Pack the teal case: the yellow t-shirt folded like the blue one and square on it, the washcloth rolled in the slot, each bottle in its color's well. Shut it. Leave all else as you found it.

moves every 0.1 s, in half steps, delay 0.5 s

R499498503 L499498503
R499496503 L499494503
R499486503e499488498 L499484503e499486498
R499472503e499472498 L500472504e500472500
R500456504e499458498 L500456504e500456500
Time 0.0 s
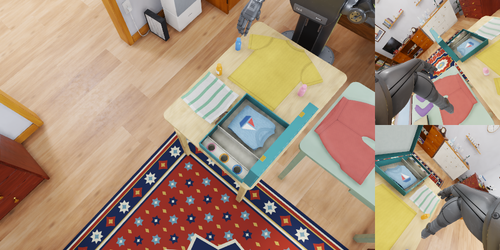C568 R545759465500600500436500423081t513490603i518589604m503590605r489590602l476588586e564735557 L660741414500600500564500577081t513510603i518411604m503410605r489410602l476412586e716736481

R500444504e501452497 L502444503e495450499
R502438503e501450495 L501436502e492446498
R501438502e501450495 L499438503e492446498
R501444502e501450497 L499444503e496448498
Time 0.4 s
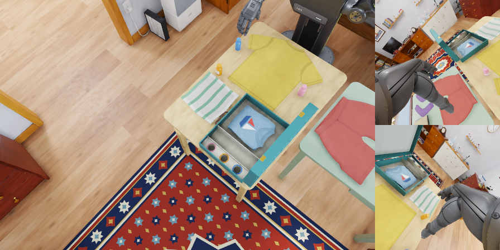C568 R545757465500600500436500423081t513490603i518589604m503590605r489590602l476588586e564733556 L660738414500600500564500577081t513510603i518411604m503410605r489410602l476412586e716734480

R499448503e501450497 L499448503e499448498
R499450503e500450500 L500448504e499450498
R499450503e499450498 L500448504e499450498
R500450504e499450498 L500450504e501450497
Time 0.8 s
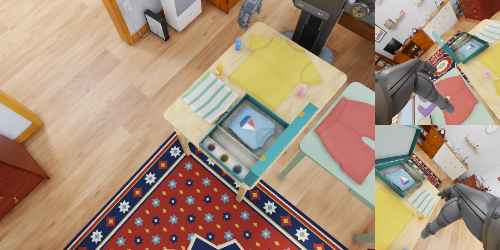C568 R545747465500600500436500423081t513490603i518589604m503590605r489590602l476588586e564725556 L661728414500600500564500577081t513510603i518411604m503410605r489410602l476412586e715724480

R500448504e499450498 L499448503e499450498
R500448504e499450498 L499448503e499450498
R501448502e499450498 L499448503e499450498
R499450503e499450498 L502448503e499450498
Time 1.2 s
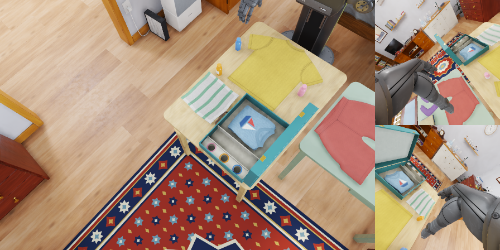C568 R545737465500600500436500423081t513490603i518589604m503590605r489590602l476588586e564715556 L660719414500600500564500577081t513510603i518411604m503410605r489410602l476412586e715715481

R499454503e500450500 L502454503e502450499
R500464504e497454502 L500464504e507456500
Re497470502 L499480503e506472499
hold
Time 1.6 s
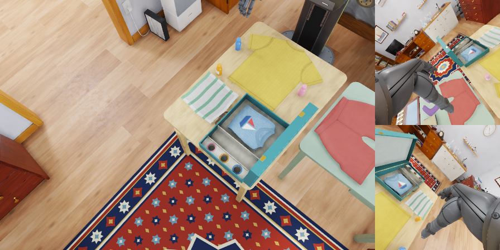C568 R545728465500600500436500423081t513490603i518589604m503590605r489590602l476588586e564706556 L660710414500600500564500577081t513510603i518411604m503410605r489410602l476412586e715706480

R499498503
hold
L500496504
hold
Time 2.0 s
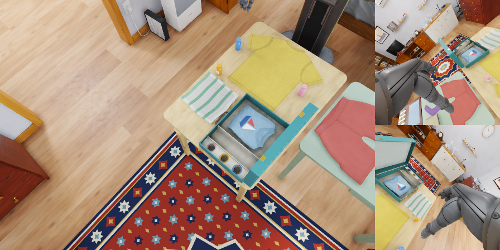C568 R545722465500600500436500423081t513490603i518589604m503590605r489590602l476588586e564698557 L661703414500600500564500577081t513510603i518411604m503410605r489410602l476412586e716698481

hold
R497506506 L498502504
R493518511498502501500 L494508506
R485532518 L488514507
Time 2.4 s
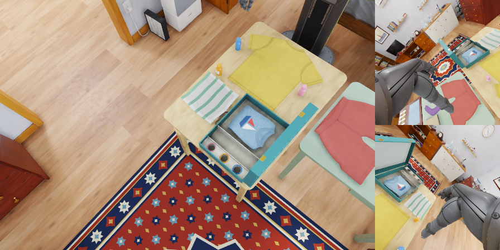C568 R545722465500600500436500423081t513490603i518589604m503590605r489590602l476588586e564698557 L660703414500600500564500577081t513510603i518411604m503410605r489410602l476412586e716698480

R481540523498504501500 L485518511e509506495
R478550526e464516530 L484522512e512512489
R476558530498504501500e456524532 L481526511e512512489
R472566535498504501500e444536535 L478530510
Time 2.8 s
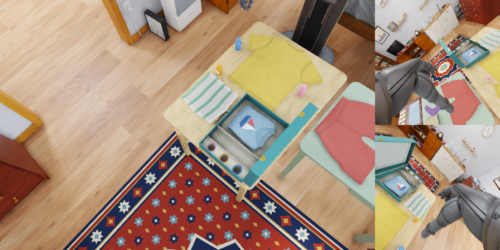C568 R545723466500600500436500423081t513490603i518589604m503590605r489590602l476588586e563698558 L660704414500600500564500577081t513510603i518411604m503410605r489410602l476412586e717698481

R467574540498506501500e440544540 L475534512
R463580547498506504500e440546544 L471538514
R460586551498506504500e440552548 L471542517e508508493
R459590556498508504500e445554553 L468546516e512514484
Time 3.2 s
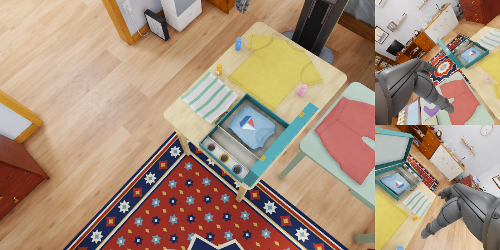C568 R541732470499600499435499424081t513490603i518589604m503590605r489590602l476588586e558700563 L657708416500600500564500577081t513510603i518411604m503410605r489410602l476412586e719700480

R456594560498508501500e442566555 L466550517e509514483
R454592564498508501500e449568560 L465552516
R451590568498508501500 L465554516e502508487
R453584571498508504500e461572564 L464552518e501512481
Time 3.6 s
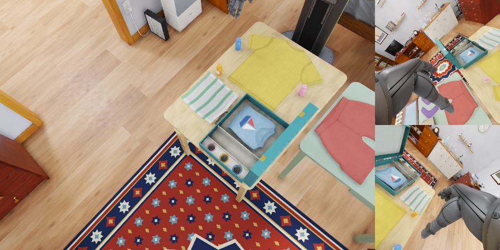C568 R535746477497600497432496427081t513490603i518589604m503590605r489590602l476588586e547708571 L652715418500600500564500577081t513510603i518411604m503410605r489410602l476412586e720701479

R453578571498508504500e466576566 L464552518e500510479
R453572571498508504500 L466552517e497510479
R452566572499508503500e481578567 L465552516e495512475
R453560574498516501500e489576564 L465552516e491510477
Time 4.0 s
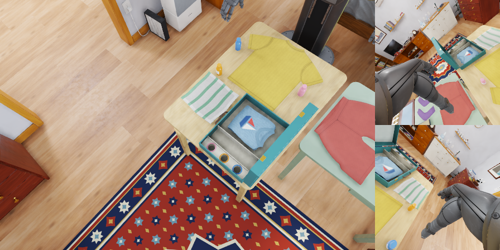C568 R526763488496600496428494430081t513490603i518589604m503590605r489590602l476588586e538720582 L646724420500600500563500577081t513510603i518411604m503410605r489410602l476412586e721703477

R453556578500524500500 L465552516e489510476
R454552580501532497500 L465552516e488510475
R454552584501536497500 L468552516e486506476
R458550587501538497500 L467554515e480500482
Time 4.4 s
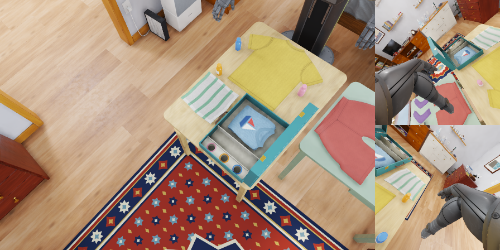C568 R518776500494600494425492434081t513490603i518589604m503590605r489590602l476588586e533733594 L640734423500600500564500577081t513510603i518411604m503410605r489410602l476412586e721705473

R460550590501538497500 L465554516e477500481
R461548596502538499500 L465554516e476504475
R462546598503536498500 L466550517e474504476
R470536584502530499500 L473542513e477502481
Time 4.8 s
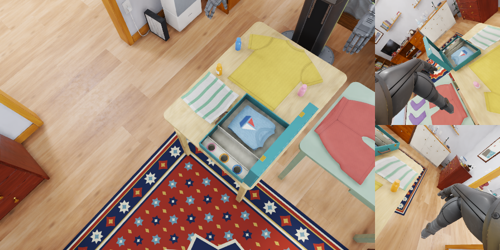C568 R509786514494600495415492448081t513490603i518589604m503590605r489590602l476588586e533745605 L633743425500600500563500577081t513510603i518411604m503410605r489410602l476412586e719706469

R481526562501522497500 L481532511e482502485
R486518547501516497500 L488522507e488504486
R489514541502514499500e514510520 L490520506e488508486
R489514541502514499500e514502520 L490520506e488506486
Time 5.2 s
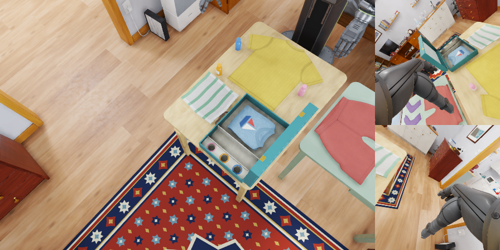C568 R502795531495600496405494469081t513490603i518589604m503590605r489590602l476588586e536756616 L626753428500600500564500577081t513510603i518411604m503410605r489410602l476412586e715706466

R486518552502518499500 L487524505e486508483
R479524579502526499500 L480534509e480510477
R473530601502532499500 L473544513e471516470
R470532617502536499500e546506552 L467550515e466518464
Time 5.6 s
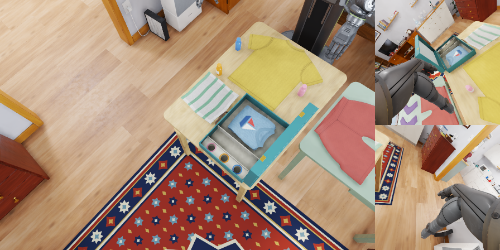C568 R498799541496600497402495480081t513490603i518589604m503590605r489590602l476588586e540763621 L623758430500600500564500577081t513510603i518411604m503410605r489410602l476412586e712707463

R471532618501538497500e550492550 L465550516e463520464
R473526617501536497500e547476545 L467550515e463522464
R476522614501534497500e543468538 L470548513e463522468
R479516607502530499500e539464531 L474544511e464518474
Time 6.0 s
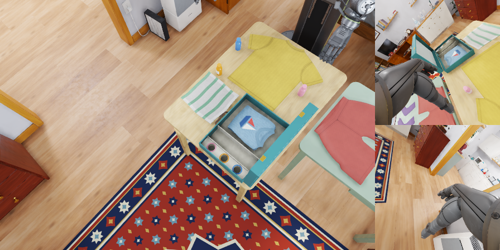C568 R495803553496600498400496494081t513490603i518589604m503590605r489590602l476588586e545764628 L619764431500600500564500577081t513510603i518411604m503410605r489410602l476412586e709709460

R481512599502528499500e532466523 L476540511e467520475
R482508589502524499500 L478536510e470520476
R483506579502522499500 L482530508e474518478
R487504570502520499500 L483526507e477516484
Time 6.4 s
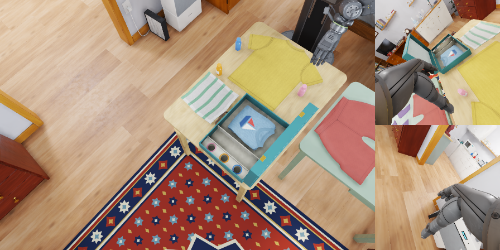C568 R490809574498600499401498516081t513490603i518589604m503590605r489590602l476588586e554761636 L613773433500600500564500577081t513510603i518411604m503410605r489410602l476412586e702712453

R490504559500518500500 L488522507e479516484
R492502551500514500500 L490520506e484518484
R494500538500510500500 L493514504e488516486
hold
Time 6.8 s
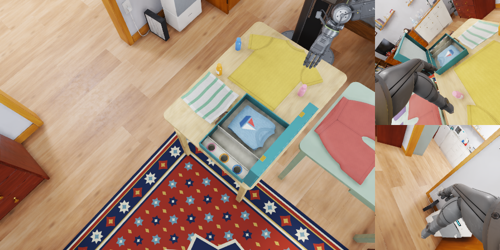C568 R486811591499600500405499532081t513490603i518589604m503590605r489590602l476588586e559756640 L608780435500600500564500577081t513510603i518411604m503410605r489410602l476412586e697715449

R501498509
hold
hold
hold
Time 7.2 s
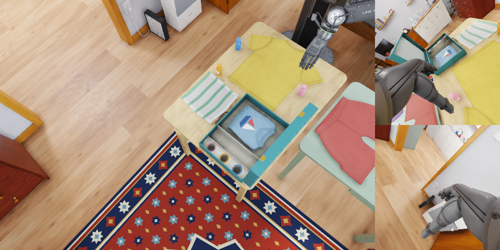C568 R484812600500600500408500540081t513490603i518589604m503590605r489590602l476588586e562756642 L606784436500600500564500577081t513510603i518411604m503410605r489410602l476412586e694718447

hold
hold
R504496500 L504498500
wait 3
R506494487500496500500t500501501i500499501m500498500r500498500l500499501e495492496 Lt500499500i500501500m500502500r500502500l500501501
R509490472500492500500t500507501i500493501m500493500r500493500l500495503e492486493 L502500499t500493501i500507501m500507500r500507500l500505503
R512484454500486500500t500511501i500488501m500488500r500488500l500491504e488488491 L501502497t500489501i500512501m500512500r500512500l500509504
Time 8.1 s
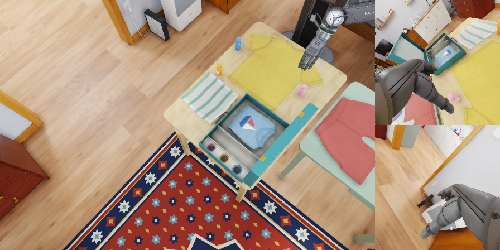C568 R484812601500600500409500541081t513490603i518589604m503590605r489590602l476588586e562755642 L606784436500600500564500577081t513510603i518411604m503410605r489410602l476412586e694719446

R514480441500482500500t500514501i500490500m500488500r500488500l501491504e483486487 L500504496t500485501i500514501m500512500r500512500l501509504
R518476427500478500500t500512500m500488500r500488500l501492503e479488484 L498506497t500487500i500512500m500512500r500512500l501508503
R523472415500474500500t500512500i500493499m500488500r500488500l500491502e474484478 L497506495t500488500i500511500m500512500r500512500l500509502
R529470402500468500500t500512500i500490500m500488500r500488500l500487501e469490474 L495506496t500488500i500511500m500512500r500512500l500513501
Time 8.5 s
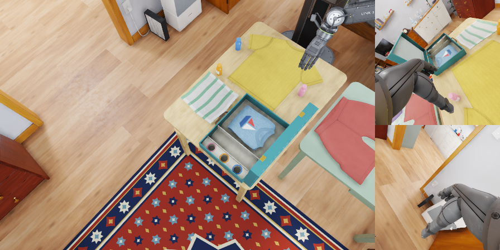C568 R484811599500600500408500539081t513492604i518585605m503587605r490587602l476586587e562754641 L606784436500600500564500577081t513508604i518414605m503413605r490413602l476414587e694719446

R532468391500466500500t500505500i500489500m500495500r500495500l500492500e465490472 L494506494t500495500i500501500m500501500r500506500l500507500
R537468384499462498500t500503500i500495500m500495500r500495500l500496500e459496466 L494506494t501484497i500507499m500503499r500505500l500505500
R539470380499462498500t500503500i500495500m500496500l500498500e455504462 L496508493t500499500i500503500m500504500
R545472382499460498500t500500499i500499500m500499500 L496508493t500495499i500506499m500504499l500503500
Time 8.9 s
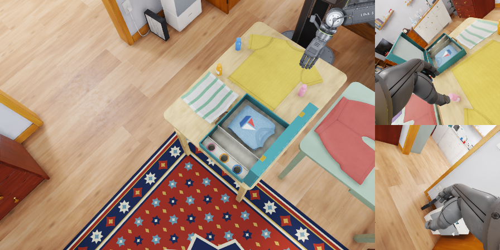C568 R487807587500600500404500527053t513508605i518574605m503571605r490571602l477575591e558752639 L605785435500600500564500577050t513492605i518430606m503429605r490429602l477425591e693719446

R547474385498462501500t500508498i500494499m500498499l500498500 L496508493t501484496i500512498m500507499
R541480407498468501500t500501500i500499500m500499500 L495506496t500500501i500501500m500500501l500501500
R532486431498476501500t500506500i500496500m500498500 L498504497t499507501i500496501m500500501
R527490447499482498500t501512498i500493499m500496499 L499502498
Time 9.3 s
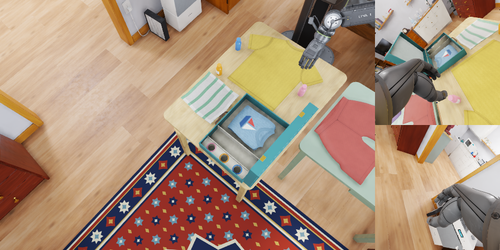C568 R493802567500600501400500505037t513514605i518564606m503563605r490563602l477566592e551751633 L604786434500600500564500577030t513479603i518438605m503435605r490437602l477435592e691719445

R526490453500484500500t500499500i500501500m500501500 L499502498
R523492456500484500500m500501500e481516474 L499502498
R522492462500486500500e485514479 L499502498
R519494468500490500500t500496501e487486482 L501502497e497500499
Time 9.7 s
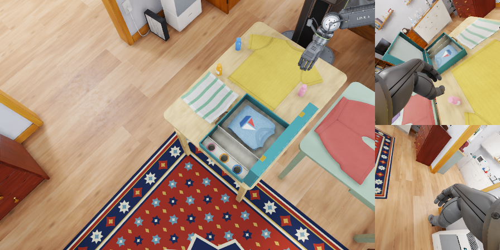C568 R499799549500600501401500485030t513518604i517561605m503561605r490562602l477564592e544756626 L602788433500600500564500577025t513477604i518441605m503438605r490437602l477436592e690720445

R517496474500492500500e490476483 Le497506499
R520496470500492500500e489460476 L502500499
R524494461500488500500e489438474 L499500498
R527494454500486500500e490424467
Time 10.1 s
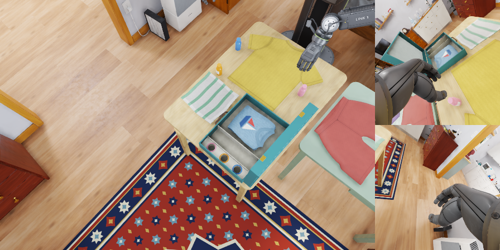C568 R503797541500600501403500475030t513519604i518561605m503561605r490562602l477564592e540759622 L602788433500600500564500577033t512483604i518438606m503438605r490437602l477436592e689720445

R525496455497486499500e492430463 L501502497
R528494452497486499500e495428459 L501504497
R541490430498480501500e492414435 L498504497
R557490407500474500500 L495506496
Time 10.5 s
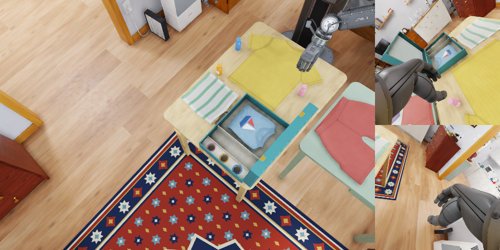C568 R505797538500600501404500472032t513517605i518561605m503561605r490562602l477564592e539753620 L602789432500600500564500577033t512483604i518438606m503438605r490437602l477436592e689720445

R567490392500470500500 L493508492
R571490387499468498500 L495508491
R575490390497468499500 L493508492
R576490391497468499500e496464398 L494506494
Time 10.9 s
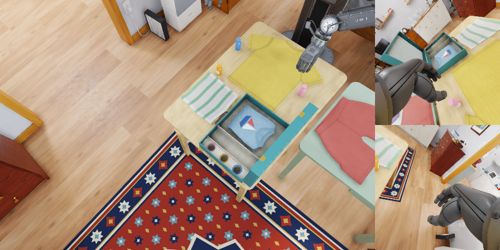C568 R510796528500600500407500463032t513517605i518561605m503561605r490562602l477564592e538739612 L601789432500600500564500577033t512483604i518438606m503438605r490437602l477436592e688721444

R576492396497468499500 L495508496
R571494403499470498500 L495506496
R567496413499472498500e501494414 L495506496
R560494424497476499500e499506427 L495504496
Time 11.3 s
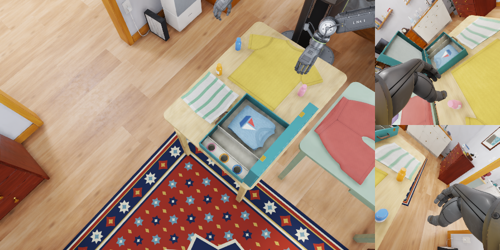C568 R522795509500600501415500447032t513517605i518561605m503561605r490562602l477564592e537725593 L600791430500600500564500577033t512483604i518438606m503438605r490437602l477436592e686722444

R552496435497480499500e499508438 L496504498
R543496447498484501500e500508449 L496504498
R536496458498488501500e498516460
R526498473498492501500e494518473 L500502500
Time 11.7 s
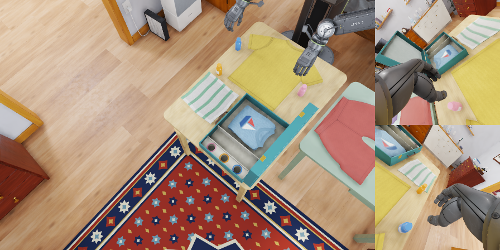C568 R535794491500600501427501432032t513517605i518561605m503561605r490562602l477564592e537721576 L598792429500600500564500577033t512483604i518438606m503438605r490437602l477436592e685722444

R514498488
R505498497
hold
L501498502
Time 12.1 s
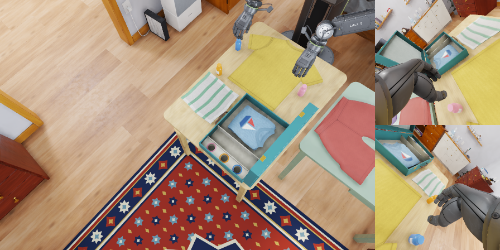C568 R543793480500600501435501424032t513517605i518561605m503561605r490562602l477564592e537722566 L597793428500600500564500577033t512483604i518438606m503438605r490437602l477436592e684722443

hold
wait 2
R499500503 L499498503
hold
hold
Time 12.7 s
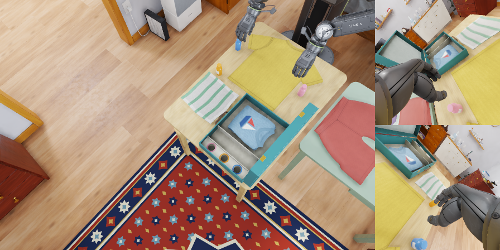C568 R544793478500600500436500423032t513517605i518561605m503561605r490562602l477564592e537724564 L597793428500600500564500577033t512483604i518438606m503438605r490437602l477436592e684722443

hold
B500499500
B498493500
B495482500
B492468500
R495498512 B489456500
B486447500
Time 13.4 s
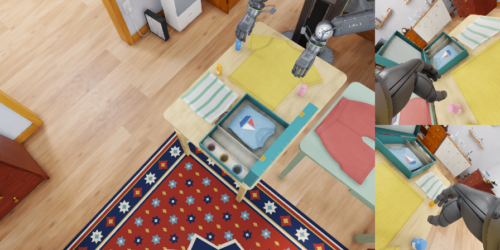C568 R544793478500600500436500423032t513517605i518561605m503561605r490562602l477564592e536724565 L597793428500600500564500577033t512483604i518438606m503438605r490437602l477436592e683722443

B485441499
B484438499
B484439500
B485443500
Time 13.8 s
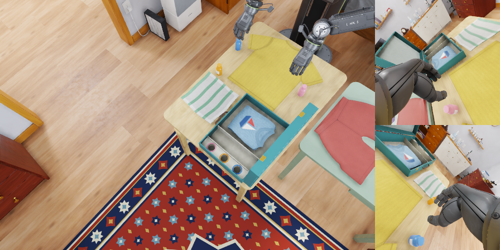C568 R539793485499600501436500423032t513517605i518561605m503561605r490562602l477564592e529724575 L592794436500600500564500577033t512483604i518438606m503438605r490437602l477436592e676722453

B488451500
B490460500
B493472500
B496485500
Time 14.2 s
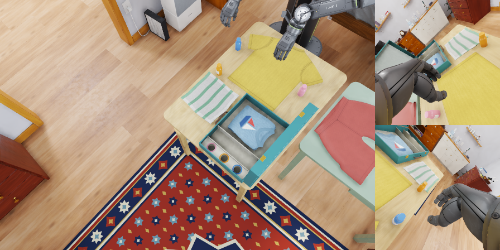C568 R523793507500600500436500423032t513517605i518561605m503561605r490562602l477564592e514724596 L576793457500600500564500577033t512483604i518438606m503438605r490437602l477436592e661722475

B499495502
B500497507
B500494514
B500489522
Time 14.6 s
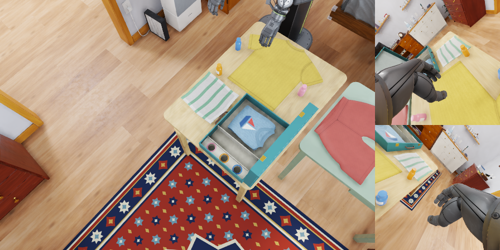C568 R511794524500600500436500423032t513517605i518561605m503561605r490562602l477564592e503724611 L563793474500600500564500577033t512483604i518438606m503438605r490437602l477436592e650723489

R497498506 B501484530
B501480537
B501476543
B501474549
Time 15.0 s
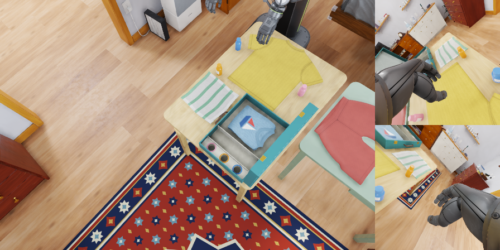C568 R511793524500600500437500422032t513517605i518561605m503561605r490562602l477564592e501724610 L564794475500600500563500578033t512483604i518438606m503438605r490437602l477436592e650722492

B502471556
B502468561
B502465566
B502463571
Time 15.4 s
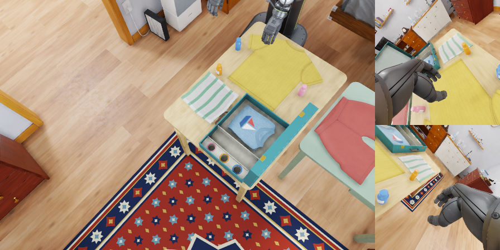C568 R512793519500600500444500417032t513517605i518561605m503561605r490562602l477564592e495724603 L570793475500600500555500583033t512483604i518438606m503438605r490437602l477436592e655722500

B503461575
B503459578
B503457581
B503456584
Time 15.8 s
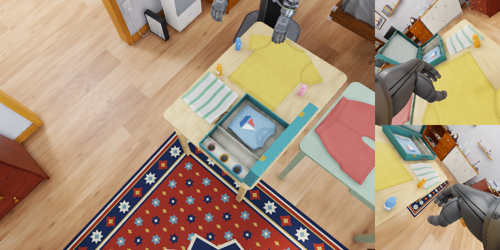C568 R518793509500600500459500409032t513517605i518561605m503561605r490562602l477564592e486724588 L582793475500600500540500591033t512483604i518438606m503438605r490437602l477436592e662722515

B504455585
B504455586
B504455586
B503455586
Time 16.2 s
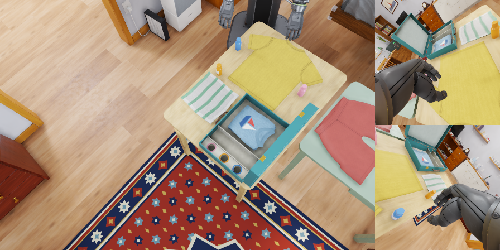C568 R527793498500600500480500402032t513517605i518561605m503561605r490562602l477564592e478724567 L597793479500600500519500598033t512483604i518438606m503438605r490437602l477436592e666722537

B503455585
B504456583
B504458581
B503460578
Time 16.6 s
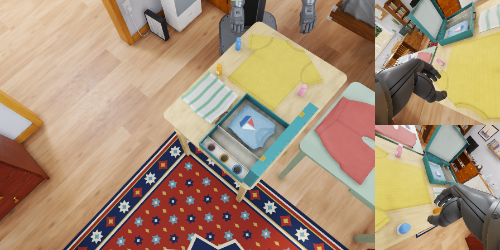C568 R540793488500600500506500400032t513517605i518561605m503561605r490562602l477564592e476724543 L613793488500600500494500600033t512483604i518438606m503438605r490437602l477436592e666722561

B502461574
R500498504500498500500 B502463569
B502466565
B502469560
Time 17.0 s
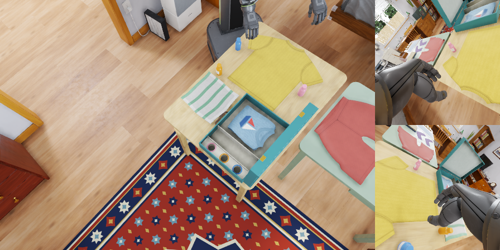C568 R555793482500600500530500405032t513517605i518561605m503561605r490562602l477564592e479724519 L626793500500600500469500595033t512483604i518438606m503438605r490437602l477436592e659722583

B502471555
B501474548
B501478542
B501482535
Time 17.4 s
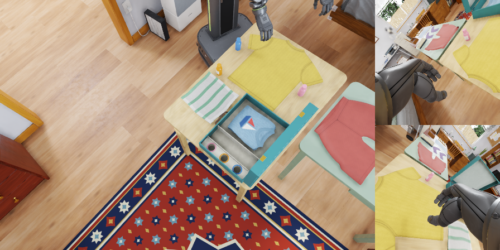C568 R569793480500600500550500414032t513517605i518561605m503561605r490562602l477564592e486724501 L634793512500600500450500586033t512483604i518438606m503438605r490437602l477436592e649722600

B501486528
B500489520
B500493513
B500496506
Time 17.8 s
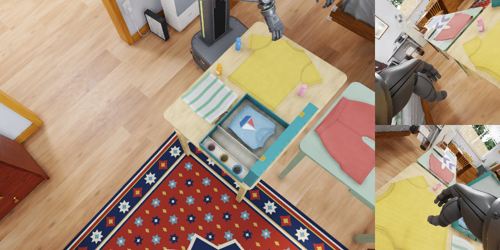C568 R579794480500600500563500423032t513517605i518561605m503561605r490562602l477564592e494724489 L638793522500600500437500578033t512483604i518438606m503438605r490437602l477436592e640722611

B500493501
B501482500
B501468500
B502455500
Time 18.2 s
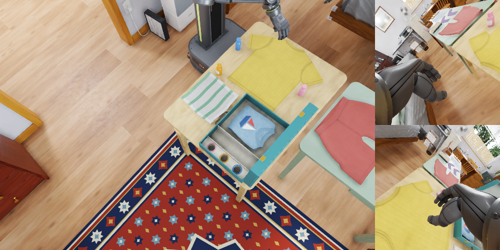C568 R584793481500600500569500428032t513517605i518561605m503561605r490562602l477564592e498724483 L640793527500600500431500572033t512483604i518438606m503438605r490437602l477436592e636722615

B502445500
B503440500
B503438500
B503440500
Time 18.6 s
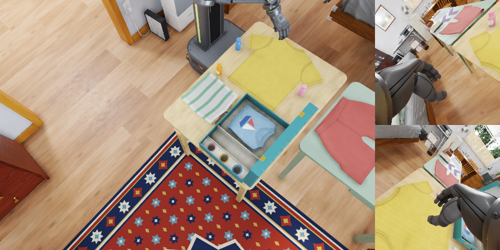C568 R582793479499600499570500428032t513517605i518561605m503561605r490562602l477564592e493724478 L638793526499600499431500572033t512483604i518438606m503438605r490437602l477436592e631722610

B503445500
B502454500
B501465500
B501478500
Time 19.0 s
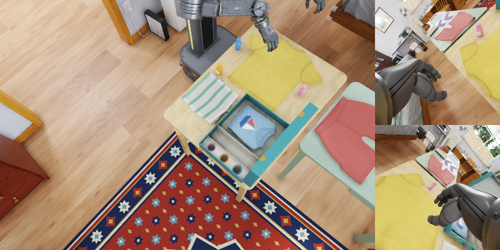C568 R565793460500600500569500428032t513517605i518561605m503561605r490562602l477564592e476724460 L621793507500600500431500572033t512483604i518438606m503438605r490437602l477436592e614722593

hold
hold
hold
hold
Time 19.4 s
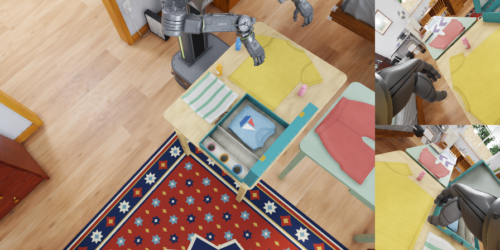C568 R549794444500600500570500428032t513517605i518561605m503561605r490562602l477564592e462724446 L605793491500600500431500572033t512483604i518438606m503438605r490437602l477436592e600722578

hold
hold
hold
hold
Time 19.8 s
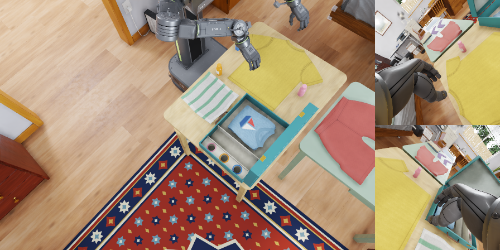C568 R548793442500600500570500428032t513517605i518561605m503561605r490562602l477564592e461724444 L604793489500600500431500572033t512483604i518438606m503438605r490437602l477436592e599722577

hold
L500498504
L508494514500496500500
L524490533503492501500
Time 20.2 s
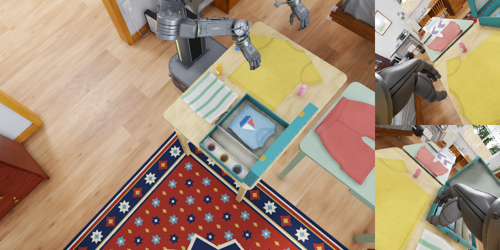C568 R547793442500600500569500428032t513517605i518561605m503561605r490562602l477564592e461724444 L603793489500600500431500572033t512483604i518438606m503438605r490437602l477436592e599722576

L541484555503488501500e499494547
L554480577504484502500e495490568
L562478598504480507500e493494587
L561482617503476512500e491502604
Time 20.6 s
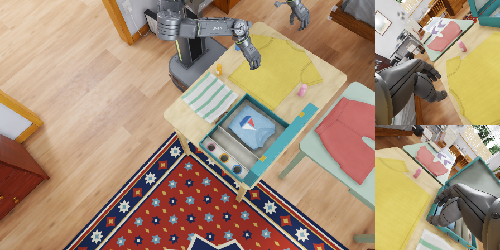C568 R548793442500600500570500428032t513517605i518561605m503561605r490562602l477564592e461724444 L604793489500600500431500572033t512483604i518438606m503438605r490437602l477436592e599722577

L553488631499476519500e487516621
L536498638497478527500e483532630
L513510634493482536500e480554634
L486524619487488545500e478578630
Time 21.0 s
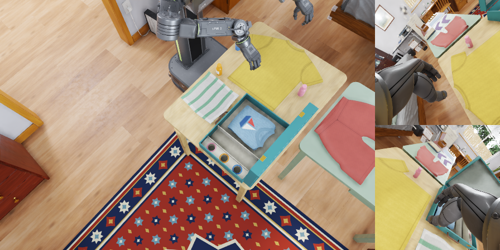C568 R548793442500600500570500428032t513517605i518561605m503561605r490562602l477564592e461724444 L611791499499600502425498566033t512483604i518438606m503438605r490437602l477436592e598721588

L468532592477494548500e479600616
L472532560468498541500e483622598
L505528529462496527500e489632569
L545526502459490512500e499636538
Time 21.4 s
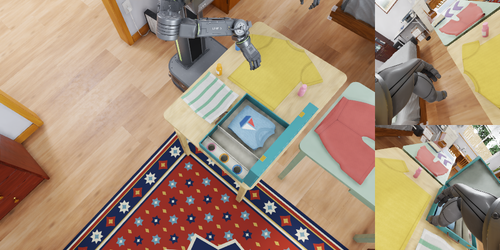C568 R548793442500600500570500428032t513517605i518561605m503561605r490562602l477564592e461724444 L620789522486599499418489555033t512483604i518438606m503438605r490437602l477436592e596727612

L568530477460488502500e511634503
L567534448464492498500e520632475
L550534415466500494500e530630444
L533526381471506489500e539612412
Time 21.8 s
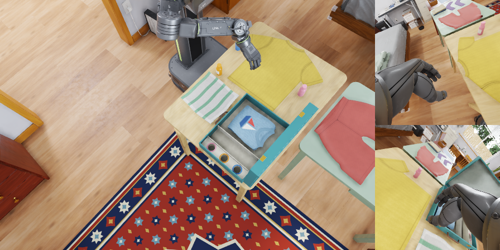C568 R548793442500600500570500428032t513517605i518561605m503561605r490562602l477564592e461724444 L616794537461591483420475555033t512483604i518438606m503438605r490437602l477436592e592748631

L518518356477512484500e545588386
L504512338487516482500e548558368
L483512334500518484500e548528355
L462516339513520486500e542504349
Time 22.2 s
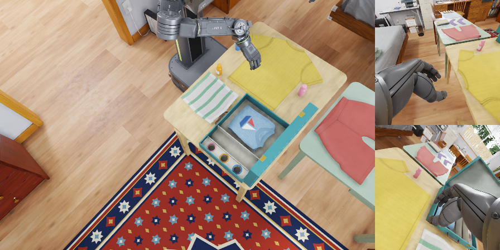C568 R548793442500600500570500428032t513517605i518561605m503561605r490562602l477564592e461724444 L627799531459582460418486555033t512483604i518438606m503438605r490437602l477436592e595771628

L447514353524520486500e533484345
L443508369532520479500e524460350
L447496385535518473500e514442360
L458484404535514468500e505428372
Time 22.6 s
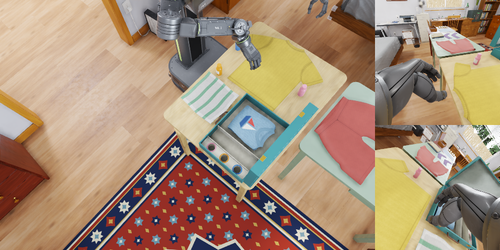C568 R548793442500600500569500428032t513517605i518561605m503561605r490562602l477564592e461724444 L630803505462580454422500563033t512483604i518438606m503438605r490437602l477436592e603783606

L469476423531510466500e496428389
L481468439527506463500e489428409
L489466453523504464500e485434423
Re502502499 L496466465519502468500e485440437
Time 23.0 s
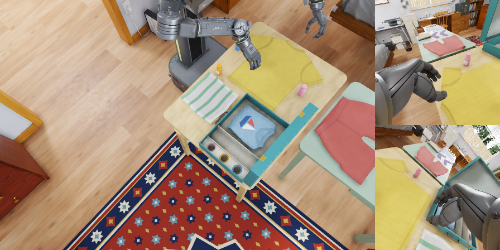C568 R548793442500600500569500428032t513517605i518561605m503561605r490562602l477564592e461723444 L621806480465589471431496573033t512483604i518438606m503438605r490437602l477436592e608778580

L500470477514500473500e485450453
L501474486510498481500
L500482493505498488500
hold
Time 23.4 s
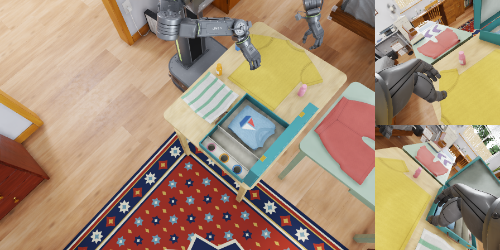C568 R548793442500600500569500428032t513517605i518561605m503561605r490562602l477564592e461723444 L617802466483598491435496576033t512483604i518438606m503438605r490437602l477436592e607765563

hold
hold
hold
R495496496
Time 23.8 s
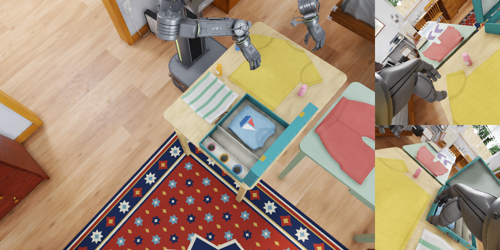C568 R548793442500600500570500428032t513517605i518561605m503561605r490562602l477564592e461724445 L618798462499600499435499576033t512483604i518438606m503438605r490437602l477436592e604758556

R488490486499502498500
R476482470496504498500e470494501
R462474455494504494500e455490505
R449466440495506491500e436486509
R434460430494508490500e417490513
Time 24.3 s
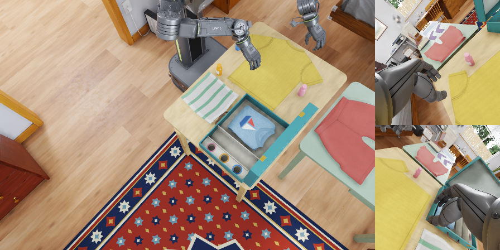C568 R548793442500600500570500428032t513517605i518561605m503561605r490562602l477564592e461724444 L618797462500600500435500576033t512483604i518438606m503438605r490437602l477436592e604758556

R421456423495508487500e403498517
R412456424497508483500e391508519
R405458428499506478500e382522524
R404464438500504472500e379538526
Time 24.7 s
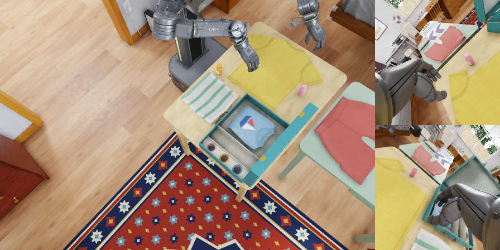C568 R543790436502600498568497427032t513517605i518561605m503561605r490562602l477564592e453722445 L618797462500600500435500576033t512483604i518438606m503438605r490437602l477436592e604757556

R411474450500500468500e380560528
R423484463502496464500e390580525
R440496477505494460500e405602520
R459510485508494458500e425618514
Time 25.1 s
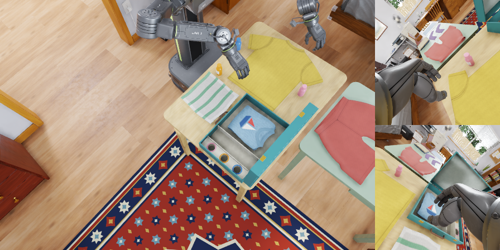C568 R530783422511599496564490424032t513517605i518561605m503561605r490562602l477564592e433723449 L618797462500600500435500576033t512483604i518438606m503438605r490437602l477436592e604757556

R478528485513498462500e451630503
R494544482518504471500e482630489
R512562481524508482500e511628480
R534578487528508493500e536622470
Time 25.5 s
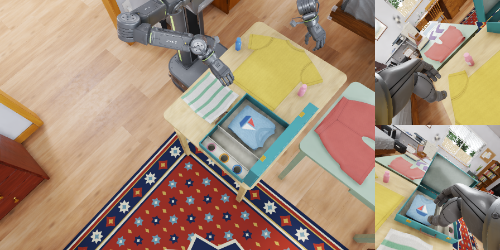C568 R515778413531595497561477424032t513517605i518561605m503561605r490562602l477564592e412737454 L618797462500600500435500576033t512483604i518438606m503438605r490437602l477436592e604757556

R560582500532504503500e566612459
R589576518529498511500e589592451
R610562534523490516500e612568447
R619546546513484522500e622540448
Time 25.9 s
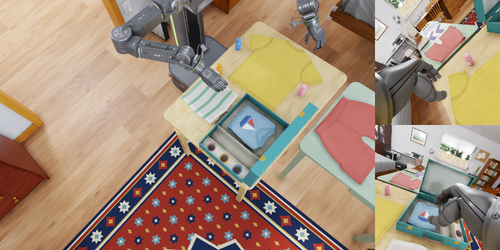C568 R512783410552586505555471422032t513517605i518561605m503561605r490562602l477564592e406760453 L618797462500600500435500576033t512483604i518438606m503438605r490437602l477436592e604758556

R622530554503482526500e629512451
R615514558495480528500e627488456
R605502557489482532500e627468464
R591492549481484532500e620454472
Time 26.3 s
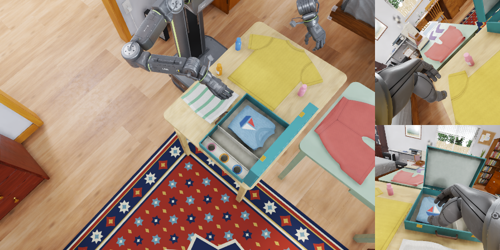C568 R523798410551584520554487417032t513517605i518561605m503561605r490562602l477564592e420777445 L618797462500600500435500576033t512483604i518438606m503438605r490437602l477436592e604758556

R577484541477486532500e609442481
R559478530473488529500e595438489
R547474521472492528500e583438496
R536474514474496522500e569442499
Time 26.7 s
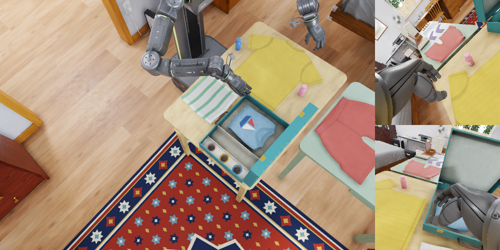C568 R544804419534590528564499424032t513517605i518561605m503561605r490562602l477564592e443777437 L618797462500600500435500576033t512483604i518438606m503438605r490437602l477436592e604757556

R526474508476498518500e556450505
R516478504480498514500e542458505
R510484501485500511500
R505490501491500505500
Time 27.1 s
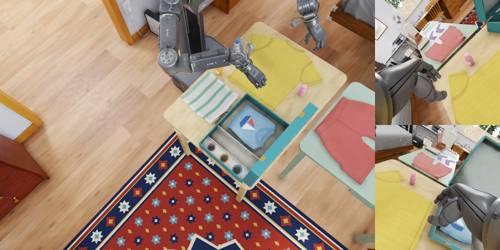C568 R557802426513598517571502429032t513517605i518561605m503561605r490562602l477564592e460766434 L618797462500600500435500576033t512483604i518438606m503438605r490437602l477436592e604758556

hold
R499498503498500501500
R498498501
hold
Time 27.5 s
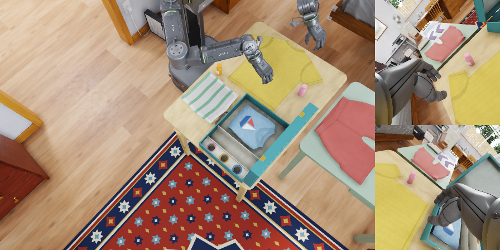C568 R561798426502600503571501430032t513517605i518561605m503561605r490562602l477564592e468758435 L618797462500600500435500576033t512483604i518438606m503438605r490437602l477436592e604758556

hold
R506508494t500502500i500499500r500498500l500498500 L508508493
R516520484t500507499i500497500m500499500 L517520481
R528538472t500502500i500498500 L529536467502502499500
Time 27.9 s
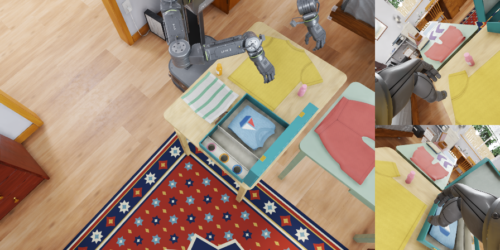C568 R562797426500600500571500430032t513517605i518561605m503561605r490562602l477564592e469757435 L618797462500600500435500576033t512483604i518438606m503438605r490437602l477436592e604758556

R537550465t500505499i500497499 L537550460
R538562462t500498500i500501500 L541562455
R538570462i500501500 L540568458
R534574467499500498500e542534513 L535574461
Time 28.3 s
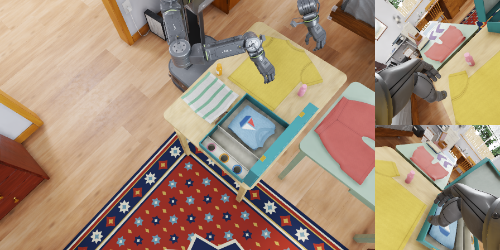C568 R563798425500600500571500430029t513519604i517560605m503561605r490561602l477562592e470758435 L619798461500600500435500576033t512483604i518438606m503438605r490437602l477436592e604758555

R529576470e536536514 L529578467
R522580478e531538514 L523582473
R518584483e530542515 L519584477
R513582486e525542515 L514584485
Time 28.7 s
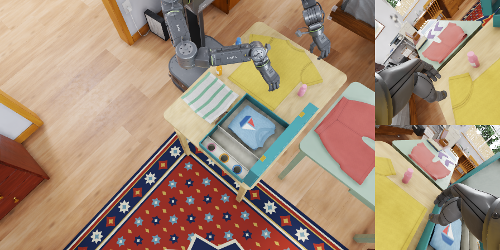C568 R569809418499600501571501430027t513520604i518559605m503560605r490560602l477562592e477763437 L626809453500600501435499576033t512483604i518438606m503438605r490437602l477436592e599764546

R510578490e523540516 L509582488
R506566494e518534515 L505568493
R503550498 L501552497e425524439
R500528500 L497530502e442512455
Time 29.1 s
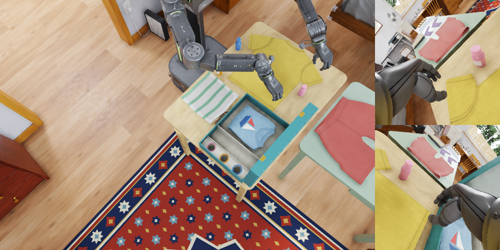C568 R574823413500600501571501430028t513519604i518560605m503560605r490560602l477562592e482770439 L631823447499600501435499576033t512483604i518438606m503438605r490437602l477436592e592771536

hold
hold
hold
hold
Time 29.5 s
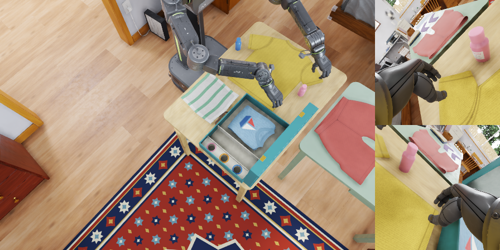C568 R576836411500600500571500430028t513519604i518560605m503560605r490560602l477562592e486776441 L633836445499600501435499576033t512483604i518438606m503438605r490437602l477436592e581777527

hold
hold
L497496506
hold
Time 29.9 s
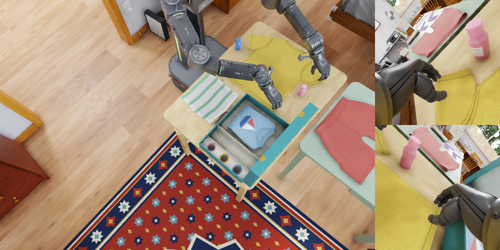C568 R576838411500600500571500430028t513519604i518560605m503560605r490560602l477562592e486777441 L633838444500600500435500576033t512483604i518438606m503438605r490437602l477436592e577778523

Re502508499 Le523508516
Re502512499 Le533514525
Re499514498 Le534516527
Re501514497 Le524514518
Re501514497 Le517514513
Re501516497 Le513514511
Re502514499 Le511514507
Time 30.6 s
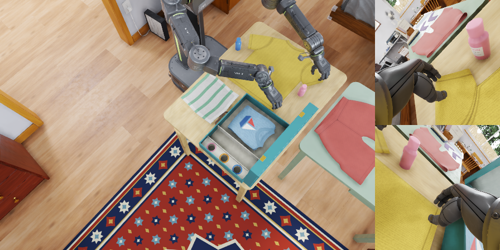C568 R576838411500600500571500430028t513519604i518560605m503560605r490560602l477562592e486777441 L633838444500600501435500576033t512483604i518438606m503438605r490437602l477436592e580779526

Re502514499 Le507514505
Re502514499 Le504514502
hold
Re503510501 Le500510500
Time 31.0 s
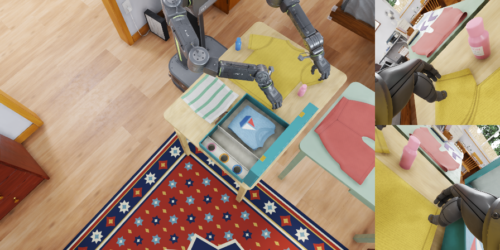C568 R576838411500600500571500430028t513519604i518560605m503560605r490560602l477562592e485780441 L633838444500600500435500576033t512483604i518438606m503438605r490437602l477436592e585781529

hold
hold
hold
hold
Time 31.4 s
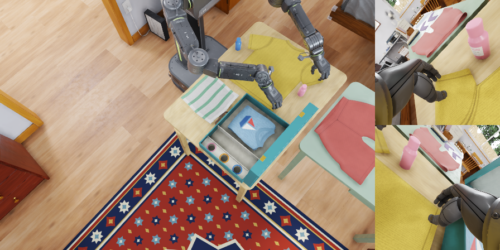C568 R576838411500600500571500430028t513519604i518560605m503560605r490560602l477562592e485782440 L633838445500600501435500576033t512483604i518438606m503438605r490437602l477436592e587783530

R498502501 L496502505
R498510501 L496510505
R499518503 L496516505
R498522504 L498520504
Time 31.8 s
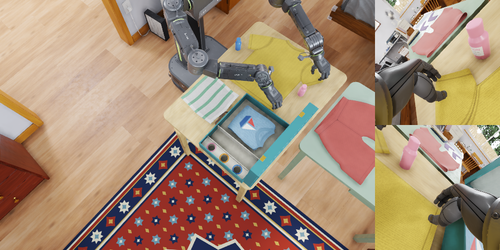C568 R576837411500600500571500430028t513519604i518560605m503560605r490560602l477562592e484782440 L633837445500600500435500576033t512483604i518438606m503438605r490437602l477436592e587784531

R498522504 L498520504
R498516501 L496516505
R498510501 L496510505
R498508501 L497508506
hold
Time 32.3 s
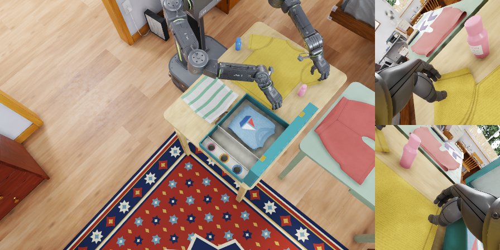C568 R576840411500600500571500430028t513519604i518560605m503560605r490560602l477562592e485784440 L633840445500600501435500576033t512483604i518438606m503438605r490437602l477436592e586785530

R498506501t500503500i500498500r500495500l500495500 Lt501500501
Rt500508499i500496500m500498500 L498506504i500501500m500501500
Rt501511498i500495499
R500506500t501508498m500498500r500497500l500498500
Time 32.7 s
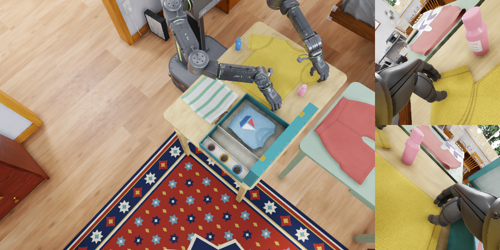C568 R576842411500600500571500430028t513519604i517560605m503560605r490560602l477562592e485785441 L633842445500600500435500576033t512483604i518438605m503438605r490437602l477436592e585786529

Rt500503500m500498500r500497500l500497500
Rt500498501i500500501 Li500501500
R499504503t499497501
Rr500499500l500499500 Li500502500
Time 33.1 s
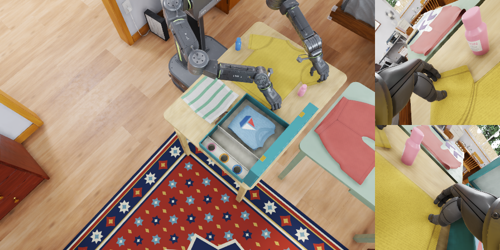C568 R575842411500600500571500430023t513523604i517558605m503559605r490556602l477558592e485785441 L633842445501600500435500576032t512483605i518438605m503438605r490437602l477436592e585786529

Rr500498500l500498500
Rt500497501 Lt502501499
Li500501499
Rt500498501 Lt501499499i500503499m500501500r500501500l500501500
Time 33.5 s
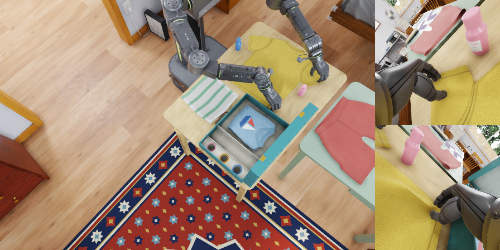C568 R576842411500600500571500430017t513527603i517555605m504557605r490553602l477554592e485785441 L633842445500600500435500576032t512483605i518438605m503438605r490437602l477436592e585786529

R498506504t501509498i500495499m500497500 L495506507t500496500i500505500m500505500r500505500l500505500
R496506505t502521492i500488496m500493498 L493504508i500503500
R494504506t504532484i499482493m500490497r500499500 L493506511i500503501r500505500l500505500
R494504506i499484494m500491497r500498500l500498500 L493506511t500497500i500504500m500504500r500505500l500505500
R494504506r500498500 L493504511t500497500m500504500r500505500l500505500
R494504506t504522487i501484494m500493498r500498500l500497500 L493506511t500497500i500506500m500505500r500505500l500505500
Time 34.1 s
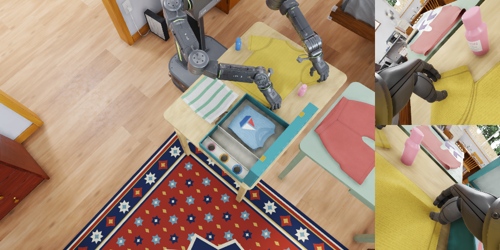C568 R576842411501600500571500430016t513527604i517554605m504556605r490551602l477553592e485785441 L633842445500600500435500576030t513482604i518441605m503440605r490439602l477438592e585786529

R494506506t504523486i501482493m501493498r500497500l500497500 L493504511t500497500m500504500r500505500l500505500
R492506507t504524486m501492498 L492506509i500505500m500504500r500505500l500505500
Ri498482492r500498500l500498500 L492506509t499497501i500506500m500504501r500505500l500505500
R496506505t503525485i498481492m500491497r500498500l501498500 L493506511i500506500m500504501r500506500l500506500
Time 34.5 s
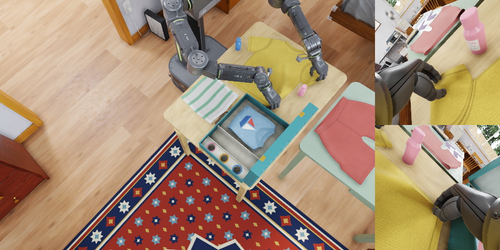C568 R575842412500600500571500430000t513538601i516550604m503550603r490549602l476551592e484785440 L632842446501600500435501576021t513478604i517444605m503445605r490446602l477445592e588786533

Rr500498500 Lt500497500i500506500m500505500r500506500l500506500
Ri497480492m500491496l500498500 Lt500495500i500506500m500506500r500506500l501506500
Rt503526484m500491496r500498500 Lt500495500i500506500m500505500r500506500l501506500
L498506504t500495500i500507498m500505500
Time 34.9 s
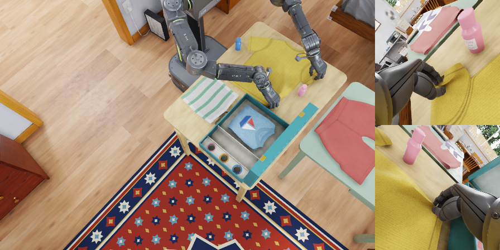C568 R574842413501600500571499430000t515538601i519550605m504549604r490547602l476548592e483785440 L631842447500600500435500576012t513474604i517449605m503450605r490452602l476451592e590786535

Rt503527483i498480491l500499500 Lt500494500i500507498m500506500
R498506501i498479491m501491496 Lt500495499i500504499m500501499
Rr500499500 Lt502479492i499512495m500505497
Lt504466482i497519490m501510494
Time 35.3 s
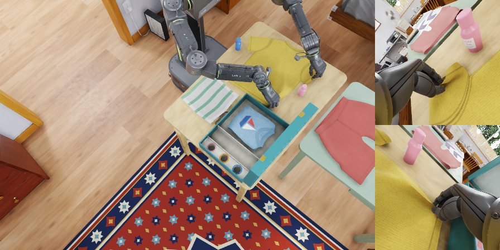C568 R574842413501600500571499430000t515538602i518549605m503548604r490545602l477546592e483785440 L630842447500600500435500576002t513470605i518455606m503457606r489459603l477458592e591786536

Rt503528483m500490496l500499500 Lt506460476i496523487m501512493
Ri497479490
Rr500499500
Rt503529482m501490495l500499500
Ri498478490r500499500
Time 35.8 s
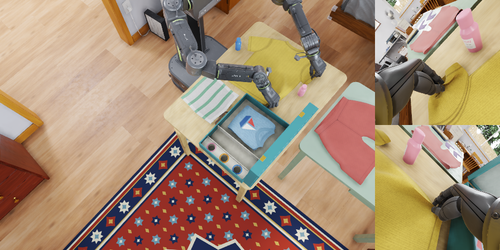C568 R574842413501600500571499430000t515537602i519549605m504548604r490543602l477545592e483785440 L630842447500600500435500576000t512469605i519459605m503459605r489461603l477460592e591786536

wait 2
Rr500499500
R498506501m501490495 L499504503
R497504502 L499498503
R497500502 L499492505
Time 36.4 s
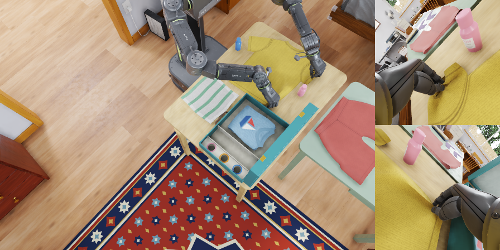C568 R574842413501600500571499430000t514537602i517549606m503547605r490542603l476543592e483785440 L630842448500600500435500576000t512468605i518458605m504459605r489461603l477460592e591786536

R497496502 L499482505
R497490502 L495472507
R496484505 L491462508
R494480506i500477489 L490456510498498501500
R492478507t504530481l501499500 L487454514
R492478509 L483454519499500498500
R492478509496498498500 L478454522498500497500
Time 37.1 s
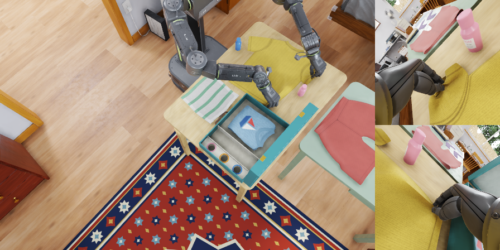C568 R574842413500600500571500430000t514538602i517549606m503547605r490541603l476543592e483784440 L630840448500600501435500576000t512468605i518458605m504459606r489461603l477460592e593785537

R491480512495498496500 L476456526495500496500
R488480511494500494500 L474458527495500496500
R486482512494500494500 L470462529494500494500
R486484512493500492500 L468466532493500492500
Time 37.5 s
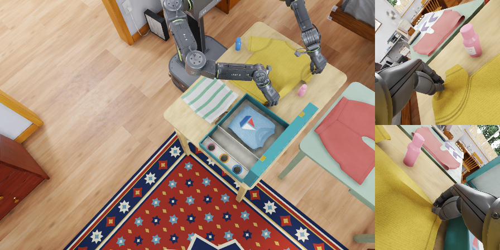C568 R573838413500600500571500430000t514538602i517549606m503547605r490541603l477543592e481783439 L629833449500600500435500576000t512468605i518458605m504459606r489461603l477460592e596781542

R486486512492500491500 L466470533491500492500e522484545
R486488515490500490500 L465474536491500492500
R486490515490500490500e481500495 L463478535491500492500
R484490516490500490500 L459482537491500492500
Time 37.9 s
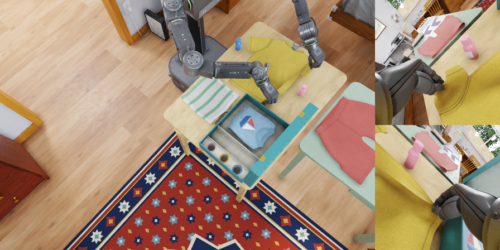C568 R572835415503600497572496430000t514538602i517549606m503547605r490541603l477542592e478782438 L625825453503600497435504576000t512468605i518458605m504459606r489461603l477460592e601778549

R484492516490500490500 L459486537490500490500
R484496516490500490500 L462492538490502490500
R485498513491500489500 L465496536491500489500
R488500511492500491500 L470500531492500491500
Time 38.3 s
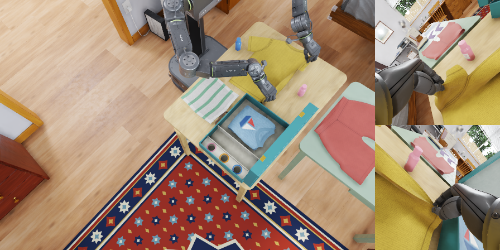C568 R570833417508599492571488431000t514538602i517549606m503547605r490541603l477542592e473782436 L619820459509599492435512575000t512468605i518458605m504459606r489461603l477460592e605776558

R490500510493500492500 L473502525493500492500
R492500509494500494500 L479502519495500496500
R493500508495500496500 L484502516496500498500
hold
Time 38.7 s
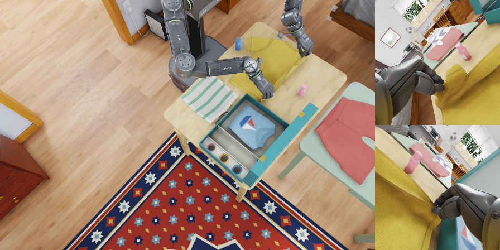C568 R567831420514598485570479432000t514538602i517549606m503547605r490541603l477542592e468783436 L613818465515598485436521574000t512468605i518458605m504459606r489461603l477460592e607776565

hold
hold
hold
hold
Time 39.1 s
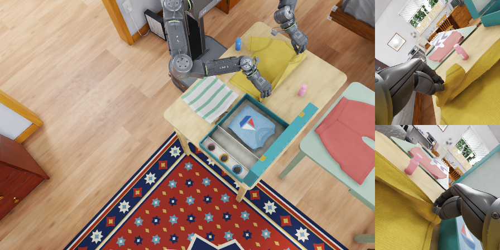C568 R566831421519596481569473433000t514538602i517549606m503547605r490541603l477542592e466784436 L608818469519596481437527573000t512468605i518458605m504459606r489461603l477460592e608778568

R498498501
R498498501499500498500 L497498502499500498500
R497498502 L492500507498500497500
R493498504497500495500 L488502511497500495500
R490498506494500494500 L481504518494500494500
R489498509492500491500 L473508525493500492500
R488502511491500489500 L469516530492502491500
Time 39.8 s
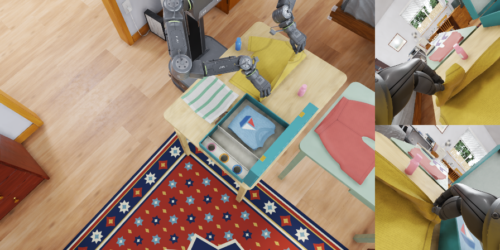C568 R566832421519596480569472433000t514538602i517549606m503547605r490541603l477542592e466784436 L608818470520596481437528573000t512468605i518458605m504459606r489461603l477460592e608778569

R489506513490500490500 L468522532492500491500
R488510511491500492500 L467528531491500492500
R488510511493500492500 L469532530492500493500e498524513
R490514510494500494500 L472538528494500494500e498520508
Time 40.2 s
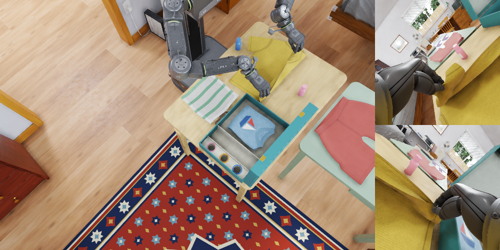C568 R565832422522595478568469434000t514538602i517549606m503547605r490541603l477542592e464786436 L605819472522595478438531572000t512468605i518458605m504458606r489461603l477460592e608779570

R492514509495500496500 L476540523497500495500
R492516507 L481544518498500497500
R494516506499500498500 L484544516
R496516505499500498500 L486544512499500498500
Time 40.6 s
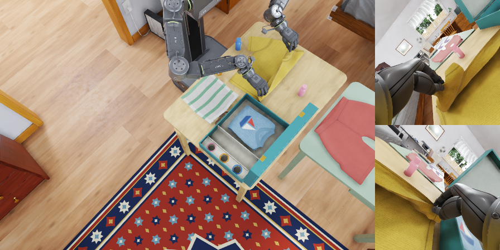C568 R563833423528592473566461436000t514538602i517550606m503547605r490541603l477542592e461789436 L600823477528592473440538571000t512468605i518458605m504458606r489461603l477460592e608784574

R498516504 L492540509
R497512502 L496534505
R498508501 L498526504
R498504501
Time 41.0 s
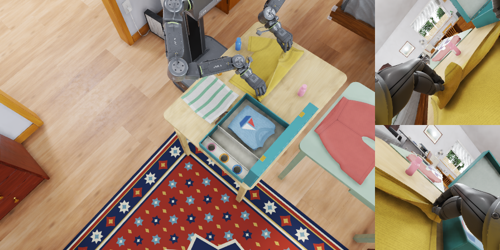C568 R562835425530591471565458437000t514538602i517550606m503547605r490541603l477542592e460791436 L596830481530591471442542570000t512468605i518458605m504458606r489461603l477460592e608788575

L498506501
L498502501
hold
hold
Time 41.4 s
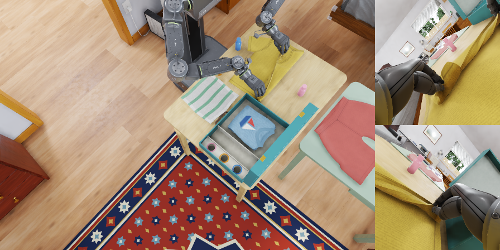C568 R561838425531591471565458437000t514538602i517550606m503547605r490541603l477542592e460792437 L595837482531591471442542569000t512468605i518458605m504458606r489461603l477460592e607792575

hold
L503492501
R500496500 L505486497
R500494500e506492499 L508476493
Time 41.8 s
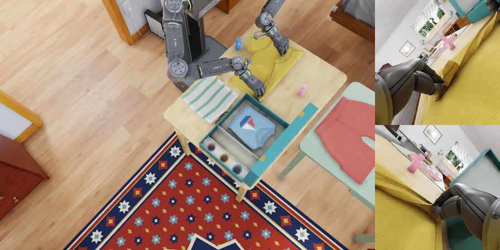C568 R561839425531591471565458437000t514538602i517550606m503547605r490541603l477542592e460793437 L595839482531590471442542569000t512468605i518458605m504458606r489461603l477460592e607792575

R500494500500502500500 L513472490498500501500
R500494500 L515472487
R502494499 L517476486
R502496499 L518484483e504482491
R503498498 L519488482e502488492
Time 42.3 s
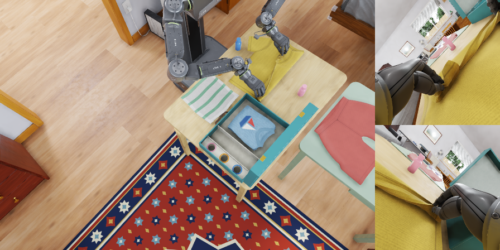C568 R561838425530591471565458437000t514538602i517550606m503547605r490541603l477542592e460792437 L596837482531591471442542570000t512468605i518458605m504458606r489461603l477460592e607791575

L514498488e500494493
R501500502 L507506496
R499502503 L500518500
R498504501 L498524504
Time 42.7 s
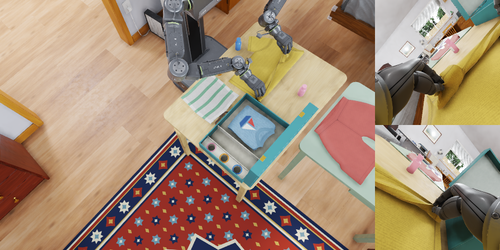C568 R562838425530591470564458436000t514538602i517550606m503547605r490541603l477542592e461791437 L599833479530591470442542569000t512468605i518458605m504458606r489461603l477460592e607789574

R498504501 L498526504
R498504501 L498520504
L497512502
hold
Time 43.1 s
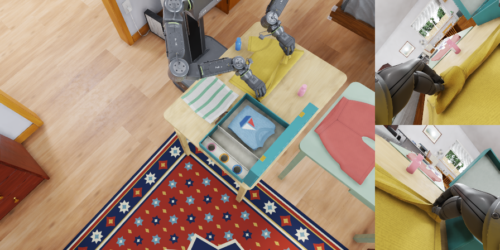C568 R562838425530591470564458436000t514538602i517550606m503547605r490541603l477542592e461791437 L601834477530591470442542569000t512468605i518458605m504458606r489461603l477460592e607789573

L498500501
hold
hold
hold
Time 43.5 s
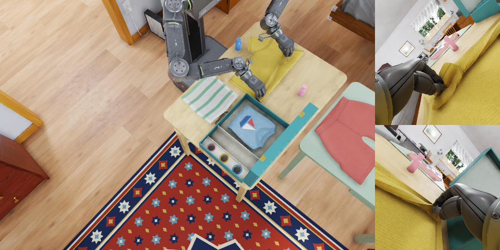C568 R562839425530591470564458436000t514538602i517550606m503547605r490541603l477542592e461792437 L600838477530591470442542569000t512468605i518458605m504458606r489461603l477460592e607791573

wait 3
R500498500 L500492500501500502500
R502494499501500502500 L503482498
R503492498 L506470494502500503500
R503488498502500503500 L508464493504502502500
R503488498503500505500 L510458490505500504500
R504486495505498504500 L514452488505500504500e506464490
R504484495505498504500 L513450486505500504500
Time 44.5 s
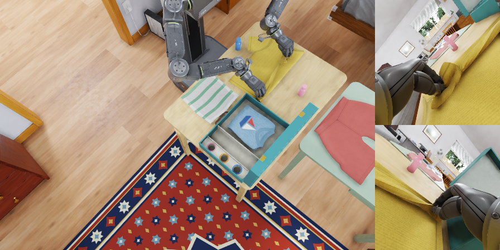C568 R562839424530591471564458436000t514538602i517550606m503547605r490541603l477542592e461792437 L600837477530591471441542569000t512468605i518458605m504458606r489461603l477460592e607790573

R504484495506500506500 L514450485505500504500
R505484497506500506500 L514452485506500506500
R507484496506500506500 L517452486506500506500
R506486494506500506500 L519460485506500506500
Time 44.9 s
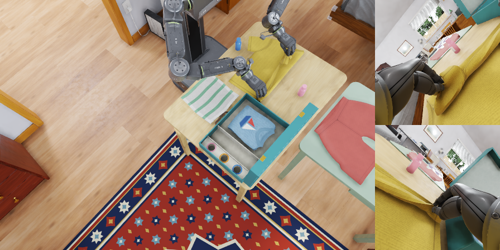C568 R563837424528592472565460436000t514538602i517550606m503547605r490541603l477542592e462790436 L602831476528592473441539570000t512468605i518458605m504458606r489461603l477460592e608786572

R506488494506500506500 L519470482506500506500
R508492493507500508500 L522482478506500506500
R509496492507500508500 L522492478507500508500
R508500493506500506500 L519498482506500506500
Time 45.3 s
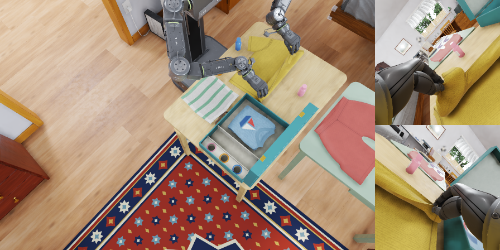C568 R564835423525594476567465435000t514538602i517550606m503547605r490541603l477542592e463788436 L605823473525594476439535572000t512468605i518458605m504458606r489461603l477460592e608780571

R506500494505500504500 L517500486503500505500
R502498496 L509498492
hold
hold
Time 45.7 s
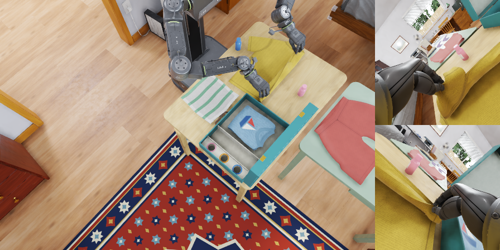C568 R565833422521595479568470433000t514538602i517550606m503547605r490541603l477542592e466786436 L608818469521596479438529573000t512468605i518458605m504458606r489461603l477460592e608778568

hold
hold
hold
hold
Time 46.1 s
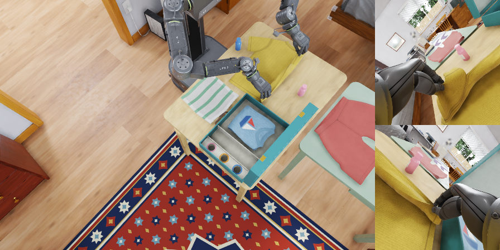C568 R566833420519597482569474433000t514538602i517549606m503547605r490541603l477542592e467785436 L611818467518597482437526574000t512468605i518458605m504459606r489461603l477460592e607777566

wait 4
L506490499502500499500
L513482495e498482489
L518476492e498480489
Re504494500 L517476493
L511482496
hold
hold
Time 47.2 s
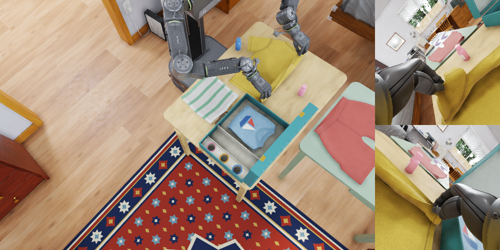C568 R566833420519597482569474433000t514538602i517549606m503547605r490541603l477542592e467785436 L612817466518597482438526574000t512468605i518458605m504458606r489461603l477460592e607776566

hold
hold
L502500499
R500500500 L507502496
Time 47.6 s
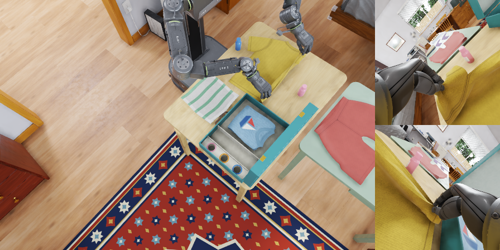C568 R566833420519597482569474433000t514538602i517549606m503547605r490541603l477542592e467784436 L614814465518597482438525574000t512468605i518458605m504458606r489461603l477460592e607774565

R502500499 L511504491
R502502499 L513506490
R502500499 L511506491
R502500499 L508508493499498498500
R500500500498502501500 L503510498
R498502501497502499500 L498514504498500497500
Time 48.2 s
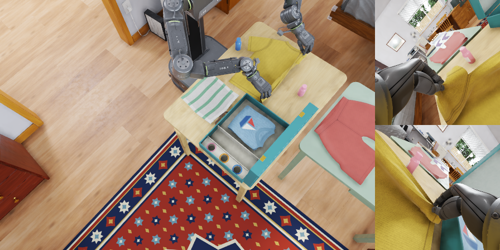C568 R566833420519597482569474433000t514538602i517549606m503547605r490541603l477542592e467785436 L615814464518597482438525574000t512468605i518458605m504458606r489461603l477460592e607774564

R495502503 L487516514496500498500
R492502507496500498500 L478518522495500496500
R492500509495500496500 L469518527495500496500
R492502509494500494500 L467520531495500496500
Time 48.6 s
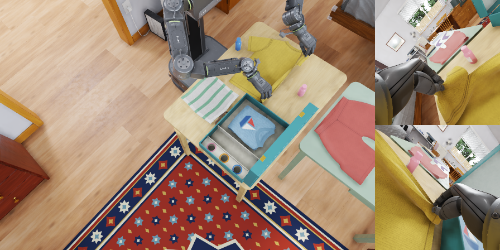C568 R567834420519597482569474433000t514538602i517549606m503547605r490541603l477542592e468785436 L617816462519597482437526573000t512468605i518458605m504458606r489461603l477460592e607775563

R492502509 L469522530495500496500
R492504509497500495500 L471526526495500496500
R491506508495500496500 L472528523495500496500
R489508509494500494500 L474530522495500496500
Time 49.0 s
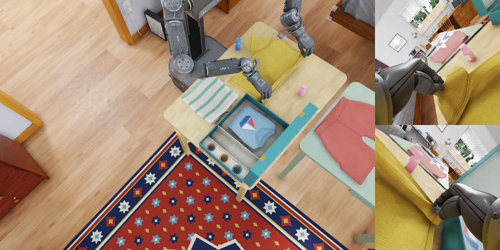C568 R566834420519596480568472433000t514538602i517549606m503547605r490541603l477542592e467786436 L615819465521596480438529573000t512468605i518458605m504458606r489461603l477460592e607778566

R489510509494500494500 L474532522495500496500
R490510510494500494500 L475532524496500493500
R492508509495500496500 L475530524496500493500e498520508
R492506509495500496500 L474530522495500496500e499518510
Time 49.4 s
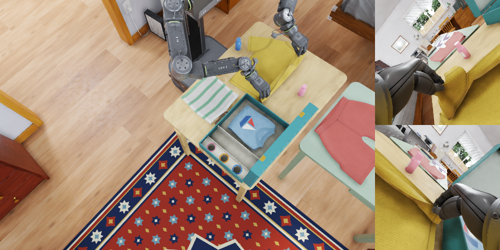C568 R565835422522595478567468433000t514538602i517550606m503547605r490541603l477542592e465787436 L610823469523594477439533572000t512468605i518458605m504458606r489461603l477460592e608781569

R491506508495500496500 L475528521495500496500e499518510
R489506509495500496500 L475530521e497520506
R490504510495500496500 L474526522497500495500e497520506
R490504510497500495500 L474522522495500496500e497518506
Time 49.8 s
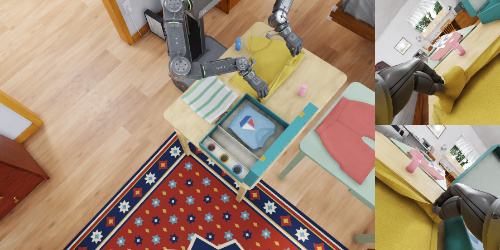C568 R564837423526593474566464435000t514538602i517550606m503547605r490541603l477542592e463789436 L606829473527593475440537571000t512468605i518458605m504458606r489461603l477460592e608786572

R492504509498500497500 L475518524
R492504509 L476512523
R492502509 L478508522
R491500508 L479506519
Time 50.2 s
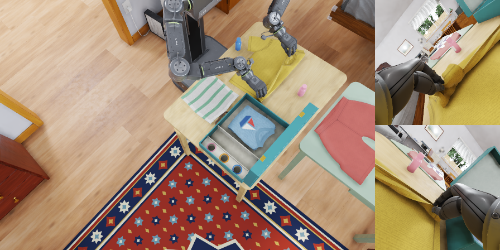C568 R562838424528592472566460436000t514538602i517550606m503547605r490541603l477542592e461791437 L601834477529592472441540570000t512468605i518458605m504458606r489461603l477460592e607789573

R491500508 L481504515
R492500507 L483504514
R494500506 L486502512
R496498505 L490502510
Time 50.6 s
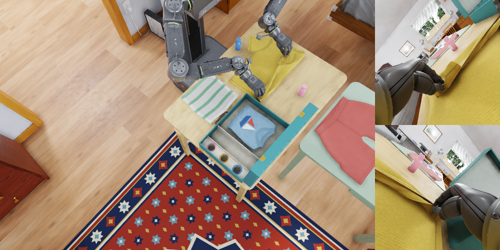C568 R561839426529591471565458436000t514538602i517550606m503547605r490541603l477542592e460792437 L597837481531591471441542569000t512468605i518458605m504458606r489461603l477460592e607791575

L492500507
hold
hold
R498500501
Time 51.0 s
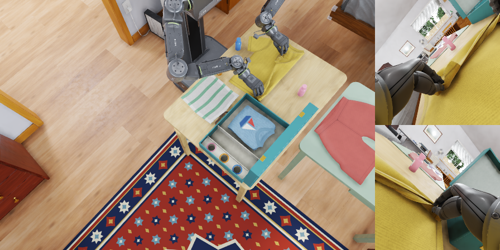C568 R560839427530591471565458436000t514538602i517550606m503547605r490541603l477542592e459792437 L594838483530591470441542569000t512468605i518458605m504458606r489461603l477460592e607792576

hold
hold
R498498501
hold
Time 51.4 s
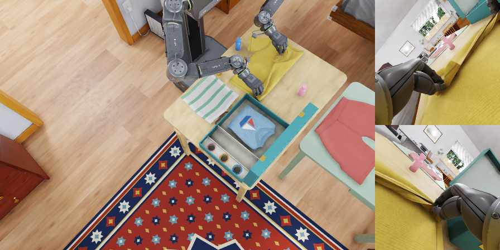C568 R559839427529591471565458436000t514538602i517550606m503547605r490541603l477542592e459792437 L593838484530591471441542569000t512468605i519458605m504458606r489461603l477460592e607793576

Rt504529482 Lt506462477i496523487
Rt503522487i500482492m500494496r500503500l499504500 L499498503t504470484i497516492m500507496r499496500l499496500
R497496502t500501498i501497497m500504499r499513501l498510501 L499496503t502491495i499497499m499493499r499484502l497486502
R498494504t499483502i501509499m500512500r500516500l499516500 L498494504t500511499i500485500m499480501r498479500l498477501
R498492504t499478502i501512499m500514500r500517500l501517500 L498492504t500517500i499482500m499484500r501485499l500483500
R498492504t499478503i500513501m500511501r501510499 L498494504t500519501i499483499m499486500
Rt499490501i500506501m500505501 L498494504t500509500i499492499m500495499r501495499l502495498
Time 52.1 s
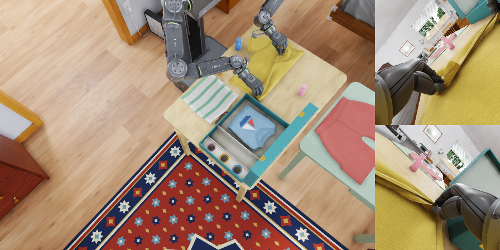C568 R559839427529591471565458436000t514538602i517550606m503547605r490542602l477543592e459792437 L593838484530591471441542569000t512468605i519458605m504458606r489461602l477460592e607793576

R498494504t500498500m500501500 L498494504t500502500i500498500
R498494504i500499500r500501500 L498494504r500497500
R498494504 L497494502
hold
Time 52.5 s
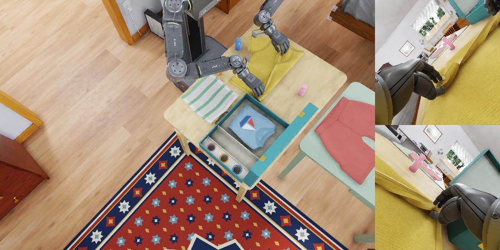C568 R559838428529591471565458436029t513519604i518560605m503561605r489560603l477562592e459792437 L593837485530591471441542569028t513481604i518441605m503440605r489442602l476439593e607792576

L498498501
R498498501
hold
hold
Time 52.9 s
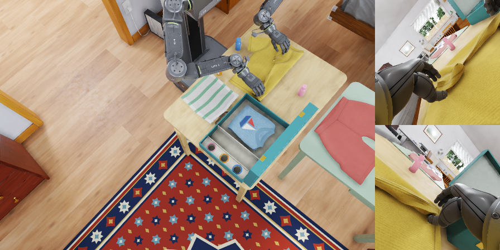C568 R559838428529591471565458436032t513517604i518562606m503562605r490562602l477563592e458792437 L592837485530591471441542569032t513483604i518438605m504438605r489438602l477436591e607792577

R498496501 L498496501
R498486501e503484498 L498486501e501482497
R498470501e503468498 L498470501e501466497
R499454503e502454499 L499454503e501452497
R499440503e502448499 L499440503e502446499
R499442503e502448499 L499440503e500448500
R498444501e502448499 L498442501e500450500
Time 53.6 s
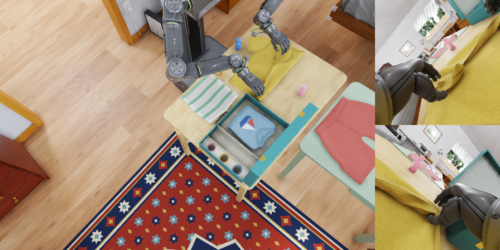C568 R558837428529591471565458436032t513517604i518562605m503562605r490562602l477563592e458791437 L592836485530591471441542569032t513483604i518438605m504438605r489438602l477436591e607791576

R498450501e500450500 L498450501e499452498
R498448501e500450500 L500450500e499450498
R498450501e503450501 L500450500e499450498
R498448501e503450501 L498448501e499450498
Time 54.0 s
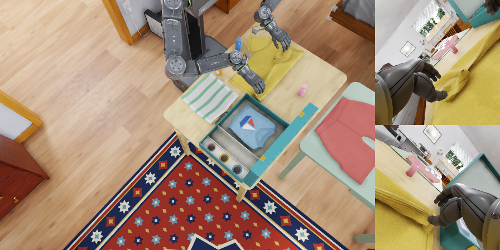C568 R559829428529591470565458436032t513517604i518562605m503562605r490562602l477563592e458782436 L592828485530591471441542569032t513483604i518438605m504438605r489438602l477436591e607782576

R499452503e503452501 L499452503e499450498
R501460502e504456502 L499460503e499454498
R501476502e504470502 L499476503e499470498
L498490501
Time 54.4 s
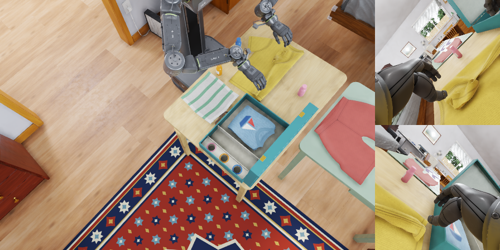C568 R558820428529591471565458436032t513517604i518562605m503562605r490562602l477563592e458773436 L592819485530591471441542569032t513483604i518438605m504438605r489438602l477436591e607773576

R498498501
hold
hold
hold
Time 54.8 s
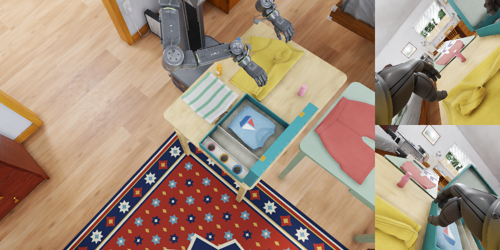C568 R559812428529591471565458436032t513517604i518562605m503562605r490562602l477563592e458765436 L592811485530591471441542569032t513483604i518438605m504438605r489438602l477436591e607765576

R491494512504502502500 L490494510504502502500
R482490524508504507500 L482492520508502507500
R470486540514508513500 L470488531514504513500
R463484552519512517500 L462486538519506517500
R459482556522514517500e504480495 L457484541521508520500
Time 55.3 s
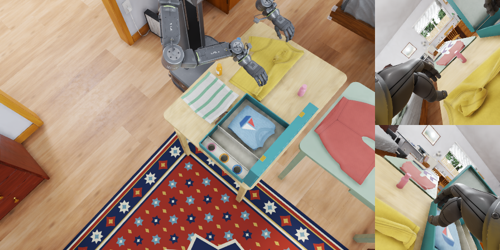C568 R559811428529591471565458436032t513517604i518562605m503562605r490562602l477563592e458765436 L592810485530591471441542569032t513483604i518438605m504438605r489438602l477436591e607765576

R458482559523514519500e508468493 L455484542522508522500e508468509
R455482558524512521500e512452493 L456486544524506521500e507464505
R457482557524512521500e518436492 L455486542524506521500e508456502
R464484549522512517500e519430493 L461488536520506518500e505462501
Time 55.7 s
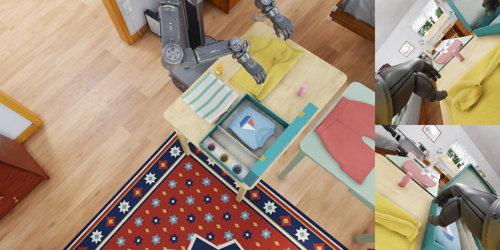C568 R555810433524594475564465432032t513517604i518561605m503562605r490562602l477563592e458763436 L589809489525594475441535572032t513483604i518438605m504438605r489438602l477436591e608763578

R471488538517510513500e519436496 L470488529515506514500e503468501
R482490524e511458498 L482492517e503478501
Le503488501
L495498503501500502500
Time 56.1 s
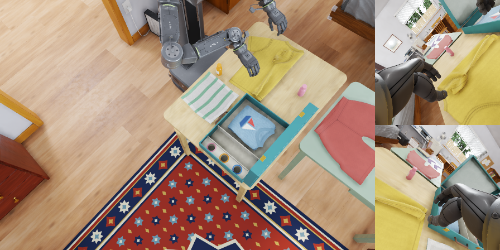C568 R547807443512598487562482423032t513517604i518561605m503562605r490562602l477563592e459756435 L581807497512598488441517579032t513483604i518438605m504438605r489438602l477436591e609758580

L498498501
hold
R498500501t500503500i500497500m500498500r500497500l500499500 L498500504t500497500i500502500m500502500r500503500l500503500
R492508502501500502500t500504499m500499500l500497500e500494500 L489506509500498500500t500496500m500501500
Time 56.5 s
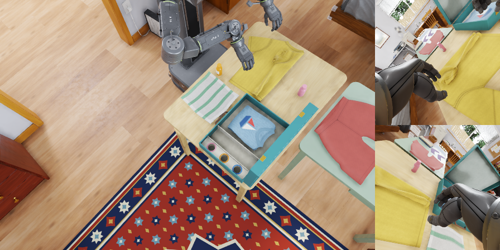C568 R543806450505600496558494419032t513517604i518561605m503562605r490562602l477563592e461748434 L576806501505600496442506581032t513483604i518438605m504438605r489438602l477436591e609753580

R483516507t501515497i500492498m500496499r500497500e498494497 L480514516501498502500t501487498i500507499m500503500r500502500e497490488
R474528511502500503500t499500500i500499500m500499500e496492500 L466524525504496502500t500498500i500502500m500501500e501470474
R466540513505500504500t500508499i500494499m500497500e493494500 L455534533504494502500t500503500i500499500m500501500e497458455
R465550511506500506500t499494502i500503501m500499501e497494499 L449544536504494502500t499506501e495454443
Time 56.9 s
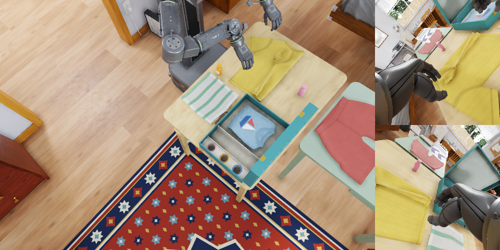C568 R543805450504600496558494419031t513518604i518561605m503562605r490562602l477563592e461748434 L576805501504600496442506581031t513483604i518439605m504439605r489438602l477437591e609753580

R468556512506500506500t500496501e503496501 L451550535505494504500e489458433
R476558507e507508500 L460556530505494504500e486474432
R481560504i500501500e505518501 L466558525505494504500e485486435
R487564501 L473564520504494502500e482508437
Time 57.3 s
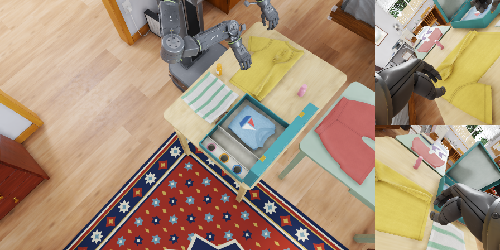C568 R539810451503600497558496419021t513524603i518556605m503559605r490559602l477560592e460747434 L570809505503600497440504580023t513477604i518442605m504441605r489440602l477439591e609749576

R489566502 L476566514e482520441
R491564501 L481568511500496500500
R494560501 L486568508e484538461
R497550502 L491558505e486530469
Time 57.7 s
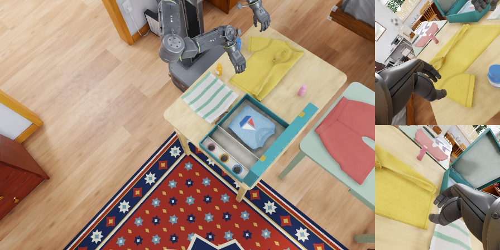C568 R534821453500600500558500419025t513521604i518558605m503558605r490559602l477560592e461748434 L563819511501600499437501578028t513481604i518441605m504441605r489440602l477439591e607744565

R499540503500500500500 L495544503e492524482
R498522501 L497526502e496518493
hold
hold
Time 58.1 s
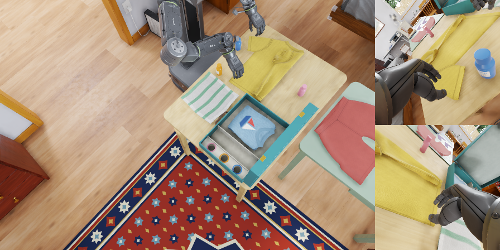C568 R533832452500600500558500419025t513521604i518558605m503558605r490559602l477560592e462754435 L559832513500600500435500576028t513481604i518440605m504441605r489440602l477439591e604750556

hold
R499500503
R499506503 L498506501
R499514503 L498514501
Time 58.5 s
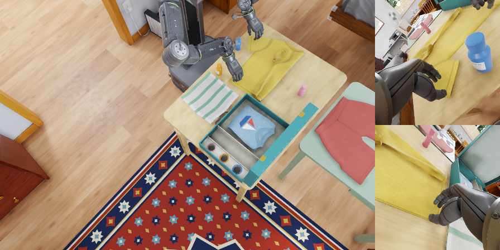C568 R532838452500600500558500419025t513521604i518558605m503558605r490559602l477560592e463757435 L559838513500600500435500576028t513481604i518440605m504441605r489440602l477439591e603753553

R500520500 L498520501
R500522500 L501520502
R498516501 L501514502
R499510503 L499510503
R499506503
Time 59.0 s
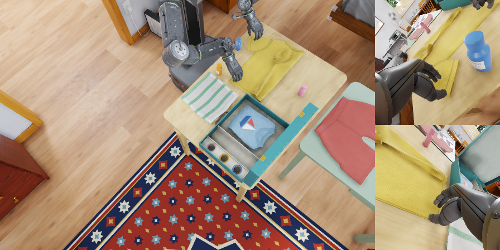C568 R532839453500600500558500419025t513521604i518558605m503558605r490559602l477560592e463758435 L559839513500600500435500576028t513481604i518440605m504441605r489440602l477439591e603754553

L498504501
Li500501500
hold
R498502501 Lm500500501
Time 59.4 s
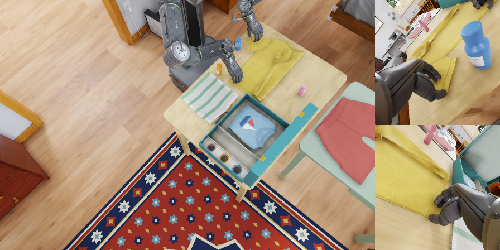C568 R532842452500600500558500419025t513521604i518558605m503558605r490559602l477560592e464760436 L559842513500600500435500576028t513481604i518441605m504441605r489440602l477439591e602757553

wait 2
Rt500503500i500498500m500498500r500497500l500498500 Lt501498500i500503500m500503500r500502500l500503500
R500504500t500505500i500496500m500495500r500495500l500496500 L502504499t500495500i500505500m500505500r500505500l500505500
R502504499t500505500r500495500l500496500 L503502498l500505500
R502502496t500505500i500496500m500495500r500495500l500495500 L505502497t500495500i500505500m500505500r500505500l500505500
R502502496t500504500i500496500m500496500r500495500l500494500 L505504497t500496500i500505500m500505500r500505500l500505500
R504502495t500504500i500496500m500496500r500495500l500494500 L507504496t500496500i500505500m500505500r500505500l500505500
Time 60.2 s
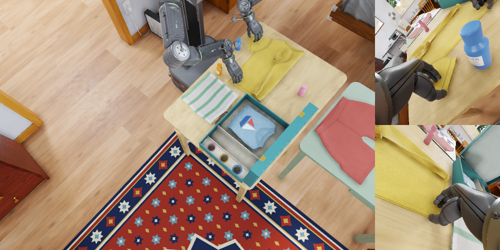C568 R532842452500600500558500419024t513521604i518558605m503558605r490558602l477560592e464760436 L559842513500600500435500576027t512480604i518441605m504442605r489441602l477439591e602757553

R504504495t500505500i500496500m500496500r500495500l500494500 L507502496t500495500i500505500m500505500r500505500l500504500
R504504495t500505500i500496500m500496500r500495500l500494500 L505502497t500495500i500505500m500505500r500505500l500504500
R502502496t500505500i500496501m500496501r500495500l500494499 L504504495t500495500i500505500m500505500r500505500l500504500
Rt500506499i500496500m500496500r500495500l500494499 L504504495t500494500i500505500m500505500r500505500l500505500
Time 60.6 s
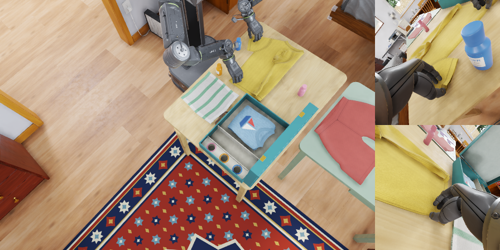C568 R533842451500600500558500419013t513526605i518553605m503552605r490551602l477554592e464760436 L559842512500600500435500576016t512476605i518447605m504448605r489447602l477446591e602756553

Rt500506499i500495500m500495500r500495500l500494500 L504504495t500494500i500505500m500505500r500505500l500505500
R500504500t500507500i500494500m500495500r500495500 L505502497t501493499i500505499m500505500r500505500l501505500
Rt500506500i500494499m500495500r500496500 L504504500500498500500t501492500i500505499m500505500r500505500l501505500
Rt500502499i500493498m500494500 L503504501t501490498m500502499r500504500l500504500
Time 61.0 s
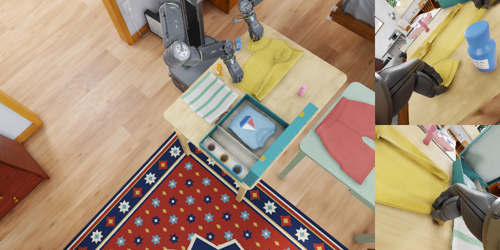C568 R534842451500600500558500419004t513531605i517548605m503547605r490545602l477546592e464760436 L560842511500600500435500576006t512471605i518453605m504454605r489453602l476451591e603756553

Rt501521493i499489496m501493497 L501504502t503475489i498511495m500506496l500503500
R497504502t504536484i498482492m501490495 Lt505461479i497519490m501512494
Rt506547474i497477488m502488493 L501502502500500500500t506458475i498521488m502514493
hold
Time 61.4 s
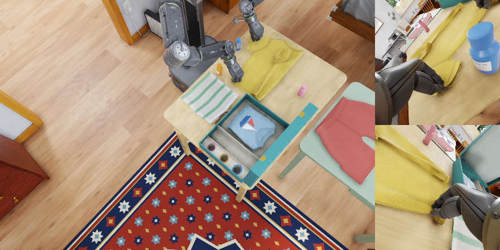C568 R534842450500600500558500419000t513532606i518544606m503543606r490540603l476540592e464760436 L561842510500600500435500576000t512469606i518459605m503458606r489459602l477457592e603755553

Rm501495496
hold
Rm501496497 Lt507469479
Lt507470480
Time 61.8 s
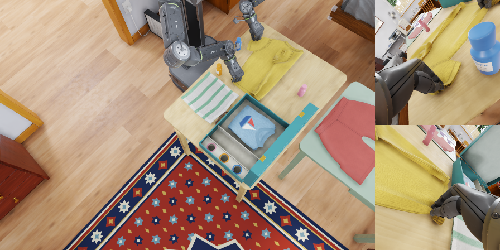C568 R534842450500600500558500419000t513534606i518544606m503535603r490538602l477540592e464760436 L561842510500600500435500576000t512465605i517461604m503458606r489462602l477460592e603756553

hold
hold
hold
Rt507539476 Li497519489
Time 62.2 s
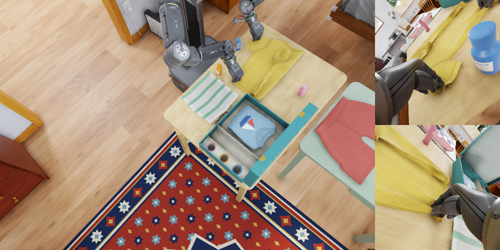C568 R534842450500600500558500419000t512537605i519545606m504534602r490538602l477540592e464760436 L561842510500600500435500576000t511455602i518461604m502460605r489462602l477460592e603756554

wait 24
R500500500 L502496499
R502498499 L503492498
R503496498 L508484493
R503492498 L509476492
R505486497 L514470488
R504484495 L517466486
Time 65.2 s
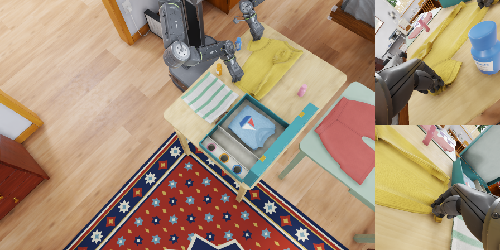C568 R534842450500600500558500419000t512538605i519546607m504534602r490538602l477540592e464760436 L561842510500600500435500576000t511454602i518461604m502461605r489462602l477460592e603755554

R508484493503500501500 L519464482501500502500e507456508
R508484493504500502500 L522462478503500505500t502509503i500497501m501498500r500496500l500496500
R509484492505498504500t508527481 L523462475505500504500t501509503i500497500
R509484492506498506500t507522485 L525464476506500506500i500498500m501498500
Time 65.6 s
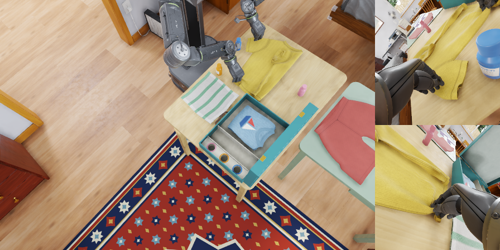C568 R535841450500600500558500419000t511542604i519545606m503536603r490538603l477540592e464759436 L563838509500600500435500576000t511454602i518461604m502461605r489462602l477460592e604752555

R511486491506498506500t507521485 L525464476506500506500t500505501i500500499m500500499
R512486489506498506500 L527466475506500506500i501501500
R510488490506498506500 L527468475506500506500t499505501e505472516
R510488490507498508500 L527470475506500506500t499505501e504488519
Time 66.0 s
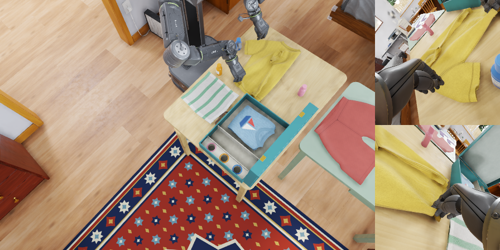C568 R536838448498600502559502419000t511554599i518539604m504533601r490538603l477540592e464757435 L567832505498600502435497576000t511457603i518458605m503459606r489459602l477458592e605745557

R512490489507498508500t502484506i499502501m499509504r500504500l500503500e516482500 L526470473507500508500
R512490489507498508500t502483506l500504500e514488501 L527474475507500508500
R512490489506498506500i500502500e514484501 L525476476507502508500t498504500i501500500
R509492492506500506500t501486505e513494502 L521482481506500506500
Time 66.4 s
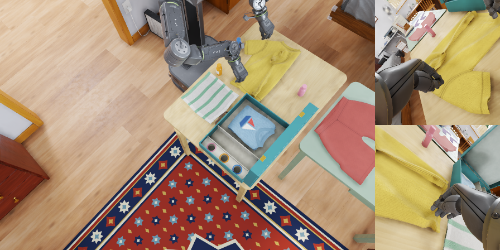C568 R538836446495600506559508420000t510554599i518539604m504533601r490538603l477540592e465754435 L572826500494600506435492575000t512457602i520458605m503459605r489458602l477457592e605739559

R508494493505500504500i501500499e510496501 L517486486
Rt500486505i501501498m498509503e507494500 L512488489502500503500
R503496498501500502500
Rt499487505i501501497 L502496499i501499501
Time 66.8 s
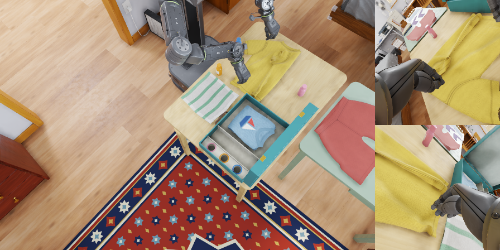C568 R540834444490599510560514421000t511550600i518542606m504534601r490542602l477543592e467752435 L576821496490599510436486575000t512457602i520459605m503459605r489458602l477457592e605735561

Rt499491504i501501499m498507503
R498500501 Lt497504501
Ri501501501
hold
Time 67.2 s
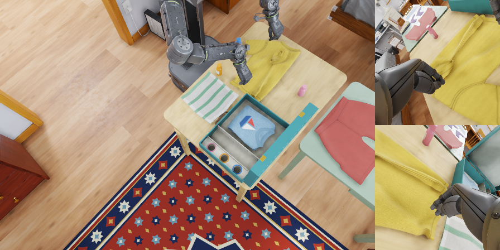C568 R541833443488599512560517422000t511549600i519540603m504535601r490542603l476544592e468750435 L579819493487598512436482575000t512458601i521459605m503459605r489458602l477457592e605734561

Rt498490504i501502501m499505503
hold
Rt497490503i501502501
hold
Ri501502501m500505502
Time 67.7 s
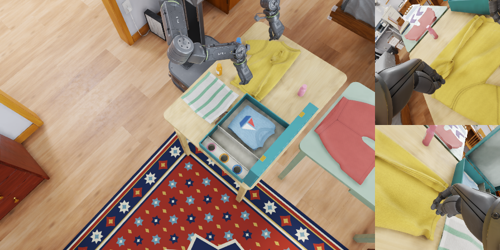C568 R542833443488598512559517421000t512548601i520540602m503538601r490543603l476544592e469750435 L579819493487598512436482575000t512458601i521459605m503460605r489458602l477457592e605734561

Rt497492503i501501501m500504502
Ri501499500m499504501
R496498505499500498500t496487504i502504501m499509503r499504500l499504500 L488500507499500498500t497509502i501495501m499495501r500496500l499496501
R494498506498502497500t496479504i501515502m499517503r499513501l499510501 L475500512497502495500t496520503i502486503m499486502r500487501l499489501
R490498510495506496500t496471504i502522502m498523503r500516500l500517500 L456502521493502492500t496527503i501478502m499483502r500485500l500484500
R486500512493510495500t497476503i501518501m499520502r500516500l501516500 L443506529492504491500t499522501i500482501m500487500r500484500l501484499
R483500514492512493500t499482500i500511499m501512500r501510499 L437512534490504490500t501512500i499488499m501489499l501489499
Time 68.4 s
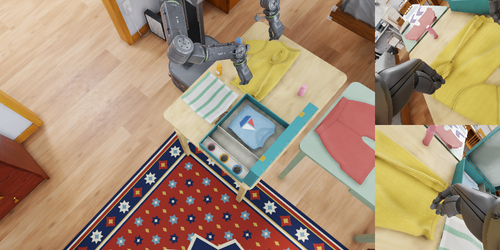C568 R542833443488598512559517421000t513548601i521540603m503538601r490543603l476544592e469750435 L579819493487598512436482575000t512458601i521459605m503460605r489458602l477457592e605734561

R481500515491512492500t501491500i499505500l501506499 L437518534490504490500t502504500i499496498
R482500517491512492500t501495499m501502500 L442524531490504490500i498499499m501496500
R482500517491512492500t502498500i498501501m500500501r500501500 L447528528490504490500t502499500i497501499e492536466
R482502517491512492500t502500499i497500500 L454534524491506492500e490540467
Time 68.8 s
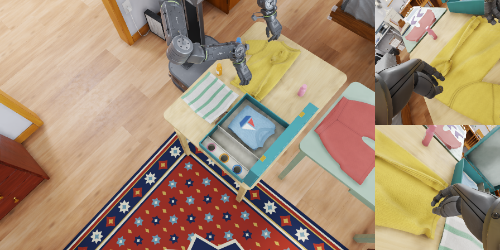C568 R541833444490599511558515420017t509527606i523556605m502556604r489556603l476557593e468751435 L574819495490599510436486576022t508478604i523443608m502446606r489445603l476444592e605735560

R481502515491512492500m500499501 L461538520494506494500e488540468
R481508515492514493500i498499500e500510500 L469548518496506498500t501500501i499500500e490546475
R482514513495514496500e501520502 L476554514499504498500
R485516511499512498500 L484552512500504500500t501499501i499501500
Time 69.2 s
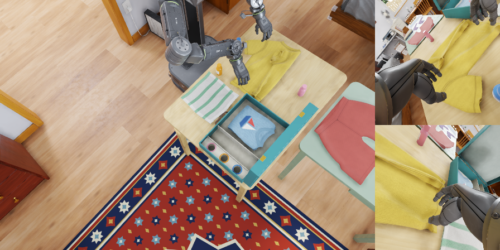C568 R538834446495600505552507415036t510515605i522564605m503564604r490563602l477565592e466753435 L564823501497600504438495578036t510486604i521436606m503437605r489437603l477436592e604741555

R487518510500510500500t501500500i499500500 L491544508
L496526505
hold
R498500501
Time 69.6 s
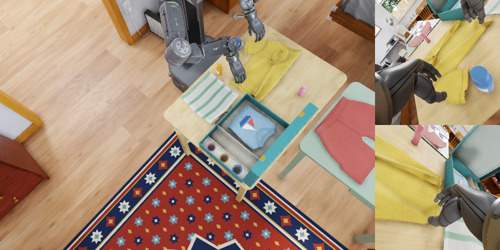C568 R535834449500600500546500411036t511516605i519563605m503564605r490564602l477566592e466755435 L557830504500600500440500580035t512485604i519437606m503437606r489437603l477436592e602749550

R498500501
hold
R499500503 L498500501
R502506503 L498506501
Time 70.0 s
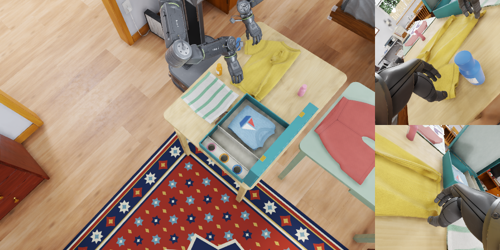C568 R533837450500600500541500409035t512516605i518563605m503563605r490564602l477566592e466758436 L556838505500600500441500581034t512484605i518438606m503437606r489437603l477436592e601754549

R505516504 L498514501
R507522505 L501520502
R507524505 L501522502
R505518504 L501516502
R502510503 L498510501
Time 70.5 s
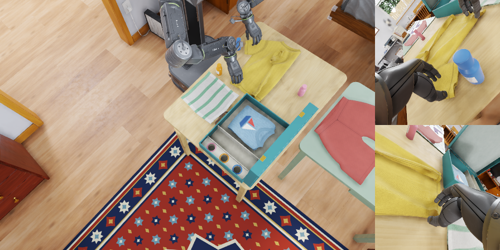C568 R533838450500600500541500409035t512516605i518563605m503563605r490564602l477566592e466758436 L555838505500600500441500581034t512484605i518438606m503437606r489437603l477436592e601754549

R499504503 L498506501
Ri500500501
Rm501500501 L501504502
Li500499500
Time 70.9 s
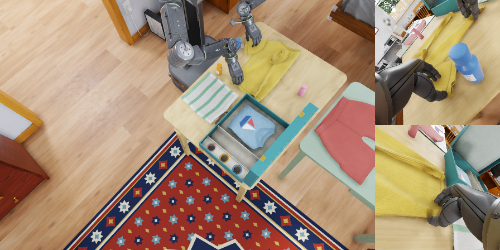C568 R534842450500600500541500409035t512516605i518563605m503563605r490564602l477566592e468761436 L556842505500600500441500581034t512484605i518438606m503437606r489437603l477436592e600757549

hold
Li500499500m501499500
Li500499499
Lt501500499
hold
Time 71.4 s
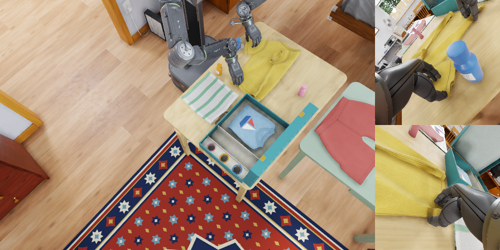C568 R534842450501600499541499409035t512516605i518563606m504563605r490564602l477566592e469761437 L556842505501600500441500581034t512484605i518438605m503438605r489437603l477436592e600758549

Rt500503500i500497500m500498500r500498500l500497500 Lt500497499i500501500m500501500r500503500l500503500
R500504500t500505500i500494500m500495500r500495500l500494500 L500502500t500496500i500503500m500504500r500506500l500505500
R502504496t500505500r500495500 L502502496i500503501l500505500
R501504495t500505500i500494500m500495500r500495500l500495500 L504502495t500497501i500503501m500504501r500506500l500505500
R501504495t500505500i500494500m500495500r500495500l500495500 L504504495t500497501i500503501m500504501r500506500l500505500
R501502495t500505500i500494500m500495500r500495500l500495500 L504504495t500496500i500504500m500504500r500506500l500505500
R503504494t500505500i500493500m500495500r500495500l500495500 L506504494t500495500i500505500m500505500r500506499l500505500
R503504494t500505499i500493499m500495500r500495500l500495500 L506502494t500494500i500505500m500505500r500506499l500505500
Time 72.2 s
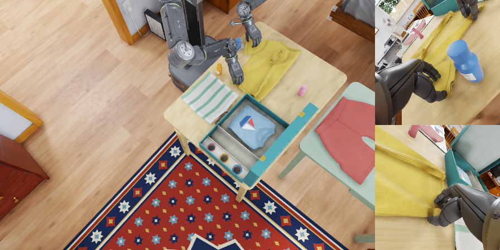C568 R534842450501600499541499409029t512519605i518561606m504560605r490560602l477562592e469761436 L556842505501600500441500581030t513482604i518439605m504440605r489441603l477439592e600758549

R503504494t500505499i500493499m500495500r500495500l500495500 L506502494t500495500i500505500m500504500r500506500l500505500
R501502495t500505500i500494500m500496501r500495500l500495500 L506504494t500494500i500505500m500504500r500505500l500505500
R500502493i500495500m500496500r500495500l500495500 L506504494t500494499i500505500m500504500r500505500l501505500
Rt500504500i500495500m500495500r500495500l500495500 L504502495t500493499i500505500m500504500r500506500l501505500
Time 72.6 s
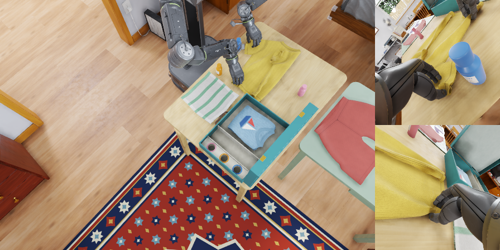C568 R535842449501600500541499409018t513524605i517555606m504554605r490554602l477556592e468761436 L557842504500600500441500581022t513479605i518444605m504445605r489448603l476445592e601757549

R501504497t500505500i500494499m500495500r500494500l500495500 Lt500494499i500505500m499504500r500505500l500505500
Rt500506500i500494499m500496500r500494500l501495500 Lt500495500i500505500m499504500r501504500l500505500
Rm500495500r500494500l501495500 Lt500496500i500505499m500504500l500505500
Rt500503499i500495498m500495500 L499504503t500495500i500506499m500505500
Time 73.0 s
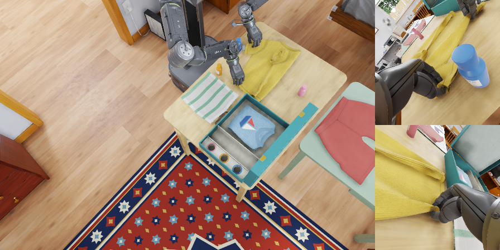C568 R536842447501600500541500409006t513529604i517547606m504548605r490548602l476549592e468761436 L558842502500600500442500581011t512474605i518450605m504451605r489455602l476452592e601757549

Rt500504498i500496499m500496500l500497500 Lt500493500m500505500
Rt502521493i499491497m500497498 Lt500497500i500505499m500505500
Rt504535485i498485493m501495496 L499504503t501489497i499506498m501503499
Rt506544475i497479488m501492494 Lt503474489i498514494m501508496
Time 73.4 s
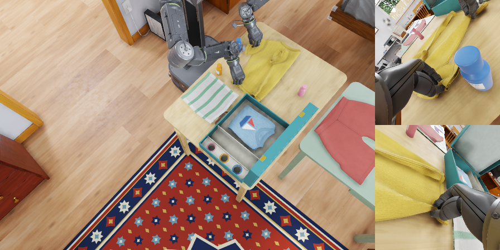C568 R536842447501600500541500409001t512530606i518543606m504543605r490541603l477543592e468761436 L558842502500600500441500581002t512469605i518456606m503455605r489461602l476458592e601757549

Lt505462479i497521490m501511494
Lt506459475i497523488m501513493
hold
Ri497477488
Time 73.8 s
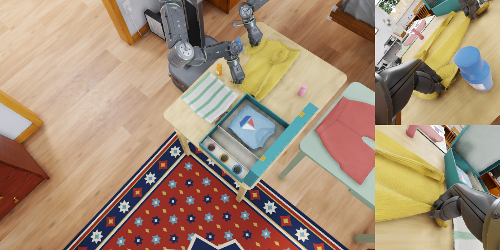C568 R536842447500600500541500409000t512530606i518542606m503541605r490538603l477540592e468761436 L558842501501600500441500581000t512469606i518457606m503458606r490462602l477460592e601756549

hold
hold
hold
hold
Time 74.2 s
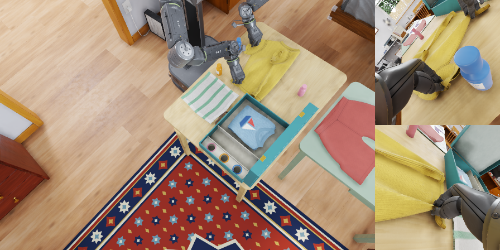C568 R536842447501600500541500409000t513534605i518543606m502542605r490538603l477539592e468761436 L558842502501600500441500581000t512467605i518458606m505458606r490462602l477460592e601757549

R498500501t505538478i497478489m502491495 L502500499t506462478i497521489m500512494
R500498500t505534481i497480490m502492496 L503496498t505465481i497519490m500511494
R502496499t504532483i497482491 L509490495t505468484i497518492m500510495
R502494499t504530485i497483492m501493496 L510484494t504470485i498517492
R503490498t503529486 L512480493t504471486i497516492m502509495
R503488498501500502500t503528487i497484493m500493497 L514476492500498500500t505472488i498515493m503509496
R505486497502498503500t503528488 L519472489501496502500
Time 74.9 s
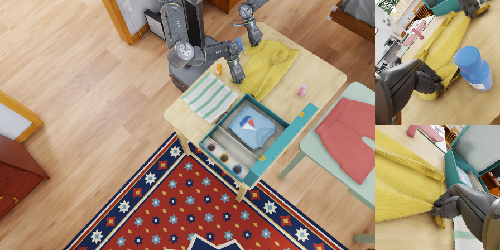C568 R536842447500600500541500409000t512533605i518543606m503542605r490538603l477539592e468761436 L558841501500600500441500581000t512467605i518458606m503458606r490462602l477460592e601756549

R507486496502496503500t503527488 L521470485502496503500t504474488e507464508
R509486495505496504500 L526468481505496504500i498516493
R509486492506496506500i499484493 L525466479506496506500t504475489
R509488492507496505500 L526464478507496508500
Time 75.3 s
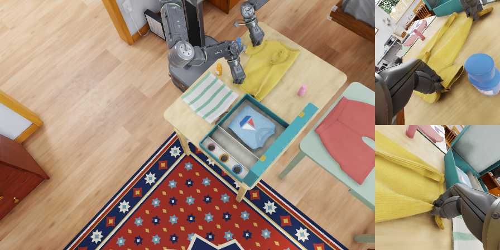C568 R537840446500600500541500409000t513533605i519543606m503542605r490538603l477539592e468760436 L561838500500600500441500581000t511466605i519458606m501458606r490462602l477460592e602754551

R509488492506494506500 L529464478507496508500
R509490492506494506500 L531468477506494506500t503475489
R509490492507496508500t502526488 L529472478506494506500
R509492492507496508500 L528478477506496506500
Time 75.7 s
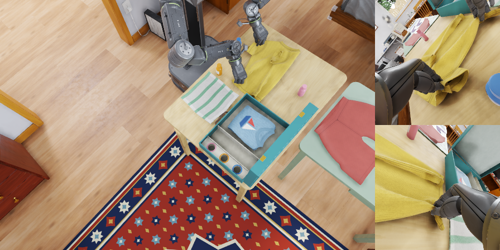C568 R538838445497600503543504410000t512534606i517544606m504542606r490538603l477539592e469758436 L565833497498600503439496579000t512466605i518457606m504457607r490462602l477460592e603747552

R509494492508496507500t502526489 L528484477508496507500e499478498
R509498492508494507500 L529494478508496507500e496484493
R509500492508494507500 L529504478508496507500e494492490
R509506492509492508500i497484493e514496501 L530516480509496508500i497515494e496504489
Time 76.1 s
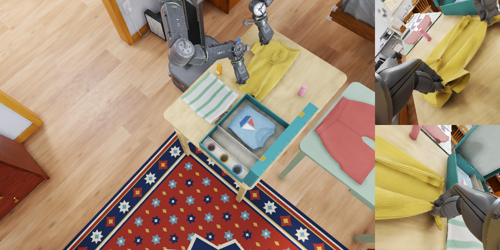C568 R540837443493600507545509411000t513534606i519544606m504542606r490538603l477539592e469756436 L570827493493600507437491577000t512466605i519457606m504457607r490462602l477460592e603742554

R509504492509492508500 L531520477509496508500e494508485
R509506492509492508500 L529524478508496509500
R508508493509494508500 L527530480508496509500
R508508493508494507500 L526528481507496508500
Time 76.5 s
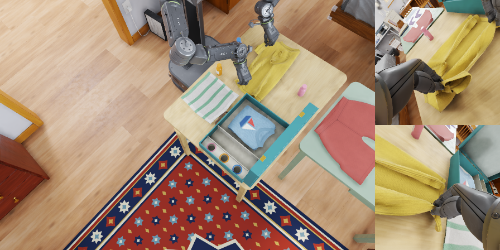C568 R542836442488599512548516413000t513534606i519544606m504542606r490538603l477539592e471755436 L575826488489599512436484575000t512466605i519457606m504457607r490462602l477460592e603739553

R509506495508494507500 L526524481508498507500
R509506495507494505500 L521522485507498505500
R507504496507494505500 L518518487506498506500
R505504497507496505500 L516516488505498504500
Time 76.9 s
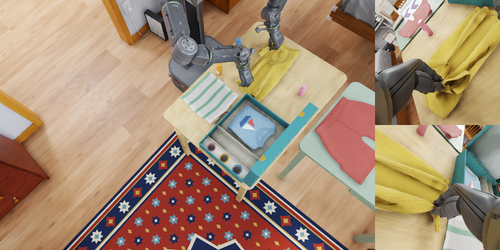C568 R543837441482597517550524417000t513534606i520544606m504542606r490538603l477539592e473754436 L580830485483597517435476572000t513466605i520458606m504457607r490462602l477460592e602741551

R503502498506496503500 L513514490505498504500
R503502498504496502500 L509512492
R502502499504496502500 L506508494502500503500
L503504498501500502500
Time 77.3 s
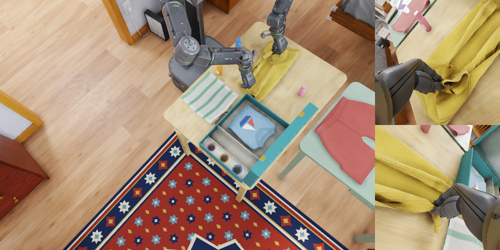C568 R545839440478595521552530420000t513534606i520544606m504542606r490538603l477539592e475755437 L584835481478595522435470570000t513466605i520458606m504457607r490462602l477460592e601744548

hold
hold
hold
hold
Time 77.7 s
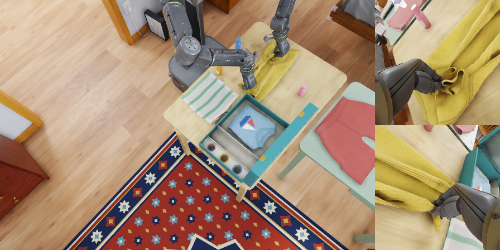C568 R545839439476594524554534423000t513534606i520544606m504542606r490538603l477539592e476755437 L586837480476594524436466569000t513466605i520458606m504457607r490462602l477460592e600746547

hold
R501498502t502525489 L502500499
R503498501t501518493i497490496m500498498r499504500l499504501 L505500497t502483493i497508496m499505496r499496500l499496501
R504498500t500501497i499505500m499508499r499511500l498512501 L509500495t501499498i498496500m499494498r499485502l498489501
R504500500t500488499i499511500m499513500r499518500l500518500 L511498496t500512499i499487500m499486498r499483501l499481500
R506498499t500485499i499514499m500512499r500517500l500518500 L510498497t501516500i499485500m500487499r500485499l500486500
R507498496t500485500i499512499m500510500r501510500l501510499 L509498495t500515500i499487499m500489500r501491499l501492499
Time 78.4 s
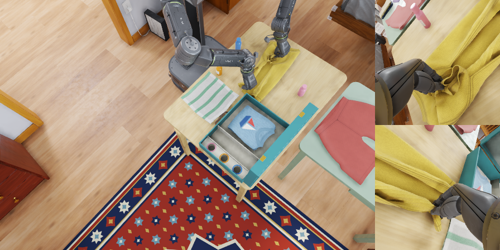C568 R545839439475594524554534423000t513534606i520544606m504542606r490538603l477539592e476755437 L587837479476594524436466568000t513466605i520458606m504457607r490462602l477460592e600747547

R509498495t500493500i500506499r501505500l501504499 L509498495t500507500i499494499m500496500l501495499
R510498494t500498500i500501500l501501499 L508498493i500499500r500498500
R511498496 L508498493l501497500
R511498496t500501500 L509500495t500499500
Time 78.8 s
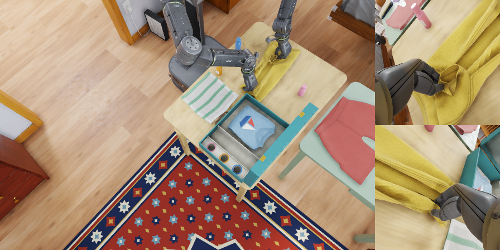C568 R547839439475594524554534423015t513526604i518553606m503554605r489554602l476556593e477755437 L589837478475594524436466568015t513474605i518447606m503446605r489446603l475444593e600747547

R510498497 L509500495e495500491
R509498495 L509500495
R509498495 L508498493
R509496495 L508496493
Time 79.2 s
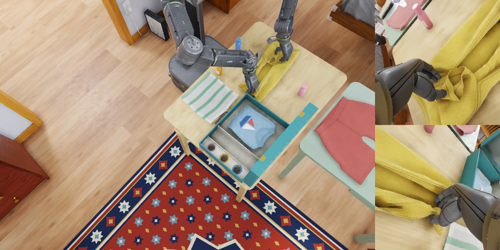C568 R548839437475594524554534423027t513519604i518559605m503559605r490559603l477560592e479756438 L590837477476594524436466568027t513481604i518441605m503441605r489441602l476439592e600748546

R507486496 L509486492
R505474497 L511474491
R503458498e499474498 L509458492
R502450499 L508450493
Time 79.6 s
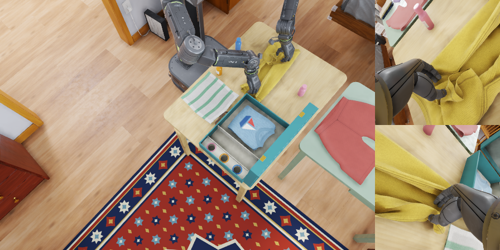C568 R550839436475594524554534423026t513520604i518559605m503559605r490559603l477561592e480756438 L592837475476594524436466568026t513480604i518441606m503441605r489441602l477439592e599748545

R500460500 L505460497
L500480500
hold
hold
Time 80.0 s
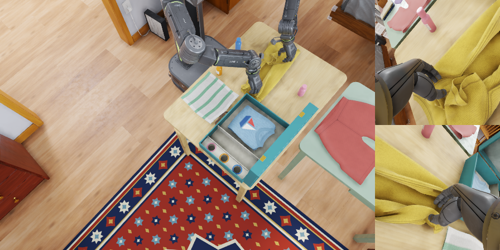C568 R552836435475594524554534423026t513520604i518559605m503559605r490559603l477561592e480754438 L594834474475594524436466568026t513480604i518441606m503441605r489441602l477439592e599746545

hold
hold
hold
hold
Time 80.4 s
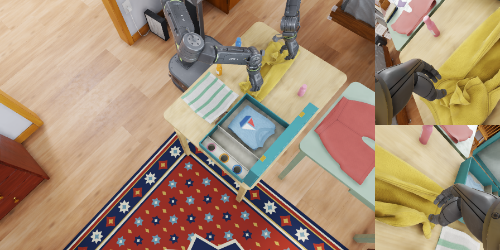C568 R552831435475594524554534423026t513520604i518559605m503559605r490559603l477561592e480751438 L594829473476594524436466568026t513480604i518441606m503441605r489441602l477439592e599744546

R497494502499496498500t500495500i500505500m500504500r500504500l500505500 L500494500499502498500t500504500i500496500m500496500r500496500l500496500
R497490502498492497500r500505500 L499490498497504499500t500505500i500495500m500495500r500495500l500495500
R495484503497486495500m500504500 L498484497496508498500l500496500
R494482506498482492500 L497482495494510497500
R491478505497478490500 L496478493493512495500
R491474505497474490500 L494476490490514494500
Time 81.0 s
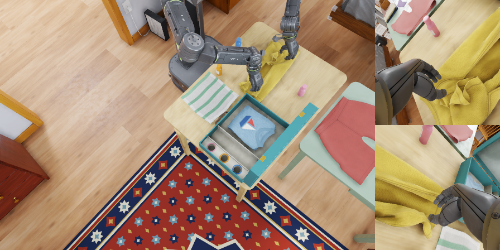C568 R552831435475594524554534423028t513519604i518560605m503560605r490560603l477562592e480751438 L595829473476594524436466569027t513480604i518441606m503441605r489440602l477438592e599743546

R490472506496470489500 L493474488489516493500
R490470506495468487500 L491470484489518493500
R487468505495464484500 L487468482486522492500
R487466505495460484500e456486491 L486466480486522492500
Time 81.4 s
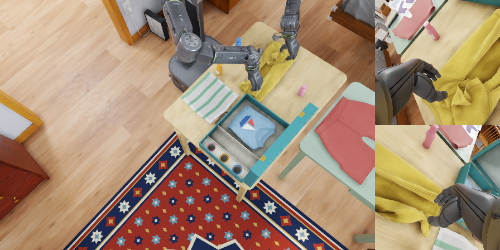C568 R551828436477595520563530429036t512515604i518563605m503564605r490564603l477565592e476750437 L594826472479595522439469573035t513484604i518437606m503436605r489436602l477434592e600742546

R487466505495458484500e453484495 L485468479485524490500
R488468507494458482500e459486496 L486468476485524490500
R488470507494458482500 L483472475485524490500
R488472507494458482500 L481474474486524492500
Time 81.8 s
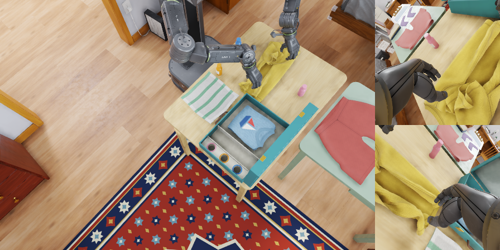C568 R549823436481597513578523442036t512515604i518563605m503564605r490564603l477565592e469747435 L593821469485597517446478581036t513485604i518436606m503436605r489436602l477434592e600739547

R487476505494458482500 L480478473486524492500e494496490
R489478504495458484500 L480480473484524493500e493496488
R490482503497458488500 L478484471487524494500
R491484505498458492500 L477486469491526496500
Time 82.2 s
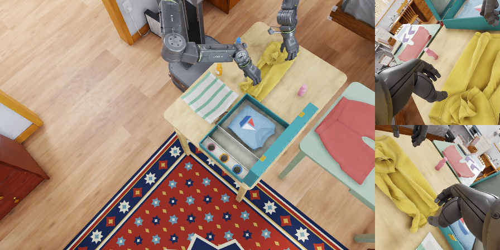C568 R548817437489599505592512464036t513515604i518563605m503564605r490564603l477565592e460745434 L591816464493599510458488590036t513485604i518436606m503436605r489436602l477434592e600737548

R493486504500460496500 L476488467495528499500
R493488504499460498500 L475490466497528499500
R492488502500460500500 L472490463500530500500
R493488504500460500500 L470488460500530500500
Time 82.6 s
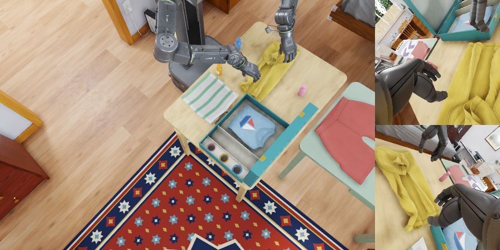C568 R546813437498600501599502489036t513515604i518563605m503564605r490564603l477565592e453744434 L588812458499600502472498596036t513485604i518436606m503436605r489436602l477434592e599736547

R493486504500460500500 L466488457500530500500
R494488506500460500500e508510498 L466490457498530501500
R494488506500460500500e511506498 L465492456498530501500
R495490503499460498500 L461492453498530501500
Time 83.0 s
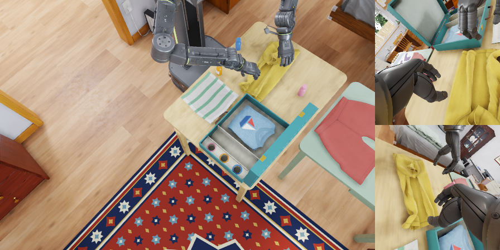C568 R545811437500600500599500514036t513515604i518563605m503564605r490564603l477565592e451745434 L583811452500600500489500599036t513485604i518436606m503436605r489436602l477434592e597737542

R495490503500460500500 L459492450499530498500
R495492503500460500500 L458494451499528498500
R495492503500462500500 L459496452499528498500
R496494505500464500500 L461496456498526501500
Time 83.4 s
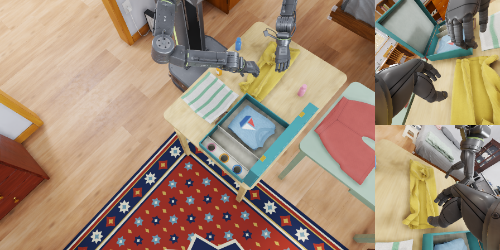C568 R544809437500600500593500537036t513515604i518563605m503564605r490564603l477565592e452746434 L577809444500600501508499600036t513485604i518436606m503436605r489436602l477434592e593741536

R498496504500468500500 L463494459498524501500
R498496504500472500500 L467496463498520501500
R498498504500478500500 L470498469498516501500
R498498504500480500500 L475498473499514498500
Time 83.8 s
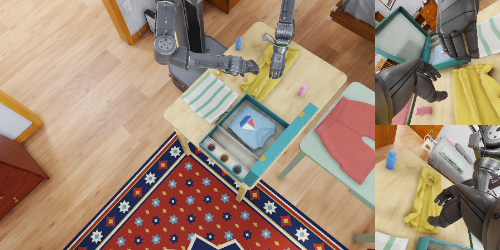C568 R543808437500600500581500559036t513515604i518563605m503564605r490564603l477565592e454748434 L570808434500600501525499597036t513485604i518436606m503436605r489436602l477434592e586748528

R499498503500484500500 L478498478499512498500
R499498503498488501500 L482498485499510498500
R499498503498492501500 L489498493
hold
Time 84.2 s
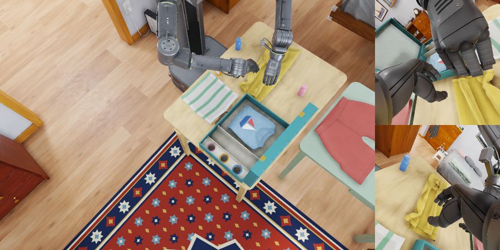C568 R542808438501600500569499572036t513515604i518563605m503564605r490564603l477565592e457750434 L564808427500600501538500592036t513485604i518436606m503436605r489436602l477434592e576753521

hold
hold
hold
hold
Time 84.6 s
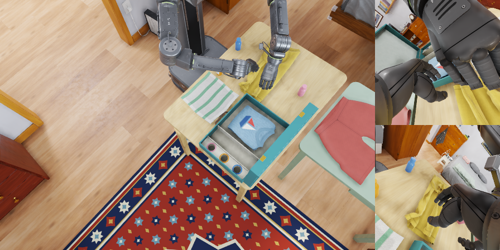C568 R542808438500600500563500578036t513515604i518563605m503564605r490564603l477565592e459750434 L561808423500600501544499590036t513485604i518436606m503436605r489436602l477434592e568754516

L500498507
R500498504
hold
L500496507
hold
L499498505
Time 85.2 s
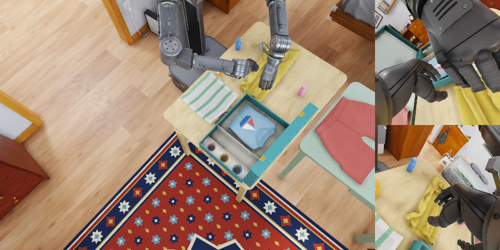C568 R542808438500600500562500578036t513515604i518563605m503564605r490564603l477565592e459750434 L561808423500600500544500590036t513485604i518436606m503436605r489436602l477434592e568754516

hold
R499502503 L499502505
R499514503e506510499 L499512505e494520497
R501530502e507526500 L500528504e494534497
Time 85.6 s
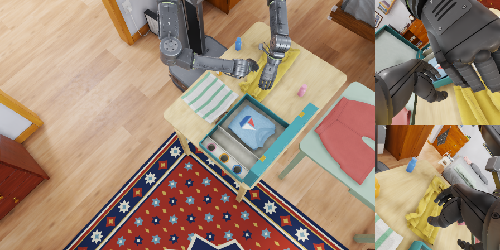C568 R542807438500600500562500578036t513515604i518563605m503564605r490564603l477565592e459750434 L561807423500600500544500590036t513485604i518436606m503436605r489436602l477434592e569754517

R501548502e507544500 L500546504e493552495
R501556502e504556500 L500558504e493558495
R499556503e504556500 L499558505e494558497
R499546503e503550498 L499546505e494550497
R499542503e504544500 L499540505e494544497
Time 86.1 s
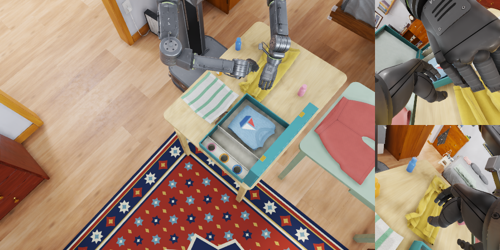C568 R542809438500600500562500578036t513515604i518563605m503564605r490564603l477565592e459752434 L561809423500600500544500590036t513485604i518436606m503436605r489436602l477434592e569757517

R500536504e504540500 L499534505e495540496
R500536504e504540500 L499538505e495542496
R499536503e504540500 L499536503e494540497
R499542503e503546501 L500542504e495546496
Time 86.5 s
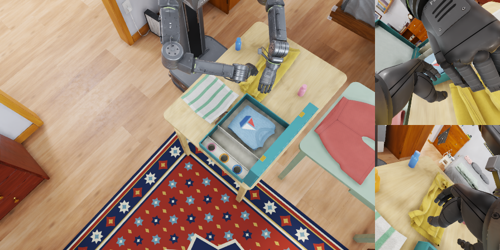C568 R542819438500600500562500578036t513515604i518563605m503564605r490564603l477565592e459761434 L561819423500600500544500590036t513485604i518436606m503436605r489436602l477434592e569766517

R499544503e503548501 L500542504e496548498
R499536503e503544501 L499536505e499544498
Re503530501 Le499530498
hold
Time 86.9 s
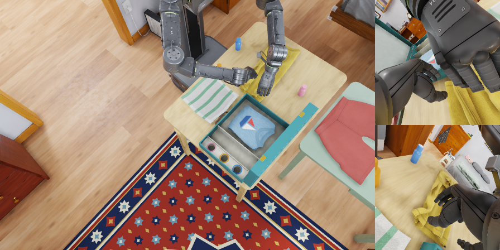C568 R542826438500600500562500578036t513515604i518563605m503564605r490564603l477565592e459768434 L561826423500600500544500590036t513485604i518436606m503436605r489436602l477434592e569773517

hold
hold
L500500504
hold
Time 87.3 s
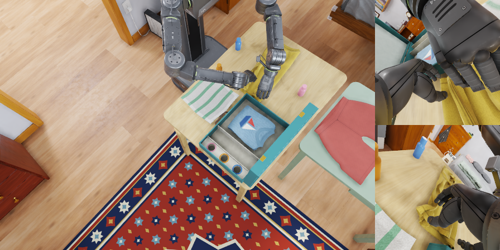C568 R542833438500600500562500578036t513515604i518563605m503564605r490564603l477565592e459776434 L561833423500600500544500590036t513485604i518436606m503436605r489436602l477434592e569781517

hold
R501502502 L499502505
R502510503 L499510505
R504518502 L498518504
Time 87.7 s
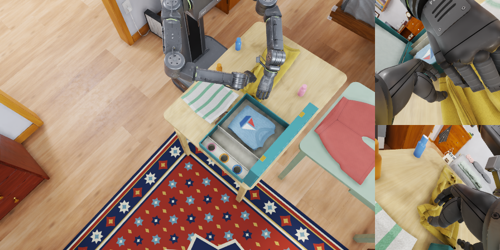C568 R542834438500600500562500578036t513515604i518563605m503564605r490564603l477565592e459776434 L561834423500600500544500590036t513485604i518436606m503436605r489436602l477434592e569781517

R505524504 L498524504
R504526502 L498524504
R505526504 L498524504
R505524504 L499522505
R502518503 L499516505
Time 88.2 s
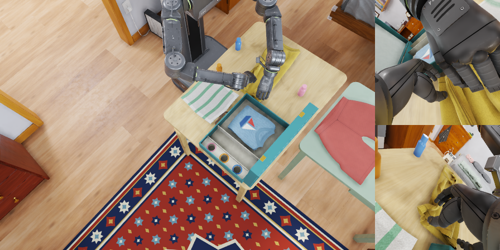C568 R542835438500600500562500578036t513515604i518563605m503564605r490564603l477565592e460777434 L561835423500600500544500590036t513485604i518436606m503436605r489436602l477434592e569782517

R501510502
R499506503
hold
L499502503
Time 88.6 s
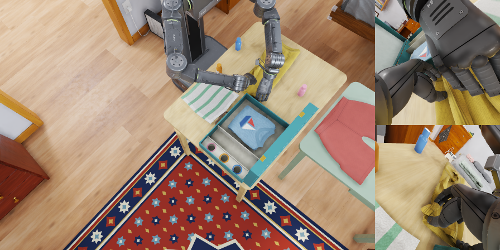C568 R543840438500600500562500578036t513515604i518563605m503564605r490564603l477565592e461779435 L560840423500600500544500590036t513485604i518436606m503437605r489436602l477434592e567785516

R498502501i500501500m500501501 Lt500501500
L500502504
R498504501 L500502504
Li500500499
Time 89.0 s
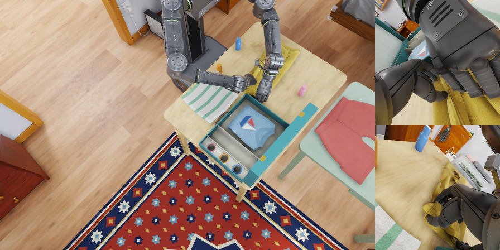C568 R543841438501600500562499578035t512515604i518563605m503563605r490564603l477565592e461780435 L560841423500600500544500590036t513485604i518436606m503437605r489436602l477434592e566785516

Rm500501501
Lm501499500
hold
hold
hold
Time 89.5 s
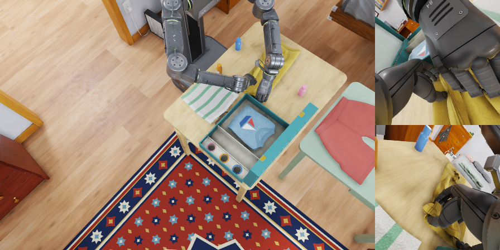C568 R543841438501600500562499578036t512515604i518563605m503563605r490564603l477565592e461780435 L560841423500600500544500590036t513485604i518436605m503437605r489436602l477434592e566785516

R501504502t500505500i500496500m500495500r500494500l500494500 L499502505t500496500i500503501m500504500r500505500l500504500
R503504505 L501502509t500495500
R504504507i500495500m500495500r500494500l500495500 L502502511i500504500m499504500r500505500l500504500
R505504509t500504500i500496500m500495500r500494500l500495500 L504504511t500496500i500505500m499504500r500506500l500504500
R505504509t500504500i500496500m500496500r500494500l500495500 L504504511t500496500i500505500m500505500r500506500l500505500
R503504510t500504500i500496500m500496500r500494500l500495500 L504502511t500496500i500505500r500506500l500505500
R503504510t500504500i500496500m500496500r500494500l500495500 L505504513t500496500i500505500m500505500r500506500l500505500
R505504509t500504500i500496500m500496501r500494500l500495500 L505504513t500496500i500505500m500505500r500506500l500506500
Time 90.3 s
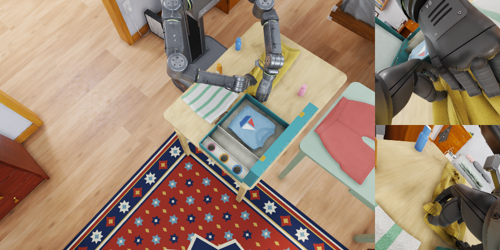C568 R544841438501600500562499578029t513519604i518560605m503560605r490559603l477560592e462780435 L560841424500600500544500590031t512482604i518438605m504440605r489440602l477438592e567786517

R505504509t500504500i500497501m500497501r500494499l500495500 L504502514t500497500i500505500m500505500r500506500l500506500
R505504509t500505500i500497501m500496501r500494499l501495500 L504502514t500496500i500506500m500505500r500506500l500506500
R502504508t500505500i500496500m500496500r500494500l501495500 L504504511t500496500i500506500m500505500r500506500l500506500
R501504506t500505500i500495500m500496500r500495500l500495500 Lt500496500i500506500m500505500r500506500l500506500
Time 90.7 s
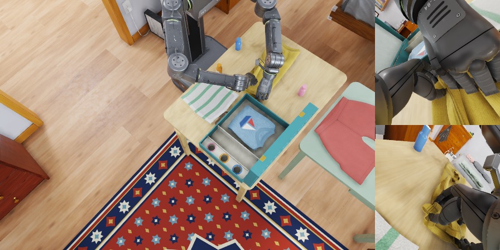C568 R545841440501600500562499578019t513523604i518555605m504555604r490552603l476555592e462780435 L561841425500600500544500590021t512477604i518442605m504444605r489447602l477443592e570785518

Rt500506500m500496501r500495500l500495500 Lt500496500i500507499m500505500r500506499l501506500
Rt500506500i500496501m500496501r500496500l500495500 Lt500495500i500507499m500505500l501506500
Rt500507499i500495499m500495500l500495500 Lt500494500i500507500m500506500l501505500
Rt500509499i500493499m500494500 L500502504t500493499i500507499m500506499
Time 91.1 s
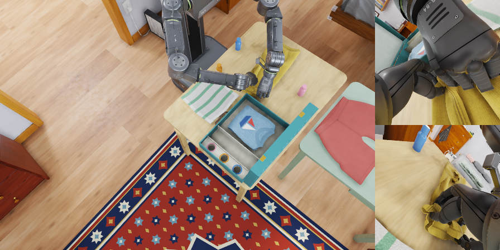C568 R546841441501600500562500578009t513527605i517549605m504549605r490545602l477548592e463780435 L562841426500600500544500590011t512473604i518447606m503450605r489455603l476451592e573785520

Rt500506498m500499499 Lt500497499i500508498m500507499
Rt501514496i499493498m500497498 L502504503t501493498i499505498m500503498
Rt502523492i499489496m500494497 Lt502484495i499508497m501505497
Rt503529488i498485494m501492497 Lt503476491i498512495m501506496
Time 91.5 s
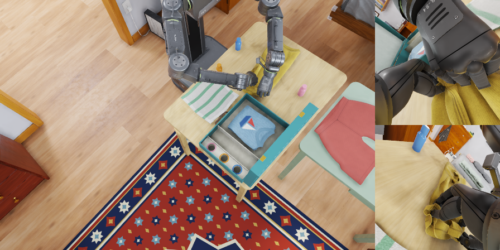C568 R546841441501600500562500578003t513530606i518545606m503545606r489539602l477542592e463780435 L562841427500600500544500590005t512471605i518452606m503454606r489461602l477458592e573785520

Lt503473489i499514494m501507496
hold
Ri494489495
Li494511495
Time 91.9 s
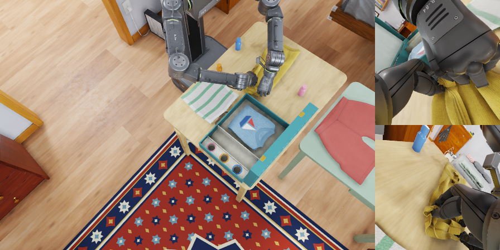C568 R546841441501600500562500578002t513530606i518544606m503544605r489538602l476539592e463780435 L562841427500600500544500590003t512472606i518455606m503457606r489461602l477460592e573785520

Li493510496
hold
Li496512495
hold
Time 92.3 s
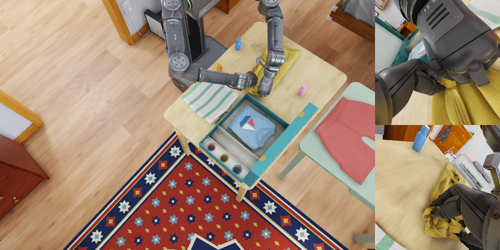C568 R546841441501600500562500578000t513531606i523541605m504543605r489538602l477539592e463780435 L562841427500600500544500590001t513470606i524458605m504456606r489461602l477460592e573785520

Li498513494
hold
Li496512495
hold
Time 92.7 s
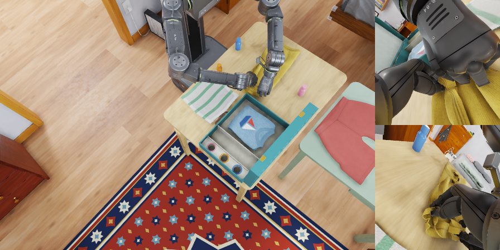C568 R546841441501600500562500578000t512531606i522541605m504543605r489538602l477539592e463780435 L562841427500600500544500590001t512470605i520456606m504456606r489461602l477460592e573785520

R499502503 L500502504
R503496505 L504496507
R506488510 L507488512500502500500
R512478516 L512478516
R515468521 L515468521
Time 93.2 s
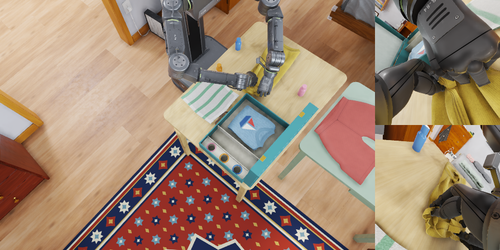C568 R546841441501600500562500578000t512531606i522541605m504543605r489538602l477539592e463780435 L562841427500600500544500590001t512470605i519456606m504456606r489461602l477460592e573785520

R519460528499500503500 L520458527499500503500
R521454532 L524454533498500504500
R526452536498498504500 L526450536496500505500
R528452537496498505500 L528452540494500506500
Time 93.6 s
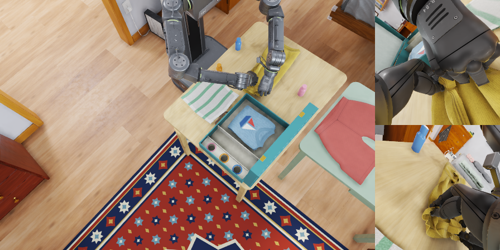C568 R547840442500600500562500578000t512531606i522541605m504543606r489538602l477539592e463779435 L563840428500600500545500590001t512469605i518456606m504456606r489461602l477460592e576784521

R528452537496498505500 L529452539492498507500
R529452539494498506500 L530452540492498509500
R529454539494498506500e537470508 L530454540492498509500
R530456540494498506500e543466510 L531456542492498509500e540486546
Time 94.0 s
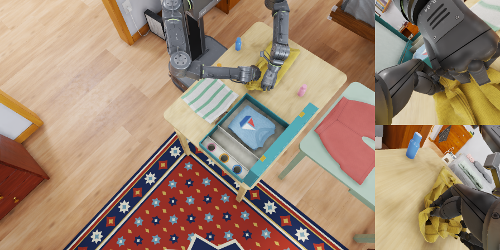C568 R551832447499600500562501578000t512531606i522541605m504543606r489538602l477539592e466776435 L567832433499600499545501590001t512469605i518456606m504456606r489461602l477460592e584781527

R532458539494498506500 L533458541492498509500
R531458538494498506500 L533458541490498510500i498513494
R530460540492498507500 L531462542491498512500
R529464539492498507500 L530464540490500510500
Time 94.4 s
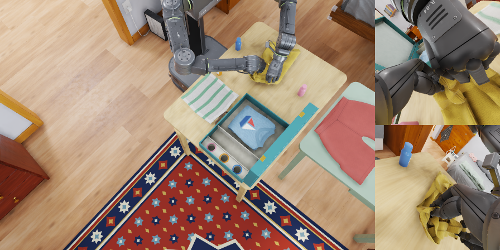C568 R556824453495600496561506579000t512531606i522541605m504543606r489538602l477539592e472771436 L572824439494600494543508590001t512469605i518456606m504456606r489461602l477460592e592778536

R527468535492500507500 L528468537490500510500
R524474530 L525474532492500509500
R518478524495500503500 L519480526495498507500
R511486519 L513486518496498505500
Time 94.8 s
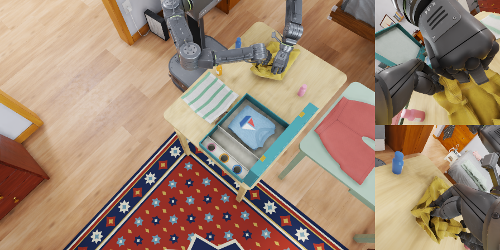C568 R561817460491599492560511579000t512531606i522541605m504543606r489538602l477539592e480765438 L578816446488599488541516590001t511469605i515456606m504455606r489461602l477460592e599777545

R504492511498498501500
R500496504 L500496504
hold
L498498501
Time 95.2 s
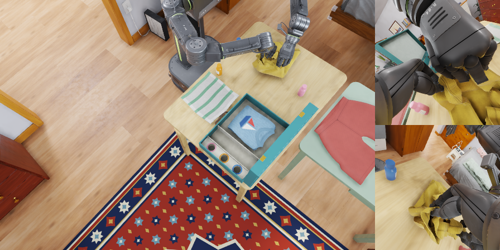C568 R566812465488599489559516579000t512531606i522541605m504543606r489538602l477539592e486762441 L583812451483597483540523589001t511469605i514456606m504455606r489461602l477460592e603778553

hold
hold
hold
L497500499
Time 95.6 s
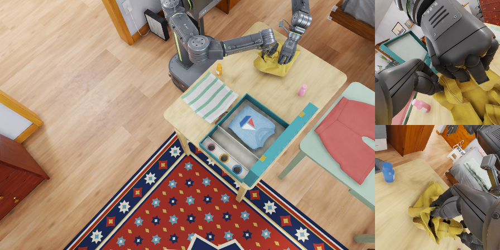C568 R567811466488598488558517579000t512531606i522541605m504543606r489538602l477539592e488761442 L583811452482597481539524589001t511469605i514456606m504455606r489461602l477460592e604778554

hold
L497500499
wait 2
R501502506498500501500 L502502508498500501500
R507506512497500502500 L507506512497500502500
R511512519496500505500e526494513 L514514520494500506500
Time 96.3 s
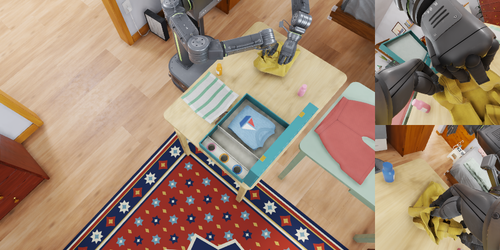C568 R567811466488598488558517579000t512531606i522541605m504543606r489538602l477539592e488761442 L583811452482597482539524589001t511469605i514456606m504455606r489461602l477460592e603778554

R517518525494500506500 L518518527492500507500
R520524530492500507500 L522524534490500510500
R523530535491500508500 L524528537488500511500
R524532537491500508500 L527532538488500511500
R525532539491500508500 L528534540488500511500
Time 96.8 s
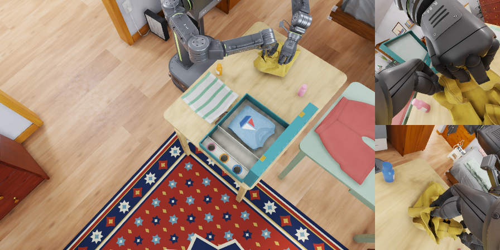C568 R568812467487598487558518579000t512531606i522541605m504543606r489538602l477539592e490761443 L584812453481596480539526588001t511469605i514456606m504455606r489461602l477460592e604780556

R524534537491500505500 L525536539490500510500
R524536537491500505500 L525536539490500510500
R524536537492500507500 L524536537490500510500e497536534
R523536535492500507500 L524536537490500510500e496534533
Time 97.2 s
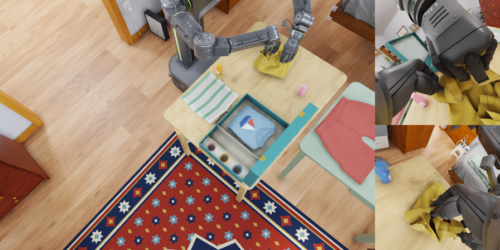C568 R571816472482597482557525578000t512531606i522541605m504543606r489538602l477539592e497761446 L588816458475593474537534587001t511469605i514456606m504455606r489461602l477460592e606786564

R524534537492500507500 L524536537490500510500
R524532537494500506500e545510541 L526534536491500508500
R520528535494500506500e538512538 L522530534492500507500
R517524529493500504500e534510536 L520524530492500507500
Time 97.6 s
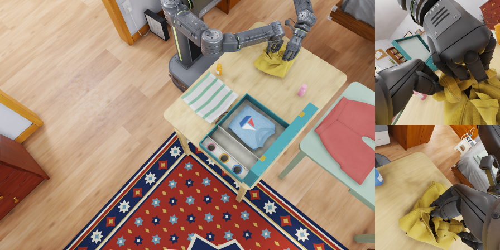C568 R576822479478595477556531577000t512531606i522541605m504543606r489538602l477539592e505763452 L593822465469590468535542584001t511469605i514456606m504455606r489461602l477460592e606794572

R513518522495500503500e524520525 L514520524
R510514517 L510514517496500505500
L506506510
R500502504
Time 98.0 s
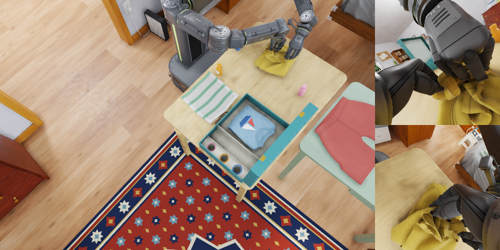C568 R581829485473593473554537575000t512531606i522541605m504543606r489538602l477539592e513765458 L598829471464586463532549581001t511469605i514456606m504455606r489461602l477460592e605799577

hold
hold
hold
hold
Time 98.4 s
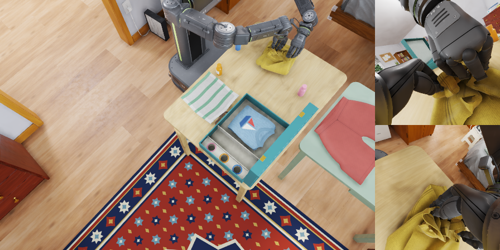C568 R583832489471591471553540574000t512531606i522541605m504543606r489538602l477539592e516767462 L601832475461583460530553580001t511469605i514456606m504455606r489461602l477460592e604802580

hold
R496500498
hold
hold
R496498500
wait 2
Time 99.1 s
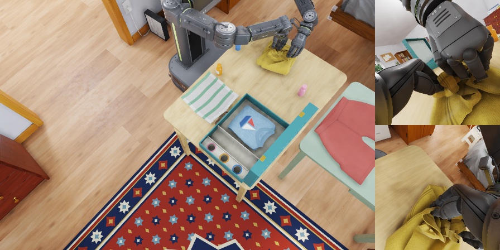C568 R584832489472591471554540574000t512531606i522541605m504543606r489538602l477539592e516767462 L601832476461583460530553580001t511469605i514456606m504455606r489461602l477460592e604802580

R497498499
hold
hold
hold
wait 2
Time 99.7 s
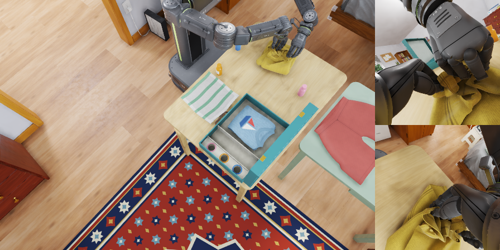C568 R583832489472591471554540574000t512531606i522541605m504543606r489538602l477539592e516767462 L601832476461583460530553580001t511469605i514456606m504455606r489461602l477460592e604802580

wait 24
R499498503 L497500499
R503500505502500496500
R506500510506500494500 L497500499498500501500
R508500514508500493500 L496500500
R509500516508500491500 L495500499
R510500517508500491500 L496500498498500501500
R510500517508500491500 L496500498
R510500517508500491500 L496500498497500502500
R508500514508500493500
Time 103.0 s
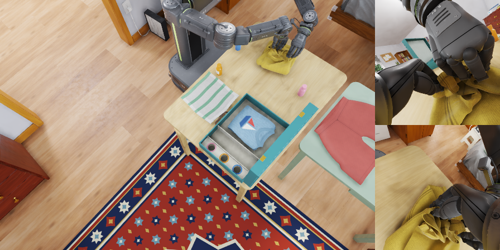C568 R584833490473592473554538575000t512531606i522541605m504543606r489538602l477539592e516768462 L601833475460582460530553579001t511469605i514456606m504455606r489461602l477460592e604803580

R506500510508500493500 L497500499
hold
hold
hold
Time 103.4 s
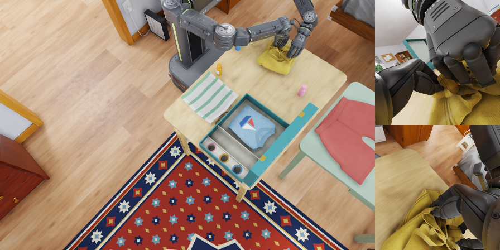C568 R587833493478595478556531577000t512531606i522541605m504543606r489538602l477539592e516770462 L601833475460582459529554579001t511469605i514456606m504455606r489461602l477460592e603803580

hold
hold
Rt503526490i494490496m500494497r500501500l500501500 Lt504477490i502512495m500508496r501500500l499499500
Rt502513495i496498499m499502499r499507501l498507501 Lt503489495i503504498m499500498r500493501l498493501
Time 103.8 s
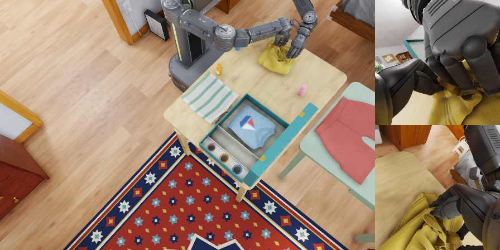C568 R588833495482596481557526578000t512531606i522541605m504543606r489538602l477539592e516771461 L601833475459581458529555578001t511469605i514456606m504455606r489461602l477460592e603804580

Rt501495499i498510501m499511500r499516501l499518501 Lt502505499i503490500m499489499r500485501l498483501
Rt503486499i500514500m499513500r500520500l500520501 Lt501513500i502483501m500486499r500482501l500481500
Rt503485499i499519499m500514499r500516500l501514499 Lt501516500i501484499m500486499r501488499
Rr501509499l501505499 Lt500511500i500491499m500493500r501492499l501495499
Rt500496500i500507499m500504500l501504499 Lt500504500i500498499r500495499l501496499
hold
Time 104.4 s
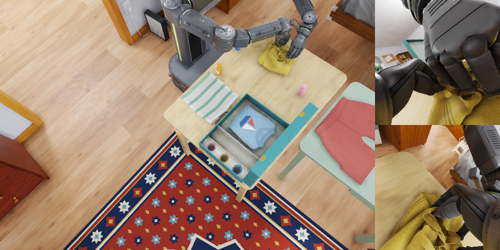C568 R588833495482597481557526578002t510531605i518543606m503547606r489545603l475547593e516771461 L601833475459581458529555578004t512468604i517453606m503451606r489454603l475453593e603804580

R498500501t500501500 L498498501
R501500506 L501498506
R503500510 L505498513
R505500513 L507496517
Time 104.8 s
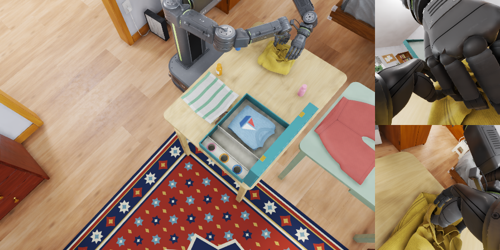C568 R588833495482597481557526578031t513517604i517561605m503561605r489561602l476561592e516771461 L601833475459581458529555578031t512483604i518439605m503439605r490440602l476440592e603804580

R505500513 L507496517
R505500513e510516513 L509496516e502500503
R507500512e510520513 L509496516e502496508
R507500512e510520513 L509496516
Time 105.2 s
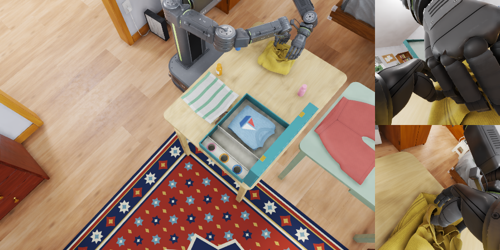C568 R589833496482597481557526578031t513518604i518561605m503561605r490561602l477563592e516772462 L601833476459581458529555578031t512482605i518439605m503439605r489439602l477437592e603804580

R507500512e510520513 L506496515
R505500513e510518513 L507496517
R505500513e507516512 L507496517
R505500513 L509496516
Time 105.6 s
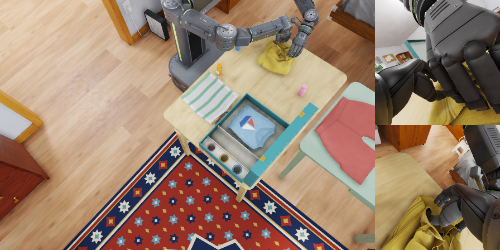C568 R590834498481596481557526578030t513518604i518561605m503561605r490561602l477563592e518773464 L603833479459581458529555578031t512482605i518439605m503439605r489439602l477437592e603803583

R505496513 L509492516
R505484513 L511482515
R501468513 L511468515
R495454512 L510454510
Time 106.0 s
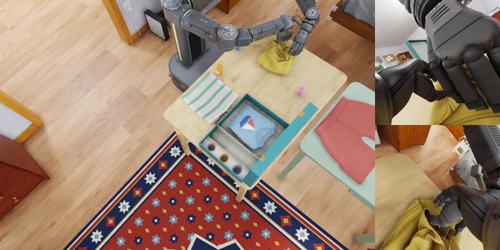C568 R592834500482596481557526578030t513518604i518561605m503561605r490561602l477563592e519776466 L605832481459581458529555578031t512482605i518439605m503439605r489439602l477437592e604803585

R492452509 L510452506
R491466505 L505466501
hold
hold
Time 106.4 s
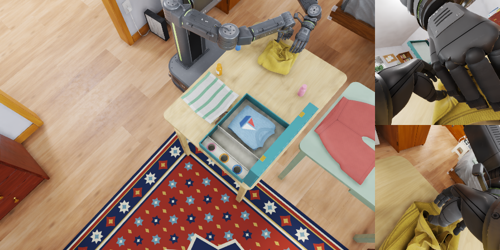C568 R594832502482597481557526578030t513518604i518561605m503561605r490561602l477563592e520776467 L607830484459581458529555578031t512482605i518439605m503439605r489439602l477437592e604801587

hold
hold
R496496500 L496496500
R492492498501504497500 L497492499502502496500
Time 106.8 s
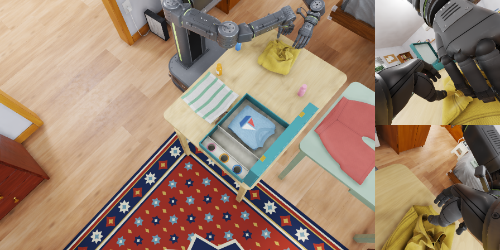C568 R593826504482597481557526578030t513518604i518561605m503561605r490561602l477563592e520772467 L609824485459581458529555578031t512482605i518439605m503439605r489439602l477437592e605799587

R487484494501512495500 L498486497505504493500
R479476487502520492500 L498476492507506489500
R471466482506528490500 L497468490510506485500
R465462479506534487500 L498462489513508483500
R463458480506536487500e448464449 L497460488514508480500
R463456480506536487500e446462455 L497458488514510480500e510456466
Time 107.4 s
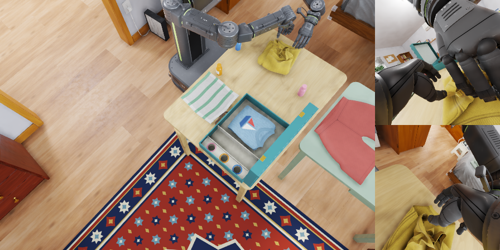C568 R592825504482597482558525577030t513518604i518561605m503561605r490561602l477563592e519772465 L609823485460582459530554579031t512482605i518439605m503439605r489439602l477437592e605798587

R463456480506538487500e445464458 L497458488514510480500
R461456481508538486500e442466460 L500458488514510480500
R460458479509536488500e445470465 L499460487514508480500
R463460480509536488500e449468472 L497462488514508480500
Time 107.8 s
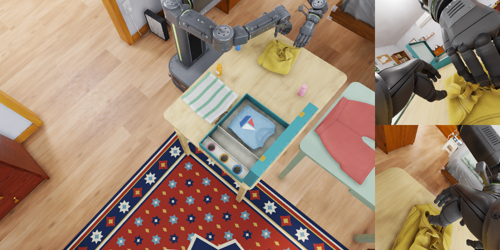C568 R588819501486598487572519566030t513518604i518561605m503561605r490561602l477563592e510767456 L609818483466588466538546580031t512482605i518439605m503439605r489439602l477437592e607793583

R466462481507534489500 L498462489512508481500
R471468487506528490500 L498468492510508485500
R478476490503520494500 L497476495507506489500
R485486495502512496500 L498486497
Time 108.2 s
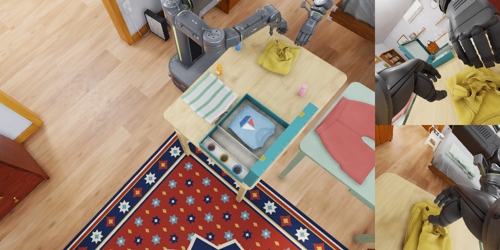C568 R582812497493600494587510548030t513518604i518561605m503561605r490561602l477563592e500760449 L610811481475594476548534581031t512482605i518439605m503439605r489439602l477437592e608785578

hold
hold
hold
L496498500
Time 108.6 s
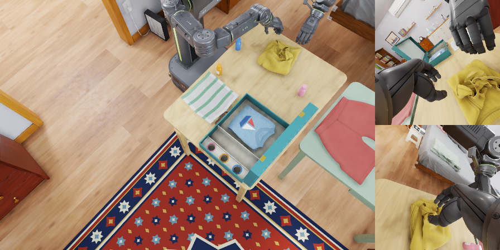C568 R576806494499600499595501531030t513518604i518561605m503561605r490561602l477563592e492755445 L610806480484597484554523581031t512482605i518439605m503439605r489439602l477437592e609780573

Lt513495500i500490501m500496501
Lt534478494i502473498m500478503r499489502l499496500
Lt543461481i503454487m500457498r498468499l495484497
R498498501 Lt530449467i504456480m500446485r497454489l492474492
Lt502448462i503471481m501459482r497455479l492469484
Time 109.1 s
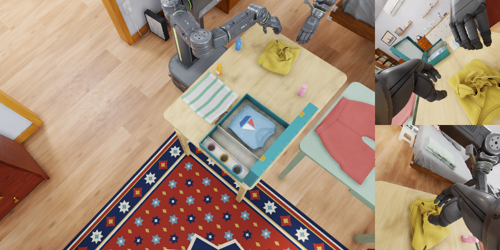C568 R575804494500600500596500527030t513518604i518561605m503561605r490561602l477563592e491755445 L610804479485598485555521581031t512482605i518439605m503439605r489439602l477437592e609779572

Lt489465473i502486487m501479486r498472482l494476484
Lt488484489i501493493m501491492r499487489
Lt493496499m500494494r500495495l499494494
R497500499
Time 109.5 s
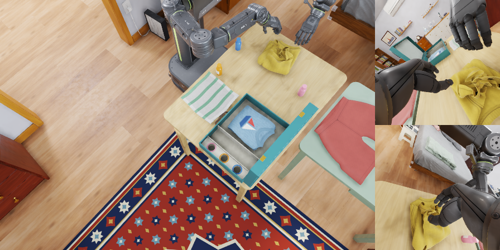C568 R575805494500600500596500527030t513518604i518561605m503561605r490561602l477563592e491755445 L610804479485598485555521581039t553456595i520402600m503406607r488417604l474427591e609779572

R492500493500502500500 L494502501500496500500t498499500l500499498
R486498487500506500500 L492506502499490498500m500499498
R481498479500510500500 L488510503497484499500m500498498
R475496473499512498500 L486514504497482499500t501500500m500499499
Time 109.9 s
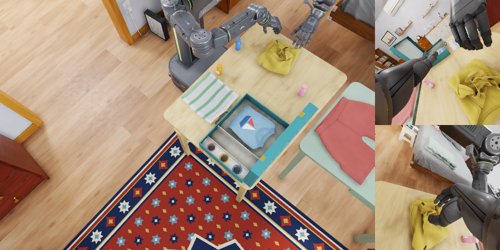C568 R575804494500600500596500527030t513518604i518561605m503561605r490561602l477563592e491755445 L610804479485598485555521581024t549413562i523380582m504374589r485380583l467399574e609779572

R471498466499514498500 L481518504496478500500m500501500
R467498463500516500500 L481520504495474499500t499500500m500501501
R464498458500520500500 L477522504493470500500
R462496455500522500500 L475524505493468500500
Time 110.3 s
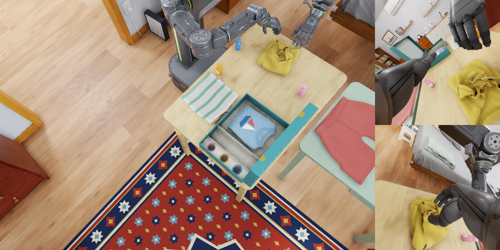C568 R574804492499600500597500525030t513518604i518561605m503561605r490561602l477563592e489755444 L610805479486598484553521582025t547413562i523379582m504371586r485379582l467397572e609779575

R458496451500526500500e451492487 L473528506493464500500
R457496449500528500500 L473530506492460498500
R457498449498528501500 L473532506490458499500
R459498450498528501500 L471532505490456499500
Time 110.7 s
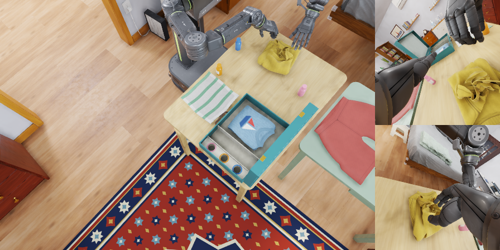C568 R569804486500600500599500516030t513518604i518561605m503561605r490561602l477563592e482755441 L607809480489597480540523589025t547413562i523379582m504371585r486379582l467397571e609781581

R463498452498528501500 L472534504490456499500
R464498454500530500500 L473534502490456499500
R467498459500530500500 L475534501490456499500
R472498463500530500500 L475532501490456499500
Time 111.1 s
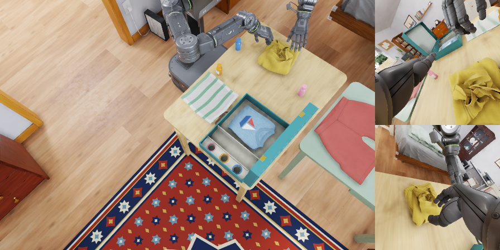C568 R562804478500600500600500500030t513518604i518561605m503561605r490561602l477563592e473754438 L603814480495596474519527594025t546413562i523379582m504371585r486379582l467397571e609781588

R476498467500530500500 L479532500490454499500e491548484
R478498471500530500500 L482532501490454499500e488552479
R483498475500528500500 L481532499489456497500e487554473
R488498479498524501500e497490502 L481532499491458496500
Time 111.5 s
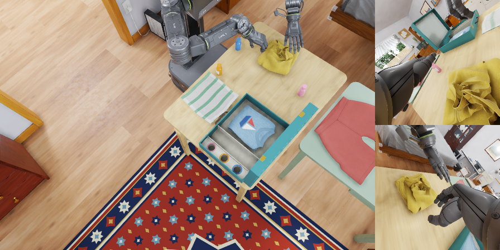C568 R556804469500600500598500483030t513518604i518561605m503561605r490561602l477563592e465754437 L599820481504595468494532594025t546413562i523379582m504371585r486379582l467397571e608786591

R490498483498520501500 L482532497493460495500
R493498483498518501500 L484534496493462495500
R494498485500516500500 L484534496494462494500
R494498485500516500500 L480532493494464494500e467564455
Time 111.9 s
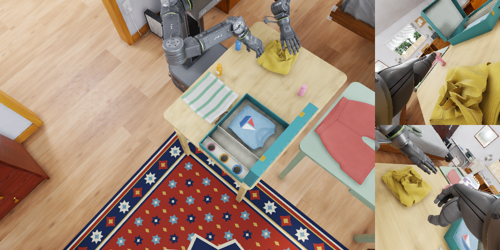C568 R552804463500600500594500465030t513518604i518561605m503561605r490561602l477563592e462754437 L596826481513593465468538587025t546413562i523380582m504371585r486379582l467397571e606795588

R496498489500514500500 L478526490494470494500e422624469
R495500491500514500500 L481522490493474495500e361680483
R496500493500512500500 L492528502495470496500e318690492
R497498495500514500500e505490504 L503534512497464495500e326642487
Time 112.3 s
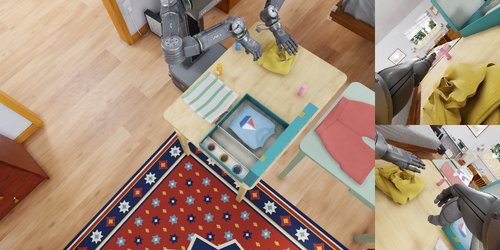C568 R550803459500600500588500453030t513518604i518561605m503561605r490561602l477563592e461753437 L593832480524590465449543575025t546413562i523380582m504371585r486379582l467397571e603805581

R497498495500514500500 L503536512499464494500e358590483
Re506480506 L500532512500476496500e407550491
R497500499500506500500 L500528512500488496500e445528504
R498498501498504501500 L506524518e470516515
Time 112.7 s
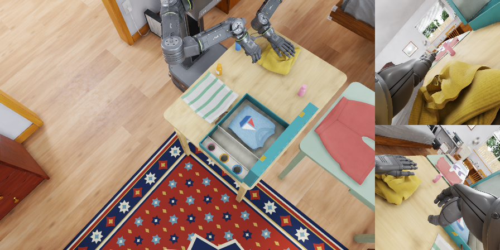C568 R549803457500600500584500445030t513518604i518561605m503561605r490561602l477563592e461753437 L589836478533588466438547563025t546413562i523380582m504371585r486379582l467397571e583831577

R498498501498504501500 L508520518e478512522
Re502488503 L512516521e483508522
R498500501500502500500 L514514520e484506521
Re501480506 L514512520500500500500e484506521
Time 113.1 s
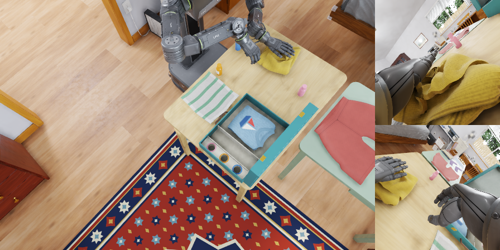C568 R549803456500600500580500440030t513518604i518561605m503561605r490561602l477563592e462750438 L590842480540587472428549550025t546413562i523380582m504371585r486379582l467397571e564843575

R499498503500502500500 L511510519e484508516
L509506516e482508513
R499498503499502498500 L507506512e483506507
L504502507
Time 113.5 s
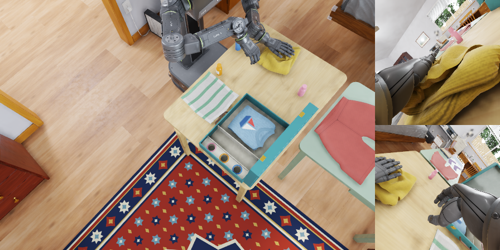C568 R549803456499600500578500438030t513518604i518561605m503561605r490561602l477563592e462748438 L592846483541587472428550549025t546413562i523380582m504371585r486379582l467397571e560845580

R498500501
hold
hold
hold
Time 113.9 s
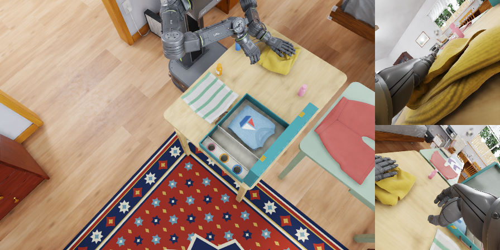C568 R549803456499600500578500437030t513518604i518561605m503561605r490561602l477563592e463747439 L594848486541587472428549549025t546413562i523380582m504371585r486379582l467397571e557846582

hold
R500498504
hold
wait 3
L499500503
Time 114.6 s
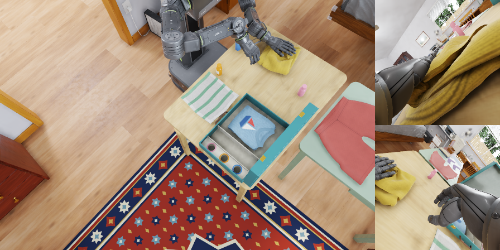C568 R549803456500600499577500437030t513518604i518561605m503561605r490561602l477563592e462747439 L594848486541587472428549549025t546413562i523380582m504371585r486379582l467397571e556846583

L500504504
L503508505
L503510505
L503512505
L503512505
L503512505
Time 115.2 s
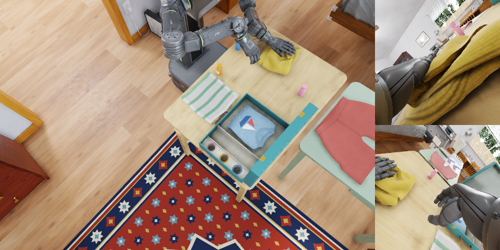C568 R549803456500600500577500437030t513518604i518561605m503561605r490561602l477563592e463747439 L594849487541587472428549549025t546413562i523380582m504371585r486379582l467397571e556846583

L501512506
L500512504
L499512503t501500500
L500512500
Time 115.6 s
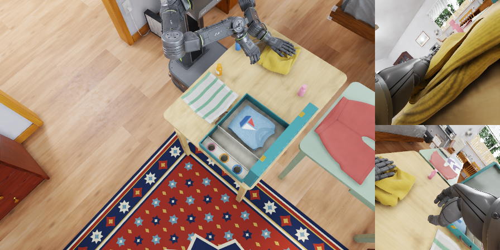C568 R549803456500600499577500437030t513518604i518561605m503561605r490561602l477563592e463747439 L595851487541587472428550549025t546413562i523379582m504371585r486379582l467397571e556846584

L500516500
L501520502t499500501
L501524502
L504502500500500500500
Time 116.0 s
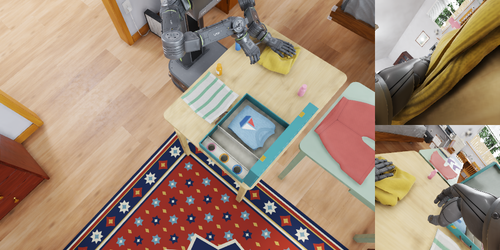C568 R549803456500600499577500437030t513518604i518561605m503561605r490561602l477563592e463747439 L595853488541587472428550549025t547413562i523379582m504371585r486379582l467397571e556846585

hold
L503502501
hold
hold
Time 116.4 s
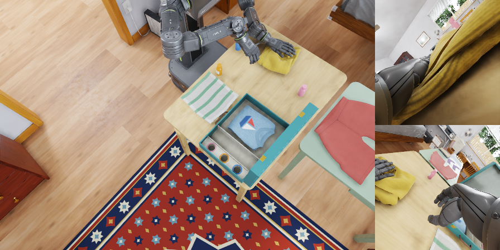C568 R548803456500600499577499437030t513518604i518561605m503561605r490561602l477563592e463747439 L595853488542586472429550548025t547413562i523379582m504371585r486379582l467397571e556846585

L501498502
L499492503
L498486504
L494484506
Lt501500500
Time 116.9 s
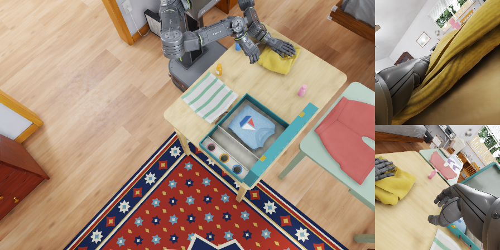C568 R548803457500600499577499437030t513518604i518561605m503561605r490561602l477563592e463747439 L595852488542586471429551548025t547413563i523379582m504371585r486379582l467397571e556846585

hold
L499498503
hold
L498498501t499499500
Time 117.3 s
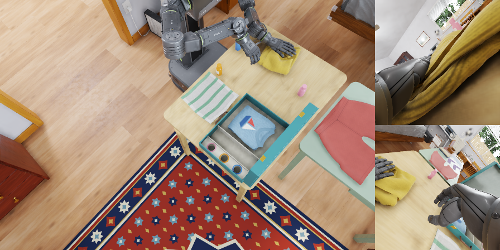C568 R549804456500600500577500437030t513518604i518561605m503561605r490561602l477563592e463747439 L595851488541586472428550549025t547413563i523379582m504371585r486379582l467397571e556846585

R499490503e502492499 L498490501e499492498
R499476503e502478499 L498476501e500478500
R499460503e502462499 L501460502e502460499
R498448501e500452500 L499448503e502450499
R498436501e498444501 L499436503e502448496
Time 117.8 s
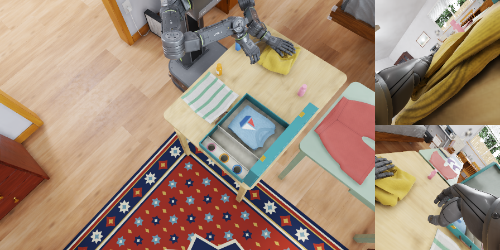C568 R549803456500600499577500437030t513518604i518561605m503561605r490561602l477563592e463747439 L595850488542586472428550549026t548413563i523379582m504371585r486379582l467397571e556846585

R498438501e498446501 L498438501e502448496
R499444503e500448500 L500444500e501450497
R499450503e502452499 L500450500e499450498
R499450503e502452499 L499452503e500450500
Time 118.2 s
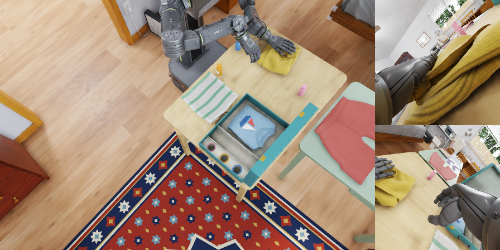C568 R549799456500600500577500437030t513518604i518561605m503561605r490561602l477563592e463741439 L595845488542586472429550548025t547413563i523379582m504371585r486379582l467397571e556841585

R498450501e502452499 L499452503e500450500
R498448501e500450500 L499448503e502450499
R498450501e502450499 L498450501e501450497
R499450503e502450499 L498448501e501450497
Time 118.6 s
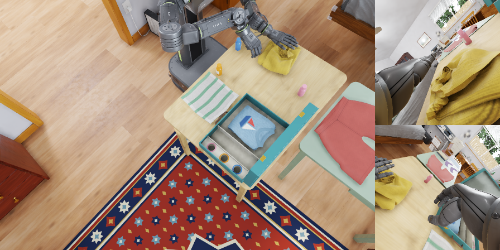C568 R549788456500600500577500437030t513518604i518561605m503561605r490561602l477563592e462731439 L595835488542586472428550548025t547413563i523379582m504371585r486379582l467397571e556832584

R499450503e502450499 L498450501e500450500
R499452503e502452499 L499452503e500450500
R499460503e503456498 L499462503e499450503
R499474503e503468498 L501476502e499462503
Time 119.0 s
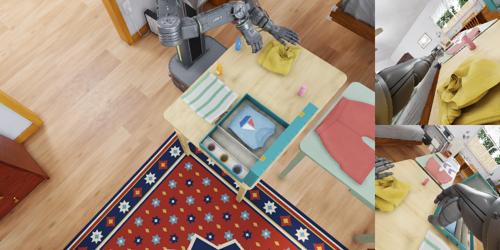C568 R549779456500600499577500437030t513518604i518561605m503561605r490561602l477563592e462722439 L595826488542586472428550548025t547413563i523379582m504371585r486379582l467397571e556823585

L500488500
hold
hold
hold
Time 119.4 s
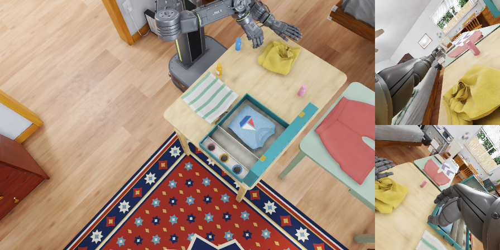C568 R549770456500600500577500437030t513518604i518561605m503561605r490561602l477563592e462714439 L594817488542586472428550548025t547413563i523379582m504371585r486379582l467397571e556814585

R498498501
hold
Lt503502501i499501502m500501501
Lt516516510i498508509m500506506r500501502
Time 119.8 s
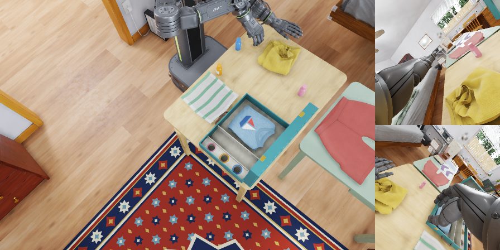C568 R549768456500600500577500437030t513518604i518561605m503561605r490561602l477563592e463712439 L595815488542586472428550549025t547413563i523379582m504371585r486379582l467397571e556811585

Lt518540525i497518516m500518514r501508509l501502503
Lt499564537i496524518m500530517r503518515l505508509
R499498503 Lt463576533i497522513m500529512r503526517l508513513
Lt454561518i498515507m500519506r503519510l508514512
Lt465534504m500511502r501513505l505508506
Lt484517497r501507502
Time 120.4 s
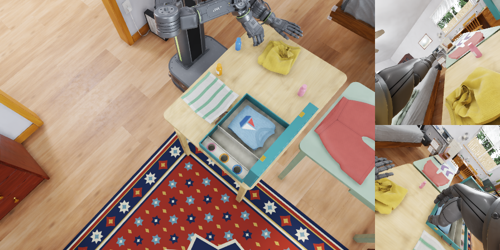C568 R549768456500600499577500437030t513518604i518561605m503561605r490561602l477563592e463712439 L595815488542586472428550548029t557421567i521385587m504375589r486379583l467397571e556811585

Lt491507498
hold
hold
Ll501500500
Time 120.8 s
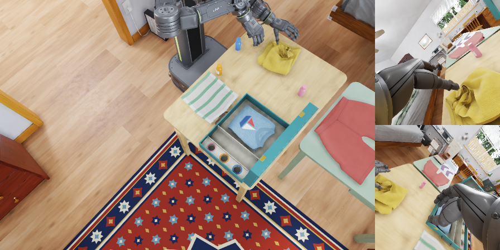C568 R549768456500600500577500437030t513518604i518561605m503561605r490561602l477563592e463712439 L595815488542586472429550548080t526500606i518410604m504407605r489405600l475411585e556811585

R499500503t500495500i500505500m500505500r500505500l500505500 L499498503500502500500t499495501i500510501m499505500r500506500l500503502
R500504504500502500500t500494500m500506500r500506500l500506500 L500494500501504502500t499490501i500516501m499511500r500511500l500508504
R503508505500506500500 L503490498503508501500t499488501i500515501m500512500r500512500l500508504
R504512507500508500500i500502500e516494504 L504486495504512502500t500487500i500513500m500512500r500512500l501507503
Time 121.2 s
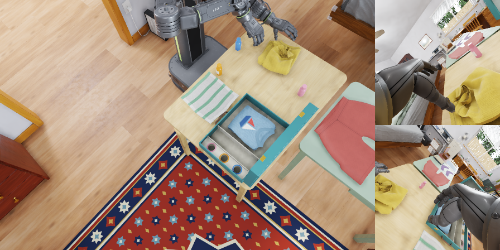C568 R549768456500600499577500437030t513518604i518561605m503561605r490561602l477563592e463712439 L595815488542586472428550548081t514511603i518411604m504411605r490410602l476412586e556811585

R504516507500510500500e520490507 L505486493505516501500t500488500i500506500m500512500r500512500l501507503
R505518509500510500500e523486508 L505484493506518503500t500493500i500501500m500503500r500505500l500510502
R505520509500512500500e527490507 L507484492506520503500t500494500i500504500m500502500r500505500l500509501
R508524509499514498500 L507482489507524505500t500499500i500502500m500502500r500502500l500501500
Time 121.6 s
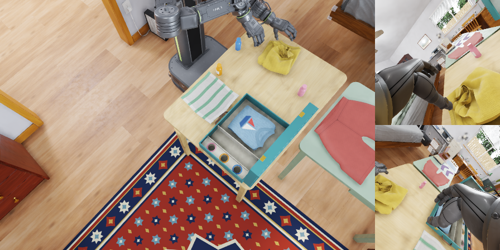C568 R549769456500600500577500436040t513513604i518566605m503566606r490566602l477568592e463712439 L595815488541587471429550550066t513502605i518425605m503420605r490420602l476419589e557811585

R508528509500516500500 L508480486507526505500t500498500m500501500r500503500l500501500
R509530511500518500500e542492513 L507478484508530507500t501489499i500505500m500504500
R510532513500518500500e548486519 L507480484510532506500t500498500i500500501
R510534513500520500500e548486519 L507482484510534506500t500494500i500503500m500503500
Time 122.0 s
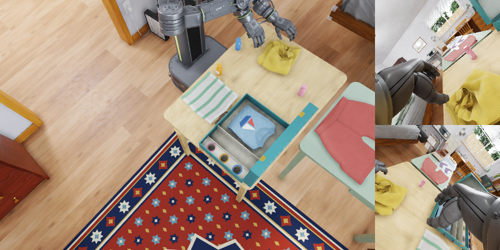C568 R550773458500600500572500431042t513512604i518566605m503567606r490567602l477569592e467710440 L596812486536589471434546559048t512491605i518431605m503428605r490430602l477430592e562809585

R511534512500520500500e551490521 L506482483511534507500t500504500i500498500
R511534512500522500500e551492521 L507482480511534507500
R511534512499522498500e552496523 L504484479511534507500t500504500
R511534512500522500500e553494524 L504488479511536507500
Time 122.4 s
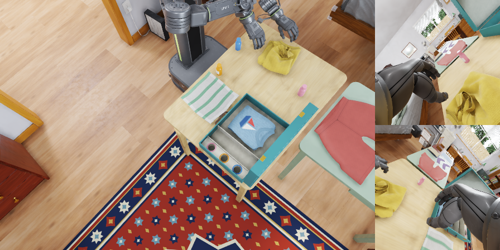C568 R552778459500600500565500424042t513512604i518566605m503567606r490567602l477569592e474709442 L597809483528591470445541573037t513484604i517436605m503432605r490433602l477431592e571805585

R511534512500520500500e552496526 L502488480511536507500i500499500
R511534512500520500500 L502490480510536506500
R510534513500520500500e546512520 L501492481510534506500
R510532510500522500500e550508527 L499492478511534507500
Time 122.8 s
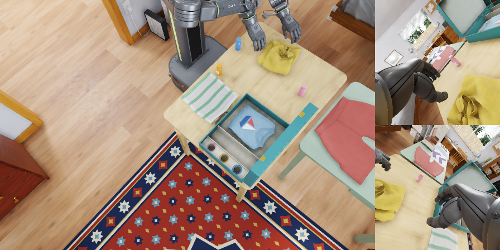C568 R554785461500600500554500416042t513512604i518566605m503567606r490567602l477569592e483707445 L598807480518594472460533585041t513487604i518434605m503433605r490433602l477431592e580799583

R510532510500522500500e549504529 L497494479513534506500
R510532510499520498500e545510525 L498494480512536505500
R511532512499518498500 L496496481509538504500
R510532510500518500500 L495498480507542500500
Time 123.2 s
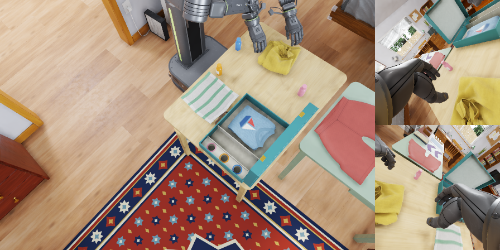C568 R557791463500600500543500410042t513512604i518566605m503567606r490567602l477569592e492708449 L598805476509597476479525594042t513488604i518433605m503433605r490433602l477431592e587792580

R512532509500516500500 L492502479508544498500
R512532509500516500500 L491506477507546496500
R512532509500516500500 L491508477507546496500
R514530508500516500500 L489510476507546496500
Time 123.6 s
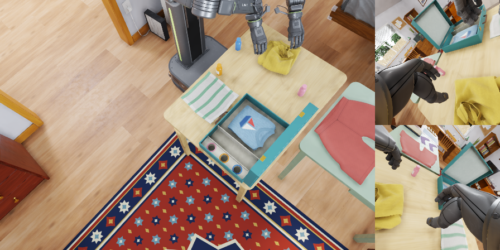C568 R559797465500600500531500405042t513512604i518566605m503567606r490567602l477569592e500709454 L598805472501598482499518598042t513488604i518433605m503433605r490433602l477431592e591786574

R514530508500514500500 L487512478507546496500
R513530506499514498500 L485516474507546496500e499470443
R515528505499514498500 L485518474507544496500e501462442
R515528505500516500500 L486520476507544496500e500456440
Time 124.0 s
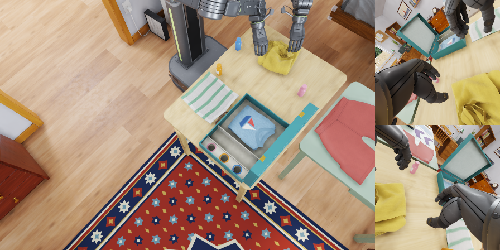C568 R562803466500600500521500402042t513512604i518566605m503567606r490567602l477569592e505714456 L597806468498599487527513595042t513488604i518433605m503433605r490433602l477431592e593782567

R515526505500514500500 L485520479507542496500e494458441
R513524506500514500500 L485520479505538497500e490460439
R510522506499512498500 L486518480504534495500e487462441
R509518504499510498500 L486516483504530495500e484464445
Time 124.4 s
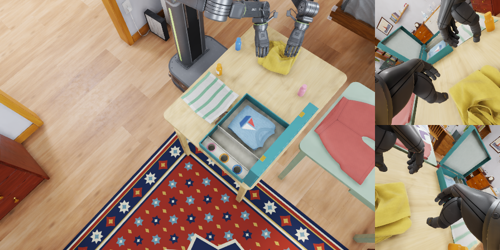C568 R565809467500600500512500401042t513512604i518566605m503567606r490567602l477569592e510720458 L595809464497600492553508584042t513488604i518433605m503433605r490433602l477431592e593777557

R508516502500508500500e509530504 L487516485503528498500e478468446
R508514502500508500500e505532501 L488514486503524498500e476472447
R506512503500508500500e504528500 L489512488503520498500e475476452
R504510502499506498500 L491510492502516496500e477482460
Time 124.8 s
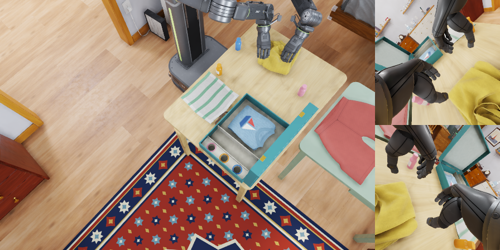C568 R567813468500600500503500400042t513512604i518566605m503567606r490567602l477569592e514725461 L593813460498600497572504569042t513488604i518433605m503433605r490433602l477431592e592770547

R502506503 L493506495501512497500e482484469
R501502502500502500500
hold
hold
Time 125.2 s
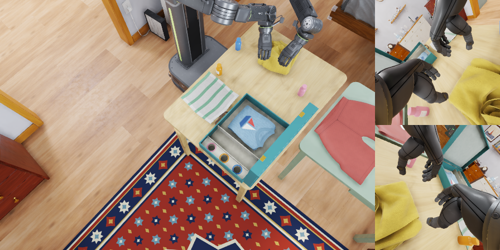C568 R569816468499600500498500400042t513512604i518566605m503567606r490567602l477569592e515730462 L591816457499600499582501557042t513488604i518433605m503433605r490433602l477431592e588765539

hold
hold
hold
R497498499
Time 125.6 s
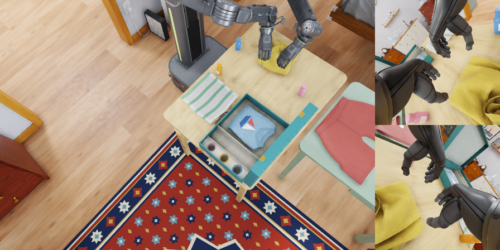C568 R570817468499600500496500400042t513512604i518566605m503567606r490567602l477569592e516731462 L590817457500600499585500553042t513488604i518433605m503433605r490433602l477431592e587763535

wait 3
R498504501 L497502502
R498516501e500518500 L497514502e492514491
R498534501e501534502 L497532502e491528489
R498546501e501546502 L499546503e491540489
R498548501e500548500 L499548503e492542491
R498542501e500544500 L499542503e495538491
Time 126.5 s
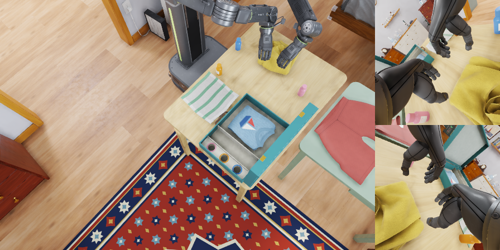C568 R570817468499600500496500400042t513512604i518566605m503567606r490567602l477569592e516731462 L590817456500600499585500553042t513488604i518433605m503433605r490433602l477431592e587763536

R498536501e500540500 L497536502e496536493
R498532501e499538498 L497530502e499536494
R498522501e496530498 L497520502e502532496
Re496516498 Le503520498
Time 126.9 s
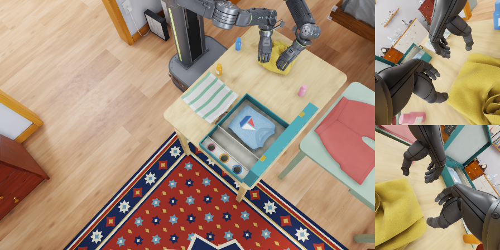C568 R570824468499600500496500400042t513512604i518566605m503567606r490567602l477569592e516738462 L590825456500600500585500553042t513488604i518433605m503433605r490433602l477431592e586770535

hold
hold
hold
hold
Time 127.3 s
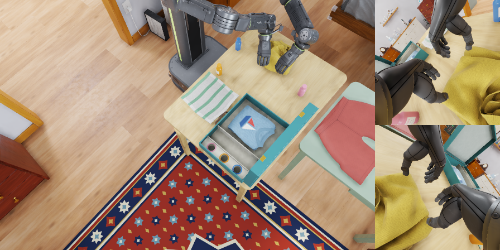C568 R570831468499600500496500400042t513512604i518566605m503567606r490567602l477569592e516744462 L590831456500600500585500553042t513488604i518433605m503433605r490433602l477431592e586776535

L497500502
R500510500 L498510501
R502522496 L500522500
R506532494 L502532499
R508536493 L502536499
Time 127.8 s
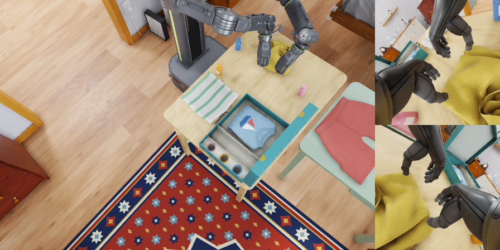C568 R570831468499600500496500400042t513512604i518566605m503567606r490567602l477569592e516745462 L590831456500600499585500553042t513488604i518433605m503433605r490433602l477431592e586777535

R508536493 L502538499
R506536494 L502536499
R505528497 L501528502
R502518499 L498516504
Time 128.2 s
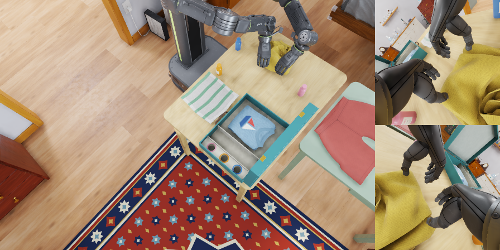C568 R570834468499600500496500400042t513512604i518566605m503567606r490567602l477569592e517747463 L591834456500600500585500553042t513488604i518433605m503433605r490433602l477431592e584778534

R500510500
R498508501 L497504506
Lt499500500
L498506504501500502500
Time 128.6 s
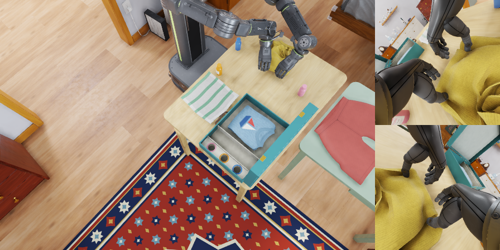C568 R572840467499600500496500400042t513512604i518566605m503567606r490567602l477569592e518752464 L592841455500600499585501553042t513488604i518433605m503433605r490433602l477431592e578777527

hold
Lt499501501
Lt499501501
Rt500500501 L498504504
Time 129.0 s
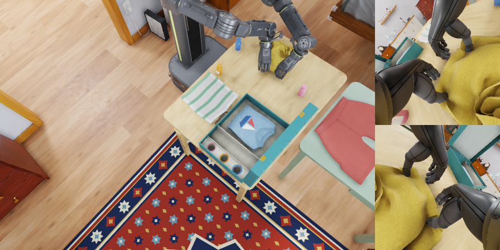C568 R572841467500600500496500400042t512512604i518566605m503567606r490567602l477569592e518753464 L591841455501600500585500553042t513488604i518433605m503433605r490433602l477431592e577777527

L499504505
hold
hold
hold
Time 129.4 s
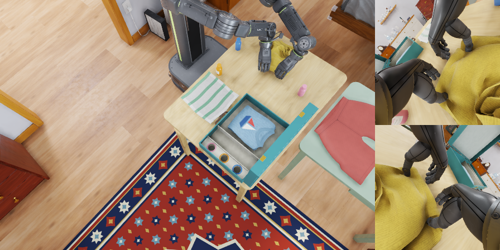C568 R572841467500600500496500400042t513512604i518566605m503567606r490567602l477569592e518753464 L591841455501600500585500553042t513488605i518433605m503433605r490433602l477431592e575775524

Rt500505500i500495500m500495500r500495500l500495500 Lt500496500i500505500m500505500r500505500l500504500
R500506504 L500504507t500495500
R501506506i500495500m500494500r500495500 L503504510i500505500m500505500r500505500
R501506506t501505500i500495500m500494500r500495500l500495500 L503504510t500495500i500505500m500505500r500505500l500504500
R500504504t501505500i500495500m500494500r500495500l500495500 L503504510t500496500i500505500m500505500r500505500
R500504504t501505500i500495500m500494500r500495500l500495500 L503504510t500496500i500505500m500505500r500505500l500504500
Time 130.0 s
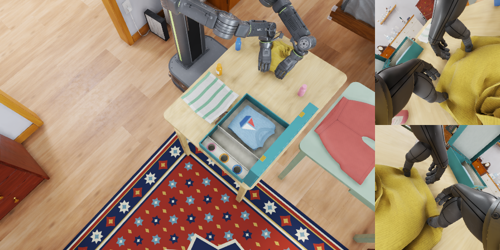C568 R572841467500600500496500400042t512512605i518566605m503566606r490567602l477569592e518753464 L591841455500600500585500553042t513488605i518434605m503434605r490433602l477431592e574775524

R501506506t502506500i500495500m500494500r500495500l500495500 L503504510t500496500i500506500m500505500r500505500l500504500
R501506506t502506500i500495500m500494500r500495500l500495500 L504504511t500496500i500506500m500505500r500505500l500504500
R501506506t502506500i500495500m500494500r500495500l500494500 L503504510t500496500i500506500m500505500r500505500l500505500
R501504506t502506500i500495500m500494500r500495500l501494500 L503504510t500496500i500507500m500505500r500505500l500505500
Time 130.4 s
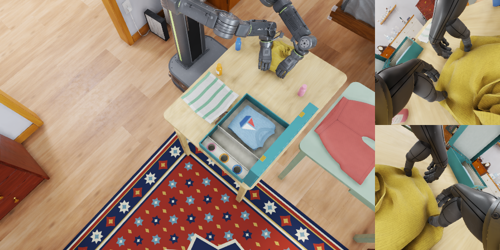C568 R573841468500600501496501400030t511516605i518559605m503559606r490560602l477562592e518754465 L592841456500600500585500553030t513483605i518440605m503441605r490440602l477436592e575775525

R501504506t502506500i500494500m500494500r500495500l501494500 L503504510t500496500i500507499m500505499r500505500l500506500
R501506506t503507500i500494500m500494500r500495500l500494500 L504506511t500496500i500508499m500506499r500505500l500506500
R501506506t503507499i500493499m500493499r500495500l500495500 Lt500496500i500508499m500505500r500505500l500506500
Rt503507500i500492499m500493499r500495500l500494500 L502504508t500496500m500505500r500505500l500506500
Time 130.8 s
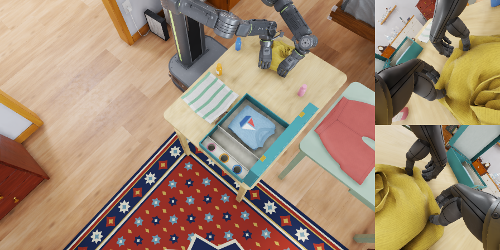C568 R573841469500600500496500400020t510521605i518554605m503551606r490554602l476555592e519754465 L593841457500600500585500553020t512478604i518446606m503446605r490446602l477441592e577776527

Rt502507500i500492499m500493499r500495500l500494500 Lt500495500i500503499m500506500r500505500l500506500
Rt502502500i500493499r500494500l500494500 L499506505t500495500m500506499r500506500l501506500
Rt502504499i499493498m501495498r500494500 L499506505t500497500m500507499r500506500l501506500
R498506501t503515496i499492497m501493496 Lt500497499i499505498m500504498l501505499
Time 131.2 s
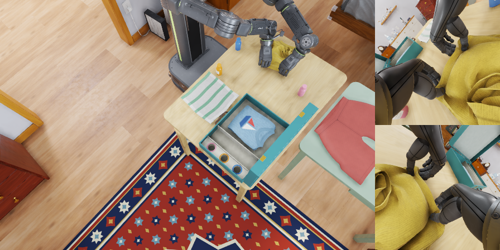C568 R573841470499600500496500400010t510525605i518549606m503546607r490548602l477548592e519754466 L594841458500600500585500553011t512475604i518451606m503452605r490452602l476449592e578777528

Rt504524492i498489495m502491495 Lt501487496i499510497m501505497r500503499
Rt505530488i498485494m502489495 L499504505t502478492i499514495m501507496
R499504503m501489494 Lt503473489i499517493m501509495
hold
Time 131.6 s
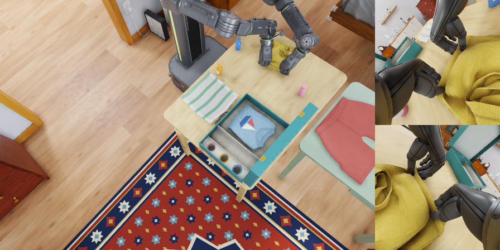C568 R573841470500600500496500400004t511526605i519544606m502542607r489541603l476541592e519754466 L595840458500600500585500553008t512473605i518451606m503455607r490458603l477456592e578776527

L499504505
Li494513494
Li493513495
hold
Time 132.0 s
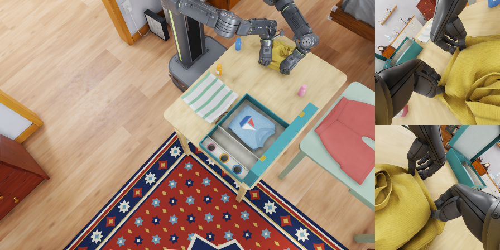C568 R573841470500600500496500400001t511529605i517544606m502542607r489538603l477540592e519754466 L595840458500600500585500553003t513471604i519453606m503456606r489460603l477460591e579777528

Li495515494
Lt502475489m502509496
R498504501
hold
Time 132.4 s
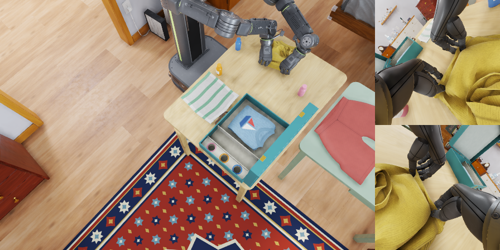C568 R573841470500600500496500400001t512529605i517543606m507542607r489538603l477540592e519754466 L595840458500600500585500553002t514470605i522455606m502456606r489460603l477460591e579777528

Lm500510495
hold
hold
hold
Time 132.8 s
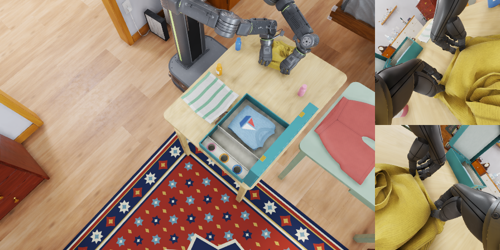C568 R573841470500600500496500400001t512529605i517543606m507542607r489538603l477540592e519754466 L595840458500600500585500553002t515470605i524455606m503456606r489460603l477460591e579777528

hold
R499498503t503527488 L499498505t501475490
R499488503t503526489i499486494m497490494 L498488508t501476490i492513495m502509496
R499476503 L499476510
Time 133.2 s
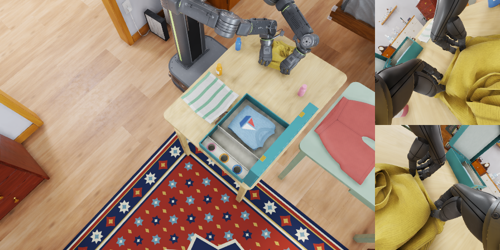C568 R573841470500600500496500400001t512529605i517543606m507542607r489538603l477540592e519754466 L595840458500600500585500553002t515471605i524456606m502457606r489461602l477460591e579777528

R498466504500498500500t503525490 L499466510500498500500t501477491e537500536
R497454506t503524490 L499452510t501479491i500516494e538486534
R497446506499496498500i499486494m500490495e496456498 L499444510e536476530
R498440504e496450500 L499440510500496500500e535472528
R498438501500496500500i500486494e496446500 L498438508e531464526
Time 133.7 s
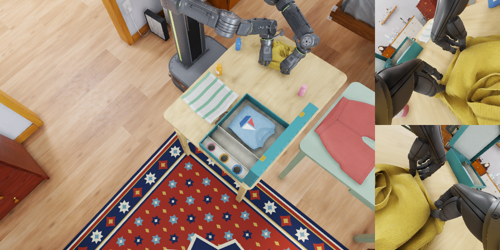C568 R574840470499600500496500400001t512529605i518543606m505542607r489538603l477540592e519753466 L595840458500600500585500553002t514469605i519453607m503457606r489461602l477460591e582778531

R497438502e494450501 L498436508500494500500
R497438502500496500500e490452499 L498434508
R497436502500496500500i497487495e488452500 L498434508498496501500e523464516
R497436502500494500500e487452501 L498436508501496502500e517462513
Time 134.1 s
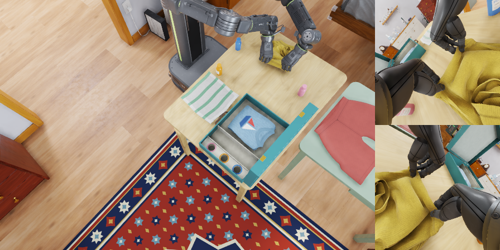C568 R574832471500600500498500400000t511530605i514543606m503542607r490538603l477540592e518746465 L595832459500600500585500553000t514468605i515453607m503457606r489461602l477460591e589775537

R498438501500494500500e487452501 L499436505501494502500e516464512
R498438501500492500500e484456500 L499438505500492500500e514466508
R496438498501490502500e481456499 L499438503500490500500e510460510
R495438496501488502500e480450502 L499438503500488500500e513460511
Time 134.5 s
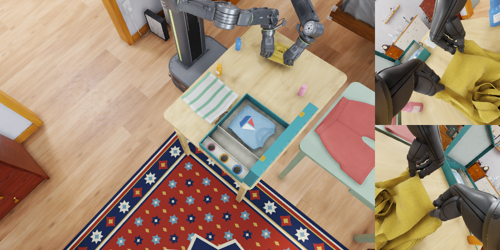C568 R574821471500600500500500400000t513529605i521542606m503541607r490538602l477540592e516736465 L595821460500600500583500556001t514468605i515453607m503457606r489461602l477460591e595769542

R496438493500488500500e479444508 L499438503500488500500e510464510
R495440491500488500500e476442511 L498440504500488500500e508470509
R494448490500488500500e476452507 L498446501500488500500
R494456490500490500500 L498454501500490500500
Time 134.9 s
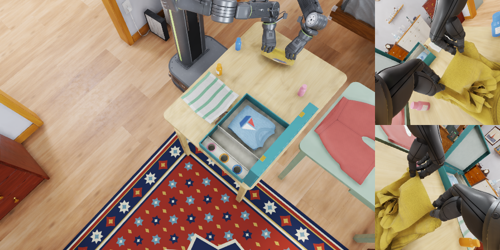C568 R574810471500600500504500400000t513529605i520542606m503541607r490538602l477540592e513727465 L596810461500600500581500559001t514468605i515453607m503457606r489461602l477460591e598762545

R495466491500492500500 L497464499500492500500
R496474493500494500500 L498474501500494500500
R496484498 L498484501
hold
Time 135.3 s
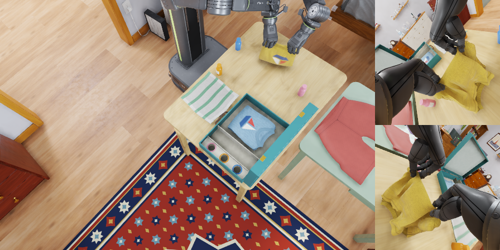C568 R573799470500600500512500401000t513529605i520542606m503541607r490538602l477540592e509717466 L596799461500600500576500565001t514468605i515453607m503457606r489461602l477460591e600756547

hold
hold
hold
hold
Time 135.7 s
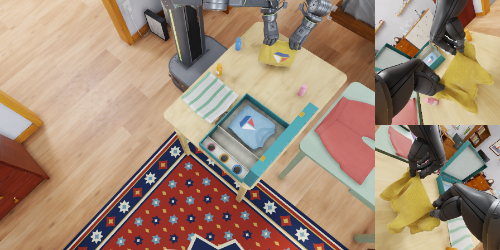C568 R573794468500600500516500401000t513529605i520542606m503541607r490538602l477540592e506714466 L596793461500600500573500569001t514468605i515453607m503457606r489461602l477460591e601753548

hold
hold
hold
hold
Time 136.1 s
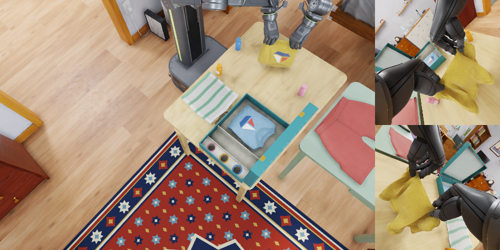C568 R573793468500600500517500401000t513529605i520542606m503541607r490538602l477540592e506714466 L596792461500600500573500569001t514468605i515453607m503457606r489461602l477460591e601753548

hold
hold
hold
hold
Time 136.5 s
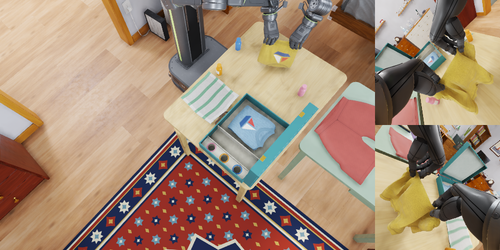C568 R573793468500600500517500401000t513529605i520542606m503541607r490538602l477540592e506714466 L596793461500600500573500569001t514468605i515453607m503457606r489461602l477460591e601753548

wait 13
R496496498500496500500 L497494502500496500500
R494492494500492500500 L497492502498492501500
R495488491497486499500 L498488504497486499500t501480492
R496484489497484499500 L499486503497482499500
R496482486497480499500 L500482504497478499500
R495480484496476500500 L499480505496476500500
R493478481496472500500 L499478505496472500500t501479491
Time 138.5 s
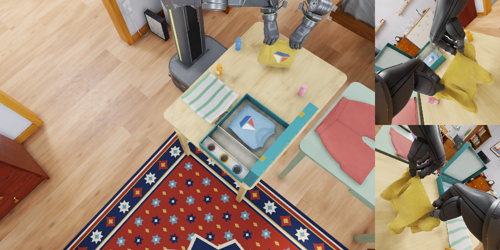C568 R572793468500600500519500402000t513529605i520542606m503541607r490538602l477540592e506714465 L596792461500600500571500570001t514468605i515453607m503457606r489461602l477460591e601753548

R494476478496468500500 L499476505496468500500
R495476480496468500500 L499474505496466500500e511478526
R497478479496466500500e466502473 L497476506494466501500e510476529
R498480480496466500500e467514466 L497478506494468501500
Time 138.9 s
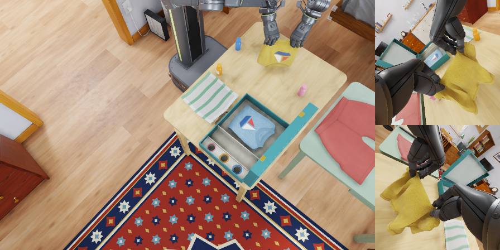C568 R572790465500600498530498405000t513529605i520542606m503541607r490538602l477540592e502712463 L596789462500600498562502578001t514469605i515454607m503457606r489461602l477460591e603752553

R500482479496466500500 L497482506496468500500
R500480479495468499500 L495480503495468499500
R500482479495468499500 L493482504495466499500
R501482481494468497500 L494482506494466497500
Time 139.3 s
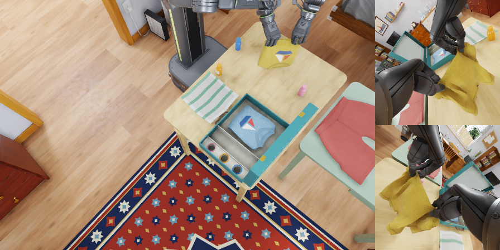C568 R572786461500600495548496413000t513530605i520542606m503541607r490538602l477540592e496710459 L596785462501600495545504589001t514469605i515453607m503457606r489461602l477460591e605748558

R501484481495466496500 L492484507495466499500
R502486480495466496500 L492484507495468499500
R502486480495466496500 L491484505496468498500
R505486481495468496500 L491486505495466496500
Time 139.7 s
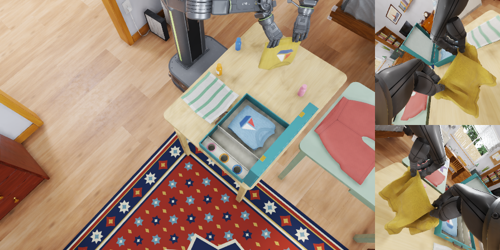C568 R572783457502600492565493425000t514530605i520542606m503540607r490538603l477540592e490712454 L596782463502600492526507596001t514469605i515453607m503457607r489461602l477460591e606744563

R503486482494468497500 L492486507495466496500
R504488484495470499500e480506489 L491488508494468497500
R504490484496472498500e483506491 L492490507496472498500
R505492485496476498500 L492492507496476498500
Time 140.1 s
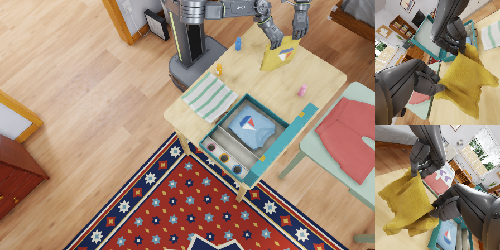C568 R573780454505599490579489440000t514530605i520542606m503540607r490538602l477540592e484713450 L595780464505599489506510599001t513469605i515453607m503457607r489461602l477460591e607740565

R505492488496480498500 L493494504497480499500e496486493
R502494492496484498500 L493494504497484499500
R501496495499486498500 L495494503499486498500
hold
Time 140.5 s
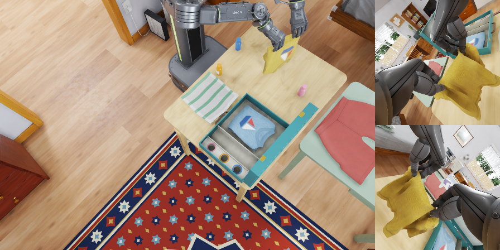C568 R574778450509599488589487456000t514530605i520542606m503540607r490538602l477540592e480714448 L594778465510599488487513598001t513469605i515453607m503457607r489461602l477460591e606737566

L497498502
hold
hold
hold
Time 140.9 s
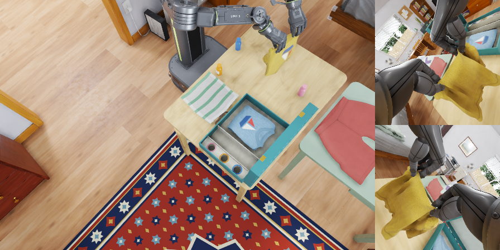C568 R575778448512598487593485467000t514530605i520542606m503540607r490538602l477540592e478715447 L593777465512599487476515596001t513469605i515453607m503457607r489461602l477460591e606735566

hold
hold
hold
hold
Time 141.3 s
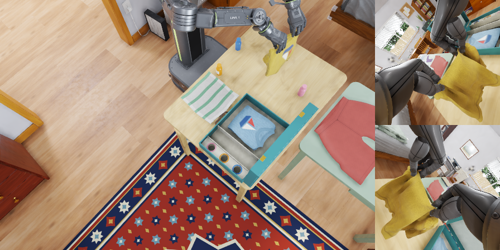C568 R576778448512599488594485468000t514530605i520542606m503540607r490538602l477540592e477715446 L593777465512598488475515596001t513469605i515453607m503457607r489461602l477460591e606735565

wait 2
R500488500495500496500 L500488500495500496500
R502476499491500492500 L502478499491500492500
R503466498486500487500 L503468498486500487500
R503462498485500486500 L504464500485500486500
R503464498485500486500t501524491 L504464500485500486500
R503468498486500487500 L503468498486500487500
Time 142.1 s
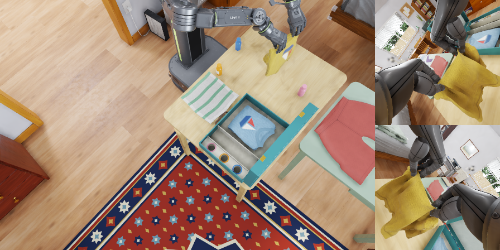C568 R576777448512598487594484468000t514530605i520542606m503540607r490538603l477540592e477715446 L593776465513598487475516595001t513469605i515453607m503457607r489461602l477460591e606735565

R502478499491500492500 L502480499
Ri496487494 L500490500
Rt501524490 L498496501499500498500
hold
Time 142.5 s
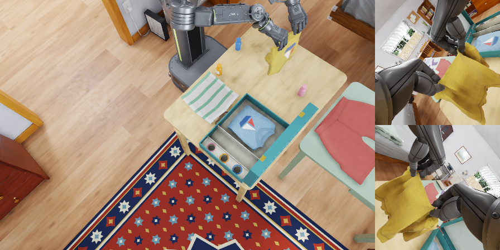C568 R577771447520596479592474470000t514530605i520543606m503540607r490538602l477540592e476714447 L594771464520596479476526594001t513469605i515453607m503457607r489461602l477460591e606734567

Ri494489495
hold
B500498500
B501491500
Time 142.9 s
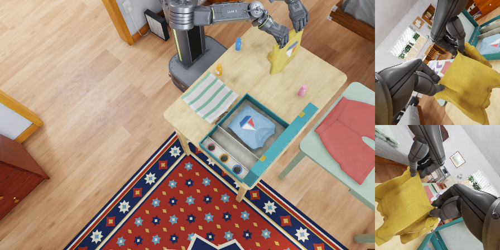C568 R578768447523594475591470471000t514531605i523540605m503541607r490538602l477540592e475713447 L595768464523594475477530593001t513468605i515453607m503457607r489461602l477460591e606734568

B502480501
B504469502
R491500492 B505459502
B506450502
B506443503
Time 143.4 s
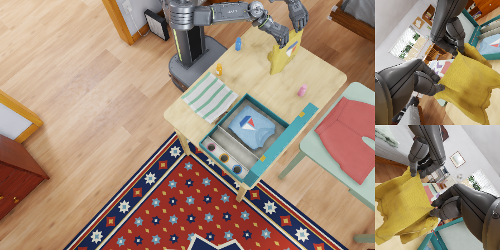C568 R577768447523594475591470471000t514531605i521541605m503541607r490538602l477540592e474713446 L595768464524594475478531593001t513468605i515453607m503457607r489461602l477460591e605734567

B507438504
B507434504
B508432503
B508433503
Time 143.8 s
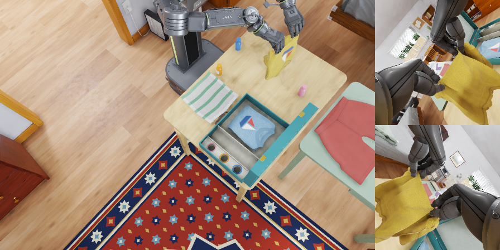C568 R569769436523594475591470472000t514531605i521541605m503541607r490538602l477540592e464714433 L586768453524594475477530592001t513468605i515453607m503457607r489461602l477460591e594734554

B507436503
B506438502
L498508480 B506445503
B506453503
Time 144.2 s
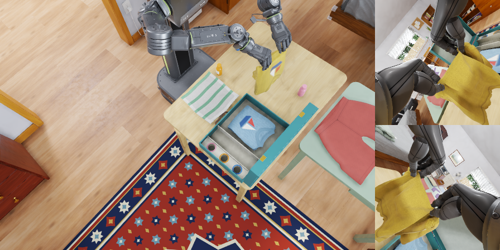C568 R553768416524594475591470473000t514531605i521541605m503541607r490538602l477540592e448713411 L570768434524594475476531592001t513468605i515453607m503457607r489461602l477460591e577734535

B504462502
B503473502
B502485501
hold
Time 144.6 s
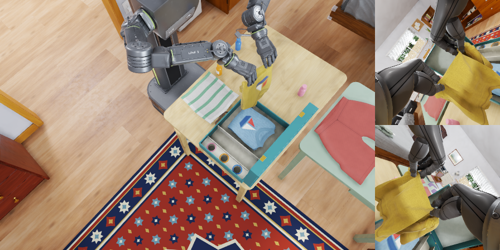C568 R536768397524594475591469474000t514531605i521541605m503541607r490538602l477540592e432714390 L553767415524594475475531592001t513468605i515453607m503457607r489461602l477460591e560734513

hold
hold
hold
hold
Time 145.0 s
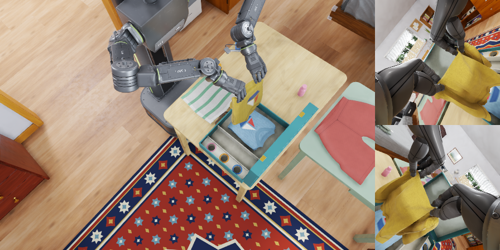C568 R528768385524594475592469474000t514531605i521541605m503541607r490538602l477540592e426714381 L545767403525594475475531592001t513468605i515453607m503457607r489461602l477460591e553734504

hold
hold
hold
hold
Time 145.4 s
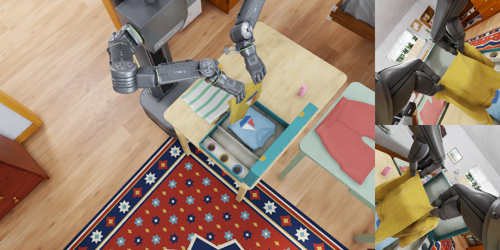C568 R528768385524594475592470474000t514531605i521541605m503541607r490538602l477540592e425714381 L545768403524594475475531592001t513468605i515453607m503457607r489461602l477460591e553734504

hold
hold
hold
hold
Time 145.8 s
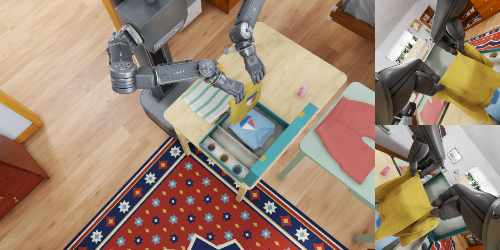C568 R528768385524594475592469474000t514531605i521541605m503541607r490538602l477540592e425714380 L545768402525594475475531592001t513468605i515453607m503457607r489461602l477460591e553734504

hold
hold
hold
hold
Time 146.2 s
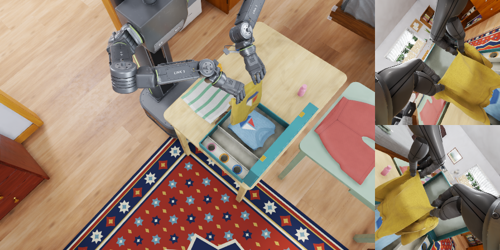C568 R528768385524594475592469474000t514531605i521541605m503541607r490538602l477540592e425714380 L545768402524594475475531592001t513468605i515453607m503457607r489461602l477460591e553734504

hold
hold
hold
hold
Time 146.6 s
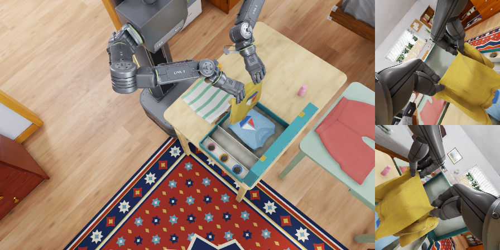C568 R528768385524594475592469474000t514531605i521541605m503541607r490538602l477540592e425714380 L545768402524594475475531592001t513468605i515453607m503457607r489461602l477460591e553734504

hold
hold
hold
hold
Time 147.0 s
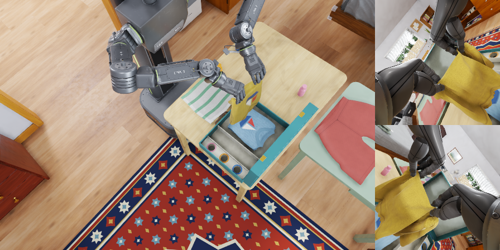C568 R528768385524594475592469474000t514531605i521541605m503541607r490538602l477540592e425714380 L545768402524594475475531592001t513468605i515453607m503457607r489461602l477460591e553734504

hold
hold
hold
hold
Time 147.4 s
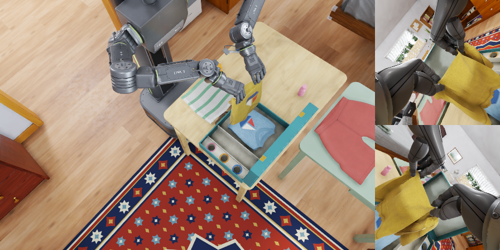C568 R528768385524594475592469474000t514531605i521541605m503541607r490538602l477540592e425714380 L545768402524594475475531592001t513468605i515453607m503457607r489461602l477460591e553734504

hold
hold
hold
hold
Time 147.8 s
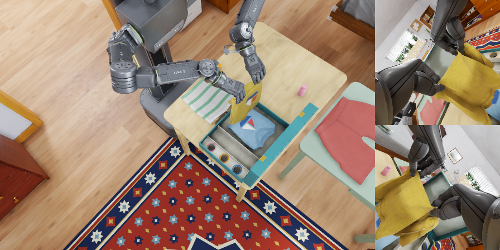C568 R528768385524594475592469474000t514531605i521541605m503541607r490538602l477540592e425714380 L545768402524594475475531592001t513468605i515453607m503457607r489461602l477460591e553734504

R505504493 L505504493
R509504488 L509504488
R515506482 L517506481
R520508479499500498500 L522506478499500498500
R526510473 L526508473
R530510469 L531510470
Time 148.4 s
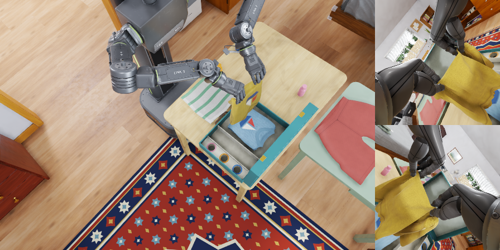C568 R528768385524594475592469474000t514531605i521541605m503541607r490538602l477540592e425714380 L545768402524594475475531592001t513468605i515453607m503457607r489461602l477460591e553734504

R536512466499500498500 L536512466499500498500
R536514463 L537514465
R538516462498500497500e536510509 L538514462498498497500
R536516463 L538516462
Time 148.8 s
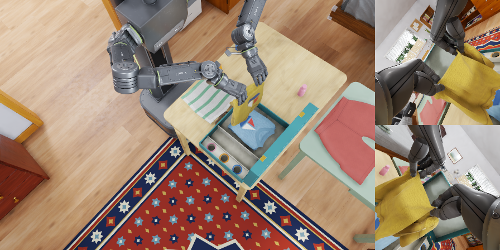C568 R531769382525594475591469474000t514531605i521541605m503541607r490538602l477540592e428716380 L548768400525594475475531592001t513468605i515453607m503457607r489461602l477460591e552735502

R536516463498500497500 L538516462
R535516461 L539516464499500498500
R536518463499500498500 L537516465498500497500e496508486
R536520463497500499500 L536520463e494508482
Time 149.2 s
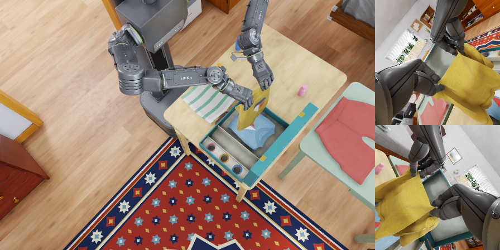C568 R537770377525593475591468474000t514531605i521541605m503541607r490538602l477540592e433719381 L554770394526593475475531592001t513468605i515453607m503457607r489461602l477460591e552737498

R536522463496500498500 L536520463496500498500
R535522461 L536522463
R536522463 L536522463
R535524464499500498500 L535524464499500498500
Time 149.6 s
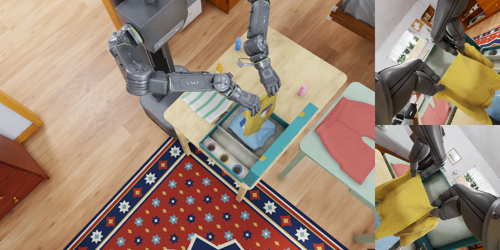C568 R544773370527593474591467475000t514531605i521541605m503541607r490538602l477540592e438722382 L561772388527593474475532591001t513468605i515453607m503457607r489461602l477460591e550739493

R533524465 L534524467
R531524466498500497500 L532524468498500497500
R527522471 L527522471
R524520474 L524518474
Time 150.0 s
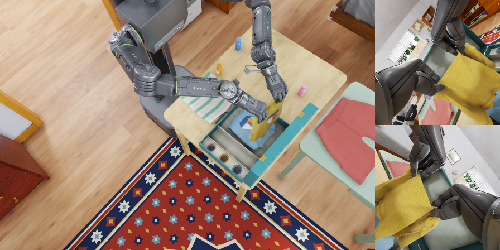C568 R550776364527592472591466475000t514531605i521541605m503541607r490538602l477540592e444727383 L567775382528592473476534591001t513468605i515453607m503457607r489461602l477460591e548741487

R517516478e521530509 L518516480
R513514483e517528506 L513512483
R509510488e513518506 L509508488
Re510510506
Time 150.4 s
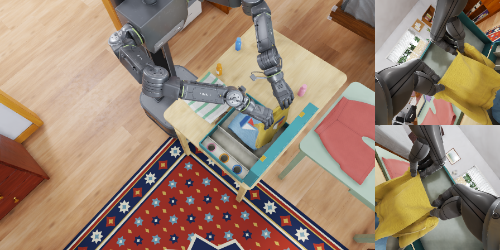C568 R556780359528592472590465475000t514531605i521541605m503541607r490538602l477540592e450733385 L573779376528592472476535591001t513468605i515453607m503457607r489461602l477460591e545745481

hold
hold
hold
hold
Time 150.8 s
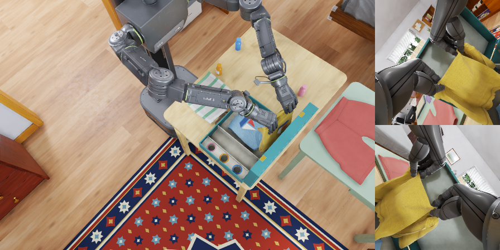C568 R559782356529591471590464476000t514531605i521541605m503541607r490538602l477540592e453738385 L576782373529592472477535591001t513468605i515453607m503457607r489461602l477460591e543747478

hold
L502504496
R500506493 L503506494
R502506492 L502508492
L502506492
hold
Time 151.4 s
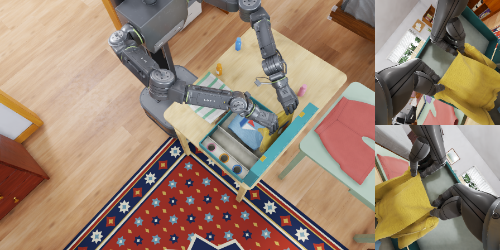C568 R559782355529591471590464476000t514531605i521541605m503541607r490538602l477540592e453739385 L576782373529591472476535591001t513468605i515453607m503457607r489461602l477460591e543747478

hold
hold
hold
hold
hold
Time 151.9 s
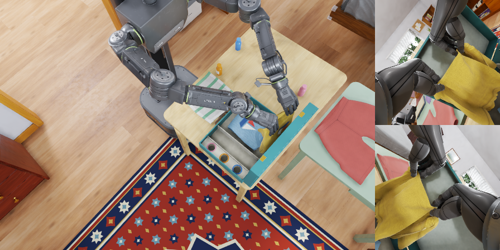C568 R560783355529591471590464476000t514531605i521541605m503541607r490538602l477540592e453739386 L576782372529591472477535591001t513468605i515453607m503457607r489461602l477460591e543747477

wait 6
R501512495499500498500 L504512495499500498500
R504522491 L505522493
R506538490496500498500 L507536492496500498500
R506548490496500498500 L506546490495500496500
R503556494495500496500 L503558494495500496500e509522511
R498562497495500496500 L499562498495500496500
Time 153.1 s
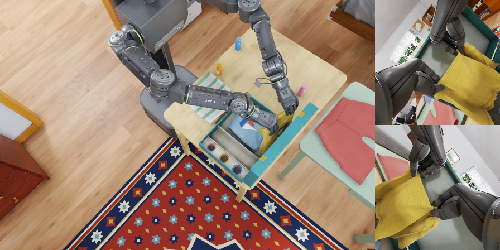C568 R560783355529591471590464476000t514531605i521541605m503541607r490538602l477540592e453739386 L576782372529591472477535591001t513468605i515453607m503457607r489461602l477460591e543748477

R490564503495500496500 L490564506495500496500
R484564512497500495500 L485564513
R476556518 L479556519498498497500
R473548525498500497500 L475548524
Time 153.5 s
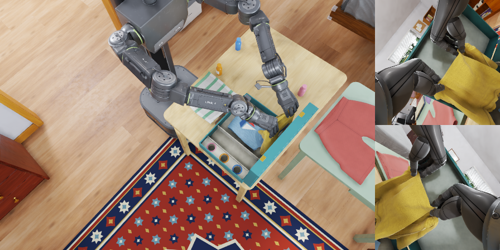C568 R560789354530590469589462476000t514531605i521541605m503541607r490538602l477540592e454744386 L577788371531590470477538590001t513468605i515453607m503457607r489461602l477460591e542752476

R466538529 L468538528499500498500
R462532534 L462532534
R457528537 L458528538
R456528539 L457528541
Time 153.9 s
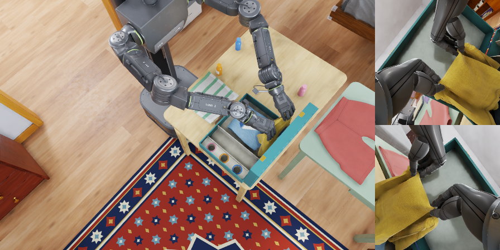C568 R559800355533589467588459477000t514531605i521541605m503541607r490538602l477540592e451751383 L575799373533589467478541589001t513468605i515453607m503457607r489461602l477460591e544758479

R458528538 L459528540
R459532537502498503500 L459532537502500503500
R460536535505498504500 L463536535505500504500e511512540
R462540534505500504500 L463538533505500504500
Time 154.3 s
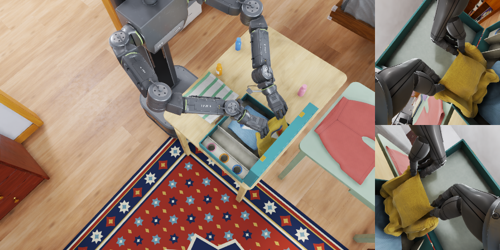C568 R553806361534588466588458477000t514531605i521541605m503541607r490538602l477540592e444756378 L569805379534588467478542588001t513468605i515453607m503457607r489461602l477460591e548763487

R462540531505500504500 L463540533505500504500
R462542531505500504500 L463542533505500504500
R465542532506500506500 L465542532506500506500
R465542532506500506500 L467542531506500506500
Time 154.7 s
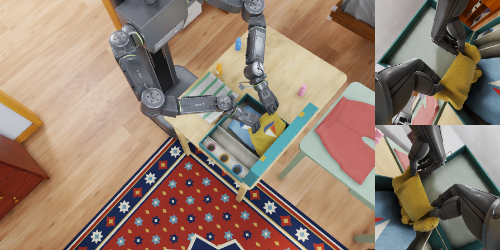C568 R545811369533588466588458478000t514531605i521541605m503541607r490538602l477540592e438759376 L562810386533588467478541588001t513468605i515453607m503457607r489461602l477460591e550767494

R468540528506500506500e496512500 L469540527506500506500
R471538526506500506500e496508500 L473538525506500506500
R478532517 L477532520
R483526514505500504500 L483524514504500502500
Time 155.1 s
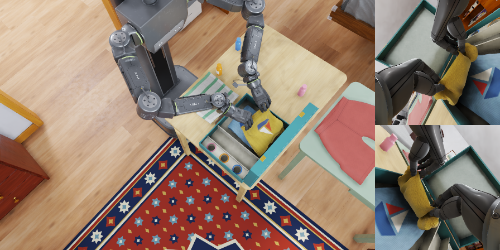C568 R538817375531590469589461476000t514531605i521541605m503541607r490538602l477540592e434763374 L555817393531590469477539589001t513468605i515453607m503457607r489461602l477460591e550771498

L491516508
hold
R499504498
L501502497
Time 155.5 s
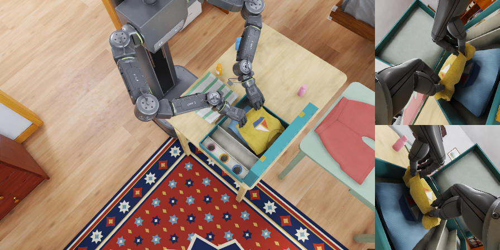C568 R533824381528592472590465475000t514531605i521541605m503541607r490538602l477540592e432765374 L550823398528592472476535590001t513468605i515453607m503457607r489461602l477460591e550774501

hold
hold
hold
hold
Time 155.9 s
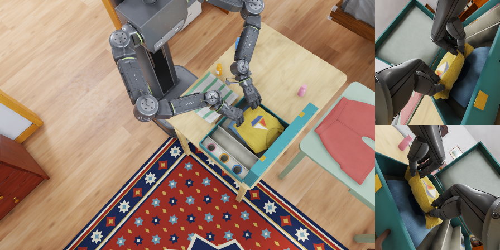C568 R531826382527593473591466474000t514531605i521541605m503541607r490538602l477540592e432766374 L548826400527592473475534591001t513468605i515453607m503457607r489461602l477460591e550775502

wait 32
R498504497
R496504498 L497502499501500502500
R494504501 L494502501
R490502503 L490502503
R489502504 L488504503503500501500
R488504503501498502500 L488504503
R488506503 L488504503
R488506503 L490504503501500502500
R489504504501500502500 L489504504
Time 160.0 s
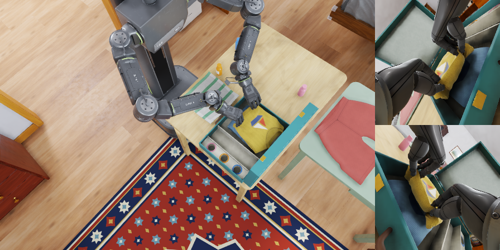C568 R530826383527593473591466475000t514531605i521541605m503541607r490538602l477540592e431766374 L547825401527593473475533591001t513468605i515453607m503457607r489461602l477460591e550775502

R489504504 L489506504501500502500
R489506504501500502500 L489506502504500502500
R489508502504500502500 L491508501
R491512501 L491510501504500502500e504494507
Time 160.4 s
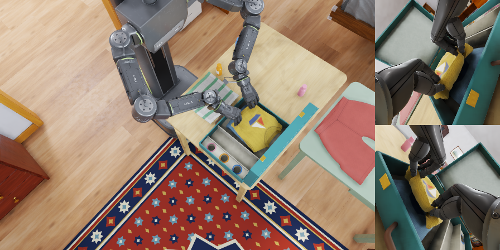C568 R528827384526593474591467475000t514531605i521541605m503541607r490538602l477540592e429766373 L545826402526593474475532591001t513468605i515453607m503457607r489461602l477460591e550775502

R493514500504500502500 L494514501504500502500
R493514500502500503500 L496514500504500502500
R495514499502500503500 L497516499504500502500
R496516498502500503500 L497516499502500503500
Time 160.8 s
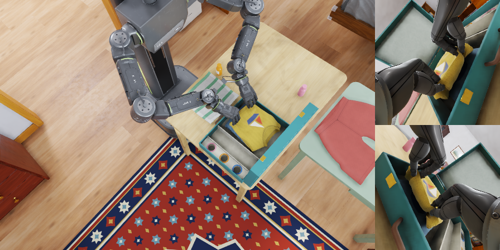C568 R526827385525593474591468475000t514531605i521541605m503541607r490538602l477540592e428766373 L543826403525594475475531592001t513468605i515453607m503457607r489462602l477460591e550775502

R496518498504500502500 L497516499502500503500
R496516498 L497516499
R499514498 L499514498503500501500
R499510498501500502500 L499512498503500501500
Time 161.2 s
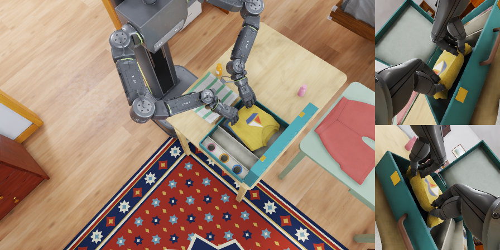C568 R525829386524594476592470474000t514531605i521541605m503541607r490538602l477540592e428767373 L542828403524594477474529592001t513468605i515453607m503457607r489462602l477460591e550775502

R501508497e510492501
hold
hold
hold
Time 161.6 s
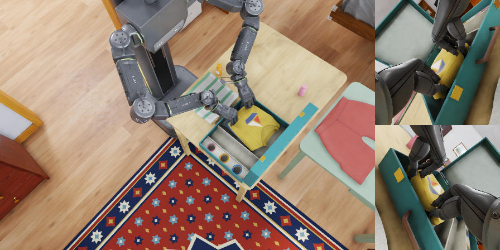C568 R524831386523595477592472474000t514531605i521541605m503541607r490538602l477540592e428768373 L541831403522595478474528593001t513468605i515453607m503457607r489462602l477460591e550776502

hold
hold
hold
hold
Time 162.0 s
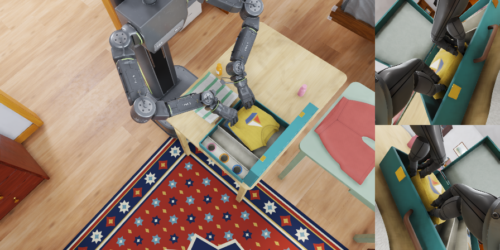C568 R524832386522595477592472474000t514531605i521541605m503541607r490538602l477540592e428767373 L541831404522595479474527593001t513468605i515453607m503457607r489462602l477460591e550776502

hold
R500502496 L501502495
R501500495 L503500494
R503498494 L505498493
R505496493499500498500 L505496493499500498500
R505494493 L507494492
R505492493 L507492492497500499500
R507492492499500498500 L507492492497500499500
R507490492 L508490491496500498500
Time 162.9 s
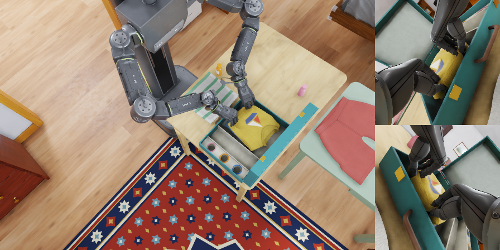C568 R524831385522595477592472474000t514531605i521541605m503541607r490538602l477540592e428767373 L541831403522595479474527593001t513468605i515453607m503457607r489462602l477460591e550776501

R507490492498500497500 L508488491
R506488490 L508486491498500497500
R504486491498500497500 L507486492498500497500
R505484493 L505486493
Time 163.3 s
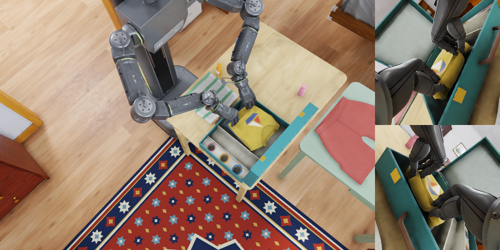C568 R525830385523594477592471474000t514531605i521541605m503541607r490538602l477540592e429766373 L542829402523595477474528592001t513468605i515453607m503457607r489462602l477460591e550775501

R503484494496500498500 L503486494496500498500
R503486494 L504486495
R501486495496500498500 L502486496498500497500
R500484496498500497500 L501484497498500497500e506488510
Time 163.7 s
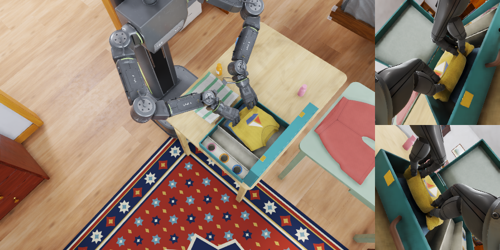C568 R527827383525594476592469474000t514531605i521541605m503541607r490538602l477540592e428765373 L544826401524594476475530592001t513468605i515453607m503457607r489461602l477460591e550775501

R498482497498500497500 L498482497498500497500e507486512
R496480498498500497500 L498480497496500498500e507486512
R496482498 L496480498
R496484498498500497500 L497484499498500497500
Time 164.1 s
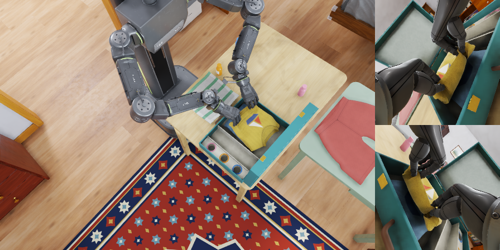C568 R527824383526593474591468475000t514531605i521541605m503541607r490538602l477540592e428764373 L544823400526593474475532591001t513468605i515453607m503457607r489461602l477460591e550774501

R496490500499500498500 L496490500499500498500
R494496501500500500500 L494496501
R491504505502500503500 L491504505504500502500
R490510506505500504500 L491510508505500504500
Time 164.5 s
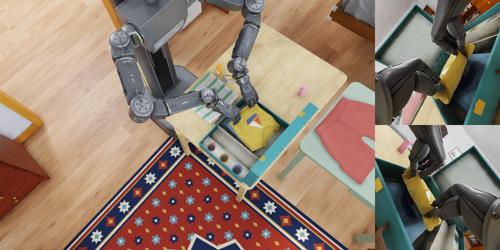C568 R527820383528592472590465475000t514531605i521541605m503541607r490538602l477540592e427763372 L544819400527592472476534591001t513468605i515453607m503457607r489461602l477460591e551772501

R488514507506500506500 L491514508506500506500
R490516506506500506500e507490500 L490514506506500506500
R491516505506500506500e510490501 L491516505506500506500
R491516505506500506500e511496503 L491516505506500506500
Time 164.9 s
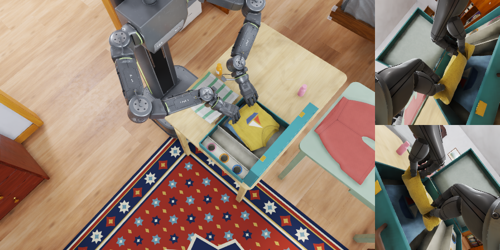C568 R526818383528592472590465475000t514531605i521541605m503541607r490538602l477540592e426762372 L543818401528592472476535591001t513468605i515453607m503457607r489461602l477460591e551771502

R493516504506500506500 L493516504506500506500
R493518504506500506500 L495516503506500506500
R495518503505500504500 L497516502505500504500
R497516502505500504500 L498516501505500504500
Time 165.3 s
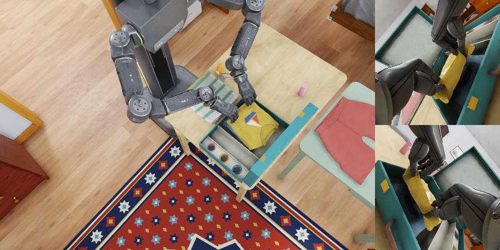C568 R524820385525594475591469474000t514531605i521541605m503541607r490538602l477540592e426761371 L541820403525594475475531592001t513468605i515453607m503457607r489462602l477460591e551771502

R497514499 L497514499
R497512499502500503500 L497514499504500502500
R497512499502500503500 L497512499
R499510498 L499510498
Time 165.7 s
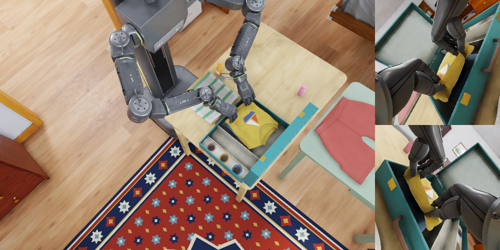C568 R523823387522595478592473473000t514531605i521541605m503541607r490538602l477540592e426762372 L540822404521595478474527593001t513468605i515453607m503457607r489462602l477460591e551771502

L499506498501500502500
L501504497
hold
hold
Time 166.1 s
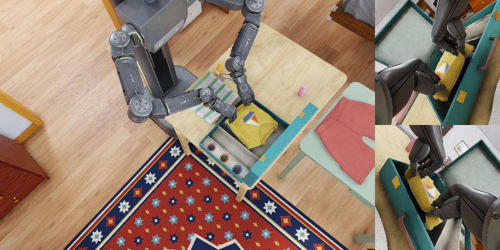C568 R522825387520596480593475473000t514531605i521541605m503541607r490538602l477540592e427762372 L539824404520596480474525593001t513468605i515453607m503457607r489462602l477460591e551772502

hold
R501506497503500501500 L502506499503498501500
R499510498505500504500 L500510500504498502500
R499514498506500506500 L500514500505500504500
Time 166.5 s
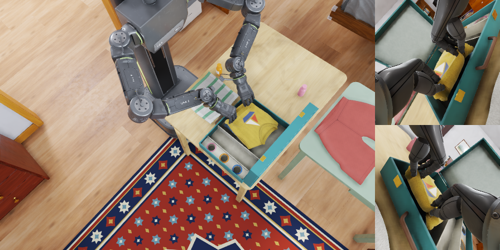C568 R522825387519596480593476473000t514531605i521541605m503541607r490538602l477540592e427763372 L539825404519596480474525593001t513468605i515453607m503457607r489462602l477460591e551772502

R499514498506500506500 L500516500506500506500
R501514497506500506500 L502516499508500507500
R502514499507498505500 L502516499508500507500
R501516497507498505500 L502514499507500505500
R501516497506500506500 L502514499506500506500
R499516498506500506500 L502514499506498506500
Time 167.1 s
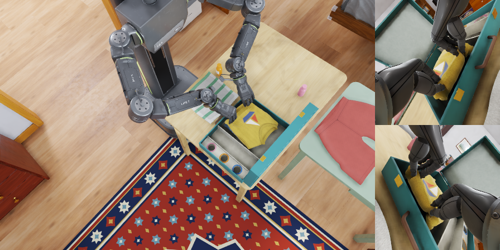C568 R522827387517597482594478472000t514531605i521541605m503541607r490538602l477540592e427763372 L539826405518597482473522594001t513468605i515453607m503457607r489462602l477460591e551772502

R499514498506500506500 L502514499505500504500
L501510497504500502500
L501506497
hold
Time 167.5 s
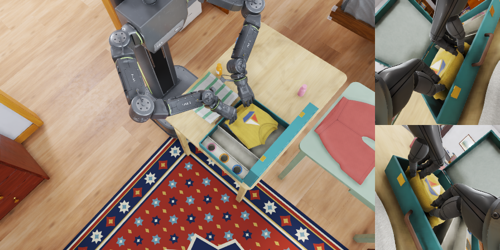C568 R522829388514598486594482472000t514531605i521541605m503541607r490538602l477540592e428763372 L539829405514598487472517595001t513468605i515454607m503457607r489462602l477460591e551772501

hold
R501504497t501522491m501492496r500501500l500501500 Lt501480492i501515494l499500501
R502504496t500514494i496496498m501499497r499506500l498506501 L502504496t500488496i502508497m500502498r499495501l498495501
Rt499500498i497506500m500511500r499511500l499511501 Lt499501499i502497499m500492499r499489501l499490501
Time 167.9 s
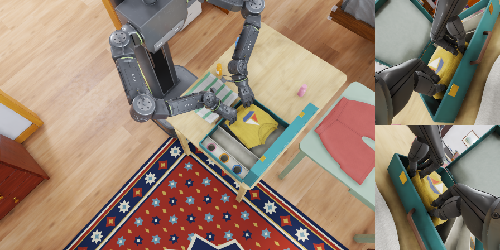C568 R522831388511599489595486471000t514531605i521541605m503541607r490538602l477540592e429762373 L539830405512599489472514595000t513468605i515454607m503457607r489462602l477460591e551772500

R501502495t499492499i497513500m500512500r499515500l501516500 Lt498508500i500490500m500488499r500486501l500484500
R501502495t499490500i499515500m501513499r500512500l501512499 L501502495t498510500i500489499m501488499r501490500l500489500
Ri498511499r501508500 L501502495t499509500i500493498m500493499r501493499l501495499
R502504496t500497500i499504499m501503499l500503499 L503502494t500503500i500499499m500498500r500495499l501496499
R502504496i500499500
R502504496 Lt500499500
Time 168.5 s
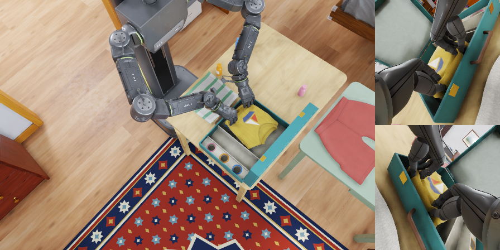C568 R522831388511599489595486471002t513532604i519545606m503547606r489545602l475547593e429762373 L539830405512599489471514595005t514469604i518451606m503453606r489454603l476453592e551772500

Rt500502500i500502500r500499500l501499500
Rt500507499i500500499m500499500r500496500l501496500
Rt501510498i500497499m500498499
hold
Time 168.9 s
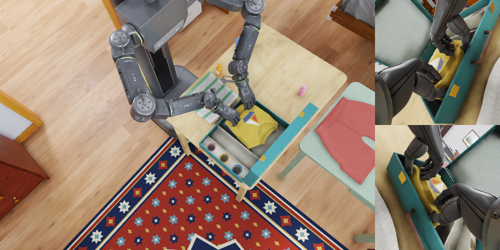C568 R522831387511599489595486471021t512523604i517557605m504556605r489556602l476557592e430762373 L540830405512599489471514595022t513478604i518443605m503444605r489445602l477444592e551772500

Ri500498500
Rt499500500r500499500l500499500
Rt499498501i500501501m500500501
R501500497t500496502i500502501r500499500 L501500497
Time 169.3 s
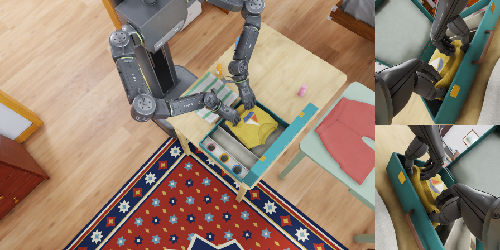C568 R523831387511599489595486471017t513527604i518557605m504555605r489554602l477555591e430762373 L540830405512599489471514595020t513477604i518444605m503444605r489444602l477442591e551772500

R501494497t500497501r500499500l500499500 L499494498
R499486498499500498500i500499500m500499500r500498500l500498500e507486500 L499486498
R497478499i500499500 L497478499497500499500
R495472503496502498500 L494472501496500498500
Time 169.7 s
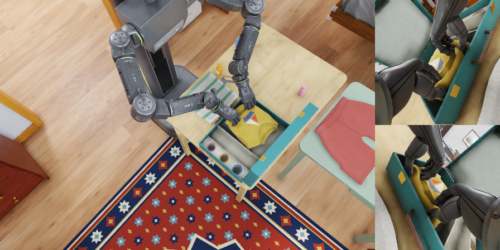C568 R523831387511599489595486471010t513532603i518554605m504554604r490552602l477553591e430762373 L540830405512599489471514595020t513477604i518444605m503444605r489444602l477442591e551772500

R492466507494502494500t500494501i500501500m499502500r500506500l500506500 L491468505493500495500
R489464509491500492500l500507500 L489466509492500491500e511486526
R490474506493500492500m500502500 L491476508493500492500
L494488501
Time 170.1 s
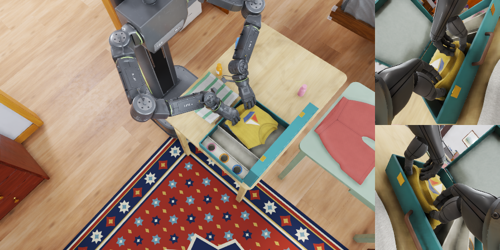C568 R523828387512599488595485471013t513529604i518555605m504553605r490550602l477551591e429761372 L540828405512599489471514595020t513477604i518444605m503444605r489444602l477442591e551771500

R499500498499500498500
hold
hold
hold
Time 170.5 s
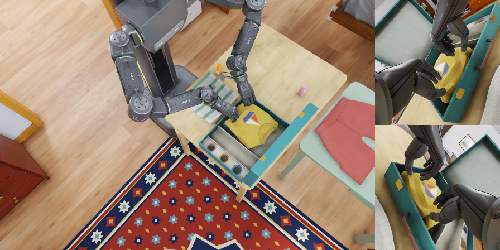C568 R521822389516597484594480472019t513524605i518556605m503555605r490555602l477557591e427759371 L538822407516597484472520594020t513477604i518444605m503444605r489444602l477442591e552769502

R499498498 L499498498
R501488497e508486502 L501488497e503486512
R501474497e508470502 L501474497e503470512
R500460496e508454502 L501460497e502454511
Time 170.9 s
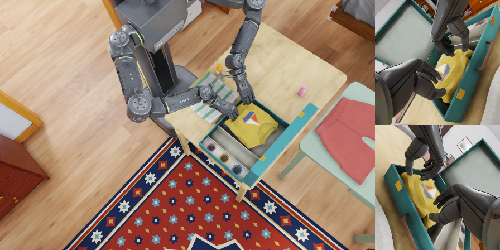C568 R521822389517597483594479472020t513523605i518556605m504555605r490556602l477558591e426759371 L538821407516597484472520594020t513477604i518444605m503444605r489444602l477442591e552769503

R498448497e505444501 L498448497e503446510
R500440496e505442501 L500440496e504442511
R501442497e507444500 L500442496e504444511
R501450497e508450502 L501450497e503450512
R501454497e508448502 L501452497e503450512
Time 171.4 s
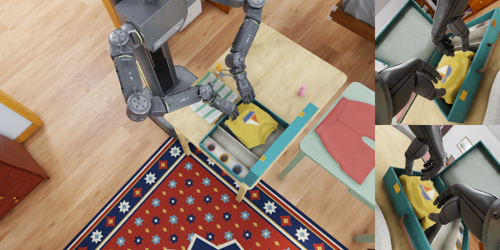C568 R521817389517597483594479472020t513523605i518556605m504555605r490556602l477558591e426755371 L538817407516597484472520594020t513477604i518444605m503444605r489444602l477442591e552764503

R501454497e508448502 L501452497e503448512
R501452497e508448502 L501452497e503448512
R499452498e508448502 L501452497e503448512
R499452498e508448502 L501452497e503448512
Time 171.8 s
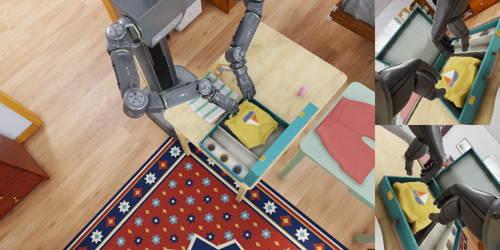C568 R521807389517597483594479472020t513523605i518556605m504555605r490556602l477558591e426745371 L538806407516597484472520594020t513477604i518444605m503444605r489444602l477442591e552755502

R500452496e508446502 L501452497e503446512
R500450496e508446502 L501450497e503446512
R500454496e508448502 L500454496e503448512
R501464497e509456504 L500464496e502454511
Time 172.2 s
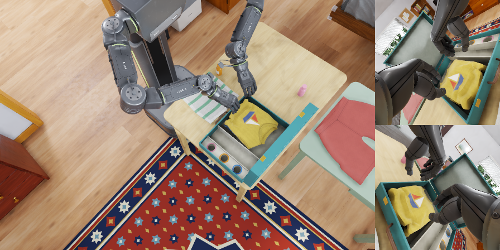C568 R521797389517597483594479472020t513523605i518556605m504555605r490556602l477558591e426736371 L538797407516597484472520594020t513477604i518444605m503444605r489444602l477442591e552746503

R501480497e511472503 L498480497e502470511
hold
L501502497
hold
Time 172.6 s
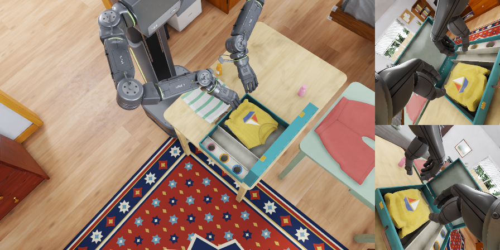C568 R521788389517597483594479472020t513523605i518556605m504555605r490556602l477558591e426726371 L538788407516597484472520594020t513477604i518444605m503444605r489444602l477442591e552736503

hold
hold
B499500500
B490499500
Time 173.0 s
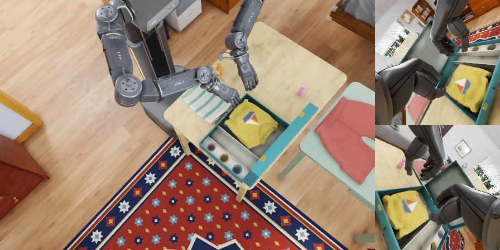C568 R521786389516597483594479472020t513523605i518556605m504555605r490556602l477558591e426723371 L538785407516597484472520594020t513477604i518444605m503444605r489444602l477442591e552733502

B475497500
B460495500
B449494500
B443495498
B444494499
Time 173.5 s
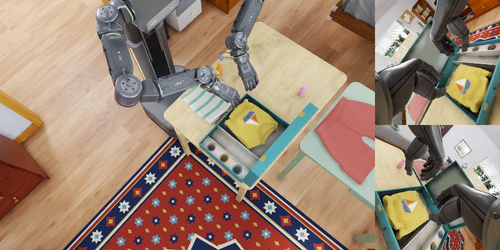C568 R521786389516597483594479472020t513523605i518556605m504555605r490556602l477558591e425723372 L538785407516597484472520594020t513477604i518444605m503444605r489444602l477442591e551733503

B452494500
B463496501
B479498501
hold
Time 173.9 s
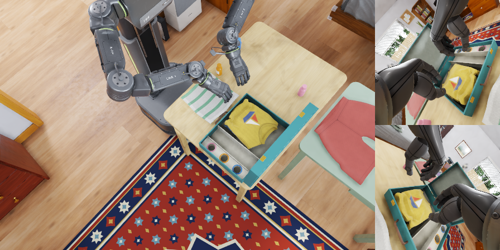C568 R506786400517597484594479472020t513523605i518556605m504555605r490556602l477558591e409723384 L523785417516597484472520594020t513477604i518444605m503444605r489444602l477442591e536733516

hold
hold
hold
hold
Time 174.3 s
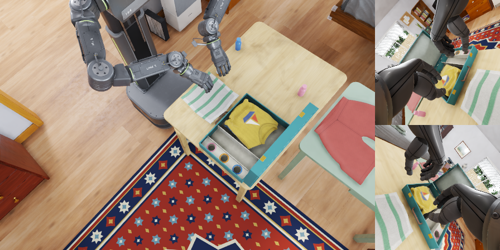C568 R491785412517597483594479472020t513523605i518556605m504555605r490556602l477558591e398723395 L508785429516597484472520594020t513477604i518444605m503444605r489444602l477442591e523732527

hold
hold
hold
hold
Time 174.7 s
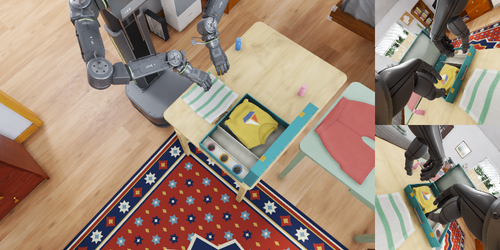C568 R492787410516597484594480472020t513523605i518556605m504555605r490556602l477558591e398723394 L509786428516598484472520594020t513477604i518444605m503444605r489444602l477442591e523732527

hold
hold
hold
R489510509499502498500t500495500i500505500m500505500r500505500l500504500 L493510511497498499500t500505500i500495500m500495500r500495500l500495500
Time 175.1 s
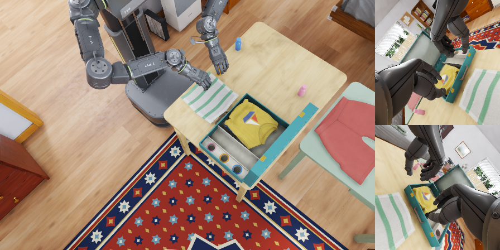C568 R491786412517597483594479472020t513523605i518556605m504555605r490556602l477558591e397723394 L508785429516597484472520594020t513477604i518444605m503444605r489444602l477442591e523732527

R481524515498504497500t500490500i500510500m500511500r500510500l500510500 L484526521496496498500t500511500i500489500m500489500r500489500l500490500
R466544529497506495500t500485500i500515500m500515500r500511500l500515500 L473544534494494497500t500515500i500485500m500485500r501488501l500485500
R456558539495506491500t500484500i500515500m500515500r500515500l500515499 L463558547493492495500t500515500i500485500m500485500r500487500l501488500
R447570544494508490500m500510500r500512500 L459570556490490494500r500490500
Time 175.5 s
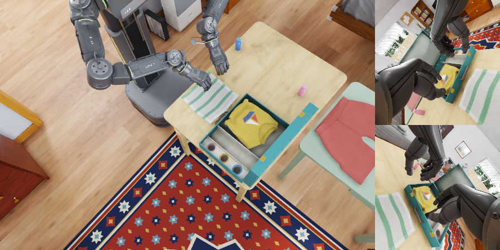C568 R491786412516597484594479472020t513523605i518556605m504555605r490556602l477558591e397723394 L508785429516597484472520594020t513477604i518444605m503444605r489444602l477442591e523732527

R445576548494508490500e482570513 L453576559490490494500t500506500e480564533
R441578550496510489500l500501500e483570519 L454580561490490494500l500498499e477564532
R442578552496510489500 L453580562490490494500e472564532
R441580550494510490500 L453582562490490494500e468566532
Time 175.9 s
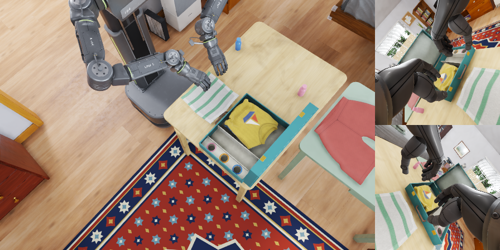C568 R488791415518597482592477470044t513511605i518568605m504568605r489566602l477571592e395729395 L506791433518597482470523593045t512489605i518432605m503432606r490432603l477429592e522739531

R444578551494508490500 L452578560490488494500e464564530
R445576548494508490500 L453576559490490494500e461560529
R448570546497508490500e475572537 L458570555490490494500e461554525
R457558537496508493500e468568537 L464560546493492495500e467542519
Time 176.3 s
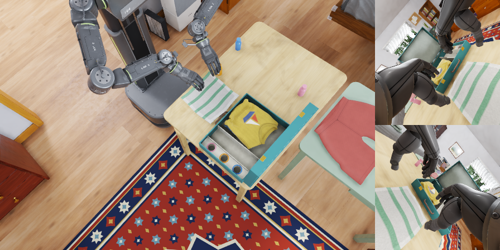C568 R478804423523595478589470466060t513503605i518575605m504575605r489576602l477577591e392742398 L498804443522595477465530589060t512497605i518425605m503425605r489424602l477424591e518750537

R468544528497506495500e466558533 L473544534494494497500
R480526516e476536523 L484526521496496498500
hold
hold
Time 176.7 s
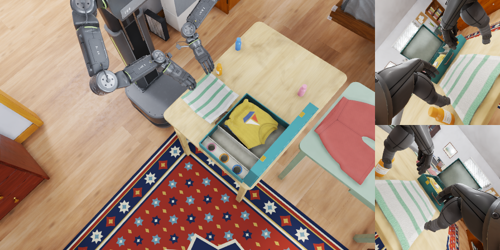C568 R469818431528592473585463462060t513503605i518575605m504575605r489576602l477577591e389755403 L490818453527592473461537584060t512497605i518425605m503425605r489424602l477423591e512761543

hold
hold
hold
hold
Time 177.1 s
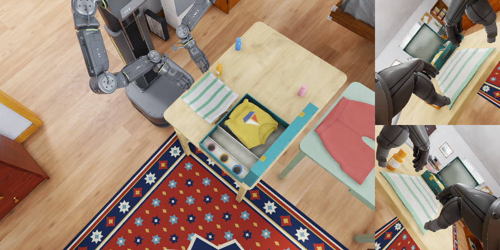C568 R463826436530591470582460460060t513503605i518575605m504575605r489576602l477577591e384763408 L486826459530591470458541581060t512497605i518425605m503425605r489424602l477423591e508765545

R498496504 L497496502
R498494504 L496494505
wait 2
R499498503
hold
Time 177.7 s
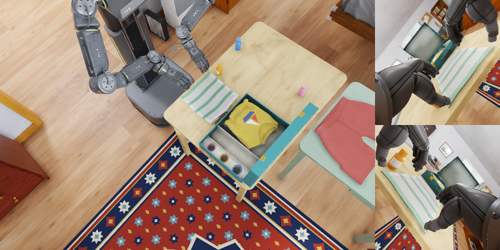C568 R463826436530591470582460460060t513503605i518575605m504575605r489576602l477577591e384763408 L486826459530591470458541581060t512497605i518425605m503425605r489424602l477423591e508765545

hold
R497504502498500497500t500496500i500504500m500504500r500504500l500504499 L500504504498500497500t500504500i500496500m500496500r500496500l500496499
R494510501494500494500e488516511 L500510507494500494500
R489520502490500490500e482526520 L501518509490500490500
R489526502488500486500e478532526 L500526512488500486500e479524515
R489534502486500483500m500501500e478538534 L500532512485500486500m500499500e468532521
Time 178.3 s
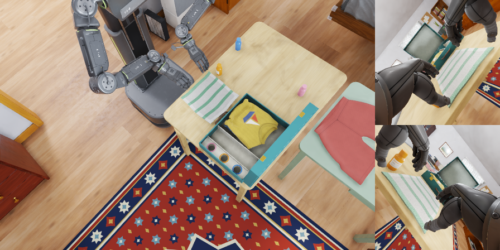C568 R463825436530591470582460460060t513503605i518575605m504575605r489576602l477577591e384763408 L486825460530591470458541581060t512497605i518425605m503425605r489424602l477423591e508765545

R489536502483500482500e476542539 L500538512484500484500e459538526
R491540501483500482500e477544544 L502540511483500482500e455540522
R492542502483500482500e479542547 L501542509483500482500e453540518
R495544503484500484500e484540548 L500544507484500484500e453536511
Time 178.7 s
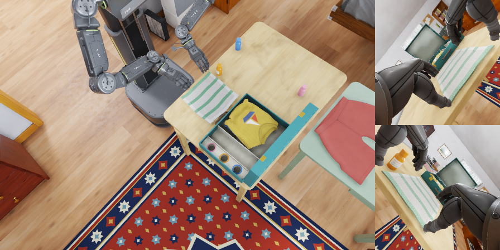C568 R463827436533588467581455462068t513499605i518579605m504579605r489580603l477579590e381766411 L486827460534588467460545580068t512501604i518421605m503421605r489421602l477419589e506767546

R497544502487500485500e490538550 L498546504487500485500e458532499
R501544497489500488500e493534548 L501546502489500488500
R504544495492500491500e497530546 L504542495492500491500
R504538495494500494500e499524538 L506536494494500494500
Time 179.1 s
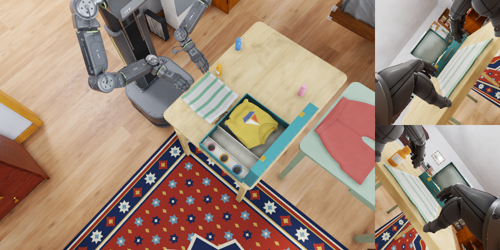C568 R461834436542580458575443467068t513498605i518579605m503580605r489580602l477579590e377774418 L487834462542581459465557575068t512501604i518421605m503420605r489420602l477419589e499774550

R502530496495500496500e503518529 L506528494
R502516499e502510515
Re501504506
hold
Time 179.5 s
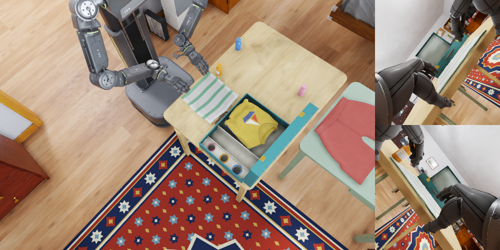C568 R462842436549573452570434472068t513498605i518579605m503580605r489580602l477579590e376780427 L487842462549573452471566570068t512501604i518421605m503420605r489420602l477419589e492779549

hold
R498500501
L498500501
R498502501 L498502501
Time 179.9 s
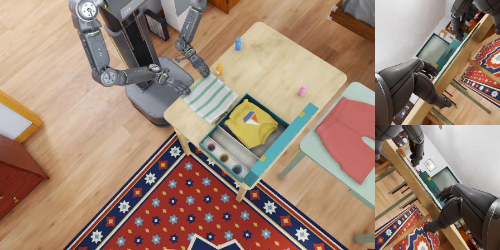C568 R463846435551570450568432474068t513498605i518579605m503580605r489580602l477579590e376783431 L489846461550571451472567568068t512501604i518421605m503420605r489420602l477419589e490781547

L498504501
hold
R498500501
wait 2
R500500500 L498500501
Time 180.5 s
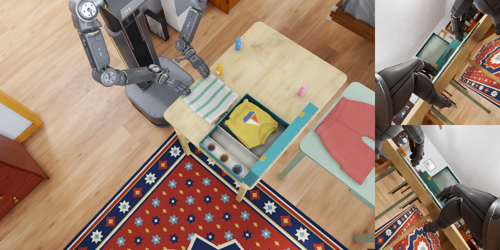C568 R462847435551570450568432474068t513498605i518579605m503580605r489580602l477579590e376783431 L488847461550571451472567568068t512501604i518421605m503420605r489420602l477419589e490781547

R500504500 L500504500499500498500
R500506500 L500506500
R498508501 L498508501
R499506503 L499508503
R499504503
R498502501 L498504501
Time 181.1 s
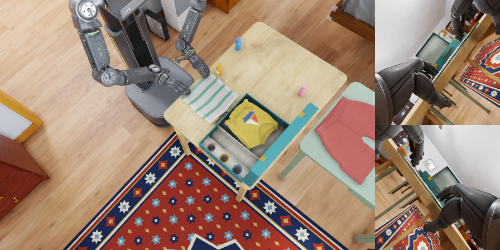C568 R463847435551570450568432474068t513498605i518579605m503580605r489580602l477579590e376783431 L488847461550571451472567568068t512501604i518421605m503420605r489420602l477419589e489781546

R498502501
hold
L500502500
Li500502501
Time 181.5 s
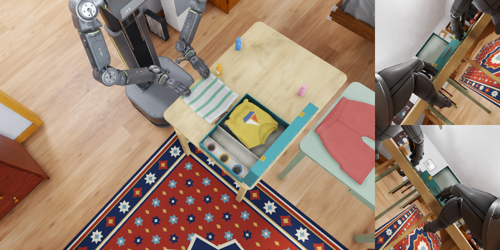C568 R463849435551570450568432474069t513498605i518580605m503580605r489580602l477579590e377783432 L489849461551570450472568568069t512501604i518420605m503420605r489420602l477419589e489782546

Li500503501
hold
Li500504500
R497500502 L498500504
R494500506 L492502507i501505500
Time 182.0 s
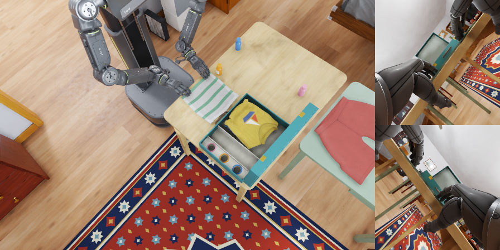C568 R462849435551570450568432474069t513498605i517580605m503580605r489580602l477579590e377783432 L489849461551570450472568568070t512501604i517418605m503420605r489420602l477419589e488782545

R490500510i500498501 L488502511
R488500511 L486502512i501505501
R486500512i500497501 L487502514i500506501
R486500512i501496500 L486502512m500501500
R486502512 L486502512i500507502
R486502512 L486502512
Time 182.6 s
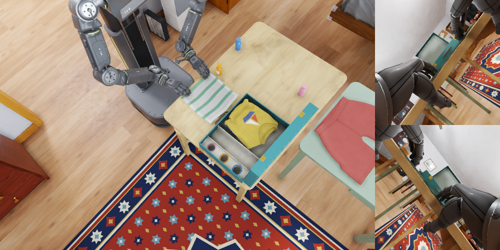C568 R462849435551570450568432474070t513498605i517581605m503580605r489580602l477579590e376784432 L488849462551570450472568568070t512501604i518418605m503420605r489420602l477419589e488782546

R488500511 L487502514i501508502m501502500
R488500511i500495501 L487502514i501509501
R488500511 L487502514
R486500512 L486502512i501510501
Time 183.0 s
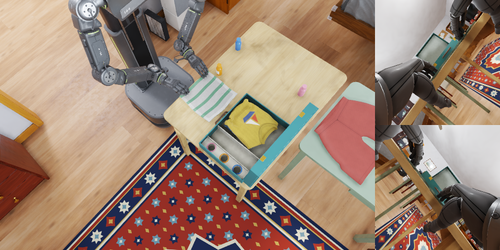C568 R460849438551570450568432474069t513498605i518581605m503580605r489580602l477580590e375784433 L486849464551570450472568568070t512501604i517418605m503420605r489420602l477419589e487782547

R490500510i500494501 L490502510
Li500510501
L496502505
R498502501 Lm499501499
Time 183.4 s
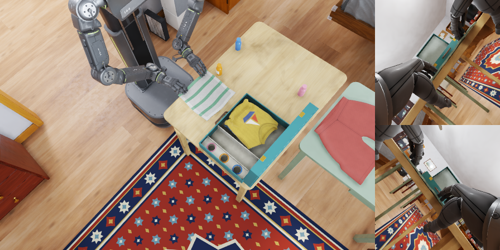C568 R457849439551570450568432474070t513498605i518581605m503580605r489580602l477580590e374784433 L484849466551570450472568568070t512501604i518418605m504420605r489420602l477419589e487783549

Li500510500
hold
R500500500t500504500i500499500m500495500r500496500l500495502 L501502502t500495500i500502500m500506500r500504500l500504502
R502498499 L502500499i500500501m500506501
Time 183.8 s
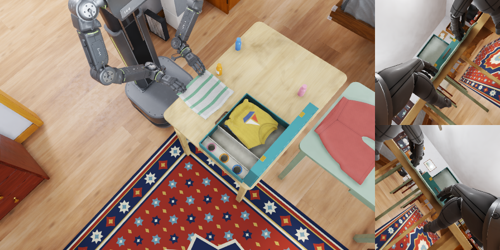C568 R456849441551570450568432474069t513498605i518580605m503580605r489580602l477580590e373784434 L482849467551570450472568568069t512501604i518420605m504420605r489420602l477419589e486783549

R505494497i500499500m500495500r500496500l500495501e493500504 L502496496t500495500i500499501r500504500l500504502e496500509
R507492496t500503500i500499500m500495500r500496500l500495500e490502506 L504494495t500495500m500505500r500505500l500504501e493500511
R505492497t500503500i500501500m500495500r500496500l500496500e488502507 L502494496t500495500m500505500l500505501e494502513
R506492499t500503500i500501500m500495500r500496500l500495500e490502506 L501492495t500495500i500499500m500505500r500505500l500504500e494502510
R504492500t500503500m500495500r500496500l500495500e490502506 L501492495t500496500m500505500r500505500l499501499e494502510
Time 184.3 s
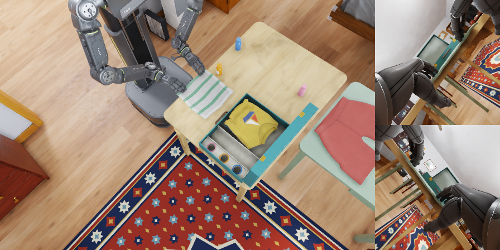C568 R456849441551570450568432474065t513501605i518580605m504577605r489577602l477576591e373784434 L482849467551570450473568568064t512498605i517420605m503423605r489423602l477422591e486783549

R504492500t500503500m500495500r500495500l500495500e490502506 L501492495t500496500m500505500r500505500l499499499e494502510
R503492498t500503500m500495500r500495500l500495500e491500505 L501492495t500496500i500499500m500505500r500505500l499498498e495500507
R503492498t500503500m500495500r500495500l500495500 L501492495t500496500m500505500r500505500
R505492497t500503500m500495500r500495500l500495500 L501492497t500496500m500505500r500505500
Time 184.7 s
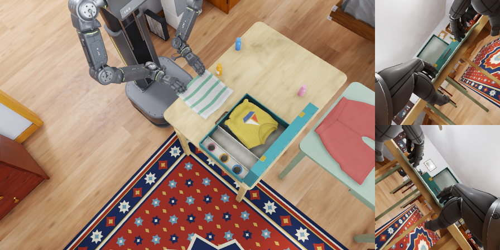C568 R457848440551570450569432474059t513505605i518580605m504572605r489573602l477570592e371785435 L483848466551570451472568568056t513492605i517419606m503428605r489428602l478430593e485783551

R506492499t500503500m500495500r500495500l500495500 L501492497t500496500i500499500m500505500r500505500l500502499
R506492499t500504500m500495500r500495500l500495500 L502490496t500496500m500505500r500505500l500505500
R504492500t500504500m500495500r500494500l500495500 L501490495t500497500m500505500r500506500l500506500
R503492498t500504500m500495500r500494500l500495500 L501492495t500497500i500499500m500505500r500506500l500506500
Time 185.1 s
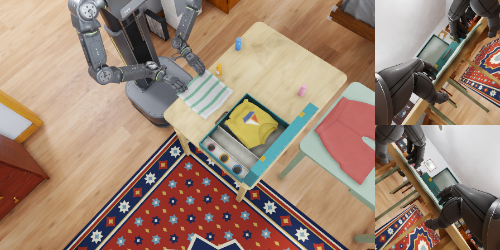C568 R458846440551570450569432474053t513508605i518580605m504566605r490567602l477563592e370785436 L483847465551571451472568568050t513488605i517418606m503434605r489435602l477431592e484783553

R503492498t500505500m500495500r500494500l500495500 L501492495t500497500m500505500r500506500l500506500
R505492497t500505500m500495500r500494500l500495500 L501492495t500496500m500505500r500506500l500506500
R506492499t500505500m500495500r500494500l500495500 L501492495t500496500m500505500r500506500l500505500
R506492499t500505500m500495500r500494500l500495500 L502492496t500496500m500505500r500506500l500505500
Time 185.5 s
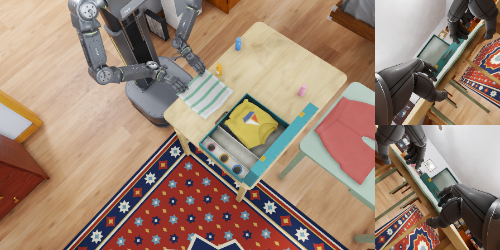C568 R460845439551570450568432474045t513512605i518580605m504559605r490560603l477557592e370785435 L484845464551571451472568568043t513483605i517417606m503440605r489441602l477435592e485783553

R504490500t500506500m500495500r500494500l500495500 L502492496t500496500m500505500r500506500l500505500
R503490498t500506500m500495500r500494500l500495500 L501490497t500496500m500505500r500506500l500505500
R503492498t500506500m500495500r500494499l500495500 L500490496t500496500m500505500r500506500l500505500
R503494498t500506500m500495500r500494499l500494500 L500492496t500496500m500505500r500506499l500505500
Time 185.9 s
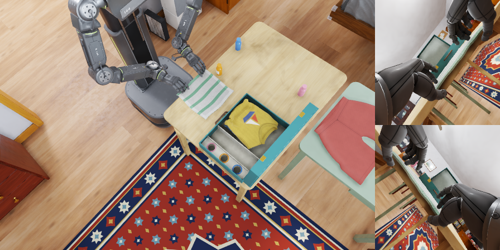C568 R461844439551570450569432474037t513518605i518580605m504553605r490553603l477551592e370784435 L484844463551571451472568568036t513480605i517416606m503446605r489449602l477442592e485783553

Rt500506500m500495500r500494500 Lt500496500m500505500r500506499l500505500
Rt500506500m500495500r500495500 L500498500t500495500m500505500l500505500
Rt500506500m500495500 Lt500495500m500505500l501505500
Rt500506499m500495499 Lt500495500m500506500l501505500
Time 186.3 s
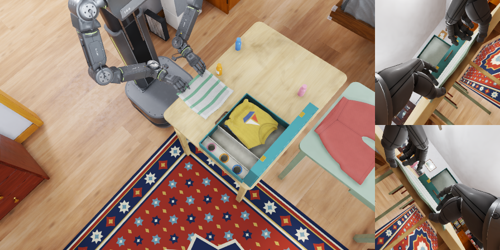C568 R462843438551570450568432474027t513524605i518580605m504547605r489545602l476544592e370784434 L484843462551571451472568568029t513475605i517416606m503452605r489456603l477448592e486782553

Rt500507499 Lt500495500l500505500
Rt500508499m500497499 Lt499494500l500504500
Rt500508499 Lt499493499
Rt500506498i500498500m500496498r500509501l499505500 Lt500491499
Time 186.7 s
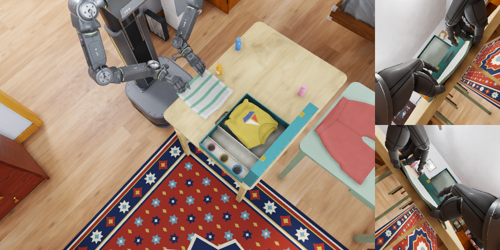C568 R462842438551570450568432474019t513530605i518580605m504542606r489539602l476540592e370784434 L485842462551571451472568568021t513470605i517416606m503458606r489462602l476454592e486782553

Rt501511496i500494501m501493497r500514500l500515500 Lt500492497i500502500m501505497r500484501l499491501
Rt501516494i500492501m501492496 Lt501487495i500505501m501506496r500483500l500484500
Rt501517494i500493501m501491496l501509500 Lt501481493i500509501m502508496r501488500l501487500
Ri500496500
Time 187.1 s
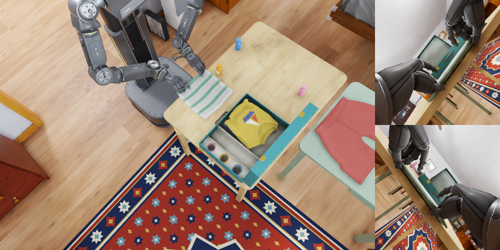C568 R462842438551570450568432474017t513532606i518580605m503543607r489538602l476540592e370784434 L485842462551571451472568568018t513468606i517416606m502459607r489462602l477459592e486782553

Lt499487495m501508496
Ri500499500
Rt499509496i500499500r500499500l500499500
hold
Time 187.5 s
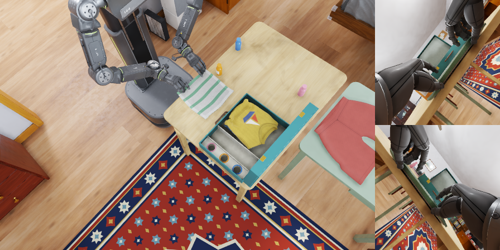C568 R462842438551570450568432474009t514537604i517573606m503544608r489552602l476554592e370784434 L485842462551571451472568568008t515461604i517421606m503458607r489447602l476447592e486782553

Lt498496498
Ri500499500
R498498501
L498498501
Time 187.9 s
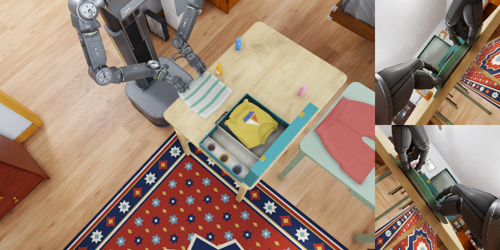C568 R462842438551570450568432474002t515543603i517571606m503545608r489552602l477554592e370784434 L485842462551571451472568568000t516452601i517425607m502461606r490447602l477445592e486782553

R498496501t498508497 L498496501
Rl500499500
R500496500t498507497
Rr500499500
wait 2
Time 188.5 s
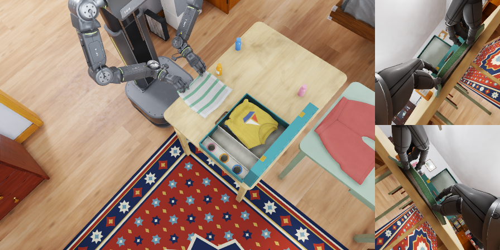C568 R462842438551570450569432474000t516545602i517569606m503543608r489551602l477553592e370784434 L484842462551571451472568568000t516451601i517425607m503462605r490447602l477445592e486782553

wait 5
Rt497504498i500498499m501493496 L500498500t498498499i500501500m501503498
R498498501t497496501i500493500m500499498r500501500l500501500 L500496500t497506502i500508501m500497500
R498496501t496485503i500487500m500509500r500502500l500502500 Lt497517504i500517500m500489501
Rt496480503i500486500m500510499 L498496501t497523504i500520499m500486501
Rt495479502m500512499r500502500 Lt496524503i500514498m501485501
Rt497486500 Lt496519501m501489500
Rt499495500m500503499 Lt499506500m500497499
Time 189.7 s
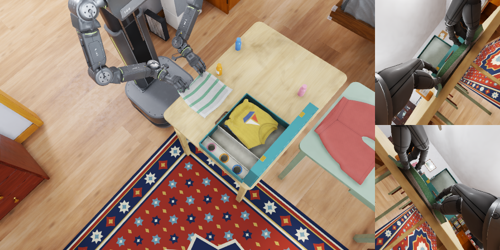C568 R462842438551570450568432474000t517546602i517568606m503542607r489551602l477552592e370784434 L485842462551571451472568568000t516451601i517426607m503462605r490447602l477445592e486782553

Rt500501500m500500501 Lt500499500m500501500
Rm500499500
Rm500499500
hold
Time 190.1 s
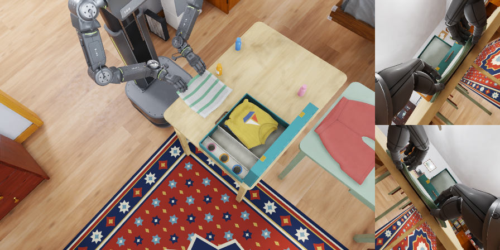C568 R462841438551570450568432474013t513527604i517554606m503552605r489553602l476554592e370784434 L485841462551571451472568568013t513473604i517447606m503448606r490447602l477445592e486782553

Lt500499500
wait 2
Rt500504500i500494499m500495500r500495500l500494500 Lt500495500i500505500m500505500r500505500l500505500
hold
Rt500504500i500494500m500495500r500495500l501494500 Lt500495500i500506500m500506500r500505500l500506500
Rt500504500i500496500m500495500r500495500l501494500 Lt500495500i500506500m500506500r500505500l500506500
Rt500504500i500496500m500495500r500495500l500494500 Lt500495500i500506500m500506500r500505500l500506500
Rt500504500i500495500m500495500r500495500l500494500 Lt500495500i500507499m500506500r500505500l500506500
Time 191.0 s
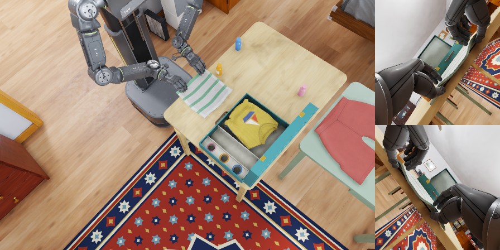C568 R462841438551570450568432474014t513526604i517553606m503553605r489553602l476554592e370784434 L485841462551571451472568568014t513474604i517447605m504447605r490447602l477445592e486782553

Rt500505500i500494499m500495500r500495500l500495499 Lt500492499i500508497m500506499r500505500l500506499
Rt500507499i500493498m500494499r500495500 Lt500492499i500505499m500502499r500506500
Rt500506499i500496499m500498499r500495500 Lt501488497i499507498m500504498
Rt501511497i499492498m501497498r500497500 Lt501483494i499510496m500505497
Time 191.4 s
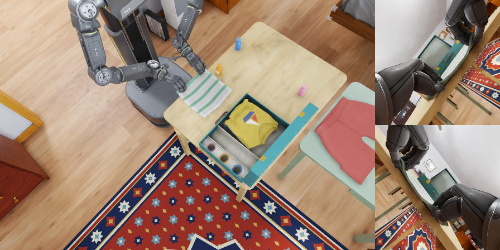C568 R462841438551570450568432474003t513531605i517546605m503546605r489546602l477546592e370784434 L485841462551571451472568568002t513469605i517453606m504455606r490454602l477453592e486782553

Rt501516494i499489496m501495497 Lt502481492i499512495m501507496
Rt501519493i499488495 Lt502480493i499512496m501507497
hold
hold
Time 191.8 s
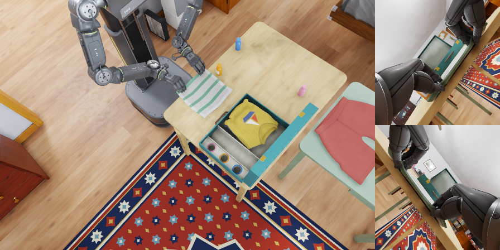C568 R462841438551570450568432474001t513530606i518545606m503542606r489540602l477540591e370784434 L485841462551571451472568568000t512469606i518455606m503457607r490460603l477460591e486782553

Ri497489496 Lt501479493
hold
hold
hold
hold
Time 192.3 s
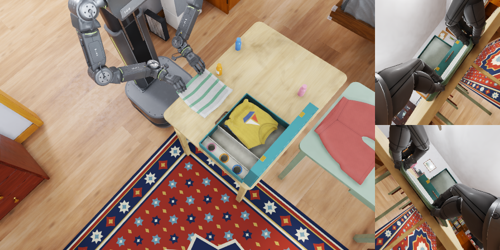C568 R462841438551570450568432474000t513532605i520544606m503542606r489538602l477540591e370784434 L484841462551571451472568568000t513469606i519457606m503458606r490462602l477460591e486782553

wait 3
R500496500504500502500 L501498502502500503500
R500494500507500508500 L503496501507500508500
R502492499511500512500 L502492499511500512500
R502492499513500515500 L503490498515502514500
R504490495517500518500 L505490497517500518500
R504490495519500521500 L505490497519500521500
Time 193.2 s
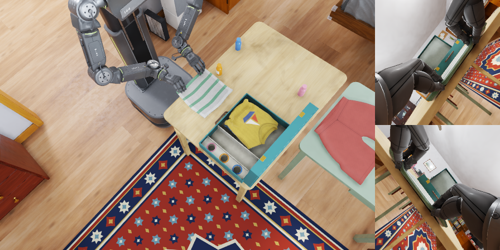C568 R462841438551570450568432474000t512532605i517544606m503542606r489538602l477540591e370784434 L484841462551571451472568568000t513468606i519457606m503458606r490462602l477460591e487782553

R505488493524500525500 L507488496523500524500
R506488494528500528500 L509488495527500526500
R506488494529500530500e511480463 L508488493529500530500e538476490
R505490493529500530500e517478462 L508490493529500530500
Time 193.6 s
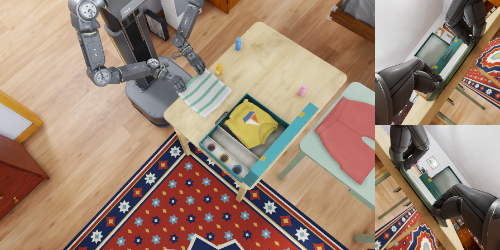C568 R462840438545577456573439469000t512532605i517544606m503542606r489538602l477540591e368782431 L485840461545578456468560573000t513468606i519457606m503458606r490462602l477460591e489780555

R505492493529500530500e523476464 L507492492529502530500
R507494492529500530500 L508494493529502530500
R508496493529500530500 L508496493530500531500
R508496493530498531500 L508496493530500531500
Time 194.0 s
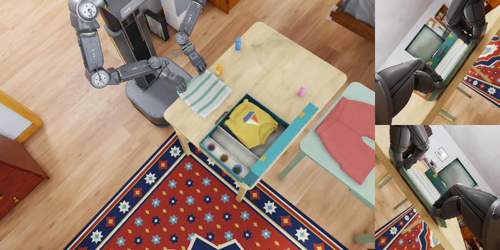C568 R463839437532589468581457461000t512531605i517544606m503542606r489538602l477540591e368780427 L486839461533589468459544580000t513468606i519457606m503458606r490462602l477460591e494777555

R507496492530500531500 L509496492530500531500
R508496491530500531500 L509496492529500530500
R508498491529500530500 L509498492530500529500
R507498492529500530500 L509500492530500529500
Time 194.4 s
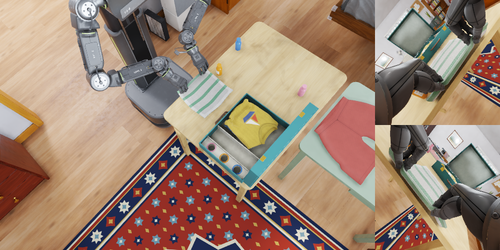C568 R464838436515598485587479455000t512531605i517544606m503542606r489538602l477540591e373776421 L487838460515598484454521586000t513468606i519457606m503458606r490462602l477460591e500773551

R507500492530500531500 L508500493530500531500
R508500491530500531500e549476481 L508500493530500531500
R508502491530500531500 L509502492529500530500e516476452
R508502491529500530500 L509502492529500530500
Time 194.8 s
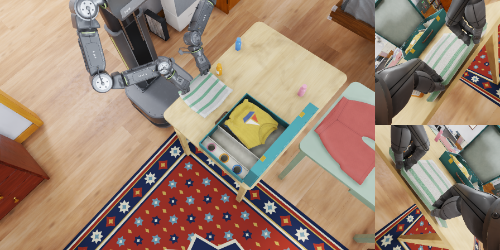C568 R465838435497600503589504454000t512531605i517544606m503542606r489538602l477540591e379772416 L488838459497600502452496588000t513468606i519457606m503459606r490462602l477460591e505768544

R508504491526500529500 L509504492528500528500
R507504492524500525500 L508504493526500524500
R506504494521500520500 L506504494521500520500
R504502495517500518500 L504502495517500518500
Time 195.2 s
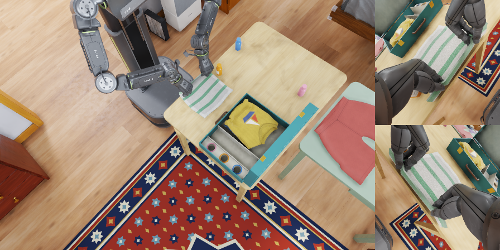C568 R466838434479595521586528457000t512531605i517544606m503542606r489538602l477540591e387768413 L489838458478595520455472585000t513468606i519457606m503459606r490462602l477460591e508765537

R502502496512500514500 L503502498512500514500
R502502496510500510500 L503502498510500510500
R502500499506500506500 L502500499506500506500
hold
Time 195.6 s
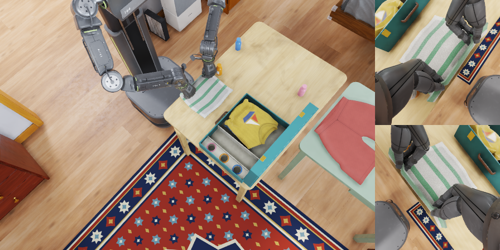C568 R467839433463586536579549463000t512531605i517544606m503542606r489538602l477540591e394766413 L490839457463586536462451579000t513468606i519457606m503459606r490462602l477460591e508763529

hold
hold
R497498499494500494500t502515495i500492497m500497499r500502500l499502501 L500498500493500492500t501483494i498508497m500504498r499498500l499498501
R499498498486500487500t502503498i501504501m500507500r499510501l498510502 L500498500487500485500t501496497i499497500m500494499r499490501l498492502
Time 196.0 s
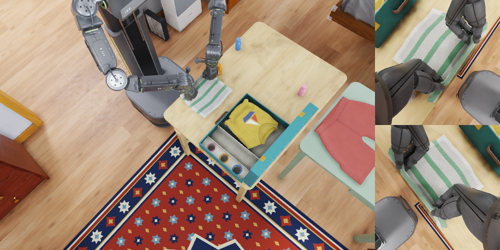C568 R468839433457579543575558468000t512531605i517544606m503542606r489538602l477540591e398766415 L490839456456579542466442574000t513468606i519457606m503459606r490462602l477460591e507763525

R498498497479500480500t501490499i500514500m500513500r498522502l499519501 L502496499481500479500t500511499i499485501m500485500r499477502l499480501
R499496498476500475500t500484499i499517499m500517500r499518500l501521500 L502496499479500475500t500516499i499482500m500482500r499477501l501479500
R501496497476500475500t500484500i499515499m500512500r501511499l502514499 L503496498476500475500t500517499i498483499m500488499r501488499
R503496498476500475500t500491500i500508499m500509500r502507498 L502498496476500475500t500509499i499491498m500491499r501494498
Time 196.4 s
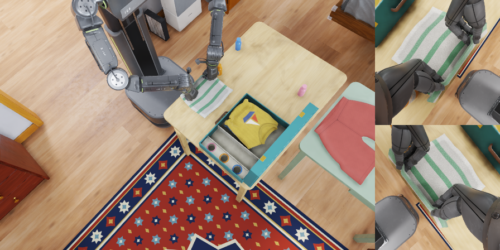C568 R468839433456579543574559468000t512531605i517544606m503542606r489538602l477540591e398766415 L491839456456579542467442574000t513468606i519457606m503459606r490462602l477460591e507763525

R504498495476500475500t500497500l501503499 L504498495476500475500i500497500r501496499l501497499
R506500494476500475500 L503498494477500476500r500497499
R506500494477500476500 L504498495477502476500i500501500r500499500e498508520
R505500497477500476500 L504500495475500477500
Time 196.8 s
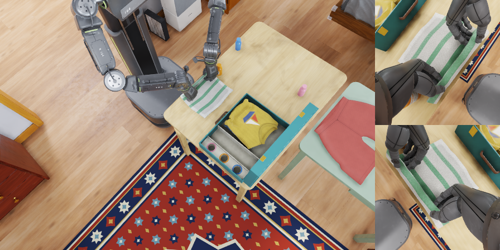C568 R468839432466588533581545462023t513521605i517558606m503556606r488557603l476560593e392767413 L492839455467588533460455580023t513478605i518443606m503443606r488441604l476440593e509763530

R505500497478500478500e482510506 L504502495478500478500
R502502496481500479500 L502502496479500480500
R502502496482500481500 L502502496482500481500
R501504497484500484500 L502502499484500484500
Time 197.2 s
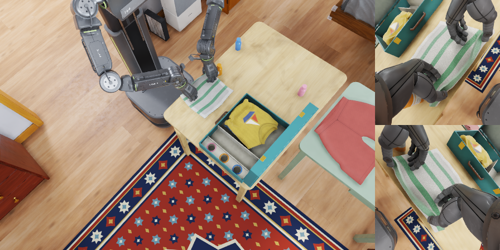C568 R470839430480596519586526456035t513516604i518563605m503562606r490562602l477564592e388768414 L493839454481596520454474585035t513484604i518437606m503437605r489436602l477435592e508765535

R502502499489500488500 L500502500489500488500
hold
hold
R498498501
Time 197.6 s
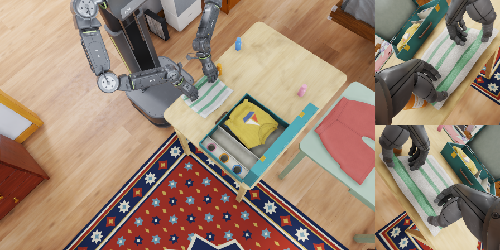C568 R471839429493600506588509454035t513516605i518563605m503563606r490563602l477564592e384770415 L494839452494600506452491588034t513484604i518438605m503437605r489437602l477435592e506767538

hold
hold
R498502501 L498502501
R498506501 L501504502
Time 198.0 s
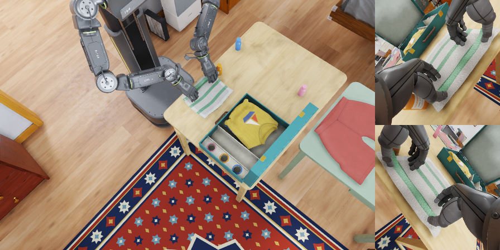C568 R472840428500600500589500454035t513516605i518563605m503563606r490563602l477564592e383772416 L495840452500600500452500588034t513484604i518438605m503437605r489437602l477435592e505769540

R498508501 L501508502
R498508501 L498508501
R498508501 L498506501
Lt499500501
R498504501 Lt500500501
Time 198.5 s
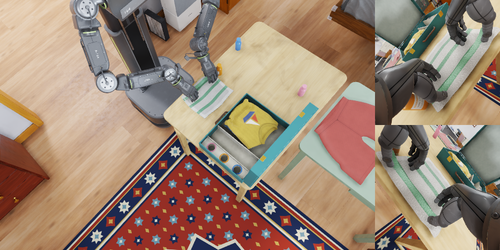C568 R472840428500600500589500454035t513516605i518563605m503563606r490563602l477564592e383772416 L495840452500600500452500588034t513484604i518438605m503437605r489437602l477435592e505769540

hold
R500502500
Rm500500499
hold
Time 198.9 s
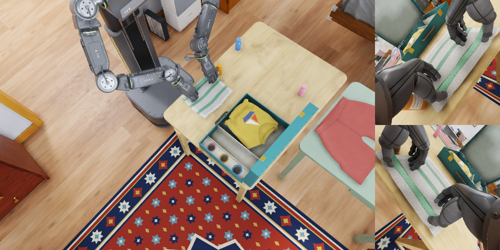C568 R472841428500600500589500454034t512516604i518563605m503563606r490563602l477564592e383772417 L495841452500600500452500588034t513484604i518438605m503437605r489437602l477435592e505769540

Rt501501500
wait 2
R495502503t502501500m500500501 L496502505
R491502508 L492502509
R487502510t502501500 L488502511
R486502512 L486502512t500502500
R486502512 L486502512
R486502512t501498501 L486502512t501504500
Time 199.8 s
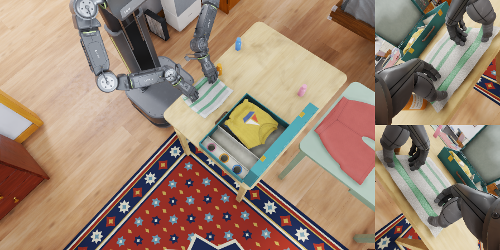C568 R472841428500600500589500454035t512516604i518563605m503563605r490563602l477564592e383772417 L495841452500600500452500588034t513484605i518438605m503437605r489437602l477435592e505769540

R488502511t501497501 L486502512
R488502511m500500499 L488502511
R486502512t501496501 L488502511t501503500
R485504511t501496501 L488502511
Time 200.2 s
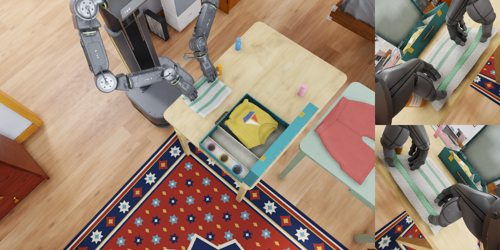C568 R470841430500600500589500454032t513518604i518563605m503563606r490563602l477564592e381773417 L493841453500600500452500588032t512482604i518438605m503437605r489437602l477435592e504770541

R489504509 L490502510t501503500
Rt500495500 Lt501503501
hold
Rt500494500
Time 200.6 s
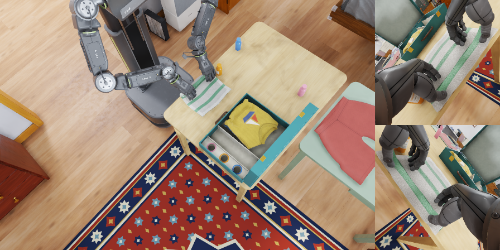C568 R468841432500600500589500454032t513518605i518563605m503563605r490563602l477564592e380773417 L491841455500600500452500588034t512483604i518438605m503437605r489437602l477435592e504770543

Rt500494501m500500501
Rt500494501 Lt500501500
R497498502t500493501 L498498501
R497486502496500498500t500496500 L497486502496500498500t500501500
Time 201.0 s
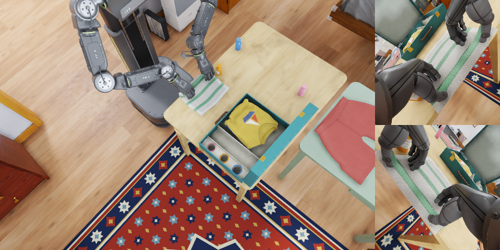C568 R467841433500600500589500454033t513518604i518563605m503563605r490563602l477564592e379773418 L490841456500600500452500588036t513485605i518438605m503437605r489437602l477435592e504770543

R495476503493500492500 L494476506493500492500t500500501
R492472507489500488500t500500499 L491472508489500488500t500499500
R488476511486500483500t500503500 L488476511484500484500t500498500
R486482515483500482500t500504500 L485482513483500482500
R484486516482500481500 L485486513482500481500
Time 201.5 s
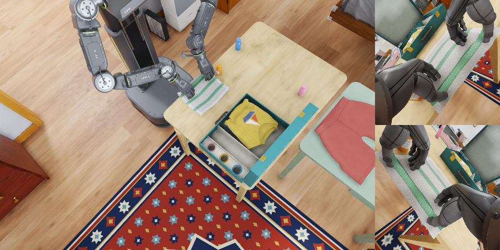C568 R467841433500600499589500454038t513512605i518563605m503563606r490563602l477564592e379773418 L490840456500600500452501588036t513486605i518438605m503437605r489437602l477435592e504770544

R484490516482500481500 L484490516482500481500
R482494517483500482500 L482494517483500482500
R483498514485500486500 L484498516485500486500
R486500512490500490500 L486500512490500490500
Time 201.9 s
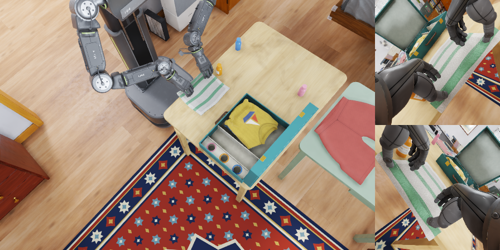C568 R466836434509599491588488454037t513514605i518563605m503563606r490563602l477564592e374774419 L489836457509599491453512587035t513485605i518438605m503437605r489437602l477435592e502771548

R492500507494500494500
R498500504
hold
hold
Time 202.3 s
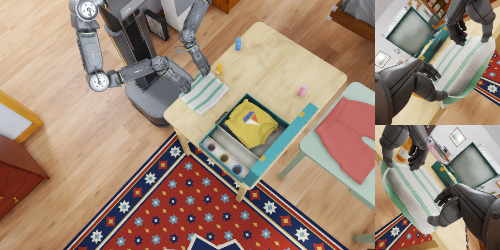C568 R463835437519596481586474456035t513515605i518563605m503563606r490563602l477564592e370777422 L486835460520596481455526585035t513484605i518438605m503437605r489437602l477435592e499774553

hold
hold
hold
hold
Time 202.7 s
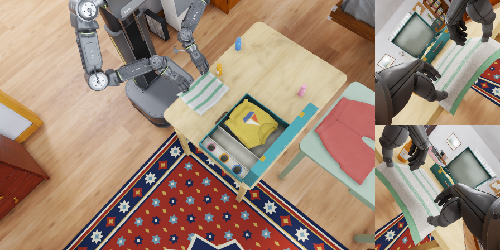C568 R463835437522595478586471457035t513515605i518563605m503563606r490563602l477564592e369778423 L486835461522595479455529585035t513484605i518438605m503437605r489437602l477435592e498775554

hold
hold
R496500505505500504500 L495500503505500504500
R494502506509500508500e507492489 L494502506508500509500e511492491
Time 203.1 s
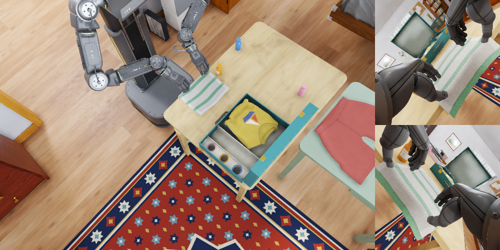C568 R463835437522595479586471457035t513515605i518563605m503563606r490563602l477564592e369778423 L486835461522595479455529585035t513484605i518438605m503437605r489437602l477435592e498775554

R492506509515500514500 L491506508513500515500
R492512509518500519500 L492512509518500519500
R494518506522500522500 L492518507522500522500
R497522502522500522500 L496522505522500522500
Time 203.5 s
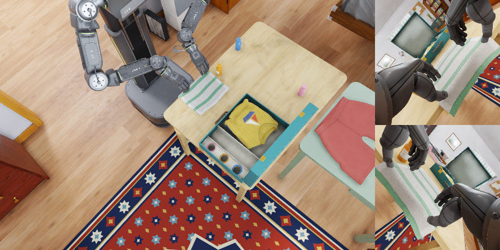C568 R463835437521596479586472457035t513515605i518563605m503563606r490563602l477564592e369778423 L486835461521596479455528585035t513484605i518438605m503437605r489437602l477435592e498774554

R498522501518500519500 L498522501518500519500
R498522501516500516500 L500522500515500514500
R498514501 L500514500509500508500
L498506501505500504500
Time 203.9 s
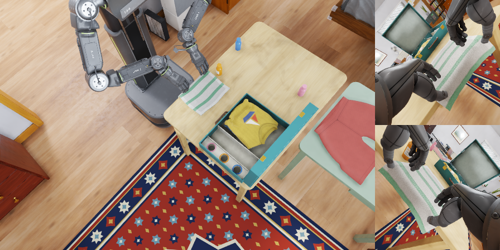C568 R461837439511599489588486455035t513515605i518563605m503563606r490563602l477564592e371776421 L484837462511599489453515587035t513484605i518438605m503437605r489437602l477435592e500773552

hold
R498500501
hold
Lm501501500
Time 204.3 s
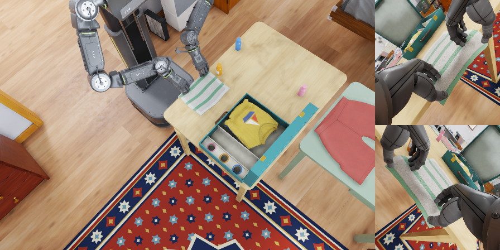C568 R461841439501600500589499454035t513515605i518563605m503563606r490563602l477564592e374775420 L484841462501600499452501588035t513484605i518438605m503437605r489437602l477435592e501772549

Ri500499500m500500499 Li500499500
hold
hold
L500500500m500500501
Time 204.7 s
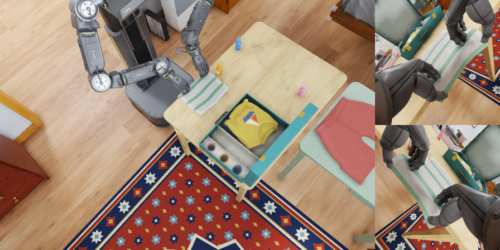C568 R461841439501600500589500454035t513515605i518563605m503563606r490563602l477564592e374775420 L484841463500600500452500588035t513484605i518438605m503437605r489437602l477435592e501772549

R502502499m500500501 L503502498
R506502494 L506502494
R508500491 L509500492m499499500
R510500490i500501500 L510500490
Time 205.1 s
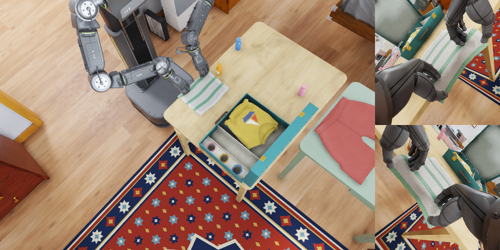C568 R461841439501600500589500454035t513515605i518562605m503563605r490563602l477564592e374775420 L484841463500600500452500588034t513484605i518437605m504438605r489437602l477435592e501772549

R512500489 L512500489i500500501
R512502489 L512500489
R510500490i500502501 L510500490
R510500490m500502500 L510502490m500498500
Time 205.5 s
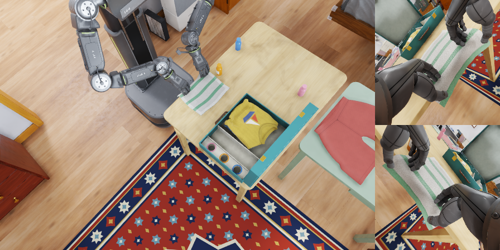C568 R462841439501600500589499454034t513515605i518561605m503562605r490563602l477564592e374775420 L484841462500600500452500588034t513484605i518437605m504439605r489437602l477435592e502772548

R510500490 L510502490
R510502490i500502500 L510500490i500498500
R510502490 L510500490
R510500490 L511500491m500499501
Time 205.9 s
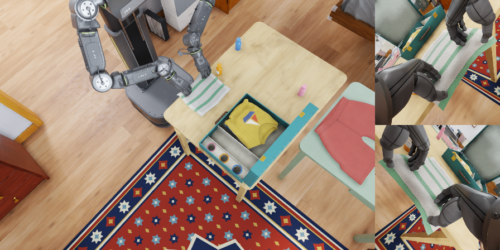C568 R464842437501600500589499454034t513515605i518562605m503561605r490563602l477564592e376775419 L487841460500600500452500588034t513484605i518438606m503438605r489437602l477435592e502772547

R508500493 L508502493i501497500
hold
Ri500502500m501501501
L500500500i500498500
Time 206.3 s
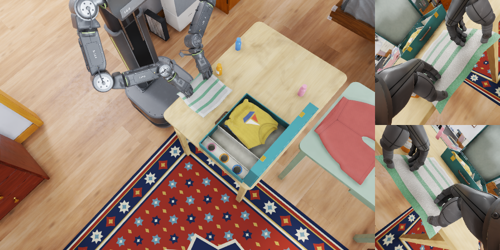C568 R466842435501600500589499454034t513515605i518562605m503563605r490563602l477564592e377775419 L488841458500600500452500588034t513484605i518438606m503437605r489437602l477435592e502771545

hold
L498500501
R496490505497500499500m500501500 L494490506499500498500t499499499
R490480510496500498500 L488480511495500496500
R482478517491500492500m499501500 L482478517491500492500
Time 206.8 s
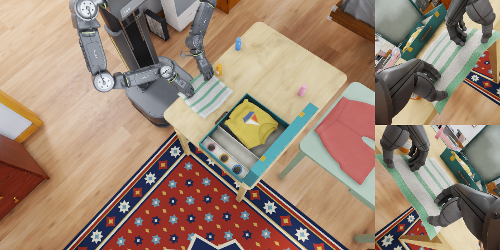C568 R467841434501600500589499454035t513515605i518563605m504563605r490563602l477564592e378774419 L489841457500600500452500588035t513484605i518437605m503437605r489437602l477435592e502771544

R477484520486500487500i500499500m499499500 L478486522488500486500t500501500i500501500m500501500
R475492524483500482500 L475494524483500482500
R475498524482500481500 L476498526482500481500
R480500521483500482500i500499500 L480500521483500482500i500501500m500500499
R482500517487500485500 L484500516485500486500
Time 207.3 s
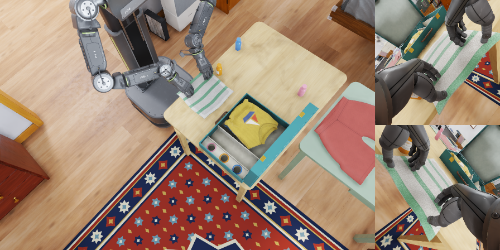C568 R466839435502600498589497454036t513515605i518564605m504564605r490563602l477564592e376775419 L488839458503600497452504588035t512483604i518436605m503436606r489437602l477435592e502771547

R490500510 L489500509
R494500506495500496500
L497500502
hold
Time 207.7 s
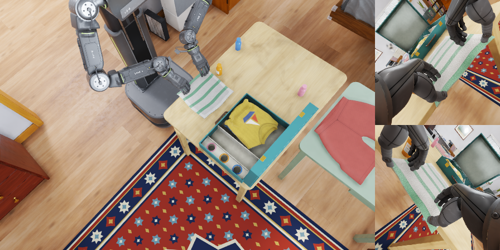C568 R462838438513598487588482455035t513515605i518563605m503563605r490563602l477564592e370777423 L485838462513598487453518587034t512484604i518437605m503437606r489437602l477435592e498774553

hold
R495502503495500496500 L498500504497500495500
R494504506492500491500 L496502505491502489500
R490508510484502484500 L492508507484502484500e484510509
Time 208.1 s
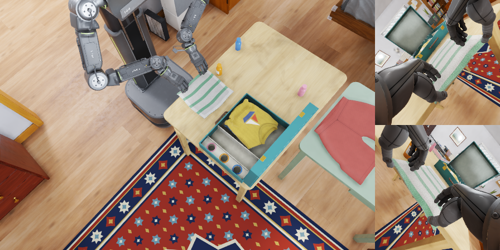C568 R461838440517597483587477456035t513515605i518563605m503563605r490563602l477564592e368778425 L483838463517597483454523586034t512484604i518437605m503437605r489437602l477435592e497775555

R490510510478502478500 L491510508478502478500
R488514511476502475500e489516529 L492514509476502475500
R491516508475502473500 L493514508475504473500
R494518506475502473500 L494518506475502473500
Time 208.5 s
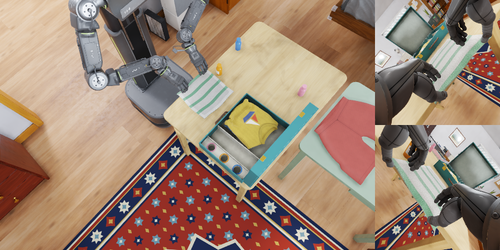C568 R460839440519596481586474456035t513515605i518563605m503563605r490563602l477564592e367779425 L483838463519596481455526585034t512484604i518437605m503437605r489437602l477435592e496776555

R498520504473500474500 L495520503473502474500
R499520503473500474500 L498520501473500474500
R502518499474500476500 L501518497474500476500
R509510492478500478500 L508510491478500478500
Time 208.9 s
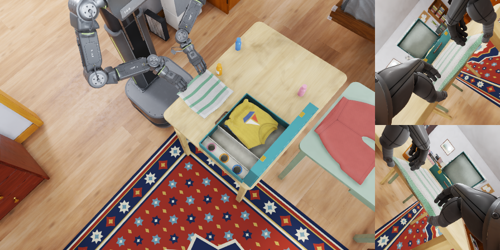C568 R459841441532589468581457460035t513515605i518563605m503563605r490563602l477564592e365782430 L483840464532589468461543581034t512484604i518437605m503437605r489437602l477435592e491778557

R515504487484500484500 L514504485484500484500
R514500488 L514500488490500490500
R506498494495500496500 L508500493495500496500
hold
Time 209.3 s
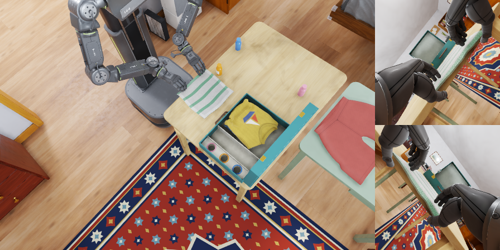C568 R459844441545577454572439468035t513515605i518563605m503563605r490563602l477564592e367785436 L483844464545577454470561573034t512484604i518437605m503437605r489437602l477435592e486782556

L498498501
hold
Rt500503500i500497500m500497500r500498500l500497500 Lt500498500i500503500m500502500r500503500l500503500
Rt500506500i500495500m500495500r500496500l500494500 L498498501t500496500i500505500m500504500r500505500l500505500
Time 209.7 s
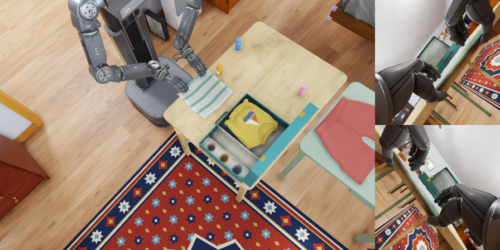C568 R462844438550570449568432473035t513515605i518563605m503563605r490563602l477564592e370786438 L485844461551569449475569568034t512484604i518437605m503437605r489437602l477435592e484784553

R498496501i500495500m500494500r500496500 Li500505500m500504500r500505500l500505500
R497494502t500505500i500495500m500494500r500496500l500495500 L497494502501500502500t500496500i500505500m500504500r500505500l500505500
R497494502503500501500t500505500i500495500m500494500r500496500l500495500 L498492504t500497500i500505500m500504500r500505500l500505500
R497494502t500505500i500495500m500494500r500496500l500495500 L496492505t500497500i500505500m500504500r500505500l500505500
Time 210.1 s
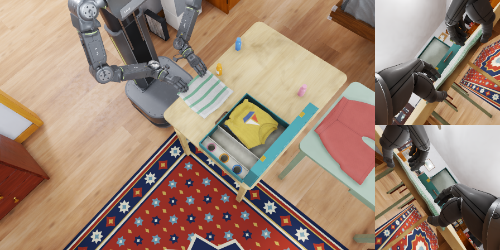C568 R462844439550569448567431473034t513516605i518562605m503562605r490562602l477564592e370786438 L485844461551569448475569568034t512484604i518438605m503437605r489437602l477436592e484783553

R497492502t500505500i500494500m500494500r500496500l500495500 L498492504t500496500i500506500m500504500r500505500l500505500
R497492502t499505500i500494500m500494500r500496500l500495500 L497492502503500501500t500496500i500506500m500504500r500505500l500505500
R497492502501500502500t499505500i500494500m500494500r500496500l500495500 L497492502t500496500i500506500m500504500r500505500l500505500
R497494502t500505500i500494500m500494500r500496500l500495500 L497494502t500496500i500506499m500504500r500505500l500505500
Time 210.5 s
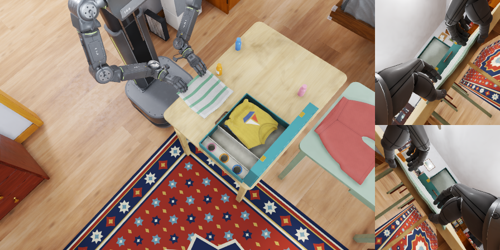C568 R462843439550570449568431473020t513523605i518555605m503554606r490557602l477557592e369786438 L485843461550570449474568568023t513479604i518445605m503443605r489444602l477442592e484783554

R497494502t500506500i500494500m500494500r500496500l500495500 L498496504t500496500i500506500m500504500r500505500l500505500
Rt500506499i500494499m500494499r500496500l500495500 Lt500496500i500505500m500504500r500505500l500505500
Rt500507499i500492498m500494499r500496500l500495500 Lt500496500i500506499m500504500r500505500l500505500
Ri500496499m501497499r500494500l501494500 L498498501t500495500i500506498m500505500r500506500l501505500
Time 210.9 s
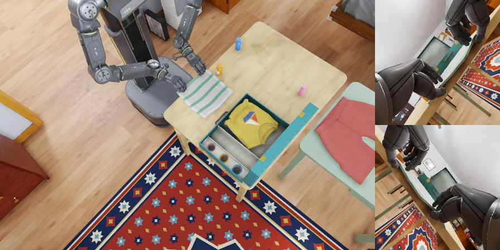C568 R461842439550570450568432472007t512529605i518548606m503547606r490552602l477550592e368785437 L484842462550571450474567569013t513475604i518452606m503448605r489450602l477449592e485783555

Rt501511497i499493498m501496498r500491500 Lt500495500m500505500r500506500l501505500
Rt502517494i498490496m501494497 Lt500494500m500505500
Rt502520493i498489496m500493497l500499500 Lt500493499m500505500
Lt500492499i499502499m500505500
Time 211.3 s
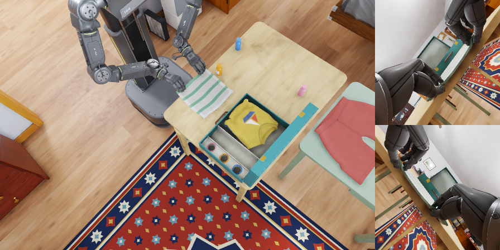C568 R461842439549571450568433472001t512530606i518545606m503542607r490547602l476544592e368785437 L484842462550571450474567569004t513471605i518457606m503453605r489456602l476455592e485783555

Lt500492497i498504498m500501499
Lt501486496i498508497m501503498
Ri500488496 Lt501482493i498512495m501504497
hold
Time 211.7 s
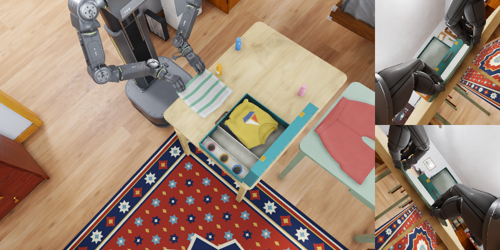C568 R461842439549571450568433472000t512531606i517545606m503542607r490539602l477540592e368785437 L484842462550571450474567569000t513469606i519457606m503458606r489462602l477460592e485783555

Rm502493496
hold
R500498500501500502500 L500498500501500502500
R499496498505500504500 L502496499505500504500
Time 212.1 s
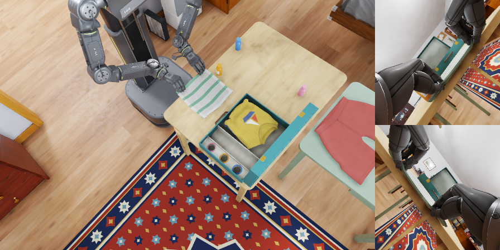C568 R461842439549571450568433472000t512530606i517544606m502542607r490538602l477540592e368785437 L484842462550571450474567569000t512467605i517456606m504458606r489462602l477460592e485783555

R501494497509500508500 L503494498508500509500
R502492496514500513500 L503492498512500514500
R504490495517500518500 L505488497517500518500e524486505
R506486494522500522500 L504486495522498522500e527484503
R506486494524500525500 L508486493526498524500
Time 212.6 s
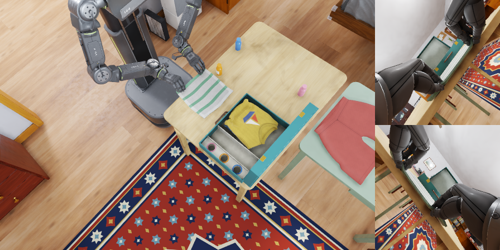C568 R461842439549572450569433471000t512530606i517544606m503542607r490538602l477540592e367785437 L484842462549572450473566570000t512467605i516456606m504458605r489462602l477460592e485783555

R507486492528500528500e505482465 L508488493528500528500
R507488492530498531500 L509488492530500531500
R508490491531498530500 L508490493531500533500
R509494492532498532500 L508492493532500532500
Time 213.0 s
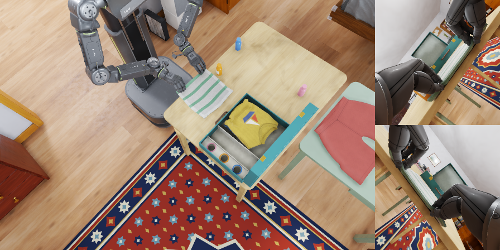C568 R462840438541581458575444465000t512530606i517544606m503542607r490538602l477540592e366783434 L485840461541581458466556575000t512467605i516457606m504458605r489462602l477460592e489780556

R508494493532500532500 L507494492532500532500
R508496493532500532500 L508496493532500532500
R507496492532500532500 L508498493532498532500
R507498492532498532500e542474464 L508498493532498532500e538470457
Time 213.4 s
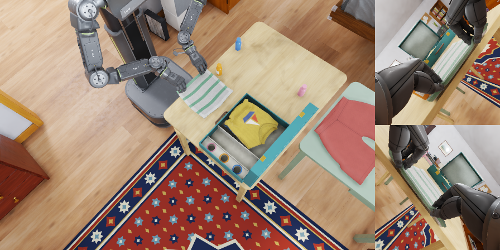C568 R463839437526593474583465457000t512530606i517544606m503542606r490538602l477540592e367780428 L486839460525593474458535584000t512467605i516457606m504458605r489462602l477460592e494777555

R507498492531498533500e544472465 L507498492532500532500
R508498493531500533500 L508498493532500532500
R508500491532500532500 L508498493532500532500
R508500491532500532500 L509500492532498532500
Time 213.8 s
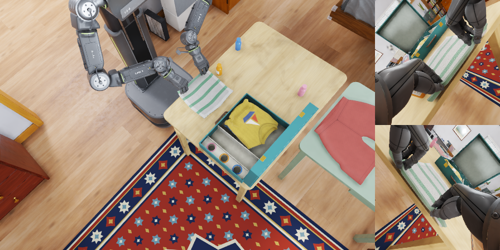C568 R464839436507600493588491453000t512530606i517543606m503541606r490538602l477540592e373777422 L487839459507600493453509588000t512467605i516457606m504458605r489462602l477460592e500773550

R508502491532500532500 L509502492531498533500
R509502492531500533500 L508504491530498531500
R508504491529500530500 L509504492529500530500
R508502493527498526500 L508502493525500527500
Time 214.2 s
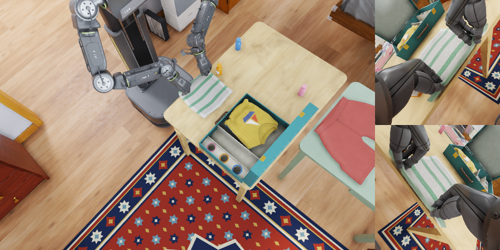C568 R465839435487598512587517454000t512529606i517543606m503541606r490538602l477540592e380773417 L488839458487598513454483587000t512467605i516457606m504458605r489462602l477460592e506768542

R506504494522500522500 L506502494522500522500
R504504495518500519500 L504502495518500519500
R504504495513500515500 L502504496515500514500
R502502496510500510500 L503502498510500510500
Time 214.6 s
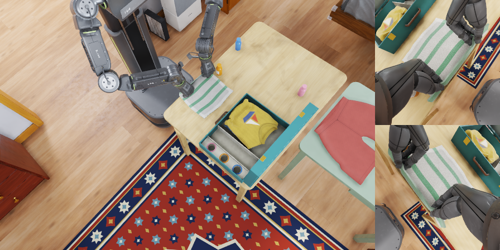C568 R466839434469590531581542460000t512529606i517543606m503540605r490538602l477540592e389770415 L489839457469590531459458581000t512467605i516457606m504458605r489462602l477460592e507766534

hold
hold
hold
R498496501493500495500 L498498501494500494500i500511496
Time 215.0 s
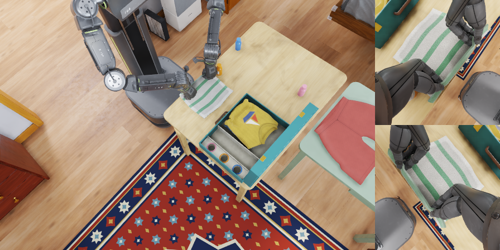C568 R467840433458581541575556466000t512529606i517543606m503540605r490538602l477540592e395769416 L490840457458581541465443575000t512467605i516457606m504458605r489462602l477460592e506765527

R497496499486500487500t502515495i500496498m500500499r499504501l499504501 L498496501488500486500t502490496i501506498m500500499r500495500l498496501
R499494498479498480500t501502498i500507500m500510500r499510501l498513501 L500496500481500479500t501502499i502494500m500491500r499489501l498488501
R499494498477498476500t501492499i500514501m500515501r499517501l499519500e468498489 L500494500476500475500t501511500i501487500m500484501r499483500l499479501
R501494497475500473500t500489499i500513499m500517500r499518501l501516499 L500494500473500474500t500513499i500484499m500488499r500484500l501483500
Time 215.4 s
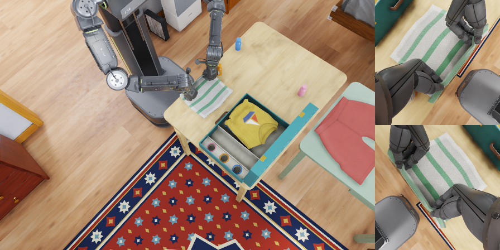C568 R467840433456579544574559468000t512529606i517542606m503540605r490538602l477540592e397769417 L490840456456579543466441574000t512467605i516457606m504458605r489462602l477460592e506765526

R502496499475500473500t500489499i500512499r501511499 L500496500473500474500i500487500m500491500r501490499l501491499e505500532
R503498498472500472500i500505499m500505499r501506499l501504499 L502498499473500474500t500505500i500494500r501494500l501497499
R503498498472500472500t500498500m500501500r501502499 L502498496473500474500l501499499
R501500497472500472500 L501500497472500472500m500499500
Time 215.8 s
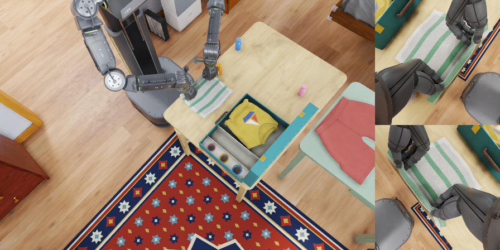C568 R468839432464587534580547463007t513529605i518549606m503549605r489548603l475551593e392769415 L491839456465587535461453579006t513470605i518453606m503450606r489452603l475449593e507765530

R500500500474500471500 L500500500472500472500
R499500503474500471500 L498500501471500470500
R498498501471500470500 L499500503471500470500
R497500502471500470500 L497500502471500470500
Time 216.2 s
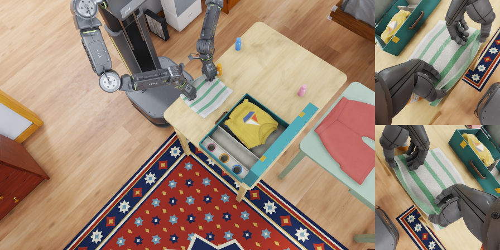C568 R469839431480596519586527456028t513519604i518559605m503559605r489559602l476561591e387770415 L492839455480596520455473585027t513481605i518441605m503441606r490441602l477439592e507766536

R496500505471500470500e469520523 L497498502471500470500
R494500506471500470500 L495498503471500470500
R494498506471500470500 L494498506471500470500e474522527
R495496507475500473500 L492498507475500473500e475520524
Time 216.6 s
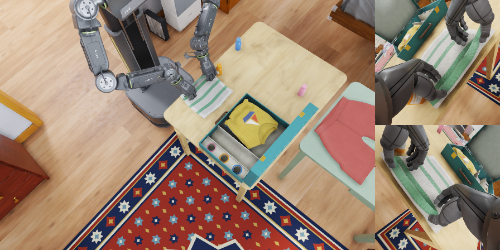C568 R470839431497600503589504454028t513519605i518559605m503559605r489560602l476561591e381773418 L492840454497600503452496588027t513481605i518441605m503441605r490440603l477439592e504770542

R495496507478500478500 L494496506478500478500
hold
R497498502494500494500 L497498502494500494500
L498500501
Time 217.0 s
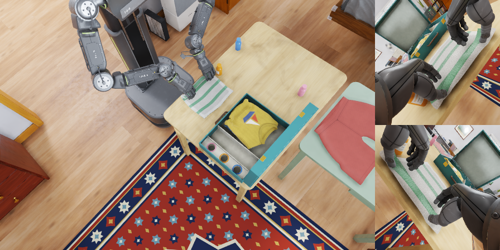C568 R469839431515598485587480455028t513519605i518559605m503559605r489560602l476561591e375777422 L492839454515598485453520586027t513481605i518441605m503441605r490440603l477439592e499774548

hold
hold
hold
R497500502494500494500t500504500i500498500m500497500r500497500l500497500 L498500504494500494500t500496500i500503500m500503500r500504500l500503500
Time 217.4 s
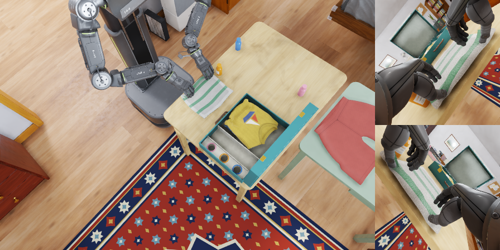C568 R469839431524594476585468458028t513519605i518559605m503559605r489560602l476561591e372779426 L492839454524594476456532584027t513481605i518441605m503441605r490440603l477439592e496776550

R496500505489500488500t500506500i500496500m500495500r500495500l500494500 L496500505489500488500t500494500i500505500m500505500r500506500l500505500
R492502507484500484500m500495500r500495500 L493500508484500484500t500494500i500505500m500505500r500506500l500505500
R492502509482500481500t500505500i500496500m500495500r500495500l501495500 L492500509482500481500t500495500i500506500m500505500r500506500l500505500
R490502510483500482500t500504500i500496500m500495500r500495500l501495500 L490500510483500482500t500495500i500506500m500505500r500506500l500505500
R490502510487500485500t500504500i500496500m500495500r500495500 L489502509487500485500t500495500i500506500m500505500r500505500l500505500
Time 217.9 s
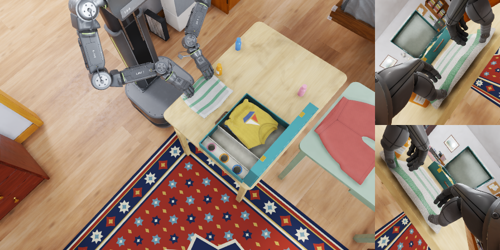C568 R469839431525594475584467458026t513520605i518559605m503559605r489559602l476560591e372779426 L492839454525594476456533583026t513480605i518441605m503442605r490441603l477439592e496777550

R491502508490500490500t500504500i500496500m500495500r500495500l500496500 L492502507491500489500t500497499i500502499m500501499r500505499l500507500
R494504506t500504500i500496500 L494504506t500492498i500504499m500503499r500505499l500507500
R497502502505500504500i500496500 L498504504505500504500t501488496i500506498m500504499r500505500
R500502500516500516500t500504498i500498499m500498499r500495500l500495500 L500502500514500517500t501488496i499507498m500504499
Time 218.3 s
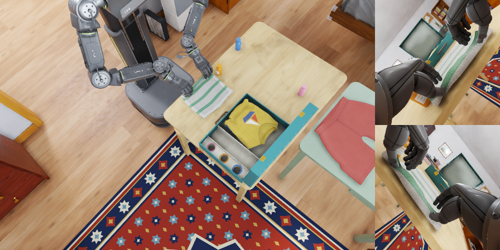C568 R468839432534588466580454462014t513526605i518554605m503552605r489553602l477553591e369782430 L491839456534588466460546579012t513473605i518449606m503448606r490449603l477446592e492779553

R502500496524500525500t500501500i500499500m500500499r500499500l500499500e513484471 L503500498524500525500
R503500498529500530500i500499500m500501500r500501500l500501500 L502500496528500528500l500501500
R503500498530500531500t500501500m500499500r500498500l500498500 L502500496530502531500m500501500e538476478
R503500498530500531500t501507498i500497499m500497500r500496500l500496500 L502500496530502531500t501496499l500501500
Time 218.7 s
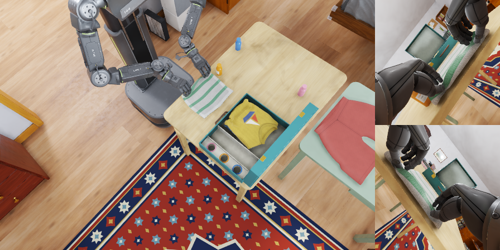C568 R467840433537585463579450464005t513531605i518549605m503547605r489548602l477549591e368783432 L490840456538585464462550578000t513465603i518454605m503452605r490455602l477454592e490780554

R504500495530500531500t501510496i500496498m500496499 L502498496531500533500t501497499i500504499r500501500
R504500495531500530500t501506498i500497499r500497500 L502500496530500531500t501498499
R503500498528500528500t500501500i500499500m500499500l500499500 L502500496528500528500t501499500i500503499l500501500
R503500498523500524500t500499500i500499500 L502500496523500524500t501500500
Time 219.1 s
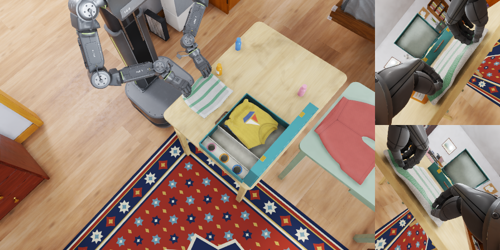C568 R467840433522595477585470457002t513533604i518547605m503547605r489546602l477548592e371780427 L490840456523595478456531584000t513461602i517454604m503454604r490457602l477455592e495777552

R502500499515498514500t500499500l500499500 L500498500516500516500t501501501i500502500m500499501
Rt500498501i499500500 L498498501t501501501i500501500
Rt500498501i500501500m500501500 Lt501502501
Rt500498501 Lr500501500l500501500
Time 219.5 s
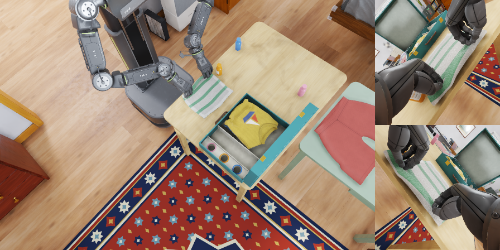C568 R468841432505600495588494454000t513538603i518546605m503544604r489542602l477544591e376776421 L491841456505600495452506588000t512462602i517455605m503455604r490458602l477456592e501773546

hold
Rt500498501m500501501 Lt500505501i500498500m500499500r500495500l500497500
Ri500501501 Lr500495500l501495500
Lt500505501r500495500
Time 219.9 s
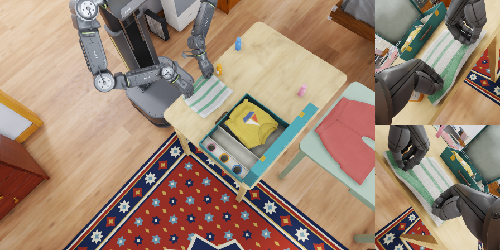C568 R468841432498600502589502454000t512536603i517546605m503544604r489541602l477543591e378775420 L490841456498600503452497588000t512464603i517455605m503454605r490458602l476457592e503771544

Rr500499500 Lt500504501r500497500l500496500
Rl500499500
Ri500500501 Lt501502501
Lt501502500i500499500m500499500r500499500l500498500
Rm500500501 L498490501499500498500t501508500i500493500m500493500r500493500l500493500
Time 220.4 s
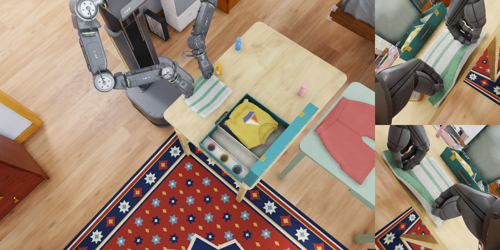C568 R468841432498600502589502454000t512534604i518547605m503544605r489541602l477543591e378775420 L490841456498600503452497588002t512468604i517453605m503453605r490454602l477454592e503771544

Ri500500499r500499500l500499500 L498478504495500496500t500515499i500488500m500488500r500490500l500491500
R498500501t501500500 L494466506493500492500t500518499i500487500m500487500r500486500l500487500
L488460511489500488500t500509500m500491500r500491500
L482462517484500484500t500502500r500495500
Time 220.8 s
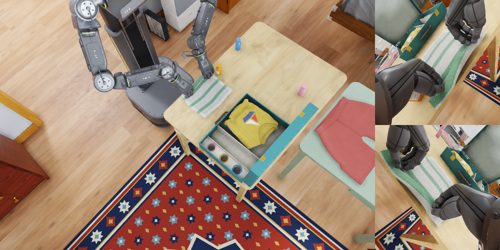C568 R468841432498600502589502454000t512534604i518546606m503544605r489541602l476542591e378775420 L490841456498600503452497588005t513470605i517453605m503453605r490452602l477451592e503771544

L475470524482500481500t500498500
L470482529479500480500r500499500
L469492530479500480500
L469502530479500480500
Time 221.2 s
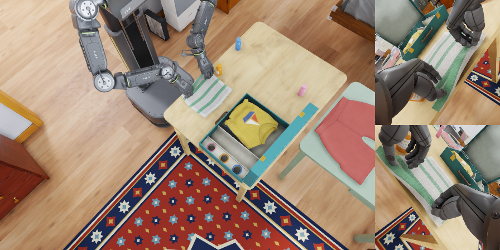C568 R468841432498600502589502454000t513534604i518546605m503543605r489540602l476541592e378775420 L490837456500600500452500588032t513485604i517440605m503440605r489440602l476439592e503771546

L470510529478500478500e469518530
L475516524482500481500
L481516518486500483500
L488512511
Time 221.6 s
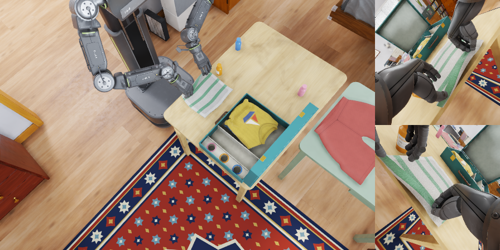C568 R468841432498600502589502454000t513534604i518546605m503543605r489540602l476541591e378775420 L486832460512599488453516587034t513485604i517438605m503438605r489437602l477436592e499773554

L492506507495500496500
L497502502
hold
hold
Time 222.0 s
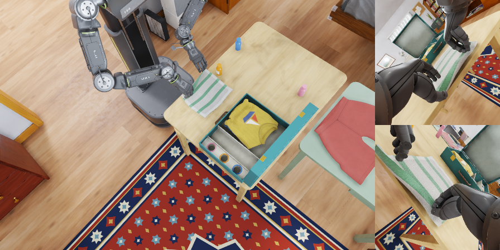C568 R468841432498600502589502454000t513534604i518546605m503543605r489540602l476541591e378775420 L482834464524594477456532584034t513484604i517438605m503438605r489437602l477436592e494776559

Lr500501500
Lt500496500i500504500m500505500r500505500l500505500
L498498501501500502500
L500498500t499496500i500504500m500505500r500506500l500505500
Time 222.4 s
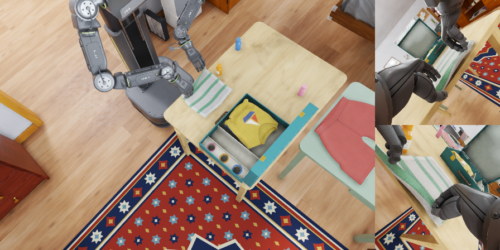C568 R468841432498600502589502454000t513534604i518546605m503543605r489540602l476541591e378775420 L481835465527593474457536583034t513484604i517438605m503438605r489437602l477436592e493777559

L500496500504500502500t499496500i500504500m500505500r500506500l500505500
L500496500505500504500i500504500m500505500r500506500l500505500
L500496500505500504500t500497500i500504500m500505500r500506500l501506500
L500496500505500504500t500497500i500504500m500505500r500506500l501506500
L500496500505500504500t500496500i500504500m500505500
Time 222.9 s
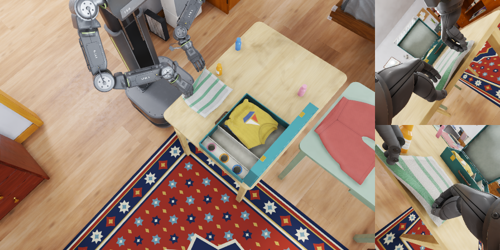C568 R468841432498600502589502454000t513534604i518546605m503543605r489540602l476541591e378775420 L481835465526593474457535583026t513481604i517442605m503442605r489442602l476441592e493777559

L500496500506500506500t500496500i500504500l500503500
L502496499507500508500t500496500i500505500
L502498499507498508500t500496500
L502498499507500508500t500496500
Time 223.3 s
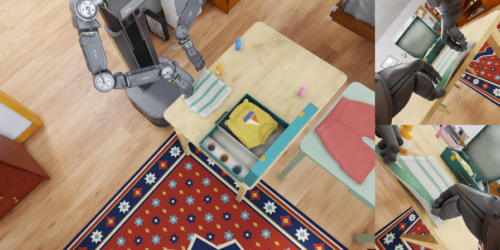C568 R468841432498600502589502454000t513534604i518546605m503543605r489540602l476541591e378775420 L481834465524594477456532584017t512477604i517447605m503449605r489450603l477447592e494776559

L501498497507500508500t500499500m500501500
L502498499507500508500t501495498i500503499m500502499
L502498499507500508500t500499500i500501500m500501500
L502498499507500508500t500495499i500502499m500501500
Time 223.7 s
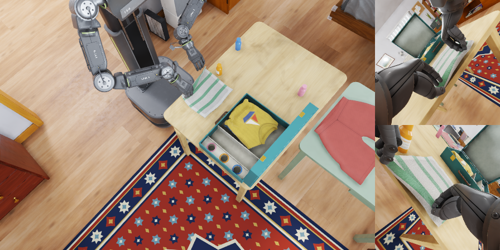C568 R468841432498600502589502454000t513534604i518546605m503543605r489540602l476541591e378775420 L481834465520596481455526585008t513473604i517452605m503452605r489452602l477450592e495775558

L502500496507500508500t501492497i500504498m500502499
L504500495508500507500t500501501i500498501m500499501
L506502494508500507500m500498500
L506502494507500508500m500498501
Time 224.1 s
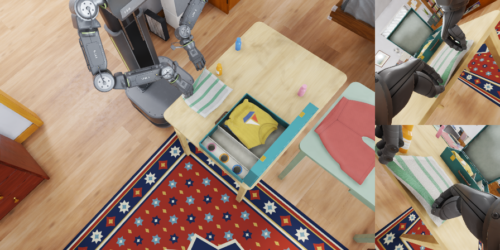C568 R468841432498600502589502454000t513534604i518546605m503543605r489540602l476541591e378775420 L482834465515598485454521586002t513469603i517454605m503453605r489452602l477450592e497774557

L507502492507500508500
L507502492507500508500
L508504491507500508500
L508504491507500508500
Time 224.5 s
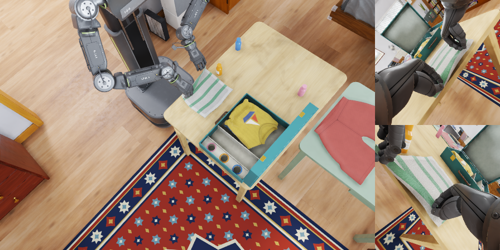C568 R468841432498600502589502454000t513534604i518546605m503543605r489540602l476541591e378775420 L482834464511599489453514587002t513468604i517453605m503453605r489452602l477450592e498774555

L508506491506500506500
L509506492506500506500
L510508490505500504500
L510512490505500504500
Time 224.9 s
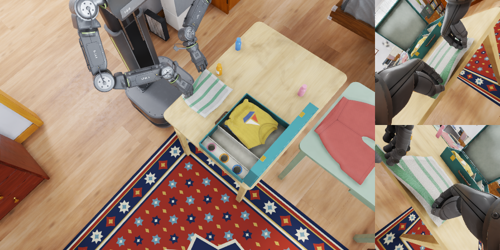C568 R468841432498600502589502454000t513534604i518546605m503543605r489540602l476541591e378775420 L484835462506600494452508587005t513469605i517452606m503452606r489452602l477450592e500773553

L510516490505500504500
L511514491
L510512490
L510510490
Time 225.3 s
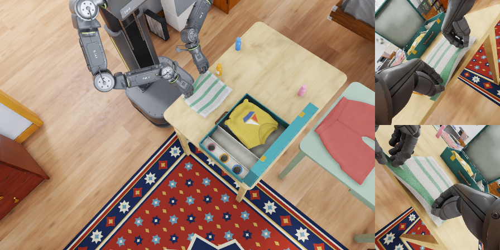C568 R468841432498600502589502454000t513534604i518546605m503543605r489540602l476541591e378775420 L485836461502600497452503588005t513469605i517452606m503452606r489452602l477450592e501772550

L508508491e505496485
L509506492e506496487
L508504493
L506504494
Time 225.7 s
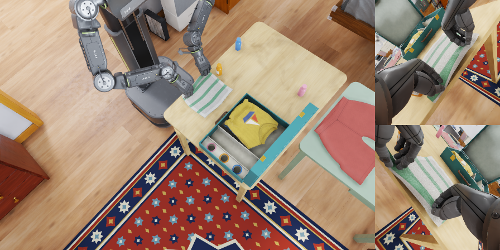C568 R468841432498600502589502454000t513534604i518546605m503543605r489540602l476541591e378775420 L487839459500600500452501588005t513469605i517452606m503452606r489452602l477450592e501773548

L504504495
L503502498
L502502499i501499500
Lm500499500
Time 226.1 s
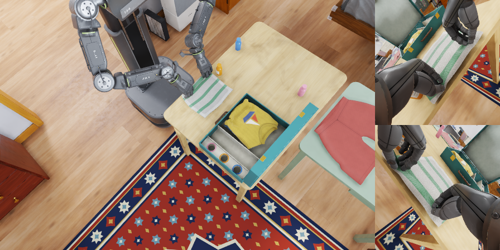C568 R468841432498600502589502454000t513534604i518546605m503543605r489540602l476541591e378775420 L489840457500600499452501588004t513469605i517453606m503452605r489452602l477450592e501772546

hold
L500500500i500498500
Lt500499500
L498500501
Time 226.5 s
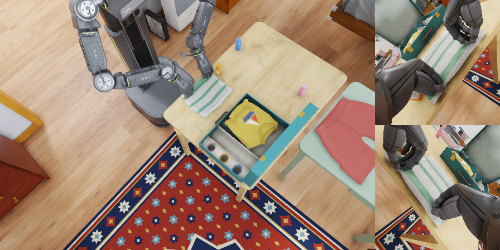C568 R468841432498600502589502454000t513534604i518546605m503543605r489540602l476541591e378775420 L490841456500600499452501588004t513469605i518453605m503453605r489452602l477450592e501772545

R496500505 L495502503
R492500509 L491502508m500498501
R488502511 L488500511
R488502511 L486500512
R488500511 L486502512t499500500
R487500510 L489502513t500501500
R487502510 L489502513
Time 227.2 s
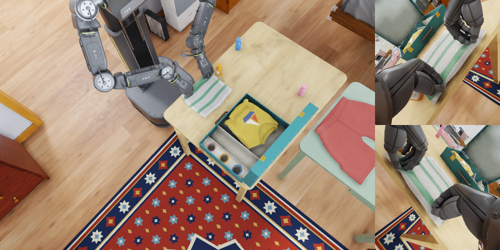C568 R468841433498600502589502454000t513534604i518546605m503543605r489540602l476541591e378775420 L490841456500600499452501588004t513469605i518452605m503452605r489452602l477450592e501772546

R485502511 L487502514m499501500
R486502512 L486502512
R488502511 L486502512i500500501m500501500
hold
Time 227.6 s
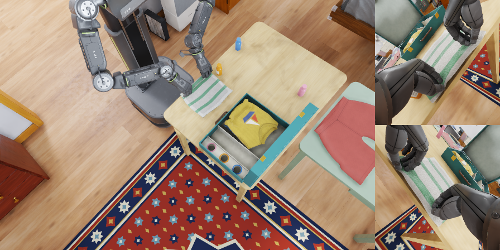C568 R466841435498600502589502454000t513534604i518546605m503543605r489540602l476541591e376776420 L488841458500600499452501588004t513468605i518452605m503451605r489452602l477450592e501773547

R496500505
Li500501500
Lm500501500
hold
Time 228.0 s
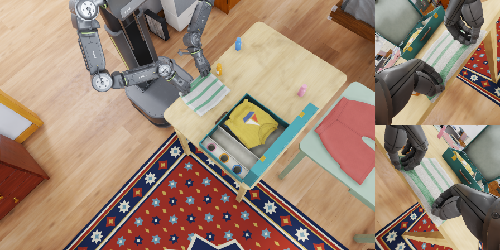C568 R464841437498600502589502454000t513534604i518546605m503543605r489540602l476541591e375776421 L486841460500600499452501588005t513469604i518452605m503452605r489452602l477450592e500773549

Lt499505500
R498502501 Lt499508501
Lt499511501
Lt499511501
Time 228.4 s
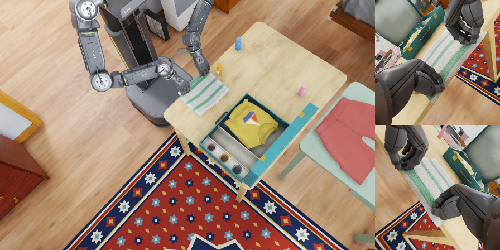C568 R463841437498600502589502454000t513534604i518546605m503543605r489540602l476541591e374776421 L485841461500600499452501588004t513469605i518453606m503452605r489452602l477450592e500773549

Lt499511500
Lt498511500
Lt498511499
Lt498510499
Lt499507499
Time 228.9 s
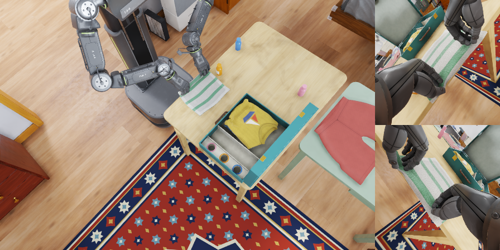C568 R463841437498600502589502454000t513534604i518546605m503543605r489540602l476541591e374776421 L485841461500600499452501588013t512478605i518453606m503453605r489452602l477450592e500773549

hold
hold
hold
Rt500495500
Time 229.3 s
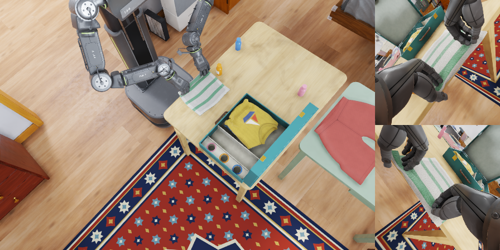C568 R463841437498600502589502454000t513534604i518546605m503543605r489540602l476541591e374776421 L485841461500600499452501588026t510491605i518453606m503453605r489452602l477450592e500773549

Rt500493501
Rt499489502
Rt498489502
Rt498489501
Rt498490500
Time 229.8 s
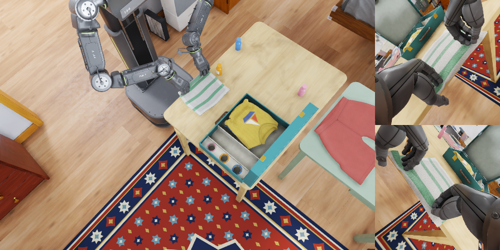C568 R463841437498600502589502454000t513534604i518546605m503543605r489540602l476541591e374776421 L485841461500600499452501588031t509496604i518453606m503453605r489452602l477450592e500773549

Rt499491500m500499500
Rt499491500m500499500
Rt499491499m501500500
Rt499492499m500501500
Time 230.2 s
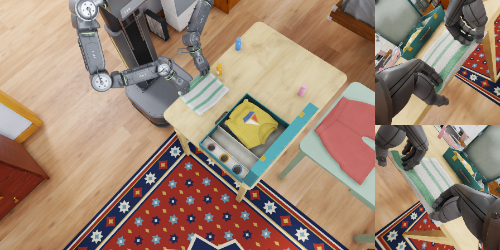C568 R463841437498600502589502454011t512521606i518546605m503543605r489540602l476541591e374776421 L485841461500600499452501588031t509496604i518453606m503453605r489452602l477450592e500773549

Rt499492499
Rt499495499
hold
R500502500499500498500
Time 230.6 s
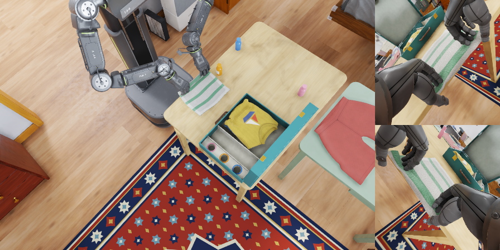C568 R463841437498600502589502454022t510510606i518546605m503543605r489540602l476541591e374776421 L485841461500600499452501588031t509496604i518453606m503453605r489452602l477450592e500773549

R498502501494500494500 L498502504497500495500
R498502504489500488500 L496502505490500490500
R496502505479500480500t500501500i500500501 L494504506482500481500
R494502506475500473500 L492504507476500475500
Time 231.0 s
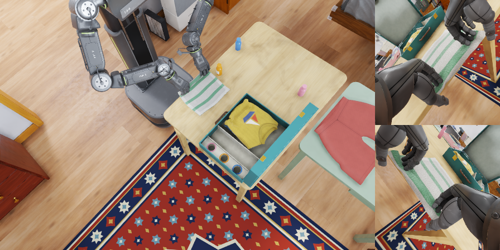C568 R463841437498600502589502454029t509503605i518546605m503543605r489540602l476541591e374776421 L485841461500600499452501588031t509496604i518453606m503453605r489452602l477450592e500773549

R494504506471500470500m500501501 L492502507472500472500
R494504506471500470500 L493502508472500472500
R494504506470500469500 L494504506471500470500
R494504506470500469500 L494504506471500470500
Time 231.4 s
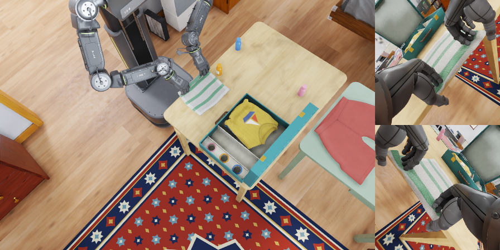C568 R463841437504600496589494455029t509503604i517545605m503543604r489539602l476541591e372777423 L485841461506600494452508587031t509496604i518453606m503453605r489452602l477450592e498775551

R494504506470500469500 L494506506471500470500
R496504505470500469500 L494506506471500470500
R496504505470500469500 L493508504471500470500
R496504505471500470500 L495508503472500472500
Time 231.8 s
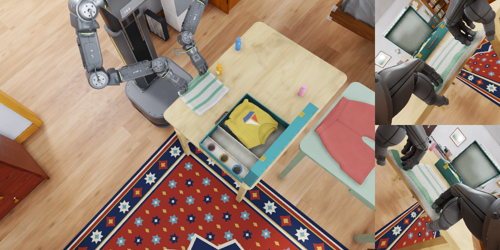C568 R463841438522595479586471457028t509503604i517545605m503543605r489540602l476541591e367781429 L485841462522595478455530584031t509496604i518453606m503453605r489452602l477450592e492778556

R496504505473500474500 L495506503476500475500
R498502504478500478500 L498506504481500479500
L497504502488500486500
R498500501494500494500
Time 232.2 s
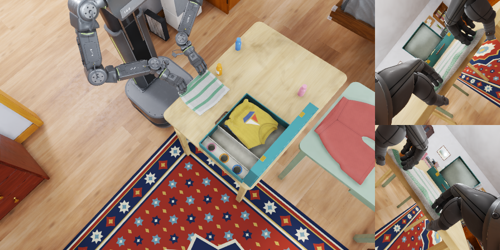C568 R462842438539584463578449465029t509503604i517545605m503543605r489540602l476541591e364784436 L485842462539584462463552577031t509496604i518453606m503453605r489452602l477450592e485782558

hold
hold
hold
Rt502513500
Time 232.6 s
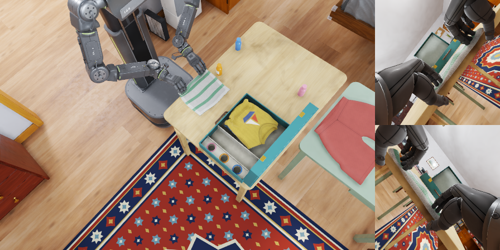C568 R462842438549573452570434473029t509503604i517545605m503543605r489540602l476541591e365786440 L484842462549573452470565570031t509496604i518453606m503453605r489452602l477450592e482784557

Rt500508501
Rt500507501
Rt500505501
Rt501507501
Rt501508500
Rt501509500
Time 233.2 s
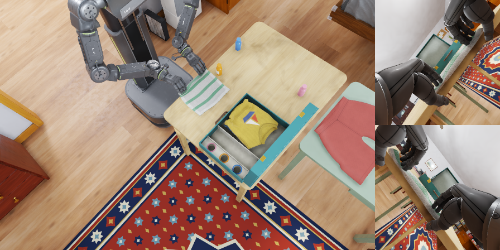C568 R462842438550572451570434473023t510509605i517546606m503543605r489540602l476541591e365786440 L484843462549572452471566569031t509496604i518453606m503453605r489452602l477450592e481784557

Rt501510499
Rt501509499
Rt502509499
Rt501508499
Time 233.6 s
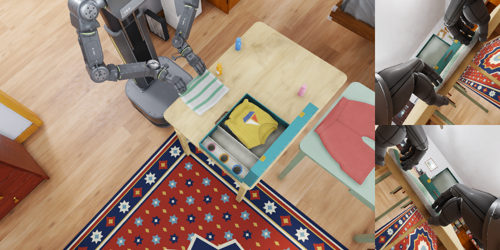C568 R462842438550572451570434473016t510516606i517546606m503543605r489540602l476541591e365786440 L484843462549572452471566569031t509496604i518453606m503453605r489452602l477450592e481784557

Rt501506499
hold
Lt502489500
Lt501489501
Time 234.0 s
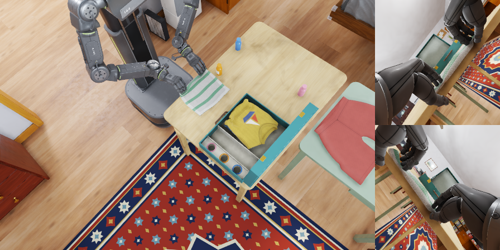C568 R462842438550572451570434473006t511526605i518546606m503544606r489540602l476541591e365786440 L484843462549572452471566569031t509496604i518453606m503453605r489452602l477450592e481784557

Lt500493501
Lt500495501
Lt500493501
Lt501492500
Lt501491500
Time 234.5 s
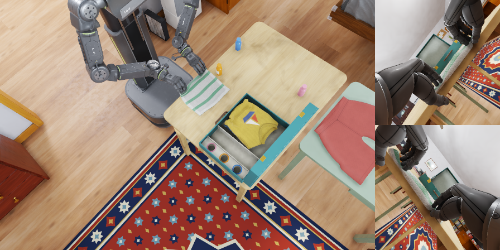C568 R462842438550572451570434473004t512529605i518547606m503545606r489540602l476541591e365786440 L484843462549572452471566569026t510491605i518453606m503453605r489452602l477450592e481784557

Lt502491499
Lt501491499
Lt501491499
hold
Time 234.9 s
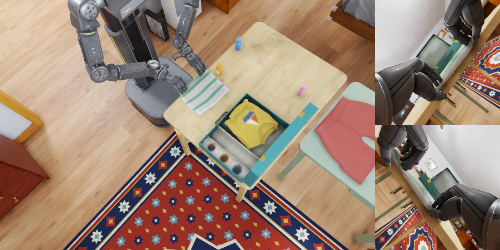C568 R462842438550572451570434473004t512529605i518547606m503545606r489540602l476541591e365786440 L484843462549572452471566569018t510483606i518453606m503453605r489452602l477450592e481784557

hold
Lt501497499
hold
Rt501506499i500495499m500496499r500498500l500499500 Lt501495499i500505499m500504499r500503500l500503500
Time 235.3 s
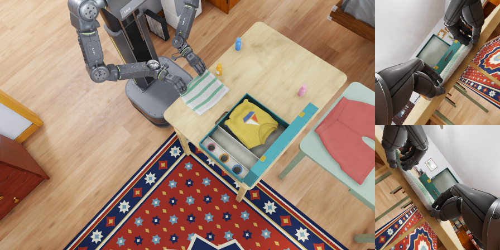C568 R462842438550572451570434473004t512529605i518547606m503545606r489540602l476541591e365786440 L484843462549572452471566569007t512472605i518453606m503453605r489452602l477450592e481784557

Rt501508499i500493499m500493499 Lt501493499i500507499m500506499r500506500l500505500
Rt501507499 Ll500505500
Rt501504499i500493498 L500498500t500497499i500502499m500506499r500506499l500506500
Rt501511497i499495498m501496498 Lm500507499r500505499l500506500
Rt502517495i499493497m501495497 L501498502m501507499
Rt502523492i499490496m501493496 Lt501491498i499505499m501502498r500502500
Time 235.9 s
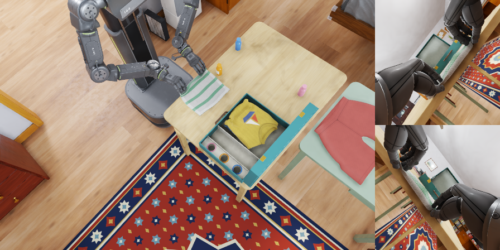C568 R462842438550572451570434473003t512529606i518546606m503544607r489539603l476540592e365786440 L484842462549572452471566569004t512470605i518453606m503454606r489455603l477453592e481784557

Rt502522493 L499498503t502486496i499508498m501503497
Lt502481494i499511497m500504497
hold
Li499510496
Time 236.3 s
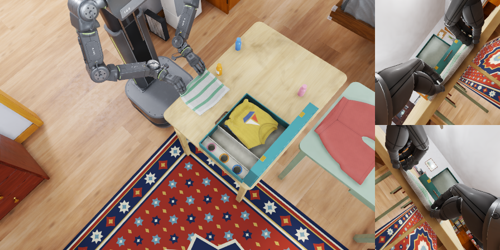C568 R462842438550572451570434473002t512529606i518544606m503543607r489538603l476540591e365786440 L484842462549572452471566569003t512471605i518454606m503457607r489461602l476460592e481784557

Lt502481493i499510496m501506497
hold
hold
R500498500504500502500 L500498500502500503500m501507497
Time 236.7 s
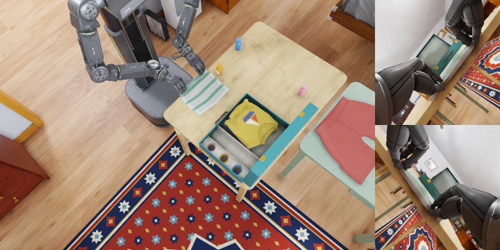C568 R462842438550572451570434473002t512530606i519544606m503543607r489538603l476540591e365786440 L484842462549572452471566569001t512469605i518455606m503456606r489461602l477461592e482784557

R502496499507500508500 L501496497507500508500
R503492498510498510500 L502492496511500512500
R503492498513498515500 L504490495513500515500
R504490495517500518500 L506488494517498518500
R506488494521500520500 L508488493521498520500
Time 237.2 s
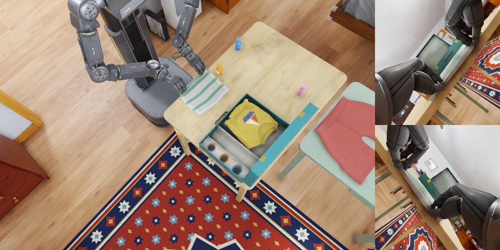C568 R462842438550572451570434473002t512530606i519544606m503543607r489538603l476540591e365786440 L484842462549572452471566569001t512468605i517455606m503455606r489461602l477461592e482784557

R506486494524500525500e504486470 L508486493523498524500e529484495
R508486493528498528500e511484463 L508486493525500527500
R508490493529498530500e516482460 L507488492529500530500
R508492493529498530500e522482462 L508490491530500531500
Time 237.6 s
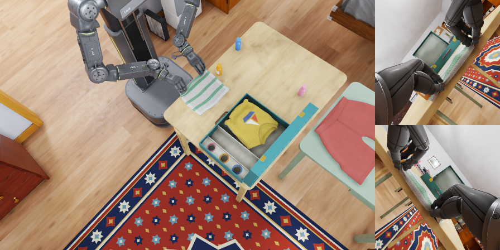C568 R463841438544579457575441469002t512529606i519544606m503543607r489538603l476540591e363785438 L485841461544579457466559574001t512469605i517455606m504456606r489462602l477461592e484783559

R508492493529500530500e528482461 L507492492530500531500
R508494493530500531500 L508494493529500530500
R508496493530500531500 L508496493529500530500
R508496493530500531500 L508496493530500531500
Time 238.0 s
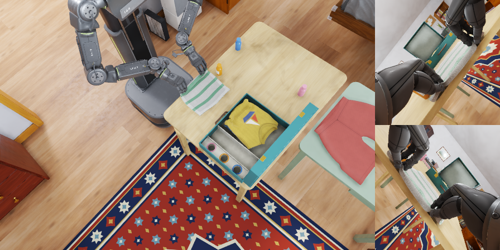C568 R464839437531590470582458462002t512529606i519544606m503543607r489538603l476540591e365782432 L486839460531590470458542580001t512469605i517455606m504456606r489462602l477461592e489780557

R508496493530500531500 L507498492530500531500
R508496493530500531500 L507498492530502531500
R508498493530500531500 L508498491530502531500
R508498493530502531500 L509498492530500531500
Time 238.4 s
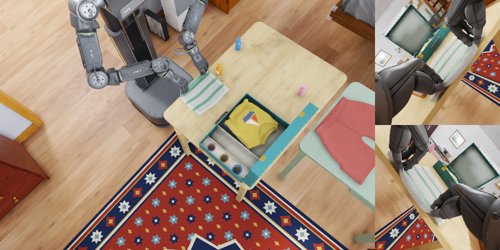C568 R465839436514598487588482456002t512529606i519543606m503543607r489538603l476540591e370779425 L487839459514598487452518586001t512469605i517455606m504456606r489462602l477461592e495777553

R508500493530502531500 L508498493530500531500
R508500493529500530500 L508500493527500531500
R507502492529500530500e552480486 L507500492527500531500
R509502492529500530500 L508502491529500530500
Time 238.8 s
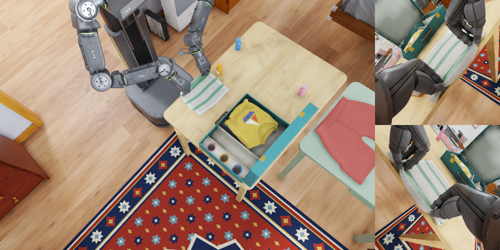C568 R466838435495600505589507455002t512529606i519543606m503543607r489538603l476540591e377776420 L488839458495600505451493587000t512469605i517455606m504456606r489462602l477461592e501773546

R508502493528500528500 L508502491528500528500
R508502493524500525500 L507502492524500525500
R506502494521500520500 L504502495519500521500e500490456
R504502495517500518500 L502502496517500518500
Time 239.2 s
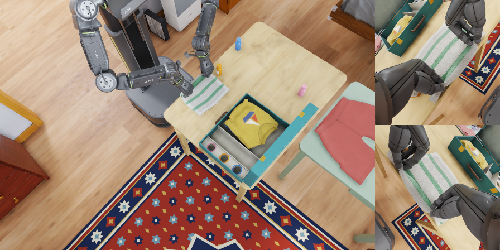C568 R466839434477595522586531458001t512529606i519543606m503543607r489538603l476540591e385773418 L489839457477595523455469584000t512469605i517456606m504456606r489462602l477461592e504770538

R503502498513500515500 L502502499513500515500
R502500499511500512500e530490499 L502502496511500512500
R500500500 L502500499
hold
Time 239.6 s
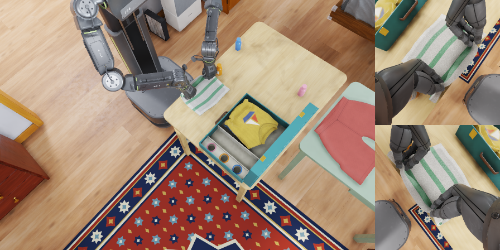C568 R468839433462584537578551465001t512529606i519542606m503542606r489538603l476540591e394771418 L490839456461584537462449577000t512469605i517456606m504456606r489462602l477461592e504768530

L498498501
hold
hold
R497496499498502501500 L498496501
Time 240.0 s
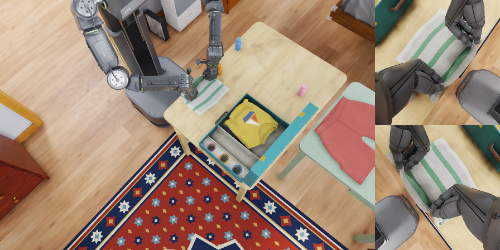C568 R468839433454577545573561470001t512529606i519542606m503542606r489538603l476540591e399769418 L491839456454577544467439572000t512469605i517456606m504456606r489462602l477461592e503768525

R496494498499502503500e505488493 L498494501502500499500
R495488496499502503500e504484486 L500488500503498501500
R493486495499502503500e504480484 L500486500504498500500e509486492
R492484493500504504500e503482485 L500484500504498500500e513482490
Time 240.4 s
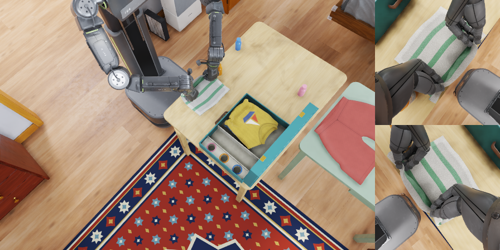C568 R468839432454577545573561470001t512529606i519542606m503542606r489538603l476540591e399769418 L491839456454577545468438572000t512469605i517456606m504456606r489462602l477461592e503768525

R492484493500504504500e504482486 L500484500504498500500e513480490
R494486494500504504500e507484489 L500486500504496500500e510484490
R495490496500504504500e508486491 L501490502505496501500e509486488
R498494497501504506500e515486494 L503496501505498501500e507486484
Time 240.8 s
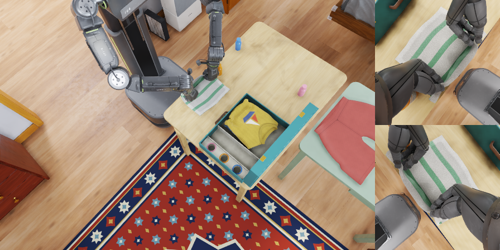C568 R468838432454576545572562469001t512529606i519542606m503542606r489538603l476540591e399767416 L491838456453576545467437571000t512469605i517456606m504456606r489462602l477461592e504767524

R500498496501502506500 L503498498505500504500e503488482
R504500495504500507500e522488499 L504500495505500504500e498490480
R505500493506500506500e523488500 L506500494505500504500
R507500492505500504500e525490504 L508502493505500504500
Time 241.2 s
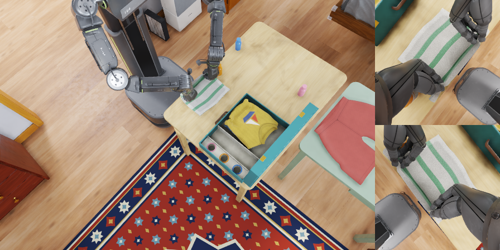C568 R467836431453575546569564467001t512529606i519542606m503542606r489538603l476540591e399764413 L491836455452575547466436568000t512469605i517456606m504456606r489462602l477461592e506764523

R507502492505500504500e523494508 L508502493505500504500
R508502493e522494506 L506502494e499490478
R504502495502500503500e518494503 L505502497501500502500e503488482
Re513494502
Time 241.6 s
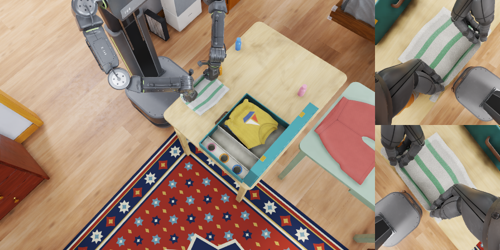C568 R467835430450572549566568468001t512529606i519542606m503542606r489538603l476540591e402762413 L492836454450572549467433566000t512469605i517456606m504456606r489462602l477461592e506762520

hold
hold
hold
R501500497 L502500499
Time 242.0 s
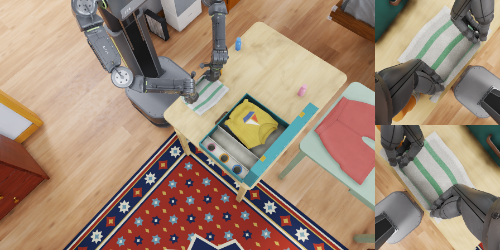C568 R469836428449569550565570470001t512529606i519542606m503542606r489538603l476540591e405761413 L493836453449570550469431565000t512469605i517456606m504456606r489462602l477461592e506761517

R504500495 L503500498503500501500
R505502493 L506500494
R507504492503500501500 L508502493
R507504492 L508504493501500502500
R508506493 L508504493
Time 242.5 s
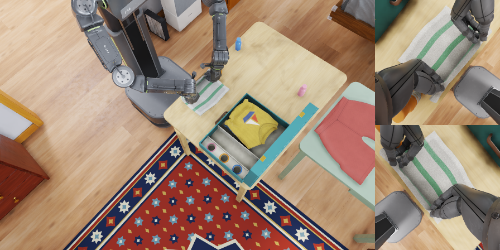C568 R469836428448569550565570470001t512529606i519542606m503542606r489538603l476540591e406760413 L493836453449570550469431565000t512469605i517456606m504456606r489462602l477461592e506760516

R506508494 L508506493
R504510495 L506508494
R502508496 L505508497
R502506496 L502508499
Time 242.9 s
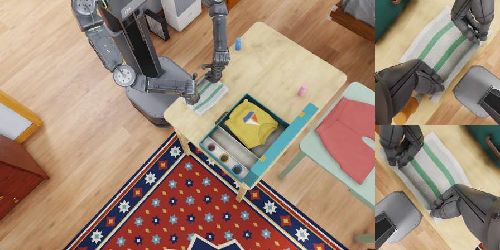C568 R470837427448569551564571471001t512529606i519542606m503542606r489538603l476540591e408760415 L494837452448569551469430564000t512469605i517456606m504456606r489462602l477461592e505760514

hold
hold
R498500501
hold
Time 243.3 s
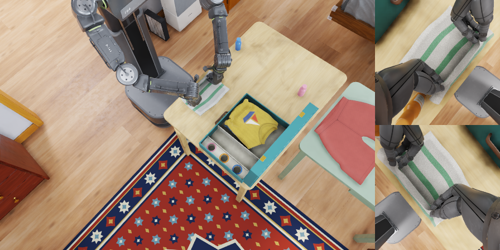C568 R472838425448568551564571471001t512529606i519542606m503542606r489538603l476540591e411761417 L496838450448568551470429564000t512469605i517456606m504456606r489462602l477461592e503760511

hold
L500498500m500505497l500499500
Lt502489496i500504498m500500498r500495501l499495501
L502496499t501503499i500492500m499490500r499488501l498486501
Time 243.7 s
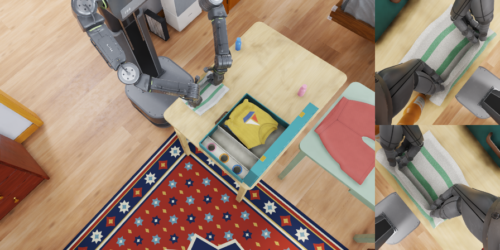C568 R472839425448568551564571471001t512529606i519542606m503542606r489538603l476540591e411761417 L496839450448568551470429564000t512469605i517456606m504456606r489462602l477461592e503761511

L502494499t501512499i500485500m500487500r499480500l500479500
L502492499t500514499i500484499m500487499r500485500l501482499
L500492500499500498500i500490500m500487500r501492499l502491499
L500490500t500505500i500496500m500488500r501493500l501496499
L501490497m500490500r501493500
L501486497499500498500r500496500
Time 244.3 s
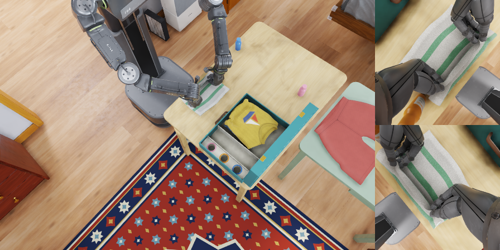C568 R472839425448568551564571471001t512529606i519542606m503542606r489538603l476540591e411761417 L497839450448568551470429564006t513469605i517452606m503451605r489454603l475452593e503760510

L499484498m500495501r500499500
L498478501494500494500r500501500
L496474500491500492500m500503501
L496470500489500488500m500505500
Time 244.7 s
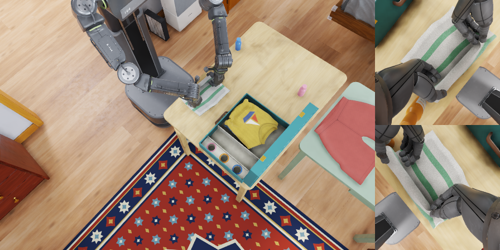C568 R472839425448568551564571471001t512529606i519542606m503542606r489538603l476540591e411761417 L497837450448569551469430564031t513482604i517439606m504439604r489441602l477438592e503760511

L494468501488500486500m500505500
L492472502483498482500
L489476504480498477500
L482482508475496473500
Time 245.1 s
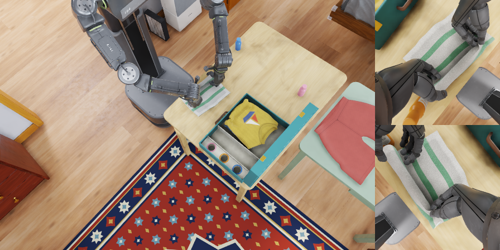C568 R472839425448568551564571471001t512529606i519542606m503542606r489538603l476540591e411761417 L497835449450571549467432565034t513482604i517439606m504433605r490438602l477437592e506759513

L474484515474496471500i500501500e518494547
L467484519471496470500
L462486522470496469500
L456488523470496469500
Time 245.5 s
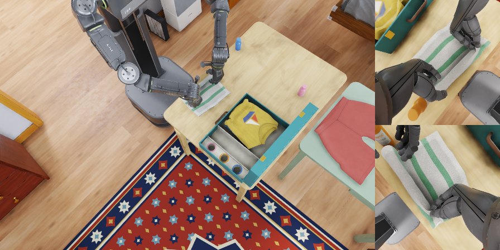C568 R472839425448568551564571471001t512529606i519542606m503542606r489538603l476540591e411761417 L497830449457580542461441571031t513482604i517439606m504439605r490439602l477437592e510757520

L454490524470496469500
L455492522470496469500
L458494520470496469500
L461498516471494470500
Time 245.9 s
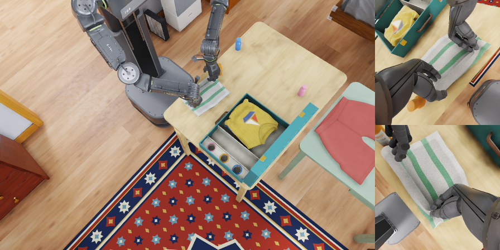C568 R472839425448568551564571471001t512529606i519542606m503542606r489538603l476540591e412761417 L493827450472592527450462578031t513482604i517440606m504439605r490439602l477437592e513757529

L462500510472494472500e476532511
L465504507473494474500
L464506502473492474500
L463510500474492476500e455546505
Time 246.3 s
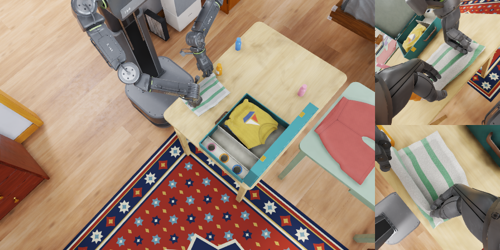C568 R472839425448568551564571471001t512529606i519542606m503542606r489538603l476540591e412761417 L486826454491599509443487581031t513482604i517440606m504439605r490439602l477437592e510762536

L462512499475492477500e444552511
L467514498478492478500e439554514
L468514497479494480500e439550514
L472514495480494482500e443542510
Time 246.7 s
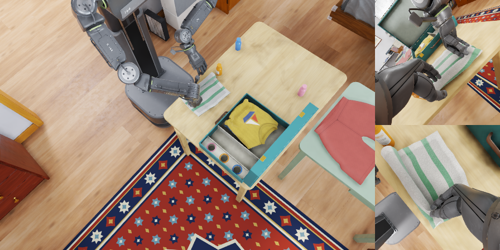C568 R472839425448568551564571471001t512529606i519542606m503542606r489538603l476540591e412761417 L480826455507599492440511579031t513482604i517440606m504439605r490439602l477437592e506768538

L474514494481496483500e448534507
L476514495485496486500e454528504
L479512496487496489500e460524502
L482510497490496490500e464520502
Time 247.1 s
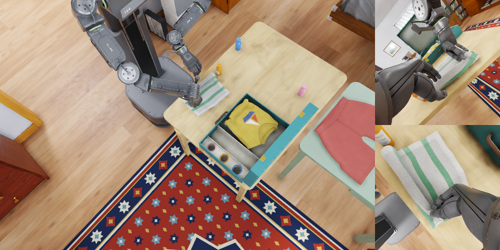C568 R472839425448568551564571471001t512529606i519542606m503542606r489538603l476540591e412761417 L475828454522595478439531573031t513482604i517440606m504439605r490439602l477437592e495777540

L486508496491498492500e471516503
Le480508502
L496502500
hold
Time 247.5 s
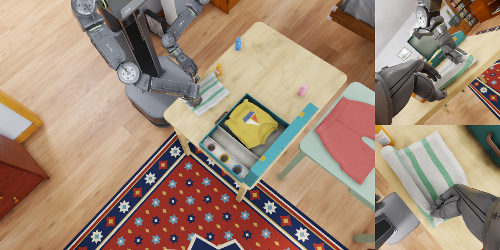C568 R472839425448568551564571471001t512529606i519542606m503542606r489538603l476540591e412761417 L470831453531590469441544567031t513482604i517440606m504439605r490439602l477437592e487783541

hold
hold
Lt504498500i500496500
Lt524486498i501485500m500489503r500496501l500499500
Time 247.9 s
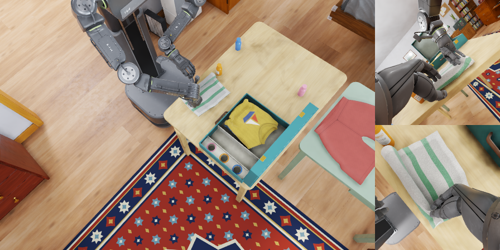C568 R472839425448568551564571471001t512529606i519542606m503542606r489538603l476540591e412761417 L469832452536587465442550564031t513482604i517440606m504439605r490439602l477437592e483785542

Lt540469488i503463492m499468502r498479501l498492499
Lt539454474i504450481m500451493r497462495l493478494
Lt517448464i504460480m500450482r496452483l491467485
Lt495458468r497462480l493470483
Lt488476481i501493493
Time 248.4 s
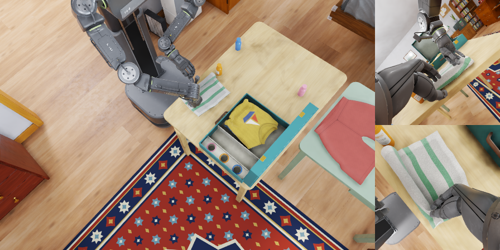C568 R472839425448568551564571471001t512529606i519542606m503542606r489538603l476540591e412761417 L468832452536587465442550564031t520479605i518434606m504437606r490438602l477437592e483785542

Lt490490494i500496495m500492492r500491492l499492492
Lt494496499i500497496l499498498
L500500500l499499498
L504506500t498499500l499498498e495504503
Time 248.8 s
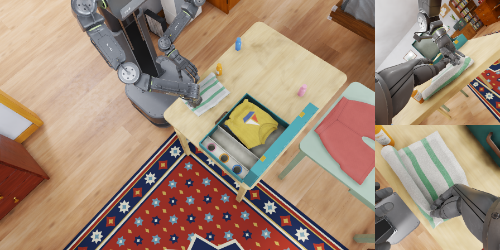C568 R472839425448568551564571471001t512529606i519542606m503542606r489538603l476540591e412761417 L468832452536587465442550564029t558423570i522384587m503380594r486387590l468404579e483785542

L506512499497502499500t501500500e491506508
L508518498496502498500t501500499l500500499e489506509
L510522497495504499500t500500499e485506511
L511526496495504499500e481508511
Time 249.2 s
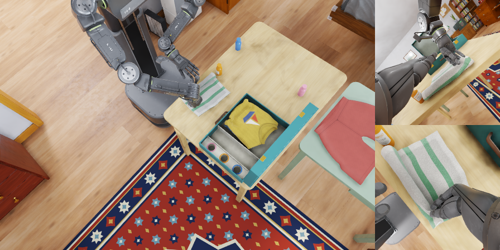C568 R472839425448568551564571471001t512529606i519542606m503542606r489538603l476540591e412761417 L468832452536587465442550564025t547413563i522380582m503372586r485378582l467397573e483785542

L511530496495504499500e481508511
L510532497494504497500l500500501
L508532498494504497500
L506532499495504499500
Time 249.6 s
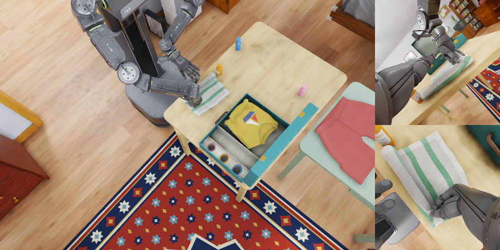C568 R472839425448568551564571471001t512529606i519542606m503542606r489538603l476540591e412761417 L470835451536586463443551564025t547413563i522380581m503372586r485378582l466397571e481786543

L503534498497504499500
L503532498
L502532499
L502528499
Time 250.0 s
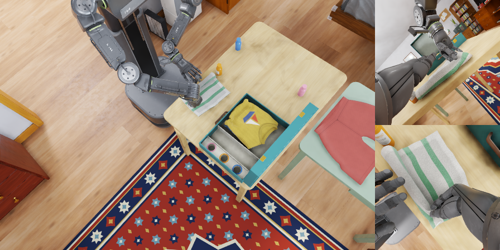C568 R472839425448568551564571471001t512529606i519542606m503542606r489538603l476540591e412761417 L472841450536584459445555564025t547413562i522380581m503372586r485378582l466397571e478787544

L500526500
L500520500
L500512500
hold
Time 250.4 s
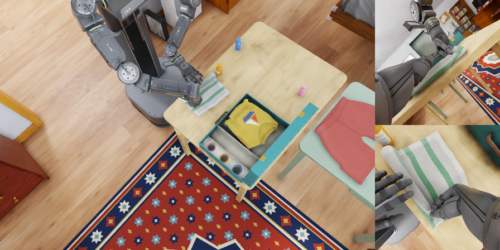C568 R472839425448568551564571471001t512529606i519542606m503542606r489538603l476540591e412761417 L473847450536583457447556564025t547413562i522380581m503372586r485378582l466397572e477787542

hold
hold
L498500501
L498500504501500502500
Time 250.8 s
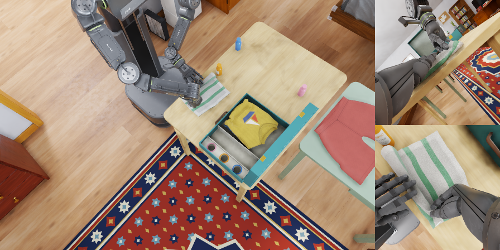C568 R472839425448568551564571471001t512529606i519542606m503542606r489538603l476540591e412761417 L473851449536583457447555564025t547413562i522380581m503372586r485378582l466397572e475788541

L498500504505500504500
L496498505506500506500
L496498505508500507500
L496498505508502507500
L498500504507502505500
L497498502505500504500
hold
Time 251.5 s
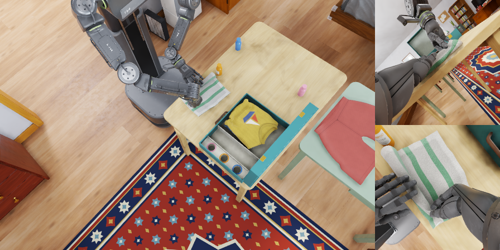C568 R472839425448568551564571471001t512529606i519542606m503542606r489538603l476540591e412761417 L473851450534584459446554565025t547413562i522380581m503372586r485378582l466397572e475788541

hold
hold
R498498501i498492497m500494497r500501500
Rt501513495i498499499m500501498r499507501l498506502 L501500502
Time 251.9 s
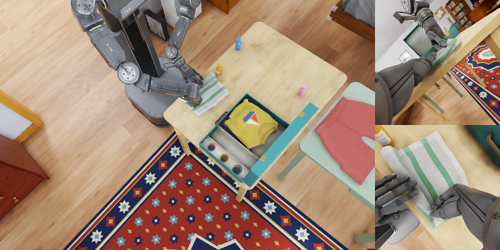C568 R472839425448568551564571471001t512529606i519542606m503542606r489538603l476540591e412761417 L472851451531588463444548568025t547413562i522380581m503372586r485378582l466397572e476788542

R500496500t501497498i499512501m500513500r499518501l498517502
R500496500499500498500t501485499i500520500m501521500r500526500l500523500
R500494500t501481499i500519500m501518500r501518499
R500494500t500486500i500514499m501517499 L498498501
R502494499i499506499m500516499r501511499l502506499
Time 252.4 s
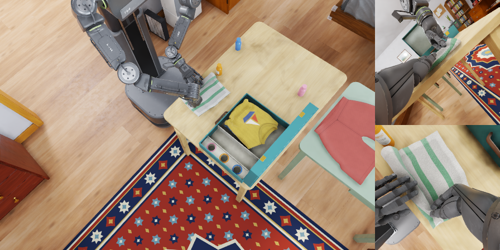C568 R472839425448568551564571471001t512529606i518543606m503543606r489540603l476541592e412761417 L472851451530588463444547568025t547413562i522380581m503372586r485378582l466397572e476788542

R503494498498500501500t500499500m500515500r501511499
R503490498497500499500i500502500m499513501r500510500l501503500 L500500500
R501488497i500501500m499511501
R501480497497498495500
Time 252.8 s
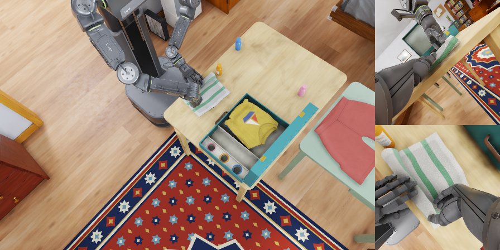C568 R472838425449569551565570470034t513514605i518563606m504559604r489560602l476564592e411761417 L472851451530588463444548568025t547413562i522380581m503372586r485378582l466397572e476787542

R500474496495498491500i500499500
R497468495493496488500m500501501r500497500
R494466494493496488500m500493501r500495500
R492470493493492483500m500492501
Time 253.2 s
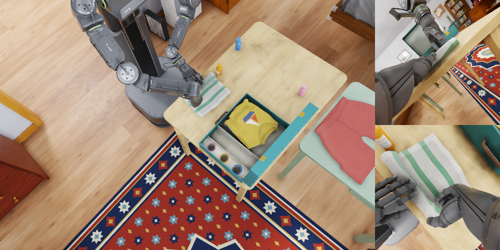C568 R473836424449570550565569469043t513513605i518566605m504570604r490570602l477568592e411760416 L472851451530588463444547568025t547413562i522380581m503372586r485378582l466397572e476788542

R489476493491490480500m500493500
R483480491488486475500
R477484488484482472500
R472484484482480469500
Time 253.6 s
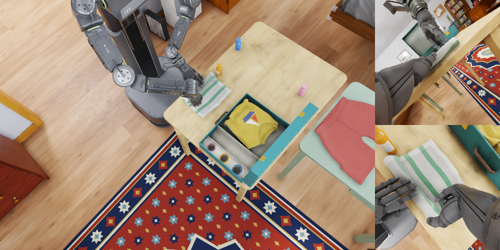C568 R473832423452575546570564468044t513513605i517565605m503573605r490569602l477568592e406758412 L472851451530588463444547568025t547413562i522380581m503372586r485378582l466397572e476788542

R468486481482480469500e431486473
R466488481484480468500
R465490479485480470500
R465492479485480470500
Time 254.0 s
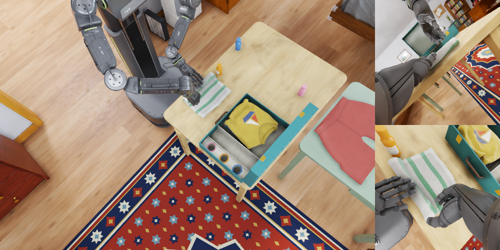C568 R471828421460584536581551470040t513513605i517565605m503566605r490567602l477568592e397757407 L472851451530588463444547568025t547413562i522380581m503372586r485378582l466397572e476788542

R467494480485480470500
R470496480486478469500
R473496481490476467500
R475498480493474465500
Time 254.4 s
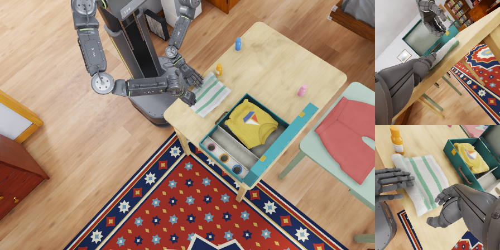C568 R465826417474594522592531476040t513513605i517565605m503566605r490567602l477568592e384755403 L472851451530588463444547568025t547413562i522380581m503372586r485378582l466397572e476787542

R475500480495474464500
R476502479496474465500
R477502481497474467500
R482500481496478470500
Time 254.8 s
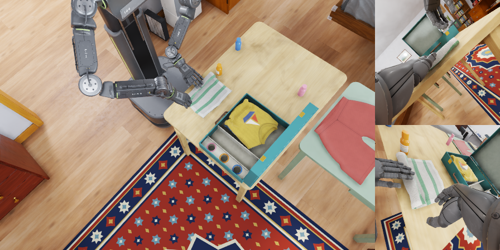C568 R461826412491599511599510488040t513513605i517565605m503566605r490567602l477568592e372753401 L472851451530588463444547568025t547413562i522380581m503372586r485378582l466397572e476787542

R486500480496482472500
R490502483495484475500
R491504484496484477500
R489504488497484479500
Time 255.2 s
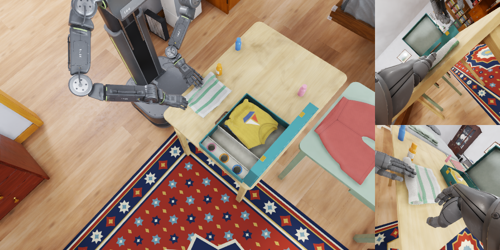C568 R457826409511599509599489504040t513513605i517565605m503566605r490567602l477568592e364750400 L472851451530588463444547568025t547413562i522380581m503372586r485378582l466397572e476787542

R489502488498484480500
R492500491497486483500
R496500493498490485500
R497500495498494489500
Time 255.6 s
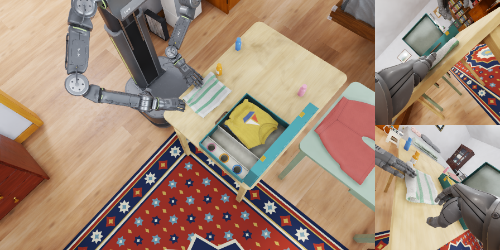C568 R456827405525596509595474515040t513513605i517565605m503566605r490567602l477568592e361751402 L472851451530588464444547568025t547413562i522380581m503372586r485378582l466397572e476787542

hold
hold
hold
hold
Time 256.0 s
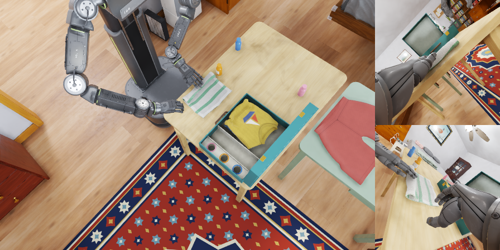C568 R454827403534593510590464523040t513513605i517565605m503566605r490567602l477568592e356759408 L472851451530588464444547568025t547413562i522380581m503372586r485378582l466397572e476787542

hold
hold
R500498504
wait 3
L503498498
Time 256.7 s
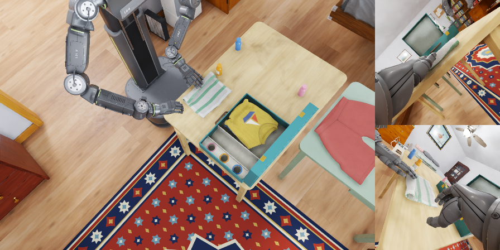C568 R454827402537592510589462525040t513513605i517565605m503566605r490567602l477568592e356760409 L472851451530588464444547568025t547413562i522380581m503372586r485378582l466397572e476787542

L507498496
L511498491
L514500488
L518498483
L518498480e511496480
L520498479
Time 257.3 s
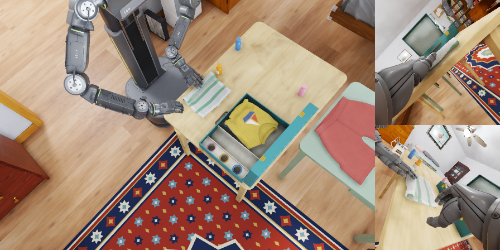C568 R454827402537592510589462525040t513513605i517565605m503566605r490567602l477568592e356760409 L473851450530588464444547568025t547413562i522380581m503372586r485378582l466397572e476787542

L521498481
L521498481
L521496481
L521498481
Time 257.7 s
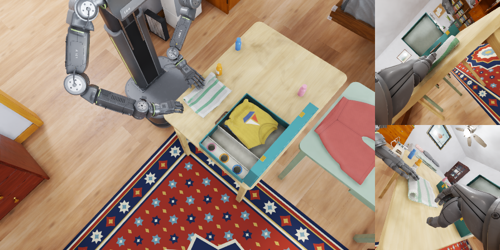C568 R454827402537592510589462525040t513513605i517565605m503566605r490567602l477568592e356760409 L475851448530588464444547568025t547413562i522380581m503372586r485378582l466397572e477787539

L520498479
L518498480
L518498483
L514498488
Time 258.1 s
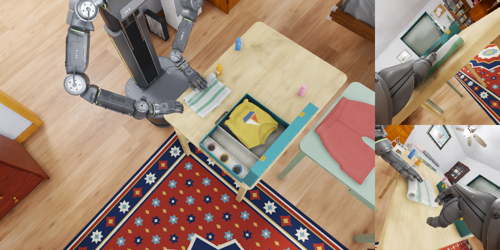C568 R454827402537592510589462525040t513513605i517565605m503566605r490567602l477568592e356760409 L479851444530588463444547568025t547413562i522380581m503372586r485378582l466397572e479786536

L511498491
hold
hold
hold
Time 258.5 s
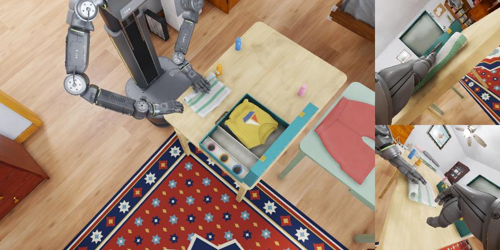C568 R454827402537592510589462525040t513513605i517565605m503566605r490567602l477568592e356760409 L482851440530588464444547568025t547413562i522380581m503372586r485378582l466397572e479786533

hold
hold
hold
hold
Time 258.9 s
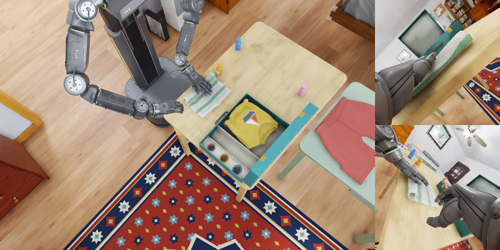C568 R454827402537592510589462525040t513513605i517565605m503566605r490567602l477568592e356760409 L484851438530588464444547568025t547413562i522380581m503372586r485378582l466397572e479786532

hold
L501500502
L503504501
L504506500
L505506497
L507504496
L508502493
L509500495
L509498492
L509498492
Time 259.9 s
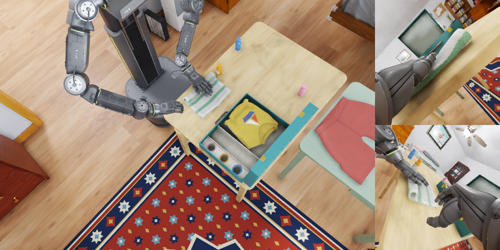C568 R454827402537592510589462525040t513513605i517565605m503566605r490567602l477568592e356760409 L485852437530588464444547568025t547413562i522380581m503372586r485378582l466397572e479786531

L511498491
L513500490
L512498489
L512498489
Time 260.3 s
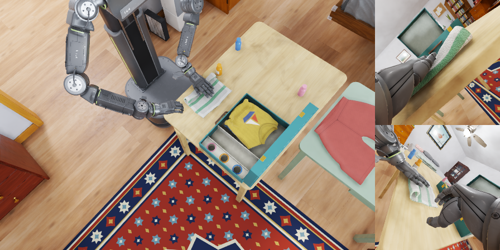C568 R454827402537592510589462525040t513513605i517565605m503566605r490567602l477568592e356760409 L486852436530588464444547568025t547413562i522380581m503372586r485378582l466397572e479785530

L512498489
L511500491
L508498493
hold
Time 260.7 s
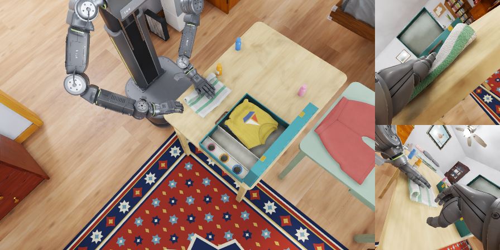C568 R454827402537592510589462525040t513513605i517565605m503566605r490567602l477568592e356760409 L488852434530588464444547568025t547413562i522380581m503372586r485378582l466397572e479785528

hold
hold
hold
Re501508506
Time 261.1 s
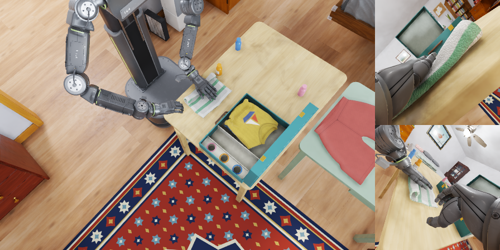C568 R454827402537592510589462524040t513513605i517565605m503566605r490567602l477568592e356760409 L490852432530588464444547568025t547413562i522380581m503372586r485378582l466397572e479784526

Re500518516
Re498528524
R499500503t500495500i500505500m500504500r500504500l500505500e498528524
R499500503498502501500m500505500e497520518
R501498502499504503500e498510508
R501498502499506503500
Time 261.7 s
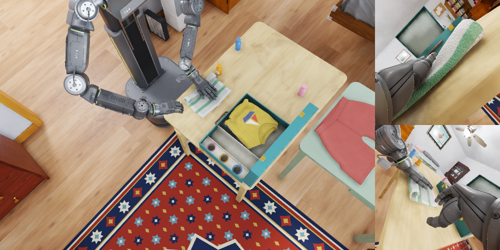C568 R454827402537592510589462524040t513513605i517565605m503566605r490567602l477568592e356761410 L490852431530588464444547568025t547413562i522380581m503372586r485378582l466397572e479784526

R500498504499508503500i500501500
R500498504499510503500
R501498506500512504500
R502498503500512504500
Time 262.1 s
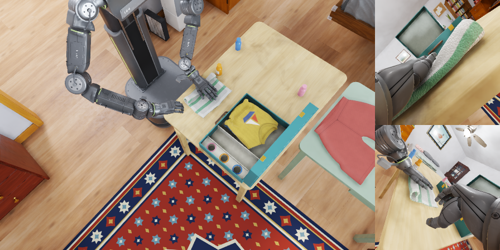C568 R454827402536593510589462524048t513509605i518569605m503570605r490570602l477572592e355765413 L490852431530588464444547568025t547413562i522380581m503372586r485378582l466397572e479784526

R503498505500514507500
R503498505500514507500
R502498508500516507500
R503498510500518507500
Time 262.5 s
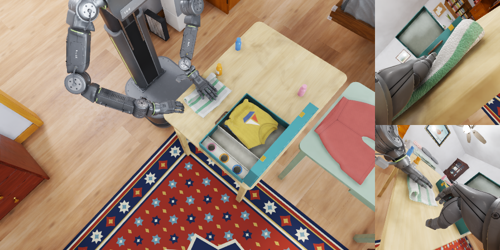C568 R454827402535593508591464519050t513508605i518570605m503571605r490570602l477573592e354764413 L490852431530588464444547568025t547413562i522380581m503372586r485378582l466397572e479784526

R508496514500518507500e506488490
R509496516501518506500e501508506
R509496516501520506500e497526523
R509496516500520507500e494538534
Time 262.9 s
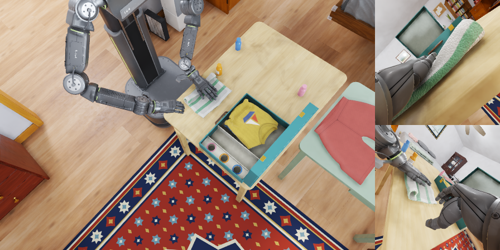C568 R455827403532595505594468511050t513508605i518571605m503571605r490570602l477573592e354761410 L490852431530588464444547568025t547413562i522380581m503372586r485378582l466397572e479784526

R510496513500522507500
R510498513498520508500
R510498513500520507500
R512498516500520507500
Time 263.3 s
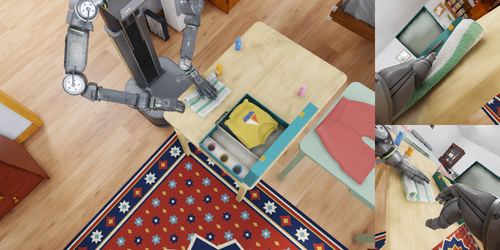C568 R456827405528596502596472501050t513508605i518571605m503571605r490570602l477573592e354761410 L490852431530588464444547568025t547413562i522380581m503372586r485378582l466397572e479784526

R512498516500522507500
R513498518498520508500
R513500518498520508500
R515498519500520507500
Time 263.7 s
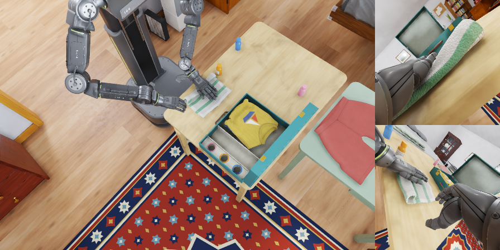C568 R457827407524597499597476489050t513508605i518571605m503571605r490570602l477573592e354768417 L490852431530588464444547568025t547413562i522380581m503372586r485378582l466397572e479784526

R514500520500520507500
R515498519500520507500
R515498521500520507500
R515498521500520507500
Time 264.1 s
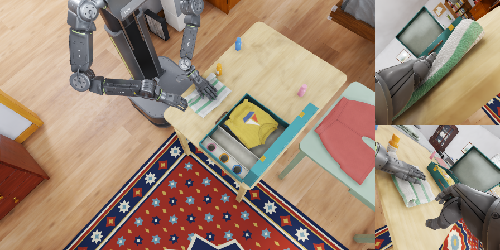C568 R459827409519598496595481477050t513508605i518571605m503571605r490570602l477573592e356775423 L490852431530588464444547568025t547413562i522380581m503372586r485378582l466397572e479784526

R516498520500520507500
R516498520498518508500
R518500524500516507500
R522502529502510508500
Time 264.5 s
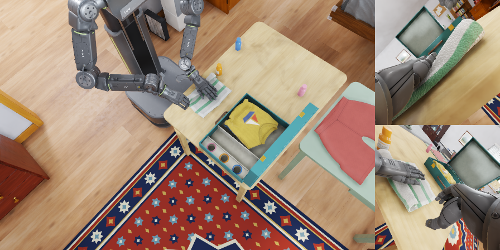C568 R462827412514599495593485465050t513508605i518571605m503571605r490570602l477573592e360780430 L490852431530588464444547568025t547413562i522380581m503372586r485378582l466397572e479784526

R527508535504504507500
R531514538506502506500
R529518534506500506500
R519522526506500506500
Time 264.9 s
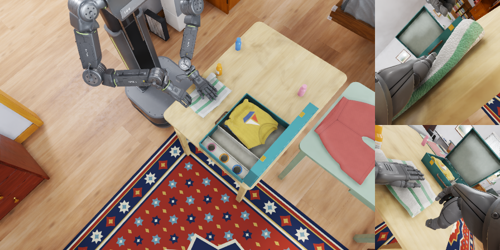C568 R465827415509599493588489454050t513508605i518571605m503571605r490570602l477573592e366784435 L490852431530588464444547568025t547413562i522380581m503372586r485378582l466397572e479784526

R512524516
R505524509504500502500
R500526504
R499526503502500503500
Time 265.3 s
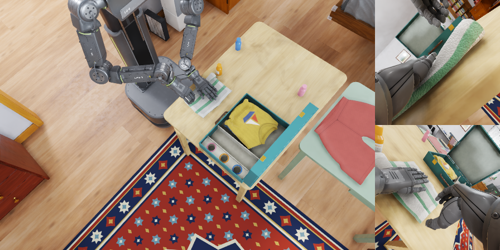C568 R469829421504600495587494451050t513508605i518571605m503571605r490570602l477573592e373787439 L490852431530588464444547568025t547413562i522380581m503372586r485378582l466397572e479784526

R499526503
R499524503501500502500
R499522503
R499518503
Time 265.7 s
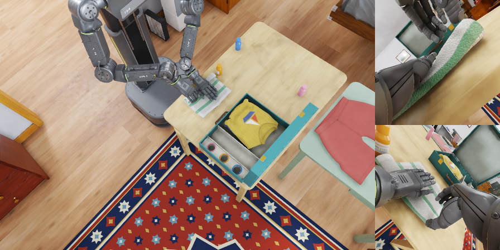C568 R472833424501600498587498451050t513508605i518571605m503571605r490570602l477573592e375787441 L490852432530588463444547568025t547413562i522380581m503372586r485378582l466397572e479784526

R499514503501500502500
hold
R500502500
hold
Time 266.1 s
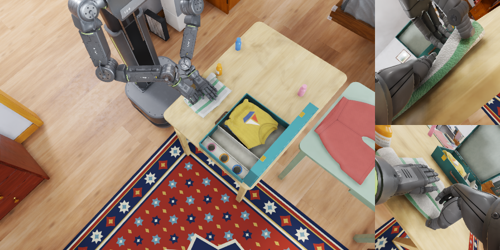C568 R472838424500600499587500451050t513508605i518571605m503571605r490570602l477573592e376787441 L490852432530588463444547568025t547413562i522380581m503372586r485378582l466397572e479784526

hold
hold
hold
R498498504t500501500i500498500m500498500r500498500l500499500
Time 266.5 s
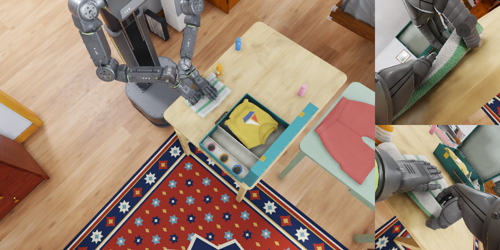C568 R472840424499600500587501451050t513508605i518571605m503571605r490570602l477573592e377788442 L490852432530588463444547568025t547413562i522380581m503372586r485378582l466397572e479784526

R496498505t500507500i500493500m500493500r500493500l500494500
R496500505t500512500i500488500m500488500r500488500l500489500
R496500505t500511500i500488500m500488500r500488500l500490500
R494500506501500497500t500511500i500490500m500490500r500490500l500490500
R494498506t500504500r500496500l500496500
R493498504t500504500r500497500l500496500
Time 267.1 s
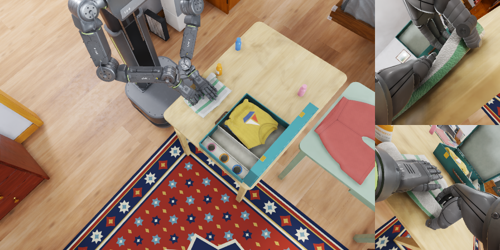C568 R471840424499600500587501451046t513510605i518568605m503568605r490568602l477570592e377788442 L490852432530588463444547568025t547413562i522380581m503372586r485378582l466397572e479784526

R494498506t500503499i500498500r500494500l500493500
Rt500509498i500495499m500497499r500493500l500492500
R494500506t501513496i500492498m500495499
Rt501509497i500494498m500496499r500497500l500497499
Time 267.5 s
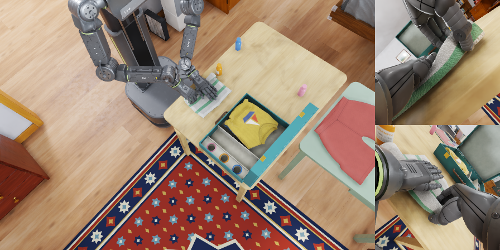C568 R471840425500600500587500451021t513522605i518555605m503555605r490555602l477558592e375788442 L490852432530588463444547568025t547413562i522380581m503372586r485378582l466397572e479784526

R496498505t500503499i500498499r500498500l500497500
R498498504t500499501r500498500l500498500
Rt500498501i500500501
Rt500497501i500501501
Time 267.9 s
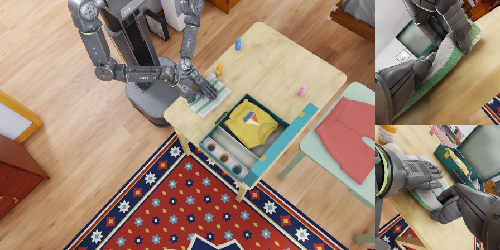C568 R470840426500600500587500451008t513530603i518550605m503552605r490549602l477551592e375788443 L490852432530588463444547568025t547413562i522380581m503372586r485378582l466397572e479784526

Rr500499500l500499500
Rm500500501
Rt500499501r500499500
hold
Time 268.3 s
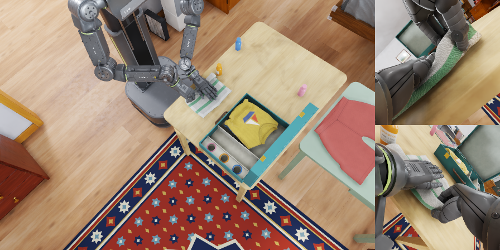C568 R469840426500600500587500451007t513530603i518549605m503550604r490546602l477548592e374788443 L490852432530588463444547568025t547413562i522380581m503372586r485378582l466397572e479784526

Rt500499500r500499500l500499500
Ri500499500m500499500r500499500 L504498507
L508498514500502500500e517496509
L514494524
L520490530
L520486535501502502500
L519480537503504501500
L517474537509506504500
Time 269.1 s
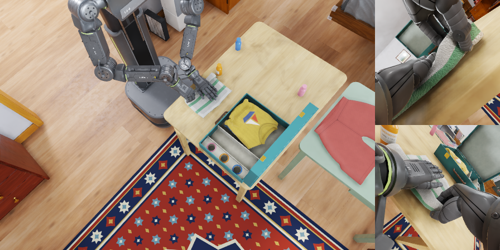C568 R469840426500600500587500451010t513528604i518550605m503550605r490545602l476546592e374788443 L491852432530588463444547568025t547413562i522380581m503372586r485378582l466397572e480784527

L514466531515506505500
L510456529518506508500
L506450527521508509500
L502450524521508509500e550464519
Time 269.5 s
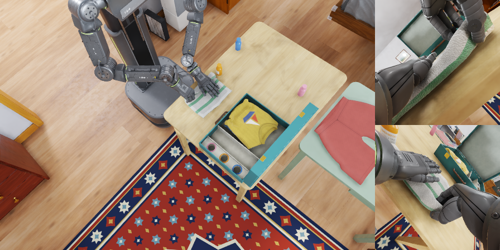C568 R470840426500600500587500451009t513527604i518549605m503549605r490544602l476546592e374788443 L494850437529588463444547569025t547413562i522380581m503372586r485378582l466397572e485783533

L500452521522508510500
L498458517520508511500
L499462514520506514500
L497466511518506515500
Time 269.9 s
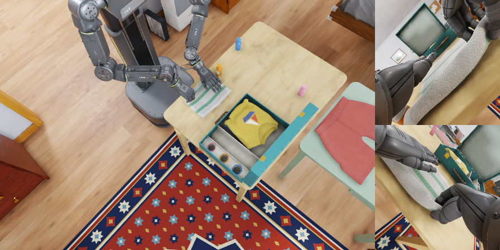C568 R470840426500600500587500451009t513527604i518549605m503549605r490544602l476546592e374788443 L497844443525592471446539574025t547413562i522380581m503372586r485378582l466397572e493779540

L499470510517506518500
L498474508516506516500
L499478505514504513500
L498484504510502510500
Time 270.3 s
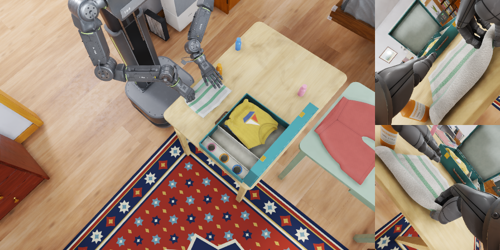C568 R470840426500600500587500451009t513527604i518549605m503549605r490544602l476546592e374788443 L497836447518597482448525581025t547413562i522380581m503372586r485378582l466397572e501773542

L497488502507502508500
L498492501505502504500
hold
hold
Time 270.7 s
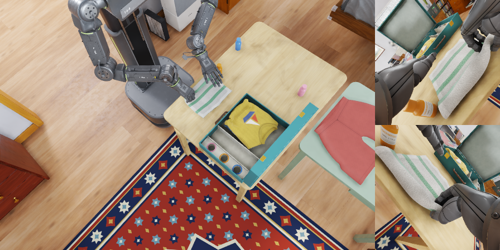C568 R470840426500600500587500451009t513527604i518549605m503549605r490544602l476546592e374788443 L496831449508599492449511585025t547413562i522380581m503372586r485378582l466397572e505768541

hold
Lt503501501i500501502
Lt516516510i499507509m500505505r500502502
Lt518540525i497514514m500517513r501509508l502502503
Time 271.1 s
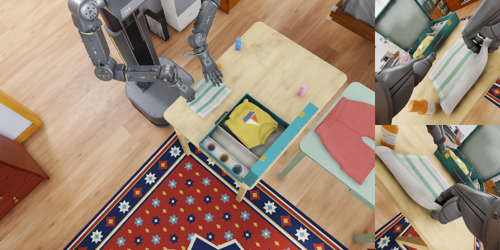C568 R470840426500600500587500451009t513527604i518549605m503549605r490544602l476546592e374788443 L496830449504600496449505586025t547413562i522380581m503372586r485378582l466397572e507767540

Lt499563537i496526519m500526516r503518514l504506506
Lt463576533m500530512r503521514l507511511
Lt451560518i498517509m500522507r503520511l508512510
Lt465535504m500512503r501513506
Lt485517497m500505501r501508503l503505504
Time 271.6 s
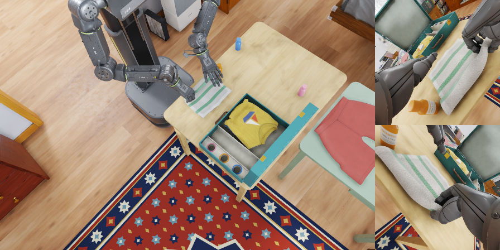C568 R470840426500600500587500451009t513527604i518549605m503549605r490544602l476546592e374788443 L496830449504600496449505586029t557421567i522384587m503375589r486380583l466397572e507767540

Lt492507498
L497500502t494494500i500505501m500506500r500508501l501504503
L494502506t496486501i500511501m500511500r500512501l501508504
L492504509501500502500t498486500i500513500m500512500r500513500l501508504
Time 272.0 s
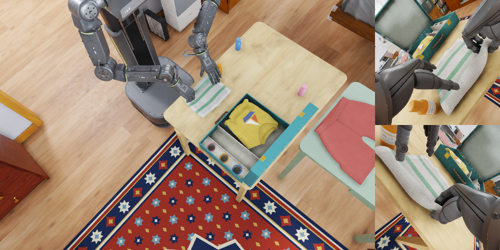C568 R470840426500600500587500451009t513527604i518549605m503549605r490544602l476546592e374788443 L496830449504600496449505586079t525500606i518409603m503407605r489404600l475409583e507767540

L488508511502500503500t500490500i500511500m500512500r500512500l500510504
L486510512t500498500i500501500m500502500r500507500l500504502
L488514511504500502500t500491500i500505500m500504500r500505500l500504501
L492516509504500502500t500498500i500503500m500504500
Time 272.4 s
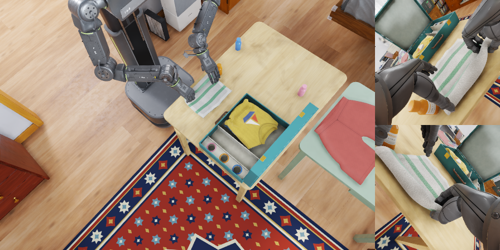C568 R470840426500600500587500451009t513527604i518549605m503549605r490544602l476546592e374788443 L496830449504600496449505586079t513505604i518415605m503413605r489413602l476414587e507767540

L494518506t500496500i500502500m500502500
L493520504t500502500i500501500m500503500r500501500
L493522504501500502500
L495524503
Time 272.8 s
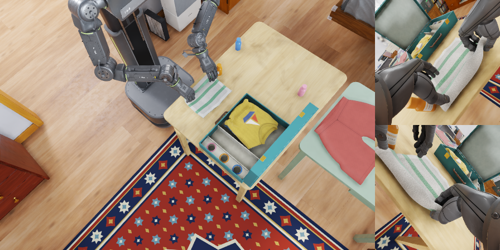C568 R470840426500600500587500451009t513527604i518549605m503549605r490544602l476546592e374788443 L494831451502600497449503586057t513494605i518425605m503424605r490427602l477426592e506768542

L498524504e496504493
L499520503
L498516501
L498512501
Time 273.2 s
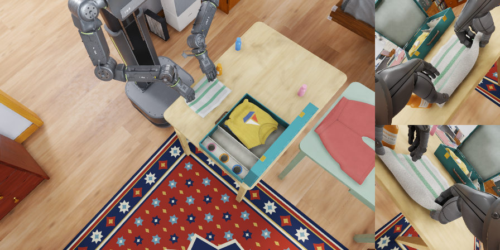C568 R470840426500600500587500451009t513527604i518549605m503549605r490544602l476546592e374788443 L493835452501600499449501586049t513490605i518429605m504428605r490429602l477427592e505769541

hold
hold
hold
hold
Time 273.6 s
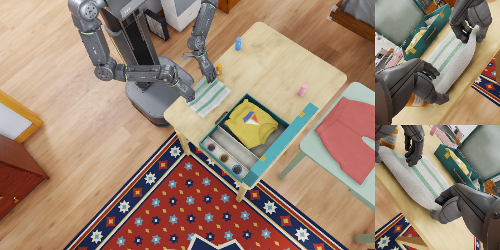C568 R470840426500600500587500451009t513527604i518549605m503549605r490544602l476546592e374788443 L493839452500600499449501586050t513491605i518429605m504429605r490429602l477427592e504770541

hold
hold
L497498499
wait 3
Lt500498500i500503500m500503500r500503500l500502500
L500498500t500492500i500508500m500508500r500508500l500507500
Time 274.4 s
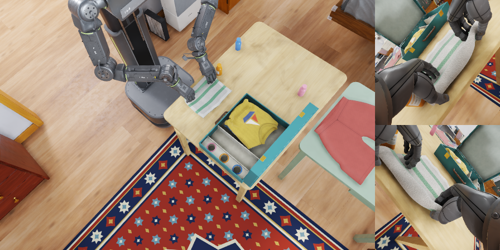C568 R470840426500600500587500451009t513527604i518549605m503549605r490544602l476546592e374788443 L492840452500600499449501586050t513491605i518429605m504429605r490429602l477427592e503770540

Lt500489500i500512500m500512500r500512500l500511500
Lt500489500i500512500m500512500r500512500l500510500
Lt500489500i500512500m500512500r500512500l500510500
Lt500491500i500505500m500505500r500505500l500509500
Lt500496500i500505500m500505500r500505500l500505500
Li500501500m500501500r500503500l500505500
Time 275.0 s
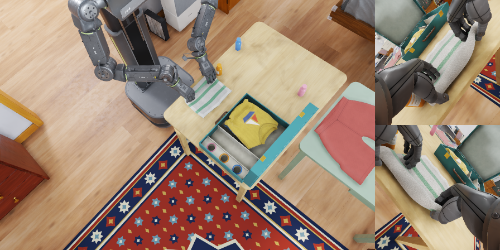C568 R470840426500600500587500451009t513527604i518549605m503549605r490544602l476546592e374788443 L492840452500600499449501586040t513487605i518434605m504435605r490434602l477432592e503770540

Lt500495498i500505499m500503499r500507500l500507500
Lt501489497i500507498m500504499r500507500l500507500
Lt501488496i500507498m500504499
L500500500501500502500
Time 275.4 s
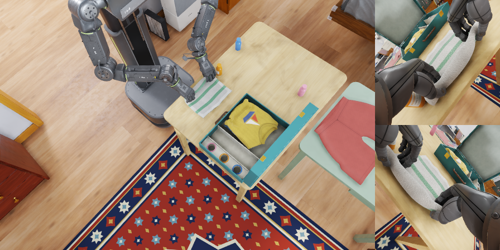C568 R470840426500600500587500451009t513527604i518549605m503549605r490544602l476546592e374788443 L493840452500600499449501586016t513475605i518446606m504447605r490446602l477445592e503770540

Lt500496499l500501499
Lt500499500i500502500r500501500
L500498500t499500500i500501500l500501500
Lr500501500
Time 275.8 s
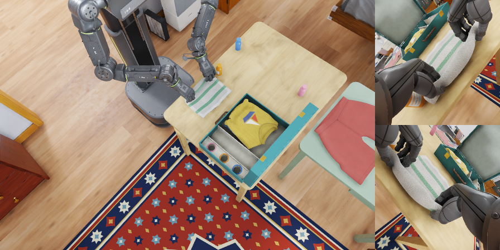C568 R470840426500600500587500451009t513527604i518549605m503549605r490544602l476546592e374788443 L493840452500600499449501586005t513469603i518452604m504451605r490453602l477452592e503770540

L502498499t500501500r500501500l500501500
hold
Lt500501500
L499498498i500500501m500500501
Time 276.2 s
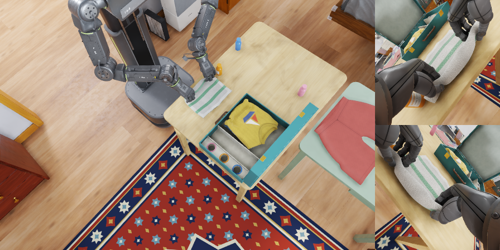C568 R470840426500600500587500451009t513527604i518549605m503549605r490544602l476546592e374788443 L493840452499600500449500586005t513469603i518452605m504452605r490455602l476454592e504770540

Lt500501501
L500498500
L500500500r500501500l500501500
Lt500499500i500501499m500501500r500502500l500502500
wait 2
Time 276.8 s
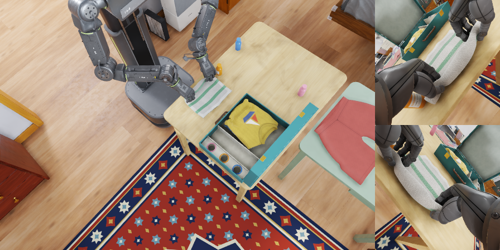C568 R470840426500600500587500451009t513527604i518549605m503549605r490544602l476546592e374788443 L493840452499600500449500586007t513471604i518452606m504452605r490456602l476455591e504770540

Rt500501500 Lt500498500i500501500
Rt500506499i500497499m500499499 Lt500493498i500504499m500502499
Rt501510498i500495499m500497499 Lt501489496i499506498m500503498
Rt501512496i500494498 Lt501487495i499507497m500504498
Rm500497499r500499500l500499500 Li499507498
Rt501510497i499494498m500497499r500498500l500498500
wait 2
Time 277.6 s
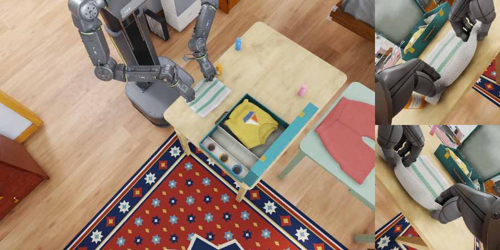C568 R470840426500600500587500451006t513530603i518548605m503549605r490544602l476546592e374788443 L493840451499600500449500586004t513469604i518453605m504453605r490458602l476456591e504770540

Ri500493498m501496499 Lr500501500
Rr500499500l501499500
Rt501510496
Ri499493497m500496498
Rt501511496
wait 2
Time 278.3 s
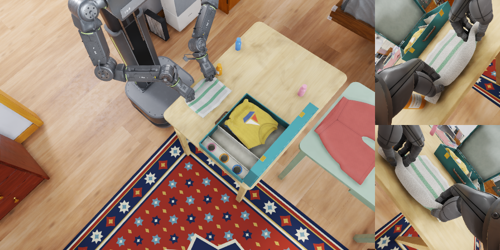C568 R470840426500600500587500451002t513532604i518547605m504547605r490542602l477544592e374788443 L493840451499600500449500586002t512468604i517454605m503454605r490459602l476457591e504770540

R497500499
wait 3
R497496499505500504500 L500498500505498504500
R496494498508502509500 L502496499509498508500
R499492494513502515500 L505494497515496514500
R498494492518504519500 L505492497520496518500
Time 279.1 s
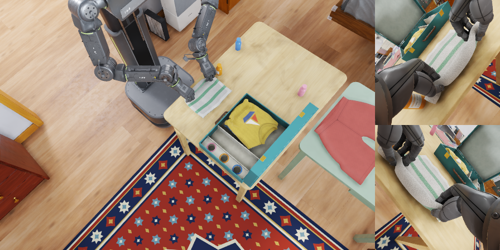C568 R469841426500600500587500451002t513533603i517547605m503547605r490542602l477543592e374788443 L493840451499600500449500586002t512468604i517454605m503454605r490459602l476457591e504770540

R499492491524504525500 L506490494525496523500
R499492491526504529500 L508492493529496527500
R502492492527502531500 L508492493530498529500
R504494491529502530500 L508494493529498530500
R505494493529500530500e563474466 L509494495529500530500
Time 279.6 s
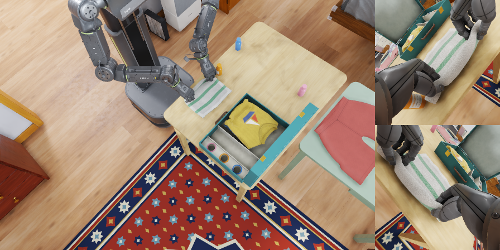C568 R469840426494600506586508450002t513532603i517547605m503547605r490542602l477543592e377787440 L494840451494600506448492585002t512468604i517454605m503454605r490459602l476457591e505768537

R505496493529500530500i500493498e563466457 L509496495529500530500
R508498493529500530500e567456452 L508498493529500530500
R508500491529500530500e572448449 L509500492529500530500
R508502491526500529500e573444455 L509502492528500528500
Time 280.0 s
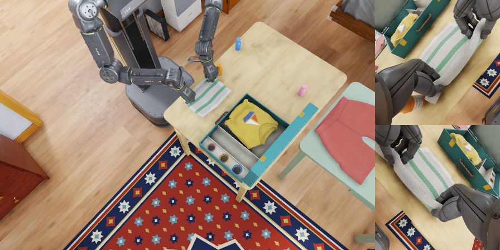C568 R469839425478595522582530452002t513532604i517547605m503547605r490542602l477543592e386785437 L495839450478595523450469581002t512468604i517454605m503454604r490459602l476457591e507765529

R506504487524500525500e573446467 L509504492526500524500
R506504490519500521500e566456483 L506506494520500518500
R504504491513502515500e554466494 L504504495514500513500
R500502496508500509500e536478498 L502502499507500508500
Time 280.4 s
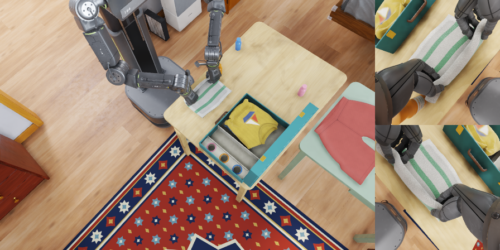C568 R470838424462584538575553459002t513532604i518547605m503547605r490542602l477543592e397778429 L496838450461584538457447573002t512469604i517454605m503454604r490459602l476457591e505763520

hold
R498498501
hold
hold
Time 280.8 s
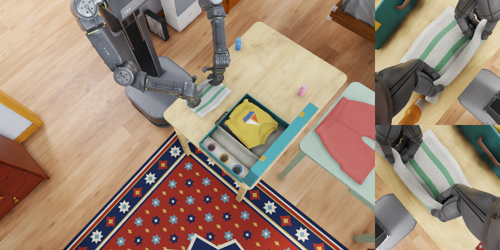C568 R471839422450571549565569468002t513532604i518546605m503547605r490542602l477543592e408770424 L497839448449570550466431564002t512469604i517454605m503454604r490459602l476457591e501762510

R499498498494502494500m500497499 L501498502497500495500
R501496497490502490500t500505498i500499499m500502500r499505501l498505501 L501496502491500489500t501494498i500500499m500498500r499494501l499495501
R500496496484500484500t499492500i500509500m500510501r499515501l498512501e469502479 L503494501486500483500t500507500i500490500m500489501r500488501l499488501
R502494496482500481500t499484501i500516500m500513500r500519501l500519500e464496470 L504494500482500481500t500515501i500484500m500484501r500480500l500482501
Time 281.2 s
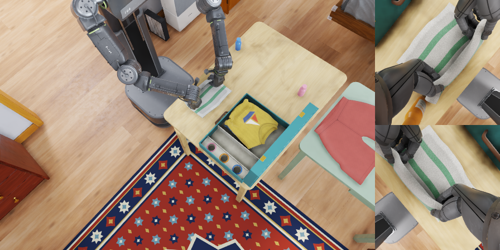C568 R471839422448568551563571470002t513532604i518546605m503547605r490542602l477543592e410769424 L497839448448568551468429562002t512469604i517454605m503454604r490459602l476457591e500762508

R502494496478500478500t499482501i500516500m500514500r501513500l501513499 L505494497478500478500t500518501i500484500m500486501
R505496497477500476500t500489500i500510500m500511500r501508499l501507499e461498476 L504496495477500476500t500512500i500490500m500489500r500492499e520496535
R506498494476500475500i500503500m500508500r500505499l501506499 L505496493474500476500t500505500i500496500m500492500r500494499l501494499
R508498493475500473500t500499500m500506500 L507496492473500474500t500501500m500494500
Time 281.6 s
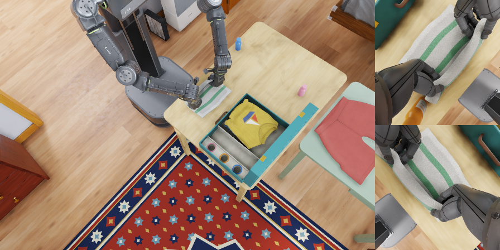C568 R472839421452573548567566466006t513531603i518549605m503550605r489547603l476548593e407769423 L498839448452573548464433565005t513469604i517451605m503451605r489453603l475451592e502762511

R508496493475500473500 L508496493473500474500m500496500r500497500
R508496493475500473500l500501500 L508496493473500474500
R506496494475500473500m500499501e467518507 L508496493473500474500m500501500
R505496493476500475500t500502500m500501500r500499500l500498500 L506498494476500475500i500501500m500503500
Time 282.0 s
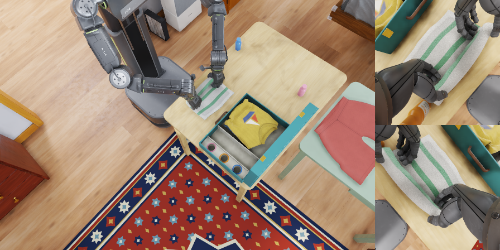C568 R473838420463585536575551458036t513515604i518564605m503564605r490562602l477563592e399769418 L499838446463585537456449574036t513485604i517436605m503437605r489438602l476437593e506762518

R506498494477500476500t500507499i500497500m500499500r500497500l500496500 L505498493478500478500
R506498494481500479500t500499500i499500500m500497500r500501500l500501500 L504498495479500480500
R507500496486500483500t500498500i500501500r500501500l500502500 L504500495484500484500
R505502497489500488500 L504502495488500486500
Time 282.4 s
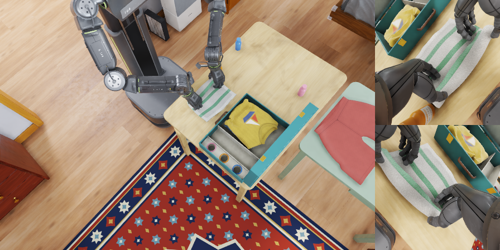C568 R476838418478595522582531451038t512515604i518564605m503567605r489564602l477566592e393771418 L501838444478595522449469580038t513485604i517436605m503433605r489435602l477434592e507763524

R503504498491500492500 L502504496492500491500
R502504499493500492500 L501504497493500492500
L500502500
R498500501498500497500
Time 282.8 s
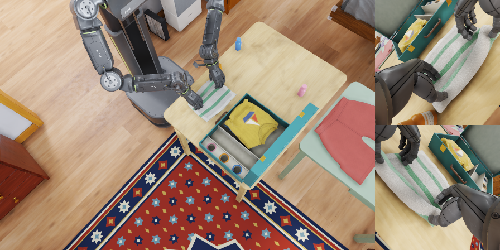C568 R477838416490599510585513449035t512516604i517563605m503565605r489564602l477565592e388773419 L503838443490599510446486583036t513485604i517437605m503436605r489435602l477434592e507765528

hold
hold
hold
R498502501
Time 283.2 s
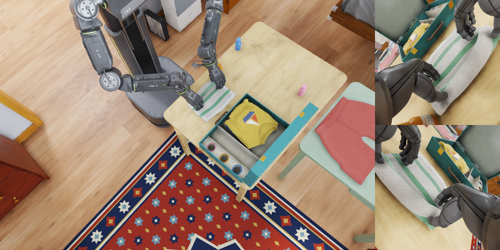C568 R478839416495600505585507448036t512515604i518564605m503564605r489564602l477566592e387775420 L504839442495600506446493584036t513485604i517437605m503436605r489435602l477434592e506766529

R498504501
R498506501
R500506500
hold
hold
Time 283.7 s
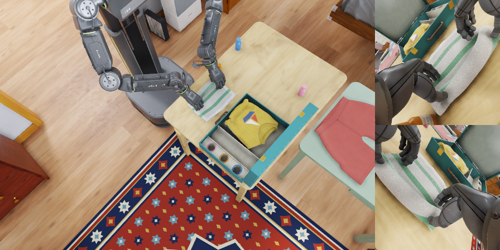C568 R478839415496600505585506448036t512515604i518564605m503564605r489564602l477566592e387775420 L504839442495600506446493584036t513485604i517437605m503436605r489435602l477434592e506766529

hold
hold
L497492499500502500500t500502500i500497500m500498500r500498500l500498500
L497486499498504501500t500507500i500492500m500492500r500493500l500492500
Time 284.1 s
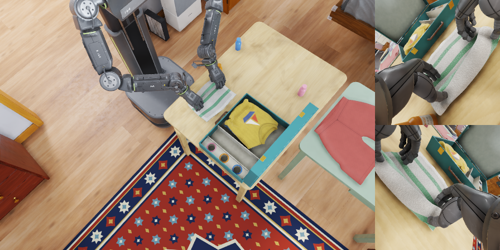C568 R478840415496600505585506448036t513515604i518564605m503564605r489564602l477566592e387775421 L504839442495600506446493584036t513485604i517437605m503436605r489435602l477434592e506766529

L496478498498506501500t500513500i500487500m500487500r500487500l500488499
Rt500500501 L495474499498506501500t500515500i500486500m500486500r500486500l500488497
L495476499500506500500
L494482501500506500500t500505500
L491490508501506502500
L483498514502504503500
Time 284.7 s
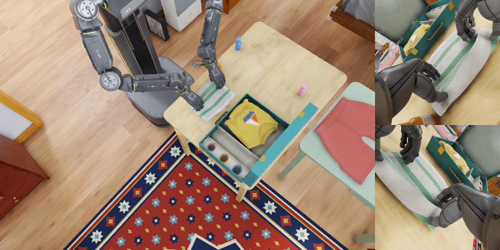C568 R478840415496600505585506448036t513515604i518564605m503564605r489564602l477566592e387775421 L503838442495600505447493585045t513489605i517432605m503431605r489431602l476428592e506765529

L481504518e504498507
Rt500500499 L481508518502500503500
L484512516
L486516512500500500500
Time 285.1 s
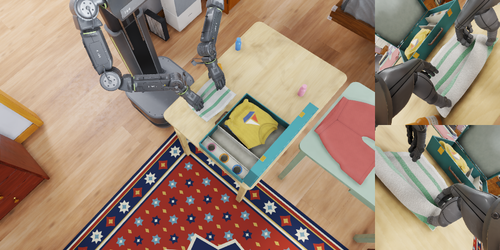C568 R478840415496600505585506448036t513515605i518564605m503564605r489564602l477566592e387775421 L503834441495600505450493586070t513502605i517420605m503420605r489419602l476419589e508764530

Rt500499500 L492518509499500498500
L494516506
hold
hold
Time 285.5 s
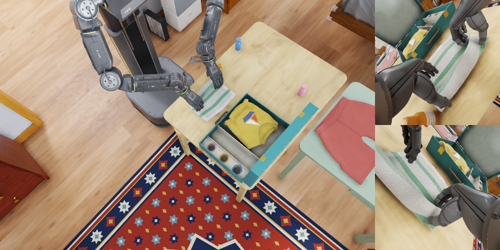C568 R478840415495600505585506448036t513515605i518564605m503564605r489564602l477566592e387775421 L500835444493600506451491587070t512502605i517420605m503420605r489419602l476419589e508764532

hold
hold
L500504500498500497500t500499500r500501500
L501508497495498496500
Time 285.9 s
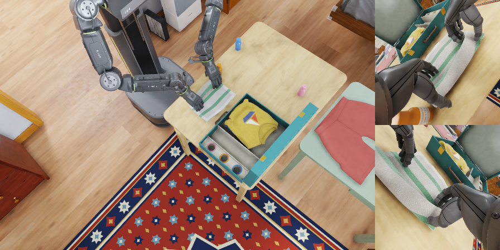C568 R478840415496600505585506448037t513515604i518564605m503564605r489564602l477566592e387775421 L498838446493600506451491587070t512502605i517420605m503420605r489419602l476419589e507766532

L502512496494498494500
L502510496494498494500
L502508499497500495500
hold
Rt500501500
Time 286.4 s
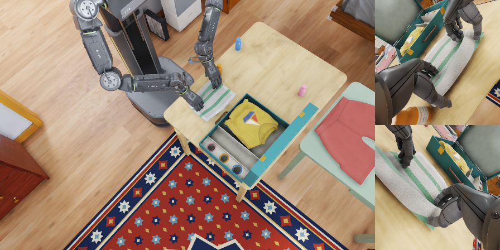C568 R478840415496600505585506448037t513515604i518564605m503564605r489564602l477566592e387775421 L498839446494600505451492587069t513501605i517420605m503420605r489420602l476419589e506766532

hold
Lm500501501
Lt500498500i500503500m500504501r500502500l500510503
L501498497501500502500t500493500i500509500m500509500r500508500l500515503
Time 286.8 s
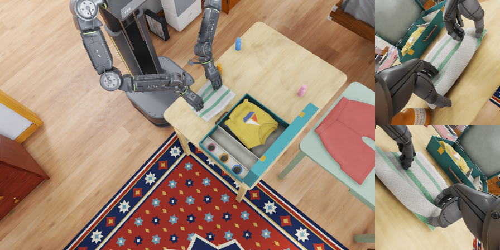C568 R478840415496600505585506448037t513515604i518564605m503564605r489564602l477566592e387775421 L499841445497600503450496587069t513501605i517420605m503420605r489420602l476419589e505768532

L502498496502500503500t500489500i500512500m500512500r500512500l501517502
L506496494506500506500t500489500i500512500m500512500r500512500l501512500
L506496494508500509500t500490500i500512500m500512500r500512500l500509500
Rt499500500 L508494493513500515500t500490500i500512500m500512500r500512500l500504500
L508492493517500518500t500490500i500505500m500505500r500505500l500503500
Rt499499500 L509492492518500519500t500492500i500505500m500505500r500505500
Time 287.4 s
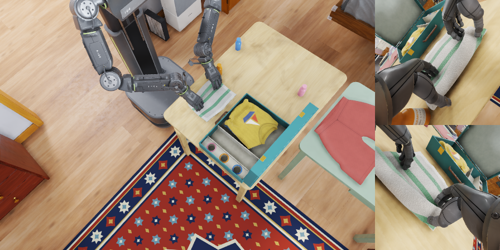C568 R478840415496600505585506448036t513515604i518564605m503564605r489564602l477566592e387775421 L499841444497600503451496587059t513497605i517426605m503426605r489425602l476431592e505767532

L507492492517500518500
L507494492517500518500t500497499r500506500l500504500
L507496492517500518500t501492498i500506499m500504499r500507500l500506500
L509496492516500516500t501488497i500507499m500505499
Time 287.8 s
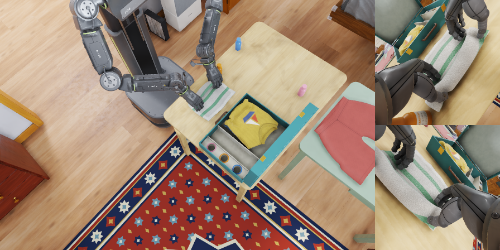C568 R478840415496600505585506448036t512515604i518564605m503564605r489564602l477566592e387775421 L500840443490599509451487586031t513484605i517440605m503440606r489440602l477441592e507765528

Rt501500500 L508498493515500514500t501492498i500505499m500503499
L508498493514500513500t500497500m500502500r500503500l500502500
L506498494512500514500t499502501r500503500l500503500
L506500494511500512500t499503501
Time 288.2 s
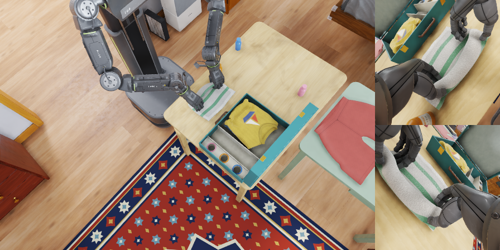C568 R478840415496600505585506448037t512515604i518564605m503564605r489564602l477566592e387775421 L501839442479596520453472584021t513477604i517444605m503444605r489445602l477444592e507762522

L506500494511500512500m500501500r500502500l500502500
L506500494510500510500
Rt500500501 L506500494510500510500t500502500
Li500499501
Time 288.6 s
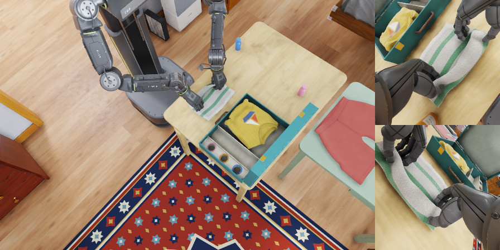C568 R478840415495600505585506448037t513515604i518564605m503564605r489564602l477566592e387775421 L503839441470591529457460581008t514469603i517449604m503448605r489451603l477449592e506761517

Lt500502501
hold
hold
Rt499500499 Lr500501500l500501500
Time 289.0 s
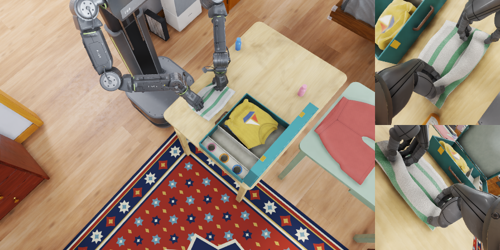C568 R478840415496600505585506448037t513515604i518564605m503564605r489564602l477566592e387775421 L504839440464586535460452578010t513472604i517450604m503449605r489453603l477451592e503760511

Lt500499500i500501500
Ll500501500
L498498504499500498500r500501500e504494500
L494496506496500498500m500501501l500501500
L493494508495500496500
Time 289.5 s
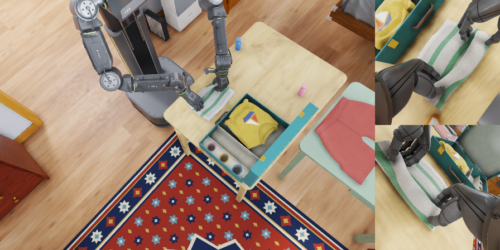C568 R478840415496600505585506448037t513515605i518564605m503564605r489564602l477566592e387775421 L504839439462585537461449577013t513474605i517449605m503449605r489454603l477452592e503760510

L492494509495500496500m500501500
L492494509495500496500t500499500i500501500r500501500
L492494509495500496500m500501500l500501500
L493494508
L495496507498500497500m500501500
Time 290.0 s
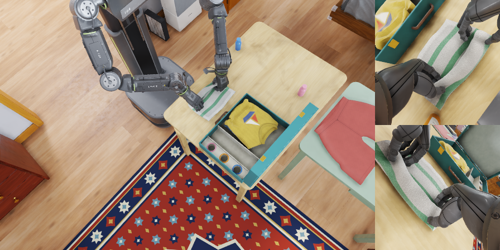C568 R478841415496600505585506448037t512515604i518564605m503564605r489564602l477566592e387775421 L504839440463586536460451577011t513473604i517449605m503449606r489454603l476453592e504760512

Lt500499500i500501500r500501500
hold
Ll501501500
Lt500499500m500501500
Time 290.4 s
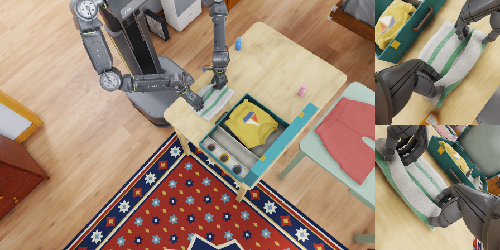C568 R478840415496600505585506448037t512515604i518564605m503564605r489564602l477566592e387775421 L502838441466588533459454579010t513473605i517450605m503450605r489455603l476454592e506760515

Lr500501500
L498498501495500496500r500500499
L498498501488500486500t500504500i500496500m500496500r500494500l499494500
L498500504478500478500t500508500i500491500m500490500r500488500l499488500
L498500504472500472500t500510500i500489500m500488500r500485500l500485500
L498502504471502470500l500491500
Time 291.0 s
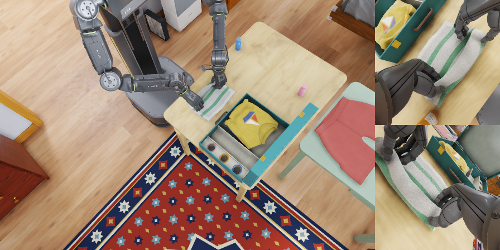C568 R478840415496600505585506448037t512515604i518564605m503564605r489564602l477566592e387775421 L502838442466588533458455579008t513472605i517451605m504451605r489456603l477455592e506760516

L497502502471502470500m500496500r500493500l501493500
L497504502472500472500
L497502502472500472500
L497502502473500474500
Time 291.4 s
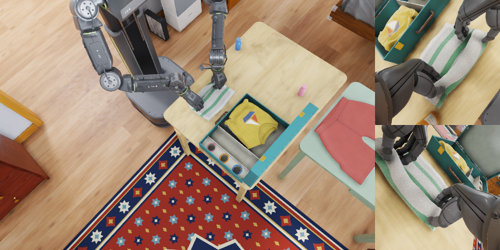C568 R478841415496600505585506448037t512515604i518564605m503564605r489564602l477566592e387775421 L502838441474593525455465582019t513476605i517445605m503445605r489448602l476447592e508761521

L495502503474500476500e486522527
L496502505479500480500
L498500504488500486500
hold
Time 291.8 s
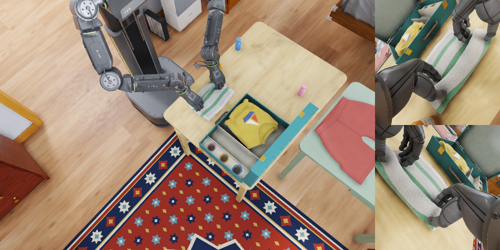C568 R478840415496600505585506448037t512515604i518564605m503564605r489564602l477566592e387775421 L503839441492599509451489587030t513482605i517439605m503439605r489439602l477438592e507764528

L498500501
hold
hold
R500496500496500498500t500499500i500501500m500501500r500502500l500501500 L502498499t500501500m500499500r500499500l500499500
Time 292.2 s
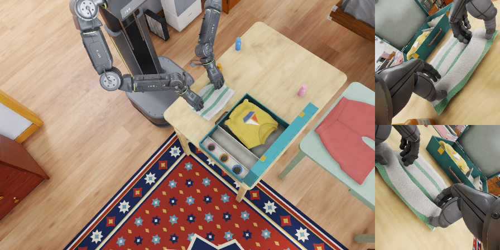C568 R478840415496600505585506448037t512515604i518564605m503564605r489564602l477566592e387775421 L503840441506600494451508587030t513482605i517439605m503439605r489439602l477437592e505768532

R502494499493498495500t500493500i500507500m500507500r500508500l500507500 L502496496501498502500t500507500i500494500m500494500r500494500l500493500
R503492498491498492500t500489500i500511500m500511500r500511500l500509500 L506496494t500514500i500488500m500488500r500488500l500488500
R503492498491496492500r500509500 L504496495501498502500t500516499i500487500m500487500r500487500l500488499
R503494498492496491500 L504498495501498502500t500509500
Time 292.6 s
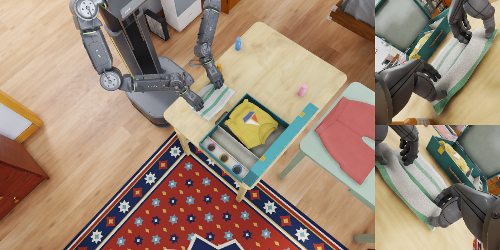C568 R478841415496600505585506448037t512515604i518564605m503564605r489564602l477566592e387775421 L503840441507599493451510587030t513482605i517439605m503439605r489439602l477437592e505768532

R502496499492496491500l500502500 L504498495502498503500
R501498497 L505498497505498504500m500499500
R501500497497498499500 L505498497506498506500t500499500
R502502496503500505500 L503500498509500508500
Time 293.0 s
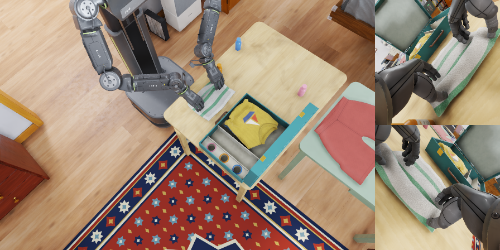C568 R479840415499600501586502449053t512507604i518572605m503572605r489572602l477574592e386775421 L504839440507600494450509586048t513491605i517431606m503431605r489431602l477427592e505768531

R505502497509500511500 L502502496511500512500
R505504497512500514500 L502504496513500515500
R502504496515500514500 L502504496512500514500
L503502498509500508500
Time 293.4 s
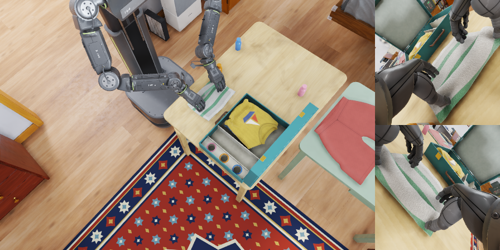C568 R479839414503600497587496451059t512504604i518575605m503575605r489575602l477576592e385776421 L504839439505600496449506586060t513497605i517425605m503425605r489425602l477424591e505767530

L500500500505500504500
hold
L498498501
hold
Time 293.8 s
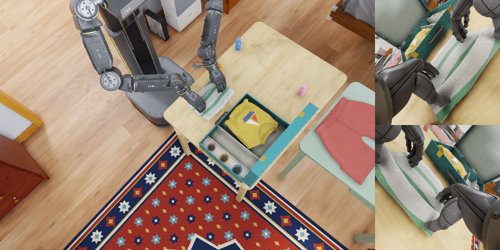C568 R480840413497600502587504451059t512503604i518575605m503575605r489575602l477575592e389774420 L505840439497600503449496586059t513496605i517425605m503425605r489425602l477424591e506765526

R500498500501500502500t500504500i500497500m500497500r500497500l500498500 L500498500501500502500t500497500i500502500m500503500r500503500l500503501
R502498499506498506500t500509500i500491500m500492500r500492500l500492500 L500496500506500506500t500492500i500508500m500508500r500508500l500508501
R503496498511498512500t500513500i500487500m500488500r500488500l500490500 L501496497511500512500t500488500i500512500m500512500r500512500l500512500
R503496498515500514500t500512500i500488500m500488500r500488500l500492499 L502496496515502514500t500489500i500512500m500512500r500512500l500510499
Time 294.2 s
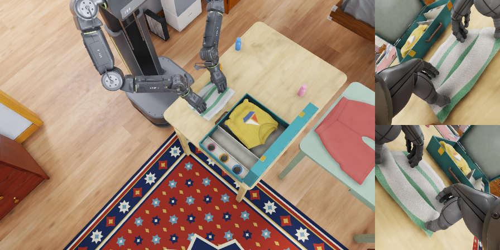C568 R480840413494600506587508451059t512504604i518575605m503575605r489575602l477575592e390774420 L505840439494600506449492586059t513496605i517425605m503425605r489425602l477424591e506764525

R505496497513500515500t500511500i500489500m500488500r500488500l500492499 L503496498515500514500t500489500i500512500m500512500r500512500l500509499
R503496498512500514500t500508500i500495500m500495500r500495500l500497500 L503496498512500514500t500491500i500506500m500506500r500505500l500505500
R503496498511500512500t500503500i500496500m500495500r500496500l500496500 L502496499511500512500t500497500i500505500m500505500r500505500l500504500
R502496499510500510500t500499500i500499500m500499500r500497500l500496500 L502496496510500510500t500499500i500501500m500501500l500503500
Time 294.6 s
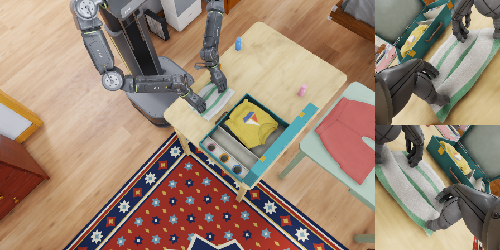C568 R480840413492599508587511451048t512509604i518569605m503570605r489570602l477569593e391773419 L505840439492599508449489586049t513492605i517430605m503430605r489430602l477430593e507763524

R502496496510500510500t501504499i500496499m500497499r500493500l500492500 L503498498510500510500t500496499i500504499m500503499r500508500l500507500
R502498496509500511500t501510498i500494499m500497499r500494500 L503498498509500508500t500490497i500507498m500504498l500507500
R503500498509500511500t501513497i499493499m500496499 L502498496508500509500t501487496i500508498m500505498
R503498498509500508500t500499500i500501500m500500501r500502500l500502500 L502498496508500509500t500502501i500498501m500499501r500496500l500496500
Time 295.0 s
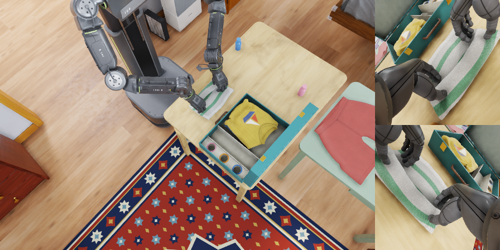C568 R481840413483597516585523453024t512521605i518557605m504558605r489558602l477561592e396771419 L506840438483597516451477584024t513479605i517442606m503442606r489442602l477440592e507761520

R502498496509500508500t500501500i499500500m500499500r500498500l500498500 L503498498509500511500e494490473
Rm500499500
Rt499495501i500503501m500502500r500499500l500499500 L500498500504500502500m500499500
R498498501501500502500r500506500l500506500 L498498501
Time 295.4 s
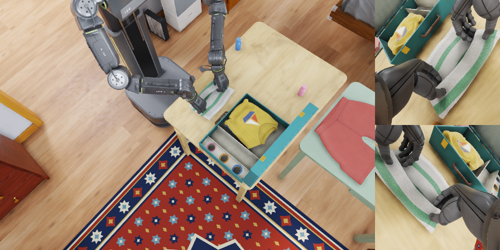C568 R481840412477595522583531455014t513527603i518552605m504554605r489551602l477553592e400769419 L506840438477595523453469583013t513473603i517448604m504446604r489449602l477447592e506760516

Rl500506500
hold
hold
R498498501502500503500t500505500i500495500m500495500r500494500l500495500 L499498503504500502500t500494500i500506500m500505500r500506500l500505500
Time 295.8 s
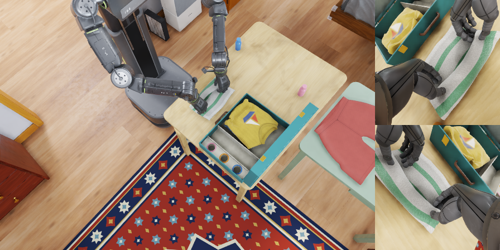C568 R482840412472592527582537456011t513529603i517552605m504553605r489550602l477551592e403768419 L507839437472592527455463581019t513476605i517445605m503445605r489445603l477443592e505759513

R498500501506500506500 L498500504507498508500
R498500501509498508500i500494500m500495500r500494500l500494500 L497500502509498511500t500494500i500506500m500505500r501506500l500505500
R497500502510498510500t500503500i500494500m500495500r500494500l500494500 L495500503509498511500t500494500i500506500m500505500r501506499l500505500
R497498502509498511500t500503500i500494500m500495500r500494500l500494500 L498500504510498510500t500495500i500506500m500505500r500506500l500505500
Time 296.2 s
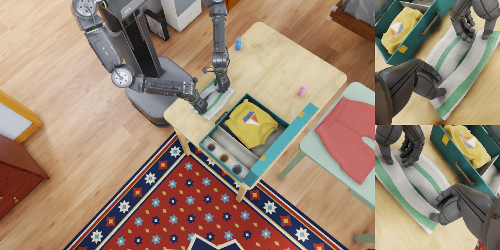C568 R482839412472592528582538457020t512523604i517555605m503556605r489556602l477557592e404768419 L507839437472592527455463581020t513477605i517445606m503444605r489444603l477443592e505759513

R498498504509500511500t500503500i500494499m500495500r500494499l500494500 L498498504510498510500t500494500i500507500m500505500r500506500l500505500
R499498503509500511500t500504500i500493499m500495500r500494499l500494500 L496500505510500510500t500494500i500507499m500505500r500505500l500505500
R498500501509500508500t500504500m500495500r500494500l500494500 L496500505509500508500t500494500i500507498m500505500r500506500l500505500
R498498501506498506500t500505500i500494499m500495500r500495500 L495498503506500506500t500493499m500505500l501505500
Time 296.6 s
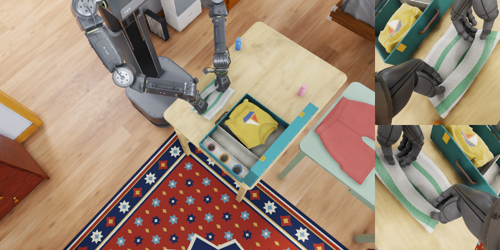C568 R482840412468590531580543459010t512528604i517550606m503551605r489550603l477551592e406767420 L506840437468590530456457579008t513471605i517451606m503450605r489451603l477448592e504759511

Rt500507499i500494498m500494499l501497499 Lm500506500l501505500
Ri500495498m500498499 Lt501491497i500505498m500503499
Rt501513496i499493497m500497498 L499498503t502486496i499508497m500503498
Rt502518494i498490496m501495497 Lt502481493i498511495m500504497
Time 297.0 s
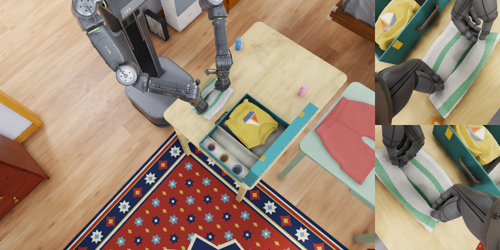C568 R481840412462585536577551462003t512529605i518544606m503545606r489542602l476544592e411765421 L506840438462585536458450576000t513466605i518458606m503456606r490458602l476454592e502759507

Rt502518493
Lm501504498
hold
Rt503518494
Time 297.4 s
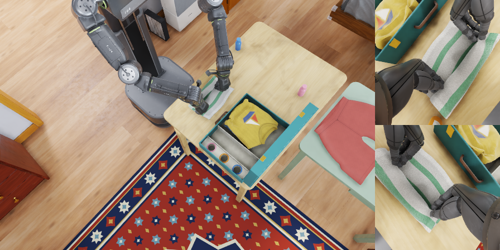C568 R481840412460584537577553463001t512529606i518542606m503542606r489538602l477540591e412765422 L506840438460584537459448575000t512464605i519458605m503460606r489461603l477460592e502758507

hold
L498496501t503486495i502510496m500503498r500498500l499498500
L500492500498500497500t503499499i502501499m500494499r500493500l498490501
L501486497494500494500t502514500i501486501m500488500r499482500l499482501
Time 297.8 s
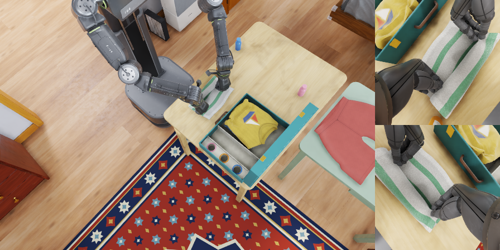C568 R481840412460584537577553463000t511530605i516543606m504542606r489538602l477540591e412765422 L506840438461584537459448575000t510462605i515457605m503459606r489461603l477460592e502758507

L502482499491502489500t502519500i500485501m500480502r499481500l500483500
L498478501487502485500t501518500i500486500m500486500r500486500l501488499
L494478506481502479500r501493500l501494499
L488478511476500475500l501496499
L480478521472500472500
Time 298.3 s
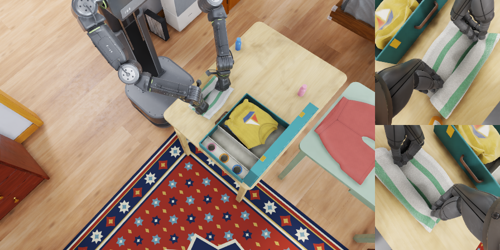C568 R481840412460584537577553463000t511530605i516543606m504542606r489538602l477540591e412765422 L506839438461585537459448575000t512462605i518456606m503456605r489457602l476454592e503758508

L471480526470500471500l500499500e524502565
L467486531470500471500
L467492531469500470500
L467500531469500470500
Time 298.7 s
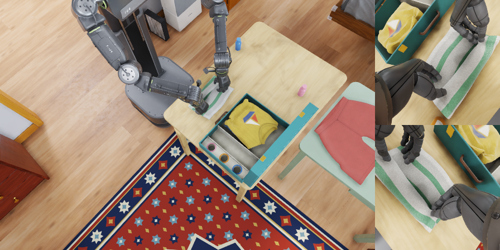C568 R481840412460584537577553463000t511530605i516543606m504542606r489538602l477540591e412765422 L506836438471591529455460580028t513481605i518441606m503440605r489440603l476439592e507757515

L469506530468500468500
L469514530469500467500
L473518525470500469500
L481522518475500473500
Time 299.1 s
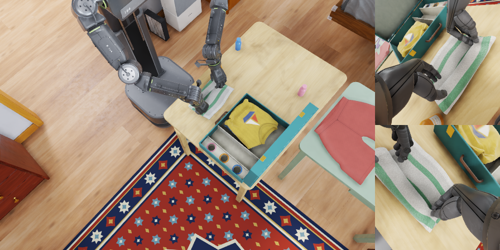C568 R481840412460584537577553463000t511530605i516543606m504542606r489538602l477540591e412765422 L502833441488599512449484585029t513482605i518440606m503440605r490439603l477438592e511759527

L490522510482500481500
L496524505489500488500e483518503
L498522501493500492500
L498518501
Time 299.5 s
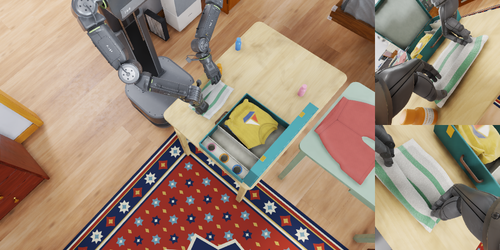C568 R481840412460584537577553463000t511530605i516543606m504542606r489538602l477540591e412765422 L498834446508599492449511585030t513482605i518440606m503440605r490439603l477438592e507766537

L498512501
hold
hold
hold
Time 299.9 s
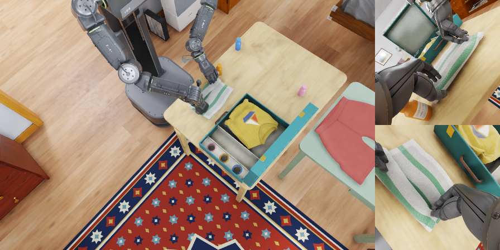C568 R481840412460584537577553463000t511530605i516543606m504542606r489538602l477540591e412765422 L496838447519596481451526583030t513482605i518440606m503440605r490439603l477438592e503770539

R500498500499500498500t503517494
R502494499498502497500t502511496i501496498m499500498r500505501l498505501
R502492499497502495500t502498498i502510501m499510499r499512501l497513502
R502488499494502494500t501490499i501515500m500515500r500517500l500521501
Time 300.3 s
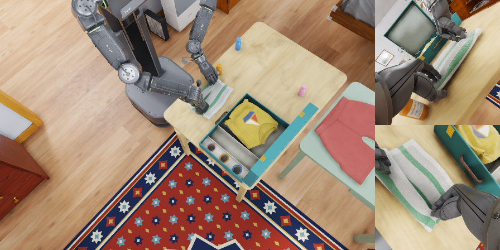C568 R481840412460584537577553463000t511530605i516543606m504542606r489538602l477540591e412765422 L496840447520596481451527583030t513482605i518440606m503440605r490439603l477438592e502771539

R499486498493502492500t501487500i500516500m500513500r500516500l501516500
R499484498490502490500i500510499m500509500r501510499
R495482503484502484500t500496500r501506500l501504499
R489478509476502475500t500499500l501502499
R481476518472500468500
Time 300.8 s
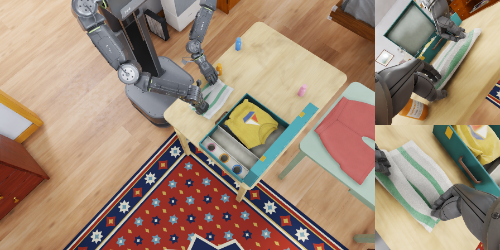C568 R482839412462585536577551462004t512531604i518547606m503548605r489546603l475548593e411765421 L496840447520596481451527583030t513482605i518440606m503440605r490439603l477438592e502771539

R475476524468500465500
R472484528468500465500
R472490528468500465500
R470500529469500467500
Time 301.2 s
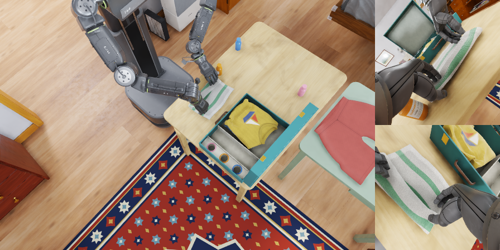C568 R482836412469590530580542457028t513519604i518560605m503560605r490559602l476561592e403767418 L496840447520596481451527583030t513482605i518440606m503440605r490439603l477438592e502771539

R470508529468500468500
R472516528467500466500
R476518526469500467500e446532538
R482520517476500475500
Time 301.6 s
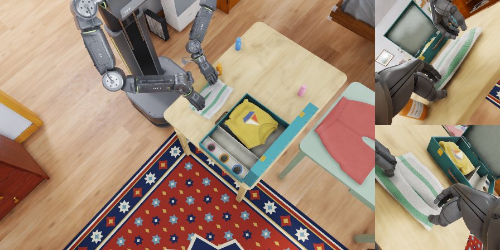C568 R479833415489599511586515451029t513519604i518560605m503560605r490560602l477562592e388772417 L496840447520596481451527583030t513482605i518440606m503440605r490439603l477438592e502771539

R490522510483500482500
R495522503490500490500
R497520502
R498516501496500498500
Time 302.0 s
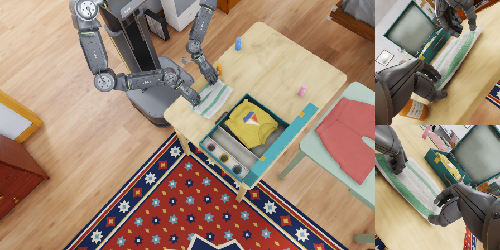C568 R475834419509599491586488451029t513519604i518560605m503560605r490560602l477562592e376777423 L496840447520596481451527583030t513482605i518440606m503440605r490439603l477438592e502771539

R499512503
hold
hold
hold
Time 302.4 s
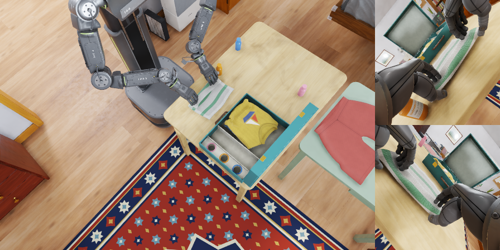C568 R473838420520596481584474453029t513519604i518560605m503560605r490560602l477562592e373780427 L496840447520596481451527583030t513482605i518440606m503440605r490439603l477438592e502771539

R501500497503500501500t500503500i500498500m500497500r500496500l500497500 L500500500501502502500t500496500i500504500m500503500r500504500l500503500
R502502496504500502500t500505500i500492500m500492500r500494500l500495500 L503500498t500494500i500507500m500508500r500506500l500505500
R501502495500500500500t500505500i500490500m500495500l500495500 L503500498499502498500t500494500r500506500l500505500
R502502496495498496500t500505500i500495500m500495500r500494500l500495500 L503500498494500494500t500495500i500507500r500506499l500505500
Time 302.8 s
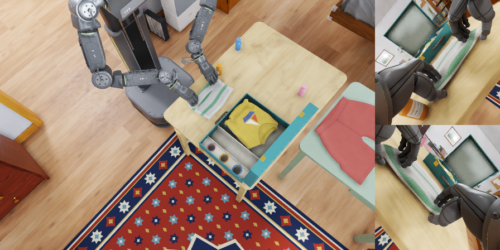C568 R473840420520596480584473454029t513519604i518560605m503560605r490560602l477562592e374781428 L496840447520596481451527583030t513482605i518440606m503440605r490439603l477438592e502771539

R501500497490500490500t500504500i500496500m500496500l500495500 L502502499490500490500t500495500m500504500r500505499l500505500
R502500499488500486500t500504500l500495500 L502502499485500486500t500498499i500503499m500501500r500506500l501507500
R500500500483500482500t500502500m500499500r500496500l500494500 L502502499482500481500t500493498i500505498m500503499r500507500l501509500
R500502500479500480500t500507498i499496499m500498499r500494500l500494500 L500500500481500479500t501488496i499508497m500504498r500506500
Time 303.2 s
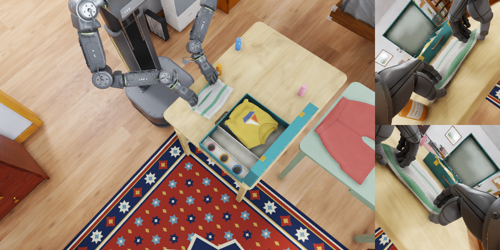C568 R474841420520596482584474453019t513523604i518554605m503554605r490555603l477558592e374781428 L497840447519596481452526584019t513477605i518446606m503446605r490445603l476442592e502771538

R500500500484500484500t501512496i499493498m500496499l500495500 L500500500484500484500t501487496m500504499
R500500500t501512496i500493498m500496499r500496499
Rl500498500
Rt500507498 Lt501492498r500501500l500501500
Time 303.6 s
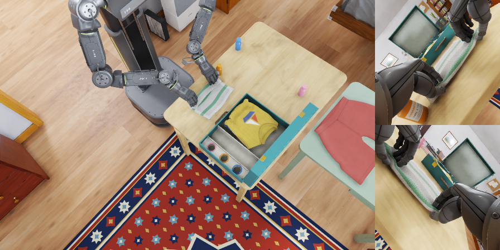C568 R475841419527593475582464456011t513527604i518550605m503551605r490550603l477552592e373783431 L498841446527593473454537581010t513472604i518451605m503449605r490452602l477450592e500773540

Rt499505499i499496499r500499500l500499500 Lt500494498i500505499
L498498501r500501500
Rt499509497i499493498m501496499r500498500l500499500 Lt501490496i500508497m500503499r500501500l500501500
Rt500511496i500492497l500498500 Lt501489496i500508497r500501500
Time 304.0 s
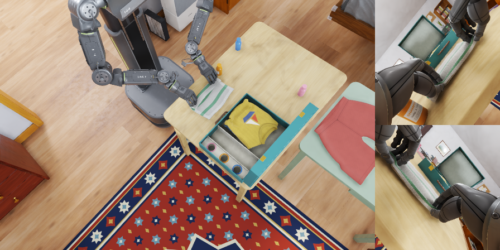C568 R475841419533589468580456459003t514533603i518548605m503549605r490545602l477547592e372784435 L498841446533588467457545578003t513468603i517453605m503452604r490455602l477454592e497775540

Rm500496498 Lr500501500
Ri500491497m500496498r500499500
Lt501488496
hold
Rt500511496 Ll500501500
R498498501 Lm501503499r500501500
R495496503 L497496502503500501500i500509497
R492494502m500496499r500499500 L493494504
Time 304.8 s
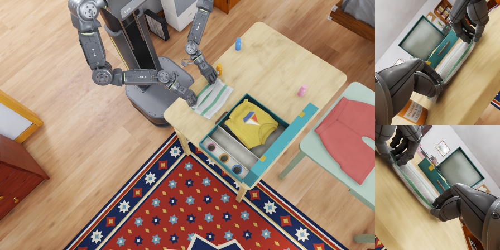C568 R475841418533589468580456458002t515533603i518547605m504547605r490542602l476544592e372784435 L498841446533588467457545578002t513468604i517453605m503453604r490457602l477456592e497775540

R487492505501500502500 L490490506504500502500m500503499
R484488505502500503500 L486488508505500504500
R482488506503500505500t500512496i499491497m500496498l501499500 L486486508505500504500
R482488506506502506500 L488486507506498506500t500487495m500503499
R483490507506500506500 L490488506506498506500
R483490507507500508500m500495498r500499500l500499500 L490490506507500508500e512490497
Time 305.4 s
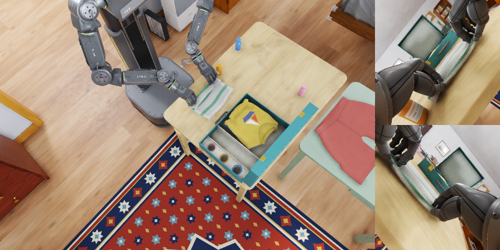C568 R474840419533589469580456458002t515533603i518547605m503547605r490542602l476544592e371784434 L497840446532589468457544579002t514468604i518453605m504453604r490458602l477456592e498775541

R485490506507500508500t500513495i499490496 L491492508507500508500r500501500l500501500
R486492508507500508500 L491492508507500508500
R487494505506500506500 L493494508506500506500
R490496503505500504500 L495496507505500504500
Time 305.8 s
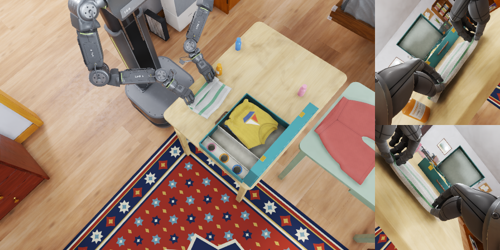C568 R471838420530591471581460457001t514533604i518547606m503547605r490541602l477543592e368783433 L495838447530591472455540580002t514468604i519453605m504453605r490458602l477456592e499774542

hold
L499500503
hold
hold
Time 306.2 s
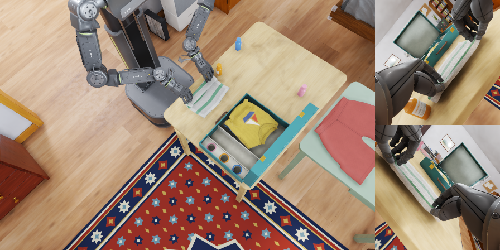C568 R469837421525593475583466455001t514533604i518547606m503546605r490541602l477542592e366782431 L493837448525593475453534582002t514468604i519454605m504453605r490459602l477457592e501773542

R497498502 L498500504
R493498504e499496494 L494500506
R490498506 L492500509
R488498507 L488500511
R484500509 L486500512
R484500512 L483502514
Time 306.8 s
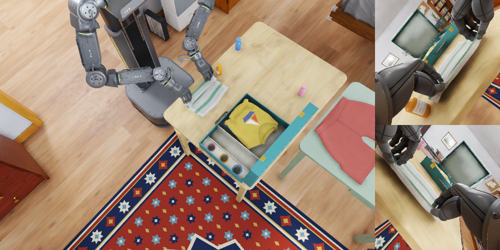C568 R468837422525594476583467455001t514533604i518547606m503546605r490540602l477542592e366781430 L493837449524594476453533582002t514468604i519453605m504453605r490459602l477457592e501773542

R482500513 L483502514
R484500512 L486500515
R484498512501500502500 L485500513502502499500
R484498512 L485498513503502501500
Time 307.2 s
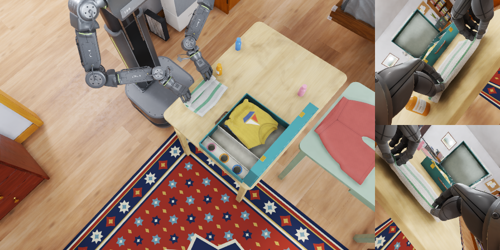C568 R467837423525594476583467455001t514533604i518547606m503546605r490540602l477542592e365781430 L491837450524594476453533582002t514468604i519453605m504453605r490459602l477457592e500773543

R484498512502500503500 L486500515
R485500511502500503500 L487498514502500503500
R489498509502500503500 L490498510504500502500
R492498507503500505500 L495496507505500504500
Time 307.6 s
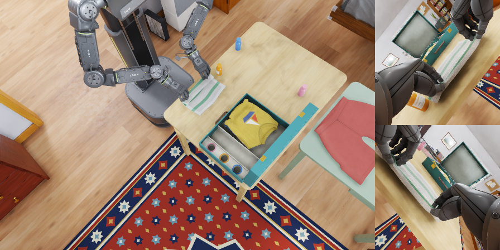C568 R464837425525594476583467455001t514533604i518547606m503546605r490540602l477542592e363781431 L489837452524594476453533582002t514468604i519453605m504453605r490459602l477457592e500774544

R497494502507500508500 L499496503508500507500
R501492497511500512500 L503494501511500512500
R501490495515500514500 L505490497515500514500e521480485
R503488494516500516500 L505488497516500516500e522478483
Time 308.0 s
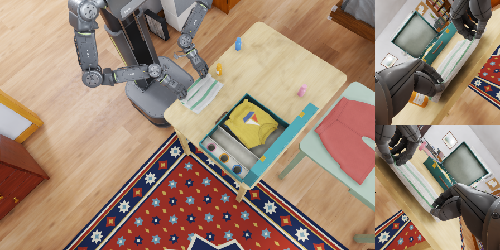C568 R461837427523595478584469454001t514533604i518547606m503546605r490540602l477542592e361781431 L486837454523595478453531583002t514468604i519453605m504453605r490459602l477457592e499774545

R505488493517500518500 L506488494517500518500e523478480
R507488492518500519500 L508490493518500519500e523478480
R510490490519500521500 L513492490519500521500
R513492486520500523500 L516492488522500522500
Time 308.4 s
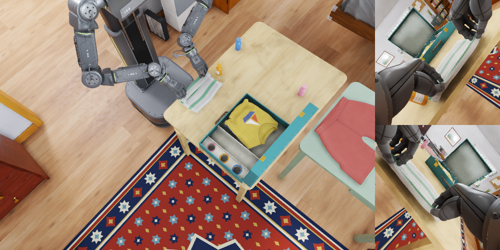C568 R461836428518597483585476453001t514533604i518547606m503546605r490540602l477542592e362779428 L486836455518597483452524584002t514468604i519454605m504453605r490459602l477457592e501772544

R513494483521500525500 L519492485522500522500
R515494482523500524500 L518492483523500524500
R517494481523500524500 L519494485523500524500
R518494483522500522500 L519496485523500524500
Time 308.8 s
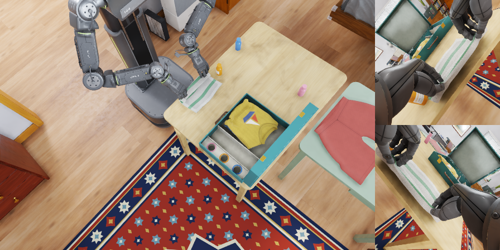C568 R462834427507600493587491451001t514533604i518547605m503546605r490540602l477542592e367777423 L486835454507600493450510586002t514468604i519454605m504453605r490459602l477457592e505768541

R516496484521500520500 L517498486521500520500
R514498485518500519500 L515498487520500518500
R511500487517500518500 L512498489517500518500
R509498488513500515500 L511498491513500515500
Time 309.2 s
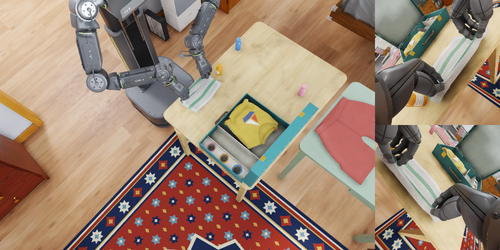C568 R464834425493600507587510451001t514533604i518547605m503546605r490540602l477542592e374774419 L489834451493600507450491586002t514468604i519454605m504453605r490459602l477457592e508764535

R507498492511500512500 L509500492511500512500m500503499
R506498494508500509500 L507500496508500509500
L503500498
R501500497
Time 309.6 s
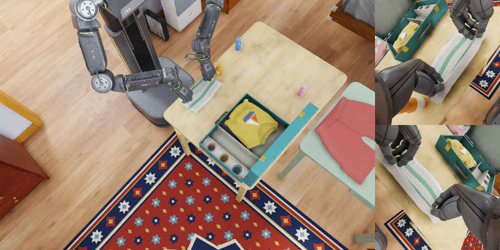C568 R467833422480596519585526454001t514533604i518547605m503546605r490540602l477542592e381772417 L491833449481596520452473584002t514468604i519454605m504453605r490459602l477457592e510761529

hold
hold
hold
R501500497504502502500 L504500500503500501500
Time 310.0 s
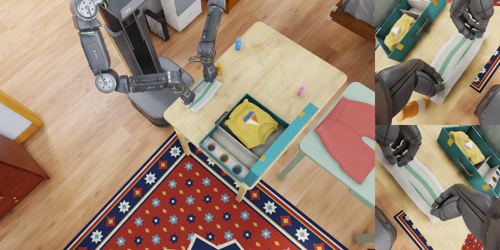C568 R468833421473593526582536456001t514533604i518547605m503545605r490540602l477542592e385771416 L493833448474593526455464582002t514468604i519454605m504454605r490459602l477457592e509761526

R503500494506502506500e518490494 L507500496506498503500
R507504489508502509500 L512502493511498507500
R513504486511500512500 L515504489513498511500
R513506483513500515500 L516506488515500514500
R515506482513500515500 L516506488515500514500
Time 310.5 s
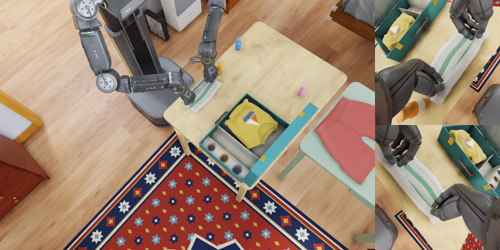C568 R468833421473593526582536456001t514533604i518547605m503545605r490540602l477542592e386771416 L493833448473593526455464582002t514468604i519454605m504454605r490459602l477457592e509761526

R516508484513500515500 L516508488514500513500
R516508484512500514500 L517508486513500511500
R515510482511502512500 L517510486511500512500
R515510482511502512500 L517510486511500512500
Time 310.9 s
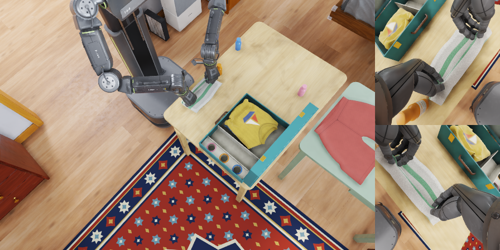C568 R469834419468589532580544458001t514532604i518547605m503545605r490540602l477542592e391770416 L494834446468589532456456579002t514468604i519454605m504454605r490459602l477457592e508760521

R513510486510500510500 L513512490511498512500
R508510491509500511500 L510510494510500510500
R502510496 L504510500
R497508499502500503500 L499510503
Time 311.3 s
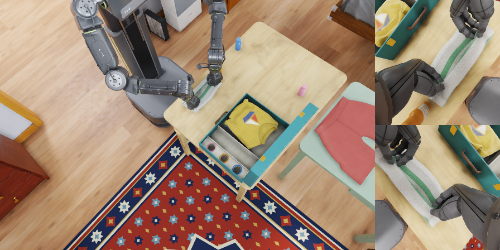C568 R472835417460583539575554463001t515532604i518546605m503545605r490540602l477542592e400768418 L497835444461583539461446574002t514468604i519454605m504454605r490459602l477457592e505759514

R493506504 L494508506
R492504507499500498500 L493504508499500498500
R487502510496500498500 L491502512498500497500e509498511
R486502512495500496500 L487502514497500495500
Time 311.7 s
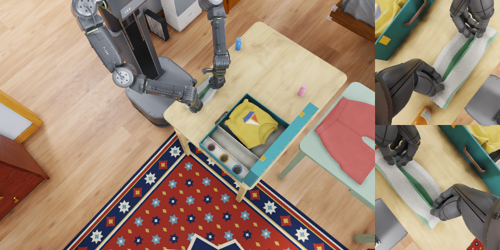C568 R474837414455577545571562466001t515532604i518546605m503545604r490540602l477542592e408766420 L499837442455577545465438570002t514468604i519454605m504454605r490459602l477457592e501759507

R485500513 L486500515
R487500510496500498500 L487500514
L494500510499498498500
R495498503
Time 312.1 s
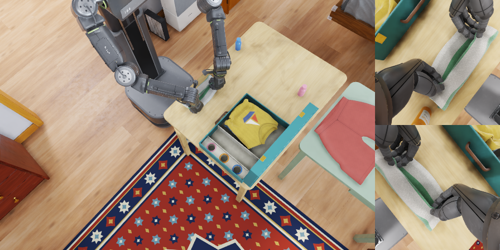C568 R474838415454577545571562467001t515532604i518546605m503545604r490540602l477542592e407767420 L498838442455577545465438570002t514468604i519454605m504454605r490459602l477457592e502760508

L499498503
hold
hold
L500498500499500498500
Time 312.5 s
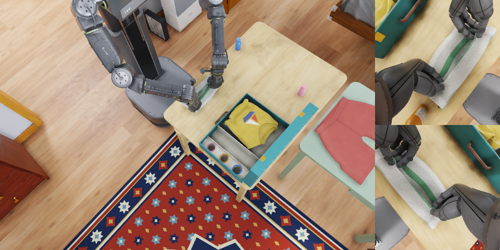C568 R472839417456579543572560465001t515532604i518546605m503545604r490540602l477542592e403768419 L496839444456578544464440571002t514468604i519454605m504454605r490459602l477457592e503760511

L502496499496500498500t500494498i499503499m500499500r499495501l499495501
L502494496495502496500t499505500i499493500m500491500r500490500l499489501
L502492496494502494500t499513500i499486500m500487500r500482500l499484500
L502490496494500494500t499515501i499486500m500488500l501487499
L501486497492500493500t500511500i500491500r500490500
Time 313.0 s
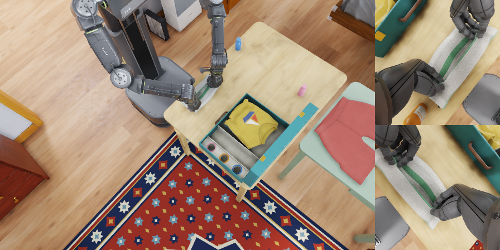C568 R471839418456579543572560465001t515532604i518546605m503545604r490540602l477542592e403768419 L496839444456579543463440571002t514468604i519454605m504454605r490459602l477457592e504760512

L499484498487500489500t500504500l501494500
L497484502484500484500t500501500
L493482508477500476500l500498500
L488480511472500472500
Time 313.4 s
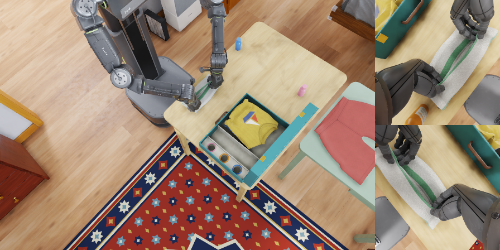C568 R471839417456579543572560465001t514532604i518546605m503545604r490540602l477542592e403768419 L497838444459581542462443573019t513475604i518445605m503444605r489446602l476445592e504760513

L482478517468500468500
L479480519467500466500
L477484520467500466500
L477492520467502466500
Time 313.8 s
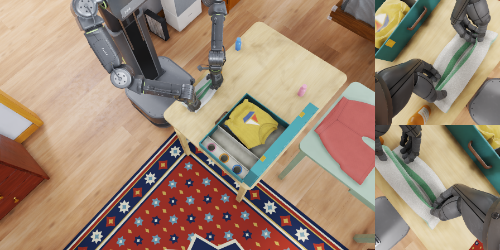C568 R471839417456579543572560465001t514532604i518546605m503545604r490540602l477542592e403768419 L497836443465587535458452577031t513482604i518439605m503439605r489439602l477437592e508759518

L475498521468500468500e489526545
L475506524468500468500
L475512524467500466500
L476516523468500465500
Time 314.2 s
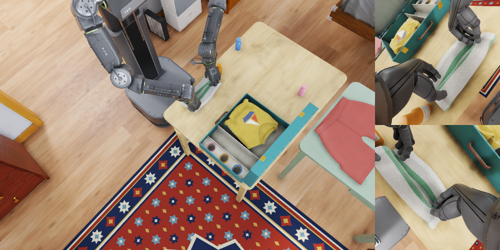C568 R471839417456579543572560465001t514532604i518546605m503545604r490540602l477542592e403768419 L495832445484597517451477584031t513482604i518439605m503439605r489439602l477437592e510761529

L481518518470500469500
L485518513476500475500
L491520508483500482500
L496520505490500490500
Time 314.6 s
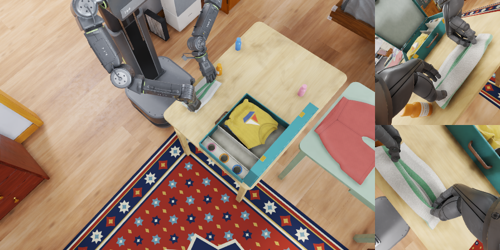C568 R471839417456579543572560465001t514532604i518546605m503545604r490540602l477542592e403768419 L492832448504600496449505586031t513482604i518439605m503439605r489439602l477437592e507766537

L498520501494500494500
L498518501
L498514501498500497500
L499510503e499500494
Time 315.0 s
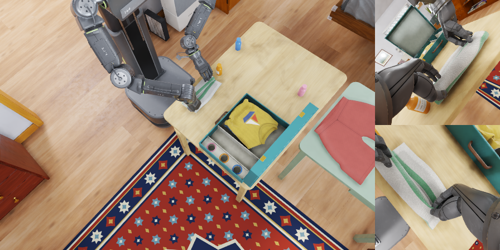C568 R471839417456579543572560465001t514532604i518546605m503545604r490540602l477542592e403768419 L489835451521596480452528583031t513482604i518439605m503439605r489439602l477437592e501772542

hold
hold
hold
hold
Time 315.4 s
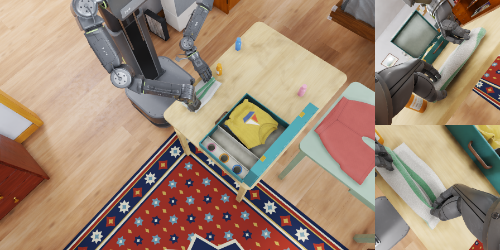C568 R471839417456579543572560465001t514532604i518546605m503545604r490540602l477542592e403768419 L489839451524594476453533582031t513482604i518439605m503439605r489439602l477437592e499774542

R500498500499500498500t500512495i500493497m501498499r499502500l499501500
R502496499498500497500t499501498i500502499m500505500r499508501l499506501
R503494498497500495500t498490500i500511500m500513501r500516501l499515501
R505492497494500494500t498486501i500514501m500513501r500519501l500516500
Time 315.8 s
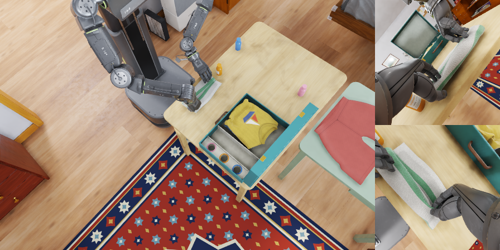C568 R471839417456579543572560465001t514532604i518546605m503545604r490540602l477542592e403768419 L489840451525594476454534582031t513482604i518439605m503439605r489439602l477437592e499774542

R506490499493500492500t498485501i500512501m500511501r501512499l501510499
R504486500492500491500t499492500i500506500m500505500r500506499l501507499
R501484502489500488500t500498500l501505500
R498484504485500486500r500501500
R492482507478500478500
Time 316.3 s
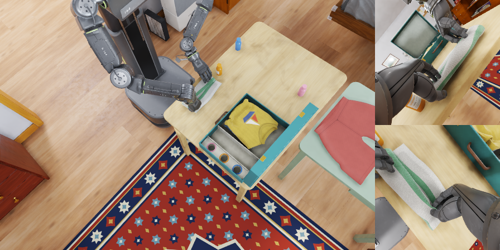C568 R472838417457580542573558464013t514528604i518552605m503554605r489552603l476552593e402768419 L489840451525594476454534582031t513482604i518439605m503439605r489439602l477437592e499774542

R488480511472500472500
R481480515469500467500
R479480519468500465500
R480484521468500465500
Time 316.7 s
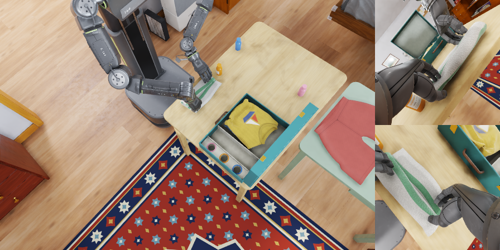C568 R473836416462585537577551461031t512518604i518561605m503561605r489561602l477562592e398769417 L489840451525594476454534582031t513482604i518439605m503439605r489439602l477437592e499774542

R480490521468500465500e436514509
R478498522468500465500
R475506524467500466500
R474512527467500466500
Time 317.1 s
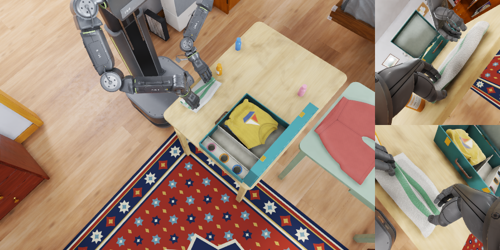C568 R472833418478595522584530454031t513518605i518561605m503561605r490561602l477563592e386771416 L489840451525594476454534582031t513482604i518439605m503439605r489439602l477437592e499774542

R475516524468500468500
R480518521471500470500
R486520515476500475500
R492520509483500482500
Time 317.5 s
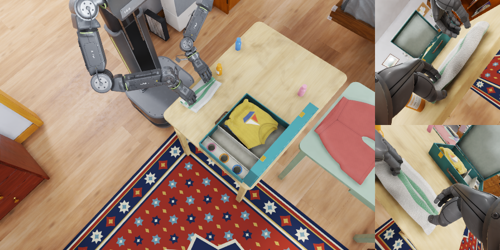C568 R469832421499600502587502451031t513518605i518561605m503561605r490561602l477563592e374774419 L489840451525594476454534582031t513482604i518439605m503439605r489439602l477437592e499774542

R495520503490500490500
R498518501494500494500
R498518501
R499514503
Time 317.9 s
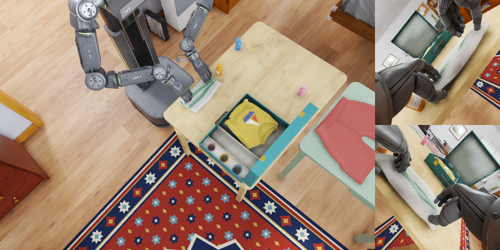C568 R466834424518597483585476453031t513518605i518561605m503561605r490561602l477563592e365779427 L489840451525594476454534582031t513482604i518439605m503439605r489439602l477437592e499774541

R498510501499500498500
R498506501
hold
hold
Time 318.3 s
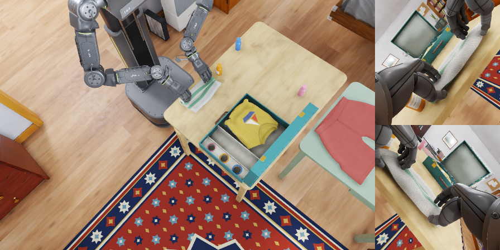C568 R465838424524594477583468455031t513518605i518561605m503561605r490561602l477563592e364781431 L489840451525594476454534582031t513482604i518439605m503439605r489439602l477437592e499774541

hold
R500500500t500506500i500495500m500494500r500494500l500496500 L500500500t500495500i500505500m500505500r500506500l500505500
R502500499498500501500i500489500m500489500r500489500l500490500 L501500497t500489500i500510500m500511500l500511500
R502500499497500499500t500506500m500495500r500495500l500490500 L502500496497500499500t500497500i500501500m500501500r500504500l500505500
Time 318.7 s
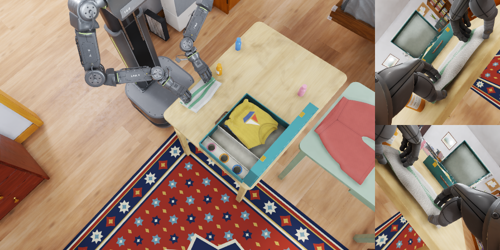C568 R465840424525594477583467455031t513518605i518561605m503561605r490561602l477563592e364782432 L489840451525594476454534582031t513482604i518439605m503439605r489439602l477437592e499774541

R502500499496500498500t500505500i500495500m500494500r500495500l500495500 L502500496496500498500t501491498i500504499m500502499r500505500l500504500
R502500499494500494500t500504500i500497500l500498499 L502502499493500495500t501486496i500507498m500503499r500506500l500503500
R502500499490500490500t500503499m500498499r500494500l500496500 L502502499490500490500t501485496m500505499
R502500499485500486500t501509497i499493498m500497498r500493500l500493500e498508517 L500500500485500486500t501491497
R502502499482500481500t501514495i499491497m500495498r500494500 L499500498483500482500t501493498i499505499m500503500l500502500
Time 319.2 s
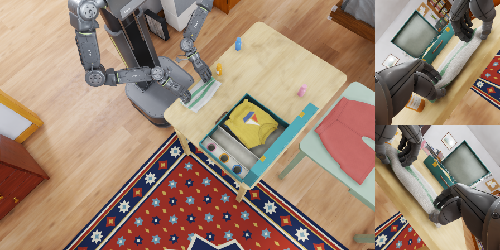C568 R465840424525594476583467455017t513523605i518553605m503553606r489553602l477555592e365782432 L489840450525594475454534582018t513475604i518445605m503446605r489445602l477445592e499774541

R500502500478500478500t501514496 L500502500481500479500r500501500
R498502501477500476500i500492497 L500502500478500478500i499506498m500503499r500502500
R499502503483500482500 L498502501484500484500t501492497i500507498m500504499l501502500
Rt500508497i500493498r500499500l500499500 Lr500502500
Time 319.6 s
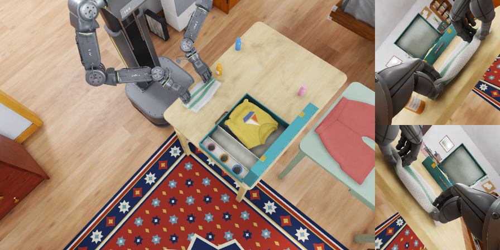C568 R466840423529591471581460457010t513528604i518550605m503550605r489548602l477550592e364783434 L490840450530591470456541580006t513466602i518448604m503447604r489450602l476448592e497775542

Rt500506498i499494498m500497499r500498500 Lm500503499
Rt500503499i499495499m500498500l500499500 L500498500499500498500
Rt500502500i500496499
R498498501t500501500l500499500 Lm500503499
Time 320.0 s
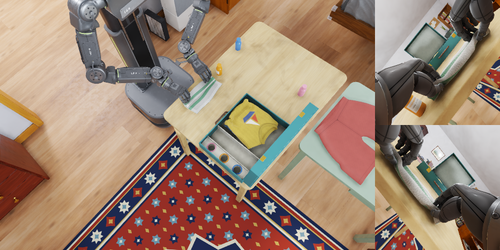C568 R466840423541582460575445463005t514531603i518549605m503549605r489545602l477546592e363785439 L490840449540582460462555574005t513466602i517448605m503448605r489452602l477450592e494778542

Ll500501500
Rt500505499i500495499r500499500l500499500
Rt500510497i499493498m501497499 Li500508498
Rt501515495i499491497m501495498
Ri499491497r500499499l500499500 Lt501492497
Lm500504499r500501500
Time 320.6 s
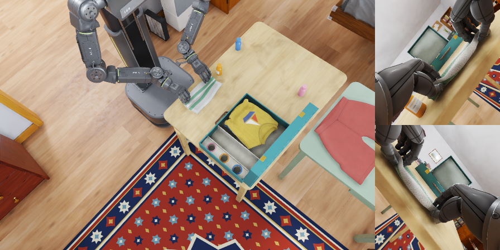C568 R467840423542581459574444464006t513529604i518548606m503548605r489543603l477544592e363785440 L491840449542581459462557573005t513466602i518448605m503449605r489453603l477452592e493778542

Ri499490496r500499500 Lt501491497
Rt501514495m500496498r500499500
Ll500501500
Li499508497r500501500
Rl500499500
hold
R500496500502500503500 L501496502502500503500
R500494500505500504500 L501494502506500506500
R500492500507500508500 L503492501508500507500
R501490497510500510500t501513495 L502490499510498510500
R502488496512500514500 L503488498511498512500
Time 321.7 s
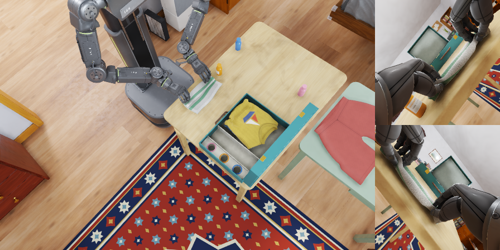C568 R467840423542581459574444464003t513532604i517548606m503547605r489541602l476542592e363785440 L491840449542581459462557573005t513466603i518449605m503449605r489454603l477453592e493778542

R502486496515500514500 L503486498513500515500
R502484496516500516500 L505486497516500516500
R504486495517500518500 L505486497517500518500t501490496e527478491
R505486493518500519500 L505486497520500518500
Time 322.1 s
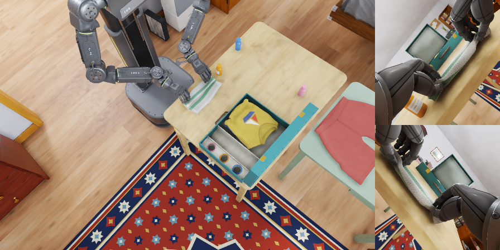C568 R467839423538584462576448461003t513532604i517548606m503546605r489541602l476542592e363785439 L491839449538585463460552576005t513466603i518449605m503449605r489454603l477453592e495777542

R505488493518500519500 L506486494520500518500
R505488493519500521500 L508488493521500520500
R507488492522500522500 L510490494522500522500m501504498
R508488491523500524500 L510490494523500524500
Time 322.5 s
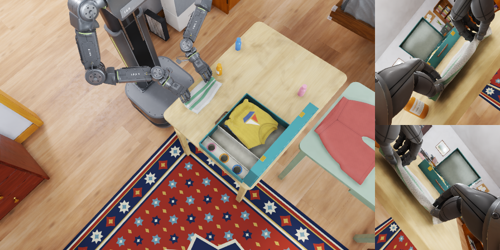C568 R467837422530591471581460457003t513532604i517547605m504546604r489541602l476542592e364783434 L492837449530591471455540580005t513467603i518449605m503450605r489454603l477453592e498775542

R510490490523498524500 L511488491523500524500
R512490489523498524500 L510490490520500523500m500503499
R512492489522500522500 L512492489522500522500
R512492489522500522500 L513494490522500522500e522470466
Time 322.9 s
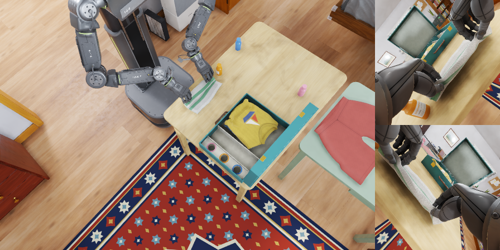C568 R468836421518597482585476453002t513532604i517547605m504546604r489541602l476542592e368780428 L493836448518597483451524584005t514467603i518449605m503450605r489454603l477453592e503771539

R512494489522500522500 L513494490523500524500
R513496486522500522500e548478475 L512496489522500522500
R513498486522500522500 L512498489520500523500
R515500487522500522500 L512500489519500521500
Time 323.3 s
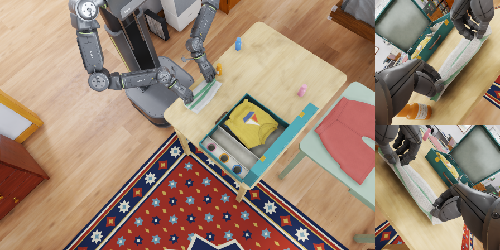C568 R470834419504600496587495451002t513532604i517547605m504546604r489541602l476542592e374776421 L494835446504600496449505586004t514467603i518450605m504450605r489454603l477453592e506766535

R514502488520500523500 L514500488519500521500
R515502487519500521500 L514502488521500520500
R514502485519500521500 L514502488522500522500
R514502485521500520500 L514502488522500522500
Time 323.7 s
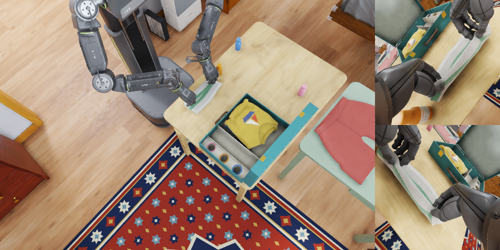C568 R472834417490599510587513452002t513532604i517547605m504545604r489541602l476542592e381773417 L496834444490599510450486585004t514467603i518450605m504451605r489454603l477453592e509761529

R514504485519500521500i500491497 L514502488519500521500
R514504488517500518500 L513504490517500518500
R512504489516500516500 L510506490515500514500
R512504489512500514500 L510506490514500513500
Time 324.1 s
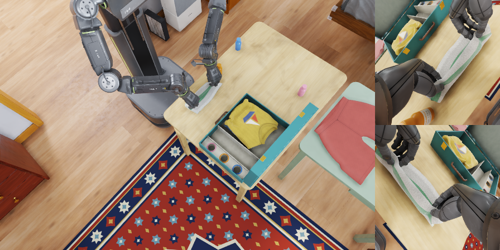C568 R474835415477595522584531454002t513532604i517547605m504545604r489541602l476542592e390770416 L498835442477595523452469582004t514467603i518450605m504451605r489454603l477453592e509759522

R512506489511500512500t501514495 L510506490511500512500
R512508489509500511500 L511508491510500510500
R510508490508500509500r500499500 L509508492509500508500
R508508493508500509500i499491497 L506508494509500508500
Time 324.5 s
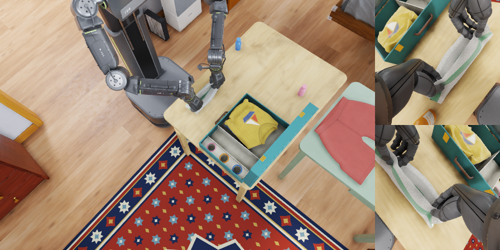C568 R476835413466588533579545459002t514532604i517546605m504545604r489541602l476542592e400768417 L500835440466588533457454578004t514467603i518450605m504451605r489454603l477453592e507758515

R505506497507500508500m500497500 L502506496507500508500
R500504500505500504500 L500504500
R496502505i500490496m500497499 L498502504
R493500508499500498500t501514495m500497499r500499500l501499500 L494502506499500498500
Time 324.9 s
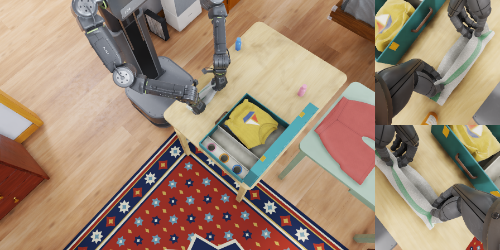C568 R479837411460583539575554462002t514532604i518547605m504545604r489541602l476542592e408765419 L502837439460583539461446574004t514467603i518450605m504451605r489454603l477453592e503758508

R492500509 L492502507
R492500507 L492500507
R494500506 L494500506
R495500503t501515494 L496500505
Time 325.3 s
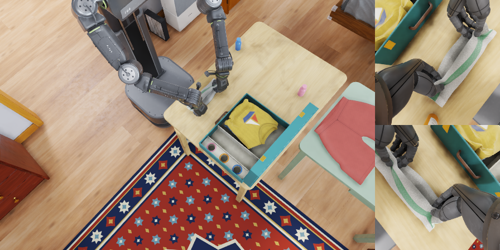C568 R479838410457580542574558464001t513532604i517546606m503545605r489540602l476542592e413764421 L503838438457580542463442573004t514467603i518450604m504451605r489454603l477453592e500758504

hold
hold
hold
hold
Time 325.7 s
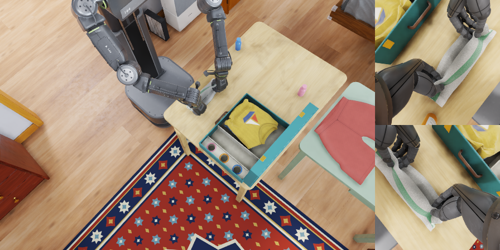C568 R478838411458581541574557464001t514532604i518546606m503544605r489539602l477541592e411765421 L502838439458581541462443573004t514467603i518450604m504451605r489454603l477453592e501759506

R500496500497500499500
R502496499496500498500t500509497i499494498m500501500r500504501l498504501
R503494498495500496500t499496500i500506500m500510501r499515502l498511501
R503492498494500494500t499485500i500515499m500516500r500522501l499521500
R502488499493500492500t499482500i500516499r500521500l501520499
R502486499492500491500i500513500m500511500r501511499l501513499
R498484501489500488500t500494500i500506500r501505499l501506499
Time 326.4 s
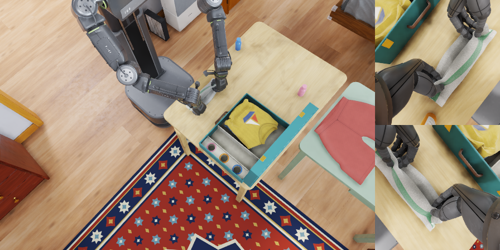C568 R478838411458581541574557464001t514532604i518546606m503544605r489539602l477541592e410765420 L502839439458581541462443573004t514467603i518450604m504451605r489454603l477453592e501759506

R498484504484500484500i500501500
R491482508478500478500r500501499
R486478512472500472500e431512480
R481478518470500469500
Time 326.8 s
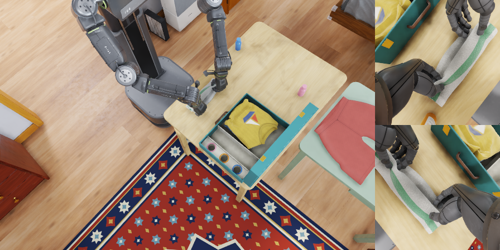C568 R479837411461584538576552462030t512518604i518561605m503559605r489562603l476562592e408765419 L502839439458581541462443573004t514467603i518450604m504451605r489454603l477453592e501759506

R478478522469500467500
R476484526469500467500
R476490526469500467500
R474498527470500469500
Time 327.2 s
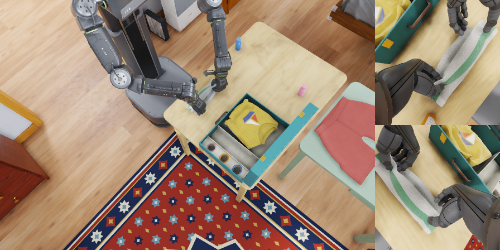C568 R479835411471591528581539457037t512515604i518564605m503564605r490564602l477566592e398768416 L502839439458581541462443573004t514467603i518450604m504451605r489454603l477453592e501759506

R474506527471500470500
R474512527471500470500
R476516526471500470500
R480520521475500473500
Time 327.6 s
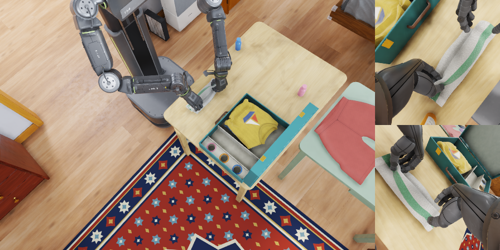C568 R476831414490599509586514451037t512515604i518564605m503564605r490564602l477566592e384771416 L501839439458581541462443573004t514467603i518450604m504451605r489454603l477453592e501759506

R486520515477500476500
R492522509484500484500
R494522506490500490500
R497520502
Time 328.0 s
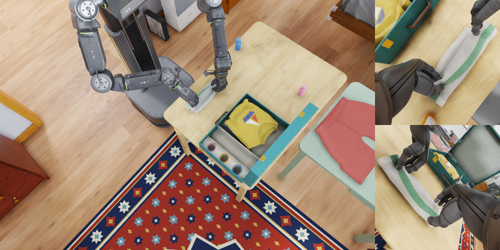C568 R472832417508599491586489451037t512515604i518564605m503564605r490564602l477566592e374776421 L501839439458581541462443573004t514467603i518450604m504451605r489454603l477453592e501759506

R498518501496500498500
R498514501
R499510503
hold
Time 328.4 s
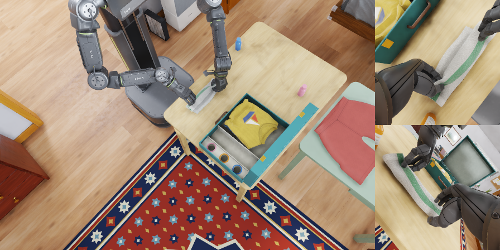C568 R470836419521595479584471454037t512515604i518564605m503564605r490564602l477566592e369780428 L501838439458581541462443573004t514467603i518450604m504451605r489454603l477453592e501759506

R500502500
hold
hold
hold
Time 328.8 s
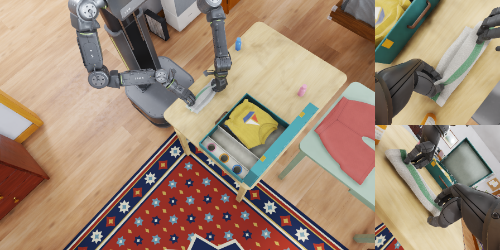C568 R470839419523595477583469454037t512515604i518564605m503564605r490564602l477566592e369781430 L501839439458581541462443573004t514467603i518450604m504451605r489454603l477453592e501759506

L500498500499500498500t500489496i500507498
L502496499496500498500t500496499i500502500m500498500r500496500l499496500
L504494495495500496500t499508501i500493501m500491501r500490500l499491501
L504492495494500494500t499517501i500487500m500486500r500486500l500486500
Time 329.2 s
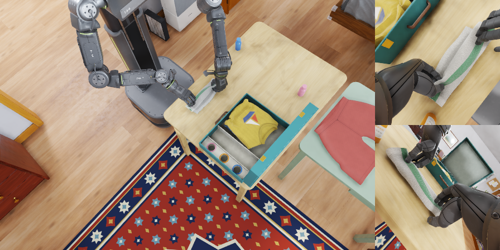C568 R470840419523595477583469454037t512515604i518564605m503564605r490564602l477566592e369781430 L501839439458581541462443573004t514467603i518450604m504451605r489454603l477453592e501759506

L504488495493500492500t499518501i500487500l500489500
L502486496491500492500t499512500m500493500r500491499l501492499e516490512
L502484499489500488500t500504500i500497500l500494499
L499482503484500484500r500496500
L493478508478500478500
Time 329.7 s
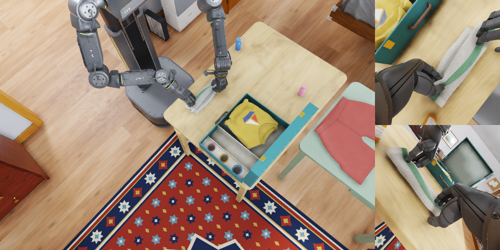C568 R470840419523595477583469454037t512515604i518564605m503564605r490564602l477566592e369781430 L502838438459582540461445574012t513471604i518447605m504445605r489448603l476447593e502758506

L486476512472500472500
L482474517469500470500
L480476521468500468500
L480482521469500470500
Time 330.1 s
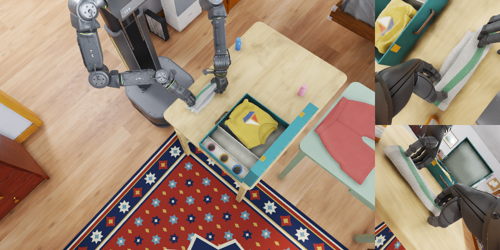C568 R470840419523595477583469454037t512515604i518564605m503564605r490564602l477566592e369781430 L503836437465587535458452577037t513485604i518436605m503436605r489437602l477436592e505757510

L477490520470500469500
L475498521470500469500
L473506525470500469500
L474512527470500469500
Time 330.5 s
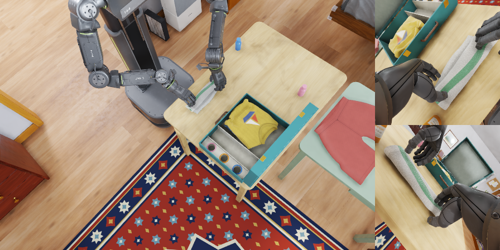C568 R470840419523595477583469454037t512515604i518564605m503564605r490564602l477566592e369781430 L502832439481596520452473583037t513485604i518436605m503436605r489436602l476434591e510757521

L476516526471500470500e475538540
L480520521473500474500e473534529
L486522515477500476500
L491524508484500484500
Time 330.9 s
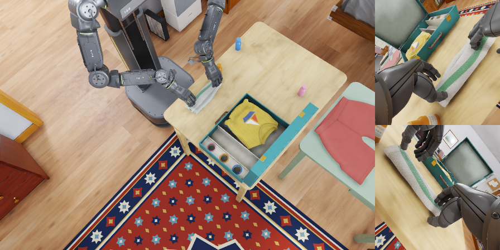C568 R470840419523595477583469454037t512515604i518564605m503564605r490564602l477566592e369781430 L498831442500600501449499586037t513485604i518436605m503436605r489436602l476434591e509762530

L495522503490500490500
L498522501
L499520503498500497500
L498516501
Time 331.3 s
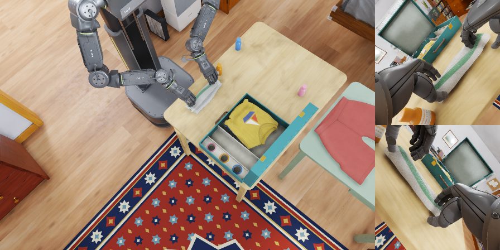C568 R470840419523595477583469454037t512515604i518564605m503564605r490564602l477566592e370781430 L495834445517597484451522584037t513485604i518436605m503436605r489436602l476434591e505768537

L499512503499500498500
hold
L499502503499500498500
hold
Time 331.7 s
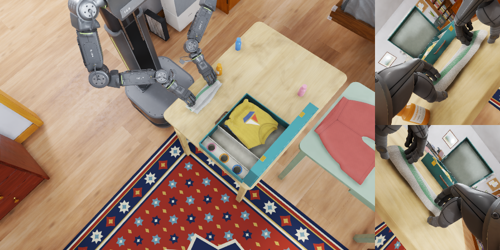C568 R470840419523595477583469454037t512515604i518564605m503564605r490564602l477566592e370781430 L494838445522595478452531582037t513485604i518436605m503436605r489436602l476434591e502771537

hold
hold
R500500500498500497500t500506500i500495500m500494500r500495500l500494500e501500497 L499500498497500499500t500494500i500505500m500506500r500506500l501507500
R500500500496498493500t500511500i500489500m500489500r500489500l500488500 L501500497495500496500t500488500i500511500m500511500r500512500l501513500
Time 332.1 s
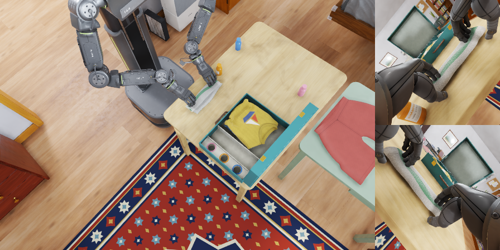C568 R470840419523595477583469454037t512515604i518564605m503564605r490564602l477566592e370781430 L494840446523595477453531582037t513485604i518436605m503436605r489436602l476434591e501772537

R502500499493498492500t500512500i500489500m500488500r500488500l500488500 L502500496494500494500t500488500i500511500m500512500r500513500l500512500
R502500499493500492500t500502500i500499500m500499500r500494500l501495500 L502500496493500492500t500497500i500504500m500503500r500505500l500504500
R502500499493500492500t501506498i500497499m500498499r500495500l501496500 L502500499493500492500t500495498i500503499m500502499r500504499l500503500
R502500499493500492500t500502500i500495500m500496500l500498500 L500500500491500492500t501489497i499506499m500504499r500504500l500503500
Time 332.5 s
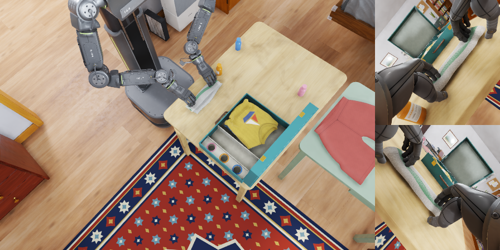C568 R470840419523594477583468455035t513516604i518563605m503563605r489563602l477564592e370781430 L494840445524594477453532582035t513484605i518437605m504437605r489437602l477436591e501772537

R502500499490500490500t500503500i500496500 L502500499490500490500t501485495i499508498m500505498
R503500498489500488500t500502501i500496500 L502502499489500488500m500504499l500502500
R502502499488500486500t500504499m500498499r500495500l500495500 L503502498489500488500m500503499r500502500l500502500
R501502497487500485500t501510497i500494498m500497498r500495500 L502502499488500486500t500493498
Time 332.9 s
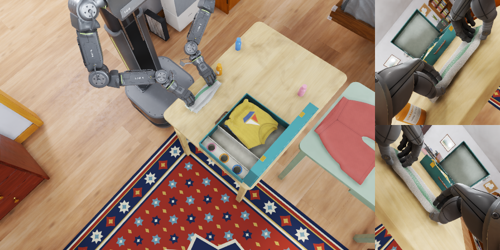C568 R471840419528592473582463456018t513525604i518555605m503555605r489553602l477554592e369782431 L495840445527592473454537581016t513475604i518446605m504446605r489448602l477446592e500773537

R501502497479500480500t501513496i499493498m500495498r500495500l501495500 L502502499482500481500
R499504498474502476500t500509497m500496499 L500502500475500473500i500506498m500503499e476518491
R498504501471500470500l500499500 L500504500470500469500t500493498r500501500l500501500
R499504503471500470500t500504499i500496499r500499500l500499500 L500504500470500469500m500504499
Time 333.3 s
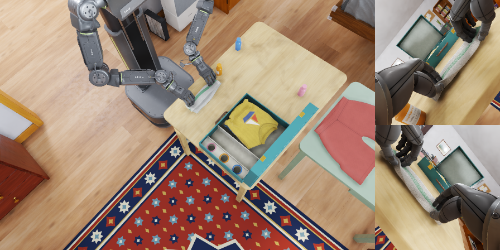C568 R472840418534588468579455459010t513528604i518550605m503550606r489549602l476551592e368784434 L496840444533588467457545578004t514466602i517449605m503449604r489452603l477450592e498775538

R501502502480498477500t500502500i500497500m501499500r500499500 L498502501478500478500i500507498
R501500502t499500500i500498499l500499500
Ri500498499r500498500l500499500 Lm500504499r500501499l500501500
Rt500499501m500499500l500499500
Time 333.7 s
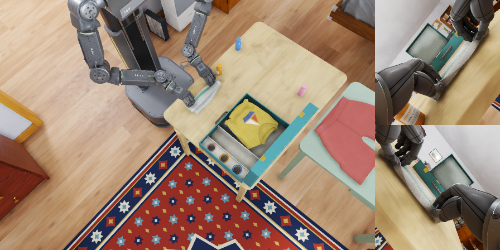C568 R472840417545578456572439466002t513534603i517548605m503548605r489545602l477546592e368786440 L497840443545577456465561571003t514465602i517449605m503449605r489452603l476451591e494778537

Ri500498500l500499500 Lt500495498r500501500
Lt500494498
Rt500506498i500495499m500497499l500499500 Lt500493497i500507498m501504498
Rt501512495i500492497m500495498r500499500l500499500 Lt500492497
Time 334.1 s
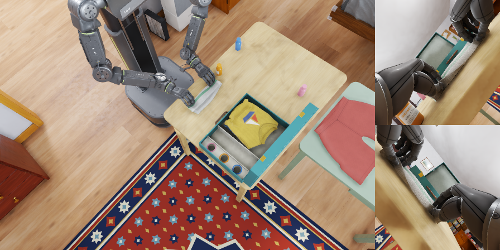C568 R472840417553569450565430472003t513533603i517548605m504548605r489544602l477545592e370787441 L497840443552568449471571565003t514464602i518449605m503449605r489453602l476452591e490780535

Rt501513495i500491497r500498500l500499500 Ll501501500
Li499507498r500501500
Ri499492497
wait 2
Lm500504499
Li500508498
hold
Li500508497m500504498
Lt500490496m500505498r501501500l500501500
R498498501
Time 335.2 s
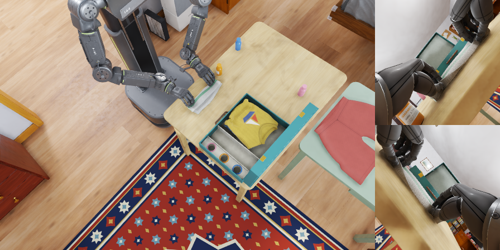C568 R472840417552569450566430472000t513534604i518547605m503546605r489541603l477543592e370787441 L497840443552568449471571565002t515465603i518450605m504451605r489455603l477454591e490780535

R498498504501500502500 L498498504501500502500
R494496506502500503500 L494498506502500503500
R492496509503502505500 L491496508506502506500
R488496511506502506500 L490496510507502508500
R486496512507502508500 L486494512507500508500
R486494512508500509500 L487494514508500509500
R486494512509500511500 L487494514510500510500
R486494512511500512500 L489492513511500512500
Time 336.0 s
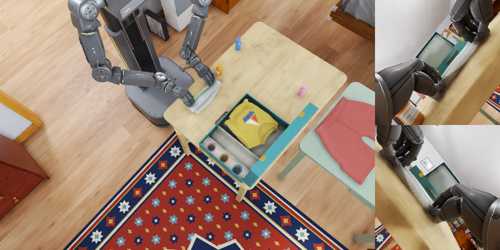C568 R472840418551570450567431471000t513534604i518547605m503546605r489541603l477543592e369787441 L496840444551570450470569566002t515465603i518450605m504451605r490455603l477454591e491780536

R485492511512500514500 L489492513514500513500
R487492510512500514500 L488492511513500515500
R489492509512500514500 L490492510513500515500
R494492506515500514500 L495492507516500516500
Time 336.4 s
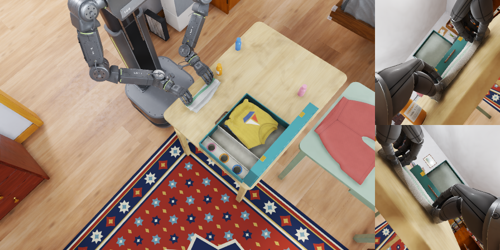C568 R469839420547575453570436468000t513534604i518547605m503546605r489541603l477543592e365787442 L494839446547575454466564569002t515465603i518450605m504451605r490456603l477454591e493779539

R498490501518500519500 L499490503519500517500
R502488496522500522500 L503488498521500520500e527478494
R504488495523500524500 L505488497523500524500e531474489
R507488492524500525500 L508486493524500525500
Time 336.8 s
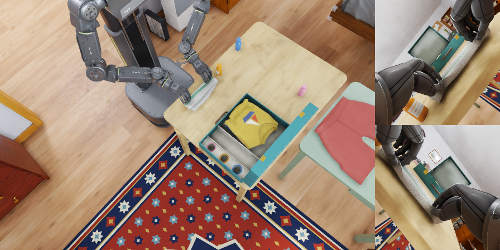C568 R467838422540582460575445463000t513534604i518547605m503546605r489541603l477543592e362786442 L492838448540583460461554574002t515465603i518450605m504451605r490456603l477454591e495777542

R508488491524500525500 L509488492524500525500
R510488490524500525500 L509488492524500525500
R510490490524500525500 L511490491523500524500
R510490490526500524500 L512490489523500524500
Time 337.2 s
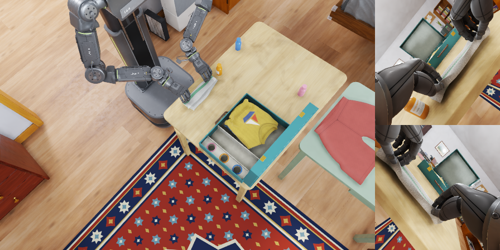C568 R467837422530591470581460457000t513534604i518546605m503545605r489541603l477543592e363784436 L492837448529591471455540580002t515465603i518450605m504452605r490456603l477455591e499774541

R512492489525500523500 L514492488523500524500
R513494486523500524500 L514494488523500524500
R514494485523500524500 L515494487523500524500e522468462
R516494484523500524500 L515496487523500524500e520468458
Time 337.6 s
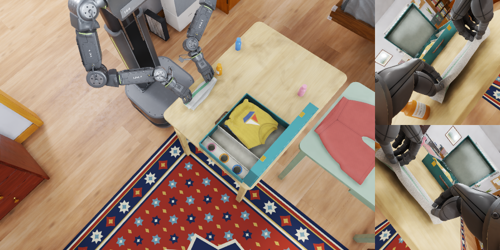C568 R469836420515598484585479453000t513533604i518546605m503545604r489541603l477543592e369781429 L493836447515598485451520585002t514465603i518451605m504452605r490456603l477455591e504769538

R514496485523500524500 L515496487523500524500
R514498485522500522500 L515498487523500524500
R515498487522500522500 L515498487522500522500m500503499
R514500485519500521500 L515500487521500520500
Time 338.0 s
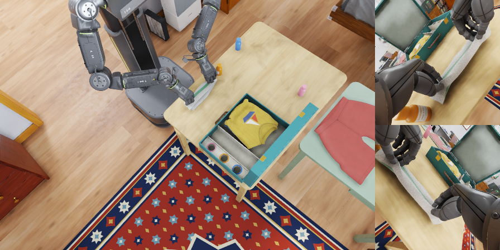C568 R470835419501600499587499451000t513533604i518546605m503545604r489541603l477543592e376777423 L495835445500600499449501586002t514465603i518451605m504452605r490456603l477455591e508765533

R514502485519500521500 L514502488521500520500
R514502485519500521500 L514502488519500521500
R514502488521500520500 L514504488519500521500
R512504489518500519500 L514504488518500519500t500490496
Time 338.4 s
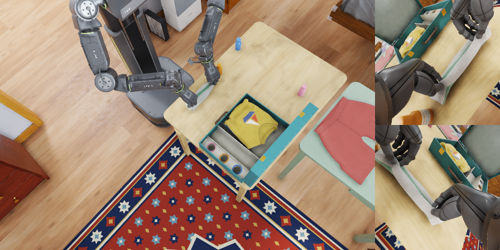C568 R473835416487598513586518452000t513533604i518546605m503545604r489541603l477543592e384774419 L498835443486598513450482585001t514465603i518451605m504452605r490456603l477455591e510760526

R510506490517500518500 L510506490516500516500
R510506490513500515500 L509506492515500514500
R508506491512500514500 L509506492514500513500
R508506493511500512500 L508506493511500512500
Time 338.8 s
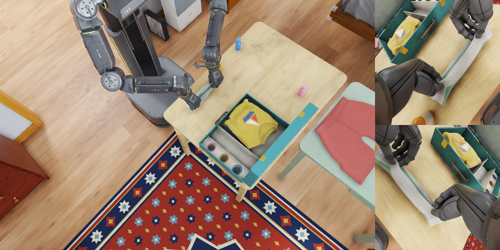C568 R475835414474593525583535456000t513533604i518546605m503545604r489541603l477543592e393771418 L500835441474593525454465582001t514465603i518451605m504453605r490456603l477455591e509758519

R506506494510500510500 L505506493510500510500
R505504497508500509500e540482505 L504506495508500509500
R503504498506500506500 L502504496506500506500
R502502499503500505500 L500502500505500504500
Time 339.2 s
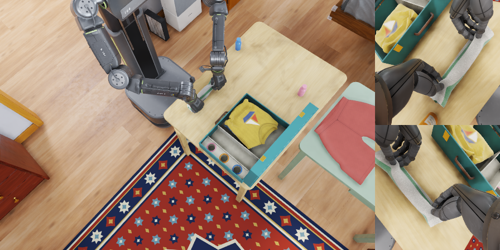C568 R477836412465587534578547460000t513533604i518546605m503545604r489541603l477543592e402769419 L502836439465587534458452577001t514466603i518451605m504453605r490456603l477455591e506757512

hold
hold
hold
hold
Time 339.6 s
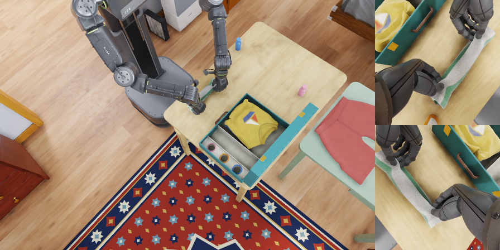C568 R478837411460583539575554463000t513533604i518546605m503545604r489541603l477543592e408766420 L503838438459583539461446575001t514466603i518451605m504453605r490456603l477455591e502758507

hold
hold
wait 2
R500498500499500498500 L500498500499500498500
R499496498498500497500t500506498i500499500m500503501r499506501l498505501 L502496499498500497500t499496498i499502499m500498500r499496500l499495501
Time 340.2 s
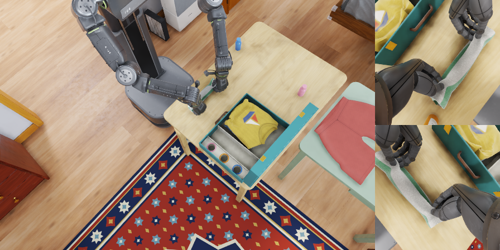C568 R478838411459582539575555463000t513533604i518546605m503545604r489541603l477543592e410766421 L503838438459582540462444574001t514466603i518451605m504453605r490456603l477455591e502758506

R501494497497500495500t499487501i500515501m500517502r499521502l497518503 L503494498495500496500t498511501i500490501m500487501r499484501l498487502
R501490497497500495500t499472501i500524501m500527502r499529501l499529500 L503492498494500494500t498524502i500481501m500482501r500476500l499478501
R502488499494500494500t499468501i500526500r500525499l501525498 L502490499493500492500t499526501i500480500m500481500r501481500
R501486497493500492500t500478499i500518499m500515499r502514498e486496487 L502486499492500491500t500517501l500488499
R500484500490502490500t500491499m500508499r501509498l503507498 L501482502491500489500t500507500i500495500r500494499l501493499
R498482501488502486500m500505499l501507498 L499478503489500488500t500502500e522486522
R495480507484504484500 L498472508485500486500m500499500
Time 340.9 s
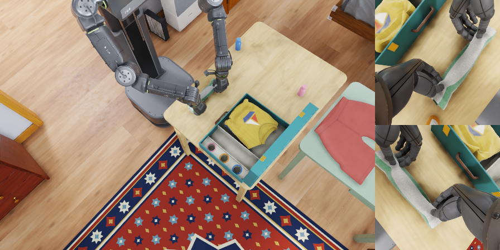C568 R479837410461584538576553462024t513523605i518559606m503560606r488559605l473561595e408766420 L503837437460583538461447575021t513475604i518442606m504442606r489442603l475442593e502757506

R493478511479504480500 L493466511483500482500
R491476517477504476500 L489460518479500480500
R490476519475504477500 L486456520478500478500
R490480522475504477500 L485454522478500478500
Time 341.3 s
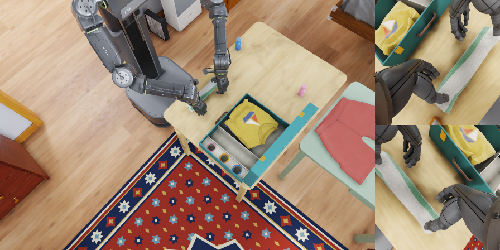C568 R480835410466588533579546459062t513502604i518577605m503576605r489576602l477575592e404766418 L504835437466588534457454578050t512492605i518429605m503430605r490429602l476428592e506756510

R492484523475506477500 L486454524479500480500
R494490526477508476500 L488454530479500480500
R498492529477508476500 L487452538478500478500
R500494532477508476500 L487450545477500476500
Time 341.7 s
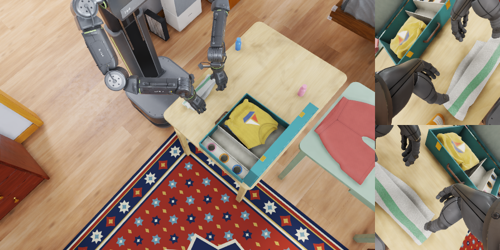C568 R479831412478595521582530452063t512502604i518577605m503577605r489577602l477577591e394768416 L503828439477595523453469582050t513492605i518429606m503430605r490429602l476428592e512754519

R504494535477508476500 L486450552477500476500e515492565
R508496537479508475500 L487452558478500478500
R509498536479508475500 L489456562480500477500
R512498532480508477500 L492464562481500479500
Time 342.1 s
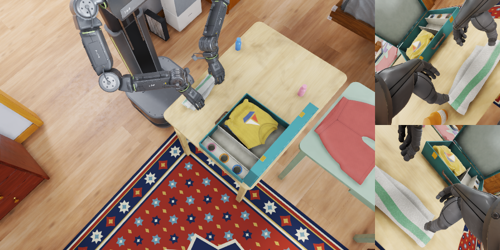C568 R478829415493599507583510445063t512502604i518577605m503577605r489577602l477577591e387772418 L502820443490599509450487585050t513492605i518429606m503430605r490429602l476428592e515752529

R515500530481508479500 L494470561481500479500
R516502528483508482500 L497474559483500482500
R517504525486508483500 L499476558487500485500
R516506520488508486500e513514527 L500482556490500487500
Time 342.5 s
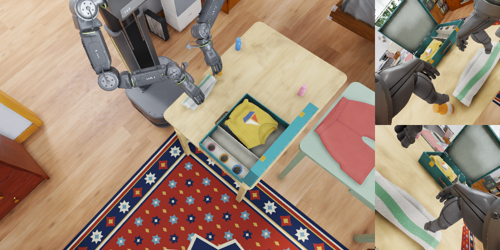C568 R480828421508600494580490441063t512502604i518577605m503577605r489577602l477577591e384777423 L500811452505600495449507586050t513492605i518429606m503430605r490429602l476428592e518751541

R516508520490506487500 L501486553490500487500
R514508520491506489500 L502488547491500489500
R511508519494504490500 L502492540492500491500
R508506514495504491500 L503494533494500494500
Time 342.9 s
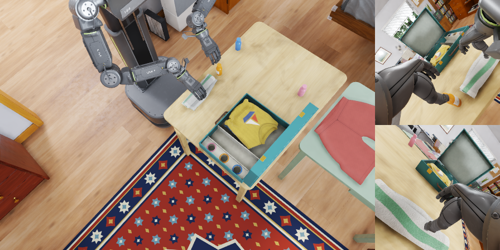C568 R484828425518597482575474439063t512502604i518577605m503577605r489577602l477577591e384781430 L500806462516597484451522584050t513492605i518429606m503430605r490428602l476428592e517751554

R505506509496502493500 L502496524495500496500
L499498514
R499500503 L499500505499500498500
R498498501
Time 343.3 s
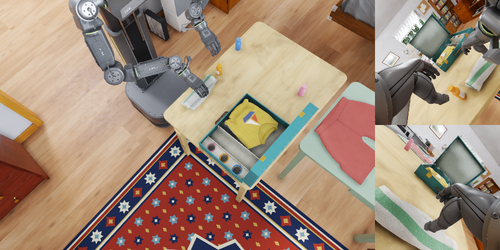C568 R487830429524594476571466438063t512502604i518577605m503577605r489577602l477577591e387784434 L501804471523595478453530583050t513492605i518429606m503430605r490428602l476428592e516749563

L498498501
hold
hold
R491500508502500503500
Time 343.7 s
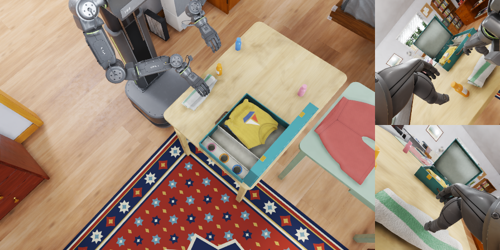C568 R488831430527593474569463438063t512502604i518577605m503577605r489577602l477577591e387784436 L501803474524594476453533582050t513492605i518429606m503430605r490429602l476428592e515748567

R481502515506502506500
R475506521509502511500
R474508522512502514500
R477514520513500515500
R481520515516500516500
R487526510516500516500
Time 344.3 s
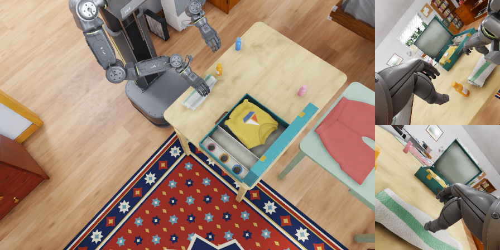C568 R487831431526593475569464438063t512502604i518577605m503577605r489577602l477577591e387785437 L501803474525594476453533582050t513492605i518429606m503430605r490428602l476428592e515748567

R492530507515500514500
R495532503511500512500
R498528501507500508500e512496497
R497518499
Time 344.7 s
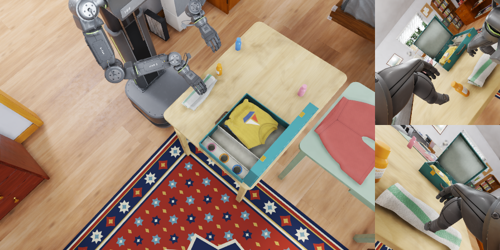C568 R483833435518597482571474435063t512502604i518577605m503577605r489577602l477577591e386785437 L501803474525594476453533582050t513492605i518429606m503430605r490429602l476428592e515748567

hold
hold
hold
Rt500503500i500497500m500497500r500497500l500497501
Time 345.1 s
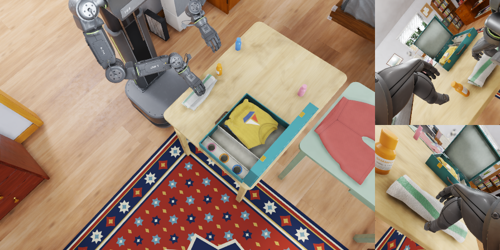C568 R482839436510599490573486433063t512502604i518577605m503577605r489577602l477577591e387785438 L501803474525594476453533582050t513492605i518429606m503430605r490429602l476428592e515748567

R499500498t500505500i500494500m500495500r500495500l500495501
R501500497499500498500t500505500m500495500r500495500l500495501
Rt500505500i500495500m500495500r500495500l500497500
R500500500498498497500t500505500i500495500m500495500r500495500l500500499
R500500500t500505500i500495500m500495500r500495500l499502498
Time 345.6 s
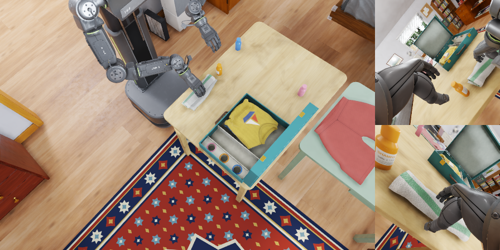C568 R481840436509599491573487433062t512502604i518577605m503577605r489577602l477577591e388785437 L501803474525594476453533582050t513492605i518429606m503430605r490428602l476428592e515748567

R499500498498500497500t500504500i500495500m500495500r500495500l499503498
R499498498498500497500t500504500i500495500m500495500r500495500
R499498498498500497500t500504500i500495500m500495500r500495500l500498499
R499500498498500497500t500504500i500495500m500495500r500495500l500495500
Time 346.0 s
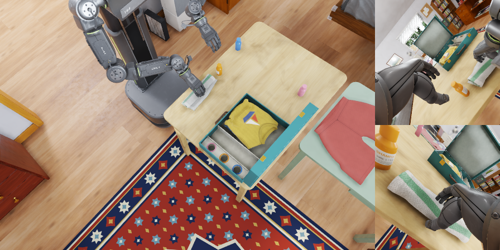C568 R482840435509599490573487433050t513508604i518570605m503571605r489570602l478568593e388785437 L501803474525594476453533582050t513492605i518429606m503430605r490429602l476428592e515748567

R499500498495500496500t500504500i500495500m500495500r500495500l500494500
R500500500495500496500t500504500i500495500m500495500r500495500l500494500
R498500501495500496500t500504500i500495500m500495500r500495500l500495500
R498500501494500494500t500505500i500495500m500495500r500495500l500495500
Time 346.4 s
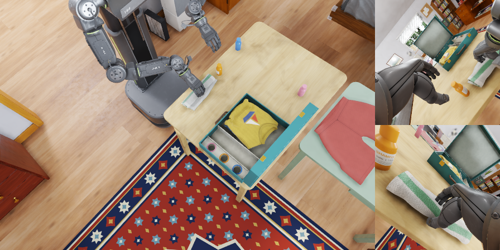C568 R482840435511599489573484433039t513513604i518564605m503564605r489564602l477571592e387785437 L501803474525594476453533582050t513492605i518429606m503430605r490428602l476428592e515748567

R497500499493500492500t500505500i500495500m500495500r500495500l500495500
R497500499492500491500t500505500i500495500m500495500r500495500l500495500
R497500499492500491500t500505500i500494500m500495500r500495500l500495500
R498500501492500491500t500505500i500494500m500495500r500495500l500495500
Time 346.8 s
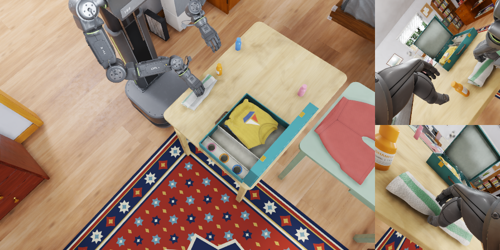C568 R483841435514598487573481434029t513517605i518558605m503559605r489558602l477563592e387785438 L501803474525594476453533582050t513492605i518429606m503430605r490429602l476428592e515748567

R498500501494500494500t500506500i500494500m500494500r500495500l500495500
Rt501506499i500493499m500494499r500495500l500495500
Rt501507499i500492499m500494499r500494500l500495500
Rt501503499i500492498m500494499r500494500l500495500
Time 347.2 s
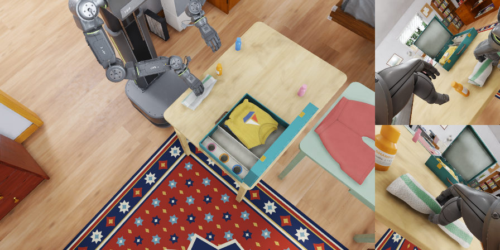C568 R483841435518597483572475435019t512521605i518553606m504553606r489552602l477557592e386786439 L501803474525594476453533582050t513492605i518429606m503430605r490428602l476428592e515748567

Ri499492498m500494499r500494500l500495500
Ri499497499m500494499r501494499l500495500
Rm500494499l501495500
Rm500494499l501495500
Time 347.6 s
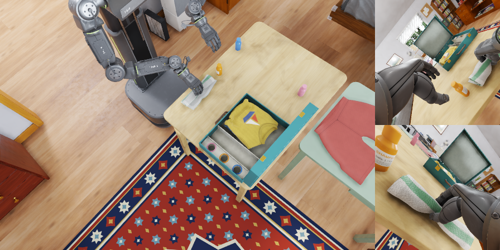C568 R483840435521596480571471436012t512524605i518548606m503548606r489546602l476551592e386786440 L501803474525594476453533582050t513492605i518429606m503430605r490428602l476428592e515748567

Rt501509499i500495499m500498499
Rt502515497i500492498m501497498
R497500499t502520495i499489496m501495497r500499500l500499500
R497494499t502520494i499489496m501494497
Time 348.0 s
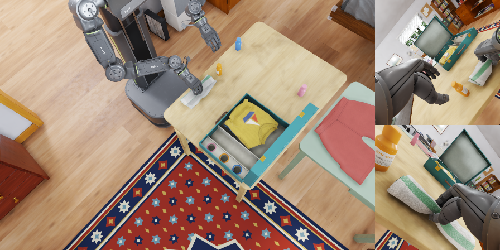C568 R483840435521596480571471436011t512521605i518545606m503544606r489540603l476544592e386786440 L501803474525594476453533582050t513492605i518429606m503430605r490428602l476428592e515748567

R497488499m500493497
R499478498
R500470496501500497500
R500460496501498497500t502520494i498490496m501493497
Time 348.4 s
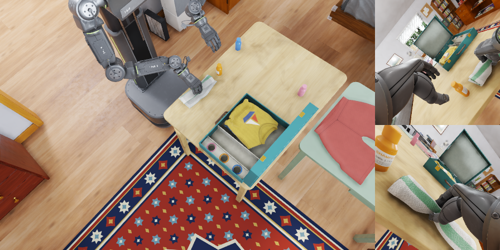C568 R483840435521596480571471436009t512523605i518544606m503544606r490539602l477540592e386786439 L501803474525594476453533582050t513492605i518429606m503430605r490428602l476428592e515748567

R500454493501496497500
R499446487499492498500e492486466
R500442479499488498500
R501440474499484498500
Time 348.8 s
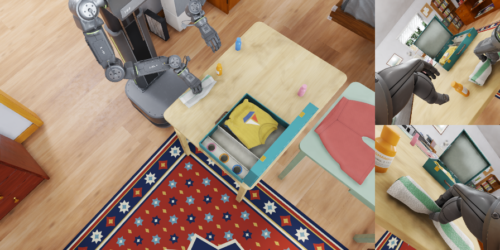C568 R483838435521596480571471436007t512523605i519543606m503543606r489539603l477540592e385786439 L501803474525594476453533582050t513492605i518429606m503430605r490428602l476428592e515748567

R504442470499482498500
R503448468499480498500
R503456466499478498500
R503462466500476500500
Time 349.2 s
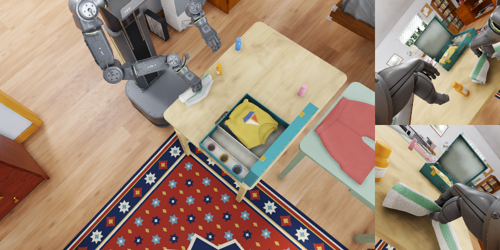C568 R483830433523595480572470438007t512524605i519543606m504543607r489539603l477540592e383784434 L501803474525594476453533582050t513492605i518429606m503430605r490428602l476428592e515748567

R504464463500474500500
R506466462500472500500
R507470461500472500500
R507474461500472500500
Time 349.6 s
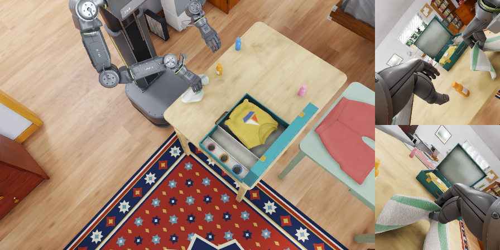C568 R484820428526595483579469447007t513524605i519543606m504543607r489539603l477540592e381779425 L501803474525594476453533582050t513492605i518429606m503430605r490428602l476428592e515748567

R507480461502474499500
R506484466502478499500e502456460
R505488469500482500500
R504490475500486500500
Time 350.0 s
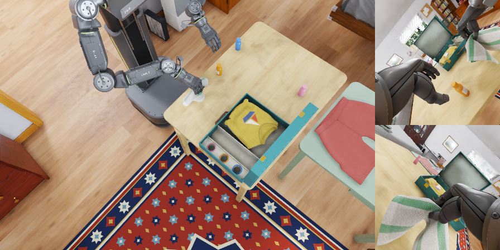C568 R485814421528595487586469460007t514524605i519544606m504543606r490539603l477540592e379772416 L501803474525594476453533582050t513492605i518429606m503430605r490429602l476428592e515748567

R502494480500488500500
R500496488
hold
hold
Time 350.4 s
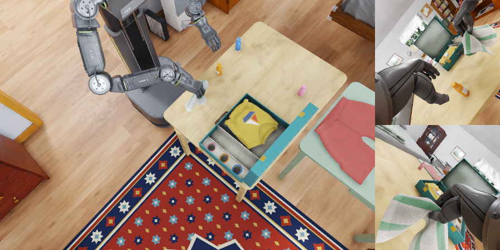C568 R487811415530595492591469473007t515524605i519544606m504543606r490539603l477540592e379765409 L501803474525594476453533582050t513492605i518429606m503430605r490429602l476428592e515748567

hold
hold
hold
hold
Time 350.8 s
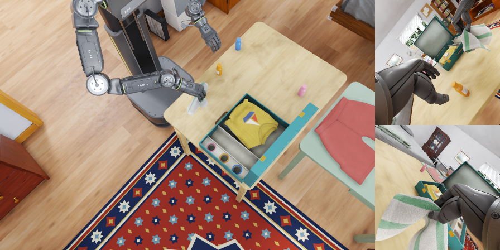C568 R488810411530595494593469479007t515524605i519544606m504542606r490539603l477540592e379762407 L501803474525594476453533582050t513492605i518429606m503430605r490428602l476428592e515748567

hold
hold
hold
hold
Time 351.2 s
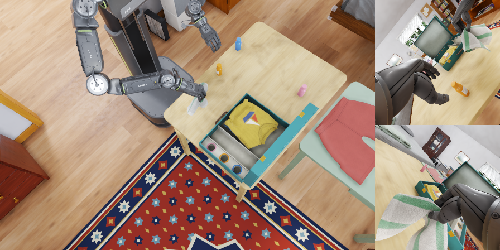C568 R488810411530595494593469479007t515524605i519544606m504542606r490539603l477540592e379762407 L501803474525594476453533582050t513492605i518429606m503430605r490428602l476428592e515748567

hold
hold
hold
hold
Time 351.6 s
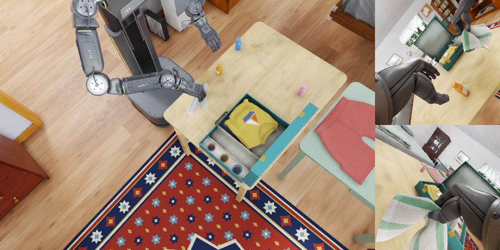C568 R488810411530595494593469479007t515524605i519544606m504542606r490539603l477540592e379762407 L501803474525594476453533582050t513492605i518429606m503430605r490428602l476428592e515748567

hold
R498498501
hold
hold
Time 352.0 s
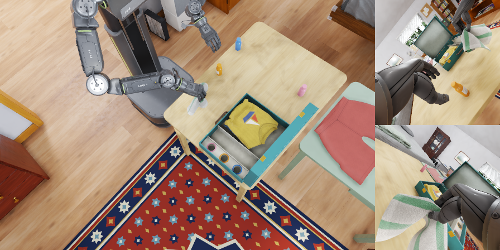C568 R488810411530595494593469479007t515524605i519544606m504542606r490539603l477540592e379762407 L501803474525594476453533582050t513492605i518429606m503430605r490428602l476428592e515748567

R502494496499498498500 L501496502
R508490491499494498500 L503492505
R517482481499490498500 L509486511501498502500
R526476473500486496500 L515480514502496503500
R533472465500482496500 L519472517503496505500e507468517
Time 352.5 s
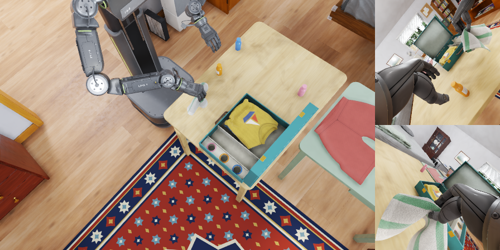C568 R488810411530595494593469479007t515524605i519544606m504542606r490539603l477540592e380762407 L501803474525594476453533582050t513492605i518429606m503430605r490428602l476428592e515748567

R540468458500478496500 L523468519503496505500e507462519
R546470455499476494500 L525466520501494506500e506460522
R548472456500474493500 L527466519501494506500
R545480462500476493500 L524468518
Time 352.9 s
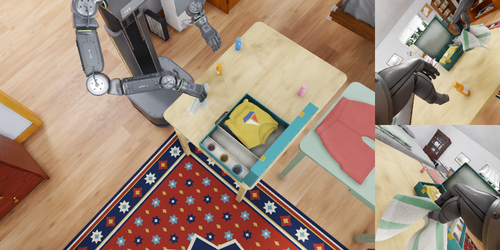C568 R490808409531595494593468483007t515524605i519544606m504542606r490539603l477540592e382758405 L502802475524594477452532582050t513492605i518429606m503430605r490429602l476428592e516745569

R537480460500482493500e618346492 L521472516502496503500
R530482455500488496500 L519478512
R525482455498488497500 L518480511
R528484461498484497500 L519478512501498502500
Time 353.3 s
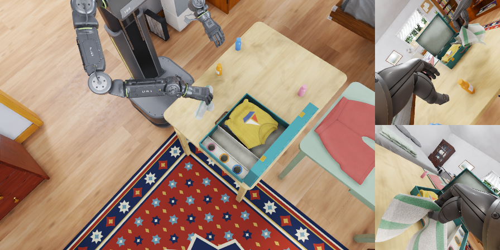C568 R498803402535594499594465496006t516524605i519544606m504542606r490538602l477540592e391745399 L507797478521595479449529581050t513492605i518429606m503430605r490429602l476428592e517739573

R533488465498480497500 L520476511501496502500
R531490473501482497500 L517480509502496503500
R524494482500486500500 L513484506
R511498491
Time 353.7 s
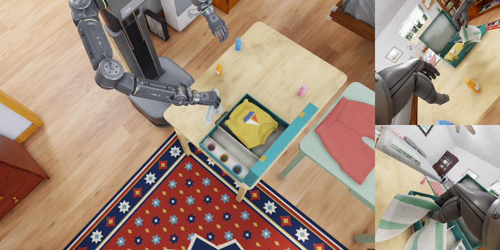C568 R505800395539592504592461506006t516524605i519544606m504542606r490538602l477540592e411723400 L511792481520596480446528580050t513492605i518429606m503430605r490429602l476428592e516734576

R502500496 L501494502
R497500499499500498500
hold
hold
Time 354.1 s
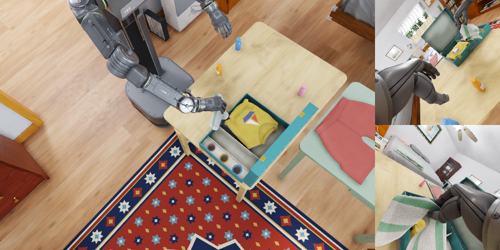C568 R511798389540591508590459517006t516525605i519544606m504542606r490538602l477540592e422723406 L515789482519596481444526579050t513492605i518429606m503430605r490429602l476428592e516731579

R496498500
L498500501
R496496500e499504498 L498504501e501508497
R497496502e498506497 L498512501e501516497
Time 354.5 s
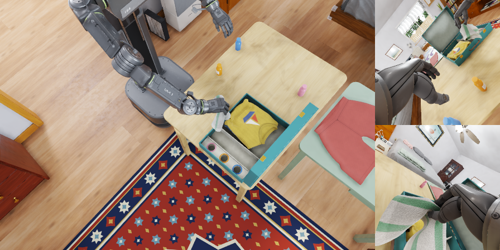C568 R513798388540591508589459519006t517525605i519544606m504542606r490538602l477540592e422725407 L515788483518597482444526579050t513492605i518429606m503430605r490429602l476428592e516730579

Re496506493 L497522499e501526497
Re496506493 L496530500e501532497
Re496506493 L496536500e501538497
Re497506495 L498540501e501542497
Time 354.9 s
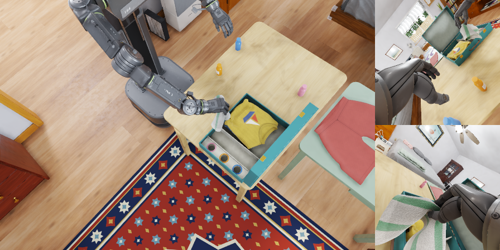C568 R512798388540591508589459519006t517525605i519544606m504542606r490538602l477540592e422725407 L515788483518597482444526579050t513492605i518429606m503430605r490429602l476428592e516731579

Re494508494 L498544501e501546497
Re494510494 L498546501e501548497
Re494512497 L497546499e501548497
Re495512499 L497544499e502546496
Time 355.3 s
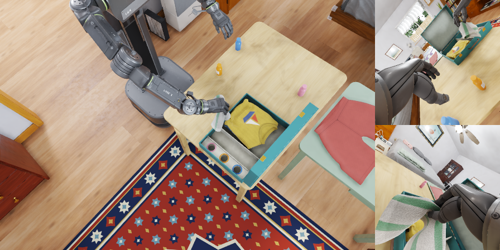C568 R512798388540591508589459518006t517525605i519544606m504542606r490538602l477540592e421725405 L515792483518597482444526579050t513492605i518429606m503430605r490429602l476428592e516736579

Re495514499 L498540501e502546499
Re496514500 L498536501e502542499
R497498499 L497530502e500534500
Re501510502 L496520500e501524497
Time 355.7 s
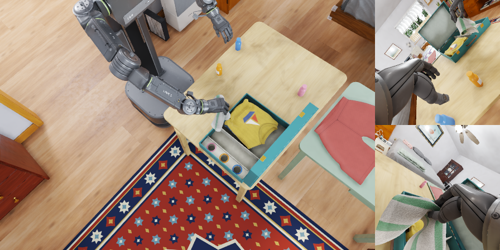C568 R512798388540591508589459518006t517525605i519544606m504542606r490538602l477540592e419726404 L515801483518597482444526579050t513492605i518429606m503430605r490429602l476428592e516744579

L497512499
R497500502
hold
hold
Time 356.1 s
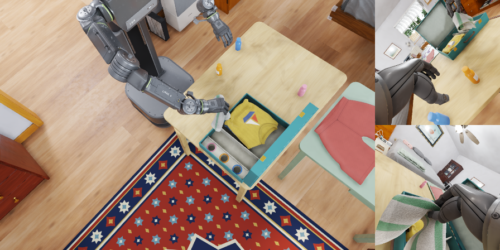C568 R512798388540591508589459518006t517525605i519544606m504542606r490538602l477540592e417728404 L515808483518597482444526579050t513492605i518429606m503430605r490429602l476428592e516751579

hold
R496500500
R493500500 B501500501
R490500499 B501499503
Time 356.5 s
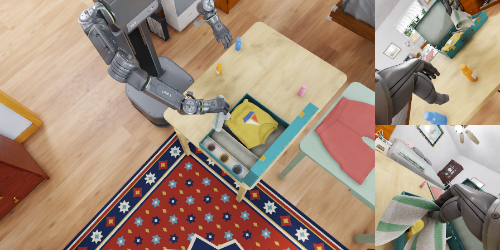C568 R512798388540591508589459518006t517525605i519544606m504542606r490538602l477540592e417728404 L515810483518597482444526579050t513492605i518429606m503430605r490429602l476428592e516753579

R485498497500502500500 B502499505
R479498496500504500500 B503498507
R475498493 B504498509
R473500493500504500500 B505498510
R468498493500506500500 B505498512
R464498493500506500500 B506497513
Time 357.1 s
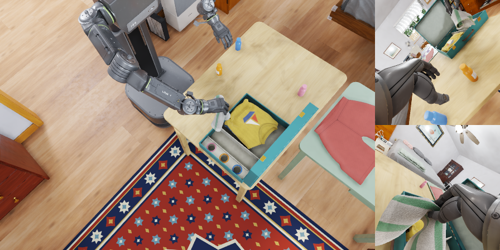C568 R512798388540591508589459519006t517525605i519544606m504542606r490538602l477540592e417728403 L516810483518597482444526579050t513492605i518429606m503430605r490429602l476428592e516753580

R460498491500506500500 B507496515
R456498488500506500500 B507496516
R453500486502508499500 B508496518
R449500488500510500500 B508496519
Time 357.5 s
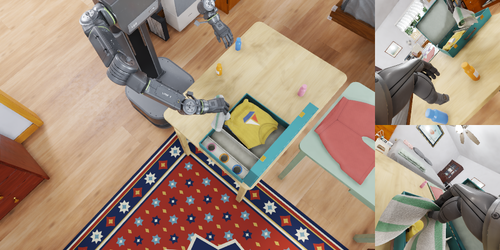C568 R513798388540591508589459519006t517525605i519544606m504542606r490538602l477540592e417727398 L517810484519597482442526577050t513492605i518429606m503430605r490428602l476428592e515753581

R446498487500510500500 B509496520
R444500486500510500500 B509496521
R441498486500510500500 B510495522
R439500487500510500500 B510495523
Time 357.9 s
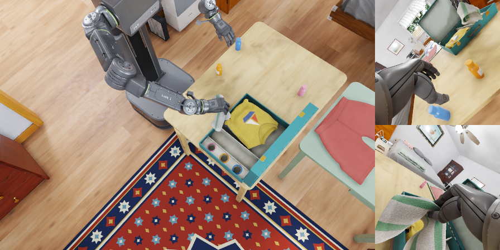C568 R513798388540591508589459519006t517525605i519544606m504542606r490538602l477540592e415726392 L520810486520597483438526574050t513492605i518429606m503430605r490428602l476428592e513753583

R438500485500510500500 B511495523
R436500486501510502500 B511495524
R436500486501510502500 B511495525
R434500485502510499500 B511495525
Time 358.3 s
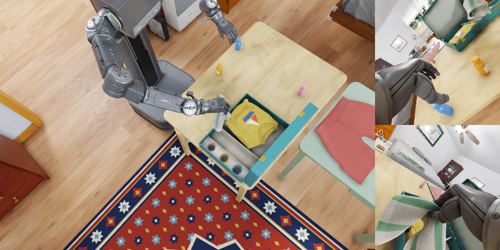C568 R513798388540591508589459519006t517525605i519544606m504542606r490538602l477540592e413727384 L523810490521597484434526571050t513492605i518429606m503430605r490429602l476428592e510753586

R433500484502512499500 B512494525
R433504476502512499500 B513494526
R439510471501512502500 L502502487 B513494526
R444510470501510502500 B512494525
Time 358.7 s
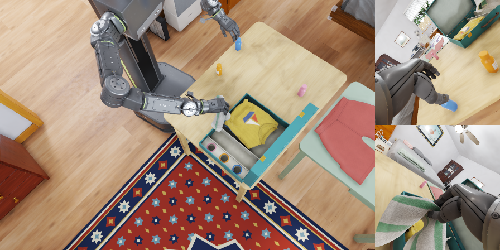C568 R513798388540591508589459519006t517525605i519544606m504542606r490538602l477540592e411730375 L526810494522597486429526566050t513492605i518429606m503430605r490429602l476428592e507753589

R441506474501510502500 B511495524
R438500481500512500500 B510495524
R439500482500512500500 B509495523
R442502480500512500500 B509495522
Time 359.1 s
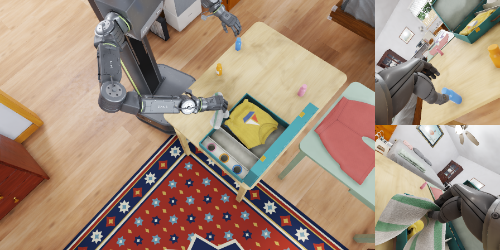C568 R512797390541591508589459519006t517525605i519544606m504542606r490538602l477540592e409735368 L529810499523596487425526560050t513492605i518429606m503430605r490429602l476428592e504754590

R446504478500510500500 B509496522
R449504479500508500500 B509496521
R451502482500508500500 B509496520
R452500484503508501500 B509496519
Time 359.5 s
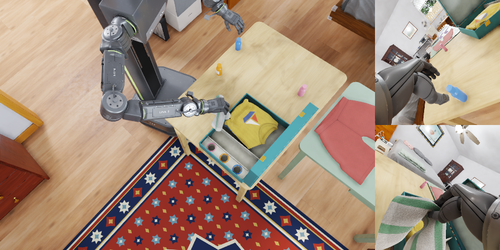C568 R512798389540591508589459519006t517525605i519544606m504542606r490538602l477540592e408740363 L532810503524597489420526555050t513492605i518429606m503430605r490429602l476428592e500754592

R454502485501508502500 L501502497 B508496518
R459502485501508502500 B507496516
R464504486500506500500 B506497515
R467504487500506500500 B506497513
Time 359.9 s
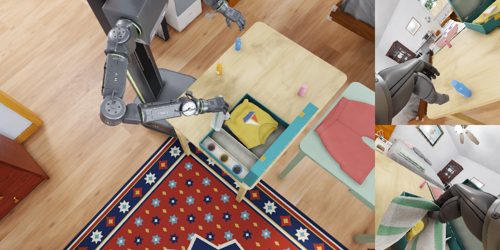C568 R512798389540591508589459519006t517525605i519544606m504542606r490538602l477540592e408741360 L534810507524597491417526550050t513492605i518429606m503430605r490429602l476428592e497754594

R471502489500506500500 B506497512
R475502489 B505498510
R480504489501504502500 B504498509
R483502491 B503498507
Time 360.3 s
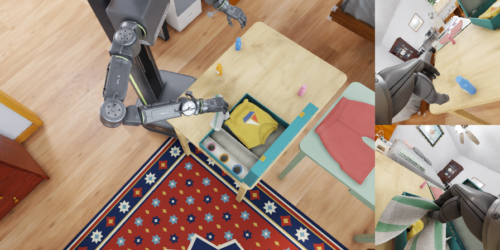C568 R511798388540591508589459518006t517525605i519544606m504542606r490538602l477540592e408741358 L536810511525597492415526545050t513492605i518429606m503430605r490429602l476428592e494754596

R487502494500502500500 B502499505
B501500503
R498502497
R501502497
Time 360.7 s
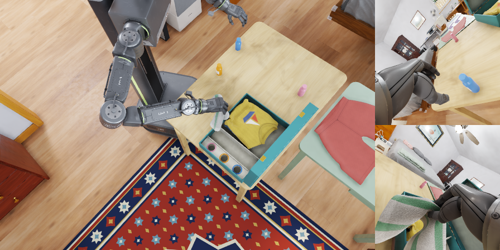C568 R511798388540591508589459518006t517525605i519544606m504542606r490538602l477540592e409740357 L537810513525597493413526542050t513492605i518429606m503430605r490429602l476428592e493754597

hold
hold
hold
hold
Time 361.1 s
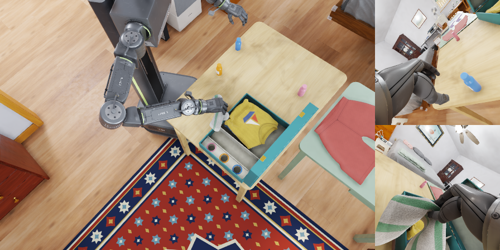C568 R511798388540591508589459519006t517525605i519544606m504542606r490538602l477540592e409740357 L537810514525597493413526541050t513492605i518429606m503430605r490428602l476428592e492754597

hold
hold
hold
R509502492500496500500
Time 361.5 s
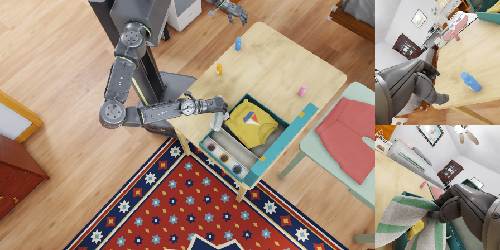C568 R511798388540591508589459519006t517525605i519544606m504542606r490538602l477540592e408740357 L537810514525597493413526541050t513492605i518429606m503430605r490428602l476428592e492754597

R519502489500492500500
R528502484500486500500
R535502480500484500500
R537504476500482500500
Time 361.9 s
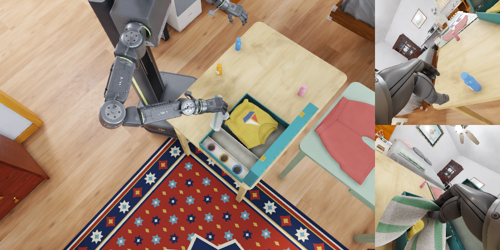C568 R511798388540591508589459519006t517525605i519544606m504542606r490538602l477540592e408740357 L537810514525597493413526541050t513492605i518429606m503430605r490429602l476428592e492754597

R537502476500482500500
R536502474500482500500
R538502473502480499500
R544504472502476499500
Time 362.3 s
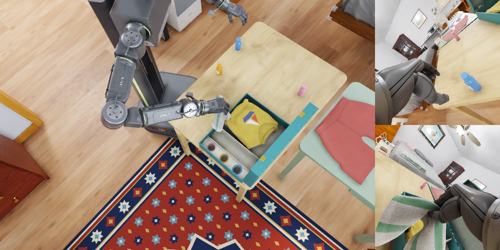C568 R514798387540591510588459523006t517525605i519544606m504542606r490538602l477540592e412741356 L537810514525597493413526541050t513492605i518429606m503430605r490429602l476428592e492754597

R550506471503472498500
R555508471502470496500
R556508470502468496500
R555510471501468497500
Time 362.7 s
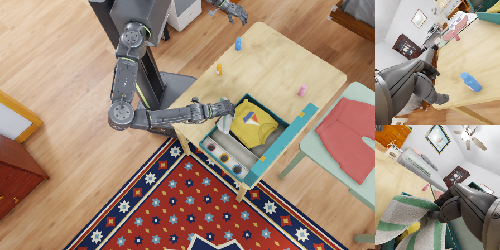C568 R521798385538591514585460533006t517525605i519544606m504542606r490538602l477540592e419742356 L537810514525597493413526541050t513492605i518429606m503430605r490428602l476428592e492754597

R550512471501470497500
R543512475501474497500e559528514
R535514477502476499500e554532517
R528512481500482500500e541526515
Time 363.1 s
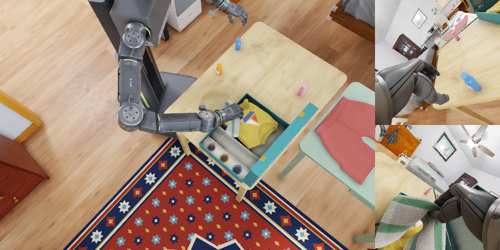C568 R529798380536591521578458546006t517525605i519544606m504542606r490538602l477540592e429747356 L537810514525597493413526541050t513492605i518429606m503430605r490429602l476428592e492754597

R520512484500486500500e530518512
hold
hold
hold
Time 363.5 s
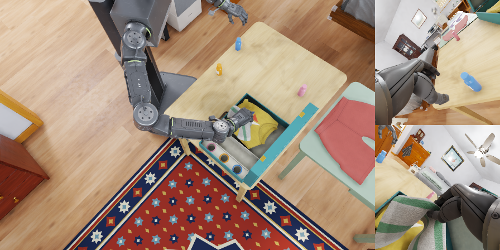C568 R537800376533590529568456559005t518525605i519544606m504541606r490538602l477540592e441753359 L537810514525597493413526541050t513492605i518429606m503430605r490429602l476428592e492754597

hold
hold
R504504495
R506506494
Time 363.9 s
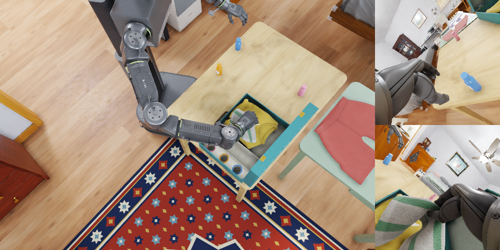C568 R540801374531590531563456564005t518525605i519544606m504541606r490538602l477540592e446755361 L537810514525597493413526541050t513492605i518429606m503430605r490428602l476428592e492754597

R508508493
hold
hold
hold
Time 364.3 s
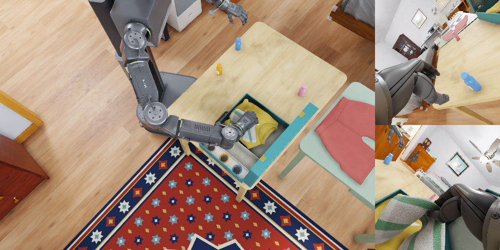C568 R540801374531590531563456564005t518525605i519544606m504541606r490538602l477540592e446755361 L537810514525597493413526541050t513492605i518429606m503430605r490429602l476428592e492754597

hold
hold
hold
hold
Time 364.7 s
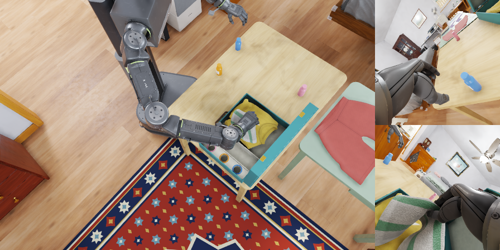C568 R541801374531590531563456564005t518525605i519544606m504541606r490538602l477540592e447756361 L537810514525597493413526541050t513492605i518429606m503430605r490429602l476428592e492754597

hold
hold
hold
R502508496
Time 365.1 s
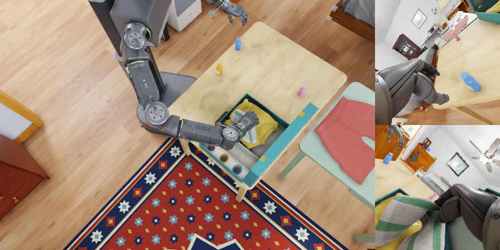C568 R541801374531590531563456564005t518525605i519544606m504541606r490538602l477540592e447756361 L537810514525597493413526541050t513492605i518429606m503430605r490429602l476428592e492754597

R503514498
R503518498e494512501
R503522498
R502524499502500499500
R502528499
R502530499e496518505
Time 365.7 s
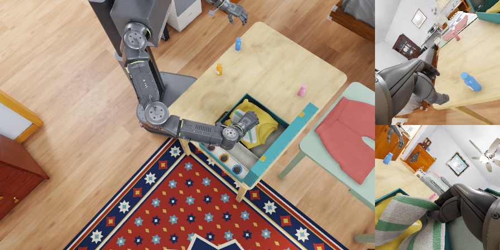C568 R541802374531590531563456564005t518525605i519544606m504541606r490538602l477540592e447756361 L537810514525597493413526541050t513492605i518429606m503430605r490428602l476428592e492754597

R502530496502498499500e495520507
R498530492e494520506
R493528488e489516502
R489526481e484512500
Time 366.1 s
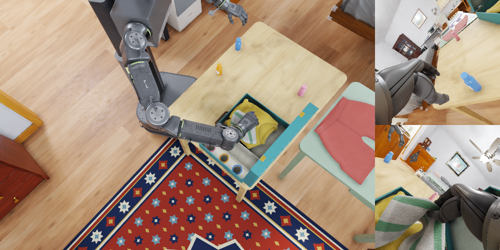C568 R541805374531590532563456564005t518525605i519544606m504541606r490538602l477540592e447759362 L537810514525597493413526541050t513492605i518429606m503430605r490429602l476428592e492754597

R484524477
R481522474
R480520473
R480516473
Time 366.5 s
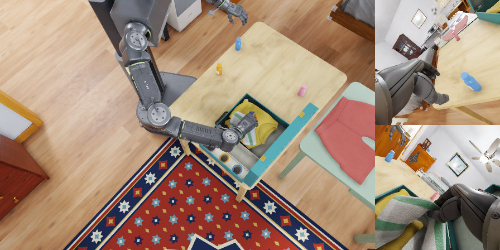C568 R540809374531589533562455564005t518525605i519544606m504541606r490538602l477540592e448763364 L537810514525597493413526541050t513492605i518429606m503430605r490429602l476428592e492754597

R482514473498500501500
R482510473
R481510474
R481510474499500503500
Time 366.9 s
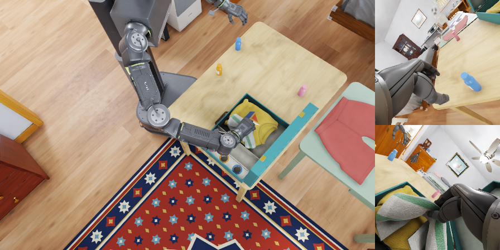C568 R537813371532589533562455564005t518525605i519544606m504541606r490538602l477540592e446765364 L537810514525597493413526541050t513492605i518429606m503430605r490429602l476428592e492754597

R481510474
R482508473498500504500
R481508472
R481508472
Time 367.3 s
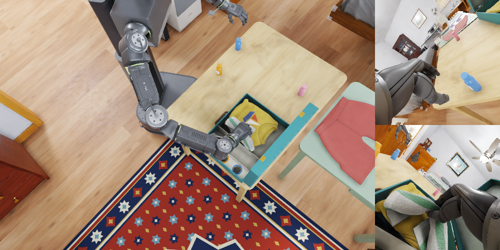C568 R533815367531589532562455564005t518525605i519544606m504541606r490538602l477540592e444765363 L537810514525597493413526541050t513492605i518429606m503430605r490429602l476428592e492754597

R480508473498500501500
R481508474497500502500
R481508474498500504500
R482508473498500504500
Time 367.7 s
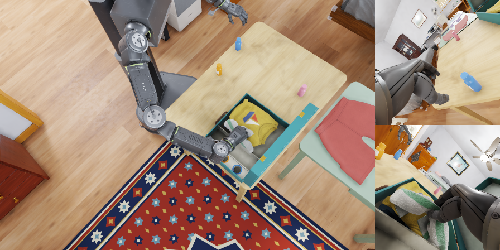C568 R529815363530590531563457564005t518525605i519544606m504541606r490538602l477540592e442765363 L537810514525597493413526541050t513492605i518429606m503430605r490429602l476428592e492754597

R482508473498498504500
R482508473498498504500
R484506477498500504500
R488506479497500502500
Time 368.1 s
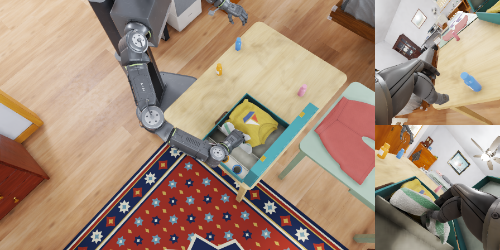C568 R525816359529591530564458565005t518525605i519544606m504541606r490538602l477540592e440764362 L537810514525597493413526541050t513492605i518429606m503430605r490428602l476428592e492754597

R489506481497500502500
R493506483
R495506487
hold
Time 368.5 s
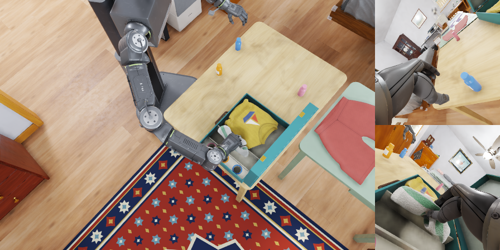C568 R521817355527592528564461566005t518525605i519544606m504541606r490538602l477540592e439764361 L537810514525597493413526541050t513492605i518429606m503430605r490429602l476428592e492754597

R500504493
hold
hold
hold
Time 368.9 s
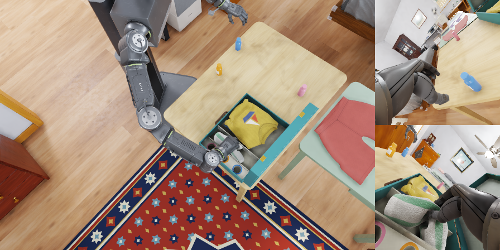C568 R519817352526593527565462566005t518525605i519544606m504541606r490538602l477540592e439763361 L537810514525597493413526541050t513492605i518429606m503430605r490429602l476428592e492754597

hold
hold
hold
hold
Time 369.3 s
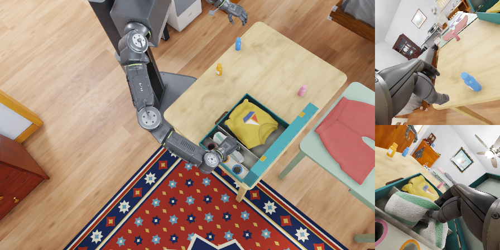C568 R518817352526593527565462566005t518525605i519544606m504541606r490538602l477540592e438763361 L537810514525597493413526541050t513492605i518429606m503430605r490428602l476428592e492754597

hold
R501508495
R501512495499500503500
R501516495498500504500
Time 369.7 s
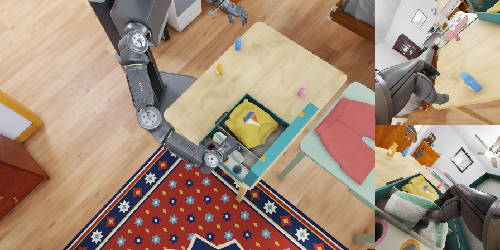C568 R518817352526593527565462566005t518525605i519544606m504541606r490538602l477540592e438763361 L537810514525597493413526541050t513492605i518429606m503430605r490429602l476428592e492754597

R503520494
R503522494496500505500
R503526494496500505500
R504526495496500505500
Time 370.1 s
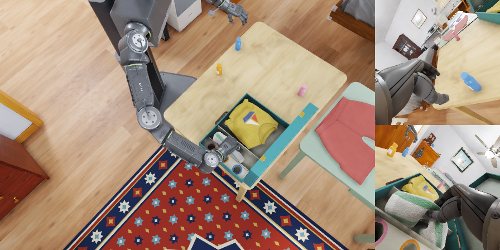C568 R518817352526593527565462566005t518525605i519544606m504541606r490538602l477540592e439763361 L537810514525597493413526541050t513492605i518429606m503430605r490429602l476428592e492754597

R504528495496500505500
R504528495496500505500
R504528495494500506500
R505526497494500506500
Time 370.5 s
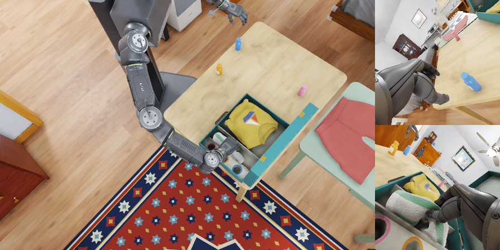C568 R518820352524594525566465567005t518525605i519544606m504541606r490538602l477540592e440764362 L537810514525597493413526541050t513492605i518429606m503430605r490429602l476428592e492754597

R506526499494500506500
R506526499494500506500
R506524499494500506500
R505520497e495490496
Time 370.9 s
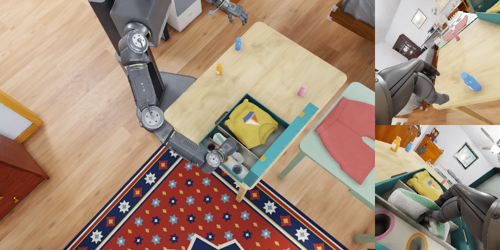C568 R518824352521595523567469568005t518525605i519544606m504541606r490538602l477540592e441766363 L537810514525597493413526541050t513492605i518429606m503430605r490429602l476428592e492754597

R505516497497500502500
hold
hold
hold
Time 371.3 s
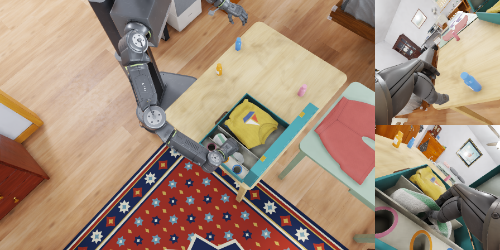C568 R519828352518596519568474569005t518525605i519543606m504541606r490538602l477540592e443767363 L537810514525597493413526541050t513492605i518429606m503430605r490429602l476428592e492754597

hold
R504506495499500503500
R504510495
R505512497498500504500
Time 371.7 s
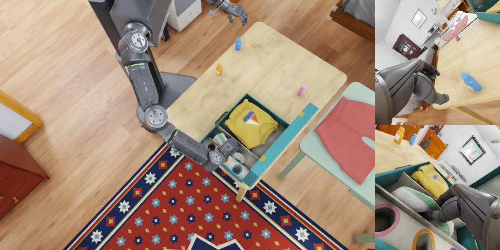C568 R519830352517597517568476569005t518525605i519543606m504541606r490538602l477540592e443766363 L537810514525597493413526541050t513492605i518429606m503430605r490428602l476428592e492754597

R505516497496500505500
R506516499496500505500
R506518499496498505500
R506518499496498505500
R505520497494500506500
R505518497494500506500
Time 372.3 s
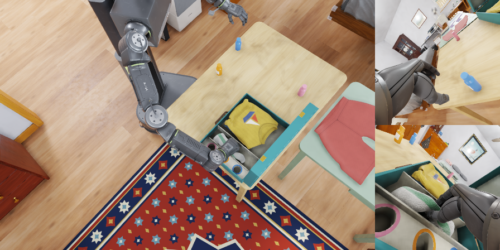C568 R519831352516597516568478569005t518525605i519543606m504541606r490538602l477540592e444766364 L537810514525597493413526541050t513492605i518429606m503430605r490428602l476428592e492754597

R505518497496500505500
R505520497496500505500
R505520497
R505520497498500504500
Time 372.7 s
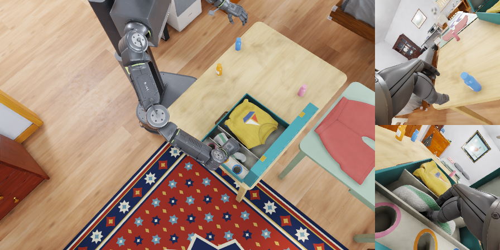C568 R520833353513598514569481570005t518525605i519543606m504541606r490538602l477540592e446767364 L537810514525597493413526541050t513492605i518429606m503430605r490429602l476428592e492754597

R503504494500500500500
R503502494500500500500
hold
hold
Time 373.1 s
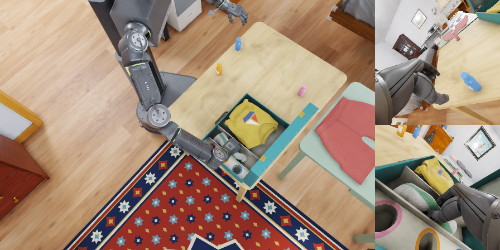C568 R520836353510599511569485571005t518525605i519543606m504541605r490538602l477540592e447767365 L537810514525597493413526541050t513492605i518429606m503430605r490429602l476428592e492754597

hold
hold
hold
R504508495499500503500t496514496i499495498m499500499r499504500l499504501
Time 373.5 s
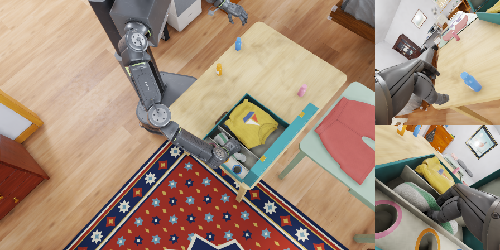C568 R520835353510599510569486571005t518525605i519543606m504541605r490538602l477540592e446767365 L537810514525597493413526541050t513492605i518429606m503430605r490429602l476428592e492754597

Rt495503498i499506500m499510500r499515502l498511501
Rt495496499i499513500m500515500r500517500l499519500
R502506496t495493499i499512499m500517500r500515499l500515500
Rt496492500i499513498m501513500r501509499l501508499
Rt497493500i500507499m500506500r500505500l501505499
Ri500503500m500507501
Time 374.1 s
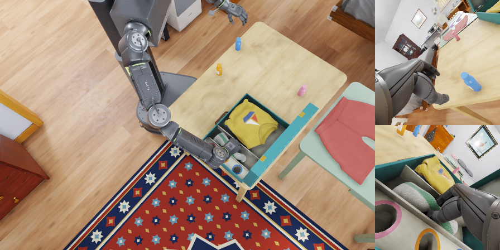C568 R520836353509599509570487571007t517525605i518546606m503544605r489543603l476544593e447767365 L537810514525597493413526541050t513492605i518429606m503430605r490429602l476428592e492754597

R504506495500498500500t498491501i500499501m500508502r500501500l501503500
Rt498489501m500509502
Rt498488501m500510502
Rm500512502
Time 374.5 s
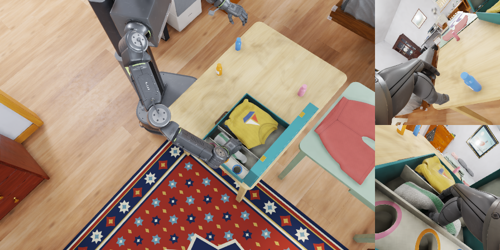C568 R520836353509599509570487570021t513524604i517561605m503555604r489559602l476559592e446767365 L537810514525597493413526541050t513492605i518429606m503430605r490429602l476428592e492754597

Rt497487501m500513502
Rt497486501m500514503r500501500
R502504496t497485501m500515503
Rt497484501m500516503
Rm500517502
R502502496t498483500m500517502r500501499
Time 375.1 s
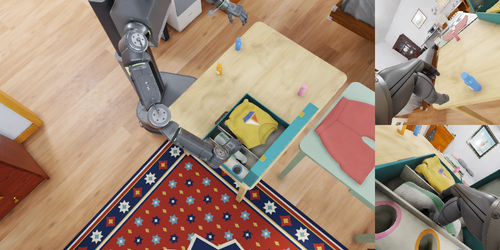C568 R520836353509599509570487571021t513523604i517560606m504554604r489559602l477562592e446767365 L537810514525597493413526541050t513492605i518429606m503430605r490429602l476428592e492754597

Rm500518502
R502500496t498482500m500519502r501502500
R504498495m500519502
R504496495t499482500m500520502
R504492495r500501500
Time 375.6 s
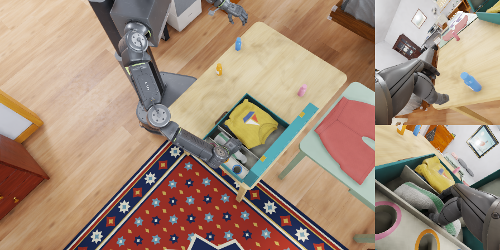C568 R520835353509599509570487571023t512522604i517560606m503555604r489559602l477562592e446767364 L537810514525597493413526541050t513492605i518429606m503430605r490428602l476428592e492754597

R502490496m500520502r499499500
R502490496
R502490496t501501500i500497499m500503500r500496500l500496500
R501486495t502511499i500494499m500495499r500495500l500495500
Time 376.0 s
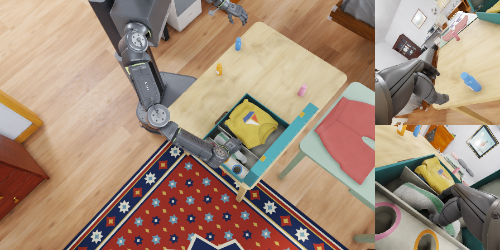C568 R520834353509599509570487571026t512520604i517560606m504557605r490561602l477562592e446766364 L537810514525597493413526541050t513492605i518429606m503430605r490429602l476428592e492754597

R502482496500502500500t502518497i500492498m500491498
R501478497500504500500t502516498m500491499
R500476500t501510498m500495499r500498500l500499500
R499474498500504500500t500503500i500499500m500497500r500497500l500498500
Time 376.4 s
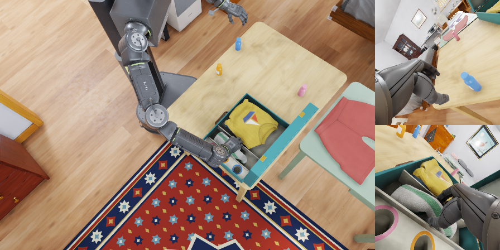C568 R520831353509599509569487571039t511512604i517559605m504569606r489560602l477561592e444765363 L537810514525597493413526541050t513492605i518429606m503430605r490429602l476428592e492754597

R497472499502506499500t500499500r500497500l500497500
R497470499t500497501i500500501r500497500l500497500
R498472501503504501500t500497501l500497500
R498476501501504502500t500497501r500498500
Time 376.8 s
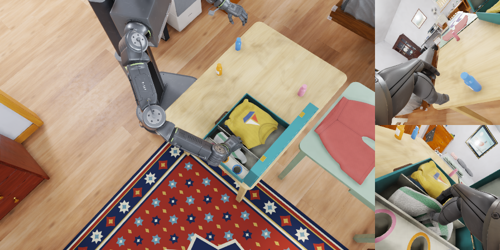C568 R520827354509599509571487570014t513529602i517552604m504559605r489555602l477557592e441762361 L537810514525597493413526541050t513492605i518429606m503430605r490429602l476428592e492754597

R500482500
R499486498500502500500l500499500
R501492497t500499500r500499500
hold
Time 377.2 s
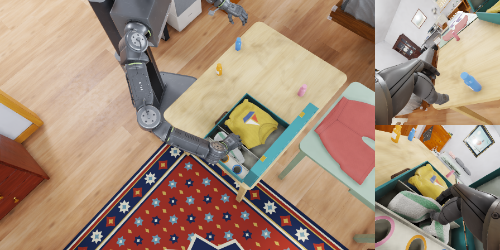C568 R519821354510599509572487568016t513526603i517553605m504558605r490552602l477553592e437759360 L537810514525597493413526541050t513492605i518429606m503430605r490429602l476428592e492754597

R502502496
Rt500499500i500501500
hold
hold
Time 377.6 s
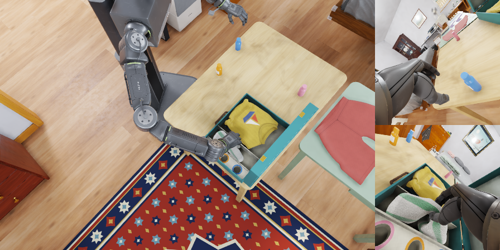C568 R518818355509599509574487567018t513524604i517552605m504558605r490551602l477552592e435757359 L537810514525597493413526541050t513492605i518429606m503430605r490429602l476428592e492754597

hold
R502506496
R506510494498500501500
R508512493
R508514493498498501500
R508516493499498503500
R508518493499496503500m500500501
R507518492497496502500
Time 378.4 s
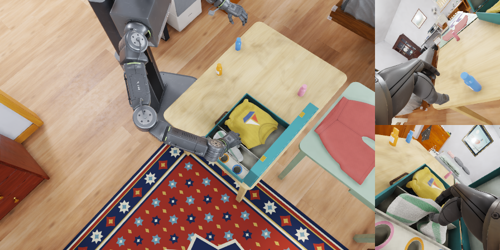C568 R519818355509599509574487567020t513523604i517553605m504558605r490550602l477552592e436757359 L537810514525597493413526541050t513492605i518429606m503430605r490429602l476428592e492754597

R505516493
R506516494497498502500
R506518494
R506518494499498503500
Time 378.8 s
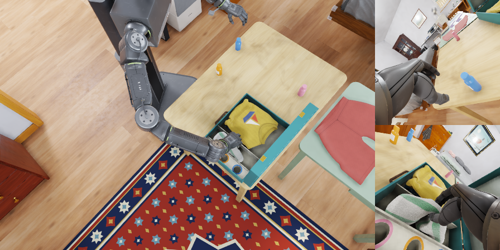C568 R520820354508599508573489567020t513523604i517553605m504558605r490550602l477552592e438758360 L537810514525597493413526541050t513492605i518429606m503430605r490429602l476428592e492754597

R506518494499498503500
R506518494498498504500
R504518495497498502500
R504518495497498502500
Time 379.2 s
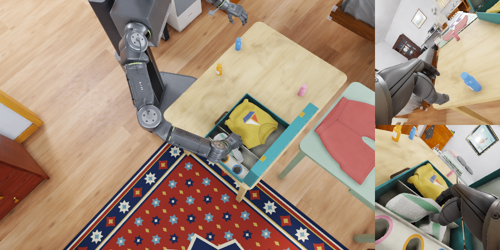C568 R520822354507600506572491569020t513523604i517553605m504558606r490550602l477552592e440760360 L537810514525597493413526541050t513492605i518429606m503430605r490428602l476428592e492754597

R504518495
R505518497499498503500
R504518495499498503500
R504516495
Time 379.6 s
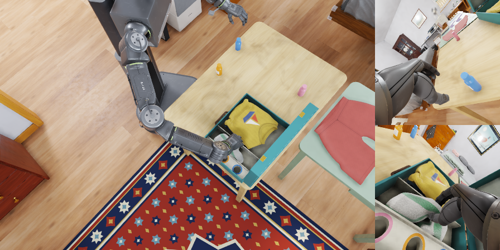C568 R521825353505600505571493570020t513523604i517553605m504558606r490550602l477552592e442761361 L537810514525597493413526541050t513492605i518429606m503430605r490428602l476428592e492754597

R502512496498500501500
R502508496
hold
hold
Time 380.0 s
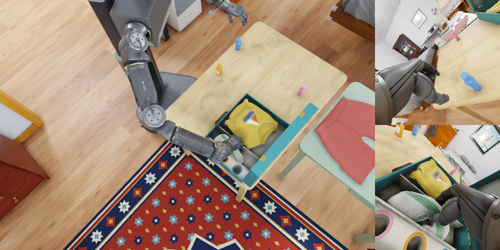C568 R521827353504600504570494571020t513523604i517553605m504558606r490550602l477552592e444762362 L537810514525597493413526541050t513492605i518429606m503430605r490429602l476428592e492754597

Rt500498501i500501501m500501500r500502501l500502500
Rt500491501i500510501m500508500r500512502l499510501
Rt500482501i500520501m500516500r500520501l499521500
Rt500480500i500522500m500517500r500522500l500523498
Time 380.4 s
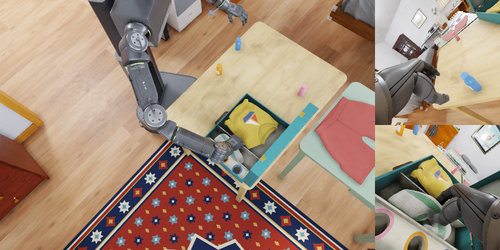C568 R521828353504600504570495571020t513523604i517553605m504558606r490550602l477552592e444762362 L537810514525597493413526541050t513492605i518429606m503430605r490429602l476428592e492754597

Rm500513499l501515498
Ri500507499r500511499l502506498
Rm500503500l501503499
Rr500503499l500503499
Rl500502499
hold
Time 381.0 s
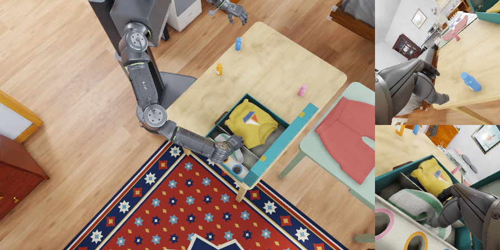C568 R521828353504600504570495571057t513505605i517574606m504574606r489572603l476574592e444762362 L537810514525597493413526541050t513492605i518429606m503430605r490429602l476428592e492754597

hold
R502490496500502500500t500505500i500496500m500495500r500495500l500491502e482480489
R502476496502506499500t500511500i500490500m500490500r500490500l500489502e475472485
R498464497503512498500t500512500i500489500m500488500r500488500
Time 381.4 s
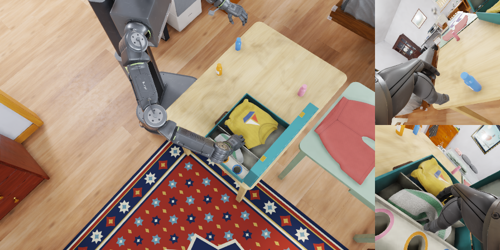C568 R521828353504600504570495571066t512500605i517578605m504579605r489579602l477580590e444762362 L537810514525597493413526541050t513492605i518429606m503430605r490428602l476428592e492754597

R496460498503518498500t500503500i500499500m500499500r500495500l500499500
R491462501502528499500t500507500i500497500m500498500r500496500l500499500
R487466505502536499500t500502500i500497500m500497500
R481472511503540498500t500503500i500497500m500497500l500498500
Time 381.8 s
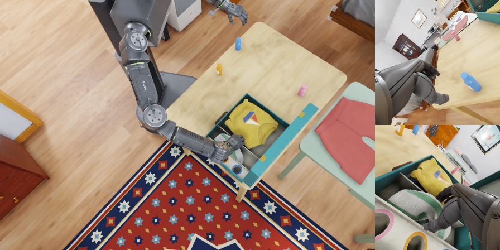C568 R521826353504600503571495570057t513505605i517574605m504574605r489574602l477572592e443760361 L537810514525597493413526541050t513492605i518429606m503430605r490429602l476428592e492754597

R477476516502542496500i500499500m500498500
R473480518501542497500i500499500m500499500
R471484522501544497500
R469488523503544498500
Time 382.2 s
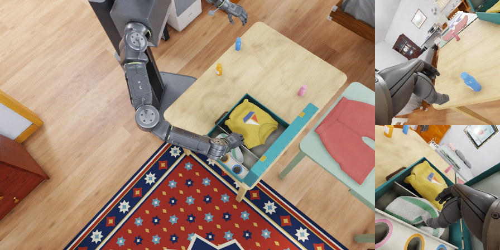C568 R519818354506600504581493558043t513513605i517568606m504568606r489567602l477569592e434755358 L537810514525597493413526541050t513492605i518429606m503430605r490429602l476428592e492754597

R469490523503542498500
R470492520503542498500
R472494519502542499500
R473494518502542499500
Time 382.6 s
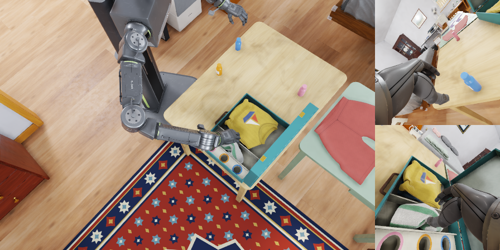C568 R515814357508600502593492535041t513513605i517566606m504566606r489566602l477568592e423748356 L537810514525597493413526541050t513492605i518429606m503430605r490429602l476428592e492754597

R474496515502544499500
R473496513502544499500
R473498513500544500500
R473496513500544500500
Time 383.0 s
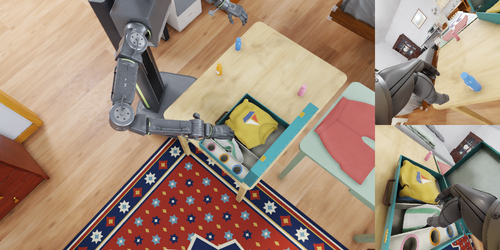C568 R509812362510600501599490509040t513513605i517566606m504566606r489566602l477568592e415743356 L537810514525597493413526541050t513492605i518429606m503430605r490428602l476428592e492754597

R475498512500544500500
R476498511501540497500
R480500509502534499500
R485502506500526500500
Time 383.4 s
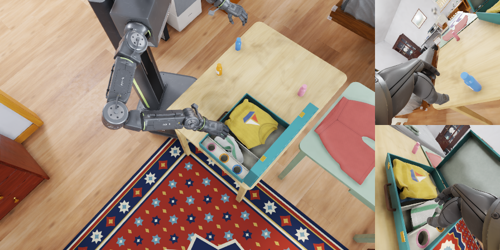C568 R504811366510599498598490483040t513513605i517566606m504566606r489566602l477568592e410740357 L537810514525597493413526541050t513492605i518429606m503430605r490429602l476428592e492754597

R489502504500520500500
R495504503500512500500
hold
hold
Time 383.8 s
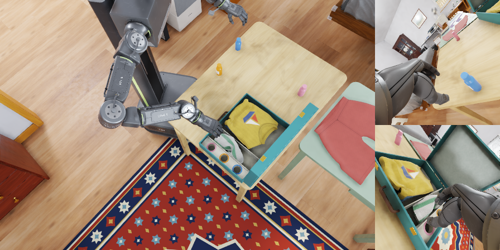C568 R499810368510599496591489460040t513513605i517566606m504566606r489566602l477568592e408739357 L537810514525597493413526541050t513492605i518429606m503430605r490429602l476428592e492754597

R501504497
hold
hold
hold
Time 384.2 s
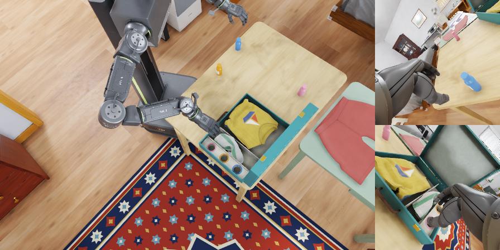C568 R497810369510599495587489451040t513513605i517566606m504566606r489566602l477568592e409739357 L537810514525597493413526541050t513492605i518429606m503430605r490429602l476428592e492754597

hold
R499504498
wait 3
R503502498
hold
R505504497501500502500t500505500i500495500m500494500r500495500l500495500
R507506496502502503500
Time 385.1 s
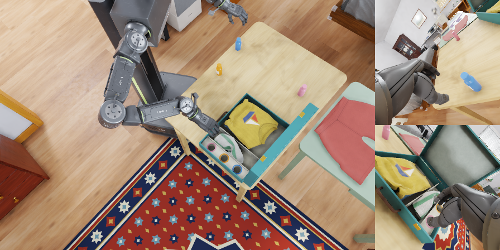C568 R497810369510599495587489451040t513513605i517566606m504566606r489566602l477568592e408739357 L537810514525597493413526541050t513492605i518429606m503430605r490428602l476428592e492754597

R511510496503504505500t500505500i500494500m500494500r500495500l500495500
R518512494504506507500t500505500i500494500m500494500r500495500l500495500
R521516492505508509500t500505500i500494500m500494500r500495500l500495500
R526520492506510510500t500505500i500494500m500494500r500495500l500495500
R527524491507512512500t500505500i500494500m500494500r500495500l500495500
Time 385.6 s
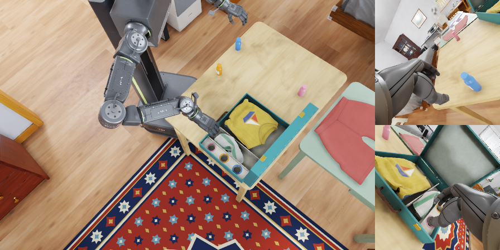C568 R497810369509600495587490451033t513517605i517562606m504562606r489562602l477564592e409739357 L537810514525597493413526541050t513492605i518429606m503430605r490429602l476428592e492754597

R528526493507514512500t500505500i500494500m500494500r500495500l500495500
R527528494510514513500t500505500i500494500m500494500r500495500l500495500
R524530493510512513500t500505500r500495500l500495500
R524534493510512513500t500502499m500499499r500496500l500496500
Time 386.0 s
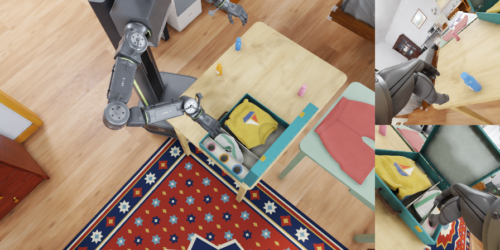C568 R500812369504600498584496447021t513522605i517555606m504555606r489556602l477558592e413743356 L537810514525597493413526541050t513492605i518429606m503430605r490428602l476428592e492754597

R524536493509512511500t500506498i500496499m500498499e539520503
R524540493509512511500t500503500i500499500m499500500e541518504
R524542493509512511500
R519544493509512511500
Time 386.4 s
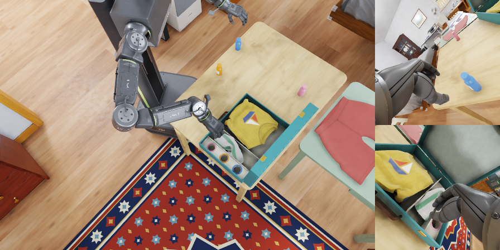C568 R504817368496600504580505440008t513528605i517549606m504548606r489550602l477552592e420747356 L537810514525597493413526541050t513492605i518429606m503430605r490428602l476428592e492754597

R513544495509510511500
R509542495507508508500m501500500
R505538497
R503532498
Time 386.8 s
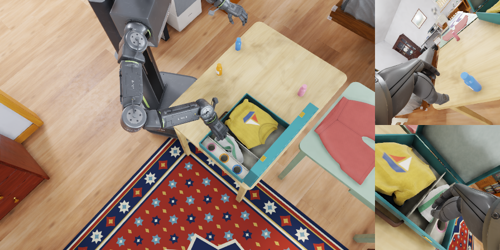C568 R508823367489599510574514435003t513532604i517547606m503547605r489548602l477549592e427751357 L537810514525597493413526541050t513492605i518429606m503430605r490429602l476428592e492754597

R501526497
R501518497
hold
hold
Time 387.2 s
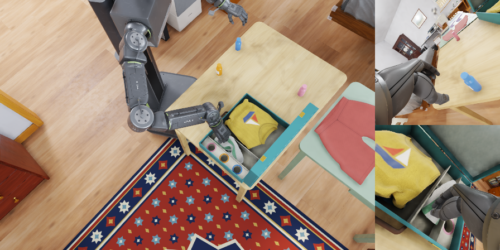C568 R510830367485598515570521432003t513532605i517547606m504547605r489548602l477549592e432755358 L537810514525597493413526541050t513492605i518429606m503430605r490428602l476428592e492754597

hold
hold
R502508496
R502510496
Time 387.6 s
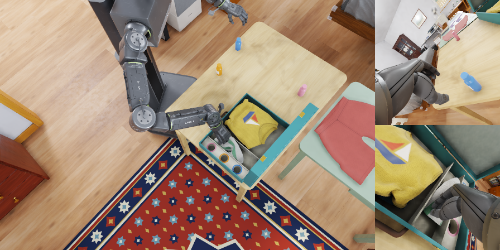C568 R510833367485598515570521432003t513532605i517547606m504547605r489548602l477549592e433756358 L537810514525597493413526541050t513492605i518429606m503430605r490429602l476428592e492754597

R501512497
R501512497
R501512497
R503512498
R503512498
R501512497
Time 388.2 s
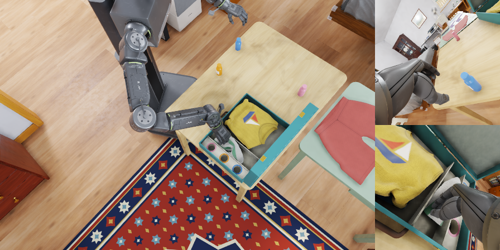C568 R510834367485598515570521432003t513532605i517547606m504547605r489548602l477549592e433757358 L537810514525597493413526541050t513492605i518429606m503430605r490429602l476428592e492754597

R501512497
R501512497
R501512497
R501512497
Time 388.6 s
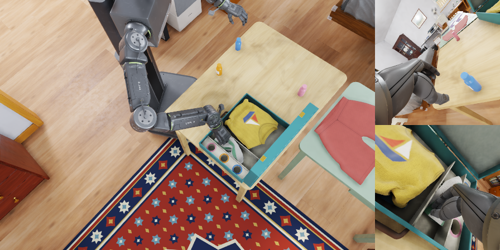C568 R510835367485598515570521432003t513532605i517547606m504547605r489548602l477549592e433757358 L537810514525597493413526541050t513492605i518429606m503430605r490428602l476428592e492754597

R502512499m499500500
R502514499
R503514498
R502514496
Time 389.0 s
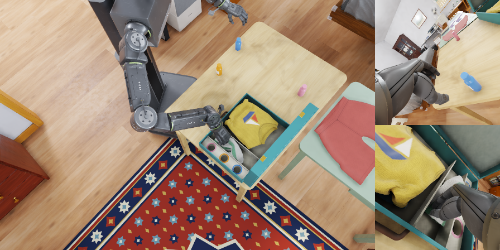C568 R510837367485598515570521432003t513532605i517547606m504547605r489548602l477549592e434758359 L537810514525597493413526541050t513492605i518429606m503430605r490429602l476428592e492754597

R501502497
Ri501501500m500502501
hold
Rm500502501
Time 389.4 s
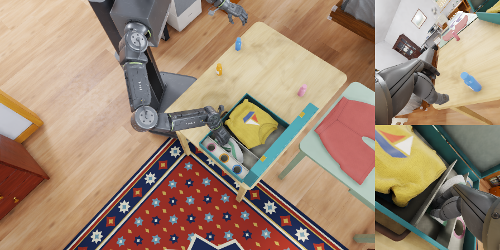C568 R510838367485598515570521432002t513532605i517547606m503546605r489548602l477549592e434759359 L537810514525597493413526541050t513492605i518429606m503430605r490429602l476428592e492754597

hold
Rm500502501
R502504499i500501499
R498506501m500502501
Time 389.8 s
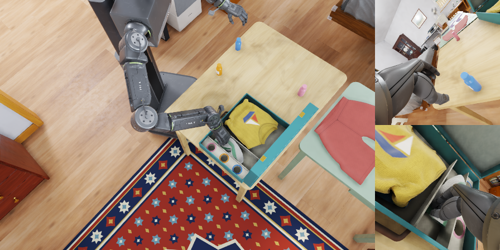C568 R510837367485598515570521432003t513532605i518547605m503546605r489548602l477549592e434758359 L537810514525597493413526541050t513492605i518429606m503430605r490429602l476428592e492754597

R497506502
R493506504i500500501m500502501
R494504506
R494506506
R493506504501500502500
R493506504
R493506504
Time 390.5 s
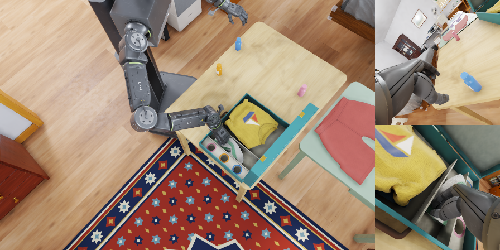C568 R509838368485598515570521432003t513532605i518548605m503547605r489548602l477549592e433758359 L537810514525597493413526541050t513492605i518429606m503430605r490429602l476428592e492754597

R494506506
R491506505
R491506505
R493506504
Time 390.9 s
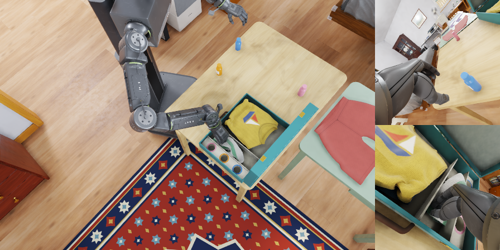C568 R508837369485598515570521432003t513532605i518547606m503548605r489548602l477549592e433758359 L537810514525597493413526541050t513492605i518429606m503430605r490428602l476428592e492754597

R494506506
R496506505m501501501
hold
hold
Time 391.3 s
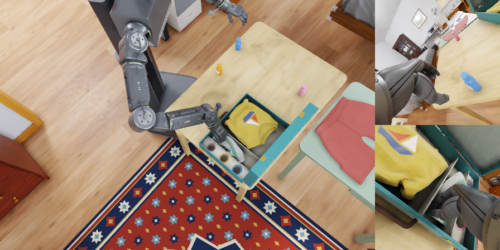C568 R506837370485598515570521432003t513532605i518547606m503548605r489548602l477549592e432758358 L537810514525597493413526541050t513492605i518429606m503430605r490429602l476428592e492754597

Rm500501501
hold
Rm499501501
R501500497
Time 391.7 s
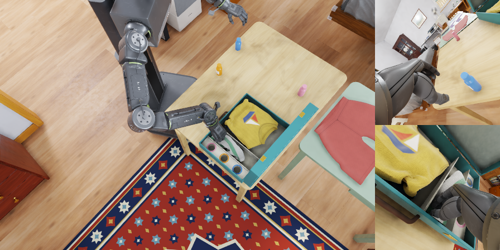C568 R505837372485598515570521432003t513532605i518547606m504547605r489548602l477549592e431758358 L537810514525597493413526541050t513492605i518429606m503430605r490428602l476428592e492754597

R501496497
R501488497
R502482496m500501500
R504474495
R503468494m500500499
R507464492m500499499
R511462487500498500500
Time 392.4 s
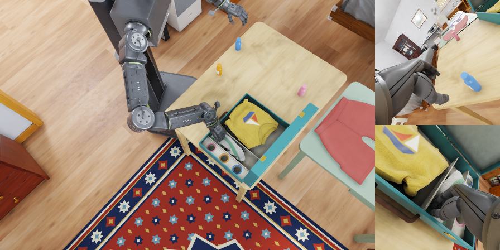C568 R505836372485598515570521432003t513532605i518547606m503548606r489548602l477549592e431757358 L537810514525597493413526541050t513492605i518429606m503430605r490428602l476428592e492754597

R513468486
R507482489500498500500
hold
hold
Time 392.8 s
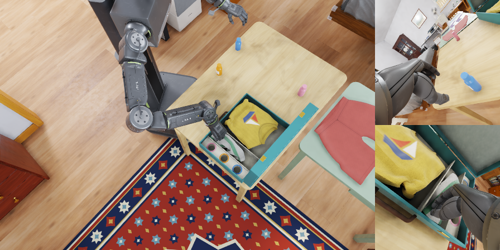C568 R505830371485598515570521432003t513532605i518547606m503548605r489548602l477549592e429755357 L537810514525597493413526541050t513492605i518429606m503430605r490429602l476428592e492754597

hold
R511490487500498500500t500497500i500502500m500502500r500502500l500502500
R519478477t500492500i500508500m500508500r500508500l500507500
R526474469500496500500t500487500i500513500m500513500r500510500l500510500
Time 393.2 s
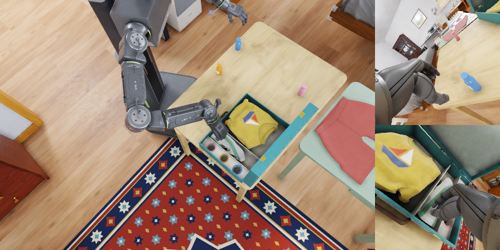C568 R507826370485598514571521432003t513532605i518547606m503547605r489548602l477549592e429753357 L537810514525597493413526541050t513492605i518429606m503430605r490429602l476428592e492754597

R528480468t500486500i500514500m500513500r500513500l500513500
R529486467503496501500m500509500l500510500
R529488467503496501500r500506500
R530490464501496502500
R532492463501496502500
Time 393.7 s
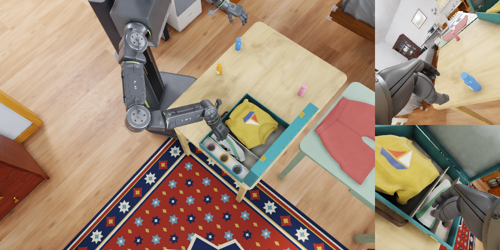C568 R508823367485598514571521433012t513527605i518552606m503552605r489552602l477554592e429752357 L537810514525597493413526541050t513492605i518429606m503430605r490429602l476428592e492754597

R534494462
R535496461501498502500
R536496463501496502500
R535498464
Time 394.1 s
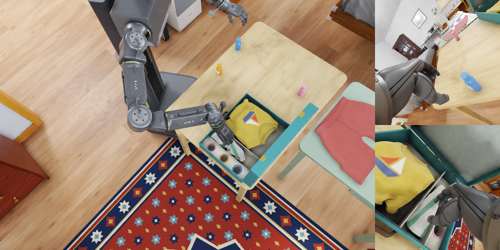C568 R513820362484598515573522435035t513516605i518564606m503563605r489563602l477565592e432752357 L537810514525597493413526541050t513492605i518429606m503430605r490429602l476428592e492754597

R532500468
R527502471500498500500
R523502475
R518504480
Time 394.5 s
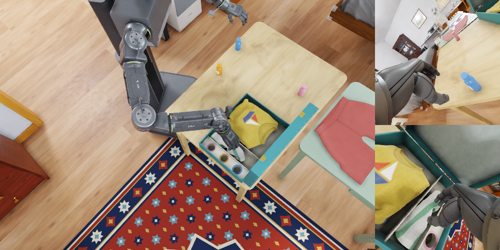C568 R519818356482597515574523437036t513515605i518564606m503563605r489564602l477565592e437754358 L537810514525597493413526541050t513492605i518429606m503430605r490428602l476428592e492754597

R514504488
R508504493501500502500
hold
hold
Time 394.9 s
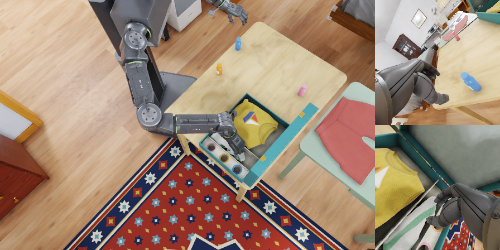C568 R524817350482597515575524438036t513515605i518564606m503563605r489564602l477565592e442755359 L537810514525597493413526541050t513492605i518429606m503430605r490429602l476428592e492754597

hold
R504506495499500498500t500506500i500494500m500495500r500495500l500495500
R506506494498502497500
R509510492495502496500t500506500i500494500m500495500r500495500l500495500
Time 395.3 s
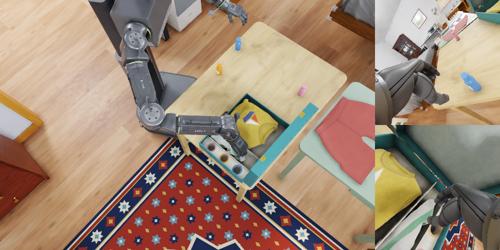C568 R526817349481597516575524438036t513515605i518564606m503563605r489564602l477565592e443755360 L537810514525597493413526541050t513492605i518429606m503430605r490428602l476428592e492754597

R513512490494504494500t500505500i500494500m500495500r500495500l500495500
R515516489493504492500t500505500i500494500m500495500r500495500l500495500
R516518488492504491500t500504500i500494500m500495500r500494500l500495500
R516520491491504489500t500505500i500494500m500495500r500494500l500495500
R514522492491504489500t500505500i500495500m500495500r500494500l500494500e499496498
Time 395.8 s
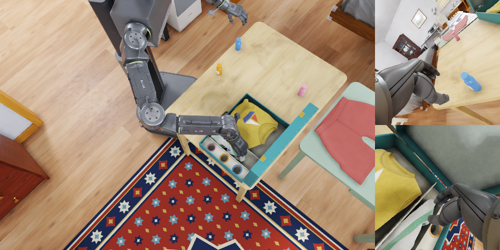C568 R526818348482597515575523438027t513520605i518559606m503559605r489560602l477561592e444755360 L537810514525597493413526541050t513492605i518429606m503430605r490428602l476428592e492754597

R512524493491506489500t500505500m500495500r500495500l500495500e497500499
R511524491492506491500t500503499i499497499m500499500
R509526492492504491500t500508497i499495498m500498499
R509528495493504492500t500502500i500499500m500499500
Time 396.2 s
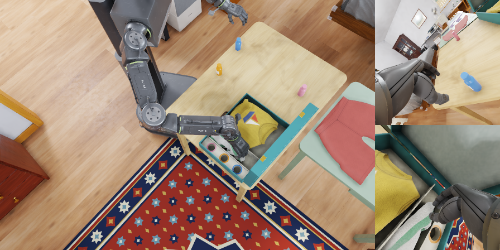C568 R529820347487599511574517435015t513525605i518552606m503553605r489553602l476555592e444757360 L537810514525597493413526541050t513492605i518429606m503430605r490429602l476428592e492754597

R507532496494502494500t500505499i500498500m500498500
R507532496494502494500t501508497i500496498m500498499
R506532494495502496500t500498501i500502500m500499500
R504530495495502496500
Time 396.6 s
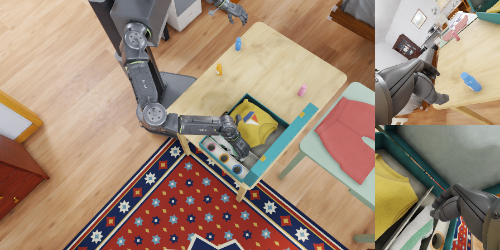C568 R531823346494600506573508432005t513531604i518547605m503549605r489548602l476550592e445758361 L537810514525597493413526541050t513492605i518429606m503430605r490428602l476428592e492754597

R504526495i500502501
R502522496498500497500
hold
hold
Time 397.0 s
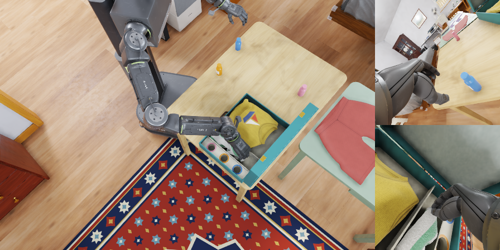C568 R532828345498600502572503431000t513536603i518545604m503547604r489547602l476549592e445760362 L537810514525597493413526541050t513492605i518429606m503430605r490428602l476428592e492754597

hold
hold
R503506498
R503510498
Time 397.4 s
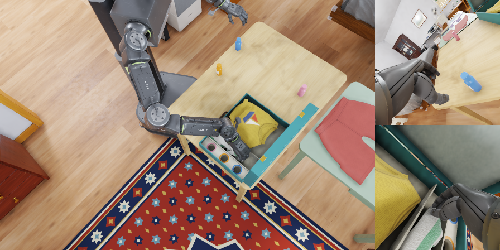C568 R532832345500600500572500430003t513532605i518547606m503547605r489547602l476549592e445762363 L537810514525597493413526541050t513492605i518429606m503430605r490428602l476428592e492754597

R502512496
R502514496
R502512496
R501512497
R501512497
R501514497
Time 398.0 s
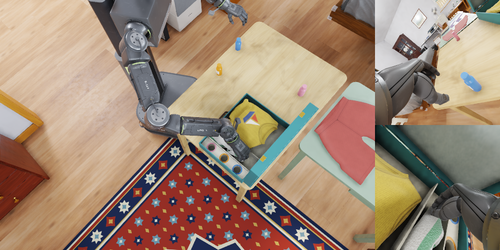C568 R532833345500600500572500430003t513532605i518547606m503547605r489547602l476549592e446762363 L537810514525597493413526541050t513492605i518429606m503430605r490429602l476428592e492754597

R502514496
R503514498
R503512498
R502512496
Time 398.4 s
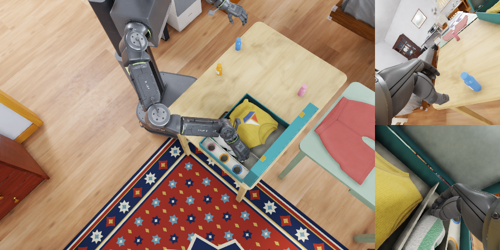C568 R532834345500600500572500430003t513532605i518547606m503547605r489547602l476549592e446763363 L537810514525597493413526541050t513492605i518429606m503430605r490429602l476428592e492754597

R502512496
R502514496
R503514498
R502514496t500499500
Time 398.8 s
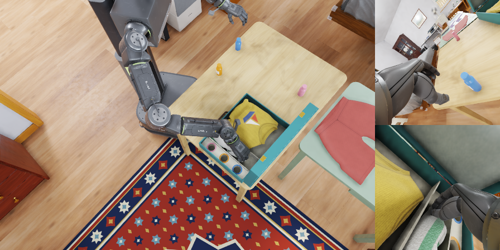C568 R532836345500600500572500430003t513532605i518547606m503547605r489547602l476549592e446764364 L537810514525597493413526541050t513492605i518429606m503430605r490429602l476428592e492754597

R502514496
R502504496t500499500m500501501
hold
hold
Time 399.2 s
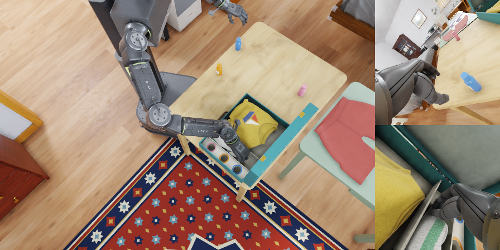C568 R532837345500600500572500430003t513532605i518547606m503547605r489547602l477549592e447765364 L537810514525597493413526541050t513492605i518429606m503430605r490429602l476428592e492754597

Rm500501500
hold
hold
hold
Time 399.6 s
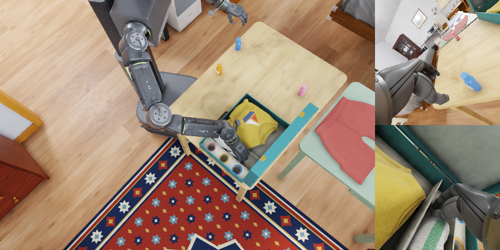C568 R532837345500600500572500430003t512532604i518547606m503547605r489547602l477549592e447765364 L537810514525597493413526541050t513492605i518429606m503430605r490429602l476428592e492754597

R503506494
R507506492
R508506491
R510506490m500501501
R510506490
R510506490
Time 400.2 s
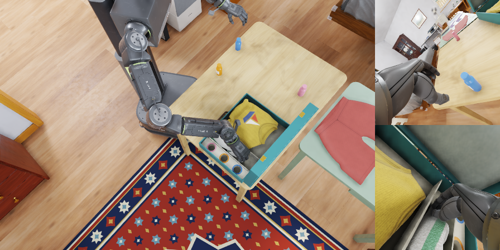C568 R532837345500600500572500430003t512531604i518547606m503547605r489547602l477549592e447765364 L537810514525597493413526541050t513492605i518429606m503430605r490428602l476428592e492754597

R510506490t500501500
R508506491
R508506491
R510506490m500501500
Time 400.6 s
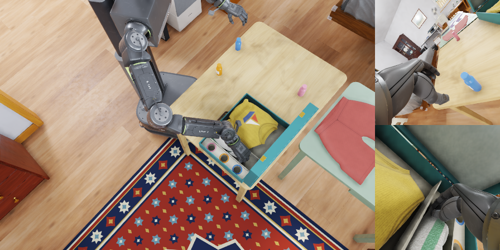C568 R533837344500600500572500430004t512531605i518547606m503547605r489547602l477549592e448765365 L537810514525597493413526541050t513492605i518429606m503430605r490429602l476428592e492754597

R510506490
R510506490
R510506490
R510506490
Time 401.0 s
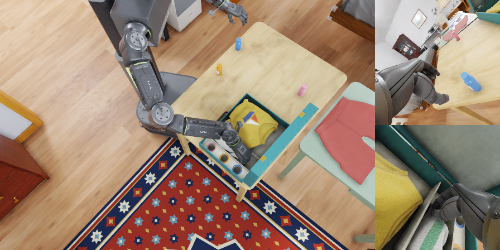C568 R535837343500600500572500430003t512531605i518547606m503547606r489547602l477549592e449765365 L537810514525597493413526541050t513492605i518429606m503430605r490429602l476428592e492754597

R510506490
R509506488t501500499
R510506490
R510506490
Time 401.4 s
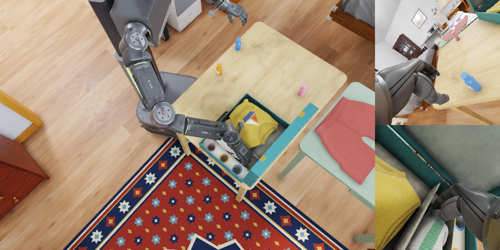C568 R536837341500600500572500430003t512531605i518547606m503547605r489547602l477549592e451766366 L537810514525597493413526541050t513492605i518429606m503430605r490429602l476428592e492754597

hold
Rt500499500i500499500r500499500l500498500
Rt500504499i500496499m500498499r500494500l500494500
Rt501508498i500494498m500497499
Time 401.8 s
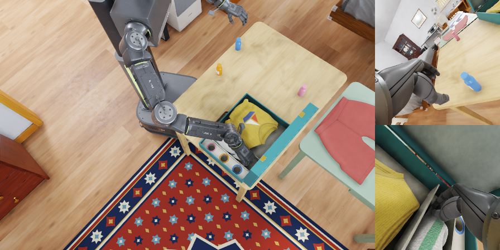C568 R537837340500600500572500430003t513531604i518547606m503547605r489547602l477549592e452766367 L537810514525597493413526541050t513492605i518429606m503430605r490429602l476428592e492754597

Rt501511497i500494498m500497499
Rt500505499i500498499m500499500l500498500
Rt500501500i500499500r500498500
Rt500499500l500498500
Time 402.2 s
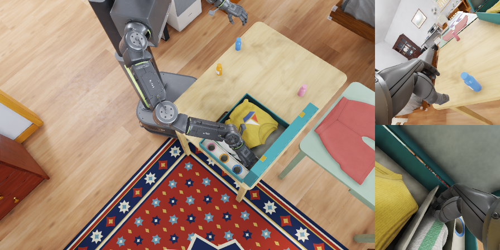C568 R538837340500600500572500430003t513531604i518546605m503547605r489546603l477547592e453766367 L537810514525597493413526541050t513492605i518429606m503430605r490429602l476428592e492754597

R502502496t500499500r500499500l500499500
R502496496t500496501i500502500m500503501r500504500l500504500
R502488496501500502500t500493501i500506500m500506501r500507500l499511501
R502480496502500503500t500492501i500508500m500507500r500509500l500513500
R502474496503500505500m500505500r500507499l500508500
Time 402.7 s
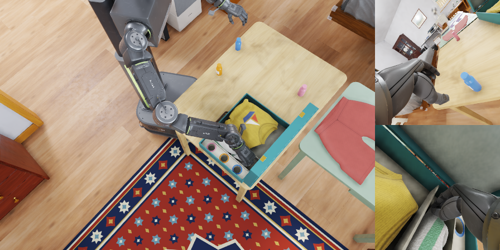C568 R538837340500600500572500430000t513535603i518545605m503545605r489541603l477543592e453766367 L537810514525597493413526541050t513492605i518429606m503430605r490429602l476428592e492754597

R500466496506500506500r500506500l501503499
R496462493507500508500r500504500
R492460491508498509500
R485462486508498509500
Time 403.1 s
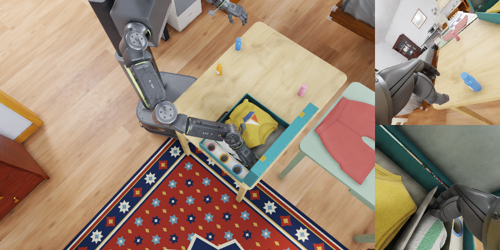C568 R538835340500600500572500430008t513529604i518549605m503550605r489547603l476551593e453765366 L537810514525597493413526541050t513492605i518429606m503430605r490428602l476428592e492754597

R477462481509496508500
R473466477510496510500
R469470474510496510500
R470474471509498511500
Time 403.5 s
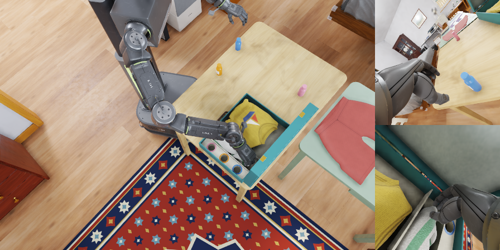C568 R537828339495600504572506430014t513526604i518552605m503552605r489553602l477554592e452762364 L537810514525597493413526541050t513492605i518429606m503430605r490429602l476428592e492754597

R470478471509498511500
R470482471508496509500
R469484470508496509500
R468488468508496509500
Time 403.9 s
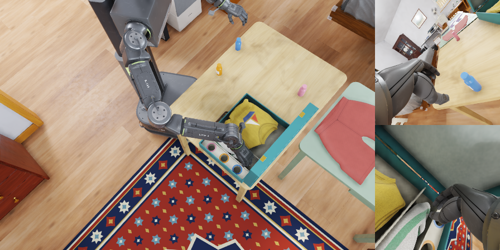C568 R532821336490599509573514433014t513526604i518552605m503552605r489553602l477554592e448758362 L537810514525597493413526541050t513492605i518429606m503430605r490428602l476428592e492754597

R470490469507496508500
R475494473506498506500
R480498477505498504500
R487502482
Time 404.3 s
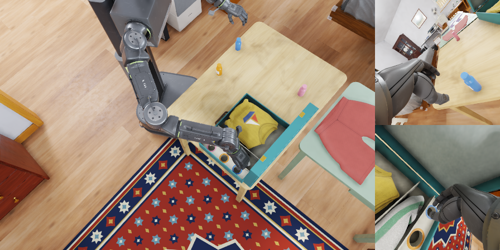C568 R525817332484598513573521435014t513526604i518552605m503552605r489553602l477554592e445755360 L537810514525597493413526541050t513492605i518429606m503430605r490429602l476428592e492754597

hold
R500504493501500502500
R502504496
hold
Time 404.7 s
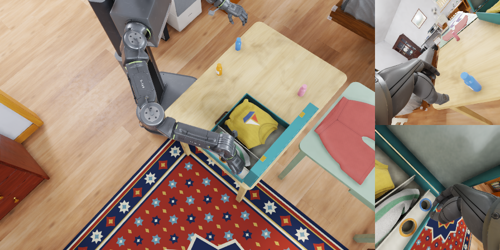C568 R520815328480597517573526437014t513526604i518552605m503552605r489553602l477554592e444754360 L537810514525597493413526541050t513492605i518429606m503430605r490429602l476428592e492754597

hold
hold
hold
R504504495
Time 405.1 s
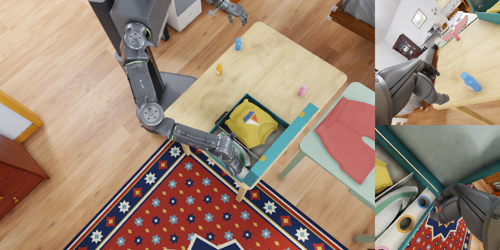C568 R519814327479596517573527437014t513526604i518552605m503552605r489553602l477554592e443754360 L537810514525597493413526541050t513492605i518429606m503430605r490429602l476428592e492754597

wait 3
R501504502t500504500i500496500m500496500r500495500l500496500
R497504511m500495500
R494506522t500504500i500496500l500496500
R493506532499502498500i500499500m500499500r500498500
R491508540t500507498i499497499m500499499
R490510547499502498500t499500500i499500500m500499500
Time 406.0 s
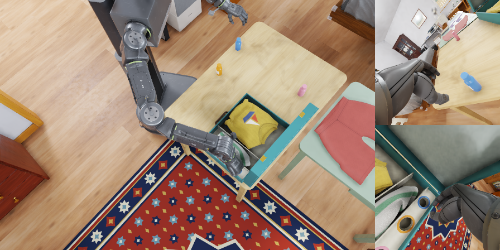C568 R519814327479596517573527437012t513527604i518552605m503552605r489552602l477554592e444754360 L537810514525597493413526541050t513492605i518429606m503430605r490429602l476428592e492754597

R489512553501502497500t500504499i500498500m500498500
R488512555501502497500t501507497i500496498m500497499
R486514556501502497500t500499500i501500500m501500500
R488514555499504498500t499496502i500501501m500501501e474488494
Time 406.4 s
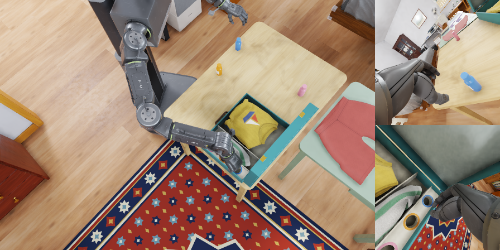C568 R518815333480597517573526436004t513532604i518548605m503548605r489548602l477550592e439753358 L537810514525597493413526541050t513492605i518429606m503430605r490428602l476428592e492754597

R487516558m500502501e481486495
R488518560499504498500t500498501e482492497
R488520563
R488524563499502498500
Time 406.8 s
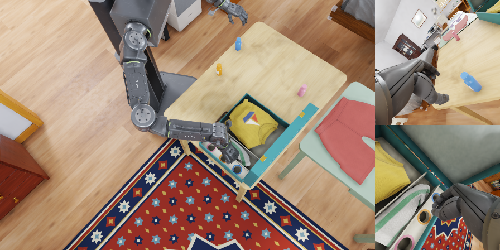C568 R515816343482597516572524435000t513536602i518546604m503545604r489548602l477550592e434752357 L537810514525597493413526541050t513492605i518429606m503430605r490428602l476428592e492754597

R489526557499502498500
R490530550499504498500
R493536539
R494540526
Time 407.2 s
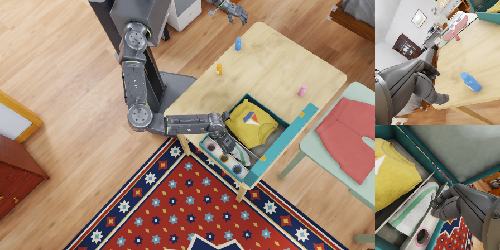C568 R513819354483597515571523433003t512532604i517547606m504547605r489548602l477550592e431752357 L537810514525597493413526541050t513492605i518429606m503430605r490429602l476428592e492754597

R497544515500500500500
R499544510
R500540504
R501534502
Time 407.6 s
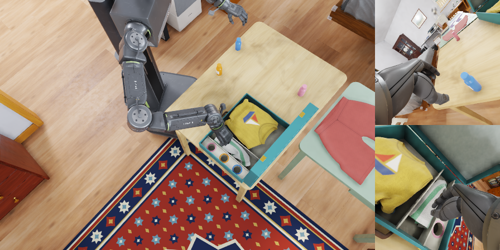C568 R511823364485598515570521432003t513532604i517547606m504547605r489548602l477550592e431753357 L537810514525597493413526541050t513492605i518429606m503430605r490428602l476428592e492754597

R502522499
hold
hold
hold
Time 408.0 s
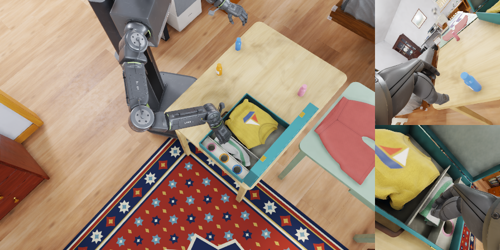C568 R510830366485598515570521432003t513532604i517547606m504547605r489548602l477550592e432756358 L537810514525597493413526541050t513492605i518429606m503430605r490429602l476428592e492754597

hold
hold
R501504497
R501508497
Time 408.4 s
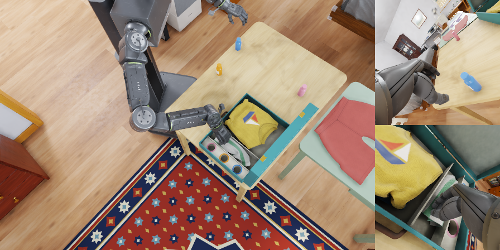C568 R510833367485598515570521432003t513532604i517547606m504547605r489548602l477550592e433757358 L537810514525597493413526541050t513492605i518429606m503430605r490429602l476428592e492754597

R501510497
R502512496
R502512496
R502514496
R502514499
R502512499
R502512499
R501512497
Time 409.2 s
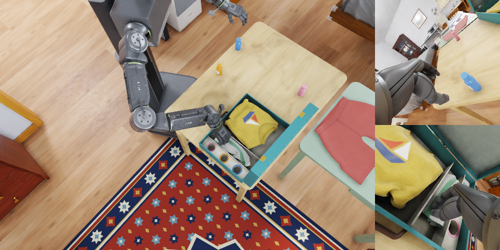C568 R510834366485598515570521432003t513532604i517547606m504547605r489548602l477550592e433758359 L537810514525597493413526541050t513492605i518429606m503430605r490428602l476428592e492754597

R501514497
R502514496
R503514498
R502514499
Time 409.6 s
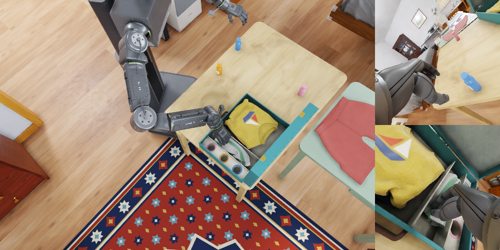C568 R510836367485598515570521432003t513532604i517547606m504547605r489548602l477550592e433759359 L537810514525597493413526541050t513492605i518429606m503430605r490429602l476428592e492754597

R501514497
R502504496
hold
R501502497i500501500m500502501
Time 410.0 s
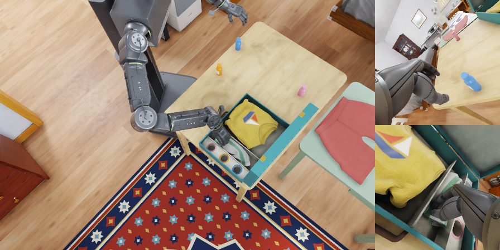C568 R510837366485598515570521432003t513532604i517547605m504546605r489547602l477550592e434759359 L537810514525597493413526541050t513492605i518429606m503430605r490429602l476428592e492754597

hold
Rr500501500
Rm499503501
hold
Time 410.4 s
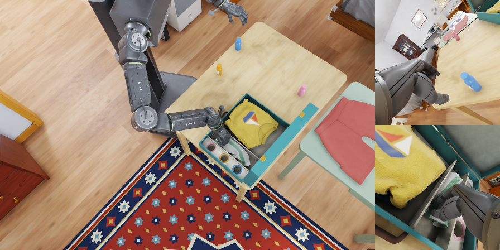C568 R510837366485598514570521432002t513532604i517546605m504546605r489547602l477550592e434760359 L537810514525597493413526541050t513492605i518429606m503430605r490429602l476428592e492754597

R499506498i501501500m499503502
R497506502
R495506503
R494506506m500502501
R494506506m501501501
R494506506
R494506506i499500500
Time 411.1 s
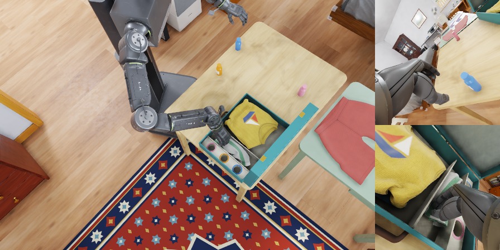C568 R510837367485598514570521432003t513532604i518547605m503547605r489548602l477550592e433759359 L537810514525597493413526541050t513492605i518429606m503430605r490428602l476428592e492754597

R494506506m500501500
R494506506
R492506507
R491504505
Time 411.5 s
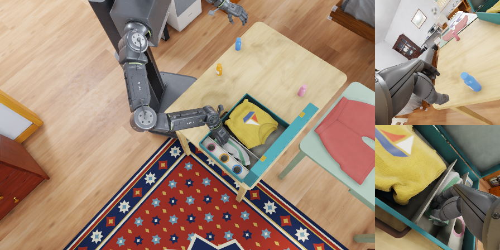C568 R509837368485598514570521432004t513532604i518548605m503548606r489548602l477550592e432759359 L537810514525597493413526541050t513492605i518429606m503430605r490429602l476428592e492754597

R493504504i500499500
R493506504
R494506506
hold
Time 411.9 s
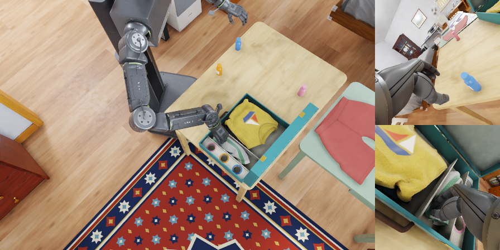C568 R507837369485598514570521432003t513532604i517548605m504548605r489548602l477550592e432759359 L537810514525597493413526541050t513492605i518429606m503430605r490429602l476428592e492754597

R498506501m499500500
hold
hold
R501498497t500498500i500501500m500502500r500501500l499501500
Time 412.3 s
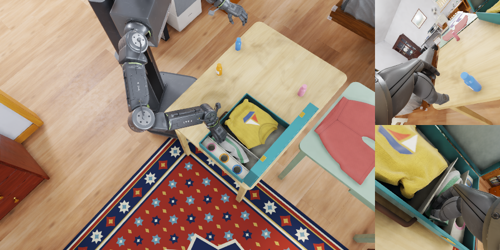C568 R506837370485598514570521432003t513532604i517547605m503548605r489548602l477550592e431759359 L537810514525597493413526541050t513492605i518429606m503430605r490429602l476428592e492754597

R501490497t500493500i500508500m501508500r500508500l499507500
R502480496502502499500t500490500i500513500m501514500r501511500l499510500
R504472495i500510500m501514500r500509500
R507466492t500495500i500504500m500507500r500504500l500505500
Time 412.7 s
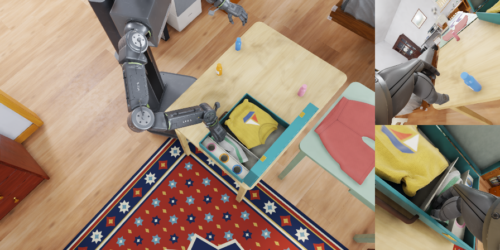C568 R505837371485598514570521432003t513532604i517547605m503547605r489548602l477550592e430759358 L537810514525597493413526541050t513492605i518429606m503430605r490429602l476428592e492754597

R510460490t500496500m500499500
R515456482t500498500
R519456473
R525458463l500499500
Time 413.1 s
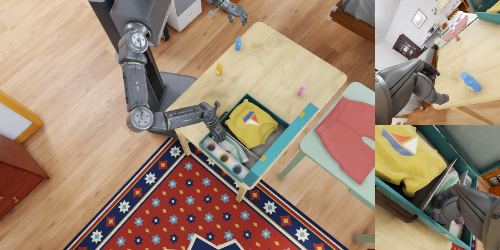C568 R505834371485598515570521432022t513524604i517557605m504559605r490557602l476558592e429757358 L537810514525597493413526541050t513492605i518429606m503430605r490429602l476428592e492754597

R529464458
R532476456
R533488458
R535498457499502498500
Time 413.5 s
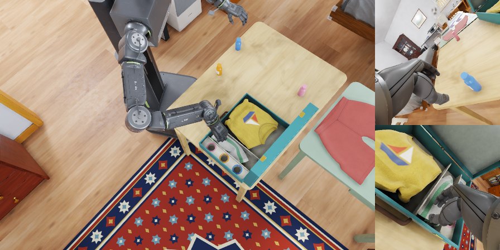C568 R507826368485598515570521431025t512521604i517558605m504559605r490558602l477560592e429754357 L537810514525597493413526541050t513492605i518429606m503430605r490429602l476428592e492754597

R535502457
R534504455497502499500
R536504454497502499500
R538504455
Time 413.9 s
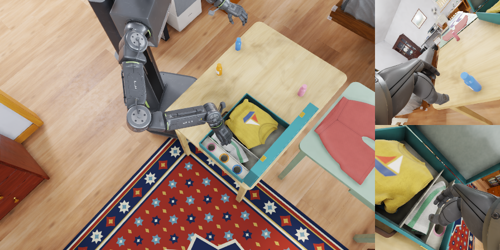C568 R512820361485598515570521431025t512521604i517558605m504558605r490558602l477560592e431753357 L537810514525597493413526541050t513492605i518429606m503430605r490428602l476428592e492754597

R540504454498502497500
R538504455
R537504456499502498500
R534504459497502499500
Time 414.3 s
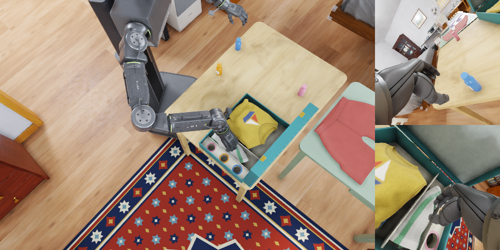C568 R518820354486598515569520430025t512521604i517558605m504558605r490558602l477559592e435755358 L537810514525597493413526541050t513492605i518429606m503430605r490429602l476428592e492754597

R530504464
R525504472497502499500
R519504477499502498500
R513502486
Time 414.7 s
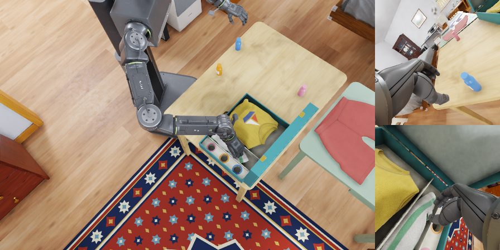C568 R525820346487598514569519430025t512521604i517558605m504558605r490558602l477559592e441757360 L537810514525597493413526541050t513492605i518429606m503430605r490429602l476428592e492754597

hold
R504504495
hold
hold
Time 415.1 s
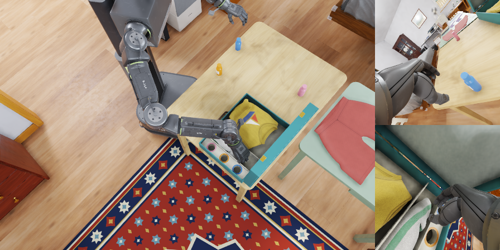C568 R529820341488598513568518429025t512521604i517558605m504558605r490558602l477559592e446758362 L537810514525597493413526541050t513492605i518429606m503430605r490429602l476428592e492754597

R506508499499500498500t500502500i500499500m500498500r500498500l500499500
R509510499496498498500t500503500m499500500
R514516501495498496500t501508499i500496500m500499500
R517520502494496494500t500501500i500499500e500498500
R519524501492496493500t500505499i500497499m500498500
R519526501491496492500t500497500i500501500m500499500
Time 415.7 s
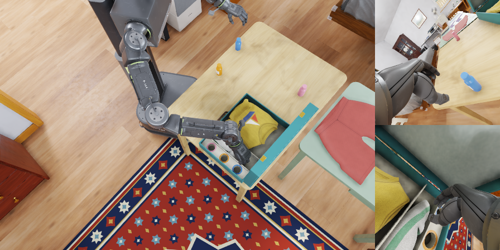C568 R530820340488598513568517428025t512521604i517558605m504558605r490558602l477559592e447759362 L537810514525597493413526541050t513492605i518429606m503430605r490428602l476428592e492754597

R516528500491496492500
R513530502492498491500t500496501
R510530501493498492500
R507530500494500494500
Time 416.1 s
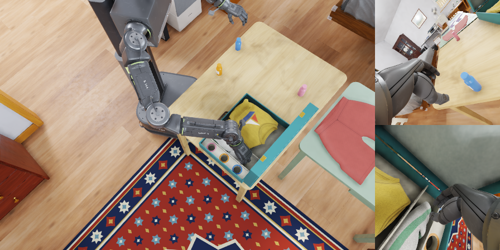C568 R532823341491599510569513429018t513525604i517555605m504557605r490556602l477559592e448759362 L537810514525597493413526541050t513492605i518429606m503430605r490428602l476428592e492754597

R508530498495500496500
R506530499495500496500
R506528499
R503522498498500497500
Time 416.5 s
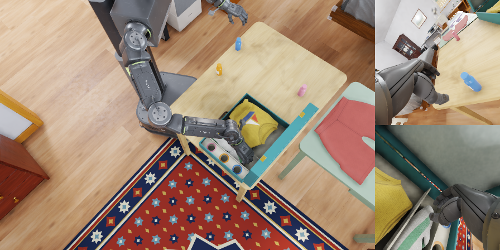C568 R535827341496600504571506430021t513523604i517556605m503556605r490556602l477559592e448762363 L537810514525597493413526541050t513492605i518429606m503430605r490429602l476428592e492754597

hold
hold
hold
hold
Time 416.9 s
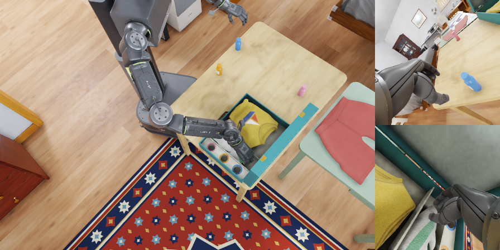C568 R536831342499600501571501430021t513522605i517556605m503556605r490556602l477559592e449764364 L537810514525597493413526541050t513492605i518429606m503430605r490428602l476428592e492754597

R502508496
R502510496
R503512498
R502512496
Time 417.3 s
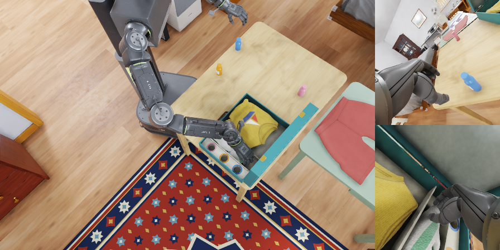C568 R536833342500600500571500430021t513522605i517556605m503556605r490556602l477559592e449765365 L537810514525597493413526541050t513492605i518429606m503430605r490429602l476428592e492754597

R502514496
R502514496
R503512498
R503512498
R503512498
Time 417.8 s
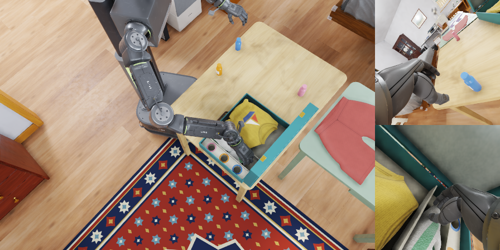C568 R536834342500600500571500430021t513522605i517556605m503556605r490556602l477559592e449765365 L537810514525597493413526541050t513492605i518429606m503430605r490429602l476428592e492754597

R502512496
R502512496
R501512497
R501514497
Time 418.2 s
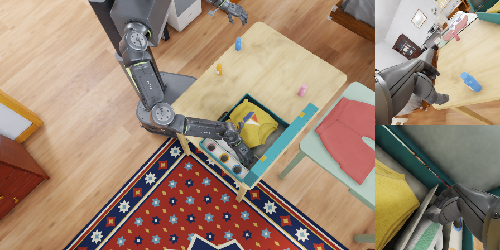C568 R536836342500600500571500430021t513522605i517556605m503556605r490556602l477559592e450766366 L537810514525597493413526541050t513492605i518429606m503430605r490429602l476428592e492754597

R502514496
R502514496
R502514496m500500501
R502514496
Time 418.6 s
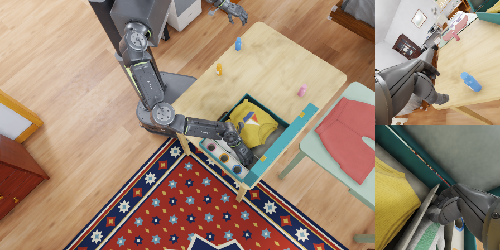C568 R536837342500600500571500430021t513522605i517556605m503556605r490556602l477559592e450767366 L537810514525597493413526541050t513492605i518429606m503430605r490429602l476428592e492754597

R502504496m500501501
hold
Rm500502501
hold
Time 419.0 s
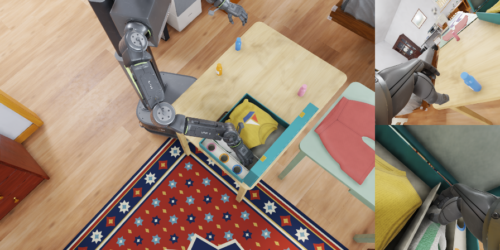C568 R536838342500600500571500430021t512522605i517556605m503555605r490556602l477559592e451767366 L537810514525597493413526541050t513492605i518429606m503430605r490429602l476428592e492754597

Rt500501500m500502501
hold
Rt500504500i500497500m500497500r500496500l500496500
Rt500505500i500496500m500495500r500495500l500495500
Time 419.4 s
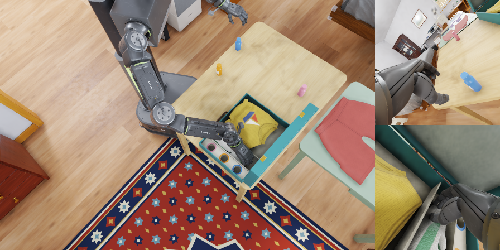C568 R536838342500600500571500430021t512522605i517556605m503555605r490556602l477559592e450767366 L537810514525597493413526541050t513492605i518429606m503430605r490429602l476428592e492754597

Rt500506500i500495500m500495500r500495500l500495500
Rt500506500i500495500m500495500r500495500l500495500
Rt500506500i500495500m500494500r500495500l500495500
R502508496t500507499i500495500m500494499r500495500l500495500
Rt500507499i500495500m500494499r500495500l500495500
Rt500508499i500495500m500494499r500495500l500495500
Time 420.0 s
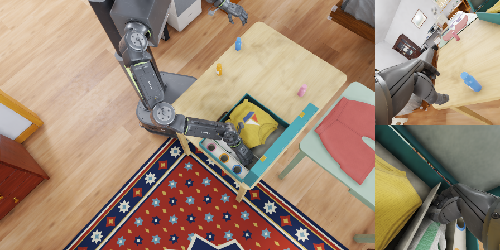C568 R536838342500600500571500430015t512525605i517553605m503553605r490553602l477555592e450767366 L537810514525597493413526541050t513492605i518429606m503430605r490429602l476428592e492754597

R502506496t500503499i500494499m500494499r500494500l500495500
Ri500493499m500493499r500494500l500495500
Ri500494498m500493499r500494499l500495500
Rt500506499i500496499
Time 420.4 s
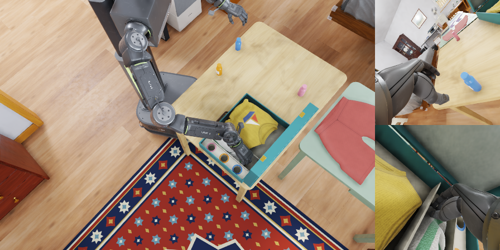C568 R536838342500600500571500430006t513529605i517547606m503548606r489547602l477549592e450767366 L537810514525597493413526541050t513492605i518429606m503430605r490428602l476428592e492754597

Rt500512497m501498498
Rt501518495i499494498m501497497
Rt501521493i499492497m501495497
hold
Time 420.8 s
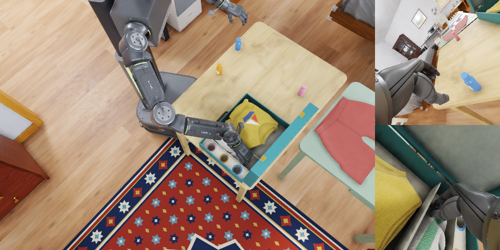C568 R536838342500600500571500430003t513527606i518543606m503544606r489541603l477543592e450767366 L537810514525597493413526541050t513492605i518429606m503430605r490429602l476428592e492754597

hold
R502506496t501520493
Rm501494497
hold
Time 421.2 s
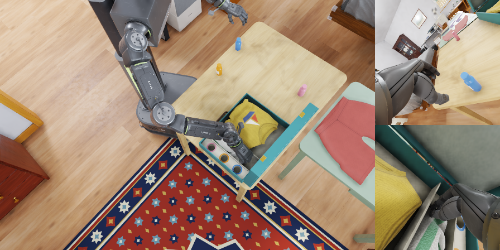C568 R536838342500600500571500430001t513529606i518542605m503543606r489538602l477540592e450767366 L537810514525597493413526541050t513492605i518429606m503430605r490429602l476428592e492754597

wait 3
R502508496
hold
hold
R502502496499500498500
R504498495496500498500
R504492495495500496500
R504488495494500494500
R503484494493500492500
R503482494491498492500
R503480494490500490500
R505480493490500490500
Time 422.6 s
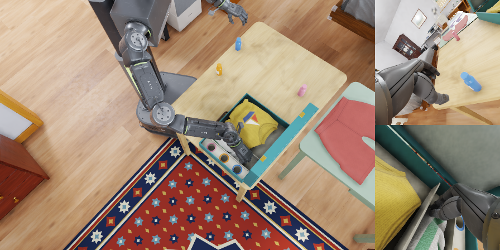C568 R536837342501600499571498430001t514529606i518542606m504543606r489538602l477540592e450767366 L537810514525597493413526541050t513492605i518429606m503430605r490428602l476428592e492754597

R506482494491500489500
R505482493492500491500
R505484493492500491500
R505484493491500492500
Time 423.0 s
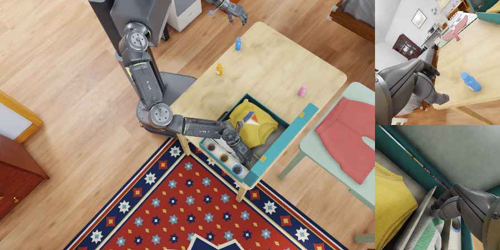C568 R536834341506600494571491430001t514529606i518542606m504543606r489538602l477540592e447766364 L537810514525597493413526541050t513492605i518429606m503430605r490429602l476428592e492754597

R505488493491500492500
R503488494491500492500
R503492494493500492500
R504496495
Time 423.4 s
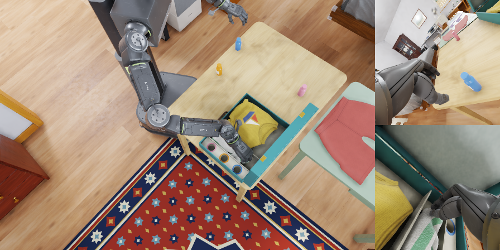C568 R537829340512599488570483431001t514529606i518543606m504543606r489538602l477540592e445765363 L537810514525597493413526541050t513492605i518429606m503430605r490428602l476428592e492754597

R504500495498500497500
hold
hold
R502504499
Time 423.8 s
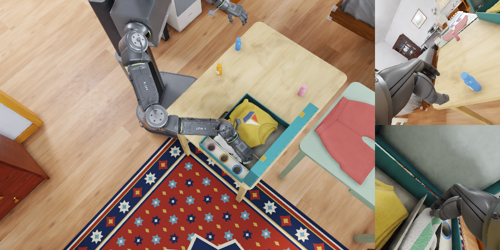C568 R537826339517597482569475432001t514530606i518543606m504543606r489538602l477540592e443765363 L537810514525597493413526541050t513492605i518429606m503430605r490429602l476428592e492754597

hold
hold
R501502497
R501498497499498498500
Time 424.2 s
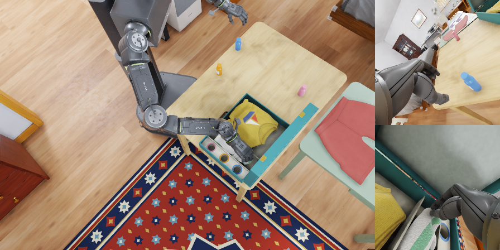C568 R538825339519596481569473433001t513530606i518543606m504543606r489538602l477540592e443765363 L537810514525597493413526541050t513492605i518429606m503430605r490429602l476428592e492754597

R501492497496498498500
R502490499494500494500
R500486500494500494500
R498484501493500492500
R498482501493500492500
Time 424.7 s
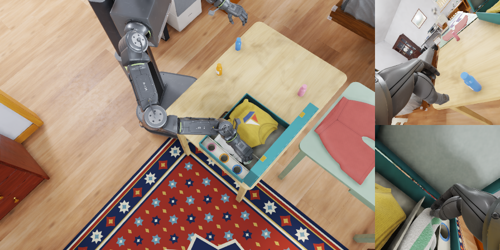C568 R537825339519596481569473433001t513530606i518543606m504543606r489538602l477540592e442765363 L537810514525597493413526541050t513492605i518429606m503430605r490429602l476428592e492754597

R498484504493500492500
R498484504493500492500
R498486504493500492500
R498486504492500491500i499493497
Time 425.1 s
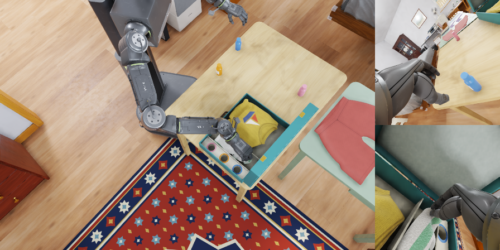C568 R537822339523595478568468434000t513530606i518543606m504543606r489538602l477540592e440764362 L537810514525597493413526541050t513492605i518429606m503430605r490429602l476428592e492754597

R496486505492500491500m500493497
R496486505493500492500
R494488506493500492500
R496490505494500494500
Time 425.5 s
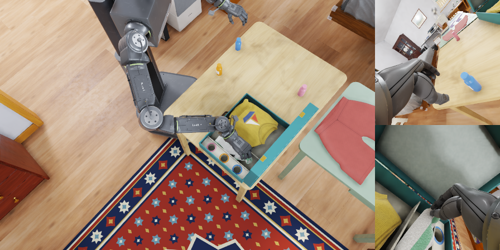C568 R537819340527592473566462436000t513533605i518540605m504543606r489538602l477540592e438764361 L537810514525597493413526541050t513492605i518429606m503430605r490429602l476428592e492754597

R496492505494500494500t501516494
R498494504495500496500
R498498504495500496500
R500500500t501516494
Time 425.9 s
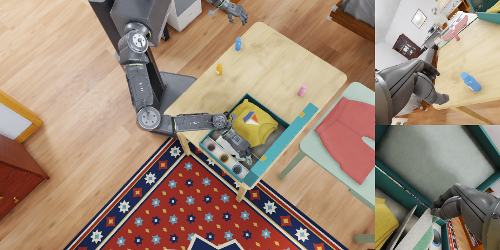C568 R536815341532590469564455438000t513533605i519539605m503543606r489538602l477540592e436763361 L537810514525597493413526541050t513492605i518429606m503430605r490429602l476428592e492754597

hold
hold
hold
hold
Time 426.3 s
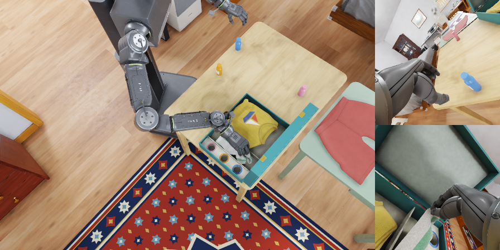C568 R535813343535587466562451439000t513533605i519540605m502543606r489538602l477540592e434763360 L537810514525597493413526541050t513492605i518429606m503430605r490429602l476428592e492754597

R503506498501500502500
R503508498502500503500
R504512500504500502500
R504514500505500504500
R505516501505500504500
R505516501506500506500
R505518501506500506500e506494499
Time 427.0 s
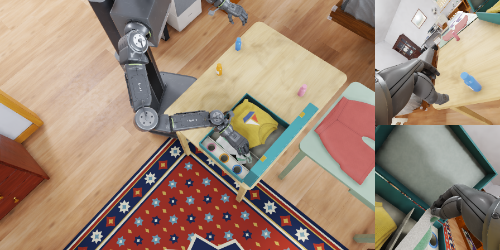C568 R535813343535587465562450440000t513534605i519540605m502543606r489538602l477540592e434763361 L537810514525597493413526541050t513492605i518429606m503430605r490429602l476428592e492754597

R504518500506500506500
R504516500506500506500
R503516498506500506500
R503516498506500506500
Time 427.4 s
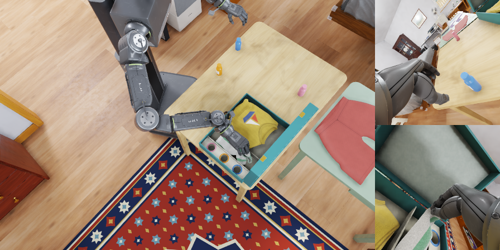C568 R535815343533588467563453438000t513534605i519540605m502543606r489538602l477540592e435764361 L537810514525597493413526541050t513492605i518429606m503430605r490429602l476428592e492754597

R503518498506500506500
R504518500506500506500
R502518499506500506500
R502516499506500506500
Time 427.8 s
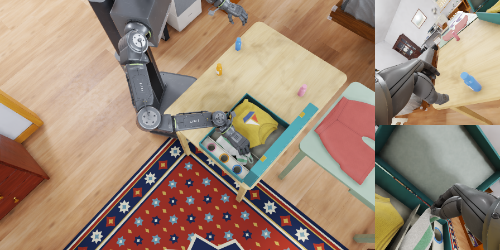C568 R536817344530591470565458437000t513534605i519540605m502543606r489538602l477540592e437764361 L537810514525597493413526541050t513492605i518429606m503430605r490429602l476428592e492754597

R501516497506500506500
R502516496506500506500
R502518496506500506500
R502518496506500506500
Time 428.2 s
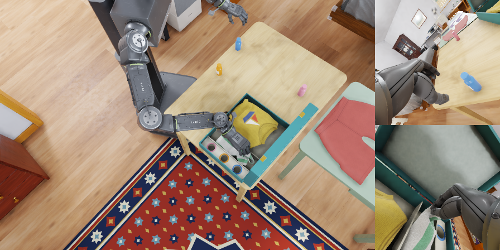C568 R536820344527593473566462436000t513534605i519540605m502543606r489538602l477540592e438764361 L537810514525597493413526541050t513492605i518429606m503430605r490429602l476428592e492754597

R501518497506500506500
R501518497506500506500
R501518497507500508500
R502518496508500507500
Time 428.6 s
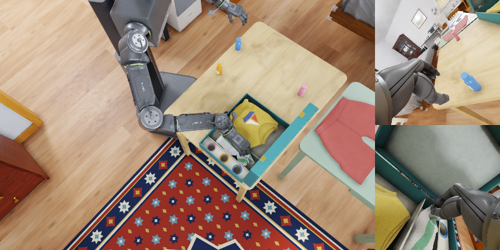C568 R536822344524594477568467434000t513534605i519540605m502543606r489538602l477540592e439764362 L537810514525597493413526541050t513492605i518429606m503430605r490429602l476428592e492754597

R502518496508500507500
R501516495506500506500
R500516496506500506500
R501516495506500506500
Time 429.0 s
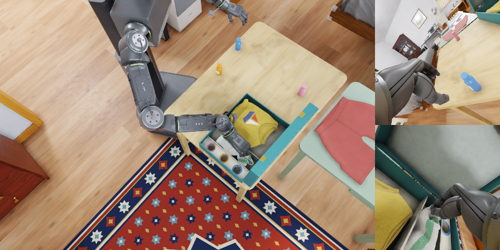C568 R535825344520596480569471433000t513534605i519540605m502543606r489538602l477540592e440765362 L537810514525597493413526541050t513492605i518429606m503430605r490429602l476428592e492754597

R501518495507500508500
R501518495507500508500
R502518496507500508500
R502518496507500508500
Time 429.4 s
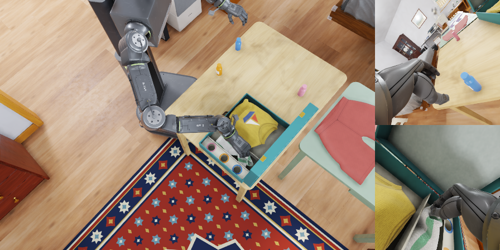C568 R535827344517597484570477432000t513534605i519540605m502543606r489538602l477540592e441765363 L537810514525597493413526541050t513492605i518429606m503430605r490429602l476428592e492754597

R501518495507500508500
R500516493507500508500
R500516493508500507500
R503516494507500505500
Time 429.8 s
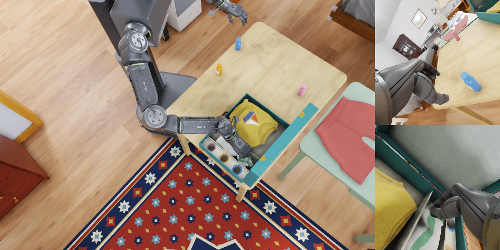C568 R535829344513598488571482431000t513534605i519540605m502543606r489538602l477540592e443765363 L537810514525597493413526541050t513492605i518429606m503430605r490429602l476428592e492754597

R503516494506500506500
R503516494506500506500
R501512495
R501510495502500503500
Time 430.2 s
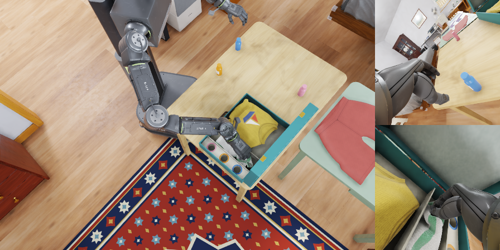C568 R535832344508599492571488431000t513534605i519540605m502543606r489538602l477540592e444766364 L537810514525597493413526541050t513492605i518429606m503430605r490429602l476428592e492754597

R501508495502500503500
hold
hold
hold
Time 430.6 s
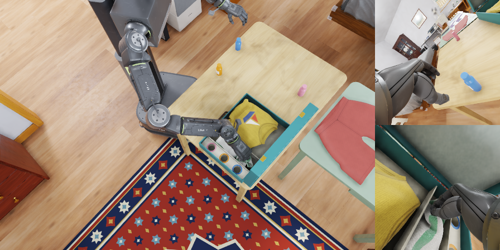C568 R535834343505600496572493430000t513534605i519540605m502543606r489538602l477540592e446766364 L537810514525597493413526541050t513492605i518429606m503430605r490429602l476428592e492754597

hold
R501502497t500509496i499498499m501498498r500505501l498504501
Rt500496499i500509501m501509499r499514501l498514501
R502500496t499486500i500516501m501512499r499518501l499520500
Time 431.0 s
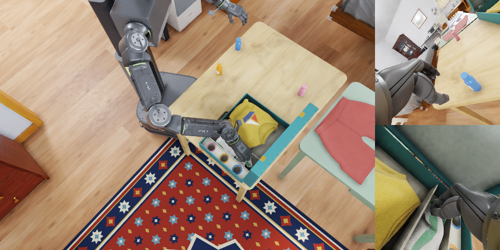C568 R535834343503600497572495430000t513534605i519540605m502543606r489538602l477540592e447766364 L537810514525597493413526541050t513492605i518429606m503430605r490428602l476428592e492754597

R502500496t499483501i500515501m500516500r500518500l501518499
R502500496t499483500i499513500r501509499
R502500496t499488499m500506500r501506499
R503500498l501501500
Rt500499500
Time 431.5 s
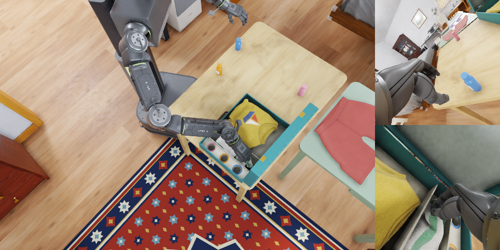C568 R534834343503600497572495430006t513531604i519548606m503550605r488550603l475552593e446766364 L537810514525597493413526541050t513492605i518429606m503430605r490428602l476428592e492754597

Rt500503501
Rt501505500i500497499m500499500r500495500l500496500
Rt501509499i500494499m500498500r500493500l500493500
R501504497t501511498i500493498m500497499r500493500
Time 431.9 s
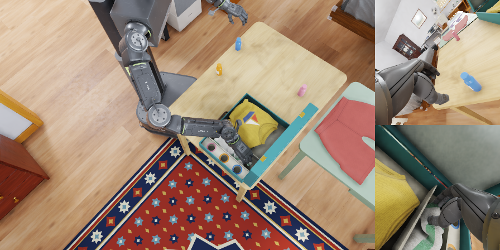C568 R535833343503600497572495430034t512514604i518560606m503561605r489561602l477563592e446766364 L537810514525597493413526541050t513492605i518429606m503430605r490429602l476428592e492754597

Rt500507499i500495499l500496500
Rt500502500i500498500m500498500r500497500l500497500
R502504496t500498501i500500501
R502500496t500497501r500498500l500498500
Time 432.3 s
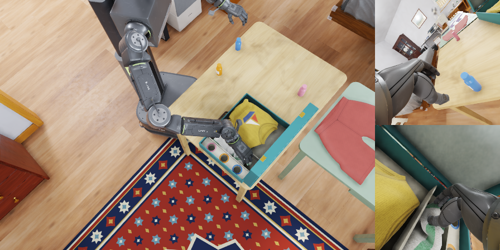C568 R535833343503600497572495430028t513519604i518558605m503560605r489557602l477559592e446766364 L537810514525597493413526541050t513492605i518429606m503430605r490429602l476428592e492754597

R502494496m500499500r500498500l500498500
R502486496503500501500i500499500m500498500r500497500l500498500
R501480497504500502500l500498500
R501474497505500504500
R501472497505500504500t499495500i500508500m500505500r500510500l500509500
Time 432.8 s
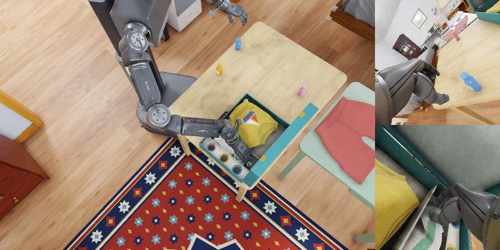C568 R534833343503600497572495430019t513524603i518554605m503557605r489552602l477554592e446766364 L537810514525597493413526541050t513492605i518429606m503430605r490429602l476428592e492754597

R497474499505502504500r500510500
R497484499r500509500l500508500
R500494500502500503500r500504500l500504500
R502502499r500502500
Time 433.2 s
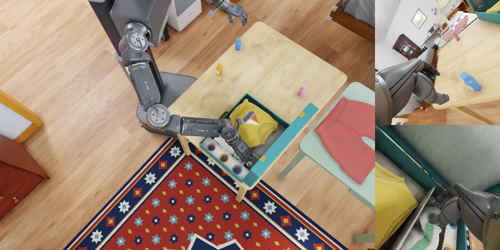C568 R534830343503600498572497430019t513522604i518553605m503555605r489550602l477552592e445764363 L537810514525597493413526541050t513492605i518429606m503430605r490429602l476428592e492754597

hold
hold
R498500501t500504500i500497500m500496500r500495500l500497500
R492496507501500502500
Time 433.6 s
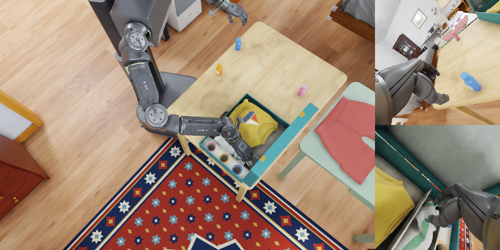C568 R534825343500600500571500430030t512518604i518561605m503560605r489560602l477561592e445762362 L537810514525597493413526541050t513492605i518429606m503430605r490429602l476428592e492754597

R485490513504500502500i500496500m500496500r500495500l500496500
R478488517505500504500t500503500i500497500m500496500r500495500l499496500
R472488523506500506500t500503500i500497500m500496500r500495500l499495500
R469488530507500508500i500497500m500496500r500495500l500494500
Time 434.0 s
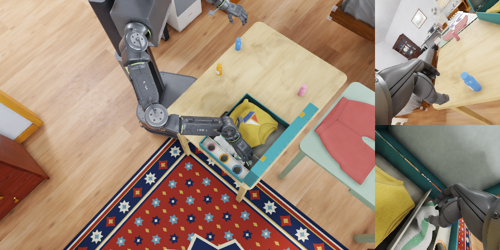C568 R533825344500600500571500430029t512518604i518560605m503560605r489560602l477562592e445762362 L537810514525597493413526541050t513492605i518429606m503430605r490428602l476428592e492754597

R465492532507500508500t500503500i500497500m500496500r500495500l500494500
R464496534508500507500i500497500m500496500l500495500
R461502536508500507500t500503500i500497500m500496500
R459506537509500508500t500503500i500496500m500497500
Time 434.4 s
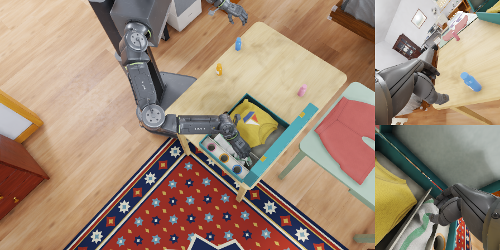C568 R530822347498600502571503430020t512523604i518556605m503554605r489553602l477556592e441760361 L537810514525597493413526541050t513492605i518429606m503430605r490429602l476428592e492754597

R459510540508500509500t500503500m500498500
R459514540508500509500t500504500i500496500
R462518538508500509500
R466522533509500508500t500500501i500501500
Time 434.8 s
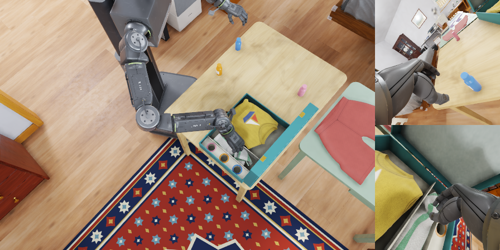C568 R523821354494600506571509430013t513525604i518552605m503549605r489548602l477550592e436758359 L537810514525597493413526541050t513492605i518429606m503430605r490429602l476428592e492754597

R474526527508500507500t500504499i500498500m500498500
R481532518506500506500t500501500i500499500m500500501
R487538510t500503499i500499500m500499500
R492542507t501507498i500497499m500498499
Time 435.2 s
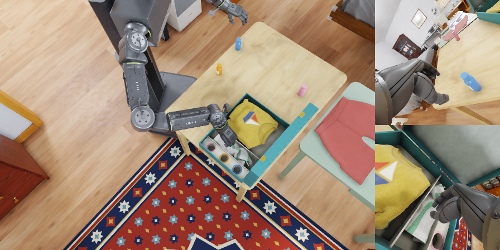C568 R515822362489599511570515431006t513529604i518548605m503547605r489548602l477549592e432757358 L537810514525597493413526541050t513492605i518429606m503430605r490428602l476428592e492754597

R496540505t500500501i500499500m500500499
R498532501t500503499i500498499m500499499
R499520498t499497502i500501501m500502501
R501512497t500498501
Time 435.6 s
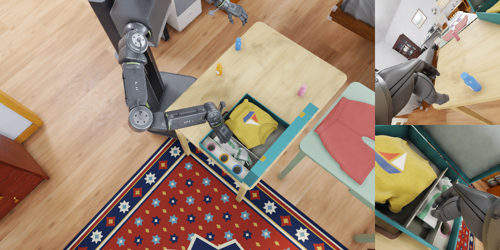C568 R511827366486598514570520431003t513531604i518547605m503547606r489548602l477549592e431757358 L537810514525597493413526541050t513492605i518429606m503430605r490429602l476428592e492754597

hold
Rt500499500
hold
hold
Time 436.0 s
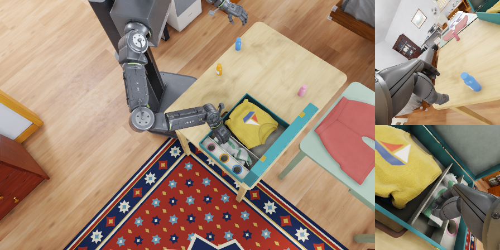C568 R510832367485598514570521431000t513534604i518546605m503546605r489548602l477549592e431760359 L537810514525597493413526541050t513492605i518429606m503430605r490429602l476428592e492754597

hold
R502502499
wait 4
R501506497
R501510497
R501512497
R502512496
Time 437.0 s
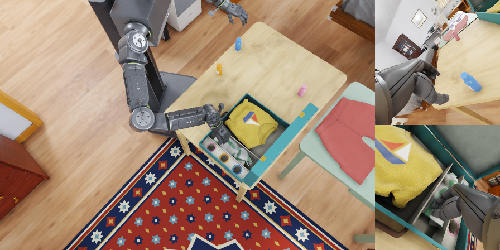C568 R510833367485598514570520431003t513531605i518547606m503547606r489548602l477549592e431760359 L537810514525597493413526541050t513492605i518429606m503430605r490429602l476428592e492754597

R503512498
R502512499
R502514499
R501514497
R501514497
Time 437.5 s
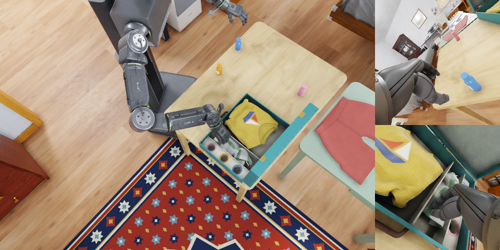C568 R510834367485598514570520431003t513531605i518547606m503547606r489548602l477549592e431760359 L537810514525597493413526541050t513492605i518429606m503430605r490429602l476428592e492754597

R501512497
R501512497
R502512496
R502514496
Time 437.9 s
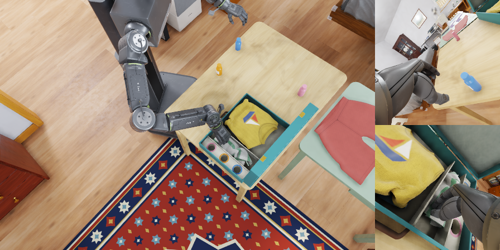C568 R510835367485598514570520431003t513531605i518547606m503547606r489548602l477549592e432761359 L537810514525597493413526541050t513492605i518429606m503430605r490429602l476428592e492754597

R502514496
R501514497m500501500
R501514497i500501500
R501502497
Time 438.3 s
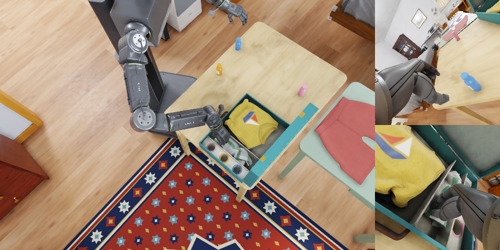C568 R510837367485598514570520431003t513531605i518547606m503547605r489548602l477549592e432762360 L537810514525597493413526541050t513492605i518429606m503430605r490428602l476428592e492754597

Ri500502500
hold
Rm500502501
hold
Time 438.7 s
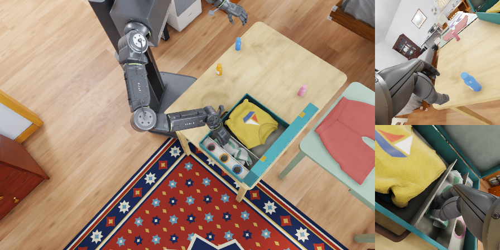C568 R510838367486598514570520431002t513531605i517546605m504546604r489548602l477549592e432762360 L537810514525597493413526541050t513492605i518429606m503430605r490429602l476428592e492754597

Rm499503502
R502504499
R498506501i501502501
R495506503
R493506504m500502501
R493504504
R494506506i500500499
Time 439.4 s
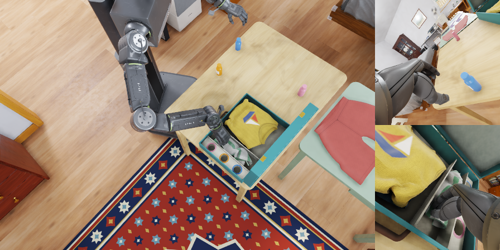C568 R510837367485598514570520431003t513531605i517547605m503547605r489548602l477549592e432762360 L537810514525597493413526541050t513492605i518429606m503430605r490428602l476428592e492754597

R494506506
R494506506i499499500
R494506506m501500500
R494506506
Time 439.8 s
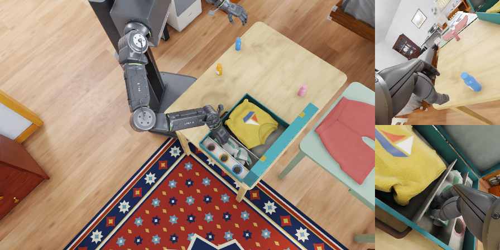C568 R509837368485598514570520431004t513531605i518548606m503548606r489548602l477549592e431762359 L537810514525597493413526541050t513492605i518429606m503430605r490429602l476428592e492754597

R494506506
R494506506
R494506506
R493506504
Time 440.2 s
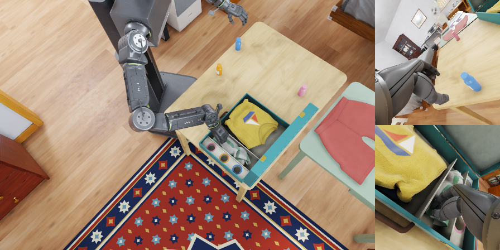C568 R507837369486598514570520431004t513531605i518548605m503548606r489548602l477549592e430761359 L537810514525597493413526541050t513492605i518429606m503430605r490429602l476428592e492754597

R495506503m499500500
hold
Ri500499499
hold
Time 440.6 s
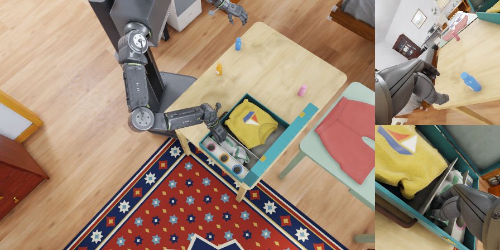C568 R506837371485598514570520431004t513531605i517547606m504548605r489548602l477549592e430761359 L537810514525597493413526541050t513492605i518429606m503430605r490428602l476428592e492754597

hold
Ri501500500
R501502497t500498500i501503500m500503500r500502500l500502500
R501496497t500492500i501510500m501509500r500508500l500505500
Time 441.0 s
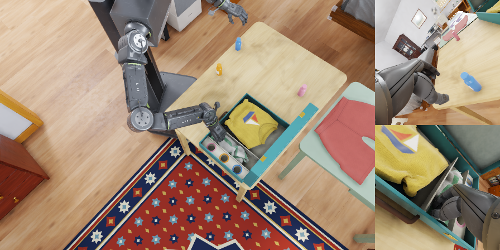C568 R505838371485598514570520431003t513531605i517546605m503547605r489548602l477549592e429761359 L537810514525597493413526541050t513492605i518429606m503430605r490429602l476428592e492754597

R502488496t500490500i500514500m501513500r500510500l500506500
R504476495m501513500l500506500
R505466493503498501500t500494500i499504501m500510500l500506499
R506460490503492501500t500494500i500499500m500502500
R510458485500486500500i500498500m499497500
R519458477499480498500t500499500m499495500l500501500
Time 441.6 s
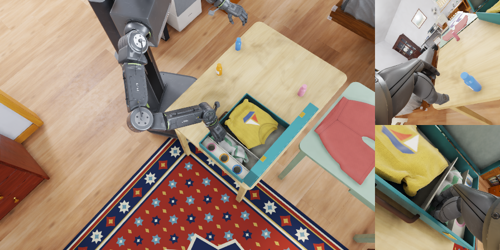C568 R505836371485598514570520431015t513527604i518555605m504554605r489554602l477554592e429760359 L537810514525597493413526541050t513492605i518429606m503430605r490429602l476428592e492754597

R526460469499474498500t500501500
R531466461498470497500
R534470459498470497500
R536480458498470497500
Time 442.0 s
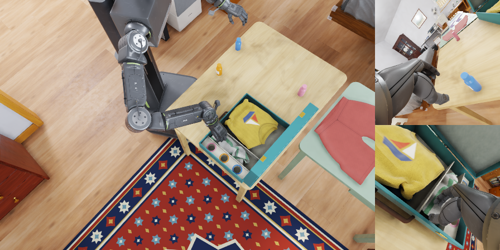C568 R506829370485598514572521434027t513520604i518558605m504561605r489558602l477559591e427757358 L537810514525597493413526541050t513492605i518429606m503430605r490429602l476428592e492754597

R534488459499470498500
R533498460498470497500
R533502460500470496500
R533504460500470496500
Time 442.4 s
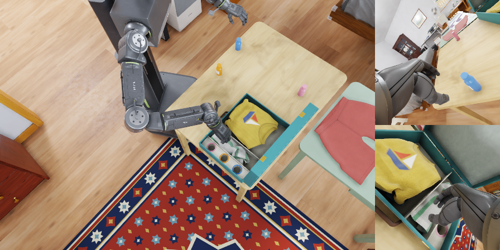C568 R511822364484598510583519447025t513521604i518558605m503558605r489558602l477560591e427755357 L537810514525597493413526541050t513492605i518429606m503430605r490429602l476428592e492754597

R533506460500470496500
R531506461499470494500
R530508464499470494500
R527508463498470497500
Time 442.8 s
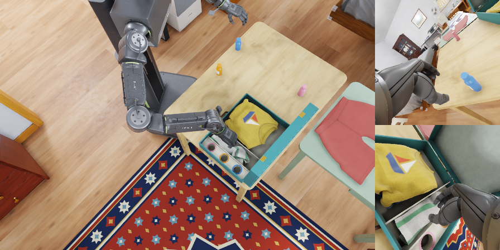C568 R516820358484599507591517463025t513521604i518558605m503558605r489558602l477560591e430755358 L537810514525597493413526541050t513492605i518429606m503430605r490429602l476428592e492754597

R527510466498470497500
R522510471498470497500
R520512475500472496500
R514520480500476496500
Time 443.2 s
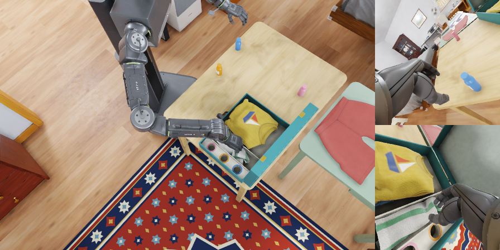C568 R522821351487599504597514481025t513521604i518558605m503558605r489558602l477560591e434757358 L537810514525597493413526541050t513492605i518429606m503430605r490429602l476428592e492754597

R512532484499480498500
R507538489500486500500
R506536490500490500500
R503526494
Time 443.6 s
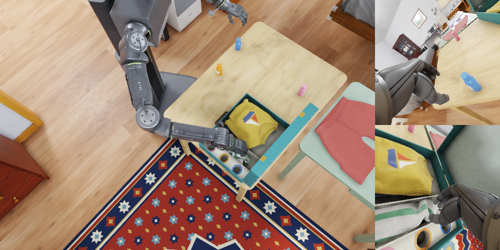C568 R526822346488599501599512499025t513521604i518558605m503558605r489558602l477560591e439759360 L537810514525597493413526541050t513492605i518429606m503430605r490429602l476428592e492754597

hold
hold
hold
hold
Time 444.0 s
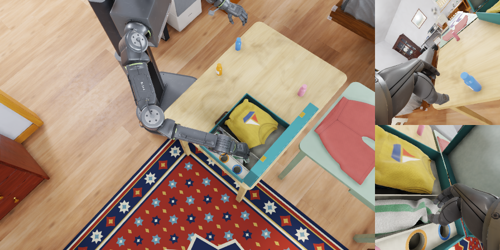C568 R527827345489599500599511509025t513521604i518558605m503558605r489558602l477560591e443762362 L537810514525597493413526541050t513492605i518429606m503430605r490429602l476428592e492754597

hold
hold
R503504494
hold
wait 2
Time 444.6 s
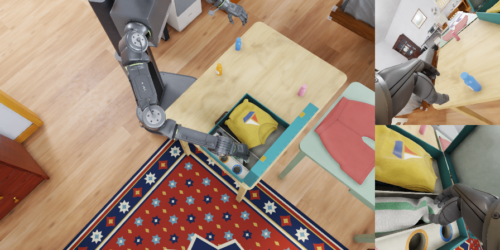C568 R527828344489599499599511510025t513521604i518558605m503558605r489558602l477560591e443763362 L537810514525597493413526541050t513492605i518429606m503430605r490429602l476428592e492754597

hold
R502508496
R502512496
R502516496
R502516496
R502516496
R502516496
R502516496i500501500m500501500r500499500l500499500
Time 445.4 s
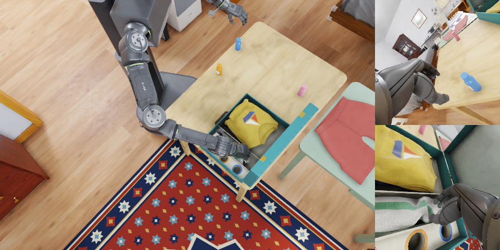C568 R527829344489599499599511510025t513521604i518558605m503558605r489558602l477560591e443763362 L537810514525597493413526541050t513492605i518429606m503430605r490429602l476428592e492754597

R501516495t500505499i500499500m501500500r500496500l500496500
R501516495t501510498i500496500m501498500
R504516495t501511497i499495499l500497500
R504514495t501507498r500498500l500498500
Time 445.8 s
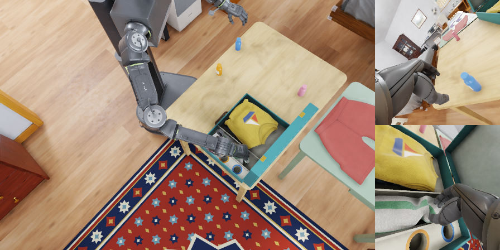C568 R527831344489599499599511510025t513521604i518558605m503558605r489558602l477560591e444764363 L537810514525597493413526541050t513492605i518429606m503430605r490429602l476428592e492754597

Rt500501500m500498500r500498500l500497500
R502506496t499497501i500501500m500499500r500498500
Rt499496502r500498500
Rt499496501i501502501
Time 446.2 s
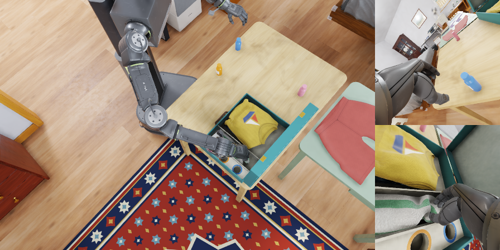C568 R527833344489599499599511510017t513527603i518556605m504557605r489554602l477556591e444765363 L537810514525597493413526541050t513492605i518429606m503430605r490429602l476428592e492754597

Rt500497501
Rr500499500l500499500
hold
Rt500502500i500498500
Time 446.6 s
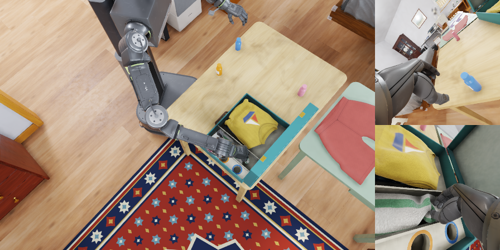C568 R527834344489599499599511510014t513528603i517555604m504555605r489552602l477553591e445766364 L537810514525597493413526541050t513492605i518429606m503430605r490429602l476428592e492754597

Rt500506499i499496500m500498500
Rt501511497i499494499m500497500
Rt501510496i500494498m500496499r500499500l500499500
Rt501508497i500495498m500496499r500498500l500498500
R502506496
hold
Rr500499500
Rt500504499l500499500
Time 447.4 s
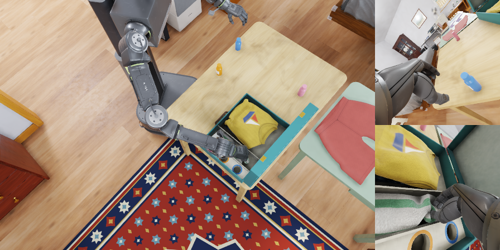C568 R527834344489599499599511510006t513533602i517551605m504553605r489551602l477552591e445766364 L537810514525597493413526541050t513492605i518429606m503430605r490428602l476428592e492754597

R502506496
Ri500496499
hold
R503506494m500498500r500499500
hold
Rt500504499l500499500
R502504496i500495499
Rt500505499
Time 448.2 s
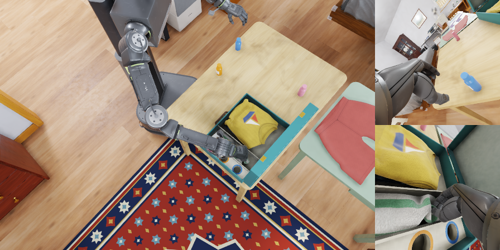C568 R527834344489599499599511510002t513536601i517550604m504551604r489548602l477550591e445766364 L537810514525597493413526541050t513492605i518429606m503430605r490429602l476428592e492754597

R504502495m500498499r500499500
R504498495499498498500t500506498i500494498m500497499l499499500
R506494494498498497500r500499500
R508494493497498495500r500499500l500499500
R509494495497500495500e490484490
R510492494497498495500
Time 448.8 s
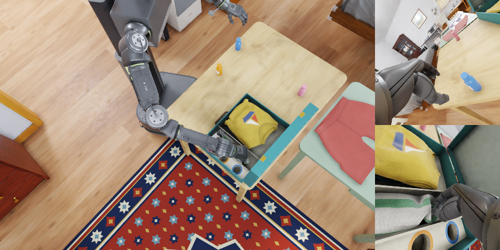C568 R527834344489599499599511510001t514536602i518550605m504550605r489547602l477549591e445766364 L537810514525597493413526541050t513492605i518429606m503430605r490428602l476428592e492754597

R510492494497498495500
R509494492497498495500
R509494492495498496500
R510494494495498496500
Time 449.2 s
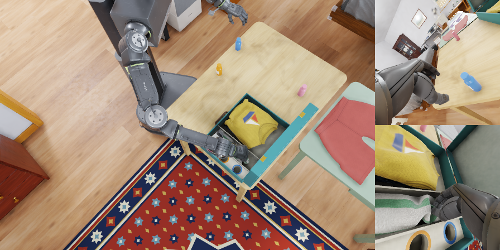C568 R528833344492600498599509511001t514536602i518550605m504549605r489546602l477548591e444765363 L537810514525597493413526541050t513492605i518429606m503430605r490429602l476428592e492754597

R512494493497496495500
R512496493497496495500
R512496493497496495500
R512496493495496496500
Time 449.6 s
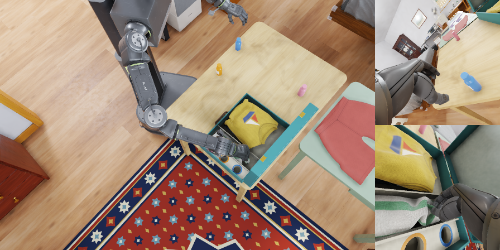C568 R529830343495600495599506511001t514536602i518550605m504549605r489546602l477547591e444764363 L537810514525597493413526541050t513492605i518429606m503430605r490428602l476428592e492754597

R512496493495496496500
R514496492
R514498492497496495500
R514498492497496495500
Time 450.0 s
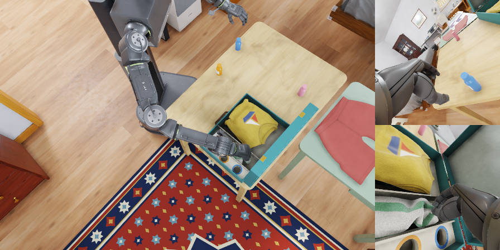C568 R531829343498600493599503513001t514536602i518550605m504549605r489546602l477547591e444764363 L537810514525597493413526541050t513492605i518429606m503430605r490428602l476428592e492754597

R514500492497496495500
R514502492495496496500
R515504494495496496500
R517504493495496496500
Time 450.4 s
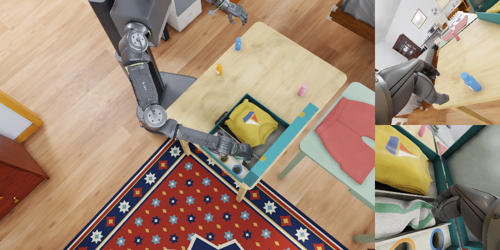C568 R533827342500600490599501515001t514536602i518550605m504549605r489546602l477547591e444764363 L537810514525597493413526541050t513492605i518429606m503430605r490429602l476428592e492754597

R517504493495496496500
R517504493495496496500
R514506492496496498500
R512506493496498498500
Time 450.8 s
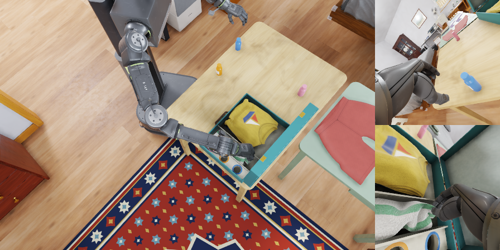C568 R535826341504599488598498518001t514537602i518550605m504549605r489546602l477547591e445764363 L537810514525597493413526541050t513492605i518429606m503430605r490429602l476428592e492754597

hold
R507504496499498498500
R504504495
hold
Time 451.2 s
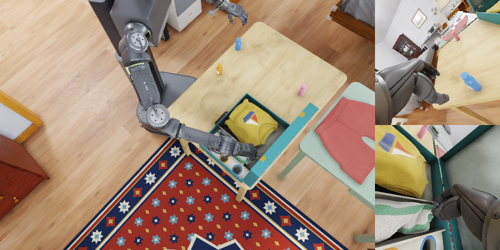C568 R537826341507599485598497521001t514537602i518550605m504549605r489546602l477547591e447765364 L537810514525597493413526541050t513492605i518429606m503430605r490429602l476428592e492754597

hold
hold
R503506494
R503510494
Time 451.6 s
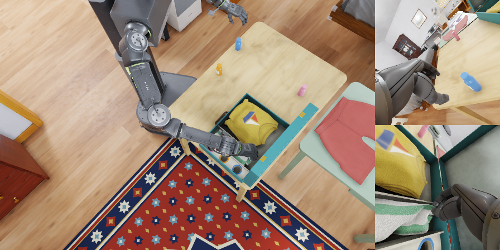C568 R539826341508598484598496522001t514537602i518550605m504549605r489546602l477547591e448765364 L537810514525597493413526541050t513492605i518429606m503430605r490428602l476428592e492754597

R503514494
R503516494
R503518494500502500500
R503518494
R501518495
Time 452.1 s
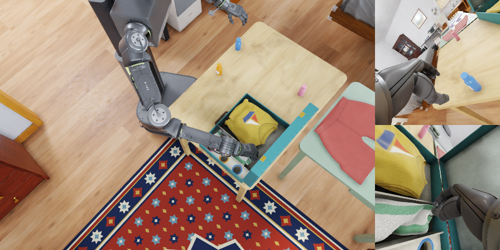C568 R539827341508598484597496522001t514537602i518550605m504549605r489546602l477547591e448765365 L537810514525597493413526541050t513492605i518429606m503430605r490429602l476428592e492754597

R503518494
R503518494
R503520494
R503518494
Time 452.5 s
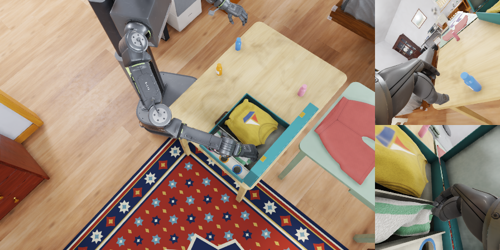C568 R539829340508598484598495521001t514537602i518550605m504549605r489546602l477547591e448766365 L537810514525597493413526541050t513492605i518429606m503430605r490429602l476428592e492754597

R503518494
R503514494
R503512494t500504499i499495499
R504506495t500506498i499494498
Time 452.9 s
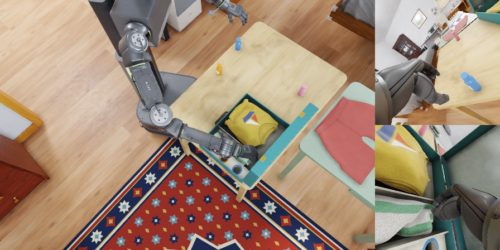C568 R539831340508598484598496521001t514537602i518550605m504549605r489546602l477547591e449768366 L537810514525597493413526541050t513492605i518429606m503430605r490429602l476428592e492754597

Rm500497499l500499500
R504504495i500494498r500499500
hold
hold
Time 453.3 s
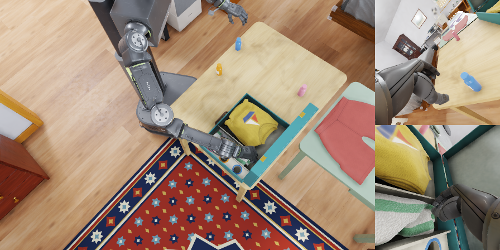C568 R538833340508598484598495521001t514536602i518550605m504549605r489546602l477547591e450769367 L537810514525596493413526541050t513492605i518429606m503430605r490429602l476428592e492754597

hold
Rt500507497
R502504496t500504498i499496498m500499499r500502500l499502501
R501502495t499494501i500503500m500506501r500509501l499508501
R501500495t499483502i500510500m500512501r500515500l499515500
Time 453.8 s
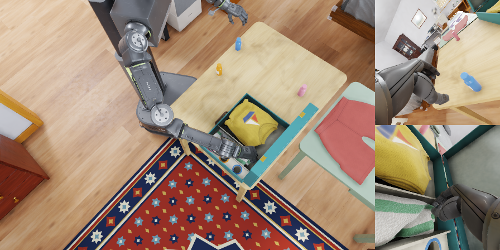C568 R539833340508598484598495521000t514536602i518550605m504549605r489545602l477547591e450768367 L537810514525597493413526541050t513492605i518429606m503430605r490428602l476428592e492754597

R501500495t499480502i500512500m500513500r500512500l500514500
R502500496i500512501m500508500r500508499l501510499
R502500496i500511501m500504500r500506500
Ri501511501r500504500
R505500497i501510501
Ri501510501
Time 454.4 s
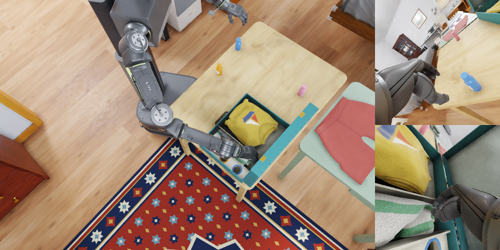C568 R538832340508598484598496521016t513527604i518554604m504557605r489556602l476557592e449768366 L537810514525597493413526541050t513492605i518429606m503430605r490428602l476428592e492754597

Ri501511501
Ri501511501
R506502499i501512501
hold
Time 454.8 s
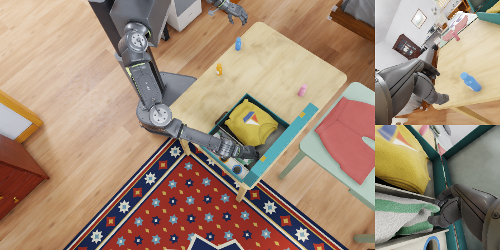C568 R538831340508598483598496521033t512516604i517559605m503563605r489563602l477564591e448768366 L537810514525597493413526541050t513492605i518429606m503430605r490429602l476428592e492754597

Ri501512501
R507496500i501513500
R507490500502500499500
R508480502
R504476502502502499500
R500472500503502498500i500496500
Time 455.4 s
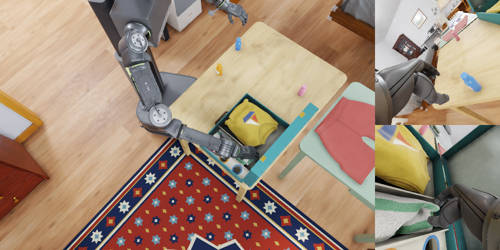C568 R537831340508598483598496521034t512515604i517560605m503563605r489563602l477564591e448767366 L537810514525597493413526541050t513492605i518429606m503430605r490429602l476428592e492754597

R496472498505504497500i499491500
R495472499504504495500i499491500
R493472500504506495500
R490474503504506495500i500498500
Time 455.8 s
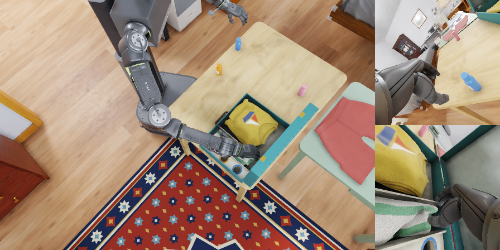C568 R538827341508598484598495521040t512515604i518572605m503563605r489563602l477564591e447766365 L537810514525597493413526541050t513492605i518429606m503430605r490429602l476428592e492754597

R489476504504506495500
R488480503504504495500
R488486500
R495494499503502498500
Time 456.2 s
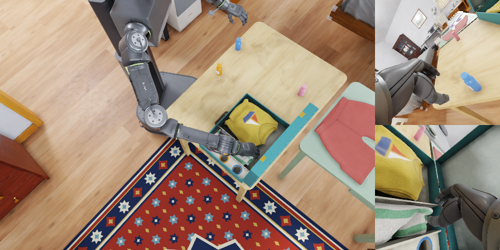C568 R537822341510598486598492518035t512515604i517563605m503563605r489563602l477564591e443763362 L537810514525597493413526541050t513492605i518429606m503430605r490429602l476428592e492754597

hold
R502502496
hold
hold
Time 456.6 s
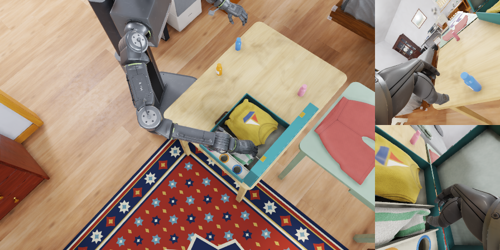C568 R535817343513598487598489515035t512515604i517563605m503563605r489563602l477564591e438761360 L537810514525597493413526541050t513492605i518429606m503430605r490429602l476428592e492754597

R496500505t500494500i500506500m500506500r500506500l500506500
R493496516503500501500t500493500i500508500m500508500r500508500 L501502495
R487492529 L500502493
R483488535504502502500l500502500 L501502490498502501500
R479484544l500502500 L501502490
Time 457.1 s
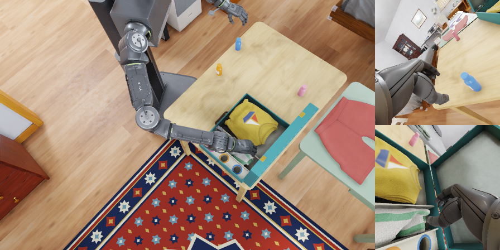C568 R534816343513598488598489514035t512515604i517563605m503563605r489563602l477564591e437760360 L537810514525597493413526541050t513492605i518429606m503430605r490429602l476428592e492754597

R477480552505502501500 L503502489499502503500
R474480563507502500500l500502500 L502502487499502503500
R472480572507502500500 L502504487498502504500
R469484583508502502500 L501504486
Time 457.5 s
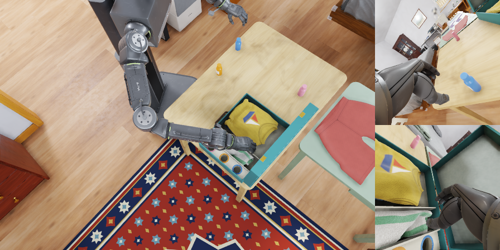C568 R532814348513599489598489514049t512509604i517570605m503570605r489571602l477570591e434758359 L537810513525597493413526541050t513492605i518429606m503430605r490429602l476428592e492754597

R469488590506502503500 L501504486498502504500
R468494597506502503500 L502504483
R470496600505504501500 L502504483499504503500
R471498605 L502506483
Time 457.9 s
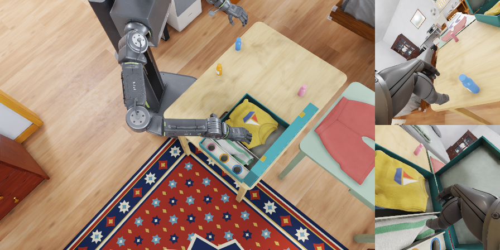C568 R527810359512599492599489512050t512508604i517571605m503571605r489571602l477573591e428754357 L537810512523597491413525542050t513492605i518429606m503430605r490428602l476428592e493754596

R474500607504504500500 L502506483
R475500609505502501500e514516504 L503506485500502500500
R478500610507504500500e522524506 L503506485501502502500
R479500612e534534510 L503506485
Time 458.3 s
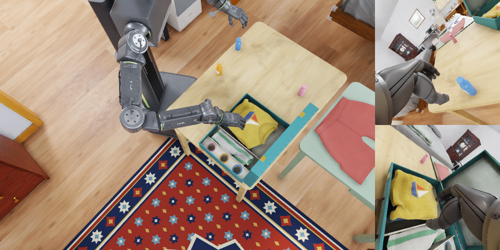C568 R521808377511599494599490510050t512508604i517571605m503571605r489571602l477573591e424752357 L537811509522597490413524543050t513492605i518429606m503430605r490429602l476428592e495755595

R479502612505504501500 L502506483501502502500
R481502611 L502508483
R481502611505504501500 L502508483500504500500
R481502611 L502508483
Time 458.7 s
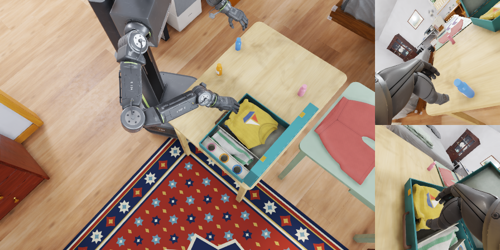C568 R517807396511599497599490507050t512508604i517571605m503571605r489571602l477573591e425755357 L537811507521597490414523544050t513492605i518429606m503430605r490429602l476428592e496757593

R483502610504502500500 L501508486501502502500
R485504599503502501500 L502506487501502502500
R488506588e585526539 L502506487
R490510582e621454522 L502506487
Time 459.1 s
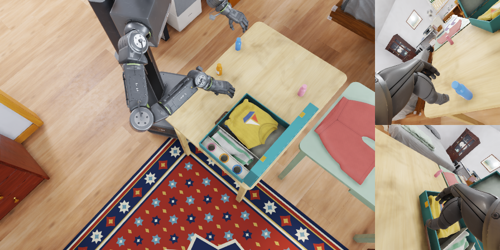C568 R513807417510599499599490505050t512508604i517571605m503571605r489571602l477573591e433764360 L537812504520597490414523546050t513492605i518429606m503430605r490429602l476428592e498758591

R489514580503500501500e662384524 L500508488501500502500
R489520576e682346547 L500508488
R490522566499502503500e676346581 L500508488501502502500
R492522558e653366608 L501506490
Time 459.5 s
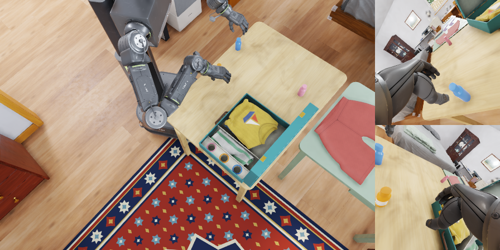C568 R510807436510599500599490503050t512508604i517571605m503571605r489571602l477573591e444774368 L537813503520598490415522547050t513492605i518429606m503430605r490428602l476428592e499759590

R495518551498502501500e622394614 L499506491
R495516547e595426612 L499504491
R495514540e568448597 L499504491
R497512532e549466580 L500504493
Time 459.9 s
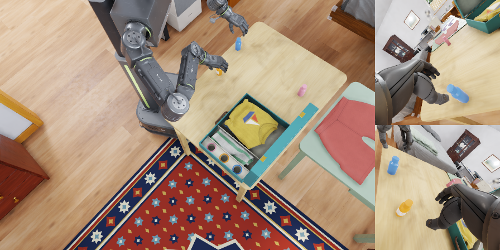C568 R508810451511599502599489503050t512508604i517571605m503571605r489571602l477573591e472752374 L537814501519598490414521547050t513492605i518429606m503430605r490429602l476428592e500760588

Re529480555
R501504506
hold
hold
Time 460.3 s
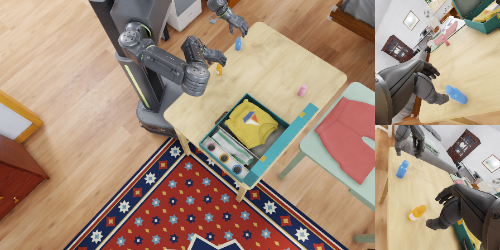C568 R506813460511599500599489502050t512508604i517571605m503571605r489571602l477573591e489737391 L537815500519598490415521548050t513492605i518429606m503430605r490429602l476428592e501761587

hold
hold
hold
L503504498
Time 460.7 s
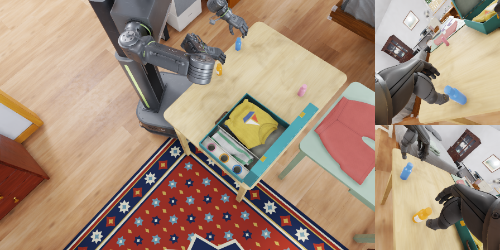C568 R506813462510599501599490502050t512508604i517571605m503571605r489571602l477573591e492734396 L537815499519598490415521548050t513492605i518429606m503430605r490429602l476428592e501761587

R500502500 L504506495
L504506495
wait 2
R504506495t500502500i500499500m500499500r500499500l500498500 L501506497t500499500m500501500r500501500
R509510495t500506500i500495500m500495500r500495500l500494500 L501510497t500495500i500504500m500505500r500505500l500503500
R513518495500502500500 L501516497501500502500
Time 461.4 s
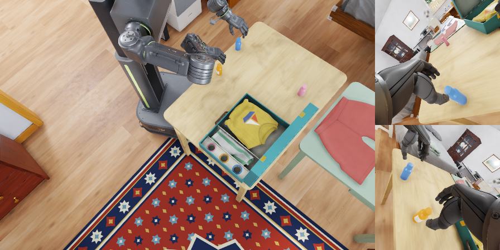C568 R506813463510599501599490502050t512508604i517571605m503571605r489571602l477573591e492734396 L537815499519598490415521548050t513492605i518429606m503430605r490428602l476428592e501762587

R516522495t500501500i500499500m500499500r500496500 L499518498t500496500i500504500m500504500r500505500l500503499
R514526496t500505500i500498500m500499500 L500522500i500501500m500501500l500503499
R513528495t500501500m500498500 L500524500t500493499i500504499m500502500
R509530495t500503500m500498500 L501526497t500499500i500502500m500501500
R505530497t500499500e510516522 L501526497t500493499i500505499m500503499
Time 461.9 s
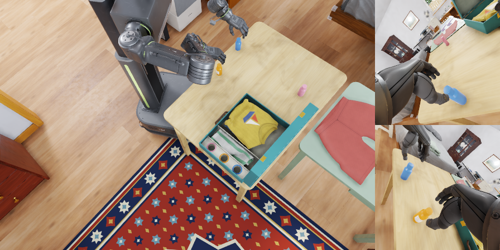C568 R507814463510599501599490502044t512512604i517568605m503568605r489568602l478569592e492735396 L537816499519598490415521548045t513489605i518431606m504432605r490431602l477430592e501762587

R503530498500500500500e511518526 L501524497t500502500i500499500m499500500
R502530499 L502524499i500499500m500499500
R501524497 L502518496
R501518497 L501514497
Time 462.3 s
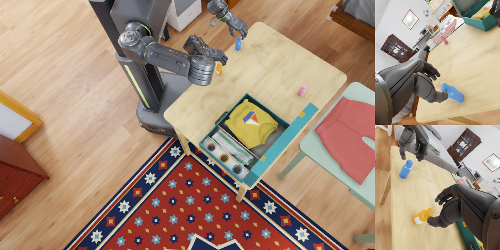C568 R509818462510599500599490501038t512515604i517565605m504566605r489566602l477567591e492738396 L537820500518598490415520548036t513484604i518435605m504435605r490435602l477433591e501764586

R502512496 L501508497
hold
hold
hold
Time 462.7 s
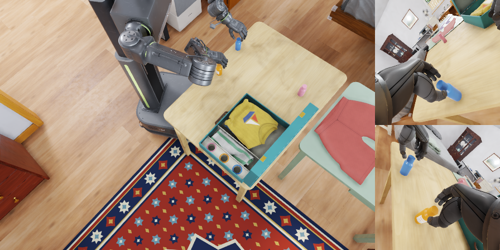C568 R509823462510599500599490501038t512514604i517565605m504565605r489566602l477567591e493741398 L537824500518598490415520548036t513484604i518436605m503436605r490435602l476433591e501765585

Rt500502500i500497500m500497500r500497500l499496500 Lt500498500i500502500m500502500r500503500l500504500
Rt500505500i500495500m500495500r500495500l499494500 Lt500495500i500505500m500504500r500505500l500507500
Rm500495500r500495500l500494500 Lm500504500r500505500
Rt500504500i500495500m500495500r500495500l500494500 Lt500496500i500505500m500504500r500505500l500506500
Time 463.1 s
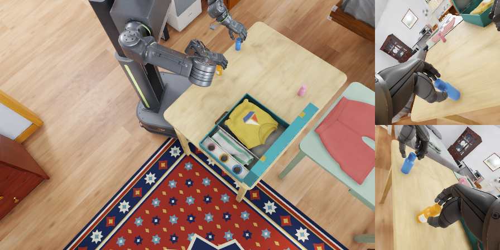C568 R509825462510599500599490501038t512514604i517565605m504565605r489566602l477567591e493742398 L537825500518598490415520548037t513485604i518436605m504435605r490435602l476434591e500765585

Rt500504500i500495500m500495500r500495500l500495500 Lt500497500i500504500m500504500r500505500l501506500
Rt500504500i500495500m500495500r500495500l500495500 Lt500497500i500505500m500504500r500505500
Rt500504500i500495500m500495500r500495500l500495500 Lt500497500i500505500m500504500r500505500l500505500
Rt500504500i500495500m500495500r500495500l500495500 Lt500496500i500505500m500504500r500505500l500504500
Rt500504500i500495500m500495500r500495500l500495500 Lt500496500i500505500m500504500r500505500l500504500
Rt500499500i500495500m500500499r500495500l500495500 Lt500499500i500505500m500504500r500505500l500504500
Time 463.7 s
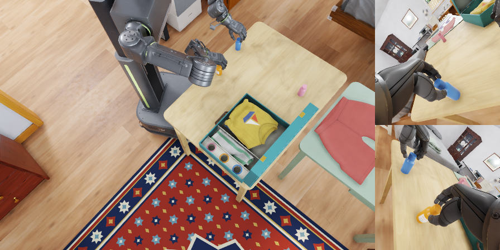C568 R509825462510599500599490501027t513519604i517559605m504559605r489559602l477559591e493742398 L537825500518598490415520548027t513480604i518441605m504440605r490441602l476442591e500765585

Rt500504499i500499499m500499499r500495500 Lt500498500i500502500m499500500r500503500l500501500
Rt501510498i500497499m500498499 Lt500492498i500503499m500500499
Rt501514496i500496498m500496499 Lt501486496i499505498m500501499
Rt501510498i500496499m500496499 Lm501503499
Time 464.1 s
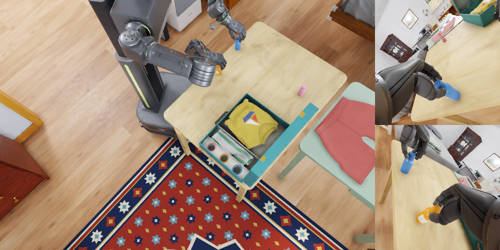C568 R509825462510599500599490501018t513523605i517553605m504554606r489553602l477553591e493742398 L537825499518598490415520548019t513477604i518447605m504445605r490447602l477448591e500765585

Ri500494498m500494498r500499500l500499500 Lt501489497i499507498m500505499r500501500l500502500
R501502497t500508498 Lt501492498i500507498
hold
Li500506498r500501500
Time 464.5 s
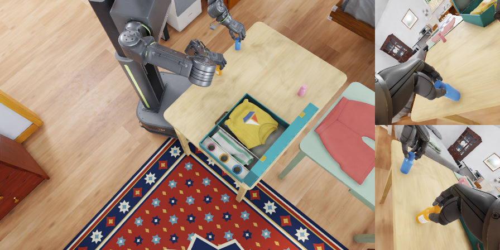C568 R509825462510599500599490501017t513524605i518552605m503554605r489548602l477549591e493742398 L537825500518598490415520548017t513476604i518448606m503445605r490451602l477450591e500765585

hold
hold
R501494497
R501484497 L502498496
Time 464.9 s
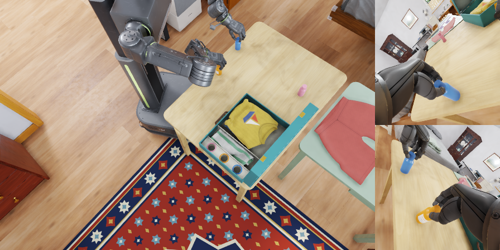C568 R509825462510599500599490501016t513524605i518551605m503554606r489547602l477548591e493742398 L537825500518598490415520548016t513475604i518448606m503445605r490452602l477451591e500765585

R502472496 L502496496
R501466495 L503492498
R501462495t500510497e505470504 L502492499
R502464492t500512497e501468506 L502490499
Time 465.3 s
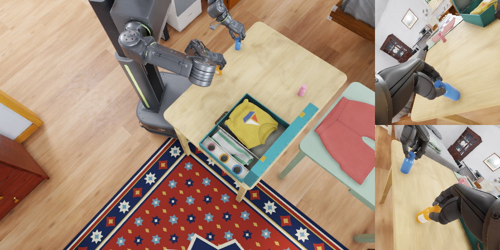C568 R509825462510599500599490501016t513524605i518551605m503553605r489546602l477548591e493742398 L537825499518598490415520548016t513475604i518448605m503446605r490453602l477451591e500765585

R503466489500502500500t500513496i499494498 L501488497
R504470484t500514496m501494498 L501486497498502501500
R506470474500504500500 L502484496
R506472459500504500500t500513496 L501484497
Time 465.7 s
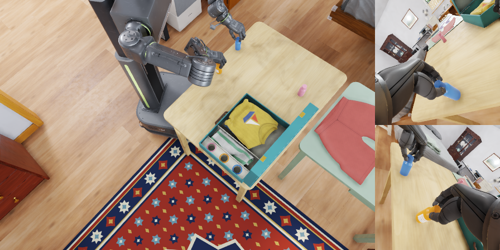C568 R509820462510599500599490501016t513524605i518551605m503553605r489546602l477548591e492738396 L537824499518598490415520548016t513475604i518448605m503446605r490453602l477451591e500765586

R509472444500504500500e475464466 L501484497500500500500t500490497e495480512
R514472429500504500500e462460455 L501482497t500489497i499507498
R515474415500506500500e450460446 L502480496t500487496m501505498
R517476402500506500500 L502478496
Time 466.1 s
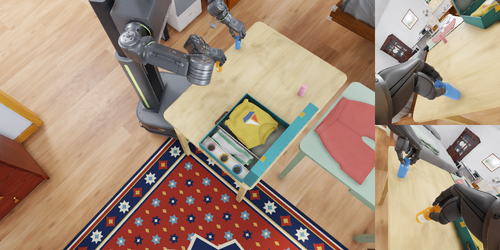C568 R510813460510599500599490500015t513525604i518551605m503554606r489546602l477548591e490733393 L537821500518598490415520548016t513475604i518448605m503446605r490453602l477451591e500764587

R516478396500508500500e419482420 L503476494
R515482394e407506420 L503476494
R512490401500508500500e406528425 L502476492
R509494404500510500500e408536438 L502478492
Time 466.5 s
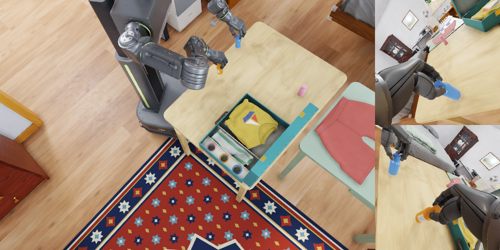C568 R511808450511599500599489497015t513525604i518551605m504554606r489546602l477548591e482726383 L537818499518598489415521548016t512475604i517448605m503446605r490453602l477451591e501762587

R507498408500512500500e409544446 L502478492
R505498409500512500500e413538458 L503478489
R502500408498512501500e415540466 L502480487
R500498408498512501500e418534474 L502480487
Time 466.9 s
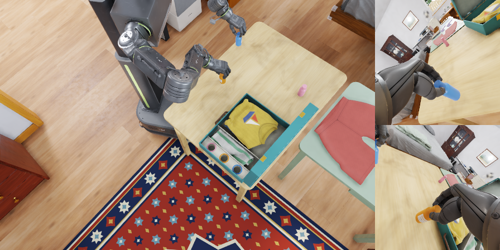C568 R514804433511599500599489494015t513525604i518551605m504554606r489546602l477548591e465726368 L537813499518598489415521548016t512475604i517448605m504445605r490453602l477451591e502760587

R500500408500512500500 L504482486
R499500406500512500500 L504484486
R497500407500512500500 L505486485t502488497
R497500407500512500500 L506488483
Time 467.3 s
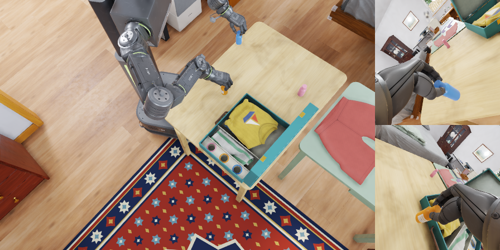C568 R514803417511599499599489487015t513525604i518551605m504554606r489546602l477548591e447733359 L537809498518598489415521548016t512475604i517448605m504445605r490453602l477451591e503759586

R497500407500512500500 L507488480
R497502407500512500500 L508488477
R495502408500512500500 L508488474
R495502408500512500500 L510490473
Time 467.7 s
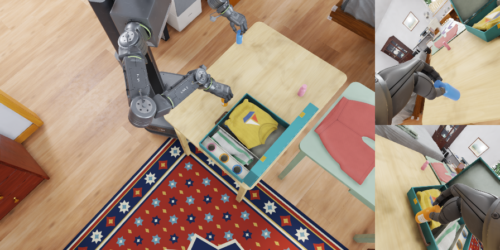C568 R514802400510599498597490480015t513525604i518551605m504554606r489546602l477548591e433737356 L537806496518598489415521548016t512475604i517448605m504445605r490453602l477451591e505758585

R495500408500512500500 L508492474
R496502410498512501500 L509494476
R497502414498512501500 L508496477
R498504420500512500500 L508496477
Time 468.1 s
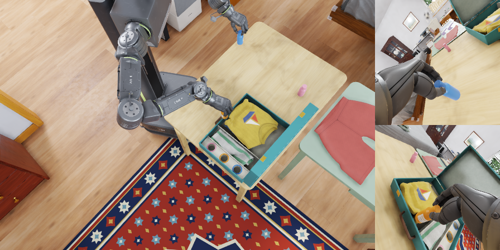C568 R513802384510599497596490473015t513525604i518551605m504554606r489546602l477548591e423738355 L538803493518598489415520548016t513475604i517448605m504446605r490453602l477451591e507759582

R498506425500512500500 L506496478
R498510432500512500500 L507498480
R499516438500510500500 L505498481
R499522443499510498500 L506500483
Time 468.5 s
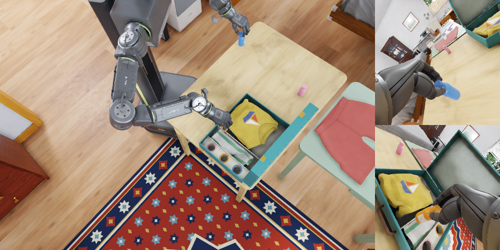C568 R512802368510599496593490466015t513525604i518551605m504554606r489546602l477548591e417739356 L539801488518598489415521548016t513475604i517448605m504446605r490453602l477451591e510759578

R500524449500510500500 L504500484
R501524453498508501500 L504500484
R499522459498508501500 L505500485
R500522463500506500500 L505500488
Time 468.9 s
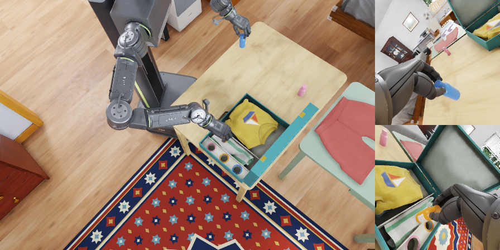C568 R511802356509599496591490459015t513525604i518551605m504554606r489546602l477548591e415739356 L540801485518598489415521548016t513475604i517448605m504446605r490453602l477451591e512760575

R500518468500506500500 L504500491
R501514474500504500500 L502502492
R502510483 L503502494
hold
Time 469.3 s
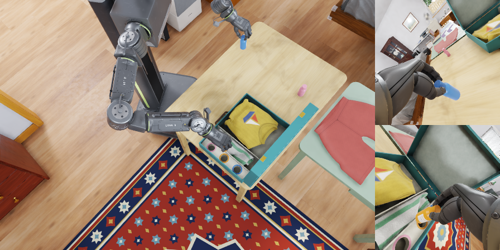C568 R511806347509599495588490454015t513525604i518551605m504554606r489546602l477548591e417739356 L541800482518598489415521548016t513475604i517448605m504446605r490453602l477451591e513760573

Rm500493497
R501504497
hold
hold
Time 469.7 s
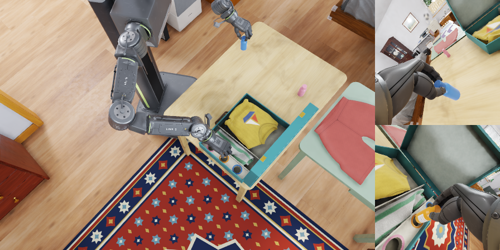C568 R510808342509599495587489451015t513525604i518551605m504554606r489546602l477548591e418740356 L541800481518598489415521548016t513475604i517448605m504446605r490453602l477451591e514761572

hold
hold
R502508496
R502512496499500503500
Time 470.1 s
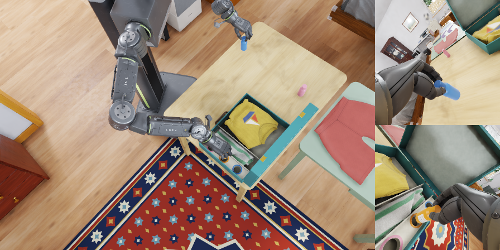C568 R510809342509599495587489451015t513525604i518551605m503553606r489546602l477548591e418740356 L541800481518598489415521548016t513475604i517448605m504446605r490453602l477451591e514761572

R502516496
R503518498
R503518498499500503500
R502516496
R502516496
R502516496501500502500
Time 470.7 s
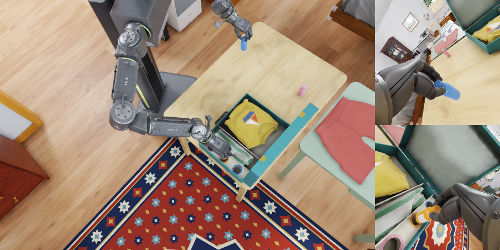C568 R510810342508599494587490451015t513525604i518551605m503553606r489546602l477548591e418740355 L541800481518598489415521548016t513475604i517448605m504446605r490453602l477451591e514761572

R502516496
R502512496499500503500
hold
hold
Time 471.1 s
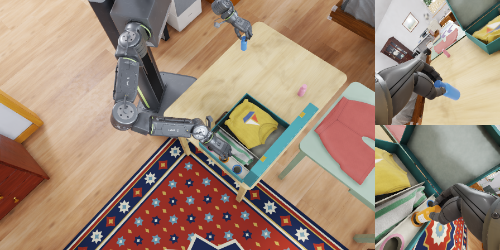C568 R511812342507600494587491451015t513525604i518551605m503553606r489546602l477548591e420740355 L541800481518598489415521548016t513475604i517448605m504446605r490453602l477451591e514761572

Lt500488496m500505498
hold
hold
R503506498
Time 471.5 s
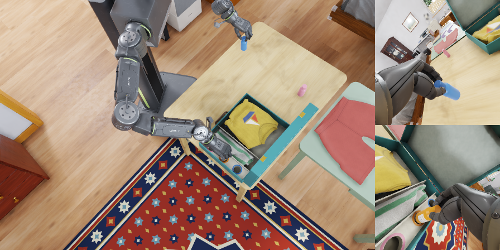C568 R511814341506600494587492451015t513525604i518551605m503553606r489546602l477548591e421740355 L541800481518598489415521548016t513475604i517448605m504446605r490453602l477451591e514761572

R503510498
R502514496
R501516497
R501518497
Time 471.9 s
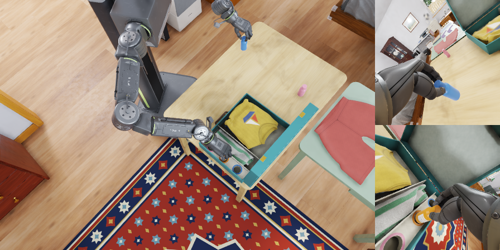C568 R511814341506600493587492451015t513525604i518551605m503553606r489546602l477548591e421740355 L541800481518598489415521548016t512475604i517448605m503446605r490453602l477451591e514761572

R501518497
R502516496
R502516496
R502516496
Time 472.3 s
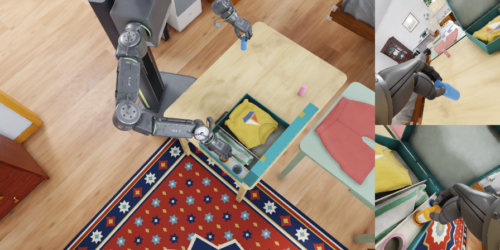C568 R511816342506600493587492451015t513525604i518551605m503553606r489546602l477548591e422741355 L541800481518598489415521548016t512475604i517448605m503446605r490453602l477451591e514761572

R501518497
R501516497
R501516497
R502516496
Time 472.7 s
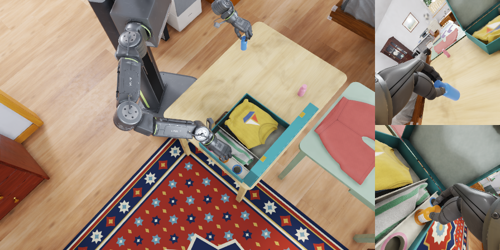C568 R511818341506600493587492451015t513525604i518551605m503553606r489546602l477548591e423741355 L541800481518598489415521548016t512475604i517448605m503446605r490453602l477451591e514761572

R502516496
R502516496
R502516499
R502516499
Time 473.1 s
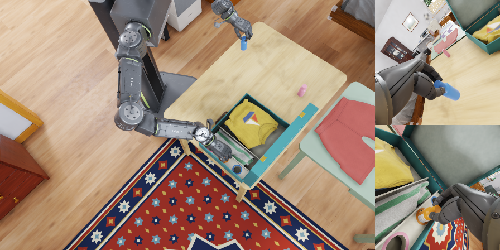C568 R511821341506600493587492451015t513525604i518551605m503553606r489546602l477548591e424742355 L541800481518598489415521548016t512475604i517448605m503446605r490453602l477451591e514761572

R501516497
R502502496
R501502497t499512497m501492497
hold
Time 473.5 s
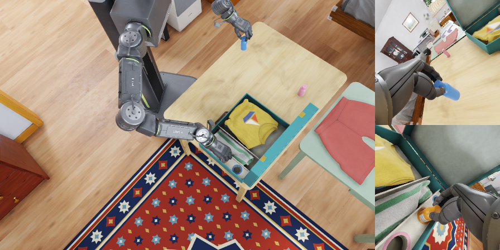C568 R511823341506600493587492451015t513525604i518551605m503553606r489546602l477548591e425742355 L541800481518598489415521548016t512475604i517448605m503446605r490453602l477451591e514761572

hold
hold
hold
Ri500495499
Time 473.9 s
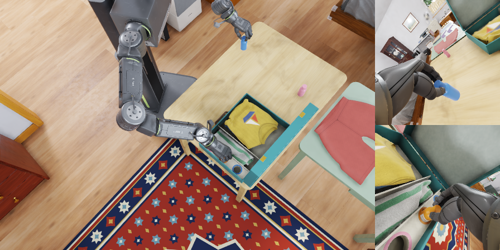C568 R511823342506600493587492451015t513525604i518551605m503554605r489546602l477548591e426742355 L541800481518598489415521548016t512475604i517448605m503446605r490453602l477451591e514761572

Rt500506499i500498500m500496499
Rt500499500i499500500m500501500
Ri500501500r500501500l500501500
Rt500498500i500502500m500502500r500502500l500502500
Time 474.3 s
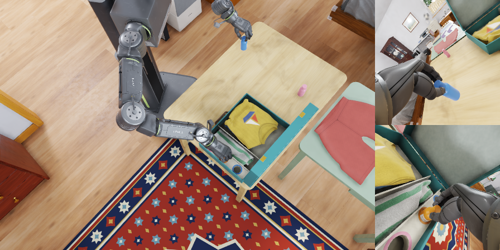C568 R511823342506600493587492451018t512523605i517552605m503555606r489546602l477548591e425742355 L541800481518598489415521548016t512475604i517448605m503446605r490453602l477451591e514761572

Rt500498500i500502500m500502500r500503500l500503500
Rt500497500i500503500m500503500r500504500l500504500
Rt500492500i500509500m500508500r500513500l500514500
Rt501489500i500513500m500511500r500518500l499514501
Rl500511500
Rr500508500l500508500
Rt500499500r500503500
hold
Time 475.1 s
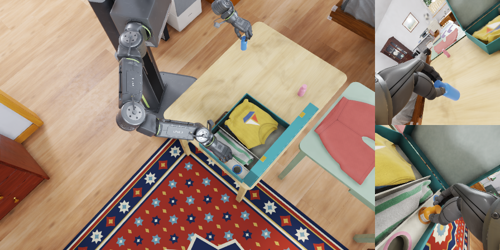C568 R511823342506600493587492451026t512519605i518557605m503559606r489553602l477555592e425742355 L541800481518598489415521548016t512475604i517448605m503446605r490453602l477451591e514761572

hold
Rl500501500
hold
Lt502488497i500507498
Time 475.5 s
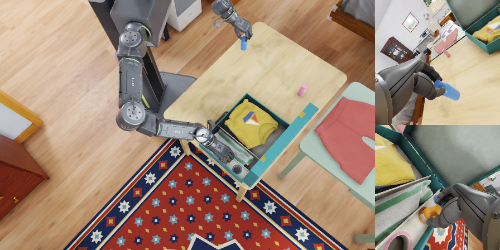C568 R511823342506600493587492451044t513511605i518567605m503568606r489568602l477569592e425742355 L541800481518598489415521548016t512475604i517448605m503446605r490453602l477451591e514761572

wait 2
R501494497
R501484497
R501472497
R499464498502500499500
R492460502501500497500
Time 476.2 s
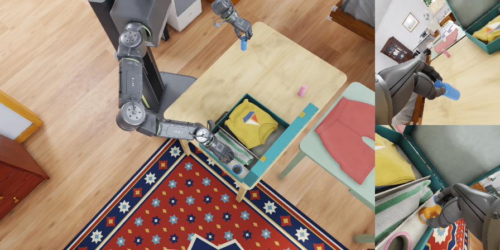C568 R511823342506600493587492451044t513511605i517567605m503568606r489568602l477570592e425742355 L541800481518598489415521548016t513475604i518448605m503446605r490453602l477451591e514761572

R484458509500498496500
R469458518500498493500
R453462527500498493500
R445468532500498493500
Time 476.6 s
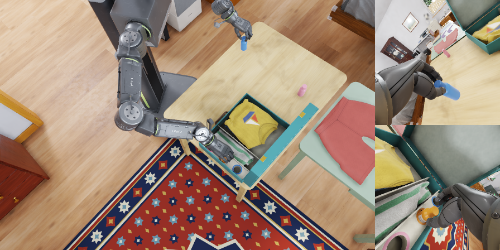C568 R511818342506600494587492451044t513511605i517567605m503568606r489568602l477570592e423741355 L541800481518598489415521548016t513475604i518448605m503446605r490453602l477451591e514761572

R444474535500496493500
R444480535501494495500
R446484534501494497500
R446488534499494498500e425504527
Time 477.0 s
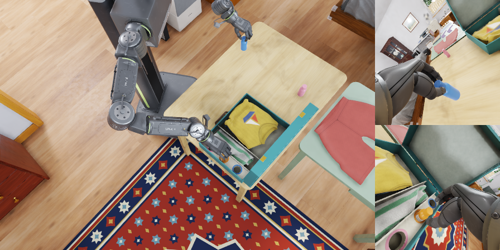C568 R506810345510599493587488452044t513511605i517567605m503568606r489568602l477570592e413740356 L542800481518598489415521548016t513475604i518448605m503446605r490453602l477451591e514761572

R447492533499494498500e425508530
R451496531501494497500
R458498527501494497500
R468500521
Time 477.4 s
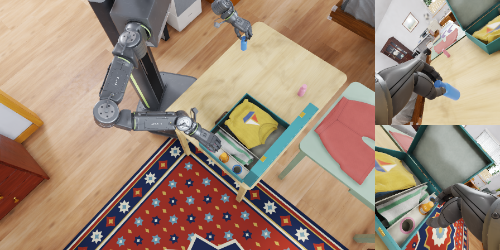C568 R495805352514599493588485454044t513511605i517567605m503568606r489568602l477570592e399740359 L541800481518598489415521548016t513475604i518448605m503446605r490453602l477451591e514761572

R476502514500496500500
hold
R494504501
hold
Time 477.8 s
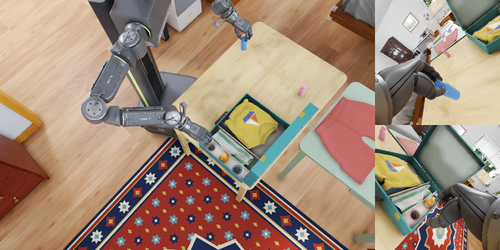C568 R486804358516598493589483458044t513511605i517567605m503568606r489568602l477570592e388742364 L541800481518598489415521548016t513475604i518448605m503446605r490453602l477451591e514761572

Lt500488497
hold
hold
B500500495
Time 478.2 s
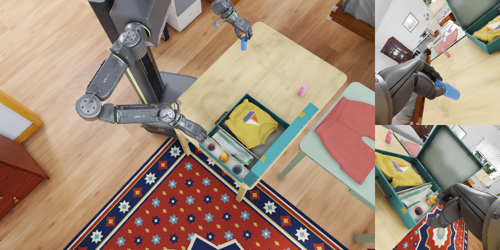C568 R483803360516598493590482459044t513511605i517567605m503568606r489568602l477570592e385741366 L541800481518598489415521548016t513475604i518448605m503446605r490453602l477451591e514761572

B500500486
B500500476
B501499466
B501499457
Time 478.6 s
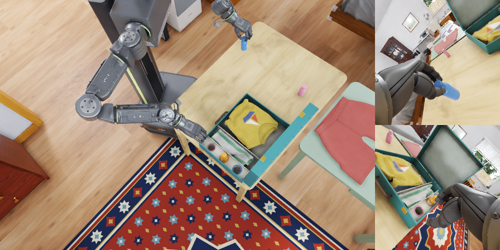C568 R483803360516598493590483459044t513511605i517567605m503568606r489568602l477570592e385741366 L541800481518598489415521548016t512475605i518449605m503446605r490453602l477451591e514761572

R502504496 B501499448
B501499441
B501499434
B501499429
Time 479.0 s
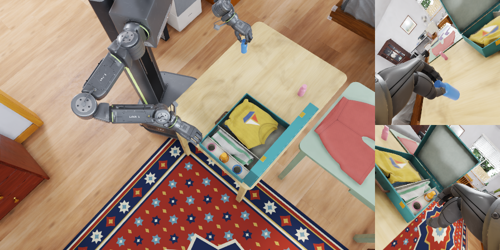C568 R475803356516598492587483454044t513511605i517567605m503568606r489568602l477570592e377741368 L541800473517598488418521554016t512475605i518449605m503446605r490453602l477451591e519761565

B501499424
B501499420
B501499417
B501499417
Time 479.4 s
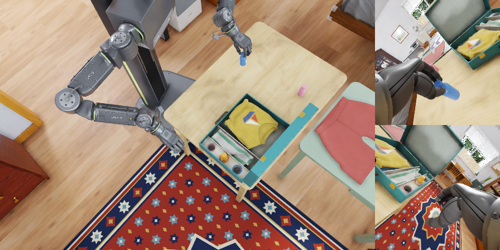C568 R452803348514598490578483440044t513511605i517567605m503568606r489568602l477570592e358741377 L537800453515598486428521567016t512475605i518449605m503446605r490453602l477451591e531761547

B502499418
B502499419
B501499422
B501499426
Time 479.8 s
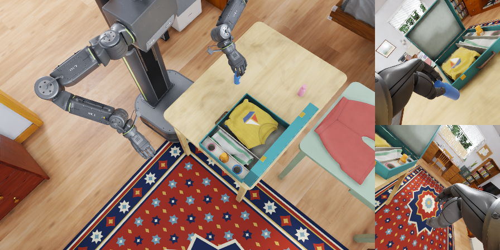C568 R419803344511598487562483423044t513511605i517567605m503568606r489568602l477570592e334741394 L526800426511598483446521582016t512475605i518449605m503446605r490453602l477451591e542761519

B501499431
B501499437
B501499445
B502500454
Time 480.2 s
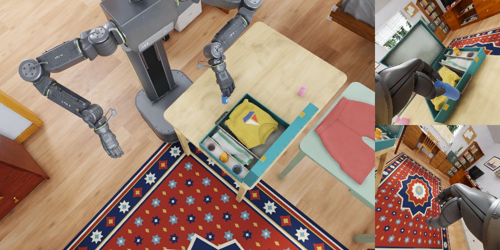C568 R386804348508598484542483411044t513511605i517567605m503568606r489568602l477570592e315741416 L509800402506598481467521592016t512475605i518449605m503446605r490453602l477451591e547761489

B501500462
B500500471
B500500481
B500499491
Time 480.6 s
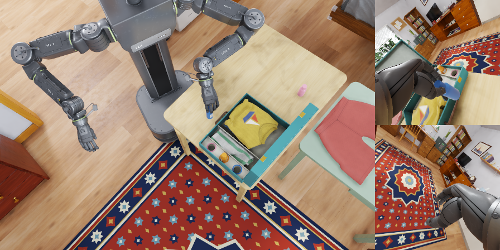C568 R360804356505599483524483404044t513511605i517567605m503568606r489568602l477570592e304741438 L491800386503598480485520597016t512475605i518449605m503446605r490453602l477451591e545761465

hold
hold
Lt502488496
hold
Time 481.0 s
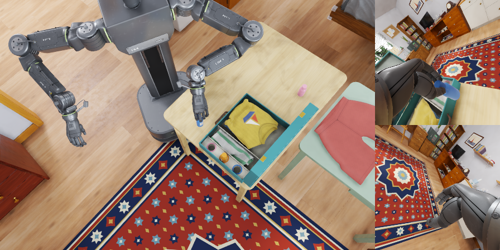C568 R349804362503598483515483403044t513511605i517567605m503568606r489568602l477570592e300741449 L482800380501598480493520598016t512475605i518449605m503446605r490453602l477451591e544760455

hold
hold
Lt501492498i500505498m500504498
hold
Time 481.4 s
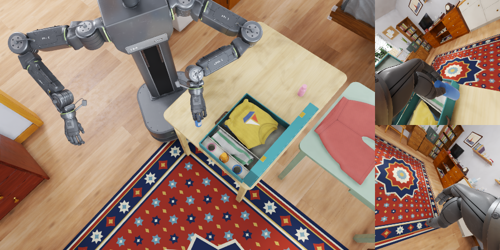C568 R348804362503598483515483403044t513511605i517567605m503568606r489568602l477570592e300741449 L481800380501598480494520598016t512475604i518449605m503446605r490453602l477451591e543760455

hold
L511500496m500503499
L522500490
L532498484
L540498477
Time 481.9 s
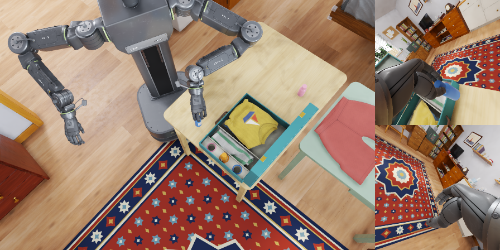C568 R348804362503598483515483403044t513511605i517567605m503568606r489568602l477570592e300741449 L481800380501598479494521598016t513476604i518449605m503446605r490453602l477451591e543760454

L548498472
L557500467
L562500459
L567500452t500490498m501504499
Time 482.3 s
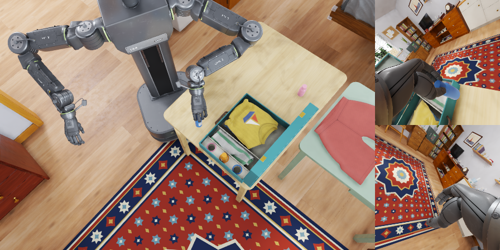C568 R348804362503598483515483403044t513511605i517567605m503568606r489568602l477570592e300741449 L483800379501598480494520598016t513476604i518449605m503446605r490453602l477451591e544759456

L570500446t500488497i499506498
L571500443t500487496i499507498
L566500439m500505498e496486481
L566502434e493488476
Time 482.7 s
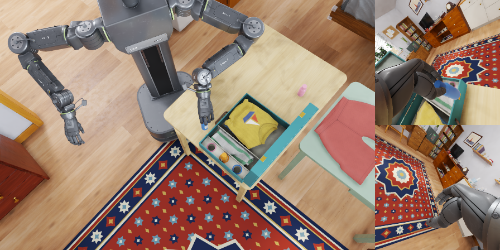C568 R348804362503598483515483403044t513511605i517567605m503568606r489568602l477570592e300741449 L492800374501598480494520598016t513476604i518449605m503446605r490453602l477451591e546757458

L564502431e489490469
L563504429e485494462
L559504426e480492454
L555506427
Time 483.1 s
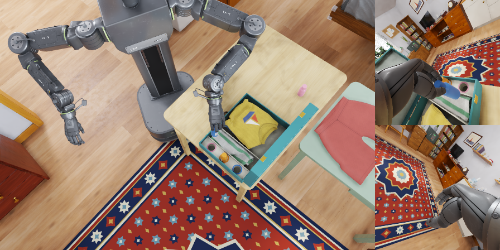C568 R348804362503598483515483403044t513511605i517567605m503568606r489568602l477570592e300741449 L504800364501598480494520598016t513475604i518449605m504446605r490453602l477451591e546755457

L549508430
L543512434
L531518438
L520526442
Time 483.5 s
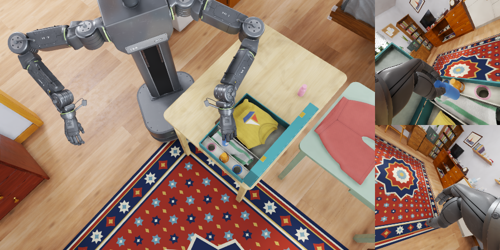C568 R348804362503598483515483403044t513511605i517567605m503568606r489568602l477570592e300741449 L514800352501598480494520598016t513475604i517449605m503446605r490453602l477451591e543754451

L509532448
L503534457
L501532465
L498526473
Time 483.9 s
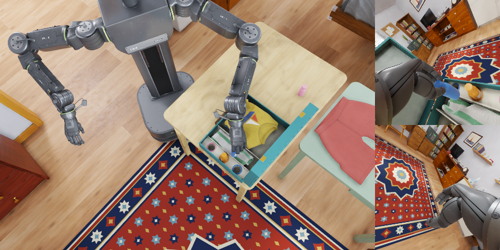C568 R348804362503598483515483403044t513511605i517567605m503568606r489568602l477570592e300741449 L523802339500598480494520598016t513475604i517449605m503446605r490453602l477451591e538754442

L500516484
hold
hold
hold
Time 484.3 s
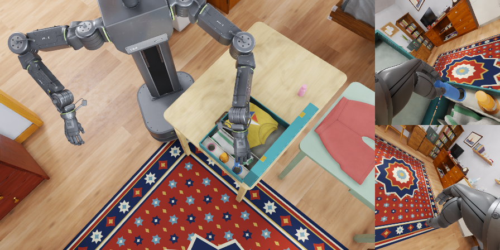C568 R348804362503598483515483403044t513511605i517567605m503568606r489568602l477570592e300741449 L524807330501598480494520598016t513475604i517449605m503446605r490453602l477451591e531756434

hold
hold
L503500501
L504500502
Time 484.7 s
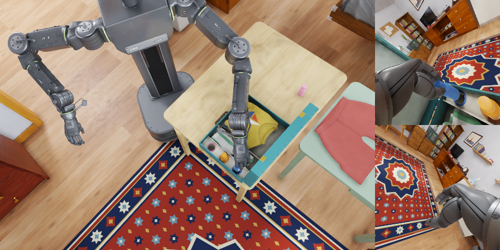C568 R348804362503598483515483403044t513511605i517567605m503568606r489568602l477570592e300741449 L524809327501598480494520598016t513475604i517449605m503446605r490453602l477451591e529757432

hold
hold
L503500501
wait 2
L502502499
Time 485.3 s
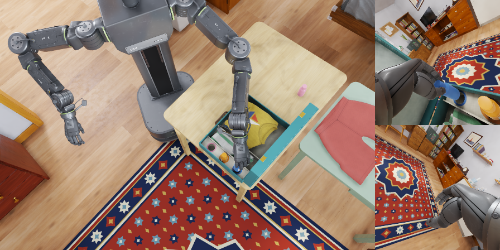C568 R348804362503598483515483403044t513511605i517567605m503568606r489568602l477570592e300741449 L524809328501598480494521598016t513475604i517449605m503446605r490453602l477451591e529757432

L502504499502500499500
L501508497503500498500
L500512496506500499500
L500514496506500499500
L500514496506500499500
L501514497506500499500
L501512497506500499500
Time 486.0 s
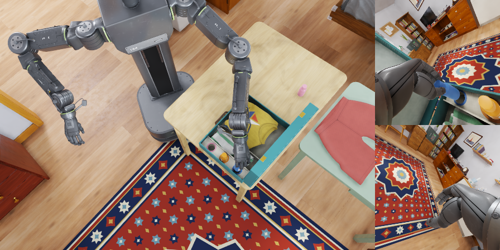C568 R348804362503598483515483403044t513511605i517567605m503568606r489568602l477570592e300741449 L524810328501598480494520598016t513475604i517449605m503446605r490453602l477451591e529757432

L502512496504500500500
L502510496504500500500
L501506497
hold
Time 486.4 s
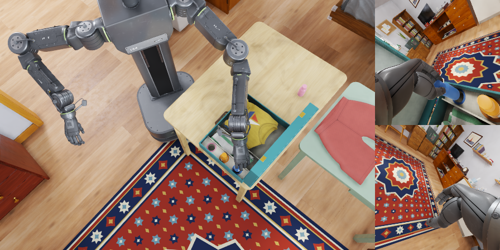C568 R348804362503598483515483403044t513511605i517567605m503568606r489568602l477570592e300741449 L524812327502599484494516598016t513475604i517449605m503446605r490453602l477451591e526758430

hold
hold
L503502501
L503506501
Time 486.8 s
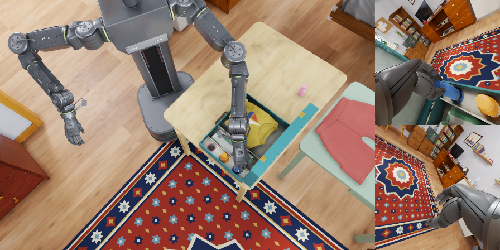C568 R348804362503598483515483403044t513511605i517567605m503568606r489568602l477570592e300741449 L524814326502599487494513599016t513475604i517449605m503446605r490453602l477451591e524758428

L503510501
L500514500
L500514500
L500514500
L503512501
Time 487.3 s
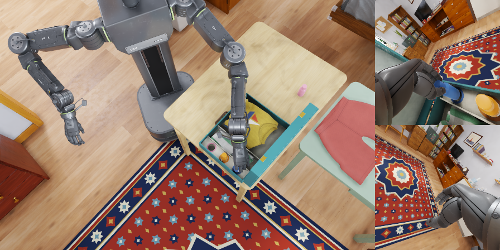C568 R348804362503598483515483403044t513511605i517567605m503568606r489568602l477570592e300741449 L524814326503599487494513599016t513475604i517449605m503446605r490453602l477451591e524758428

L503512501
L503514501
L503514501
L503514501
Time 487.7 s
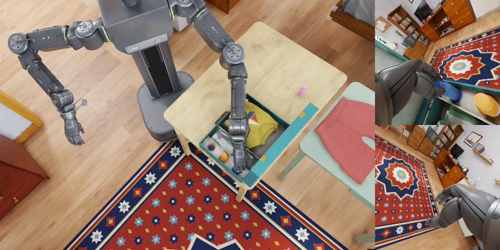C568 R348804362503598483515483403044t513511605i517567605m503568606r489568602l477570592e300741449 L524816326503599487494513599016t513475604i517449605m503446605r490453602l477451591e523760427

L502514499
L502514499
L502514499
L501512502
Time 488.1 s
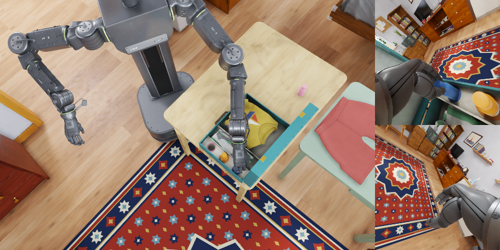C568 R348804362503598483515483403044t513511605i517567605m503568606r489568602l477570592e300741449 L524819326503599487494513599016t513475604i517449605m503446605r490453602l477451591e522761427

L503512501
L503514501
L503514501
L501512502
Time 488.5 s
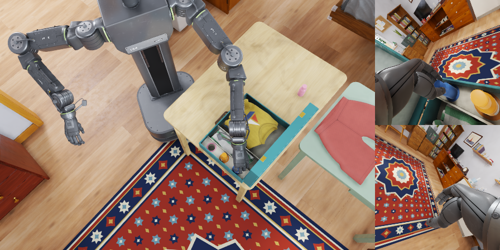C568 R348804362503598483515483403044t513511605i517567605m503568606r489568602l477570592e300741449 L524821326503599487494513599016t513475604i517449605m503446605r490453602l477451591e520762427

L503500501
hold
hold
hold
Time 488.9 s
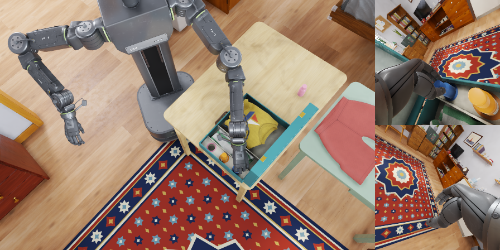C568 R348804362503598483515483403044t513511605i517567605m503568606r489568602l477570592e300741449 L524823326503599487494513599015t513475604i517449605m503446605r490453602l477451591e519763426

hold
hold
Lt500493498i500504499m500503499
Lt500499500i500501500m500501500
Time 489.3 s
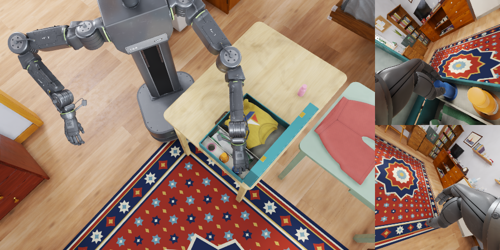C568 R348804362503598483515483403044t513511605i517567605m503568606r489568602l477570592e300741449 L524823326503599487494513599015t512475604i517449605m503446605r490453602l477451591e520763426

Lt500501500i500499500m500499500r500499500l500499500
Lt500501500i500498500m500498500r500498500l500498500
Lt500502500i500498500m500498500r500497500l500497500
Lt500502500i500497500m500497500r500497500l500497500
Lt500507500i500491500m500493500r500489500l500492500
Lt500510500i500488500m500490500r500484500l500486501
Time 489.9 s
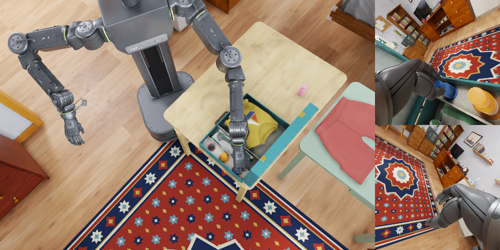C568 R348804362503598483515483403044t513511605i517567605m503568606r489568602l477570592e300741449 L524823326503599487494513599018t512477604i518448606m503445605r490453602l477451591e520763426

Lm500493500l500487500
Lr500492500l500490500
Lt501502500
hold
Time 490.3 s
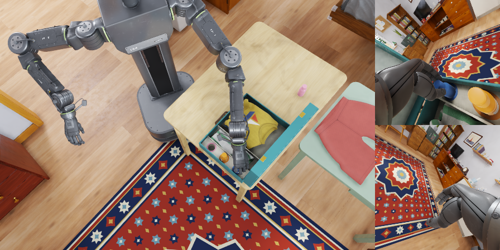C568 R348804362503598483515483403044t513511605i517567605m503568606r489568602l477570592e300741449 L524823326503599487494513599025t512479604i518443606m503441605r490447602l477447591e520763426

Lr500499500
hold
hold
hold
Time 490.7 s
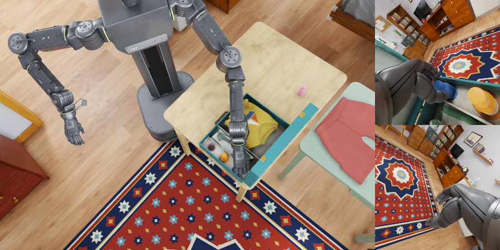C568 R348804362503598483515483403044t513511605i517567605m503568606r489568602l477570592e300741449 L524823326503599487494513599042t513488604i518434606m503434605r490434602l476432592e520763426

L500490500
L501478502
L501466502
L500460504
L498454513498496501500
L498452524497494502500
L496452541492490502500
L499454554492488502500
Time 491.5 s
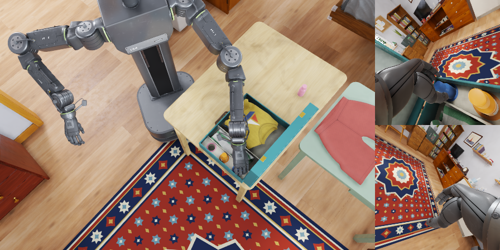C568 R348804362503598483515483403044t513511605i517567605m503568606r489568602l477570592e300741449 L524821326503599487494513599042t513488604i518434606m503434605r490433602l476432592e522761427

L509466564495484503500
L522476566497482502500
L534486571501480502500
L543490574501480502500e543488563
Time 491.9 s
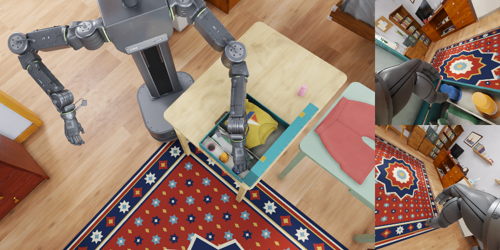C568 R348804362503598483515483403044t513511605i517567605m503568606r489568602l477570592e300741449 L523813329503599486492514599042t513488604i518434606m503434605r490433602l476432592e529758433

L553492580501480502500e543484570
L561492585500480500500
L566494589503478501500
L569496592503478501500
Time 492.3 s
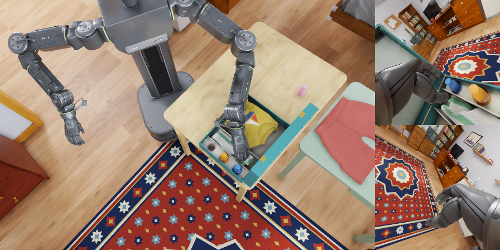C568 R348804362503598483515483403044t513511605i517567605m503568606r489568602l477570592e300741449 L525806340504598482482518597042t513488604i518434606m503434605r490433602l476432592e539757444

L574498591503478501500
L577500589500480500500
L577498585500480500500
L575500581501478502500
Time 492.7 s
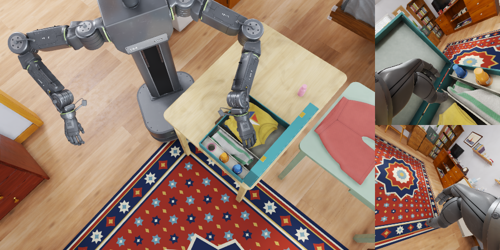C568 R348804362503598483515483403044t513511605i517567605m503568606r489568602l477570592e300741449 L534804354505598483470518594042t513488604i518434606m503434605r490433602l476432592e546754457

L575502577503478501500
L575504574503480501500
L576504572500482500500
L577506569500482500500
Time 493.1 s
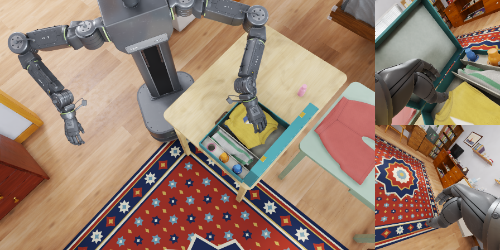C568 R348804362503598483515483403044t513511605i517567605m503568606r489568602l477570592e300741449 L547803370508598484458518589042t513488604i518434606m503434605r490433602l476432592e551751473

L579508568500482500500
L580510567500480500500
L581510568502480499500
L582512566502480499500
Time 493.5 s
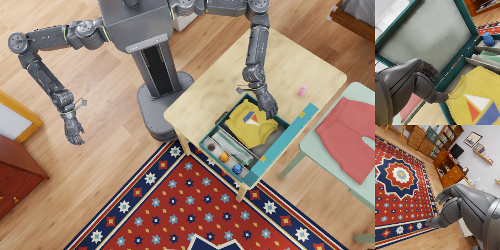C568 R348804362503598483515483403044t513511605i517567605m503568606r489568602l477570592e300741449 L560803384509598485446517583042t513488604i518434606m503434605r490433602l476432592e553748485

L582514566500482500500
L583516563500482500500
L579516561500482500500
L576516555500482500500
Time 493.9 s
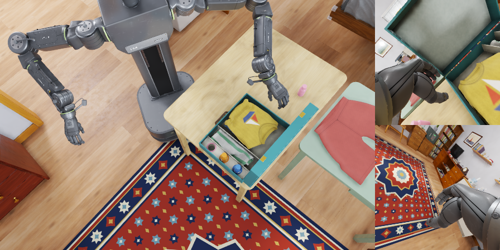C568 R348804362503598483515483403044t513511605i517567605m503568606r489568602l477570592e300741449 L574804396511598486437518576042t513488604i518434606m503434605r490433602l476432592e552745494

L570516552500484500500
L565518548502484499500
L556518541502486499500
L551520535500490500500
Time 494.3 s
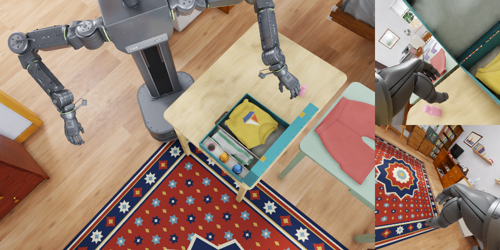C568 R348804362503598483515483403044t513511605i517567605m503568606r489568602l477570592e300741449 L588806408512598487429518568042t513488604i518434606m503434605r490433602l476432592e552742499

L545522530500492500500
L537524525500494500500
L532522519500494500500
L525518515
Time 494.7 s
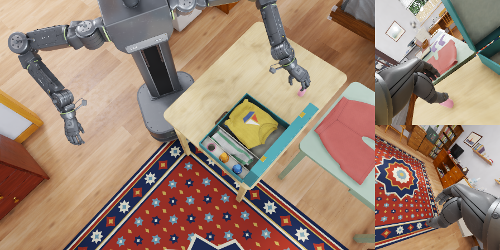C568 R348804362503598483515483403044t513511605i517567605m503568606r489568602l477570592e300741449 L601809418514598489423518561042t513488604i518434606m503434605r490433602l476432592e551741501

L518512511502496499500
hold
hold
hold
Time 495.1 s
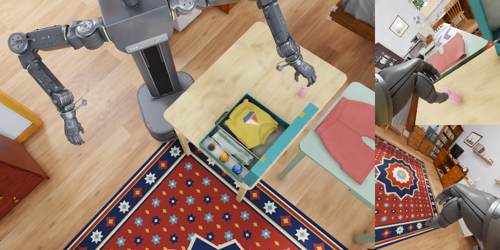C568 R348804362503598483515483403044t513511605i517567605m503568606r489568602l477570592e300741449 L608813423514598489420518557042t513488604i518434606m503434605r490433602l476432592e551742501

hold
hold
hold
L502504496
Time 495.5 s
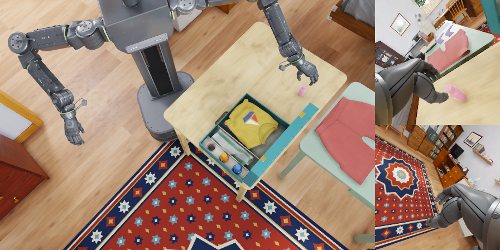C568 R348804362503598483515483403044t513511605i517567605m503568606r489568602l477570592e300741449 L610814425515598490419518555042t513488604i518434606m503434605r490433602l476432592e552743500

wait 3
L502510499
L502518496
L502528496
L504536495
L502540496499502503500
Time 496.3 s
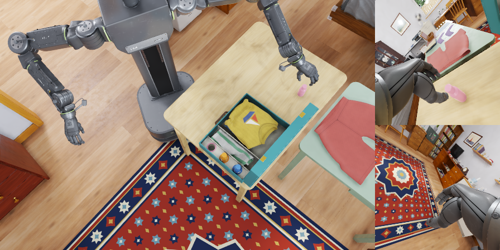C568 R348804362503598483515483403044t513511605i517567605m503568606r489568602l477570592e300741449 L610814424515598490419518555042t513488604i518434606m503434605r490433602l476432592e552743500

L502540496
L501534495
L502528496
L502518496
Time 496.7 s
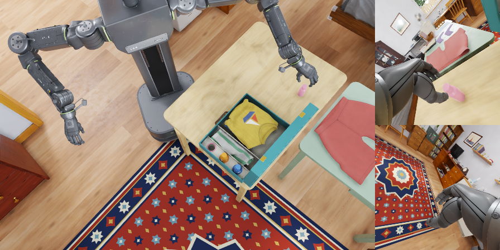C568 R348804362503598483515483403044t513511605i517567605m503568606r489568602l477570592e300741449 L610818424515598490419518555042t513488604i518434606m503434605r490433602l476432592e552745498

hold
hold
hold
Lt500495500i500505500m501505500r500505500l500504500
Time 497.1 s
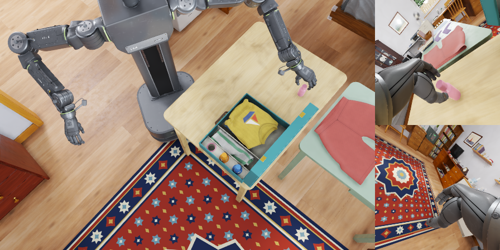C568 R348804362503598483515483403044t513511605i517567605m503568606r489568602l477570592e300741449 L610824423514599490419517556042t513488604i518434606m503434605r490433602l476432592e552748496

hold
Lt500495500i500506500m500505500r500505500l501504500
Lt500496500i500506500m500505500r500505500l501505500
Lt500496500i500506500m500505500r500505500
Lt500496500i500506500m500505500r500505500l500504500
Lt500496500i500506500m500505500r500505500l500504500
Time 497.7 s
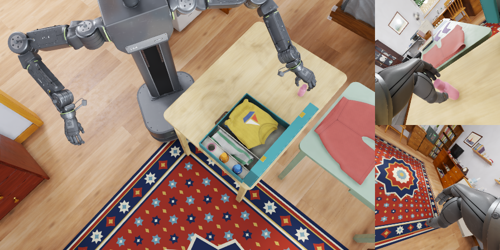C568 R348804362503598483515483403044t513511605i517567605m503568606r489568602l477570592e300741449 L610825423514599490419517556037t513486604i518436606m503436605r490435602l476434592e552748495

Lt500496500i500506500m500505500r500505500l500505500
Lt500496500i500506500m500505500r500505500l500505500
Lt499500500i500503500m500503500r500505500l500505500
Lt500495499i500503499m500500499r500506500l500507500
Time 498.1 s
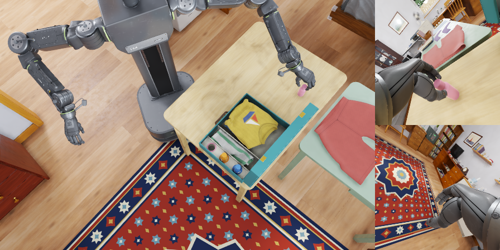C568 R348804362503598483515483403044t513511605i517567605m503568606r489568602l477570592e300741449 L610825423514599490419517556025t513481604i518444606m503442605r490442602l477439592e552748495

Lt501489497i500505498m500501499l500506500
Lt501485496i499507497m500502499
Lm500503499
Lt500491498m500504499r500502500l500502500
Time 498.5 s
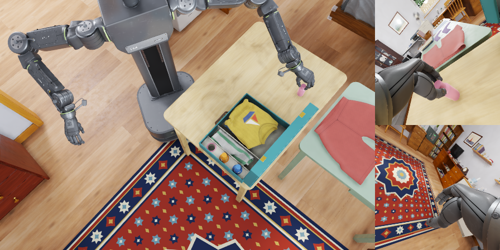C568 R348804362503598483515483403044t513511605i517567605m503568606r489568602l477570592e300741449 L610825423514599490419517556018t513479605i518449606m503447606r490448602l477445592e552748495

Li500507498
Lt501491498
Li500506498
hold
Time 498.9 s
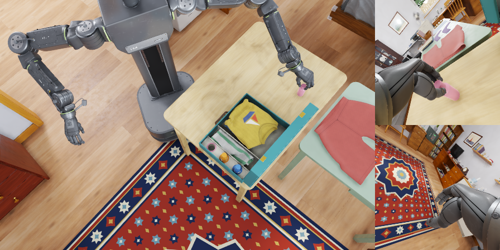C568 R348804362503598483515483403044t513511605i517567605m503568606r489568602l477570592e300741449 L610825423514599490419517556016t513476604i518449606m503446605r490453602l477451592e552748495

hold
L503496501
L503488501
L502478499
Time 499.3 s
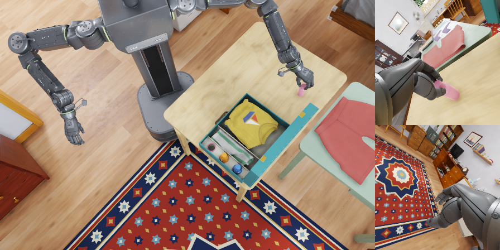C568 R348804362503598483515483403044t513511605i517567605m503568606r489568602l477570592e300741449 L610825423514599490419517556016t513477604i518450606m503447605r490455602l477453592e552748495

L502474499
L501470497
L501466497t501489497i499506498m501504498
L495460496502502499500t501488497i499507498
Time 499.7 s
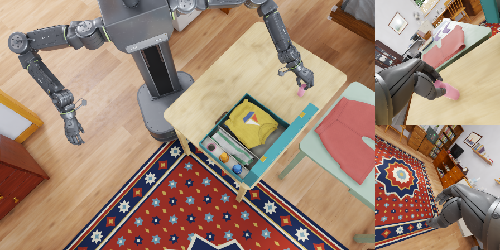C568 R348804362503598483515483403044t513511605i517567605m503568606r489568602l477570592e300741449 L610824423514599490419517556016t513477604i518450605m503447605r490455602l477453592e552748496

L489456493502506499500t501486496i499508498m501505498
L481454490500506500500
L471452487500506500500
L463456484500506500500m500505498
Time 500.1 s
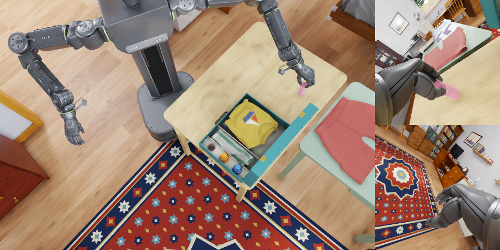C568 R348804362503598483515483403044t513511605i517567605m503568606r489568602l477570592e300741449 L610819423514599490419517556016t513477604i518450605m503447605r490455602l477453592e552745498

L458462480500508500500
L456472479500510500500
L454480476500512500500
L447486473500514500500
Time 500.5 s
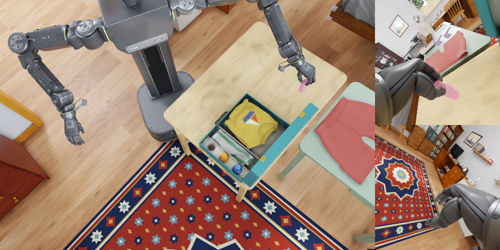C568 R348804362503598483515483403044t513511605i517567605m503568606r489568602l477570592e300741449 L608811422514598490421517558015t513476604i517450606m504447605r490455602l477453592e551741501

L443488469501516502500
L435488464501518502500
L431488461501518502500
L428490459500518500500
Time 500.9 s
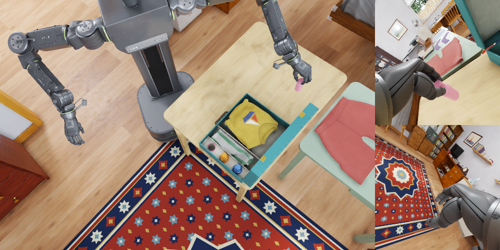C568 R348804362503598483515483403044t513511605i517567605m503568606r489568602l477570592e300741449 L600804419514598489424518562015t513476604i517450606m503447605r490455602l477453592e551739504

L425492458498518501500
L424492456498518501500
L423494455501518502500
L422494453501518502500
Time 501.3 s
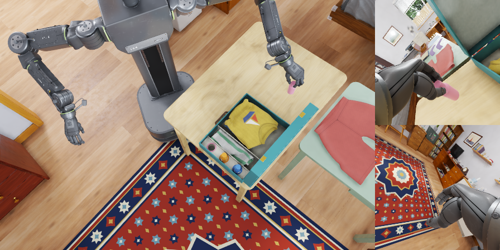C568 R348804362503598483515483403044t513511605i517567605m503568606r489568602l477570592e300741449 L589802414513598488430518569015t513476604i517450606m503447605r490455602l477453592e551739504

L421496451500518500500
L421498451500516500500
L424500452500516500500
L426500453499516503500
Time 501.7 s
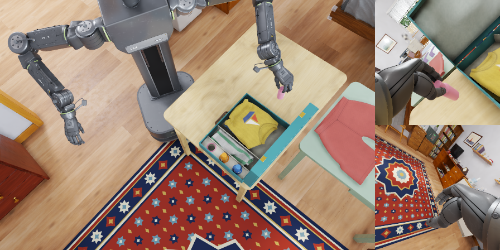C568 R348804362503598483515483403044t513511605i517567605m503568606r489568602l477570592e300741449 L575800406512598486438518576015t513476604i517450606m503447605r490455602l477453592e551740502

L427500454499518503500
L427502454499518503500e502518455
L426502453500516500500
L425502451500516500500
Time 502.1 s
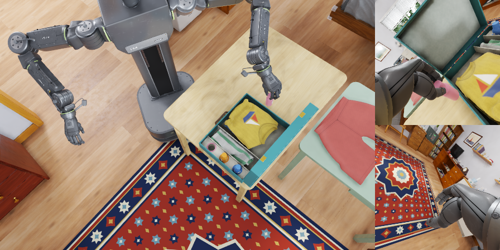C568 R348804362503598483515483403044t513511605i517567605m503568606r489568602l477570592e300741449 L560799398511598486446518583015t513476604i517450606m503447605r490455602l477453592e552744496

L424502449500516500500
L424504449500516500500t501491498i500506498m500504499
L424504449500514500500
L426504448500514500500
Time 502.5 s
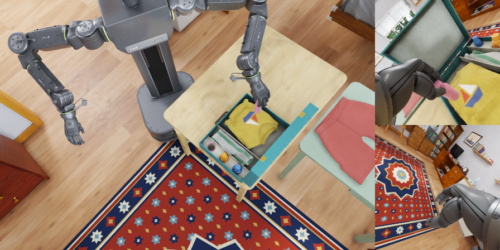C568 R348804362503598483515483403044t513511605i517567605m503568606r489568602l477570592e300741449 L547799390508598484455517588015t513476604i517450606m503447605r490455602l477453592e552748488

L426504448498514501500e484522433
L427506450498516501500e483518434
L431508452500516500500
L436506454500514500500
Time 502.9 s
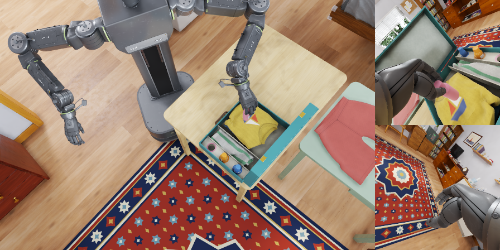C568 R348804362503598483515483403044t513511605i517567605m503568606r489568602l477570592e300741449 L533799381507598484464517592016t513477604i518450606m503447605r490455602l477453592e551753477

L441506458500514500500
L446506462498512501500
L452508465498512501500
L459508468499512503500
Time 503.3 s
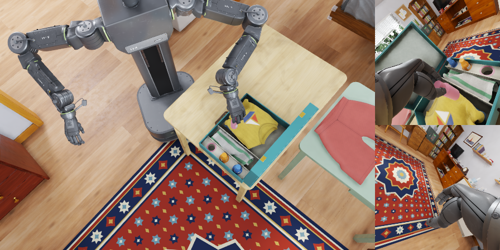C568 R348804362503598483515483403044t513511605i517567605m503568606r489568602l477570592e300741449 L519800372506598483472518594016t513477605i518450606m503447605r490455602l477453592e548757466

L462508471501510502500
L468508472500510500500
L473510477500508500500
L477518481500506500500
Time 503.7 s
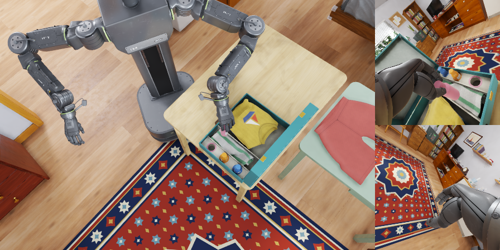C568 R348804362503598483515483403044t513511605i517567605m503568606r489568602l477570592e300741449 L508801364504598483480518596016t513477605i518450606m503447605r490455602l477453592e544760457

L481524483500504500500
L485530486500504500500
L487530489
L490528490498502501500e489510488
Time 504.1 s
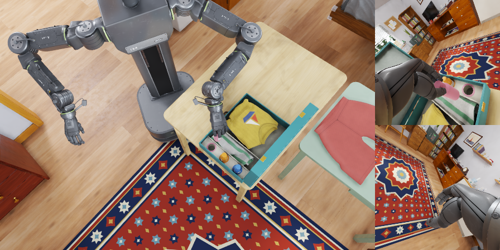C568 R348804362503598483515483403044t513511605i517567605m503568606r489568602l477570592e300741449 L501802359503598483486517598016t513477605i518450606m503447605r490455602l477453592e541762451

L492524493498502501500e491506489
L495516496
hold
L502502499
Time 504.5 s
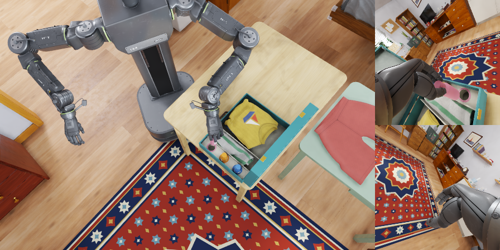C568 R348804362503598483515483403044t513511605i517567605m503568606r489568602l477570592e300741449 L498806356502599483489517598016t513477605i518450606m503447605r490455602l477453592e538764448

hold
hold
hold
hold
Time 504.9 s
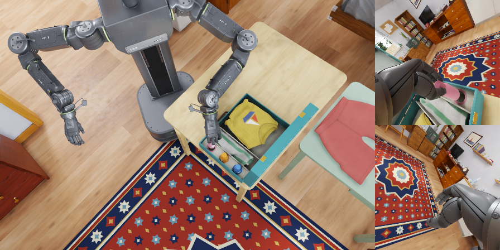C568 R348804362503598483515483403044t513511605i517567605m503568606r489568602l477570592e300741449 L496810355502598482490518598016t513477605i518450606m503447605r490455602l477453592e538765447

L503500501
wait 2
L503500501502500499500
L502504499
L501508497504500500500
L501512497
L501512497504500500500
L500514496504500500500
L500514496505500501500
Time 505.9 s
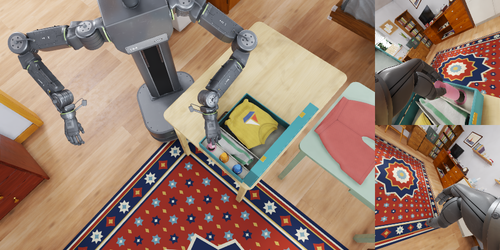C568 R348804362503598483515483403044t513511605i517567605m503568606r489568602l477570592e300741449 L496810355502598483490517598016t513477605i518450606m503447605r490455602l477453592e537765447

L500514496505500501500
L501512497504500500500
hold
L502504499
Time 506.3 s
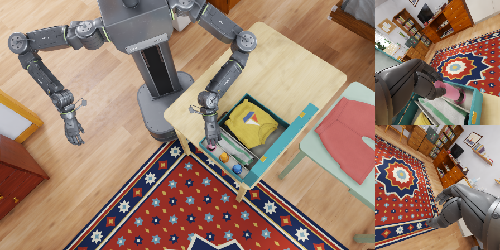C568 R348804362503598483515483403044t513511605i517567605m503568606r489568602l477570592e300741449 L496812355502599485490515598016t513477605i518450606m503447605r490455602l477453592e536766446

hold
hold
L502502499
L502506499
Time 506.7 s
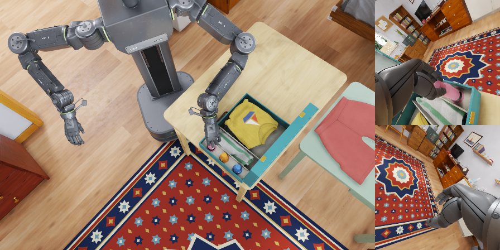C568 R348804362503598483515483403044t513511605i517567605m503568606r489568602l477570592e300741449 L496814354502599488490512599016t513477605i518450606m503447605r490455602l477453592e535766445

L503512501
L503514501
L503514501
L502514499
L502514499
L502514499
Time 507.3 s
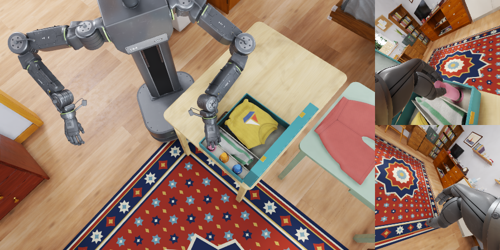C568 R348804362503598483515483403044t513511605i517567605m503568606r489568602l477570592e300741449 L496815354502599488490512599016t513477605i518450606m503447605r490455602l477453592e535766445

L501512502
L501514502
L501514502
L503514501
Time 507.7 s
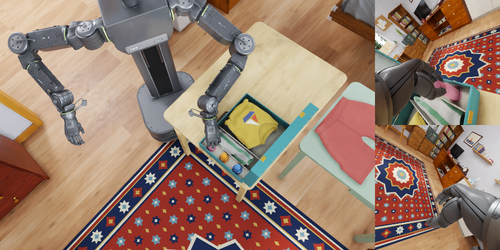C568 R348804362503598483515483403044t513511605i517567605m503568606r489568602l477570592e300741449 L496817354502599488490512599016t513477605i518450606m503447605r490455602l477453592e535768445

L503514501
L502514499
L502514499
L502514499
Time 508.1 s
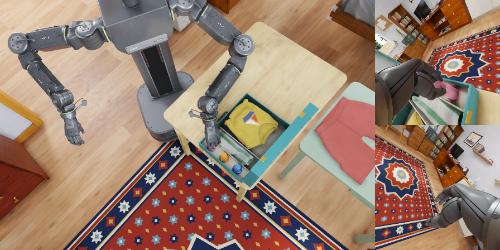C568 R348804362503598483515483403044t513511605i517567605m503568606r489568602l477570592e300741449 L495820354502599488490512599016t513477605i518450606m503447605r490455602l477453592e534769445

L502514499
L501514502
L503500501t501489497m501505498
hold
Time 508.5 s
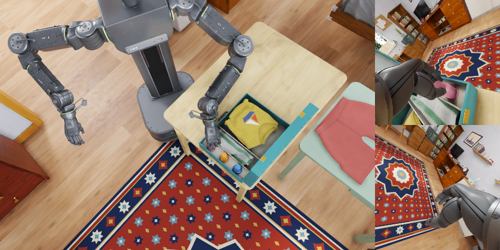C568 R348804362503598483515483403044t513511605i517567605m503568606r489568602l477570592e300741449 L496822354502599488490512599016t513477605i518450606m503447605r490455602l477453592e534770445

hold
Lt500490497
hold
hold
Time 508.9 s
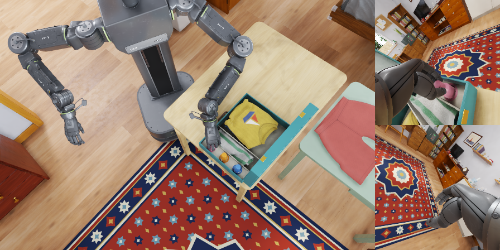C568 R348804362503598483515483403044t513511605i517567605m503568606r489568602l477570592e300741449 L495824354502599488490512599015t513476604i518451606m503447605r490455602l477453592e533771445

Lt500492498i499504498m500505498
Lt500497499i500502499m500502499
Lt500501500i500499500m500499500
Lt500501500i500499500r500498500l500498500
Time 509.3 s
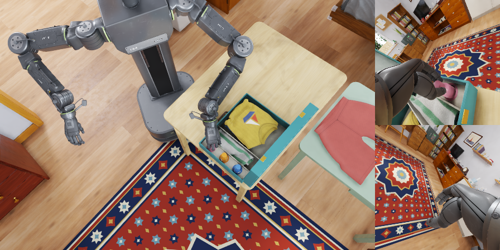C568 R348804362503598483515483403044t513511605i517567605m503568606r489568602l477570592e300741449 L496823354502599488490512599015t513476604i518451606m504447605r490455602l477453592e533770445

Lt500501500i500498500m500498500r500497500l500497500
Lt500502500i500497500m500497500r500497500l500497500
Lt500505500i500494500m500495500r500494500l500494500
Lt500510500i500487500m500490500r500484500l500486500
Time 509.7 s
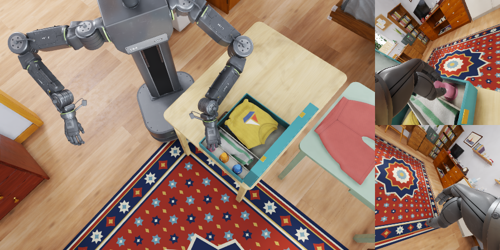C568 R348804362503598483515483403044t513511605i517567605m503568606r489568602l477570592e300741449 L496823354502599488490512599017t513478604i518450605m504446605r490455602l477453592e533770445

Li500487500m500490500l500486500
Ll500489500
Lr500493500l500492499
Lr500496500
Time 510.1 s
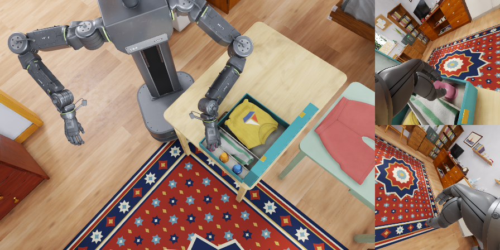C568 R348804362503598483515483403044t513511605i517567605m503568606r489568602l477570592e300741449 L496823354502599488490512599023t513480604i518447605m504443606r490451602l477449592e533770445

hold
hold
L501490502t499501500i500498500m500499500r500498500l500498500
L499478503t499507500i500492500m500493500r500492500l501495501
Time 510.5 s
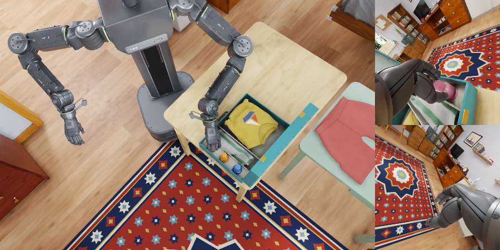C568 R348804362503598483515483403044t513511605i517567605m503568606r489568602l477570592e300741449 L496823354502599488490512599042t513488604i518434605m504433606r490436602l477434592e533770445

L500464504t500512500i500487500m500488500r500487500l500489498
L505454504t500515500i500486500m500485500r500486500l500488496
L512446509498496501500i500490500
L522442515498490501500
L538436522496486500500
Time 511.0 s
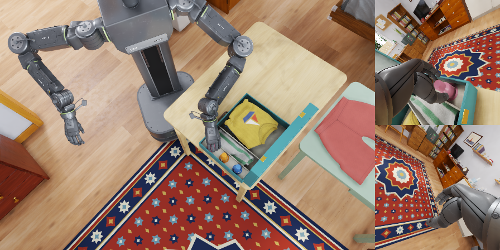C568 R348804362503598483515483403044t513511605i517567605m503568606r489568602l477570592e300741449 L496822354502599488490512599044t513489604i518433605m504432606r490432602l476430591e534770445

L554430529494484501500r500499500
L566428534494482501500e538462542
L570428533492480502500e538458545
L571426531493478504500
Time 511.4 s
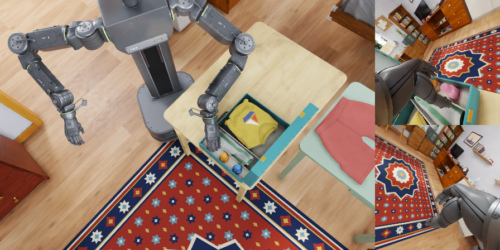C568 R348804362503598483515483403044t513511605i517567605m503568606r489568602l477570592e300741449 L496814355502599488489512599075t513505604i518417606m504417606r489417603l477420590e537766447

L571426526492476507500
L570424522492474509500
L573424518492474509500
L575424517491474508500
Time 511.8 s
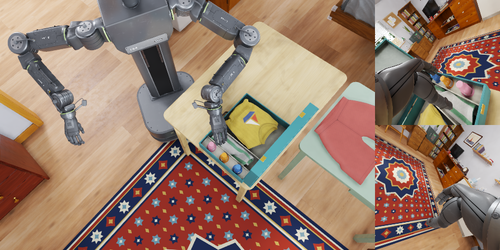C568 R348804362503598483515483403044t513511605i517567605m503568606r489568602l477570592e300741449 L506801360503599484479516596077t513505604i518416606m504416606r489416603l477419589e543760454

L575426514491474508500
L578428510492474509500
L578430508492474509500
L581434504493472508500
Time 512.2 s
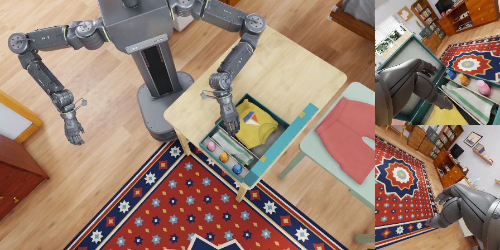C568 R348804362503598483515483403044t513511605i517567605m503568606r489568602l477570592e300741449 L518788365502598479464520591077t513505604i518416606m504416606r489416603l477419589e548754462

L580438502492474507500
L581440497492476507500
L580444495494480506500
L582448490497484502500e500474488
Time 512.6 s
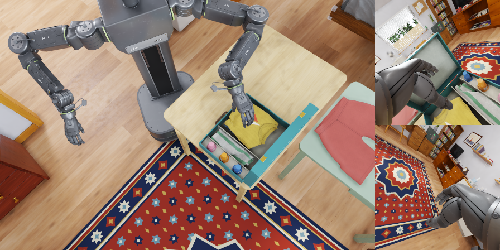C568 R348804362503598483515483403044t513511605i517567605m503568606r489568602l477570592e300741449 L531774367500597474449522583077t513505604i518416606m504416606r489416603l477419589e550749467

L581454483498486501500
L580460479499488498500
L572466477500490500500
L566472478499492498500
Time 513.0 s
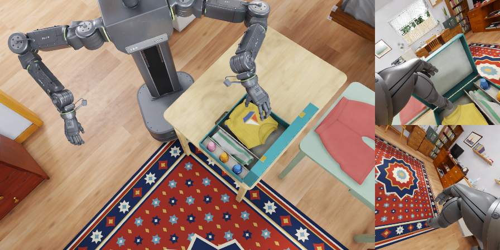C568 R348804362503598483515483403044t513511605i517567605m503568606r489568602l477570592e300741449 L545762367500595470436523573077t513505604i518416606m504416606r489416603l477419589e551746468

L555478480499494498500
L546484483499494498500
L536488486
L523492491
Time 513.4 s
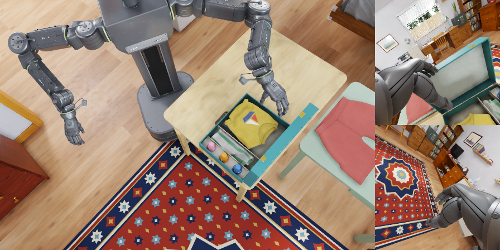C568 R348804362503598483515483403044t513511605i517567605m503568606r489568602l477570592e300741449 L559754364501595469429523567077t513505604i518416606m504416606r489416603l477419589e550742464

hold
hold
hold
L509506492501500502500t500497500i500502500m500502500r500502500l500501501
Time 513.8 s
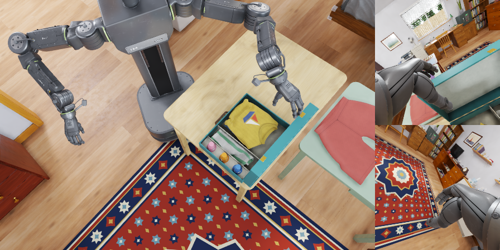C568 R348804362503598483515483403044t513511605i517567605m503568606r489568602l477570592e300741449 L568750361503595469427523564077t513505604i518416606m504416606r489416603l477419589e549741460

L519508485504500502500t500495500i500504500m500504500r500504500
L530514471506502506500i500504500
L536520466507502508500i499500500m500500499r500503500
L536528466508502509500t500493501i500502500m500502500
L533534469508502507500t500498500i500499500m499500500
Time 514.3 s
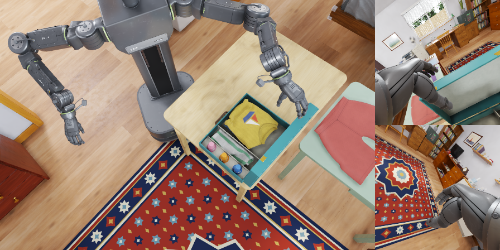C568 R348804362503598483515483403044t513511605i517567605m503568606r489568602l477570592e300741449 L570749360503595469427524564077t513505604i518416606m504416606r489416603l477419589e549741459

L524540477506500506500t500494500i500503500m500502500
L519544485504500502500t500503500i500501500
L511548491
L509552495t500504500
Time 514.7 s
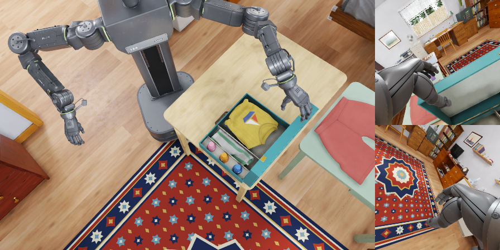C568 R348804362503598483515483403044t513511605i517567605m503568606r489568602l477570592e300741449 L575751355499596472427518565069t513500604i518419606m504419605r490420603l477420590e546740452

L505546497
L504538500
L503522498
hold
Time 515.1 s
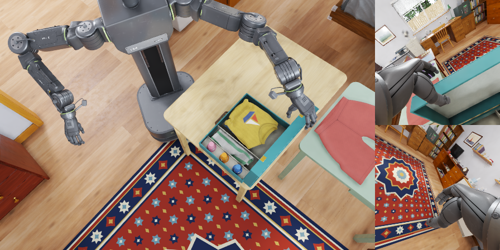C568 R348804362503598483515483403044t513511605i517567605m503568606r489568602l477570592e300741449 L578758351496597476427513566064t513498605i518422606m504421605r490421603l477420590e543741447

hold
L503502501
hold
hold
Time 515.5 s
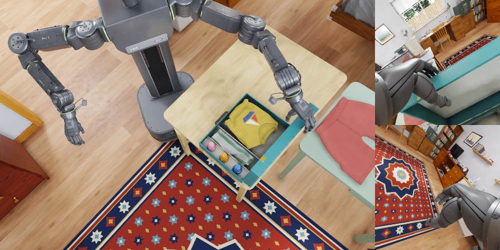C568 R348804362503598483515483403044t513511605i517567605m503568606r489568602l477570592e300741449 L579766351496597476427514567066t513500605i518422606m504421605r490421603l477420590e543745448

hold
L499500503t500496500i500504500m500506500r500504500l500503501
L496500505498500501500t500490500i500509500m500510500r500510500l500508502
L493500508497500499500t500497500i500501500m500501500r500505500l500504502
L493500508t500501500i500499500m500501500r500500499l500503501
L493500511497500499500t500498500i500503500m500503500r500502500
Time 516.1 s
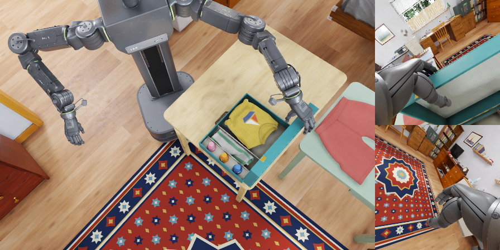C568 R348804362503598483515483403044t513511605i517567605m503568606r489568602l477570592e300741449 L579767351496597476427514567066t513500605i518422606m504421605r490421603l477420590e543745448

L491500512497500499500t500497500i500503500r500504500l500502501
L491500512497500499500
L492500509497500499500t500497500i500503500
L492500509497502499500t500501500i500499500l499500500
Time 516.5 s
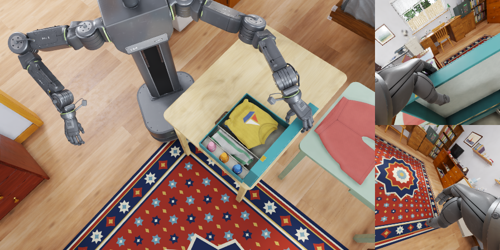C568 R348804362503598483515483403044t513511605i517567605m503568606r489568602l477570592e300741449 L578766352497597475427515566057t513495605i518425606m504426605r490427602l477424591e544745450

L492502509495502499500t500495500i500502500m500502500l500501500
L491502512t501490499i500504499m500504499e510500525
L490502510t501487498i500506499m500504499e508496521
L490502510497500499500t500502500i500501500m500499500l500501500
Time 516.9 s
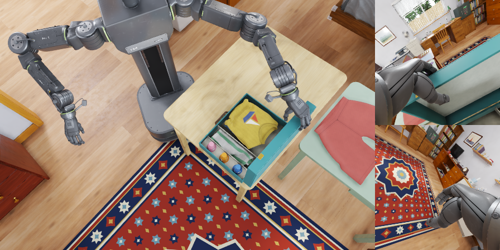C568 R348804362503598483515483403044t513511605i517567605m503568606r489568602l477570592e300741449 L576766354497596473427516566050t513492605i518429606m504430605r490430602l477423591e546746453

L492504509497500499500i500498500l499506500
L492504509497500499500l499506500
L493502511497500499500
L493502511495500499500l499502499
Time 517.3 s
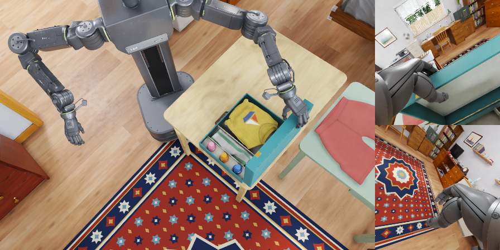C568 R348804362503598483515483403044t513511605i517567605m503568606r489568602l477570592e300741449 L574766356498596471428519567038t513483604i518433605m504433605r490431602l478425592e547746457

L493502511
L493502511496500498500l499501499
L493502511497500499500
L493502511497502499500l499500500
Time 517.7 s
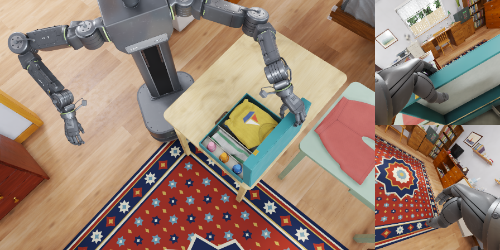C568 R348804362503598483515483403044t513511605i517567605m503568606r489568602l477570592e300741449 L572766357499595469428520567046t513489605i518431605m504431605r490431602l477430592e548746460

L491502512497502499500i500501500l499498500
L491504512496500498500m499501500
L490504510496500498500l500501501
L492504509l500501501
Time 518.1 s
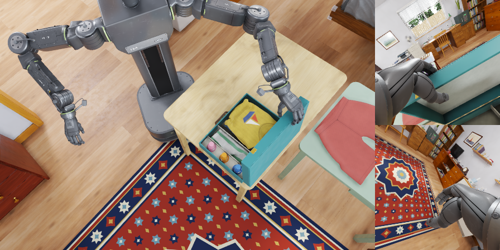C568 R348804362503598483515483403044t513511605i517567605m503568606r489568602l477570592e300741449 L571766359500594467429523566047t513490605i518431605m504431605r490431602l477430590e549747463

L495502507i500502500m500502500l501501501
L498502504498500501500l501501501
Lr500501499
Lr500501500
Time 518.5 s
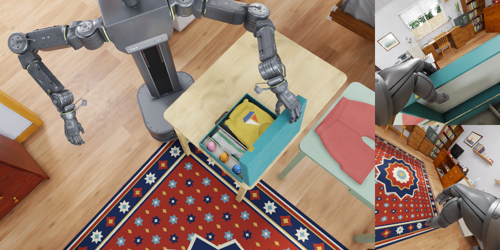C568 R348804362503598483515483403044t513511605i517567605m503568606r489568602l477570592e300741449 L569766361501594465429526566047t513490605i518430605m503430605r490430602l476429591e550747466

hold
hold
L498504504499500498500
L493504508497502499500i500502501
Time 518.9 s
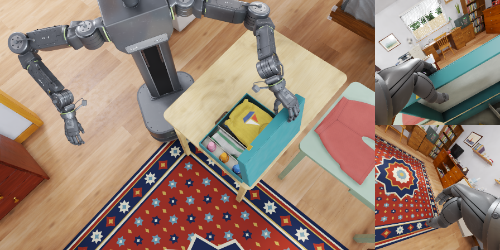C568 R348804362503598483515483403044t513511605i517567605m503568606r489568602l477570592e300741449 L568766362501593464430526566046t513490605i518431605m503431605r490431602l477429592e551748467

L488506516496502498500
L484508521494502497500m501501500
L477510525493502495500
L473514529490504494500
L468516532489504493500i500501499l499500500
L465518536489504493500
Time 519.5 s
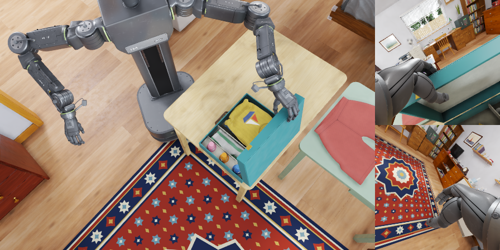C568 R348804362503598483515483403044t513511605i517567605m503568606r489568602l477570592e300741449 L567766362502593463430528566046t513490605i518431606m503431605r490431602l477429592e551748469

L462522538489504493500
L463524540487506494500
L463528540486506492500
L463528540488506491500i499501500m499502500
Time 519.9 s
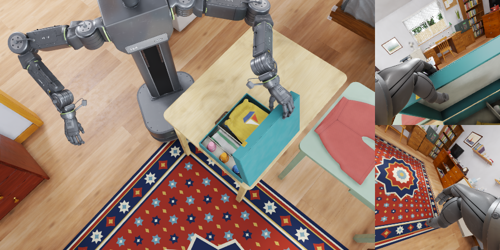C568 R348804362503598483515483403044t513511605i517567605m503568606r489568602l477570592e300741449 L563768367504591458432534566046t513490605i518432606m504431605r490431602l477430592e552748477

L462532538488506491500
L464534537488506491500
L464536534488506491500m500501500
L466538533488508491500
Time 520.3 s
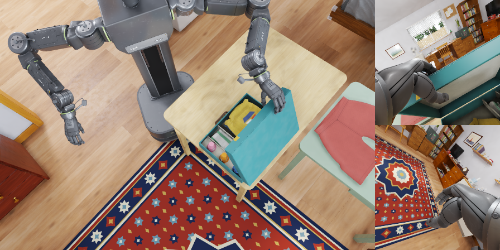C568 R348804362503598483515483403044t513511605i517567605m503568606r489568602l477570592e300741449 L556771374508587451436542564046t513490605i518431605m504431605r490431602l476430592e553748486

L468542532490508490500
L470544531490508490500i501501500
L471544530489506488500
L471546530489506488500
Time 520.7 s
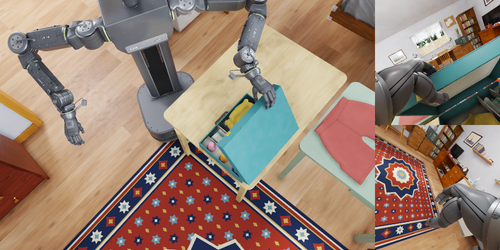C568 R348804362503598483515483403044t513511605i517567605m503568606r489568602l477570592e300741449 L549776380512582444441551562046t513490605i517431605m503432605r490431602l476430592e552747493

L472548528489506488500
L474550527490508490500i500501500
L477552525490508490500
L479552524491508489500m500501499
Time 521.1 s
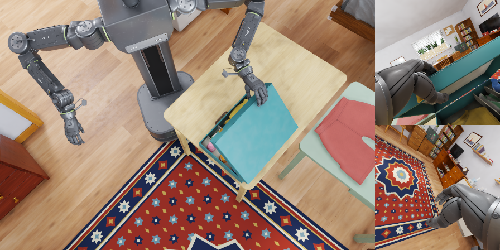C568 R348804362503598483515483403044t513511605i517567605m503568606r489568602l477570592e300741449 L543782386514576437448560561046t513490605i517431605m503432605r490431602l476430592e552747497

L480548521491506489500
L482544517491506489500
L486538512492504491500
L490536510495504491500m500500501
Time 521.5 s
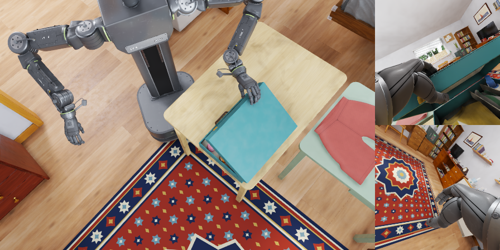C568 R348804362503598483515483403044t513511605i517567605m503568606r489568602l477570592e300741449 L538790391517570431455568558046t513490605i518432605m503432605r490431602l476430592e551749498

L493528508497502495500
L496524505498502497500
L499516503
L500508500499502498500
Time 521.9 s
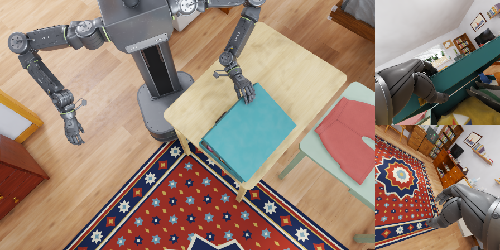C568 R348804362503598483515483403044t513511605i517567605m503568606r489568602l477570592e300741449 L534798395519565426462574555045t513490605i518432605m503432605r490431602l476430592e550753498

Li499500500m500500499
L502502499
hold
hold
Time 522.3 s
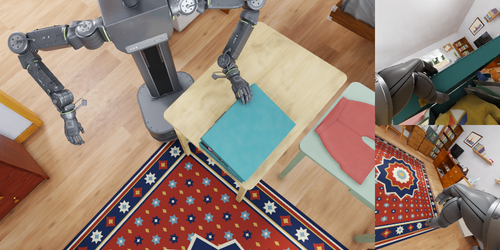C568 R348804362503598483515483403044t513511605i517567605m503568606r489568602l477570592e300741449 L532803397520562425466577554046t513490605i518432605m503432606r490431602l476430592e550756498

hold
L503502498m500500501
L503504498i501500501
Li501500500
hold
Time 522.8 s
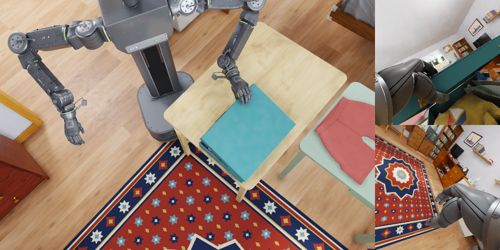C568 R348804362503598483515483403044t513511605i517567605m503568606r489568602l477570592e300741449 L532803397520562424467577554046t513490605i517431606m503431606r490431602l476430592e550756498

hold
L499506503
L496508505503500501500
L490514510506502499500m500501499
L487518514508502498500
L486524515508504498500
L487526514508504498500
L489530513510504497500e501500495
L489532513512502497500e501502495
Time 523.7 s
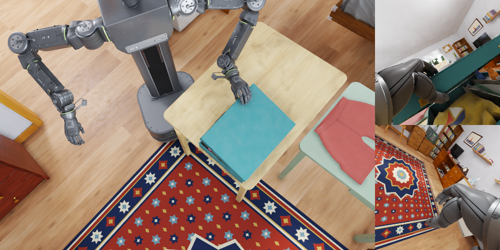C568 R348804362503598483515483403044t513511605i517567605m503568606r489568602l477570592e300741449 L531804398520563425467576555046t513490605i518431605m503431606r490431602l476430592e550756498

L493532511512502497500
L492534509512502497500
L495534507512502497500
L497534506511502496500
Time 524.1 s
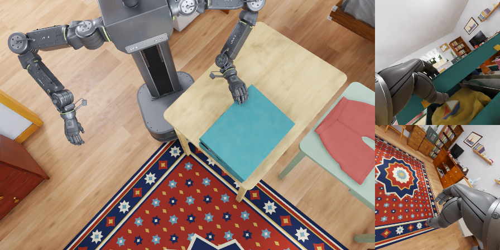C568 R348804362503598483515483403044t513511605i517567605m503568606r489568602l477570592e300741449 L529809401519566428470574560047t513490605i518431605m503431605r490431602l476430592e550757498

L498528504510500497500
L499520503508500498500m500500501
L500512500
hold
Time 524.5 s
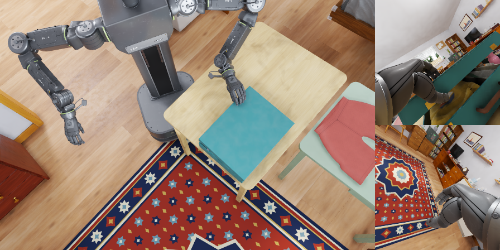C568 R348804362503598483515483403044t513511605i517567605m503568606r489568602l477570592e300741449 L527814403520571433472570565047t513490605i518431605m503431605r490431602l476430592e549758497

hold
hold
hold
L502504499m500500499
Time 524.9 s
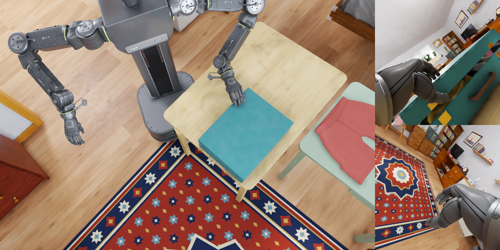C568 R348804362503598483515483403044t513511605i517567605m503568606r489568602l477570592e300741449 L526818404521574436473567569047t513490605i518431605m503431605r490431602l476430592e549759497

L503506501
L503508501
L503510501
L502510499
L502510499m501501500
L502510499i499501500
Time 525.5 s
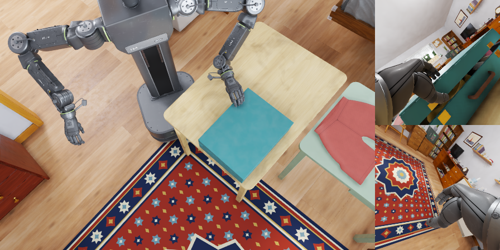C568 R348804362503598483515483403044t513511605i517567605m503568606r489568602l477570592e300741449 L526819404521574436473567569047t513490605i518431605m503431605r490431602l476430592e549760497

L500512500m500502501
L500514500i499502500m500503501
L502514499
L502514499m500505500
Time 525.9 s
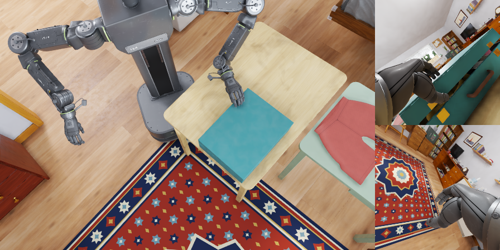C568 R348804362503598483515483403044t513511605i517567605m503568606r489568602l477570592e300741449 L526820404521574436473567569048t513490605i518430605m503430605r490431602l476430592e549760497

L502516499i500503500m500506500
L503502498501500502500i500504500
Lm500507500
Lm500508500
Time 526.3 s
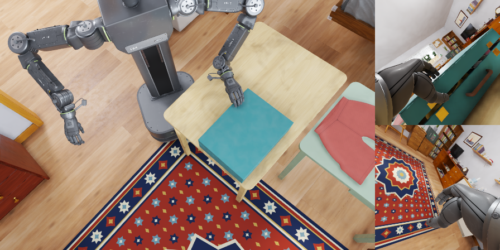C568 R348804362503598483515483403044t513511605i517567605m503568606r489568602l477570592e300741449 L526820404522573436473568568049t513490605i517430605m503428605r490431602l476430592e549761496

Li500504500
hold
Lm500506499
Li500502500
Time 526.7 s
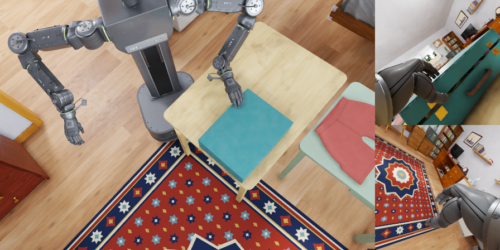C568 R348804362503598483515483403044t513511605i517567605m503568606r489568602l477570592e300741449 L526820404522573435473568568047t513490605i517431605m503430606r490431602l476430592e549761497

L502506499
L502508499i501501500
L502510499m500506498
hold
L502510499i500501500
L503512501
hold
L502512499
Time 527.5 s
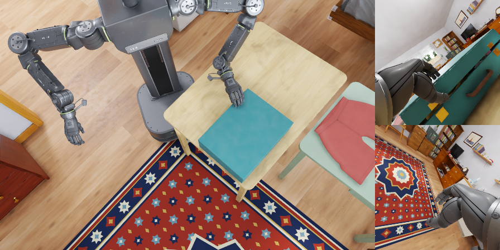C568 R348804362503598483515483403044t513511605i517567605m503568606r489568602l477570592e300741449 L526820404522573435473568568046t513490605i518432605m503431606r490431602l476430592e549761497

L502514499504500502500m500509499
hold
L503514498
L503514498i499503500m500510499
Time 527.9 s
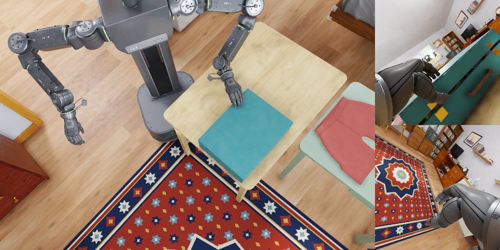C568 R348804362503598483515483403044t513511605i517567605m503568606r489568602l477570592e300741449 L526821404522573435473568568047t513490605i518431605m503429605r490431602l476430592e549761496

L503514498
L503514498
L503514498m500510499
L503514501i500502500
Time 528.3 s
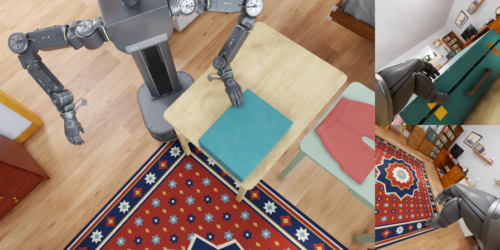C568 R348804362503598483515483403044t513511605i517567605m503568606r489568602l477570592e300741449 L526821404522573435473568568048t513490605i518431605m503429605r490431602l476430592e548762496

L503514501m501510499
L503516498
L503516498m500511499
Lm500512499
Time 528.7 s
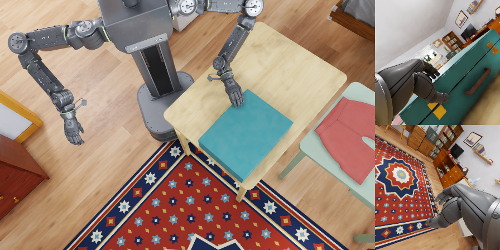C568 R348804362503598483515483403044t513511605i517567605m503568606r489568602l477570592e300741449 L526822404522573435473568568047t513490605i517432605m503430605r490431602l476430592e548762496

hold
L503516498m500513499
Li500503500
hold
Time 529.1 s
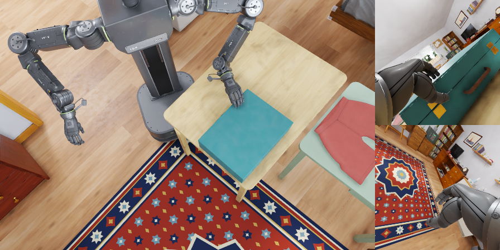C568 R348804363503598483515483403044t513511605i517567605m503568606r489568602l477570592e300741449 L526822404522573435474569568047t513490605i518431605m504429605r490431602l476430592e548763496

Lm500514499
Rt500495500i500505500m500504500r500505500l500504500 L503512498t500506500i500497501m500508500r500494500l501495499
Rt500490500i500511500m500510500r500510500l500507499 L502504499t500511500i500489500m500501501r500488500l501491498
Rt500485500i500515500m500515500r500514500l500510497 L501494502t500516499i500482499m500493501r500486499l500488496
Rt500483498i500516499m500517499r500514500l500512494 L499480503t500515498i500482497m500488501r500484500l500489495
Rm500512499r500513499l500510495 L500466507i500490498m500484500l499491496
Ri500506499r500507499l500507496 L498460513i500498499m500488499
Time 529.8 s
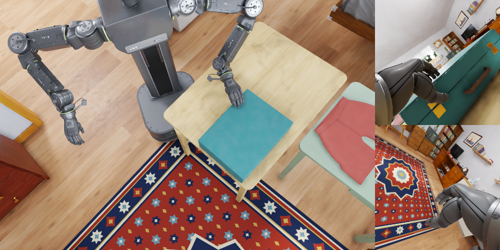C568 R348804363503598483515483403046t513510605i518568605m503569606r489569602l477571592e300741449 L526822404522573435474569568049t513491605i518430606m504429605r490430602l477428592e548763496

Rr500504500 L500460516504498502500t500502500
L503460521506498503500
Rt500499500 L508460526509496504500
L512460532509496504500
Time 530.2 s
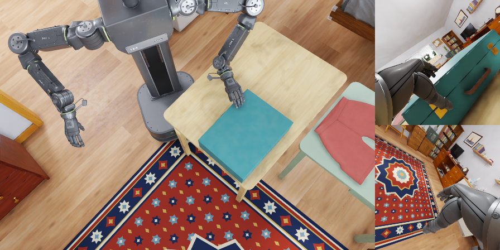C568 R348804362503598483515483403081t512492604i518588605m503587605r489586603l477585587e300741449 L525819405521574436473567569081t513508603i518410604m504417607r489411603l477414587e549760498

L517460537509496504500
L521462541509496504500
L526466545509496504500
L532468551507494505500
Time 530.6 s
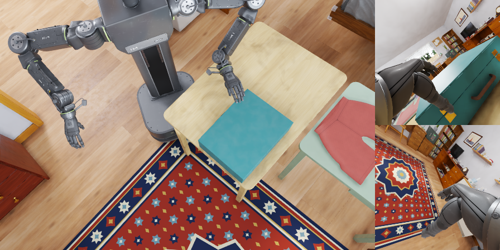C568 R348804362503598483515483403081t512490603i518588605m503589605r489590602l477588585e300741449 L525812409521576439471565571081t513511603i518411604m504411606r489409603l476412586e550752501

L537472555507496505500
L541474559509496504500
L543480563509496504500
L543484563508496502500
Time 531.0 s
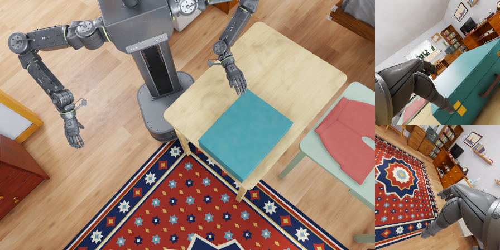C568 R348804362503598483515483403081t512489603i518588605m503589605r489590602l477588585e300741449 L529805417521580444468560573081t513510603i518411604m504411606r489409603l476412586e550740506

L540490558506496503500
L539494551506496503500
L535496544505496501500
L530500536505498501500
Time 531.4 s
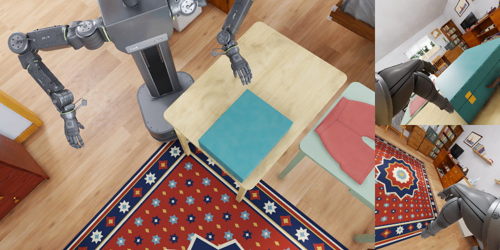C568 R348804362503598483515483403081t512489603i518588605m503589605r489590602l477588585e300741449 L535800427520583449464555575081t513510603i518411604m504411606r489409603l476412586e547724513

L521500525
L512502514
hold
hold
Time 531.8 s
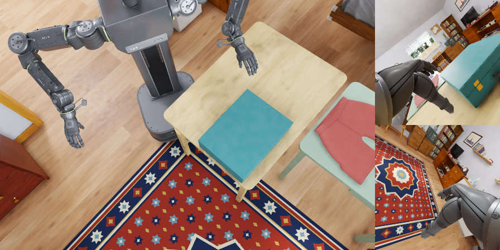C568 R348804362503598483515483403081t512489603i518588605m503589605r489590602l477588585e300741449 L542798437520586452462552577081t513510603i518411604m504411606r489409603l476412586e542713516

L503502498
hold
hold
hold
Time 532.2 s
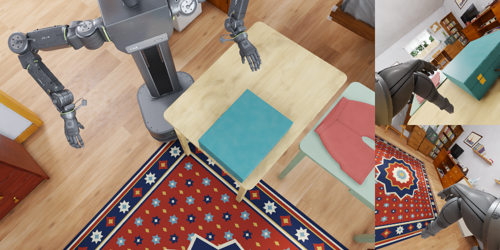C568 R348804362503598483515483403081t512489603i518588605m503589605r489590602l477588585e300741449 L544798441520586453461551577081t513510603i518411604m504411606r489409603l476412586e540710518

R504498500
R505498501
hold
hold
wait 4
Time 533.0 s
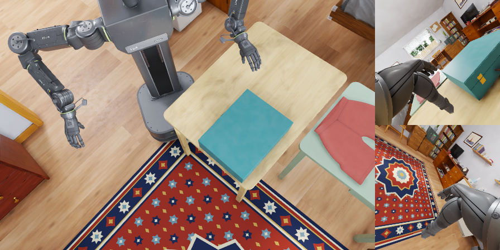C568 R349803363503598483515483403081t512489603i518588605m503589605r489590602l477588585e300741449 L544798441520586453461551577081t513510603i518411604m504411606r489409603l476412586e540710518

hold
hold
hold
hold
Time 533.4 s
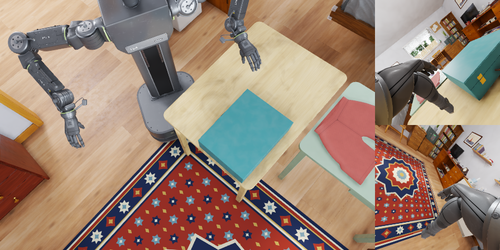C568 R349804363503598483515483403081t512489603i518588605m503589605r489590602l477588585e300741449 L544798441520586453461551577081t513510603i518411604m504411606r489409603l476412586e540710518

hold
hold
hold
hold
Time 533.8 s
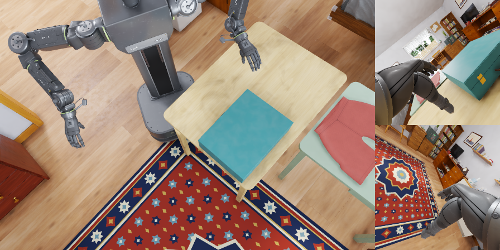C568 R349804363503598483515483403081t512489603i518588605m503589605r489590602l477588585e300741449 L544798441520586453461551577081t513510603i518411604m504411606r489409603l476412586e540710518

done
